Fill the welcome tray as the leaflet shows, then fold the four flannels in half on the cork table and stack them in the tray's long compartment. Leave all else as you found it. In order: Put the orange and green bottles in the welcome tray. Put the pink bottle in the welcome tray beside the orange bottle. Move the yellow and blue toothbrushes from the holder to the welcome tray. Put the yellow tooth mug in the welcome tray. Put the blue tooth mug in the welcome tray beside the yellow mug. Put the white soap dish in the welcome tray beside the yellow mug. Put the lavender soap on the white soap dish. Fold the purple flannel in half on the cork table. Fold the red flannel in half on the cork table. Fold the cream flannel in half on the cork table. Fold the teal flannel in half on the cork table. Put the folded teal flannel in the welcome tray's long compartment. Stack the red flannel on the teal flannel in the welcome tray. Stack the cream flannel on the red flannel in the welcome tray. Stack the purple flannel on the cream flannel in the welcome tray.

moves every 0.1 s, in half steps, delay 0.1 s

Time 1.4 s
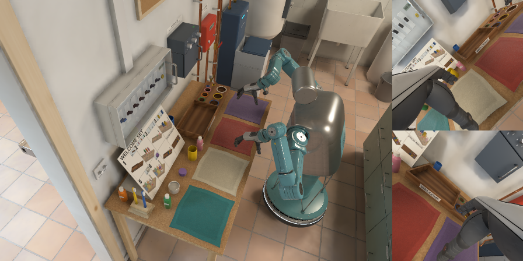C546 R585771571500600500412500547096t515488623i521606624m504606625e638730626 L572769475500600500588500453096t515512623i521394624m504394625e614772417

hold
B500502500
B500506499
B500512499
B499518498
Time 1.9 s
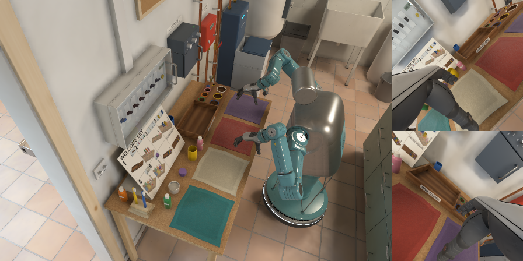C546 R584771570500600500412500547096t515488623i521606624m504606625e638730625 L572769474500600500588500453096t515512623i521394624m504394625e613772416

B499524498
B499530497
B499535497
B499540496
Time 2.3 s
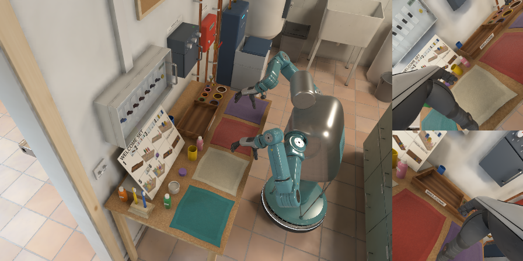C546 R579771559500600500412500548096t515488623i521606624m504606625e632730613 L565769463500600500588500452096t515512623i521394624m504394625e606772404

B499544496
B498549495
B498553495
B499557494
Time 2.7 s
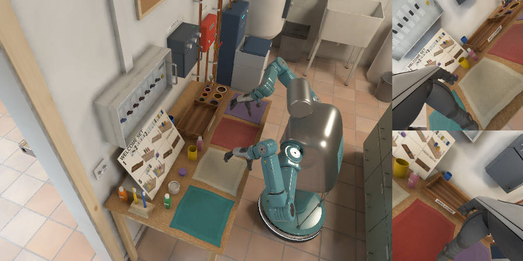C546 R570771541500600500413500549096t515488623i521606624m504606625e624730594 L555769445500600500587500451096t515512623i521394624m504394625e595772386

B499561494
B498564494
B498566494
B498568493
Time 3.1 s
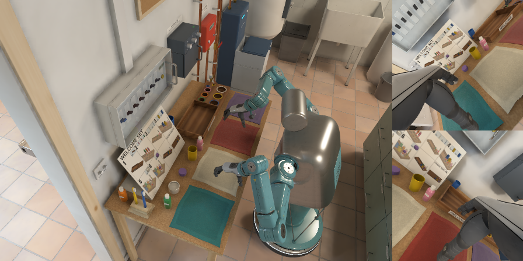C546 R557771518500600500414500551096t515488623i521606624m504606625e613730570 L540769422500600500586500449096t515512623i521394624m504394625e579772362

B498569493
B498570493
B498571493
B498572493
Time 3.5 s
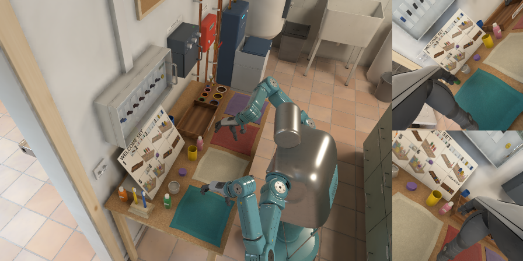C546 R545771496500600500415500552096t515488623i521606624m504606625e603730550 L526769401500600500585500448096t515512623i521394624m504394625e566772343

B498571493
B498570493
B498568494
B498567494
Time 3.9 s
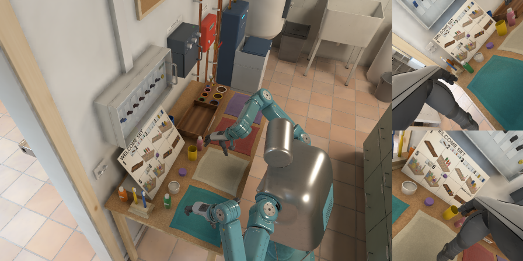C546 R528771468500600500416500554096t515488623i521606624m504606625e586730518 L507769373500600500584500446096t515512623i521394624m504394625e543772312

B498565494
B499561494
B499558494
B499554494
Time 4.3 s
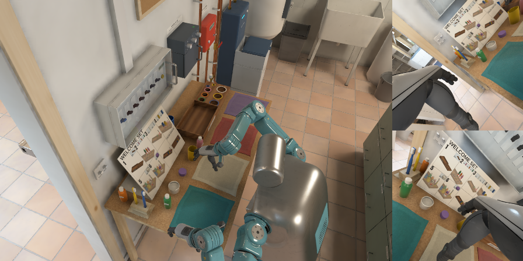C546 R515771446500600500417500556096t515488623i521606624m504606625e573730495 L492769352500600500583500444096t515512623i521394624m504394625e527772290

B498550495
B498546496
B499542496
B499537496
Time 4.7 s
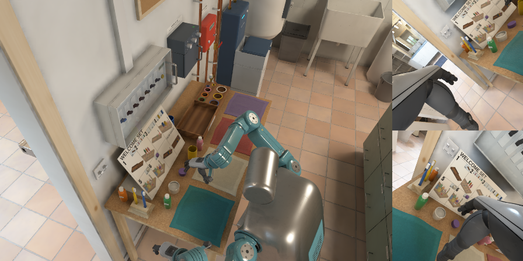C546 R504771430500600500418500557096t515488623i521606624m504606625e564730478 L480769336500600500582500443096t515512623i521394624m504394625e514772273

B499531497
B499525498
B499520498
B500514498
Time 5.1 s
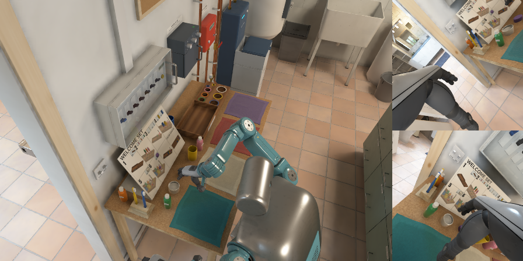C546 R499771422500600500418500558096t515488623i521606624m504606625e559730470 L474769328500600500582500442096t515512623i521394624m504394625e508772266

B500508499
hold
hold
hold
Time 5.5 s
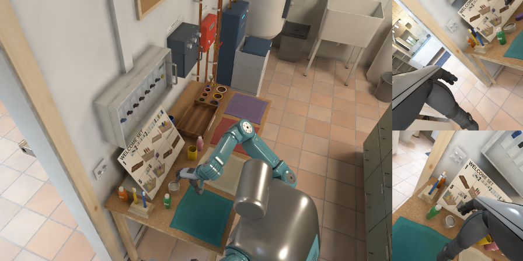C546 R497771420500600500419500558096t515488623i521606624m504606625e557730467 L472769326500600500581500442096t515512623i521394624m504394625e506772263

hold
hold
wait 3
L499498503503502501500
L497496503504504501500
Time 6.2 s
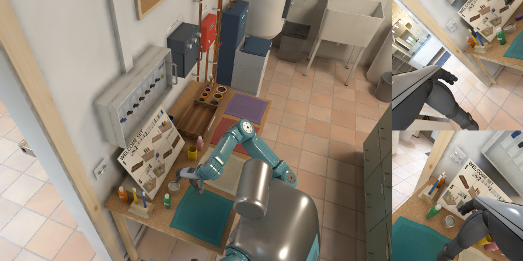C546 R497771420500600500419500558096t515488623i521606624m504606625e557730467 L472769326500600500581500442096t515512623i521394624m504394625e506772263

L497494503504504501500e492508502
L497494503505504503500e492512502
L496492506507504502500
L494492506509506501500e496508501
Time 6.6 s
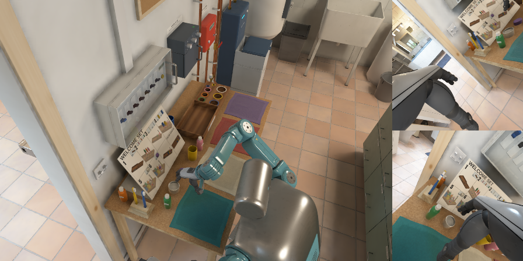C546 R497771420500600500419500558096t515488623i521606624m504606625e557730467 L471767327499600505579504439096t515512623i521394624m504394625e505773263

L494490508509506503500e491508505
L494488508509508503500e490512503
L492486509510508505500e489510504
L492486509510508505500e489508504
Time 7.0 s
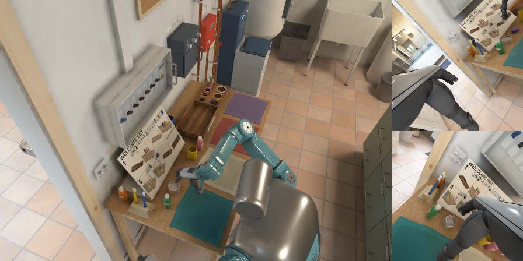C546 R497771420500600500419500558096t515488623i521606624m504606625e557730467 L470765329497599512576510435096t515512623i521394624m504394625e503776264

Re500500500 L491484511510510505500e487510506
L491480511513510506500e489512510
L491478511513510508500e490512508
L491478511513512508500e487512511
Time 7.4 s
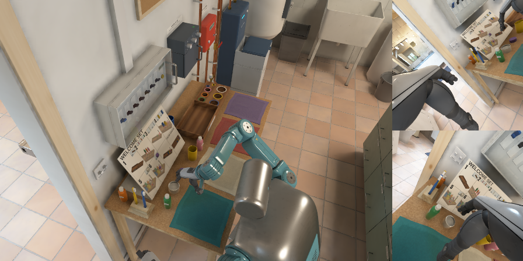C546 R497771420500600500419500558096t515488623i521606624m504606625e557730467 L468761332493598521570520431096t515512623i521394624m504394625e500778266

L492476513513512508500e485506511
L492472515513512508500e486506509
L492470513514512510500e482502514
L492468513513514513500e480502515
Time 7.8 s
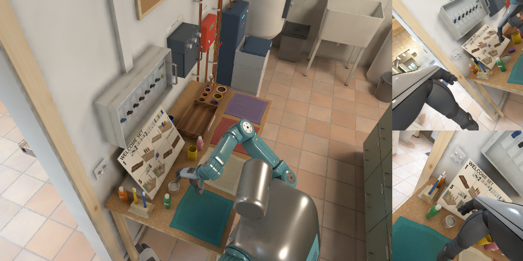C546 R497771420500600500419500558096t515488623i521606624m504606625e557730467 L466755335489594531562531428096t515512623i521394624m504394625e497779268

L492466513512512511500e481502513
L492466513512512511500e483498512
L490470514512512511500e485500511
L488478514511510507500e485504511
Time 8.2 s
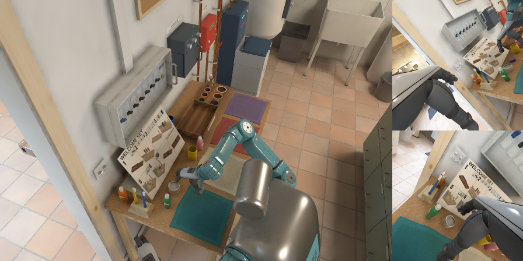C546 R497771420500600500419500558096t515488623i521606624m504606625e557730467 L464748338485590540552542426096t515512623i521394624m504394625e493779270

L482486514509508503500e483502514
L476496516508508498500e480508517
L473508521504508494500e477512520
L471518526501508491500e477510520
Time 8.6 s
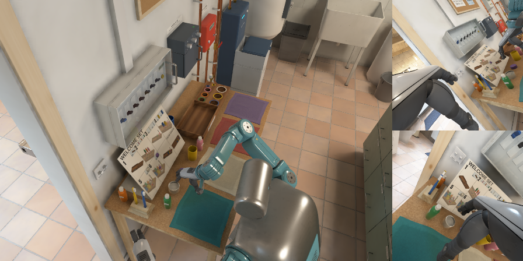C546 R497771419500600500419500558096t515488623i521606624m504606625e557730467 L459746342488588546548546425096t515512623i521394624m504394625e489780274

L470524531499508490500e479508520
L471526535499506490500e476508525
L474526536497506490500e476506525
L475526540495508491500e476502525
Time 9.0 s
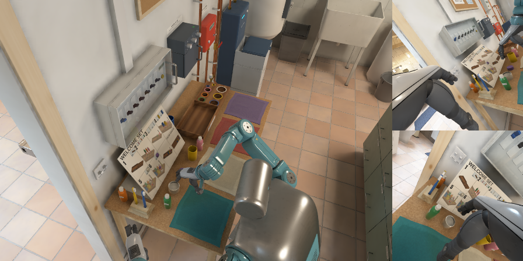C546 R497771419500600500419500558096t515488623i521606624m504606625e557730467 L454751349497589545547541422096t515512623i521394624m504394625e484781279

L478526543494508494500e475498527
L481522544492508494500e475496527
L483522544490508495500e474492530
L485522543491508497500e479492526
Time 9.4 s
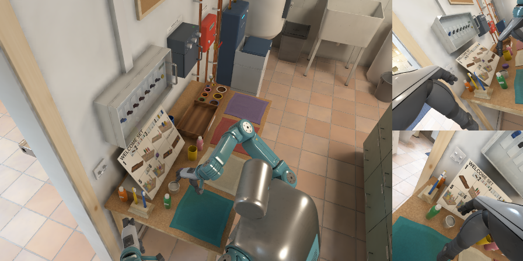C546 R497771420500600500419500558096t515488623i521606624m504606625e557730467 L450757358505592539544533416096t515512623i521394624m504394625e479780284

L487520542489506497500e482486523
L488518540489506499500e482482523
L489518537489506499500e482482523
L488518535487504500500e485480520
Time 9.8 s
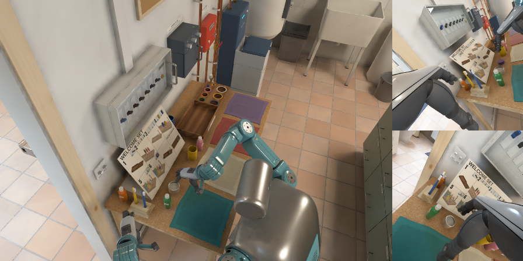C546 R497771420500600500419500558096t515488623i521606624m504606625e557730467 L447761366508595531540525412096t515512623i521394624m504394625e475776290

L490514533486504502500e487476519
L492514528486504502500e490476516
L491514524488502502500e490476516
L490512522489500504500e494476513
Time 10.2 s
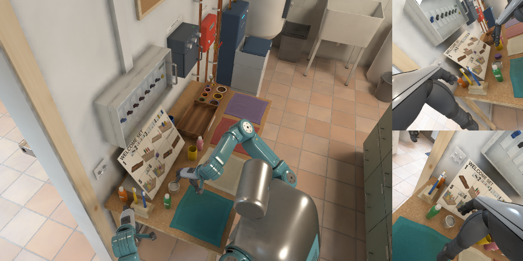C546 R497771420500600500419500558096t515488623i521606624m504606625e557730467 L445764372507598521537517409096t515512623i521394624m504394625e472771294

L492510520487500504500e494478513
L492510515487500504500e496474512
L489510512489500504500e497476509
L490506509490500503500e498478507
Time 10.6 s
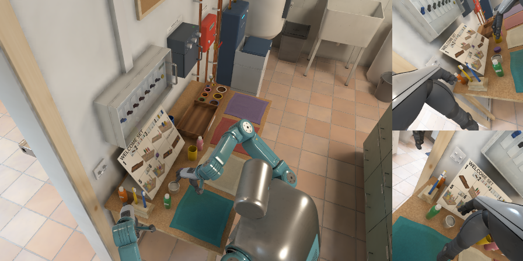C546 R497771420500600500419500558096t515488623i521606624m504606625e557730467 L443766375504599511537509407096t515512623i521394624m504394625e471766296

L492506507490498503500e498482507
L491506505490498503500e498486507
L492504502491498505500e499486504
L492504501493498504500e499488504
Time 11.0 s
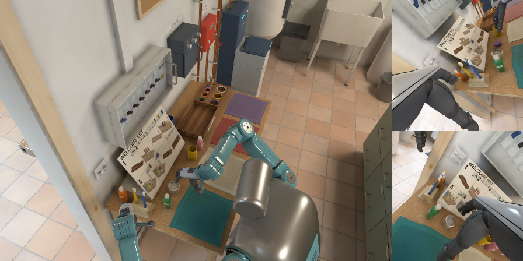C546 R497771419500600500419500558096t515488623i521606624m504606625e557730467 L441768376502600504538503407096t515512623i521394624m504394625e471762298

L494504502494500502500e501488502
L496502501494500502500e503486501
L496502499
L497500499498498501500
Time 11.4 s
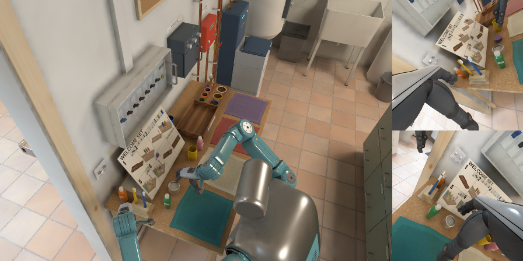C546 R497771420500600500419500558096t515488623i521606624m504606625e557730467 L440768376500600501538501408096t515512623i521394624m504394625e471760298

L498502501498498501500
hold
hold
hold
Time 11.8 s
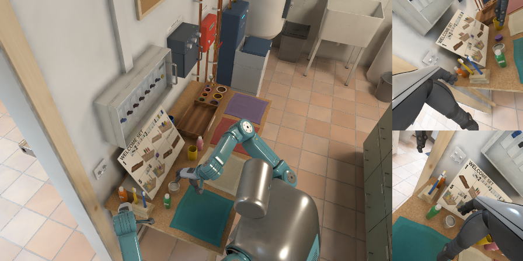C546 R497771420500600500419500558096t515488623i521606624m504606625e557730467 L440768376500600500539500408096t515512623i521394624m504394625e471760299

hold
R496502499500502500500t500501500i500499500m500499500 L496504506500502500500t500499500i500501500m500501500
R491504499500504500500t500502501i500498501m500497500 L491506511500504500500t500498501i500502501m500503500
R484510501500506500500t500505501i500497501m500498500 L483510520500504500500t500496501i500503501m500502500
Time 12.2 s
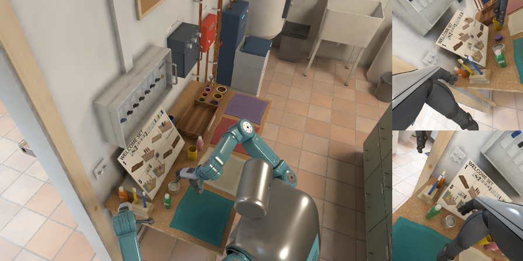C546 R496771419500600500419500559096t515489623i521604625m504605625e557730466 L439769377500600500538500407096t515511623i521396625m504395625e470760300

R479514501500510500500i500496501m500498500 L479512526500504500500t500496501i500504501m500502500
R477514499500510500500t500504501i500497501 L476514531500506500500t500496501i500503501
R477512499500510500500t500508502i500495501m500497500 L476512531500506500500t500491502i500506501m500503500
R477512499500510500500t500503500i500497500m500495500 L476512531500506500500t500497500i500503500m500505500
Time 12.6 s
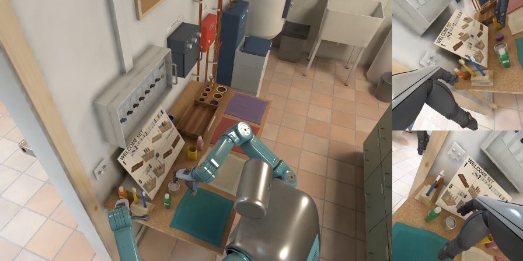C546 R492774419500600500424500565092t515495625i521600626m504603625e553731463 L434771383500600500534500406092t515506625i521400626m504397625e468760306

R477512501500510500500t500503500i500497500m500495500 L476514529501506502500t500496500i500503500m500505500
R479514499501510502500i500498499m500495500 L476514529501506502500i500502499m500505500
R479514499501510502500t500504500i500498500m500498500 L476512531500506500500t500498500i500501500m500502500
R477512499500510500500t500517501i500490501m500494500 L478512530500506500500t500485501i500509501m500506500
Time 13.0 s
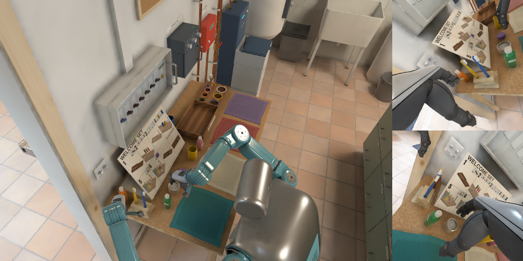C546 R487777419500600500429500570083t515499625i521596626m504597625e550733459 L429774390500600500529500404083t515502625i521404626m504403625e466761313

R477512501500512500500t500502500i500497500 L478514528500506500500t500497500i500503500e493496530
R477514499500512500500t500500499i500498499m500495500 L476514529501506502500t500499499m500505500e495494529
R477512501500510500500t500498499i500500499m500495500 L476512531501506502500t500502499i500500499m500505500
R479510499501510502500t500501499i500497499 L478512530500506500500t500499499i500502499m500505500
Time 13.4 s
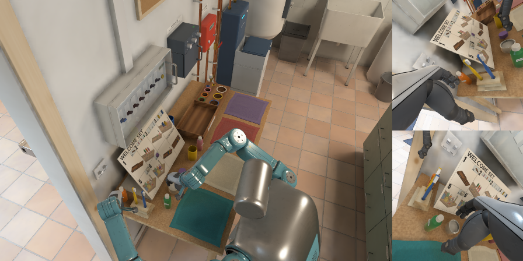C546 R482779419501600500435500576072t515504625i521591625m504591625e547735455 L424777396500600500525500403073t515497625i521408626m504409625e464760320

R477514499501510502500t500508500i500494500m500496500 L476514531500506500500t500496500i500504500m500505500
R477514499500510500500t501520499i500486500m500492499 L476514531500506500500t500496500i500505500m500504500
R477512499500510500500t500503500i500496500m500496500 L476512531501506502500t500492500i500505500
R479512501500510500500t500503500i500496500m500497500 L478512528501506502500t501481499i500512500m500506500
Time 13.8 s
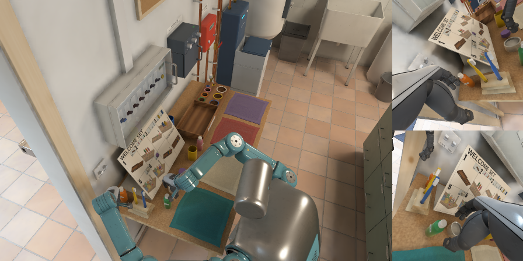C546 R477782419500600500441500581050t516517624i521580625m504584625e544737450 L419780402500600500521500402063t516492624i521414625m504414625e463760329

R479514501500510500500t499494500i500502500m500499501 L478514528500506500500t500497500i500503500m500504500
R481510500500508500500m500498500 L482510523500504500500t500497500i500503500
R487506498 L487506517501504502500t499506500i500499500
R494502500501502502500 L492502509501502502500
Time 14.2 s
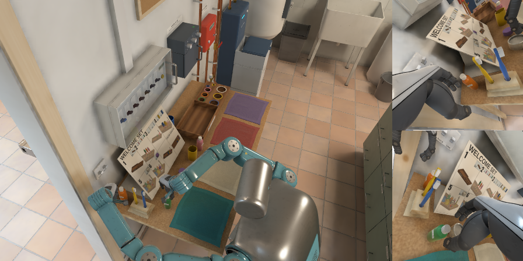C546 R473784419501600500445500584056t515512624i521582625m504583625e542739446 L415782407500600500517500401051t516485624i521419625m504418625e464760337

R498502501
hold
hold
hold
R500502500 L502502514
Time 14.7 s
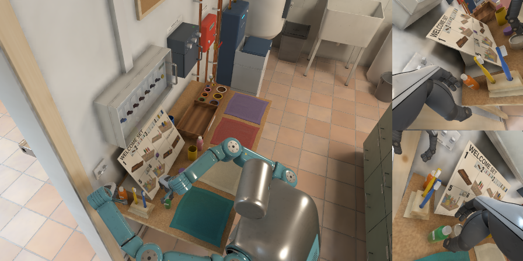C546 R473784419500600500446500584056t515511624i521582625m504582625e542739446 L415782408500600500517500401054t515487624i521419625m504418625e464759338

R500508500 L503506528
R498516501 L507512548
R496522499 L509516558
R497524499 L509516565
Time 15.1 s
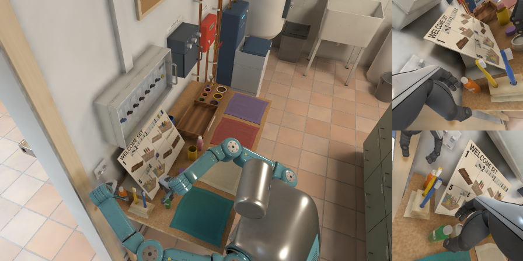C546 R473786419500600500446500584056t515511624i521582625m504582625e541740447 L416784415500600500517500401054t515488624i521419625m504418625e465760346

R497526499 L507516561
R498526501 L505522547
R500526500 L502532531
R500524500 L498536520
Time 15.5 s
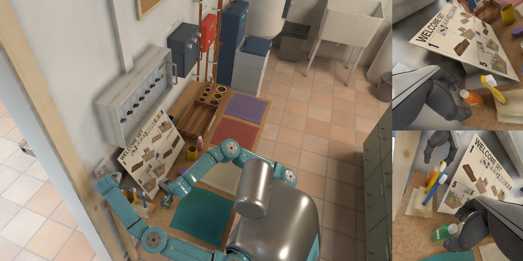C546 R472792419500600500446500584056t515511624i521582625m504582625e540743447 L417788426500600500517500401054t515488624i521419625m504418625e468760356

R500524500 L497536511
R500524500 L498534507
R500524500e494520506 L501532502
R500520500e491524505 L500528500
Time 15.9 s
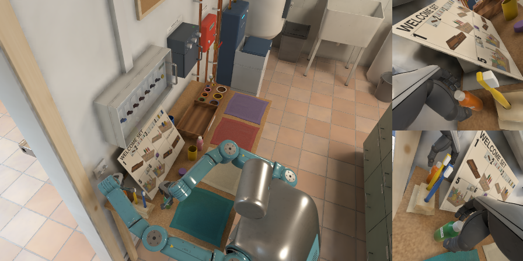C546 R472797419500600500446500584056t515511624i521582625m504582625e539746448 L417796429500600500517500401054t515488624i521419625m504418625e467765356

R500512500e493520504 L498520501
R500504500e497512503 L501510502
hold
hold
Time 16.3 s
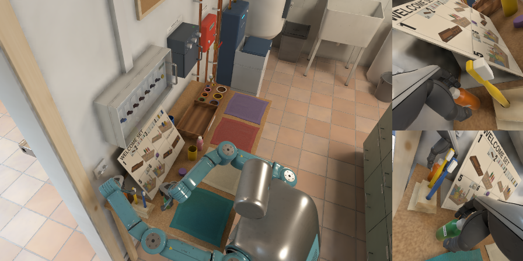C546 R472799419500600500446500584056t515511624i521582625m504582625e539749449 L417799429500600500517500401054t515488624i521419625m504418625e467766355

hold
Rt500503500i500497500m500497500 Lt500497500i500503500m500503500
Rt500505500i500495500m500495500 Lt500494500i500505500m500505500
Rt500505500i500495500 Li500505500m500505500
Rt500504500i500495500m500495500 Lt500496500i500505500m500505500
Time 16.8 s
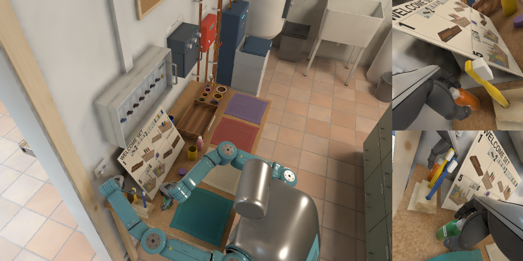C546 R472799419500600500446500584050t515514624i521579625m504579625e539749449 L417799429500600500517500401047t515484624i521423626m504422625e467766355

Rt500504500i500495500m500495500 Lt500496500i500505500m500505500
Rt500504500i500495500m500495500 Li500505500m500505500
Rt500504500i500495500m500495500 Lt500496500i500505500m500505500
Rt500504500i500495500m500495500 Lt500496500i500506500m500505500
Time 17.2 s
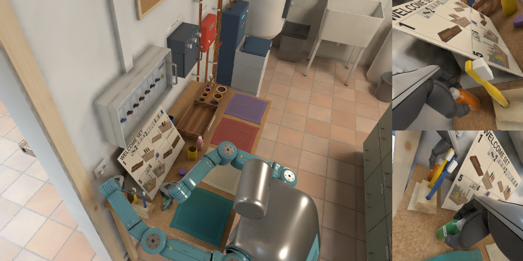C546 R472799419500600500446500584038t515520624i521572625m504572625e539749449 L417799429500600500517500401036t515479624i521429626m504428625e467766355

Rt500504500i500495500m500495500 Lt500496500i500506500m500505500
Rt500504500i500495500m500495500 Lt500501500i500501500m500505500
Rt500499500i500498500m500498500 Lm500505500
Rt500507499i500496499 Lt500498500i500503499m499500500
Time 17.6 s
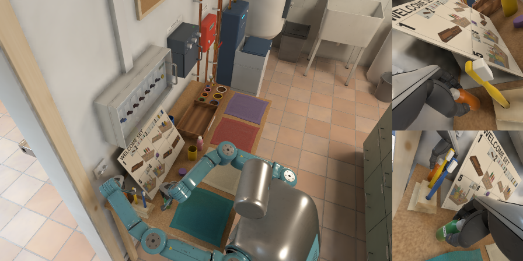C546 R472799419500600500446500584032t515521625i521568626m504568625e539749449 L417799429500600500517500401033t515480625i521431626m504434626e467766355

Rt501515497i500492498m500497499 Lt501489498i500508498m500501499
Rt502521495i500489497m500495498 Lt501482496i500512497m500503498
Lt501481496i499513497m500505498
Rt501520494i499486496m500492497
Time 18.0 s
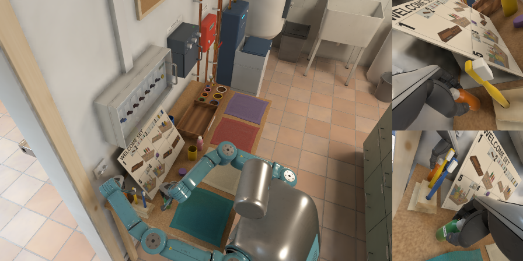C546 R472799419500600500446500584029t515524624i522567625m504568625e539749449 L417799429500600500517500401029t515477624i521433625m504434625e467766355

Rt501520495
hold
hold
hold
R500496500 L499494498
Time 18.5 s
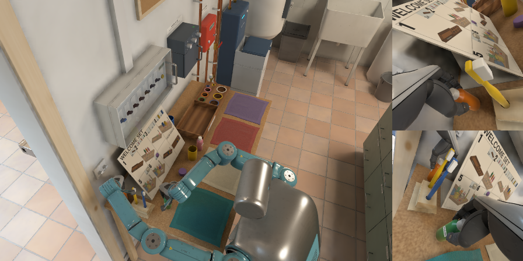C546 R472799419500600500446500584029t515524624i521567625m504568625e539749449 L417799429500600500517500401029t515477624i521433626m504434625e467766355

R500490500 L499488498
R500482500 L500480494
R500476500 L501474489e499480492
R502472499 L497470478
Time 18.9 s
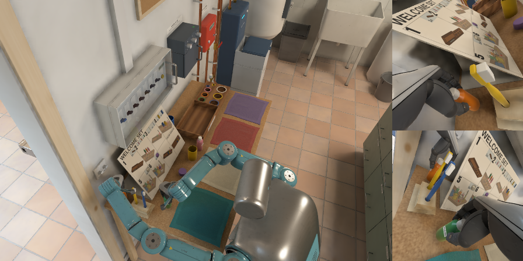C546 R472796419500600500446500584029t515524624i521567625m504568625e539747449 L417796428500600500517500401029t515477624i521433626m504434625e467764354

R503470501 L493468465t502481495i500514496m501505498
R502464506 L493470452t502480495i500515496m501506498
R502456508 L492470444
R506452511500498500500 L491468435
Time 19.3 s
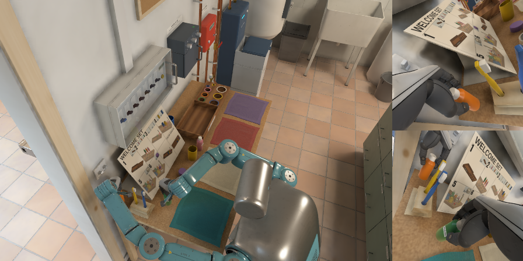C546 R472790420500600500446500584029t515524624i521567625m504568625e540745448 L416790420500600500517500401029t515477624i522433626m504434625e465762349

R509458514500492500500 L492466431
R511468520500484500500 L498466429500498500500
R514476523500476500500 L509466432500492500500
R516478524500472500500 L529464434499482498500e500494411
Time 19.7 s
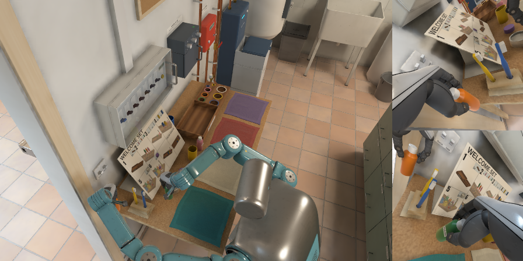C546 R475781424500600500437500578029t515524624i521567625m504568625e544740454 L415782403499600500519500402029t515477624i522433626m504434625e463761332

R516478524500472500500 L549460438499474498500e508492403
R517480526499472498500 L558460441499470498500e514492407
R517480526499472498500 L562460444500470500500
R517482526500472500500 L564470458499470498500
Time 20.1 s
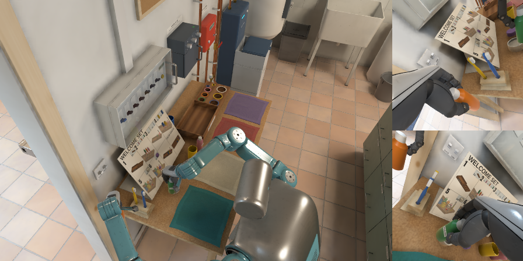C546 R478777429500600500422500563029t515524624i521567625m504568625e550739465 L426774391499600500539500408029t515477624i522433626m504434625e466759313

R517480526500470500500 L567478472499468498500
R517480526500470500500 L570484481499468498500
R517480526500472500500 L572488487499468498500
R516480524500472500500 L570488490502468499500t503480494m500505498
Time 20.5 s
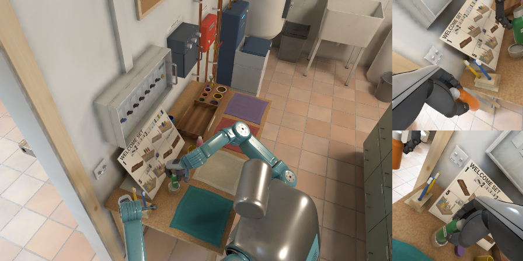C546 R482773435500600500410500545029t515524624i521567625m504568625e556739474 L441771386500600500559500420029t515477624i522433626m504434625e468758305

R516480524499472498500 L570488490500468500500
R516480524499472498500 L570488490499468498500
R514482525500474500500 L566490491499470498500e504476499
R511486522500478500500 L554492493499476498500
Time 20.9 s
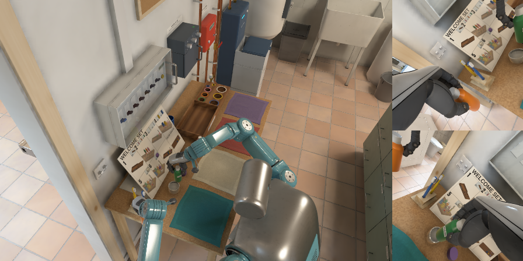C546 R485769440500600500403500525029t515524624i521567625m504568625e562741481 L456768384499600500576501435029t515477624i522433626m504434625e470755303

R509490514500484500500 L540494493499482498500
R504496507 L520498498
hold
L500498500500500500500
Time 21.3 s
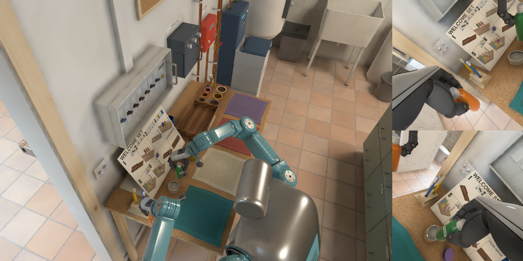C546 R486768442500600500402500518029t515524624i521567625m504568625e564742483 L461768383500600500581500442029t515477624i522433626m504434625e470752304

Lt504481495i498515495
L500500500
B500498500
B501495501
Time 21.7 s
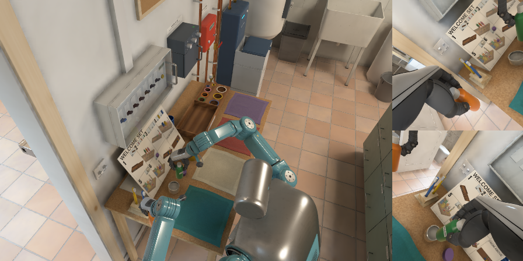C546 R486768442500600500402500518029t515524624i521567625m504568625e564741483 L461768383500600500581500442029t517477624i520433626m504434625e470752304

B501490501
Lt501480495 B502485502
B503480503
B504475504
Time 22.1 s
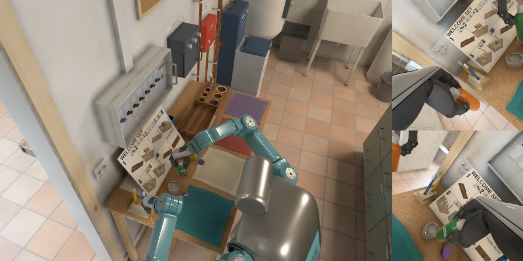C546 R489768447500600500402500518029t515524624i521567625m504568625e566741488 L464768388500600500582500442029t516477624i520433626m504434625e473753309

B504470504
B504465505
B505460506
B506456506
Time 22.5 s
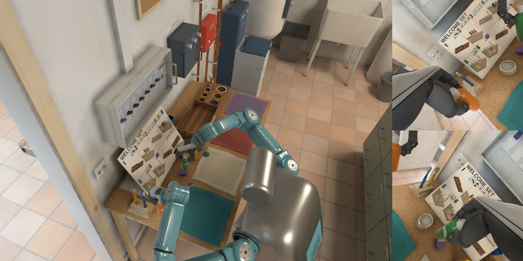C546 R495768459500600500401500516029t515524624i521567625m504568625e571741501 L471768399500600500583500444029t516477624i520433626m504434625e482753321

B507453506
B507449507
R500498500 B508446508
B508442508
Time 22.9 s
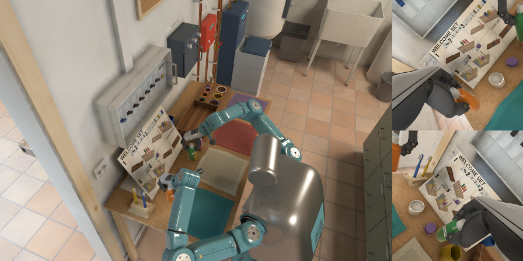C546 R503768477500600500401500514029t515524624i521567625m504568625e578741521 L480768417500600500584500446029t516477624i520433626m504434625e493753338

B509439509
Rt503520495 B509437509
Lt500480495m500504499 B509435509
B509433509
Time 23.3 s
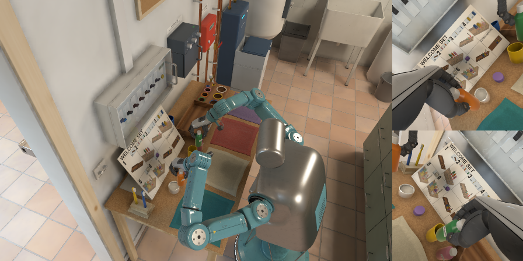C546 R511768496500600500401500512029t516524624i521567625m504568625e585741539 L490768436500600500585500448029t516477624i520433626m504434625e503753355

B510431510
B510430510
B510429510
B510428510
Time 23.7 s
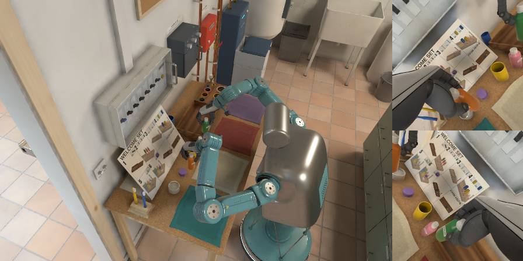C546 R523768525500600500400500508028t516524624i521567625m504567625e596741573 L504768463500600500587500451029t514477624i520433626m504434625e521753386

B511428510
B511429510
B510430510
Rt501520495m501493498 B510431510
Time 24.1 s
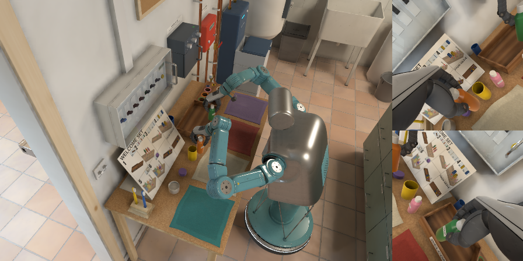C546 R532768551500600500400500505028t516524624i521567625m504567625e603741602 L515768489500600500588500453029t514477624i520433626m504434625e534753412

B510432510
B509434510
Lt503480495 B509436509
B509438508
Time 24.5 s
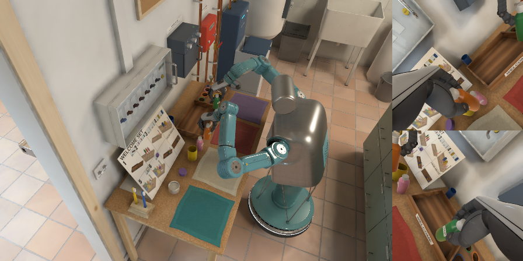C546 R540768575500600500400500502029t516524624i521567625m505568625e610741628 L525768513500600500590500456029t514477624i520433626m504434625e546753437

B508441508
B507445508
B507448508
B507452507
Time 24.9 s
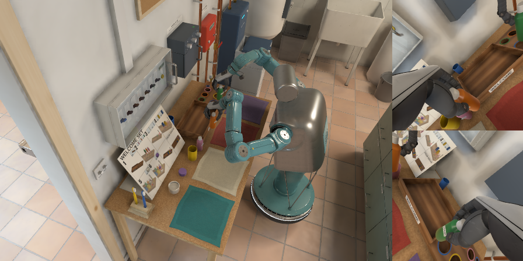C546 R546767596500600500400500500029t516524624i521567625m505568625e615741651 L533768534500600500591500458029t514477624i520433626m504434625e556753458

B507455506
B506459506
B505464505
B504469504
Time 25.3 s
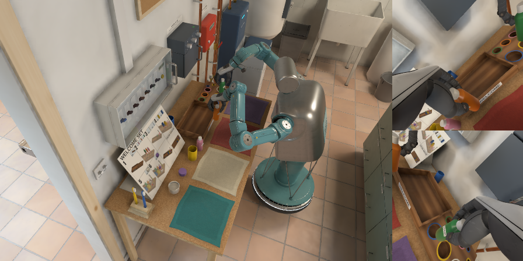C546 R550768612500600500400500498029t516524624i521567625m505568625e618741668 L538768549500600500592500460029t514477624i520433626m504434625e563753474

B503474504
B503478503
B502483502
B502488502
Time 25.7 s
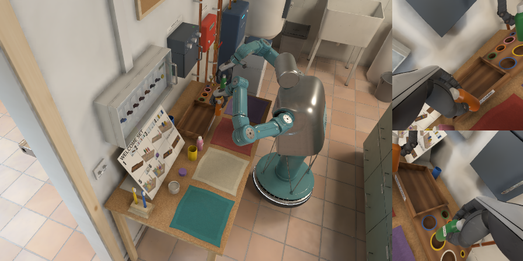C546 R553768621500600500400500497029t516524624i521567625m505568625e620741677 L541768558500600500592500461029t514477624i520433626m504434625e566752483

B501494501
hold
hold
hold
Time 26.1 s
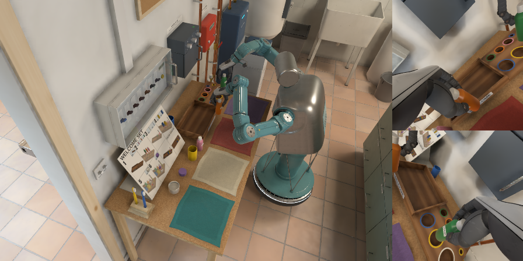C546 R553768622500600500400500497029t516524624i521567625m505568625e620741679 L541768559500600500592500461029t514477624i520433626m504434625e567753484

hold
R486508497500498500500
R467516495500494500500
R445530491500490502500
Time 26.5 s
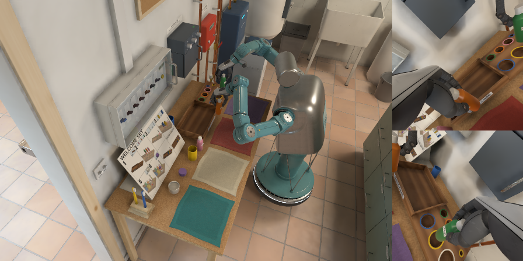C546 R550769621500600500400500495029t516524624i521567625m505568625e618743677 L541768559500600500592500461029t514477624i520433626m504434625e567752484

R431538489500488502500
R424542487500488502500
R422542488502488504500
R427540489500488504500
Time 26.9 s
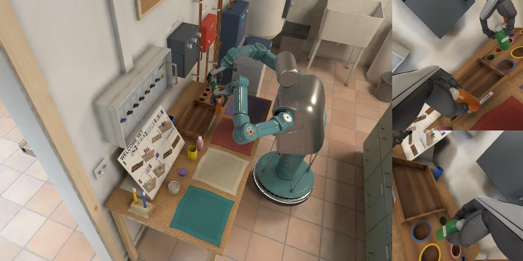C546 R534778619499600501401499486029t516524624i521567625m505567625e611749670 L541768559500600500592500461029t514477624i520433626m504434625e567752484

R433540491500488504500t500520494
R445536493500490502500
R457532496500494502500
R470528497500496502500
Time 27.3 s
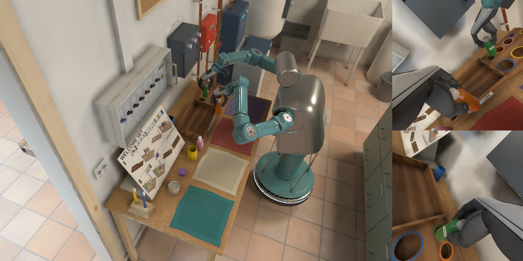C546 R522786617498600501402498479029t515524624i521567625m505568625e606754662 L541768559500600500592500461029t514477624i520433626m504434625e567752484

R478526498
R488520499500498502500
R496512500
hold
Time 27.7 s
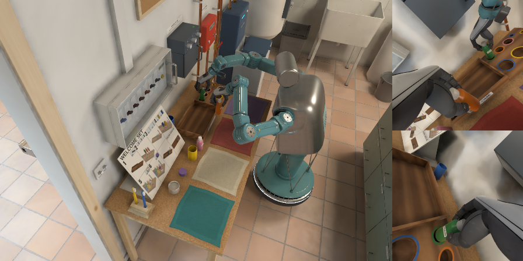C546 R519790617497600501403498478029t515524624i521567625m505568625e604757660 L541768559500600500592500461029t514477624i520433626m504434625e567753484

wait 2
R500500500
R498502500500500498500
R498504498500500496500
R498504498t502520495
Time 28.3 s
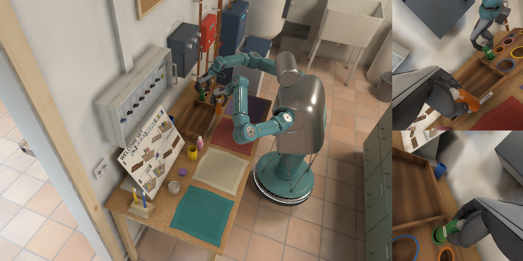C546 R519790617498600501403498478029t515524624i521567625m505568625e604757659 L541768559500600500592500461029t514477624i520433626m504434625e567753484

R498506500500500498500 Lt504480495
R498506500
R498508500
R500508500
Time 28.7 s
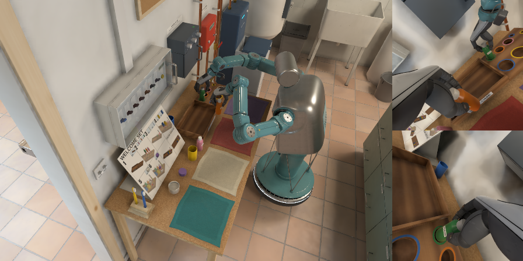C546 R519792617500600501403500478029t515524624i521567625m505568625e604758659 L541768559500600500592500461029t516477624i520433626m504434625e567753484

R500510500
R500510500
R500510500
R500512502
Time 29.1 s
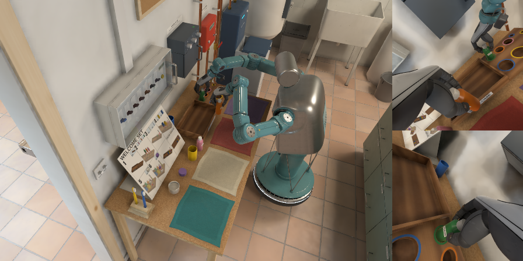C546 R518794617500600501403500478029t515524624i521567625m505568625e604759659 L541768559500600500592500461029t516477624i520433626m504434625e567753484

R500512502
R500512500 Lt501480495i500516495
R500508498
R500506500
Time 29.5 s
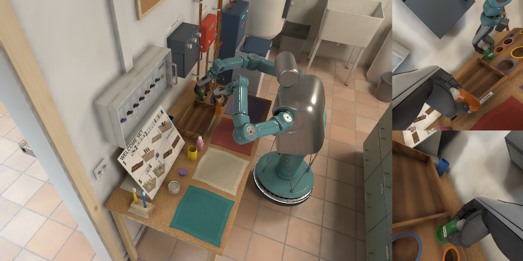C546 R518796617500600501403500478029t515524624i521567625m505568625e604760660 L541768559500600500592500461029t516477624i520433626m504434625e567753484

hold
Rt503520495m500492497
hold
hold
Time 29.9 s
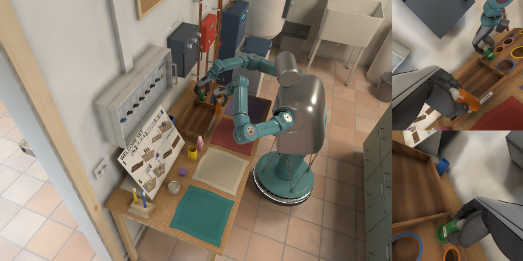C546 R518797617499600501403500478029t515524624i521567625m504567625e604760660 L541768559500600500592500461029t515477624i521433626m504434625e567753484

Rt501510498i499493498m500496499
Rt499500500i500500501m501500500
Rt500499500i500501500m500501500
Rt500499500i500502500m500502500
Rt500498500i500502499m500502500
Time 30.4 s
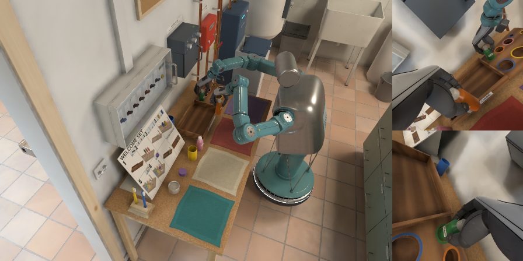C546 R518797617499600501403500478032t515522624i521568626m505569625e604760660 L541768559500600500592500461029t515477624i521433626m504434625e567753484

Rt500498500i500503500m500503500
Rt500492500i500509500m500509500
Rt500492500i500510500m500510500
Rt500494500
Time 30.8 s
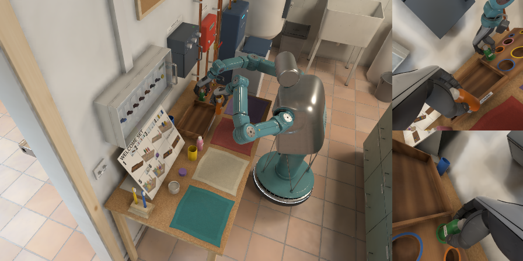C546 R518797617500600501403500478043t515517624i521575626m505575625e604760660 L541768559500600500592500461029t515477624i521433626m504434625e567753484

hold
hold
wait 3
R500494498
R500486498
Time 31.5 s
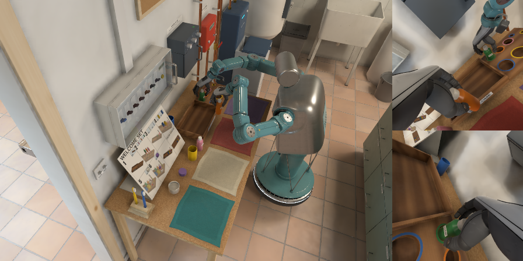C546 R518797617500600501403500478052t515513624i521580625m505580625e603760660 L541768559500600500592500461029t515477624i521433626m504434625e567753484

R502474500
R502466502
R504456504
R509450507 L500500502
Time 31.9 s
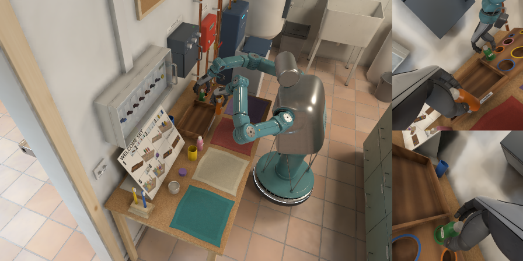C546 R519791617500600501403500478052t515513624i521580625m505580625e604757659 L541768559500600500592500461029t515477624i521433626m504434625e567753484

R520452522 L499500510
R534462537 L498500522500498500500
R549474553 L497502549500494500500
R561482564 L495504573500492500500
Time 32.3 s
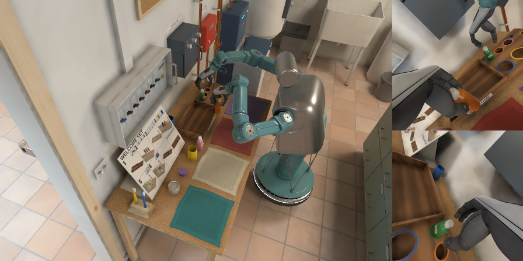C546 R523783622499600501403500478052t515513624i521580625m505580625e606753664 L541768561500600500592500461029t515477624i521433626m504434625e566752486

R565486572 L495506587500490500500t503480495
R567488572 L495506589502490502500
R567488570 L495504589502492502500e480478582
R565488570 L495506589502492502500e486478584
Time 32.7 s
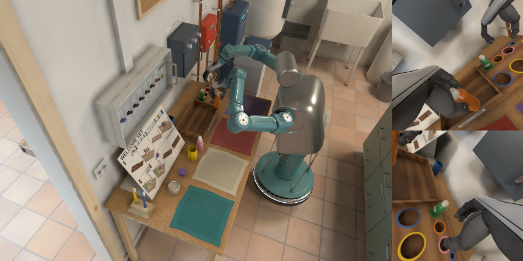C546 R538779638499600501403499478052t515513624i521580625m505580625e620753685 L540769580500600501595500468029t515477624i521433626m504434625e558747506

R565486570 L495508589502490502500
R565488570 L495512589502490500500
R565492570500506498500 L495516589500490500500
R567496570498514498500 L495518589500490502500
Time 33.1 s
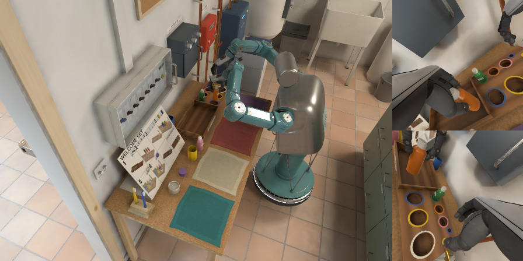C546 R550776651499600501403499478052t515513624i521580625m505580625e630754695 L538771597500600501597500474029t515477624i521433626m504434625e557745520

R567498570498520498500 L495520587500490502500
R565498566500520498500 L492522583502490500500
R551498551500516498500 L481526572502492500500e513504571
R534500535500510498500 L470530561500492502500
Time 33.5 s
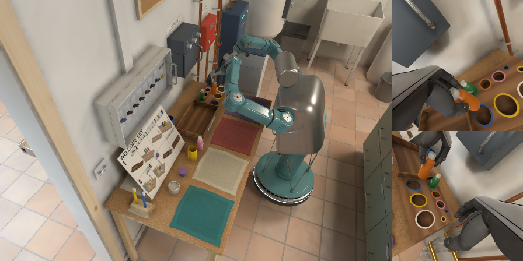C546 R564776665499600500401499490052t515513624i521580625m505580625e645756704 L537775616500600501598500482029t515477624i521433626m504434625e558745539

R518500516 L463534552500492502500
R507502505500502498500 L463538548502494500500
L463536536
L468532525
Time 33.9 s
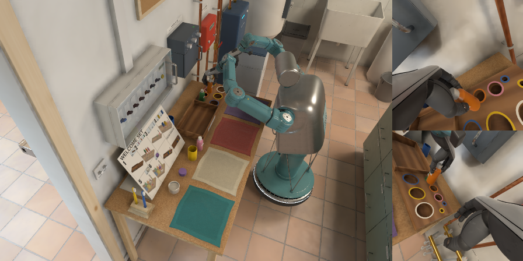C546 R569776670500600500400500495052t515513624i521580625m505580625e650757706 L529783629500600501599500488029t515477624i521433626m504434625e561750554

L475528516500500502500
R498500500 L483526510
L490518505
L496512500
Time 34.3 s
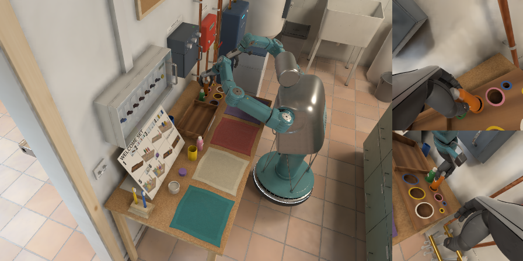C546 R569776670500600500400500495052t515513624i521580625m505580625e650757706 L525789632500600501599501488029t515477624i521433626m504434625e562753557

hold
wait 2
L500500500
hold
L500504498
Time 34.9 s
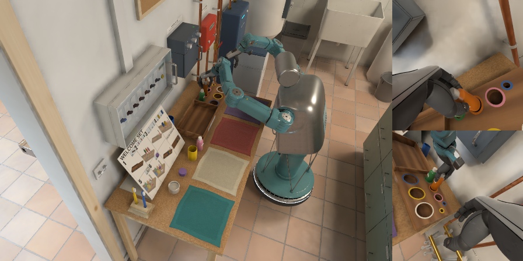C546 R569776670500600500400500495052t515513624i521580625m505580625e650757706 L524790632499600501599501488029t515477624i521433626m504434625e561754556

L500506498
L500506498
L500506500
L500508500
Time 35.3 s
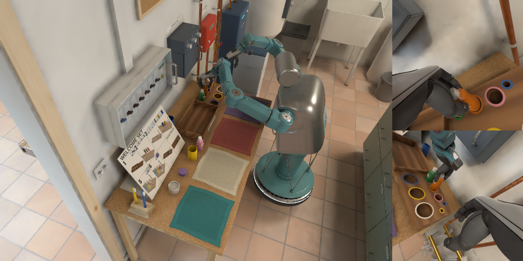C546 R569776670500600500400500495052t515513624i521580625m505580625e650757706 L524791632499600501599501488029t515477624i521433626m504434625e561754556

L500510500
L500512500
L502512500
L502512500
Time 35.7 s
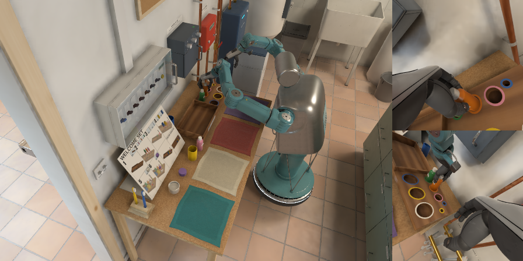C546 R569776670500600500400500495052t515513624i521580625m505580625e650757706 L524794632499600501599501488029t515477624i521433626m504434625e560756556

L500512500
L500510500
L500506500
hold
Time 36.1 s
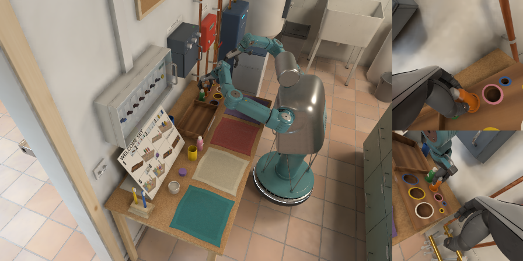C546 R569776670500600500400500495052t515513624i521580625m505580625e650757706 L524796632499600501599501488029t515477624i521433626m504434625e560757556

hold
hold
L500500500t502490498i499508497m500502499
Lt500501500i500501500m500501500
Li500499500m500499500
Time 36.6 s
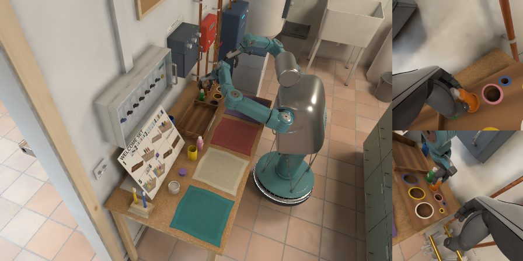C546 R569776670500600500400500495052t515513624i521580625m505580625e650757706 L524796632499600501599501488029t515478624i521433625m504434625e560757556

Lt500501500i500498500m500498500
Lt500501500i500498500m500497500
Lt500502500i500497500m500497500
Lt500508500i500491500m500490500
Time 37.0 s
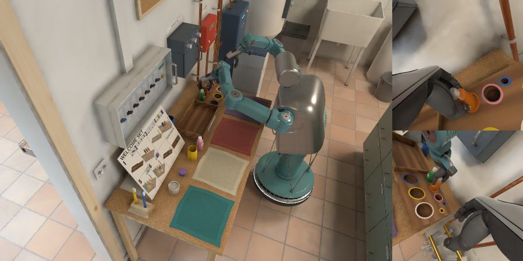C546 R569776670500600500400500495052t515513624i521580625m505580625e650757706 L524796632499600501599501488034t515479624i521431626m504432625e560757556

Lt500509500i500489500m500488500
Lt500506500
Lt500502500
hold
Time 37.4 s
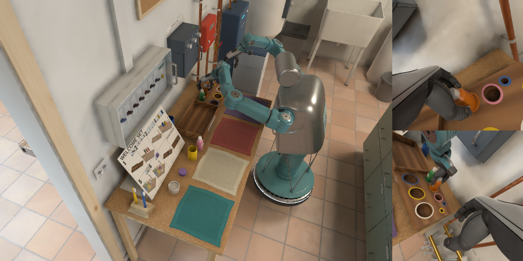C546 R569776670500600500400500495052t515513624i521580625m505580625e650757706 L524796632499600501599501488053t515488624i521420626m504420625e560757556

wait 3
L500492500
L500484500e504482500
L500474500e504482502
Re504494500 L500464500e506482501
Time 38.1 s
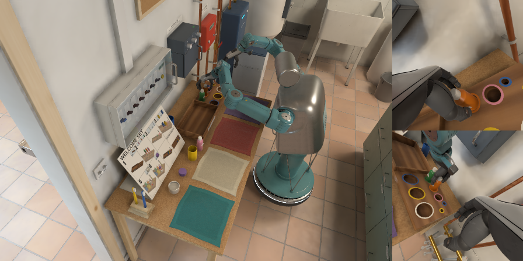C546 R569776670500600500400500495052t515513624i521580625m505580625e650757706 L524794632499600501599501488054t515488624i521419626m504419625e561754556

L502452498e508476501
L505444489
L503452470
L501464446
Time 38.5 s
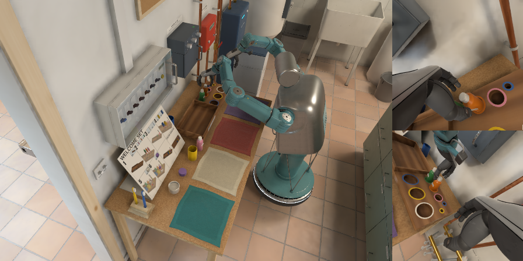C546 R569776670500600500400500495052t515513624i521580625m505580625e651756706 L525784630499600501599501488054t515488624i521419626m504419625e561749554

L498474422
L497480408
L497484404e483492405
L497486404e489494407
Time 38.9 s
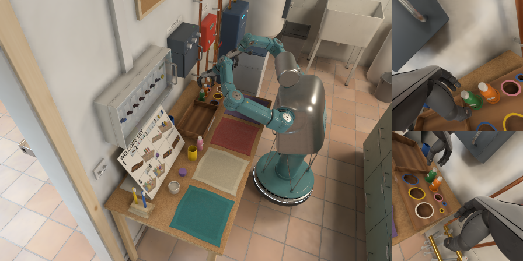C546 R569776670500600500400500495052t515513624i521580625m505580625e651756706 L524779613499600501599501488054t515488624i521419626m504419625e557748536

L494486402e495498404
L492490402500502498500
L492494402500508498500
L490500402498514498500
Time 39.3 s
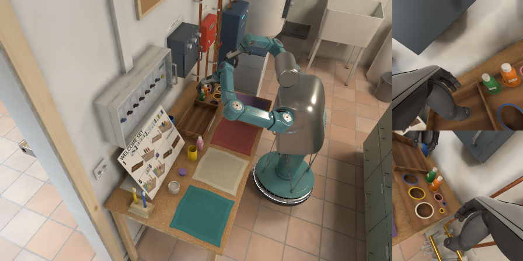C546 R569776670500600500400500495052t515513624i521580625m505580625e651756706 L523776593499600502599501486054t515488624i521419626m504419625e556749515

L486504403498514498500
L487504405498514500500e521520409
L487504405498514500500e529518409
L486502403500516498500
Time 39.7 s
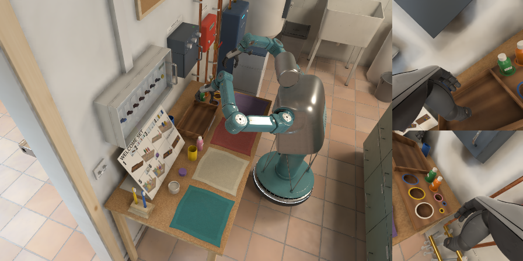C546 R569776670500600500400500495052t515513624i521580625m505580625e651756706 L521777572499600501597501476054t515488624i521419626m504419625e560753495

L486504403500516498500
L486504403500514500500
L488504403498514500500
L488504403498514498500
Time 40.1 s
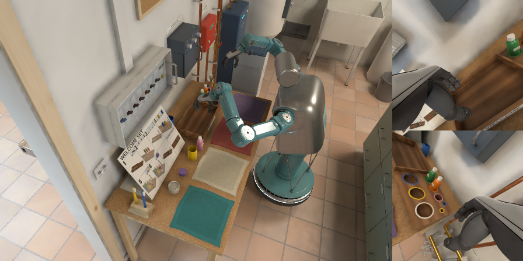C546 R569776670500600500400500495052t515513624i521580625m505580625e651756706 L518777554499600501594501466054t515488624i521419626m504419625e567758482

L486504403500514498500
L487504405500514500500
L487512411498512500500
L488518419498510500500
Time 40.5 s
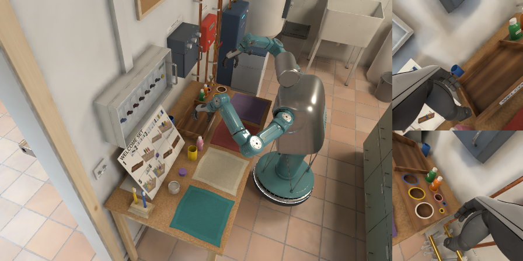C546 R569776670500600500400500495052t515513624i521580625m505580625e651756706 L515778531500600500589500455054t515488624i521419626m504419625e578764468

L491528429500508500500
L492536437500506500500
L493542454
L497542472
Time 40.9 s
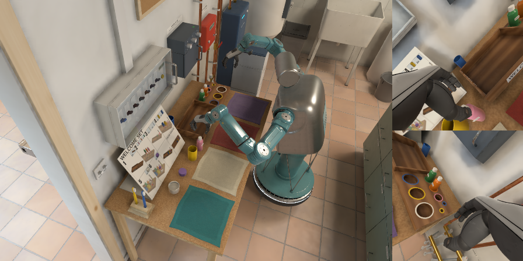C546 R569776670500600500400500495052t515513624i521580625m505580625e651756706 L513785516500600500587500451054t515488624i521419626m504419625e586767462

L499542488500502500500
L500542496
L500540500500500500500
L500536500
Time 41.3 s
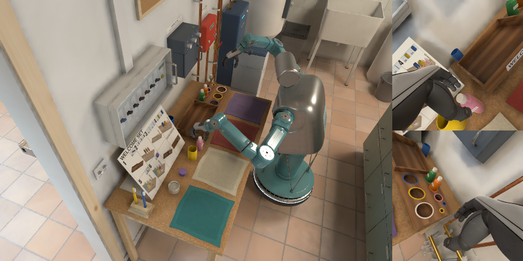C546 R569776670500600500400500495052t515513624i521580625m505580625e651756706 L513794514500600500586500450054t515488624i521419626m504419625e589769460

L500528500
L500520500
hold
hold
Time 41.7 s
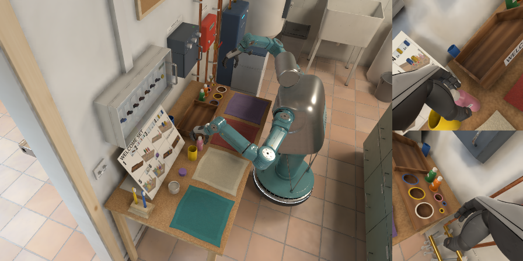C546 R569776670500600500400500495052t515513624i521580625m505580625e651756706 L513799514500600500587500450054t515488624i521419626m504419625e590769459

hold
Lt500494500i500505500m500505500
hold
Lt500494500i500505500m500505500
Lt500496500i500506500m500505500
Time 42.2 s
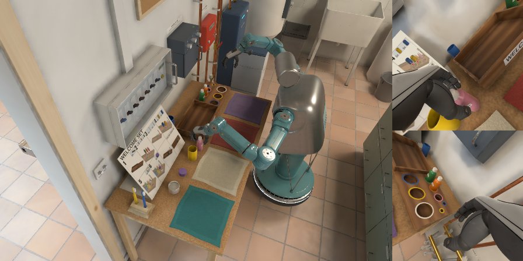C546 R569776670500600500400500495052t515513624i521580625m505580625e651756706 L513799514500600500587500450045t515483624i521423626m504423625e590770459

Lt500496500i500506500m500505500
Lt500496500i500506500m500505500
Lt500496500i500506500m500505500
Lt500496500i500506500m500505500
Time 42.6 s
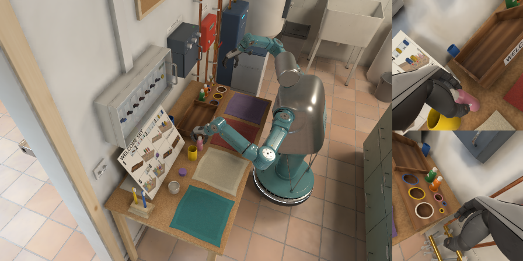C546 R569776670500600500400500495052t515513624i521580625m505580625e651756706 L513799514500600500587500450036t515479624i521429626m504428625e590770459

Lt500501500i500504500m500505500
Li500501500m500505500
Lt500494499i500505499m500501500
Lt501485497i500509498m501501499
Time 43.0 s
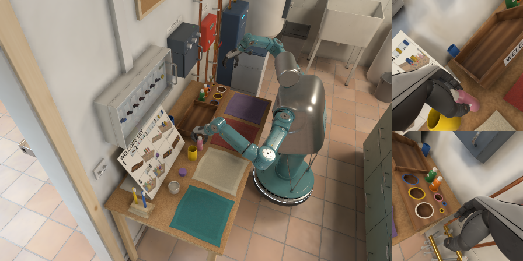C546 R569776670500600500400500495052t515513624i521580625m505580625e651756706 L513799514500600500587500450032t515480625i521433626m504434626e590770459

Lt501482496i500510497m501502498
Lm500503498
Li499511497m500505499
Lt502484497
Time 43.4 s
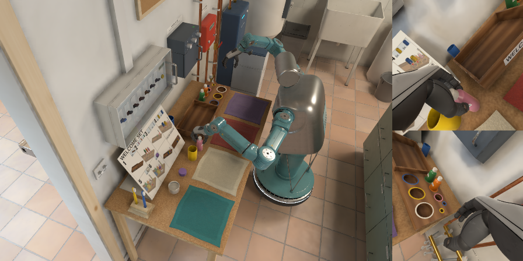C546 R569776670500600500400500495052t515513624i521580625m505580625e651756706 L513799514500600500587500450029t515477624i522434626m504432625e590770459

Lm500506499
Lt502483496
Li499512497m500505498
Lt502482496
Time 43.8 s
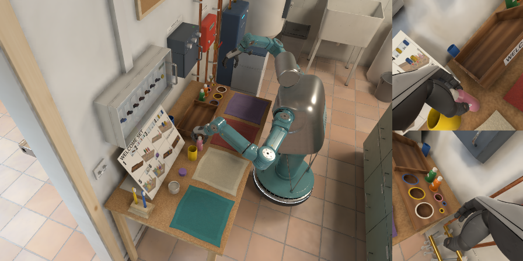C546 R569776670500600500400500495052t515513624i521580625m505580625e651756706 L513799514500600500587500450029t515477624i521434626m504433626e590770459

L500494500i499513496
L500488500m501506498
L500478500t502481495
L500470500
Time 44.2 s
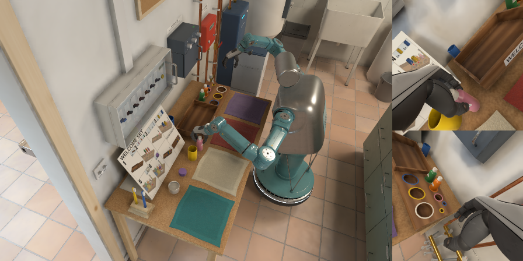C546 R569776670500600500400500495052t515513624i521580625m505580625e651756706 L513798514500600500587500450029t515477624i521434626m504433625e589769460

L500462502
L500456504t502479495i499514496
L503448506
L505444512
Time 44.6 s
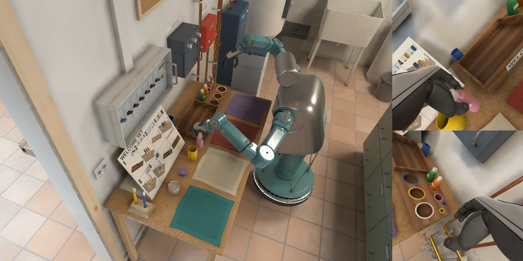C546 R569776670500600500400500495052t515513624i521580625m505580625e651756706 L513789514500600500586500450029t515477624i521434626m504433625e586768461

L509450531500498500500e477482514
L515462553e474480517
L521474572500496500500e470482523
L522484584500494500500e465484530
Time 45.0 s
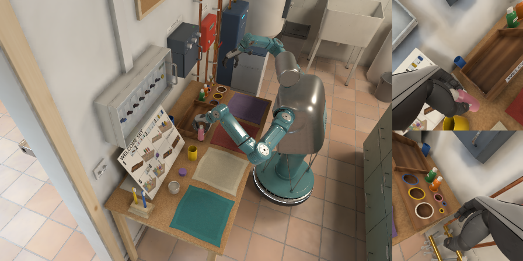C546 R569776670500600500400500495052t515513624i521580625m505580625e651756706 L516780522500600500587500451028t515477625i521434626m504433625e581764465

L523486590e461480536
L525486592500496500500
L525490592500496500500
L525496592500496500500
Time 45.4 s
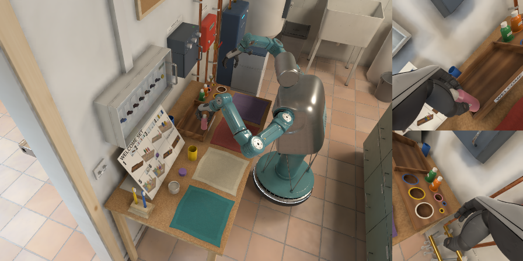C546 R569776670500600500400500495052t515513624i521580625m505580625e650756706 L521777541500600500589500454028t515477625i521434626m504433625e573760474

L525498592
L523500592500498500500
L523500592500498500500e464476562
L523502592502496500500e466476568
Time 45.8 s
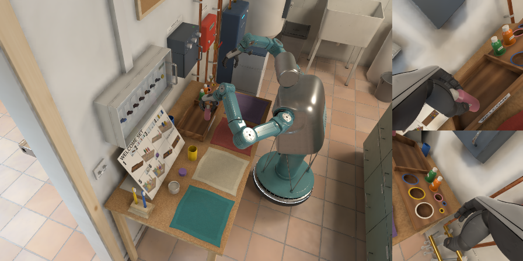C546 R569776670500600500400500495052t515513624i521580625m505580625e650756706 L525777558500600500590500456028t515477625i521434626m504433625e566757483

L523500592e469476573
L523502592500498500500e471478577
L523500592500498500500e476478581
L523500592e480480586
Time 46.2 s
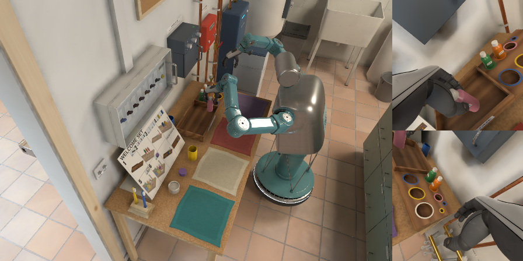C546 R569776670500600500400500495052t515513624i521580625m505580625e650756706 L531777581500600500591500458028t515477625i521434626m504433625e558751503

L525500592502498500500e486480586
L525502592500496500500
L523502592
L523500592502498500500
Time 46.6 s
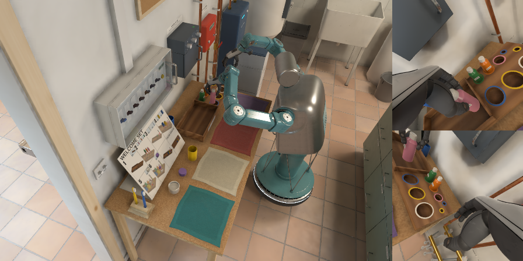C546 R569776670500600500400500495052t515513624i521580625m505580625e651756706 L536777600500600499592499460028t515477625i521434626m504433625e556747522

L523500590502498502500t503479494m500507497
L521502590500498502500
L513506587500498500500e518490583
L500510582
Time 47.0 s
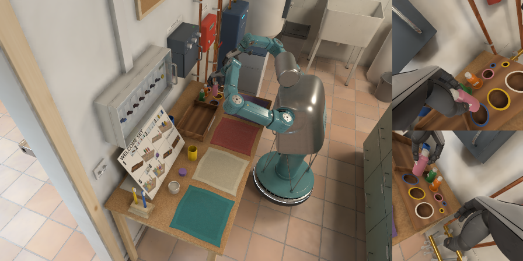C546 R569776670500600500400500495052t515513624i521580625m505580625e651756706 L541778620500600499592499462028t516477624i521434626m504433625e558746541

L490514577
L481520574
L477522569
L474522561
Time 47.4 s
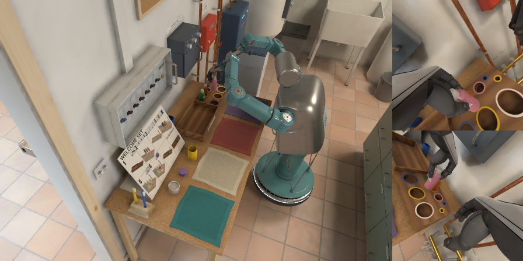C546 R569776670500600500400500495052t515513624i521580625m505580625e651756706 L538781636501600499593499462028t516477624i521434626m504433625e563748557

L472522545502500502500
L469524527
L470524517
L477524512
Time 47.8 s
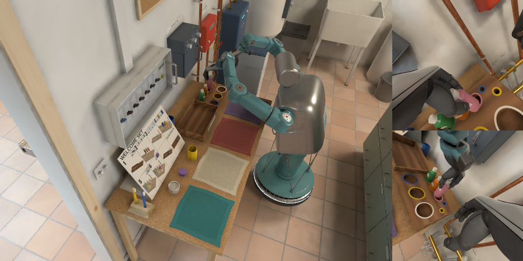C546 R569776670500600500400500495052t515513624i521580625m505580625e651756706 L532786645500600500593500462028t516477624i521434626m504433625e566752565

L489518507
L494512501
L498506500
Lt501480494i500515495
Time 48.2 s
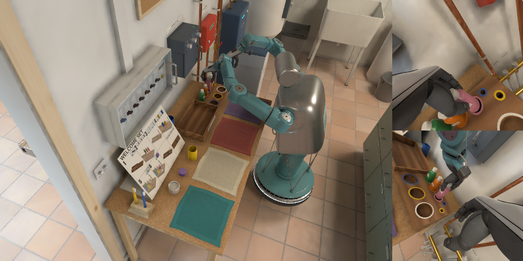C546 R569776670500600500400500495052t515513624i521580625m505580625e651756706 L530790646500600500593500462028t516477624i521434626m504433625e566754565

L500500500
hold
hold
hold
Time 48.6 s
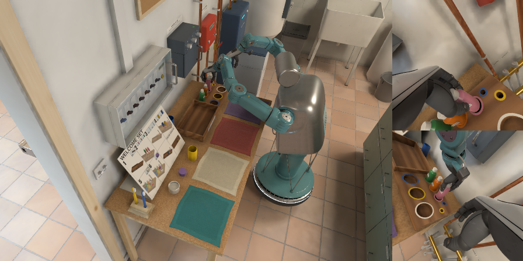C546 R569776670500600500400500495052t515513624i521580625m505580625e651756706 L530790646500600500593500462028t515477624i522435626m504433625e566754565

L500500500
L500502500
L502504500
L502506500
L500506500
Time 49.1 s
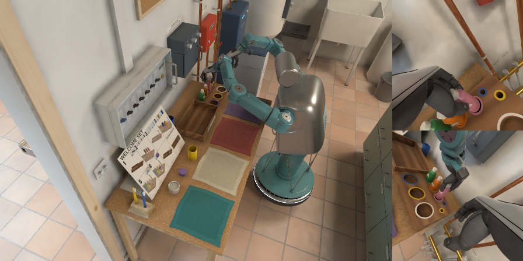C546 R569776670500600500400500495052t515513624i521580625m505580625e651756706 L530791646500600500593500462028t515477624i522435626m504433625e566754565

L500508500
L500510500
L500510500
L500510500
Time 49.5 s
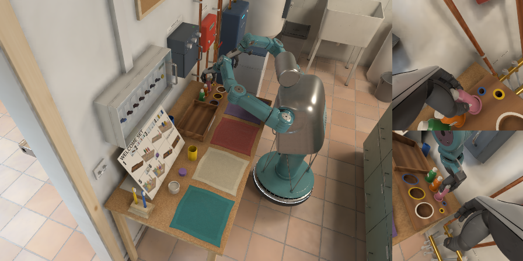C546 R569776670500600500400500495052t515513624i521580625m505580625e651756706 L530793646500600500593500462028t515477624i522435626m504433625e565755565

L500512500
L500512500
L500512500
L500508500
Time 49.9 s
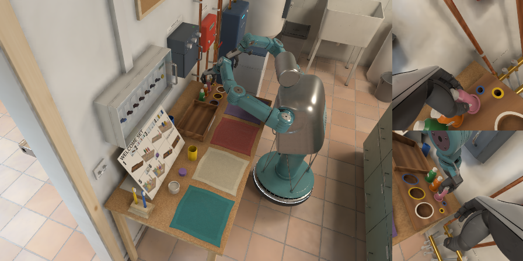C546 R569776670500600500400500495052t515513624i521580625m505580625e651756706 L530795646500600500593500462028t515477624i522435626m504433625e565756565

L500506500
hold
hold
hold
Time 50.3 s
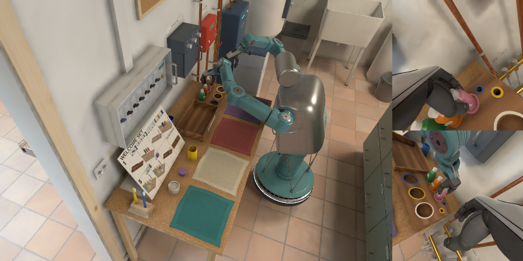C546 R569776670500600500400500495052t515513624i521580625m505580625e651756706 L530796646500600500593500462028t515477624i522435626m504434625e565757565

Lt501489498i499507498m500503499
Lt501500500i500501500m500501500
Lt500501500i500499500m500499500
Lt500501500i500498500m500498500
Lt500501500i500498500m500497500
Lt500502500i500497500m500497500
Lt500508500i500490500m500492500
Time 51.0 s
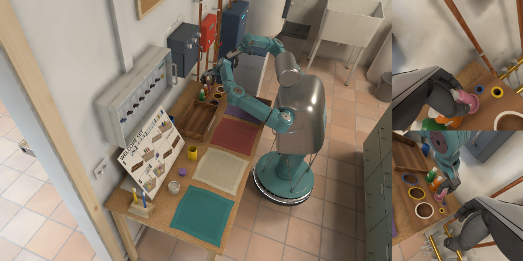C546 R569776670500600500400500495052t515513624i521580625m505580625e651756706 L530796646500600500593500462034t515480624i522432626m504431625e565757565

Lt500509500i500487500m500489500
Lt500506500i499490500
Lt500502500
hold
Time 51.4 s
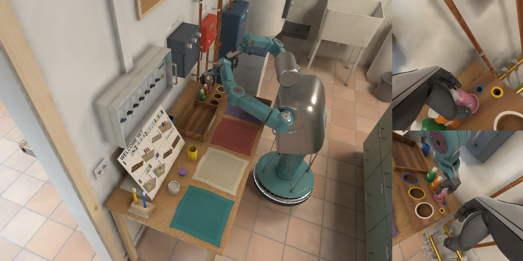C546 R569776670500600500400500495052t515513624i521580625m505580625e651756706 L530796646500600500593500462052t515488625i522420626m504421625e565757565

hold
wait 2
L500494500e502488502
L500486500
L500472500
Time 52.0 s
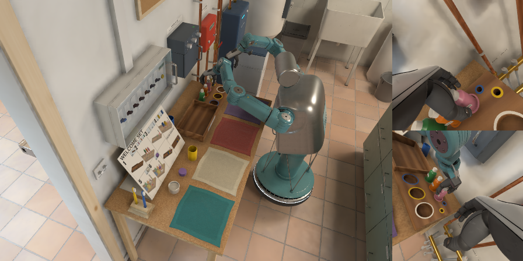C546 R569776670500600500400500495052t515513624i521580625m505580625e651756706 L530795646500600500593500462054t515488625i521419626m504419625e565756565

L502464500
L502452496
L503446490
L507450471
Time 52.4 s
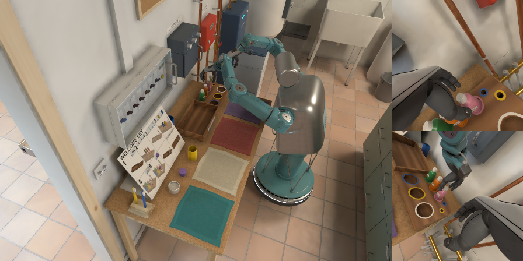C546 R569776670500600500400500495052t515513624i521580625m505580625e651756706 L530786645500600500593500462054t515488625i521419626m504419625e566751565

L509458447
L509468425
L511474412e467482413
L513478406e473482408
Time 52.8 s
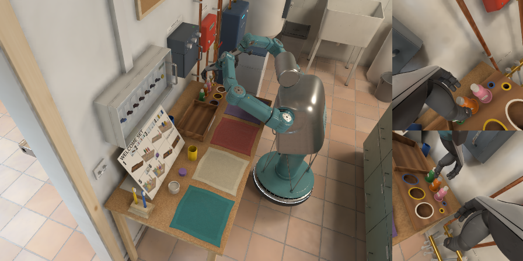C546 R569776670500600500400500495052t515513624i521580625m505580625e651756706 L533778631500600501593501462054t515488625i521419626m504419625e560747550

L513480404t500498500e479486410
L509482405498508498500i500501500m501501500e483496405
R500500498t500502500 L505484405498516498500t500497500i500503499m501503500e486506399
R498496484500504500500t500501500i500499500m500499500 L503486405498526498500t500496500i500502500m500501500e492510396
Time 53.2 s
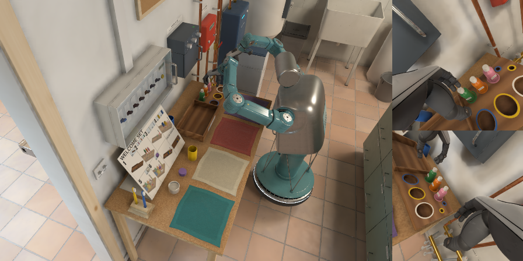C546 R569776670500600500400500495052t515513624i521580625m505580625e651756706 L534774611499600500590501457051t515486625i521420626m504420625e557746529

R497492466500508500500t500503500i500497500m500497500 L503486407500530498500t500491499i500505499m500502500
R493486444502512500500t500504500i500498500m500499500 L501488407500532498500t499500500i500501500m499500500
R491482429500516500500t501509499i500495499m500497499 L499490408498534498500t500495500i500505500m500503500
R490480419500520500500t500503500i500497500m500496500 L499488408498534498500t500500501i500501500m500502500
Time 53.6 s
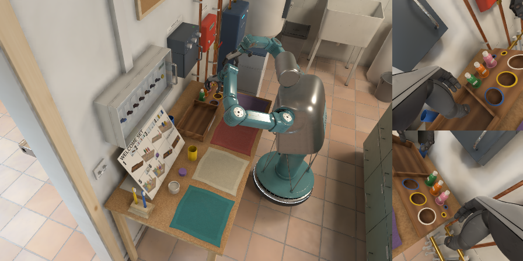C546 R568773659500600500400500503045t515518624i521577625m505578625e644752702 L535771591500600500578500437044t515482624i521424625m504422625e557750508

R490480417500520500500t500504500i500496500m500497500 L501486407500532500500t500498500m500501500
R490480419500518500500t499500500i500499500 L501488407500532500500t500492498i500505499m500503499
R492480422500518500500t500499500i500499500m500499500 L499488412500532498500t500498499i500504500m500505500e531516425
R494484438500514500500t500505500i500497500m500498500e463464455 L499490428500526498500t500499500
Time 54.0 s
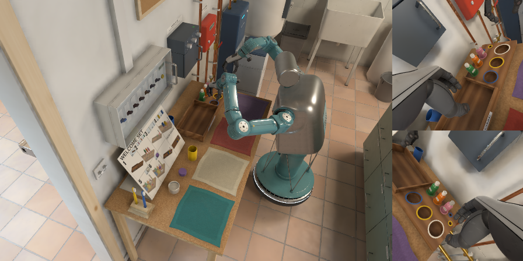C546 R566769642500600500402500518039t515520624i521574625m505575625e633744693 L535769572500600501561501420034t515476623i521428625m504426625e563755490

R494490456500510500500t500501500i500499500 L499492448500518500500t500501501i500499501m500499501
R498494478t500503500i500499500 L501494472498510500500t500493500i500503500m500500499
Rt501509498i500494499m500496499 Lt500499500i500501500m500501500
Rt500501500i500500501m499500500 Lt500502500i501500500
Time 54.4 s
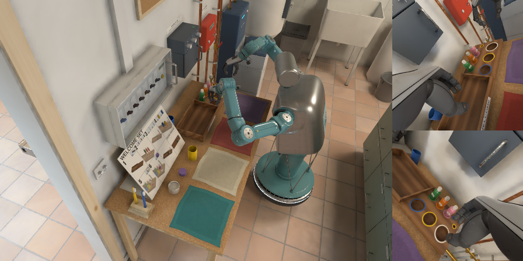C546 R565768636500600500403500522033t515525624i521571625m505573625e630741688 L535768565500600500553500415030t515473624i521430625m504427625e565756485

Rt500506499i500496500m500498500 Li500499500
Rt499495501i500502501m500500501 Li500499500
Ri500501500 B500501500
B500505500
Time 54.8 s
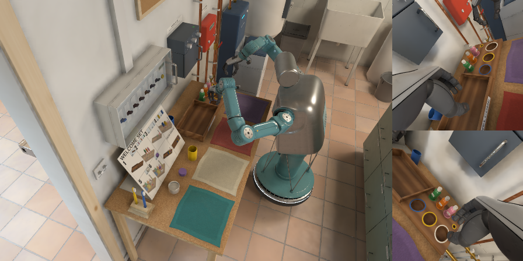C546 R565768636500600500402500522032t515525624i521570626m504572625e630741688 L535767565500600500553500415034t515477624i521429625m504428625e565756485

B499510499
B499515499
B499519499
B498524498
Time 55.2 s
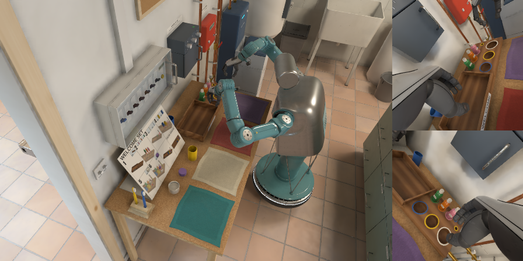C546 R563768631500600500402500522034t515523624i521571625m504572626e628741683 L533767559500600500553500415034t515477624i521429625m504428625e563756479

B498529497
B498534497
B497538497
B497542497
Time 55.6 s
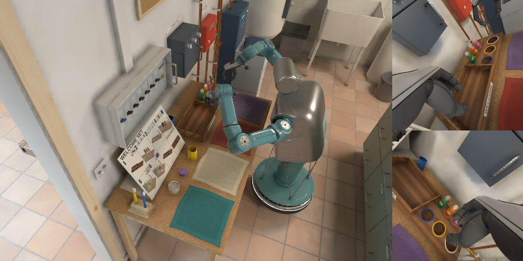C546 R559768618500600500403500523034t515523624i521571625m504572626e624741669 L528768547500600500552500415034t515477624i521429625m504428625e557756466

B497546497
B496549496
B496553496
B496556496
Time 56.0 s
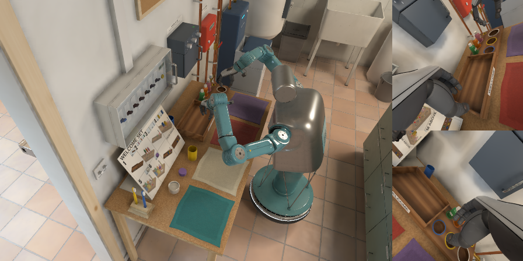C546 R553768598500600500403500524034t515523624i521571625m504572626e618741649 L521767528500600500552500414034t515477624i521429625m504428625e549756447

B496559495
B496562495
B496565495
B496567495
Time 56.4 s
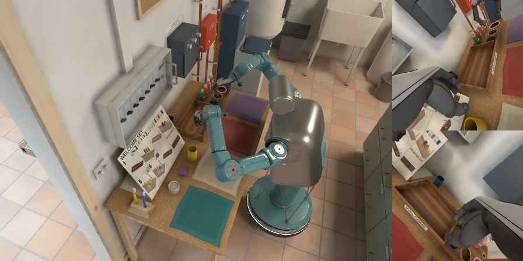C546 R544768574500600500403500526034t515523624i521571625m504572626e610741624 L511767504500600500550500414034t515477624i521429625m504428625e538756423

B495568495
B495569495
R500500500 B495571494
B495572494
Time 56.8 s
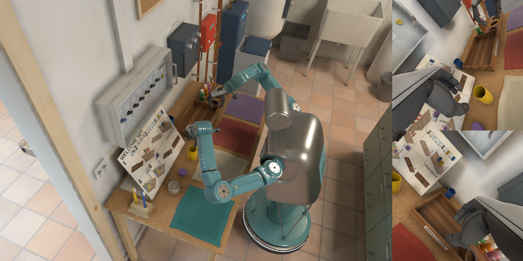C546 R534768547500600500404500527034t515523624i521571625m504572626e601741595 L500767477500600500549500413034t515477624i521429625m504428625e525756396

B495572494
B495572495
B495572495
B495572494
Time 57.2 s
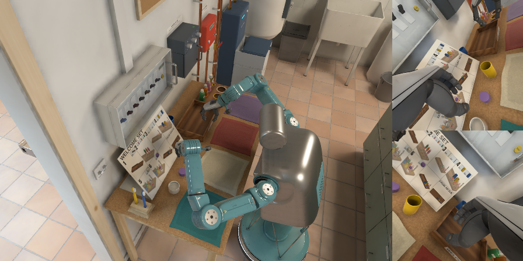C546 R523768519500600500404500529034t515523624i521571625m504572626e591741566 L487767450500600500547500412034t515477624i521429625m504428625e512756368

B495571494
B496570495
B496568495
B495566495
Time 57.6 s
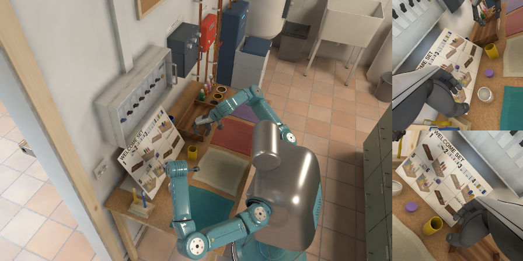C546 R511768492500600500405500531034t515523624i521571625m504572626e580741538 L475768423500600500546500411034t515477624i521429625m504428625e498756341

B495564495
B496562495
B496559495
B496555496
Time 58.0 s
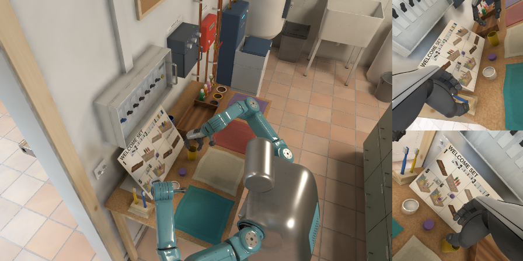C546 R501768468500600500405500532034t515523624i521571625m504572626e571741513 L464768400500600500544500410034t515477624i521429625m504428625e486756318

B497552496
B497549496
B497545496
B497541497
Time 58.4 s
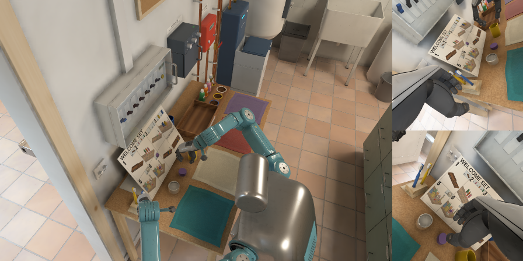C546 R493768451500600500406500533034t515523624i521571625m504572626e565741498 L455768384500600500543500410034t515477624i521429625m504428625e477756303

B497537498
B497532498
B498528498
B499523498
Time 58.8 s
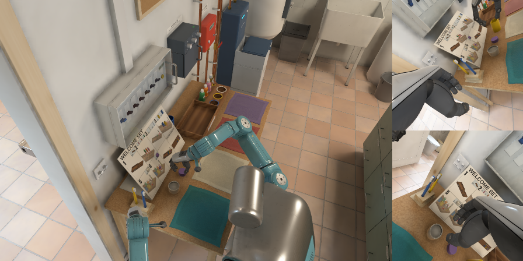C546 R487768436500600500406500534034t515523624i521571625m504572626e558741480 L448767369500600500543500410034t515477624i521429625m504428625e468756286

B499519498
B499514499
B499509499
hold
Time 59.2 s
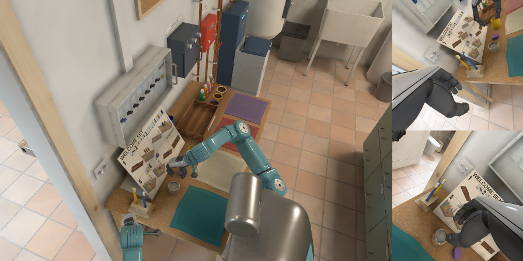C546 R484768431500600500406500534034t515523624i521571625m504572626e555741475 L445768364500600500542500409034t515477624i521429625m504428625e465756281

hold
hold
hold
hold
L496500519500504500500
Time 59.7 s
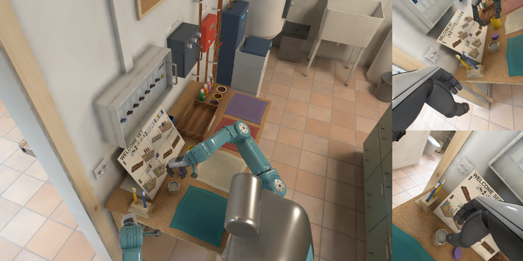C546 R484768431500600500406500534034t515523624i521571625m504572626e555741475 L445767364500600500542500409034t515477624i521429625m504428625e465756281

L493500541500508500500t500501500i500499500
L486502565500512500500
L482502582500516500500m500499500
L482502592500518500500
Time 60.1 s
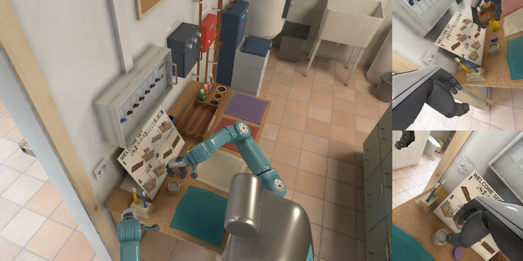C546 R484768431500600500406500534034t515523624i521571625m504572626e555741475 L443768374500600500536500407035t515478624i521428625m504428625e461755293

L483502594500518500500t500501500i500499500
L482502592500518502500
L482502592502518501500t500501500m500499500e497490585
L482502592502518501500
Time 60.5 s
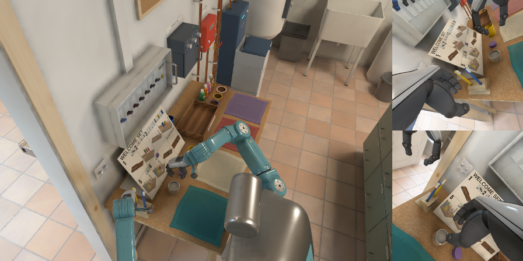C546 R484768431500600500406500534034t515523624i521571625m504572626e555741475 L440768392500600499524499403036t515479624i521427625m504427625e459754307

L482500590500518502500
L486504581500514502500
L489508568500508502500
L491516549
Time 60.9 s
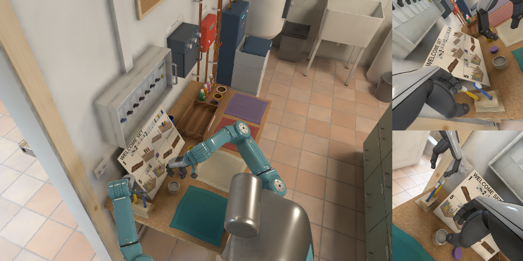C546 R484768431500600500406500534034t515523624i521571625m504572626e555741475 L436769412500600499511499401037t515479624i521427625m504427625e462752331

L495524532
L497532515502500500500
L499538506
L498540500
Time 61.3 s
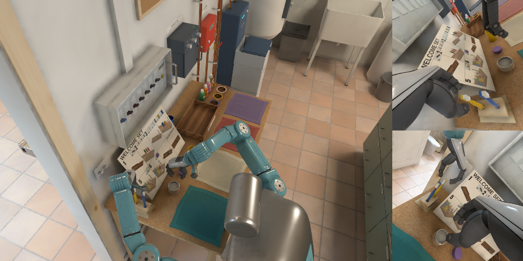C546 R484768431500600500406500534034t515523624i521571625m504572626e555741475 L435774418500600500511500401037t515479624i521427625m504427625e461755334

L500542500
L500540500e493516487
L500540500
L500538502
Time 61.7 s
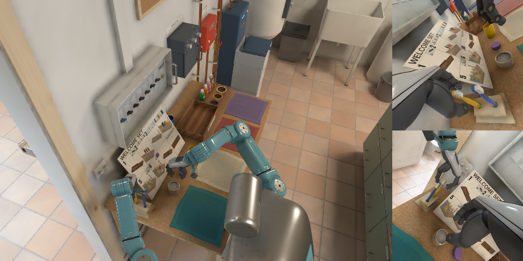C546 R484768431500600500406500534034t515523624i521571625m504572626e555741475 L435783418500600500511500401037t515479624i521427625m504427625e460759331

L499540502
L500532500
L500522500
L500512500
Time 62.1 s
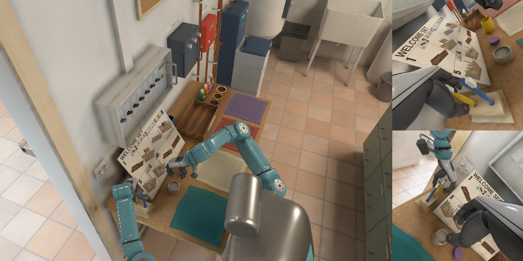C546 R484768431500600500406500534034t515523624i521571625m504572626e555741475 L435790419500600500511500401037t515479624i521427625m504427625e459763330

L500504500
hold
hold
Lt500495500i500505500m500505500
hold
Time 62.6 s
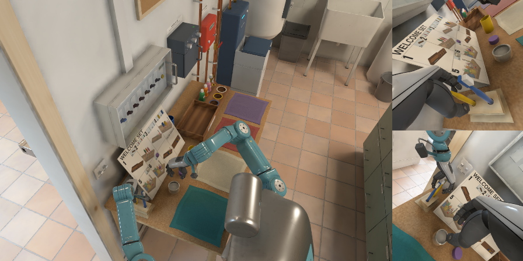C546 R484768431500600500406500534034t515523624i521571625m504572626e555741475 L435791419500600500511500401037t515479624i521427625m504427625e459763330

Li500505500m500505500
Lt500496500i500505500m500505500
Li500505500m500505500
Lt500496500i500505500m500505500
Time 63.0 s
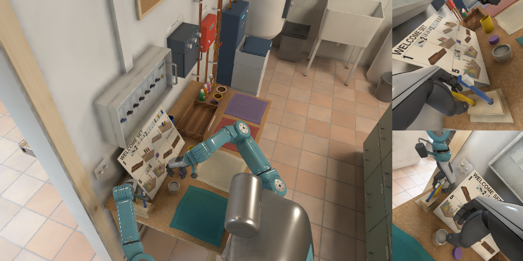C546 R484768431500600500406500534034t515523624i521571625m504572626e555741475 L435791419500600500511500401025t515473624i521434625m504434625e459763330

Lt500496500i500505500m500505500
Lt500496500i500505500m500505500
Lt500496500i500505500m500505500
Lt500496500i500505500m500505500
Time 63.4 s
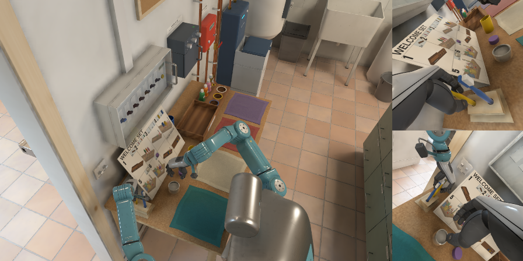C546 R484768431500600500406500534034t515523624i521571625m504572626e555741475 L435791419500600500511500401014t515469624i521440626m504440625e459763330

Lt500496500i500506500m500505500
Lt500496500i500506500m500505500
Lt500501500i500502500m500505500
Lt500498499i500503499m500501499
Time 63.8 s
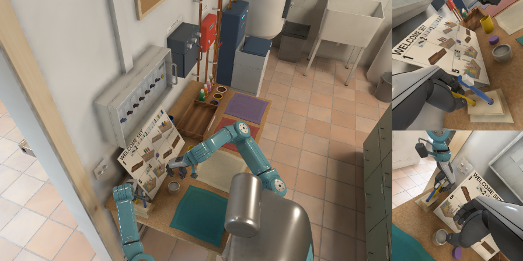C546 R484768431500600500406500534034t515523624i521571625m504572626e555741475 L435791419500600500511500401007t515466625i521445626m504445626e459763330

Lt501492498i499505498m500501499
Lt501489497i499506498
hold
Li499507498m500503499
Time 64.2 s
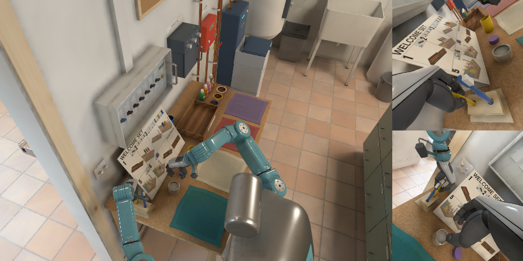C546 R484768431500600500406500534034t515523624i521571625m504572626e555741475 L435791419500600500511500401005t515465624i521446626m504445625e459763330

hold
Lt501491497i500507497
Li500507497m501503498
Lt501490497
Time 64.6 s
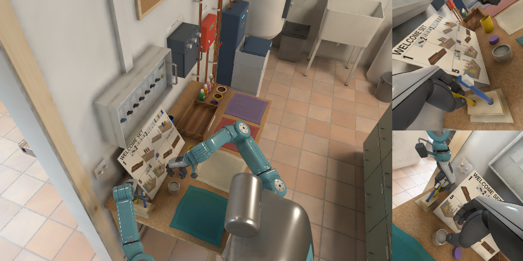C546 R484768431500600500406500534034t515523624i521571625m504572626e555741475 L435791419500600500511500401004t515465624i521447626m504446625e459763330

L500498500
L500494500t501490497
L500490500
L500486500t501489497m500504498
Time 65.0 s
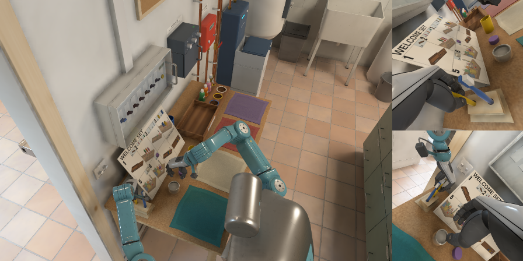C546 R484768431500600500406500534034t515523624i521571625m504572626e555741475 L435791419500600500511500401004t515465624i522447625m504445625e459763330

L500486500
L500484500
L500484500i499507497
L500484500
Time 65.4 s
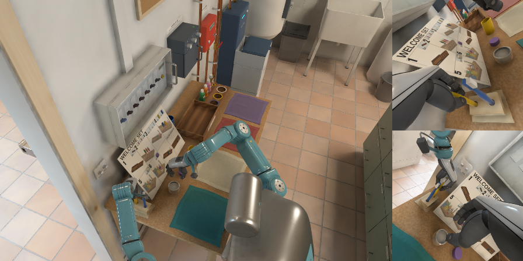C546 R484768431500600500406500534034t515523624i521571625m504572626e555741475 L435787419500600500511500401004t515464624i522447626m504445625e459761331

L500484500t502489496i499508497
L500480500t502488496
L500478500
L500478498
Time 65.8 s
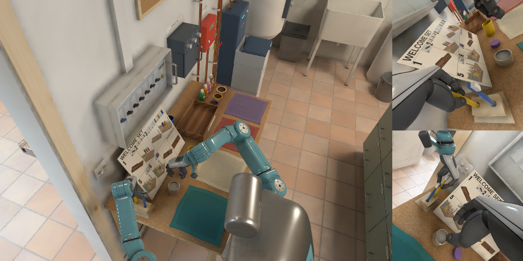C546 R484768431500600500406500534034t515523624i521571625m504572626e555741475 L435784419500600500511500401003t515464624i522447625m504445625e460760332

L498478490
L494478481
L489478470
L489478460
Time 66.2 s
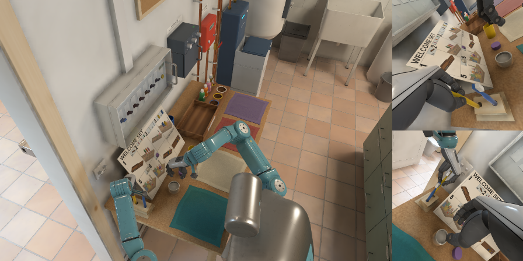C546 R484768431500600500406500534034t515523624i521571625m504572626e555741475 L435780417500600500511500401003t515464624i522447626m504445625e460758331

R493500496 L489478453e495488460
R482500492t500499500i500501500 L488478449
R459500483500502500500 L495480442498494500500
R439502475m500501500 L503478434498488500500
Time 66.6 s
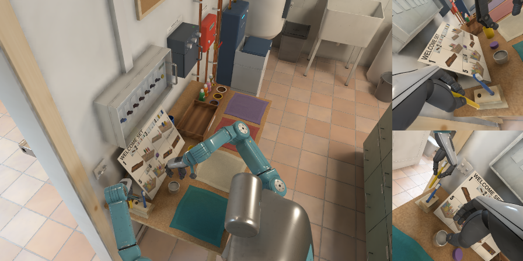C546 R482768430500600500406500534034t515522624i521572625m504572626e552740472 L432774406500600500511500401003t515464624i522447626m504445625e459755321

R429502469500502500500 L508478428500486500500
R427502470t501499500i500501500 L512478427500488500500
R427502470500502502500 L520482428500490498500
R427502470500504502500t500498500m500501500 L527486428500494498500
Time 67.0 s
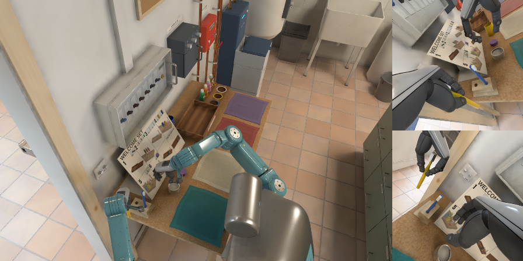C546 R467768424501600500407501536036t515522624i521573625m504573626e540740461 L434770391499600500520500402003t515464624i522447626m504445625e459755305

R432502471t500499500 L529488430e511500432
R436504472 L529488430500498500500e515498431
R445508474 L531490431500496500500
R455510475 L530490434500496498500
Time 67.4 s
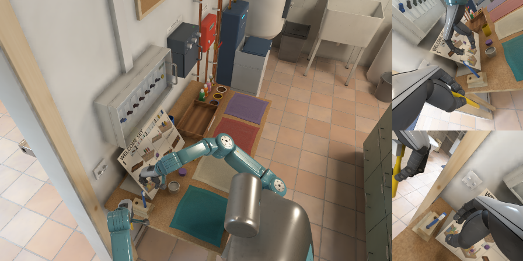C546 R453769418501600500407501537038t515521624i521573626m504573626e532741449 L440767375499600500523501403003t515464624i522447626m504445625e462756291

R467508481 L523492448
R477504489 L515494466
R487502495 L507498484
hold
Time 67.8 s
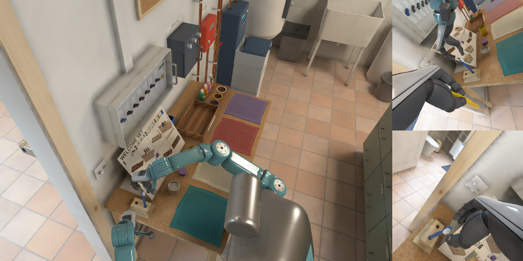C546 R446770414500600500407501537038t515521624i521573626m504574626e528742443 L445766366500600500525500403003t515464624i522447626m504445625e464757284

hold
L500500500
L500500500500498500500
hold
L500500500
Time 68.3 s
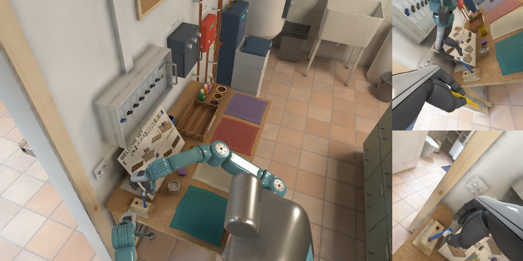C546 R446770414500600500407500537038t515521624i521573626m504574626e528742443 L445766365500600500525500403003t515464624i522447626m504445625e464757284

R500504498
R500508498
R501516498
R501524498
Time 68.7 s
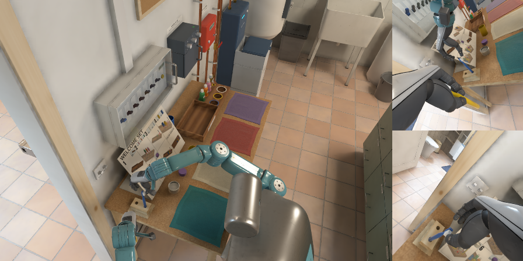C546 R446771414500600500407500537038t515521624i521573626m504574626e528742443 L445766365500600500525500403003t515464624i522447626m504445625e464757284

R501530498
R502534500
R500536502
R500536502
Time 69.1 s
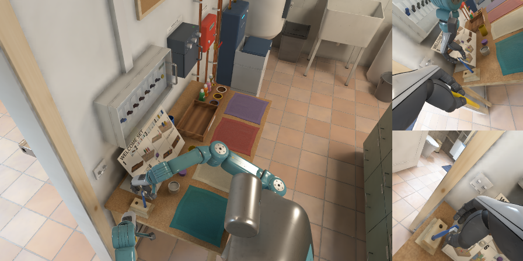C546 R446778413500600500407500537038t515521624i521573626m504574626e528746446 L445766365500600500525500403003t515464624i522447626m504445625e464757284

R498534500
R498534500
R498534500
R498532500
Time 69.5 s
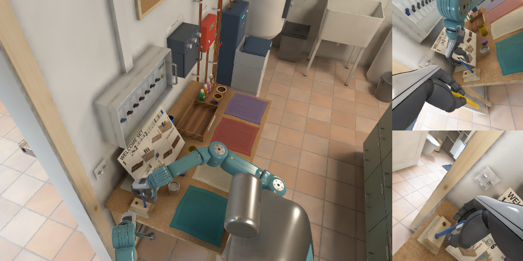C546 R446784414500600500407500537038t515521624i521573626m504574626e528748447 L445766365500600500525500403003t515464624i522447626m504445625e464757284

R498528500
R498522500
R498512500
hold
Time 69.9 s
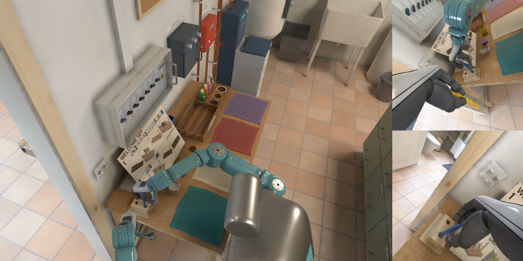C546 R445791414500600500407500537038t515521624i521573626m504574626e527751448 L445766365500600500525500403003t515464624i522447626m504445625e464757284

hold
Rt500503500i500497500m500496500
Rt500505500i500495500m500494500
Rt500505500i500495500
Rt500504500i500494500m500494500
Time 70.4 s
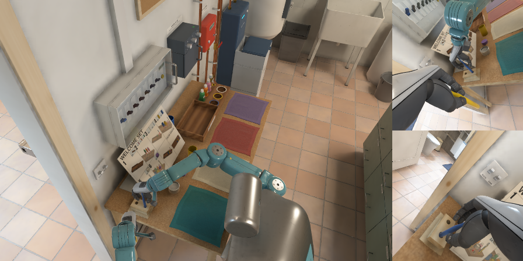C546 R445791414500600500407500537031t515524624i521570626m504569626e527751448 L445766365500600500525500403003t515464624i522447626m504445625e464757284

Rt500504500i500494500m500494500
Rt500504500i500494500m500494500
Rt500504500i500494500m500494500
Rt500504500i500494500m500494500
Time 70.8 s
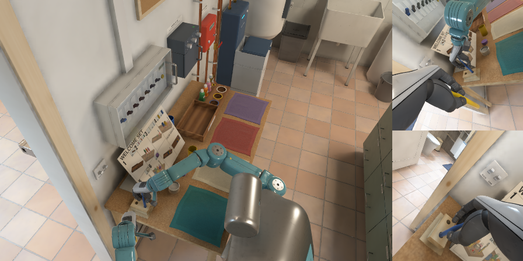C546 R445791414500600500407500537021t515528624i521563626m504563626e527751448 L445766365500600500525500403003t515464624i522447626m504445625e464757284

Rt500504500i500494500m500494500
Rt500504500i500494500m500494500
Rt500505500i500494500m500494500
Rt500505500i500494499m500494499
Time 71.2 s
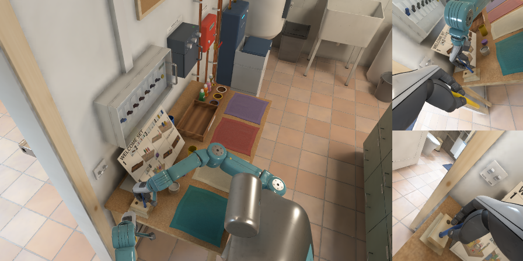C546 R445791414500600500407500537008t516533625i521555626m504555626e527751448 L445766365500600500525500403003t515464624i522447626m504445625e464757284

Rt500504499i500497499m500498499
R500502500t500508497i499496498m500498498
Rt500511496i499496497m500497497
Rt500508497i499497498m500497498
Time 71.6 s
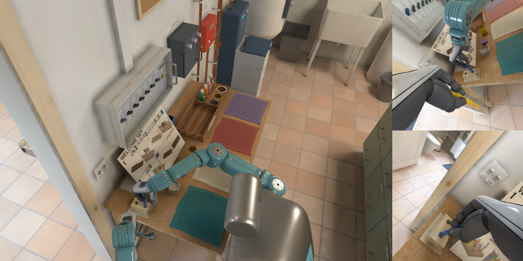C546 R445791414500600500407500537005t516534624i521553625m504554626e527751448 L445766365500600500525500403003t515464624i522447626m504445625e464757284

hold
Rt500506498i500496499
hold
hold
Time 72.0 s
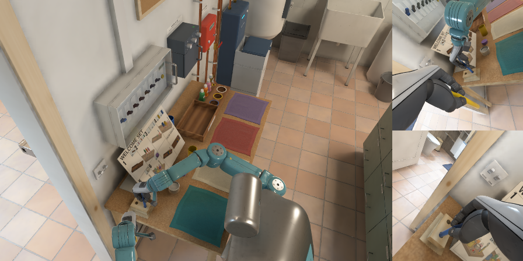C546 R445791414500600500407500537004t516535624i521554625m504555626e527751448 L445766365500600500525500403003t515464624i522447626m504445625e464757284

R500496500
R500492500
R500488500
R500484500
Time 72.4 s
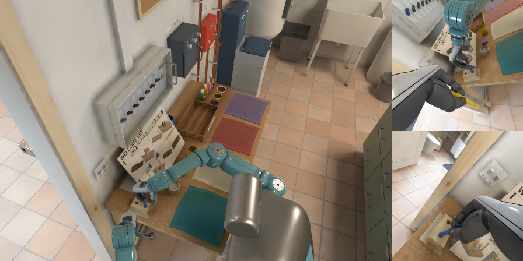C546 R445790414500600500407500537004t516535624i521553625m504555626e527751448 L445766365500600500525500403003t515464624i522447626m504445625e464757284

R500482500
R500482500
R500482500
R500480500
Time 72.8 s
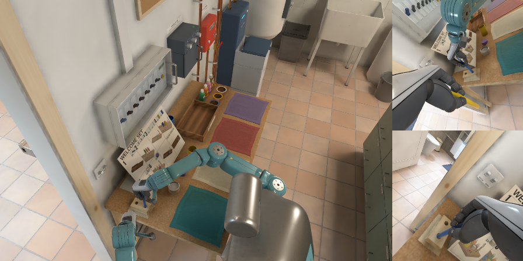C546 R445786414500600500407500537004t516535624i521553625m504555626e527749447 L445766365500600500525500403003t515464624i522447626m504445625e464757284

R500476500
R502474500
R511472502
R519472504
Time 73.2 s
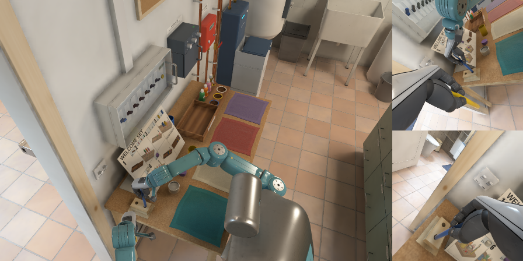C546 R446781414500600500407500537004t516535624i521553625m504555626e528746447 L445766365500600500525500403003t515464624i522447626m504445625e464757284

R534468506
R547466510
R557468516500504500500
R562470521500506500500
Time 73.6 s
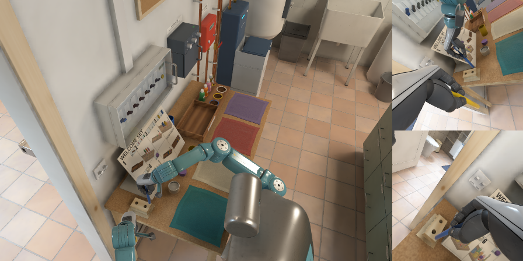C546 R454774415500600500407500537004t516535624i521553625m504555626e533742453 L445766365500600500525500403003t515464624i522447626m504445625e464757284

R568474529500508498500t499508497i499496498m500495497
R575476538500512498500t499509497i499495498
R577478542500514498500 Lt502489497m500505498
R575480540500514498500m501495498
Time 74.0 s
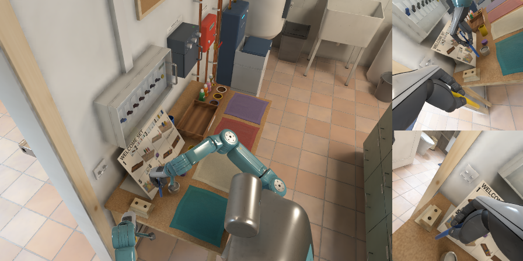C546 R467770421499600500410499543004t515535624i521553625m503554625e540739461 L445766365500600500525500403003t515464624i522447626m504445625e464757284

R561484533501510498500
R542490523501508498500i500495498
R521494512
Rt499506499i500497499m500496498
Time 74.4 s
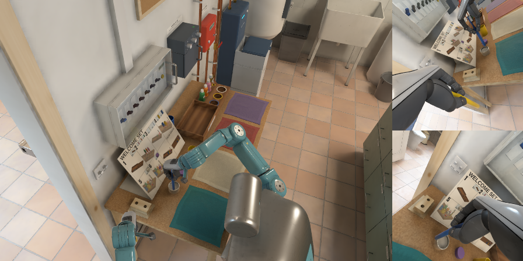C546 R480766428500600500414499550004t515535624i521553625m504554625e550737468 L445766365500600500525500403003t515464624i522447625m504446625e464757284

hold
hold
B500498500
B500495500
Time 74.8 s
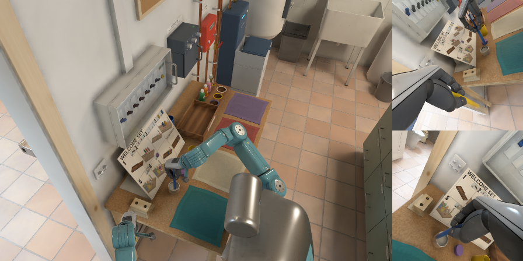C546 R480766428500600500414500551004t515535624i521553625m504555625e550737468 L445766365500600500525500403003t515464624i522447625m504446625e464757284

B501489501
R500500502 B502483502
B502478502
B502473502
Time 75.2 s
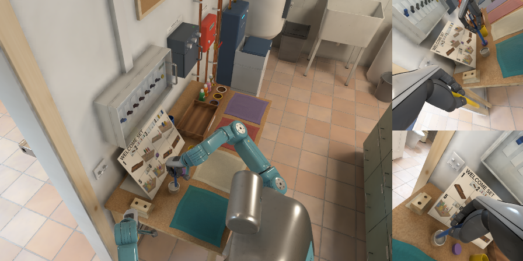C546 R483766433500600500414500550004t515535624i521553625m504555625e552737475 L447766370500600500526500403003t515464624i522447625m504446625e467757290

B502468503
B503463504
B504458504
B504453504
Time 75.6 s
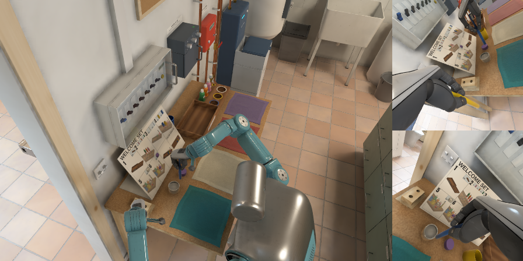C546 R488766446500600500413500549004t515535624i521553625m504555625e558737489 L454766382500600500527500404003t515464624i522447625m504446625e475757303

B504449504
B504446505
B505443505
B505439505
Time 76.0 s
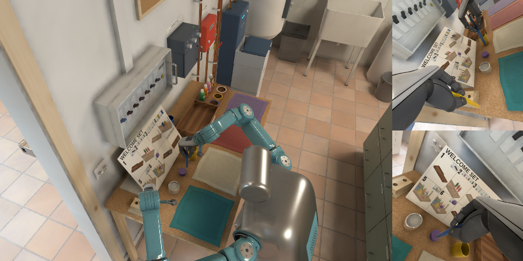C546 R497766465500600500412500548004t515535624i521553625m504555625e566737510 L463766401500600500528500404003t515464624i522447625m504446625e486757323

B505436506
B506434506
B506432506
B506431506
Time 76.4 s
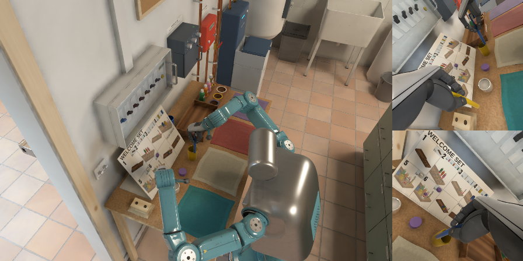C546 R507766490500600500412500547004t515535624i521553625m504555625e576737536 L474766425500600500530500405003t515464624i522447625m504446625e499757348

B506430507
B506429507
B506428506
B506429506
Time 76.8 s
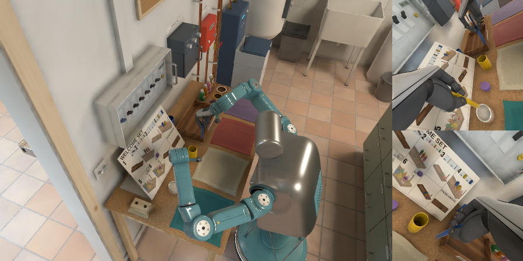C546 R518766517500600500411500545004t515535624i521553625m504555625e585737565 L486766452500600500532500405003t515464624i522447625m504446625e513757375

B506430506
B506431506
B506432506
B506434506
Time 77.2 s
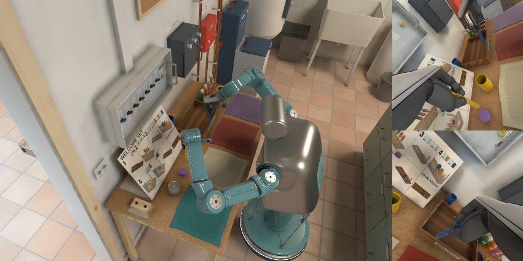C546 R528766544500600500410500543004t515535624i521553625m504555625e595737593 L498766478500600500533500406003t515464624i522447625m504446625e525757402

B505436506
B505439506
B505442505
B504446505
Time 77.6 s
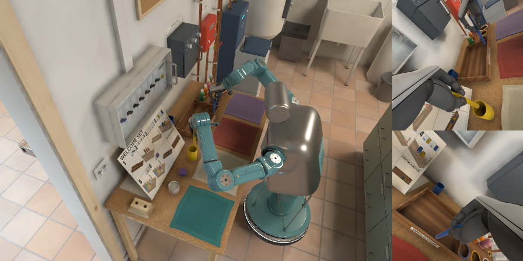C546 R537766569500600500409500541004t515535624i521553625m504555625e602737618 L508766502500600500535500406003t515464624i522447625m504446625e536757426

B504450505
B504454504
B504458504
Lt501489496 B503462503
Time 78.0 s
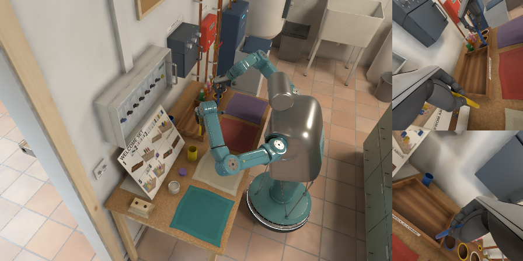C546 R543766588500600500408500540004t515535624i521553625m504555625e607737637 L515766521500600500536500407003t515464624i522447625m504446625e544757444

B502467503
B502473502
B502479502
B502484502
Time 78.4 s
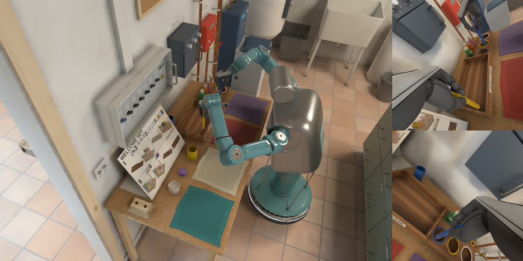C546 R547766600500600500408500539004t515535624i521553625m504555625e611737649 L520766533500600500537500407003t515464624i522447625m504446625e549757455

B501489501
Rt499507497i500498499 B500494500
hold
hold
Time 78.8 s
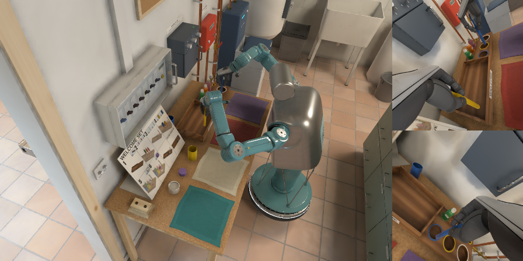C546 R548766604500600500408500539004t515535624i521553625m504555625e611737652 L521766536500600500537500407003t515464624i522447625m504446625e550757458

B500498500
B500497501
B501496501
B501495500
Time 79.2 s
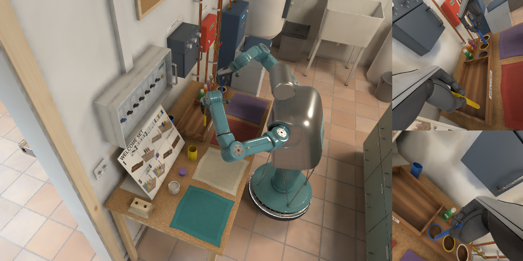C546 R548766604500600500408500539004t515535623i521553625m504555625e612737652 L521766537500600500538500407003t515464624i522447625m504446625e551757458

B500494500
B500494501
B501493501
B501492501
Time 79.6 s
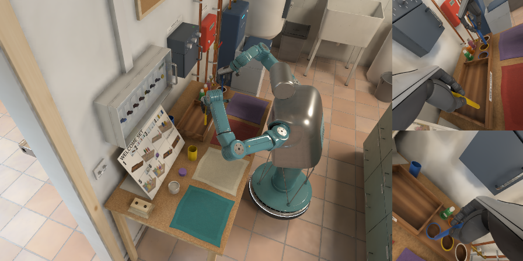C546 R549766606500600500408500539004t515535623i521553625m504555625e612737655 L522766539500600500538500407003t515464624i522447625m504446625e552757461

Lt501489497m501506497 B501492500
B500492500
B500491501
B501490501
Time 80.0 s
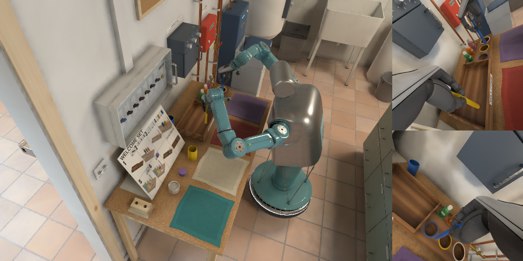C546 R550766609500600500408500539004t515535623i521553625m504555625e613737659 L523766542500600500538500407003t515465624i522447625m504446625e553757464

B501490501
B501490501
B501490501
B501490501
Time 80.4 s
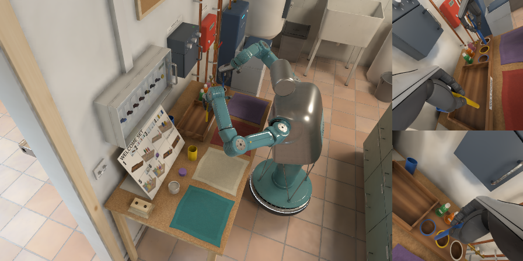C546 R551766613500600500408500538004t515535623i521553625m504555625e614737663 L524766546500600500538500408003t515465624i522447625m504446625e554757468

B501490501
B501489501
B501489501
B500490501
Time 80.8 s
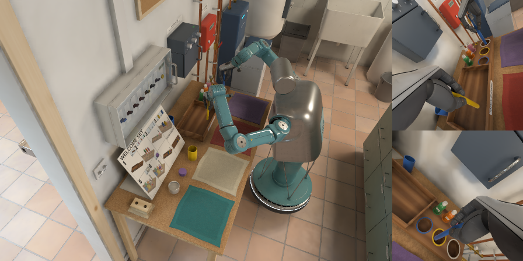C546 R552766617500600500408500538004t515535623i521553625m504555625e615737666 L525766550500600500538500408003t515465624i522447625m504446625e556757471

B500491501
B501491501
B501491501
B501491500
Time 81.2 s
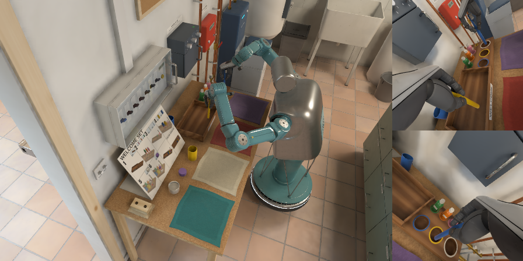C546 R553766621500600500407500538004t515535623i521553625m504555625e616737670 L527766553500600500539500408003t515465624i522447625m504446625e557757475

B501492500
B500493501
B500494501
B500494501
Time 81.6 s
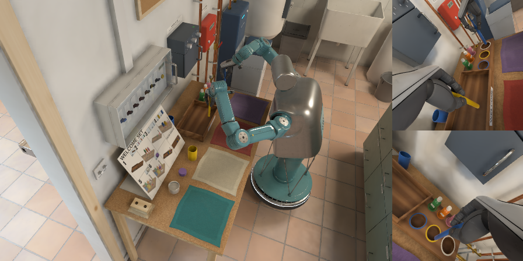C546 R554766624500600500407500538004t515535623i521553625m504555625e617737674 L528766557500600500539500408003t515465624i522447625m504446625e559757479

B501495500
B501496500
B500497500
B500498500
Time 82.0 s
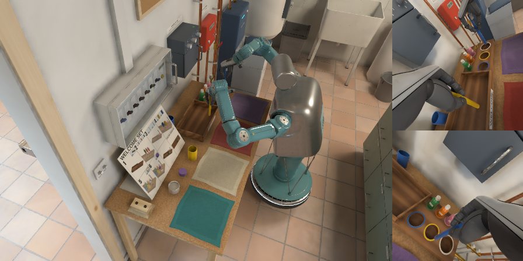C546 R555766626500600500407500538004t515535623i521553625m504555625e618737676 L529766559500600500539500408003t515465624i522447625m504446625e559757481

hold
B500499500
hold
hold
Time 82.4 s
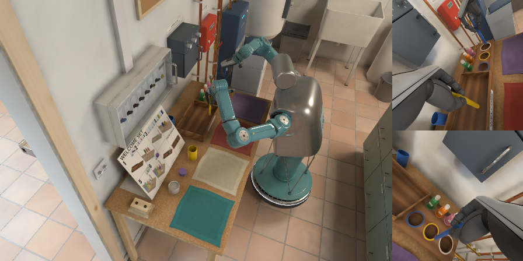C546 R555766627500600500407500538004t515535623i521553625m504555625e618737676 L529766559500600500539500408003t515465624i522447625m504446625e560757481

hold
hold
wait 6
Ri499497499m501495497
hold
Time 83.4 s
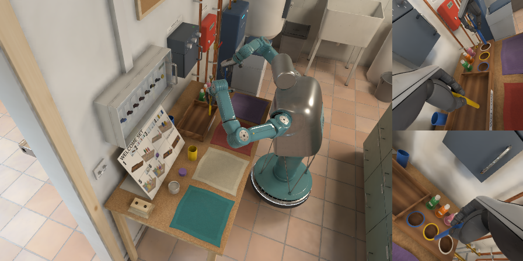C546 R555766627500600500407500538004t515535623i521553625m504555625e618737676 L529766559500600500539500408003t515465624i522447625m504446625e560757481

hold
hold
hold
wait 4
R496504518500504500500
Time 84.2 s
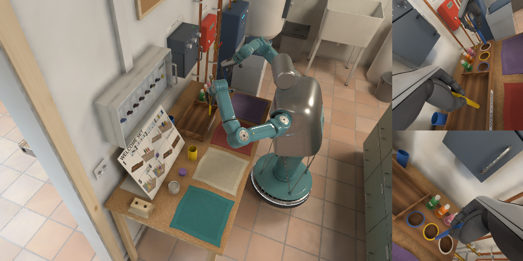C546 R555766627500600500407500538004t515535623i521553625m504555625e618737676 L529766559500600500539500408003t515465624i522447625m504446625e560757481

R491508539500506502500
R485514563500510504500 Lt502488496m500505498
R481518580502514504500
R475522584502514504500
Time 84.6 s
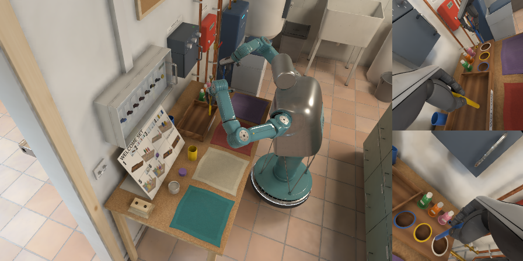C546 R552768639498600501410498544004t515535623i521553625m504555625e621741682 L529766559500600500539500408003t515464624i522447625m504446625e560757481

R470524577500514504500
R457526560
R445528541
R438528529
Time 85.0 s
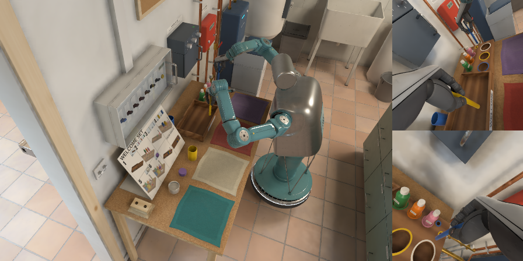C546 R543774652497600501413497550004t515535623i521553625m504555625e621746684 L529766559500600500539500408003t515464624i522447625m504446625e560757481

R440530523t500508498
R449528516t500509498i500496499m500494498
R461526509t500510497i500495498m500494497
R472522506
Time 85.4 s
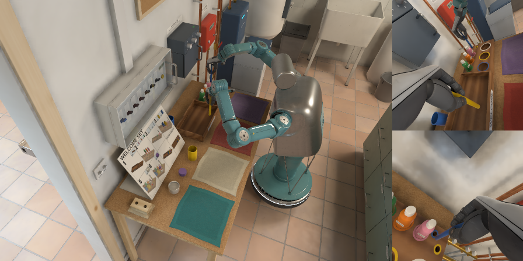C546 R532780656497600501413497550004t515535624i521553625m504555625e616749681 L529766559500600500539500408003t515464624i522447625m504446625e560757481

R482520503t499506498i500497499m501495497
R490516501
R496512500m501495498
hold
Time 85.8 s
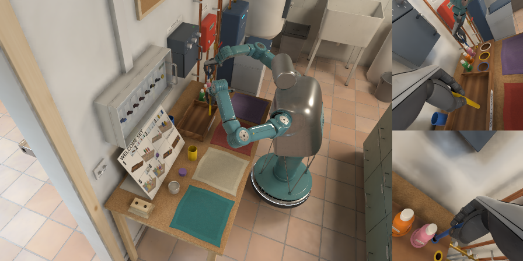C546 R530783656497600501413497550004t515535624i521553625m504555625e615751681 L529766559500600500539500408003t515464624i522447625m504446625e560757481

hold
hold
R502500500
R502502500
R502504500
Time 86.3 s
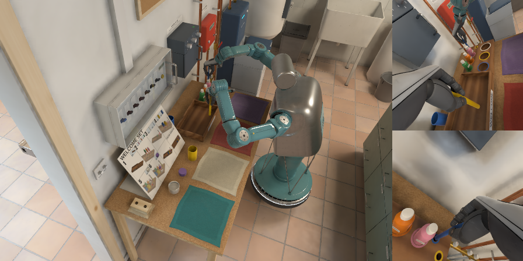C546 R530784656497600501413496550004t515535624i521553625m504555625e615751681 L529766559500600500539500408003t515464624i522447625m504446625e560757481

R500506498
R500506498
R500506500
R500508500
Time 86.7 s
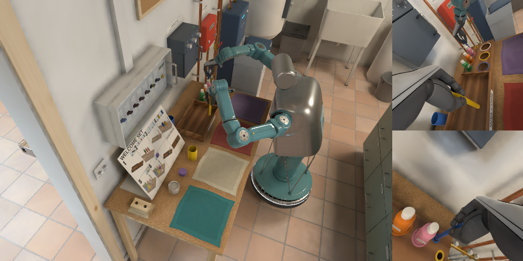C546 R530785656497600501413496550004t515535624i521553625m504555625e615752681 L529766559500600500539500408003t515464624i522447625m504446625e560757481

R500508500
R500510500
R500510500
R500510500
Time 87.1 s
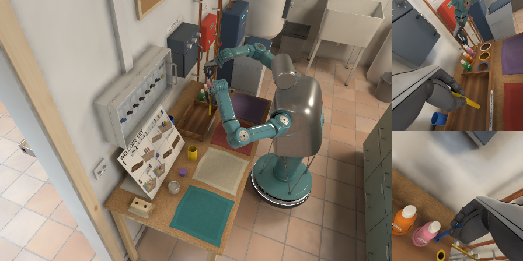C546 R530787656497600501413496550004t515535624i521553625m504555625e615753682 L529766559500600500539500408003t515464624i522447625m504446625e560757481

R500510500
R500512502
R500510502
R500508500t500507498
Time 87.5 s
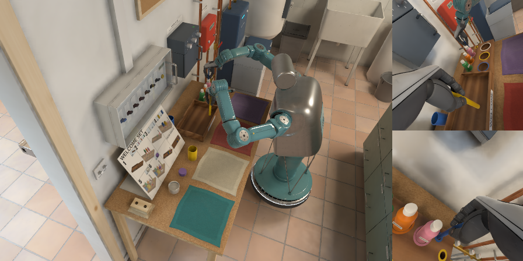C546 R530789656497600501413496550004t515535624i521553625m504555625e615754682 L529766559500600500539500408003t515464624i522447625m504446625e560757481

R500506498
hold
Rt500508498m500494497 Lt500488496i499507497m501505497
Rt501509497i499496498
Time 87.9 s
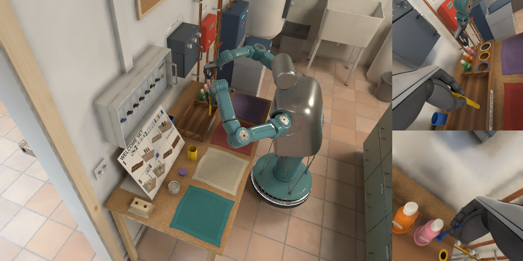C546 R530790656496600501413496550004t515535624i521553625m504555625e615754682 L529766559500600500539500408003t515464624i522447625m504446625e560757481

Rt501510497
hold
Rt500505499i500498500m500497499
Rt500499500i501500500m501500500
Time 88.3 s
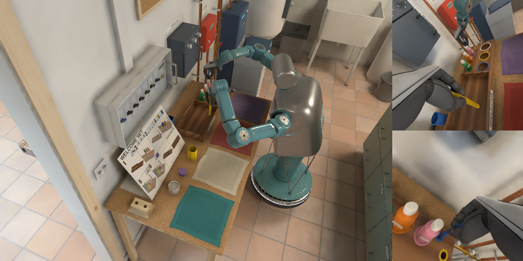C546 R530790656496600501413496550003t515535624i521553625m504554625e615754682 L529766559500600500539500408003t515464624i522447625m504445625e560757481

Ri500501500m500501500
Rt500498500i500502500m500502500
Rt500498500i500503500m500502500
Rt500497500i500503500m500503500
Rt500492500i500511500m500511500
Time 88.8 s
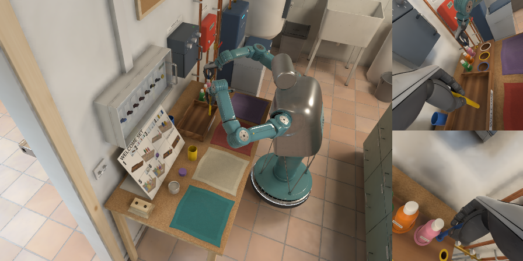C546 R530790656497600501413496550009t515532624i521555625m504557625e615754682 L529766559500600500539500408003t515464624i522447625m504445625e560757481

Rt500486500i500517500m500515500
Ri500516500m500514500
Rt500494500
hold
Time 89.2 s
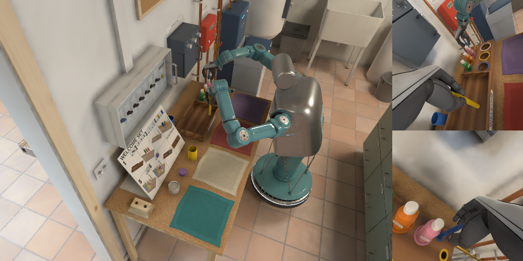C546 R530790656497600501413496550038t515520624i521572625m504572625e615754682 L529766559500600500539500408003t515464624i522447625m504445625e560757481

hold
hold
Lt502488496
hold
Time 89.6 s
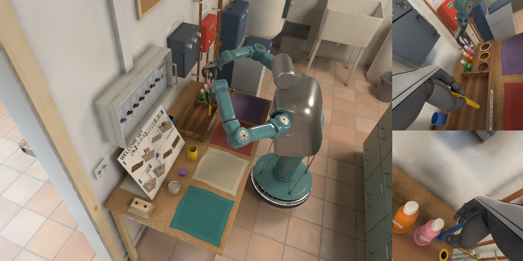C546 R530790656497600501413496550040t515519624i521574625m504574625e615754682 L529766559500600500539500408003t515464624i522447625m504445625e560757481

hold
hold
R500496500
R502490500
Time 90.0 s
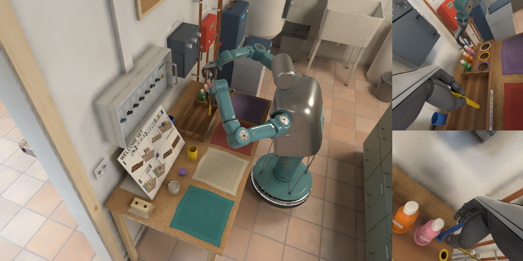C546 R530790656497600501413496550040t515519624i521574625m504574625e615754682 L529766559500600500539500408003t515464624i522447625m504446625e560757481

R502484500
R502480500
R502472498
R502466498
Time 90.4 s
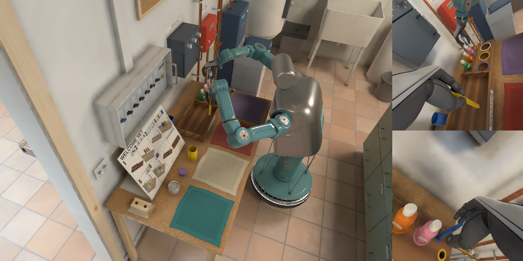C546 R530787656497600501413496550040t515519624i521574625m504574625e615753682 L529766559500600500539500408003t515464624i522447625m504446625e560757481

R502460500
R504458500
R502454500
R502452502 L500500502
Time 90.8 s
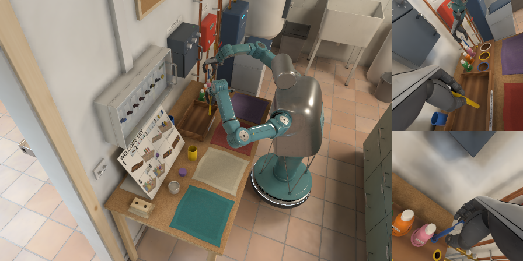C546 R531778656496600501413496550040t515519624i521574625m504574625e615748680 L529766559500600500539500408003t515464624i522447625m504446625e560757481

R507456507 L503500512
R515460517 L510500525
R537474533 L518500551500502500500
R558486547 L526502574
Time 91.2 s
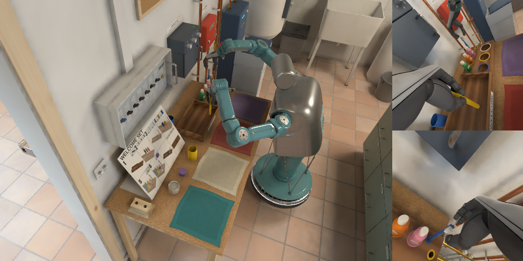C546 R533769658497600501413496550040t515519624i521574625m504574625e618745681 L530766563500600500539500408003t515464624i522447625m504446625e558756485

R569494557 L531502588500502500500
R571496556 L532502592500502500500e479478564
R564498547500490500500 L532500590500504500500
R559502537500480498500 L532500590
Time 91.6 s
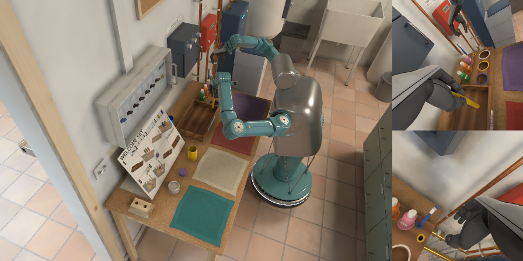C546 R548767670496600501413496549040t515519624i521574625m504574625e632747693 L537766581500600500537500407003t515464624i522447625m504446625e553752498

R553508530500474496500 L532502590502502500500
R550510524500470496500 L531504588502502500500
R550510522500468498500 L531502588e496482575
R550510524500468498500 L530502590500502500500e500482578
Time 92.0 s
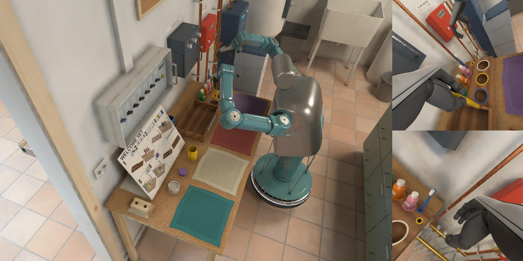C546 R559769675497600501405497530040t515519624i521574625m504574625e644752700 L543767600501600500535500407003t515464624i522447625m504446625e551749514

R550510524500468496500e556516521 L524506590500502500500e504486578
R548510524500470496500 L520512591e507494580
R548508522500470498500 L518514591e511496581
R544508520498470498500 L516516591e517494581
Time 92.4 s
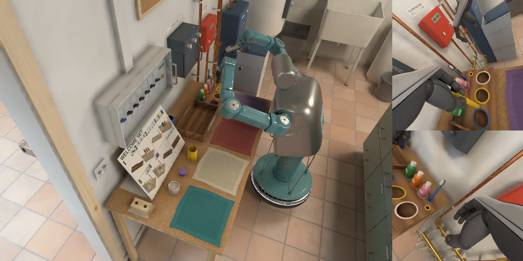C546 R570771680499600501400499508040t515519624i521574625m504574625e656756704 L548768619501600500535499406003t515464624i522447625m504446625e553747532

R531506515498480496500 L514516593
R519502508500490498500 L514516591
R506502503 L514516591
L511516589e541494581
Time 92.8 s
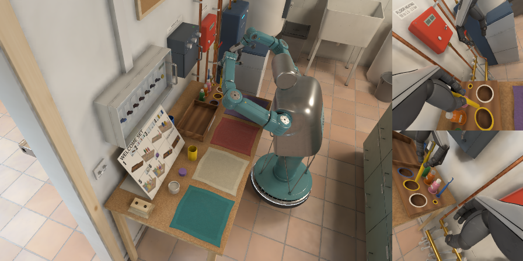C546 R576772683500600500400500495040t515519624i521574625m504574625e661758705 L551772639501600499535499406003t515464624i522447625m504446625e558747550

L503520582e544492573
L488520571e545496564
L475522556e541506559
L468522545
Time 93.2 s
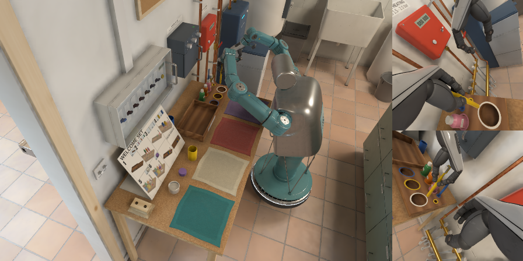C546 R576772683500600500400500495040t515519624i521574625m504574625e660758705 L551776656501600499534499406003t515464624i522447625m504446625e568746565

L466522527
L467520513
L470518502
L478518500
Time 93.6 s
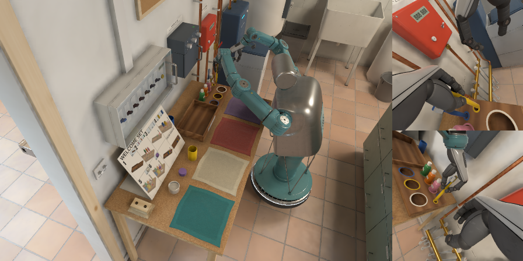C546 R576772683500600500400500495040t515519624i521574625m504574625e660758705 L545780661501600500535499406003t515464624i522447625m504446625e572749571

L488516499
L494512500
L498504500
hold
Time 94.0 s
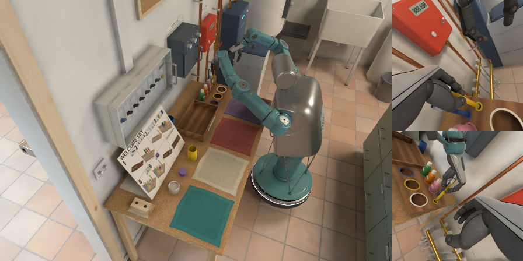C546 R576772683500600500400500495040t515519624i521574625m504574625e660758705 L542783661501600500534500406003t515464624i522447625m504446625e572752572

hold
L500502500
hold
L500504500
L500506500
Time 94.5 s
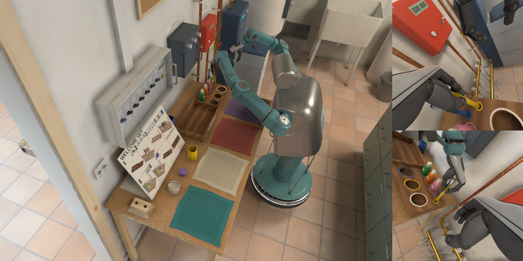C546 R576772683500600500400500495040t515519624i521574625m504574625e660758705 L542784661501600500535500406003t515464624i522447625m504446625e571752571

L500508500
L500508500
L500508500
L500508500
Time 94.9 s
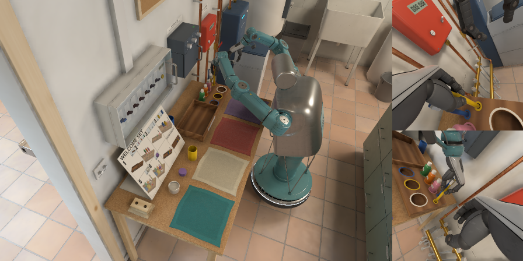C546 R576772683500600500400500495040t515519624i521574625m504574625e660758705 L542785661501600500535500406003t515464624i522447625m504446625e571753571

L500508500
L500510500
L500510500
L500510500
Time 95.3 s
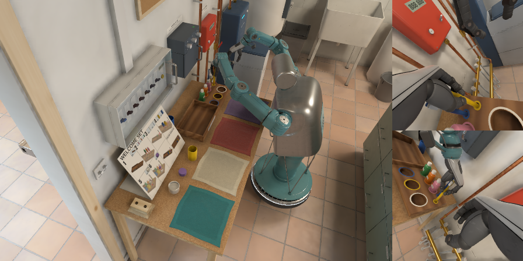C546 R576772683500600500400500495040t515519624i521574625m504574625e660758705 L542787661501600500535500406003t515464624i522447625m504446625e570753571

L500510500
L500510500
L500508500
hold
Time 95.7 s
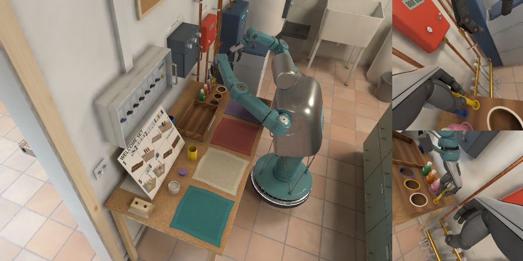C546 R576772683500600500400500495040t515519624i521574625m504574625e660758705 L542789661501600500535500406003t515464624i522447625m504446625e569755570

L500502500
hold
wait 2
Lt501494498i499504499m500503499
Lt499500500i500501500m500501500
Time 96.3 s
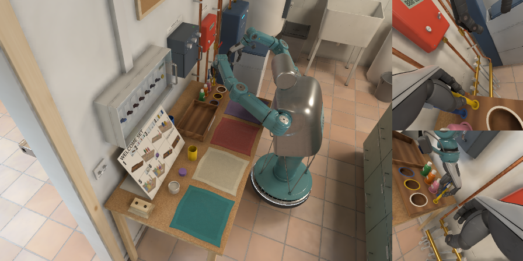C546 R576772683500600500400500495040t515519624i521574625m504574625e660758705 L542790661501600500535500406003t515464624i522447625m504446625e569755570

Lt500501500i500499500m500499500
Lt500501500i500498500m500498500
Lt500502500i500497500m500497500
Lt500503500i500497500m500497500
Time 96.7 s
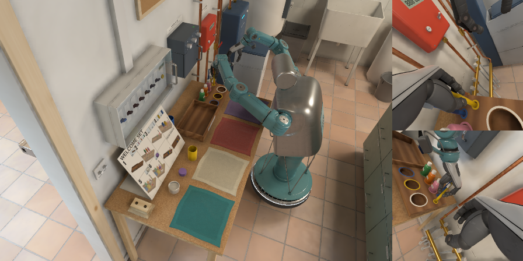C546 R576772683500600500400500495040t515519624i521574625m504574625e660758705 L542790661501600500535500406008t515466624i522444626m504443625e569755570

Lt500508500i500489500m500490500
Lt500513500i500485500m500486500
Lt500512500i500485500m500486500
Lt500507500
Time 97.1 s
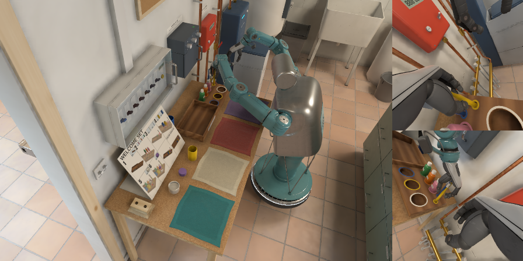C546 R576772683500600500400500495040t515519624i521574625m504574625e660758705 L542790661501600500535500406033t515478624i522430626m504430625e569755570

hold
hold
hold
Li499500500
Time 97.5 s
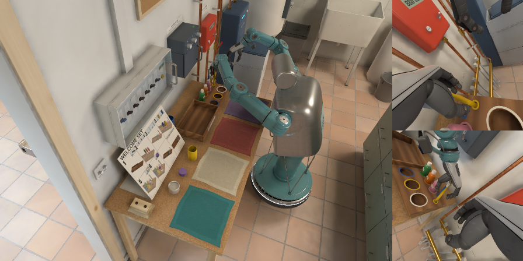C546 R576772683500600500400500495040t515519624i521574625m504574625e660758705 L542790661501600500535500406040t515481624i522426626m504426625e569755570

hold
hold
hold
hold
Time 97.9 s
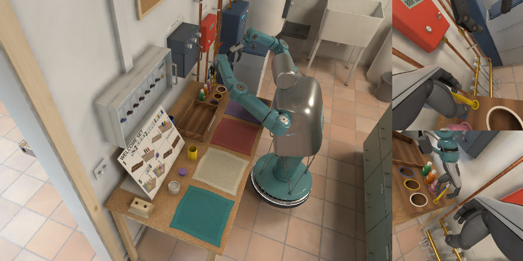C546 R576772683500600500400500495040t515519624i521574625m504574625e660758705 L542790661501600500535500406040t515481624i521426626m504426625e569755570

hold
hold
hold
L500496500
L502492500
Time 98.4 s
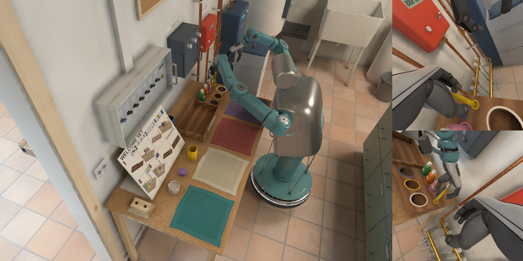C546 R576772683500600500400500495040t515519624i521574625m504574625e660758705 L542790661501600500535500406040t515481624i521426626m504426625e569755570

L504486500
L506482501
L514482501
L522484500
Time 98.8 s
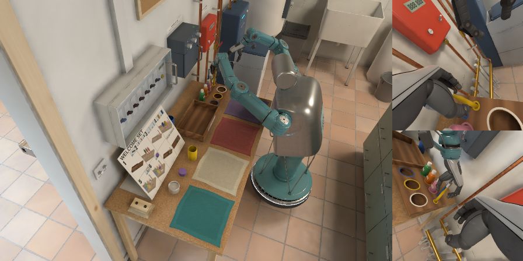C546 R576772683500600500400500495040t515519624i521574625m504574625e660758705 L544786661501600500535500406040t515481624i521426626m504426625e570753570

L528486500
L532488499
L534488497e497478486
L533486489e492474479
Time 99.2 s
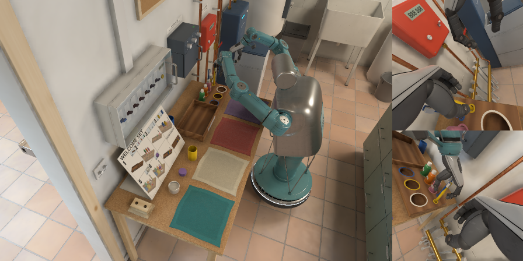C546 R576772683500600500400500495040t515519624i521574625m504574625e660758705 L550784661500600500535500406040t515481624i521426626m504426625e569750568

L532482473e479480468
L529480459t500501500i500499500m500499500e472482450
L524480448e471474442
L517482438500496500500t500502500i500498500m500498500e471476440
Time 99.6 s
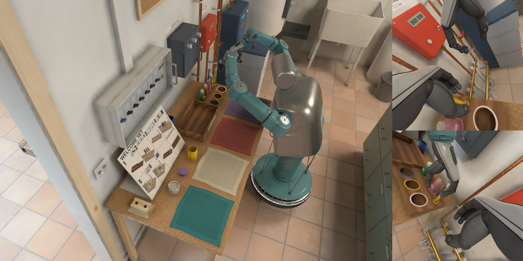C546 R576772683500600500400500495040t515519624i521574625m504574625e660758705 L556780654500600500535500406040t515481624i521426626m504426625e565746562

L502488426500490498500m500498500e468482428
L500502500500500500500
hold
hold
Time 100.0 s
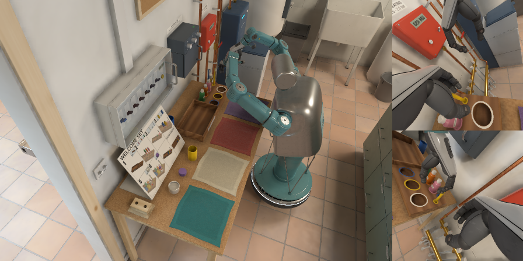C546 R576772683500600500400500495040t515519624i521574625m504574625e660758705 L556779651500600501535501406044t515482624i521424626m504424625e563744557

hold
hold
L497498484500498500500
L493496462498492500500t500502500i500498500m500498500
L487494439498486500500
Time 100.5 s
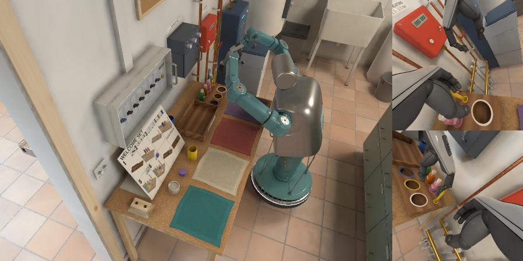C546 R576772683500600500400500495040t515519624i521574625m504574625e660758705 L556779649500600501536501407044t515482624i521424626m504423625e562744555

L483494421500484500500
L480492409500482498500t500503500i500497500m500498500e477482414
L480492407498482498500i500498500e485478411
L480492407498482498500t501504500i500497500m500497500
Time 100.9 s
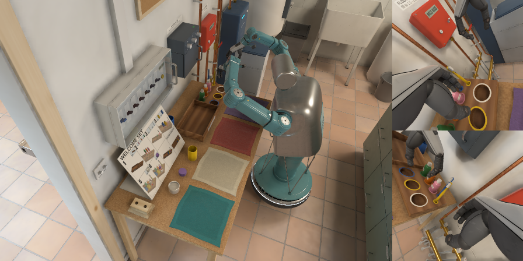C546 R576772683500600500400500495040t515519624i521574625m504574625e660758705 L553777632500600501547501412050t514486624i521421626m504421625e557740538

L498502502500500500500
hold
hold
L498502502
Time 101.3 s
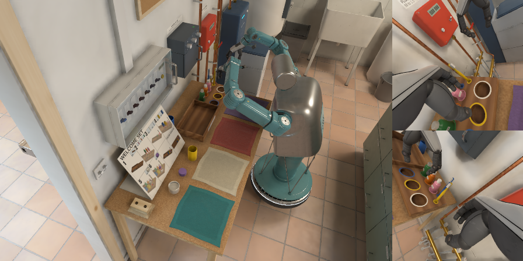C546 R576772683500600500400500495040t515519624i521574625m504574625e660758705 L553777631499600501548501412055t515488624i521419626m504418625e557740538

hold
L496502500
R498504502500504500500 L493500491498498500500
R498506500500510500500 L492500475498494498500i500499500
R500506500500518500500 L486498457498490498500
R500506500500522500500 L483498445500488500500t500501500i500498500m500498500
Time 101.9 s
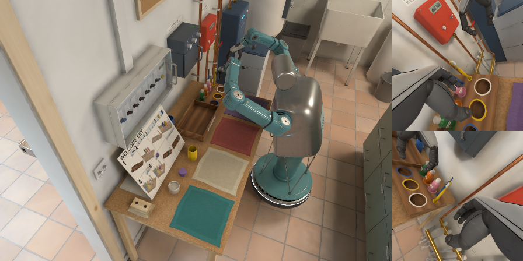C546 R576772683500600500400500500040t515519624i521574625m504574625e660758705 L552777628500600500550500413055t515488624i521419626m504418625e556740535

R500508500500524500500 L483498439498488500500
R500508500498524498500 L481498435498488498500t500502500i500498500e499490442
R500508498498524498500 L476498432498488498500
R500508498500524500500 L472500424498486498500t500502500m500499500
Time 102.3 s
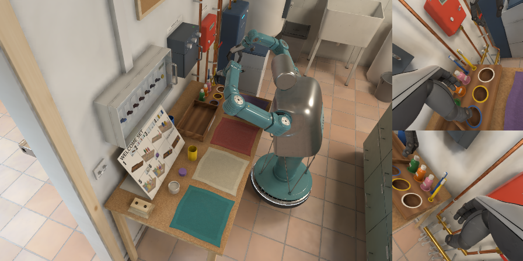C546 R577773682500600500402500519040t515519624i521574625m504574625e660758705 L548776612500600500558500419058t515490624i521416626m504417625e555739520

R502508498500524500500 L469504418498486498500
R500508500500522500500 L465504415498486500500i500499500m500498500
R500506500500518500500 L465504415500486500500t500501500e510510423
R498506500500514500500 L465506415500486500500t500501500i500498500e514512423
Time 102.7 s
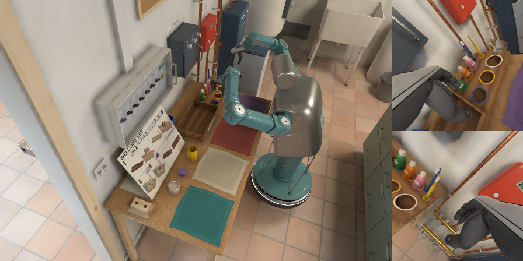C546 R577774681500600500406500534040t515519624i521574625m504574625e659757705 L542776594500600500566500425061t515491624i521416626m504415625e556741504

L465506413498486498500t500501500e516516424
L463506413498486498500t500502500m500499500
L463504413498486500500
L465504413498486500500i500499500m501498500
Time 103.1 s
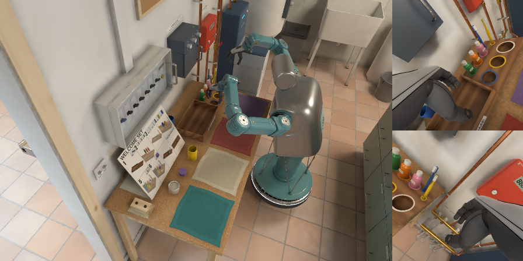C546 R577775681499600500407500537040t515519624i521574625m504574625e659757705 L534777576500600500574500432063t515492624i521414626m504414625e559746488

L465504415498486498500
L465506415498486498500t500501500i500498500
L465506413500486500500m500499500e533520443
L465506413500486500500t500502500
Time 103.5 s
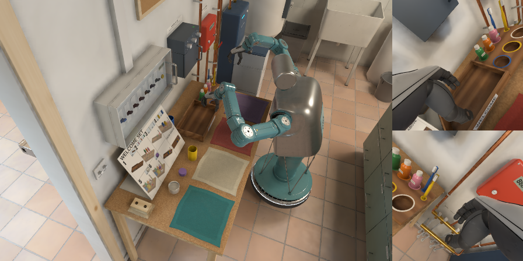C546 R577775681500600500407500537040t515519624i521574625m504574625e659757705 L528778558500600500580500440066t515493624i521413626m505413625e565751475

L465504413498486500500
L465504413498486500500i500499500m500499500
L464504411498486500500t500501500
L464506411500486500500t500501500i500498500m500498500
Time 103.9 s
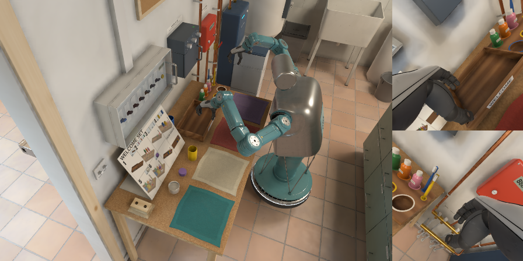C546 R577775681500600500407500537040t515519624i521574625m504574625e659757705 L521778539500600500586500448068t515495624i521412626m504412625e572757466

L465506413500486498500
L463504413498486498500t500502500
L463504413498486500500
L465506413498486500500
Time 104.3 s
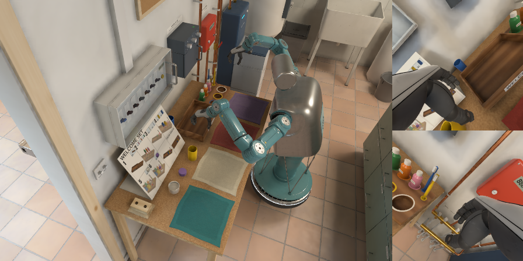C546 R577775681500600500407500537040t515519624i521574625m504574625e659757705 L514779523501600500590499456070t515496625i521410626m504411625e576760461

L467514420498490500500
L466520429500492500500
L467530437
L467536445
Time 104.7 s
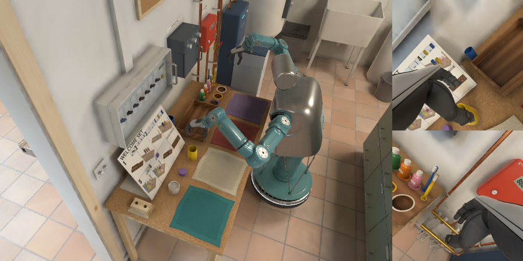C546 R577775681500600500407500537040t515519624i521574625m504574625e659757705 L507782505501600500593499462071t515496625i521410626m504410625e581765457

L472540454
L477540466
L486542479
L493540493
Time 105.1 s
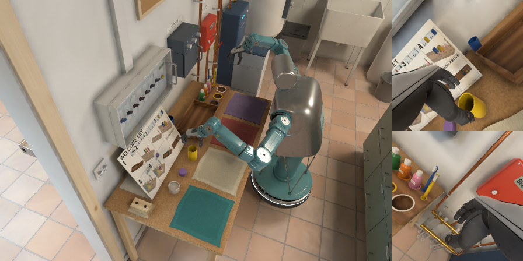C546 R577775681500600500407500537040t515519624i521574625m504574625e659757705 L503789498501600500593499462071t515496625i521410626m504410625e583767456

L498538498
L498534500
L498526500
L498518502
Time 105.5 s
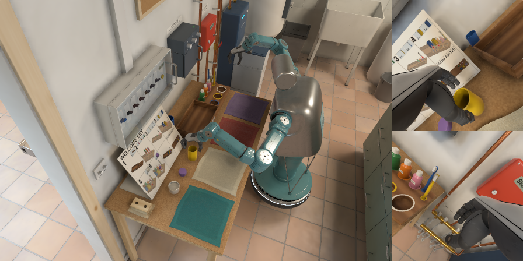C546 R577775681500600500407500537040t515519624i521574625m504574625e659757705 L503797497500600500593500462071t515496625i521410626m504410625e585769454

L498512502
hold
L498502500
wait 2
L496504500
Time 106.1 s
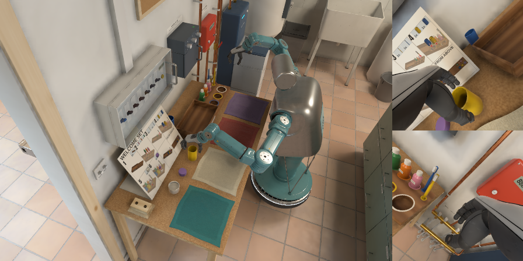C546 R577775681500600500407500537040t515519624i521574625m504574625e659757705 L503798497500600500593500463071t515496625i521410626m504410625e585769454

L494506500t500498500i500501500m500503500
L496504500t500495500i500503500m500505500
hold
Lt500496500i500503500m500505500
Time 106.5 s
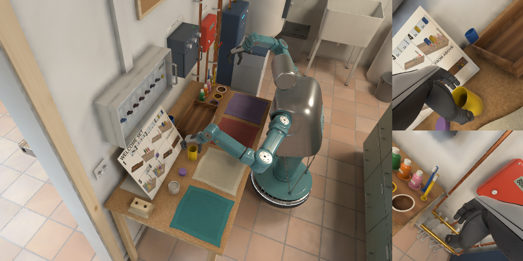C546 R577775681500600500407500537040t515519624i521574625m504574625e659757705 L502799497500600500593500462066t515494625i521412626m504414625e585769454

Lt500496500i500503500m500505500
Lt500496500i500503500m500505500
Lt500496500i500503500m500505500
Lt500496500i500504500m500505500
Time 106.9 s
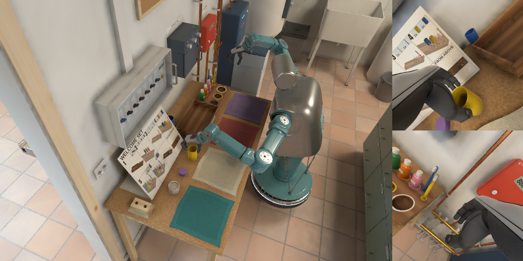C546 R577775681500600500407500537040t515519624i521574625m504574625e659757705 L502799497500600500593500462056t515489625i521416626m504420625e585769454

Lt500496500i500504500m500505500
Lt500496500i500504500m500505500
Lt500501500i500505500m500501500
Li500505500
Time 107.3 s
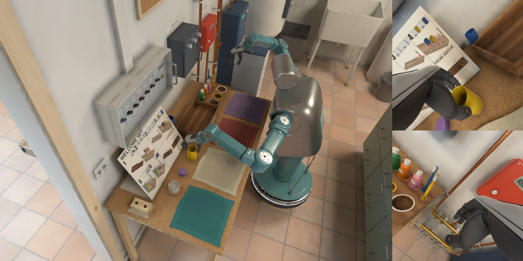C546 R577775681500600500407500537040t515519624i521574625m504574625e659757705 L502799497500600500593500462049t516486625i521420626m504424626e585769454

Li500506500
Li500506500
Lt500498500i500502500m500501500
Lt500490499i500505499m500503499
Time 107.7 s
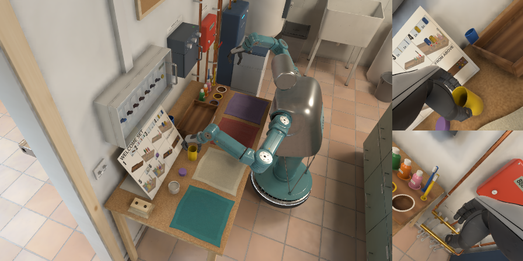C546 R577775681500600500407500537040t515519624i521574625m504574625e659757705 L502799497500600500593500462049t515489625i521426626m504424625e585769454

Lt501482498i500509498m500506499
Lt501478496i500512497m500506498
Li499513497
Lt502478496i499515497m500508498
Lt502479497
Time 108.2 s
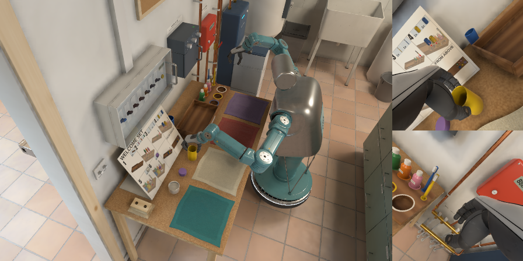C546 R577775681500600500407500537040t515519624i521574625m504574625e659757705 L502799497500600500593500462045t515485624i521426626m504426625e585769454

hold
hold
hold
L498496500
L498488500
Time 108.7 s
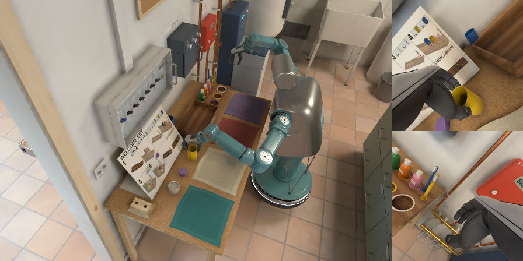C546 R577775681500600500407500537040t515519624i521574625m504574625e659757705 L502799497500600500593500462045t515486624i521426626m504426625e585769454

L498478502
L498470502
L499462506
L501456512
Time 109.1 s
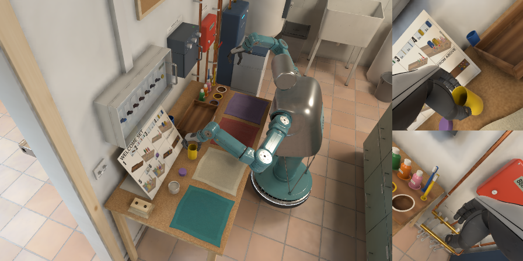C546 R577775681500600500407500537040t515519624i521574625m504574625e659757705 L502794497500600500593500463045t515486624i521426626m504426625e583768455

L503450518
L508448525
L518460545498502500500
L526474566
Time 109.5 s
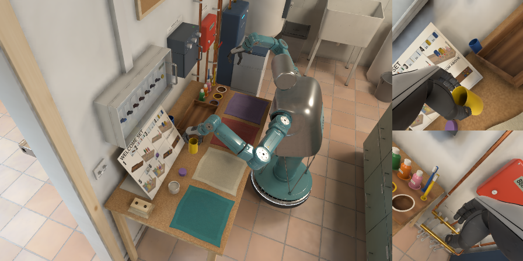C546 R577775681500600500407500537040t515519624i521574625m504574625e659757705 L503784500500600500593500463045t515486624i521426626m504426625e581766457

L533484580500504500500
L537490587
L537492589500504500500
L536492591500506500500e476478522
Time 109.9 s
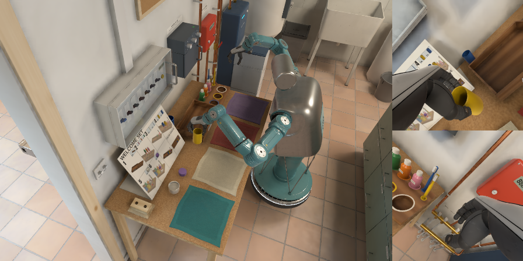C546 R577775681500600500407500537040t515519624i521574625m504574625e659757705 L510780516500600499592500461045t515486624i521426626m504426625e578764460

Re504494502 L536496591e474474526
L538496591502504500500e471476533
L536500589502504500500e469478539
R500500500 L534502590500506498500
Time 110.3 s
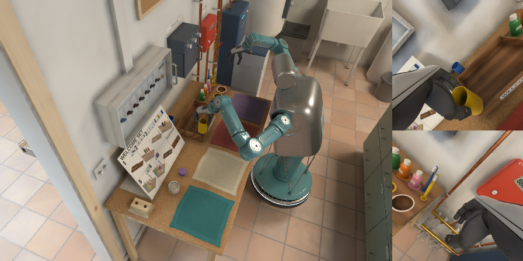C546 R577775682500600500407500537040t515519624i521574625m504574625e659756705 L519779537499600500590500457045t515486624i521426626m504426625e570758467

L534502592
L532502592502504500500
L532502592502504500500
L532502592500506500500e469472561
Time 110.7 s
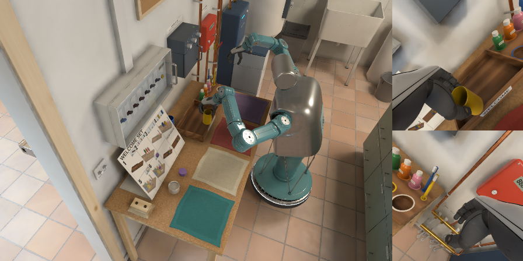C546 R577775681500600500407500537040t515519624i521574625m504574625e659756705 L525779554500600499589500455045t515486624i521426626m504426625e564754476

L532504592500506500500e472468569
L532502592502504500500
L532504592502504500500
L498502502500500500500
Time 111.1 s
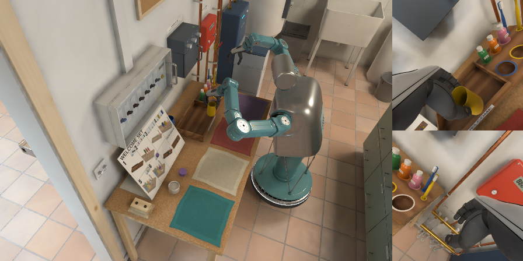C546 R578775681500600500407500537040t515519624i521574625m504574625e659756705 L531779570500600499588500452045t515486624i521426626m504427625e559749487

hold
hold
hold
hold
R496504500 L496504500
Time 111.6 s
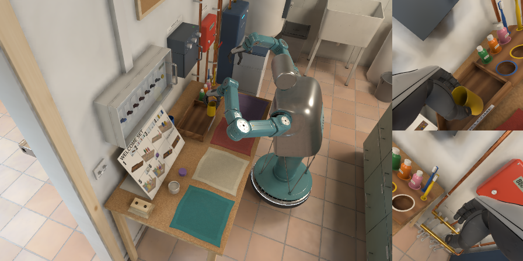C546 R578775681499600500407499537040t515519624i521574625m504574625e659756705 L532779570499600499588500452045t515486624i521426626m504427625e558749488

Re502496500 Le502496498
Re508488497 L496504500e506488498
hold
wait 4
L503502516
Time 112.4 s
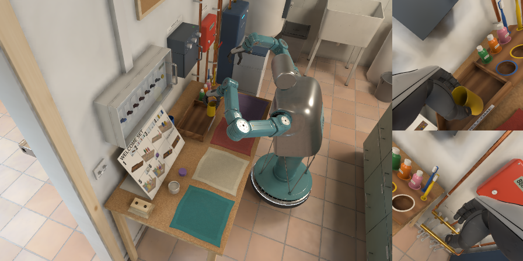C546 R577775681500600500407500537040t515519624i521574625m504574625e659756705 L531780570499600499588500452045t515486624i521426626m504427625e558749487

L511502533500502500500
L519502555
L522500568500504500500
L524500576502504500500
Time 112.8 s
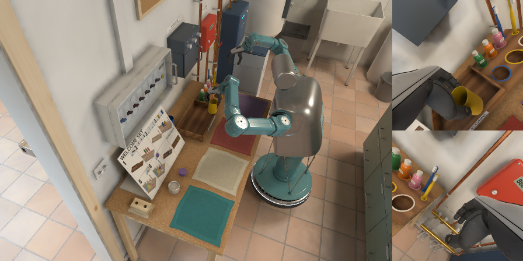C546 R577775681500600500407500537040t515519624i521574625m504574625e659756705 L535780580499600499587500451045t515486624i521426626m504427625e555747497

L526502576502504500500e490480567
L526502576e493478567
L526500576502504500500
L527502578
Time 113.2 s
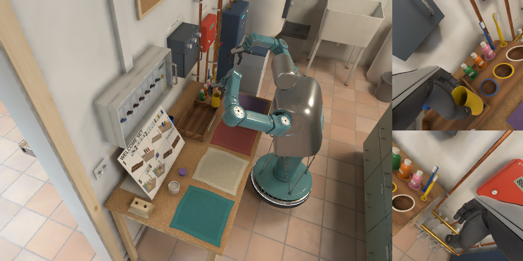C546 R577775681500600500407500537040t515519624i521574625m504574625e659756705 L540779594499600499586500449045t515486624i521426626m504427625e554743507

L524504576502504498500
L518508575
L512512573
L508516572e508496568
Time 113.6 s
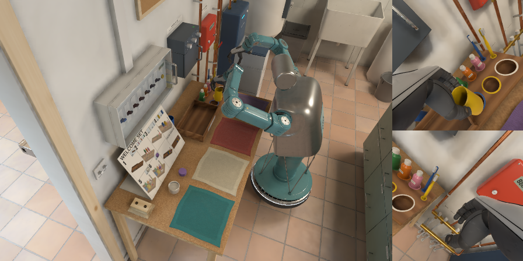C546 R577775681500600500407500537040t515519624i521574625m504574625e659757705 L545781611501600500585499447045t515486624i521426626m504427625e554742526

L508518570
L507520564500500502500
L504524554
L501526542
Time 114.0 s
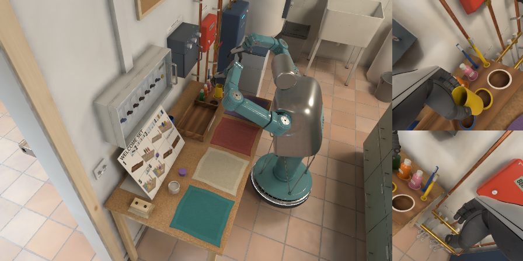C546 R577775681500600500407500537040t515519624i521574625m504574625e659756705 L547784623500600499585500447045t515486624i521426626m504427625e555742536

L500526530
L499522516
L500516506
hold
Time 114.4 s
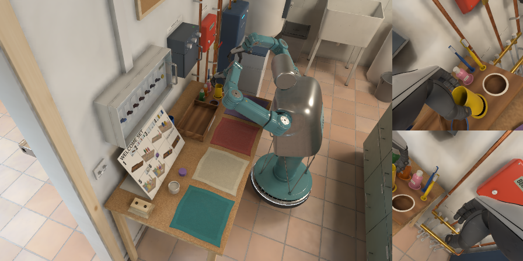C546 R577775681500600500407500537040t515519624i521574625m504574625e659756705 L547789628500600500585500447045t515486624i521426626m504427625e556745543

hold
hold
R496502502 L494502502 B499500500
R490502505 L488502503 B496500500
R486500505 L486500505 B493500500
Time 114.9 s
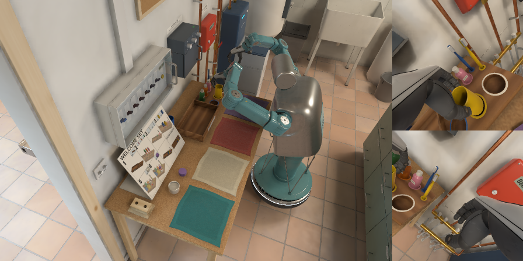C546 R577775682500600500407500537040t515519624i521574625m504574625e659756704 L547790629500600500585500447045t515486624i521426626m504427625e556746543

R484498505 L484498505 B490500500
R485500507 L485498507 B490500500
R488500505 L488500505 B493500500
hold
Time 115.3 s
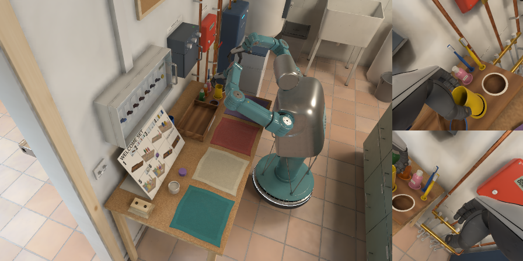C546 R577775681500600500407500537040t515519624i521574625m504574625e660756703 L547790628500600500585500447045t515486624i521426626m504427625e559746542

R496502500
hold
hold
hold
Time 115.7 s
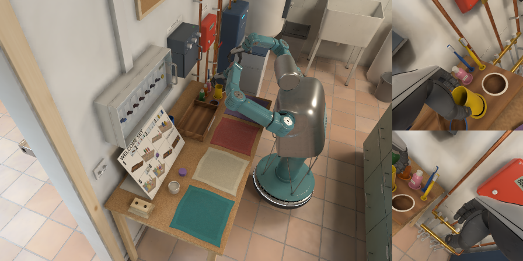C546 R577775681500600500407500537040t515519624i521574625m504574625e660756703 L547790628500600500585500447045t515486624i521426626m504427625e560747542

L500502500
hold
L500504500
L500506500
L500508500
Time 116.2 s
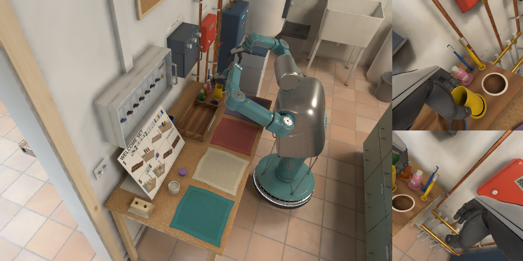C546 R577775681500600500407500537040t515519624i521574625m504574625e660756703 L547790628500600500585500447045t515486624i521426626m504427625e560747542

L502508500
L502510500
L500510500
L498512500t501478496m501506499
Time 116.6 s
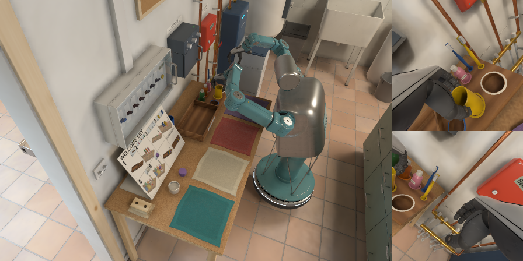C546 R577775681500600500407500537040t515519624i521574625m504574625e660756703 L547792628500600500585500447045t515486624i521426626m504427625e560748542

L500512500
L500512500
L500510500
L500508500
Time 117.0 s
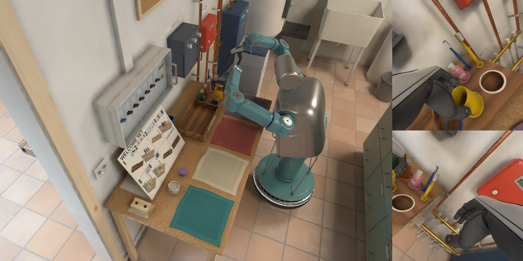C546 R577775681500600500407500537040t515519624i521574625m504574625e660756703 L547795628500600500585500447045t515486624i521426626m505426625e559749542

L500506500
L500504500
hold
hold
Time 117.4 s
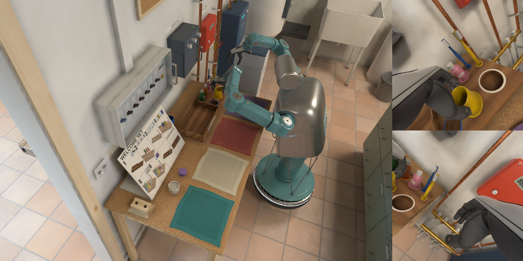C546 R577775681500600500407500537040t515519624i521574625m504574625e660756703 L547796629500600500585500447045t515486624i521426626m505426625e559750542

Lt501489499i499507499m500504499
Lt500501500i500501500m500501500
Li500499500m500499500
Lt500501500i500498500m500498500
Lt500501500i500498500m500497500
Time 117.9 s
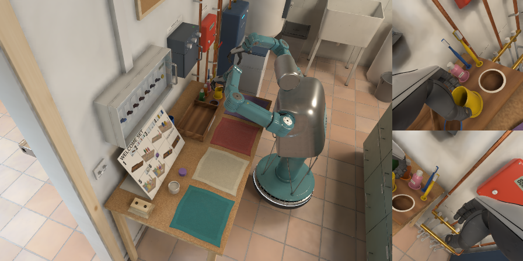C546 R577775681500600500407500537040t515519624i521574625m504574625e660756703 L547796628500600500585500447049t515488624i521424626m505424626e559750542

Lt500502500i500497500m500497500
Lt500507500i500490500m500491500
Lt500508500i500488500m500489500
Lt500505500
Lt500501500
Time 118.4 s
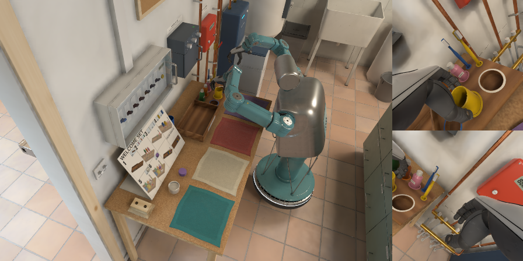C546 R577775681500600500407500537040t515519624i521574625m504574625e660756703 L547796628500600500585500447063t515494625i521415626m505416626e559750542

hold
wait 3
L500494500m499499500
L500486500
L500478500
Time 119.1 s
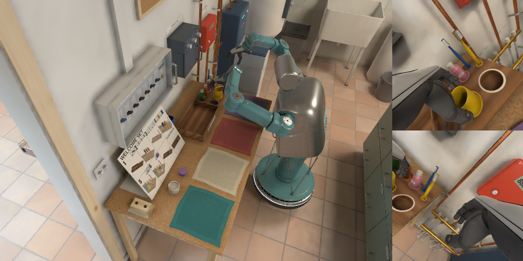C546 R577775681500600500407500537040t515519624i521574625m504574625e660756703 L547795628500600500585500447069t515495625i521411626m504412626e559749542

L500470498
L499460492
L495454484
L487460469500496500500e500478472
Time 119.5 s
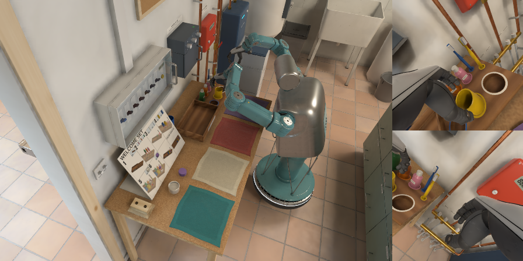C546 R577775681500600500407500537040t515519624i521574625m504574625e660756703 L547789628500600500585500447069t515495625i521411626m504411626e560747542

L478470456500494500500t500501500e497478460
L469484440500490500500
L462490431500488500500i500499500m500499500
L460494425500488500500
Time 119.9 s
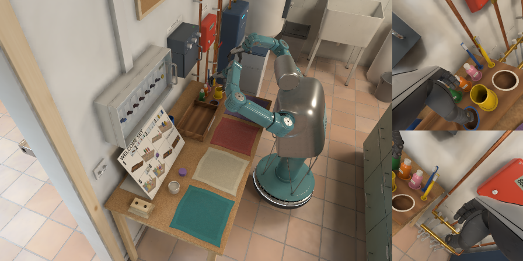C546 R577775682500600500407500537040t515519624i521574625m504574625e660757703 L542783617500600500588500452069t515495625i521411626m504411626e558743530

L460494425500488498500t500501500m500499500
L460494427498486498500
L458496429498486500500e499500442
L451498436500488500500e500504448
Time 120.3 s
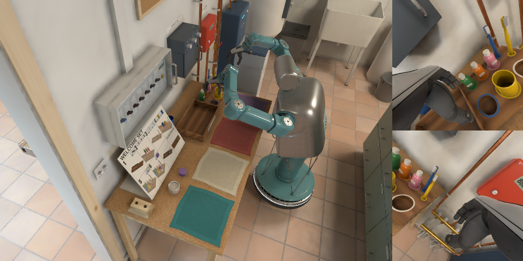C546 R577775681500600500407500537040t515519624i521574625m504574625e660756703 L533781601500600500592500460071t515496625i521411626m504410625e557744517

L443502441500486500500e499510458
L435508447500484500500e499510466
L434508449500484500500
L434506449500486500500
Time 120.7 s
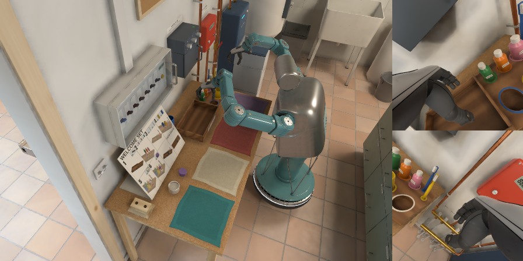C546 R577775681500600500407500537040t515519624i521574625m504574625e660756703 L522782590500600500595500469071t515496625i521411626m504410625e556746510

L434508449498486500500
L434508449498486500500
L434508449500484502500
L434508449500484502500
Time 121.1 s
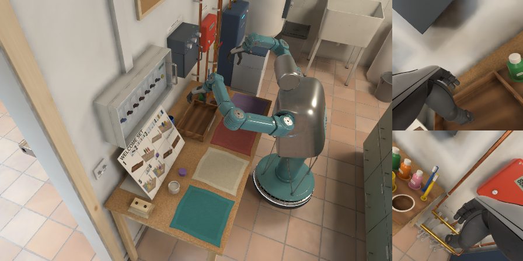C546 R577775681500600500407500537040t515519624i521574625m504574625e660756703 L508783579501600500598499479071t515496625i521411626m504410625e556749506

L434508449500486500500e499506492
L434506449500486500500e501502494
L434506451500486502500
L436508457500488502500
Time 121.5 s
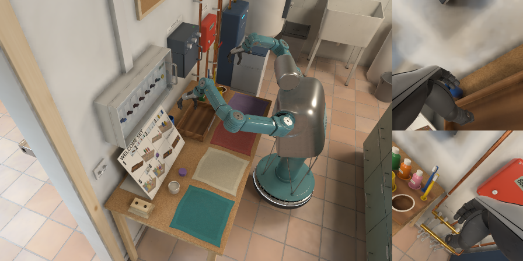C546 R577775681500600500407500537040t515519624i521574625m504574625e660756703 L494785569501600500599499490071t515496625i521411626m504410625e556751504

L439512467500490500500
L442514477
L445516485
L445516489
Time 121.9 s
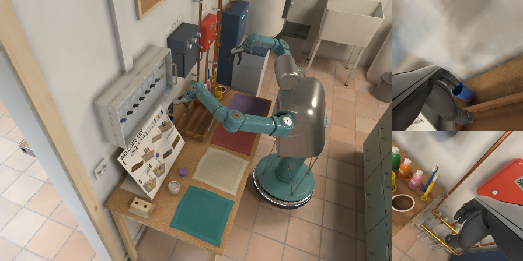C546 R577775681500600500407500537040t515519624i521574625m504574625e660756703 L481787561501600500600499497071t515496625i521411626m504410625e554753508

L449516490
L459514493
L469510495
L484504497
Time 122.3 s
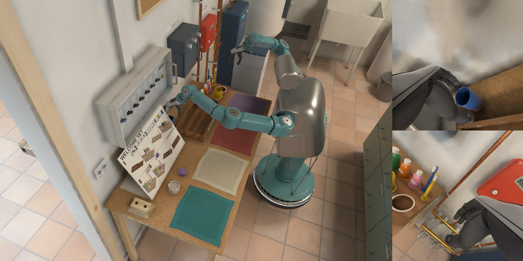C546 R577775681500600500407500537040t515519624i521574625m504574625e660756703 L470791559501600500600499497071t515496625i521411626m504410625e553756516

hold
hold
L498504498
L496510498
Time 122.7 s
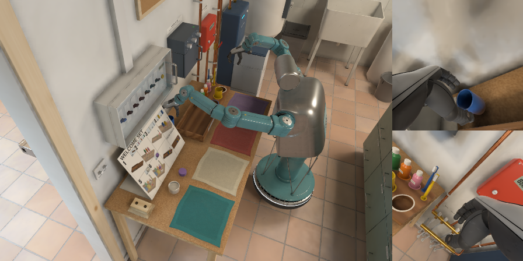C546 R577775681500600500407500537040t515519624i521574625m504574625e660756703 L468791558500600500600500497071t515496625i521411626m504410625e553756519

L494516499
L494520500
L496524500
L498526500
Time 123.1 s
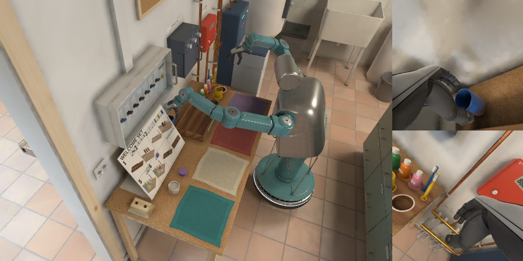C546 R577775681500600500407500537040t515519624i521574625m504574625e660756703 L467796558501600500600500497071t515496625i521411626m504410625e553759519

L498522500
L500514500
L500508500
hold
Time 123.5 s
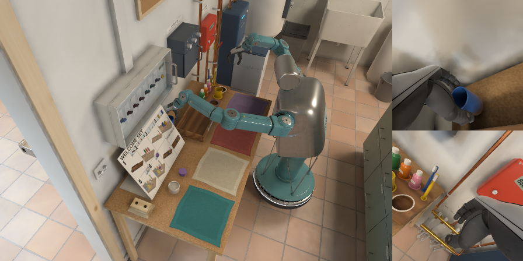C546 R577775681500600500407500537040t515519624i521574625m504574625e660756703 L467799558500600500600500497071t515496625i521411626m504410625e552760518

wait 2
Lt500496500i500503500m500505500
hold
Lt500496500m500505500
Lt500496500i500503500m500505500
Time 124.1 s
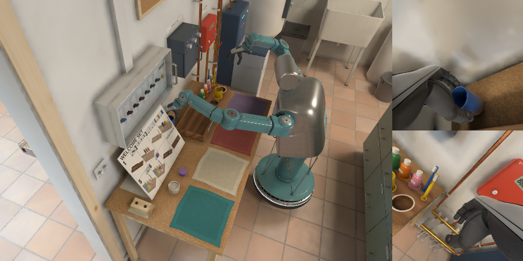C546 R577775681500600500407500537040t515519624i521574625m504574625e660756703 L467799558500600500600500497066t515494625i521413626m504414626e552760518

Lt500496500i500503500m500505500
Lt500496500i500503500m500505500
Lt500496500i500503500m500505500
Lt500496500i500504500m500505500
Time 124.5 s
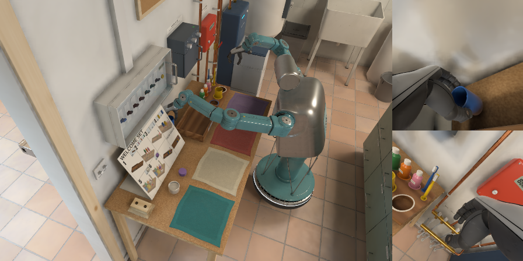C546 R577775681500600500407500537040t515519624i521574625m504574625e660756703 L467799558500600500600500497056t515489625i521416626m504420626e552760518

Lt500496500m500505500
Lt500496500i500504500m500506500
Lt500501500i500505500m500501500
Li500506500
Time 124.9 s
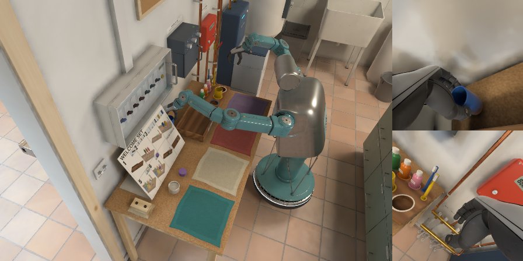C546 R577775681500600500407500537040t515519624i521574625m504574625e660756703 L467799558500600500600500497049t515487625i521421626m504425626e552760518

Li500506499
Li500506500
Lt500494499i500503499m500503499
Lt501485499i500506499m500505499
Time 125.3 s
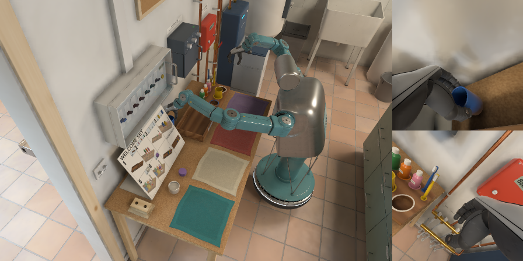C546 R577775681500600500407500537040t515519624i521574625m504574625e660756703 L467799558500600500600500497049t515489625i521426626m504425626e552760518

Lt501478497i500511498m501507498
Li499513497
Lt501479496i499515497m500509498
Lm500509498
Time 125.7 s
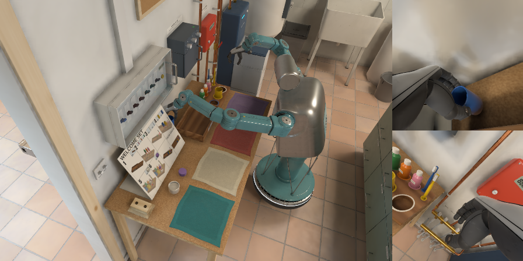C546 R577775681500600500407500537040t515519624i521574625m504574625e660756703 L467799558500600500600500497045t515486625i521426625m504426625e552760518

Lt502479496
hold
hold
L500492500
L502486502
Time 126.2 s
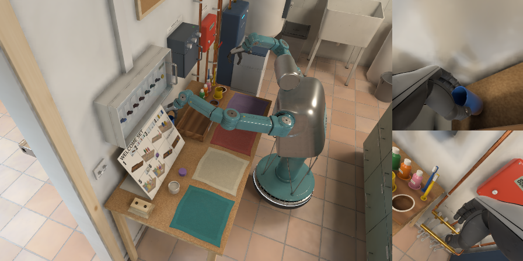C546 R577775681500600500407500537040t515519624i521574625m504574625e660756703 L467799558500600500600500497045t515486624i521426625m504427625e552760518

L502478504
L502472504
L504464506
L511460509
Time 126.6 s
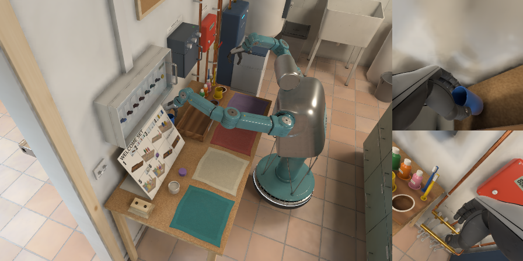C546 R577775681500600500407500537040t515519624i521574625m504574625e660756703 L467794559500600500600500497045t515486624i521426625m504427625e553758520

L515458513
L519456516e508470501
L532462519498502500500
L546472520500504500500
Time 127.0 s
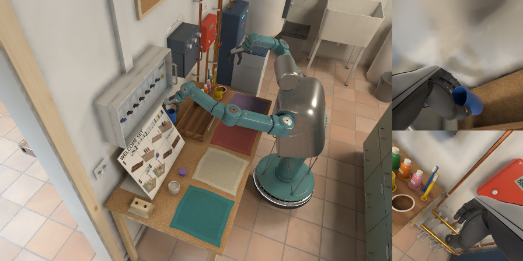C546 R577775681500600500407500537040t515519624i521574625m504574625e660756703 L471785562500600500600500497045t515486624i521426625m504427625e554752519

L560482523500508500500
L570490524500508500500
L576492526500508500500
L578494526500510498500
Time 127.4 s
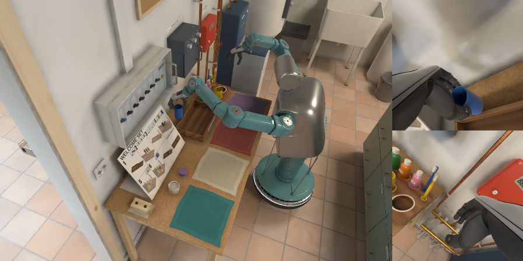C546 R577775681500600500407500537040t515519624i521574625m504574625e660756703 L482782566499600500600501492045t515486624i521426625m504427625e555750511

L576494526500510498500
L576494526500510498500
L573496532502510498500e507488485
L572496540502510498500e506482500
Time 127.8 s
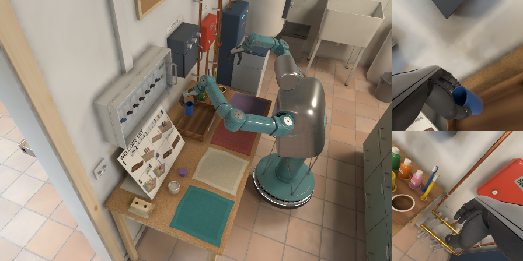C546 R577775681500600500407500537040t515519624i521574625m504574625e660756703 L499780572499600500599501485045t515486624i521426625m504427625e556749504

L568498549500512498500
L565500553500514498500
L563500557500514498500
L563500559500514500500
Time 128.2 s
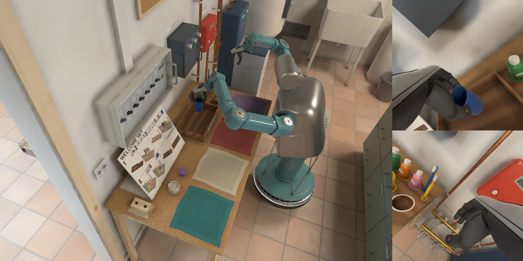C546 R577775681500600500407500537040t515519624i521574625m504574625e660756703 L515780583500600500597500476045t515486624i521426625m504427625e557746507

L563500559500514500500
L563500557500512500500e501488536
L559500555500512498500e503486538
L555502554500510498500e503488540
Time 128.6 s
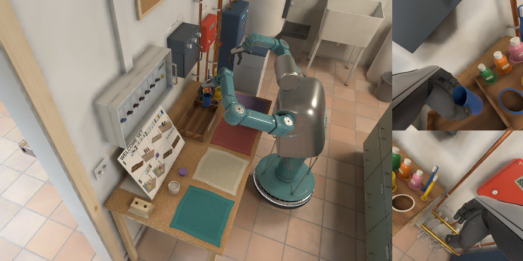C546 R577775681500600500407500537040t515519624i521574625m504574625e660756703 L528780595500600500594500466045t515486624i521426625m504427625e557744515

L546508552500506500500e503492542
L536516549
L526520542
L521524534
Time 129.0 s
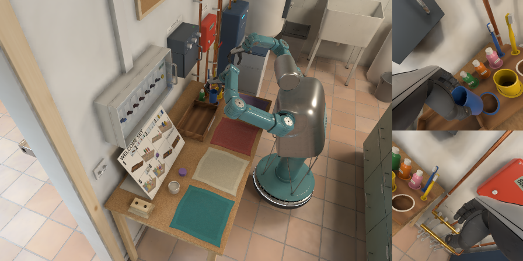C546 R577775681500600500407500537040t515519624i521574625m504574625e660756703 L537782606500600499593500463045t515486624i521426625m504427625e557743525

L512528521
L505530510
L502524502
L500514500502500500500
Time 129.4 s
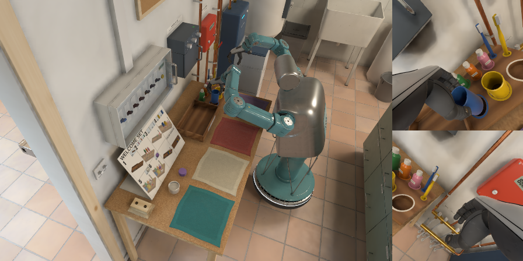C546 R577775681500600500407500537040t515519624i521574625m504574625e660756703 L540788610500600500593500463045t515486624i521426625m504427625e557746527

L500506500
hold
hold
hold
hold
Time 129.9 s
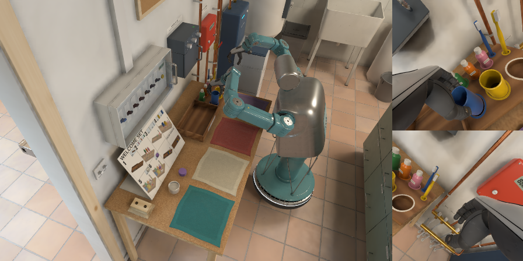C546 R577775681500600500407500537040t515519624i521574625m504574625e660756703 L540789610500600500593500463045t515486624i521426625m504427625e556746527

L498502500
L498506498
L498508498
L500508500
L500508500
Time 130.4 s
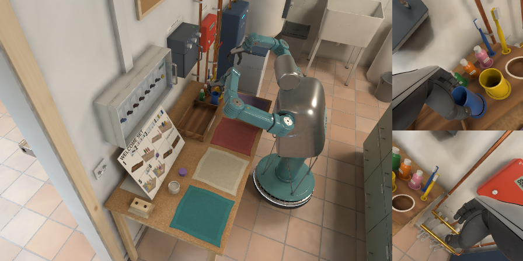C546 R577775681500600500407500537040t515519624i521574625m504574625e660756703 L539791610500600500593500463045t515486624i521426625m504427625e556747527

L500508500
L500510500
L500510500
L500512500
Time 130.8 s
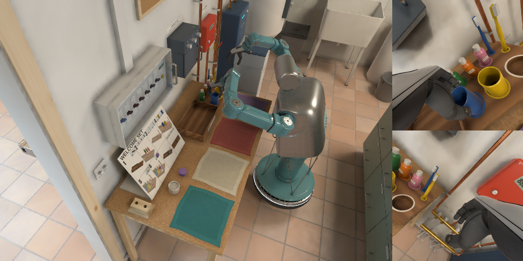C546 R577775681500600500407500537040t515519624i521574625m504574625e660756703 L539793610500600500593500463045t515486624i521426625m504427625e556748527

L500514500
L500514500
L500510500
L500506500
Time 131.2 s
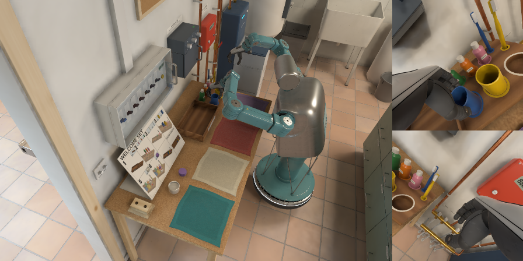C546 R577775681500600500407500537040t515519624i521574625m504574625e660756703 L539796610500600500593500463045t515486624i521426625m504427625e555750527

L500504500
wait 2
Lt500489499i500507499m500504499
Lt499500500i500501500m500501500
Lt500501500i500499500m500499500
Lt500501500i500498500m500498500
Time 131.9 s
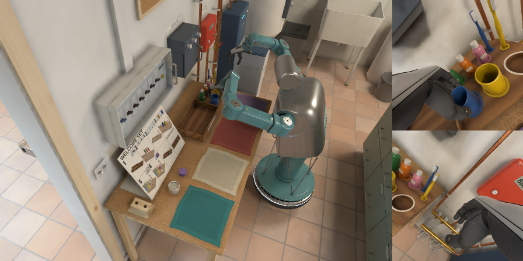C546 R577775681500600500407500537040t515519624i521574625m504574625e660756703 L539796610500600500593500463048t515488624i521425626m504426626e555750527

Lt500501500i500498500m500497500
Lt500502500i500497500m500497500
Lt500508500i500490500m500490500
Lt500509500i500488500m500488500
Lt500505500i500491500
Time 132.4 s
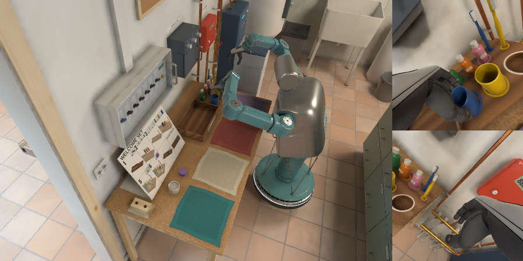C546 R577775681500600500407500537040t515519624i521574625m504574625e660756703 L539796610500600500593500463064t515495625i521416626m504416626e555750527

Lt500501500
Lt500499500
Lt500499500
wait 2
L500494500
L500486500e504488502
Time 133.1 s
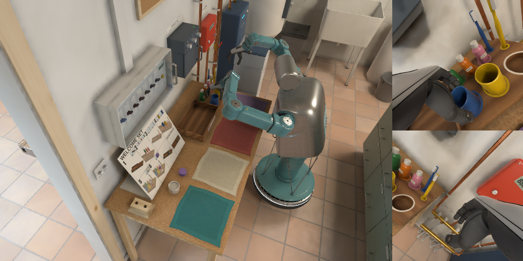C546 R577775681500600500407500537040t515519624i521574625m504574625e660756703 L539796610500600500593500463069t515495624i521412626m504412626e555750527

L500476500e506482500
L500470498
L499464488
L496458478
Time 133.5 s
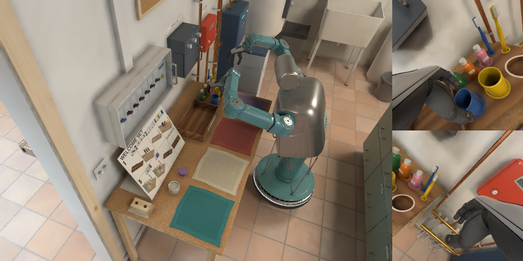C546 R577775682500600500407500537040t515519624i521574625m504574625e660756703 L539790609500600500593500463069t515495624i521412626m504412626e556746526

L491464461500496500500
L483478441500492500500i500499500
L478492424498490500500e500498432
L475500414498486500500t500501500i500499500m501499500e504498425
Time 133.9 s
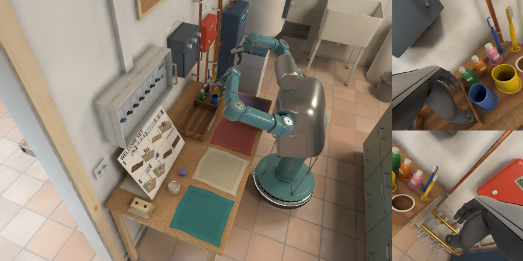C546 R577775681500600500407500537040t515519624i521574625m504574625e660756703 L536785597500600500594501467069t515495624i521411626m504412626e557745515

L474502410500486498500
L472502410500486498500i500499500m500498500
L472504410500484500500t500501500
L472504410498484500500t500502500i500498500
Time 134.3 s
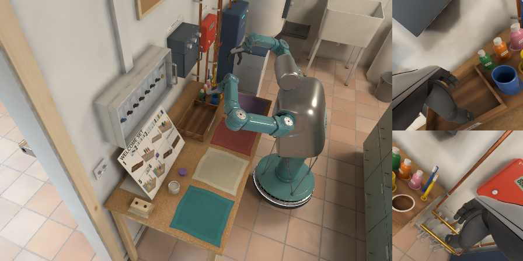C546 R577775681500600500407500537040t515519624i521574625m504574625e660756703 L530785578500600501598500478071t515496624i521410626m504410626e558747499

L472504410498486500500e518514430
L472504410498486500500m500499500e520514432
L472502410500486500500e527516436
L473502412500486500500t500501500i500499500m500498500e527518438
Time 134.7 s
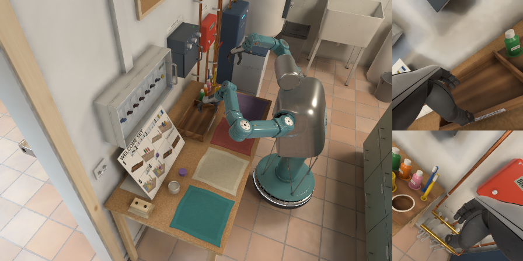C546 R577775681500600500407500537040t515519624i521574625m504574625e660756703 L524786559500600500599500488074t515497624i521409626m504409625e563751484

L473502412500486500500m500499500e529520441
L472502410498484500500t500501500m500499500e530520445
L472504410498484498500t500501500e530522449
L472504410500486500500t500501500i500499500m500499500e532520453
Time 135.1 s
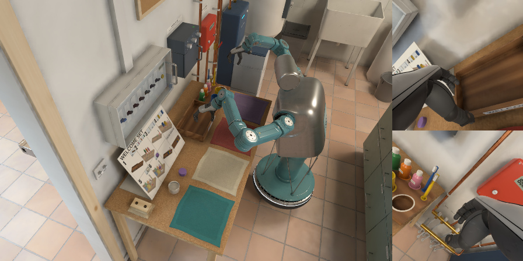C546 R577775681500600500407500537040t515519624i521574625m504574625e660756703 L519786540500600500600500499075t515498624i521408626m504408625e569755472

L472504410500486500500t500501500
L472502410500484500500t500501500m500499500
L471506412500484500500
L469508412498482500500
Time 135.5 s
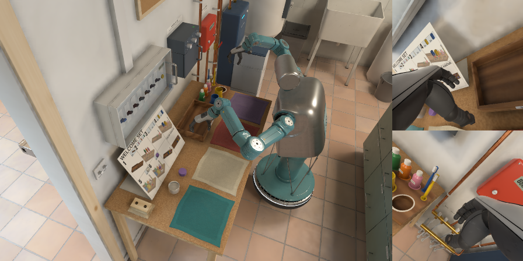C546 R577775681500600500407500537040t515519624i521574625m504574625e660756703 L513787520500600501599500510077t515499624i522408626m504407625e576760464

L467510412498480500500
L465512413500480500500
L465512413500480500500
L465512415498480500500
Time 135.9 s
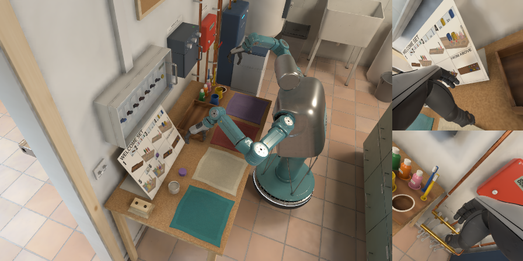C546 R577775681500600500407500537040t515519624i521574625m504574625e660756703 L505790502501600501597499524078t515500624i522407626m504407625e580763459

L465512415498480502500
L465512415500478502500
L465512413500478500500
L465512415498480500500e500498498
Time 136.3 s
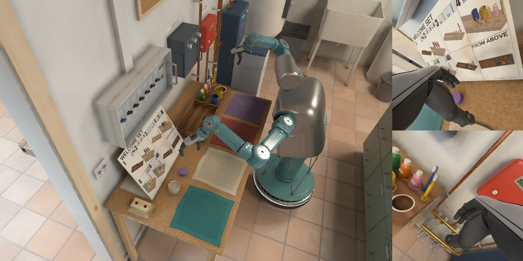C546 R577775681500600500407500537040t515519624i521574625m504574625e660756703 L498792483501600501592499539078t515500624i522407626m504407625e581765458

L465512415498480502500e498496500
L465510415498480502500e492496505
L465514415500478500500e487496511
L465512417500480500500
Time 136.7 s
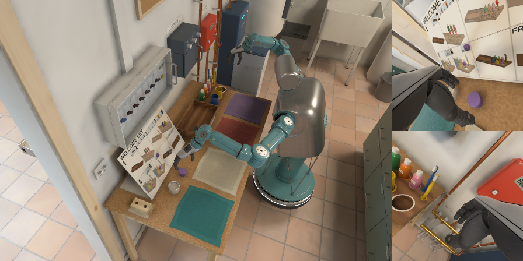C546 R577775681500600500407500537040t515519624i521574625m504574625e660756703 L491795467500600500586500551078t515500624i522407626m504407625e581764459

L465514421498482502500
L466516427498484502500
L465520441
L468524454
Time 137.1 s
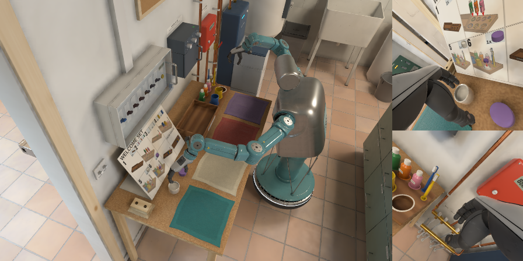C546 R577775681500600500407500537040t515519624i521574625m504574625e660756703 L483798449500600501579499562078t515500624i522407626m504407625e574763464

L473520468
L480514480
L489508491
hold
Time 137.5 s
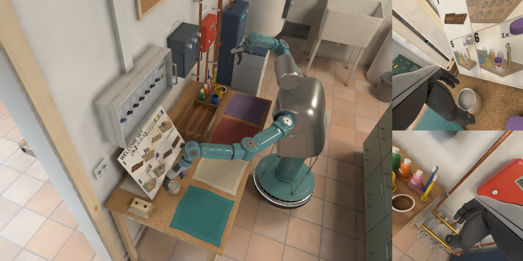C546 R577775681500600500407500537040t515519624i521574625m504574625e660756703 L479802444500600500579500561078t515500624i522407626m504407625e570764469

hold
hold
L498504498
L498510498
L498518498
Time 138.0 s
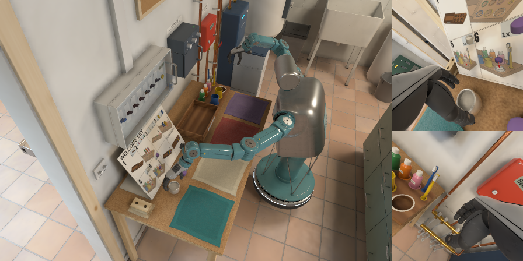C546 R577775681500600500407500537040t515519624i521574625m504574625e660756703 L479802444500600500579500561078t515500624i522407626m504407625e570764469

L498522498
L498524498
L498522500
L500518500
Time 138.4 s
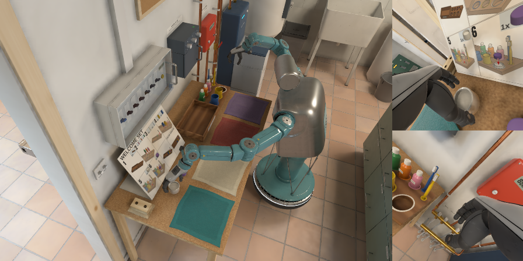C546 R577775681500600500407500537040t515519624i521574625m504574625e660756703 L478807444500600500579500561078t515500624i522407626m504407625e570766469

L500512500
hold
hold
L500500500
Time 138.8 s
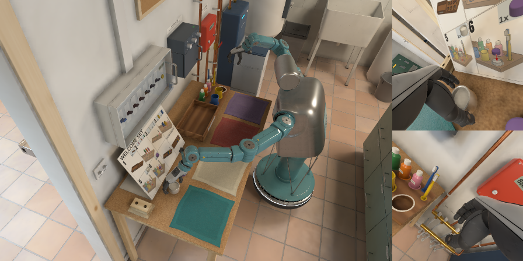C546 R577775681500600500407500537040t515519624i521574625m504574625e660756703 L478809444500600500579500561078t515500624i522407626m504407625e570767469

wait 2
Lt500495500i500503500m500505500
hold
Li500503500m500505500
Lt500496500i500503500m500505500
Lt500496500i500503500m500505500
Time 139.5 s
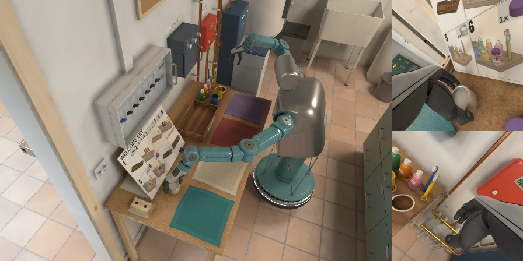C546 R577775681500600500407500537040t515519624i521574625m504574625e660756703 L478809444500600500579500561068t515495624i521411626m504413626e570767469

Lt500496500i500503500m500505500
Lt500496500i500504500m500505500
Lt500496500m500505500
Lt500496500i500504500m500505500
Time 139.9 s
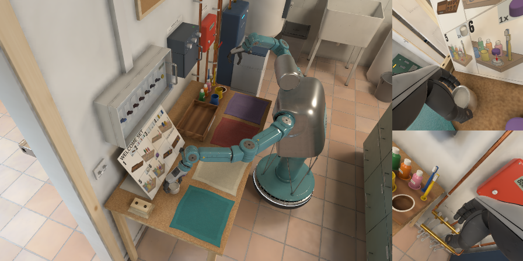C546 R577775681500600500407500537040t515519624i521574625m504574625e660756703 L478809444500600500579500561058t515490624i521415626m504419626e570767469

Lt500501500i500504500m500505500
Li500504500m500501500
Li500504500
Li500505500
Li500505500
Li500501500
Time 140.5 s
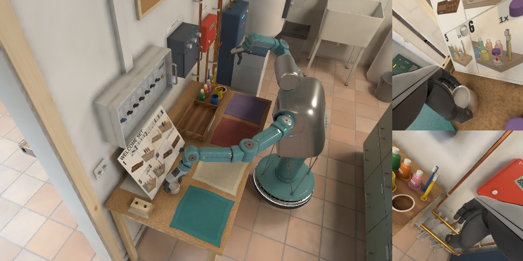C546 R577775681500600500407500537040t515519624i521574625m504574625e660756703 L478809444500600500579500561055t515491624i521422626m504421626e570767469

Lt500492500i500505499m500503499
Lt501484499i499509499m500506499
Lt501479497i499513497m500507498
hold
Lt501479497i500514497m501509498
hold
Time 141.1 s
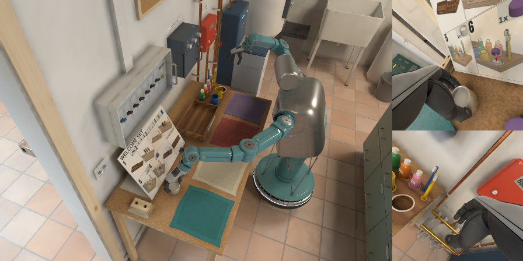C546 R577775681500600500407500537040t515519624i521574625m504574625e660756703 L478809444500600500579500561050t515489624i521424625m504423625e570767469

hold
L500494500
L500488500
L500480502
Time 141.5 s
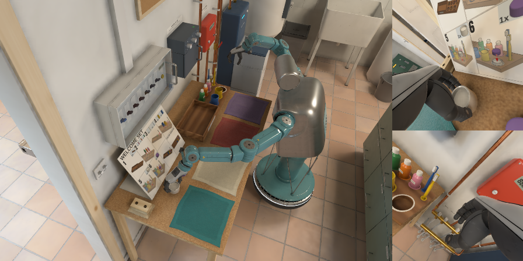C546 R577775681500600500407500537040t515519624i521574625m504574625e660756703 L478808444500600500579500561050t515489624i522424625m504423625e570766469

L502474502
L509470509
L516468519
L525466530
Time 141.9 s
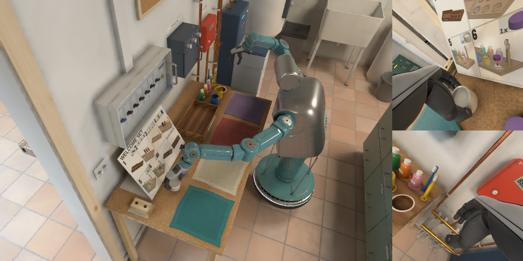C546 R577775681500600500407500537040t515519624i521574625m504574625e660756703 L479803445500600500579500561050t515489624i522424625m504423625e571765468

L531466540e526488472
L537472553500504498500
L541480565500510498500
L546488574502514500500
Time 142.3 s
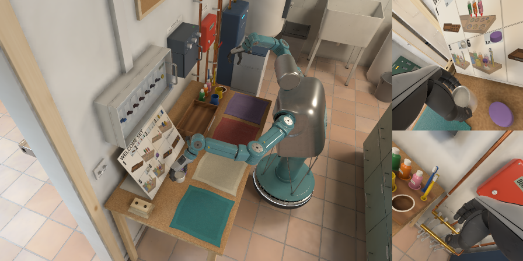C546 R577775681500600500407500537040t515519624i521574625m504574625e660756702 L486797455500600500580500560050t515489624i522424625m504423625e577763462

L549490578502518500500
L551492580502518498500
L549492582500518498500
L549494584500520498500
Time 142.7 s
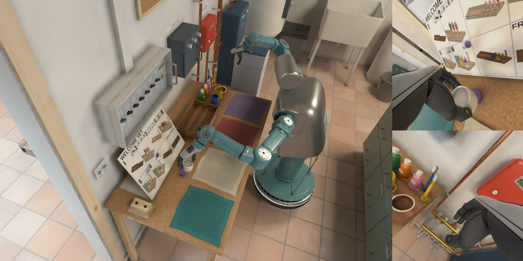C546 R577775681500600500407500537040t515519624i521574625m504574625e660756703 L498795473499600499588501548050t515489624i522424625m504423625e584766456

L549492582502520498500
L549492582502518498500
L549492582502518498500
L549494582502518498500
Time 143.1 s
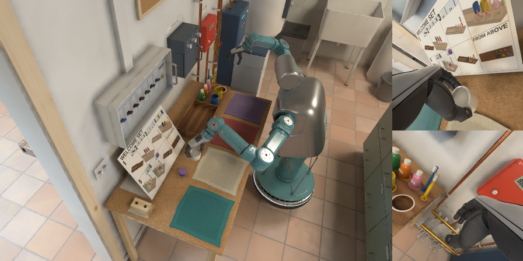C546 R577775681500600500407500537040t515519624i521574625m504574625e660756702 L508793491499600499593501536050t515489624i522424625m504423625e586767455

L549492582502520498500
L549492584500520498500
L549492584500518498500
L547494582502518500500
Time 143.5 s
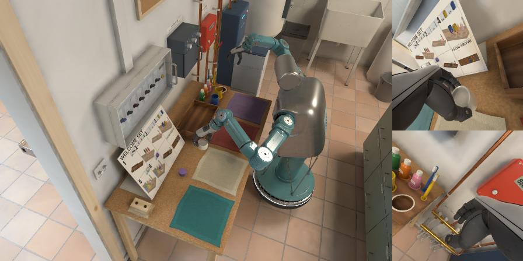C546 R577775681500600500407500537040t515519624i521574625m504574625e660756703 L519791508500600499597500523050t515489624i522424625m504423625e583765457

L547494582502516500500
L545494585500514498500
L541496587500514498500
Re500500502 L539496585500514500500e471456535
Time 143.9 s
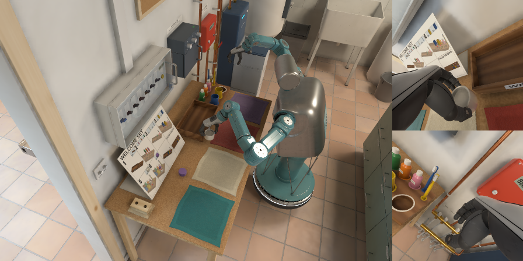C546 R577775681500600500407500537040t515519624i521574625m504574625e660756703 L528790526500600500599500512050t515489624i522424625m504423625e577763462

L541496585502514500500e473450540
L543494585502514500500e468460547
L541498585500514498500e462470553
L539496585500514498500e461472561
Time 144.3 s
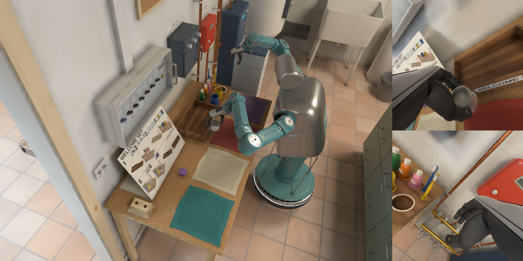C546 R577775681500600500407500537040t515519624i521574625m504574625e660756703 L537790544500600500600500502050t515489624i522424625m504423625e570753472

L541496587500514500500e463470567
L541496587500514500500e466470573
L541496585502514500500e472472573
L541496585502514500500e476472576
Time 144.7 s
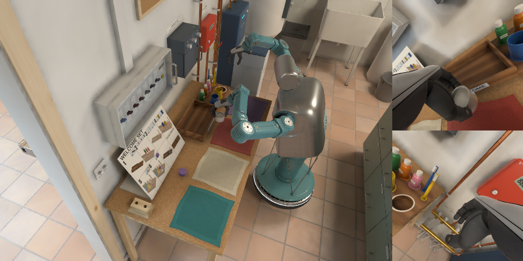C546 R577775681500600500407500537040t515519624i521574625m504574625e660756703 L545789560500600499600500493050t515489624i522424625m504423625e564749484

L541498585500514500500e479476582
L541496587500514500500e483478588
L541496585502512498500e489480585
L541494585502512500500t502479497m500508498e495480587
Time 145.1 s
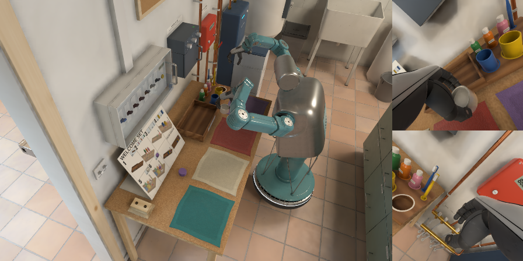C546 R577775681500600500407500537040t515519624i521574625m504574625e660757703 L555789581500600500598500482050t515489624i522424625m504423625e559742506

L541498585500512500500e499482586
L535502587500510500500e503488590
L532502590502506500500e508494592
L532502590502504500500e513494589
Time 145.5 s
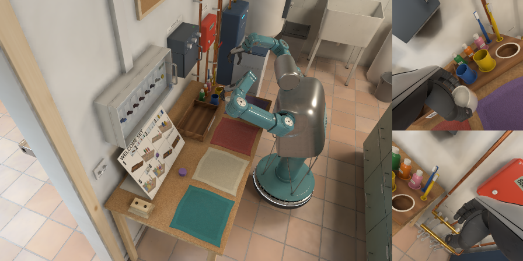C546 R577775681500600500407500537040t515519624i521574625m504574625e660757703 L562789600500600500597500475050t516489624i522424625m504423625e559739525

L532504590500504500500e520496591
L532504590500504500500e525496586
L529504588502504500500
L521506585502504500500
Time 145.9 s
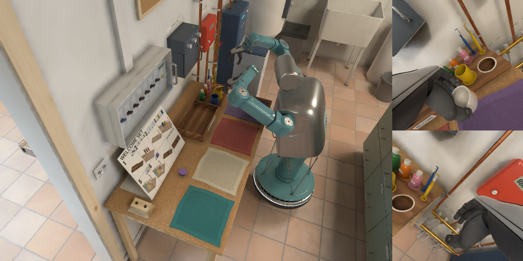C546 R577775681500600500407500537040t515519624i521574625m504574625e660756703 L568790616500600499596499473050t516489624i522424625m504423625e563738540

L511508581
L496514575502502502500
L482518568
L473518562
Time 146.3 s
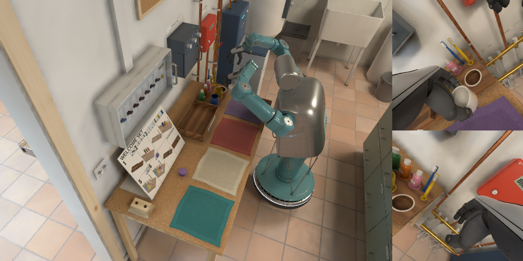C546 R577775681500600500407500537040t515519624i521574625m504574625e660757703 L569793635500600500596500471050t516489624i522424625m504423625e570743558

L471518557
L465514543
L460510529e501530518
L457508520
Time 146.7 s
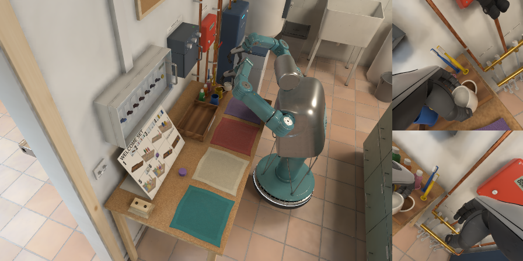C546 R577775681500600500407500537040t515519624i521574625m504574625e660756703 L562796645500600500596500471050t516489624i522424625m504423625e573748565

L461510517
L469510515
L477512510
L488512505
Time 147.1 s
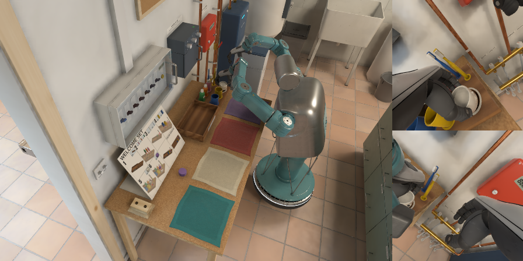C546 R577775681500600500407500537040t515519624i521574625m504574625e660756703 L555798648500600500596500471050t516489624i522424625m504423625e573752567

L496510502
L500504500
hold
hold
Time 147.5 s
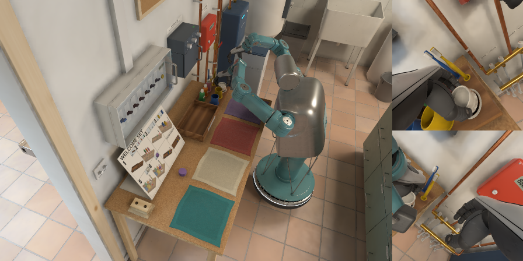C546 R577775681500600500407500537040t515519624i521574625m504574625e660756703 L555800648500600500596500471050t516489624i522424625m504423625e573753567

L500500500t500479497i499513498
L500502498
L502504498
L502506498
L500508498
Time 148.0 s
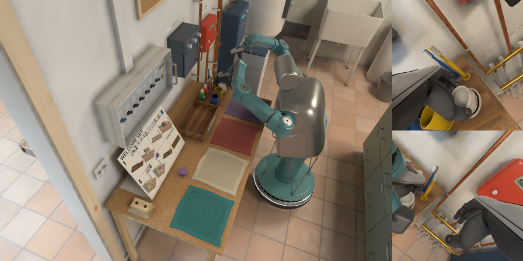C546 R577775681500600500407500537040t515519624i521574625m504574625e660756703 L555800648500600500596500471050t515489624i522424625m504423625e572753567

L498508498
L500510500
L500510500
L500510500e496516502
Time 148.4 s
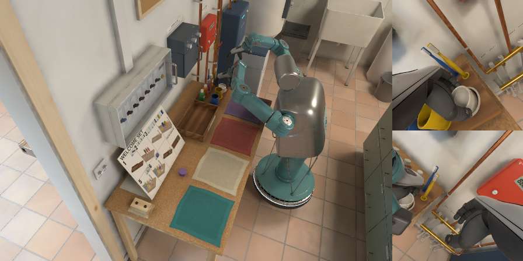C546 R577775681500600500407500537040t515519624i521574625m504574625e660756703 L555803648500600500596500471050t515489624i522424625m504423625e572754567

L500510500e494522500
L500512500
L500510500
L500508500
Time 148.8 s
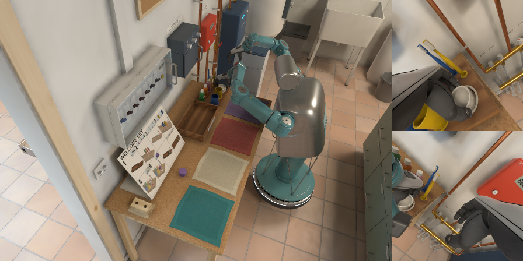C546 R577775681500600500407500537040t515519624i521574625m504574625e660757703 L555805648500600500596500471050t515489624i522424625m504423625e571758567

L500506500
hold
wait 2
L502500500t500489499i499507499m500504499
Lt500499500i500501500m500501500
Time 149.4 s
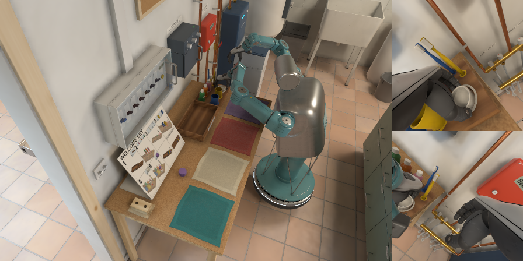C546 R577775681500600500407500537040t515519624i521574625m504574625e660757703 L555806648500600500596500471051t515489624i522424625m504423625e571758567

L500500500t500501500i500499500m500499500
Lt500501500i500498500m500498500
Lt500501500i500498500m500497500
Lt500502500i500497500m500497500
Lt500507500i500490500m500491500
Lt500506500
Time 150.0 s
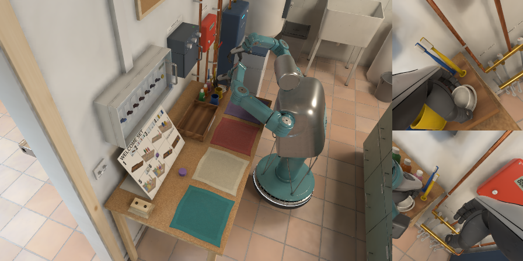C546 R577775681500600500407500537040t515519624i521574625m504574625e660757703 L555806648500600500596500471057t515492624i522421625m504420625e571758567

Lt500502500
hold
Lt500498500m500499500
Li499500500
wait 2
L500494500
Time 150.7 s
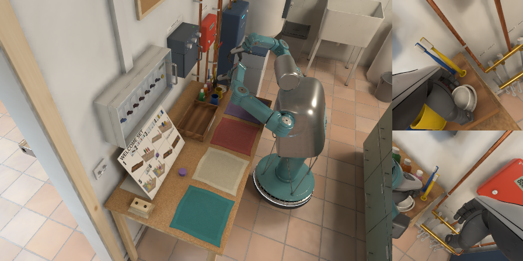C546 R577775681500600500407500537040t515519624i521574625m504574625e660757703 L555806648500600500596500471068t515495624i521412625m504412625e571758567

L500488500
L500480500
L502476498
L510474495
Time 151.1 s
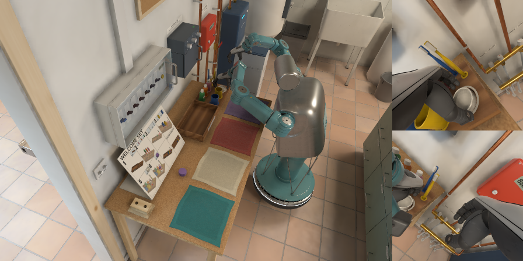C546 R577775681500600500407500537040t515519624i521574625m504574625e660757703 L555802647500600500596500471068t515495624i521412625m504412625e571757567

L521474490
L537476483
L548478472
L549476456e488474475
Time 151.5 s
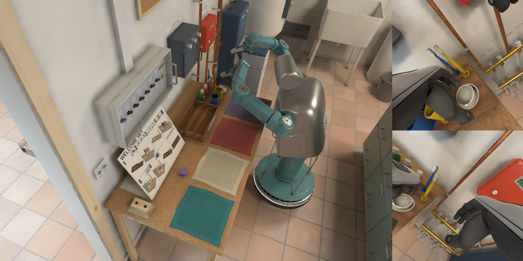C546 R577775681500600500407500537040t515519624i521574625m504574625e660757703 L561798645500600500596500471068t515495624i521412625m504412625e571754565

L543472440e485458459
L538470429e483448445
L529474419t500499500e479460440
L509480413498498498500m500501500e472474430
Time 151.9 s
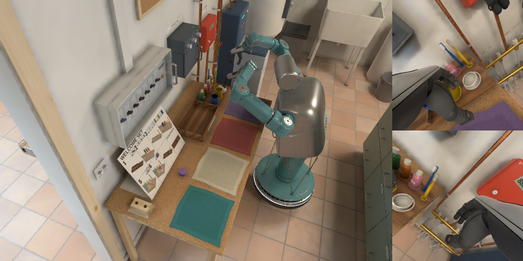C546 R577775682500600500407500537040t515519624i521574625m504574625e660756703 L570791630499600501596501471068t515495624i521412625m504412625e566744554

L489488411m501500500
L474494410498496498500t500495500i500503500m500502500
L470494408t500498500i500502500
L470496408498496498500t500496500i500502500
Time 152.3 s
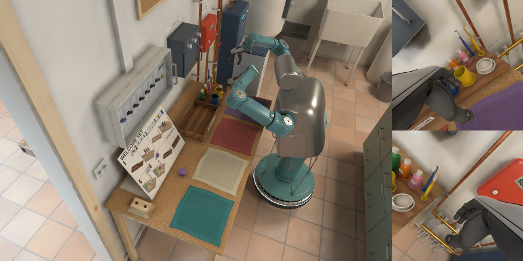C546 R577775681500600500407500537040t515519624i521574625m504574625e660756703 L566789610500600501596501473064t515492624i521414625m504413625e560743537

L468496408498496498500t500494500i500504500m500503500
L466498410498494500500t499500500i500501500m500501500e488500407
L466498410498492500500t500502500
L463500413500490500500
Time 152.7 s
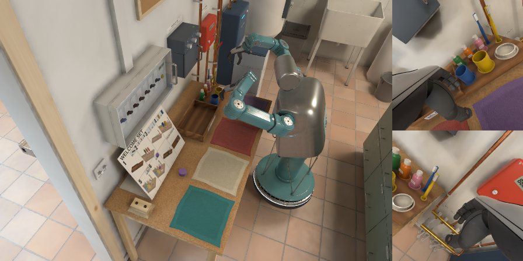C546 R577775681500600500407500537040t515519624i521574625m504574625e660757703 L559789591500600500597500477060t515490624i521416625m504415625e557744517

L459502413500490500500
L457504415498488500500
L457504415498488500500
L457504415498486500500e519518414
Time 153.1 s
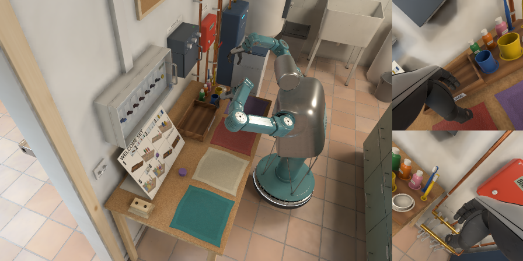C546 R577775681500600500407500537040t515519624i521574625m504574625e660757703 L552789575500600500599500484062t515492624i521415625m504415625e557748502

L457504413500486500500e527518413
L457504415500488500500
L457506415498488498500
L457506415498488500500
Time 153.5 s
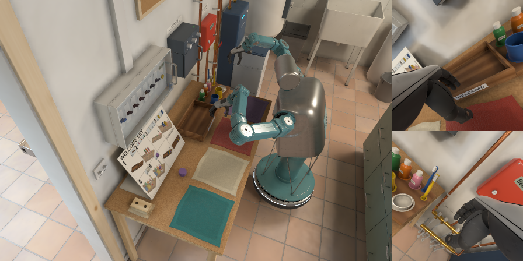C546 R577775681500600500407500537040t515519624i521574625m504574625e660756703 L542790557500600501600500493062t515492624i521415625m504415625e562753484

L457504415500488500500
L459504415500488500500
L459504413498486500500
L457504413498486500500
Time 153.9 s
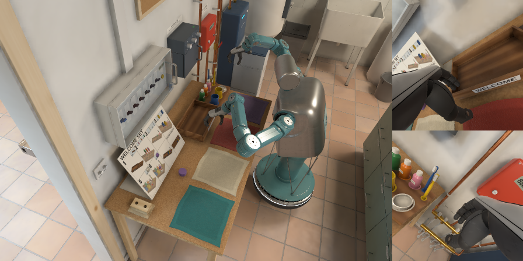C546 R577775681500600500407500537040t515519624i521574625m504574625e660756703 L532791536500600500600500504062t515492624i521415625m504415625e572760467

L457504415500488500500
L457504415500488502500
L455504415500486502500
L453510418500486500500
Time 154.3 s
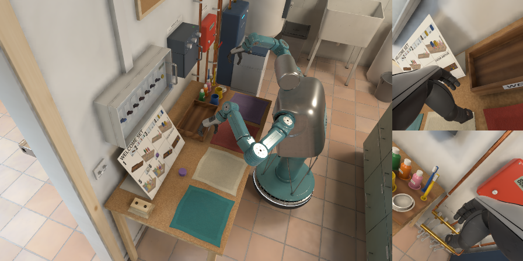C546 R577775681500600500407500537040t515519624i521574625m504574625e660756703 L523792518500600501599500513062t515492624i521415625m504415625e581765459

L449514420498486500500
L447516422498486500500
L448516424500486502500
L448516424500484502500
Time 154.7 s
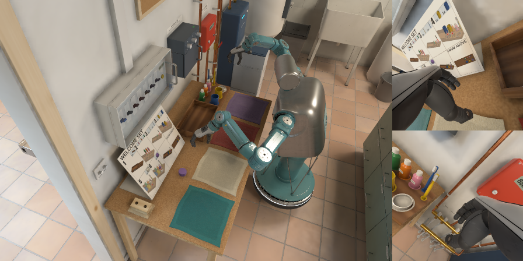C546 R577775681500600500407500537040t515519624i521574625m504574625e660756703 L512795501501600500597499523062t515492624i521415625m504415625e585767456

L445518422500484500500
L446518424500486500500
L446516424498486502500
L448516426498486502500e490496505
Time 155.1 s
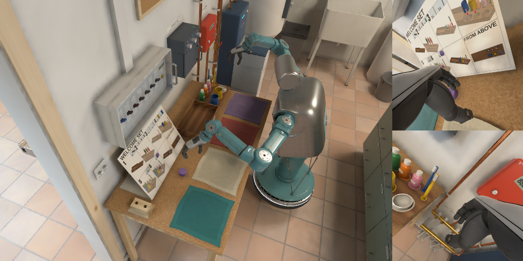C546 R577775681500600500407500537040t515519624i521574625m504574625e660756703 L500799484501600500594499533062t515492624i521415625m504415625e584768456

L450520432500486502500e489494507
L457522443
L466524457
L476520472
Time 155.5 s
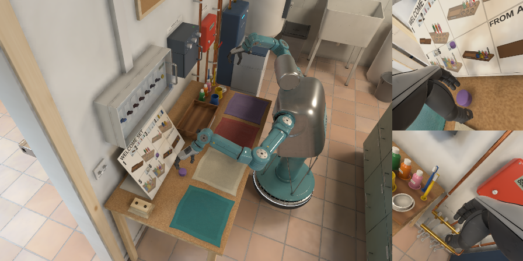C546 R577775681500600500407500537040t515519624i521574625m504574625e660756703 L491804472501600501592499539062t515492624i521415625m504415625e582768457

L482514481
L491508491498500500500
L498504496
hold
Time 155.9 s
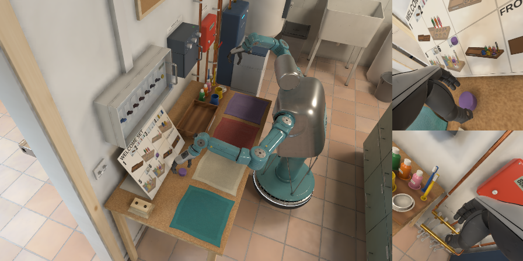C546 R577775681500600500407500537040t515519624i521574625m504574625e660756703 L489806469500600500592500539062t515492624i521415625m504415625e581768458

hold
L498504502
L498510502
L498516500
L498518500
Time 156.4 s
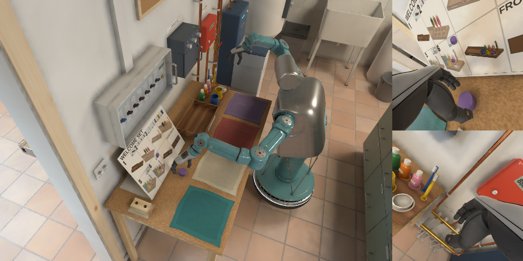C546 R577775681500600500407500537040t515519624i521574625m504574625e660756703 L489807470500600500592500539062t515492624i521415625m504415625e581769458

L498520500
L500520500
L500516500
L500510500
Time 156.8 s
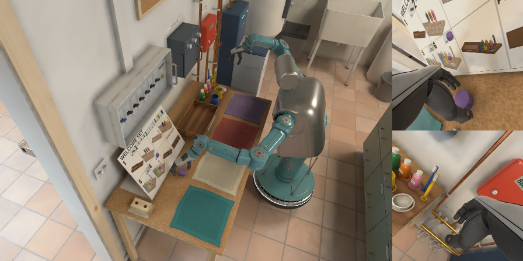C546 R577775681500600500407500537040t515519624i521574625m504574625e660756703 L488811469500600500592500539062t515492624i521415625m504415625e581769458

hold
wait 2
Lt500495500i500505500m500505500
hold
Lt500495500i500505500m500505500
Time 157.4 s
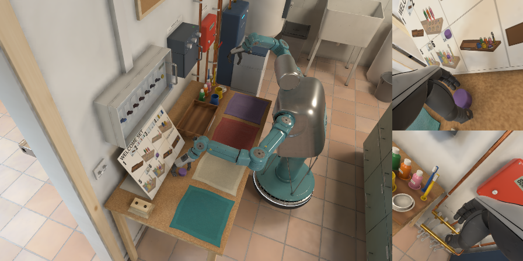C546 R577775681500600500407500537040t515519624i521574625m504574625e660756703 L488812469500600500592500539058t515490624i521418625m504417625e581770458

Lt500496500i500505500m500505500
Lt500496500i500505500m500505500
Lt500496500i500505500m500505500
Lt500496500i500505500m500505500
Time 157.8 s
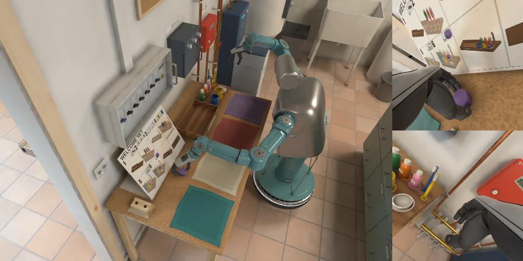C546 R577775681500600500407500537040t515519624i521574625m504574625e660756703 L488812469500600500592500539048t516485624i521423625m504423625e581770458

Lt500496500i500505500m500505500
Lt500496500i500505500m500505500
Lt499496500i500506500m500505500
Lt500497499i500502499m500501499
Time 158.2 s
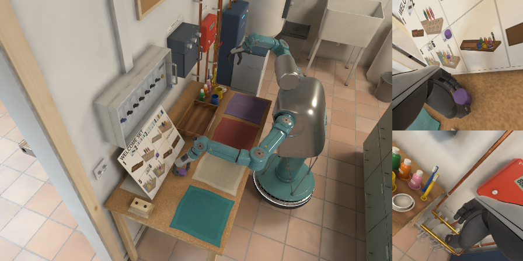C546 R577775681500600500407500537040t515519624i521574625m504574625e660756703 L488812469500600500592500539038t515482625i521429626m504429626e581770458

Lt500490499i500505499m500502499
Lt501484497i500508498m500503499
Lt501483497i500509498m500505499
Lt501483496i500511497m500507498
Lt501484497
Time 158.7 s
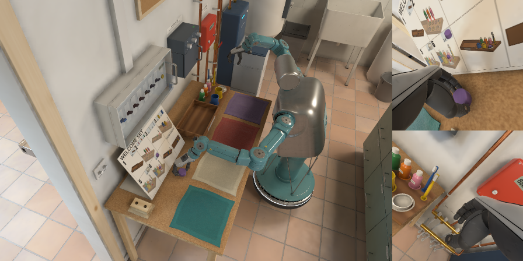C546 R577775681500600500407500537040t515519624i521574625m504574625e660756703 L488812469500600500592500539036t515480624i521430625m504429625e581770458

hold
hold
L500494500
L500488500
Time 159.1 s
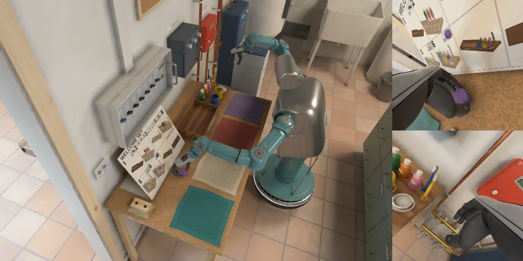C546 R577775681500600500407500537040t515519624i521574625m504574625e660756703 L488812469500600500592500539035t515480624i521430625m504429625e581770458

L500480500
L502474502
L509470509
L516466521
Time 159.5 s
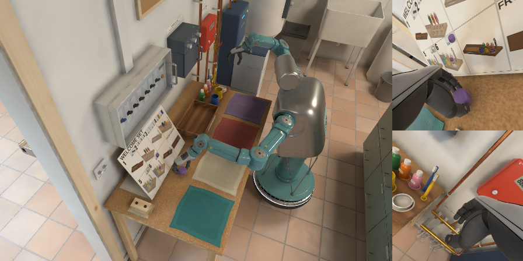C546 R577775681500600500407500537040t515519624i521574625m504574625e660756703 L489807470500600500592500539035t515480624i521430625m504429625e581769458

L525464530
L531462538
L540468547500504500500
L545474558500508500500
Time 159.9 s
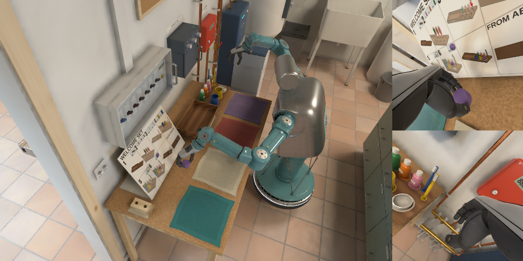C546 R577775681500600500407500537040t515519624i521574625m504574625e660756703 L494800477500600500592500539035t515480624i521430625m504429625e582768457

L552482568500512498500
L554484574502514498500
L556486576502516500500
L557488578500516500500
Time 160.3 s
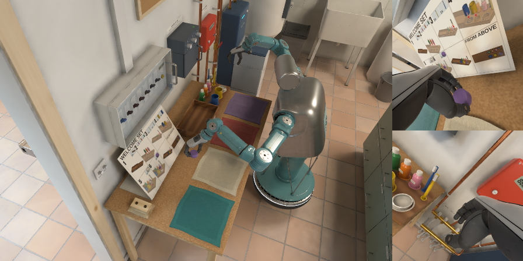C546 R577775681500600500407500537040t515519624i521574625m504574625e660756703 L507796493499600500596501529035t515480624i521430625m504429625e585768455

L557488578500516498500
L557488578502516498500e490488505
L557488578502516498500e487484507
L555488580500516498500e479482516
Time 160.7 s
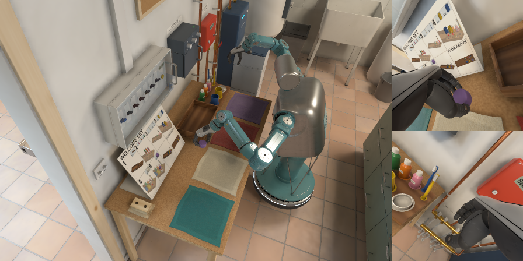C546 R577775681500600500407500537040t515519624i521574625m504574625e660756703 L519793510499600500598501518035t515480624i521430625m504429625e584766456

L549492582500514498500t502483496
L543494585500514498500
L541496585500512498500
L541496587502512500500
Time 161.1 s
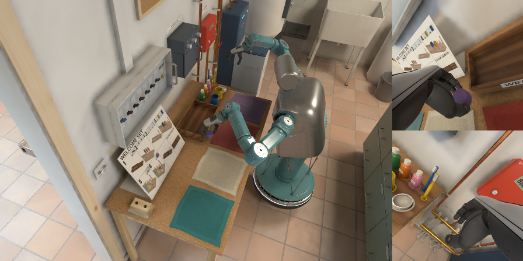C546 R577775681500600500407500537040t515519624i521574625m504574625e660756703 L528792525500600499600500509035t516480624i521430625m504429625e579763460

L541496587502512500500e460472545
L541496587500514500500
L541496587500514500500
L541496587502512498500
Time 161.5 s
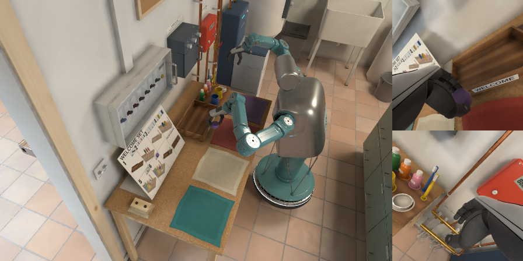C546 R577775681500600500407500537040t515519624i521574625m504574625e660756703 L537791544499600500600501500035t516480624i521430625m504429625e570758470

L541496587502512498500
L541496587500512500500e466468573
L543496587500512500500
L541496587500514500500
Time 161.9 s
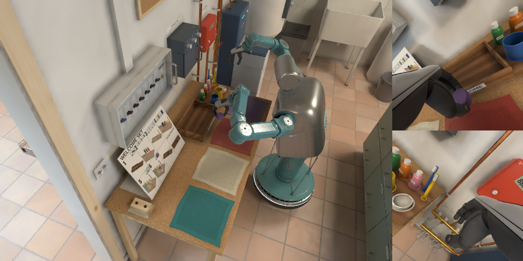C546 R577775681500600500407500537040t515519624i521574625m504574625e660756703 L546790562500600500600500491035t516480624i521430625m504429625e562752485

L541498587500514500500
L541496585502512500500
L541496585502512500500e491480587
L541496587500512500500e497476587
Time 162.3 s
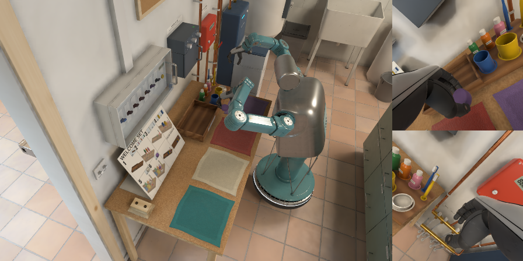C546 R577775681500600500407500537040t515519624i521574625m504574625e660756703 L556789583500600500598500481035t516480624i521430625m504429625e556747509

L538498589500510500500
L536500589502508500500
L534504590502506500500
L532504590502504500500
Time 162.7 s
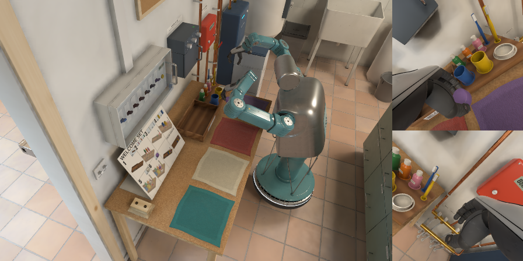C546 R577775681500600500407500537040t515519624i521574625m504574625e660756703 L563789599500600500597500475035t516480624i521430625m504429625e557744524

L532504590500504500500e523494588
L530504590500504500500e529492582
L525506588502504500500
L519508585502504500500
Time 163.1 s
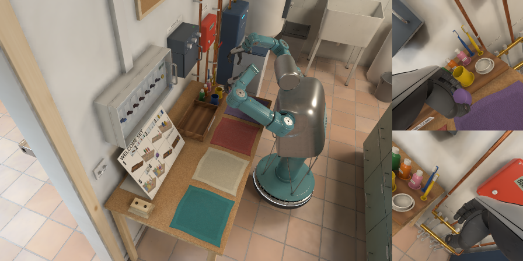C546 R577775681500600500407500537040t515519624i521574625m504574625e660756703 L570790621500600499596499472035t516480624i521430625m504429625e563743547

L502512578
L486514571
L475518566
L471518561
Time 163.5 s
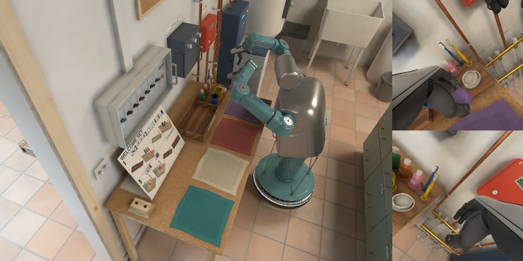C546 R577775681500600500407500537040t515519624i521574625m504574625e660756703 L569793635501600499596499471035t516480624i521430625m504429625e568746557

L468514549
L463512535
L458510524
L457508520
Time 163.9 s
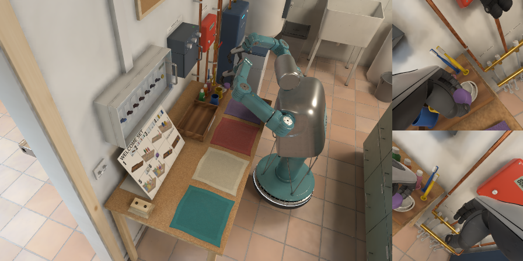C546 R577775681500600500407500537040t515519624i521574625m504574625e660756703 L562796645501600499596499471035t516480624i521430625m504429625e572750565

L465510515
L475512510
L486512505e500502502
L494510502
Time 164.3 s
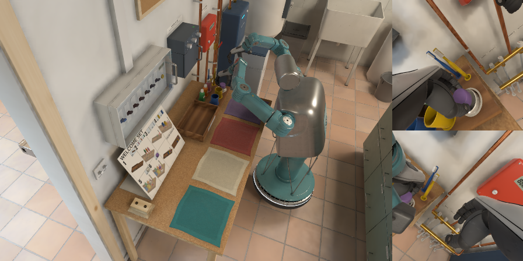C546 R577775681500600500407500537040t515519624i521574625m504574625e660756703 L555799648500600500596499471035t516480624i521430625m504429625e572753567

hold
hold
hold
Lt500483497i498511498m501507498
hold
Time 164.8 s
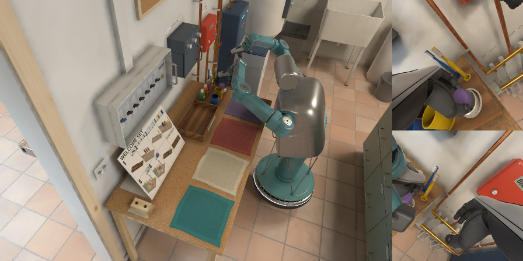C546 R577775681500600500407500537040t515519624i521574625m504574625e660757703 L555799648500600500596500471035t516480624i521430625m504429625e572753567

hold
L502502500
L502504500
L502504500
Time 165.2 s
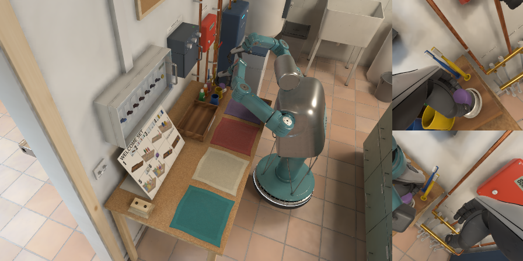C546 R577775681500600500407500537040t515519624i521574625m504574625e660757703 L555799648500600500596500471035t516480625i520430626m504430625e572753567

L502506500
L500508500
L500508500
L500508500
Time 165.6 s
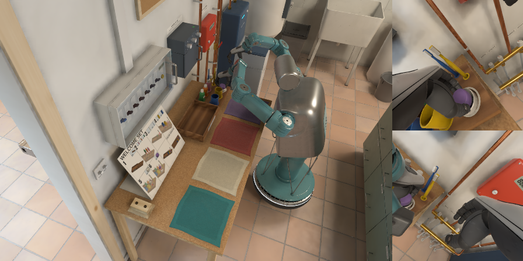C546 R577775681500600500407500537040t515519624i521574625m504574625e660757703 L555801648500600500596500471035t516480625i520430626m504430625e572754567

L500506500
L500506500
hold
hold
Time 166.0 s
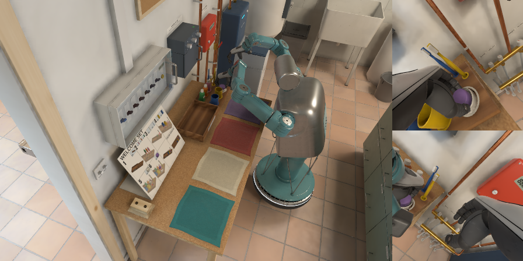C546 R577775681500600500407500537040t515519624i521574625m504574625e660757703 L555802648500600500596500471035t516480625i520430626m504430625e572754567

Lt500487498i500508499m501505499
Lt500496500i500503500m500502500
Lt500501500i500499500m500499500
Lt500501500i500498500
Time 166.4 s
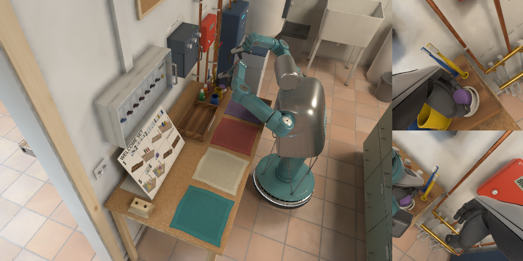C546 R577775681500600500407500537040t515519624i521574625m504574625e660757703 L555802648500600500596500471038t515482625i520430626m504429626e572754567

Lt500501500i500497500m500498500
Lt500501500i500497500m500497500
L498502500t500505500i500492500m500494500
Lt500509499i500485499m500489499
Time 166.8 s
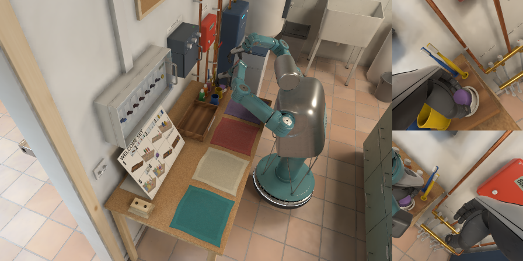C546 R577775681500600500407500537040t515519624i521574625m504574625e660757703 L555802648500600500596500471043t515484625i520426626m504426625e572754567

Lt500506499i501487499m500489500
Li501495500
Lm500498500
hold
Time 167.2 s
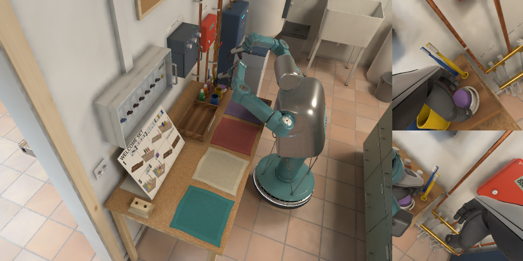C546 R577775681500600500407500537040t515519624i521574625m504574625e660757703 L555802648500600500596500471059t515490624i521416626m504416625e572755567

Li500501500m500501500
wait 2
L500496500
L500490500
L500482500
L502478500
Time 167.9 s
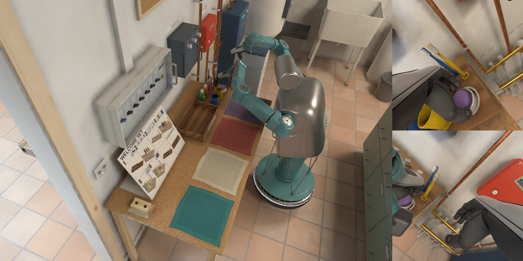C546 R577775681500600500407500537040t515519624i521574625m504574625e660757703 L555801648500600500596500471059t515490624i521417625m504416625e572754567

L510478495
L519478488
L531478481
L542480474
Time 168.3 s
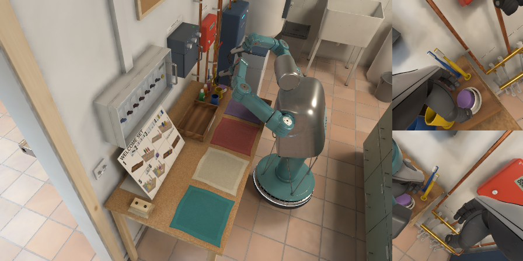C546 R577775681500600500407500537040t515519624i521574625m504574625e660757703 L558796646500600500596500471059t515490624i521417625m504416625e572751565

L545482462e490476477
R500500498 L540482451e485472465
R503504486 L535482437
R507508469 L530482427
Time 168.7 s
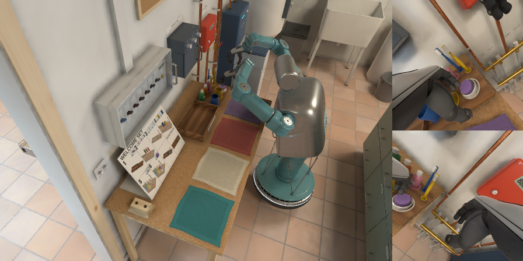C546 R577775681500600500407500537040t515519624i521574625m504574625e660757703 L567792637500600501596500471059t515490624i521417625m504416625e568746558

R515514443 L524486422
R522520422t500499500m500501500 L513488419498502500500
R521524414e481484494 L497494418498504500500
R517524414t500497500i500503500m500503500e471482488 L483500417498504498500
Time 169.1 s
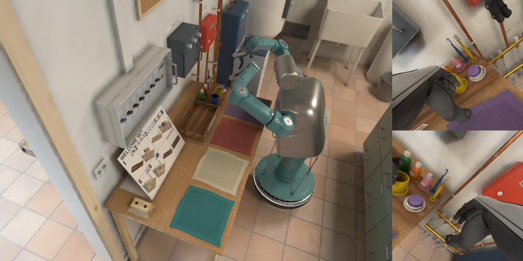C546 R580778670499600500407499537040t515519624i521574625m504574625e658756702 L571789623499600501596501470059t515490624i521417625m504416625e564744549

R509524419 L479502417500504498500
R502524426t500497500i500503500m500503500 L477500418500506498500e479500411
R498522428t500496500i500504500m500504500 L477500416498506498500
R498522428t500497500i500503500m500502500 L477500416498504500500i500499500m500499500
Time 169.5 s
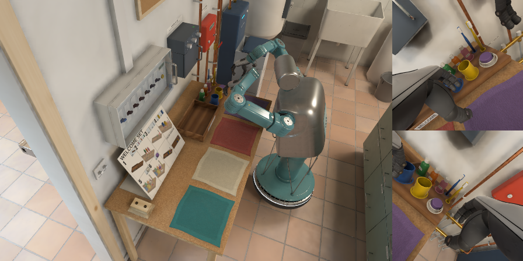C546 R582784651499600500407499537046t515516624i521577625m504578625e648752698 L566789603500600501594500466059t515490624i521417625m504416625e557744526

R496522428t500495501i500505501m500505500 L477502418498504500500
R496522432t500498501i500502501m500502500 L477502422498504500500
R497518444500502498500t500496500i500504500m500504500 L483502437498504498500
R499514460 L488500457
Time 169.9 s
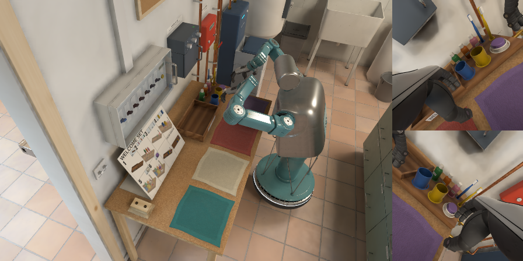C546 R582788638500600500407500537055t515512625i521582626m504582625e638750694 L562790588500600500593501464060t515490624i521416625m504416625e556747511

R498508480 L494500478500502500500
hold
hold
hold
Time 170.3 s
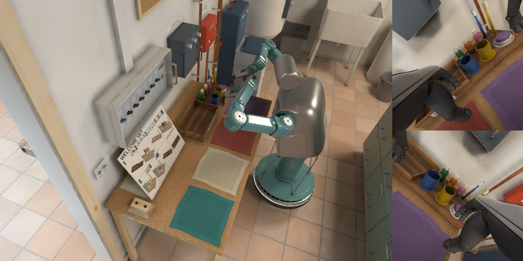C546 R581790633500600500407500538060t515509624i521584625m504584625e633750690 L561790582500600500593500462060t515490624i521416625m504416625e556749504

hold
B497499500
B486497500
R502498500 B472494500
R506496498500500502500 B459491501
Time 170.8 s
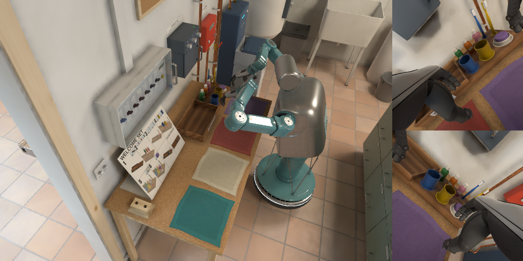C546 R585790632501600500407501538060t515509624i521584625m504584625e639750689 L564790581500600500593500462060t515490624i521416625m504416625e563749503

B450489501
B445488501
B445487501
B449488501
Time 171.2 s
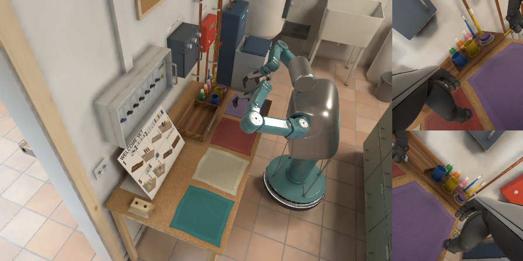C546 R608790628500600500407500538060t515509624i521584625m504584625e663750685 L588790577500600500593500462060t515490624i521416625m504416625e587748499

B457490500
B468493500
B482496501
hold
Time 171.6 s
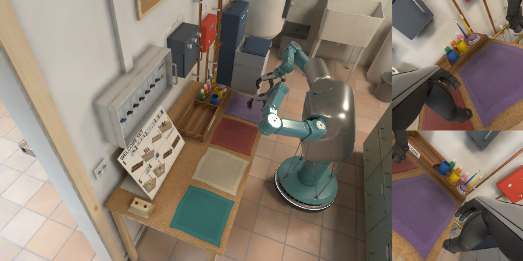C546 R626789625500600500407500538060t515509624i521584625m504584625e678750683 L606789574500600500593500463060t515490624i521416625m504416625e602748496

hold
hold
hold
hold
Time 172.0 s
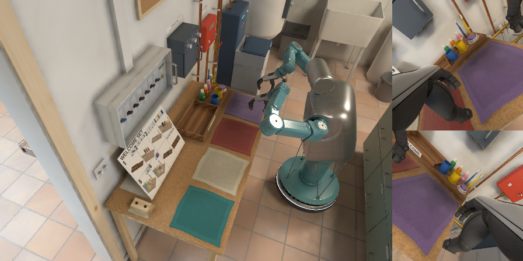C546 R626790625500600500407500537060t515509624i521584625m504584625e677750683 L605790574500600500593500463060t515490624i521416625m504416625e602748496

hold
R490508503 L490508505
R480518506500502500500 L481518510500502500500
R467534509 L465532517
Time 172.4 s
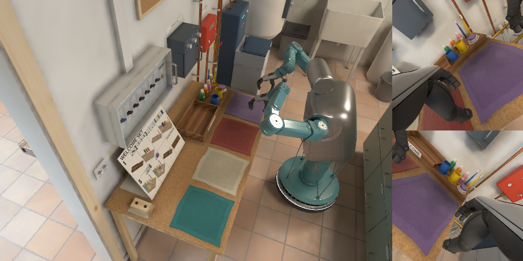C546 R625791625500600500407500538060t515509624i521584625m504584625e677751683 L604791574500600500593500463060t515490624i521416625m504416625e601750496

R455544512500504500500 L456542521500504500500
R451548514500504500500 L450546526
R451548512500504500500 L450546526500504500500
R455546512 L454544524
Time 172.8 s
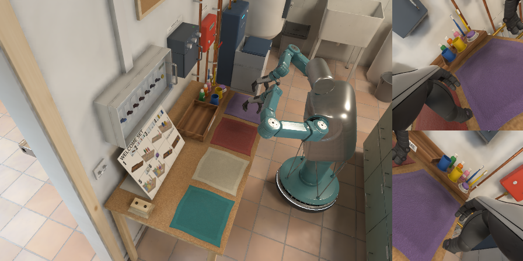C546 R615800627501600500408500540060t515509624i521584625m504584625e673757682 L595799579500600500592499460060t515490624i521416625m504416625e599757498

R461542511500502502500 L457542519500504502500
R473536508500502502500 L469538514e496516504
R484530505 L483532509
R492524505 L490526505
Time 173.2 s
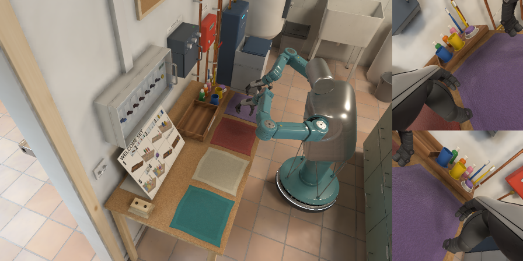C546 R608808629500600500409500542060t515509624i521584625m504584625e670761681 L587808583500600499591500458060t515490624i521416625m504416625e598761500

R494520502 L494522502
R496514500 L496516500
R498510500 L498512500
R500510502 L500508500
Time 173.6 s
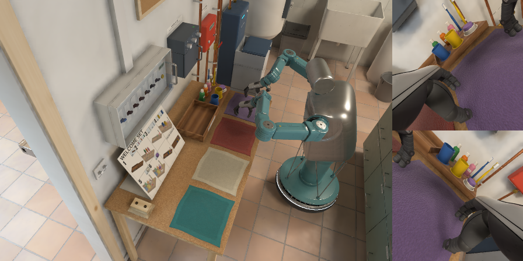C546 R607812630500600500409500541060t515509624i521584625m504584625e670763681 L586812583500600500591500458060t515490624i521416625m504416625e598763500

R500508502 L500508502
R500506500 L500506500
R500504500 L500504500
R500504500
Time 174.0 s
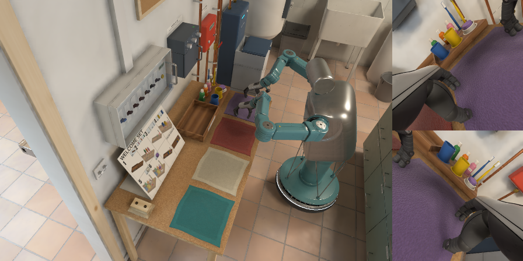C546 R607813630500600500409500542060t515509624i521584625m504584625e670764681 L586813583499600500591500458060t515490624i521416625m504416625e598764500

Lt500501501
Rm501501500
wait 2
Rt500504500i500498500m500499500 L500504500t500498500i500502500m500501500
Rt500508500i500495500m500498500 Lt500490499i500507500m500504500
R500504500t501513500i500492500m500496500 Lt501482498i500512499m500506499
Rt501513499i500492500m500495500 Lt501480497i500513499m500507499
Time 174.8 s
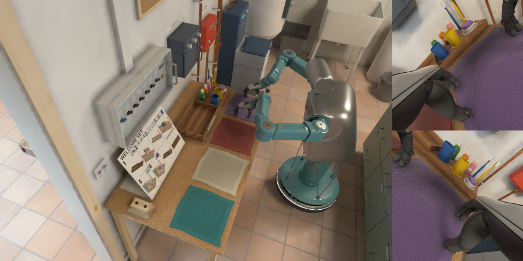C546 R607813630500600500409500542058t515511624i521583625m504584625e670764681 L586813584499600500591500458058t515489625i521417625m504416625e598764500

Rt501516498i500490499m500492499 L500504500t501483497i500512498m500508499
Rt500511498 Lt500492499i500508499m500507500
Rt500509498i500493499m500492499 Lt500498500i500505499
Rt500503500 Lt499506502i500499501m500501501
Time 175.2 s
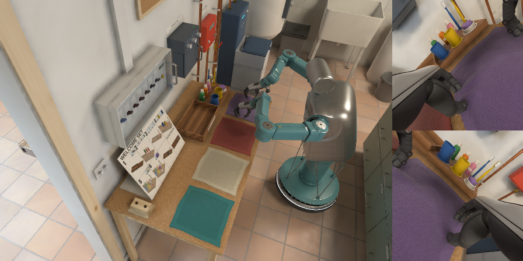C546 R607814630500600500409500542034t516527623i521573625m504578624e670764681 L586814584499600500591500458028t516470622i521429624m504426624e598764500

Rt500499500i500498500m500496500 Lt499511502i500495501m500497501
Rt499497501 Lt499513502i500493501m500496501
Ri500500501m500498501 Lt499512501i500493501
Rt499496501 Lt500511501i500493501m500496501
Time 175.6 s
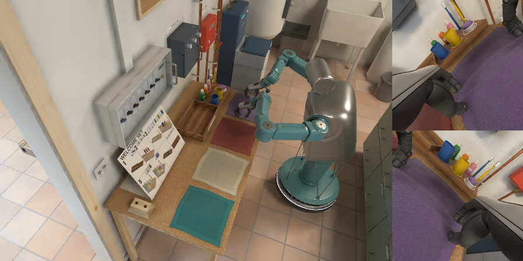C546 R607814630499600500409499542031t516528623i521571625m504575624e670764681 L586814584499600500591500458036t515477624i521427625m504425625e598764500

Lt500510500
Rm500498500 Lt500508500i500494500m500497500
Lm500497500
hold
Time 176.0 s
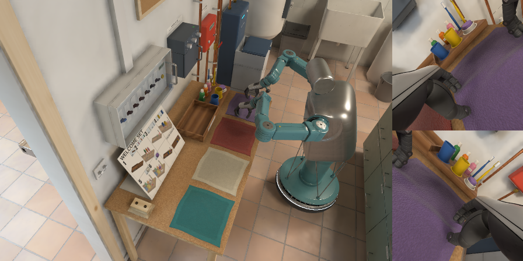C546 R607814630499600500409499542033t515525624i521571625m504574625e670764681 L586813584499600500591500458047t515485624i521423625m504423625e598764500

Rt500498501i500501500 Lt500497500i500501500m500501500
Rt500496501i500502500m500499500 Lt501488499i500507500m500504500
Rt500495501i500503500m499500500 Lt501481497i500512498m500506499
Rt500494500i500503500m500501500 Lt501479496i500514498m500507499
Rt500494500i500504500 Li500511498m500507499
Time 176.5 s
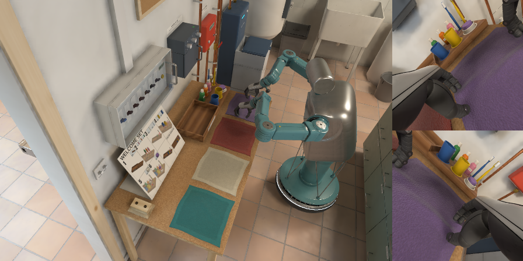C546 R607814630499600500409499541035t515524624i521572625m504574625e670764681 L586814584499600500591500458032t516474623i521429625m504426625e598764500

Rt500494500 Lt500496500i500505500
Rt500501500i500499500m500499500 Lt500502501m500503500
Rt500508500i500495500m500498500 Lt499505502i500500501
Rt501515498i499491499m500495499
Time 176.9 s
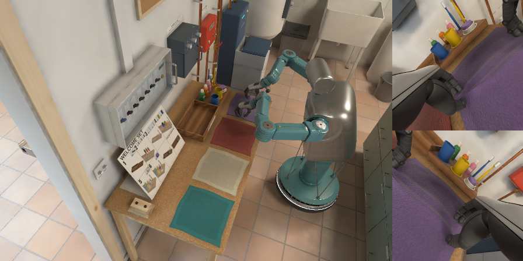C546 R607814630500600500409499541039t515521624i521574625m504575625e670764681 L586814584499600500591501458019t516467622i521434624m504431624e598764500

Rt501519496i499488498m500494499 Lt499504502m500501501
Rt501517495i499488497m500492498 Lt500503501
Rt501509497i500492498m500494499 Lt500504501i500498500m500500501
Rt500506499i500494499m500495500 Lt500504501m500501500
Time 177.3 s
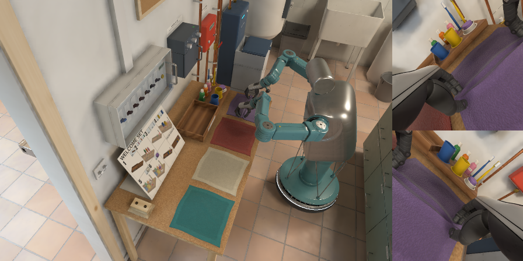C546 R607814630500600500409500541012t516539620i520562623m504569624e670764681 L586814584499600500591501458022t516470623i521434625m504432625e598764500

Rt500503500 Lt499505501i500498501m500501500
Rt500506499i500494499m500496500 Lt500502501
Rt500507498i500493498m500495499 Lt500494499i500503499m500503499
Rt500505499i500495499 Lt501486496i500508497m500505498
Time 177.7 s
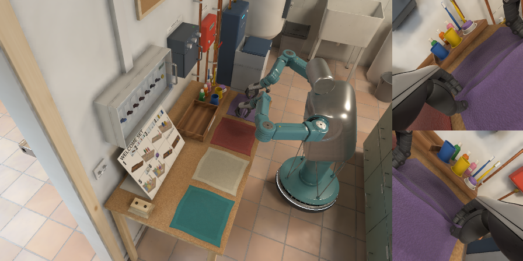C546 R607814630500600500409500541007t517540621i521560624m504565624e670764681 L586813584499600500591501458023t515471624i521434625m504432625e598764500

Rt500502500i500496500 Lt502482495i500511497m500507498
R500502500t500507498i500493498m500496499
Ri500492498 Li499507499
Rt500510497i500491497m500496499 Lt501491497i499507498m500503499
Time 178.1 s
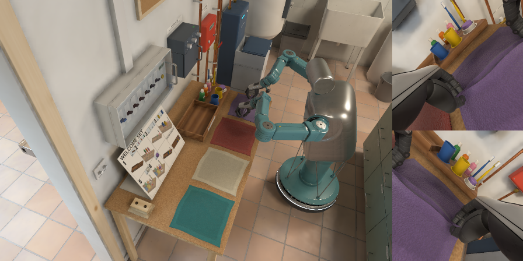C546 R607814630500600500409500542006t517540622i521560624m504562624e670764681 L586814584499600500591500458006t516460622i521440624m504438623e598764500

Rm500496499 Li499508498m500504500
Rt500511496i499491497m500496499 Lt501490497
Ri499490497m500495499 Li500508498
Lt501489496i500509497m500504499
Lt501488496
Rt501512496 Li500510497
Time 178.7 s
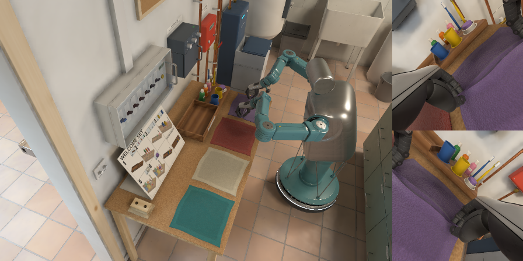C546 R607813630500600500409500541005t516541622i521560625m504561624e670764681 L586814584499600500591500458004t516459622i521441624m504441624e598764500

Ri499489496
Rm500496498 Lm500504499
Rm500495498 Lt501488495
Rt501512495 Lt501487495i499511497m500504499
Ri500489496
Rt500507497i500492497m500497499 Lt500492497i499507498m500502499
Rt499497501i500499500m500501501 Lt499502500i500501499m500498500
Rt499490502i500504501m500504501 Lt499510502i500495501m500494501
Rt499489503i501505501 Lt499511502i500494501m500494501
Rt499489502i501505501m500504501 Lt499511502i500494501m500494501
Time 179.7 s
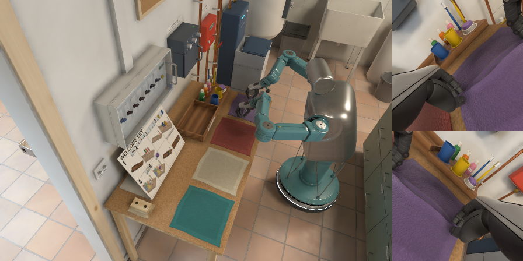C546 R607814630500600500409500541011t516535623i521561625m504562625e670764681 L586814584499600500591500458010t516464623i521440625m504439625e598764500

Rt499491501i501505500m500504501 Lt499509501m500495501
Lt499508501i500495501
Rt499492500i500505500m501505501 Lt500509501i500493501m500495501
Rt500491501i500507501m501507501 Lt500510501i500492501m500494501
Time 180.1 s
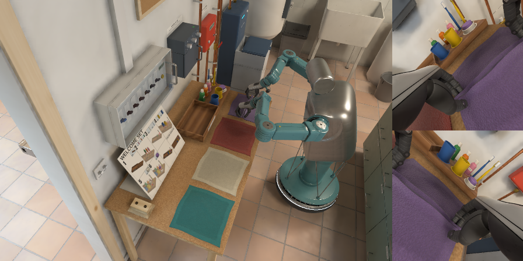C546 R607814630500600500409500542021t515529624i522565625m504564625e670764681 L586814584500600500591500458020t515471624i521436625m504435625e598764500

Li500492501
Rm500506501
Rt500492500i499507500m500508501 Lt500508500i500492500m501495500
Lt500508500m501494500
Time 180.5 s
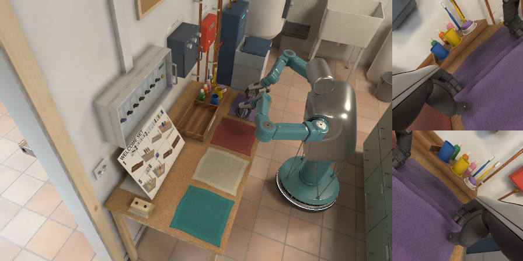C546 R607813630500600500409500542030t515524625i521569625m505569625e670764681 L586813584499600500591500458030t515476625i521431625m504431625e598764500

Rt500492500i499506500m499507501 Lt500508500i500492500m500494500
Rt500492500i500506500m499508500 Lt500509500i500492500m500493500
Rt501491500i500507500m499510500 Lt500510499i500491500m500492500
Rt501492499i500507500m500510500 Lt500510499i500491500m500493500
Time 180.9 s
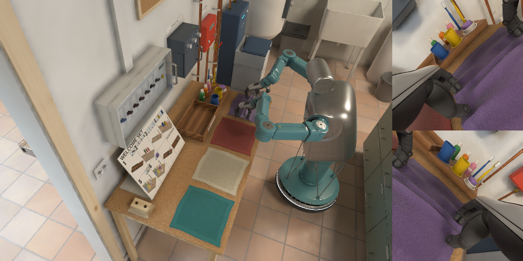C546 R607814630500600500409500541043t515517624i521576625m504575625e670764681 L586814584499600500591500458043t515482624i521424625m505424625e598764500

Rt501491499i500508500m500510500 Lt500510500i500491500m500492500
Rt500492500i500507500m500508501 Lt500507500i500492500
Rt500491500i501508500m500509500 Lt500508500i500491500m499492500
Rt500494500 Lt500506500
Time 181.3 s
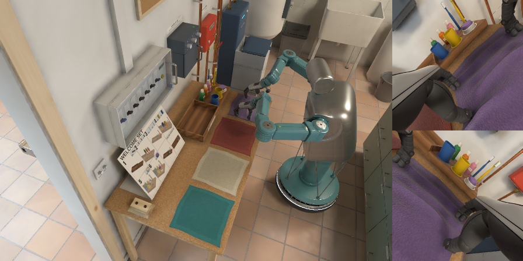C546 R607814630500600500409500541060t515509624i521583625m504583625e670764681 L586814584499600500591500458060t515491624i521416625m505417625e598764500

Rt500493500i501508500m500509500 Lt500507500i500492499m499492500
Rt500495500
Rt500499501i500502500m500504501 Lm500495501
Rt500509500i499493500m500498500 Lt500496501i500503501m500501501
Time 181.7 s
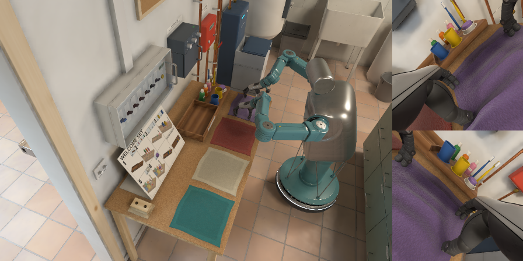C546 R607814630500600500409500542071t515504624i522590625m504589625e670764681 L586814584499600500591500458069t515494624i521410624m504411625e598764500

Rt500518500i499487500m500494500 Lt500488500i500509501m501505500
Rt501524498i499484499m500492499 Lt501481499i500514501m501508500
Ri500488499m500492500 Lt501479498i500514500m500508499
Rt501511498i500492499m500492500 Lt501486498i500511499m500508499
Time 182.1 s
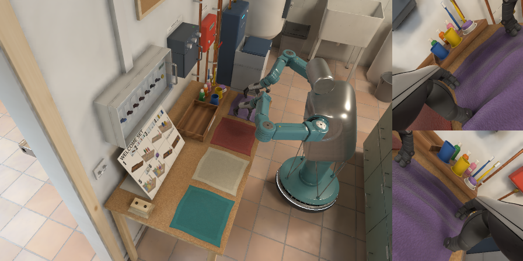C546 R607814630500600500409500541045t516520624i521577625m504584624e670764681 L586813584499600500591500458051t515483624i521418626m504415625e598764500

Rt500503500m500493500 Lt500494499i500508499m500507500
Rt499499500i500498500 Lt500499500m500506500
Rt499497501m500496500 Lt500502501
Rm500497501 Li500502500m500503500
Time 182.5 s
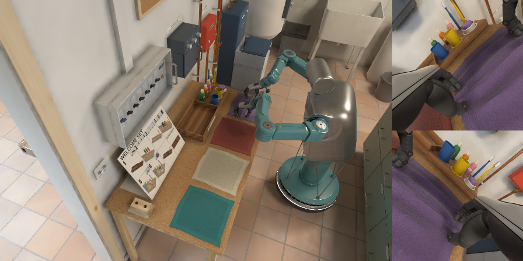C546 R607814630500600500409499542034t516526623i521572624m504578624e670764681 L586814584499600500591501458035t516474623i521425625m504423625e598764500

Rt499497501 Lt499503501
R502500500t499497501i500501501 L502500500t499503501i500501501
R502494500t500492501i500505501m500502500 L502494500t499508501i500497501m500497501
R502486500t500492501i500505501m500501500 L502486500t499509501i500496500
R500476500t500487500i500510500m500507500 L500476500t500513500i500491499m500492500
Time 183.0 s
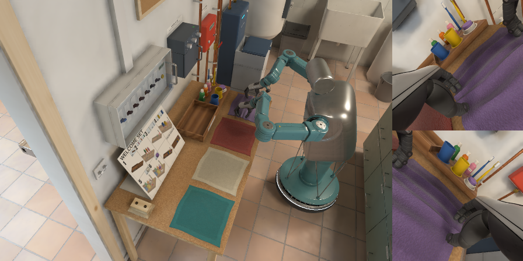C546 R607812630500600500409500541043t515519624i521576626m504578625e670763681 L586812584500600500591500458043t515481624i521423626m504422625e598763500

R498472500t500496500i500503500m500501500 L498472500t500505500i500498500m500499500
R496474500t500495500i500504500m500503500 L496474500t500505500i500497500m500497500
R492480503500500502500t500501500i500499500m500499500 L492480505502500502500t500499500i500502500m500501500
R488490505 L487490507t500499500i500501500
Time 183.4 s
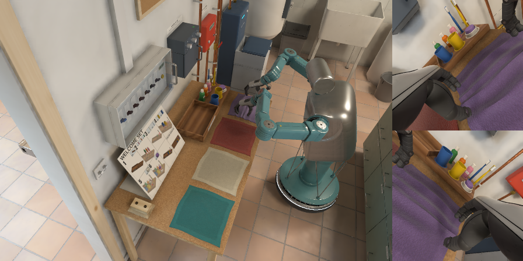C546 R606807630499600500409499542054t515513624i521581626m504581626e671761681 L585807584499600500591501458054t515488624i521419625m504419625e598761500

R485498507502500504500i501500500 L485498507502500504500i500501500
R483500507502500504500t500506500i500497500m500498500 L485500507t500494500i500503500m500502500
R483500509502500504500t500502500i500498500 L485500507500500504500t500498500i500502500
R483500509502500504500t500505500i500495500m500495500 L483500507502500504500t500495500i500505500m500505500
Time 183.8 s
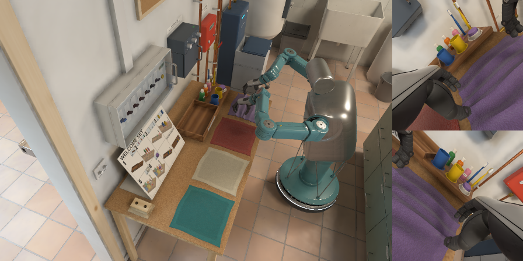C546 R603806632497600501409497541049t515516624i521579626m504580626e670761681 L582806585497600501591503458048t515484624i521422625m504420625e598761501

R485500507502500504500t500504500i500494500m500495500 L483500507502500504500t500496500i500505500m500505500e500496502
R485500507502500504500m500494500 L483498507502500504500t500496500i500505500m500505500
R483500507500500504500t500504500i500494500m500494500 L483498507502500504500t500496500i500505500m500505500
R483500507500500504500t500504500i500495500m500495500 L483500507502500504500t500496500i500505500m500505500
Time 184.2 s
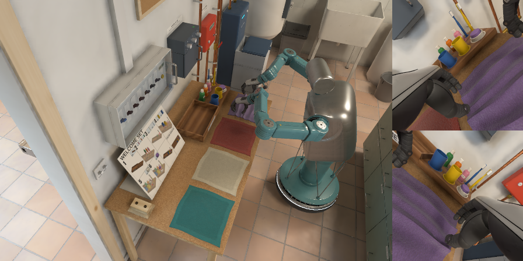C546 R599806634494600503409494541037t515520624i521572626m504572626e670761681 L578806587494600503591507458037t515479624i521428625m504427625e598761502

R483500507502500504500t500504500i500494500m500494500 L483502507502500504500t500496500i500505500m500505500
R483500507502500504500t500504500 L483502507500500504500t500496500i500504500m500505500
R483504507502500504500t500504500i500495500m500494500 L483504507500500504500t500496500i500505500m500505500
R481504510502500504500t499505500 L483504509502500504500t500495500i500504500m500505500
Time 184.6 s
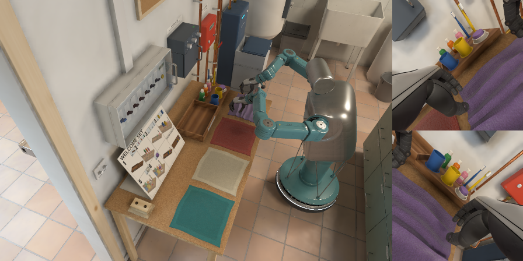C546 R595807635492600504409491541026t516525625i521566626m504566626e669762680 L574807589491600503591509458027t515475625i521434625m504433625e598762503

R481506510500500504500t499505500i500495500m500495500 L481506510502500504500t500495500i500505500m500505500
R481506508500500504500t500505500 L481506510502500504500t500495500i500504500m500504500
R481506510502500504500t500505500i500495500m500495500 L481506510t500495500i500505500m500505500
R481506510502500504500t500505500 L481506510502500504500t500495500i500504500m500504500
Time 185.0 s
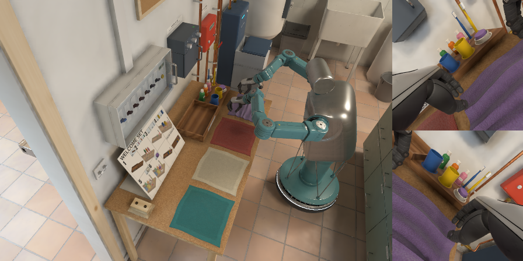C546 R591808637489599505410488541015t515531625i521561626m504561626e668763680 L570808591489599505590512459015t515469625i521439626m504439625e597763504

R485508507t500505500i500496500m500496500 L483508507t500495500i500504500m500504500
R488512505500500502500t500503499i500497499m500498499 L488512505t500498499i500502499m500501499
R494516502t501508498i500493498m500496499 L494516502500500502500t500493498i500505498m500503499
R498518502t500501500i500499500m500499500 L498518502t500499500i500501500m500501500
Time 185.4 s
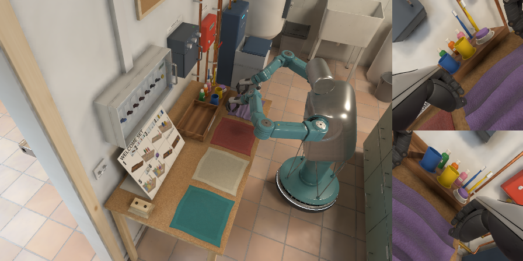C546 R588810639488599506410487541005t516537624i521556625m504557625e667765679 L567810592487599505590514459006t516464624i521444625m504442625e597765505

R498518500t500505498i500497499m500498499 L500518500t500494498i500504499m500502499e500502500
R500514500t500509497i499494498m500497499 L500514500t501489496i499507497m500504498
R500510500t499499501i500502501m500501501 L500510500t501484494i499510496m500505498
R500506500m500502501 L500508500t501488496
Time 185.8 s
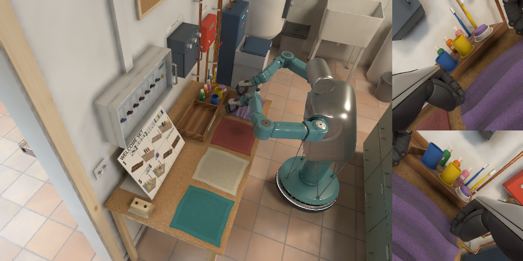C546 R588813639488599506410486541000t515542622i521553624m504554624e667766679 L567813592487599505590514459000t516458622i521448623m504446623e597765505

R500504500 Lt501496499i500503499m500500501
Rt500497501i500501500 Lt500507502i500496501m500496502
Rt500496501 Lt501502501i500500501m500499501
Lt501497499i500503499m500501500
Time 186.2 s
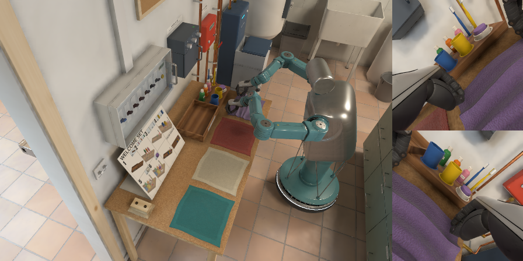C546 R588813639488599506410486541001t515540624i521556625m504556625e667766679 L567814592487599506590514459000t515458622i521445625m504445624e597766505

R500502500t501495501
hold
Rt501494501 Lt500499500i500501500
Lt500500501i500501500m500499500
Rt500494502 Lt500501501
R500502500 L498502500i500501500m500499501
R496504500t500494502 L496502502t500502501i500500501
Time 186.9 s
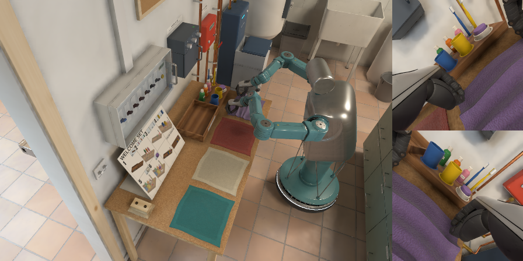C546 R588813639488599506410486541003t515538624i521556625m504556625e667766679 L567814592487599506590514459000t515457623i521446625m504446624e597766505

R494504502 L492502503t500502501
R488504505 L488504505
R485506507 L485504507m500501500
R481506510 L481504510
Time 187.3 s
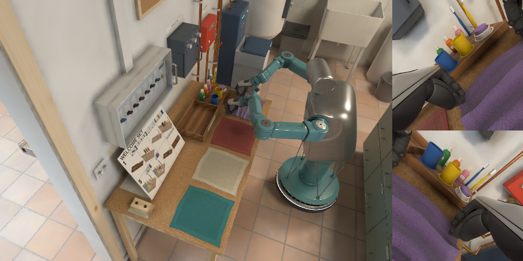C546 R587813639488599506410486541008t515533625i521556625m504557625e667766679 L566813593487599506590514459000t515462624i521447625m504446625e597766506

R479508512t501502500 L477506510
R477510512t501506499 L477506508
R477510512t502511498 L479506508
R477510514t502515497 L479506510
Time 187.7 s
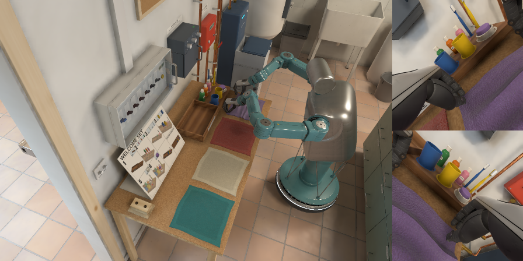C546 R583812640488599505410487541017t514524627i521556625m504557625e665766678 L562813594487599506590514459000t515462625i521446625m504447625e597767508

R477510514t502517496 L477506510
R477510512t502517496 L477506510
R477508512t502514496 L479506508
R483506509t501510497 L483506507
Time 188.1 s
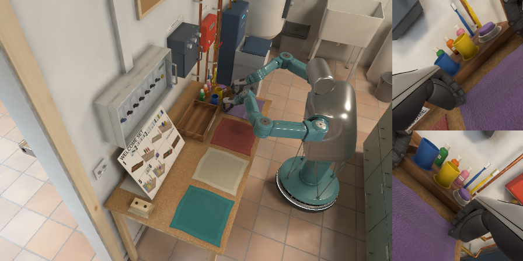C546 R579813642488599505410487541004t515537624i521556625m504557625e664767676 L558813596487599506590514459001t514463625i521446625m504447625e597767511

R487504507 L486506505
hold
Rt500501500
Rt500499500
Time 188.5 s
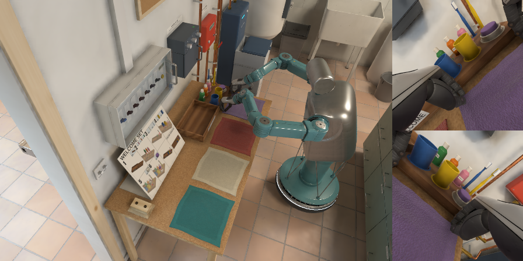C546 R577814644488599506410487541000t516544622i521556625m504556625e664767676 L556813597487599506590514459000t514463625i521446625m504450624e597767512

Rt500498501
Rt499497501
Rt499496501
Rt499495501
R496504502t499495502
Rt499495502
Rt499495502
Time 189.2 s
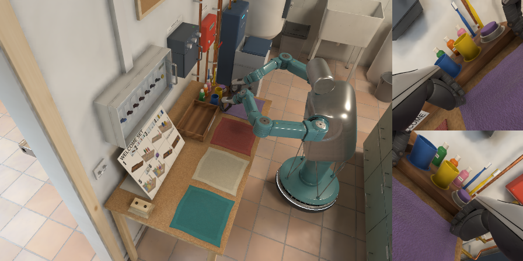C546 R577814644487599506410486541001t516540624i521556625m504556625e664767676 L556813597487599506590514459000t514463625i521446625m504450624e597767512

Rt499495501
Rt499494501
hold
R500504500t499493502 L496504500
R500500500t498493502e500490500 L496500500
R500494500 L496494500e500490500
R502486498t498494501 L498486500t501500500i500498500m500494502
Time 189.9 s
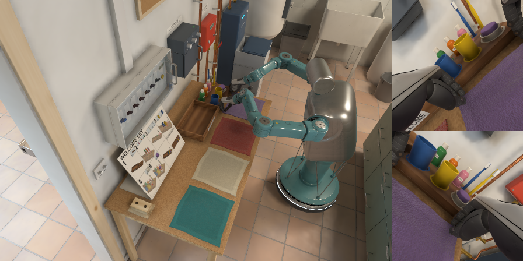C546 R577813644488599506410486541005t515537625i521556625m504556625e663766676 L556813597487599506590514459000t515461624i521446625m504450624e597767512

R504482498t499494501i500501500m500501500 L502480498t501503500i500496500m500491502
R508482495t500499500 L508482495t500503500m500491502
R515486493500498498500t501500499i500504500m500503500 L515488493500498498500t500504500i500496500m500494500
R525490490498498496500t501501499i500503500 L527492488498498496500t500503500i500497500
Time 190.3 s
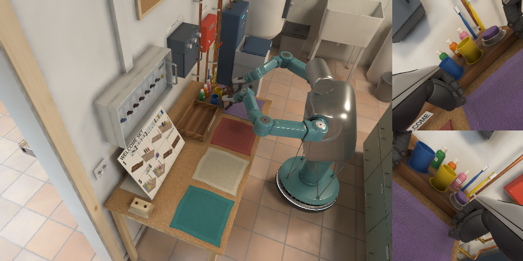C546 R579810643488599506410487541010t514533625i521558625m504558625e664764676 L558809596487599506590514459008t515464624i521442625m504440626e597765511

R531492488498498496500t501499499i500504500m500504500 L535492485498498494500t500505500i500496500m500497500
R533494485498498494500t500498500i500503500m500504500 L535494483498498494500i500496500
R535496483498498494500t500496500i500504500m500505500 L537496483498498494500t500505500i500496500m500497500
R541500483498500494500t500496500i500504500m500504500 L543498481498500494500t500504500i500496500m500497500
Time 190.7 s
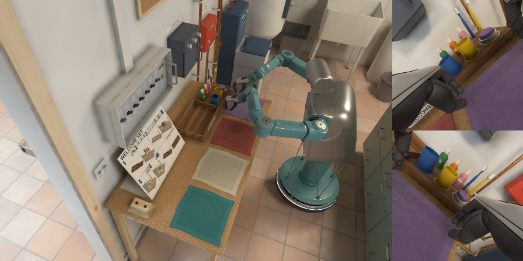C546 R586808640491600504409491540016t515531624i521562625m504563625e667763678 L565808593491600504591510460016t515469624i521438625m504437626e597763507

R547502480497500492500t500496500i500504500m500504500 L549500480497500492500t500504500i500496500m500496500e503488484
R550502478497500490500t500496500i500504500m500504500 L552504478495500490500t500504500i500496500m500496500
R552502478495500490500t500496500i500504500m500504500 L552506478495500490500t500504500i500496500m500496500
R550504478495500492500t500496500i500504500m500504500 L550504478495500492500t500504500i500496500m500496500
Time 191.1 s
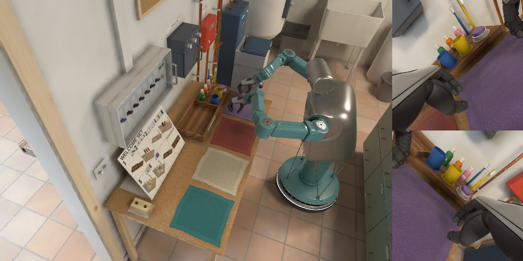C546 R596808635497600501408497540026t515526624i521567625m504568625e669762680 L576808588497600502592504460026t515474624i521433625m504433625e597762504

R541508483497500492500i500503500 L541508481495500492500t500503500i500497500
R523514490 L525512490
R510518495 L510518497500500498500
R502518498 L502518500
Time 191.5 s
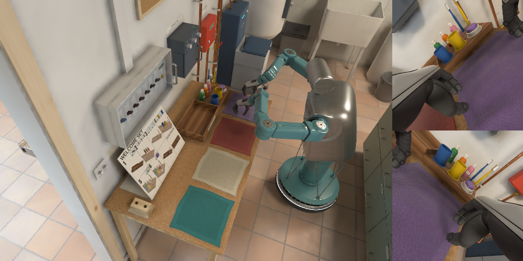C546 R602810633500600500408500540031t514524624i521570625m504570625e670762681 L582810586500600500592500460031t515476624i521430625m504430625e598762502

R500516500 L500516500
R500514500 L500512500
R500510500 L500510500
R500506500 L500506500
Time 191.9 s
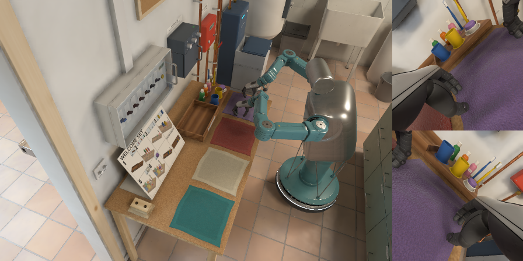C546 R602813632500600500408500540031t514524624i521570625m504570625e670764681 L582813586500600500592500460031t515476624i521430625m504430625e597764502

Rt501499500 L500504500
L500504500
hold
Ri500501500m501500500 Lt501501500
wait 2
Rt501499500 Li500499500
Rm500501501
R500506500500500504500 L500504500500500502500
R500506500502500506500t501501500i500499500m500499500 L502504500502500506500t501499500i500501500m500501499
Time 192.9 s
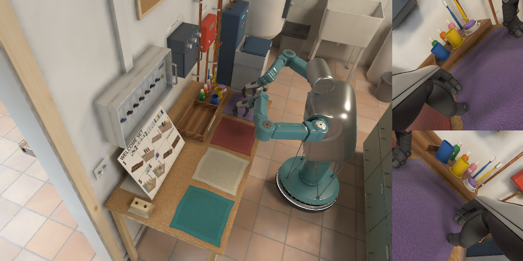C546 R602814633500600500408500540032t515523624i521570625m505570625e670764681 L582813586500600500592500460032t515476624i521430625m504430625e597764502

R500504500502500504500t501505500i500497500 Lt501495499i500503499m500502499
Rt501513498i500493499m500496499 Lt501488498i500508499m500504499
R500506500t502520495i500488497m500494498 Lt502481495i500512497m500506498
Rt502520495i500489497m500493498 Lm500506499
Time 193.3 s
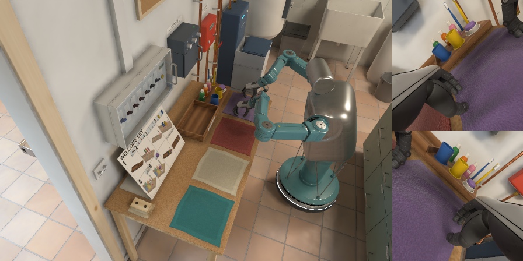C546 R603813632497600501408497540025t515527624i521565625m505568625e670764682 L583814586497600501592503460023t515471623i521435624m504432624e597765502

Rm500494499 Lt501487496i499507498m500505499
Rt500504499i500497500 Lt500496499
Rt500504499i500496500m500496500 Lt500495499i500505499m500504500
Rt500503500 Li500505499
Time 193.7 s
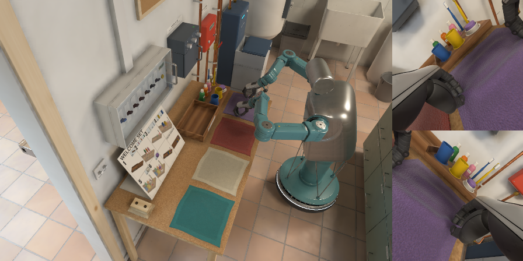C546 R602814633497600501408497540005t516541621i521559623m505563624e670764682 L583814586497600501592503460005t516459620i520441623m504438623e597765502

Rt500506498i499494498m500495499 Lt501494499i500506499m500504500
Rt500506498i499495498 Lt501493498i500507498m500504499
Rt501508497i499493498m500494499 Lt501492498i500508498m500504499
Rt501509497 Li500509497m500504499
Ri500492498 Lt500492497m500504499
Rt501510496i500492497m500495498 Lt500491497i499510497m500504499
Rt501511496i500491497m500494498
L500502500m500504499
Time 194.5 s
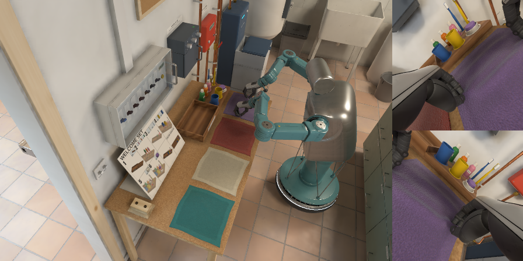C546 R602814633497600501408496540003t516541622i521557624m504560625e670764682 L583813586497600501592503460001t516458622i521442624m504442624e597765502

Lt501490496m500505498
Lt501489496i500510496
Rm500494498
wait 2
R500500500 L500500500
R500496500 L500496500
R500492500i499491497 L500492500e502488500
R500486500t501512496 L500486500i499510497
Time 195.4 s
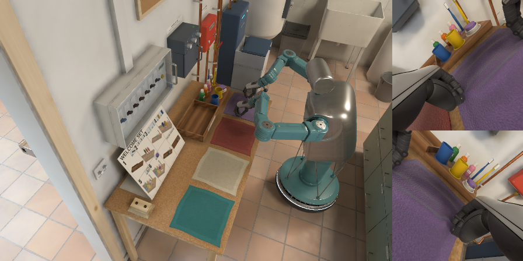C546 R602813633497600501408497540002t516541622i521557624m504558624e670764682 L583813586497600501592503460000t517457622i521442624m504443624e597764502

R500482500i500490497 L500484500
R500484500 L498484500m501505499
R500484500t501513495m500494498 L498484500t500488495i499510496
R500484500i499489496 L500484500
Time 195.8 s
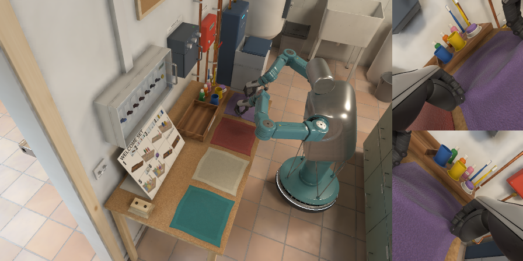C546 R602810633497600501408497540002t516541622i521557625m504558625e671762681 L582810586497600501592503460000t517458622i521443625m504444624e598762502

R500486500 L500488500i499511496m500505498
R500492500 L500492500
R500496500t501514495 L500496500
Lt501487495
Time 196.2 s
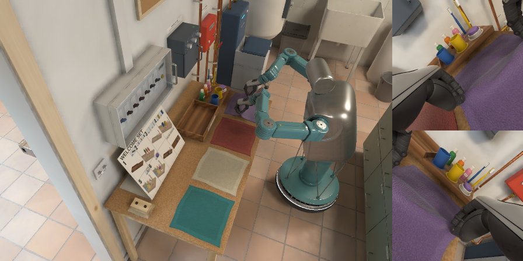C546 R602808633497600501408497540002t516541622i521557625m503558625e671761681 L583807586497600501592503460000t516458622i521444625m504444624e598761502

Rm501494498
hold
Ri499488495m501493497 Lm500505498
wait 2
Lt501486495
R500498500 Li500511496m501505498
hold
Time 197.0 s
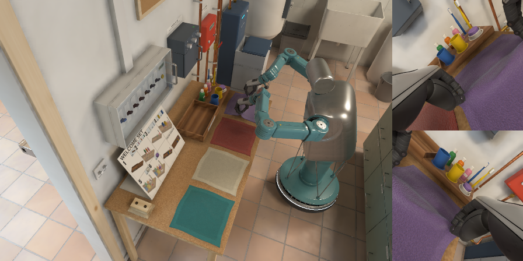C546 R602807632497600501408497540002t516541623i520557625m504558625e671761681 L583807586497600501592503460000t517458623i521444625m504445625e598761502

Li499512496
Lt500486494
Li499512495m500506498
Lt501485494
Li500512495
hold
Li499512495
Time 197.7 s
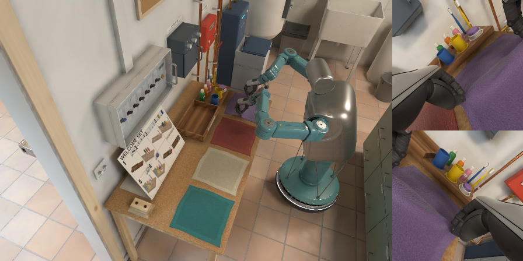C546 R602807632497600501408497540002t516541623i520557625m504558625e671761681 L583807586497600501592503460000t517456622i521445625m504448624e598761502

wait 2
Lt499504503i500501501m500501502
R502498500 L500498500500500502500t500503503i500502501m500500502
R502492500500500502500 L502490498t500502502i500503500
R504482498502500506500 L504482498502500504500t500496499i500504499m500502500
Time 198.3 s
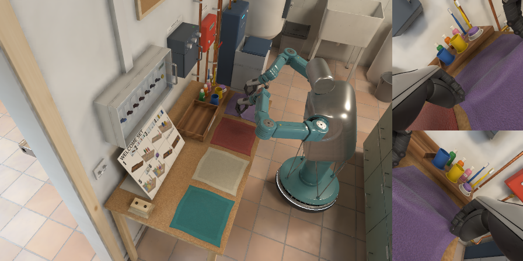C546 R603807632497600501408497540002t516541623i520557625m504558625e671761681 L583807586496600501592504460000t515457624i521446626m504450625e598760502

R506476498502500506500 L504476498502500506500t500496498m500502499
R504484498 L504484500m500501499
R500494500 Lt500497499i499504499
L500500500
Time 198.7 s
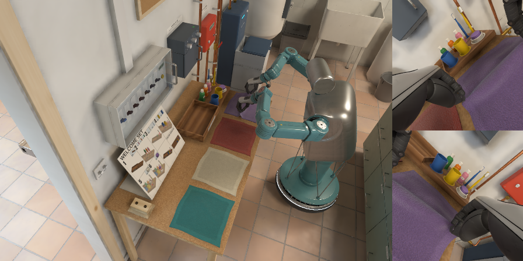C546 R603803632494600502408493540002t516541623i520557625m504558625e671759681 L583803585494600502591507460000t515457624i522447626m504450625e598759501

hold
hold
Lt500497499i500503499
L500502502t500500499i500501499m500498500
L500504502t500506500i500495499m500493500
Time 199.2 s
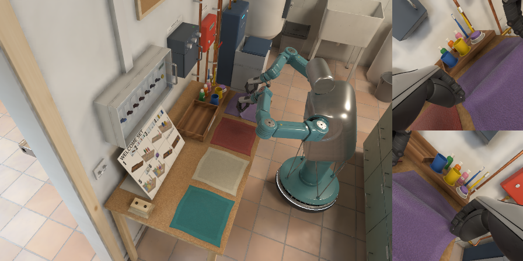C546 R603803632494600502408494540002t516541623i520557625m504558625e671759681 L583803585494600502592507460000t515457624i521447626m504450625e598759501

Lt500503500i500499499m500496500
L498504500t500508501i500494500m500492501
L498504500500500498500t500504500i500497500m500496500
Lt500509500i500492500m500492500
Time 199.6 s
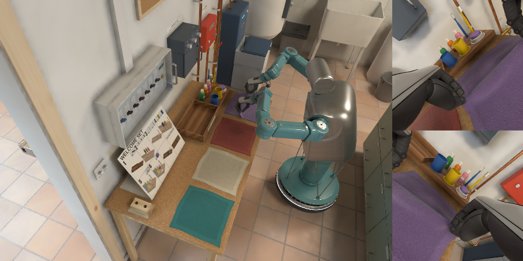C546 R603803632494600502408494540002t516541623i520557625m504558625e671759681 L583804586494600502592506460007t515464624i521442625m504442625e598760501

L500502502t500502500i500498500m500498500
L500504502t500507500i500494500m500494500
L498504502t500503500i500497500m500497500
L498504502t500508500i500492500m500492500
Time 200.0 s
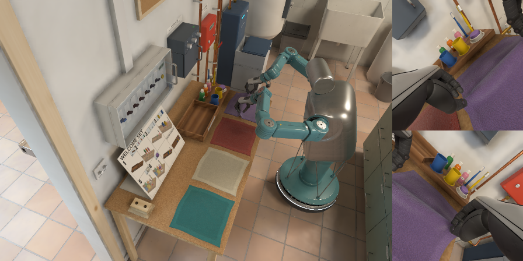C546 R603803632494600502408494540002t516541623i520557625m504558625e671759681 L583805586495600502592506460019t515470624i521437625m504436625e598760502

L498508502500500498500t500502500i500497500m500498500
L498514500t500506500i500494500m500494500
L498520500498500498500t500502500i500498500m500498500
L498520500t500505500i500495500m500495500
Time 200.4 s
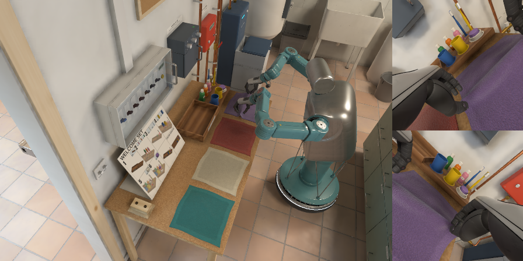C546 R603803632494600502408494540002t516541623i520557625m504558625e671759681 L582807586496600502592505460030t515475624i521431625m504430625e598762502

L498518502500500498500
L500516500
L500514500
L500512500
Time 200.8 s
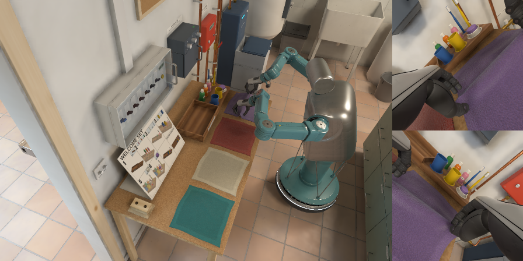C546 R603803632494600502408494540002t516541623i520557625m504558625e671759681 L582811586497600502592504460036t515478624i521427625m504428625e598763502

L500508500
L500504500
hold
hold
Lt501499500i500501500
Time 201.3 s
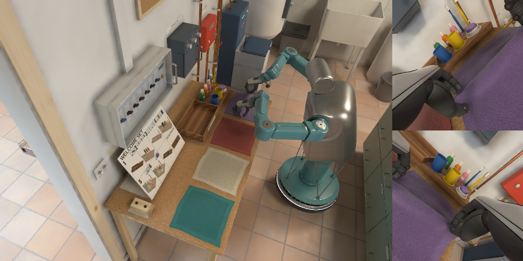C546 R603803632494600502408494540002t516541623i520557625m504558625e671759681 L582812586497600502592504460036t515478624i521427625m504427625e597764502

Lt501494499i500502500m500501500
Lt500498500i500501500m500502500
Lt500497500i500501500m500501500
Lt501491498i500506499m500503499
Lt500501500i500500501m501500500
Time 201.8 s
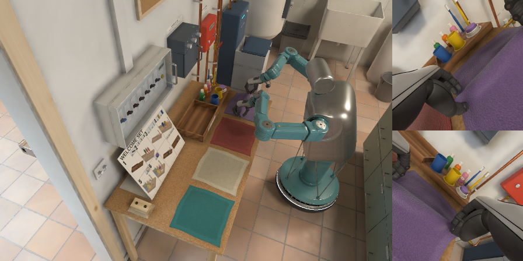C546 R603803632494600502408494540002t516541623i520557625m504558625e671759681 L582812586497600502592504460029t515473624i521430625m504429625e597764502

Lt500495499i500504500m500503500
Lt499505502i500499501m500501501
Lt500500501i500503500m500504500
Lt500498500i500503500m500501500
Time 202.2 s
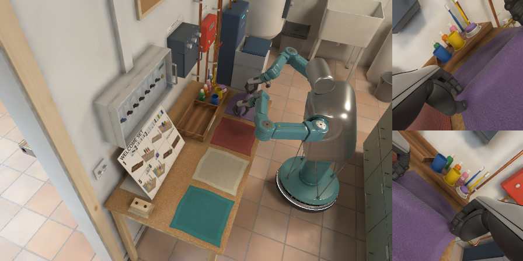C546 R603803632494600502408494540002t516541623i520557625m504558625e671759681 L582812586497600502592504460027t515473624i521432625m504431625e597764502

Lt500499500i500502500m500502500
hold
hold
Lt500493499i500505499m500502500
Lt501486496i500510497m500504498
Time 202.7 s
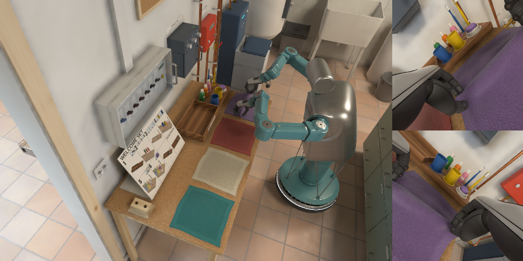C546 R603803632494600502408494540002t516541623i520557625m504558625e671759681 L582812586497600502592504460022t515471624i521435625m504434625e597764502

Lt502481494i499513496m500506498
Lt502485495i499510497m500506498
Lt501491497
Lt501491497i500507498
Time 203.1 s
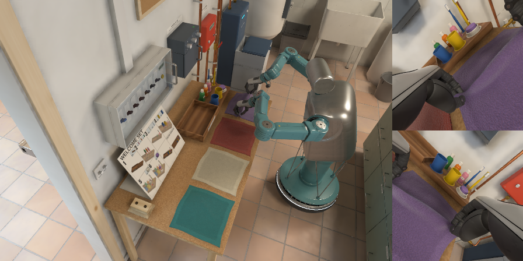C546 R603803632494600502408494540002t516541623i520557625m504558625e671759681 L582812586497600502592504460004t516460622i521443624m504440623e597764502

Lt501490497i500508498m500502500
Lm500502500
Lt501489496i500509497m500503500
Lt501488496i500510497
hold
Lt501487495m500503499
Li499511496m500503499
Lm500503499
Lt501486495
R498504500500500498500
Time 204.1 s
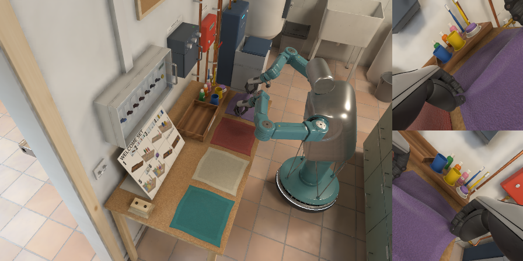C546 R603803632494600502408494540002t516541623i520557625m504558625e671759681 L582812586497600502592504460002t516460623i522444624m504443623e597764502

R498506500 Lm500503499
R498510500498500496500
R496510500 Li499512496
Rt500510497i500491497m500495498 Lt501486494
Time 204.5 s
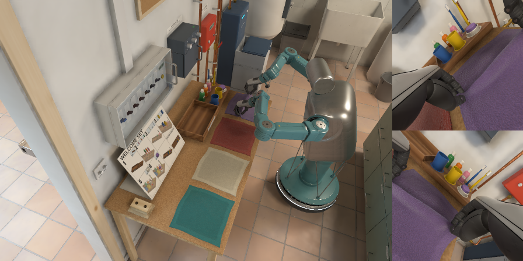C546 R603805632496600501408496540002t516541623i520557625m504558625e671760681 L582812586497600502592504460001t516459623i522443625m504444624e597764502

R500502500t499499500i500498499m500500499 Lm501503499
Rt499492501i500504500m500503500 Lt501485494
R500502502500500498500t499491501i500504500m500504500 Lm500503499
Rt499492502i501505501
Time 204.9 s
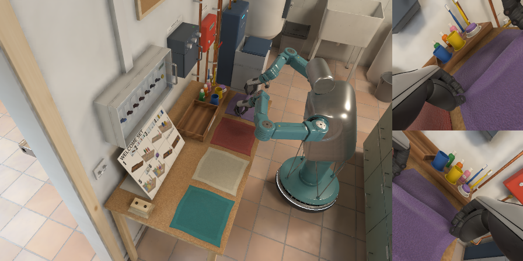C546 R603805632496600501408496540007t516537623i521559625m504559625e671760681 L582812586497600502592504460001t516460623i522444625m505444624e597764502

R500500500t500495501i500503501m500503500
Rt500497500i500503500m500503500 Li498512495m500503499
hold
hold
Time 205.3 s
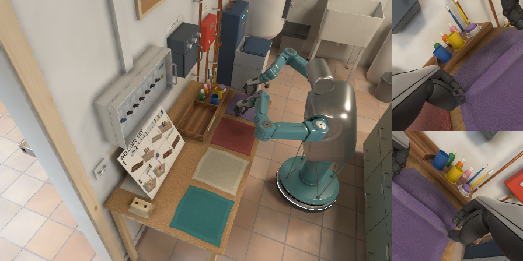C546 R603805632497600501408497540019t515530624i521563625m504564625e671760681 L582812586497600502592504460001t516460623i521444625m504444624e597764502

Rt500498500i500502500m500502500
R500502500t500497500i500503500m500503500
R500506500 Lm501503499
R500510500t500495500i500505500m500504500 Lt502484494
R500514500t500497500i500503500m500502500
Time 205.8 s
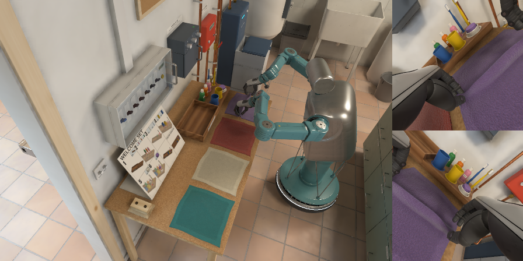C546 R603806632497600501408497540025t515527624i521567625m504567625e671760681 L582812586497600502592504460001t515460623i520444625m504444624e597764502

R500516500t500495500i500505500m500505500
R500514500
R500514500
R500514500
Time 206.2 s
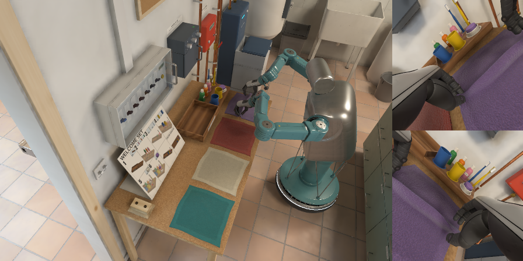C546 R603810632497600501408497540035t515522624i521572625m504572625e671762681 L582812586497600502592504460001t515460623i520444625m504444624e597764502

R500512500
R500508500
hold
hold
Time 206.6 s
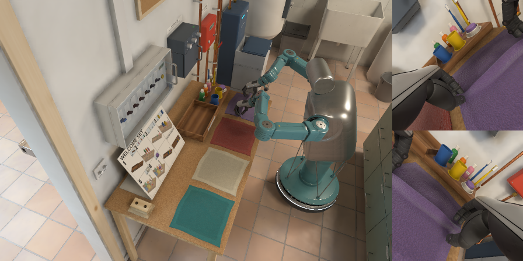C546 R603811632497600501408497540036t515522624i521572625m504572625e670763681 L582812586497600502592504460001t515460623i520444625m504444624e597764502

hold
Rt500505500i500496500m500495500
R498502500
Rt500505500i500496500m500495500
Rt500504500i500496500m500495500
Rt500504500i500496500m500495500
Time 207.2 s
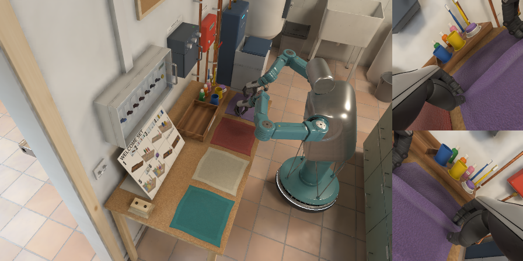C546 R602812632497600501408497540026t515527624i521568625m504567625e670763681 L582812586497600502592504460001t515460623i520444625m504444624e597764502

Rt500504500i500496500m500495500
Rt500504500i500495500m500495500
Rt500504500i500496500m500495500
Rt500504500i500495500m500495500
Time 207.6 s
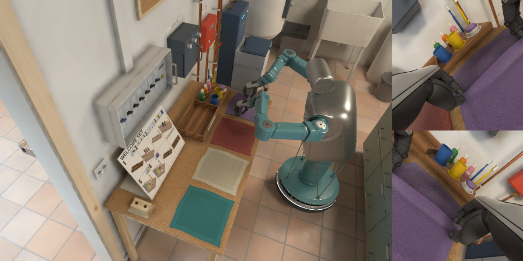C546 R602812632497600501408497540015t515531624i521563625m504561626e670763681 L582812586497600502592504460001t515460623i520444625m504444624e597764502

Rt500504500i500495500m500494500
Rt500504500i500495500m500494500
Rt500504500i500495500m500494500
Rt500505500i500495500m500494499
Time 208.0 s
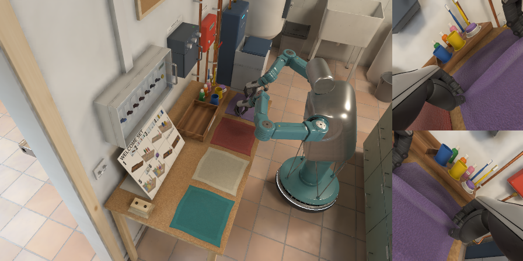C546 R602812632497600501408497540007t515535625i521558626m504555626e670763681 L582812586497600502592504460001t515460623i520444625m504444624e597764502

Rt500506500i500494500m500493499
Rt500502499i500493499m500493499
Ri500491498
Rt500511497i500494498m501495497
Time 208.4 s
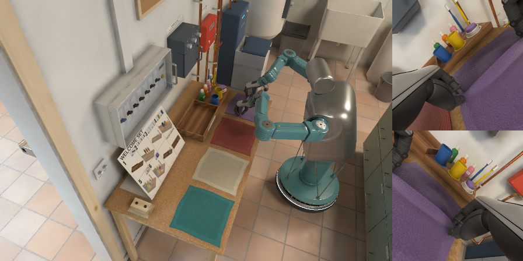C546 R602812632497600501408497540005t515533626i521554626m504551627e670763681 L582812586497600502592504460001t515460623i520444625m504444624e597764502

Rt501520495i499491496m501494496
Rt502527491i498487494m501492495
Rt502528490i498487494
Rm501490495
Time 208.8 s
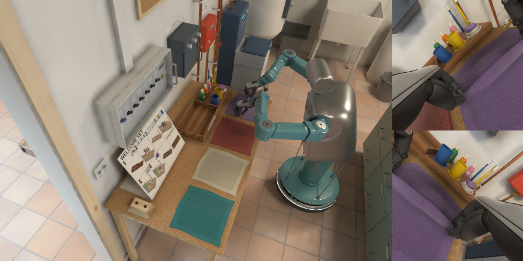C546 R602812632497600501408497540003t515534626i521550626m504552627e670763681 L582812586497600502592504460001t515460623i520444625m504444624e597764502

hold
hold
R500496500 L500496500
R500490500500500502500 L500490500
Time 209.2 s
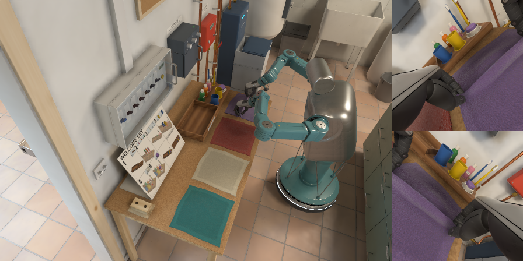C546 R602812632497600501408497540002t515535625i520553626m505552627e670763681 L582812586497600502592504460001t515460623i520444625m504444624e597764502

R500482500 L500482500500500502500
R500476500502500504500 L502476500
R502468500502500504500 L504468498502500504500
R506462498502500506500 L504464498502500506500e504478496
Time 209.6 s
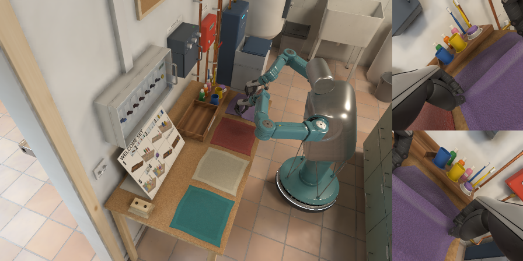C546 R602808632495600502408495540002t515535625i520553626m505552627e671761681 L583808586496600502592505460001t515460623i520444625m504444624e598762502

R508458497503500508500 L506458498503500508500m500504498e504476496
R508456497505500508500 L508456497503500508500e506474496
R508456495505500508500 L510456495503500508500i500513495
R510456493503500508500 L512456495503500508500
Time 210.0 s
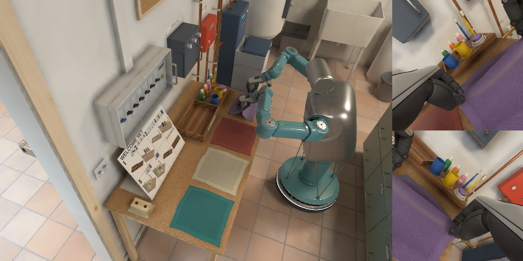C546 R604800632491599504409490539002t515535625i520553626m505552627e672758681 L583800586491599504591510460001t515460623i520444625m504444624e598758501

R514462495 L514460495502500506500
R516464495502500502500 L513464493502500504500
R517466493502500502500 L517466493
R517468491502500502500 L519466492500500502500
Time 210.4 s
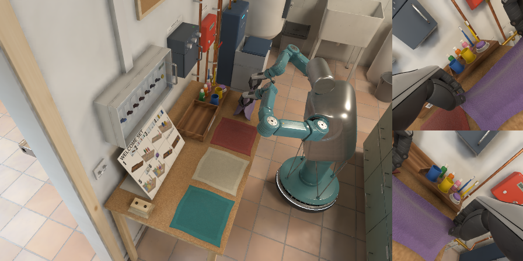C546 R606791631487599506409486539002t515536625i520553626m505552627e673753681 L586791585486599506591515461000t516460623i522444625m504445624e600754500

R519468492500500502500 L519468492500500502500
R517468493500500502500 L517468493500500502500
R514474495500500502500 L513476493500500502500
R510484495 L510482495
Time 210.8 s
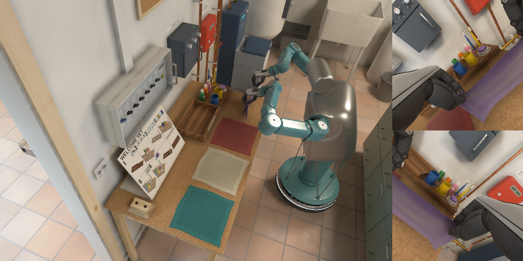C546 R610783629485599506409483539002t515536625i520553626m505552628e675749681 L590784583484599507590517461000t516459623i522444625m504445624e601750499

R506492498
L502496500
hold
hold
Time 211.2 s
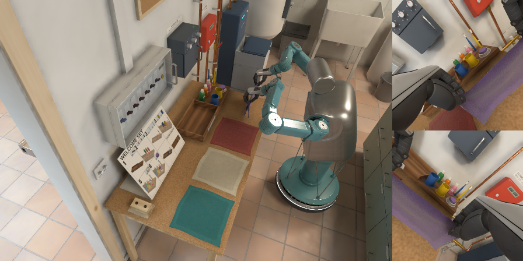C546 R611782628485599506409483539002t515536625i520553626m505552628e675748681 L591782582484599507590517461000t516459623i522444625m504445624e601749499

hold
hold
hold
hold
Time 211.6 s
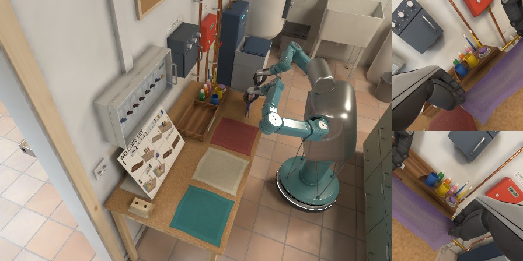C546 R611782629485599506409483539002t515536625i520553626m505552628e675748681 L591782582484599506590517461000t516459623i522444625m504445624e601749499

hold
hold
hold
hold
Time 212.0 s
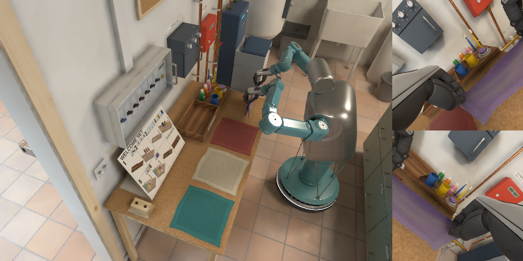C546 R611782628485599506409483539002t515536625i520553626m505552628e675748681 L591782582484599506590517461000t516459623i522444625m504445624e601749499

hold
hold
hold
hold
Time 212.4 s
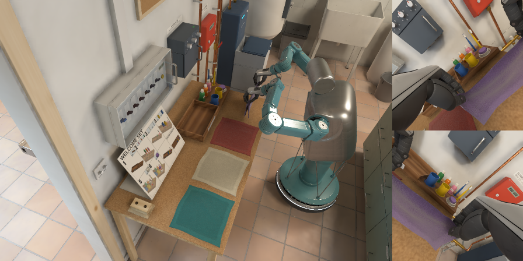C546 R611782628485599506409483539002t515536625i520553626m505552628e675748681 L591782582484599506590517461000t516459623i522444625m504445624e601749499

hold
hold
hold
hold
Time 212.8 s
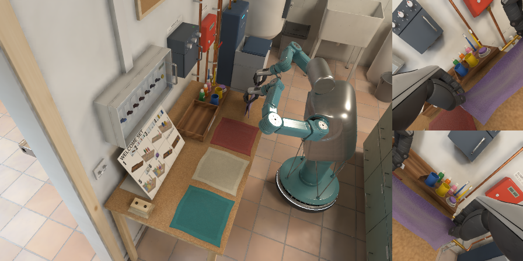C546 R611782629485599506409483539002t515536625i520553626m505552628e675748681 L591782582484599506590517461000t516459623i522444625m504445624e601749499

R502504498 L504504498
R506508498 L508508495500498498500
R510516495500500498500 L512514493
R512520493500498496500 L513518493500498496500e502496494
R506520494498498496500 L508518495498498496500e500500500
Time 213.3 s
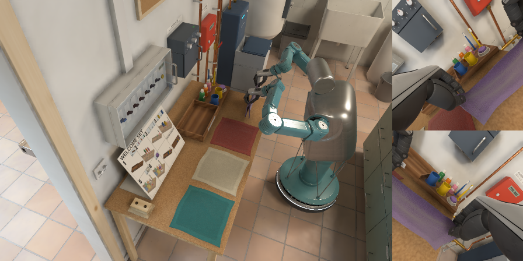C546 R612784628485599506409484539002t515536625i520553626m505552628e675749681 L593784582485599506591516461000t516460623i522444625m504445624e601749499

R498518498498498496500 L498516498498500496500e498508502
R485516507498500496500 L484514505498500496500e496510502
R475516512498500496500 L475514510498500496500e496508502
R469514512498500496500 L469514512498500496500
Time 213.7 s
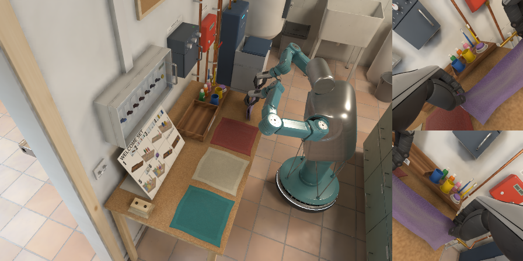C546 R611788628488599505408487538002t515536625i520553626m505552627e674752681 L592788582488599505592513462000t516460623i522444625m504445624e600751499

R469512512500500496500 L469514512500500496500
R467518513500500494500 L467518515500500494500
R467522515498500494500 L467520515498500494500
R467522515496500494500 L467520515498500494500
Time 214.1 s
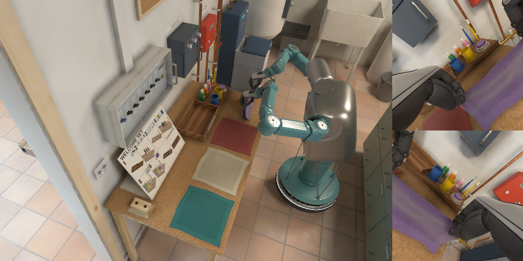C546 R604792631492600504408492538002t515535625i520553626m505552627e672754680 L585791585492600503592508462000t516460623i522444625m504445624e599754501

R467520515496500494500 L467522513498500494500
R467522515498500494500 L467524513497500492500
R469526512497500492500 L469526512497500492500
R471528512497500492500 L471526512497500492500
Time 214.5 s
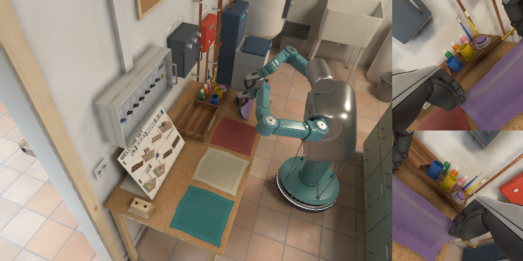C546 R598796634497600501408497539002t515535625i520553626m505552627e669757679 L578796587498600501592502462000t516460623i522444625m504445624e598757504

R473528512495500492500 L473528510495500492500
R473528512495500490500 L473530512495500490500
R473528510495500490500 L473528512497500490500
R475528510497500492500 L475528510497500492500
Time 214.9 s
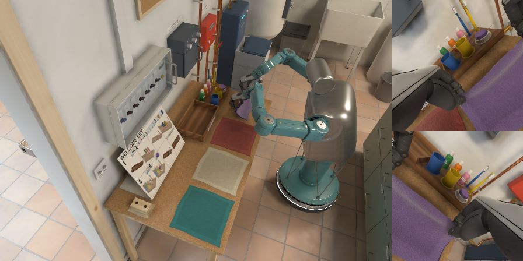C546 R592802636505600498408505538002t515535625i520553626m505552627e666761677 L573802590505600498592495462000t516460623i522444625m504445624e597760508

R479528510497500492500 L479526510497500492500e499506516
R481526508497500492500 L481526508497500492500
R483526507497500492500 L483524507498500494500
R483522507498500494500 L483524507498500496500
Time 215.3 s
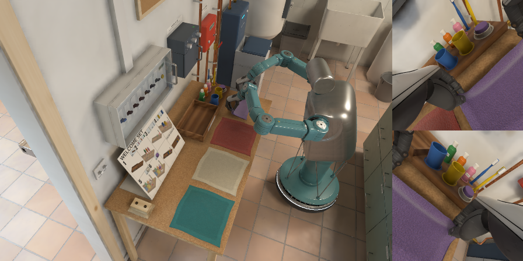C546 R588808638510599496408511538002t515535626i520552626m505552627e664763675 L569807591510599496592489462000t516460623i522444625m504445624e597761511

R485518507498500498500 L484520505498500496500
R490514505 L490512505
R494508502 L494508502
R496504500 L496504500
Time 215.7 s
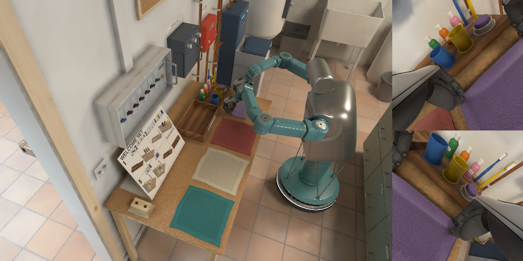C546 R585812639513599495409514538002t515535626i520552626m505552627e662765674 L566811593513599494591486462000t516460623i522445625m504445624e597764514

R498502500 L498502500
hold
hold
R498500500t502524491i500487494m499491494 L500500500500500502500t501486494i499511496m500503499
R498500500500500502500t501516495i501493497m499495496 L498500500t501487495i499510496m500502499
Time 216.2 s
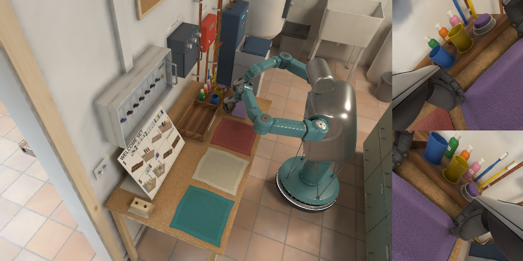C546 R585812639513599495409514538002t515535626i520552626m505552628e662765674 L565812593513599495591486462000t516460623i522445625m504445624e597764514

R498500500502500504500t500504498i501503499m500503497 L496500500502500504500t500491497i499507498m500501500
R496500502502500504500t500503499m501502498 L496500502502500504500t500499499i499501499m500498501
R496500502502500506500t500497499i500507499m501507498 L496500500502500506500t499506500i499495500m500494501
R496500502502500506500t500500499i501503500m500503499 L498498502502500506500t499505501i499496500m500496501
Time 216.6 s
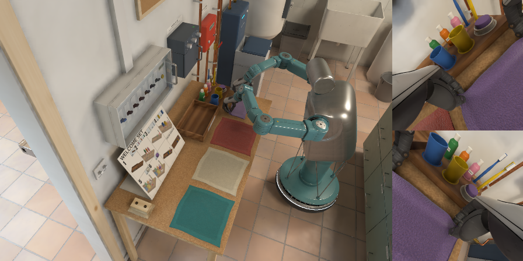C546 R584812639511599496408512538006t515536625i521556626m504556626e662765674 L565811593511599496592489462002t516461624i522444625m504444624e597764513

R498500502502500506500t500494499i501508500m500508499 L498498500502500506500t500510501i499492500m500492501
R496498502502500506500t500496499i500503500m500503500 L496498502502500504500t500506501i500496501m500496501
R496498502502500506500t500491500i500506500m500506501 L496498502502500504500t500506500i500494500m500494500
R496498500502500506500t500496500i500502500m500502500 L496498502502500506500t500502500i500498500m500499500
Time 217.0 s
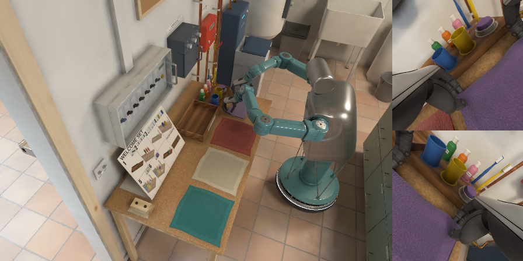C546 R583812640506600498408507538017t515532624i521563625m504563625e663765675 L564811593507600497592493462018t515469624i521437625m504437625e597764512

R496496502502500506500t500494501i500505500m500505500 L496498502502500506500t500505500i500495500m500495500
R494496502502500506500t500498501i500503500m500503500 L496498502502500506500t500502500i500498500m500498500
R494496502502500506500t500495500i500506500m500506500 L494498502502500506500t500506500i500495500m500494500
R496494500502500506500t500498500i500503500m500502500 L494496500502500506500t500502500i500499500m500498500
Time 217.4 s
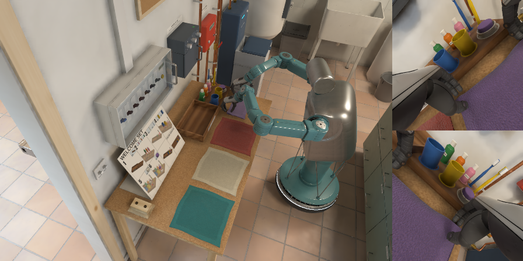C546 R582811640502600499408502538028t515525625i521568625m504568625e663765675 L563811594502600499592498462026t515474624i521432625m504432625e597765512

R498488500502500506500t500496500i500504500m500504500 L496488500502500506500t500505500i500495500m500495500
R500482500502500506500m500502500 L498482500503500508500t500502500i500498500m500498500
R502478500502500506500t501496500i500504500m500504500 L502478500503500508500t500505500i500495500m500496500
R504476498502500506500t501498500i500502500m500502500 L506476498502500506500t500502500i500498500m500499500
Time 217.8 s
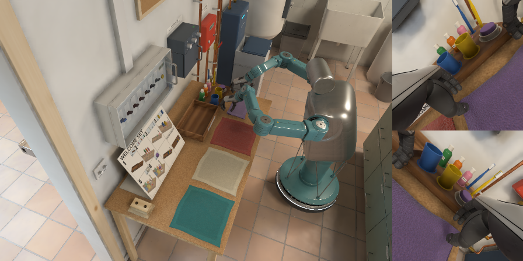C546 R581809640498600501408497538035t515522624i521572625m504572625e664764676 L562808594498600501592502462034t515477624i521428625m504428625e597764511

R514470495t500497500i500503500m500503500e508478505 L514470495t500504500i500497500m500497500
R521466492 L521466490e503476490
R521470492t500498500m500502500 L521470492i500498500m500497500
R515478493 L515478493
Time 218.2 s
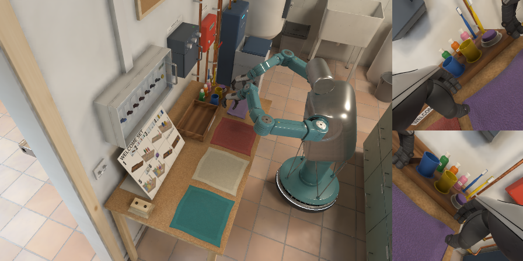C546 R584802639495600502408494538042t515519624i521576625m504575625e666759677 L565801593495600502592506462042t515481624i521425625m504425626e598760509

R508490495t500499500
hold
hold
hold
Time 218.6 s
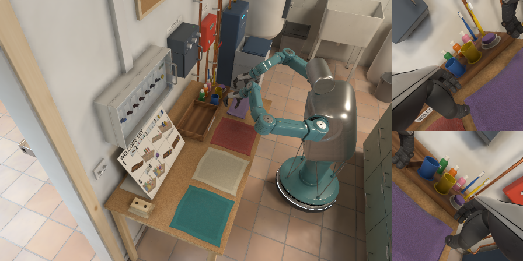C546 R586800638495600502408495538044t515518624i521576625m504576625e666759677 L566800592495600502592505462043t515482624i521424626m504423626e598759508

B500503500
B500511500
L500500498 B501523500
R498500498 B501535499
R498500498 B501545499
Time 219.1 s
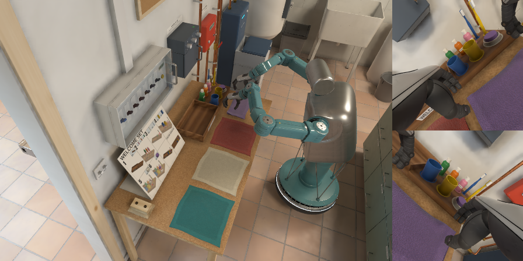C546 R583800632495600502408495538044t515518624i521576625m504576625e663759668 L564800586495600502592505462043t515482624i521424626m504423626e594759500

B501553499
B502559499
B502562499
L500500500 B502562499
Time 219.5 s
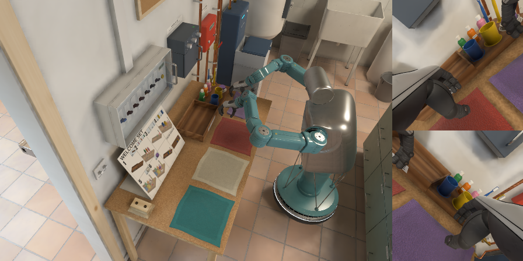C546 R574800610495600502408495539044t515518624i521576625m504576625e653759645 L554800564495600502592505461043t515482624i521424626m504423626e584759477

B502560499
B501557499
B501551499
B501542499
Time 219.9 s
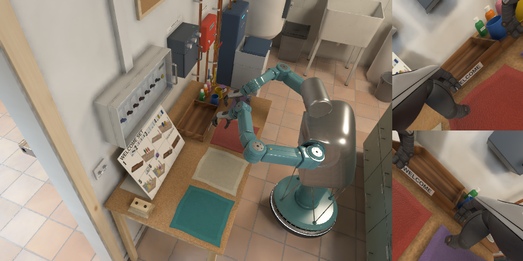C546 R563800586495600502408495539044t515518624i521576625m504576625e643759622 L544800540495600502592505461043t515482624i521424626m504423626e573759453

B501532499
B501521500
B500509500
hold
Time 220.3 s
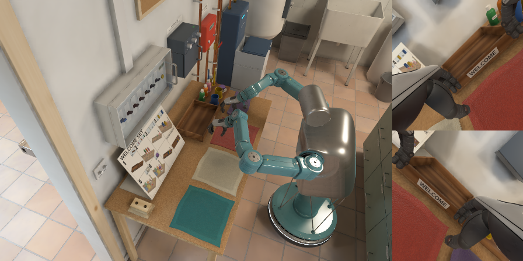C546 R558800574495600502408495539044t515518624i521576625m504576625e639759612 L539800528495600502592505461043t515482624i521424626m504423626e569759444

hold
hold
hold
hold
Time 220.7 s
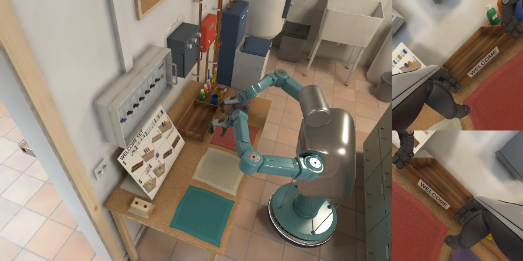C546 R559800575495600502408495539044t515518624i521576625m504576625e639759613 L539800529495600502592505461043t515482624i521424626m504423626e569759445

hold
R510504495 L512504495
R523510490 L523510488m500501500
R539516483 L538516481
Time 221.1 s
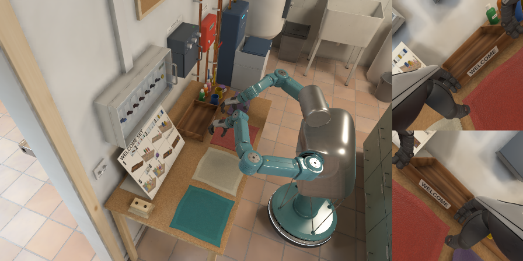C546 R561801574495600502408495539044t515518624i521576625m504576625e640759613 L541800528495600502592505461043t515482624i521424626m504423626e569759443

R550520478500500498500t500501500m500499500 L550520474500498498500
R554522473 L556522471
R554522475498498498500 L554522471498498498500
R548522478 L546522476e503498484
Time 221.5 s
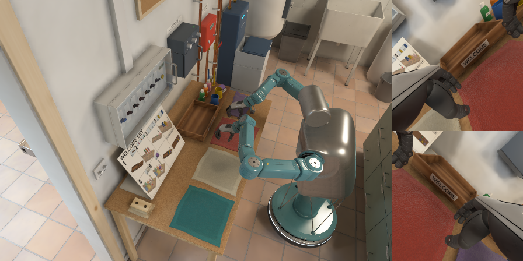C546 R572805569496600502408495538042t515518624i521576625m504575625e643760616 L552805522496600502592505462043t515482624i521424626m504424626e569761438

R539524483 L538522481e501502488
R527526488500500498500 L529524487500500498500e499508492
R517526492 L519528492
R510520495 L512522495
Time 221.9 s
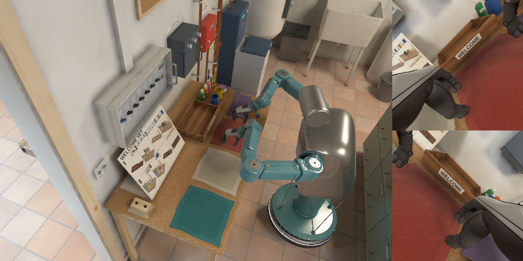C546 R578810566496600501408496538042t515518624i521576625m504575625e644763617 L559810519496600502592504462043t515482624i521424626m504424626e569763436

R506518497 L508518497
R502516498 L502516500
R502512500 L500512500
R500506500 L500506500
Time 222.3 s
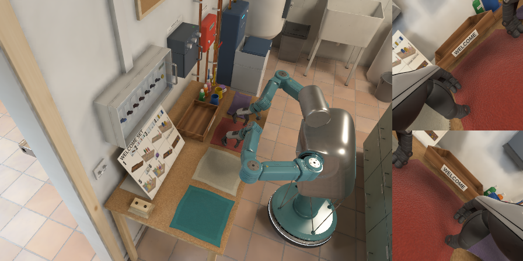C546 R579813565496600501408496538042t515519624i521576625m504575625e644764617 L560813518497600502592504462043t515482624i521424626m504424626e569764436

R500506500t500499500 L500506500
Lt501500500
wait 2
Rt500501500 Lt501499500i500501500m500501500
Rt501508499i499495499m500497499 Lt501492499i500506499m500503499
Rt501515497i499490498m500495499 Lt502484497i500511498m500506498
Rt502520496i499487498m500493499 Lt502479496i500513497m500507498
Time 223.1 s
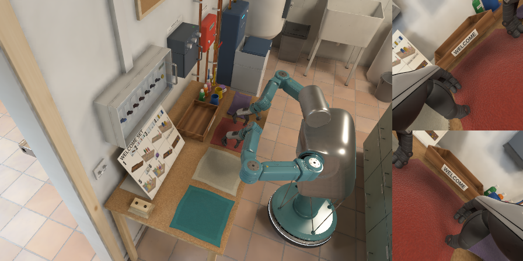C546 R579813565497600501408496538041t515519624i521575625m504575625e644765617 L560813518497600502592504462042t515482624i521425625m504425625e569765436

Rm500494499 Lm500506499
Rt501513497i500493499m500494499 Lt501488498i500507499m500506500
Rt500505500i500497500 Lt500496500i500503500
Rt500503500i500497500m500495500 Lt500497500i500504500m500505500
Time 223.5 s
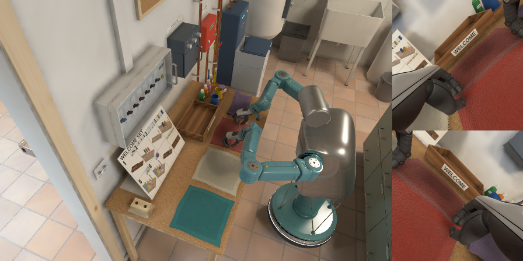C546 R579814565496600501408496538011t517539620i520562623m504567624e644765618 L560814518497600502592504462011t517461621i521438623m504433624e569765436

Rt500499501 Lt500499500
Rt500503499i500495499m500495500 Lt500498500i500504500m500504500
Rt500501500i500497500 Lt500499500i500503500
Rt500507498i500494499m500495499 Lt500494498i500506498m501505499
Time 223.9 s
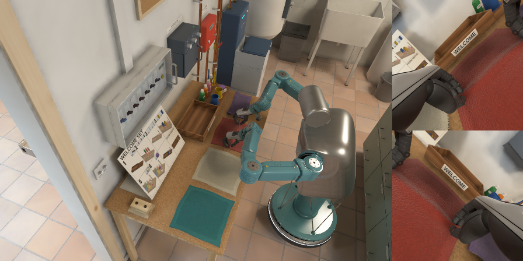C546 R579814565496600501408496538007t517540621i520560623m504563624e644765617 L560814518496600502592504462008t517461621i521440624m504437624e569765436

Rt500508498i500494498m500495499 Lt500493498i500507498
Rt500509497i500493498m500495499 Lt500491497i499508498m500505499
Rt500509497i500492498 Li499508498
Rm500496499 Lt500491497m500504499
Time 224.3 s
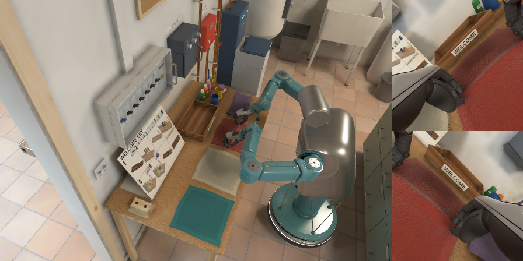C546 R579814565496600501408496538003t517541621i521558624m504560624e644765617 L560814519496600502592504462003t516459621i521442624m504442624e569765436

Rt500510497m500495499 Li500509497
R500500500i500491497 Lt501490497m500504499
Rt500511496m500495498 Li500510497
Ri500490497
Rm500494498 Lt501489496m500505498
Li499511497
Rt500512495i499490496 L500502500
R500500500i499489496 L500500500i499511496
R500496500 L502496500t501487496m501505499
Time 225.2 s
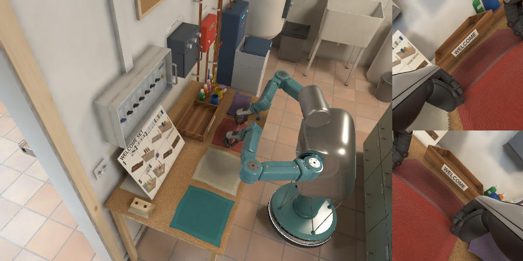C546 R579814565496600501408496538002t517541622i521558625m504558625e644765617 L560813519496600502592504462002t516459622i521443625m504443624e569765436

R500490500 L502492500
R500484498 L500486500t501487495i499511496
R500482498 L500482500t501486495i499512496m500507498
R500480498 L502478500m500507497
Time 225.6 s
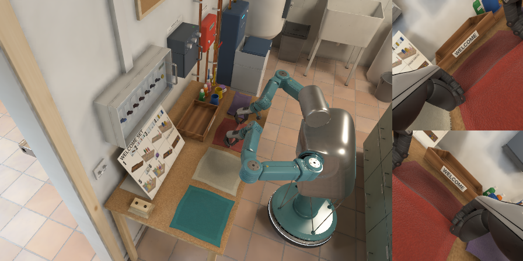C546 R579811565496600501408496538002t517541622i521558625m504558625e644763617 L560811518497600502592504462001t516459623i520443625m504443625e569763436

R502476500500500502500m501495498 L502476500500500502500
R502474500502500504500 L502474500t501485494i500513495m500507497
R502474500 L502474500500500504500
R502476498502500502500 L502474500
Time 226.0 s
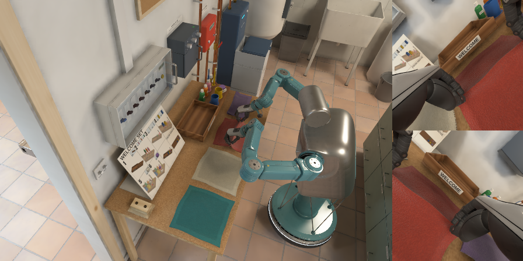C546 R579805565495600502408494538002t517541622i521558625m504558625e644760617 L560805518495600502592505462001t516459623i521443625m504443625e570761436

R502480498 L502480500502500502500
R502484500500500502500 L502486500
L500492500
R500498500
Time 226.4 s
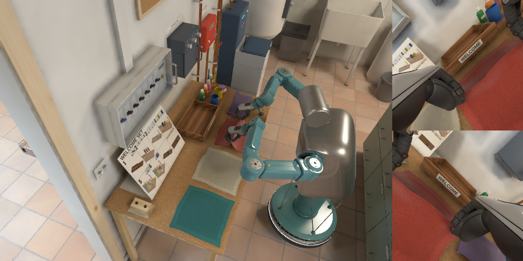C546 R580802565493600503408493538002t517541622i521558625m504558625e644759617 L561802518494600503592507462001t516459623i522443625m503443626e570759436

hold
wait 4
R502500502
hold
hold
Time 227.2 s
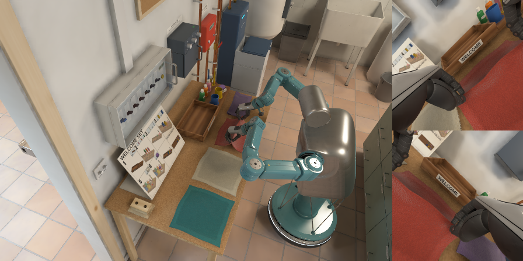C546 R580802565494600503408493538002t517541622i521558625m504558625e645759617 L561802518494600503592507462001t516459623i522443625m503443626e570759436

hold
hold
L500504500e502492500
L498508500498500498500e500496500
L498512500498500496500
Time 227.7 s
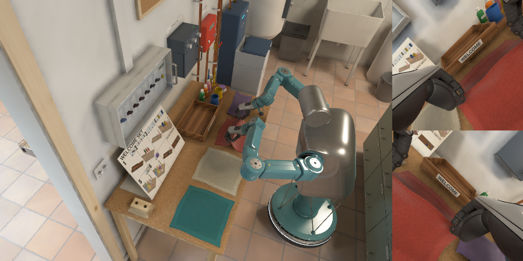C546 R580802565494600503408493538002t517541622i521558625m504558625e645759617 L560803518494600502592506462001t516459623i522443625m503443625e570759436

L498514500497500494500
L498508500t500489496i499510496m501505497
L498504500t499499500i499502499m501500499
Lt499507501i500497500m501496500
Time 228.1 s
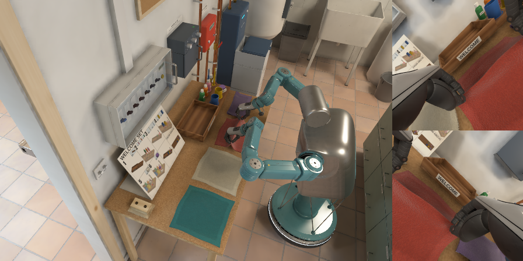C546 R580802565494600503408493538002t517541622i521558625m504558625e645759617 L560805518497600501592503462002t516460623i521443625m504443625e570760436

L500502500i500497500m500497500
L500502500t499511501i500493500m500494500
Lt499507500i500495500
L500502500t500504500m500497500
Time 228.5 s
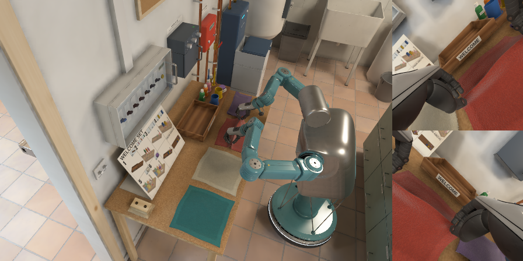C546 R580802565494600503408493538002t517541622i521558625m504558625e645759617 L560805518497600501592503462017t515470624i521437625m504437625e570760436

L500502500t500502500i500498500m500498500
L500504500t500502500i500497500m500497500
L500506500t500503500i500497500
L500510500t500504500i500496500m500496500
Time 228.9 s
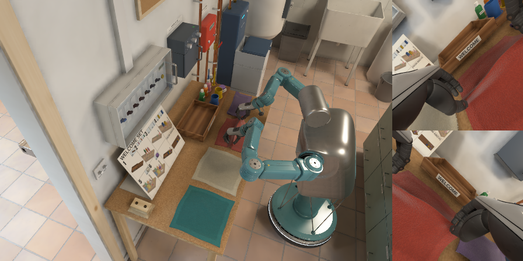C546 R580802565494600503408493538002t517541622i521558625m504558625e645759617 L560806518497600501592503462022t515471624i521435625m504435625e570760436

L500512500
L500514500t500504500i500496500m500496500
L500514500
L500514500t500503500i500497500
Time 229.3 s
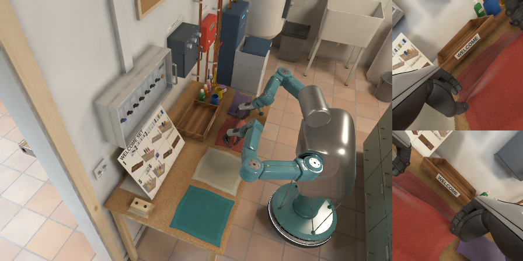C546 R580802565494600503408493538002t517541622i521558625m504558625e645759617 L560809518497600501592503462031t515476624i521430625m504430625e569762436

L500514500m500499500
L500512500m500499500
L500508500
hold
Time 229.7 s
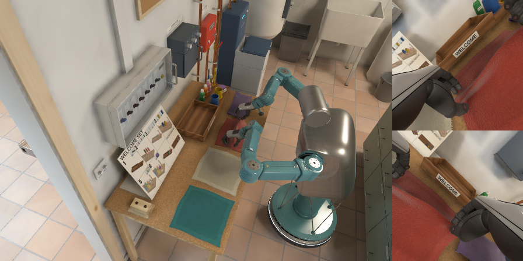C546 R580802565494600503408493538002t517541622i521558625m504558625e645759617 L560811518497600501592503462034t515478624i521428625m504429625e569764436

hold
hold
L500504500
L500508500t500498500i500502500m500503500
Li500501500m500501500
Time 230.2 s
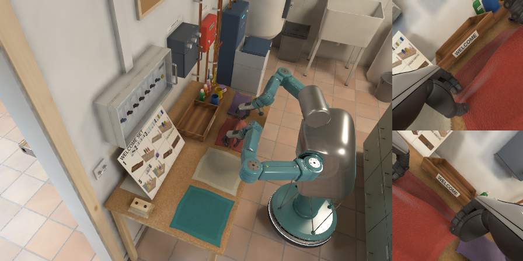C546 R580802565494600503408493538002t517541622i521558625m504558625e645759617 L560812518497600501592503462034t515478624i521429625m504429625e569764436

L500504500t501492499i500505499m500503499
Lt500496500i500503500m500504500
Lt500497500i500503500
Lt500502501i500500501m500500501
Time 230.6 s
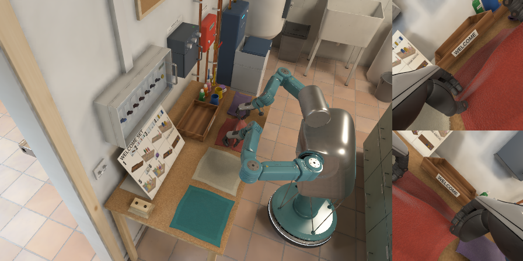C546 R580802565494600503408493538002t517541622i521558625m504558625e645759617 L560813518497600501592503462025t515472624i521433625m504433625e569764436

Lt500496499i500502499m500501499
Lt501488497i500507498m500504498
Lt502481495i499512497m500506498
hold
Lt501490497i500507498m500504499
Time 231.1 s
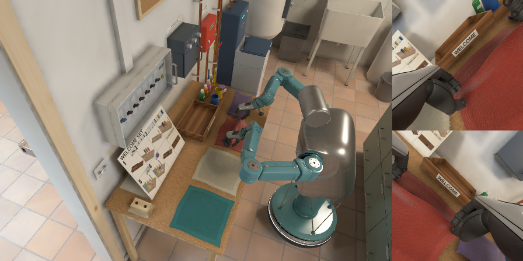C546 R580802565494600503408493538002t517541622i521558625m504558625e645759617 L560813518497600501592503462006t516460621i521441623m504438624e569764436

Lt501492497i500506498m500504499
L500498500i500507498
Lt500491497m500503500
hold
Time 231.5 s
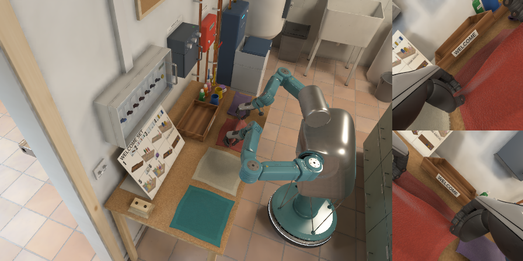C546 R580802565494600503408493538002t517541622i521558625m504558625e645759617 L560812518497600501592503462003t517459621i521441623m504441623e569764436

Lt501490497i500508498m500503500
Lm500504499
Lt501490496i499509497
Lt500489496i499509497m500504499
hold
Li500510497
R500498500 L500496500t501488496m500504499
R500492498 L502490500500500502500
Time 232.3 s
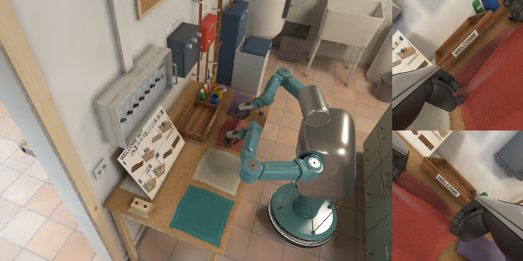C546 R580802565494600503408493538002t517541622i521558625m504558625e645759617 L560812518497600501592503462002t517459622i521442624m504443624e569764436

R502484498 L502482500t501487495
R506478497500500502500 L504472500502500504500i499511496m501505498
R506474497502500504500 L504466500502500504500t500487495e504478498
R506470497503500506500 L506466497502500504500e506474497
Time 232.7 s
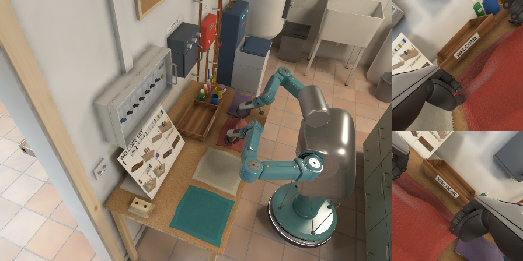C546 R581799565493600503408492538002t517541622i521558625m504558625e645757617 L561808518495600502592506462001t517459623i521442624m504443624e570761436

R508470495503500506500 L506466497502500504500e504480498
R508472497503500506500 L508466497503500506500
R506472497 L508466497503500506500
R508472497500500504500 L508464495503500506500
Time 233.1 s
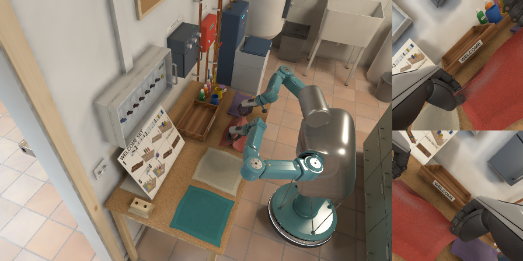C546 R582793564489599505408488538002t517541622i521558625m504558625e646754617 L562801518491600504592510462001t517459623i521442625m505443624e570757435

R512474495502500504500 L508466495501500506500
R512478495 L510470495501500506500
R512478495500500502500e508478497 L512472497
R514476495500500502500e508482499 L514472495502500502500
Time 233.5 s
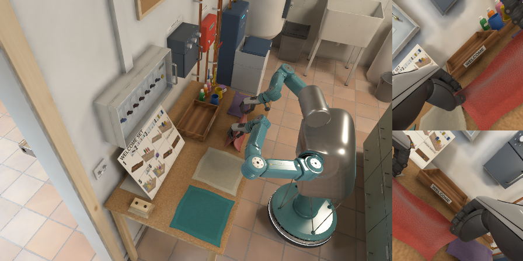C546 R584787563487599506409485538002t517541622i521558625m504558625e647750616 L564793517487599505592514462001t517459623i521442625m505443624e571754435

R514478495500500502500e504486496 L516472495500500502500
R512478495 L516474495500500502500
R512480495502500502500 L516476495500500502500
R514478495 L515474493502500502500
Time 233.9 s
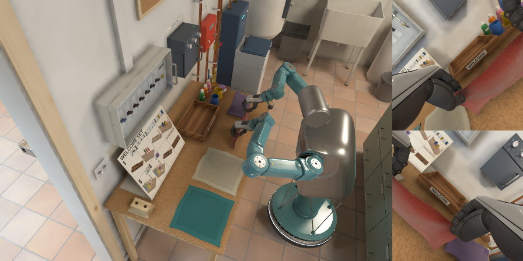C546 R587782562485599506409484538002t517541622i521558625m504558625e648747616 L567788516486599506591515462001t517459623i521442625m505443624e572751435

R512482495 L513476493502500502500
R508490497 L510484495500500502500t500487495e506484497
R504496498 L506492497
L506496499
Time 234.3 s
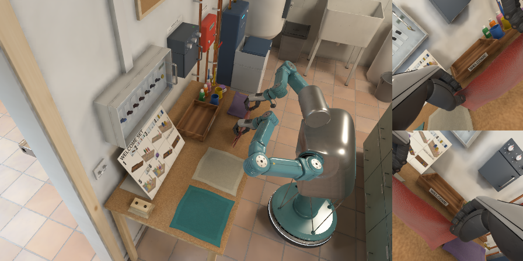C546 R589779561484599507409483538002t517541622i521558625m504558625e649745615 L569783515484598507591517462001t517459623i521442625m505443624e573748434

hold
R500500500
R502498500500500502500
hold
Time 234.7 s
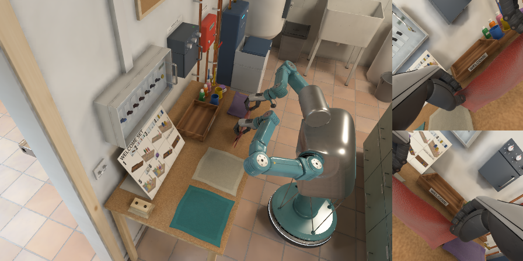C546 R589779561485599507409483538002t517541622i521558625m504558625e649745615 L570783515484599507591517462001t517459623i521442625m505443624e573748434

hold
hold
hold
hold
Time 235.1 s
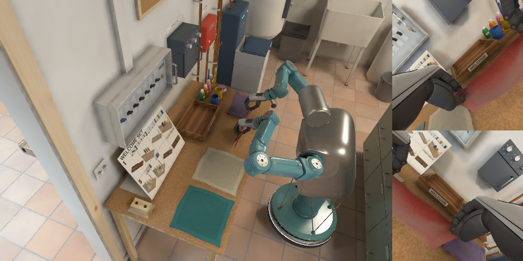C546 R589779561484598507409482538002t517541622i521558625m504558625e649745615 L570783515484599507591517462001t517459623i521442625m505443624e573748434

hold
hold
hold
hold
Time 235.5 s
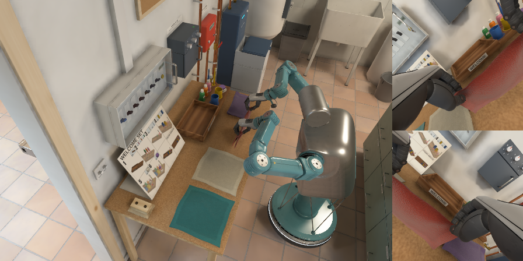C546 R589779561484598507409482538002t517541622i521558625m504558625e649745615 L570783515484599507591517462001t517459623i521442625m505443624e573748434

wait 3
R498506500500500498500 L498504500
R496512500 L498508500500500498500
R494518503498500496500 L496516500498500496500
R490522505497500494500 L492520503498500496500
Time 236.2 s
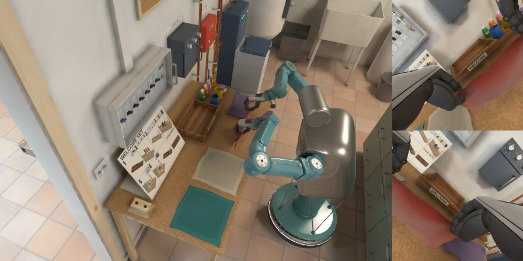C546 R588781561485599506409484538002t517541622i521558625m504558625e648747616 L569785515486599506591516462001t517459623i521442625m505443624e573749434

R483520508497500494500 L486518505498500496500
R475516510498500496500 L481516508500500496500
R471514513 L477514510500500496500
R469512513498500496500 L475512510
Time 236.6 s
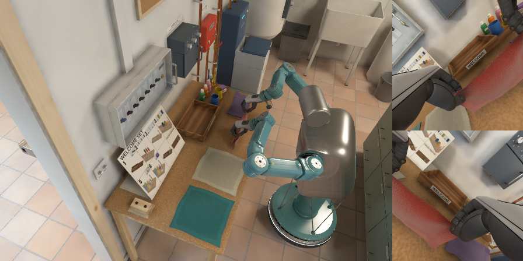C546 R584785563489599505408488538002t517541622i521558625m504558625e647749616 L566789516488599505592513462001t517459623i521442625m505443624e572752435

R469514513 L473512512498500496500
R469518513498500496500 L473512512
R469520513497500494500 L471514513500500496500
R469522513497500494500t500513495 L471518511499500494500
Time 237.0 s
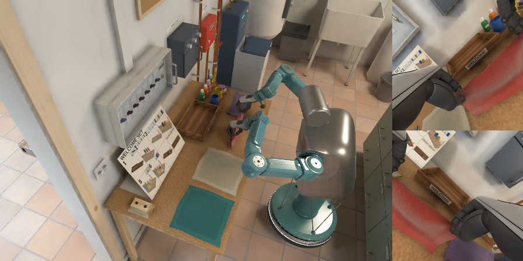C546 R578788566492600503408491538002t517541622i521558625m504558625e646751616 L561791519491599504592510462001t517459623i521442625m505443624e571753436

R469524513497500494500 L471520511497500494500
R469524513497500494500 L473518512497500494500e497506510
R471524513497500494500 L473518512497500494500e497506512
R471526513497500492500 L473520510497500494500e497510512
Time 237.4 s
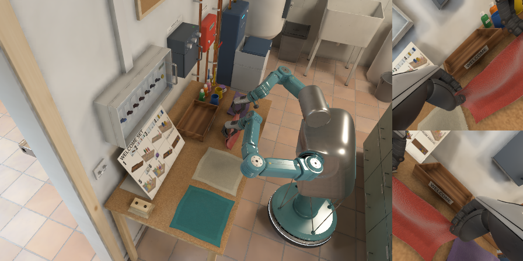C546 R571794569498600501408497538002t517541622i521558625m504558625e642756614 L554796521496600502592504462001t517459623i521442625m505444624e570756438

R473526512497500492500 L473522510497500492500e497512510
R473530510495498492500 L475524510497500492500e497510512
R473530510495500492500 L475526510497500492500
R475528510497500492500 L475526510497500492500
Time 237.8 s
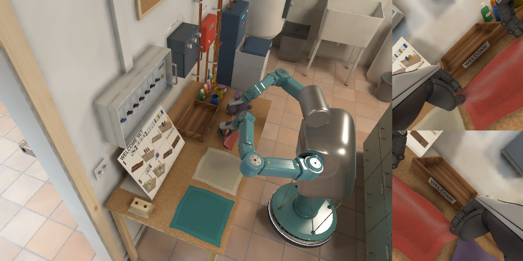C546 R565800571504600498408504538002t517541622i521558625m504558625e639759613 L549801523502600499592498462001t517459623i521442625m505444624e570759441

R477526510497500492500 L477524508497500490500t500486494
R479526510497500494500 L479522508497500492500
R481526508497500494500 L481522508497500492500i499511496
R483526508497500494500m500495498 L483522508497500494500
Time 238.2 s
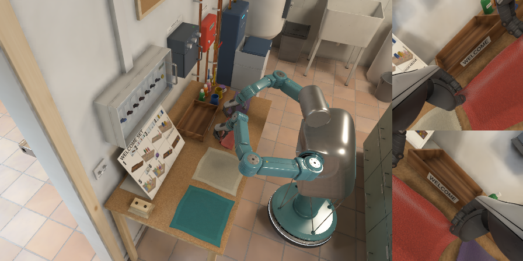C546 R561805573509600496408510538002t517541622i521558625m504558625e637761611 L545805525508600497592492462001t517459623i521442624m505444624e569761443

R483524508498500496500 L485522507497500494500
R485524507498500496500 L487522507497500494500
R484520505 L486518505498500496500
R486514505 L488514505
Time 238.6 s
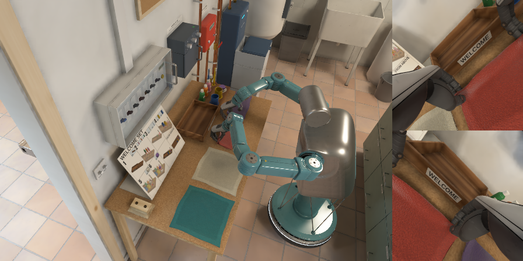C546 R557810574513599495408514538002t517541622i521558625m504558625e635764609 L541810526513599495592486462001t517459623i521442625m505444624e569764447

R490510503m500495498 L490510503
R494508503 L494506503
hold
hold
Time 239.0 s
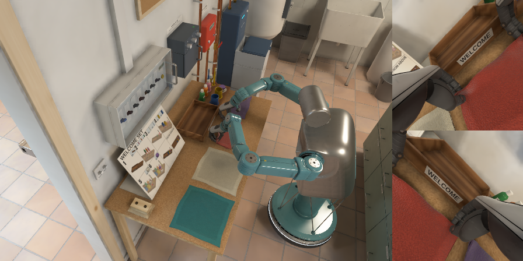C546 R556812575512599495408514538002t517541622i521558625m504557625e634765609 L540811527513599495592486462001t517459623i521442625m505444624e569765447

hold
Ri499489496 L498500500
R498500500500500502500
R498500500502500504500t500509497i500492497m500496498 L496500502502500504500t500491497i500508498m500503499
R500500502502500504500t499499500i500499499m500501499 L496500502503500506500t499501500i500502500m500498500
R500498502502500504500t499493502i500503501m500503501 L496500500503500506500t498507502i500497501m500495501
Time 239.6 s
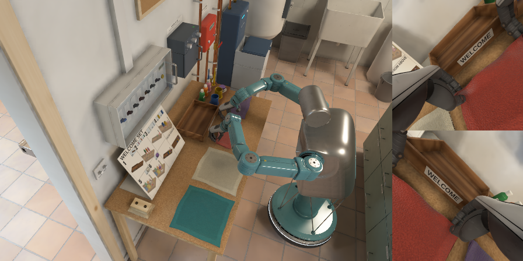C546 R556812575511599495408512538002t517541622i521558625m504557625e634765609 L539811527511599495592488462002t517459623i521442625m505444624e568765447

R498498502503500506500t498491502i500504501m500504501 L494500503503500506500t498508501
R498500500503500506500t498488502i500507501m500506501 L494500503503500506500t498511501i500494500m499494501
R498500500503500506500t499495500i500503500m500503500 L496498502503500506500t499505500i500498500m500498500
R498498500503500506500t500495500i500505500m500505500 L494498503503500506500t500506500i500495500m500495500
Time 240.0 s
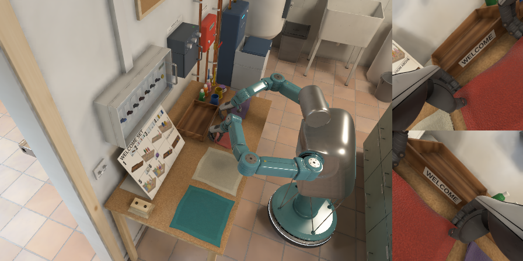C546 R555812575507600497408507538018t515530625i521563626m504563625e635765610 L538811528507600497592493462017t515469624i521438625m504437626e568765446

R500496500503500506500t500499500i500501500m500501500 L494498503503500506500t501501500i500498500m500498500
R500496500503500506500t500495500i500505500m500505500 L492498503503500506500t501505500i500494500m500494500
R498496500503500506500t500498500i500502500m500502500 L492496503503500506500t500502500i500498500m500498500
R498496500503500506500t500494500i500506500m500506500 L492494503503500506500t500506500i500494500m500494500
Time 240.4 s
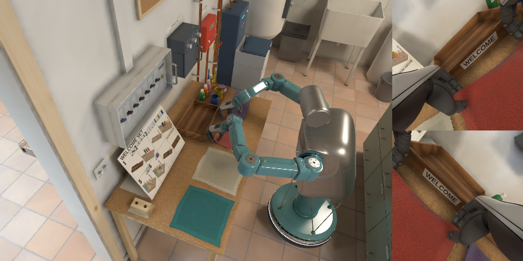C546 R555811575502600499408503538025t515527624i521567625m504567625e636765610 L537811528502600499592497462025t515473624i521433626m504433625e568765446

R500494500503500506500t501498500i500502500m500502500 L494492503503500506500t500502500i500498500m500498500
R502486500503500506500t501495500i500505500m500505500 L494488503503500506500t500505500i500495500m500495500
R504482500503500506500t500498500i500501500m500501500 L494482503503500506500t500502500i500498500m500499500e502486498
R506478497503500506500t500495500i500505500m500505500 L500478500503500506500t500505500i500495500m500495500
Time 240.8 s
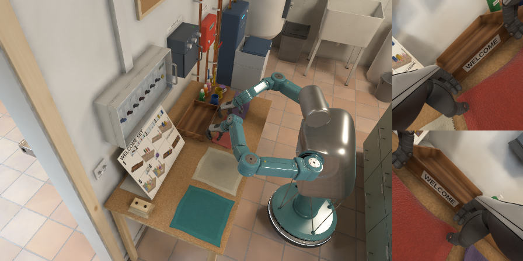C546 R555809575498600501408498538034t515523624i521571626m504571625e637764611 L535809529498600501592502462034t515477624i521429626m504428626e569764446

R510474495501500506500t500498500i500502500m500502500 L508476495501500506500t500502500i500498500m500498500
R517470492t500494500i500506500m500506500 L519472490t500506500i500495500m500494500
R523468492t500498500i500501500m500501500 L527468490t500502500i500499500m500499500
R521472492t500495500i500505500m500505500 L527474490t500505500i500495500m500496500
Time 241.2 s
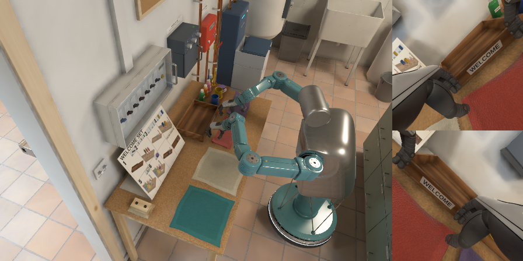C546 R558803574495600502408495538043t515518624i521576626m504576626e639761613 L537803528495600502592505462043t515482624i521424626m504424626e569761444

R513480493i500503500 L519480492i500497500
R508490495 L510490495
hold
hold
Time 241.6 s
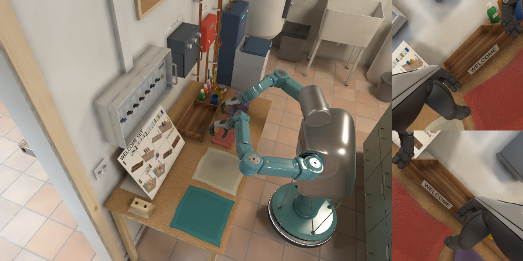C546 R560800573495600502408495538049t515515624i521579626m504579626e639760613 L541800526495600502592505462049t515485624i521421626m504421626e569759443

hold
B500502500
B500510500
B500522500
R498500496502500500500 B500534500
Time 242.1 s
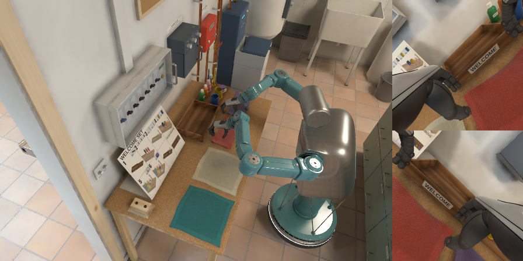C546 R560800572495600501408495538050t515515624i521579626m504580626e639760611 L540800525495600501592505462049t515485624i521421626m504421626e569759441

B500544500
B500552500
B500558499
B500562499
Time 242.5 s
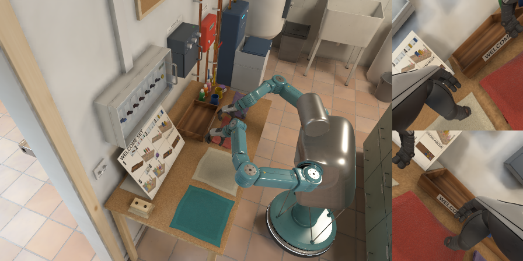C546 R553800554495600502408495538050t515515624i521579626m504580626e632759594 L533800508495600501592505462049t515485624i521421626m504421626e562759424

B500563500
B500562500
B500559500
B500554500
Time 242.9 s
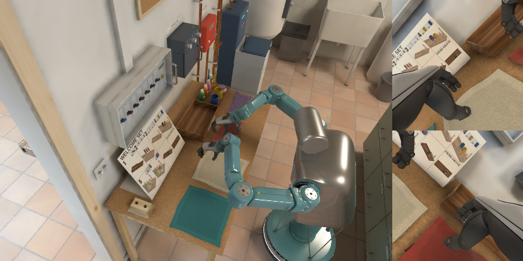C546 R541800525495600502408495538050t515515624i521579626m504580626e619759562 L521800479495600502592505462049t515485624i521421626m504421626e548759392

B500547500
B500538499
B501528499
B501517500
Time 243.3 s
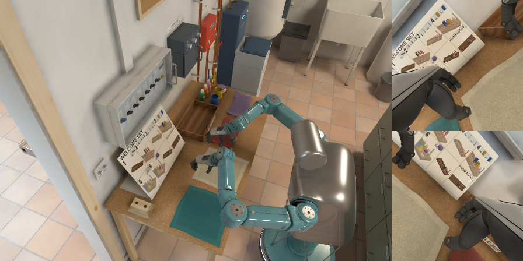C546 R533800507495600502408495538050t515515624i521579626m504580626e612759546 L514800460495600502592505462049t515485624i521421626m504421626e541759376

hold
hold
hold
R500500500
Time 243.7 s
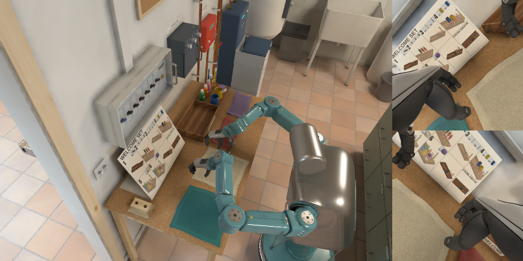C546 R532800505495600502408495538050t515515624i521579626m504580626e611759545 L513800459495600502592505462049t515485624i521421626m504421626e541759375

hold
hold
R502500500 L502500500
R512504497 L510504497
R524510494500502500500t500499500i500501500 L522510494500502500500t500501500i500499500m500499500
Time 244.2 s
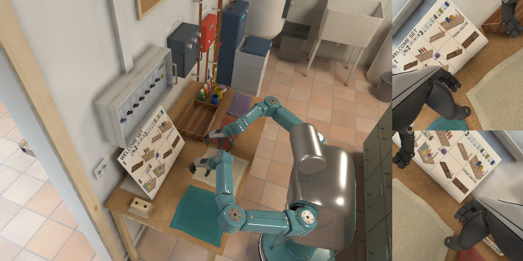C546 R533800505495600502408495538050t515515624i521579626m504580626e612760545 L513800458495600502592505462049t515485624i521421626m504421626e541760374

R539516492500504498500 L537516491
R551520489 L549522488500504498500
R557522487498504498500 L555524487
R557522487 L553522485500504498500
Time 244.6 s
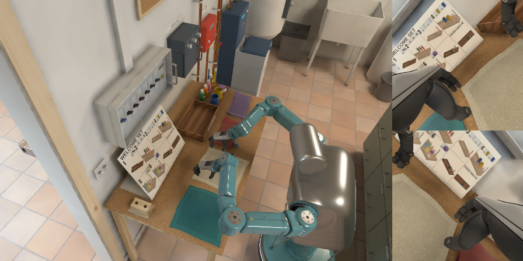C546 R542803503495600502408495540051t515514624i521580626m504580626e615761548 L521804456496600502591505460051t515486624i521420626m504420626e541762371

R549522488500502498500 L543524488
R539524488500502498500 L533526491498502498500e500504496
R525526492 L521526492
R518526494 L514522495
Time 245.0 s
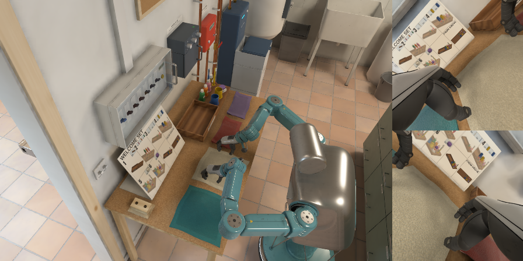C546 R551808500496600502409496542051t515514624i521580626m504580626e617763550 L530809454496600501591504458051t515486624i521420626m504420626e541763370

R510522495 L510520495
R506516495 L506516497
R502512498 L502512500
R500510500 L500510500
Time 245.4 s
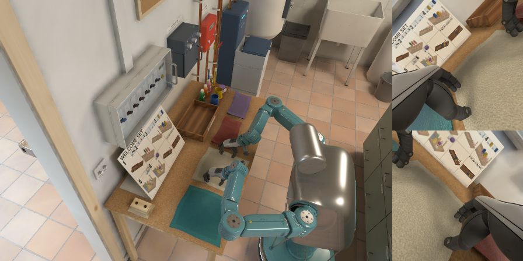C546 R553812499496600502409496542051t515514624i521580626m504580626e617765550 L532813453496600501591504458051t515486624i521420626m504420626e540765370

R500508500 L500508500
R500506500 L500506500
R500506500t500499500 Lt501501500
hold
Rt501499500
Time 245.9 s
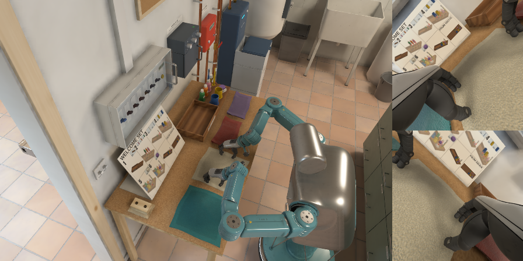C546 R553813499497600501409496542051t515514624i521580626m504580625e617765550 L532813453497600501591504458051t515486624i521420626m504420626e540765370

Rm501501500
hold
Rt501502500i500498500m500499500 Lt501497500i500502499m500501499
Rt501509499i500494499m500496499 Lt501491499i500506499m500504499
Rt501515498i500490499m500494499 Lt501485499i499510499m500505499
Rt501517498i500490499m500494499 Lt502484498i499509499m500506499
Rt501517498i500491499m500494499 Lt502484498i500509499m500506499
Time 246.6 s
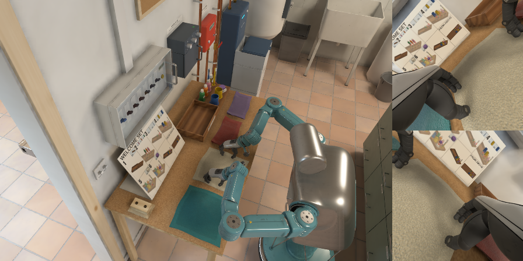C546 R553814499497600501409496542036t515523623i521571625m504575625e617765550 L532814453497600501591503458037t515478624i521429625m504425624e540766370

Rt501511498m500494499 Lt501488498m500506499
Rt500505500m500495500 Lt500493499m500505500
Rt500500501 Lt500498500i500502500
Rm500498501 Lt500498500i500502500m500503501
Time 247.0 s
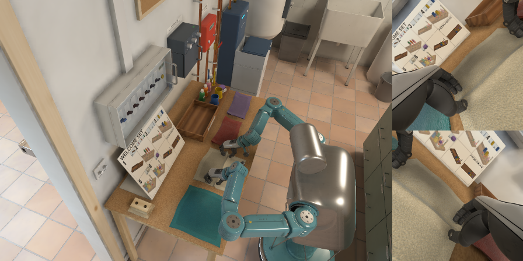C546 R553814499496600501409496542022t516531623i521567624m504570624e617766550 L532814453496600501591504458024t516471623i521433624m504431624e540766370

Ri500499500m500497500
Ri500498500 Lt500496500i500503500m500503500
Rt500504499i500496500m500496499 Lt501490498i500507499m500505499
Rt500506498i500494499m500496499 Lt501487497i500509498m500505499
Rt501513496i499491498m500494499 Lt501486496i499510498m500506499
Rt501513496i499491498m500494499 Li499508498
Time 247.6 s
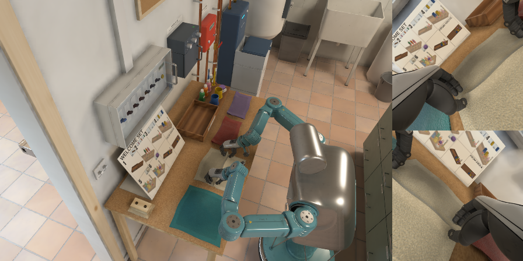C546 R553814499496600501409496542016t516534622i521563624m504566624e617766550 L532814453496600501591504458010t517462621i521438624m504436624e540766370

Lt500496499i500506499
Rt501508498i500494499m500496499 Lt500494498i500508498m500503499
Rt501509497i500494498m500496499
Ri500493498m500496499 Lt500492497i500509497m500503499
Rt501510497m500496499 Lt500492498i500509497m500503500
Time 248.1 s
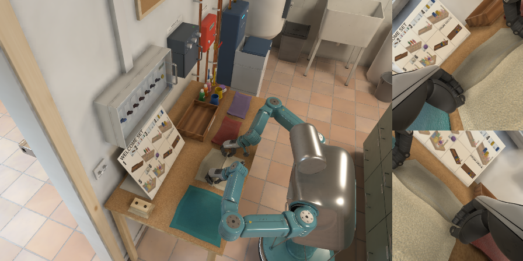C546 R553814499496600501409496542005t516540621i521558623m504560624e617766550 L532814453496600501591504458003t516458621i521441624m504441623e540766370

Ri500493498m500496499
Ri500492498 Lt500492498i499510497
R500502502t501510496m500496499 Lt500491497i499511497m500503499
Rt501511496i499491497m500495499
Lt501490496m500504499
Li499511496
Rt501512496i500491497
Li499511496
R498500500m501496499 L500502498t501489496m501504499
R498496500t501513496i500490497 L500498498
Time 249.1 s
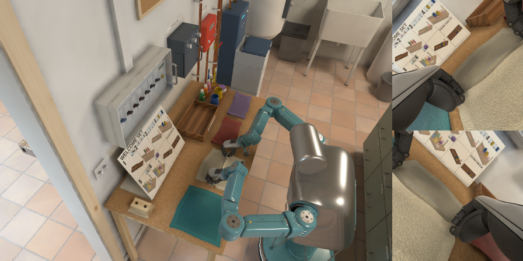C546 R553813499496600501409496542003t516540622i521558624m504558624e617765550 L532813453496600502591504458000t516458622i520442625m504443624e540766370

R500492500 L502492500i500511496
R500486500t501513495m500495498 L502488500i500511496
R500480500t500514495i499488496 L502482502i500511496
R500478498m500495498 L500478500t500488495m500504498
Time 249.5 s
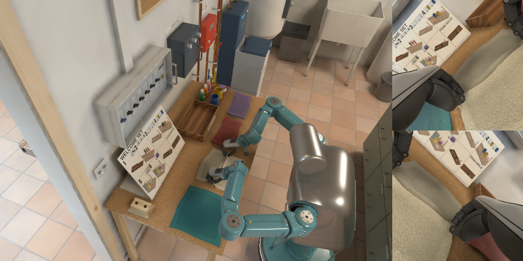C546 R553811499497600501409496542002t517540623i522558625m505557624e617764550 L532811453496600501591504458000t517458622i521443624m505444624e541764370

R502476498502500502500m500495498 L502474500502500502500
R502472500 L502472498
R502472500500500504500t501515494i499488495m500495498 L502470500502500504500
R502472500500500504500 L502474500e504478500
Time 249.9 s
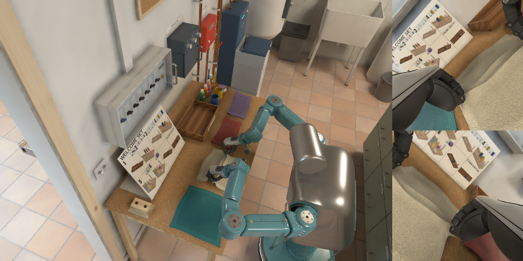C546 R554806499495600502409495542002t517540623i521558625m504557624e618761550 L532806453495600502591505458000t517458622i521443624m505444624e541762369

R502478498 L502480500500500502500e502484500
R502486498m500495498 L502484500e502488502
R500494500
hold
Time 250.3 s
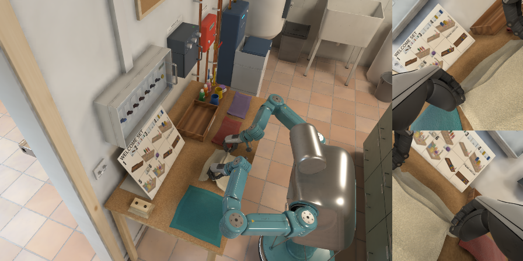C546 R554802498494600502409493542002t517540623i521558625m504556625e618760550 L533802453494600503591507458000t517458622i521443624m505444624e541759369

hold
hold
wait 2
R498506500 L498506500
R496514502 L496514500
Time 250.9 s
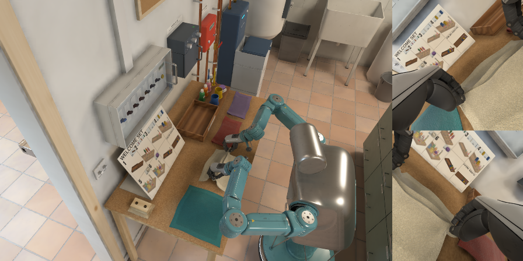C546 R554802499494600503409493542002t517540623i521558625m504556625e618760550 L533802453494600503591507458000t517458622i521443624m505444624e541759369

R494522503 L492522503
R492528505500500498500 L492526503500500498500
R492528503 L492528503
R494524503 L492524503t500489496i499510497
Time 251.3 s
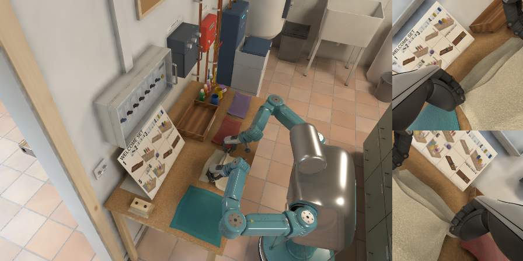C546 R553807499495600502409494542002t517540623i521558625m504556625e617762550 L531806453495600502591506458000t517458622i521443624m505444624e541762370

R496516502t500511496i499490497m500496498 L496516502t500492497i499508497m500503499
Rt499500500i500498499m500501500 Lt500493498
R500502500t499494501i500502500m500504500 L500502500t499496499i500505498m500501500
Rt499493501i500503500m500505501 L500502500t499503501i501500500m500497501
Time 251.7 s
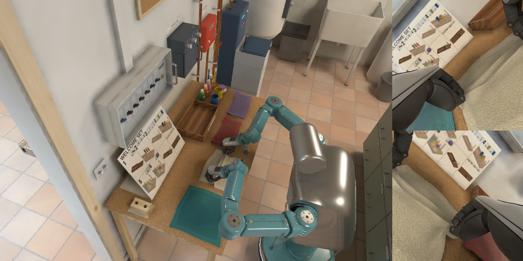C546 R552809500495600502409494542004t516539623i521558625m504557625e617764550 L531809454495600503591506458000t517459622i520444625m504445624e541763370

Rt499493501 Lt499507502i501496501m500495501
Rt499497500m500501500 Lt499508502i500495501m500495501
hold
Rt500498500i500503500m500502500 Lt500504500i500497500m500498500
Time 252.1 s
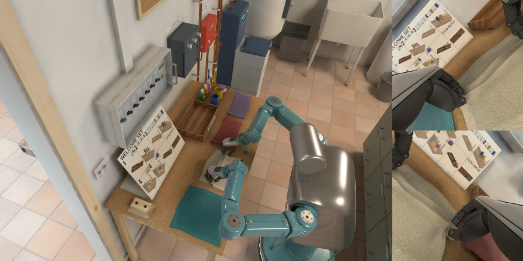C546 R552809500495600502409494542014t515532624i521561625m504561625e617764550 L531809454495600503591506458009t516464624i521441625m504440625e541764370

Rm500503500 Lt500504500i500497500m500497500
R498502500
hold
R500500500t500497500i500502500m500502500 Lt500502500i500498500m500498500
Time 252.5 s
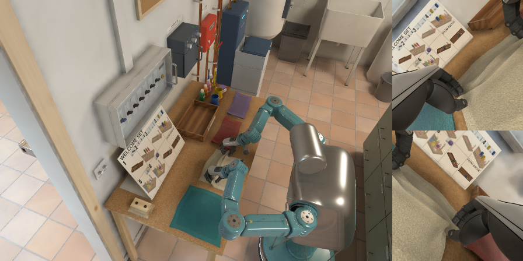C546 R552810500495600502409494542018t515531624i521564625m504563625e617764550 L531809454495600503591506458018t515470624i521437625m504437625e541764370

R500496500 L498496500t500502500i500498500
R498490500t500498500 L498490500
R496480502 L496480502
R494474503500500502500t500502500i500498500m500498500 L494474503500500502500t500499500
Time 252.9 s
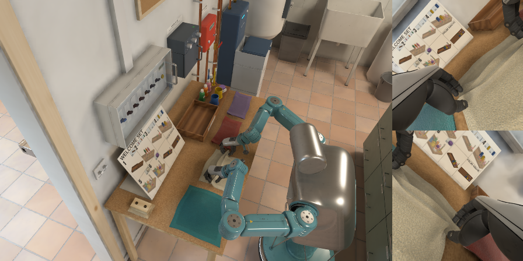C546 R551808500495600502409494542022t515528624i521565625m504565625e617763550 L530808454495600503591506458021t515471624i521435625m504435625e541763370

R485478507t501505499i500497499m500499499 L485478507t500495499i500503499m500501499
R473484514502500502500t500502500i500498500m500498500 L473486512502500502500t500497500i500502500m500502500
R463490517502500502500t500501500m501500500 L463492517502500502500m500501500
R461494517500500504500t500505499i500496499m500498500 L461494517t501493498i500504499m500502499
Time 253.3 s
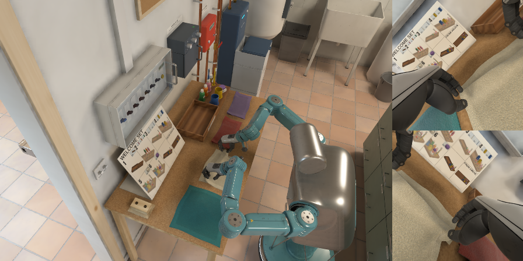C546 R547804502494600503409493542017t515531624i521563625m504563625e616761549 L526804456493600503591507458017t515468624i521437625m504436625e541762371

R467498515t500503500i500496500m500496500 L467496517500500502500t500497500i500504500m500504500e499494512
R475498512i500498500m500499500e496496496 L477498512t500497499i500502499m500501500
Rt501508498i500495499m500497499 L486498505t500492498i500505499m500502500
R496498500t500499500i500501500m500501500 Lt500502500i500499500m500499500
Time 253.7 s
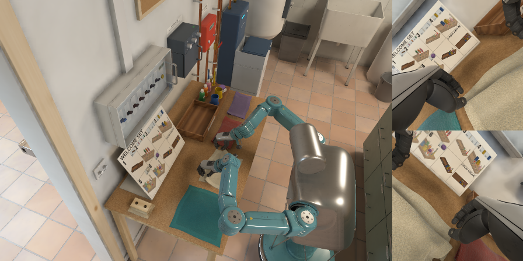C546 R541803505492600503410492542011t515534624i521560625m504561625e616761548 L520803459493600503591508458010t515464623i521440625m504439625e541761373

Rt500504499i500497499m500498500 L500500500500500502500t500497499i500503499m500502499
Rt499497502i500502501m500500501 Lt500505502i500498501m500501501
Rt500501500i500499500m500499500 Lt500499500i500501500m500501500
R498502502t500498501i500501501m500499500 L496502502t500503502i500498502m500500501
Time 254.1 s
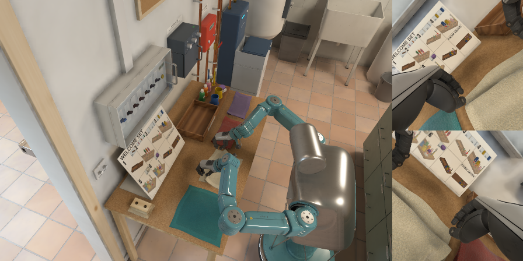C546 R541803505492600503410492542007t516537623i521558624m504560625e615761548 L519803459492600503590509458007t515463623i521442624m504440624e541761373

R492508503500500498500t500502500i500499500 L490508505500500498500t500499500i500500501m500501500
R486516505500498496500t500507498i500496499m500497499 L485514507500498496500t500494498i500504499m500503499
R484522505498498496500t500499500i500499500m500499500 L477518512497498494500t499500500i500502500m500501500
R488524503498498496500t500505499i500497499m500498500 L479520512t500496499i500504499m500501500
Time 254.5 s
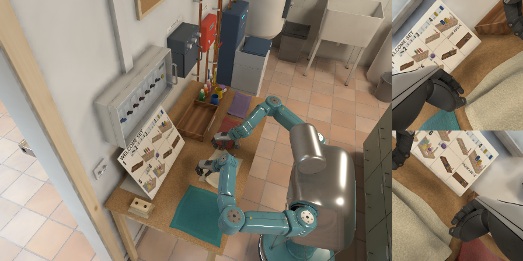C546 R539805505494600503409493541003t515540623i521556625m504558624e615762548 L517805460494600503591507459004t515461623i521443625m504442625e540762375

R494524501t500497502i500501501m500500501 L487522507t500503502i500500501m500501501
R500524500t500501500i500499500m500499500 L494522501t501498500i500502499m500501500
R502522500t501508497i500494498m500497499 L500522500t501492497i500507497m500504498
R500518500t500498500i500500501m500499500 L502520500t500501500i500499500m500501500
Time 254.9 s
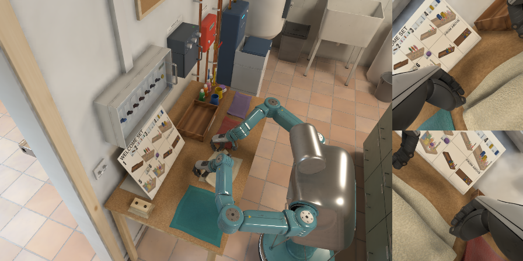C546 R538811506495600502409495541003t515539624i521556625m504557625e614765548 L515810461495600502591505459003t515461624i521445625m504443625e540765376

R500512500i500502501 L502516500i500497501
R500510500t499495502 L500512500
R502508500 L500510500
R500506500 L500508500
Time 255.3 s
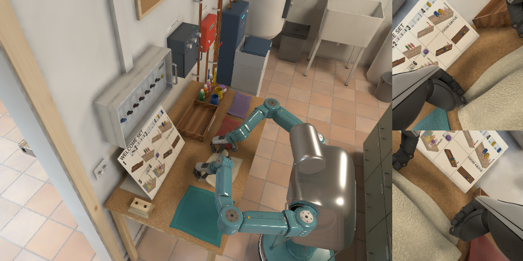C546 R538813506495600502409495541004t515538624i521556625m504556625e614766548 L515813461495600502591506459004t515462624i521444625m504443625e540767376

R498504500 L500506500
R494504503t500499500 L496504500
R486504505 L490502503
R481504508 L484502505
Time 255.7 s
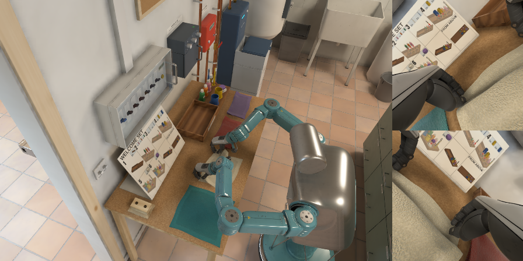C546 R537813506495600502409495541005t515536625i521556625m504556625e614766548 L515813461495600502591506459005t515463624i521444625m504444625e540767376

R477504510500500502500 L479504508t500499500
R477504510t501504499 L477504510
R477504512t501506499 L477504510t500496500
R477504510 L475504508502500502500t500494499e501496508
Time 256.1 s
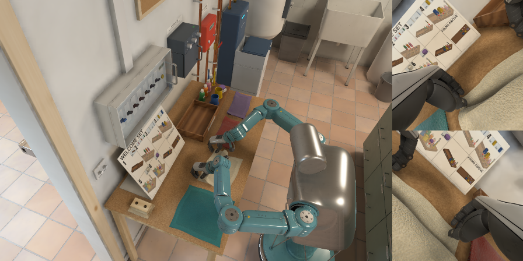C546 R533813507495600502409494540008t515533625i521556625m504556625e612767547 L511813463495600502591505459009t515467625i521444625m504443625e540767378

R477504510502500502500t501507498 L475506508t501492498
R477504510 L475506508t501490498
R477504510t501505498 L477504508500500502500t501492498
R477504510 L475506508t501492498
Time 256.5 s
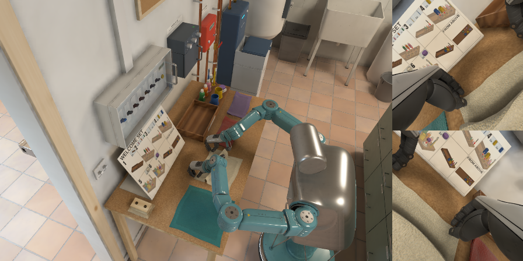C546 R529813509494600503409494540004t515538624i521556625m504556625e611767545 L506813465495600503591506459006t515464625i521444625m504443625e540767380

R477502510500500502500 L477504508
R477502508t500503500 L477504510500500502500
R479502508t500502500 L477504510
R479502510500502502500t500502500 L477502508
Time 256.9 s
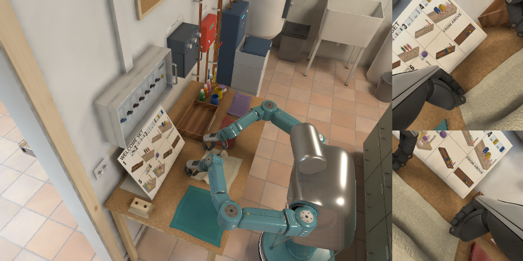C546 R524813511494600503409493540003t515538624i521557625m504556625e609767543 L502813467494600503591507459003t515461624i521444625m504443625e540768383

R477502510 L477502508502500502500t500497499
R477504510502500502500 L477502510t500498499
R479504508 L477502510500500502500
R481504508 L481502508t500499500
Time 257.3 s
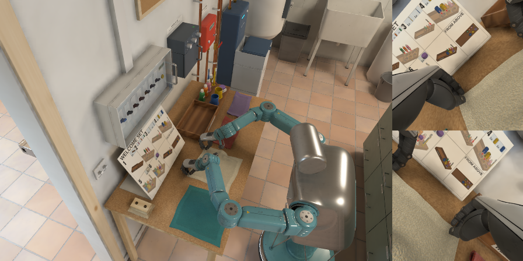C546 R520813513493600503409492541005t515537625i521557625m504556625e607767542 L497813468493600503591508459002t515460624i521444625m504443625e540768385

R485504507500500502500 L484502505500500502500t500499500
R488504505 L488502505t500499500
Lt500499500
Lt500499500
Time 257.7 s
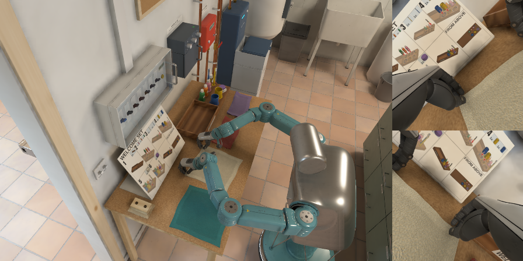C546 R517813514492600503409491541005t515537625i521557625m504556625e606768541 L495813469492600503591509459003t515461624i521444625m504443625e540768387

Lt500500499
R498504502
hold
R498500502 L500500500
R498494502500500500500 L500494500t501498500i500501500m500501500
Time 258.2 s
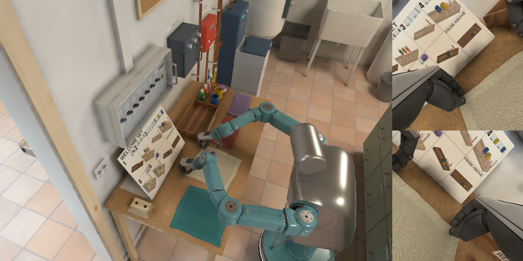C546 R517813514492600503409491541005t515537625i521557625m504556625e606768541 L495813470492600503591509459004t515462624i521444625m504443625e540768387

R500486502500500498500 L500486500500500498500t501495499i500503499m500502499
R502480500t500501499i500501500m500501500 L502480500t501493498i500505498m500503498
R508480495498500498500t500498500 L506480497500500498500t500497499i500502499m500501499
R514486495498502498500t500495500i500502500m500503500 L512484495t500504501i500497501m500497501
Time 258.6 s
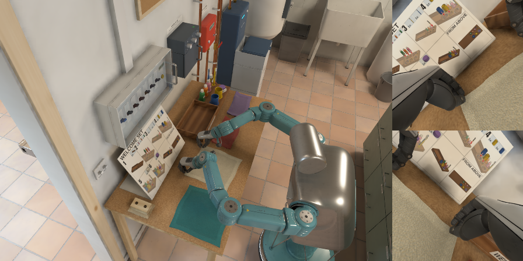C546 R517810514493600503409492541002t515540624i521557625m504557625e606766541 L495810469493600503591508459000t516458623i521446624m504446624e540767387

R522490496500504498500t500494501i500503500m500503500 L520490494498502498500t499508501i500494501m500494501e501486486
R528492494 L527494492498504498500t500508502
R531494491500504500500t500495500i500504500m500504500 L531496491500506498500t500508501i500494500m500494500
R533496491498504498500t500497500m500503500 L529494489500504498500t500504501m500497501
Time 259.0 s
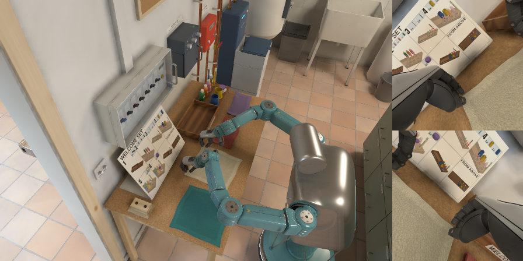C546 R522808513494600503410493542011t515534624i521560625m504560625e609764543 L500808468494600502590506457010t515465624i521441625m504440625e540765383

R533496491498504498500t500495500i500505500m500505500 L529494489500504498500t500506500i500494500m500495500
R534496493500504498500t500497500i500502500m500502500 L531496491500504498500t500503500i500497500m500498500
R533498489500504498500t500494500i500505500m500505500 L531498487t500506500i500495501m500495500
R533500487t500497500i500502500m500502500 L533500485498502498500t500502500i500498500m500498500
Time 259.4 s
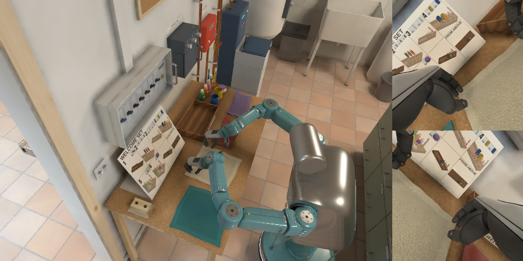C546 R530807511495600503411494545020t515529624i521564625m504564625e612764545 L506807466495600503589506455020t515471624i521435625m504436625e540764379

R535502485t500494500i500506500m500506500 L535502483t500506500i500495500m500494500
R535504483500500498500t500498500i500502500m500502500 L535504483t500502500i500498500m500498500
R534504481t500494500i500506500m500506500 L535506483t500506500i500494500m500494500e501496484
R534506481t500498500i500502500m500502500 L535506483500500498500t500502500i500498500m500498500e502490480
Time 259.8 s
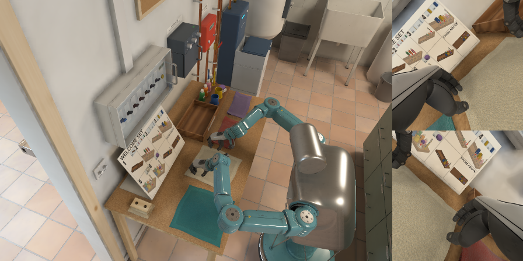C546 R536808508495600502411495546030t515525624i521569625m504569625e613764547 L513808462495600502589505454029t515475624i521431625m504431625e540764376

R533506483498500498500t500494500i500506500m500506500 L533506483t500506500i500494500m500494500e501498486
R529508485t500496500i500504500m500504500 L529508483498500498500e501502488
R519514490500500498500 L519512490
R512516495 L512514495i500499500
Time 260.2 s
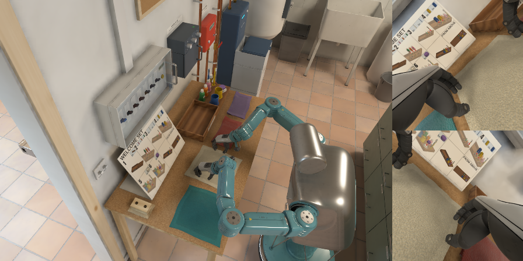C546 R543809504496600501411496546041t515519624i521575625m504575625e615764548 L520809459496600502589504454041t515481624i521425625m504425625e540764372

R506518495500500498500 L506518497
R504516498 L504516498
R502512498 L504512498
R500510500 L502510500
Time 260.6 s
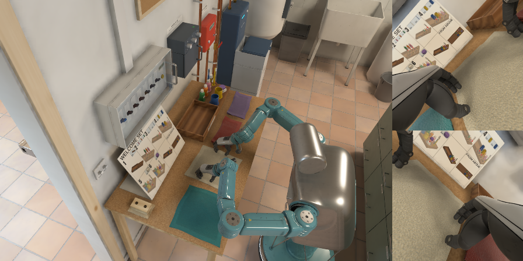C546 R545813503497600502411496546042t515519624i521575625m504575625e615765548 L521812458497600501589504454042t515481624i521425625m504424625e540766372

R500508500 L498508500
R500506500 L498506500
L500506500
hold
Lt501500500
Rt501499501
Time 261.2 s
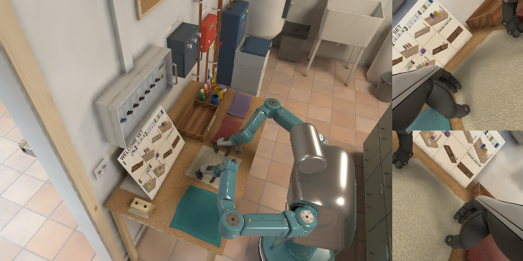C546 R545813503497600501411497546042t515519624i521575625m504575625e615766548 L522813458497600501589504454042t515481624i521425625m504425625e540766372

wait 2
Rt501502500i500499500 Lt501498500i500501500
Rt501508499i500495500m500498500 Lt501493499i500504499m500502499
Rt501513498i500492499m500496500 Lt501488498i500507499m500504499
Rt502515497i500492498m500495499 Lt501486498i500508499m500504499
Rt501513497i500493498m500495499 Lm500504500
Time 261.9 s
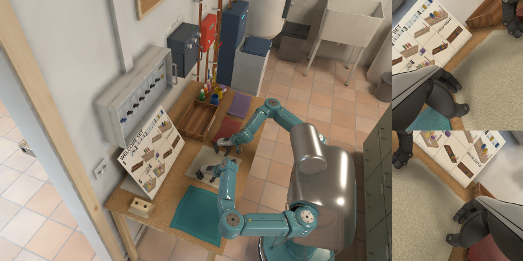C546 R545813503497600501411497546033t515524624i521570625m504573625e615766548 L522814458497600501589504454034t515477624i521429624m504427624e540766372

Rt501510498i500495499m500495499 Lt501491498i500505499m500504500
Rt500505499 Lt501492499i500505500m500504500
Rt500504500i500498500m500497500 Lm500504500
Rt500504499i500497500m500497500 Lt500495499i500504499m500504499
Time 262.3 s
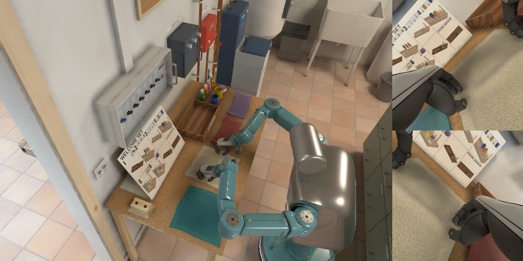C546 R545814503497600501411496546017t516534622i521564624m504568624e615766548 L522814458497600501589504454018t516467622i521436624m504432624e540766372

Rt500505499i500497500m500497500 Lt500494499i499505499m500504500
Rt500505499i500496500m500496500 Lm500504500
Rt500504499 Lt500495499
Rt500504499i500496499m500496499 Lt500495499i500504499m500504499
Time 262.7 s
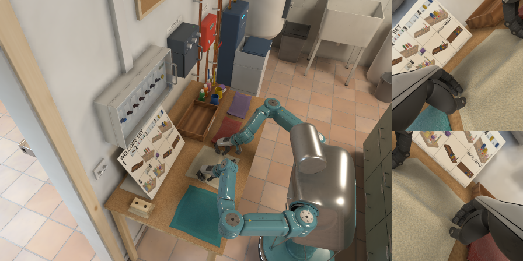C546 R545814503497600502411496546010t516538621i521561624m504566625e615766548 L522814458496600501589504454011t516463622i520439624m504435625e540766372

Rt500504499m500496499 Lt500495499m500504499
Ri499497499 Li500504499
hold
Ri500497500m500497500 Lt500496499i500504499m500502500
R500500500t500503500 Lm500502500
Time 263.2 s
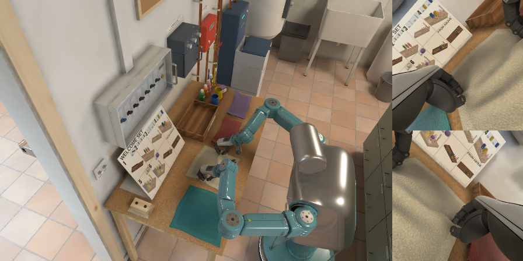C546 R545814503497600502411496546005t516540622i521558624m504562625e615766548 L521814458496600501589504454005t517460622i521441624m504440624e540766372

hold
Rt500504499i500496499m500497499 Li500504499m500502500
Rt500505499m500497499 Lt499496499i500505499
Rm500497499
Ri499495499 Lt500495499m500501500
Rm500497500 Li500505499m500502500
R500500500t500505498 L500500500
R500498500t501506498i500494498 L500496500t499494498i500506498
R500492500m501497499 L500492500m500502499
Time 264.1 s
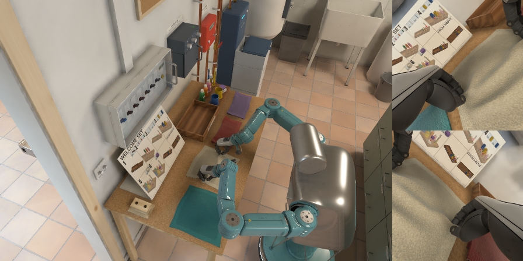C546 R545814503497600502411496546003t516541622i520558624m504560625e615766548 L522813458497600501589504454003t517460622i521442624m504442624e540766372

R500486500 L500486500i500506498
R500480500m500497499 L500480502t500494498m500501500
R500478500t500507498 L500478500
R502476498500500502500 L502476500502500502500
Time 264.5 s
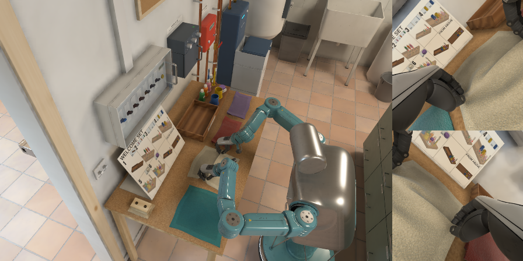C546 R545811503497600502411496546003t516541622i521558624m504559624e615765548 L522811458497600501589504454001t516459622i521442624m504443623e540765372

R502472498502500502500 L502472498t500494498
R502470500502500504500i500493498 L502470498502500502500i499506499
R504470498 L504470500500500502500m500501500
R504476498500500502500 L504474500500500502500
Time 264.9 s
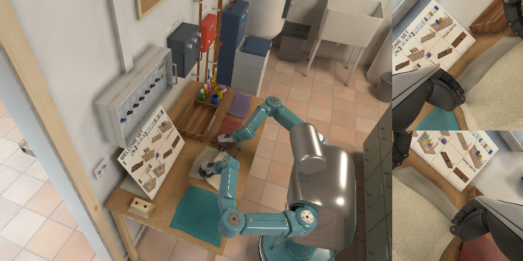C546 R545805503495600503411494546002t516541623i521558625m504559625e615762548 L522805458495600503589505454001t516459622i521442624m504443624e541763371

R502482500502500502500t500508498m501497499 L502480500500500502500t501493498i500507498m500502500e502484498
R500488500 L500490498500500502500t501492498
L500496500
Rt500508497i499492498m500496499 Li500507497
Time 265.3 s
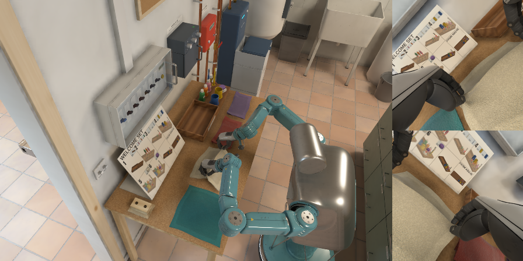C546 R546801503494600503411493546002t516541623i521558625m505559625e615760548 L522801458494600503589507454000t516459623i521443625m504445624e541760371

Lt500491497i499508497m500502499
Ri499492497
Rt501509497m500496498
Ri500492497
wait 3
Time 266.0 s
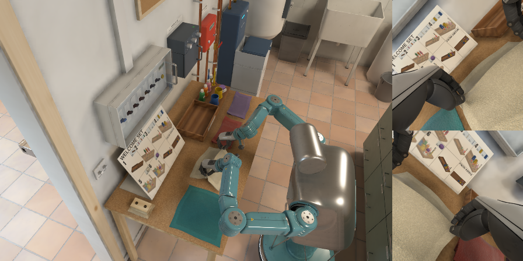C546 R546801503494600503411493546002t516541623i522557625m504557624e615760548 L522801458494600503589507454000t516459623i520443625m504445624e541760371

L498504500500500498500
L498508500500500496500
L496512500498500496500t501492497
L496512500498500496500
Lt500496498i500506498m500501500
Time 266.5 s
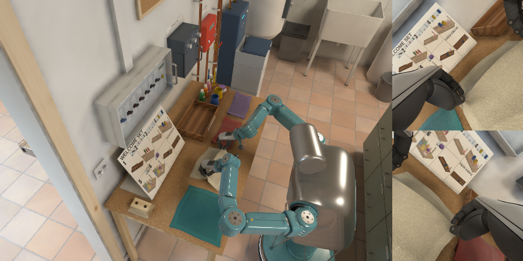C546 R546801502494600503411493546002t516541623i522557625m504557624e615760548 L522803458496600502589504454000t516459623i520443625m504445624e541761372

L500502500t500503501i501501500m500497501
L500502500t499509501i501496500m500493501
Lt499509501i500495500m500493501
Lt500507501
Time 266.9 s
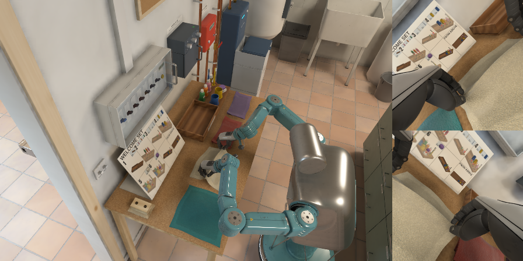C546 R546801503494600503411493546001t516541623i522557625m504557624e615760548 L522804458497600502589504454008t515464624i521441625m504441625e541761372

hold
Lt500501500
Lt500502500i500498500m500497500
Lt500503500i500497500
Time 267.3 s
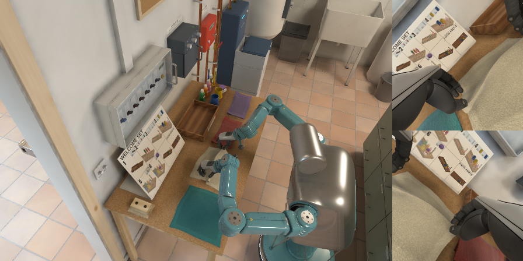C546 R546801503494600503411493546001t516541623i522557625m504557624e615760548 L522804458497600502589504454016t515469624i521438625m504438625e541761372

L500502500
hold
Lt500503500i500497500m500497500
L500504500
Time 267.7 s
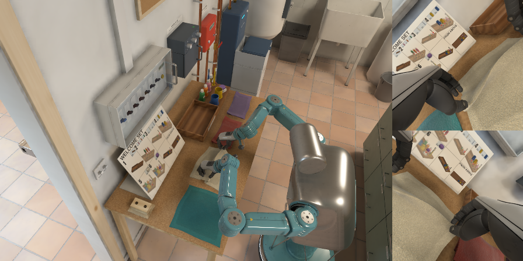C546 R546801503494600503411493546001t516541623i522557625m504557624e615760548 L522804458497600502589504454022t515471624i521435625m504435625e541761372

L500508502
L500510502t500504500i500496500m500496500
L500510500t500503500i500498500m500498500
L498510500t500505500i500495500m500495500
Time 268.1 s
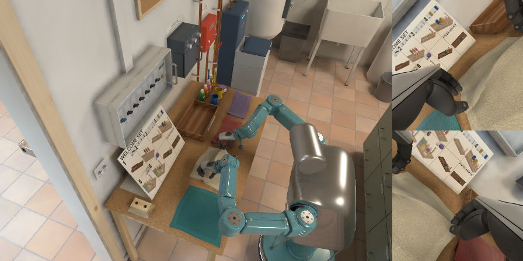C546 R546801503494600503411493546001t516541623i522557625m504557624e615760548 L522805458497600502589504454028t515474624i521432625m504432625e541762372

L498512500t500502500i500498500m500498500
L500514500t500503500i500497500m500497500
L500514500
L500512500
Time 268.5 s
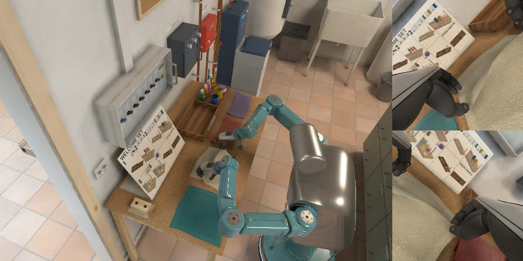C546 R546801503494600503411493546001t516541623i522557625m504557624e615760548 L522808458497600502589504454036t515478624i521428625m504428625e540764372

L500508500
L500504500
L500502500
hold
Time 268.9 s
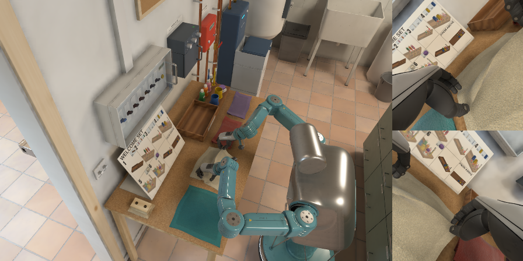C546 R546801503494600503411493546001t516541623i522557625m504557624e615760548 L522810458497600502589504454038t515479624i521427625m504427625e540765372

hold
hold
L502498504500504500500t501502500i500499500m500498500
L507494507500506500500t501503500i500498500
L511492513500510500500t500503500i500497500m500497500
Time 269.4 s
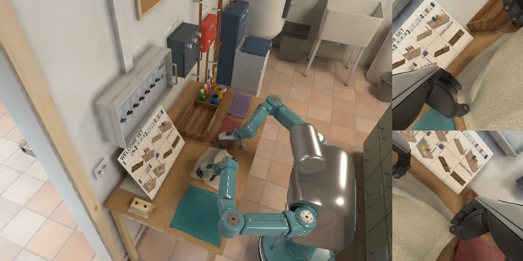C546 R546801502494600503411493546001t516541623i522557625m504557624e615760548 L522809459497600502588504452040t515481624i521426625m504426625e540764372

L516490521500512500500
L516494527500514500500t500502500i500498500m500498500
L517498531500514500500e500492522
Re502492500 L515500533500512500500
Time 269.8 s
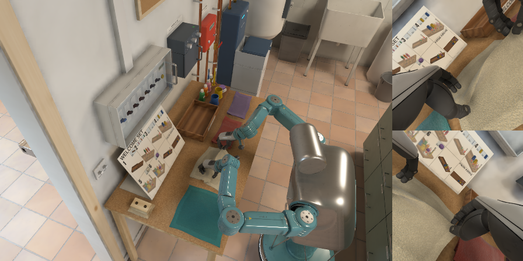C546 R546801503494600503411493546001t516541623i522557625m504557624e615760548 L526808464497600502583503444045t515483624i521423625m504423625e540763376

L515500531500512500500
L512504523500508500500
L507510515500506500500
L503514508
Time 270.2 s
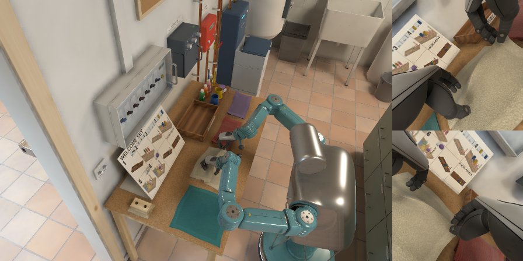C546 R546801502494600504411493546001t516541623i522557625m504557624e616759548 L528808469497600502579503439045t515483624i521423625m504423625e540763379

L500514504t500499500
L500512502t500495500i500502500m500502500
L500508500t500497500
L500504500500498500500i500501500m500501500
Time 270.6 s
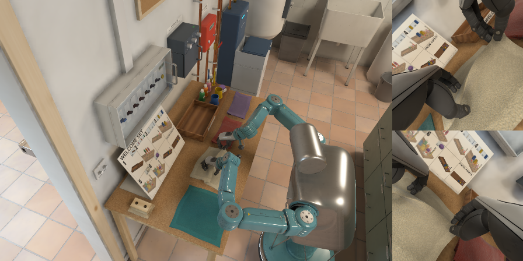C546 R546801503494600503411493546001t516541623i522557625m504557624e616759548 L528811470497600502579503438041t515480624i521425625m504424625e540765380

Lt500494499i500504499m500503499
L500500500500498500500t500497500i500504500m500505500
L500500500t500496500
L500500500500498500500t500497501i500503501m500504501
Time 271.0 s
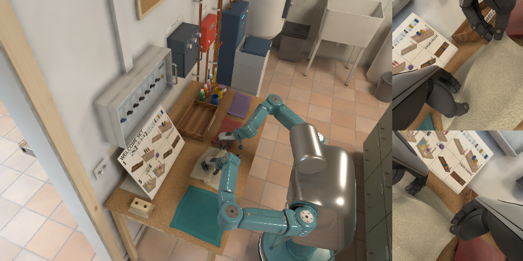C546 R546801503494600503411493546001t516541623i522557625m504557624e616759548 L528811470497600502579503439033t515477624i521428625m504429625e540765380

Lt500497500i500504500m500505500
L498500502t500496500i500504500m500505500
L498500502500498500500t500495500i500505500m500506500
Li500504500
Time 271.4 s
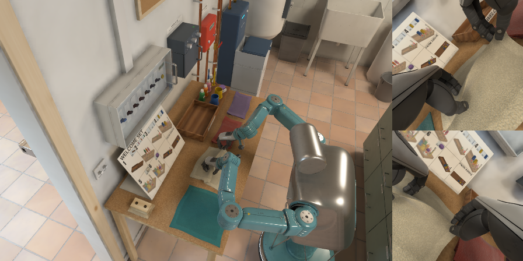C546 R546801503494600503411493546001t516541623i522557625m504557624e616759548 L528811470497600502580503440024t515472624i521433625m504434626e540765381

Lt500496500i500505500m500504500
Lt500499500i500501500m500501500
L500500500500498500500t500494498i500504499m500503499
Lt501489497i500507498m500505498
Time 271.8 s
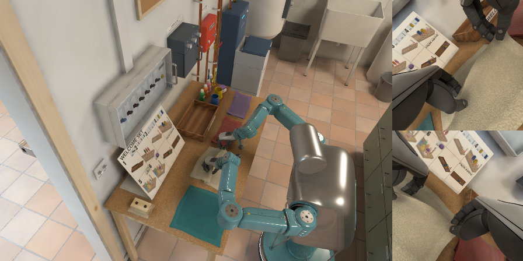C546 R546801503494600503411493546001t516541623i522557625m504557624e616759548 L528811470497600502581503441017t516469624i521436625m504438626e540765381

Lt501488496i500508498m500505498
hold
Lt500495499m500502500
Lt500497499i500502499
Lt500498500i500502500m500501500
Lt500499500i500501500
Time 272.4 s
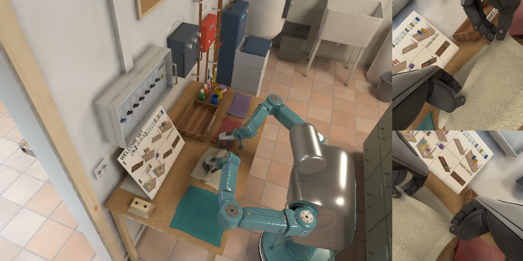C546 R546801503494600503411493546001t516541623i522557625m504557624e616759548 L528811470497600502581503441005t516462623i521441625m504442624e540765381

Lt500500501
Lt500503501i500499500m500498500
Lt499507501i500496501m500495501
Lt499508501i500495501m500494501
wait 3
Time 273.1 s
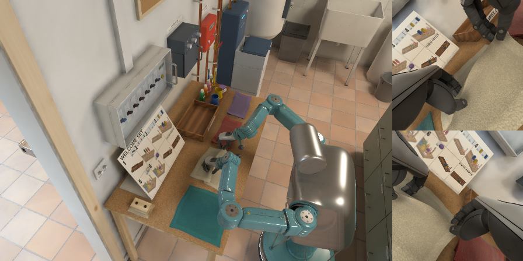C546 R546801503494600503411493546001t516541623i522557625m504557624e616759548 L528811470497600502581503441019t515470624i521436626m504436625e540765381

hold
L497500494
L493502489500496500500
L491502485500494500500
L490500483500494500500
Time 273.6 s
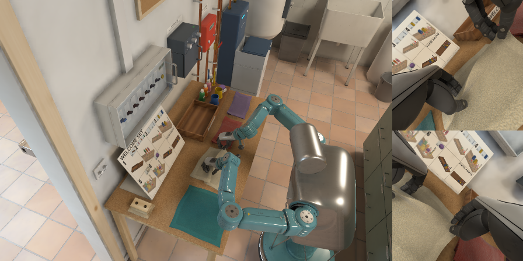C546 R546801502494600503411493546001t516541623i522557625m504557624e616759548 L527812468497600502582503443019t515470624i521436626m504436625e540765380

L488500481500492500500
L488500479500492500500
L488500481500494500500
L488500481500494500500
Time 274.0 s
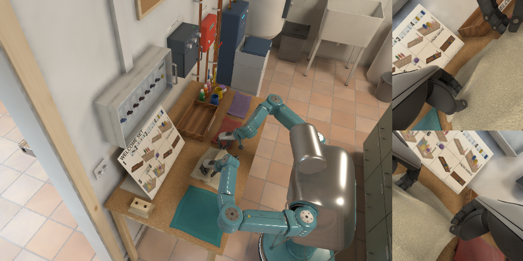C546 R546801503494600503411493546001t516541623i522557625m504557624e616759548 L524812464497600502585503447019t515470624i521436626m504436625e540766376

L490502481500492500500
L490502481500492500500
L490500483500494500500
L491500487500496500500
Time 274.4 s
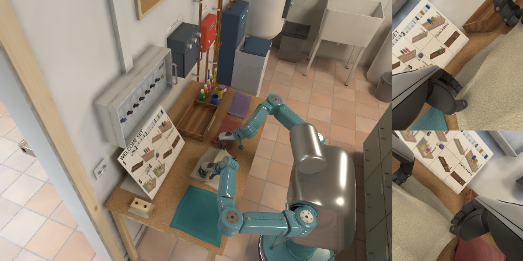C546 R546801503494600503411493546001t516541623i522557625m504557624e616759548 L522812460497600502587504452019t515470624i521436626m504436625e540766373

L495500492e501492494
L498500496
hold
hold
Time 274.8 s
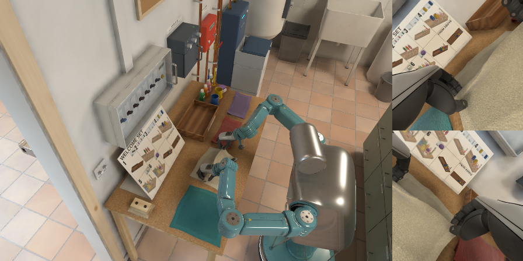C546 R546801503494600503411493546001t516541623i522557625m504557624e616759548 L521812459497600502588504453019t515470624i521436626m504436625e540765372

hold
Lt500495500i500506500m500505500
hold
Lt500495500i500506500m500505500
Lt500495500i500506500m500505500
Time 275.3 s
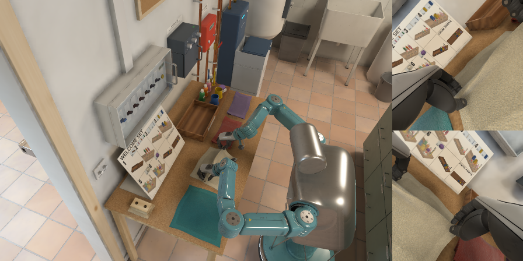C546 R546801503494600503411493546001t516541623i522557625m504557624e616759548 L521812459497600502588504453010t515466624i521441626m504441625e540765372

Lt500496500i500506500m500505500
Lt500495500i500507500m500506500
Lt500494500i500508499m500506500
Lt500496499i500509498m500507499
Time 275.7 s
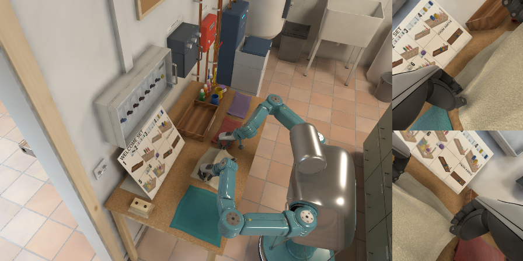C546 R546801503494600503411493546001t516541623i522557625m504557624e616759548 L521812459497600502588504453005t515465626i522445627m504444627e540765372

Lt500497499m500508499
Lt501491498m500505498
Lt501483496i498510497m501505497
Lt502477493i498513495m501507495
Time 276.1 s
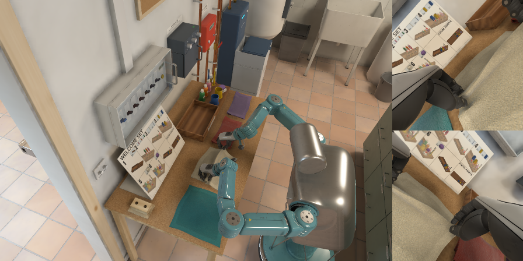C546 R546801503494600503411493546001t516541623i522557625m504557624e616759548 L521812459497600502588504453004t515465626i522448626m504446628e540765372

Lt502477492i498515494
Lt502477492m500509495
hold
hold
hold
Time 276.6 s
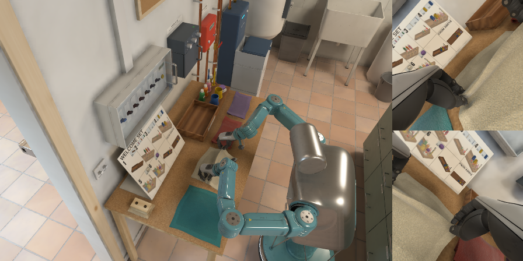C546 R546801502494600503411493546001t516541623i522557625m504557624e616759548 L521812459497600502588504453002t517465626i525449626m503447626e540765372

R502496500t500511496i499491497m500496499 L502494500
R502492498t500512496 L504486498500498502500
R504484496500500502500i499490496 L506478497
R506478495500498502500t500512495m500496498 L506472497502498504500
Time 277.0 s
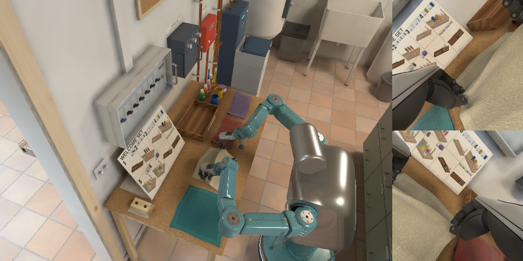C546 R546799502493600504412492546001t516541623i522557625m504557625e616758548 L522809458496600502588504453002t517465626i525449626m503447626e540764372

R508474495502498504500t500512495 L508468497
R508472497503498506500 L508468495502500504500
R506470495503498506500 L510468495502498504500
R508472495502496504500 L512466495503496506500
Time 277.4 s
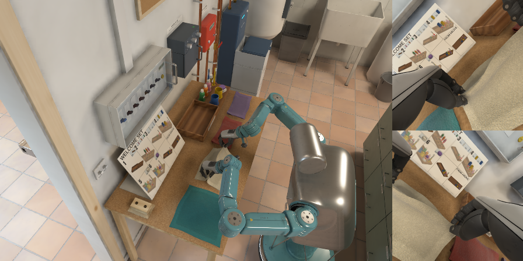C546 R547793501490599505411489544000t516541623i522557625m504556624e617755548 L523802458493600504589508455002t517465626i525449626m503447626e541761371

R508474495502496504500 L513466493503498506500
R510474497502498504500 L515466493503498506500
R512476495502498502500 L515468493503496506500
R514476495500498502500 L517468492503496506500e506474497
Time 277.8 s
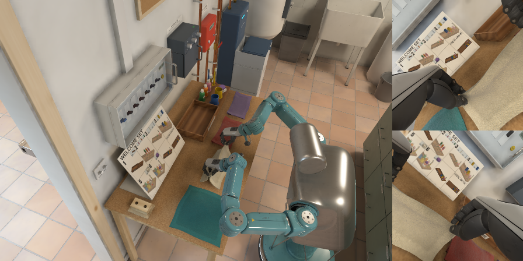C546 R549788501487599506411486543000t517541623i522557625m504556624e618753548 L526796456489599505589512456002t517465626i525449626m503447626e541758370

R514476495500496502500 L519472492
R514478495 L519472492500498502500
R514478495502498502500 L519474492500496502500
R516478495502498502500 L521474492502496502500
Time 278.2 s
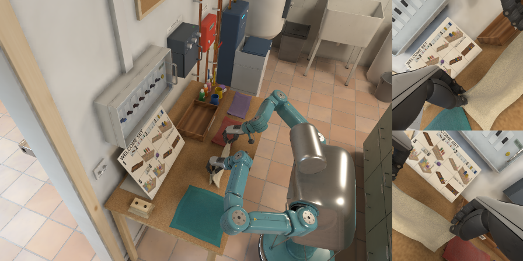C546 R552784499486599506410485541000t517541623i522557625m504556624e619751548 L530790455486599506590515458002t517465626i525449626m503447626e542754370

R516478495500498502500 L521474492502496502500
R512482495500498502500 L521474490
R508486495 L517480492500498502500
R506492497500498500500 L514486495
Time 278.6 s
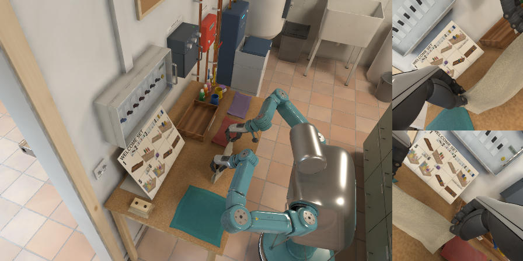C546 R555779498484598507410483539000t517541623i522557625m504556624e621748548 L535784453484599507591517461002t517465626i525449626m503447626e543750370

R504498498 L508492497
R502500500 L504496500
hold
hold
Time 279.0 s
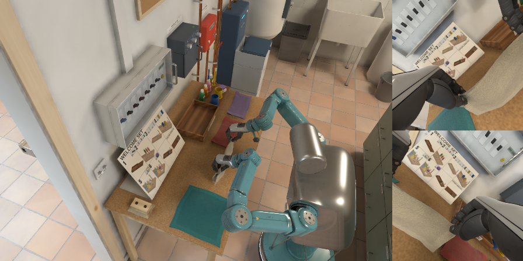C546 R555779498484599507409483538000t517541623i522557625m504556624e621748549 L536783452484599507591517461002t517465626i525449626m503447626e544749370

hold
hold
hold
R500506500 L500504500
R498512500500500498500 L498510500500500498500
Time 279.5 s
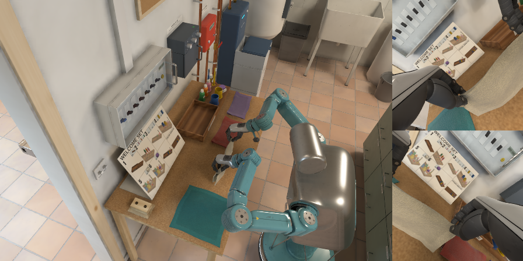C546 R555779498484599507409483538000t517541623i522557625m504556624e621748549 L536783452484599507591517461002t517465626i525449626m503447626e544749370

R494518503498500496500 L494516501498500496500
R488520505497500494500 L492520503498500496500
R481520510 L488520505500500496500
R475516510498500496500 L481516508500500496500
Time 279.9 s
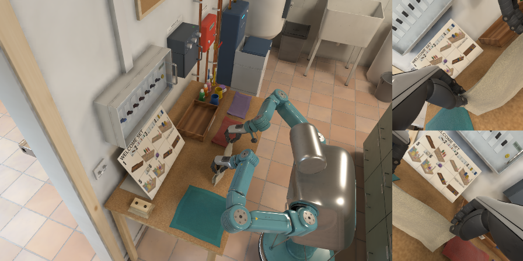C546 R553783499487599505409486539000t517541623i522557625m504556624e620751549 L534787453487599506591514461002t517465626i525449626m503447626e543752370

R471514513498500496500 L475512510498500496500
R469514513498500496500 L473512512
R467516513498500496500 L473512512500500498500
R469518513500500496500 L473512510500500496500
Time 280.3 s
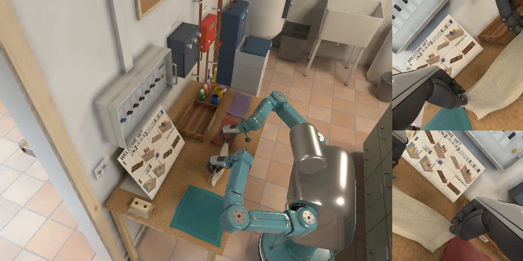C546 R547786502491600504408490539000t517541623i522557625m504556624e618753548 L529790455489599504591511461002t517465626i525449626m503447626e542754372

R469520513498500496500 L473514510498500496500e499502508
R469522513497500494500 L473518512497500494500
R469524515497500494500 L471518513497500494500
R469524513497500494500 L471520513499500494500
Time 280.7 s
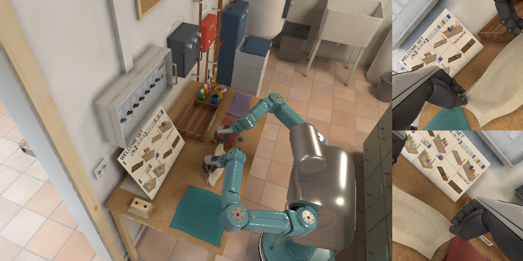C546 R540791504495600502408495539000t517541623i522557625m504556624e615756547 L523793458494600502592507461002t517465626i525449626m503447626e542755374

R471526513497500492500 L473520510497500494500
R471526513497500492500 L473520510497500494500
R471526513495500492500 L473522510497500492500
R473528510495500492500 L475524512497500492500
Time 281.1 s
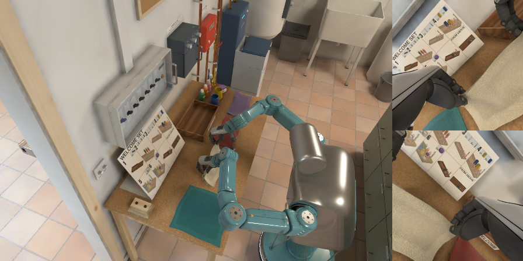C546 R534796507501600499408501539000t517541623i522557625m504556624e612759545 L517798460499600500592501461002t517465626i525450626m503447626e541758377

R473530510497500492500 L475524512497500492500
R475528510497500492500 L475524510497500492500
R477528510497500494500 L477524508497500490500
R481526510497500494500 L481524508497500492500
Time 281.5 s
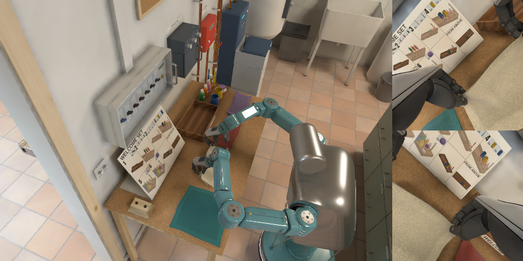C546 R529802509507600497408507539000t517541623i521557625m504556624e609761543 L513802462505600498592495461002t516465626i525450626m503447626e541761380

R483526508497500494500 L483524508497500494500
R483526508497500494500 L485524507497500494500
R483526508498500496500 L485522507497500494500
R483524508498500496500 L487522507497500494500
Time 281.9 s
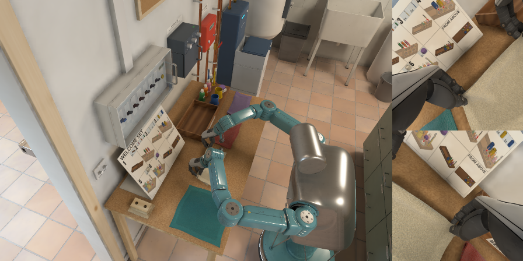C546 R526807511511599495409512539000t517541623i521557625m504556624e606763541 L509807463510599496591489461002t516465626i525450626m503447626e540763383

R484520505 L486520505498500496500
R488516505 L488514503
R492510505 L492508503
R494508503 L494506503500500500500e500496504
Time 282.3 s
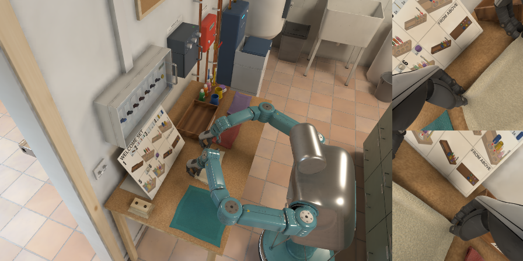C546 R523812512513599495409514539000t516541623i521557625m504556624e604766539 L507811464512599495591487461002t516465626i525450626m503447626e540766386

hold
R498502502
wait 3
R498500500 L498502502t500478493i495511496
Ri499490497 L496500502500500502500t500484495i496507497m501504498
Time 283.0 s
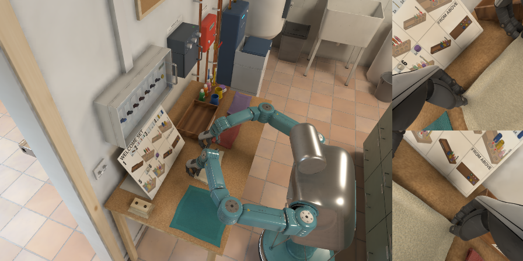C546 R522812512512599495409513539000t516541623i521557625m504556624e604766538 L506811465512599495591486461002t516465626i525450626m503447626e541765386

R498500500502500502500t500508497i499493498m501498500 L494500503502500504500t499496498i497496500m501496499
R498498500502500504500t499499500i499499500m500502501 L494500503503500506500t500495498i499499499m501500499
R498498500503500506500t499494501i500503500m500504501 L494500503503500506500t500501498i499493499m501495499
R498498502503500506500t499494501 L492498503503500506500t500499499i499498498m501499499
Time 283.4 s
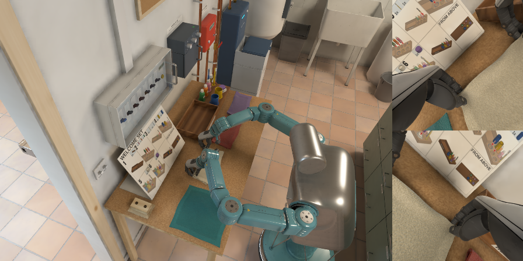C546 R522812512510599496409511539003t516539624i521557625m504557625e604766539 L505811465510599496591490461005t515464625i521444626m504444626e540765386

Rt499490501i500507500m500506500 L490498503503500506500t500504499i499492498m501493499
R498500500500500504500t500496500i500503500m500502500 L490498505502500504500t499503499i500496499m500496499
R496500500503500506500t500494500i500505500m500505500 L490498505503500506500t499509499i500493500m500493500
R496498502503500506500t500498500i500502500m500502500 L488498505503500508500t500505500i500497501m500497500
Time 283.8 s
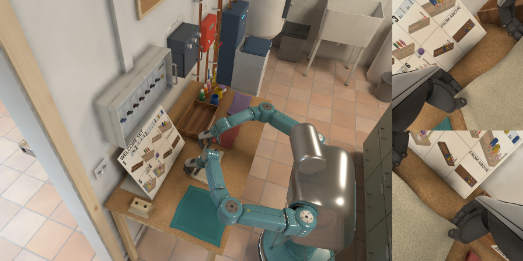C546 R521812512507600497408508539016t515531624i521562625m504562625e605766540 L503811466506600497592493461014t515467624i521438624m504438625e540765386

R496496500503500506500t500495500i500505500m500506500 L486498505503500508500t500508501i500494501m500493501
R496498500503500506500t500498500i500502500m500503500 L487498507503500506500t500504501i500496501m500496501
R496498502503500506500t500495500i500505500m500506500 L487498507502500504500t500505500i500495500m500494500
R496496502503500506500t500498500i500502500m500502500 L484498505502500504500t500502500i500498500m500498500
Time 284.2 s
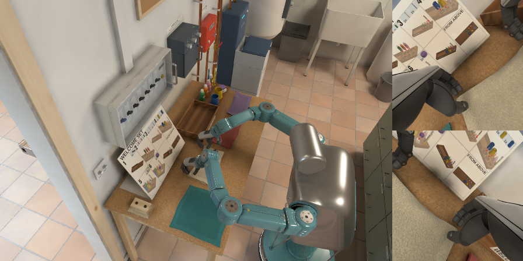C546 R520811513503600499408503539024t515527624i521566625m504567625e606766540 L500810467501600499592499461028t515475624i521432625m504432626e541766387

R496492502t500494500i500505500m500505500 L484494505t500503500i500497500m500496500
R496488502500500504500t500497500i500502500m500502500 L486492505
R498484500501500506500t500495500i500504500m500504500 L492486505500500504500t501503500i500497500m500497500
R500480500503500506500t500498500m500502500 L500482500503500506500
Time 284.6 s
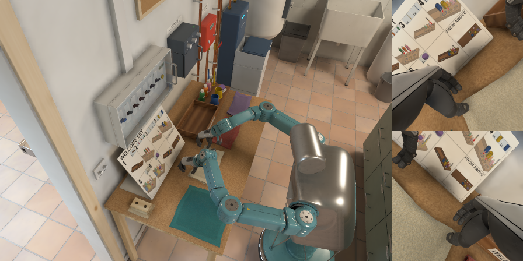C546 R519809513499600500408499539033t515523624i521571625m504571625e606766541 L497809468500600500592500461035t515478624i521429625m504428625e541765388

R506478497503500506500t500497500i500503500m500503500 L510480495503500506500t500503500i500497500m500498500
R513480493503500506500i500502500 L519478492503500506500
R527480488i500502500 L533478487
R539480485t500498500m500501500 L544480480t500501500m500499500e500484472
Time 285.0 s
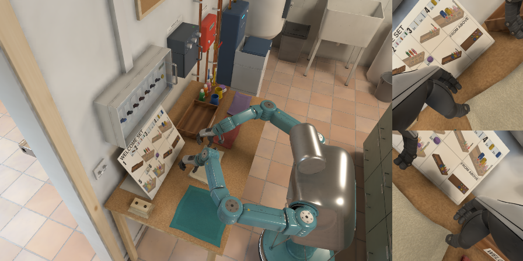C546 R520805513495600502408495539039t515520624i521574625m504574625e607764542 L499805468496600502592505461040t515480624i521426625m504426625e541764386

R545480482 L550480477e501480470
R543480482 L548480480e502482474
R533484487 L539486483e502486478
R523490490 L529490487e501492486
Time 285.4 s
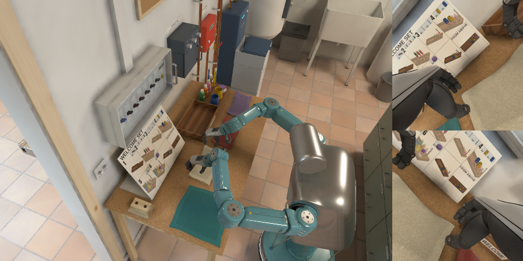C546 R530801509494600502408494539042t514518624i521575625m504575625e612761545 L510801463495600502592506461041t515481624i521425625m504425625e541760378

R514494495e504488502 L516494495
hold
L500500500
hold
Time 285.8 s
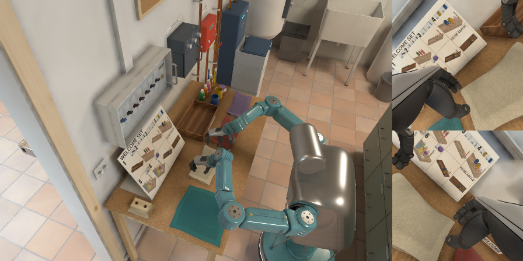C546 R532799508495600502408494539042t514518624i521575625m504575625e613760546 L513800462495600502592505461041t515481624i521425625m504425625e541759378

hold
B500502500
B500511500
B500524501
B500536501
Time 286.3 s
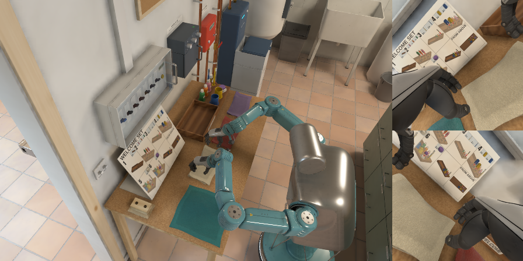C546 R531800505495600502408495539042t514518624i521575625m504575625e611760541 L512800459495600502592505461041t515481624i521425625m504425625e539759373

B499546501
B499554501
B499559501
B500561501
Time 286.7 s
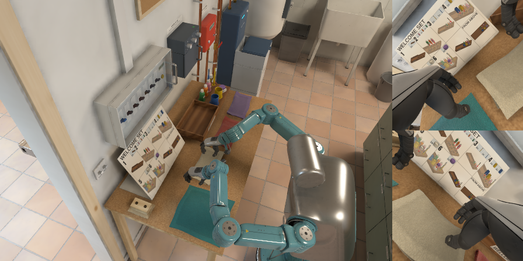C546 R523800484495600502408495539042t514518624i521575625m504575625e602760519 L503800438495600502592505461041t515481624i521425625m504425625e531759351

B500562501
B499560501
B499555501
B499547501
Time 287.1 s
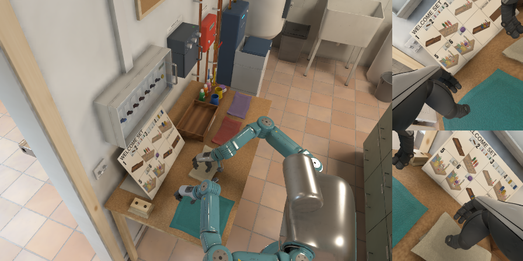C546 R514800461495600502408495539042t514518624i521575625m504575625e594760500 L494800415495600502592505461041t515481624i521425625m504425625e523759331

B500538501
B500527500
B500515500
hold
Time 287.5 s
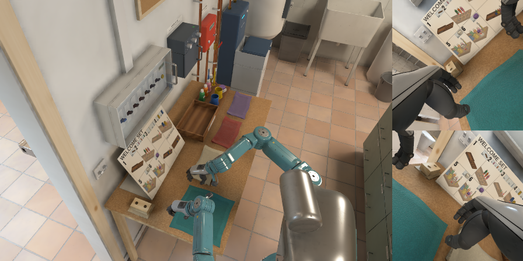C546 R507800444495600502408495539042t514518624i521575625m504575625e587760483 L488800398495600502592505462041t515481624i521425625m504425625e517759314

hold
hold
hold
hold
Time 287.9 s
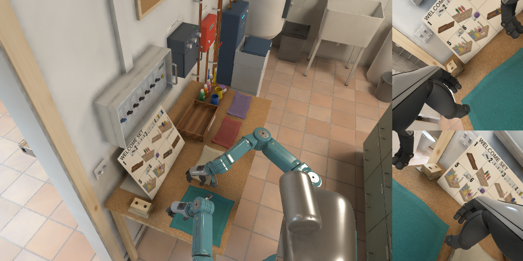C546 R507800444495600502408495539042t514518624i521575625m504575625e587760482 L487800398495600502592505462041t515481624i521425625m504425625e516759314

hold
R510504495i500501500 L510504495t500501500i500499500
R521510488t501499500m500501500 L521510486m500499500
R537516481 L536516477
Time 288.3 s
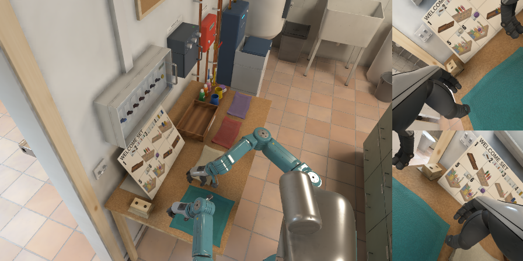C546 R509801442495600502408495538042t515518624i521576625m504575625e587760483 L490801396495600502592505462042t515482624i521425625m504425625e516760312

R546520476500498498500i500501500m500501500 L546520472500498498500t500501500i500499500m500499500
R552522474t500499500 L552522472t500501500
R552524474m500501500 L550522472498500498500t500501500i500499500m500499500
R544524478500500496500 L542522475498500496500t500501500e503500482
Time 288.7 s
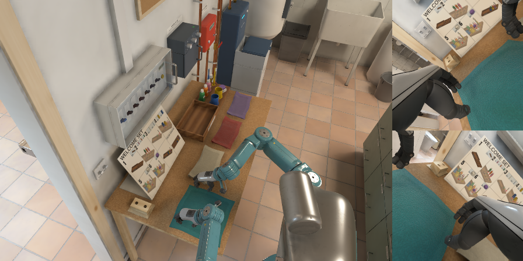C546 R518804438495600502407495538044t515517624i521576625m504576625e589761485 L499804391495600502592505462044t515482624i521424625m504424626e516761308

R533524483 L534524479
R523524488 L525524488
R515526493498500498500 L517526493
R510522495 L510522497
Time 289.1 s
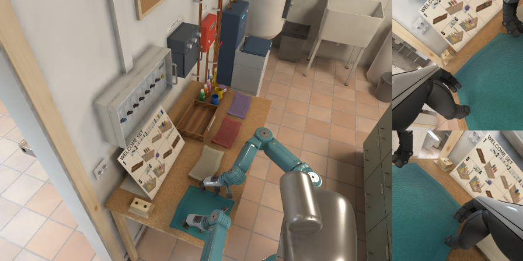C546 R525810434497600502407497538045t515517624i521576625m504577625e590763486 L505809387497600501593503462045t515483624i521423625m504423626e516762305

R506516498 L506518498
R504512500 L504514498500500498500
R502512500 L502512500
R500508500 L500508500
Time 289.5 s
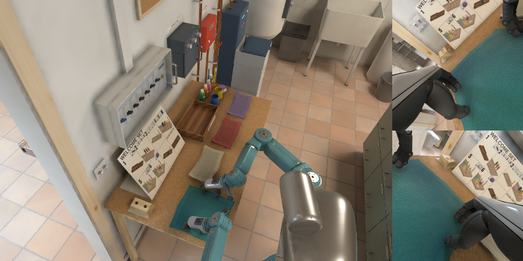C546 R526813434497600501407497538045t515517624i521576625m504577625e591765486 L507813387498600501593503462045t515483624i521423625m504423626e516765304

R498506500 L500506500
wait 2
Rt500502500i500498500m501498500 Lt501498500i500502500m500503500
Rt500505500i500497500m500499500 Lt501495500i500503500m500502500
Rt501510499i500494499m500497499 Lt501490499i500506499m500504499
Rt501515498i500492499m500496499 Lt501486498i500509499m500505499
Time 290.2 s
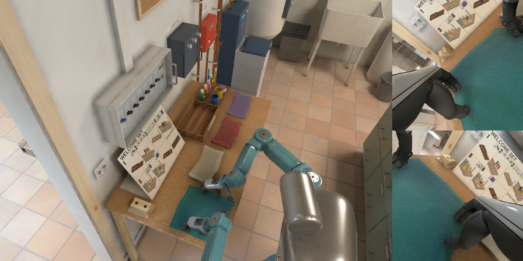C546 R526813434497600501407497538043t515518624i521575625m504576625e590765486 L507813387498600501593503462043t515482624i521425625m504423626e516765304

Ri500492499m500495499 Lt501486498m500505499
Rt501512498i500494499m500495500 Lt501488498i500506499m500505499
Rt501509498i500495499m500495500 Lt501491498i500505499m500505499
Rt501508498i500495499m500495500 Lt501493499i500505499m500505499
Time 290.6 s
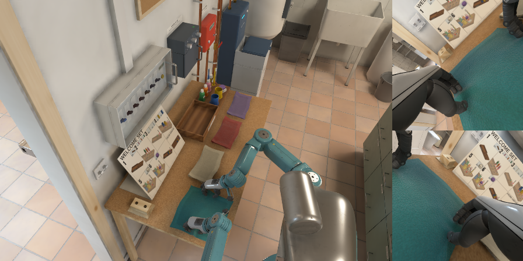C546 R526814434497600501407497538026t516528623i521567624m504571624e590766486 L507814387498600501593502462024t516470623i521433624m504428624e516765304

Rt500507499 Li500505499m500505500
Rt500506499i499496500m500496500 Lt500496499m500504500
Rt500506499i499496500 Lt500496499i500504500m500504500
Rt500506499i500496500m500496500 Lt500495499i500504500m500504500
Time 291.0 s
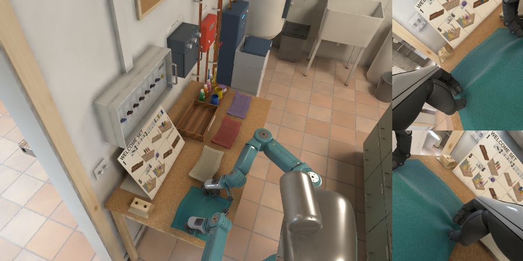C546 R526814434497600501407497537019t516532623i521564624m504568625e590765486 L507814387498600501593503462015t516465622i521437623m504433624e516765304

Rt500507499i500495499m500496499
R500506502t500507499i500495499m500496499 Lt500496499i500504499m500503499
Lt500497499i500504499m500504499
Rt500505499i500497499m500497500
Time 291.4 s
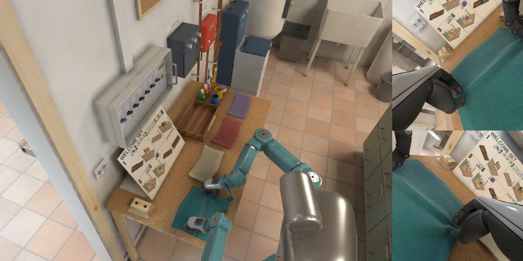C546 R526813434497600501407497537010t516537622i521560624m504564624e590765486 L507814387498600501593503462008t516461621i521440624m504436624e516765304

Ri500497499 Lt500497500
Rt500505499m500497500
Ri500496500 Li500503499m500502500
Rt500506498m500497499 Lt500497499i500504499
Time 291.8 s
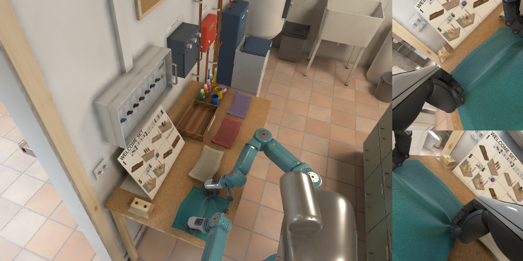C546 R526813434497600501407497537008t516538622i521558623m504562624e590765486 L507814387498600501593503462005t516460622i521441624m504439624e516765304

Rm500497499 L498504500t500497499m500502500
Ri500496499m500496499 Lt500496499i499504499m500502500
Rt500507498 Li499504499
Lm500502500
Li500505499
R500506502 L500500500t500496499
R500502502 L500498500t500495499
R500496502 L500492500i500505499m500503500
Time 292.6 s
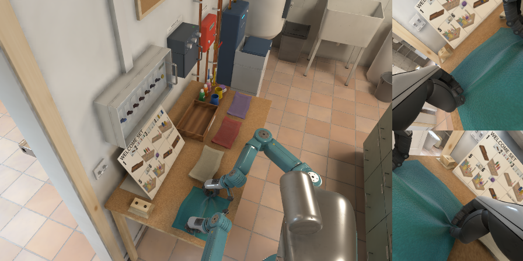C546 R526813434497600501407497537006t516538622i521557624m504561624e590765486 L507814387498600501593503462003t516459622i521442624m504440624e516765304

R498488500 L500486500500500502500m500503499
R498480500502500502500i499496499m501498500 L500478502t500494498i500506498m500503499
R502476500 L502474500500500502500i499506498m500503499
R504472500500500502500t500506499m500498500 L502472500500500502500
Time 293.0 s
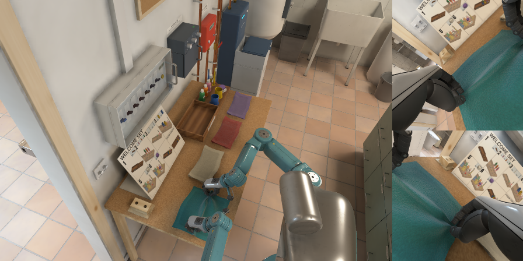C546 R526810434497600501407496537004t516539622i521557624m504559624e590763486 L507810387497600501593503462003t516459622i521442624m504441624e516763305

R502468500500500502500t501507498i500495498 L502470498502500502500
R502468498502500504500i500494498m500498499 L502468500502500504500i500506498
R504468498t501507498 L504468498
R504472500 L504472498500500502500e504476500
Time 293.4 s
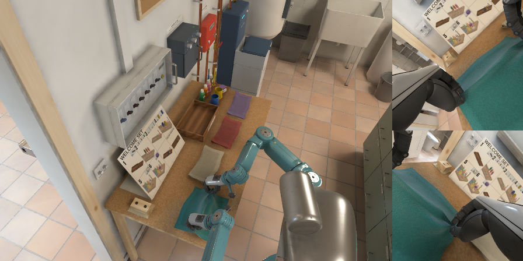C546 R526804433494600502407494537003t516540622i521558624m504558624e591760486 L507804387495600502592506462002t516459622i521442624m504442625e517760304

R502478500500500502500 L502478500m500503499e504478500
R500486500m500498500 L500486500e502490502
L500494500
R500500500i500493498 Lt500493498
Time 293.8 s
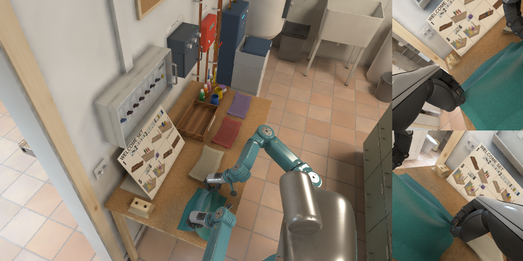C546 R527800433493600502408493537003t516540623i521558625m504558624e591759486 L507799386494600502592506462002t516459622i521442624m504442625e517758304

Rt501508498m500497499 Li500507498
hold
Rt500508497i499492497
Rt500509497m500497499 Lm500504499
hold
R502496500 L500496500500500502500t500492497
R502490500502500502500 L502488500
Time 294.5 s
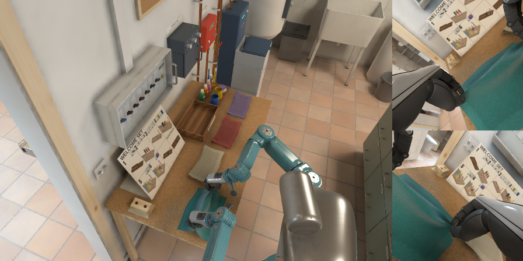C546 R527799433493600502407493537002t516540623i521558625m504557625e591759486 L507799386494600502592507462002t516460623i521443625m504443625e517758304

R504480498502500504500 L504478500502500504500
R506472498502500506500 L506470498502500506500
R506468498503500508500 L506466496503500508500
R506466498503500508500 L506466498502500506500i499507497
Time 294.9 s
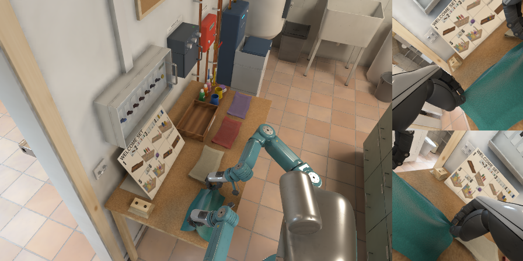C546 R527794433489599504408488537002t516540623i521558625m504557625e592756486 L508794386490599504592511462002t516459623i521443625m504443625e518755304

R508468497502500506500 L506466498502500506500
R510470495 L508468497
R512472495500500502500 L510470495500500504500
R510474495500500502500 L512470495
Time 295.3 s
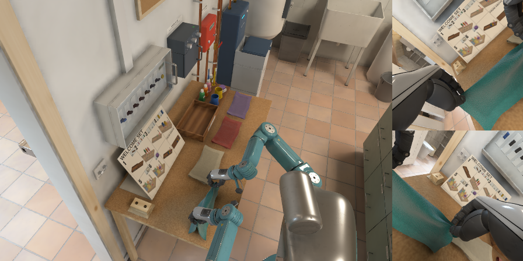C546 R529787432486599505408485537002t516541623i521558625m504557625e593753485 L510787386486599505592515463002t516459623i521443625m504442625e519752303

R510474497502500502500 L512470495502500502500
R512472495502500502500 L510470497
R512474495500500502500 L510472495500500502500
R510478497500500502500 L510476495e508478501
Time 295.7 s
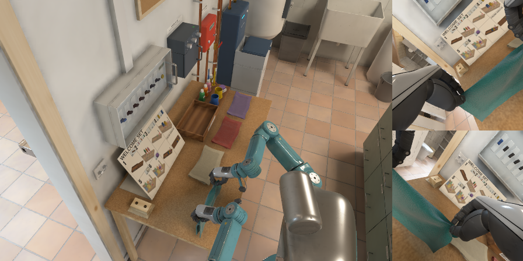C546 R532782431485599506408483537002t516541623i521558625m504557625e594750485 L512780385485599506591516463002t516459623i521443625m504442625e520749303

R506486500e504486496 L508484497500500502500
R504494498 L506492498
R500502500 L502502500
R498510500 L498510500500500498500
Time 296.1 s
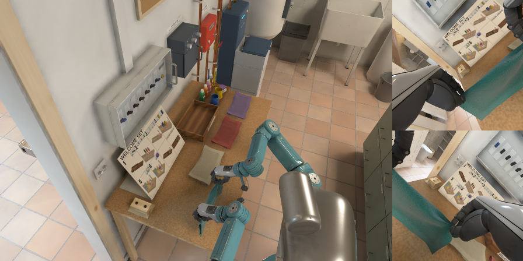C546 R532780431484599506409483537002t516541623i521558625m504557625e594748484 L513778384484599506591517463002t516459623i521443625m504442625e520747303

R496518502500500498500 L496518502498500496500
R494524502498500496500 L492522503498500496500
R488522505498500494500 L488522505498500496500
R483518507 L481520508500500496500
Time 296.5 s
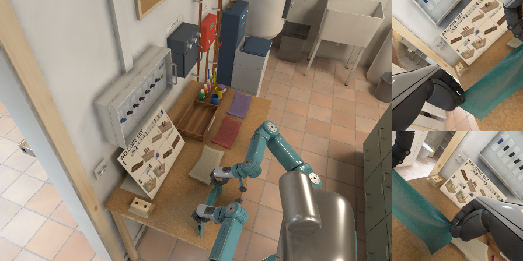C546 R531784432487599505408486537002t516541623i521558625m504557625e593750485 L512783385487599505592514462002t516459623i521443625m504442625e520749303

R477516510498500496500 L475516510500500496500
R473514512 L471514510498500496500
R469512513500500496500 L469514513498500496500
R469514513500500496500 L467516513500500496500
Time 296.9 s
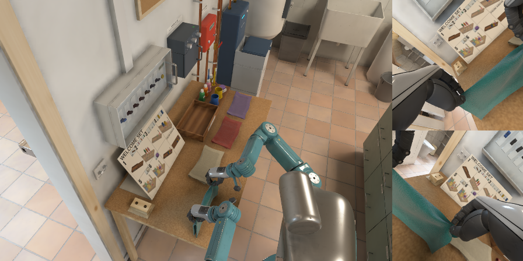C546 R526787434489599504408488537002t516541623i521558625m504557625e593752485 L507785387490599504592511462002t516459623i521443625m504442625e519751304

R471518510498500496500 L467520513500500496500
R471520512498500496500 L469522513498500494500e497510508
R469520513498500494500 L469522513498500494500e499504510
R469522513498500494500 L469522513498500494500e497510512
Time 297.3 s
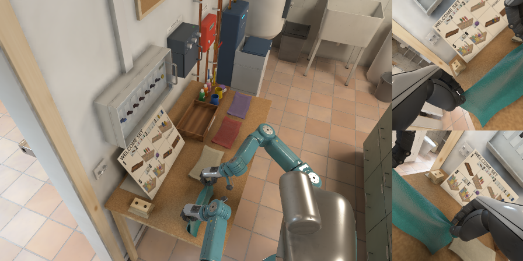C546 R519791436494600503408493537002t516540623i521558625m504557625e590755484 L500790390494600502592506462002t516459623i521443624m504442625e518754307

R471524512498500494500 L469526513498500494500e495514512
R471524512498500494500 L471526512497500492500
R473524510495500492500 L473528510497500492500i500507498
R475524510495500492500 L473528510497500492500
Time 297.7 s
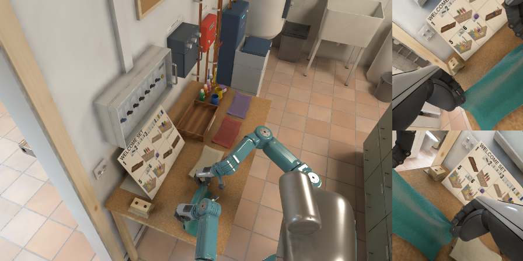C546 R513797439499600500407499537002t516540623i521558625m504557625e587758482 L493796392500600500593500462002t516460623i521443624m504442625e517757310

R475528510497500492500 L473528510497500492500
R475530510497500492500 L473530512497500492500
R475528510497500492500 L475528510497500492500
R479526510495500492500 L479528510497500492500
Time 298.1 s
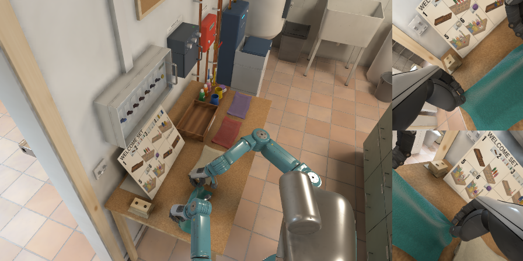C546 R508803441505600498407506537002t516540623i521558625m504557625e584761480 L488802394506600498592493462002t516460623i521443625m504443625e516761313

R481524508495500492500 L481526508498500494500
R483524507498500494500 L483526507498500494500
R483524507498500494500m500497499 L483526507498500494500
R483524507498500494500 L483524507498500494500
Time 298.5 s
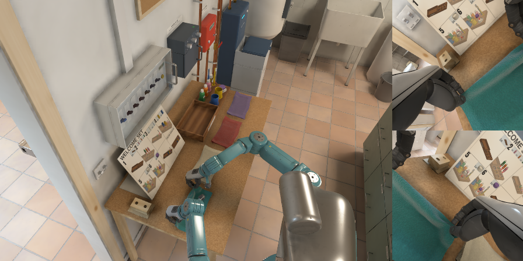C546 R504808442511599495408512537002t516540623i521558625m504557625e582764478 L484808396511599495592488462002t516460623i521443625m504443625e516764317

R485520507 L483520507
R486516505 L484518505
R490512505 L488512503
R492508503500500500500 L492508503
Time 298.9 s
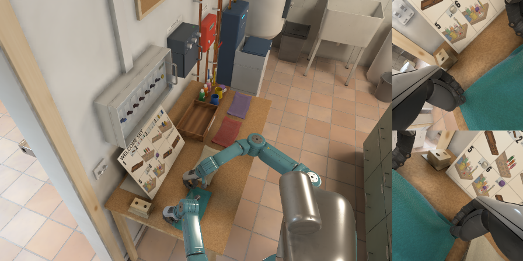C546 R501811443512599495408513537002t516540623i521558625m504556625e580765477 L481811397513599495592486462002t516460623i521443625m504443625e516766319

R494506502 L496506502
hold
hold
Ri500491498 L500500500
L498500500
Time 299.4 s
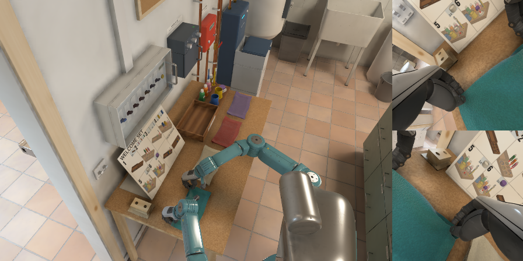C546 R501812444512599495408514537002t516540623i521558625m504557625e580766476 L481812397512599495592487462002t516460623i521443625m504443625e516766319

R498500500
R498500502502500504500t500507498i499495498m500498499 L498498502500500502500t500494499i499505499m500502499
R496500502t500500499i500500499m500501500 L496498502502500506500t499502501i500499500m500499500
R496500502502500504500t499495501i500504500m500504501 L496498500502500506500t499506501i500497500m500497500
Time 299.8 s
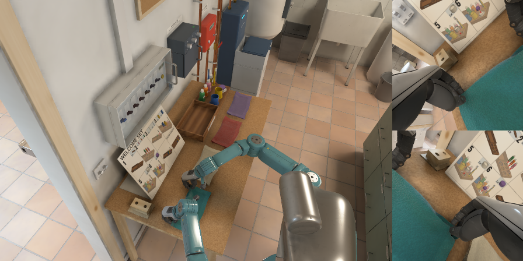C546 R500812444511599496408512537003t516539624i521557625m504557625e580766477 L480812398511599496592489462003t516461624i521443625m504443625e515766319

R496498502502500506500i500503500 L496500500502500504500t499506501i500497500m500497500
R496498502502500506500t499492501i500506500m500506500 L498498500502500504500t499509500i500494500m500495500
R496498500502500506500i500503500m500502500 L498498502502500506500t500504500i500497500m500497500
R496498500502500506500t500490500i500505500m500505500 L496498502502500506500t500506500i500495500m500495500
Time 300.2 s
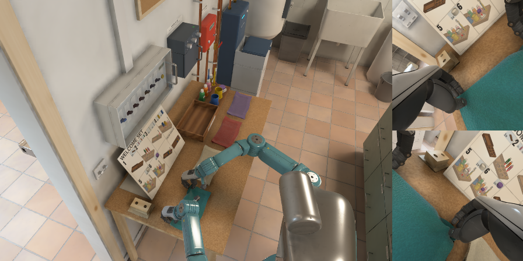C546 R499811444507600497408507537016t515531625i521562625m504562625e580766477 L479811398507600497592492462016t515469624i521438625m504438625e515766318

R494496502502500506500t500494500i500502500m500502500 L494496502502500506500t500503500m500497500
R494496502502500506500t500491499i500505500m500506500 L494496502502500506500t500505500i500495500m500495500e502492496
R494496500502500506500t500497500i500503500m500503500 L494496500502498506500t500503500i500497500m500497500
R494496502502500506500t501497500i500506500m500505500 L496494500503498508500t500505500i500495500m500495500
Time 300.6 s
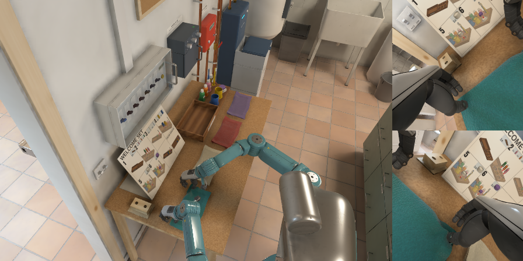C546 R498810445503600499407503538029t515523624i521567625m504567625e581765477 L478811398503600499593497463025t515473624i521433625m504433625e516765318

R494494502502500506500t501500500 L496494502502500506500t500503500i500497500m500497500
R496488502502500506500t500499500i500504500m500504500 L498488502502500506500t500505500i500496500m500496500
R498484500500500506500t500499500m500503500 L498484500502500506500t500503500
R500484500500500506500t500498500i500503500m500503500 L502482498t500504500i500497500m500497500
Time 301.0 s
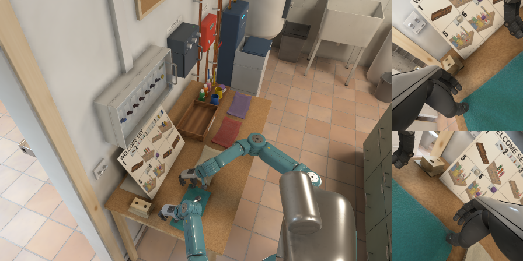C546 R497808445498600501407498538034t515522624i521571625m504571625e581765478 L477808399498600501593502463034t515478624i521429625m504429625e516764317

R500484500502500504500t500498500m500503500 L504484500500500504500i500497500m500497500
R504482498502500504500t500498500 L506482500500500504500
R506482498t500498500i500501500 L506482498
R506484498 L506484498502500502500
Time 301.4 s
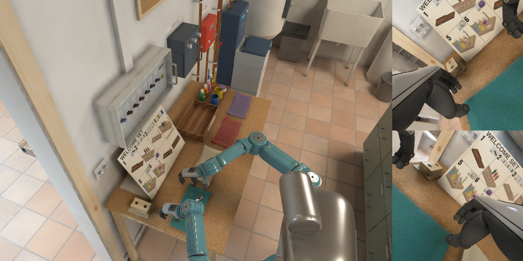C546 R497805445496600502407495537039t515520624i521574625m504574625e582764478 L478805399496600501593504463039t515480624i521426625m504426625e516763316

R504488500 L504490498
hold
R502500500 L500498500
hold
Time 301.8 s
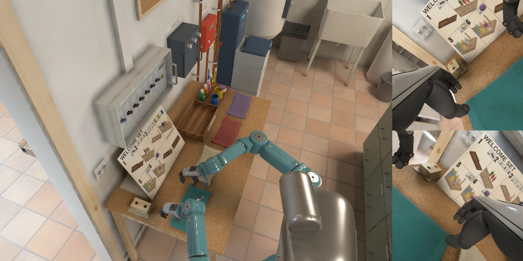C546 R498803445496600502407495537040t515519624i521574625m504574625e582762479 L479803398495600502593505463039t515480624i521426625m504426625e516762315

hold
R500500500
R500502500t500501500i500499500m500499500 L500502500498500498500t501498500
R500506500498500496500 L500506500498502494500t501494500i500503500m500502500
R500512498495500490500i499500500 L500512500497502490500t500497500m500503500
R500516498495502484500t500505500i500498500m500498500 L500518500495502486500t500496500m500502500
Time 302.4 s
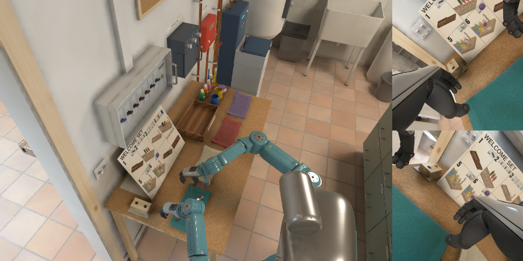C546 R498804445498600501407498538038t515520624i521573625m504573625e582763478 L479804398498600501592502462035t515477624i521427625m504427625e516763316

R500520498495502482500t500502500m500498500 L500520500493500483500t500500501m500502500
R500522498493502485500m500499500 L500522502493500483500t500500501m500501500
R500522500495500488500t500505499i500497499m500497499 L500522500495500488500t500494499i500504500m500503500
R500520500497500492500t500501500i500499500m500498500 L500520500498502494500t500498499i500500501m501500500
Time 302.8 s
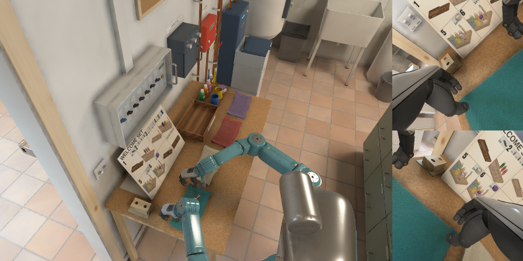C546 R499808444509599496408510539034t515523624i521571625m504572625e579764476 L479808398510599496592490462032t515476625i521429625m504429625e516765320

R500518498t500503500i500499500 L500516500t500494499i500503500m500502500
R500516500t501507499i500495500m500497500 L500516500498500498500t500503500i500501500m500501500
R500512500t500499500i500501500m500499500 L500514500t500503501i500501500
R500510502t500505499i500497499m500497499 L500512500500500500500
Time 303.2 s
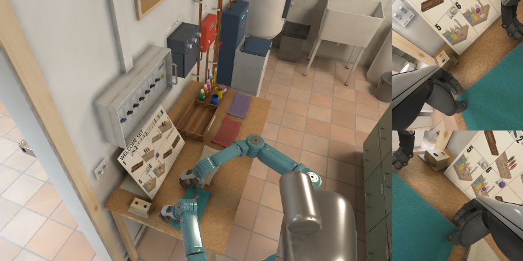C546 R499812444512599495409513538025t516528624i521568625m504569625e579766475 L479812398512599495591487461026t515472624i521432625m504431625e516766320

R500508500t499496501i500501501m500501500 L500508500
R500506500 L500506500
Ri500501501 Lt500501500
Rt500497501
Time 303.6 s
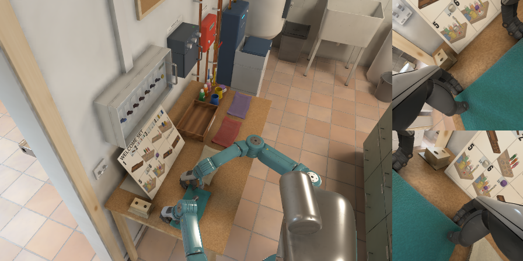C546 R499813444512599495409512539028t515526624i521569626m504569625e579766475 L479813398512599495591487461029t515475624i521431626m504431625e516767320

hold
R502502500t500497500
Lt500501500
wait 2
R500500500498500498500t500501500i500498499m500498500 L502502498500500498500t500499500i500502500m500502500
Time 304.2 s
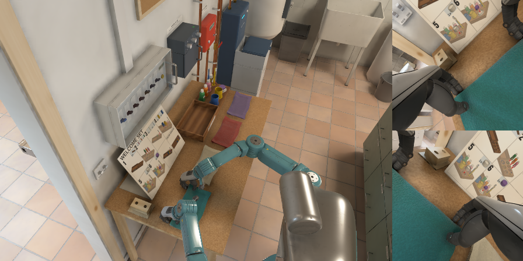C546 R499813444511599495409512538030t515524624i521569626m504569625e579766475 L479813398512599495591487461029t515475624i521431626m504431625e516767320

R502500500498500496500t500503500i500497499m500499500 Lt500497499i500503499m500501500
Rt501508499i500494499m500498500 L502502498498500496500t500492498i500507498m500502499
R502500498t501509498i500494499m500498499 L504500500498500498500t501490498i500507498m500502499
R502500498502500504500t500503500i500498500m500496500 L504498500500500504500t501487497i500508498m500504499e500492494
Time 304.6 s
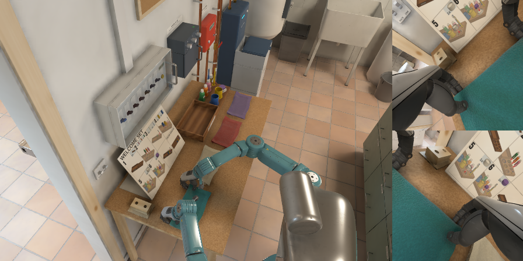C546 R500813444513599494409514538020t516530624i521563624m504567625e579766475 L480813398514599494591485462019t515469623i521437624m504433624e516767320

R504498498503500508500t500501501i500498501m500496501 L504498498505500510500t501489497e499492486
R506498500505500514500t499500501m500496501 L504498498507500513500t501491497i500505499m500503499
R506498498507500517500t499502501i500497501m500495500 L504496500507500515500m500503500
R506500498507500515500t499503500i500496500m500495499 L504498498505500516500i500504500
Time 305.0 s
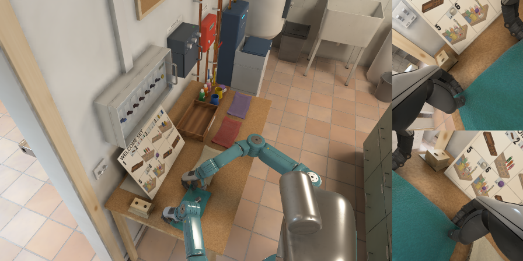C546 R500813444506600497408506539016t516532624i521562626m504563626e580766477 L481813398506600498592494461007t516460621i521442623m504437624e516766318

R506500498505500514500t500502499i500497499m500498499 L506500498505500514500t500495499m500502500
R504500500t501509498i500493498m500496499 L504500498505500508500i499505499m500502500
Rt501514496i499490497m500494498 Lt500494499i499505498m500503499
Rt501514496i499490497 L500500500500500500500t500494499i499506498
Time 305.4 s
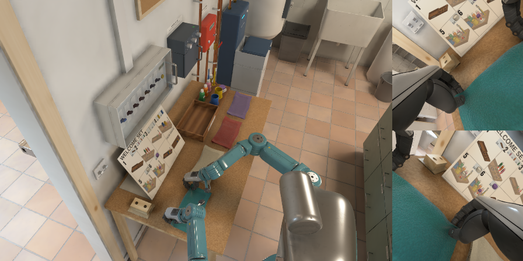C546 R501812443498600500408498539007t516537623i521557625m504560625e583767479 L481813397498600501592502461004t516460621i521442624m504439624e515766314

Rt501511496
Rt501511496i500492497m501495499 Lt500494498i500507498m500502500
Lt501493498
Rt501511496 Li500508498m500502500
Rt501512496 Lm500502500
Lt500492497i500508497m500503499
Ri499491497 Li500509497
Rm500495498
hold
L500500502
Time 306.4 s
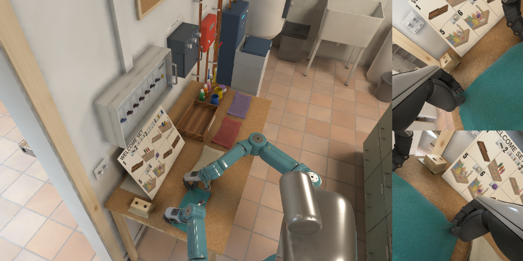C546 R501812443498600500408498539003t516538623i521556625m505557625e583766479 L481812397498600501592502461002t516459622i522443625m504442624e515766314

R500500500502500500500 L500496502t500491497
R502494498 L502490500500500502500
R502486498 L502484500
R502478498500500502500 L504478498502500502500i499509497m500503500
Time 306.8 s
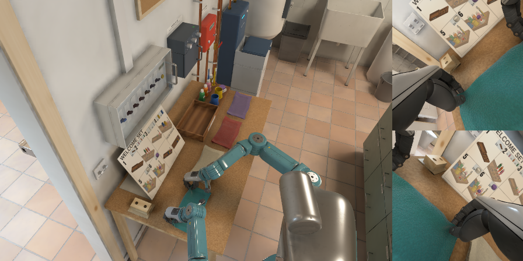C546 R501811443498600501408497539003t516538623i521556625m505556625e582766479 L481811397497600501592503461002t516459622i522443625m504442624e515766314

R504472498500500504500 L506472498502500502500
R508468497500500504500t501513495 L510468495500500504500
R512466495502500504500 L512464495500500504500t500490497i499509497
R512464495 L512464495502500504500m501503499
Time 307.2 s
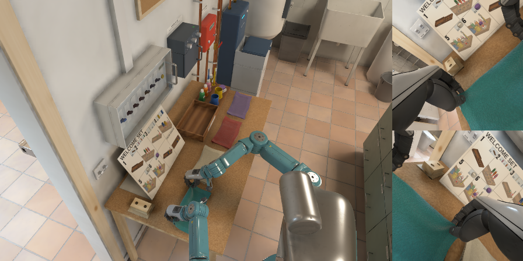C546 R502805443495600502408495539002t516539623i521555625m504556625e583764480 L483805397495600502592505461001t516459623i521443625m504443624e516764313

R512462495500500504500 L511464493502500504500i499510497e503476492
R514462495500500504500 L514464495t500489496
R516462495502500504500 L516462495500500504500m500504498
R517462493502500504500 L517462493500500504500i499511496
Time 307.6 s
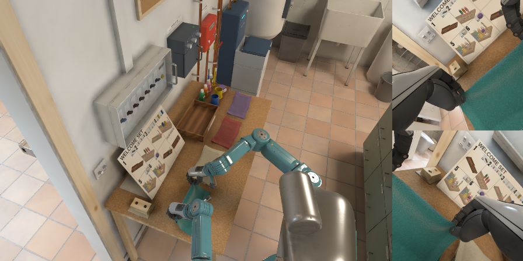C546 R505796441492600503408491539002t516539623i521556625m504556625e585759481 L486796396492600503592508461001t516459623i521443626m505444625e517758311

R519462490 L519462490502500504500
R521462490502500502500 L521464490
R523462490502500504500 L521464490502500504500
R523462490e512476503 L521464490
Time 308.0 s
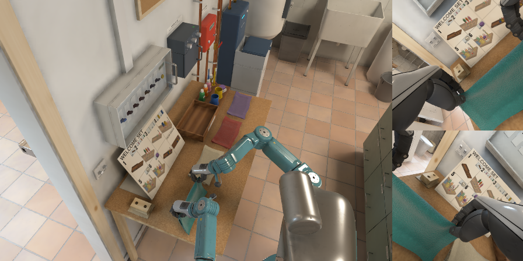C546 R509788439489599505408488538002t516539623i521556625m504556625e587755481 L490788393489599505592512461001t516459623i521443626m504444624e517755309

R523464492500500504500e512474501 L523464492500500504500
R519466492 L521464492
R517468493 L517468493
R515470493502500500500 L513472493
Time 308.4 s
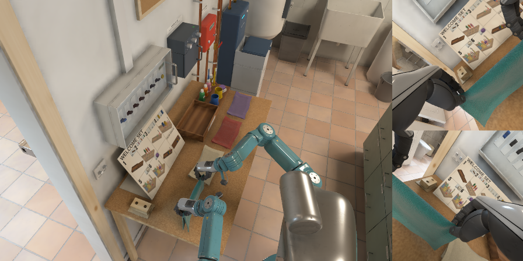C546 R514781438487599505409487538002t516539623i521556625m504556625e589750481 L495781392487599505591514462001t516459623i521443626m504444624e519751308

R513470493 L514474495500500500500
R514476495 L512476495
R510482495 L510480497
R506488498 L506488498
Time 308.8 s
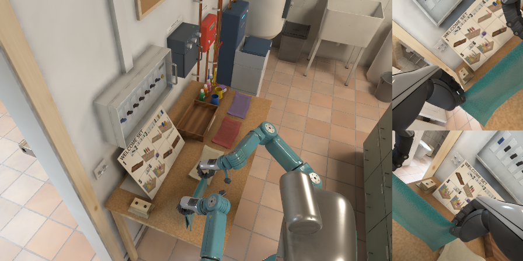C546 R516775437487599506409486538002t516539623i521556625m504556625e590747481 L497776391487599505591514462001t516459623i521443626m504444624e519748307

R502494498
R500498500
L500500500
hold
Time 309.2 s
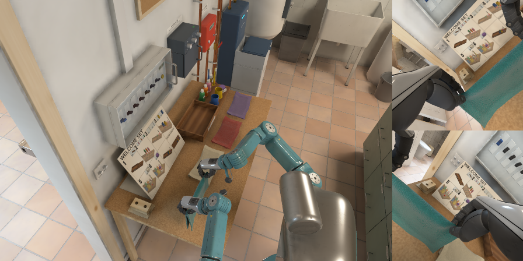C546 R517775437487599506409486538002t516539623i521556625m504556625e590747481 L497775391487599505591514462001t516459623i521443626m504444624e519748307

hold
hold
hold
hold
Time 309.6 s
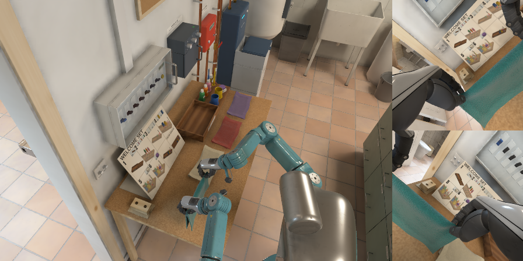C546 R517775437487599506409486538002t516539623i521556625m504556625e590747481 L497775391487599505591513462001t516459623i521443626m504444624e519748307

hold
hold
hold
hold
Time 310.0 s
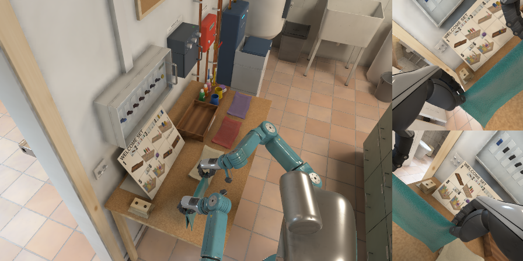C546 R517775437487599506409486538002t516539623i521556625m504556625e590747481 L497775391487599505591513462001t516459623i521443626m504444624e519748307

hold
B500497500
B502491500
B503483500
B504476500
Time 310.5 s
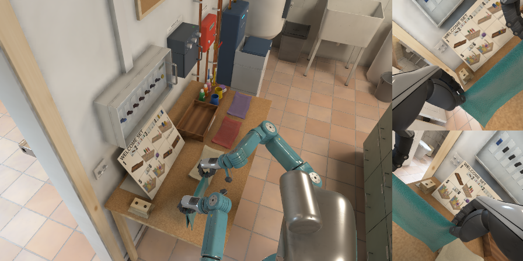C546 R517774439487599506409486538002t516539623i521556625m504556625e591747485 L498775393487599505591514462001t516459623i521443626m504444624e520748311

B505470500
B507464500
B508457500
B508452499
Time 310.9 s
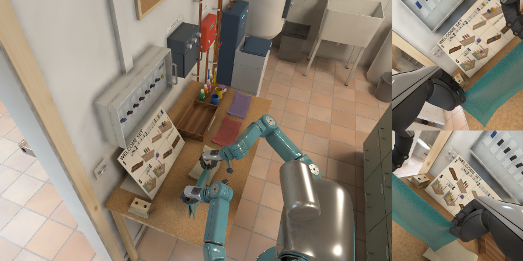C546 R520775453487599506409486538002t516539623i521556625m504556625e594747500 L501775407488599505591514462001t516459623i521443626m504444624e523748327

B509447499
B510443500
B511439500
B512436500
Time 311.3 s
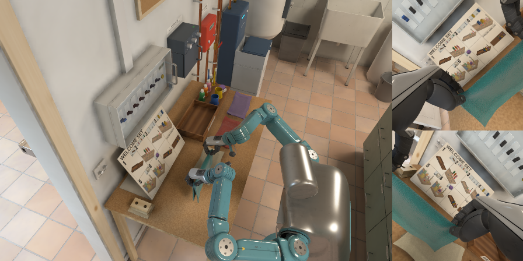C546 R525775478487599506409486538002t516539623i521556625m504556625e600747526 L506775432488599505591513461001t516459623i521443626m504444624e529748352

B512434500
B512432500
B512432499
B512432499
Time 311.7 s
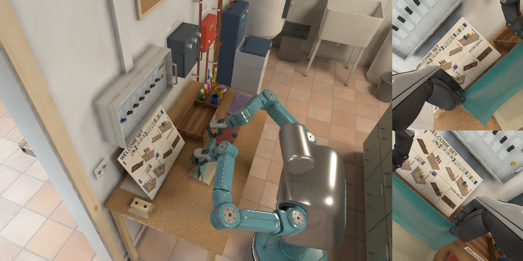C546 R532775508487599506409486538002t516539623i521556625m504556625e606747556 L512775462487599505591514461001t516459623i521443626m504444624e535748383

B512432500
B512434500
B511436500
B511439500
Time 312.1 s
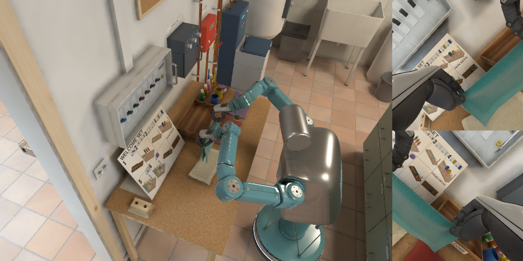C546 R538775538487599506409486539002t516539623i521556625m504556625e612747586 L519775492487599505591513461001t516459623i521443626m504444624e541748412

B510443499
B509447499
B508452500
B508458500
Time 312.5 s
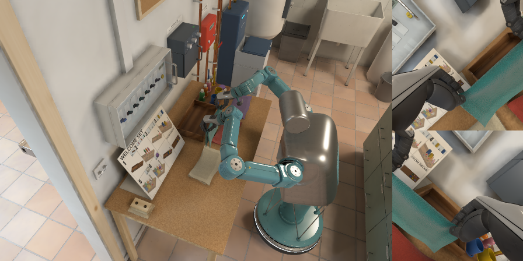C546 R544775563487599506409486539002t516539623i521556625m504556625e618747610 L524775518487599505591513461001t516459623i521443626m504444624e546748436

B507464500
B505470500
B504477500
B503484500
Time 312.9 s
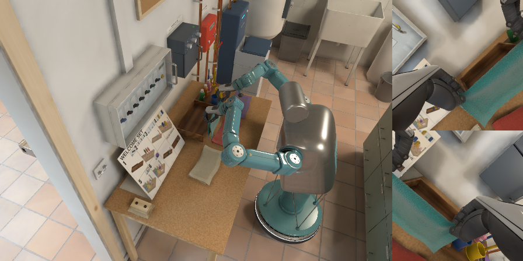C546 R547775577487599506409486539002t516539623i521556625m504556625e620747621 L527775532488599505591513461001t516459623i521443626m504444624e549748448

B502491500
hold
hold
hold
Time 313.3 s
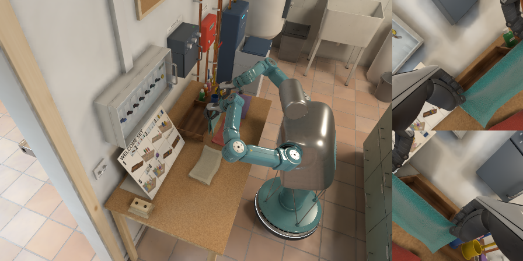C546 R548775582487599506409486539002t516539623i521556625m504556625e621747626 L528775536487599505591513461001t516459623i521443626m504444624e550748453

hold
hold
hold
hold
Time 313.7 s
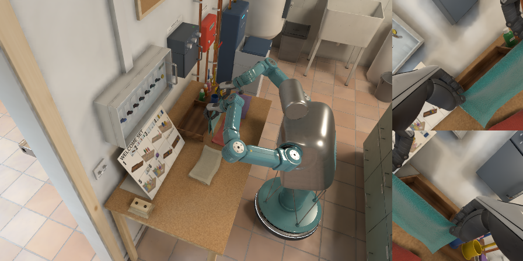C546 R547775582487599506409486539002t516539623i521556625m504556625e621747626 L528775536488599505591513461001t516459623i521443626m504444624e550748452

hold
hold
hold
hold
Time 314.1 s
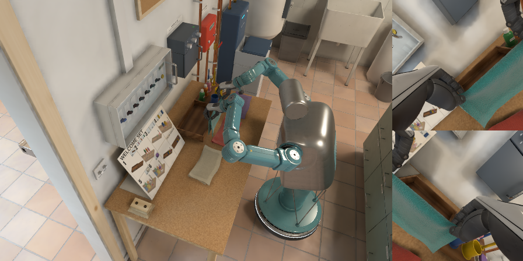C546 R547775582487599506409486539002t516539623i521556625m504556625e621747626 L528775536488599505591513461001t516459623i521443626m504444624e550748453

hold
hold
hold
hold
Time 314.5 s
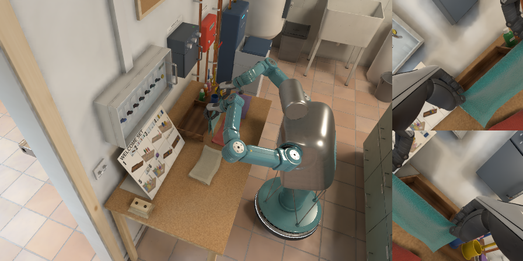C546 R547775582487599506409486539002t516539623i521556625m504556625e621747626 L528775536488599505591513461001t516459623i521443626m504444624e550748453

R490502503 L490504503
R478506506 L480506506
R467512511500498498500 L469512509500498498500
R459514514498498498500 L461514511
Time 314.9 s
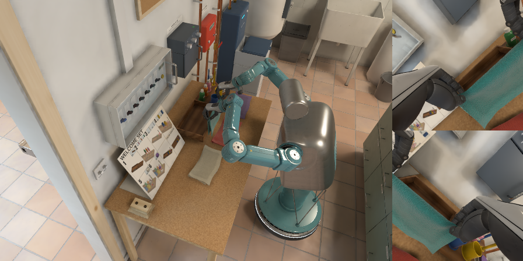C546 R545775582487599506409486539002t516539623i521556625m504556625e620747625 L526776536488599505591513461001t516459623i521443626m504444624e549749453

R459518514498498498500 L459520514500498498500
R463524511498498496500 L463524513500498498500
R467530513 L467530513498500496500
R469532513500500498500 L469530513
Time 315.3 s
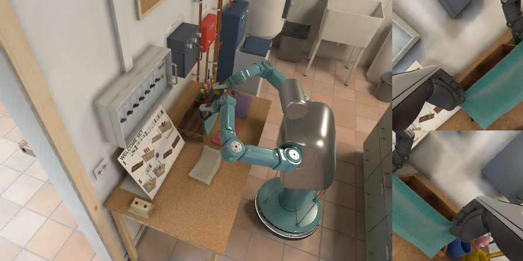C546 R536780585490599504408490537002t516539623i521556625m504556625e616751623 L517781539490599504592511463001t516459623i521443626m504444624e548753457

R471532512500500496500 L471532512500500496500
R471532512498500496500 L473532510500500496500
R473532510 L473532510
R475532510500500498500 L475530510498500498500
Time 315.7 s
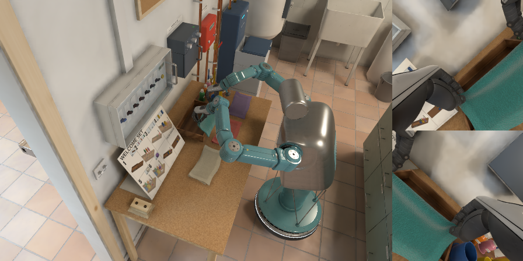C546 R530787588493600503408492538002t516539623i521556625m504556625e613755622 L511788542493600503592507462001t516459623i521443626m504444624e547757460

R475530510500500496500 L475530510498500496500e499508514
R475530510498500496500 L475530510
R477530510498500496500 L477528510500500496500
R477530510498500496500 L477528510500500496500
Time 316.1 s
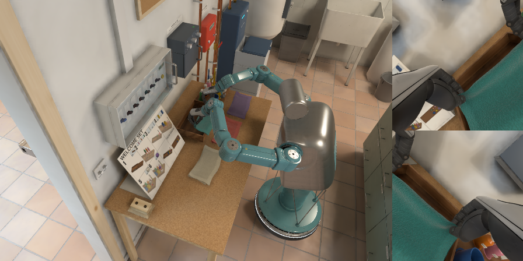C546 R525793590495600502408495538002t516539623i521556625m504556625e611757620 L506793544495600502592505462001t516459623i521443625m504444624e547758462

R477528510498500496500 L477528510498500494500
R477526510498500494500 L477526510498500494500
R477526510 L479524508498500496500
R477524508498500496500 L479524508498500496500
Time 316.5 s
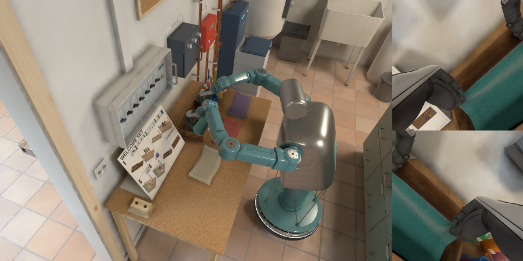C546 R520799592500600500407500538002t516539623i521556625m504556625e607761616 L501800546500600500592500462001t516459623i521443625m504444624e547762468

R479522508498500496500 L479522508
R479522510500500496500 L479522510500500496500
R481520508500500496500 L479520508498500496500
R481518508498500496500 L481518508498500496500t501488496
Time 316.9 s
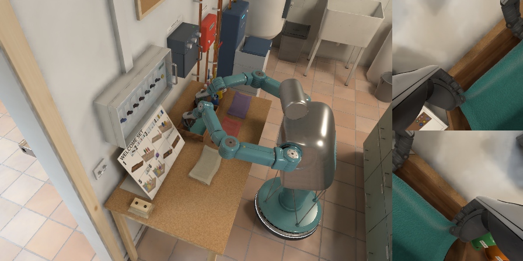C546 R516804594502600499407503538002t516539623i521556625m504556625e605763614 L497804548502600499592497462001t516460623i521443625m504444624e547764471

R481516508498500496500 L483516507500500496500
R483514507 L483514507500500496500
R484512505500500498500 L484512505
R488512505 L489510507m500504499
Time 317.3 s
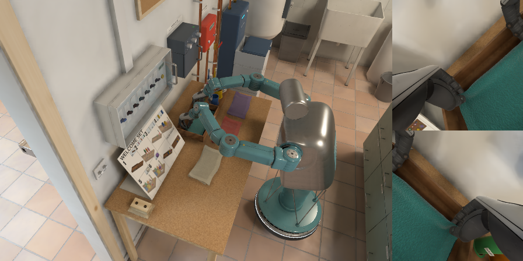C546 R512808595506600498408506538002t516539623i521556625m504556625e601765608 L493808549506600498592493462001t516459623i521443626m504444624e548766477

R490510505 L490510505
R490512505 L488512505t501487495i499511496
L490512503498500498500m500502499
Ri500490496 Li499511496
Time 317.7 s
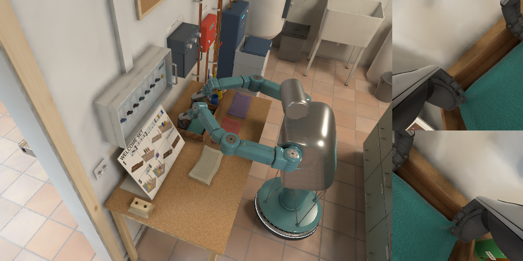C546 R511808596505600498408505538002t516538623i521556625m504553624e601765607 L492808550505600498592495462000t516460624i521444625m504447624e548766479

Lt501486495
Li500511496
R496510502498500496500
Rm500499499 Lt501485495
Li499511496m500502499
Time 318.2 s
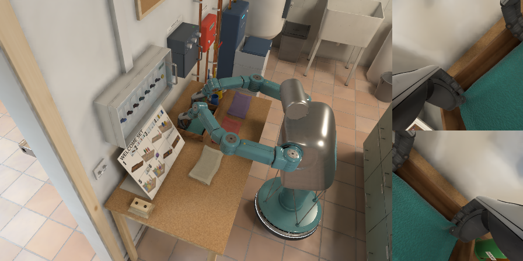C546 R511808596505600498408505538001t516538623i522556625m504553624e601765607 L492808550504600498592495462000t516461624i521444626m504448624e548766479

R496510502500500500500 L496508498500500500500
R498506502502500506500 L498506498502500506500i499512496
R502502502505500512500 L500502496505500512500
R504498502508500519500 L504496496508500517500t501484494m501503498e492496458
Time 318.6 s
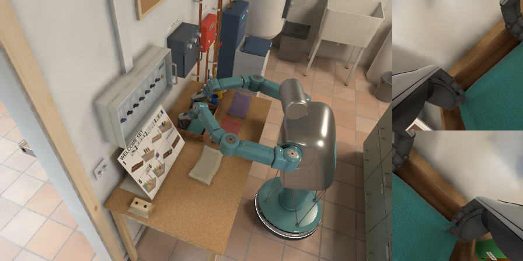C546 R510808596502600499408502538001t516538623i522556625m504553624e602765609 L492808550502600499592498462000t516460624i521444626m504447625e548767477

R506494499507500517500t500512496i498491497m500498499 L506494496507500517500t500486495i499511496m501502499
R506494498503498512500t500506499i499496499m500499500 L506494498507500511500t500493497i499506497m500500499
R502498498502498506500t499498500i499503500m500504500 L502500500504500506500t499503500i500498499m500495500
R500502500502500504500t499495501i500505500m500505500 L500502500502500504500t499507500i500496499m500494500
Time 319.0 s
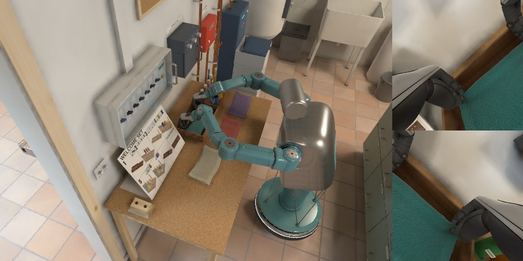C546 R511807596490599504408490538003t516538624i521556625m504556625e605766615 L492807550490599504592511462000t516460624i521444626m504446625e546766470

R500500500502500504500t499492501i500507500m500507500 L500500500500500504500m500494501
R502500500500500504500i500506500 L502500500502500504500t499508501i500494500m500494501
R502498500500500504500t500494500i500505500m500504500 L502498500502500504500
R500496500502500504500m500503500 L500494500502500504500t500505500i500495500m500496500
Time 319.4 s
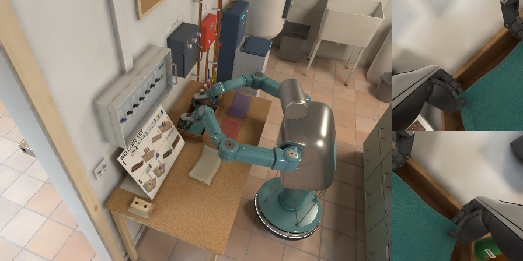C546 R511807596487599505408486537017t515531625i521563625m504563625e606766616 L492807550487599506592514463015t515468624i521438625m504438625e546767468

R498490502502500504500t501496500i500503500m500503500 L498488500500500504500t500504500i500496500m500496500
R496486502 L496486500500500504500
R496478500500500502500i500503500m500503500 L498480502t500503500i500497500m500497500
R498472500500500500500i500502500m500502500 L498474502500500498500
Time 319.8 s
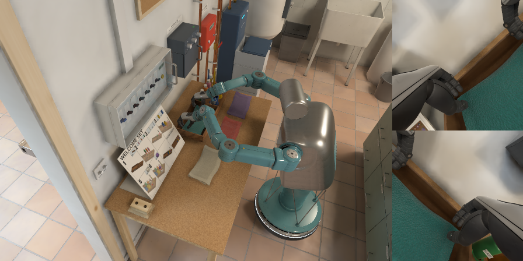C546 R510805596485599506409483537025t515527624i521566625m504566625e606765616 L491805550484599506591517463024t515473625i521434625m504434626e546766468

R504468500498500496500t500498500 L504468500499500494500t500502500m500498500
R510468495498500494500 L510466495498500494500
R521466490497500492500i500501500m500501500 L521466490495500492500i500499500
R537466485497500490500 L535468485495500490500e503472486
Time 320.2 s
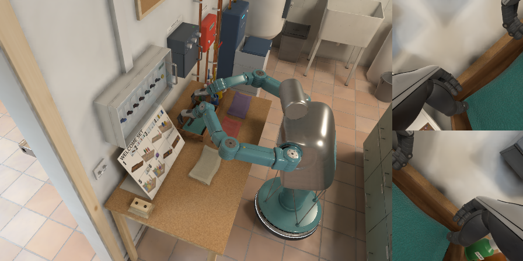C546 R512798595487599505408486537028t515525625i521568625m504568625e607761616 L493798549487599505592514463028t515474624i521432625m504432626e547762469

R541472485497500490500 L541470485497500492500
R535478487497500492500 L533478485498500494500
R521488490 L521488490498500494500
R508494495 L510496497
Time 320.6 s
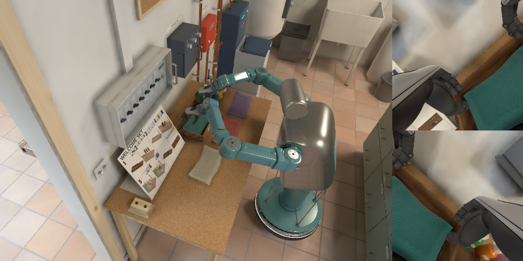C546 R519793593493600503408492538029t515525624i521569625m504569625e609758617 L500793546492600503592509462029t515475624i521431625m504431626e547758466

L502498500
R500500500
hold
R502500500 L502500500
R513500493 L513500493
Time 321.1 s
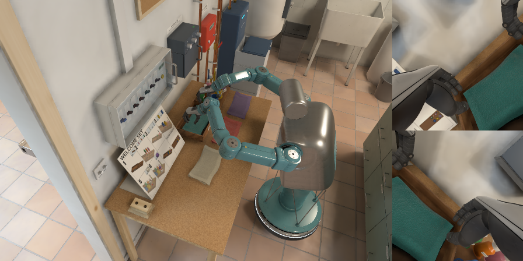C546 R520792592493600503408493538029t515525624i521569625m504569625e609757618 L501792546494600503592507462029t515475624i521431625m504431626e547758465

R529500486498502498500 L527500486
R548498476 L546498476500502498500
R562498469 L560498469
R567498466500500496500 L567496464498502496500e502490458
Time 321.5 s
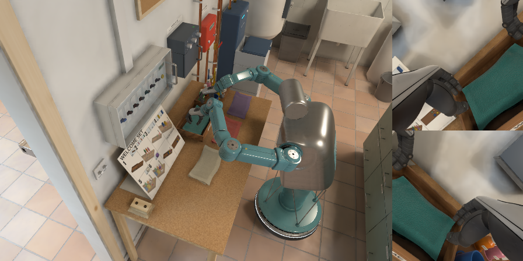C546 R528792588494600502408493539029t515525624i521569625m504569625e613756622 L509792542494600503592506462029t515475624i521431625m504431626e547758459

R569498464 L569496464e505488459
R569498464498502496500 L567500466e505490461
R567502466498502496500 L566504468500500496500
R560512471499502494500 L558514471498500494500
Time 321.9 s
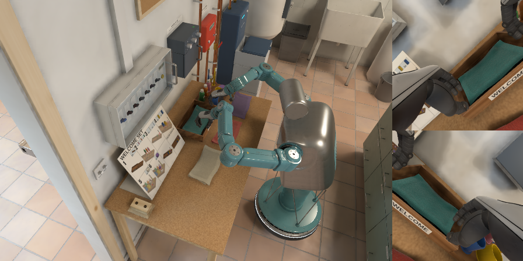C546 R542791581495600502408495539029t515525624i521569625m504569625e617755625 L523791535495600502592505461029t515475624i521431625m504431626e548756450

R552520476499500494500 L552522476498500494500
R548528478498500494500 L546530478498502494500
R542532480498500494500 L541532483498502494500
R527534488498500494500 L525534490498500494500
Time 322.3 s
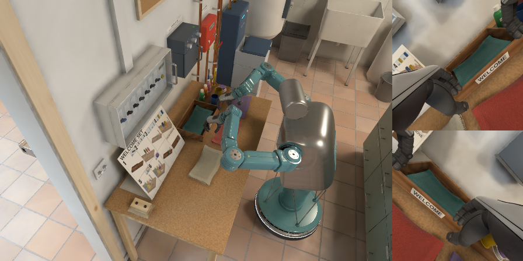C546 R554796575498600501408498540029t515525624i521569625m504569625e618756626 L534796530498600501592502460029t515475624i521431625m504431626e548758446

R512536495498500494500 L510536495498498494500
R502538500498500494500 L500538500498500494500
R500540500498500494500 L498538502498500494500e498512502
R498536500498500494500 L496534502498500494500
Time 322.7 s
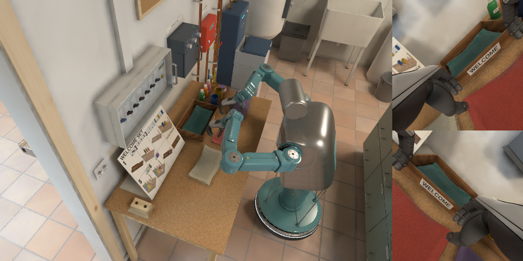C546 R556804574502600499408503540029t515525624i521569625m504569625e618760627 L536804529503600499592497460029t515475624i521431625m504431626e547762446

R498530500498500494500 L496528502498500494500
R498524500498500494500 L496526500498500496500
R498520500498500494500 L498520500498500496500
R498516500498500494500 L498514500498500496500
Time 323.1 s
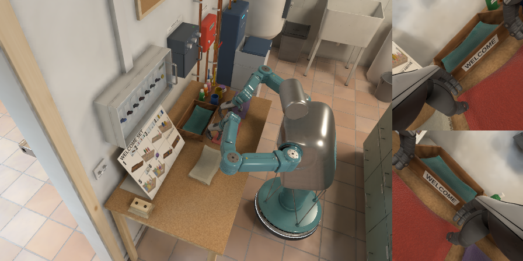C546 R556810574507600497408507540029t515525624i521569625m504569625e617763627 L535810529506600497592493461029t515475624i521431625m504431626e547764447

R498514500498500496500 L498512502498500496500
R500510500498500496500 L498512502500500496500
R500508502 L498510500500500496500
R498506502500500498500 L498508500
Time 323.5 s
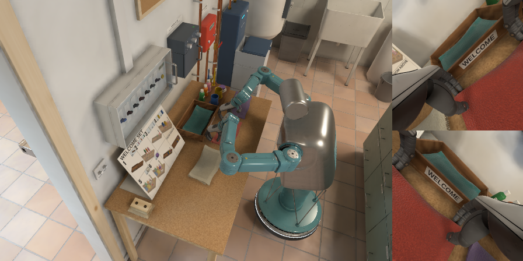C546 R556812574510599496409511539029t515525624i521569625m504569625e617764627 L536813529509600496592491461028t515475624i521431625m504433625e547765448

R498506502500500498500 L498506500498500498500
R500504500
Lm500498500
Rt499500500
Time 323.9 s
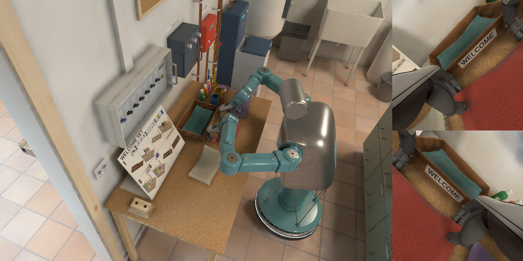C546 R556813574511599495409512539029t516525625i521569625m504569625e616764627 L536813529510599496591489461028t515474624i521431625m504433625e547765448

hold
Lm500497500
Rt500502500 L498500500500500498500t500499500m500499500
R502502500498500496500t500507499i500497500m500498500 L496500500500500496500t501494499i500503500m500501500
Rt500504500i500496500m500496500 L496502500500500496500t501490498i500505499m500503499
R502500500t500502500i500499500m500499500 L496502500498500496500t501485496i500509498m500504499
R504500498t500508498i500496499m500498499 Lt501486496i499508498m500505499
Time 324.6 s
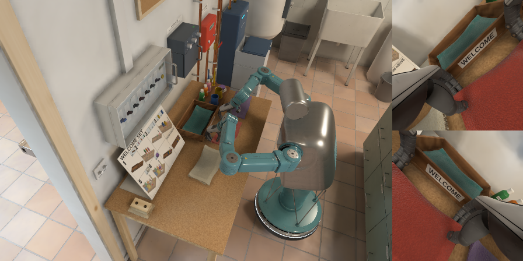C546 R557813574513599494409514539024t516528624i521567625m504567625e616764627 L535813529511599496591488461022t515471624i521434625m504435625e547765448

R506498498502500504500t501514496i500493498m500496499 L498498502502500504500i499506498
R506498498505500510500t501515496i499491498m500495499 L500498500505500510500t501493498i500504499m500503499
R506498498507500515500m500496499 L502498498505500514500m500503500
R506498498507500517500t500506498i500496499m500497499 L504498498507500515500i500504500
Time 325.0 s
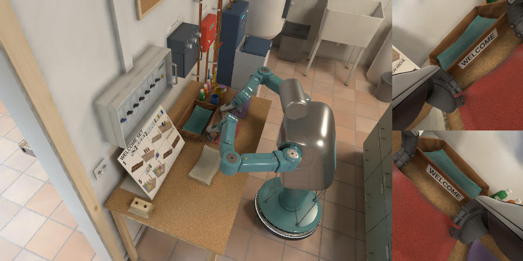C546 R558813574508600497409509540005t516541621i521559623m504563624e617764627 L535813529508600497592492461005t516459621i521440623m504439624e547766447

R506498498507500515500t500505499i500496499m500497500 L504498498507500515500t500495499
R504500498505500512500i500495499 L504500498505500512500t500494499i500505499m500503500
R502500498t500505498m500497499 Lt500493498i500506498m500503499
Rt500506498i500493498m500496499 Lt500493498m500504499
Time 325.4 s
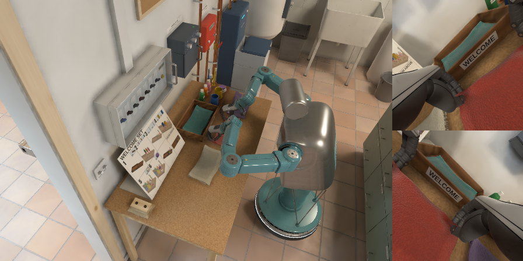C546 R558813573498600501408498540004t516542622i521559624m504561625e618764628 L535813529498600501592502461003t516459622i521441624m504441624e547766446

Rt500507498 L500500500t500493498i499507498
hold
Rm500496499 Lt500492498
Ri499493498 Lt501492497i500508498m500504499
hold
Rt500508497 Lt501491497
Ri500492497m501496498 Li500508497m501504498
hold
Li500509497m500504498
R500498500 L500498500
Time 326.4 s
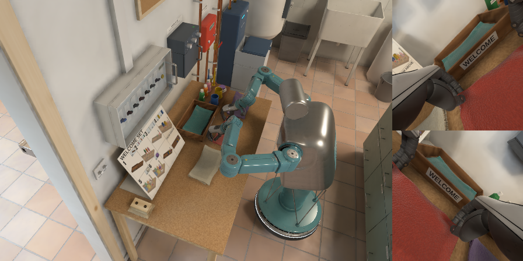C546 R558812573498600501408498540002t516542622i521559624m504559625e618764628 L535813529498600501592502461002t516459623i521441625m504443624e547766446

R502492500 L500492500500500502500
R500486500500500502500 L502486500
R500480500e502482500 L502480500t500490496m501504499e502484500
R500472500502500504500 L502472500502502502500e502482498
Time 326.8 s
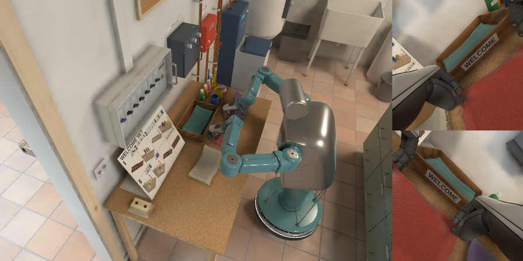C546 R558810573497600501408497540002t516542622i521559624m505559624e618762628 L536810529497600501592503460001t517459623i522442625m504444624e547764446

R500464500502502504500 L502466500502502504500e504478496
R500458500502502504500 L504462500502502504500i499509497e504480498
R500456502502504504500 L506458499502502504500
R500456502502504504500 L504458500502504506500
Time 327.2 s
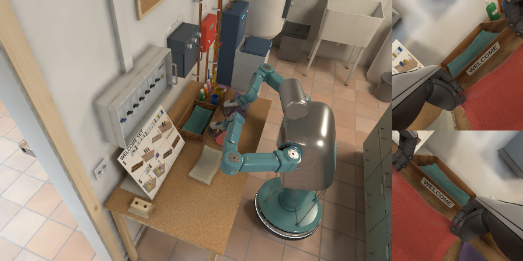C546 R558803573494600503409494541002t516542622i521559624m505559624e618758627 L536803529495600503591506459001t517459623i522442625m505445624e548761445

R498456502502502504500 L504456500
R496456502502500504500 L502456502500500504500
R490458505500498504500 L496458504
R489458509500498504500 L493458507500498504500
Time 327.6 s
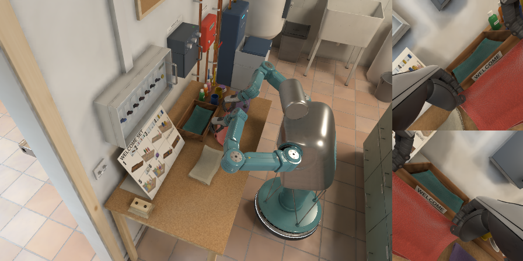C546 R557792574491600504409490541002t516542622i521559624m505559624e619753626 L536793529492600504590509458001t517459623i521442625m505445624e548756445

R489458509502498504500 L493458507502498504500
R487458509502496504500 L493458507502498502500
R487462507 L490460505502496502500e507472507
R483466509500498502500 L489464507e505478510
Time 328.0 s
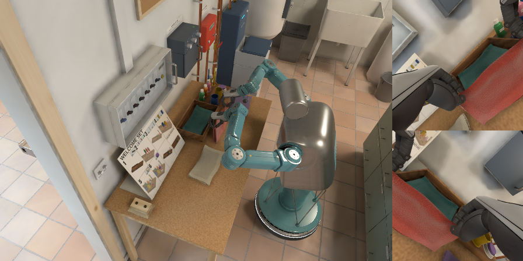C546 R554783576489599505409488539002t516542622i521559624m505559624e620750626 L535784530490599505591511460001t517459623i521442625m505445624e549752447

R481470512500498502500 L485468509500498504500e503484512
R477476512500498502500 L479474510500498504500
R477478512502498502500 L479476512
R481482510 L483482509502498502500
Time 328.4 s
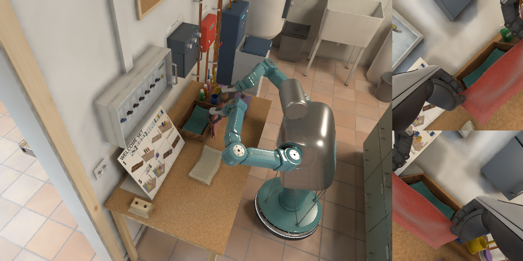C546 R550778579488599505408487538002t516542622i521559624m505559624e620748625 L531778533488599505591513462001t517459623i521442625m505445624e550749449

R487486507500498502500 L489486507
hold
R498498502500500502500
hold
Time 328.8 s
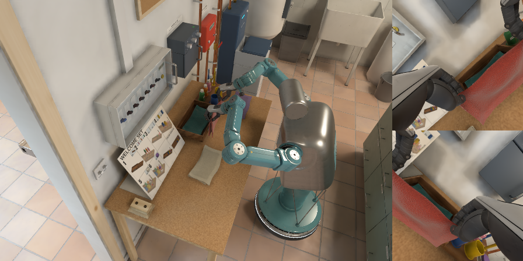C546 R548776579487599505408486537002t516542622i521559624m505559624e620748625 L529776534487599506592514462001t517459623i521442625m505445624e550748450

hold
hold
hold
hold
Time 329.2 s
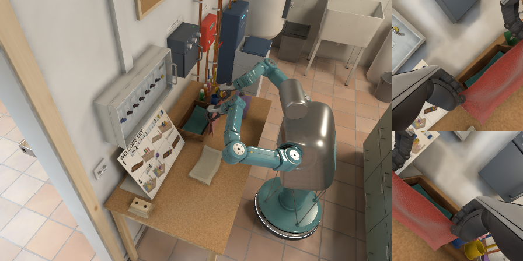C546 R548776580487599505408486537002t516542622i521559624m505559624e620748625 L529776534487599506592514462001t517459623i521442625m505445624e550748450

hold
hold
hold
hold
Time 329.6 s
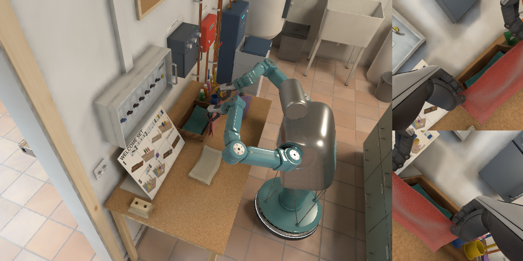C546 R548776580487599505408486537002t516542622i521559624m505559624e620748625 L529776534487599506592514462001t517459623i521442625m505445624e550748450

hold
hold
hold
hold
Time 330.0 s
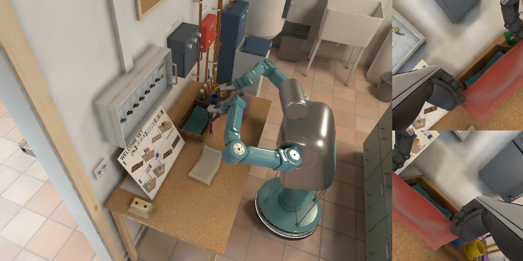C546 R548776580487599505408486537002t516542622i521559624m505559624e620748625 L529776534487599506592514462001t517459623i521442625m505445624e550748450

hold
hold
hold
hold
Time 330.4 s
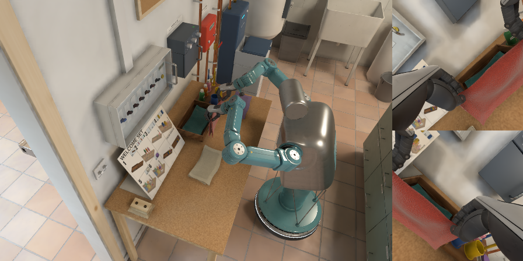C546 R548776580487599505408486537002t516542622i521559624m505559624e620748625 L529776534487599506592514462001t517459623i521442625m505445624e550748450

hold
hold
hold
hold
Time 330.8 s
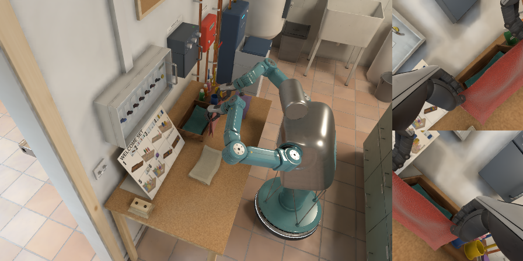C546 R548776580487599505408486537002t516542622i521559624m505559624e620748625 L529776534487599506592514462001t517459623i521442625m505445624e550748450

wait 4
R492500503 L490500503
R481502508 L481502508
R469504515 L469504513
R461506517 L461506517
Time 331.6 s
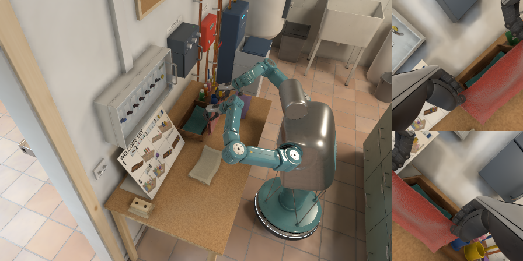C546 R545776581487599505408486537002t516542622i521559624m505559624e620748625 L526776535487599505592514462001t517459623i521442625m505445624e550749451

R459510517500500500500 L459510519
R461516515 L461516517
R465522515500500500500 L465522515500500500500
R469526515500500498500 L469528513500500498500
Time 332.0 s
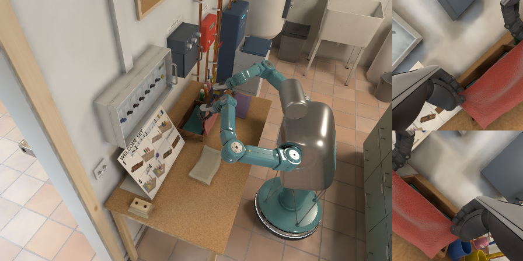C546 R536780585488599505408487537002t516542622i521559624m505559624e616751623 L517780539488599505592513462001t517459623i521442625m505445624e548752455

R471530512 L471530512500500498500e497510510
R471530511 L471530511
R473530510498500500500 L473528510500500500500
R475530510498500498500 L475528510500500498500
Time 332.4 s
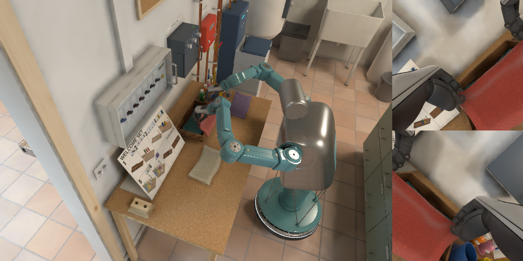C546 R530786587489599504408488538002t516542622i521559624m505559624e614754622 L511786541489599505592512462001t517459623i521442625m505445624e547755457

R475528510 L475528510
R475528510 L475528510500500498500
R475528510500500500500 L475528510
R477526510500500498500 L477528510498500498500
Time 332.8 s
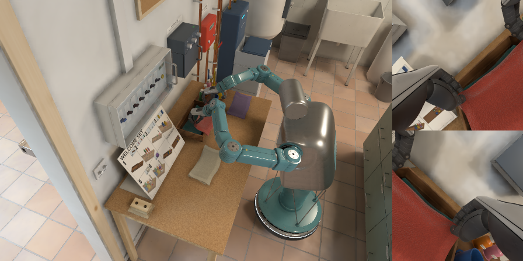C546 R525792589490599504408489538002t516542622i521559624m505559624e612758621 L506792543491599504592510462001t517459623i521442625m505445624e547758460

R477526510 L477526510
R477524510500500498500 L477524510
R477522510 L477524510500500498500
R477522508498500498500 L477522510
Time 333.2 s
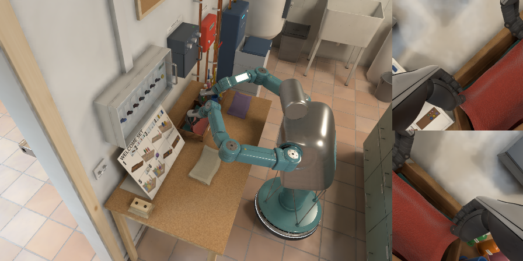C546 R520797591492600504408491538002t516542622i521559624m505559624e609760618 L501797545492600503592509462001t517459623i521442625m505445624e546761464

R479522510 L479520510500500498500
R479520510 L479520508
R479518508500500498500 L479518508500500498500
R480518506 L481518508
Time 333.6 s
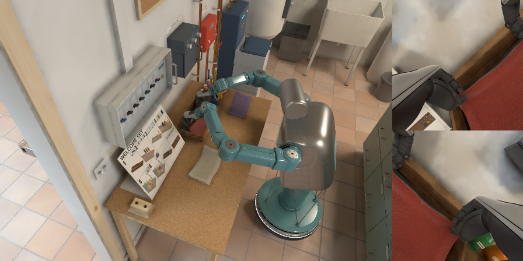C546 R515802593494600503408493538002t516542622i521559624m505559624e606763616 L496802547494600503592507462001t517459623i521442625m505445624e546763468

R485516507500500498500 L483516507
R485514507 L485514507500500498500
R486512505 L486512505
R488512505 L488510505
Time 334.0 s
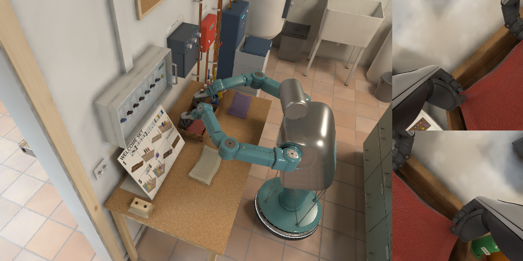C546 R512805595495600503408494538002t516542622i521559624m505559624e604764613 L493805549495600502592505462001t517459623i521442625m505445624e547765471

R490508503500500500500 L492508503
R494504502 L496506502
R498502502
hold
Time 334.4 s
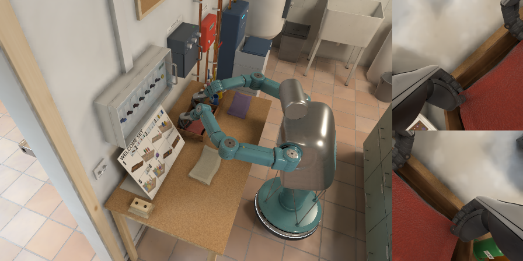C546 R511806595495600502408494538002t516542622i521559624m505559624e604765612 L492806549495600503592506462001t517459623i521442625m505445624e547766472

L498500500
hold
hold
hold
L500500500500500502500
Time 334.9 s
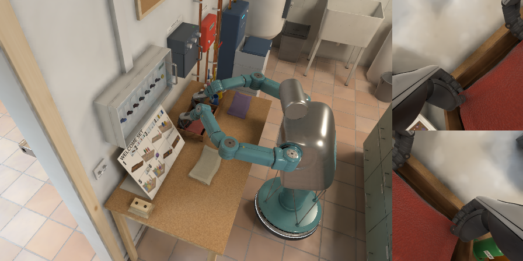C546 R511806595495600502408494538002t516542622i521559624m505559624e604765613 L492806549495600503592506462001t517459623i521442625m505445624e547766472

R500500500500500502500 L502500500500500504500e500492496
R500498498502500506500 L502498500501500506500t499493498i499507498m500502499
R502498498503500508500 L502496500502500506500t499502500i499501499m500497500
R500498498503500508500t500504499i500495499m500498500 L500498500504500506500t498508502i500498500m500495501
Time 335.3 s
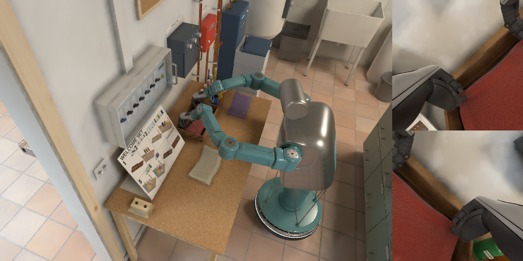C546 R511806595491600504408490538002t516542622i521559624m505559624e605765614 L492806549491600503592509462002t517460623i521441625m505444624e547765470

R500498500502500506500t499495501i500501500m500502500 L500498500503500508500i500498500m500495501
R500496502502500506500t499489503i500504501m500504501 L500498500503500508500t499511502i500494501m500494501
R500496502502500506500 L498496500t500505500i500497500m500497500
R498494500t499489502i500506501m500505501 L496496500502500504500t500505500i500495500m500495500
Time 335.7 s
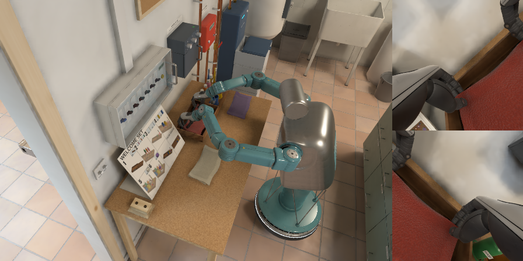C546 R510805595487599506409486538014t515533624i521562625m504562625e606765615 L491805549487599505592514463018t515470625i521437626m505437625e546765469

R496492500500500502500t500496500i500502500m500502500 L496492502t500500499i500499500m500499500
R494486501500500502500t500495500i500504500m500504500 L496488502t500504500i500496500m500496500
R494482502t500500499i500501500m500501500 L496482502t500502500i500498500m500498500
R496476500500500498500t500497500i500504500m500503500 L496476500500500498500t500504500i500497500m500496500
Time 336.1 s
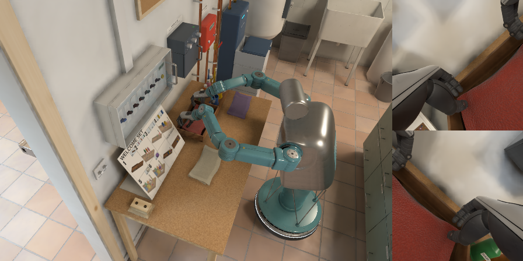C546 R509802596486599506409484538023t515528625i521566625m504566626e605764615 L491803550486599506591516463024t515472624i521434625m504434625e546765469

R498472500498500496500i500502500 L498470500498500496500
R506470498498500494500t500497500i500502500m500502500 L506468498498500496500i500498500
R518470494498500494500i500501500 L516470495498500494500
R533474485498500494500 L533474487497500492500
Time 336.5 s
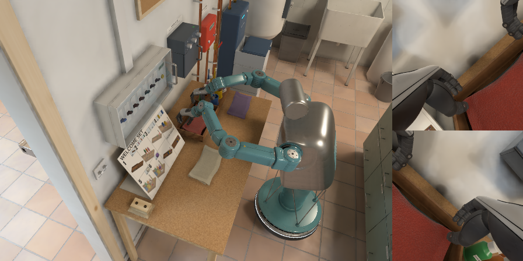C546 R511796595489599504408488538028t515525624i521568625m504568626e605761614 L492796549489599505592512462028t515475624i521431625m504431625e547761470

R545480482498500494500 L544478480497500492500
R541484485498500494500 L541486483498500494500e500482476
R531490487499500494500 L531490487498500496500
R517496493 L517496493
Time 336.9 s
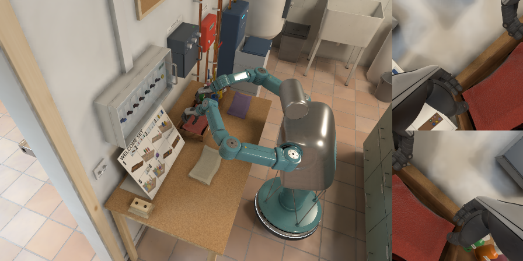C546 R519793592493600503408492538029t515525624i521568625m504568626e608758617 L500793546493600503592508462029t515475624i521431625m504431625e547758465

R506498498
hold
hold
hold
hold
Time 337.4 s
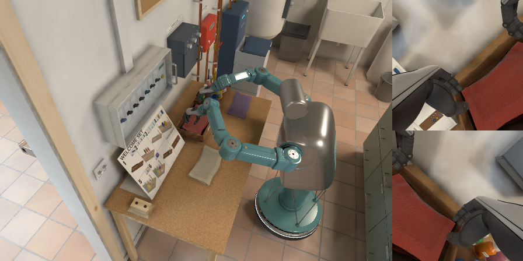C546 R520792591493600503408493538029t515525624i521568625m504568626e609758617 L501793545493600503592507462029t515475624i521431625m504431625e547758464

B499505500
B496515500
B492527500
L500498496 B490538500
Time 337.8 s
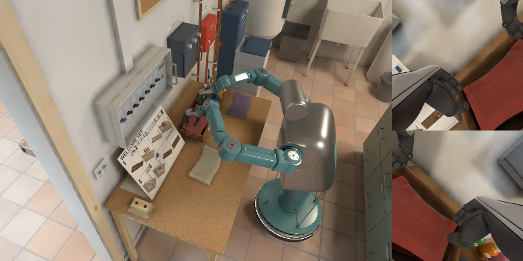C546 R519793585493600503408493538029t515525624i521568625m504568626e608758611 L500793539493600503592507462029t515475624i521431625m504431625e546758458

B488546500
B486553500
B484558500
B484561500
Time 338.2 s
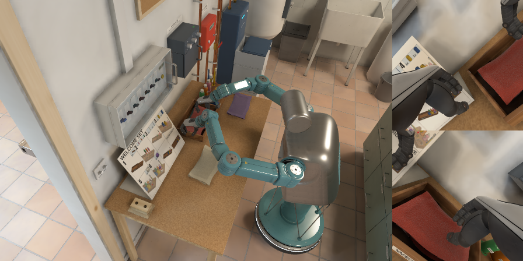C546 R517793565493600503408493538029t515525624i521568625m504568626e606758594 L498793519493600503592507462029t515475624i521431625m504431625e544758441

B484561501
B484560501
B484556500
B486551500
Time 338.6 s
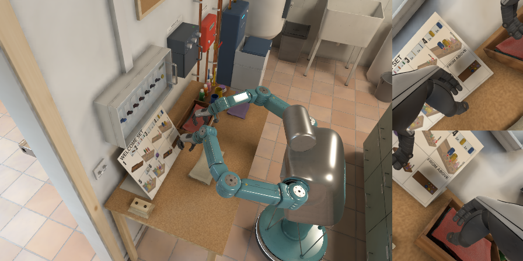C546 R513792533494600503408493538029t515525624i521568625m504568626e601758559 L494793487493600503592507462029t515475624i521431625m504431625e540758407

B488544500
B491536500
B493526500
R500500502498500500500 B496515500
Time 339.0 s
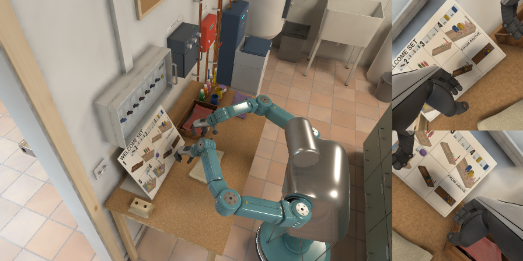C546 R510792517493600503408493538029t515525624i521568625m504568626e599758545 L492793471493600503592507462029t515475624i521431625m504431625e538758392

hold
hold
hold
R500500500
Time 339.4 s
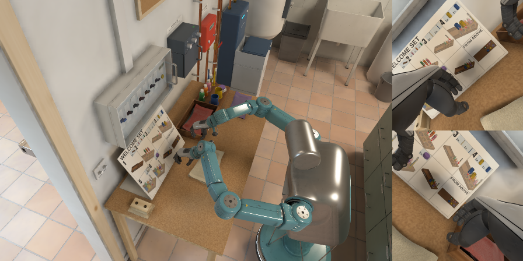C546 R510793515493600503408493538029t515525624i521568625m504568626e599758541 L492793469493600503592507462029t515475624i521431625m504431625e538758388

hold
hold
R510510497500500498500 L508510499500500498500t500501500i500499500m500499500
R522522494498500496500i500501500m500501500 L518522497498502496500t500503500i500498500m500498500
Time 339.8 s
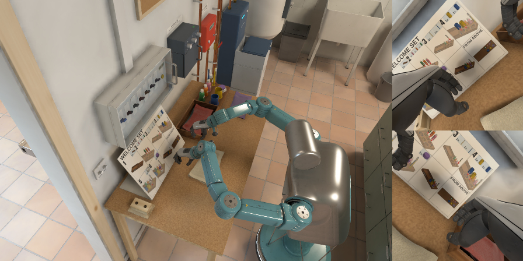C546 R511793515494600502408493538029t515525624i521568625m504568626e599758542 L492793469494600503592507462029t515475624i521431625m504431625e538758388

R534534493497502492500 L530536494495502492500
R540542493497502490500 L536546493495502490500i500498500m500498500
R536546493495502490500 L532548495495502490500
R528544494495502490500t500499500 L524542496497500490500
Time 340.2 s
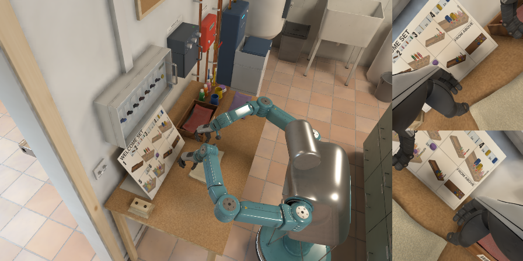C546 R518800513499600501408499539029t515525624i521569625m504569626e601760544 L498801468499600500592501461034t515477624i521429625m504429625e537761386

R518538497497500492500 L516538497497500492500
R512534497497500492500 L510532497497500492500t500501500
R506528500497500492500 L506528500497500492500
R502524500497500492500 L502522500498500494500
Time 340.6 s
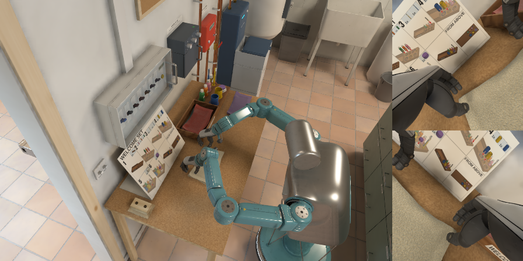C546 R522809513505600498408506540030t515524624i521569625m504569626e602764546 L501809467505600498592494461035t515478624i521428625m504429625e536765386

R500518500498500494500 L500518500498500494500
R498514500498500494500 L498514500
R498512500498500496500 L498512500498500496500
R500510500498500496500 L498510500e500496504
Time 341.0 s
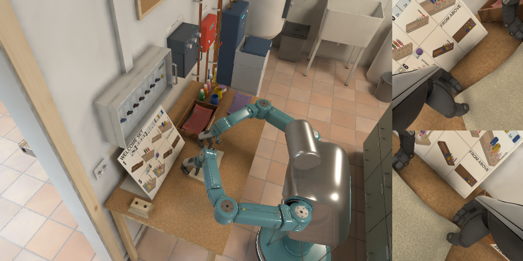C546 R522812512509599496409510539030t515524624i521569625m504569626e601766545 L501812467509600496592491461035t515478624i521428625m504429625e536767387

R500508500 L500506500500500498500
R500506500 L500504500500500498500
L500504500
hold
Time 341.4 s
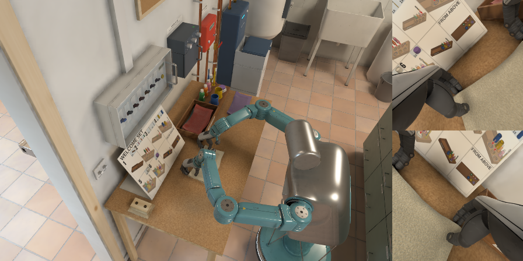C546 R522813512510599496409511539030t515524624i521569625m504569626e601766545 L501813467510599496592489461035t515478624i521428625m504429625e536766388

Rt501499500
hold
Lt501500501
hold
R500502500500500498500t501502501i500498500m500498500 Lt501498500i500503500m500503500
Rt501502500 L500500500500500498500t500497500i500502500m500502500
R502500498498500496500t501507499i500495499m500497499 L498502500498500496500t501492498i500505499m500503499
R504500498t501513497i500491498m500495498 L498502502498500496500t500495500i500504500m500504500
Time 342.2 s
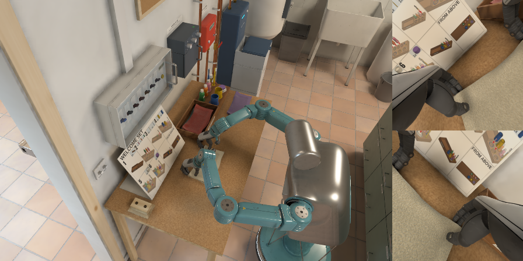C546 R522813512512599495409513539027t515526624i521568625m504568626e601766545 L502813467511599496591488461031t515477625i521431625m504431625e536766388

L498500502t500496499i500502500m500502500
R504500498502500504500t500501501i500498501m500497501 L498498500502500502500t500500501
R506498498503500508500t500498501i500502501m500501501 L500498500502500506500t500496500i500504500m500505500
R506498498505500512500t500504499i500498499m500498500 L502498500505500512500
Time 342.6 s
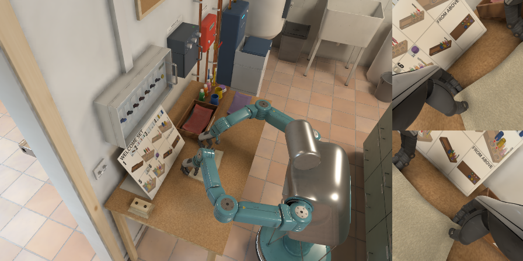C546 R523813512512599495409513539012t516535623i521561624m504563624e601766545 L501813467512599495591487461026t515474624i521433625m504433625e536766389

R506498498507500515500t501512496i499491497m500495498 L502498500507500517500t500494500i500505500m500505500
R506498498507500515500 L502500498507500517500t500494500i500505500m500505500
R506498498505500514500 L502500498505500514500t500494500
R504500500503500508500i500495499m500498500 L502500498503500508500t500495499m500501500
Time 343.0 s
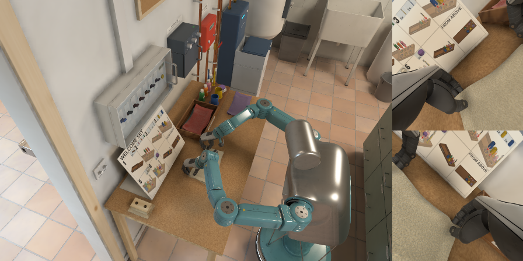C546 R524813512501600500408501539004t516539622i520557623m504559624e604766548 L501813467500600500592500461015t515469625i521440625m504440625e536767384

Rt501507498 Lt501488497i500506498m500504499
R500502500m500498500 Lt502483495i499510497m500506498
R500502500500500500500t500508497i500494498
Ri500493498m500497499 Lt501488495i499508497m500504498
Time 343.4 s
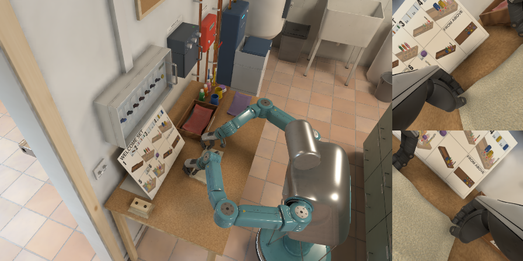C546 R524813512498600501408498539003t516540622i521557624m504558624e604767549 L501812467498600501592502461004t515462624i521444624m504443625e536767384

Rt500508497 Lt501487495i500508497m500504499
hold
Rt500509498
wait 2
Rt500510496i499492497m500497499 Li499508497
R500498500m500496499 L500500500
R500494500i500491497 L500496500
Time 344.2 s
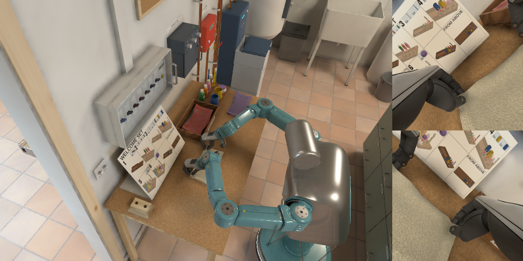C546 R524813512498600501408498539002t516541623i521558625m504558624e604767549 L501812467498600501592502461002t515462623i521445624m504445624e536767384

R500490500500500502500 L500490500500500502500
R500484500 L502484500
R502478498502500502500 L504476498502500502500
R504472498502500502500 L508470497502502502500
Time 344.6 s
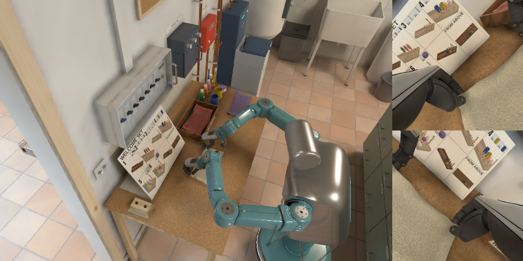C546 R524811512497600501408497539001t516541622i521557625m504556624e605766549 L502811467497600501592503461002t515462623i520445624m504445624e536766384

R506468496502502504500 L512466495502502504500
R510464497 L514464495502502504500
R512462495502502504500 L514464495502504504500e503476488
R512462495502504504500 L513462493500504504500
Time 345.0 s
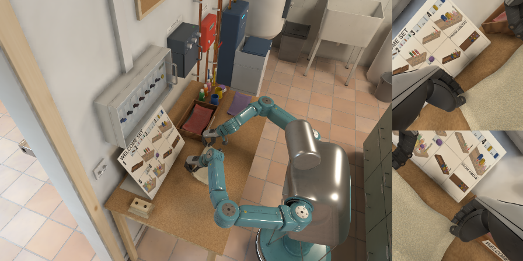C546 R525803511495600503409494540001t516541622i522557625m504556624e605761549 L504803466495600503591506459002t515462623i520445624m504445624e537762381

R512464495500504504500 L515462493500502504500
R511462493500502504500 L517462493
R515462493502500504500 L519464492502500502500
R517462493502498504500 L521462490502498504500
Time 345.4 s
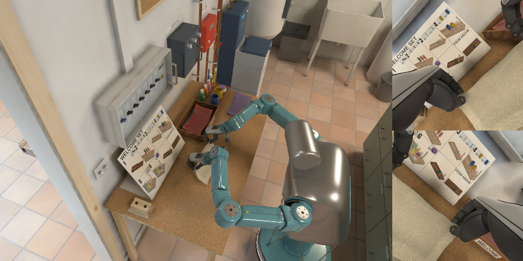C546 R528795510492600504410491542001t516541622i522557625m504556624e607758549 L507795464492600504590509458002t515462623i520445624m504445625e537758379

R519462492 L523464490500498504500
R519462490502498502500 L523464490500498504500
R519462490502496504500 L523464490502498504500
R521464490 L525464490502498502500
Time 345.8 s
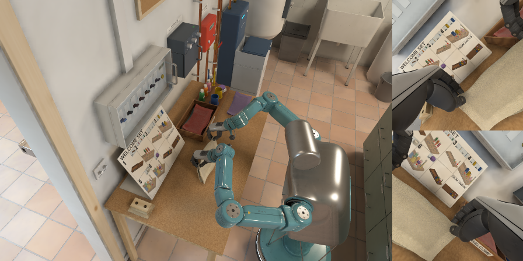C546 R532787508489599505409488540001t516541622i522557625m504556624e609754550 L512787462489599505591512460002t515462623i520445624m504445625e538754377

R519464492500498502500 L523466490500496502500
R517468493500498502500 L519468490
R516470495 L517472493500498500500e508476495
R514472495500498500500 L516474495500498500500
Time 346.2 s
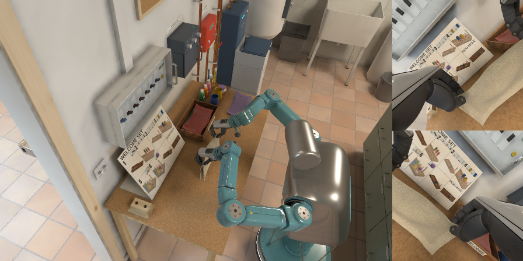C546 R536780506487599505409486539001t516541622i522557625m504556624e610750550 L517780460487599505591514461002t515461623i520445624m504445625e540750376

R512476495 L514478495
R510484495500498500500 L512484495
R506490498 L506488498
L502494498500498500500
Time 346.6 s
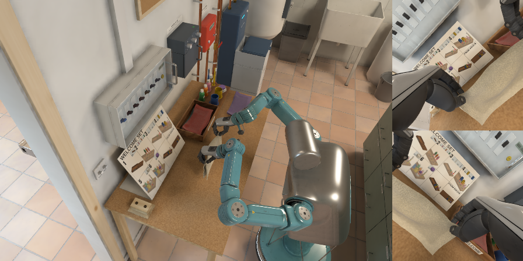C546 R538775505487599505408486538001t516541622i522557625m504556624e611748550 L519776459487599505592514462002t515461623i520445624m504445625e541747376

hold
L500500500
hold
hold
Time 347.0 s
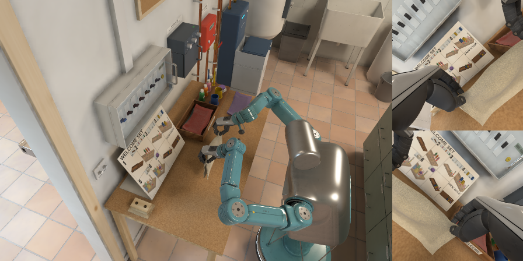C546 R538775505487599505408486538001t516541622i522557625m504556624e611748550 L520775459487599505592514463002t515461623i520445624m504445625e541747376

hold
hold
hold
hold
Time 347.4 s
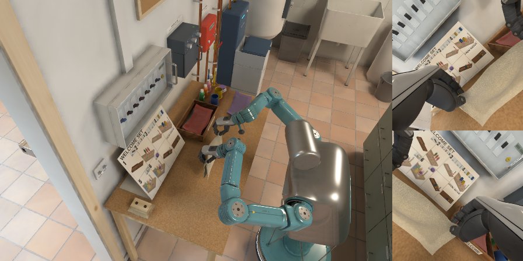C546 R538775505487599505408486538001t516541622i522557625m504556624e611748550 L520775459487599505592514463002t515461623i520445624m504445625e541747376

hold
hold
hold
hold
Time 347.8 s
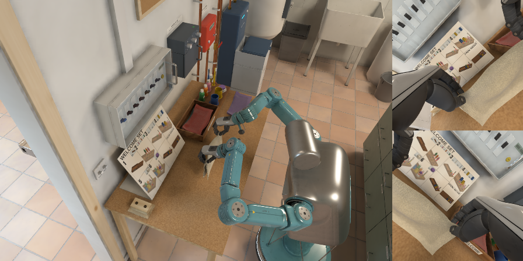C546 R538775505487599505408486538001t516541622i522557625m504556624e611748550 L520775459487599505592514463002t515461623i520445624m504445625e541747376

hold
hold
hold
B500498500
B502492500
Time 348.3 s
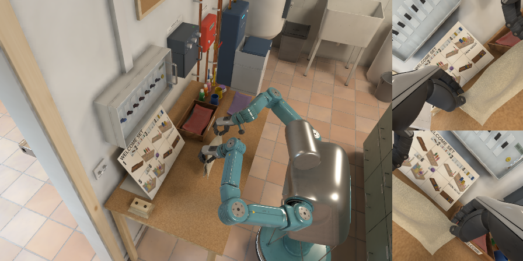C546 R538775505487599505408486538001t516541622i522557625m504556624e611748550 L520775459487599505592514463002t515461623i520445624m504445625e541747376

B505482500
B508471499
B511461499
B513452499
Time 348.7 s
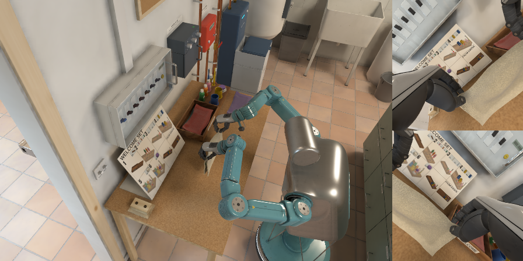C546 R540775515487599505408486538001t516541622i522557625m504556624e613748563 L521775469487599505592514463002t515461623i520445624m504445625e542747389

B515445499
B516441499
B516439499
B516439499
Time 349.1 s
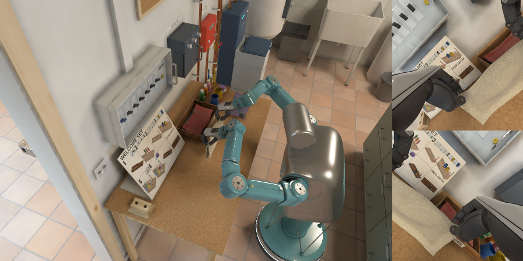C546 R543775541487599505409486538001t516541622i522557625m504556624e617748589 L524775495487599505592514462002t515461623i520445624m504445625e545747416

B516441499
B515445500
B513450500
B511458499
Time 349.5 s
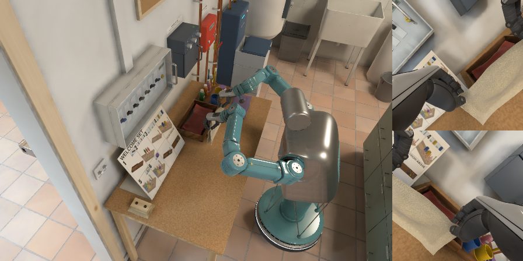C546 R547775568487599505409486538001t516541622i522557625m504556624e620748615 L528775522487599505592514462002t515461623i520445624m504445625e548747442

B509467499
B507477500
L500500498 B503488500
hold
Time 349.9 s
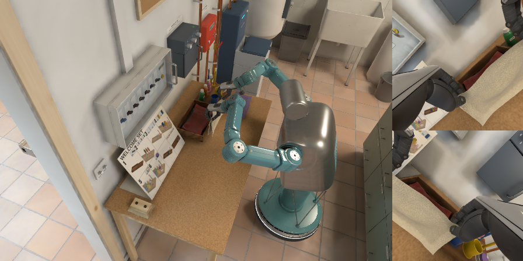C546 R549775583487599505409486538001t516541622i522557625m504556624e622748627 L529775537487599505592514462002t515461623i520445624m504445625e550747453

hold
hold
hold
hold
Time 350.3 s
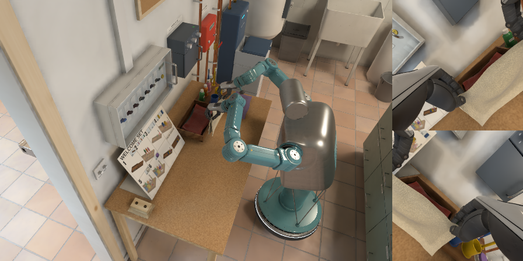C546 R549775582487599505409486538001t516541622i522557625m504556624e622748626 L530775536487599505592514462002t515461623i520445624m504445625e550747453

hold
hold
hold
hold
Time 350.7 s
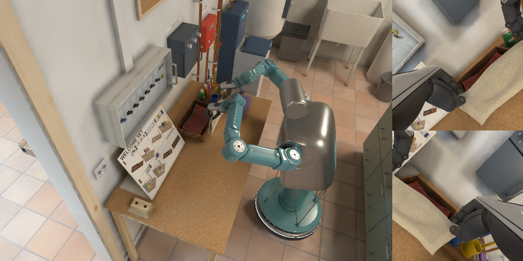C546 R549775582487599505409486538001t516541622i522557625m504556624e622748626 L530775536487599505592514462002t515461623i520445624m504445625e550747453

hold
hold
hold
hold
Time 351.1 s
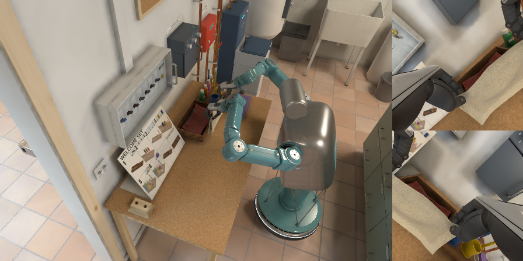C546 R549775582487599505409486538001t516541622i522557625m504556624e622748627 L530775536487599505592514462002t515461623i520445624m504445625e550747453

hold
hold
hold
hold
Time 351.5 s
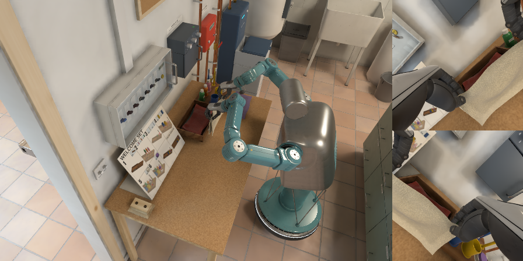C546 R549775582487599505409486538001t516541622i522557625m504556624e622748627 L530775536487599505592514462002t515461623i520445624m504445625e550747453

hold
hold
hold
hold
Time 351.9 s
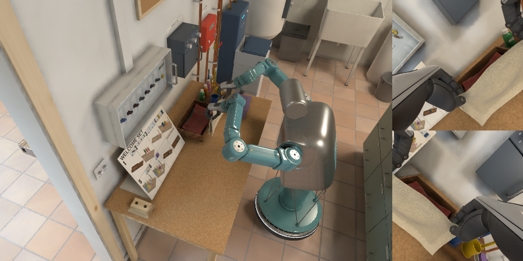C546 R549775582487599505409486538001t516541622i522557625m504556624e622748627 L530775536487599505592514462002t515461623i520445624m504445625e550747453

hold
hold
hold
hold
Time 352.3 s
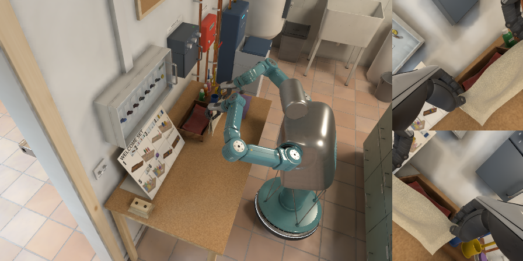C546 R549775582487599505409486538001t516541622i522557625m504556624e622748627 L530775536487599505592514462002t515461623i520445624m504445625e550747453

R498500500 L498500500
R490502503 L492502503
R482504506 L482504506
R469504509 L469506509
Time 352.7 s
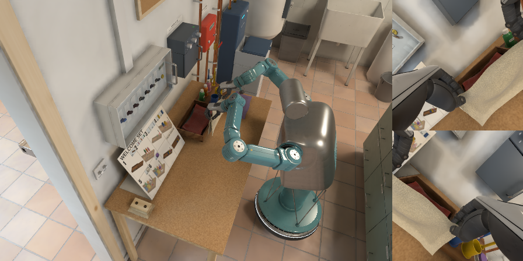C546 R547775583487599505409486538001t516541622i522557625m504556624e621749626 L529775537487599505592514462002t515461623i520445624m504445625e550748454

R459506512 L459506512
R457510514500498500500 L457510512
R459514514 L461516512
R463520513 L465520513500500500500
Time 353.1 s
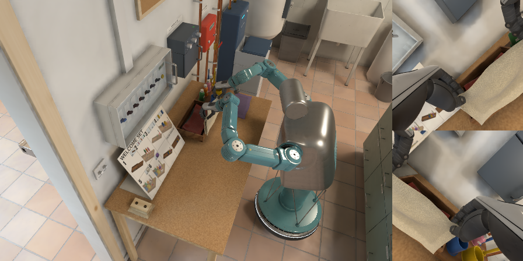C546 R540776585488599505408487538001t516541622i522557625m504556624e619750624 L521777539488599505592513462002t515461623i520445624m504445625e549749455

R469526513500500500500 L467526513
R471530511500500498500 L471530513500500498500
R471530511500500498500 L471528511
R471528513 L471528511
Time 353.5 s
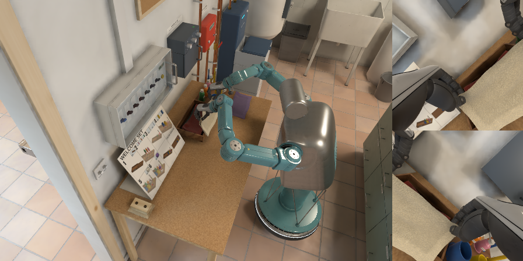C546 R533781587488599505408488538001t516541622i522557625m504556624e616753623 L514782542488599505592512462002t515461623i520445624m504445625e548753458

R473528513500500500500 L473528511500500498500e497508514
R475528510500500498500 L475528510
R475528510498500498500 L475526510
R475526510 L475526510500500498500
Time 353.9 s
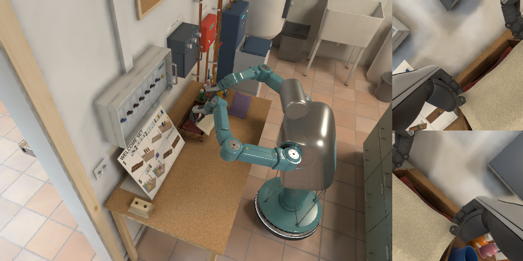C546 R527788590490599504408489538001t516541622i522557625m504556624e613757621 L508789544490599504592511462002t515461623i520445624m504445625e547756461

R475526510500500498500 L475524510
R475524510500500498500 L477524510
R475522510 L475522510498500498500
R477522510500500498500 L477520510
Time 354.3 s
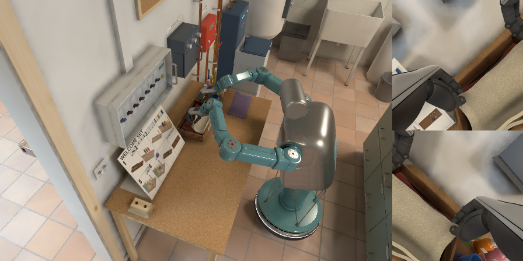C546 R522793592492600504408491538001t516541622i522557625m504556624e611759619 L503793546491600504592510462002t515462623i520445624m504445625e547759464

R477520508 L477520510500500498500
R477518508498500498500 L477520508
R479518510 L477518510500500498500
R479518510498500496500 L481518510498500496500
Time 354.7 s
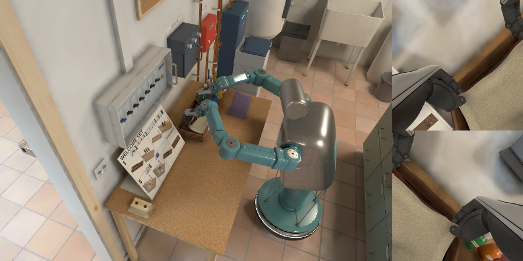C546 R516798594493600503408493538001t516541622i522557625m504556624e607762616 L498798548493600503592508462002t515462623i520445624m504445625e547762469

R481518508497500494500 L483516508497500494500
R482514506497500494500 L483514508497500494500
R485514507497500494500 L482512506497500492500
R484512505497500494500 L485512507
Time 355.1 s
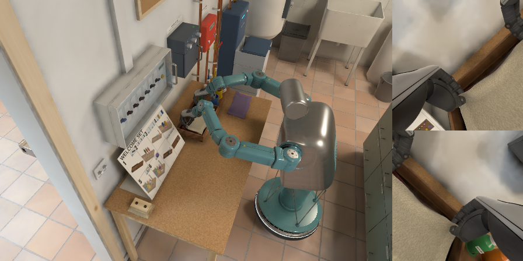C546 R513801596497600501407497538001t516541622i522557625m504556624e604763612 L494801550497600501592503462002t515462623i520445624m504445625e547763474

R488512505 L486512505
R492508503 L492508503500500498500
R494504503 L494504501
hold
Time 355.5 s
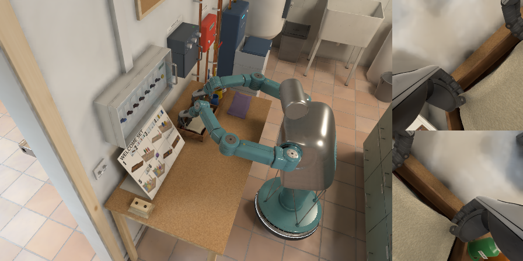C546 R511803597500600500407500538001t516540622i522557625m504556624e603764610 L492803551500600500592500462002t515462623i520445624m504446625e548764476

hold
hold
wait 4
L500500500500500502500
R500498498502500504500t500508497i499493497 L500498500500500504500
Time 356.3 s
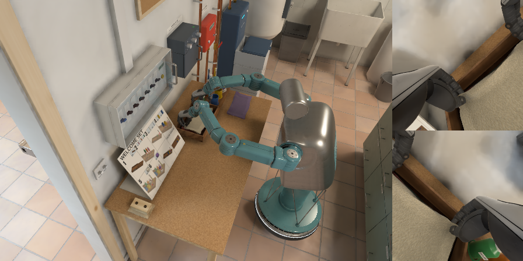C546 R510803597499600500407500538001t516540622i522557625m504556624e603764610 L491803551500600500592500462002t515462623i520445624m504446625e548764477

R500498498503500506500t500506498i499494498m500499500 L500498500503500508500t501491497i500506498m500501499
R500498500503500508500t500505499i499495499 L500498502505500510500t501499500i501499500m500497500
R498498502505500510500t500502499i500497499m500501500 L498498500505500510500t500505501i501495501m500494501e497494486
R496496502505500510500t499496501i500501500m500503501 L498496500503500508500t500505501
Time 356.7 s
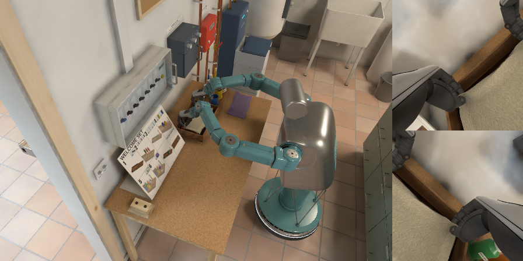C546 R510803597495600502408494538002t516540623i521557625m504556624e604764612 L491803551494600503592506462004t515462624i521443625m504444625e547764474

R496494500503500508500t499491501i500506500m500507501 L496494502503500508500t500509501i500493501m500493501
R494494503503500508500t499492502i500504501m500504501 L492496503503500508500t500504500i500497500m500498500
R492496505503500506500t500491501i500507500m500506500 L492496503503500506500t500505500i500495500m500495500
R490496505500500504500t500496500i500503500m500502500 L490494503502500504500t500501500i500499500m500499500
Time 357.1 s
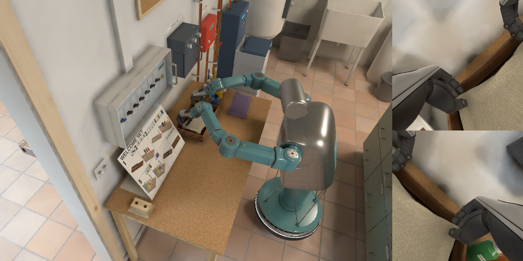C546 R509802597489599505408488538015t515532624i521562626m504562625e605764613 L490802552488599504592512462017t515469624i521437626m504437626e547763473

R488496503t500496500i500504500m500504500 L488496505t500503500i500497500m500496500
R486496505500500502500i500502500m500502500 L487498507m500498500
R486496505t500497500i500503500m500503500 L486496505t500503500i500497500m500497500
R486492505m500502500 L488492505
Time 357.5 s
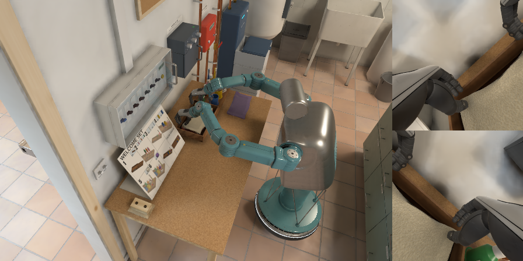C546 R506801598487599505408486538023t515528624i521566625m504566625e604764611 L487801553488599505592514462023t515472624i521436625m504434625e548763475

R490484503500500498500t500498500i500502500m500502500 L492486505t500502500i500497500m500497500
R498476500t500498500i500502500m500502500 L496476502500500498500t500502500
R508472495500500498500i500501500 L508472497
R519472492500500496500 L519470492498500498500
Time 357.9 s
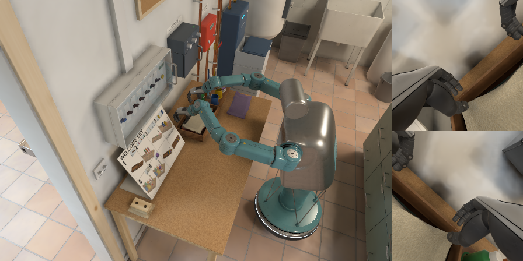C546 R505797599488599505408487538028t515525624i521568625m504568625e603762609 L486797553489599505592513462028t515474624i521432625m504431625e548762477

R533472487498500496500 L533470485498500496500
R543472484498500496500 L543472482497500494500
R541478486498500496500 L539480482
R529484487500500496500 L529486487
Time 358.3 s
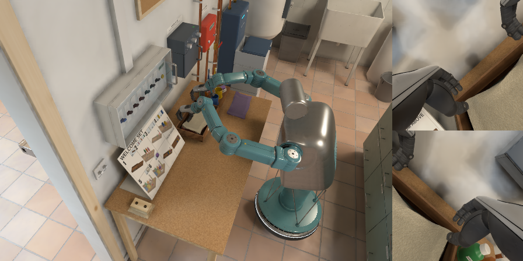C546 R512791596490599504408490538029t515525624i521569625m504569625e607758614 L493791550491599504592510462029t515475624i521432625m504431625e548758471

R515494493 L516492495
L506496497500500498500
hold
hold
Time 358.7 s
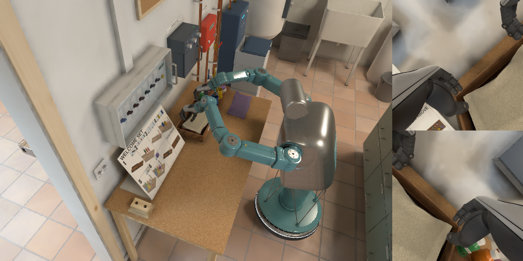C546 R515790595492600504408491538029t515525624i521569625m504569625e607758615 L496790549491600504592509462029t515475624i521432625m504431625e547758470

hold
R512500495 L512502497e501490490
R527500489 L525502490e498490482
R545498482498500498500 L544500480498500498500
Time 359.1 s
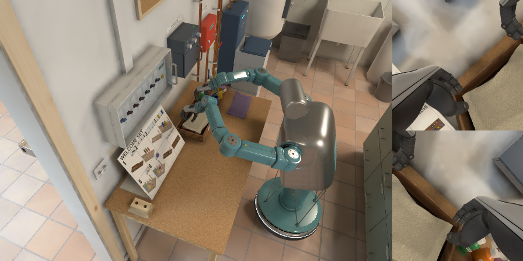C546 R518790594492600504408491538029t515525624i521569625m504569625e609757616 L499790548492600504592509462029t515475624i521432625m504431625e547757468

R558500477 L560500474
R566502472 L566500474
R570502472500500498500 L568500472500500498500i500499500
R570502472500500496500 L568502472500500496500
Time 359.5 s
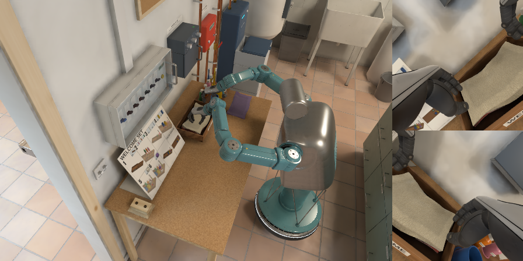C546 R529790589492600503408492538029t515525624i521569625m504569625e613757621 L510790543492600503592509462029t515475624i521431625m504431625e547756461

R568500472 L570502472e503490470
R568500472498500496500 L570500472498500496500e504488476
R566502474 L564500472e504490478
R552502479500500496500 L550502479
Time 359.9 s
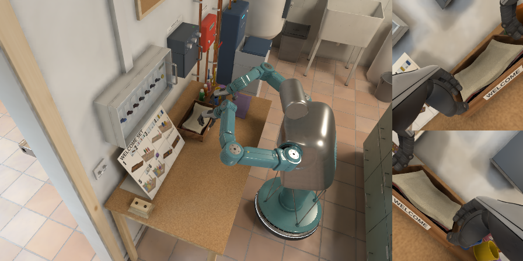C546 R545790582494600502408493538029t515525624i521569625m504569625e619756627 L527791536494600502592507462030t515475624i521431625m504431625e548755453

R535500485 L535500487
R517500492 L518500494
L506500497
hold
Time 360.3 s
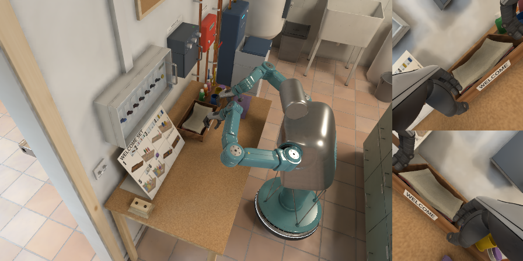C546 R550790580495600502408494538029t515525624i521569625m504569625e620755628 L531791535494600502592506462030t515475624i521431625m504431625e548754451

L500500500500500498500
hold
hold
B500498500
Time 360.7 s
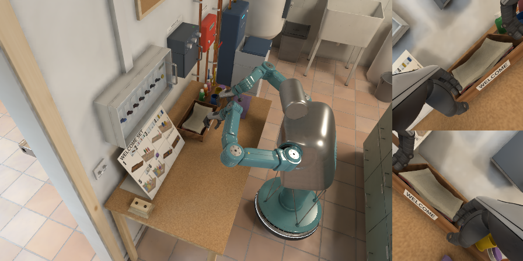C546 R550790580495600502408495538029t515525624i521569625m504569625e620755628 L531791535495600502592505462030t515475624i521431625m504431625e548754451

B499489500
B497476500
B496464501
B495454501
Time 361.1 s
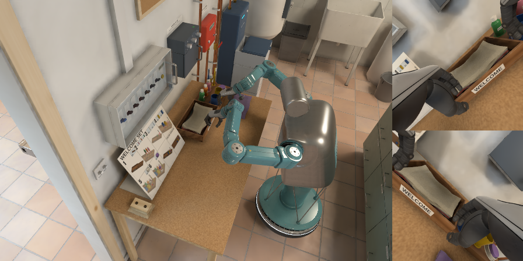C546 R554790586495600502408495538029t515525624i521569625m504569625e623755632 L535791541495600502592505462030t515475624i521431625m504431625e550754456

B494446501
B494441501
B494439502
B494439502
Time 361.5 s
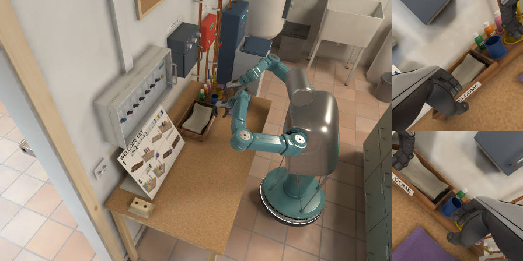C546 R567790611495600502407495537029t515525624i521569625m504569625e636755658 L548791565495600502592505462030t515475624i521431625m504431625e565754482

B494442501
B494447501
B495454501
B496463501
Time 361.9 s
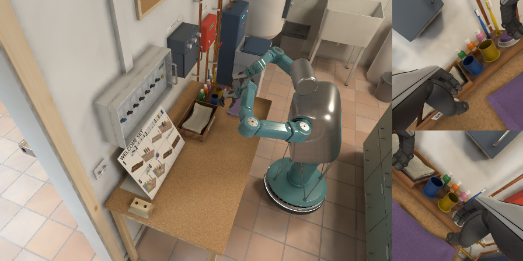C546 R578790632495600502407495537029t515525624i521569625m504569625e647755680 L560791586495600502593505463030t515475624i521431625m504431625e577754503

B498475500
B499487500
hold
hold
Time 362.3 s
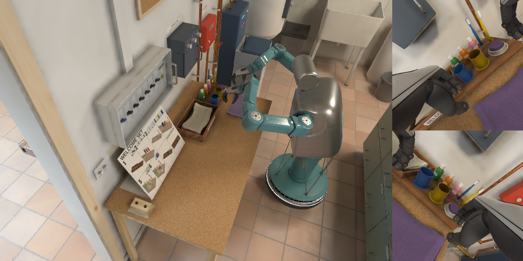C546 R581790638495600502407495537029t515525624i521569625m504569625e651755686 L563791592495600502593505463030t515475624i521431625m504431625e580754509

hold
hold
hold
hold
R500514502500500498500 L502514502500500498500t500501500
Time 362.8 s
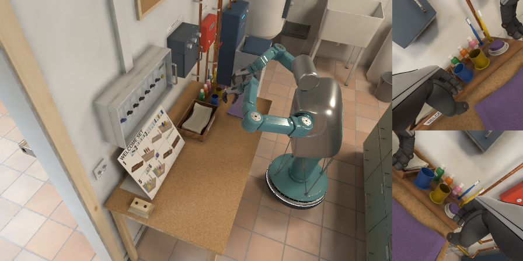C546 R581790638495600502407495537029t515525624i521569625m504569625e651755686 L563791592495600502593505463030t515475624i521431625m504431625e580754509

R502530504498500496500 L502528502498500496500m500499500
R502546506498500494500 L504546504498500494500
R503554508497500492500 L504556506497500492500
R500554506497500492500 L502554506497500492500
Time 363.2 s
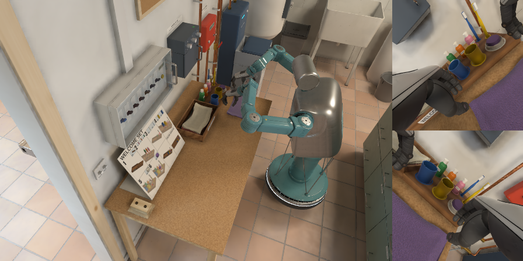C546 R582799639499600501407499537029t515525624i521569625m504569625e651760687 L564799593499600500593501463031t515476624i521431625m504430625e579759510

R498546506495500492500 L500546506497500492500
R498538504495500492500 L500538504497500492500
R498534504497500492500 L498532502498500494500
R498528502498500494500 L498526502498500494500
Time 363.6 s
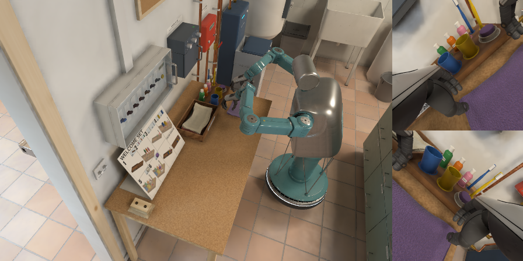C546 R582808640505600498407505537029t515525624i521569625m504569625e650764688 L564808593505600498593495463031t515476624i521431625m504430625e578763512

R498522500498500494500 L498522502498500494500e500500504
R500516500498500494500 L500518500498500494500e500500504
R500512500498500496500 L498512498498500494500
R498512500500500496500 L500512500
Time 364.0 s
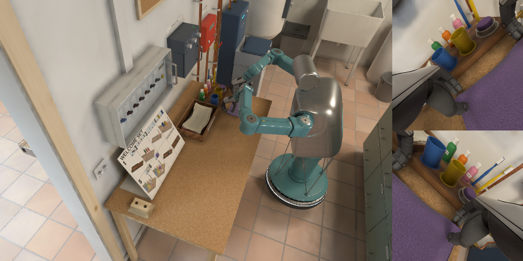C546 R582812640509600496407510537029t515525624i521569625m504569625e650766687 L564812593509600496592490463031t515476624i521431625m504430625e578764512

R498510500500500496500 L500510502500500498500
R500506500 L500506500500500498500
R500504500498500498500 L498504500
R500504500 Lt501501500
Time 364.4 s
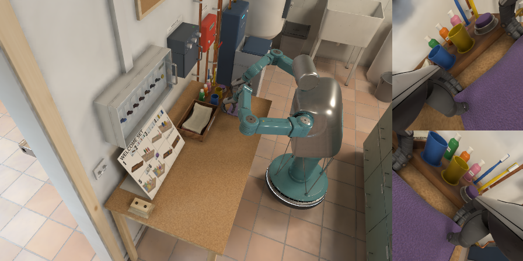C546 R582813640511599496408512537029t515525624i521569625m504569625e649766687 L564813594511599496592489463031t515476624i521431625m504430625e578765512

R500502500 L500502500
Rt501499500
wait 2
R502500500500500498500t501501500i500499500m500499500 L500500500498500496500t501499500i500501500m500501500
R502500500500500496500t501506499i500496499m500498499 L502500500t501494499i500504499m500502499
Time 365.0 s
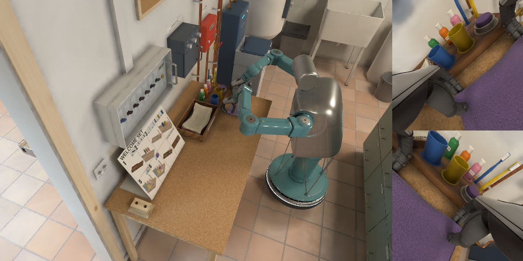C546 R582813640512599495408512537029t515525624i521569625m504569625e649766687 L564813594511599496592488463031t515476624i521431625m504430625e578765513

R502500498t500503500i500496500m500496500 L502500500498500496500t500496500i500504500m500505500
R504500498t500501500i500499500m500499500 L502500500t500496500i500504500m500505500
R506500498500500504500t500505499i500497500m500498500 L502500500502500504500t500497500i500503500m500504500
R506498498503500508500t501512497i499493498m500496499 L504498500505500508500t500496500i500504500m500505500
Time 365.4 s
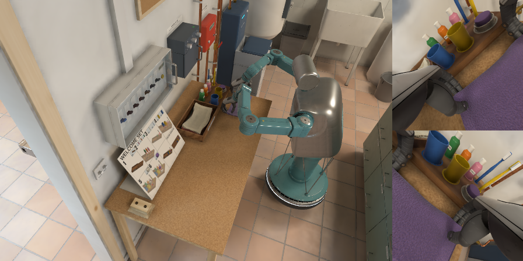C546 R582813640513599495408514536023t515528624i521566625m504566625e650766687 L564813593513599495592486463023t515473624i521435625m504435625e578765513

R506498498505500512500t501513497i499491498 L506498498505500512500t500496500i500504500
R506498500507500515500t501511497m500495499 L504498498505500516500t500496500i500504500m500505500
R506500498505500518500t501507498i500495499m500496499 L504498498505498518500t500495500i500504500
R506500498505500514500i500496499m500496499 L504500498505498516500t500495500
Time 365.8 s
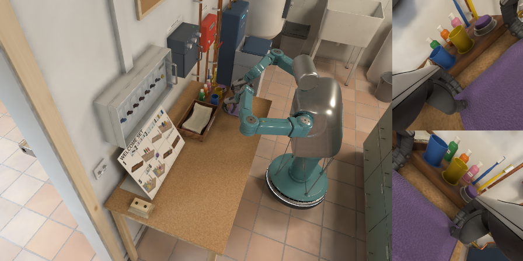C546 R583813639503600499407503537006t516539621i520558624m504562624e651766689 L565813593503600499593496463015t515470624i521440625m504440625e578765511

R504500498503500508500t500505499i500495499 Lt501496499
Rt500506499 L502502500502500502500t501490497i499505498m500504499
Ri500494498m500497499 Lt502485495i499509497m500506498
Rt501507498m500496499 L500500500
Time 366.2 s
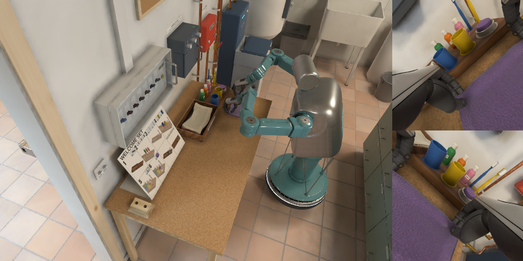C546 R584813639498600501407498537004t516540622i521558624m504560624e652767689 L565813593498600501593502463006t515464623i521444624m504443625e578765510

Ri500493498 Lt501489497i500507498
Rm500496499 Lt501489496
Lt501488496m500504499
Rm500496499 Li499508497
Rt500508497i500493497 Lm500505498
hold
Lt502488496
R502500500m501496499 L500500500
R502496500 L500496500
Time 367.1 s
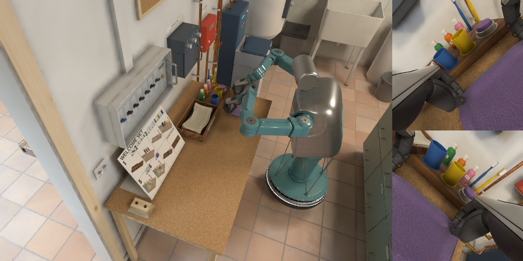C546 R584812639498600501407498537003t516540622i521558624m504559624e652767689 L565812593498600501593502463002t515462623i521445624m504445625e578765510

R500490500 L500488500500500502500
R500484500502500502500 L502482500
R502476500i499493498 L502476500500500502500
R502470500500502504500 L502470500502500504500
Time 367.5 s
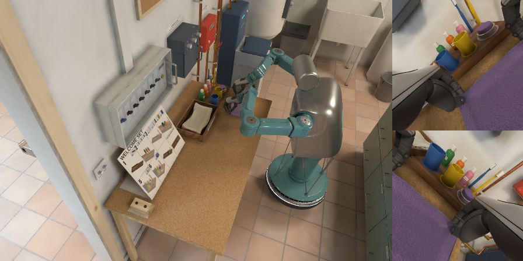C546 R584810639497600501407497537003t516540622i521557624m505558625e652766689 L565810593497600501593503463002t515462623i521445624m504445624e578764510

R504464500500502504500 L504464500e504474500
R504462498502500504500i500493498m500496499 L504462498500500504500e504472498
R504460498502500504500 L504460498500502504500
R504460498502500504500t501509497 L504460500502502504500
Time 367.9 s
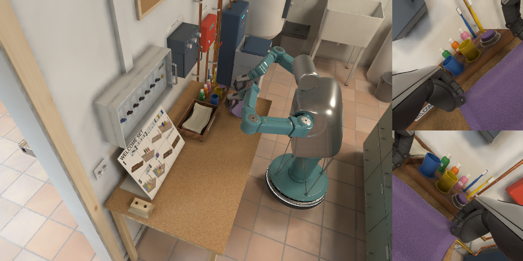C546 R585802639494600502407494537003t516540622i521557624m505558625e652762689 L566802593494600502593506463002t515462623i521445624m504445624e579760510

R504458498502500504500i499492497m500496498 L506458498502500504500
R506458498502500504500 L506458498502500504500
R504458498502500504500 L504458498500500504500
R504456498500500504500 L502456500500500504500
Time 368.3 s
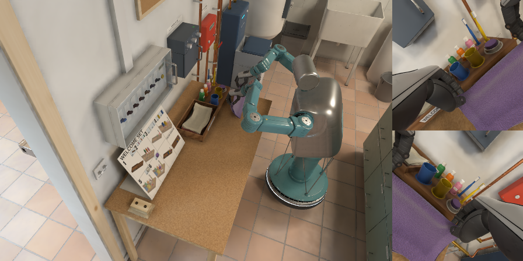C546 R585792638491600504408490537002t515540622i521557625m505558625e653757688 L567792592491600504592510463002t515462623i521445624m504445624e580755509

R504456500500500504500 L504454500502500504500
R504456500502500506500 L504456500502500504500
R502458500 L502458498500500504500
R500462500 L500460498500500504500e508474499
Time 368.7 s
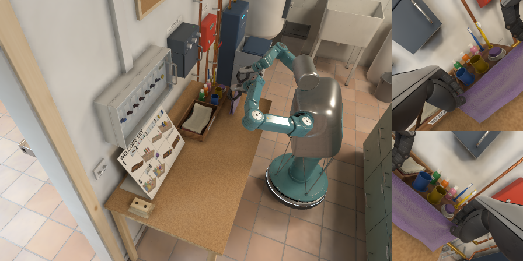C546 R586783638488599505408487537002t515540622i521557625m504558625e654753688 L567783592488599505592513463002t515462623i521445624m504445624e581751510

R500464500500500502500 L500464500
R500466498 L500466502
R498472500 L500472502
R498480502 L498480500
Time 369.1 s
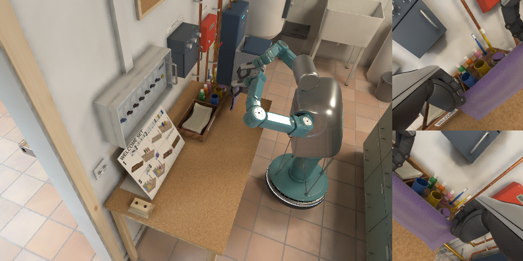C546 R586776638487599505408486537002t515540622i521557625m504558625e654749687 L568776592487599505592514463002t515462623i521445624m504445624e582747510

R500488500 L498488500
R500494500 L498494500
hold
hold
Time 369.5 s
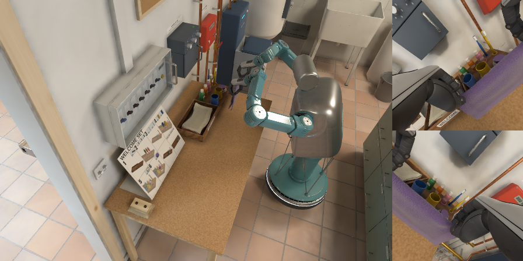C546 R586774638487599505408486537002t515540622i521557625m504558625e654748686 L567774592487599505592514463002t515462623i521445624m504445624e582746510

hold
hold
hold
hold
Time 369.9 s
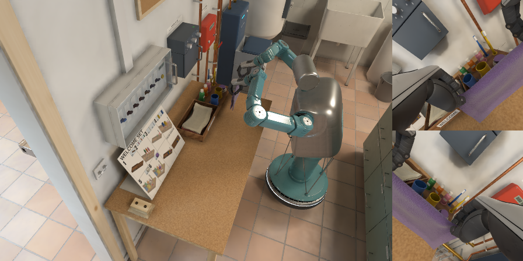C546 R586774638487599505408486537002t515540622i521557625m504558625e654748686 L567774592487599505592514463002t515462623i521445624m504445624e582746510

hold
hold
hold
hold
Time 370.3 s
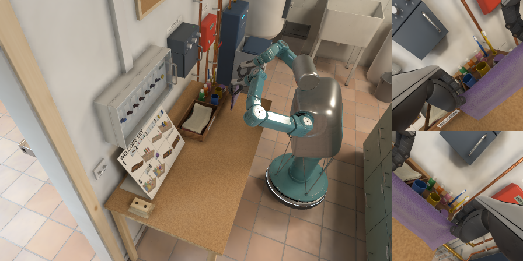C546 R586774638487599505408486537002t515540622i521557625m504558625e654748686 L567774592487599505592514463002t515462623i521445624m504445624e582746510

hold
hold
hold
hold
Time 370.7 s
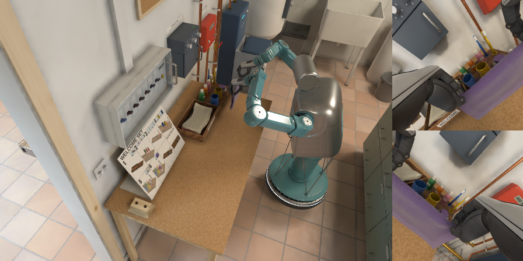C546 R586774638487599505408486537002t515540622i521557625m504558625e654748686 L567774592487599505592514463002t515462623i521445624m504445624e582746510

hold
hold
hold
hold
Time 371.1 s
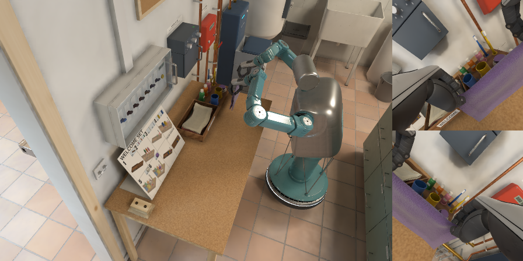C546 R586774638487599505408486537002t515540622i521557625m504558625e654748686 L567774592487599505592514463002t515462623i521445624m504445624e582746510

B500501500
B501505500
B502515499
R498500498 B503527499
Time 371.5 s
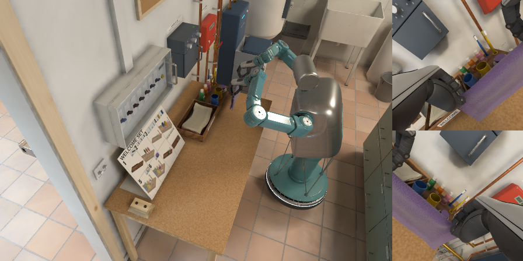C546 R585774637487599505408486537002t515540622i521557625m504558625e654748686 L566774591487599505592514463002t515462623i521445624m504445624e582746509

B504539499
B505548499
L500500498 B506555498
B507560498
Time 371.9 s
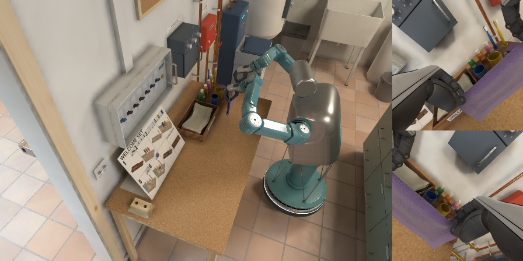C546 R577774621487599505408486537002t515540622i521557625m504558625e647748672 L558774575487599505592514462002t515462623i521445624m504445624e574746496

B508562498
B508561498
B507558498
B506553498
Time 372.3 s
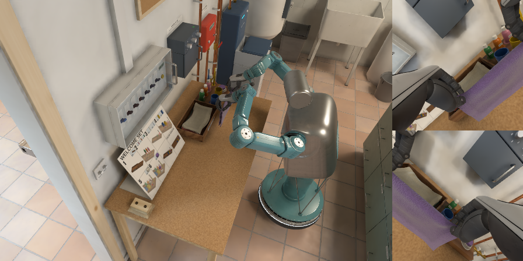C546 R562774595487599505409486538002t515540622i521557625m504558625e631748642 L543774549487599505591514462002t515462623i521445624m504445624e557746467

B505545499
B504536499
B503525499
B501513499
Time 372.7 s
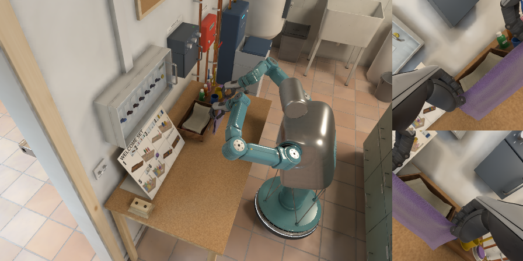C546 R554774580487599505409486538002t515540622i521557625m504558625e623748628 L535774535487599505591514461002t515462623i521445624m504445624e549746453

hold
hold
hold
hold
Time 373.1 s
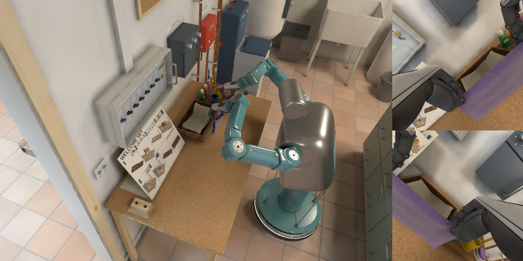C546 R554774580487599505409486538002t515540622i521557624m504558625e623748627 L535774535487599505591514461002t515462623i521445624m504445624e548746452

hold
hold
hold
hold
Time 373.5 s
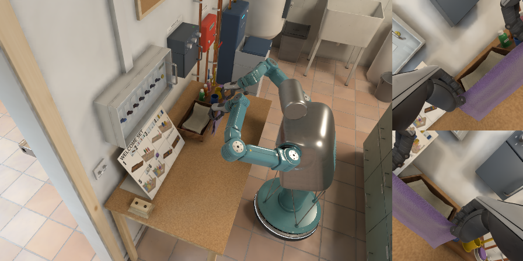C546 R554774580487599505409486538002t515540622i521557624m504558625e623748627 L535774534487599505591514461002t515462623i521445624m504445624e548746452

hold
hold
hold
hold
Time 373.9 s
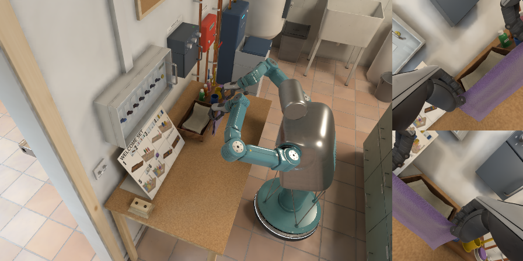C546 R554774580487599505409486538002t515540622i521557624m504558625e623748627 L535774534487599505591514461002t515462623i521445624m504445624e548746452

hold
hold
hold
hold
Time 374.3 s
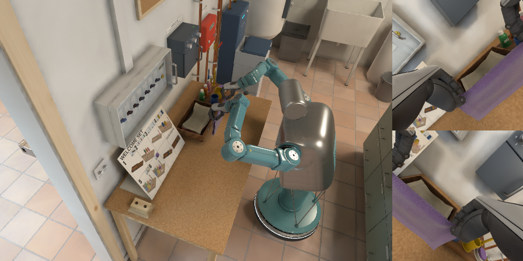C546 R554774580487599505409486538002t515540622i521557624m504558625e623748627 L535774534487599505591514461002t515462623i521445624m504445624e548746452

hold
hold
hold
hold
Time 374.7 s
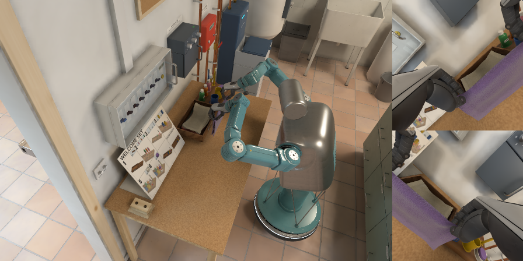C546 R554774580487599505409486538002t515540622i521557624m504558625e623748627 L535774534487599505591514461002t515462623i521445624m504445624e548746452

hold
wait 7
R490502503 L490502503
R478504506 L478504506
R467506509500502500500 L465506509500502500500
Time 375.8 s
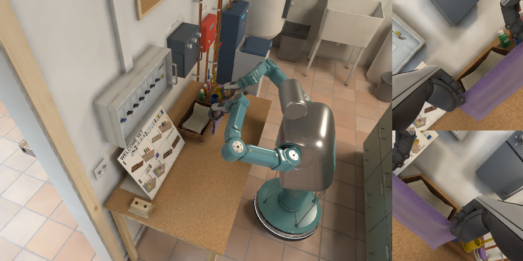C546 R552774580487599505409486538002t515540622i521557624m504558625e622749626 L533774535487599505591514461002t515462623i521445624m504445624e548747452

R459506512 L455506512
R453506513 L451506513
R453508513500502500500 L451506515
R455510512 L453510515500502502500
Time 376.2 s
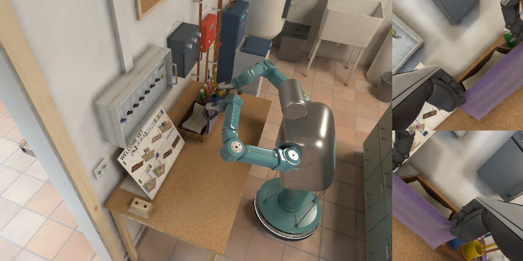C546 R545776582487599505409486539002t515540622i521557624m504558625e619750625 L525775537488599505591513460002t515462623i521445624m504445624e547749453

R459514514 L457514514
R463520516 L461520514500500500500
R467526513500500500500 L465526513500500498500e497510510
R469530513500500498500 L467530515
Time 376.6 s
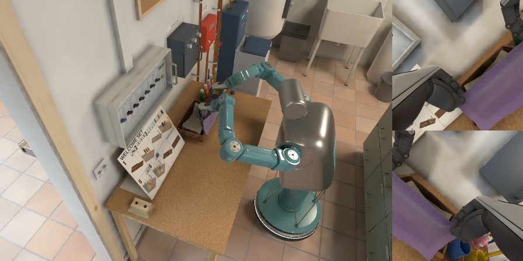C546 R535779586488599505409487540002t515540622i521557624m504558625e615753622 L515779540488599505591513460002t515462623i521445624m504445624e546752457

R469530513 L469530513500500498500
R471528513 L471530513
R473528513500500498500 L471528513
R473526513 L471528513500500498500
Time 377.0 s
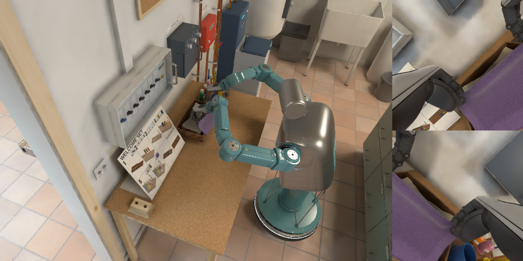C546 R529786588489599505409488540002t515540622i521557624m504558625e613756621 L508785543489599504591511460002t515462623i521445624m504445624e545755460

R473526513498500498500 L471526513
R473526513 L473526513500500498500
R473522511498500498500 L473522513
R473520513 L471520513500500498500
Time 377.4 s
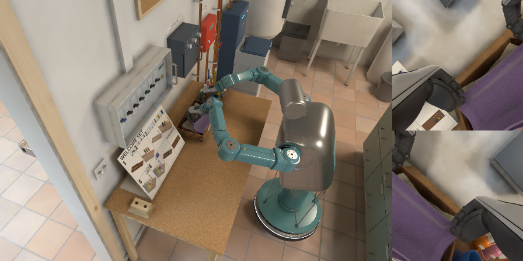C546 R523791591491600504409490540002t515540622i521557624m504558625e610759619 L503791546491600504591510460002t515462623i521445624m504445624e545758464

R473520513500500498500 L471520511498500498500
R473520511 L473520513
R475518510500500498500 L475518510500500498500
R477516510497500494500 L477518510497500494500
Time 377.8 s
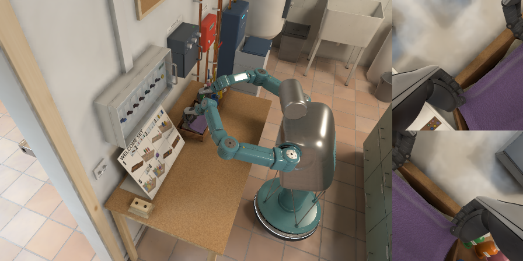C546 R517795593493600503409492540002t515540622i521557624m504558625e607761616 L497795549493600503591508459002t515462623i521445624m504445624e545761469

R479514510495500492500 L477516510497500490500
R479514510495500488500 L479514510495500486500
R481514510494500484500 L481512510493500487500
R483512508495500486500 L483512508495500488500
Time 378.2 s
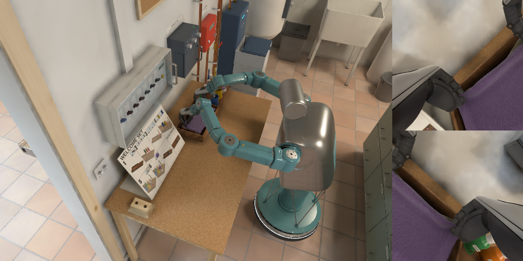C546 R513799596501600500409501540002t515540622i521556624m504557625e603762609 L492798551501600500591499459002t515462623i521445624m504445624e547762477

R486510505495500492500 L487512507497500492500
R490508503 L490508505498500496500
R494506503 L494506503
L496502500
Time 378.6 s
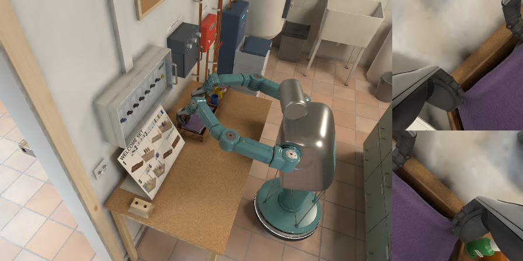C546 R511801596506600497409507540002t515540622i521556624m504557625e601762606 L490801552506600497591493459002t515462623i521445624m504445624e548762482

hold
hold
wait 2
R500500500500500498500
R500500502
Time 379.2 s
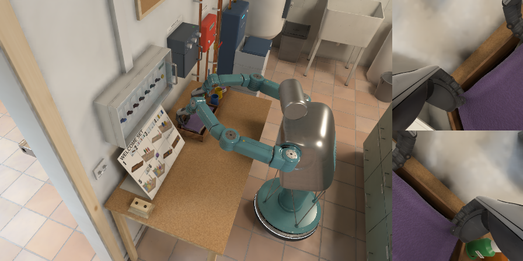C546 R511801597506600497409506540002t515540622i521556624m504557625e601762606 L490801552506600497591493459002t515462623i521445624m504445624e548762483

hold
hold
R498500502
R498500502502502502500i500493498
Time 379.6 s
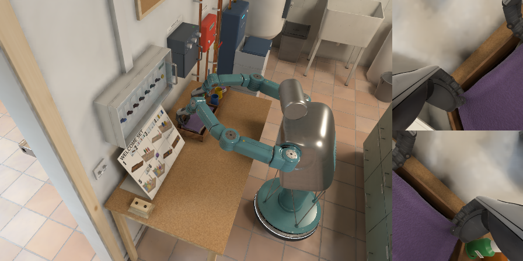C546 R511801597507600497409507540002t515540622i521556624m504557625e600762605 L490801552506600497591493459002t515462623i521445624m504445624e548762483

R498498500502500504500t501507498i500494498m500497499 L498500500502500502500t501491497i500505498m501502499
R496498500500500504500t501506498i499495498 L498498500502500504500t500499500i500499500m501498500
R496498502500500504500t500503499i499497499m500499499 L498498500503500506500t500505501i500494501m500494501
R494498503502500504500t500497501i500502500m500502500 L496498502t500505501
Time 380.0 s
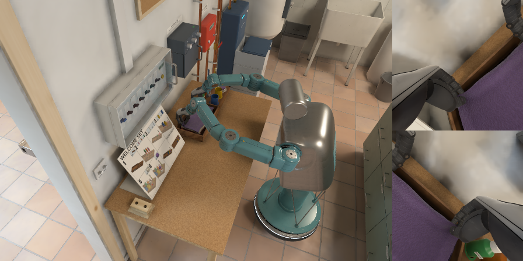C546 R510800597504600498409504541003t515539622i521557625m504558625e601762606 L489800552504600498591496459006t515463624i521443625m504442625e548763481

R494498503502500504500t500491502i500507501m500506501 L494498503502500504500t500509501i500492501m500492501
R492498503502500504500t500492502i500506501m500504501 L494498505502500504500t500505500i500497500m500497500
R492498505502500504500t500490501i500508500m500507500 L492498503500500504500t500506500i500495500m500495500
R490498505502500504500t500497500i500502500m500502500 L492498505500500504500t500501500i500499500m500499500
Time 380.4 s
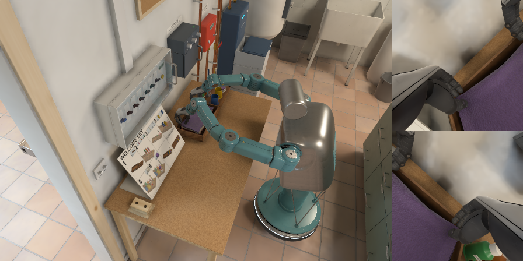C546 R508800598501600500409501541018t515531624i521563625m504563626e600762606 L488800553501600500591499459019t515471624i521437625m504436625e548763481

R488498505500500504500t500495500i500505500m500505500 L490496505502500504500t500504500i500496500m500496500
R486496505500500504500t500498500i500502500m500502500 L486496505502500504500t500502500m500498500
R486496505502500504500t500496500i500504500m500504500 L486496505502500504500t500504500i500496500m500496500
R488492503503500506500t500498500i500502500m500502500 L488492505502500504500t500502500i500498500m500498500
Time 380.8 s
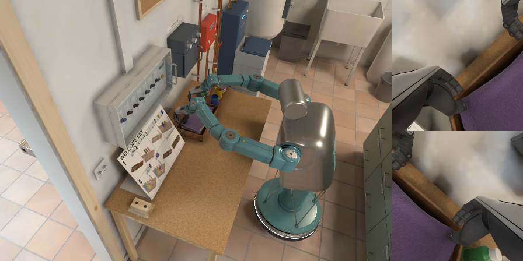C546 R505799599498600501409498541026t515527624i521567625m504567625e600762604 L485799554498600501591502459026t515474624i521433625m504433626e548763483

R492484503503500506500t500496500i500503500m500503500 L492484503503500506500t500504500i500497500m500497500
R496476502503500506500 L496476502t500502500e504482498
R502472500t500496500i500504500m500504500 L502472500500500504500t500504500i500496500m500496500
R510470495502500504500t500498500i500502500m500502500 L510468497503500506500t500502500i500498500m500498500
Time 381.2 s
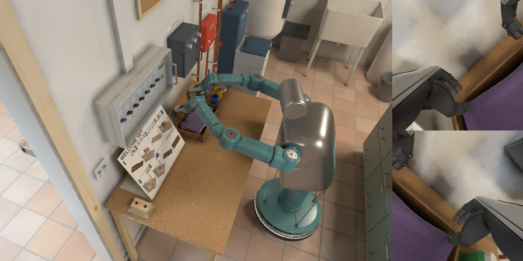C546 R504796600495600502409494541032t515523624i521570625m504570625e600761604 L484796554495600502591505459032t515477624i521430625m504430626e549761483

R525470490502500504500t500495500i500505500m500505500 L525470488t500505500i500495500m500495500
R540470482t500498500i500502500m500502500 L538472480502500504500t500502500i500498500m500498500
R548470479500500504500t500494500i500505500m500505500 L548472479t500506500i500495500m500495500
R550474477t500498500i500502500m500502500 L550472477500500502500t500502500i500498500m500498500
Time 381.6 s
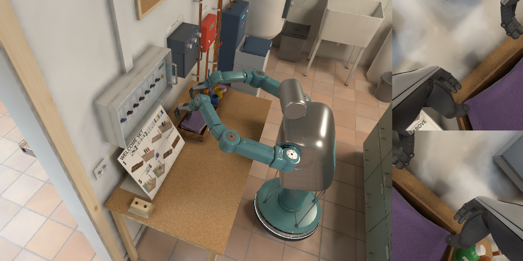C546 R512788596492600504409491541041t515519624i521575625m504575625e605757611 L491788551491600504591509459041t515481624i521425625m504425626e547757473

R552476479500500502500t500493500i500506500m500506500 L550474477500500502500t500506500i500494500m500494500
R554476481502500502500t500498500i500502500m500502500 L550478473500500502500t500502500i500498500m500498500
R557482482502500502500t500493500i500506500m500506500 L551484469502500502500t500507500i500494500m500494500e498486454
R557488486500500502500t500498500i500502500m500501500 L551488465502500502500t500502500i500499500m500499500e501484448
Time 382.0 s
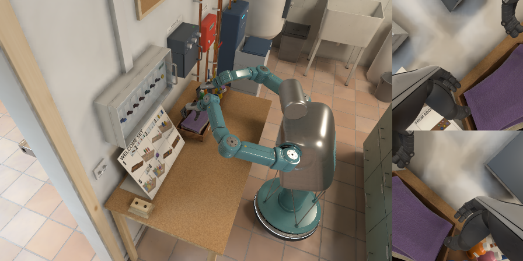C546 R523784592489599505409488540051t515514624i521579625m504580626e611755619 L502784545489599505591512460050t515486624i521421625m504420626e546754463

R559490488500500502500t500493500i500507500m500507500 L549490463500500502500t500507500i500494500m500494500e501492452
R561490488500500502500t501498500i500502500m500502500 L549490463500500502500t501502500i500498500m500498500e502496456
R561492488502500502500t501493500i500506500m500507500 L549492463500500502500t501507500i500493500m500493500e504494455
R559492488502500504500t500498500i500502500m500502500 L549492463502500502500t500502500i500498500m500498500
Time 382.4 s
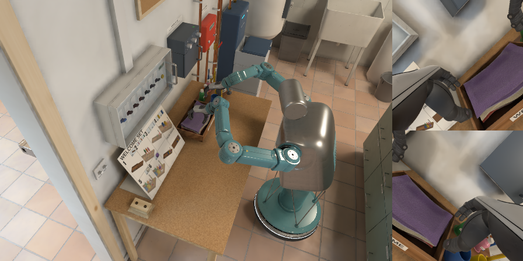C546 R534782590487599506410486540060t515510624i521584625m504584626e617754624 L511782538487599506590515460059t515490624i521416625m504416626e546753455

R559490488t500493500i500507500m500507500 L549492463502500502500t500507500i500493500m500493500
R559492488500500502500t500498500i500502500m500502500 L549492463500500504500t500502500i500498500m500498500
R559492488502500502500t500493500i500507500m500507500 L549490465500500504500t500507500i500493500m500493500
R561492488502500502500t500497500i500502500m500502500 L549490465500500502500t500503500i500498500m500497500
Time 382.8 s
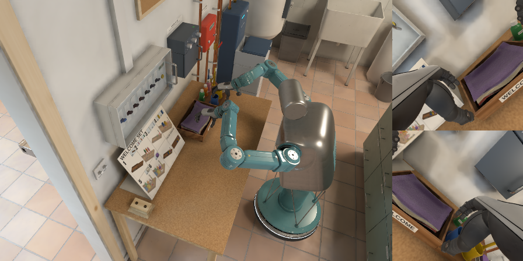C546 R548780587483598507410482540072t515504624i521590626m504590626e625752630 L523780530483598508590519460071t515496625i521410626m504410626e548752444

R561490488500500502500t500492500i500507500m500507500 L549492463500500502500t500508500i500493500m500493500
R559492488500500502500t500497500i500503500m500503500 L549492463500500502500t500503500i500497500m500497500e513486465
R559492488502500504500t500493500i500507500m500507500 L549492463500500504500t500507500i500493500m500493500
R561492488t500497500i500503500m500503500 L549490463502500504500t500503500i500497500m500496500
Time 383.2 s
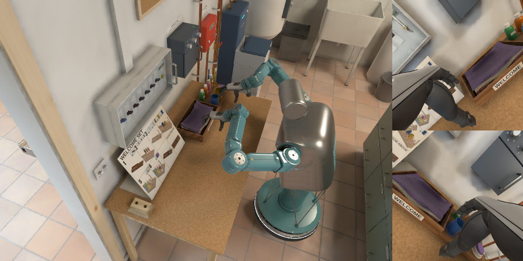C546 R561778585480598508411479540085t515497625i521597626m504596626e630751633 L533778522480598509589521460085t515503625i521403626m504404626e550750437

R559492488502500502500t500494499i500506499m500507499 L549492463t500506499i500494499m500493499
R557492488502500502500t500497500i500503500m500504500 L547492465500500502500i500497500m500496500
R547492489502500502500t500496499i500504499m500505500 L539494472t500505499i500495499m500496499
R533494493 L528496479500500502500m500498500
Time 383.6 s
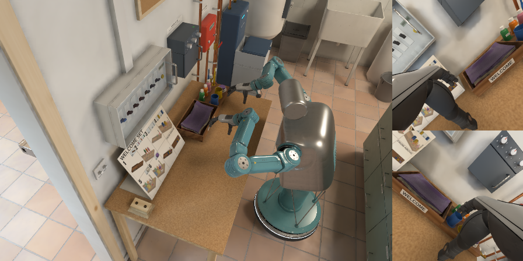C546 R573776582478597510411476539096t515491624i521604625m504603626e635749634 L543776515478597510589524460096t515509624i521397625m504397625e552749431

R518498498500500500500 L513496489
R506500499i500503499
Rt500499500 L500500500
hold
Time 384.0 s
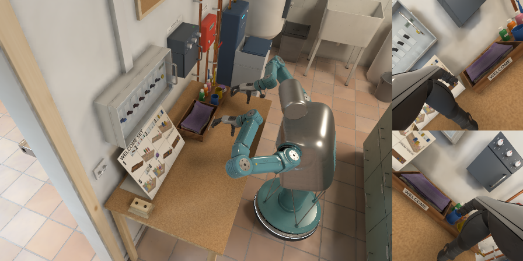C546 R575776582478597510411476539096t515490624i521601626m504604626e635748634 L545776513478597510588525460096t515511623i521398625m504396625e553749430

hold
hold
hold
hold
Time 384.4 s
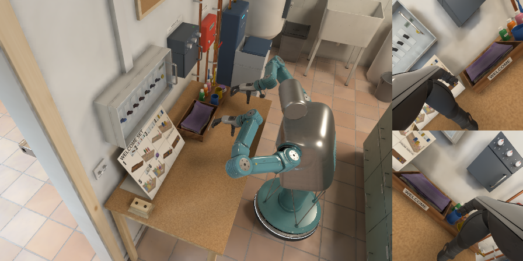C546 R575776582478597510411476539096t515489624i521602626m504604626e635748634 L545776513478597510589524460096t515511623i521398625m504396625e553749430

hold
hold
hold
hold
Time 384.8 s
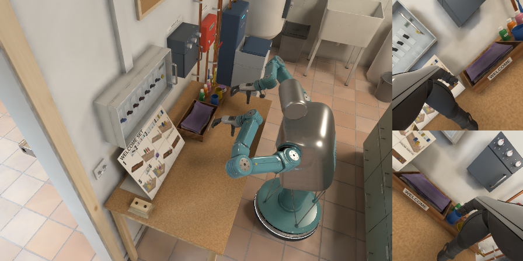C546 R575776582478597510411476539096t515489624i521602626m504604626e635748634 L545776513478597510589524460096t515511623i521398625m504396625e553749430

done
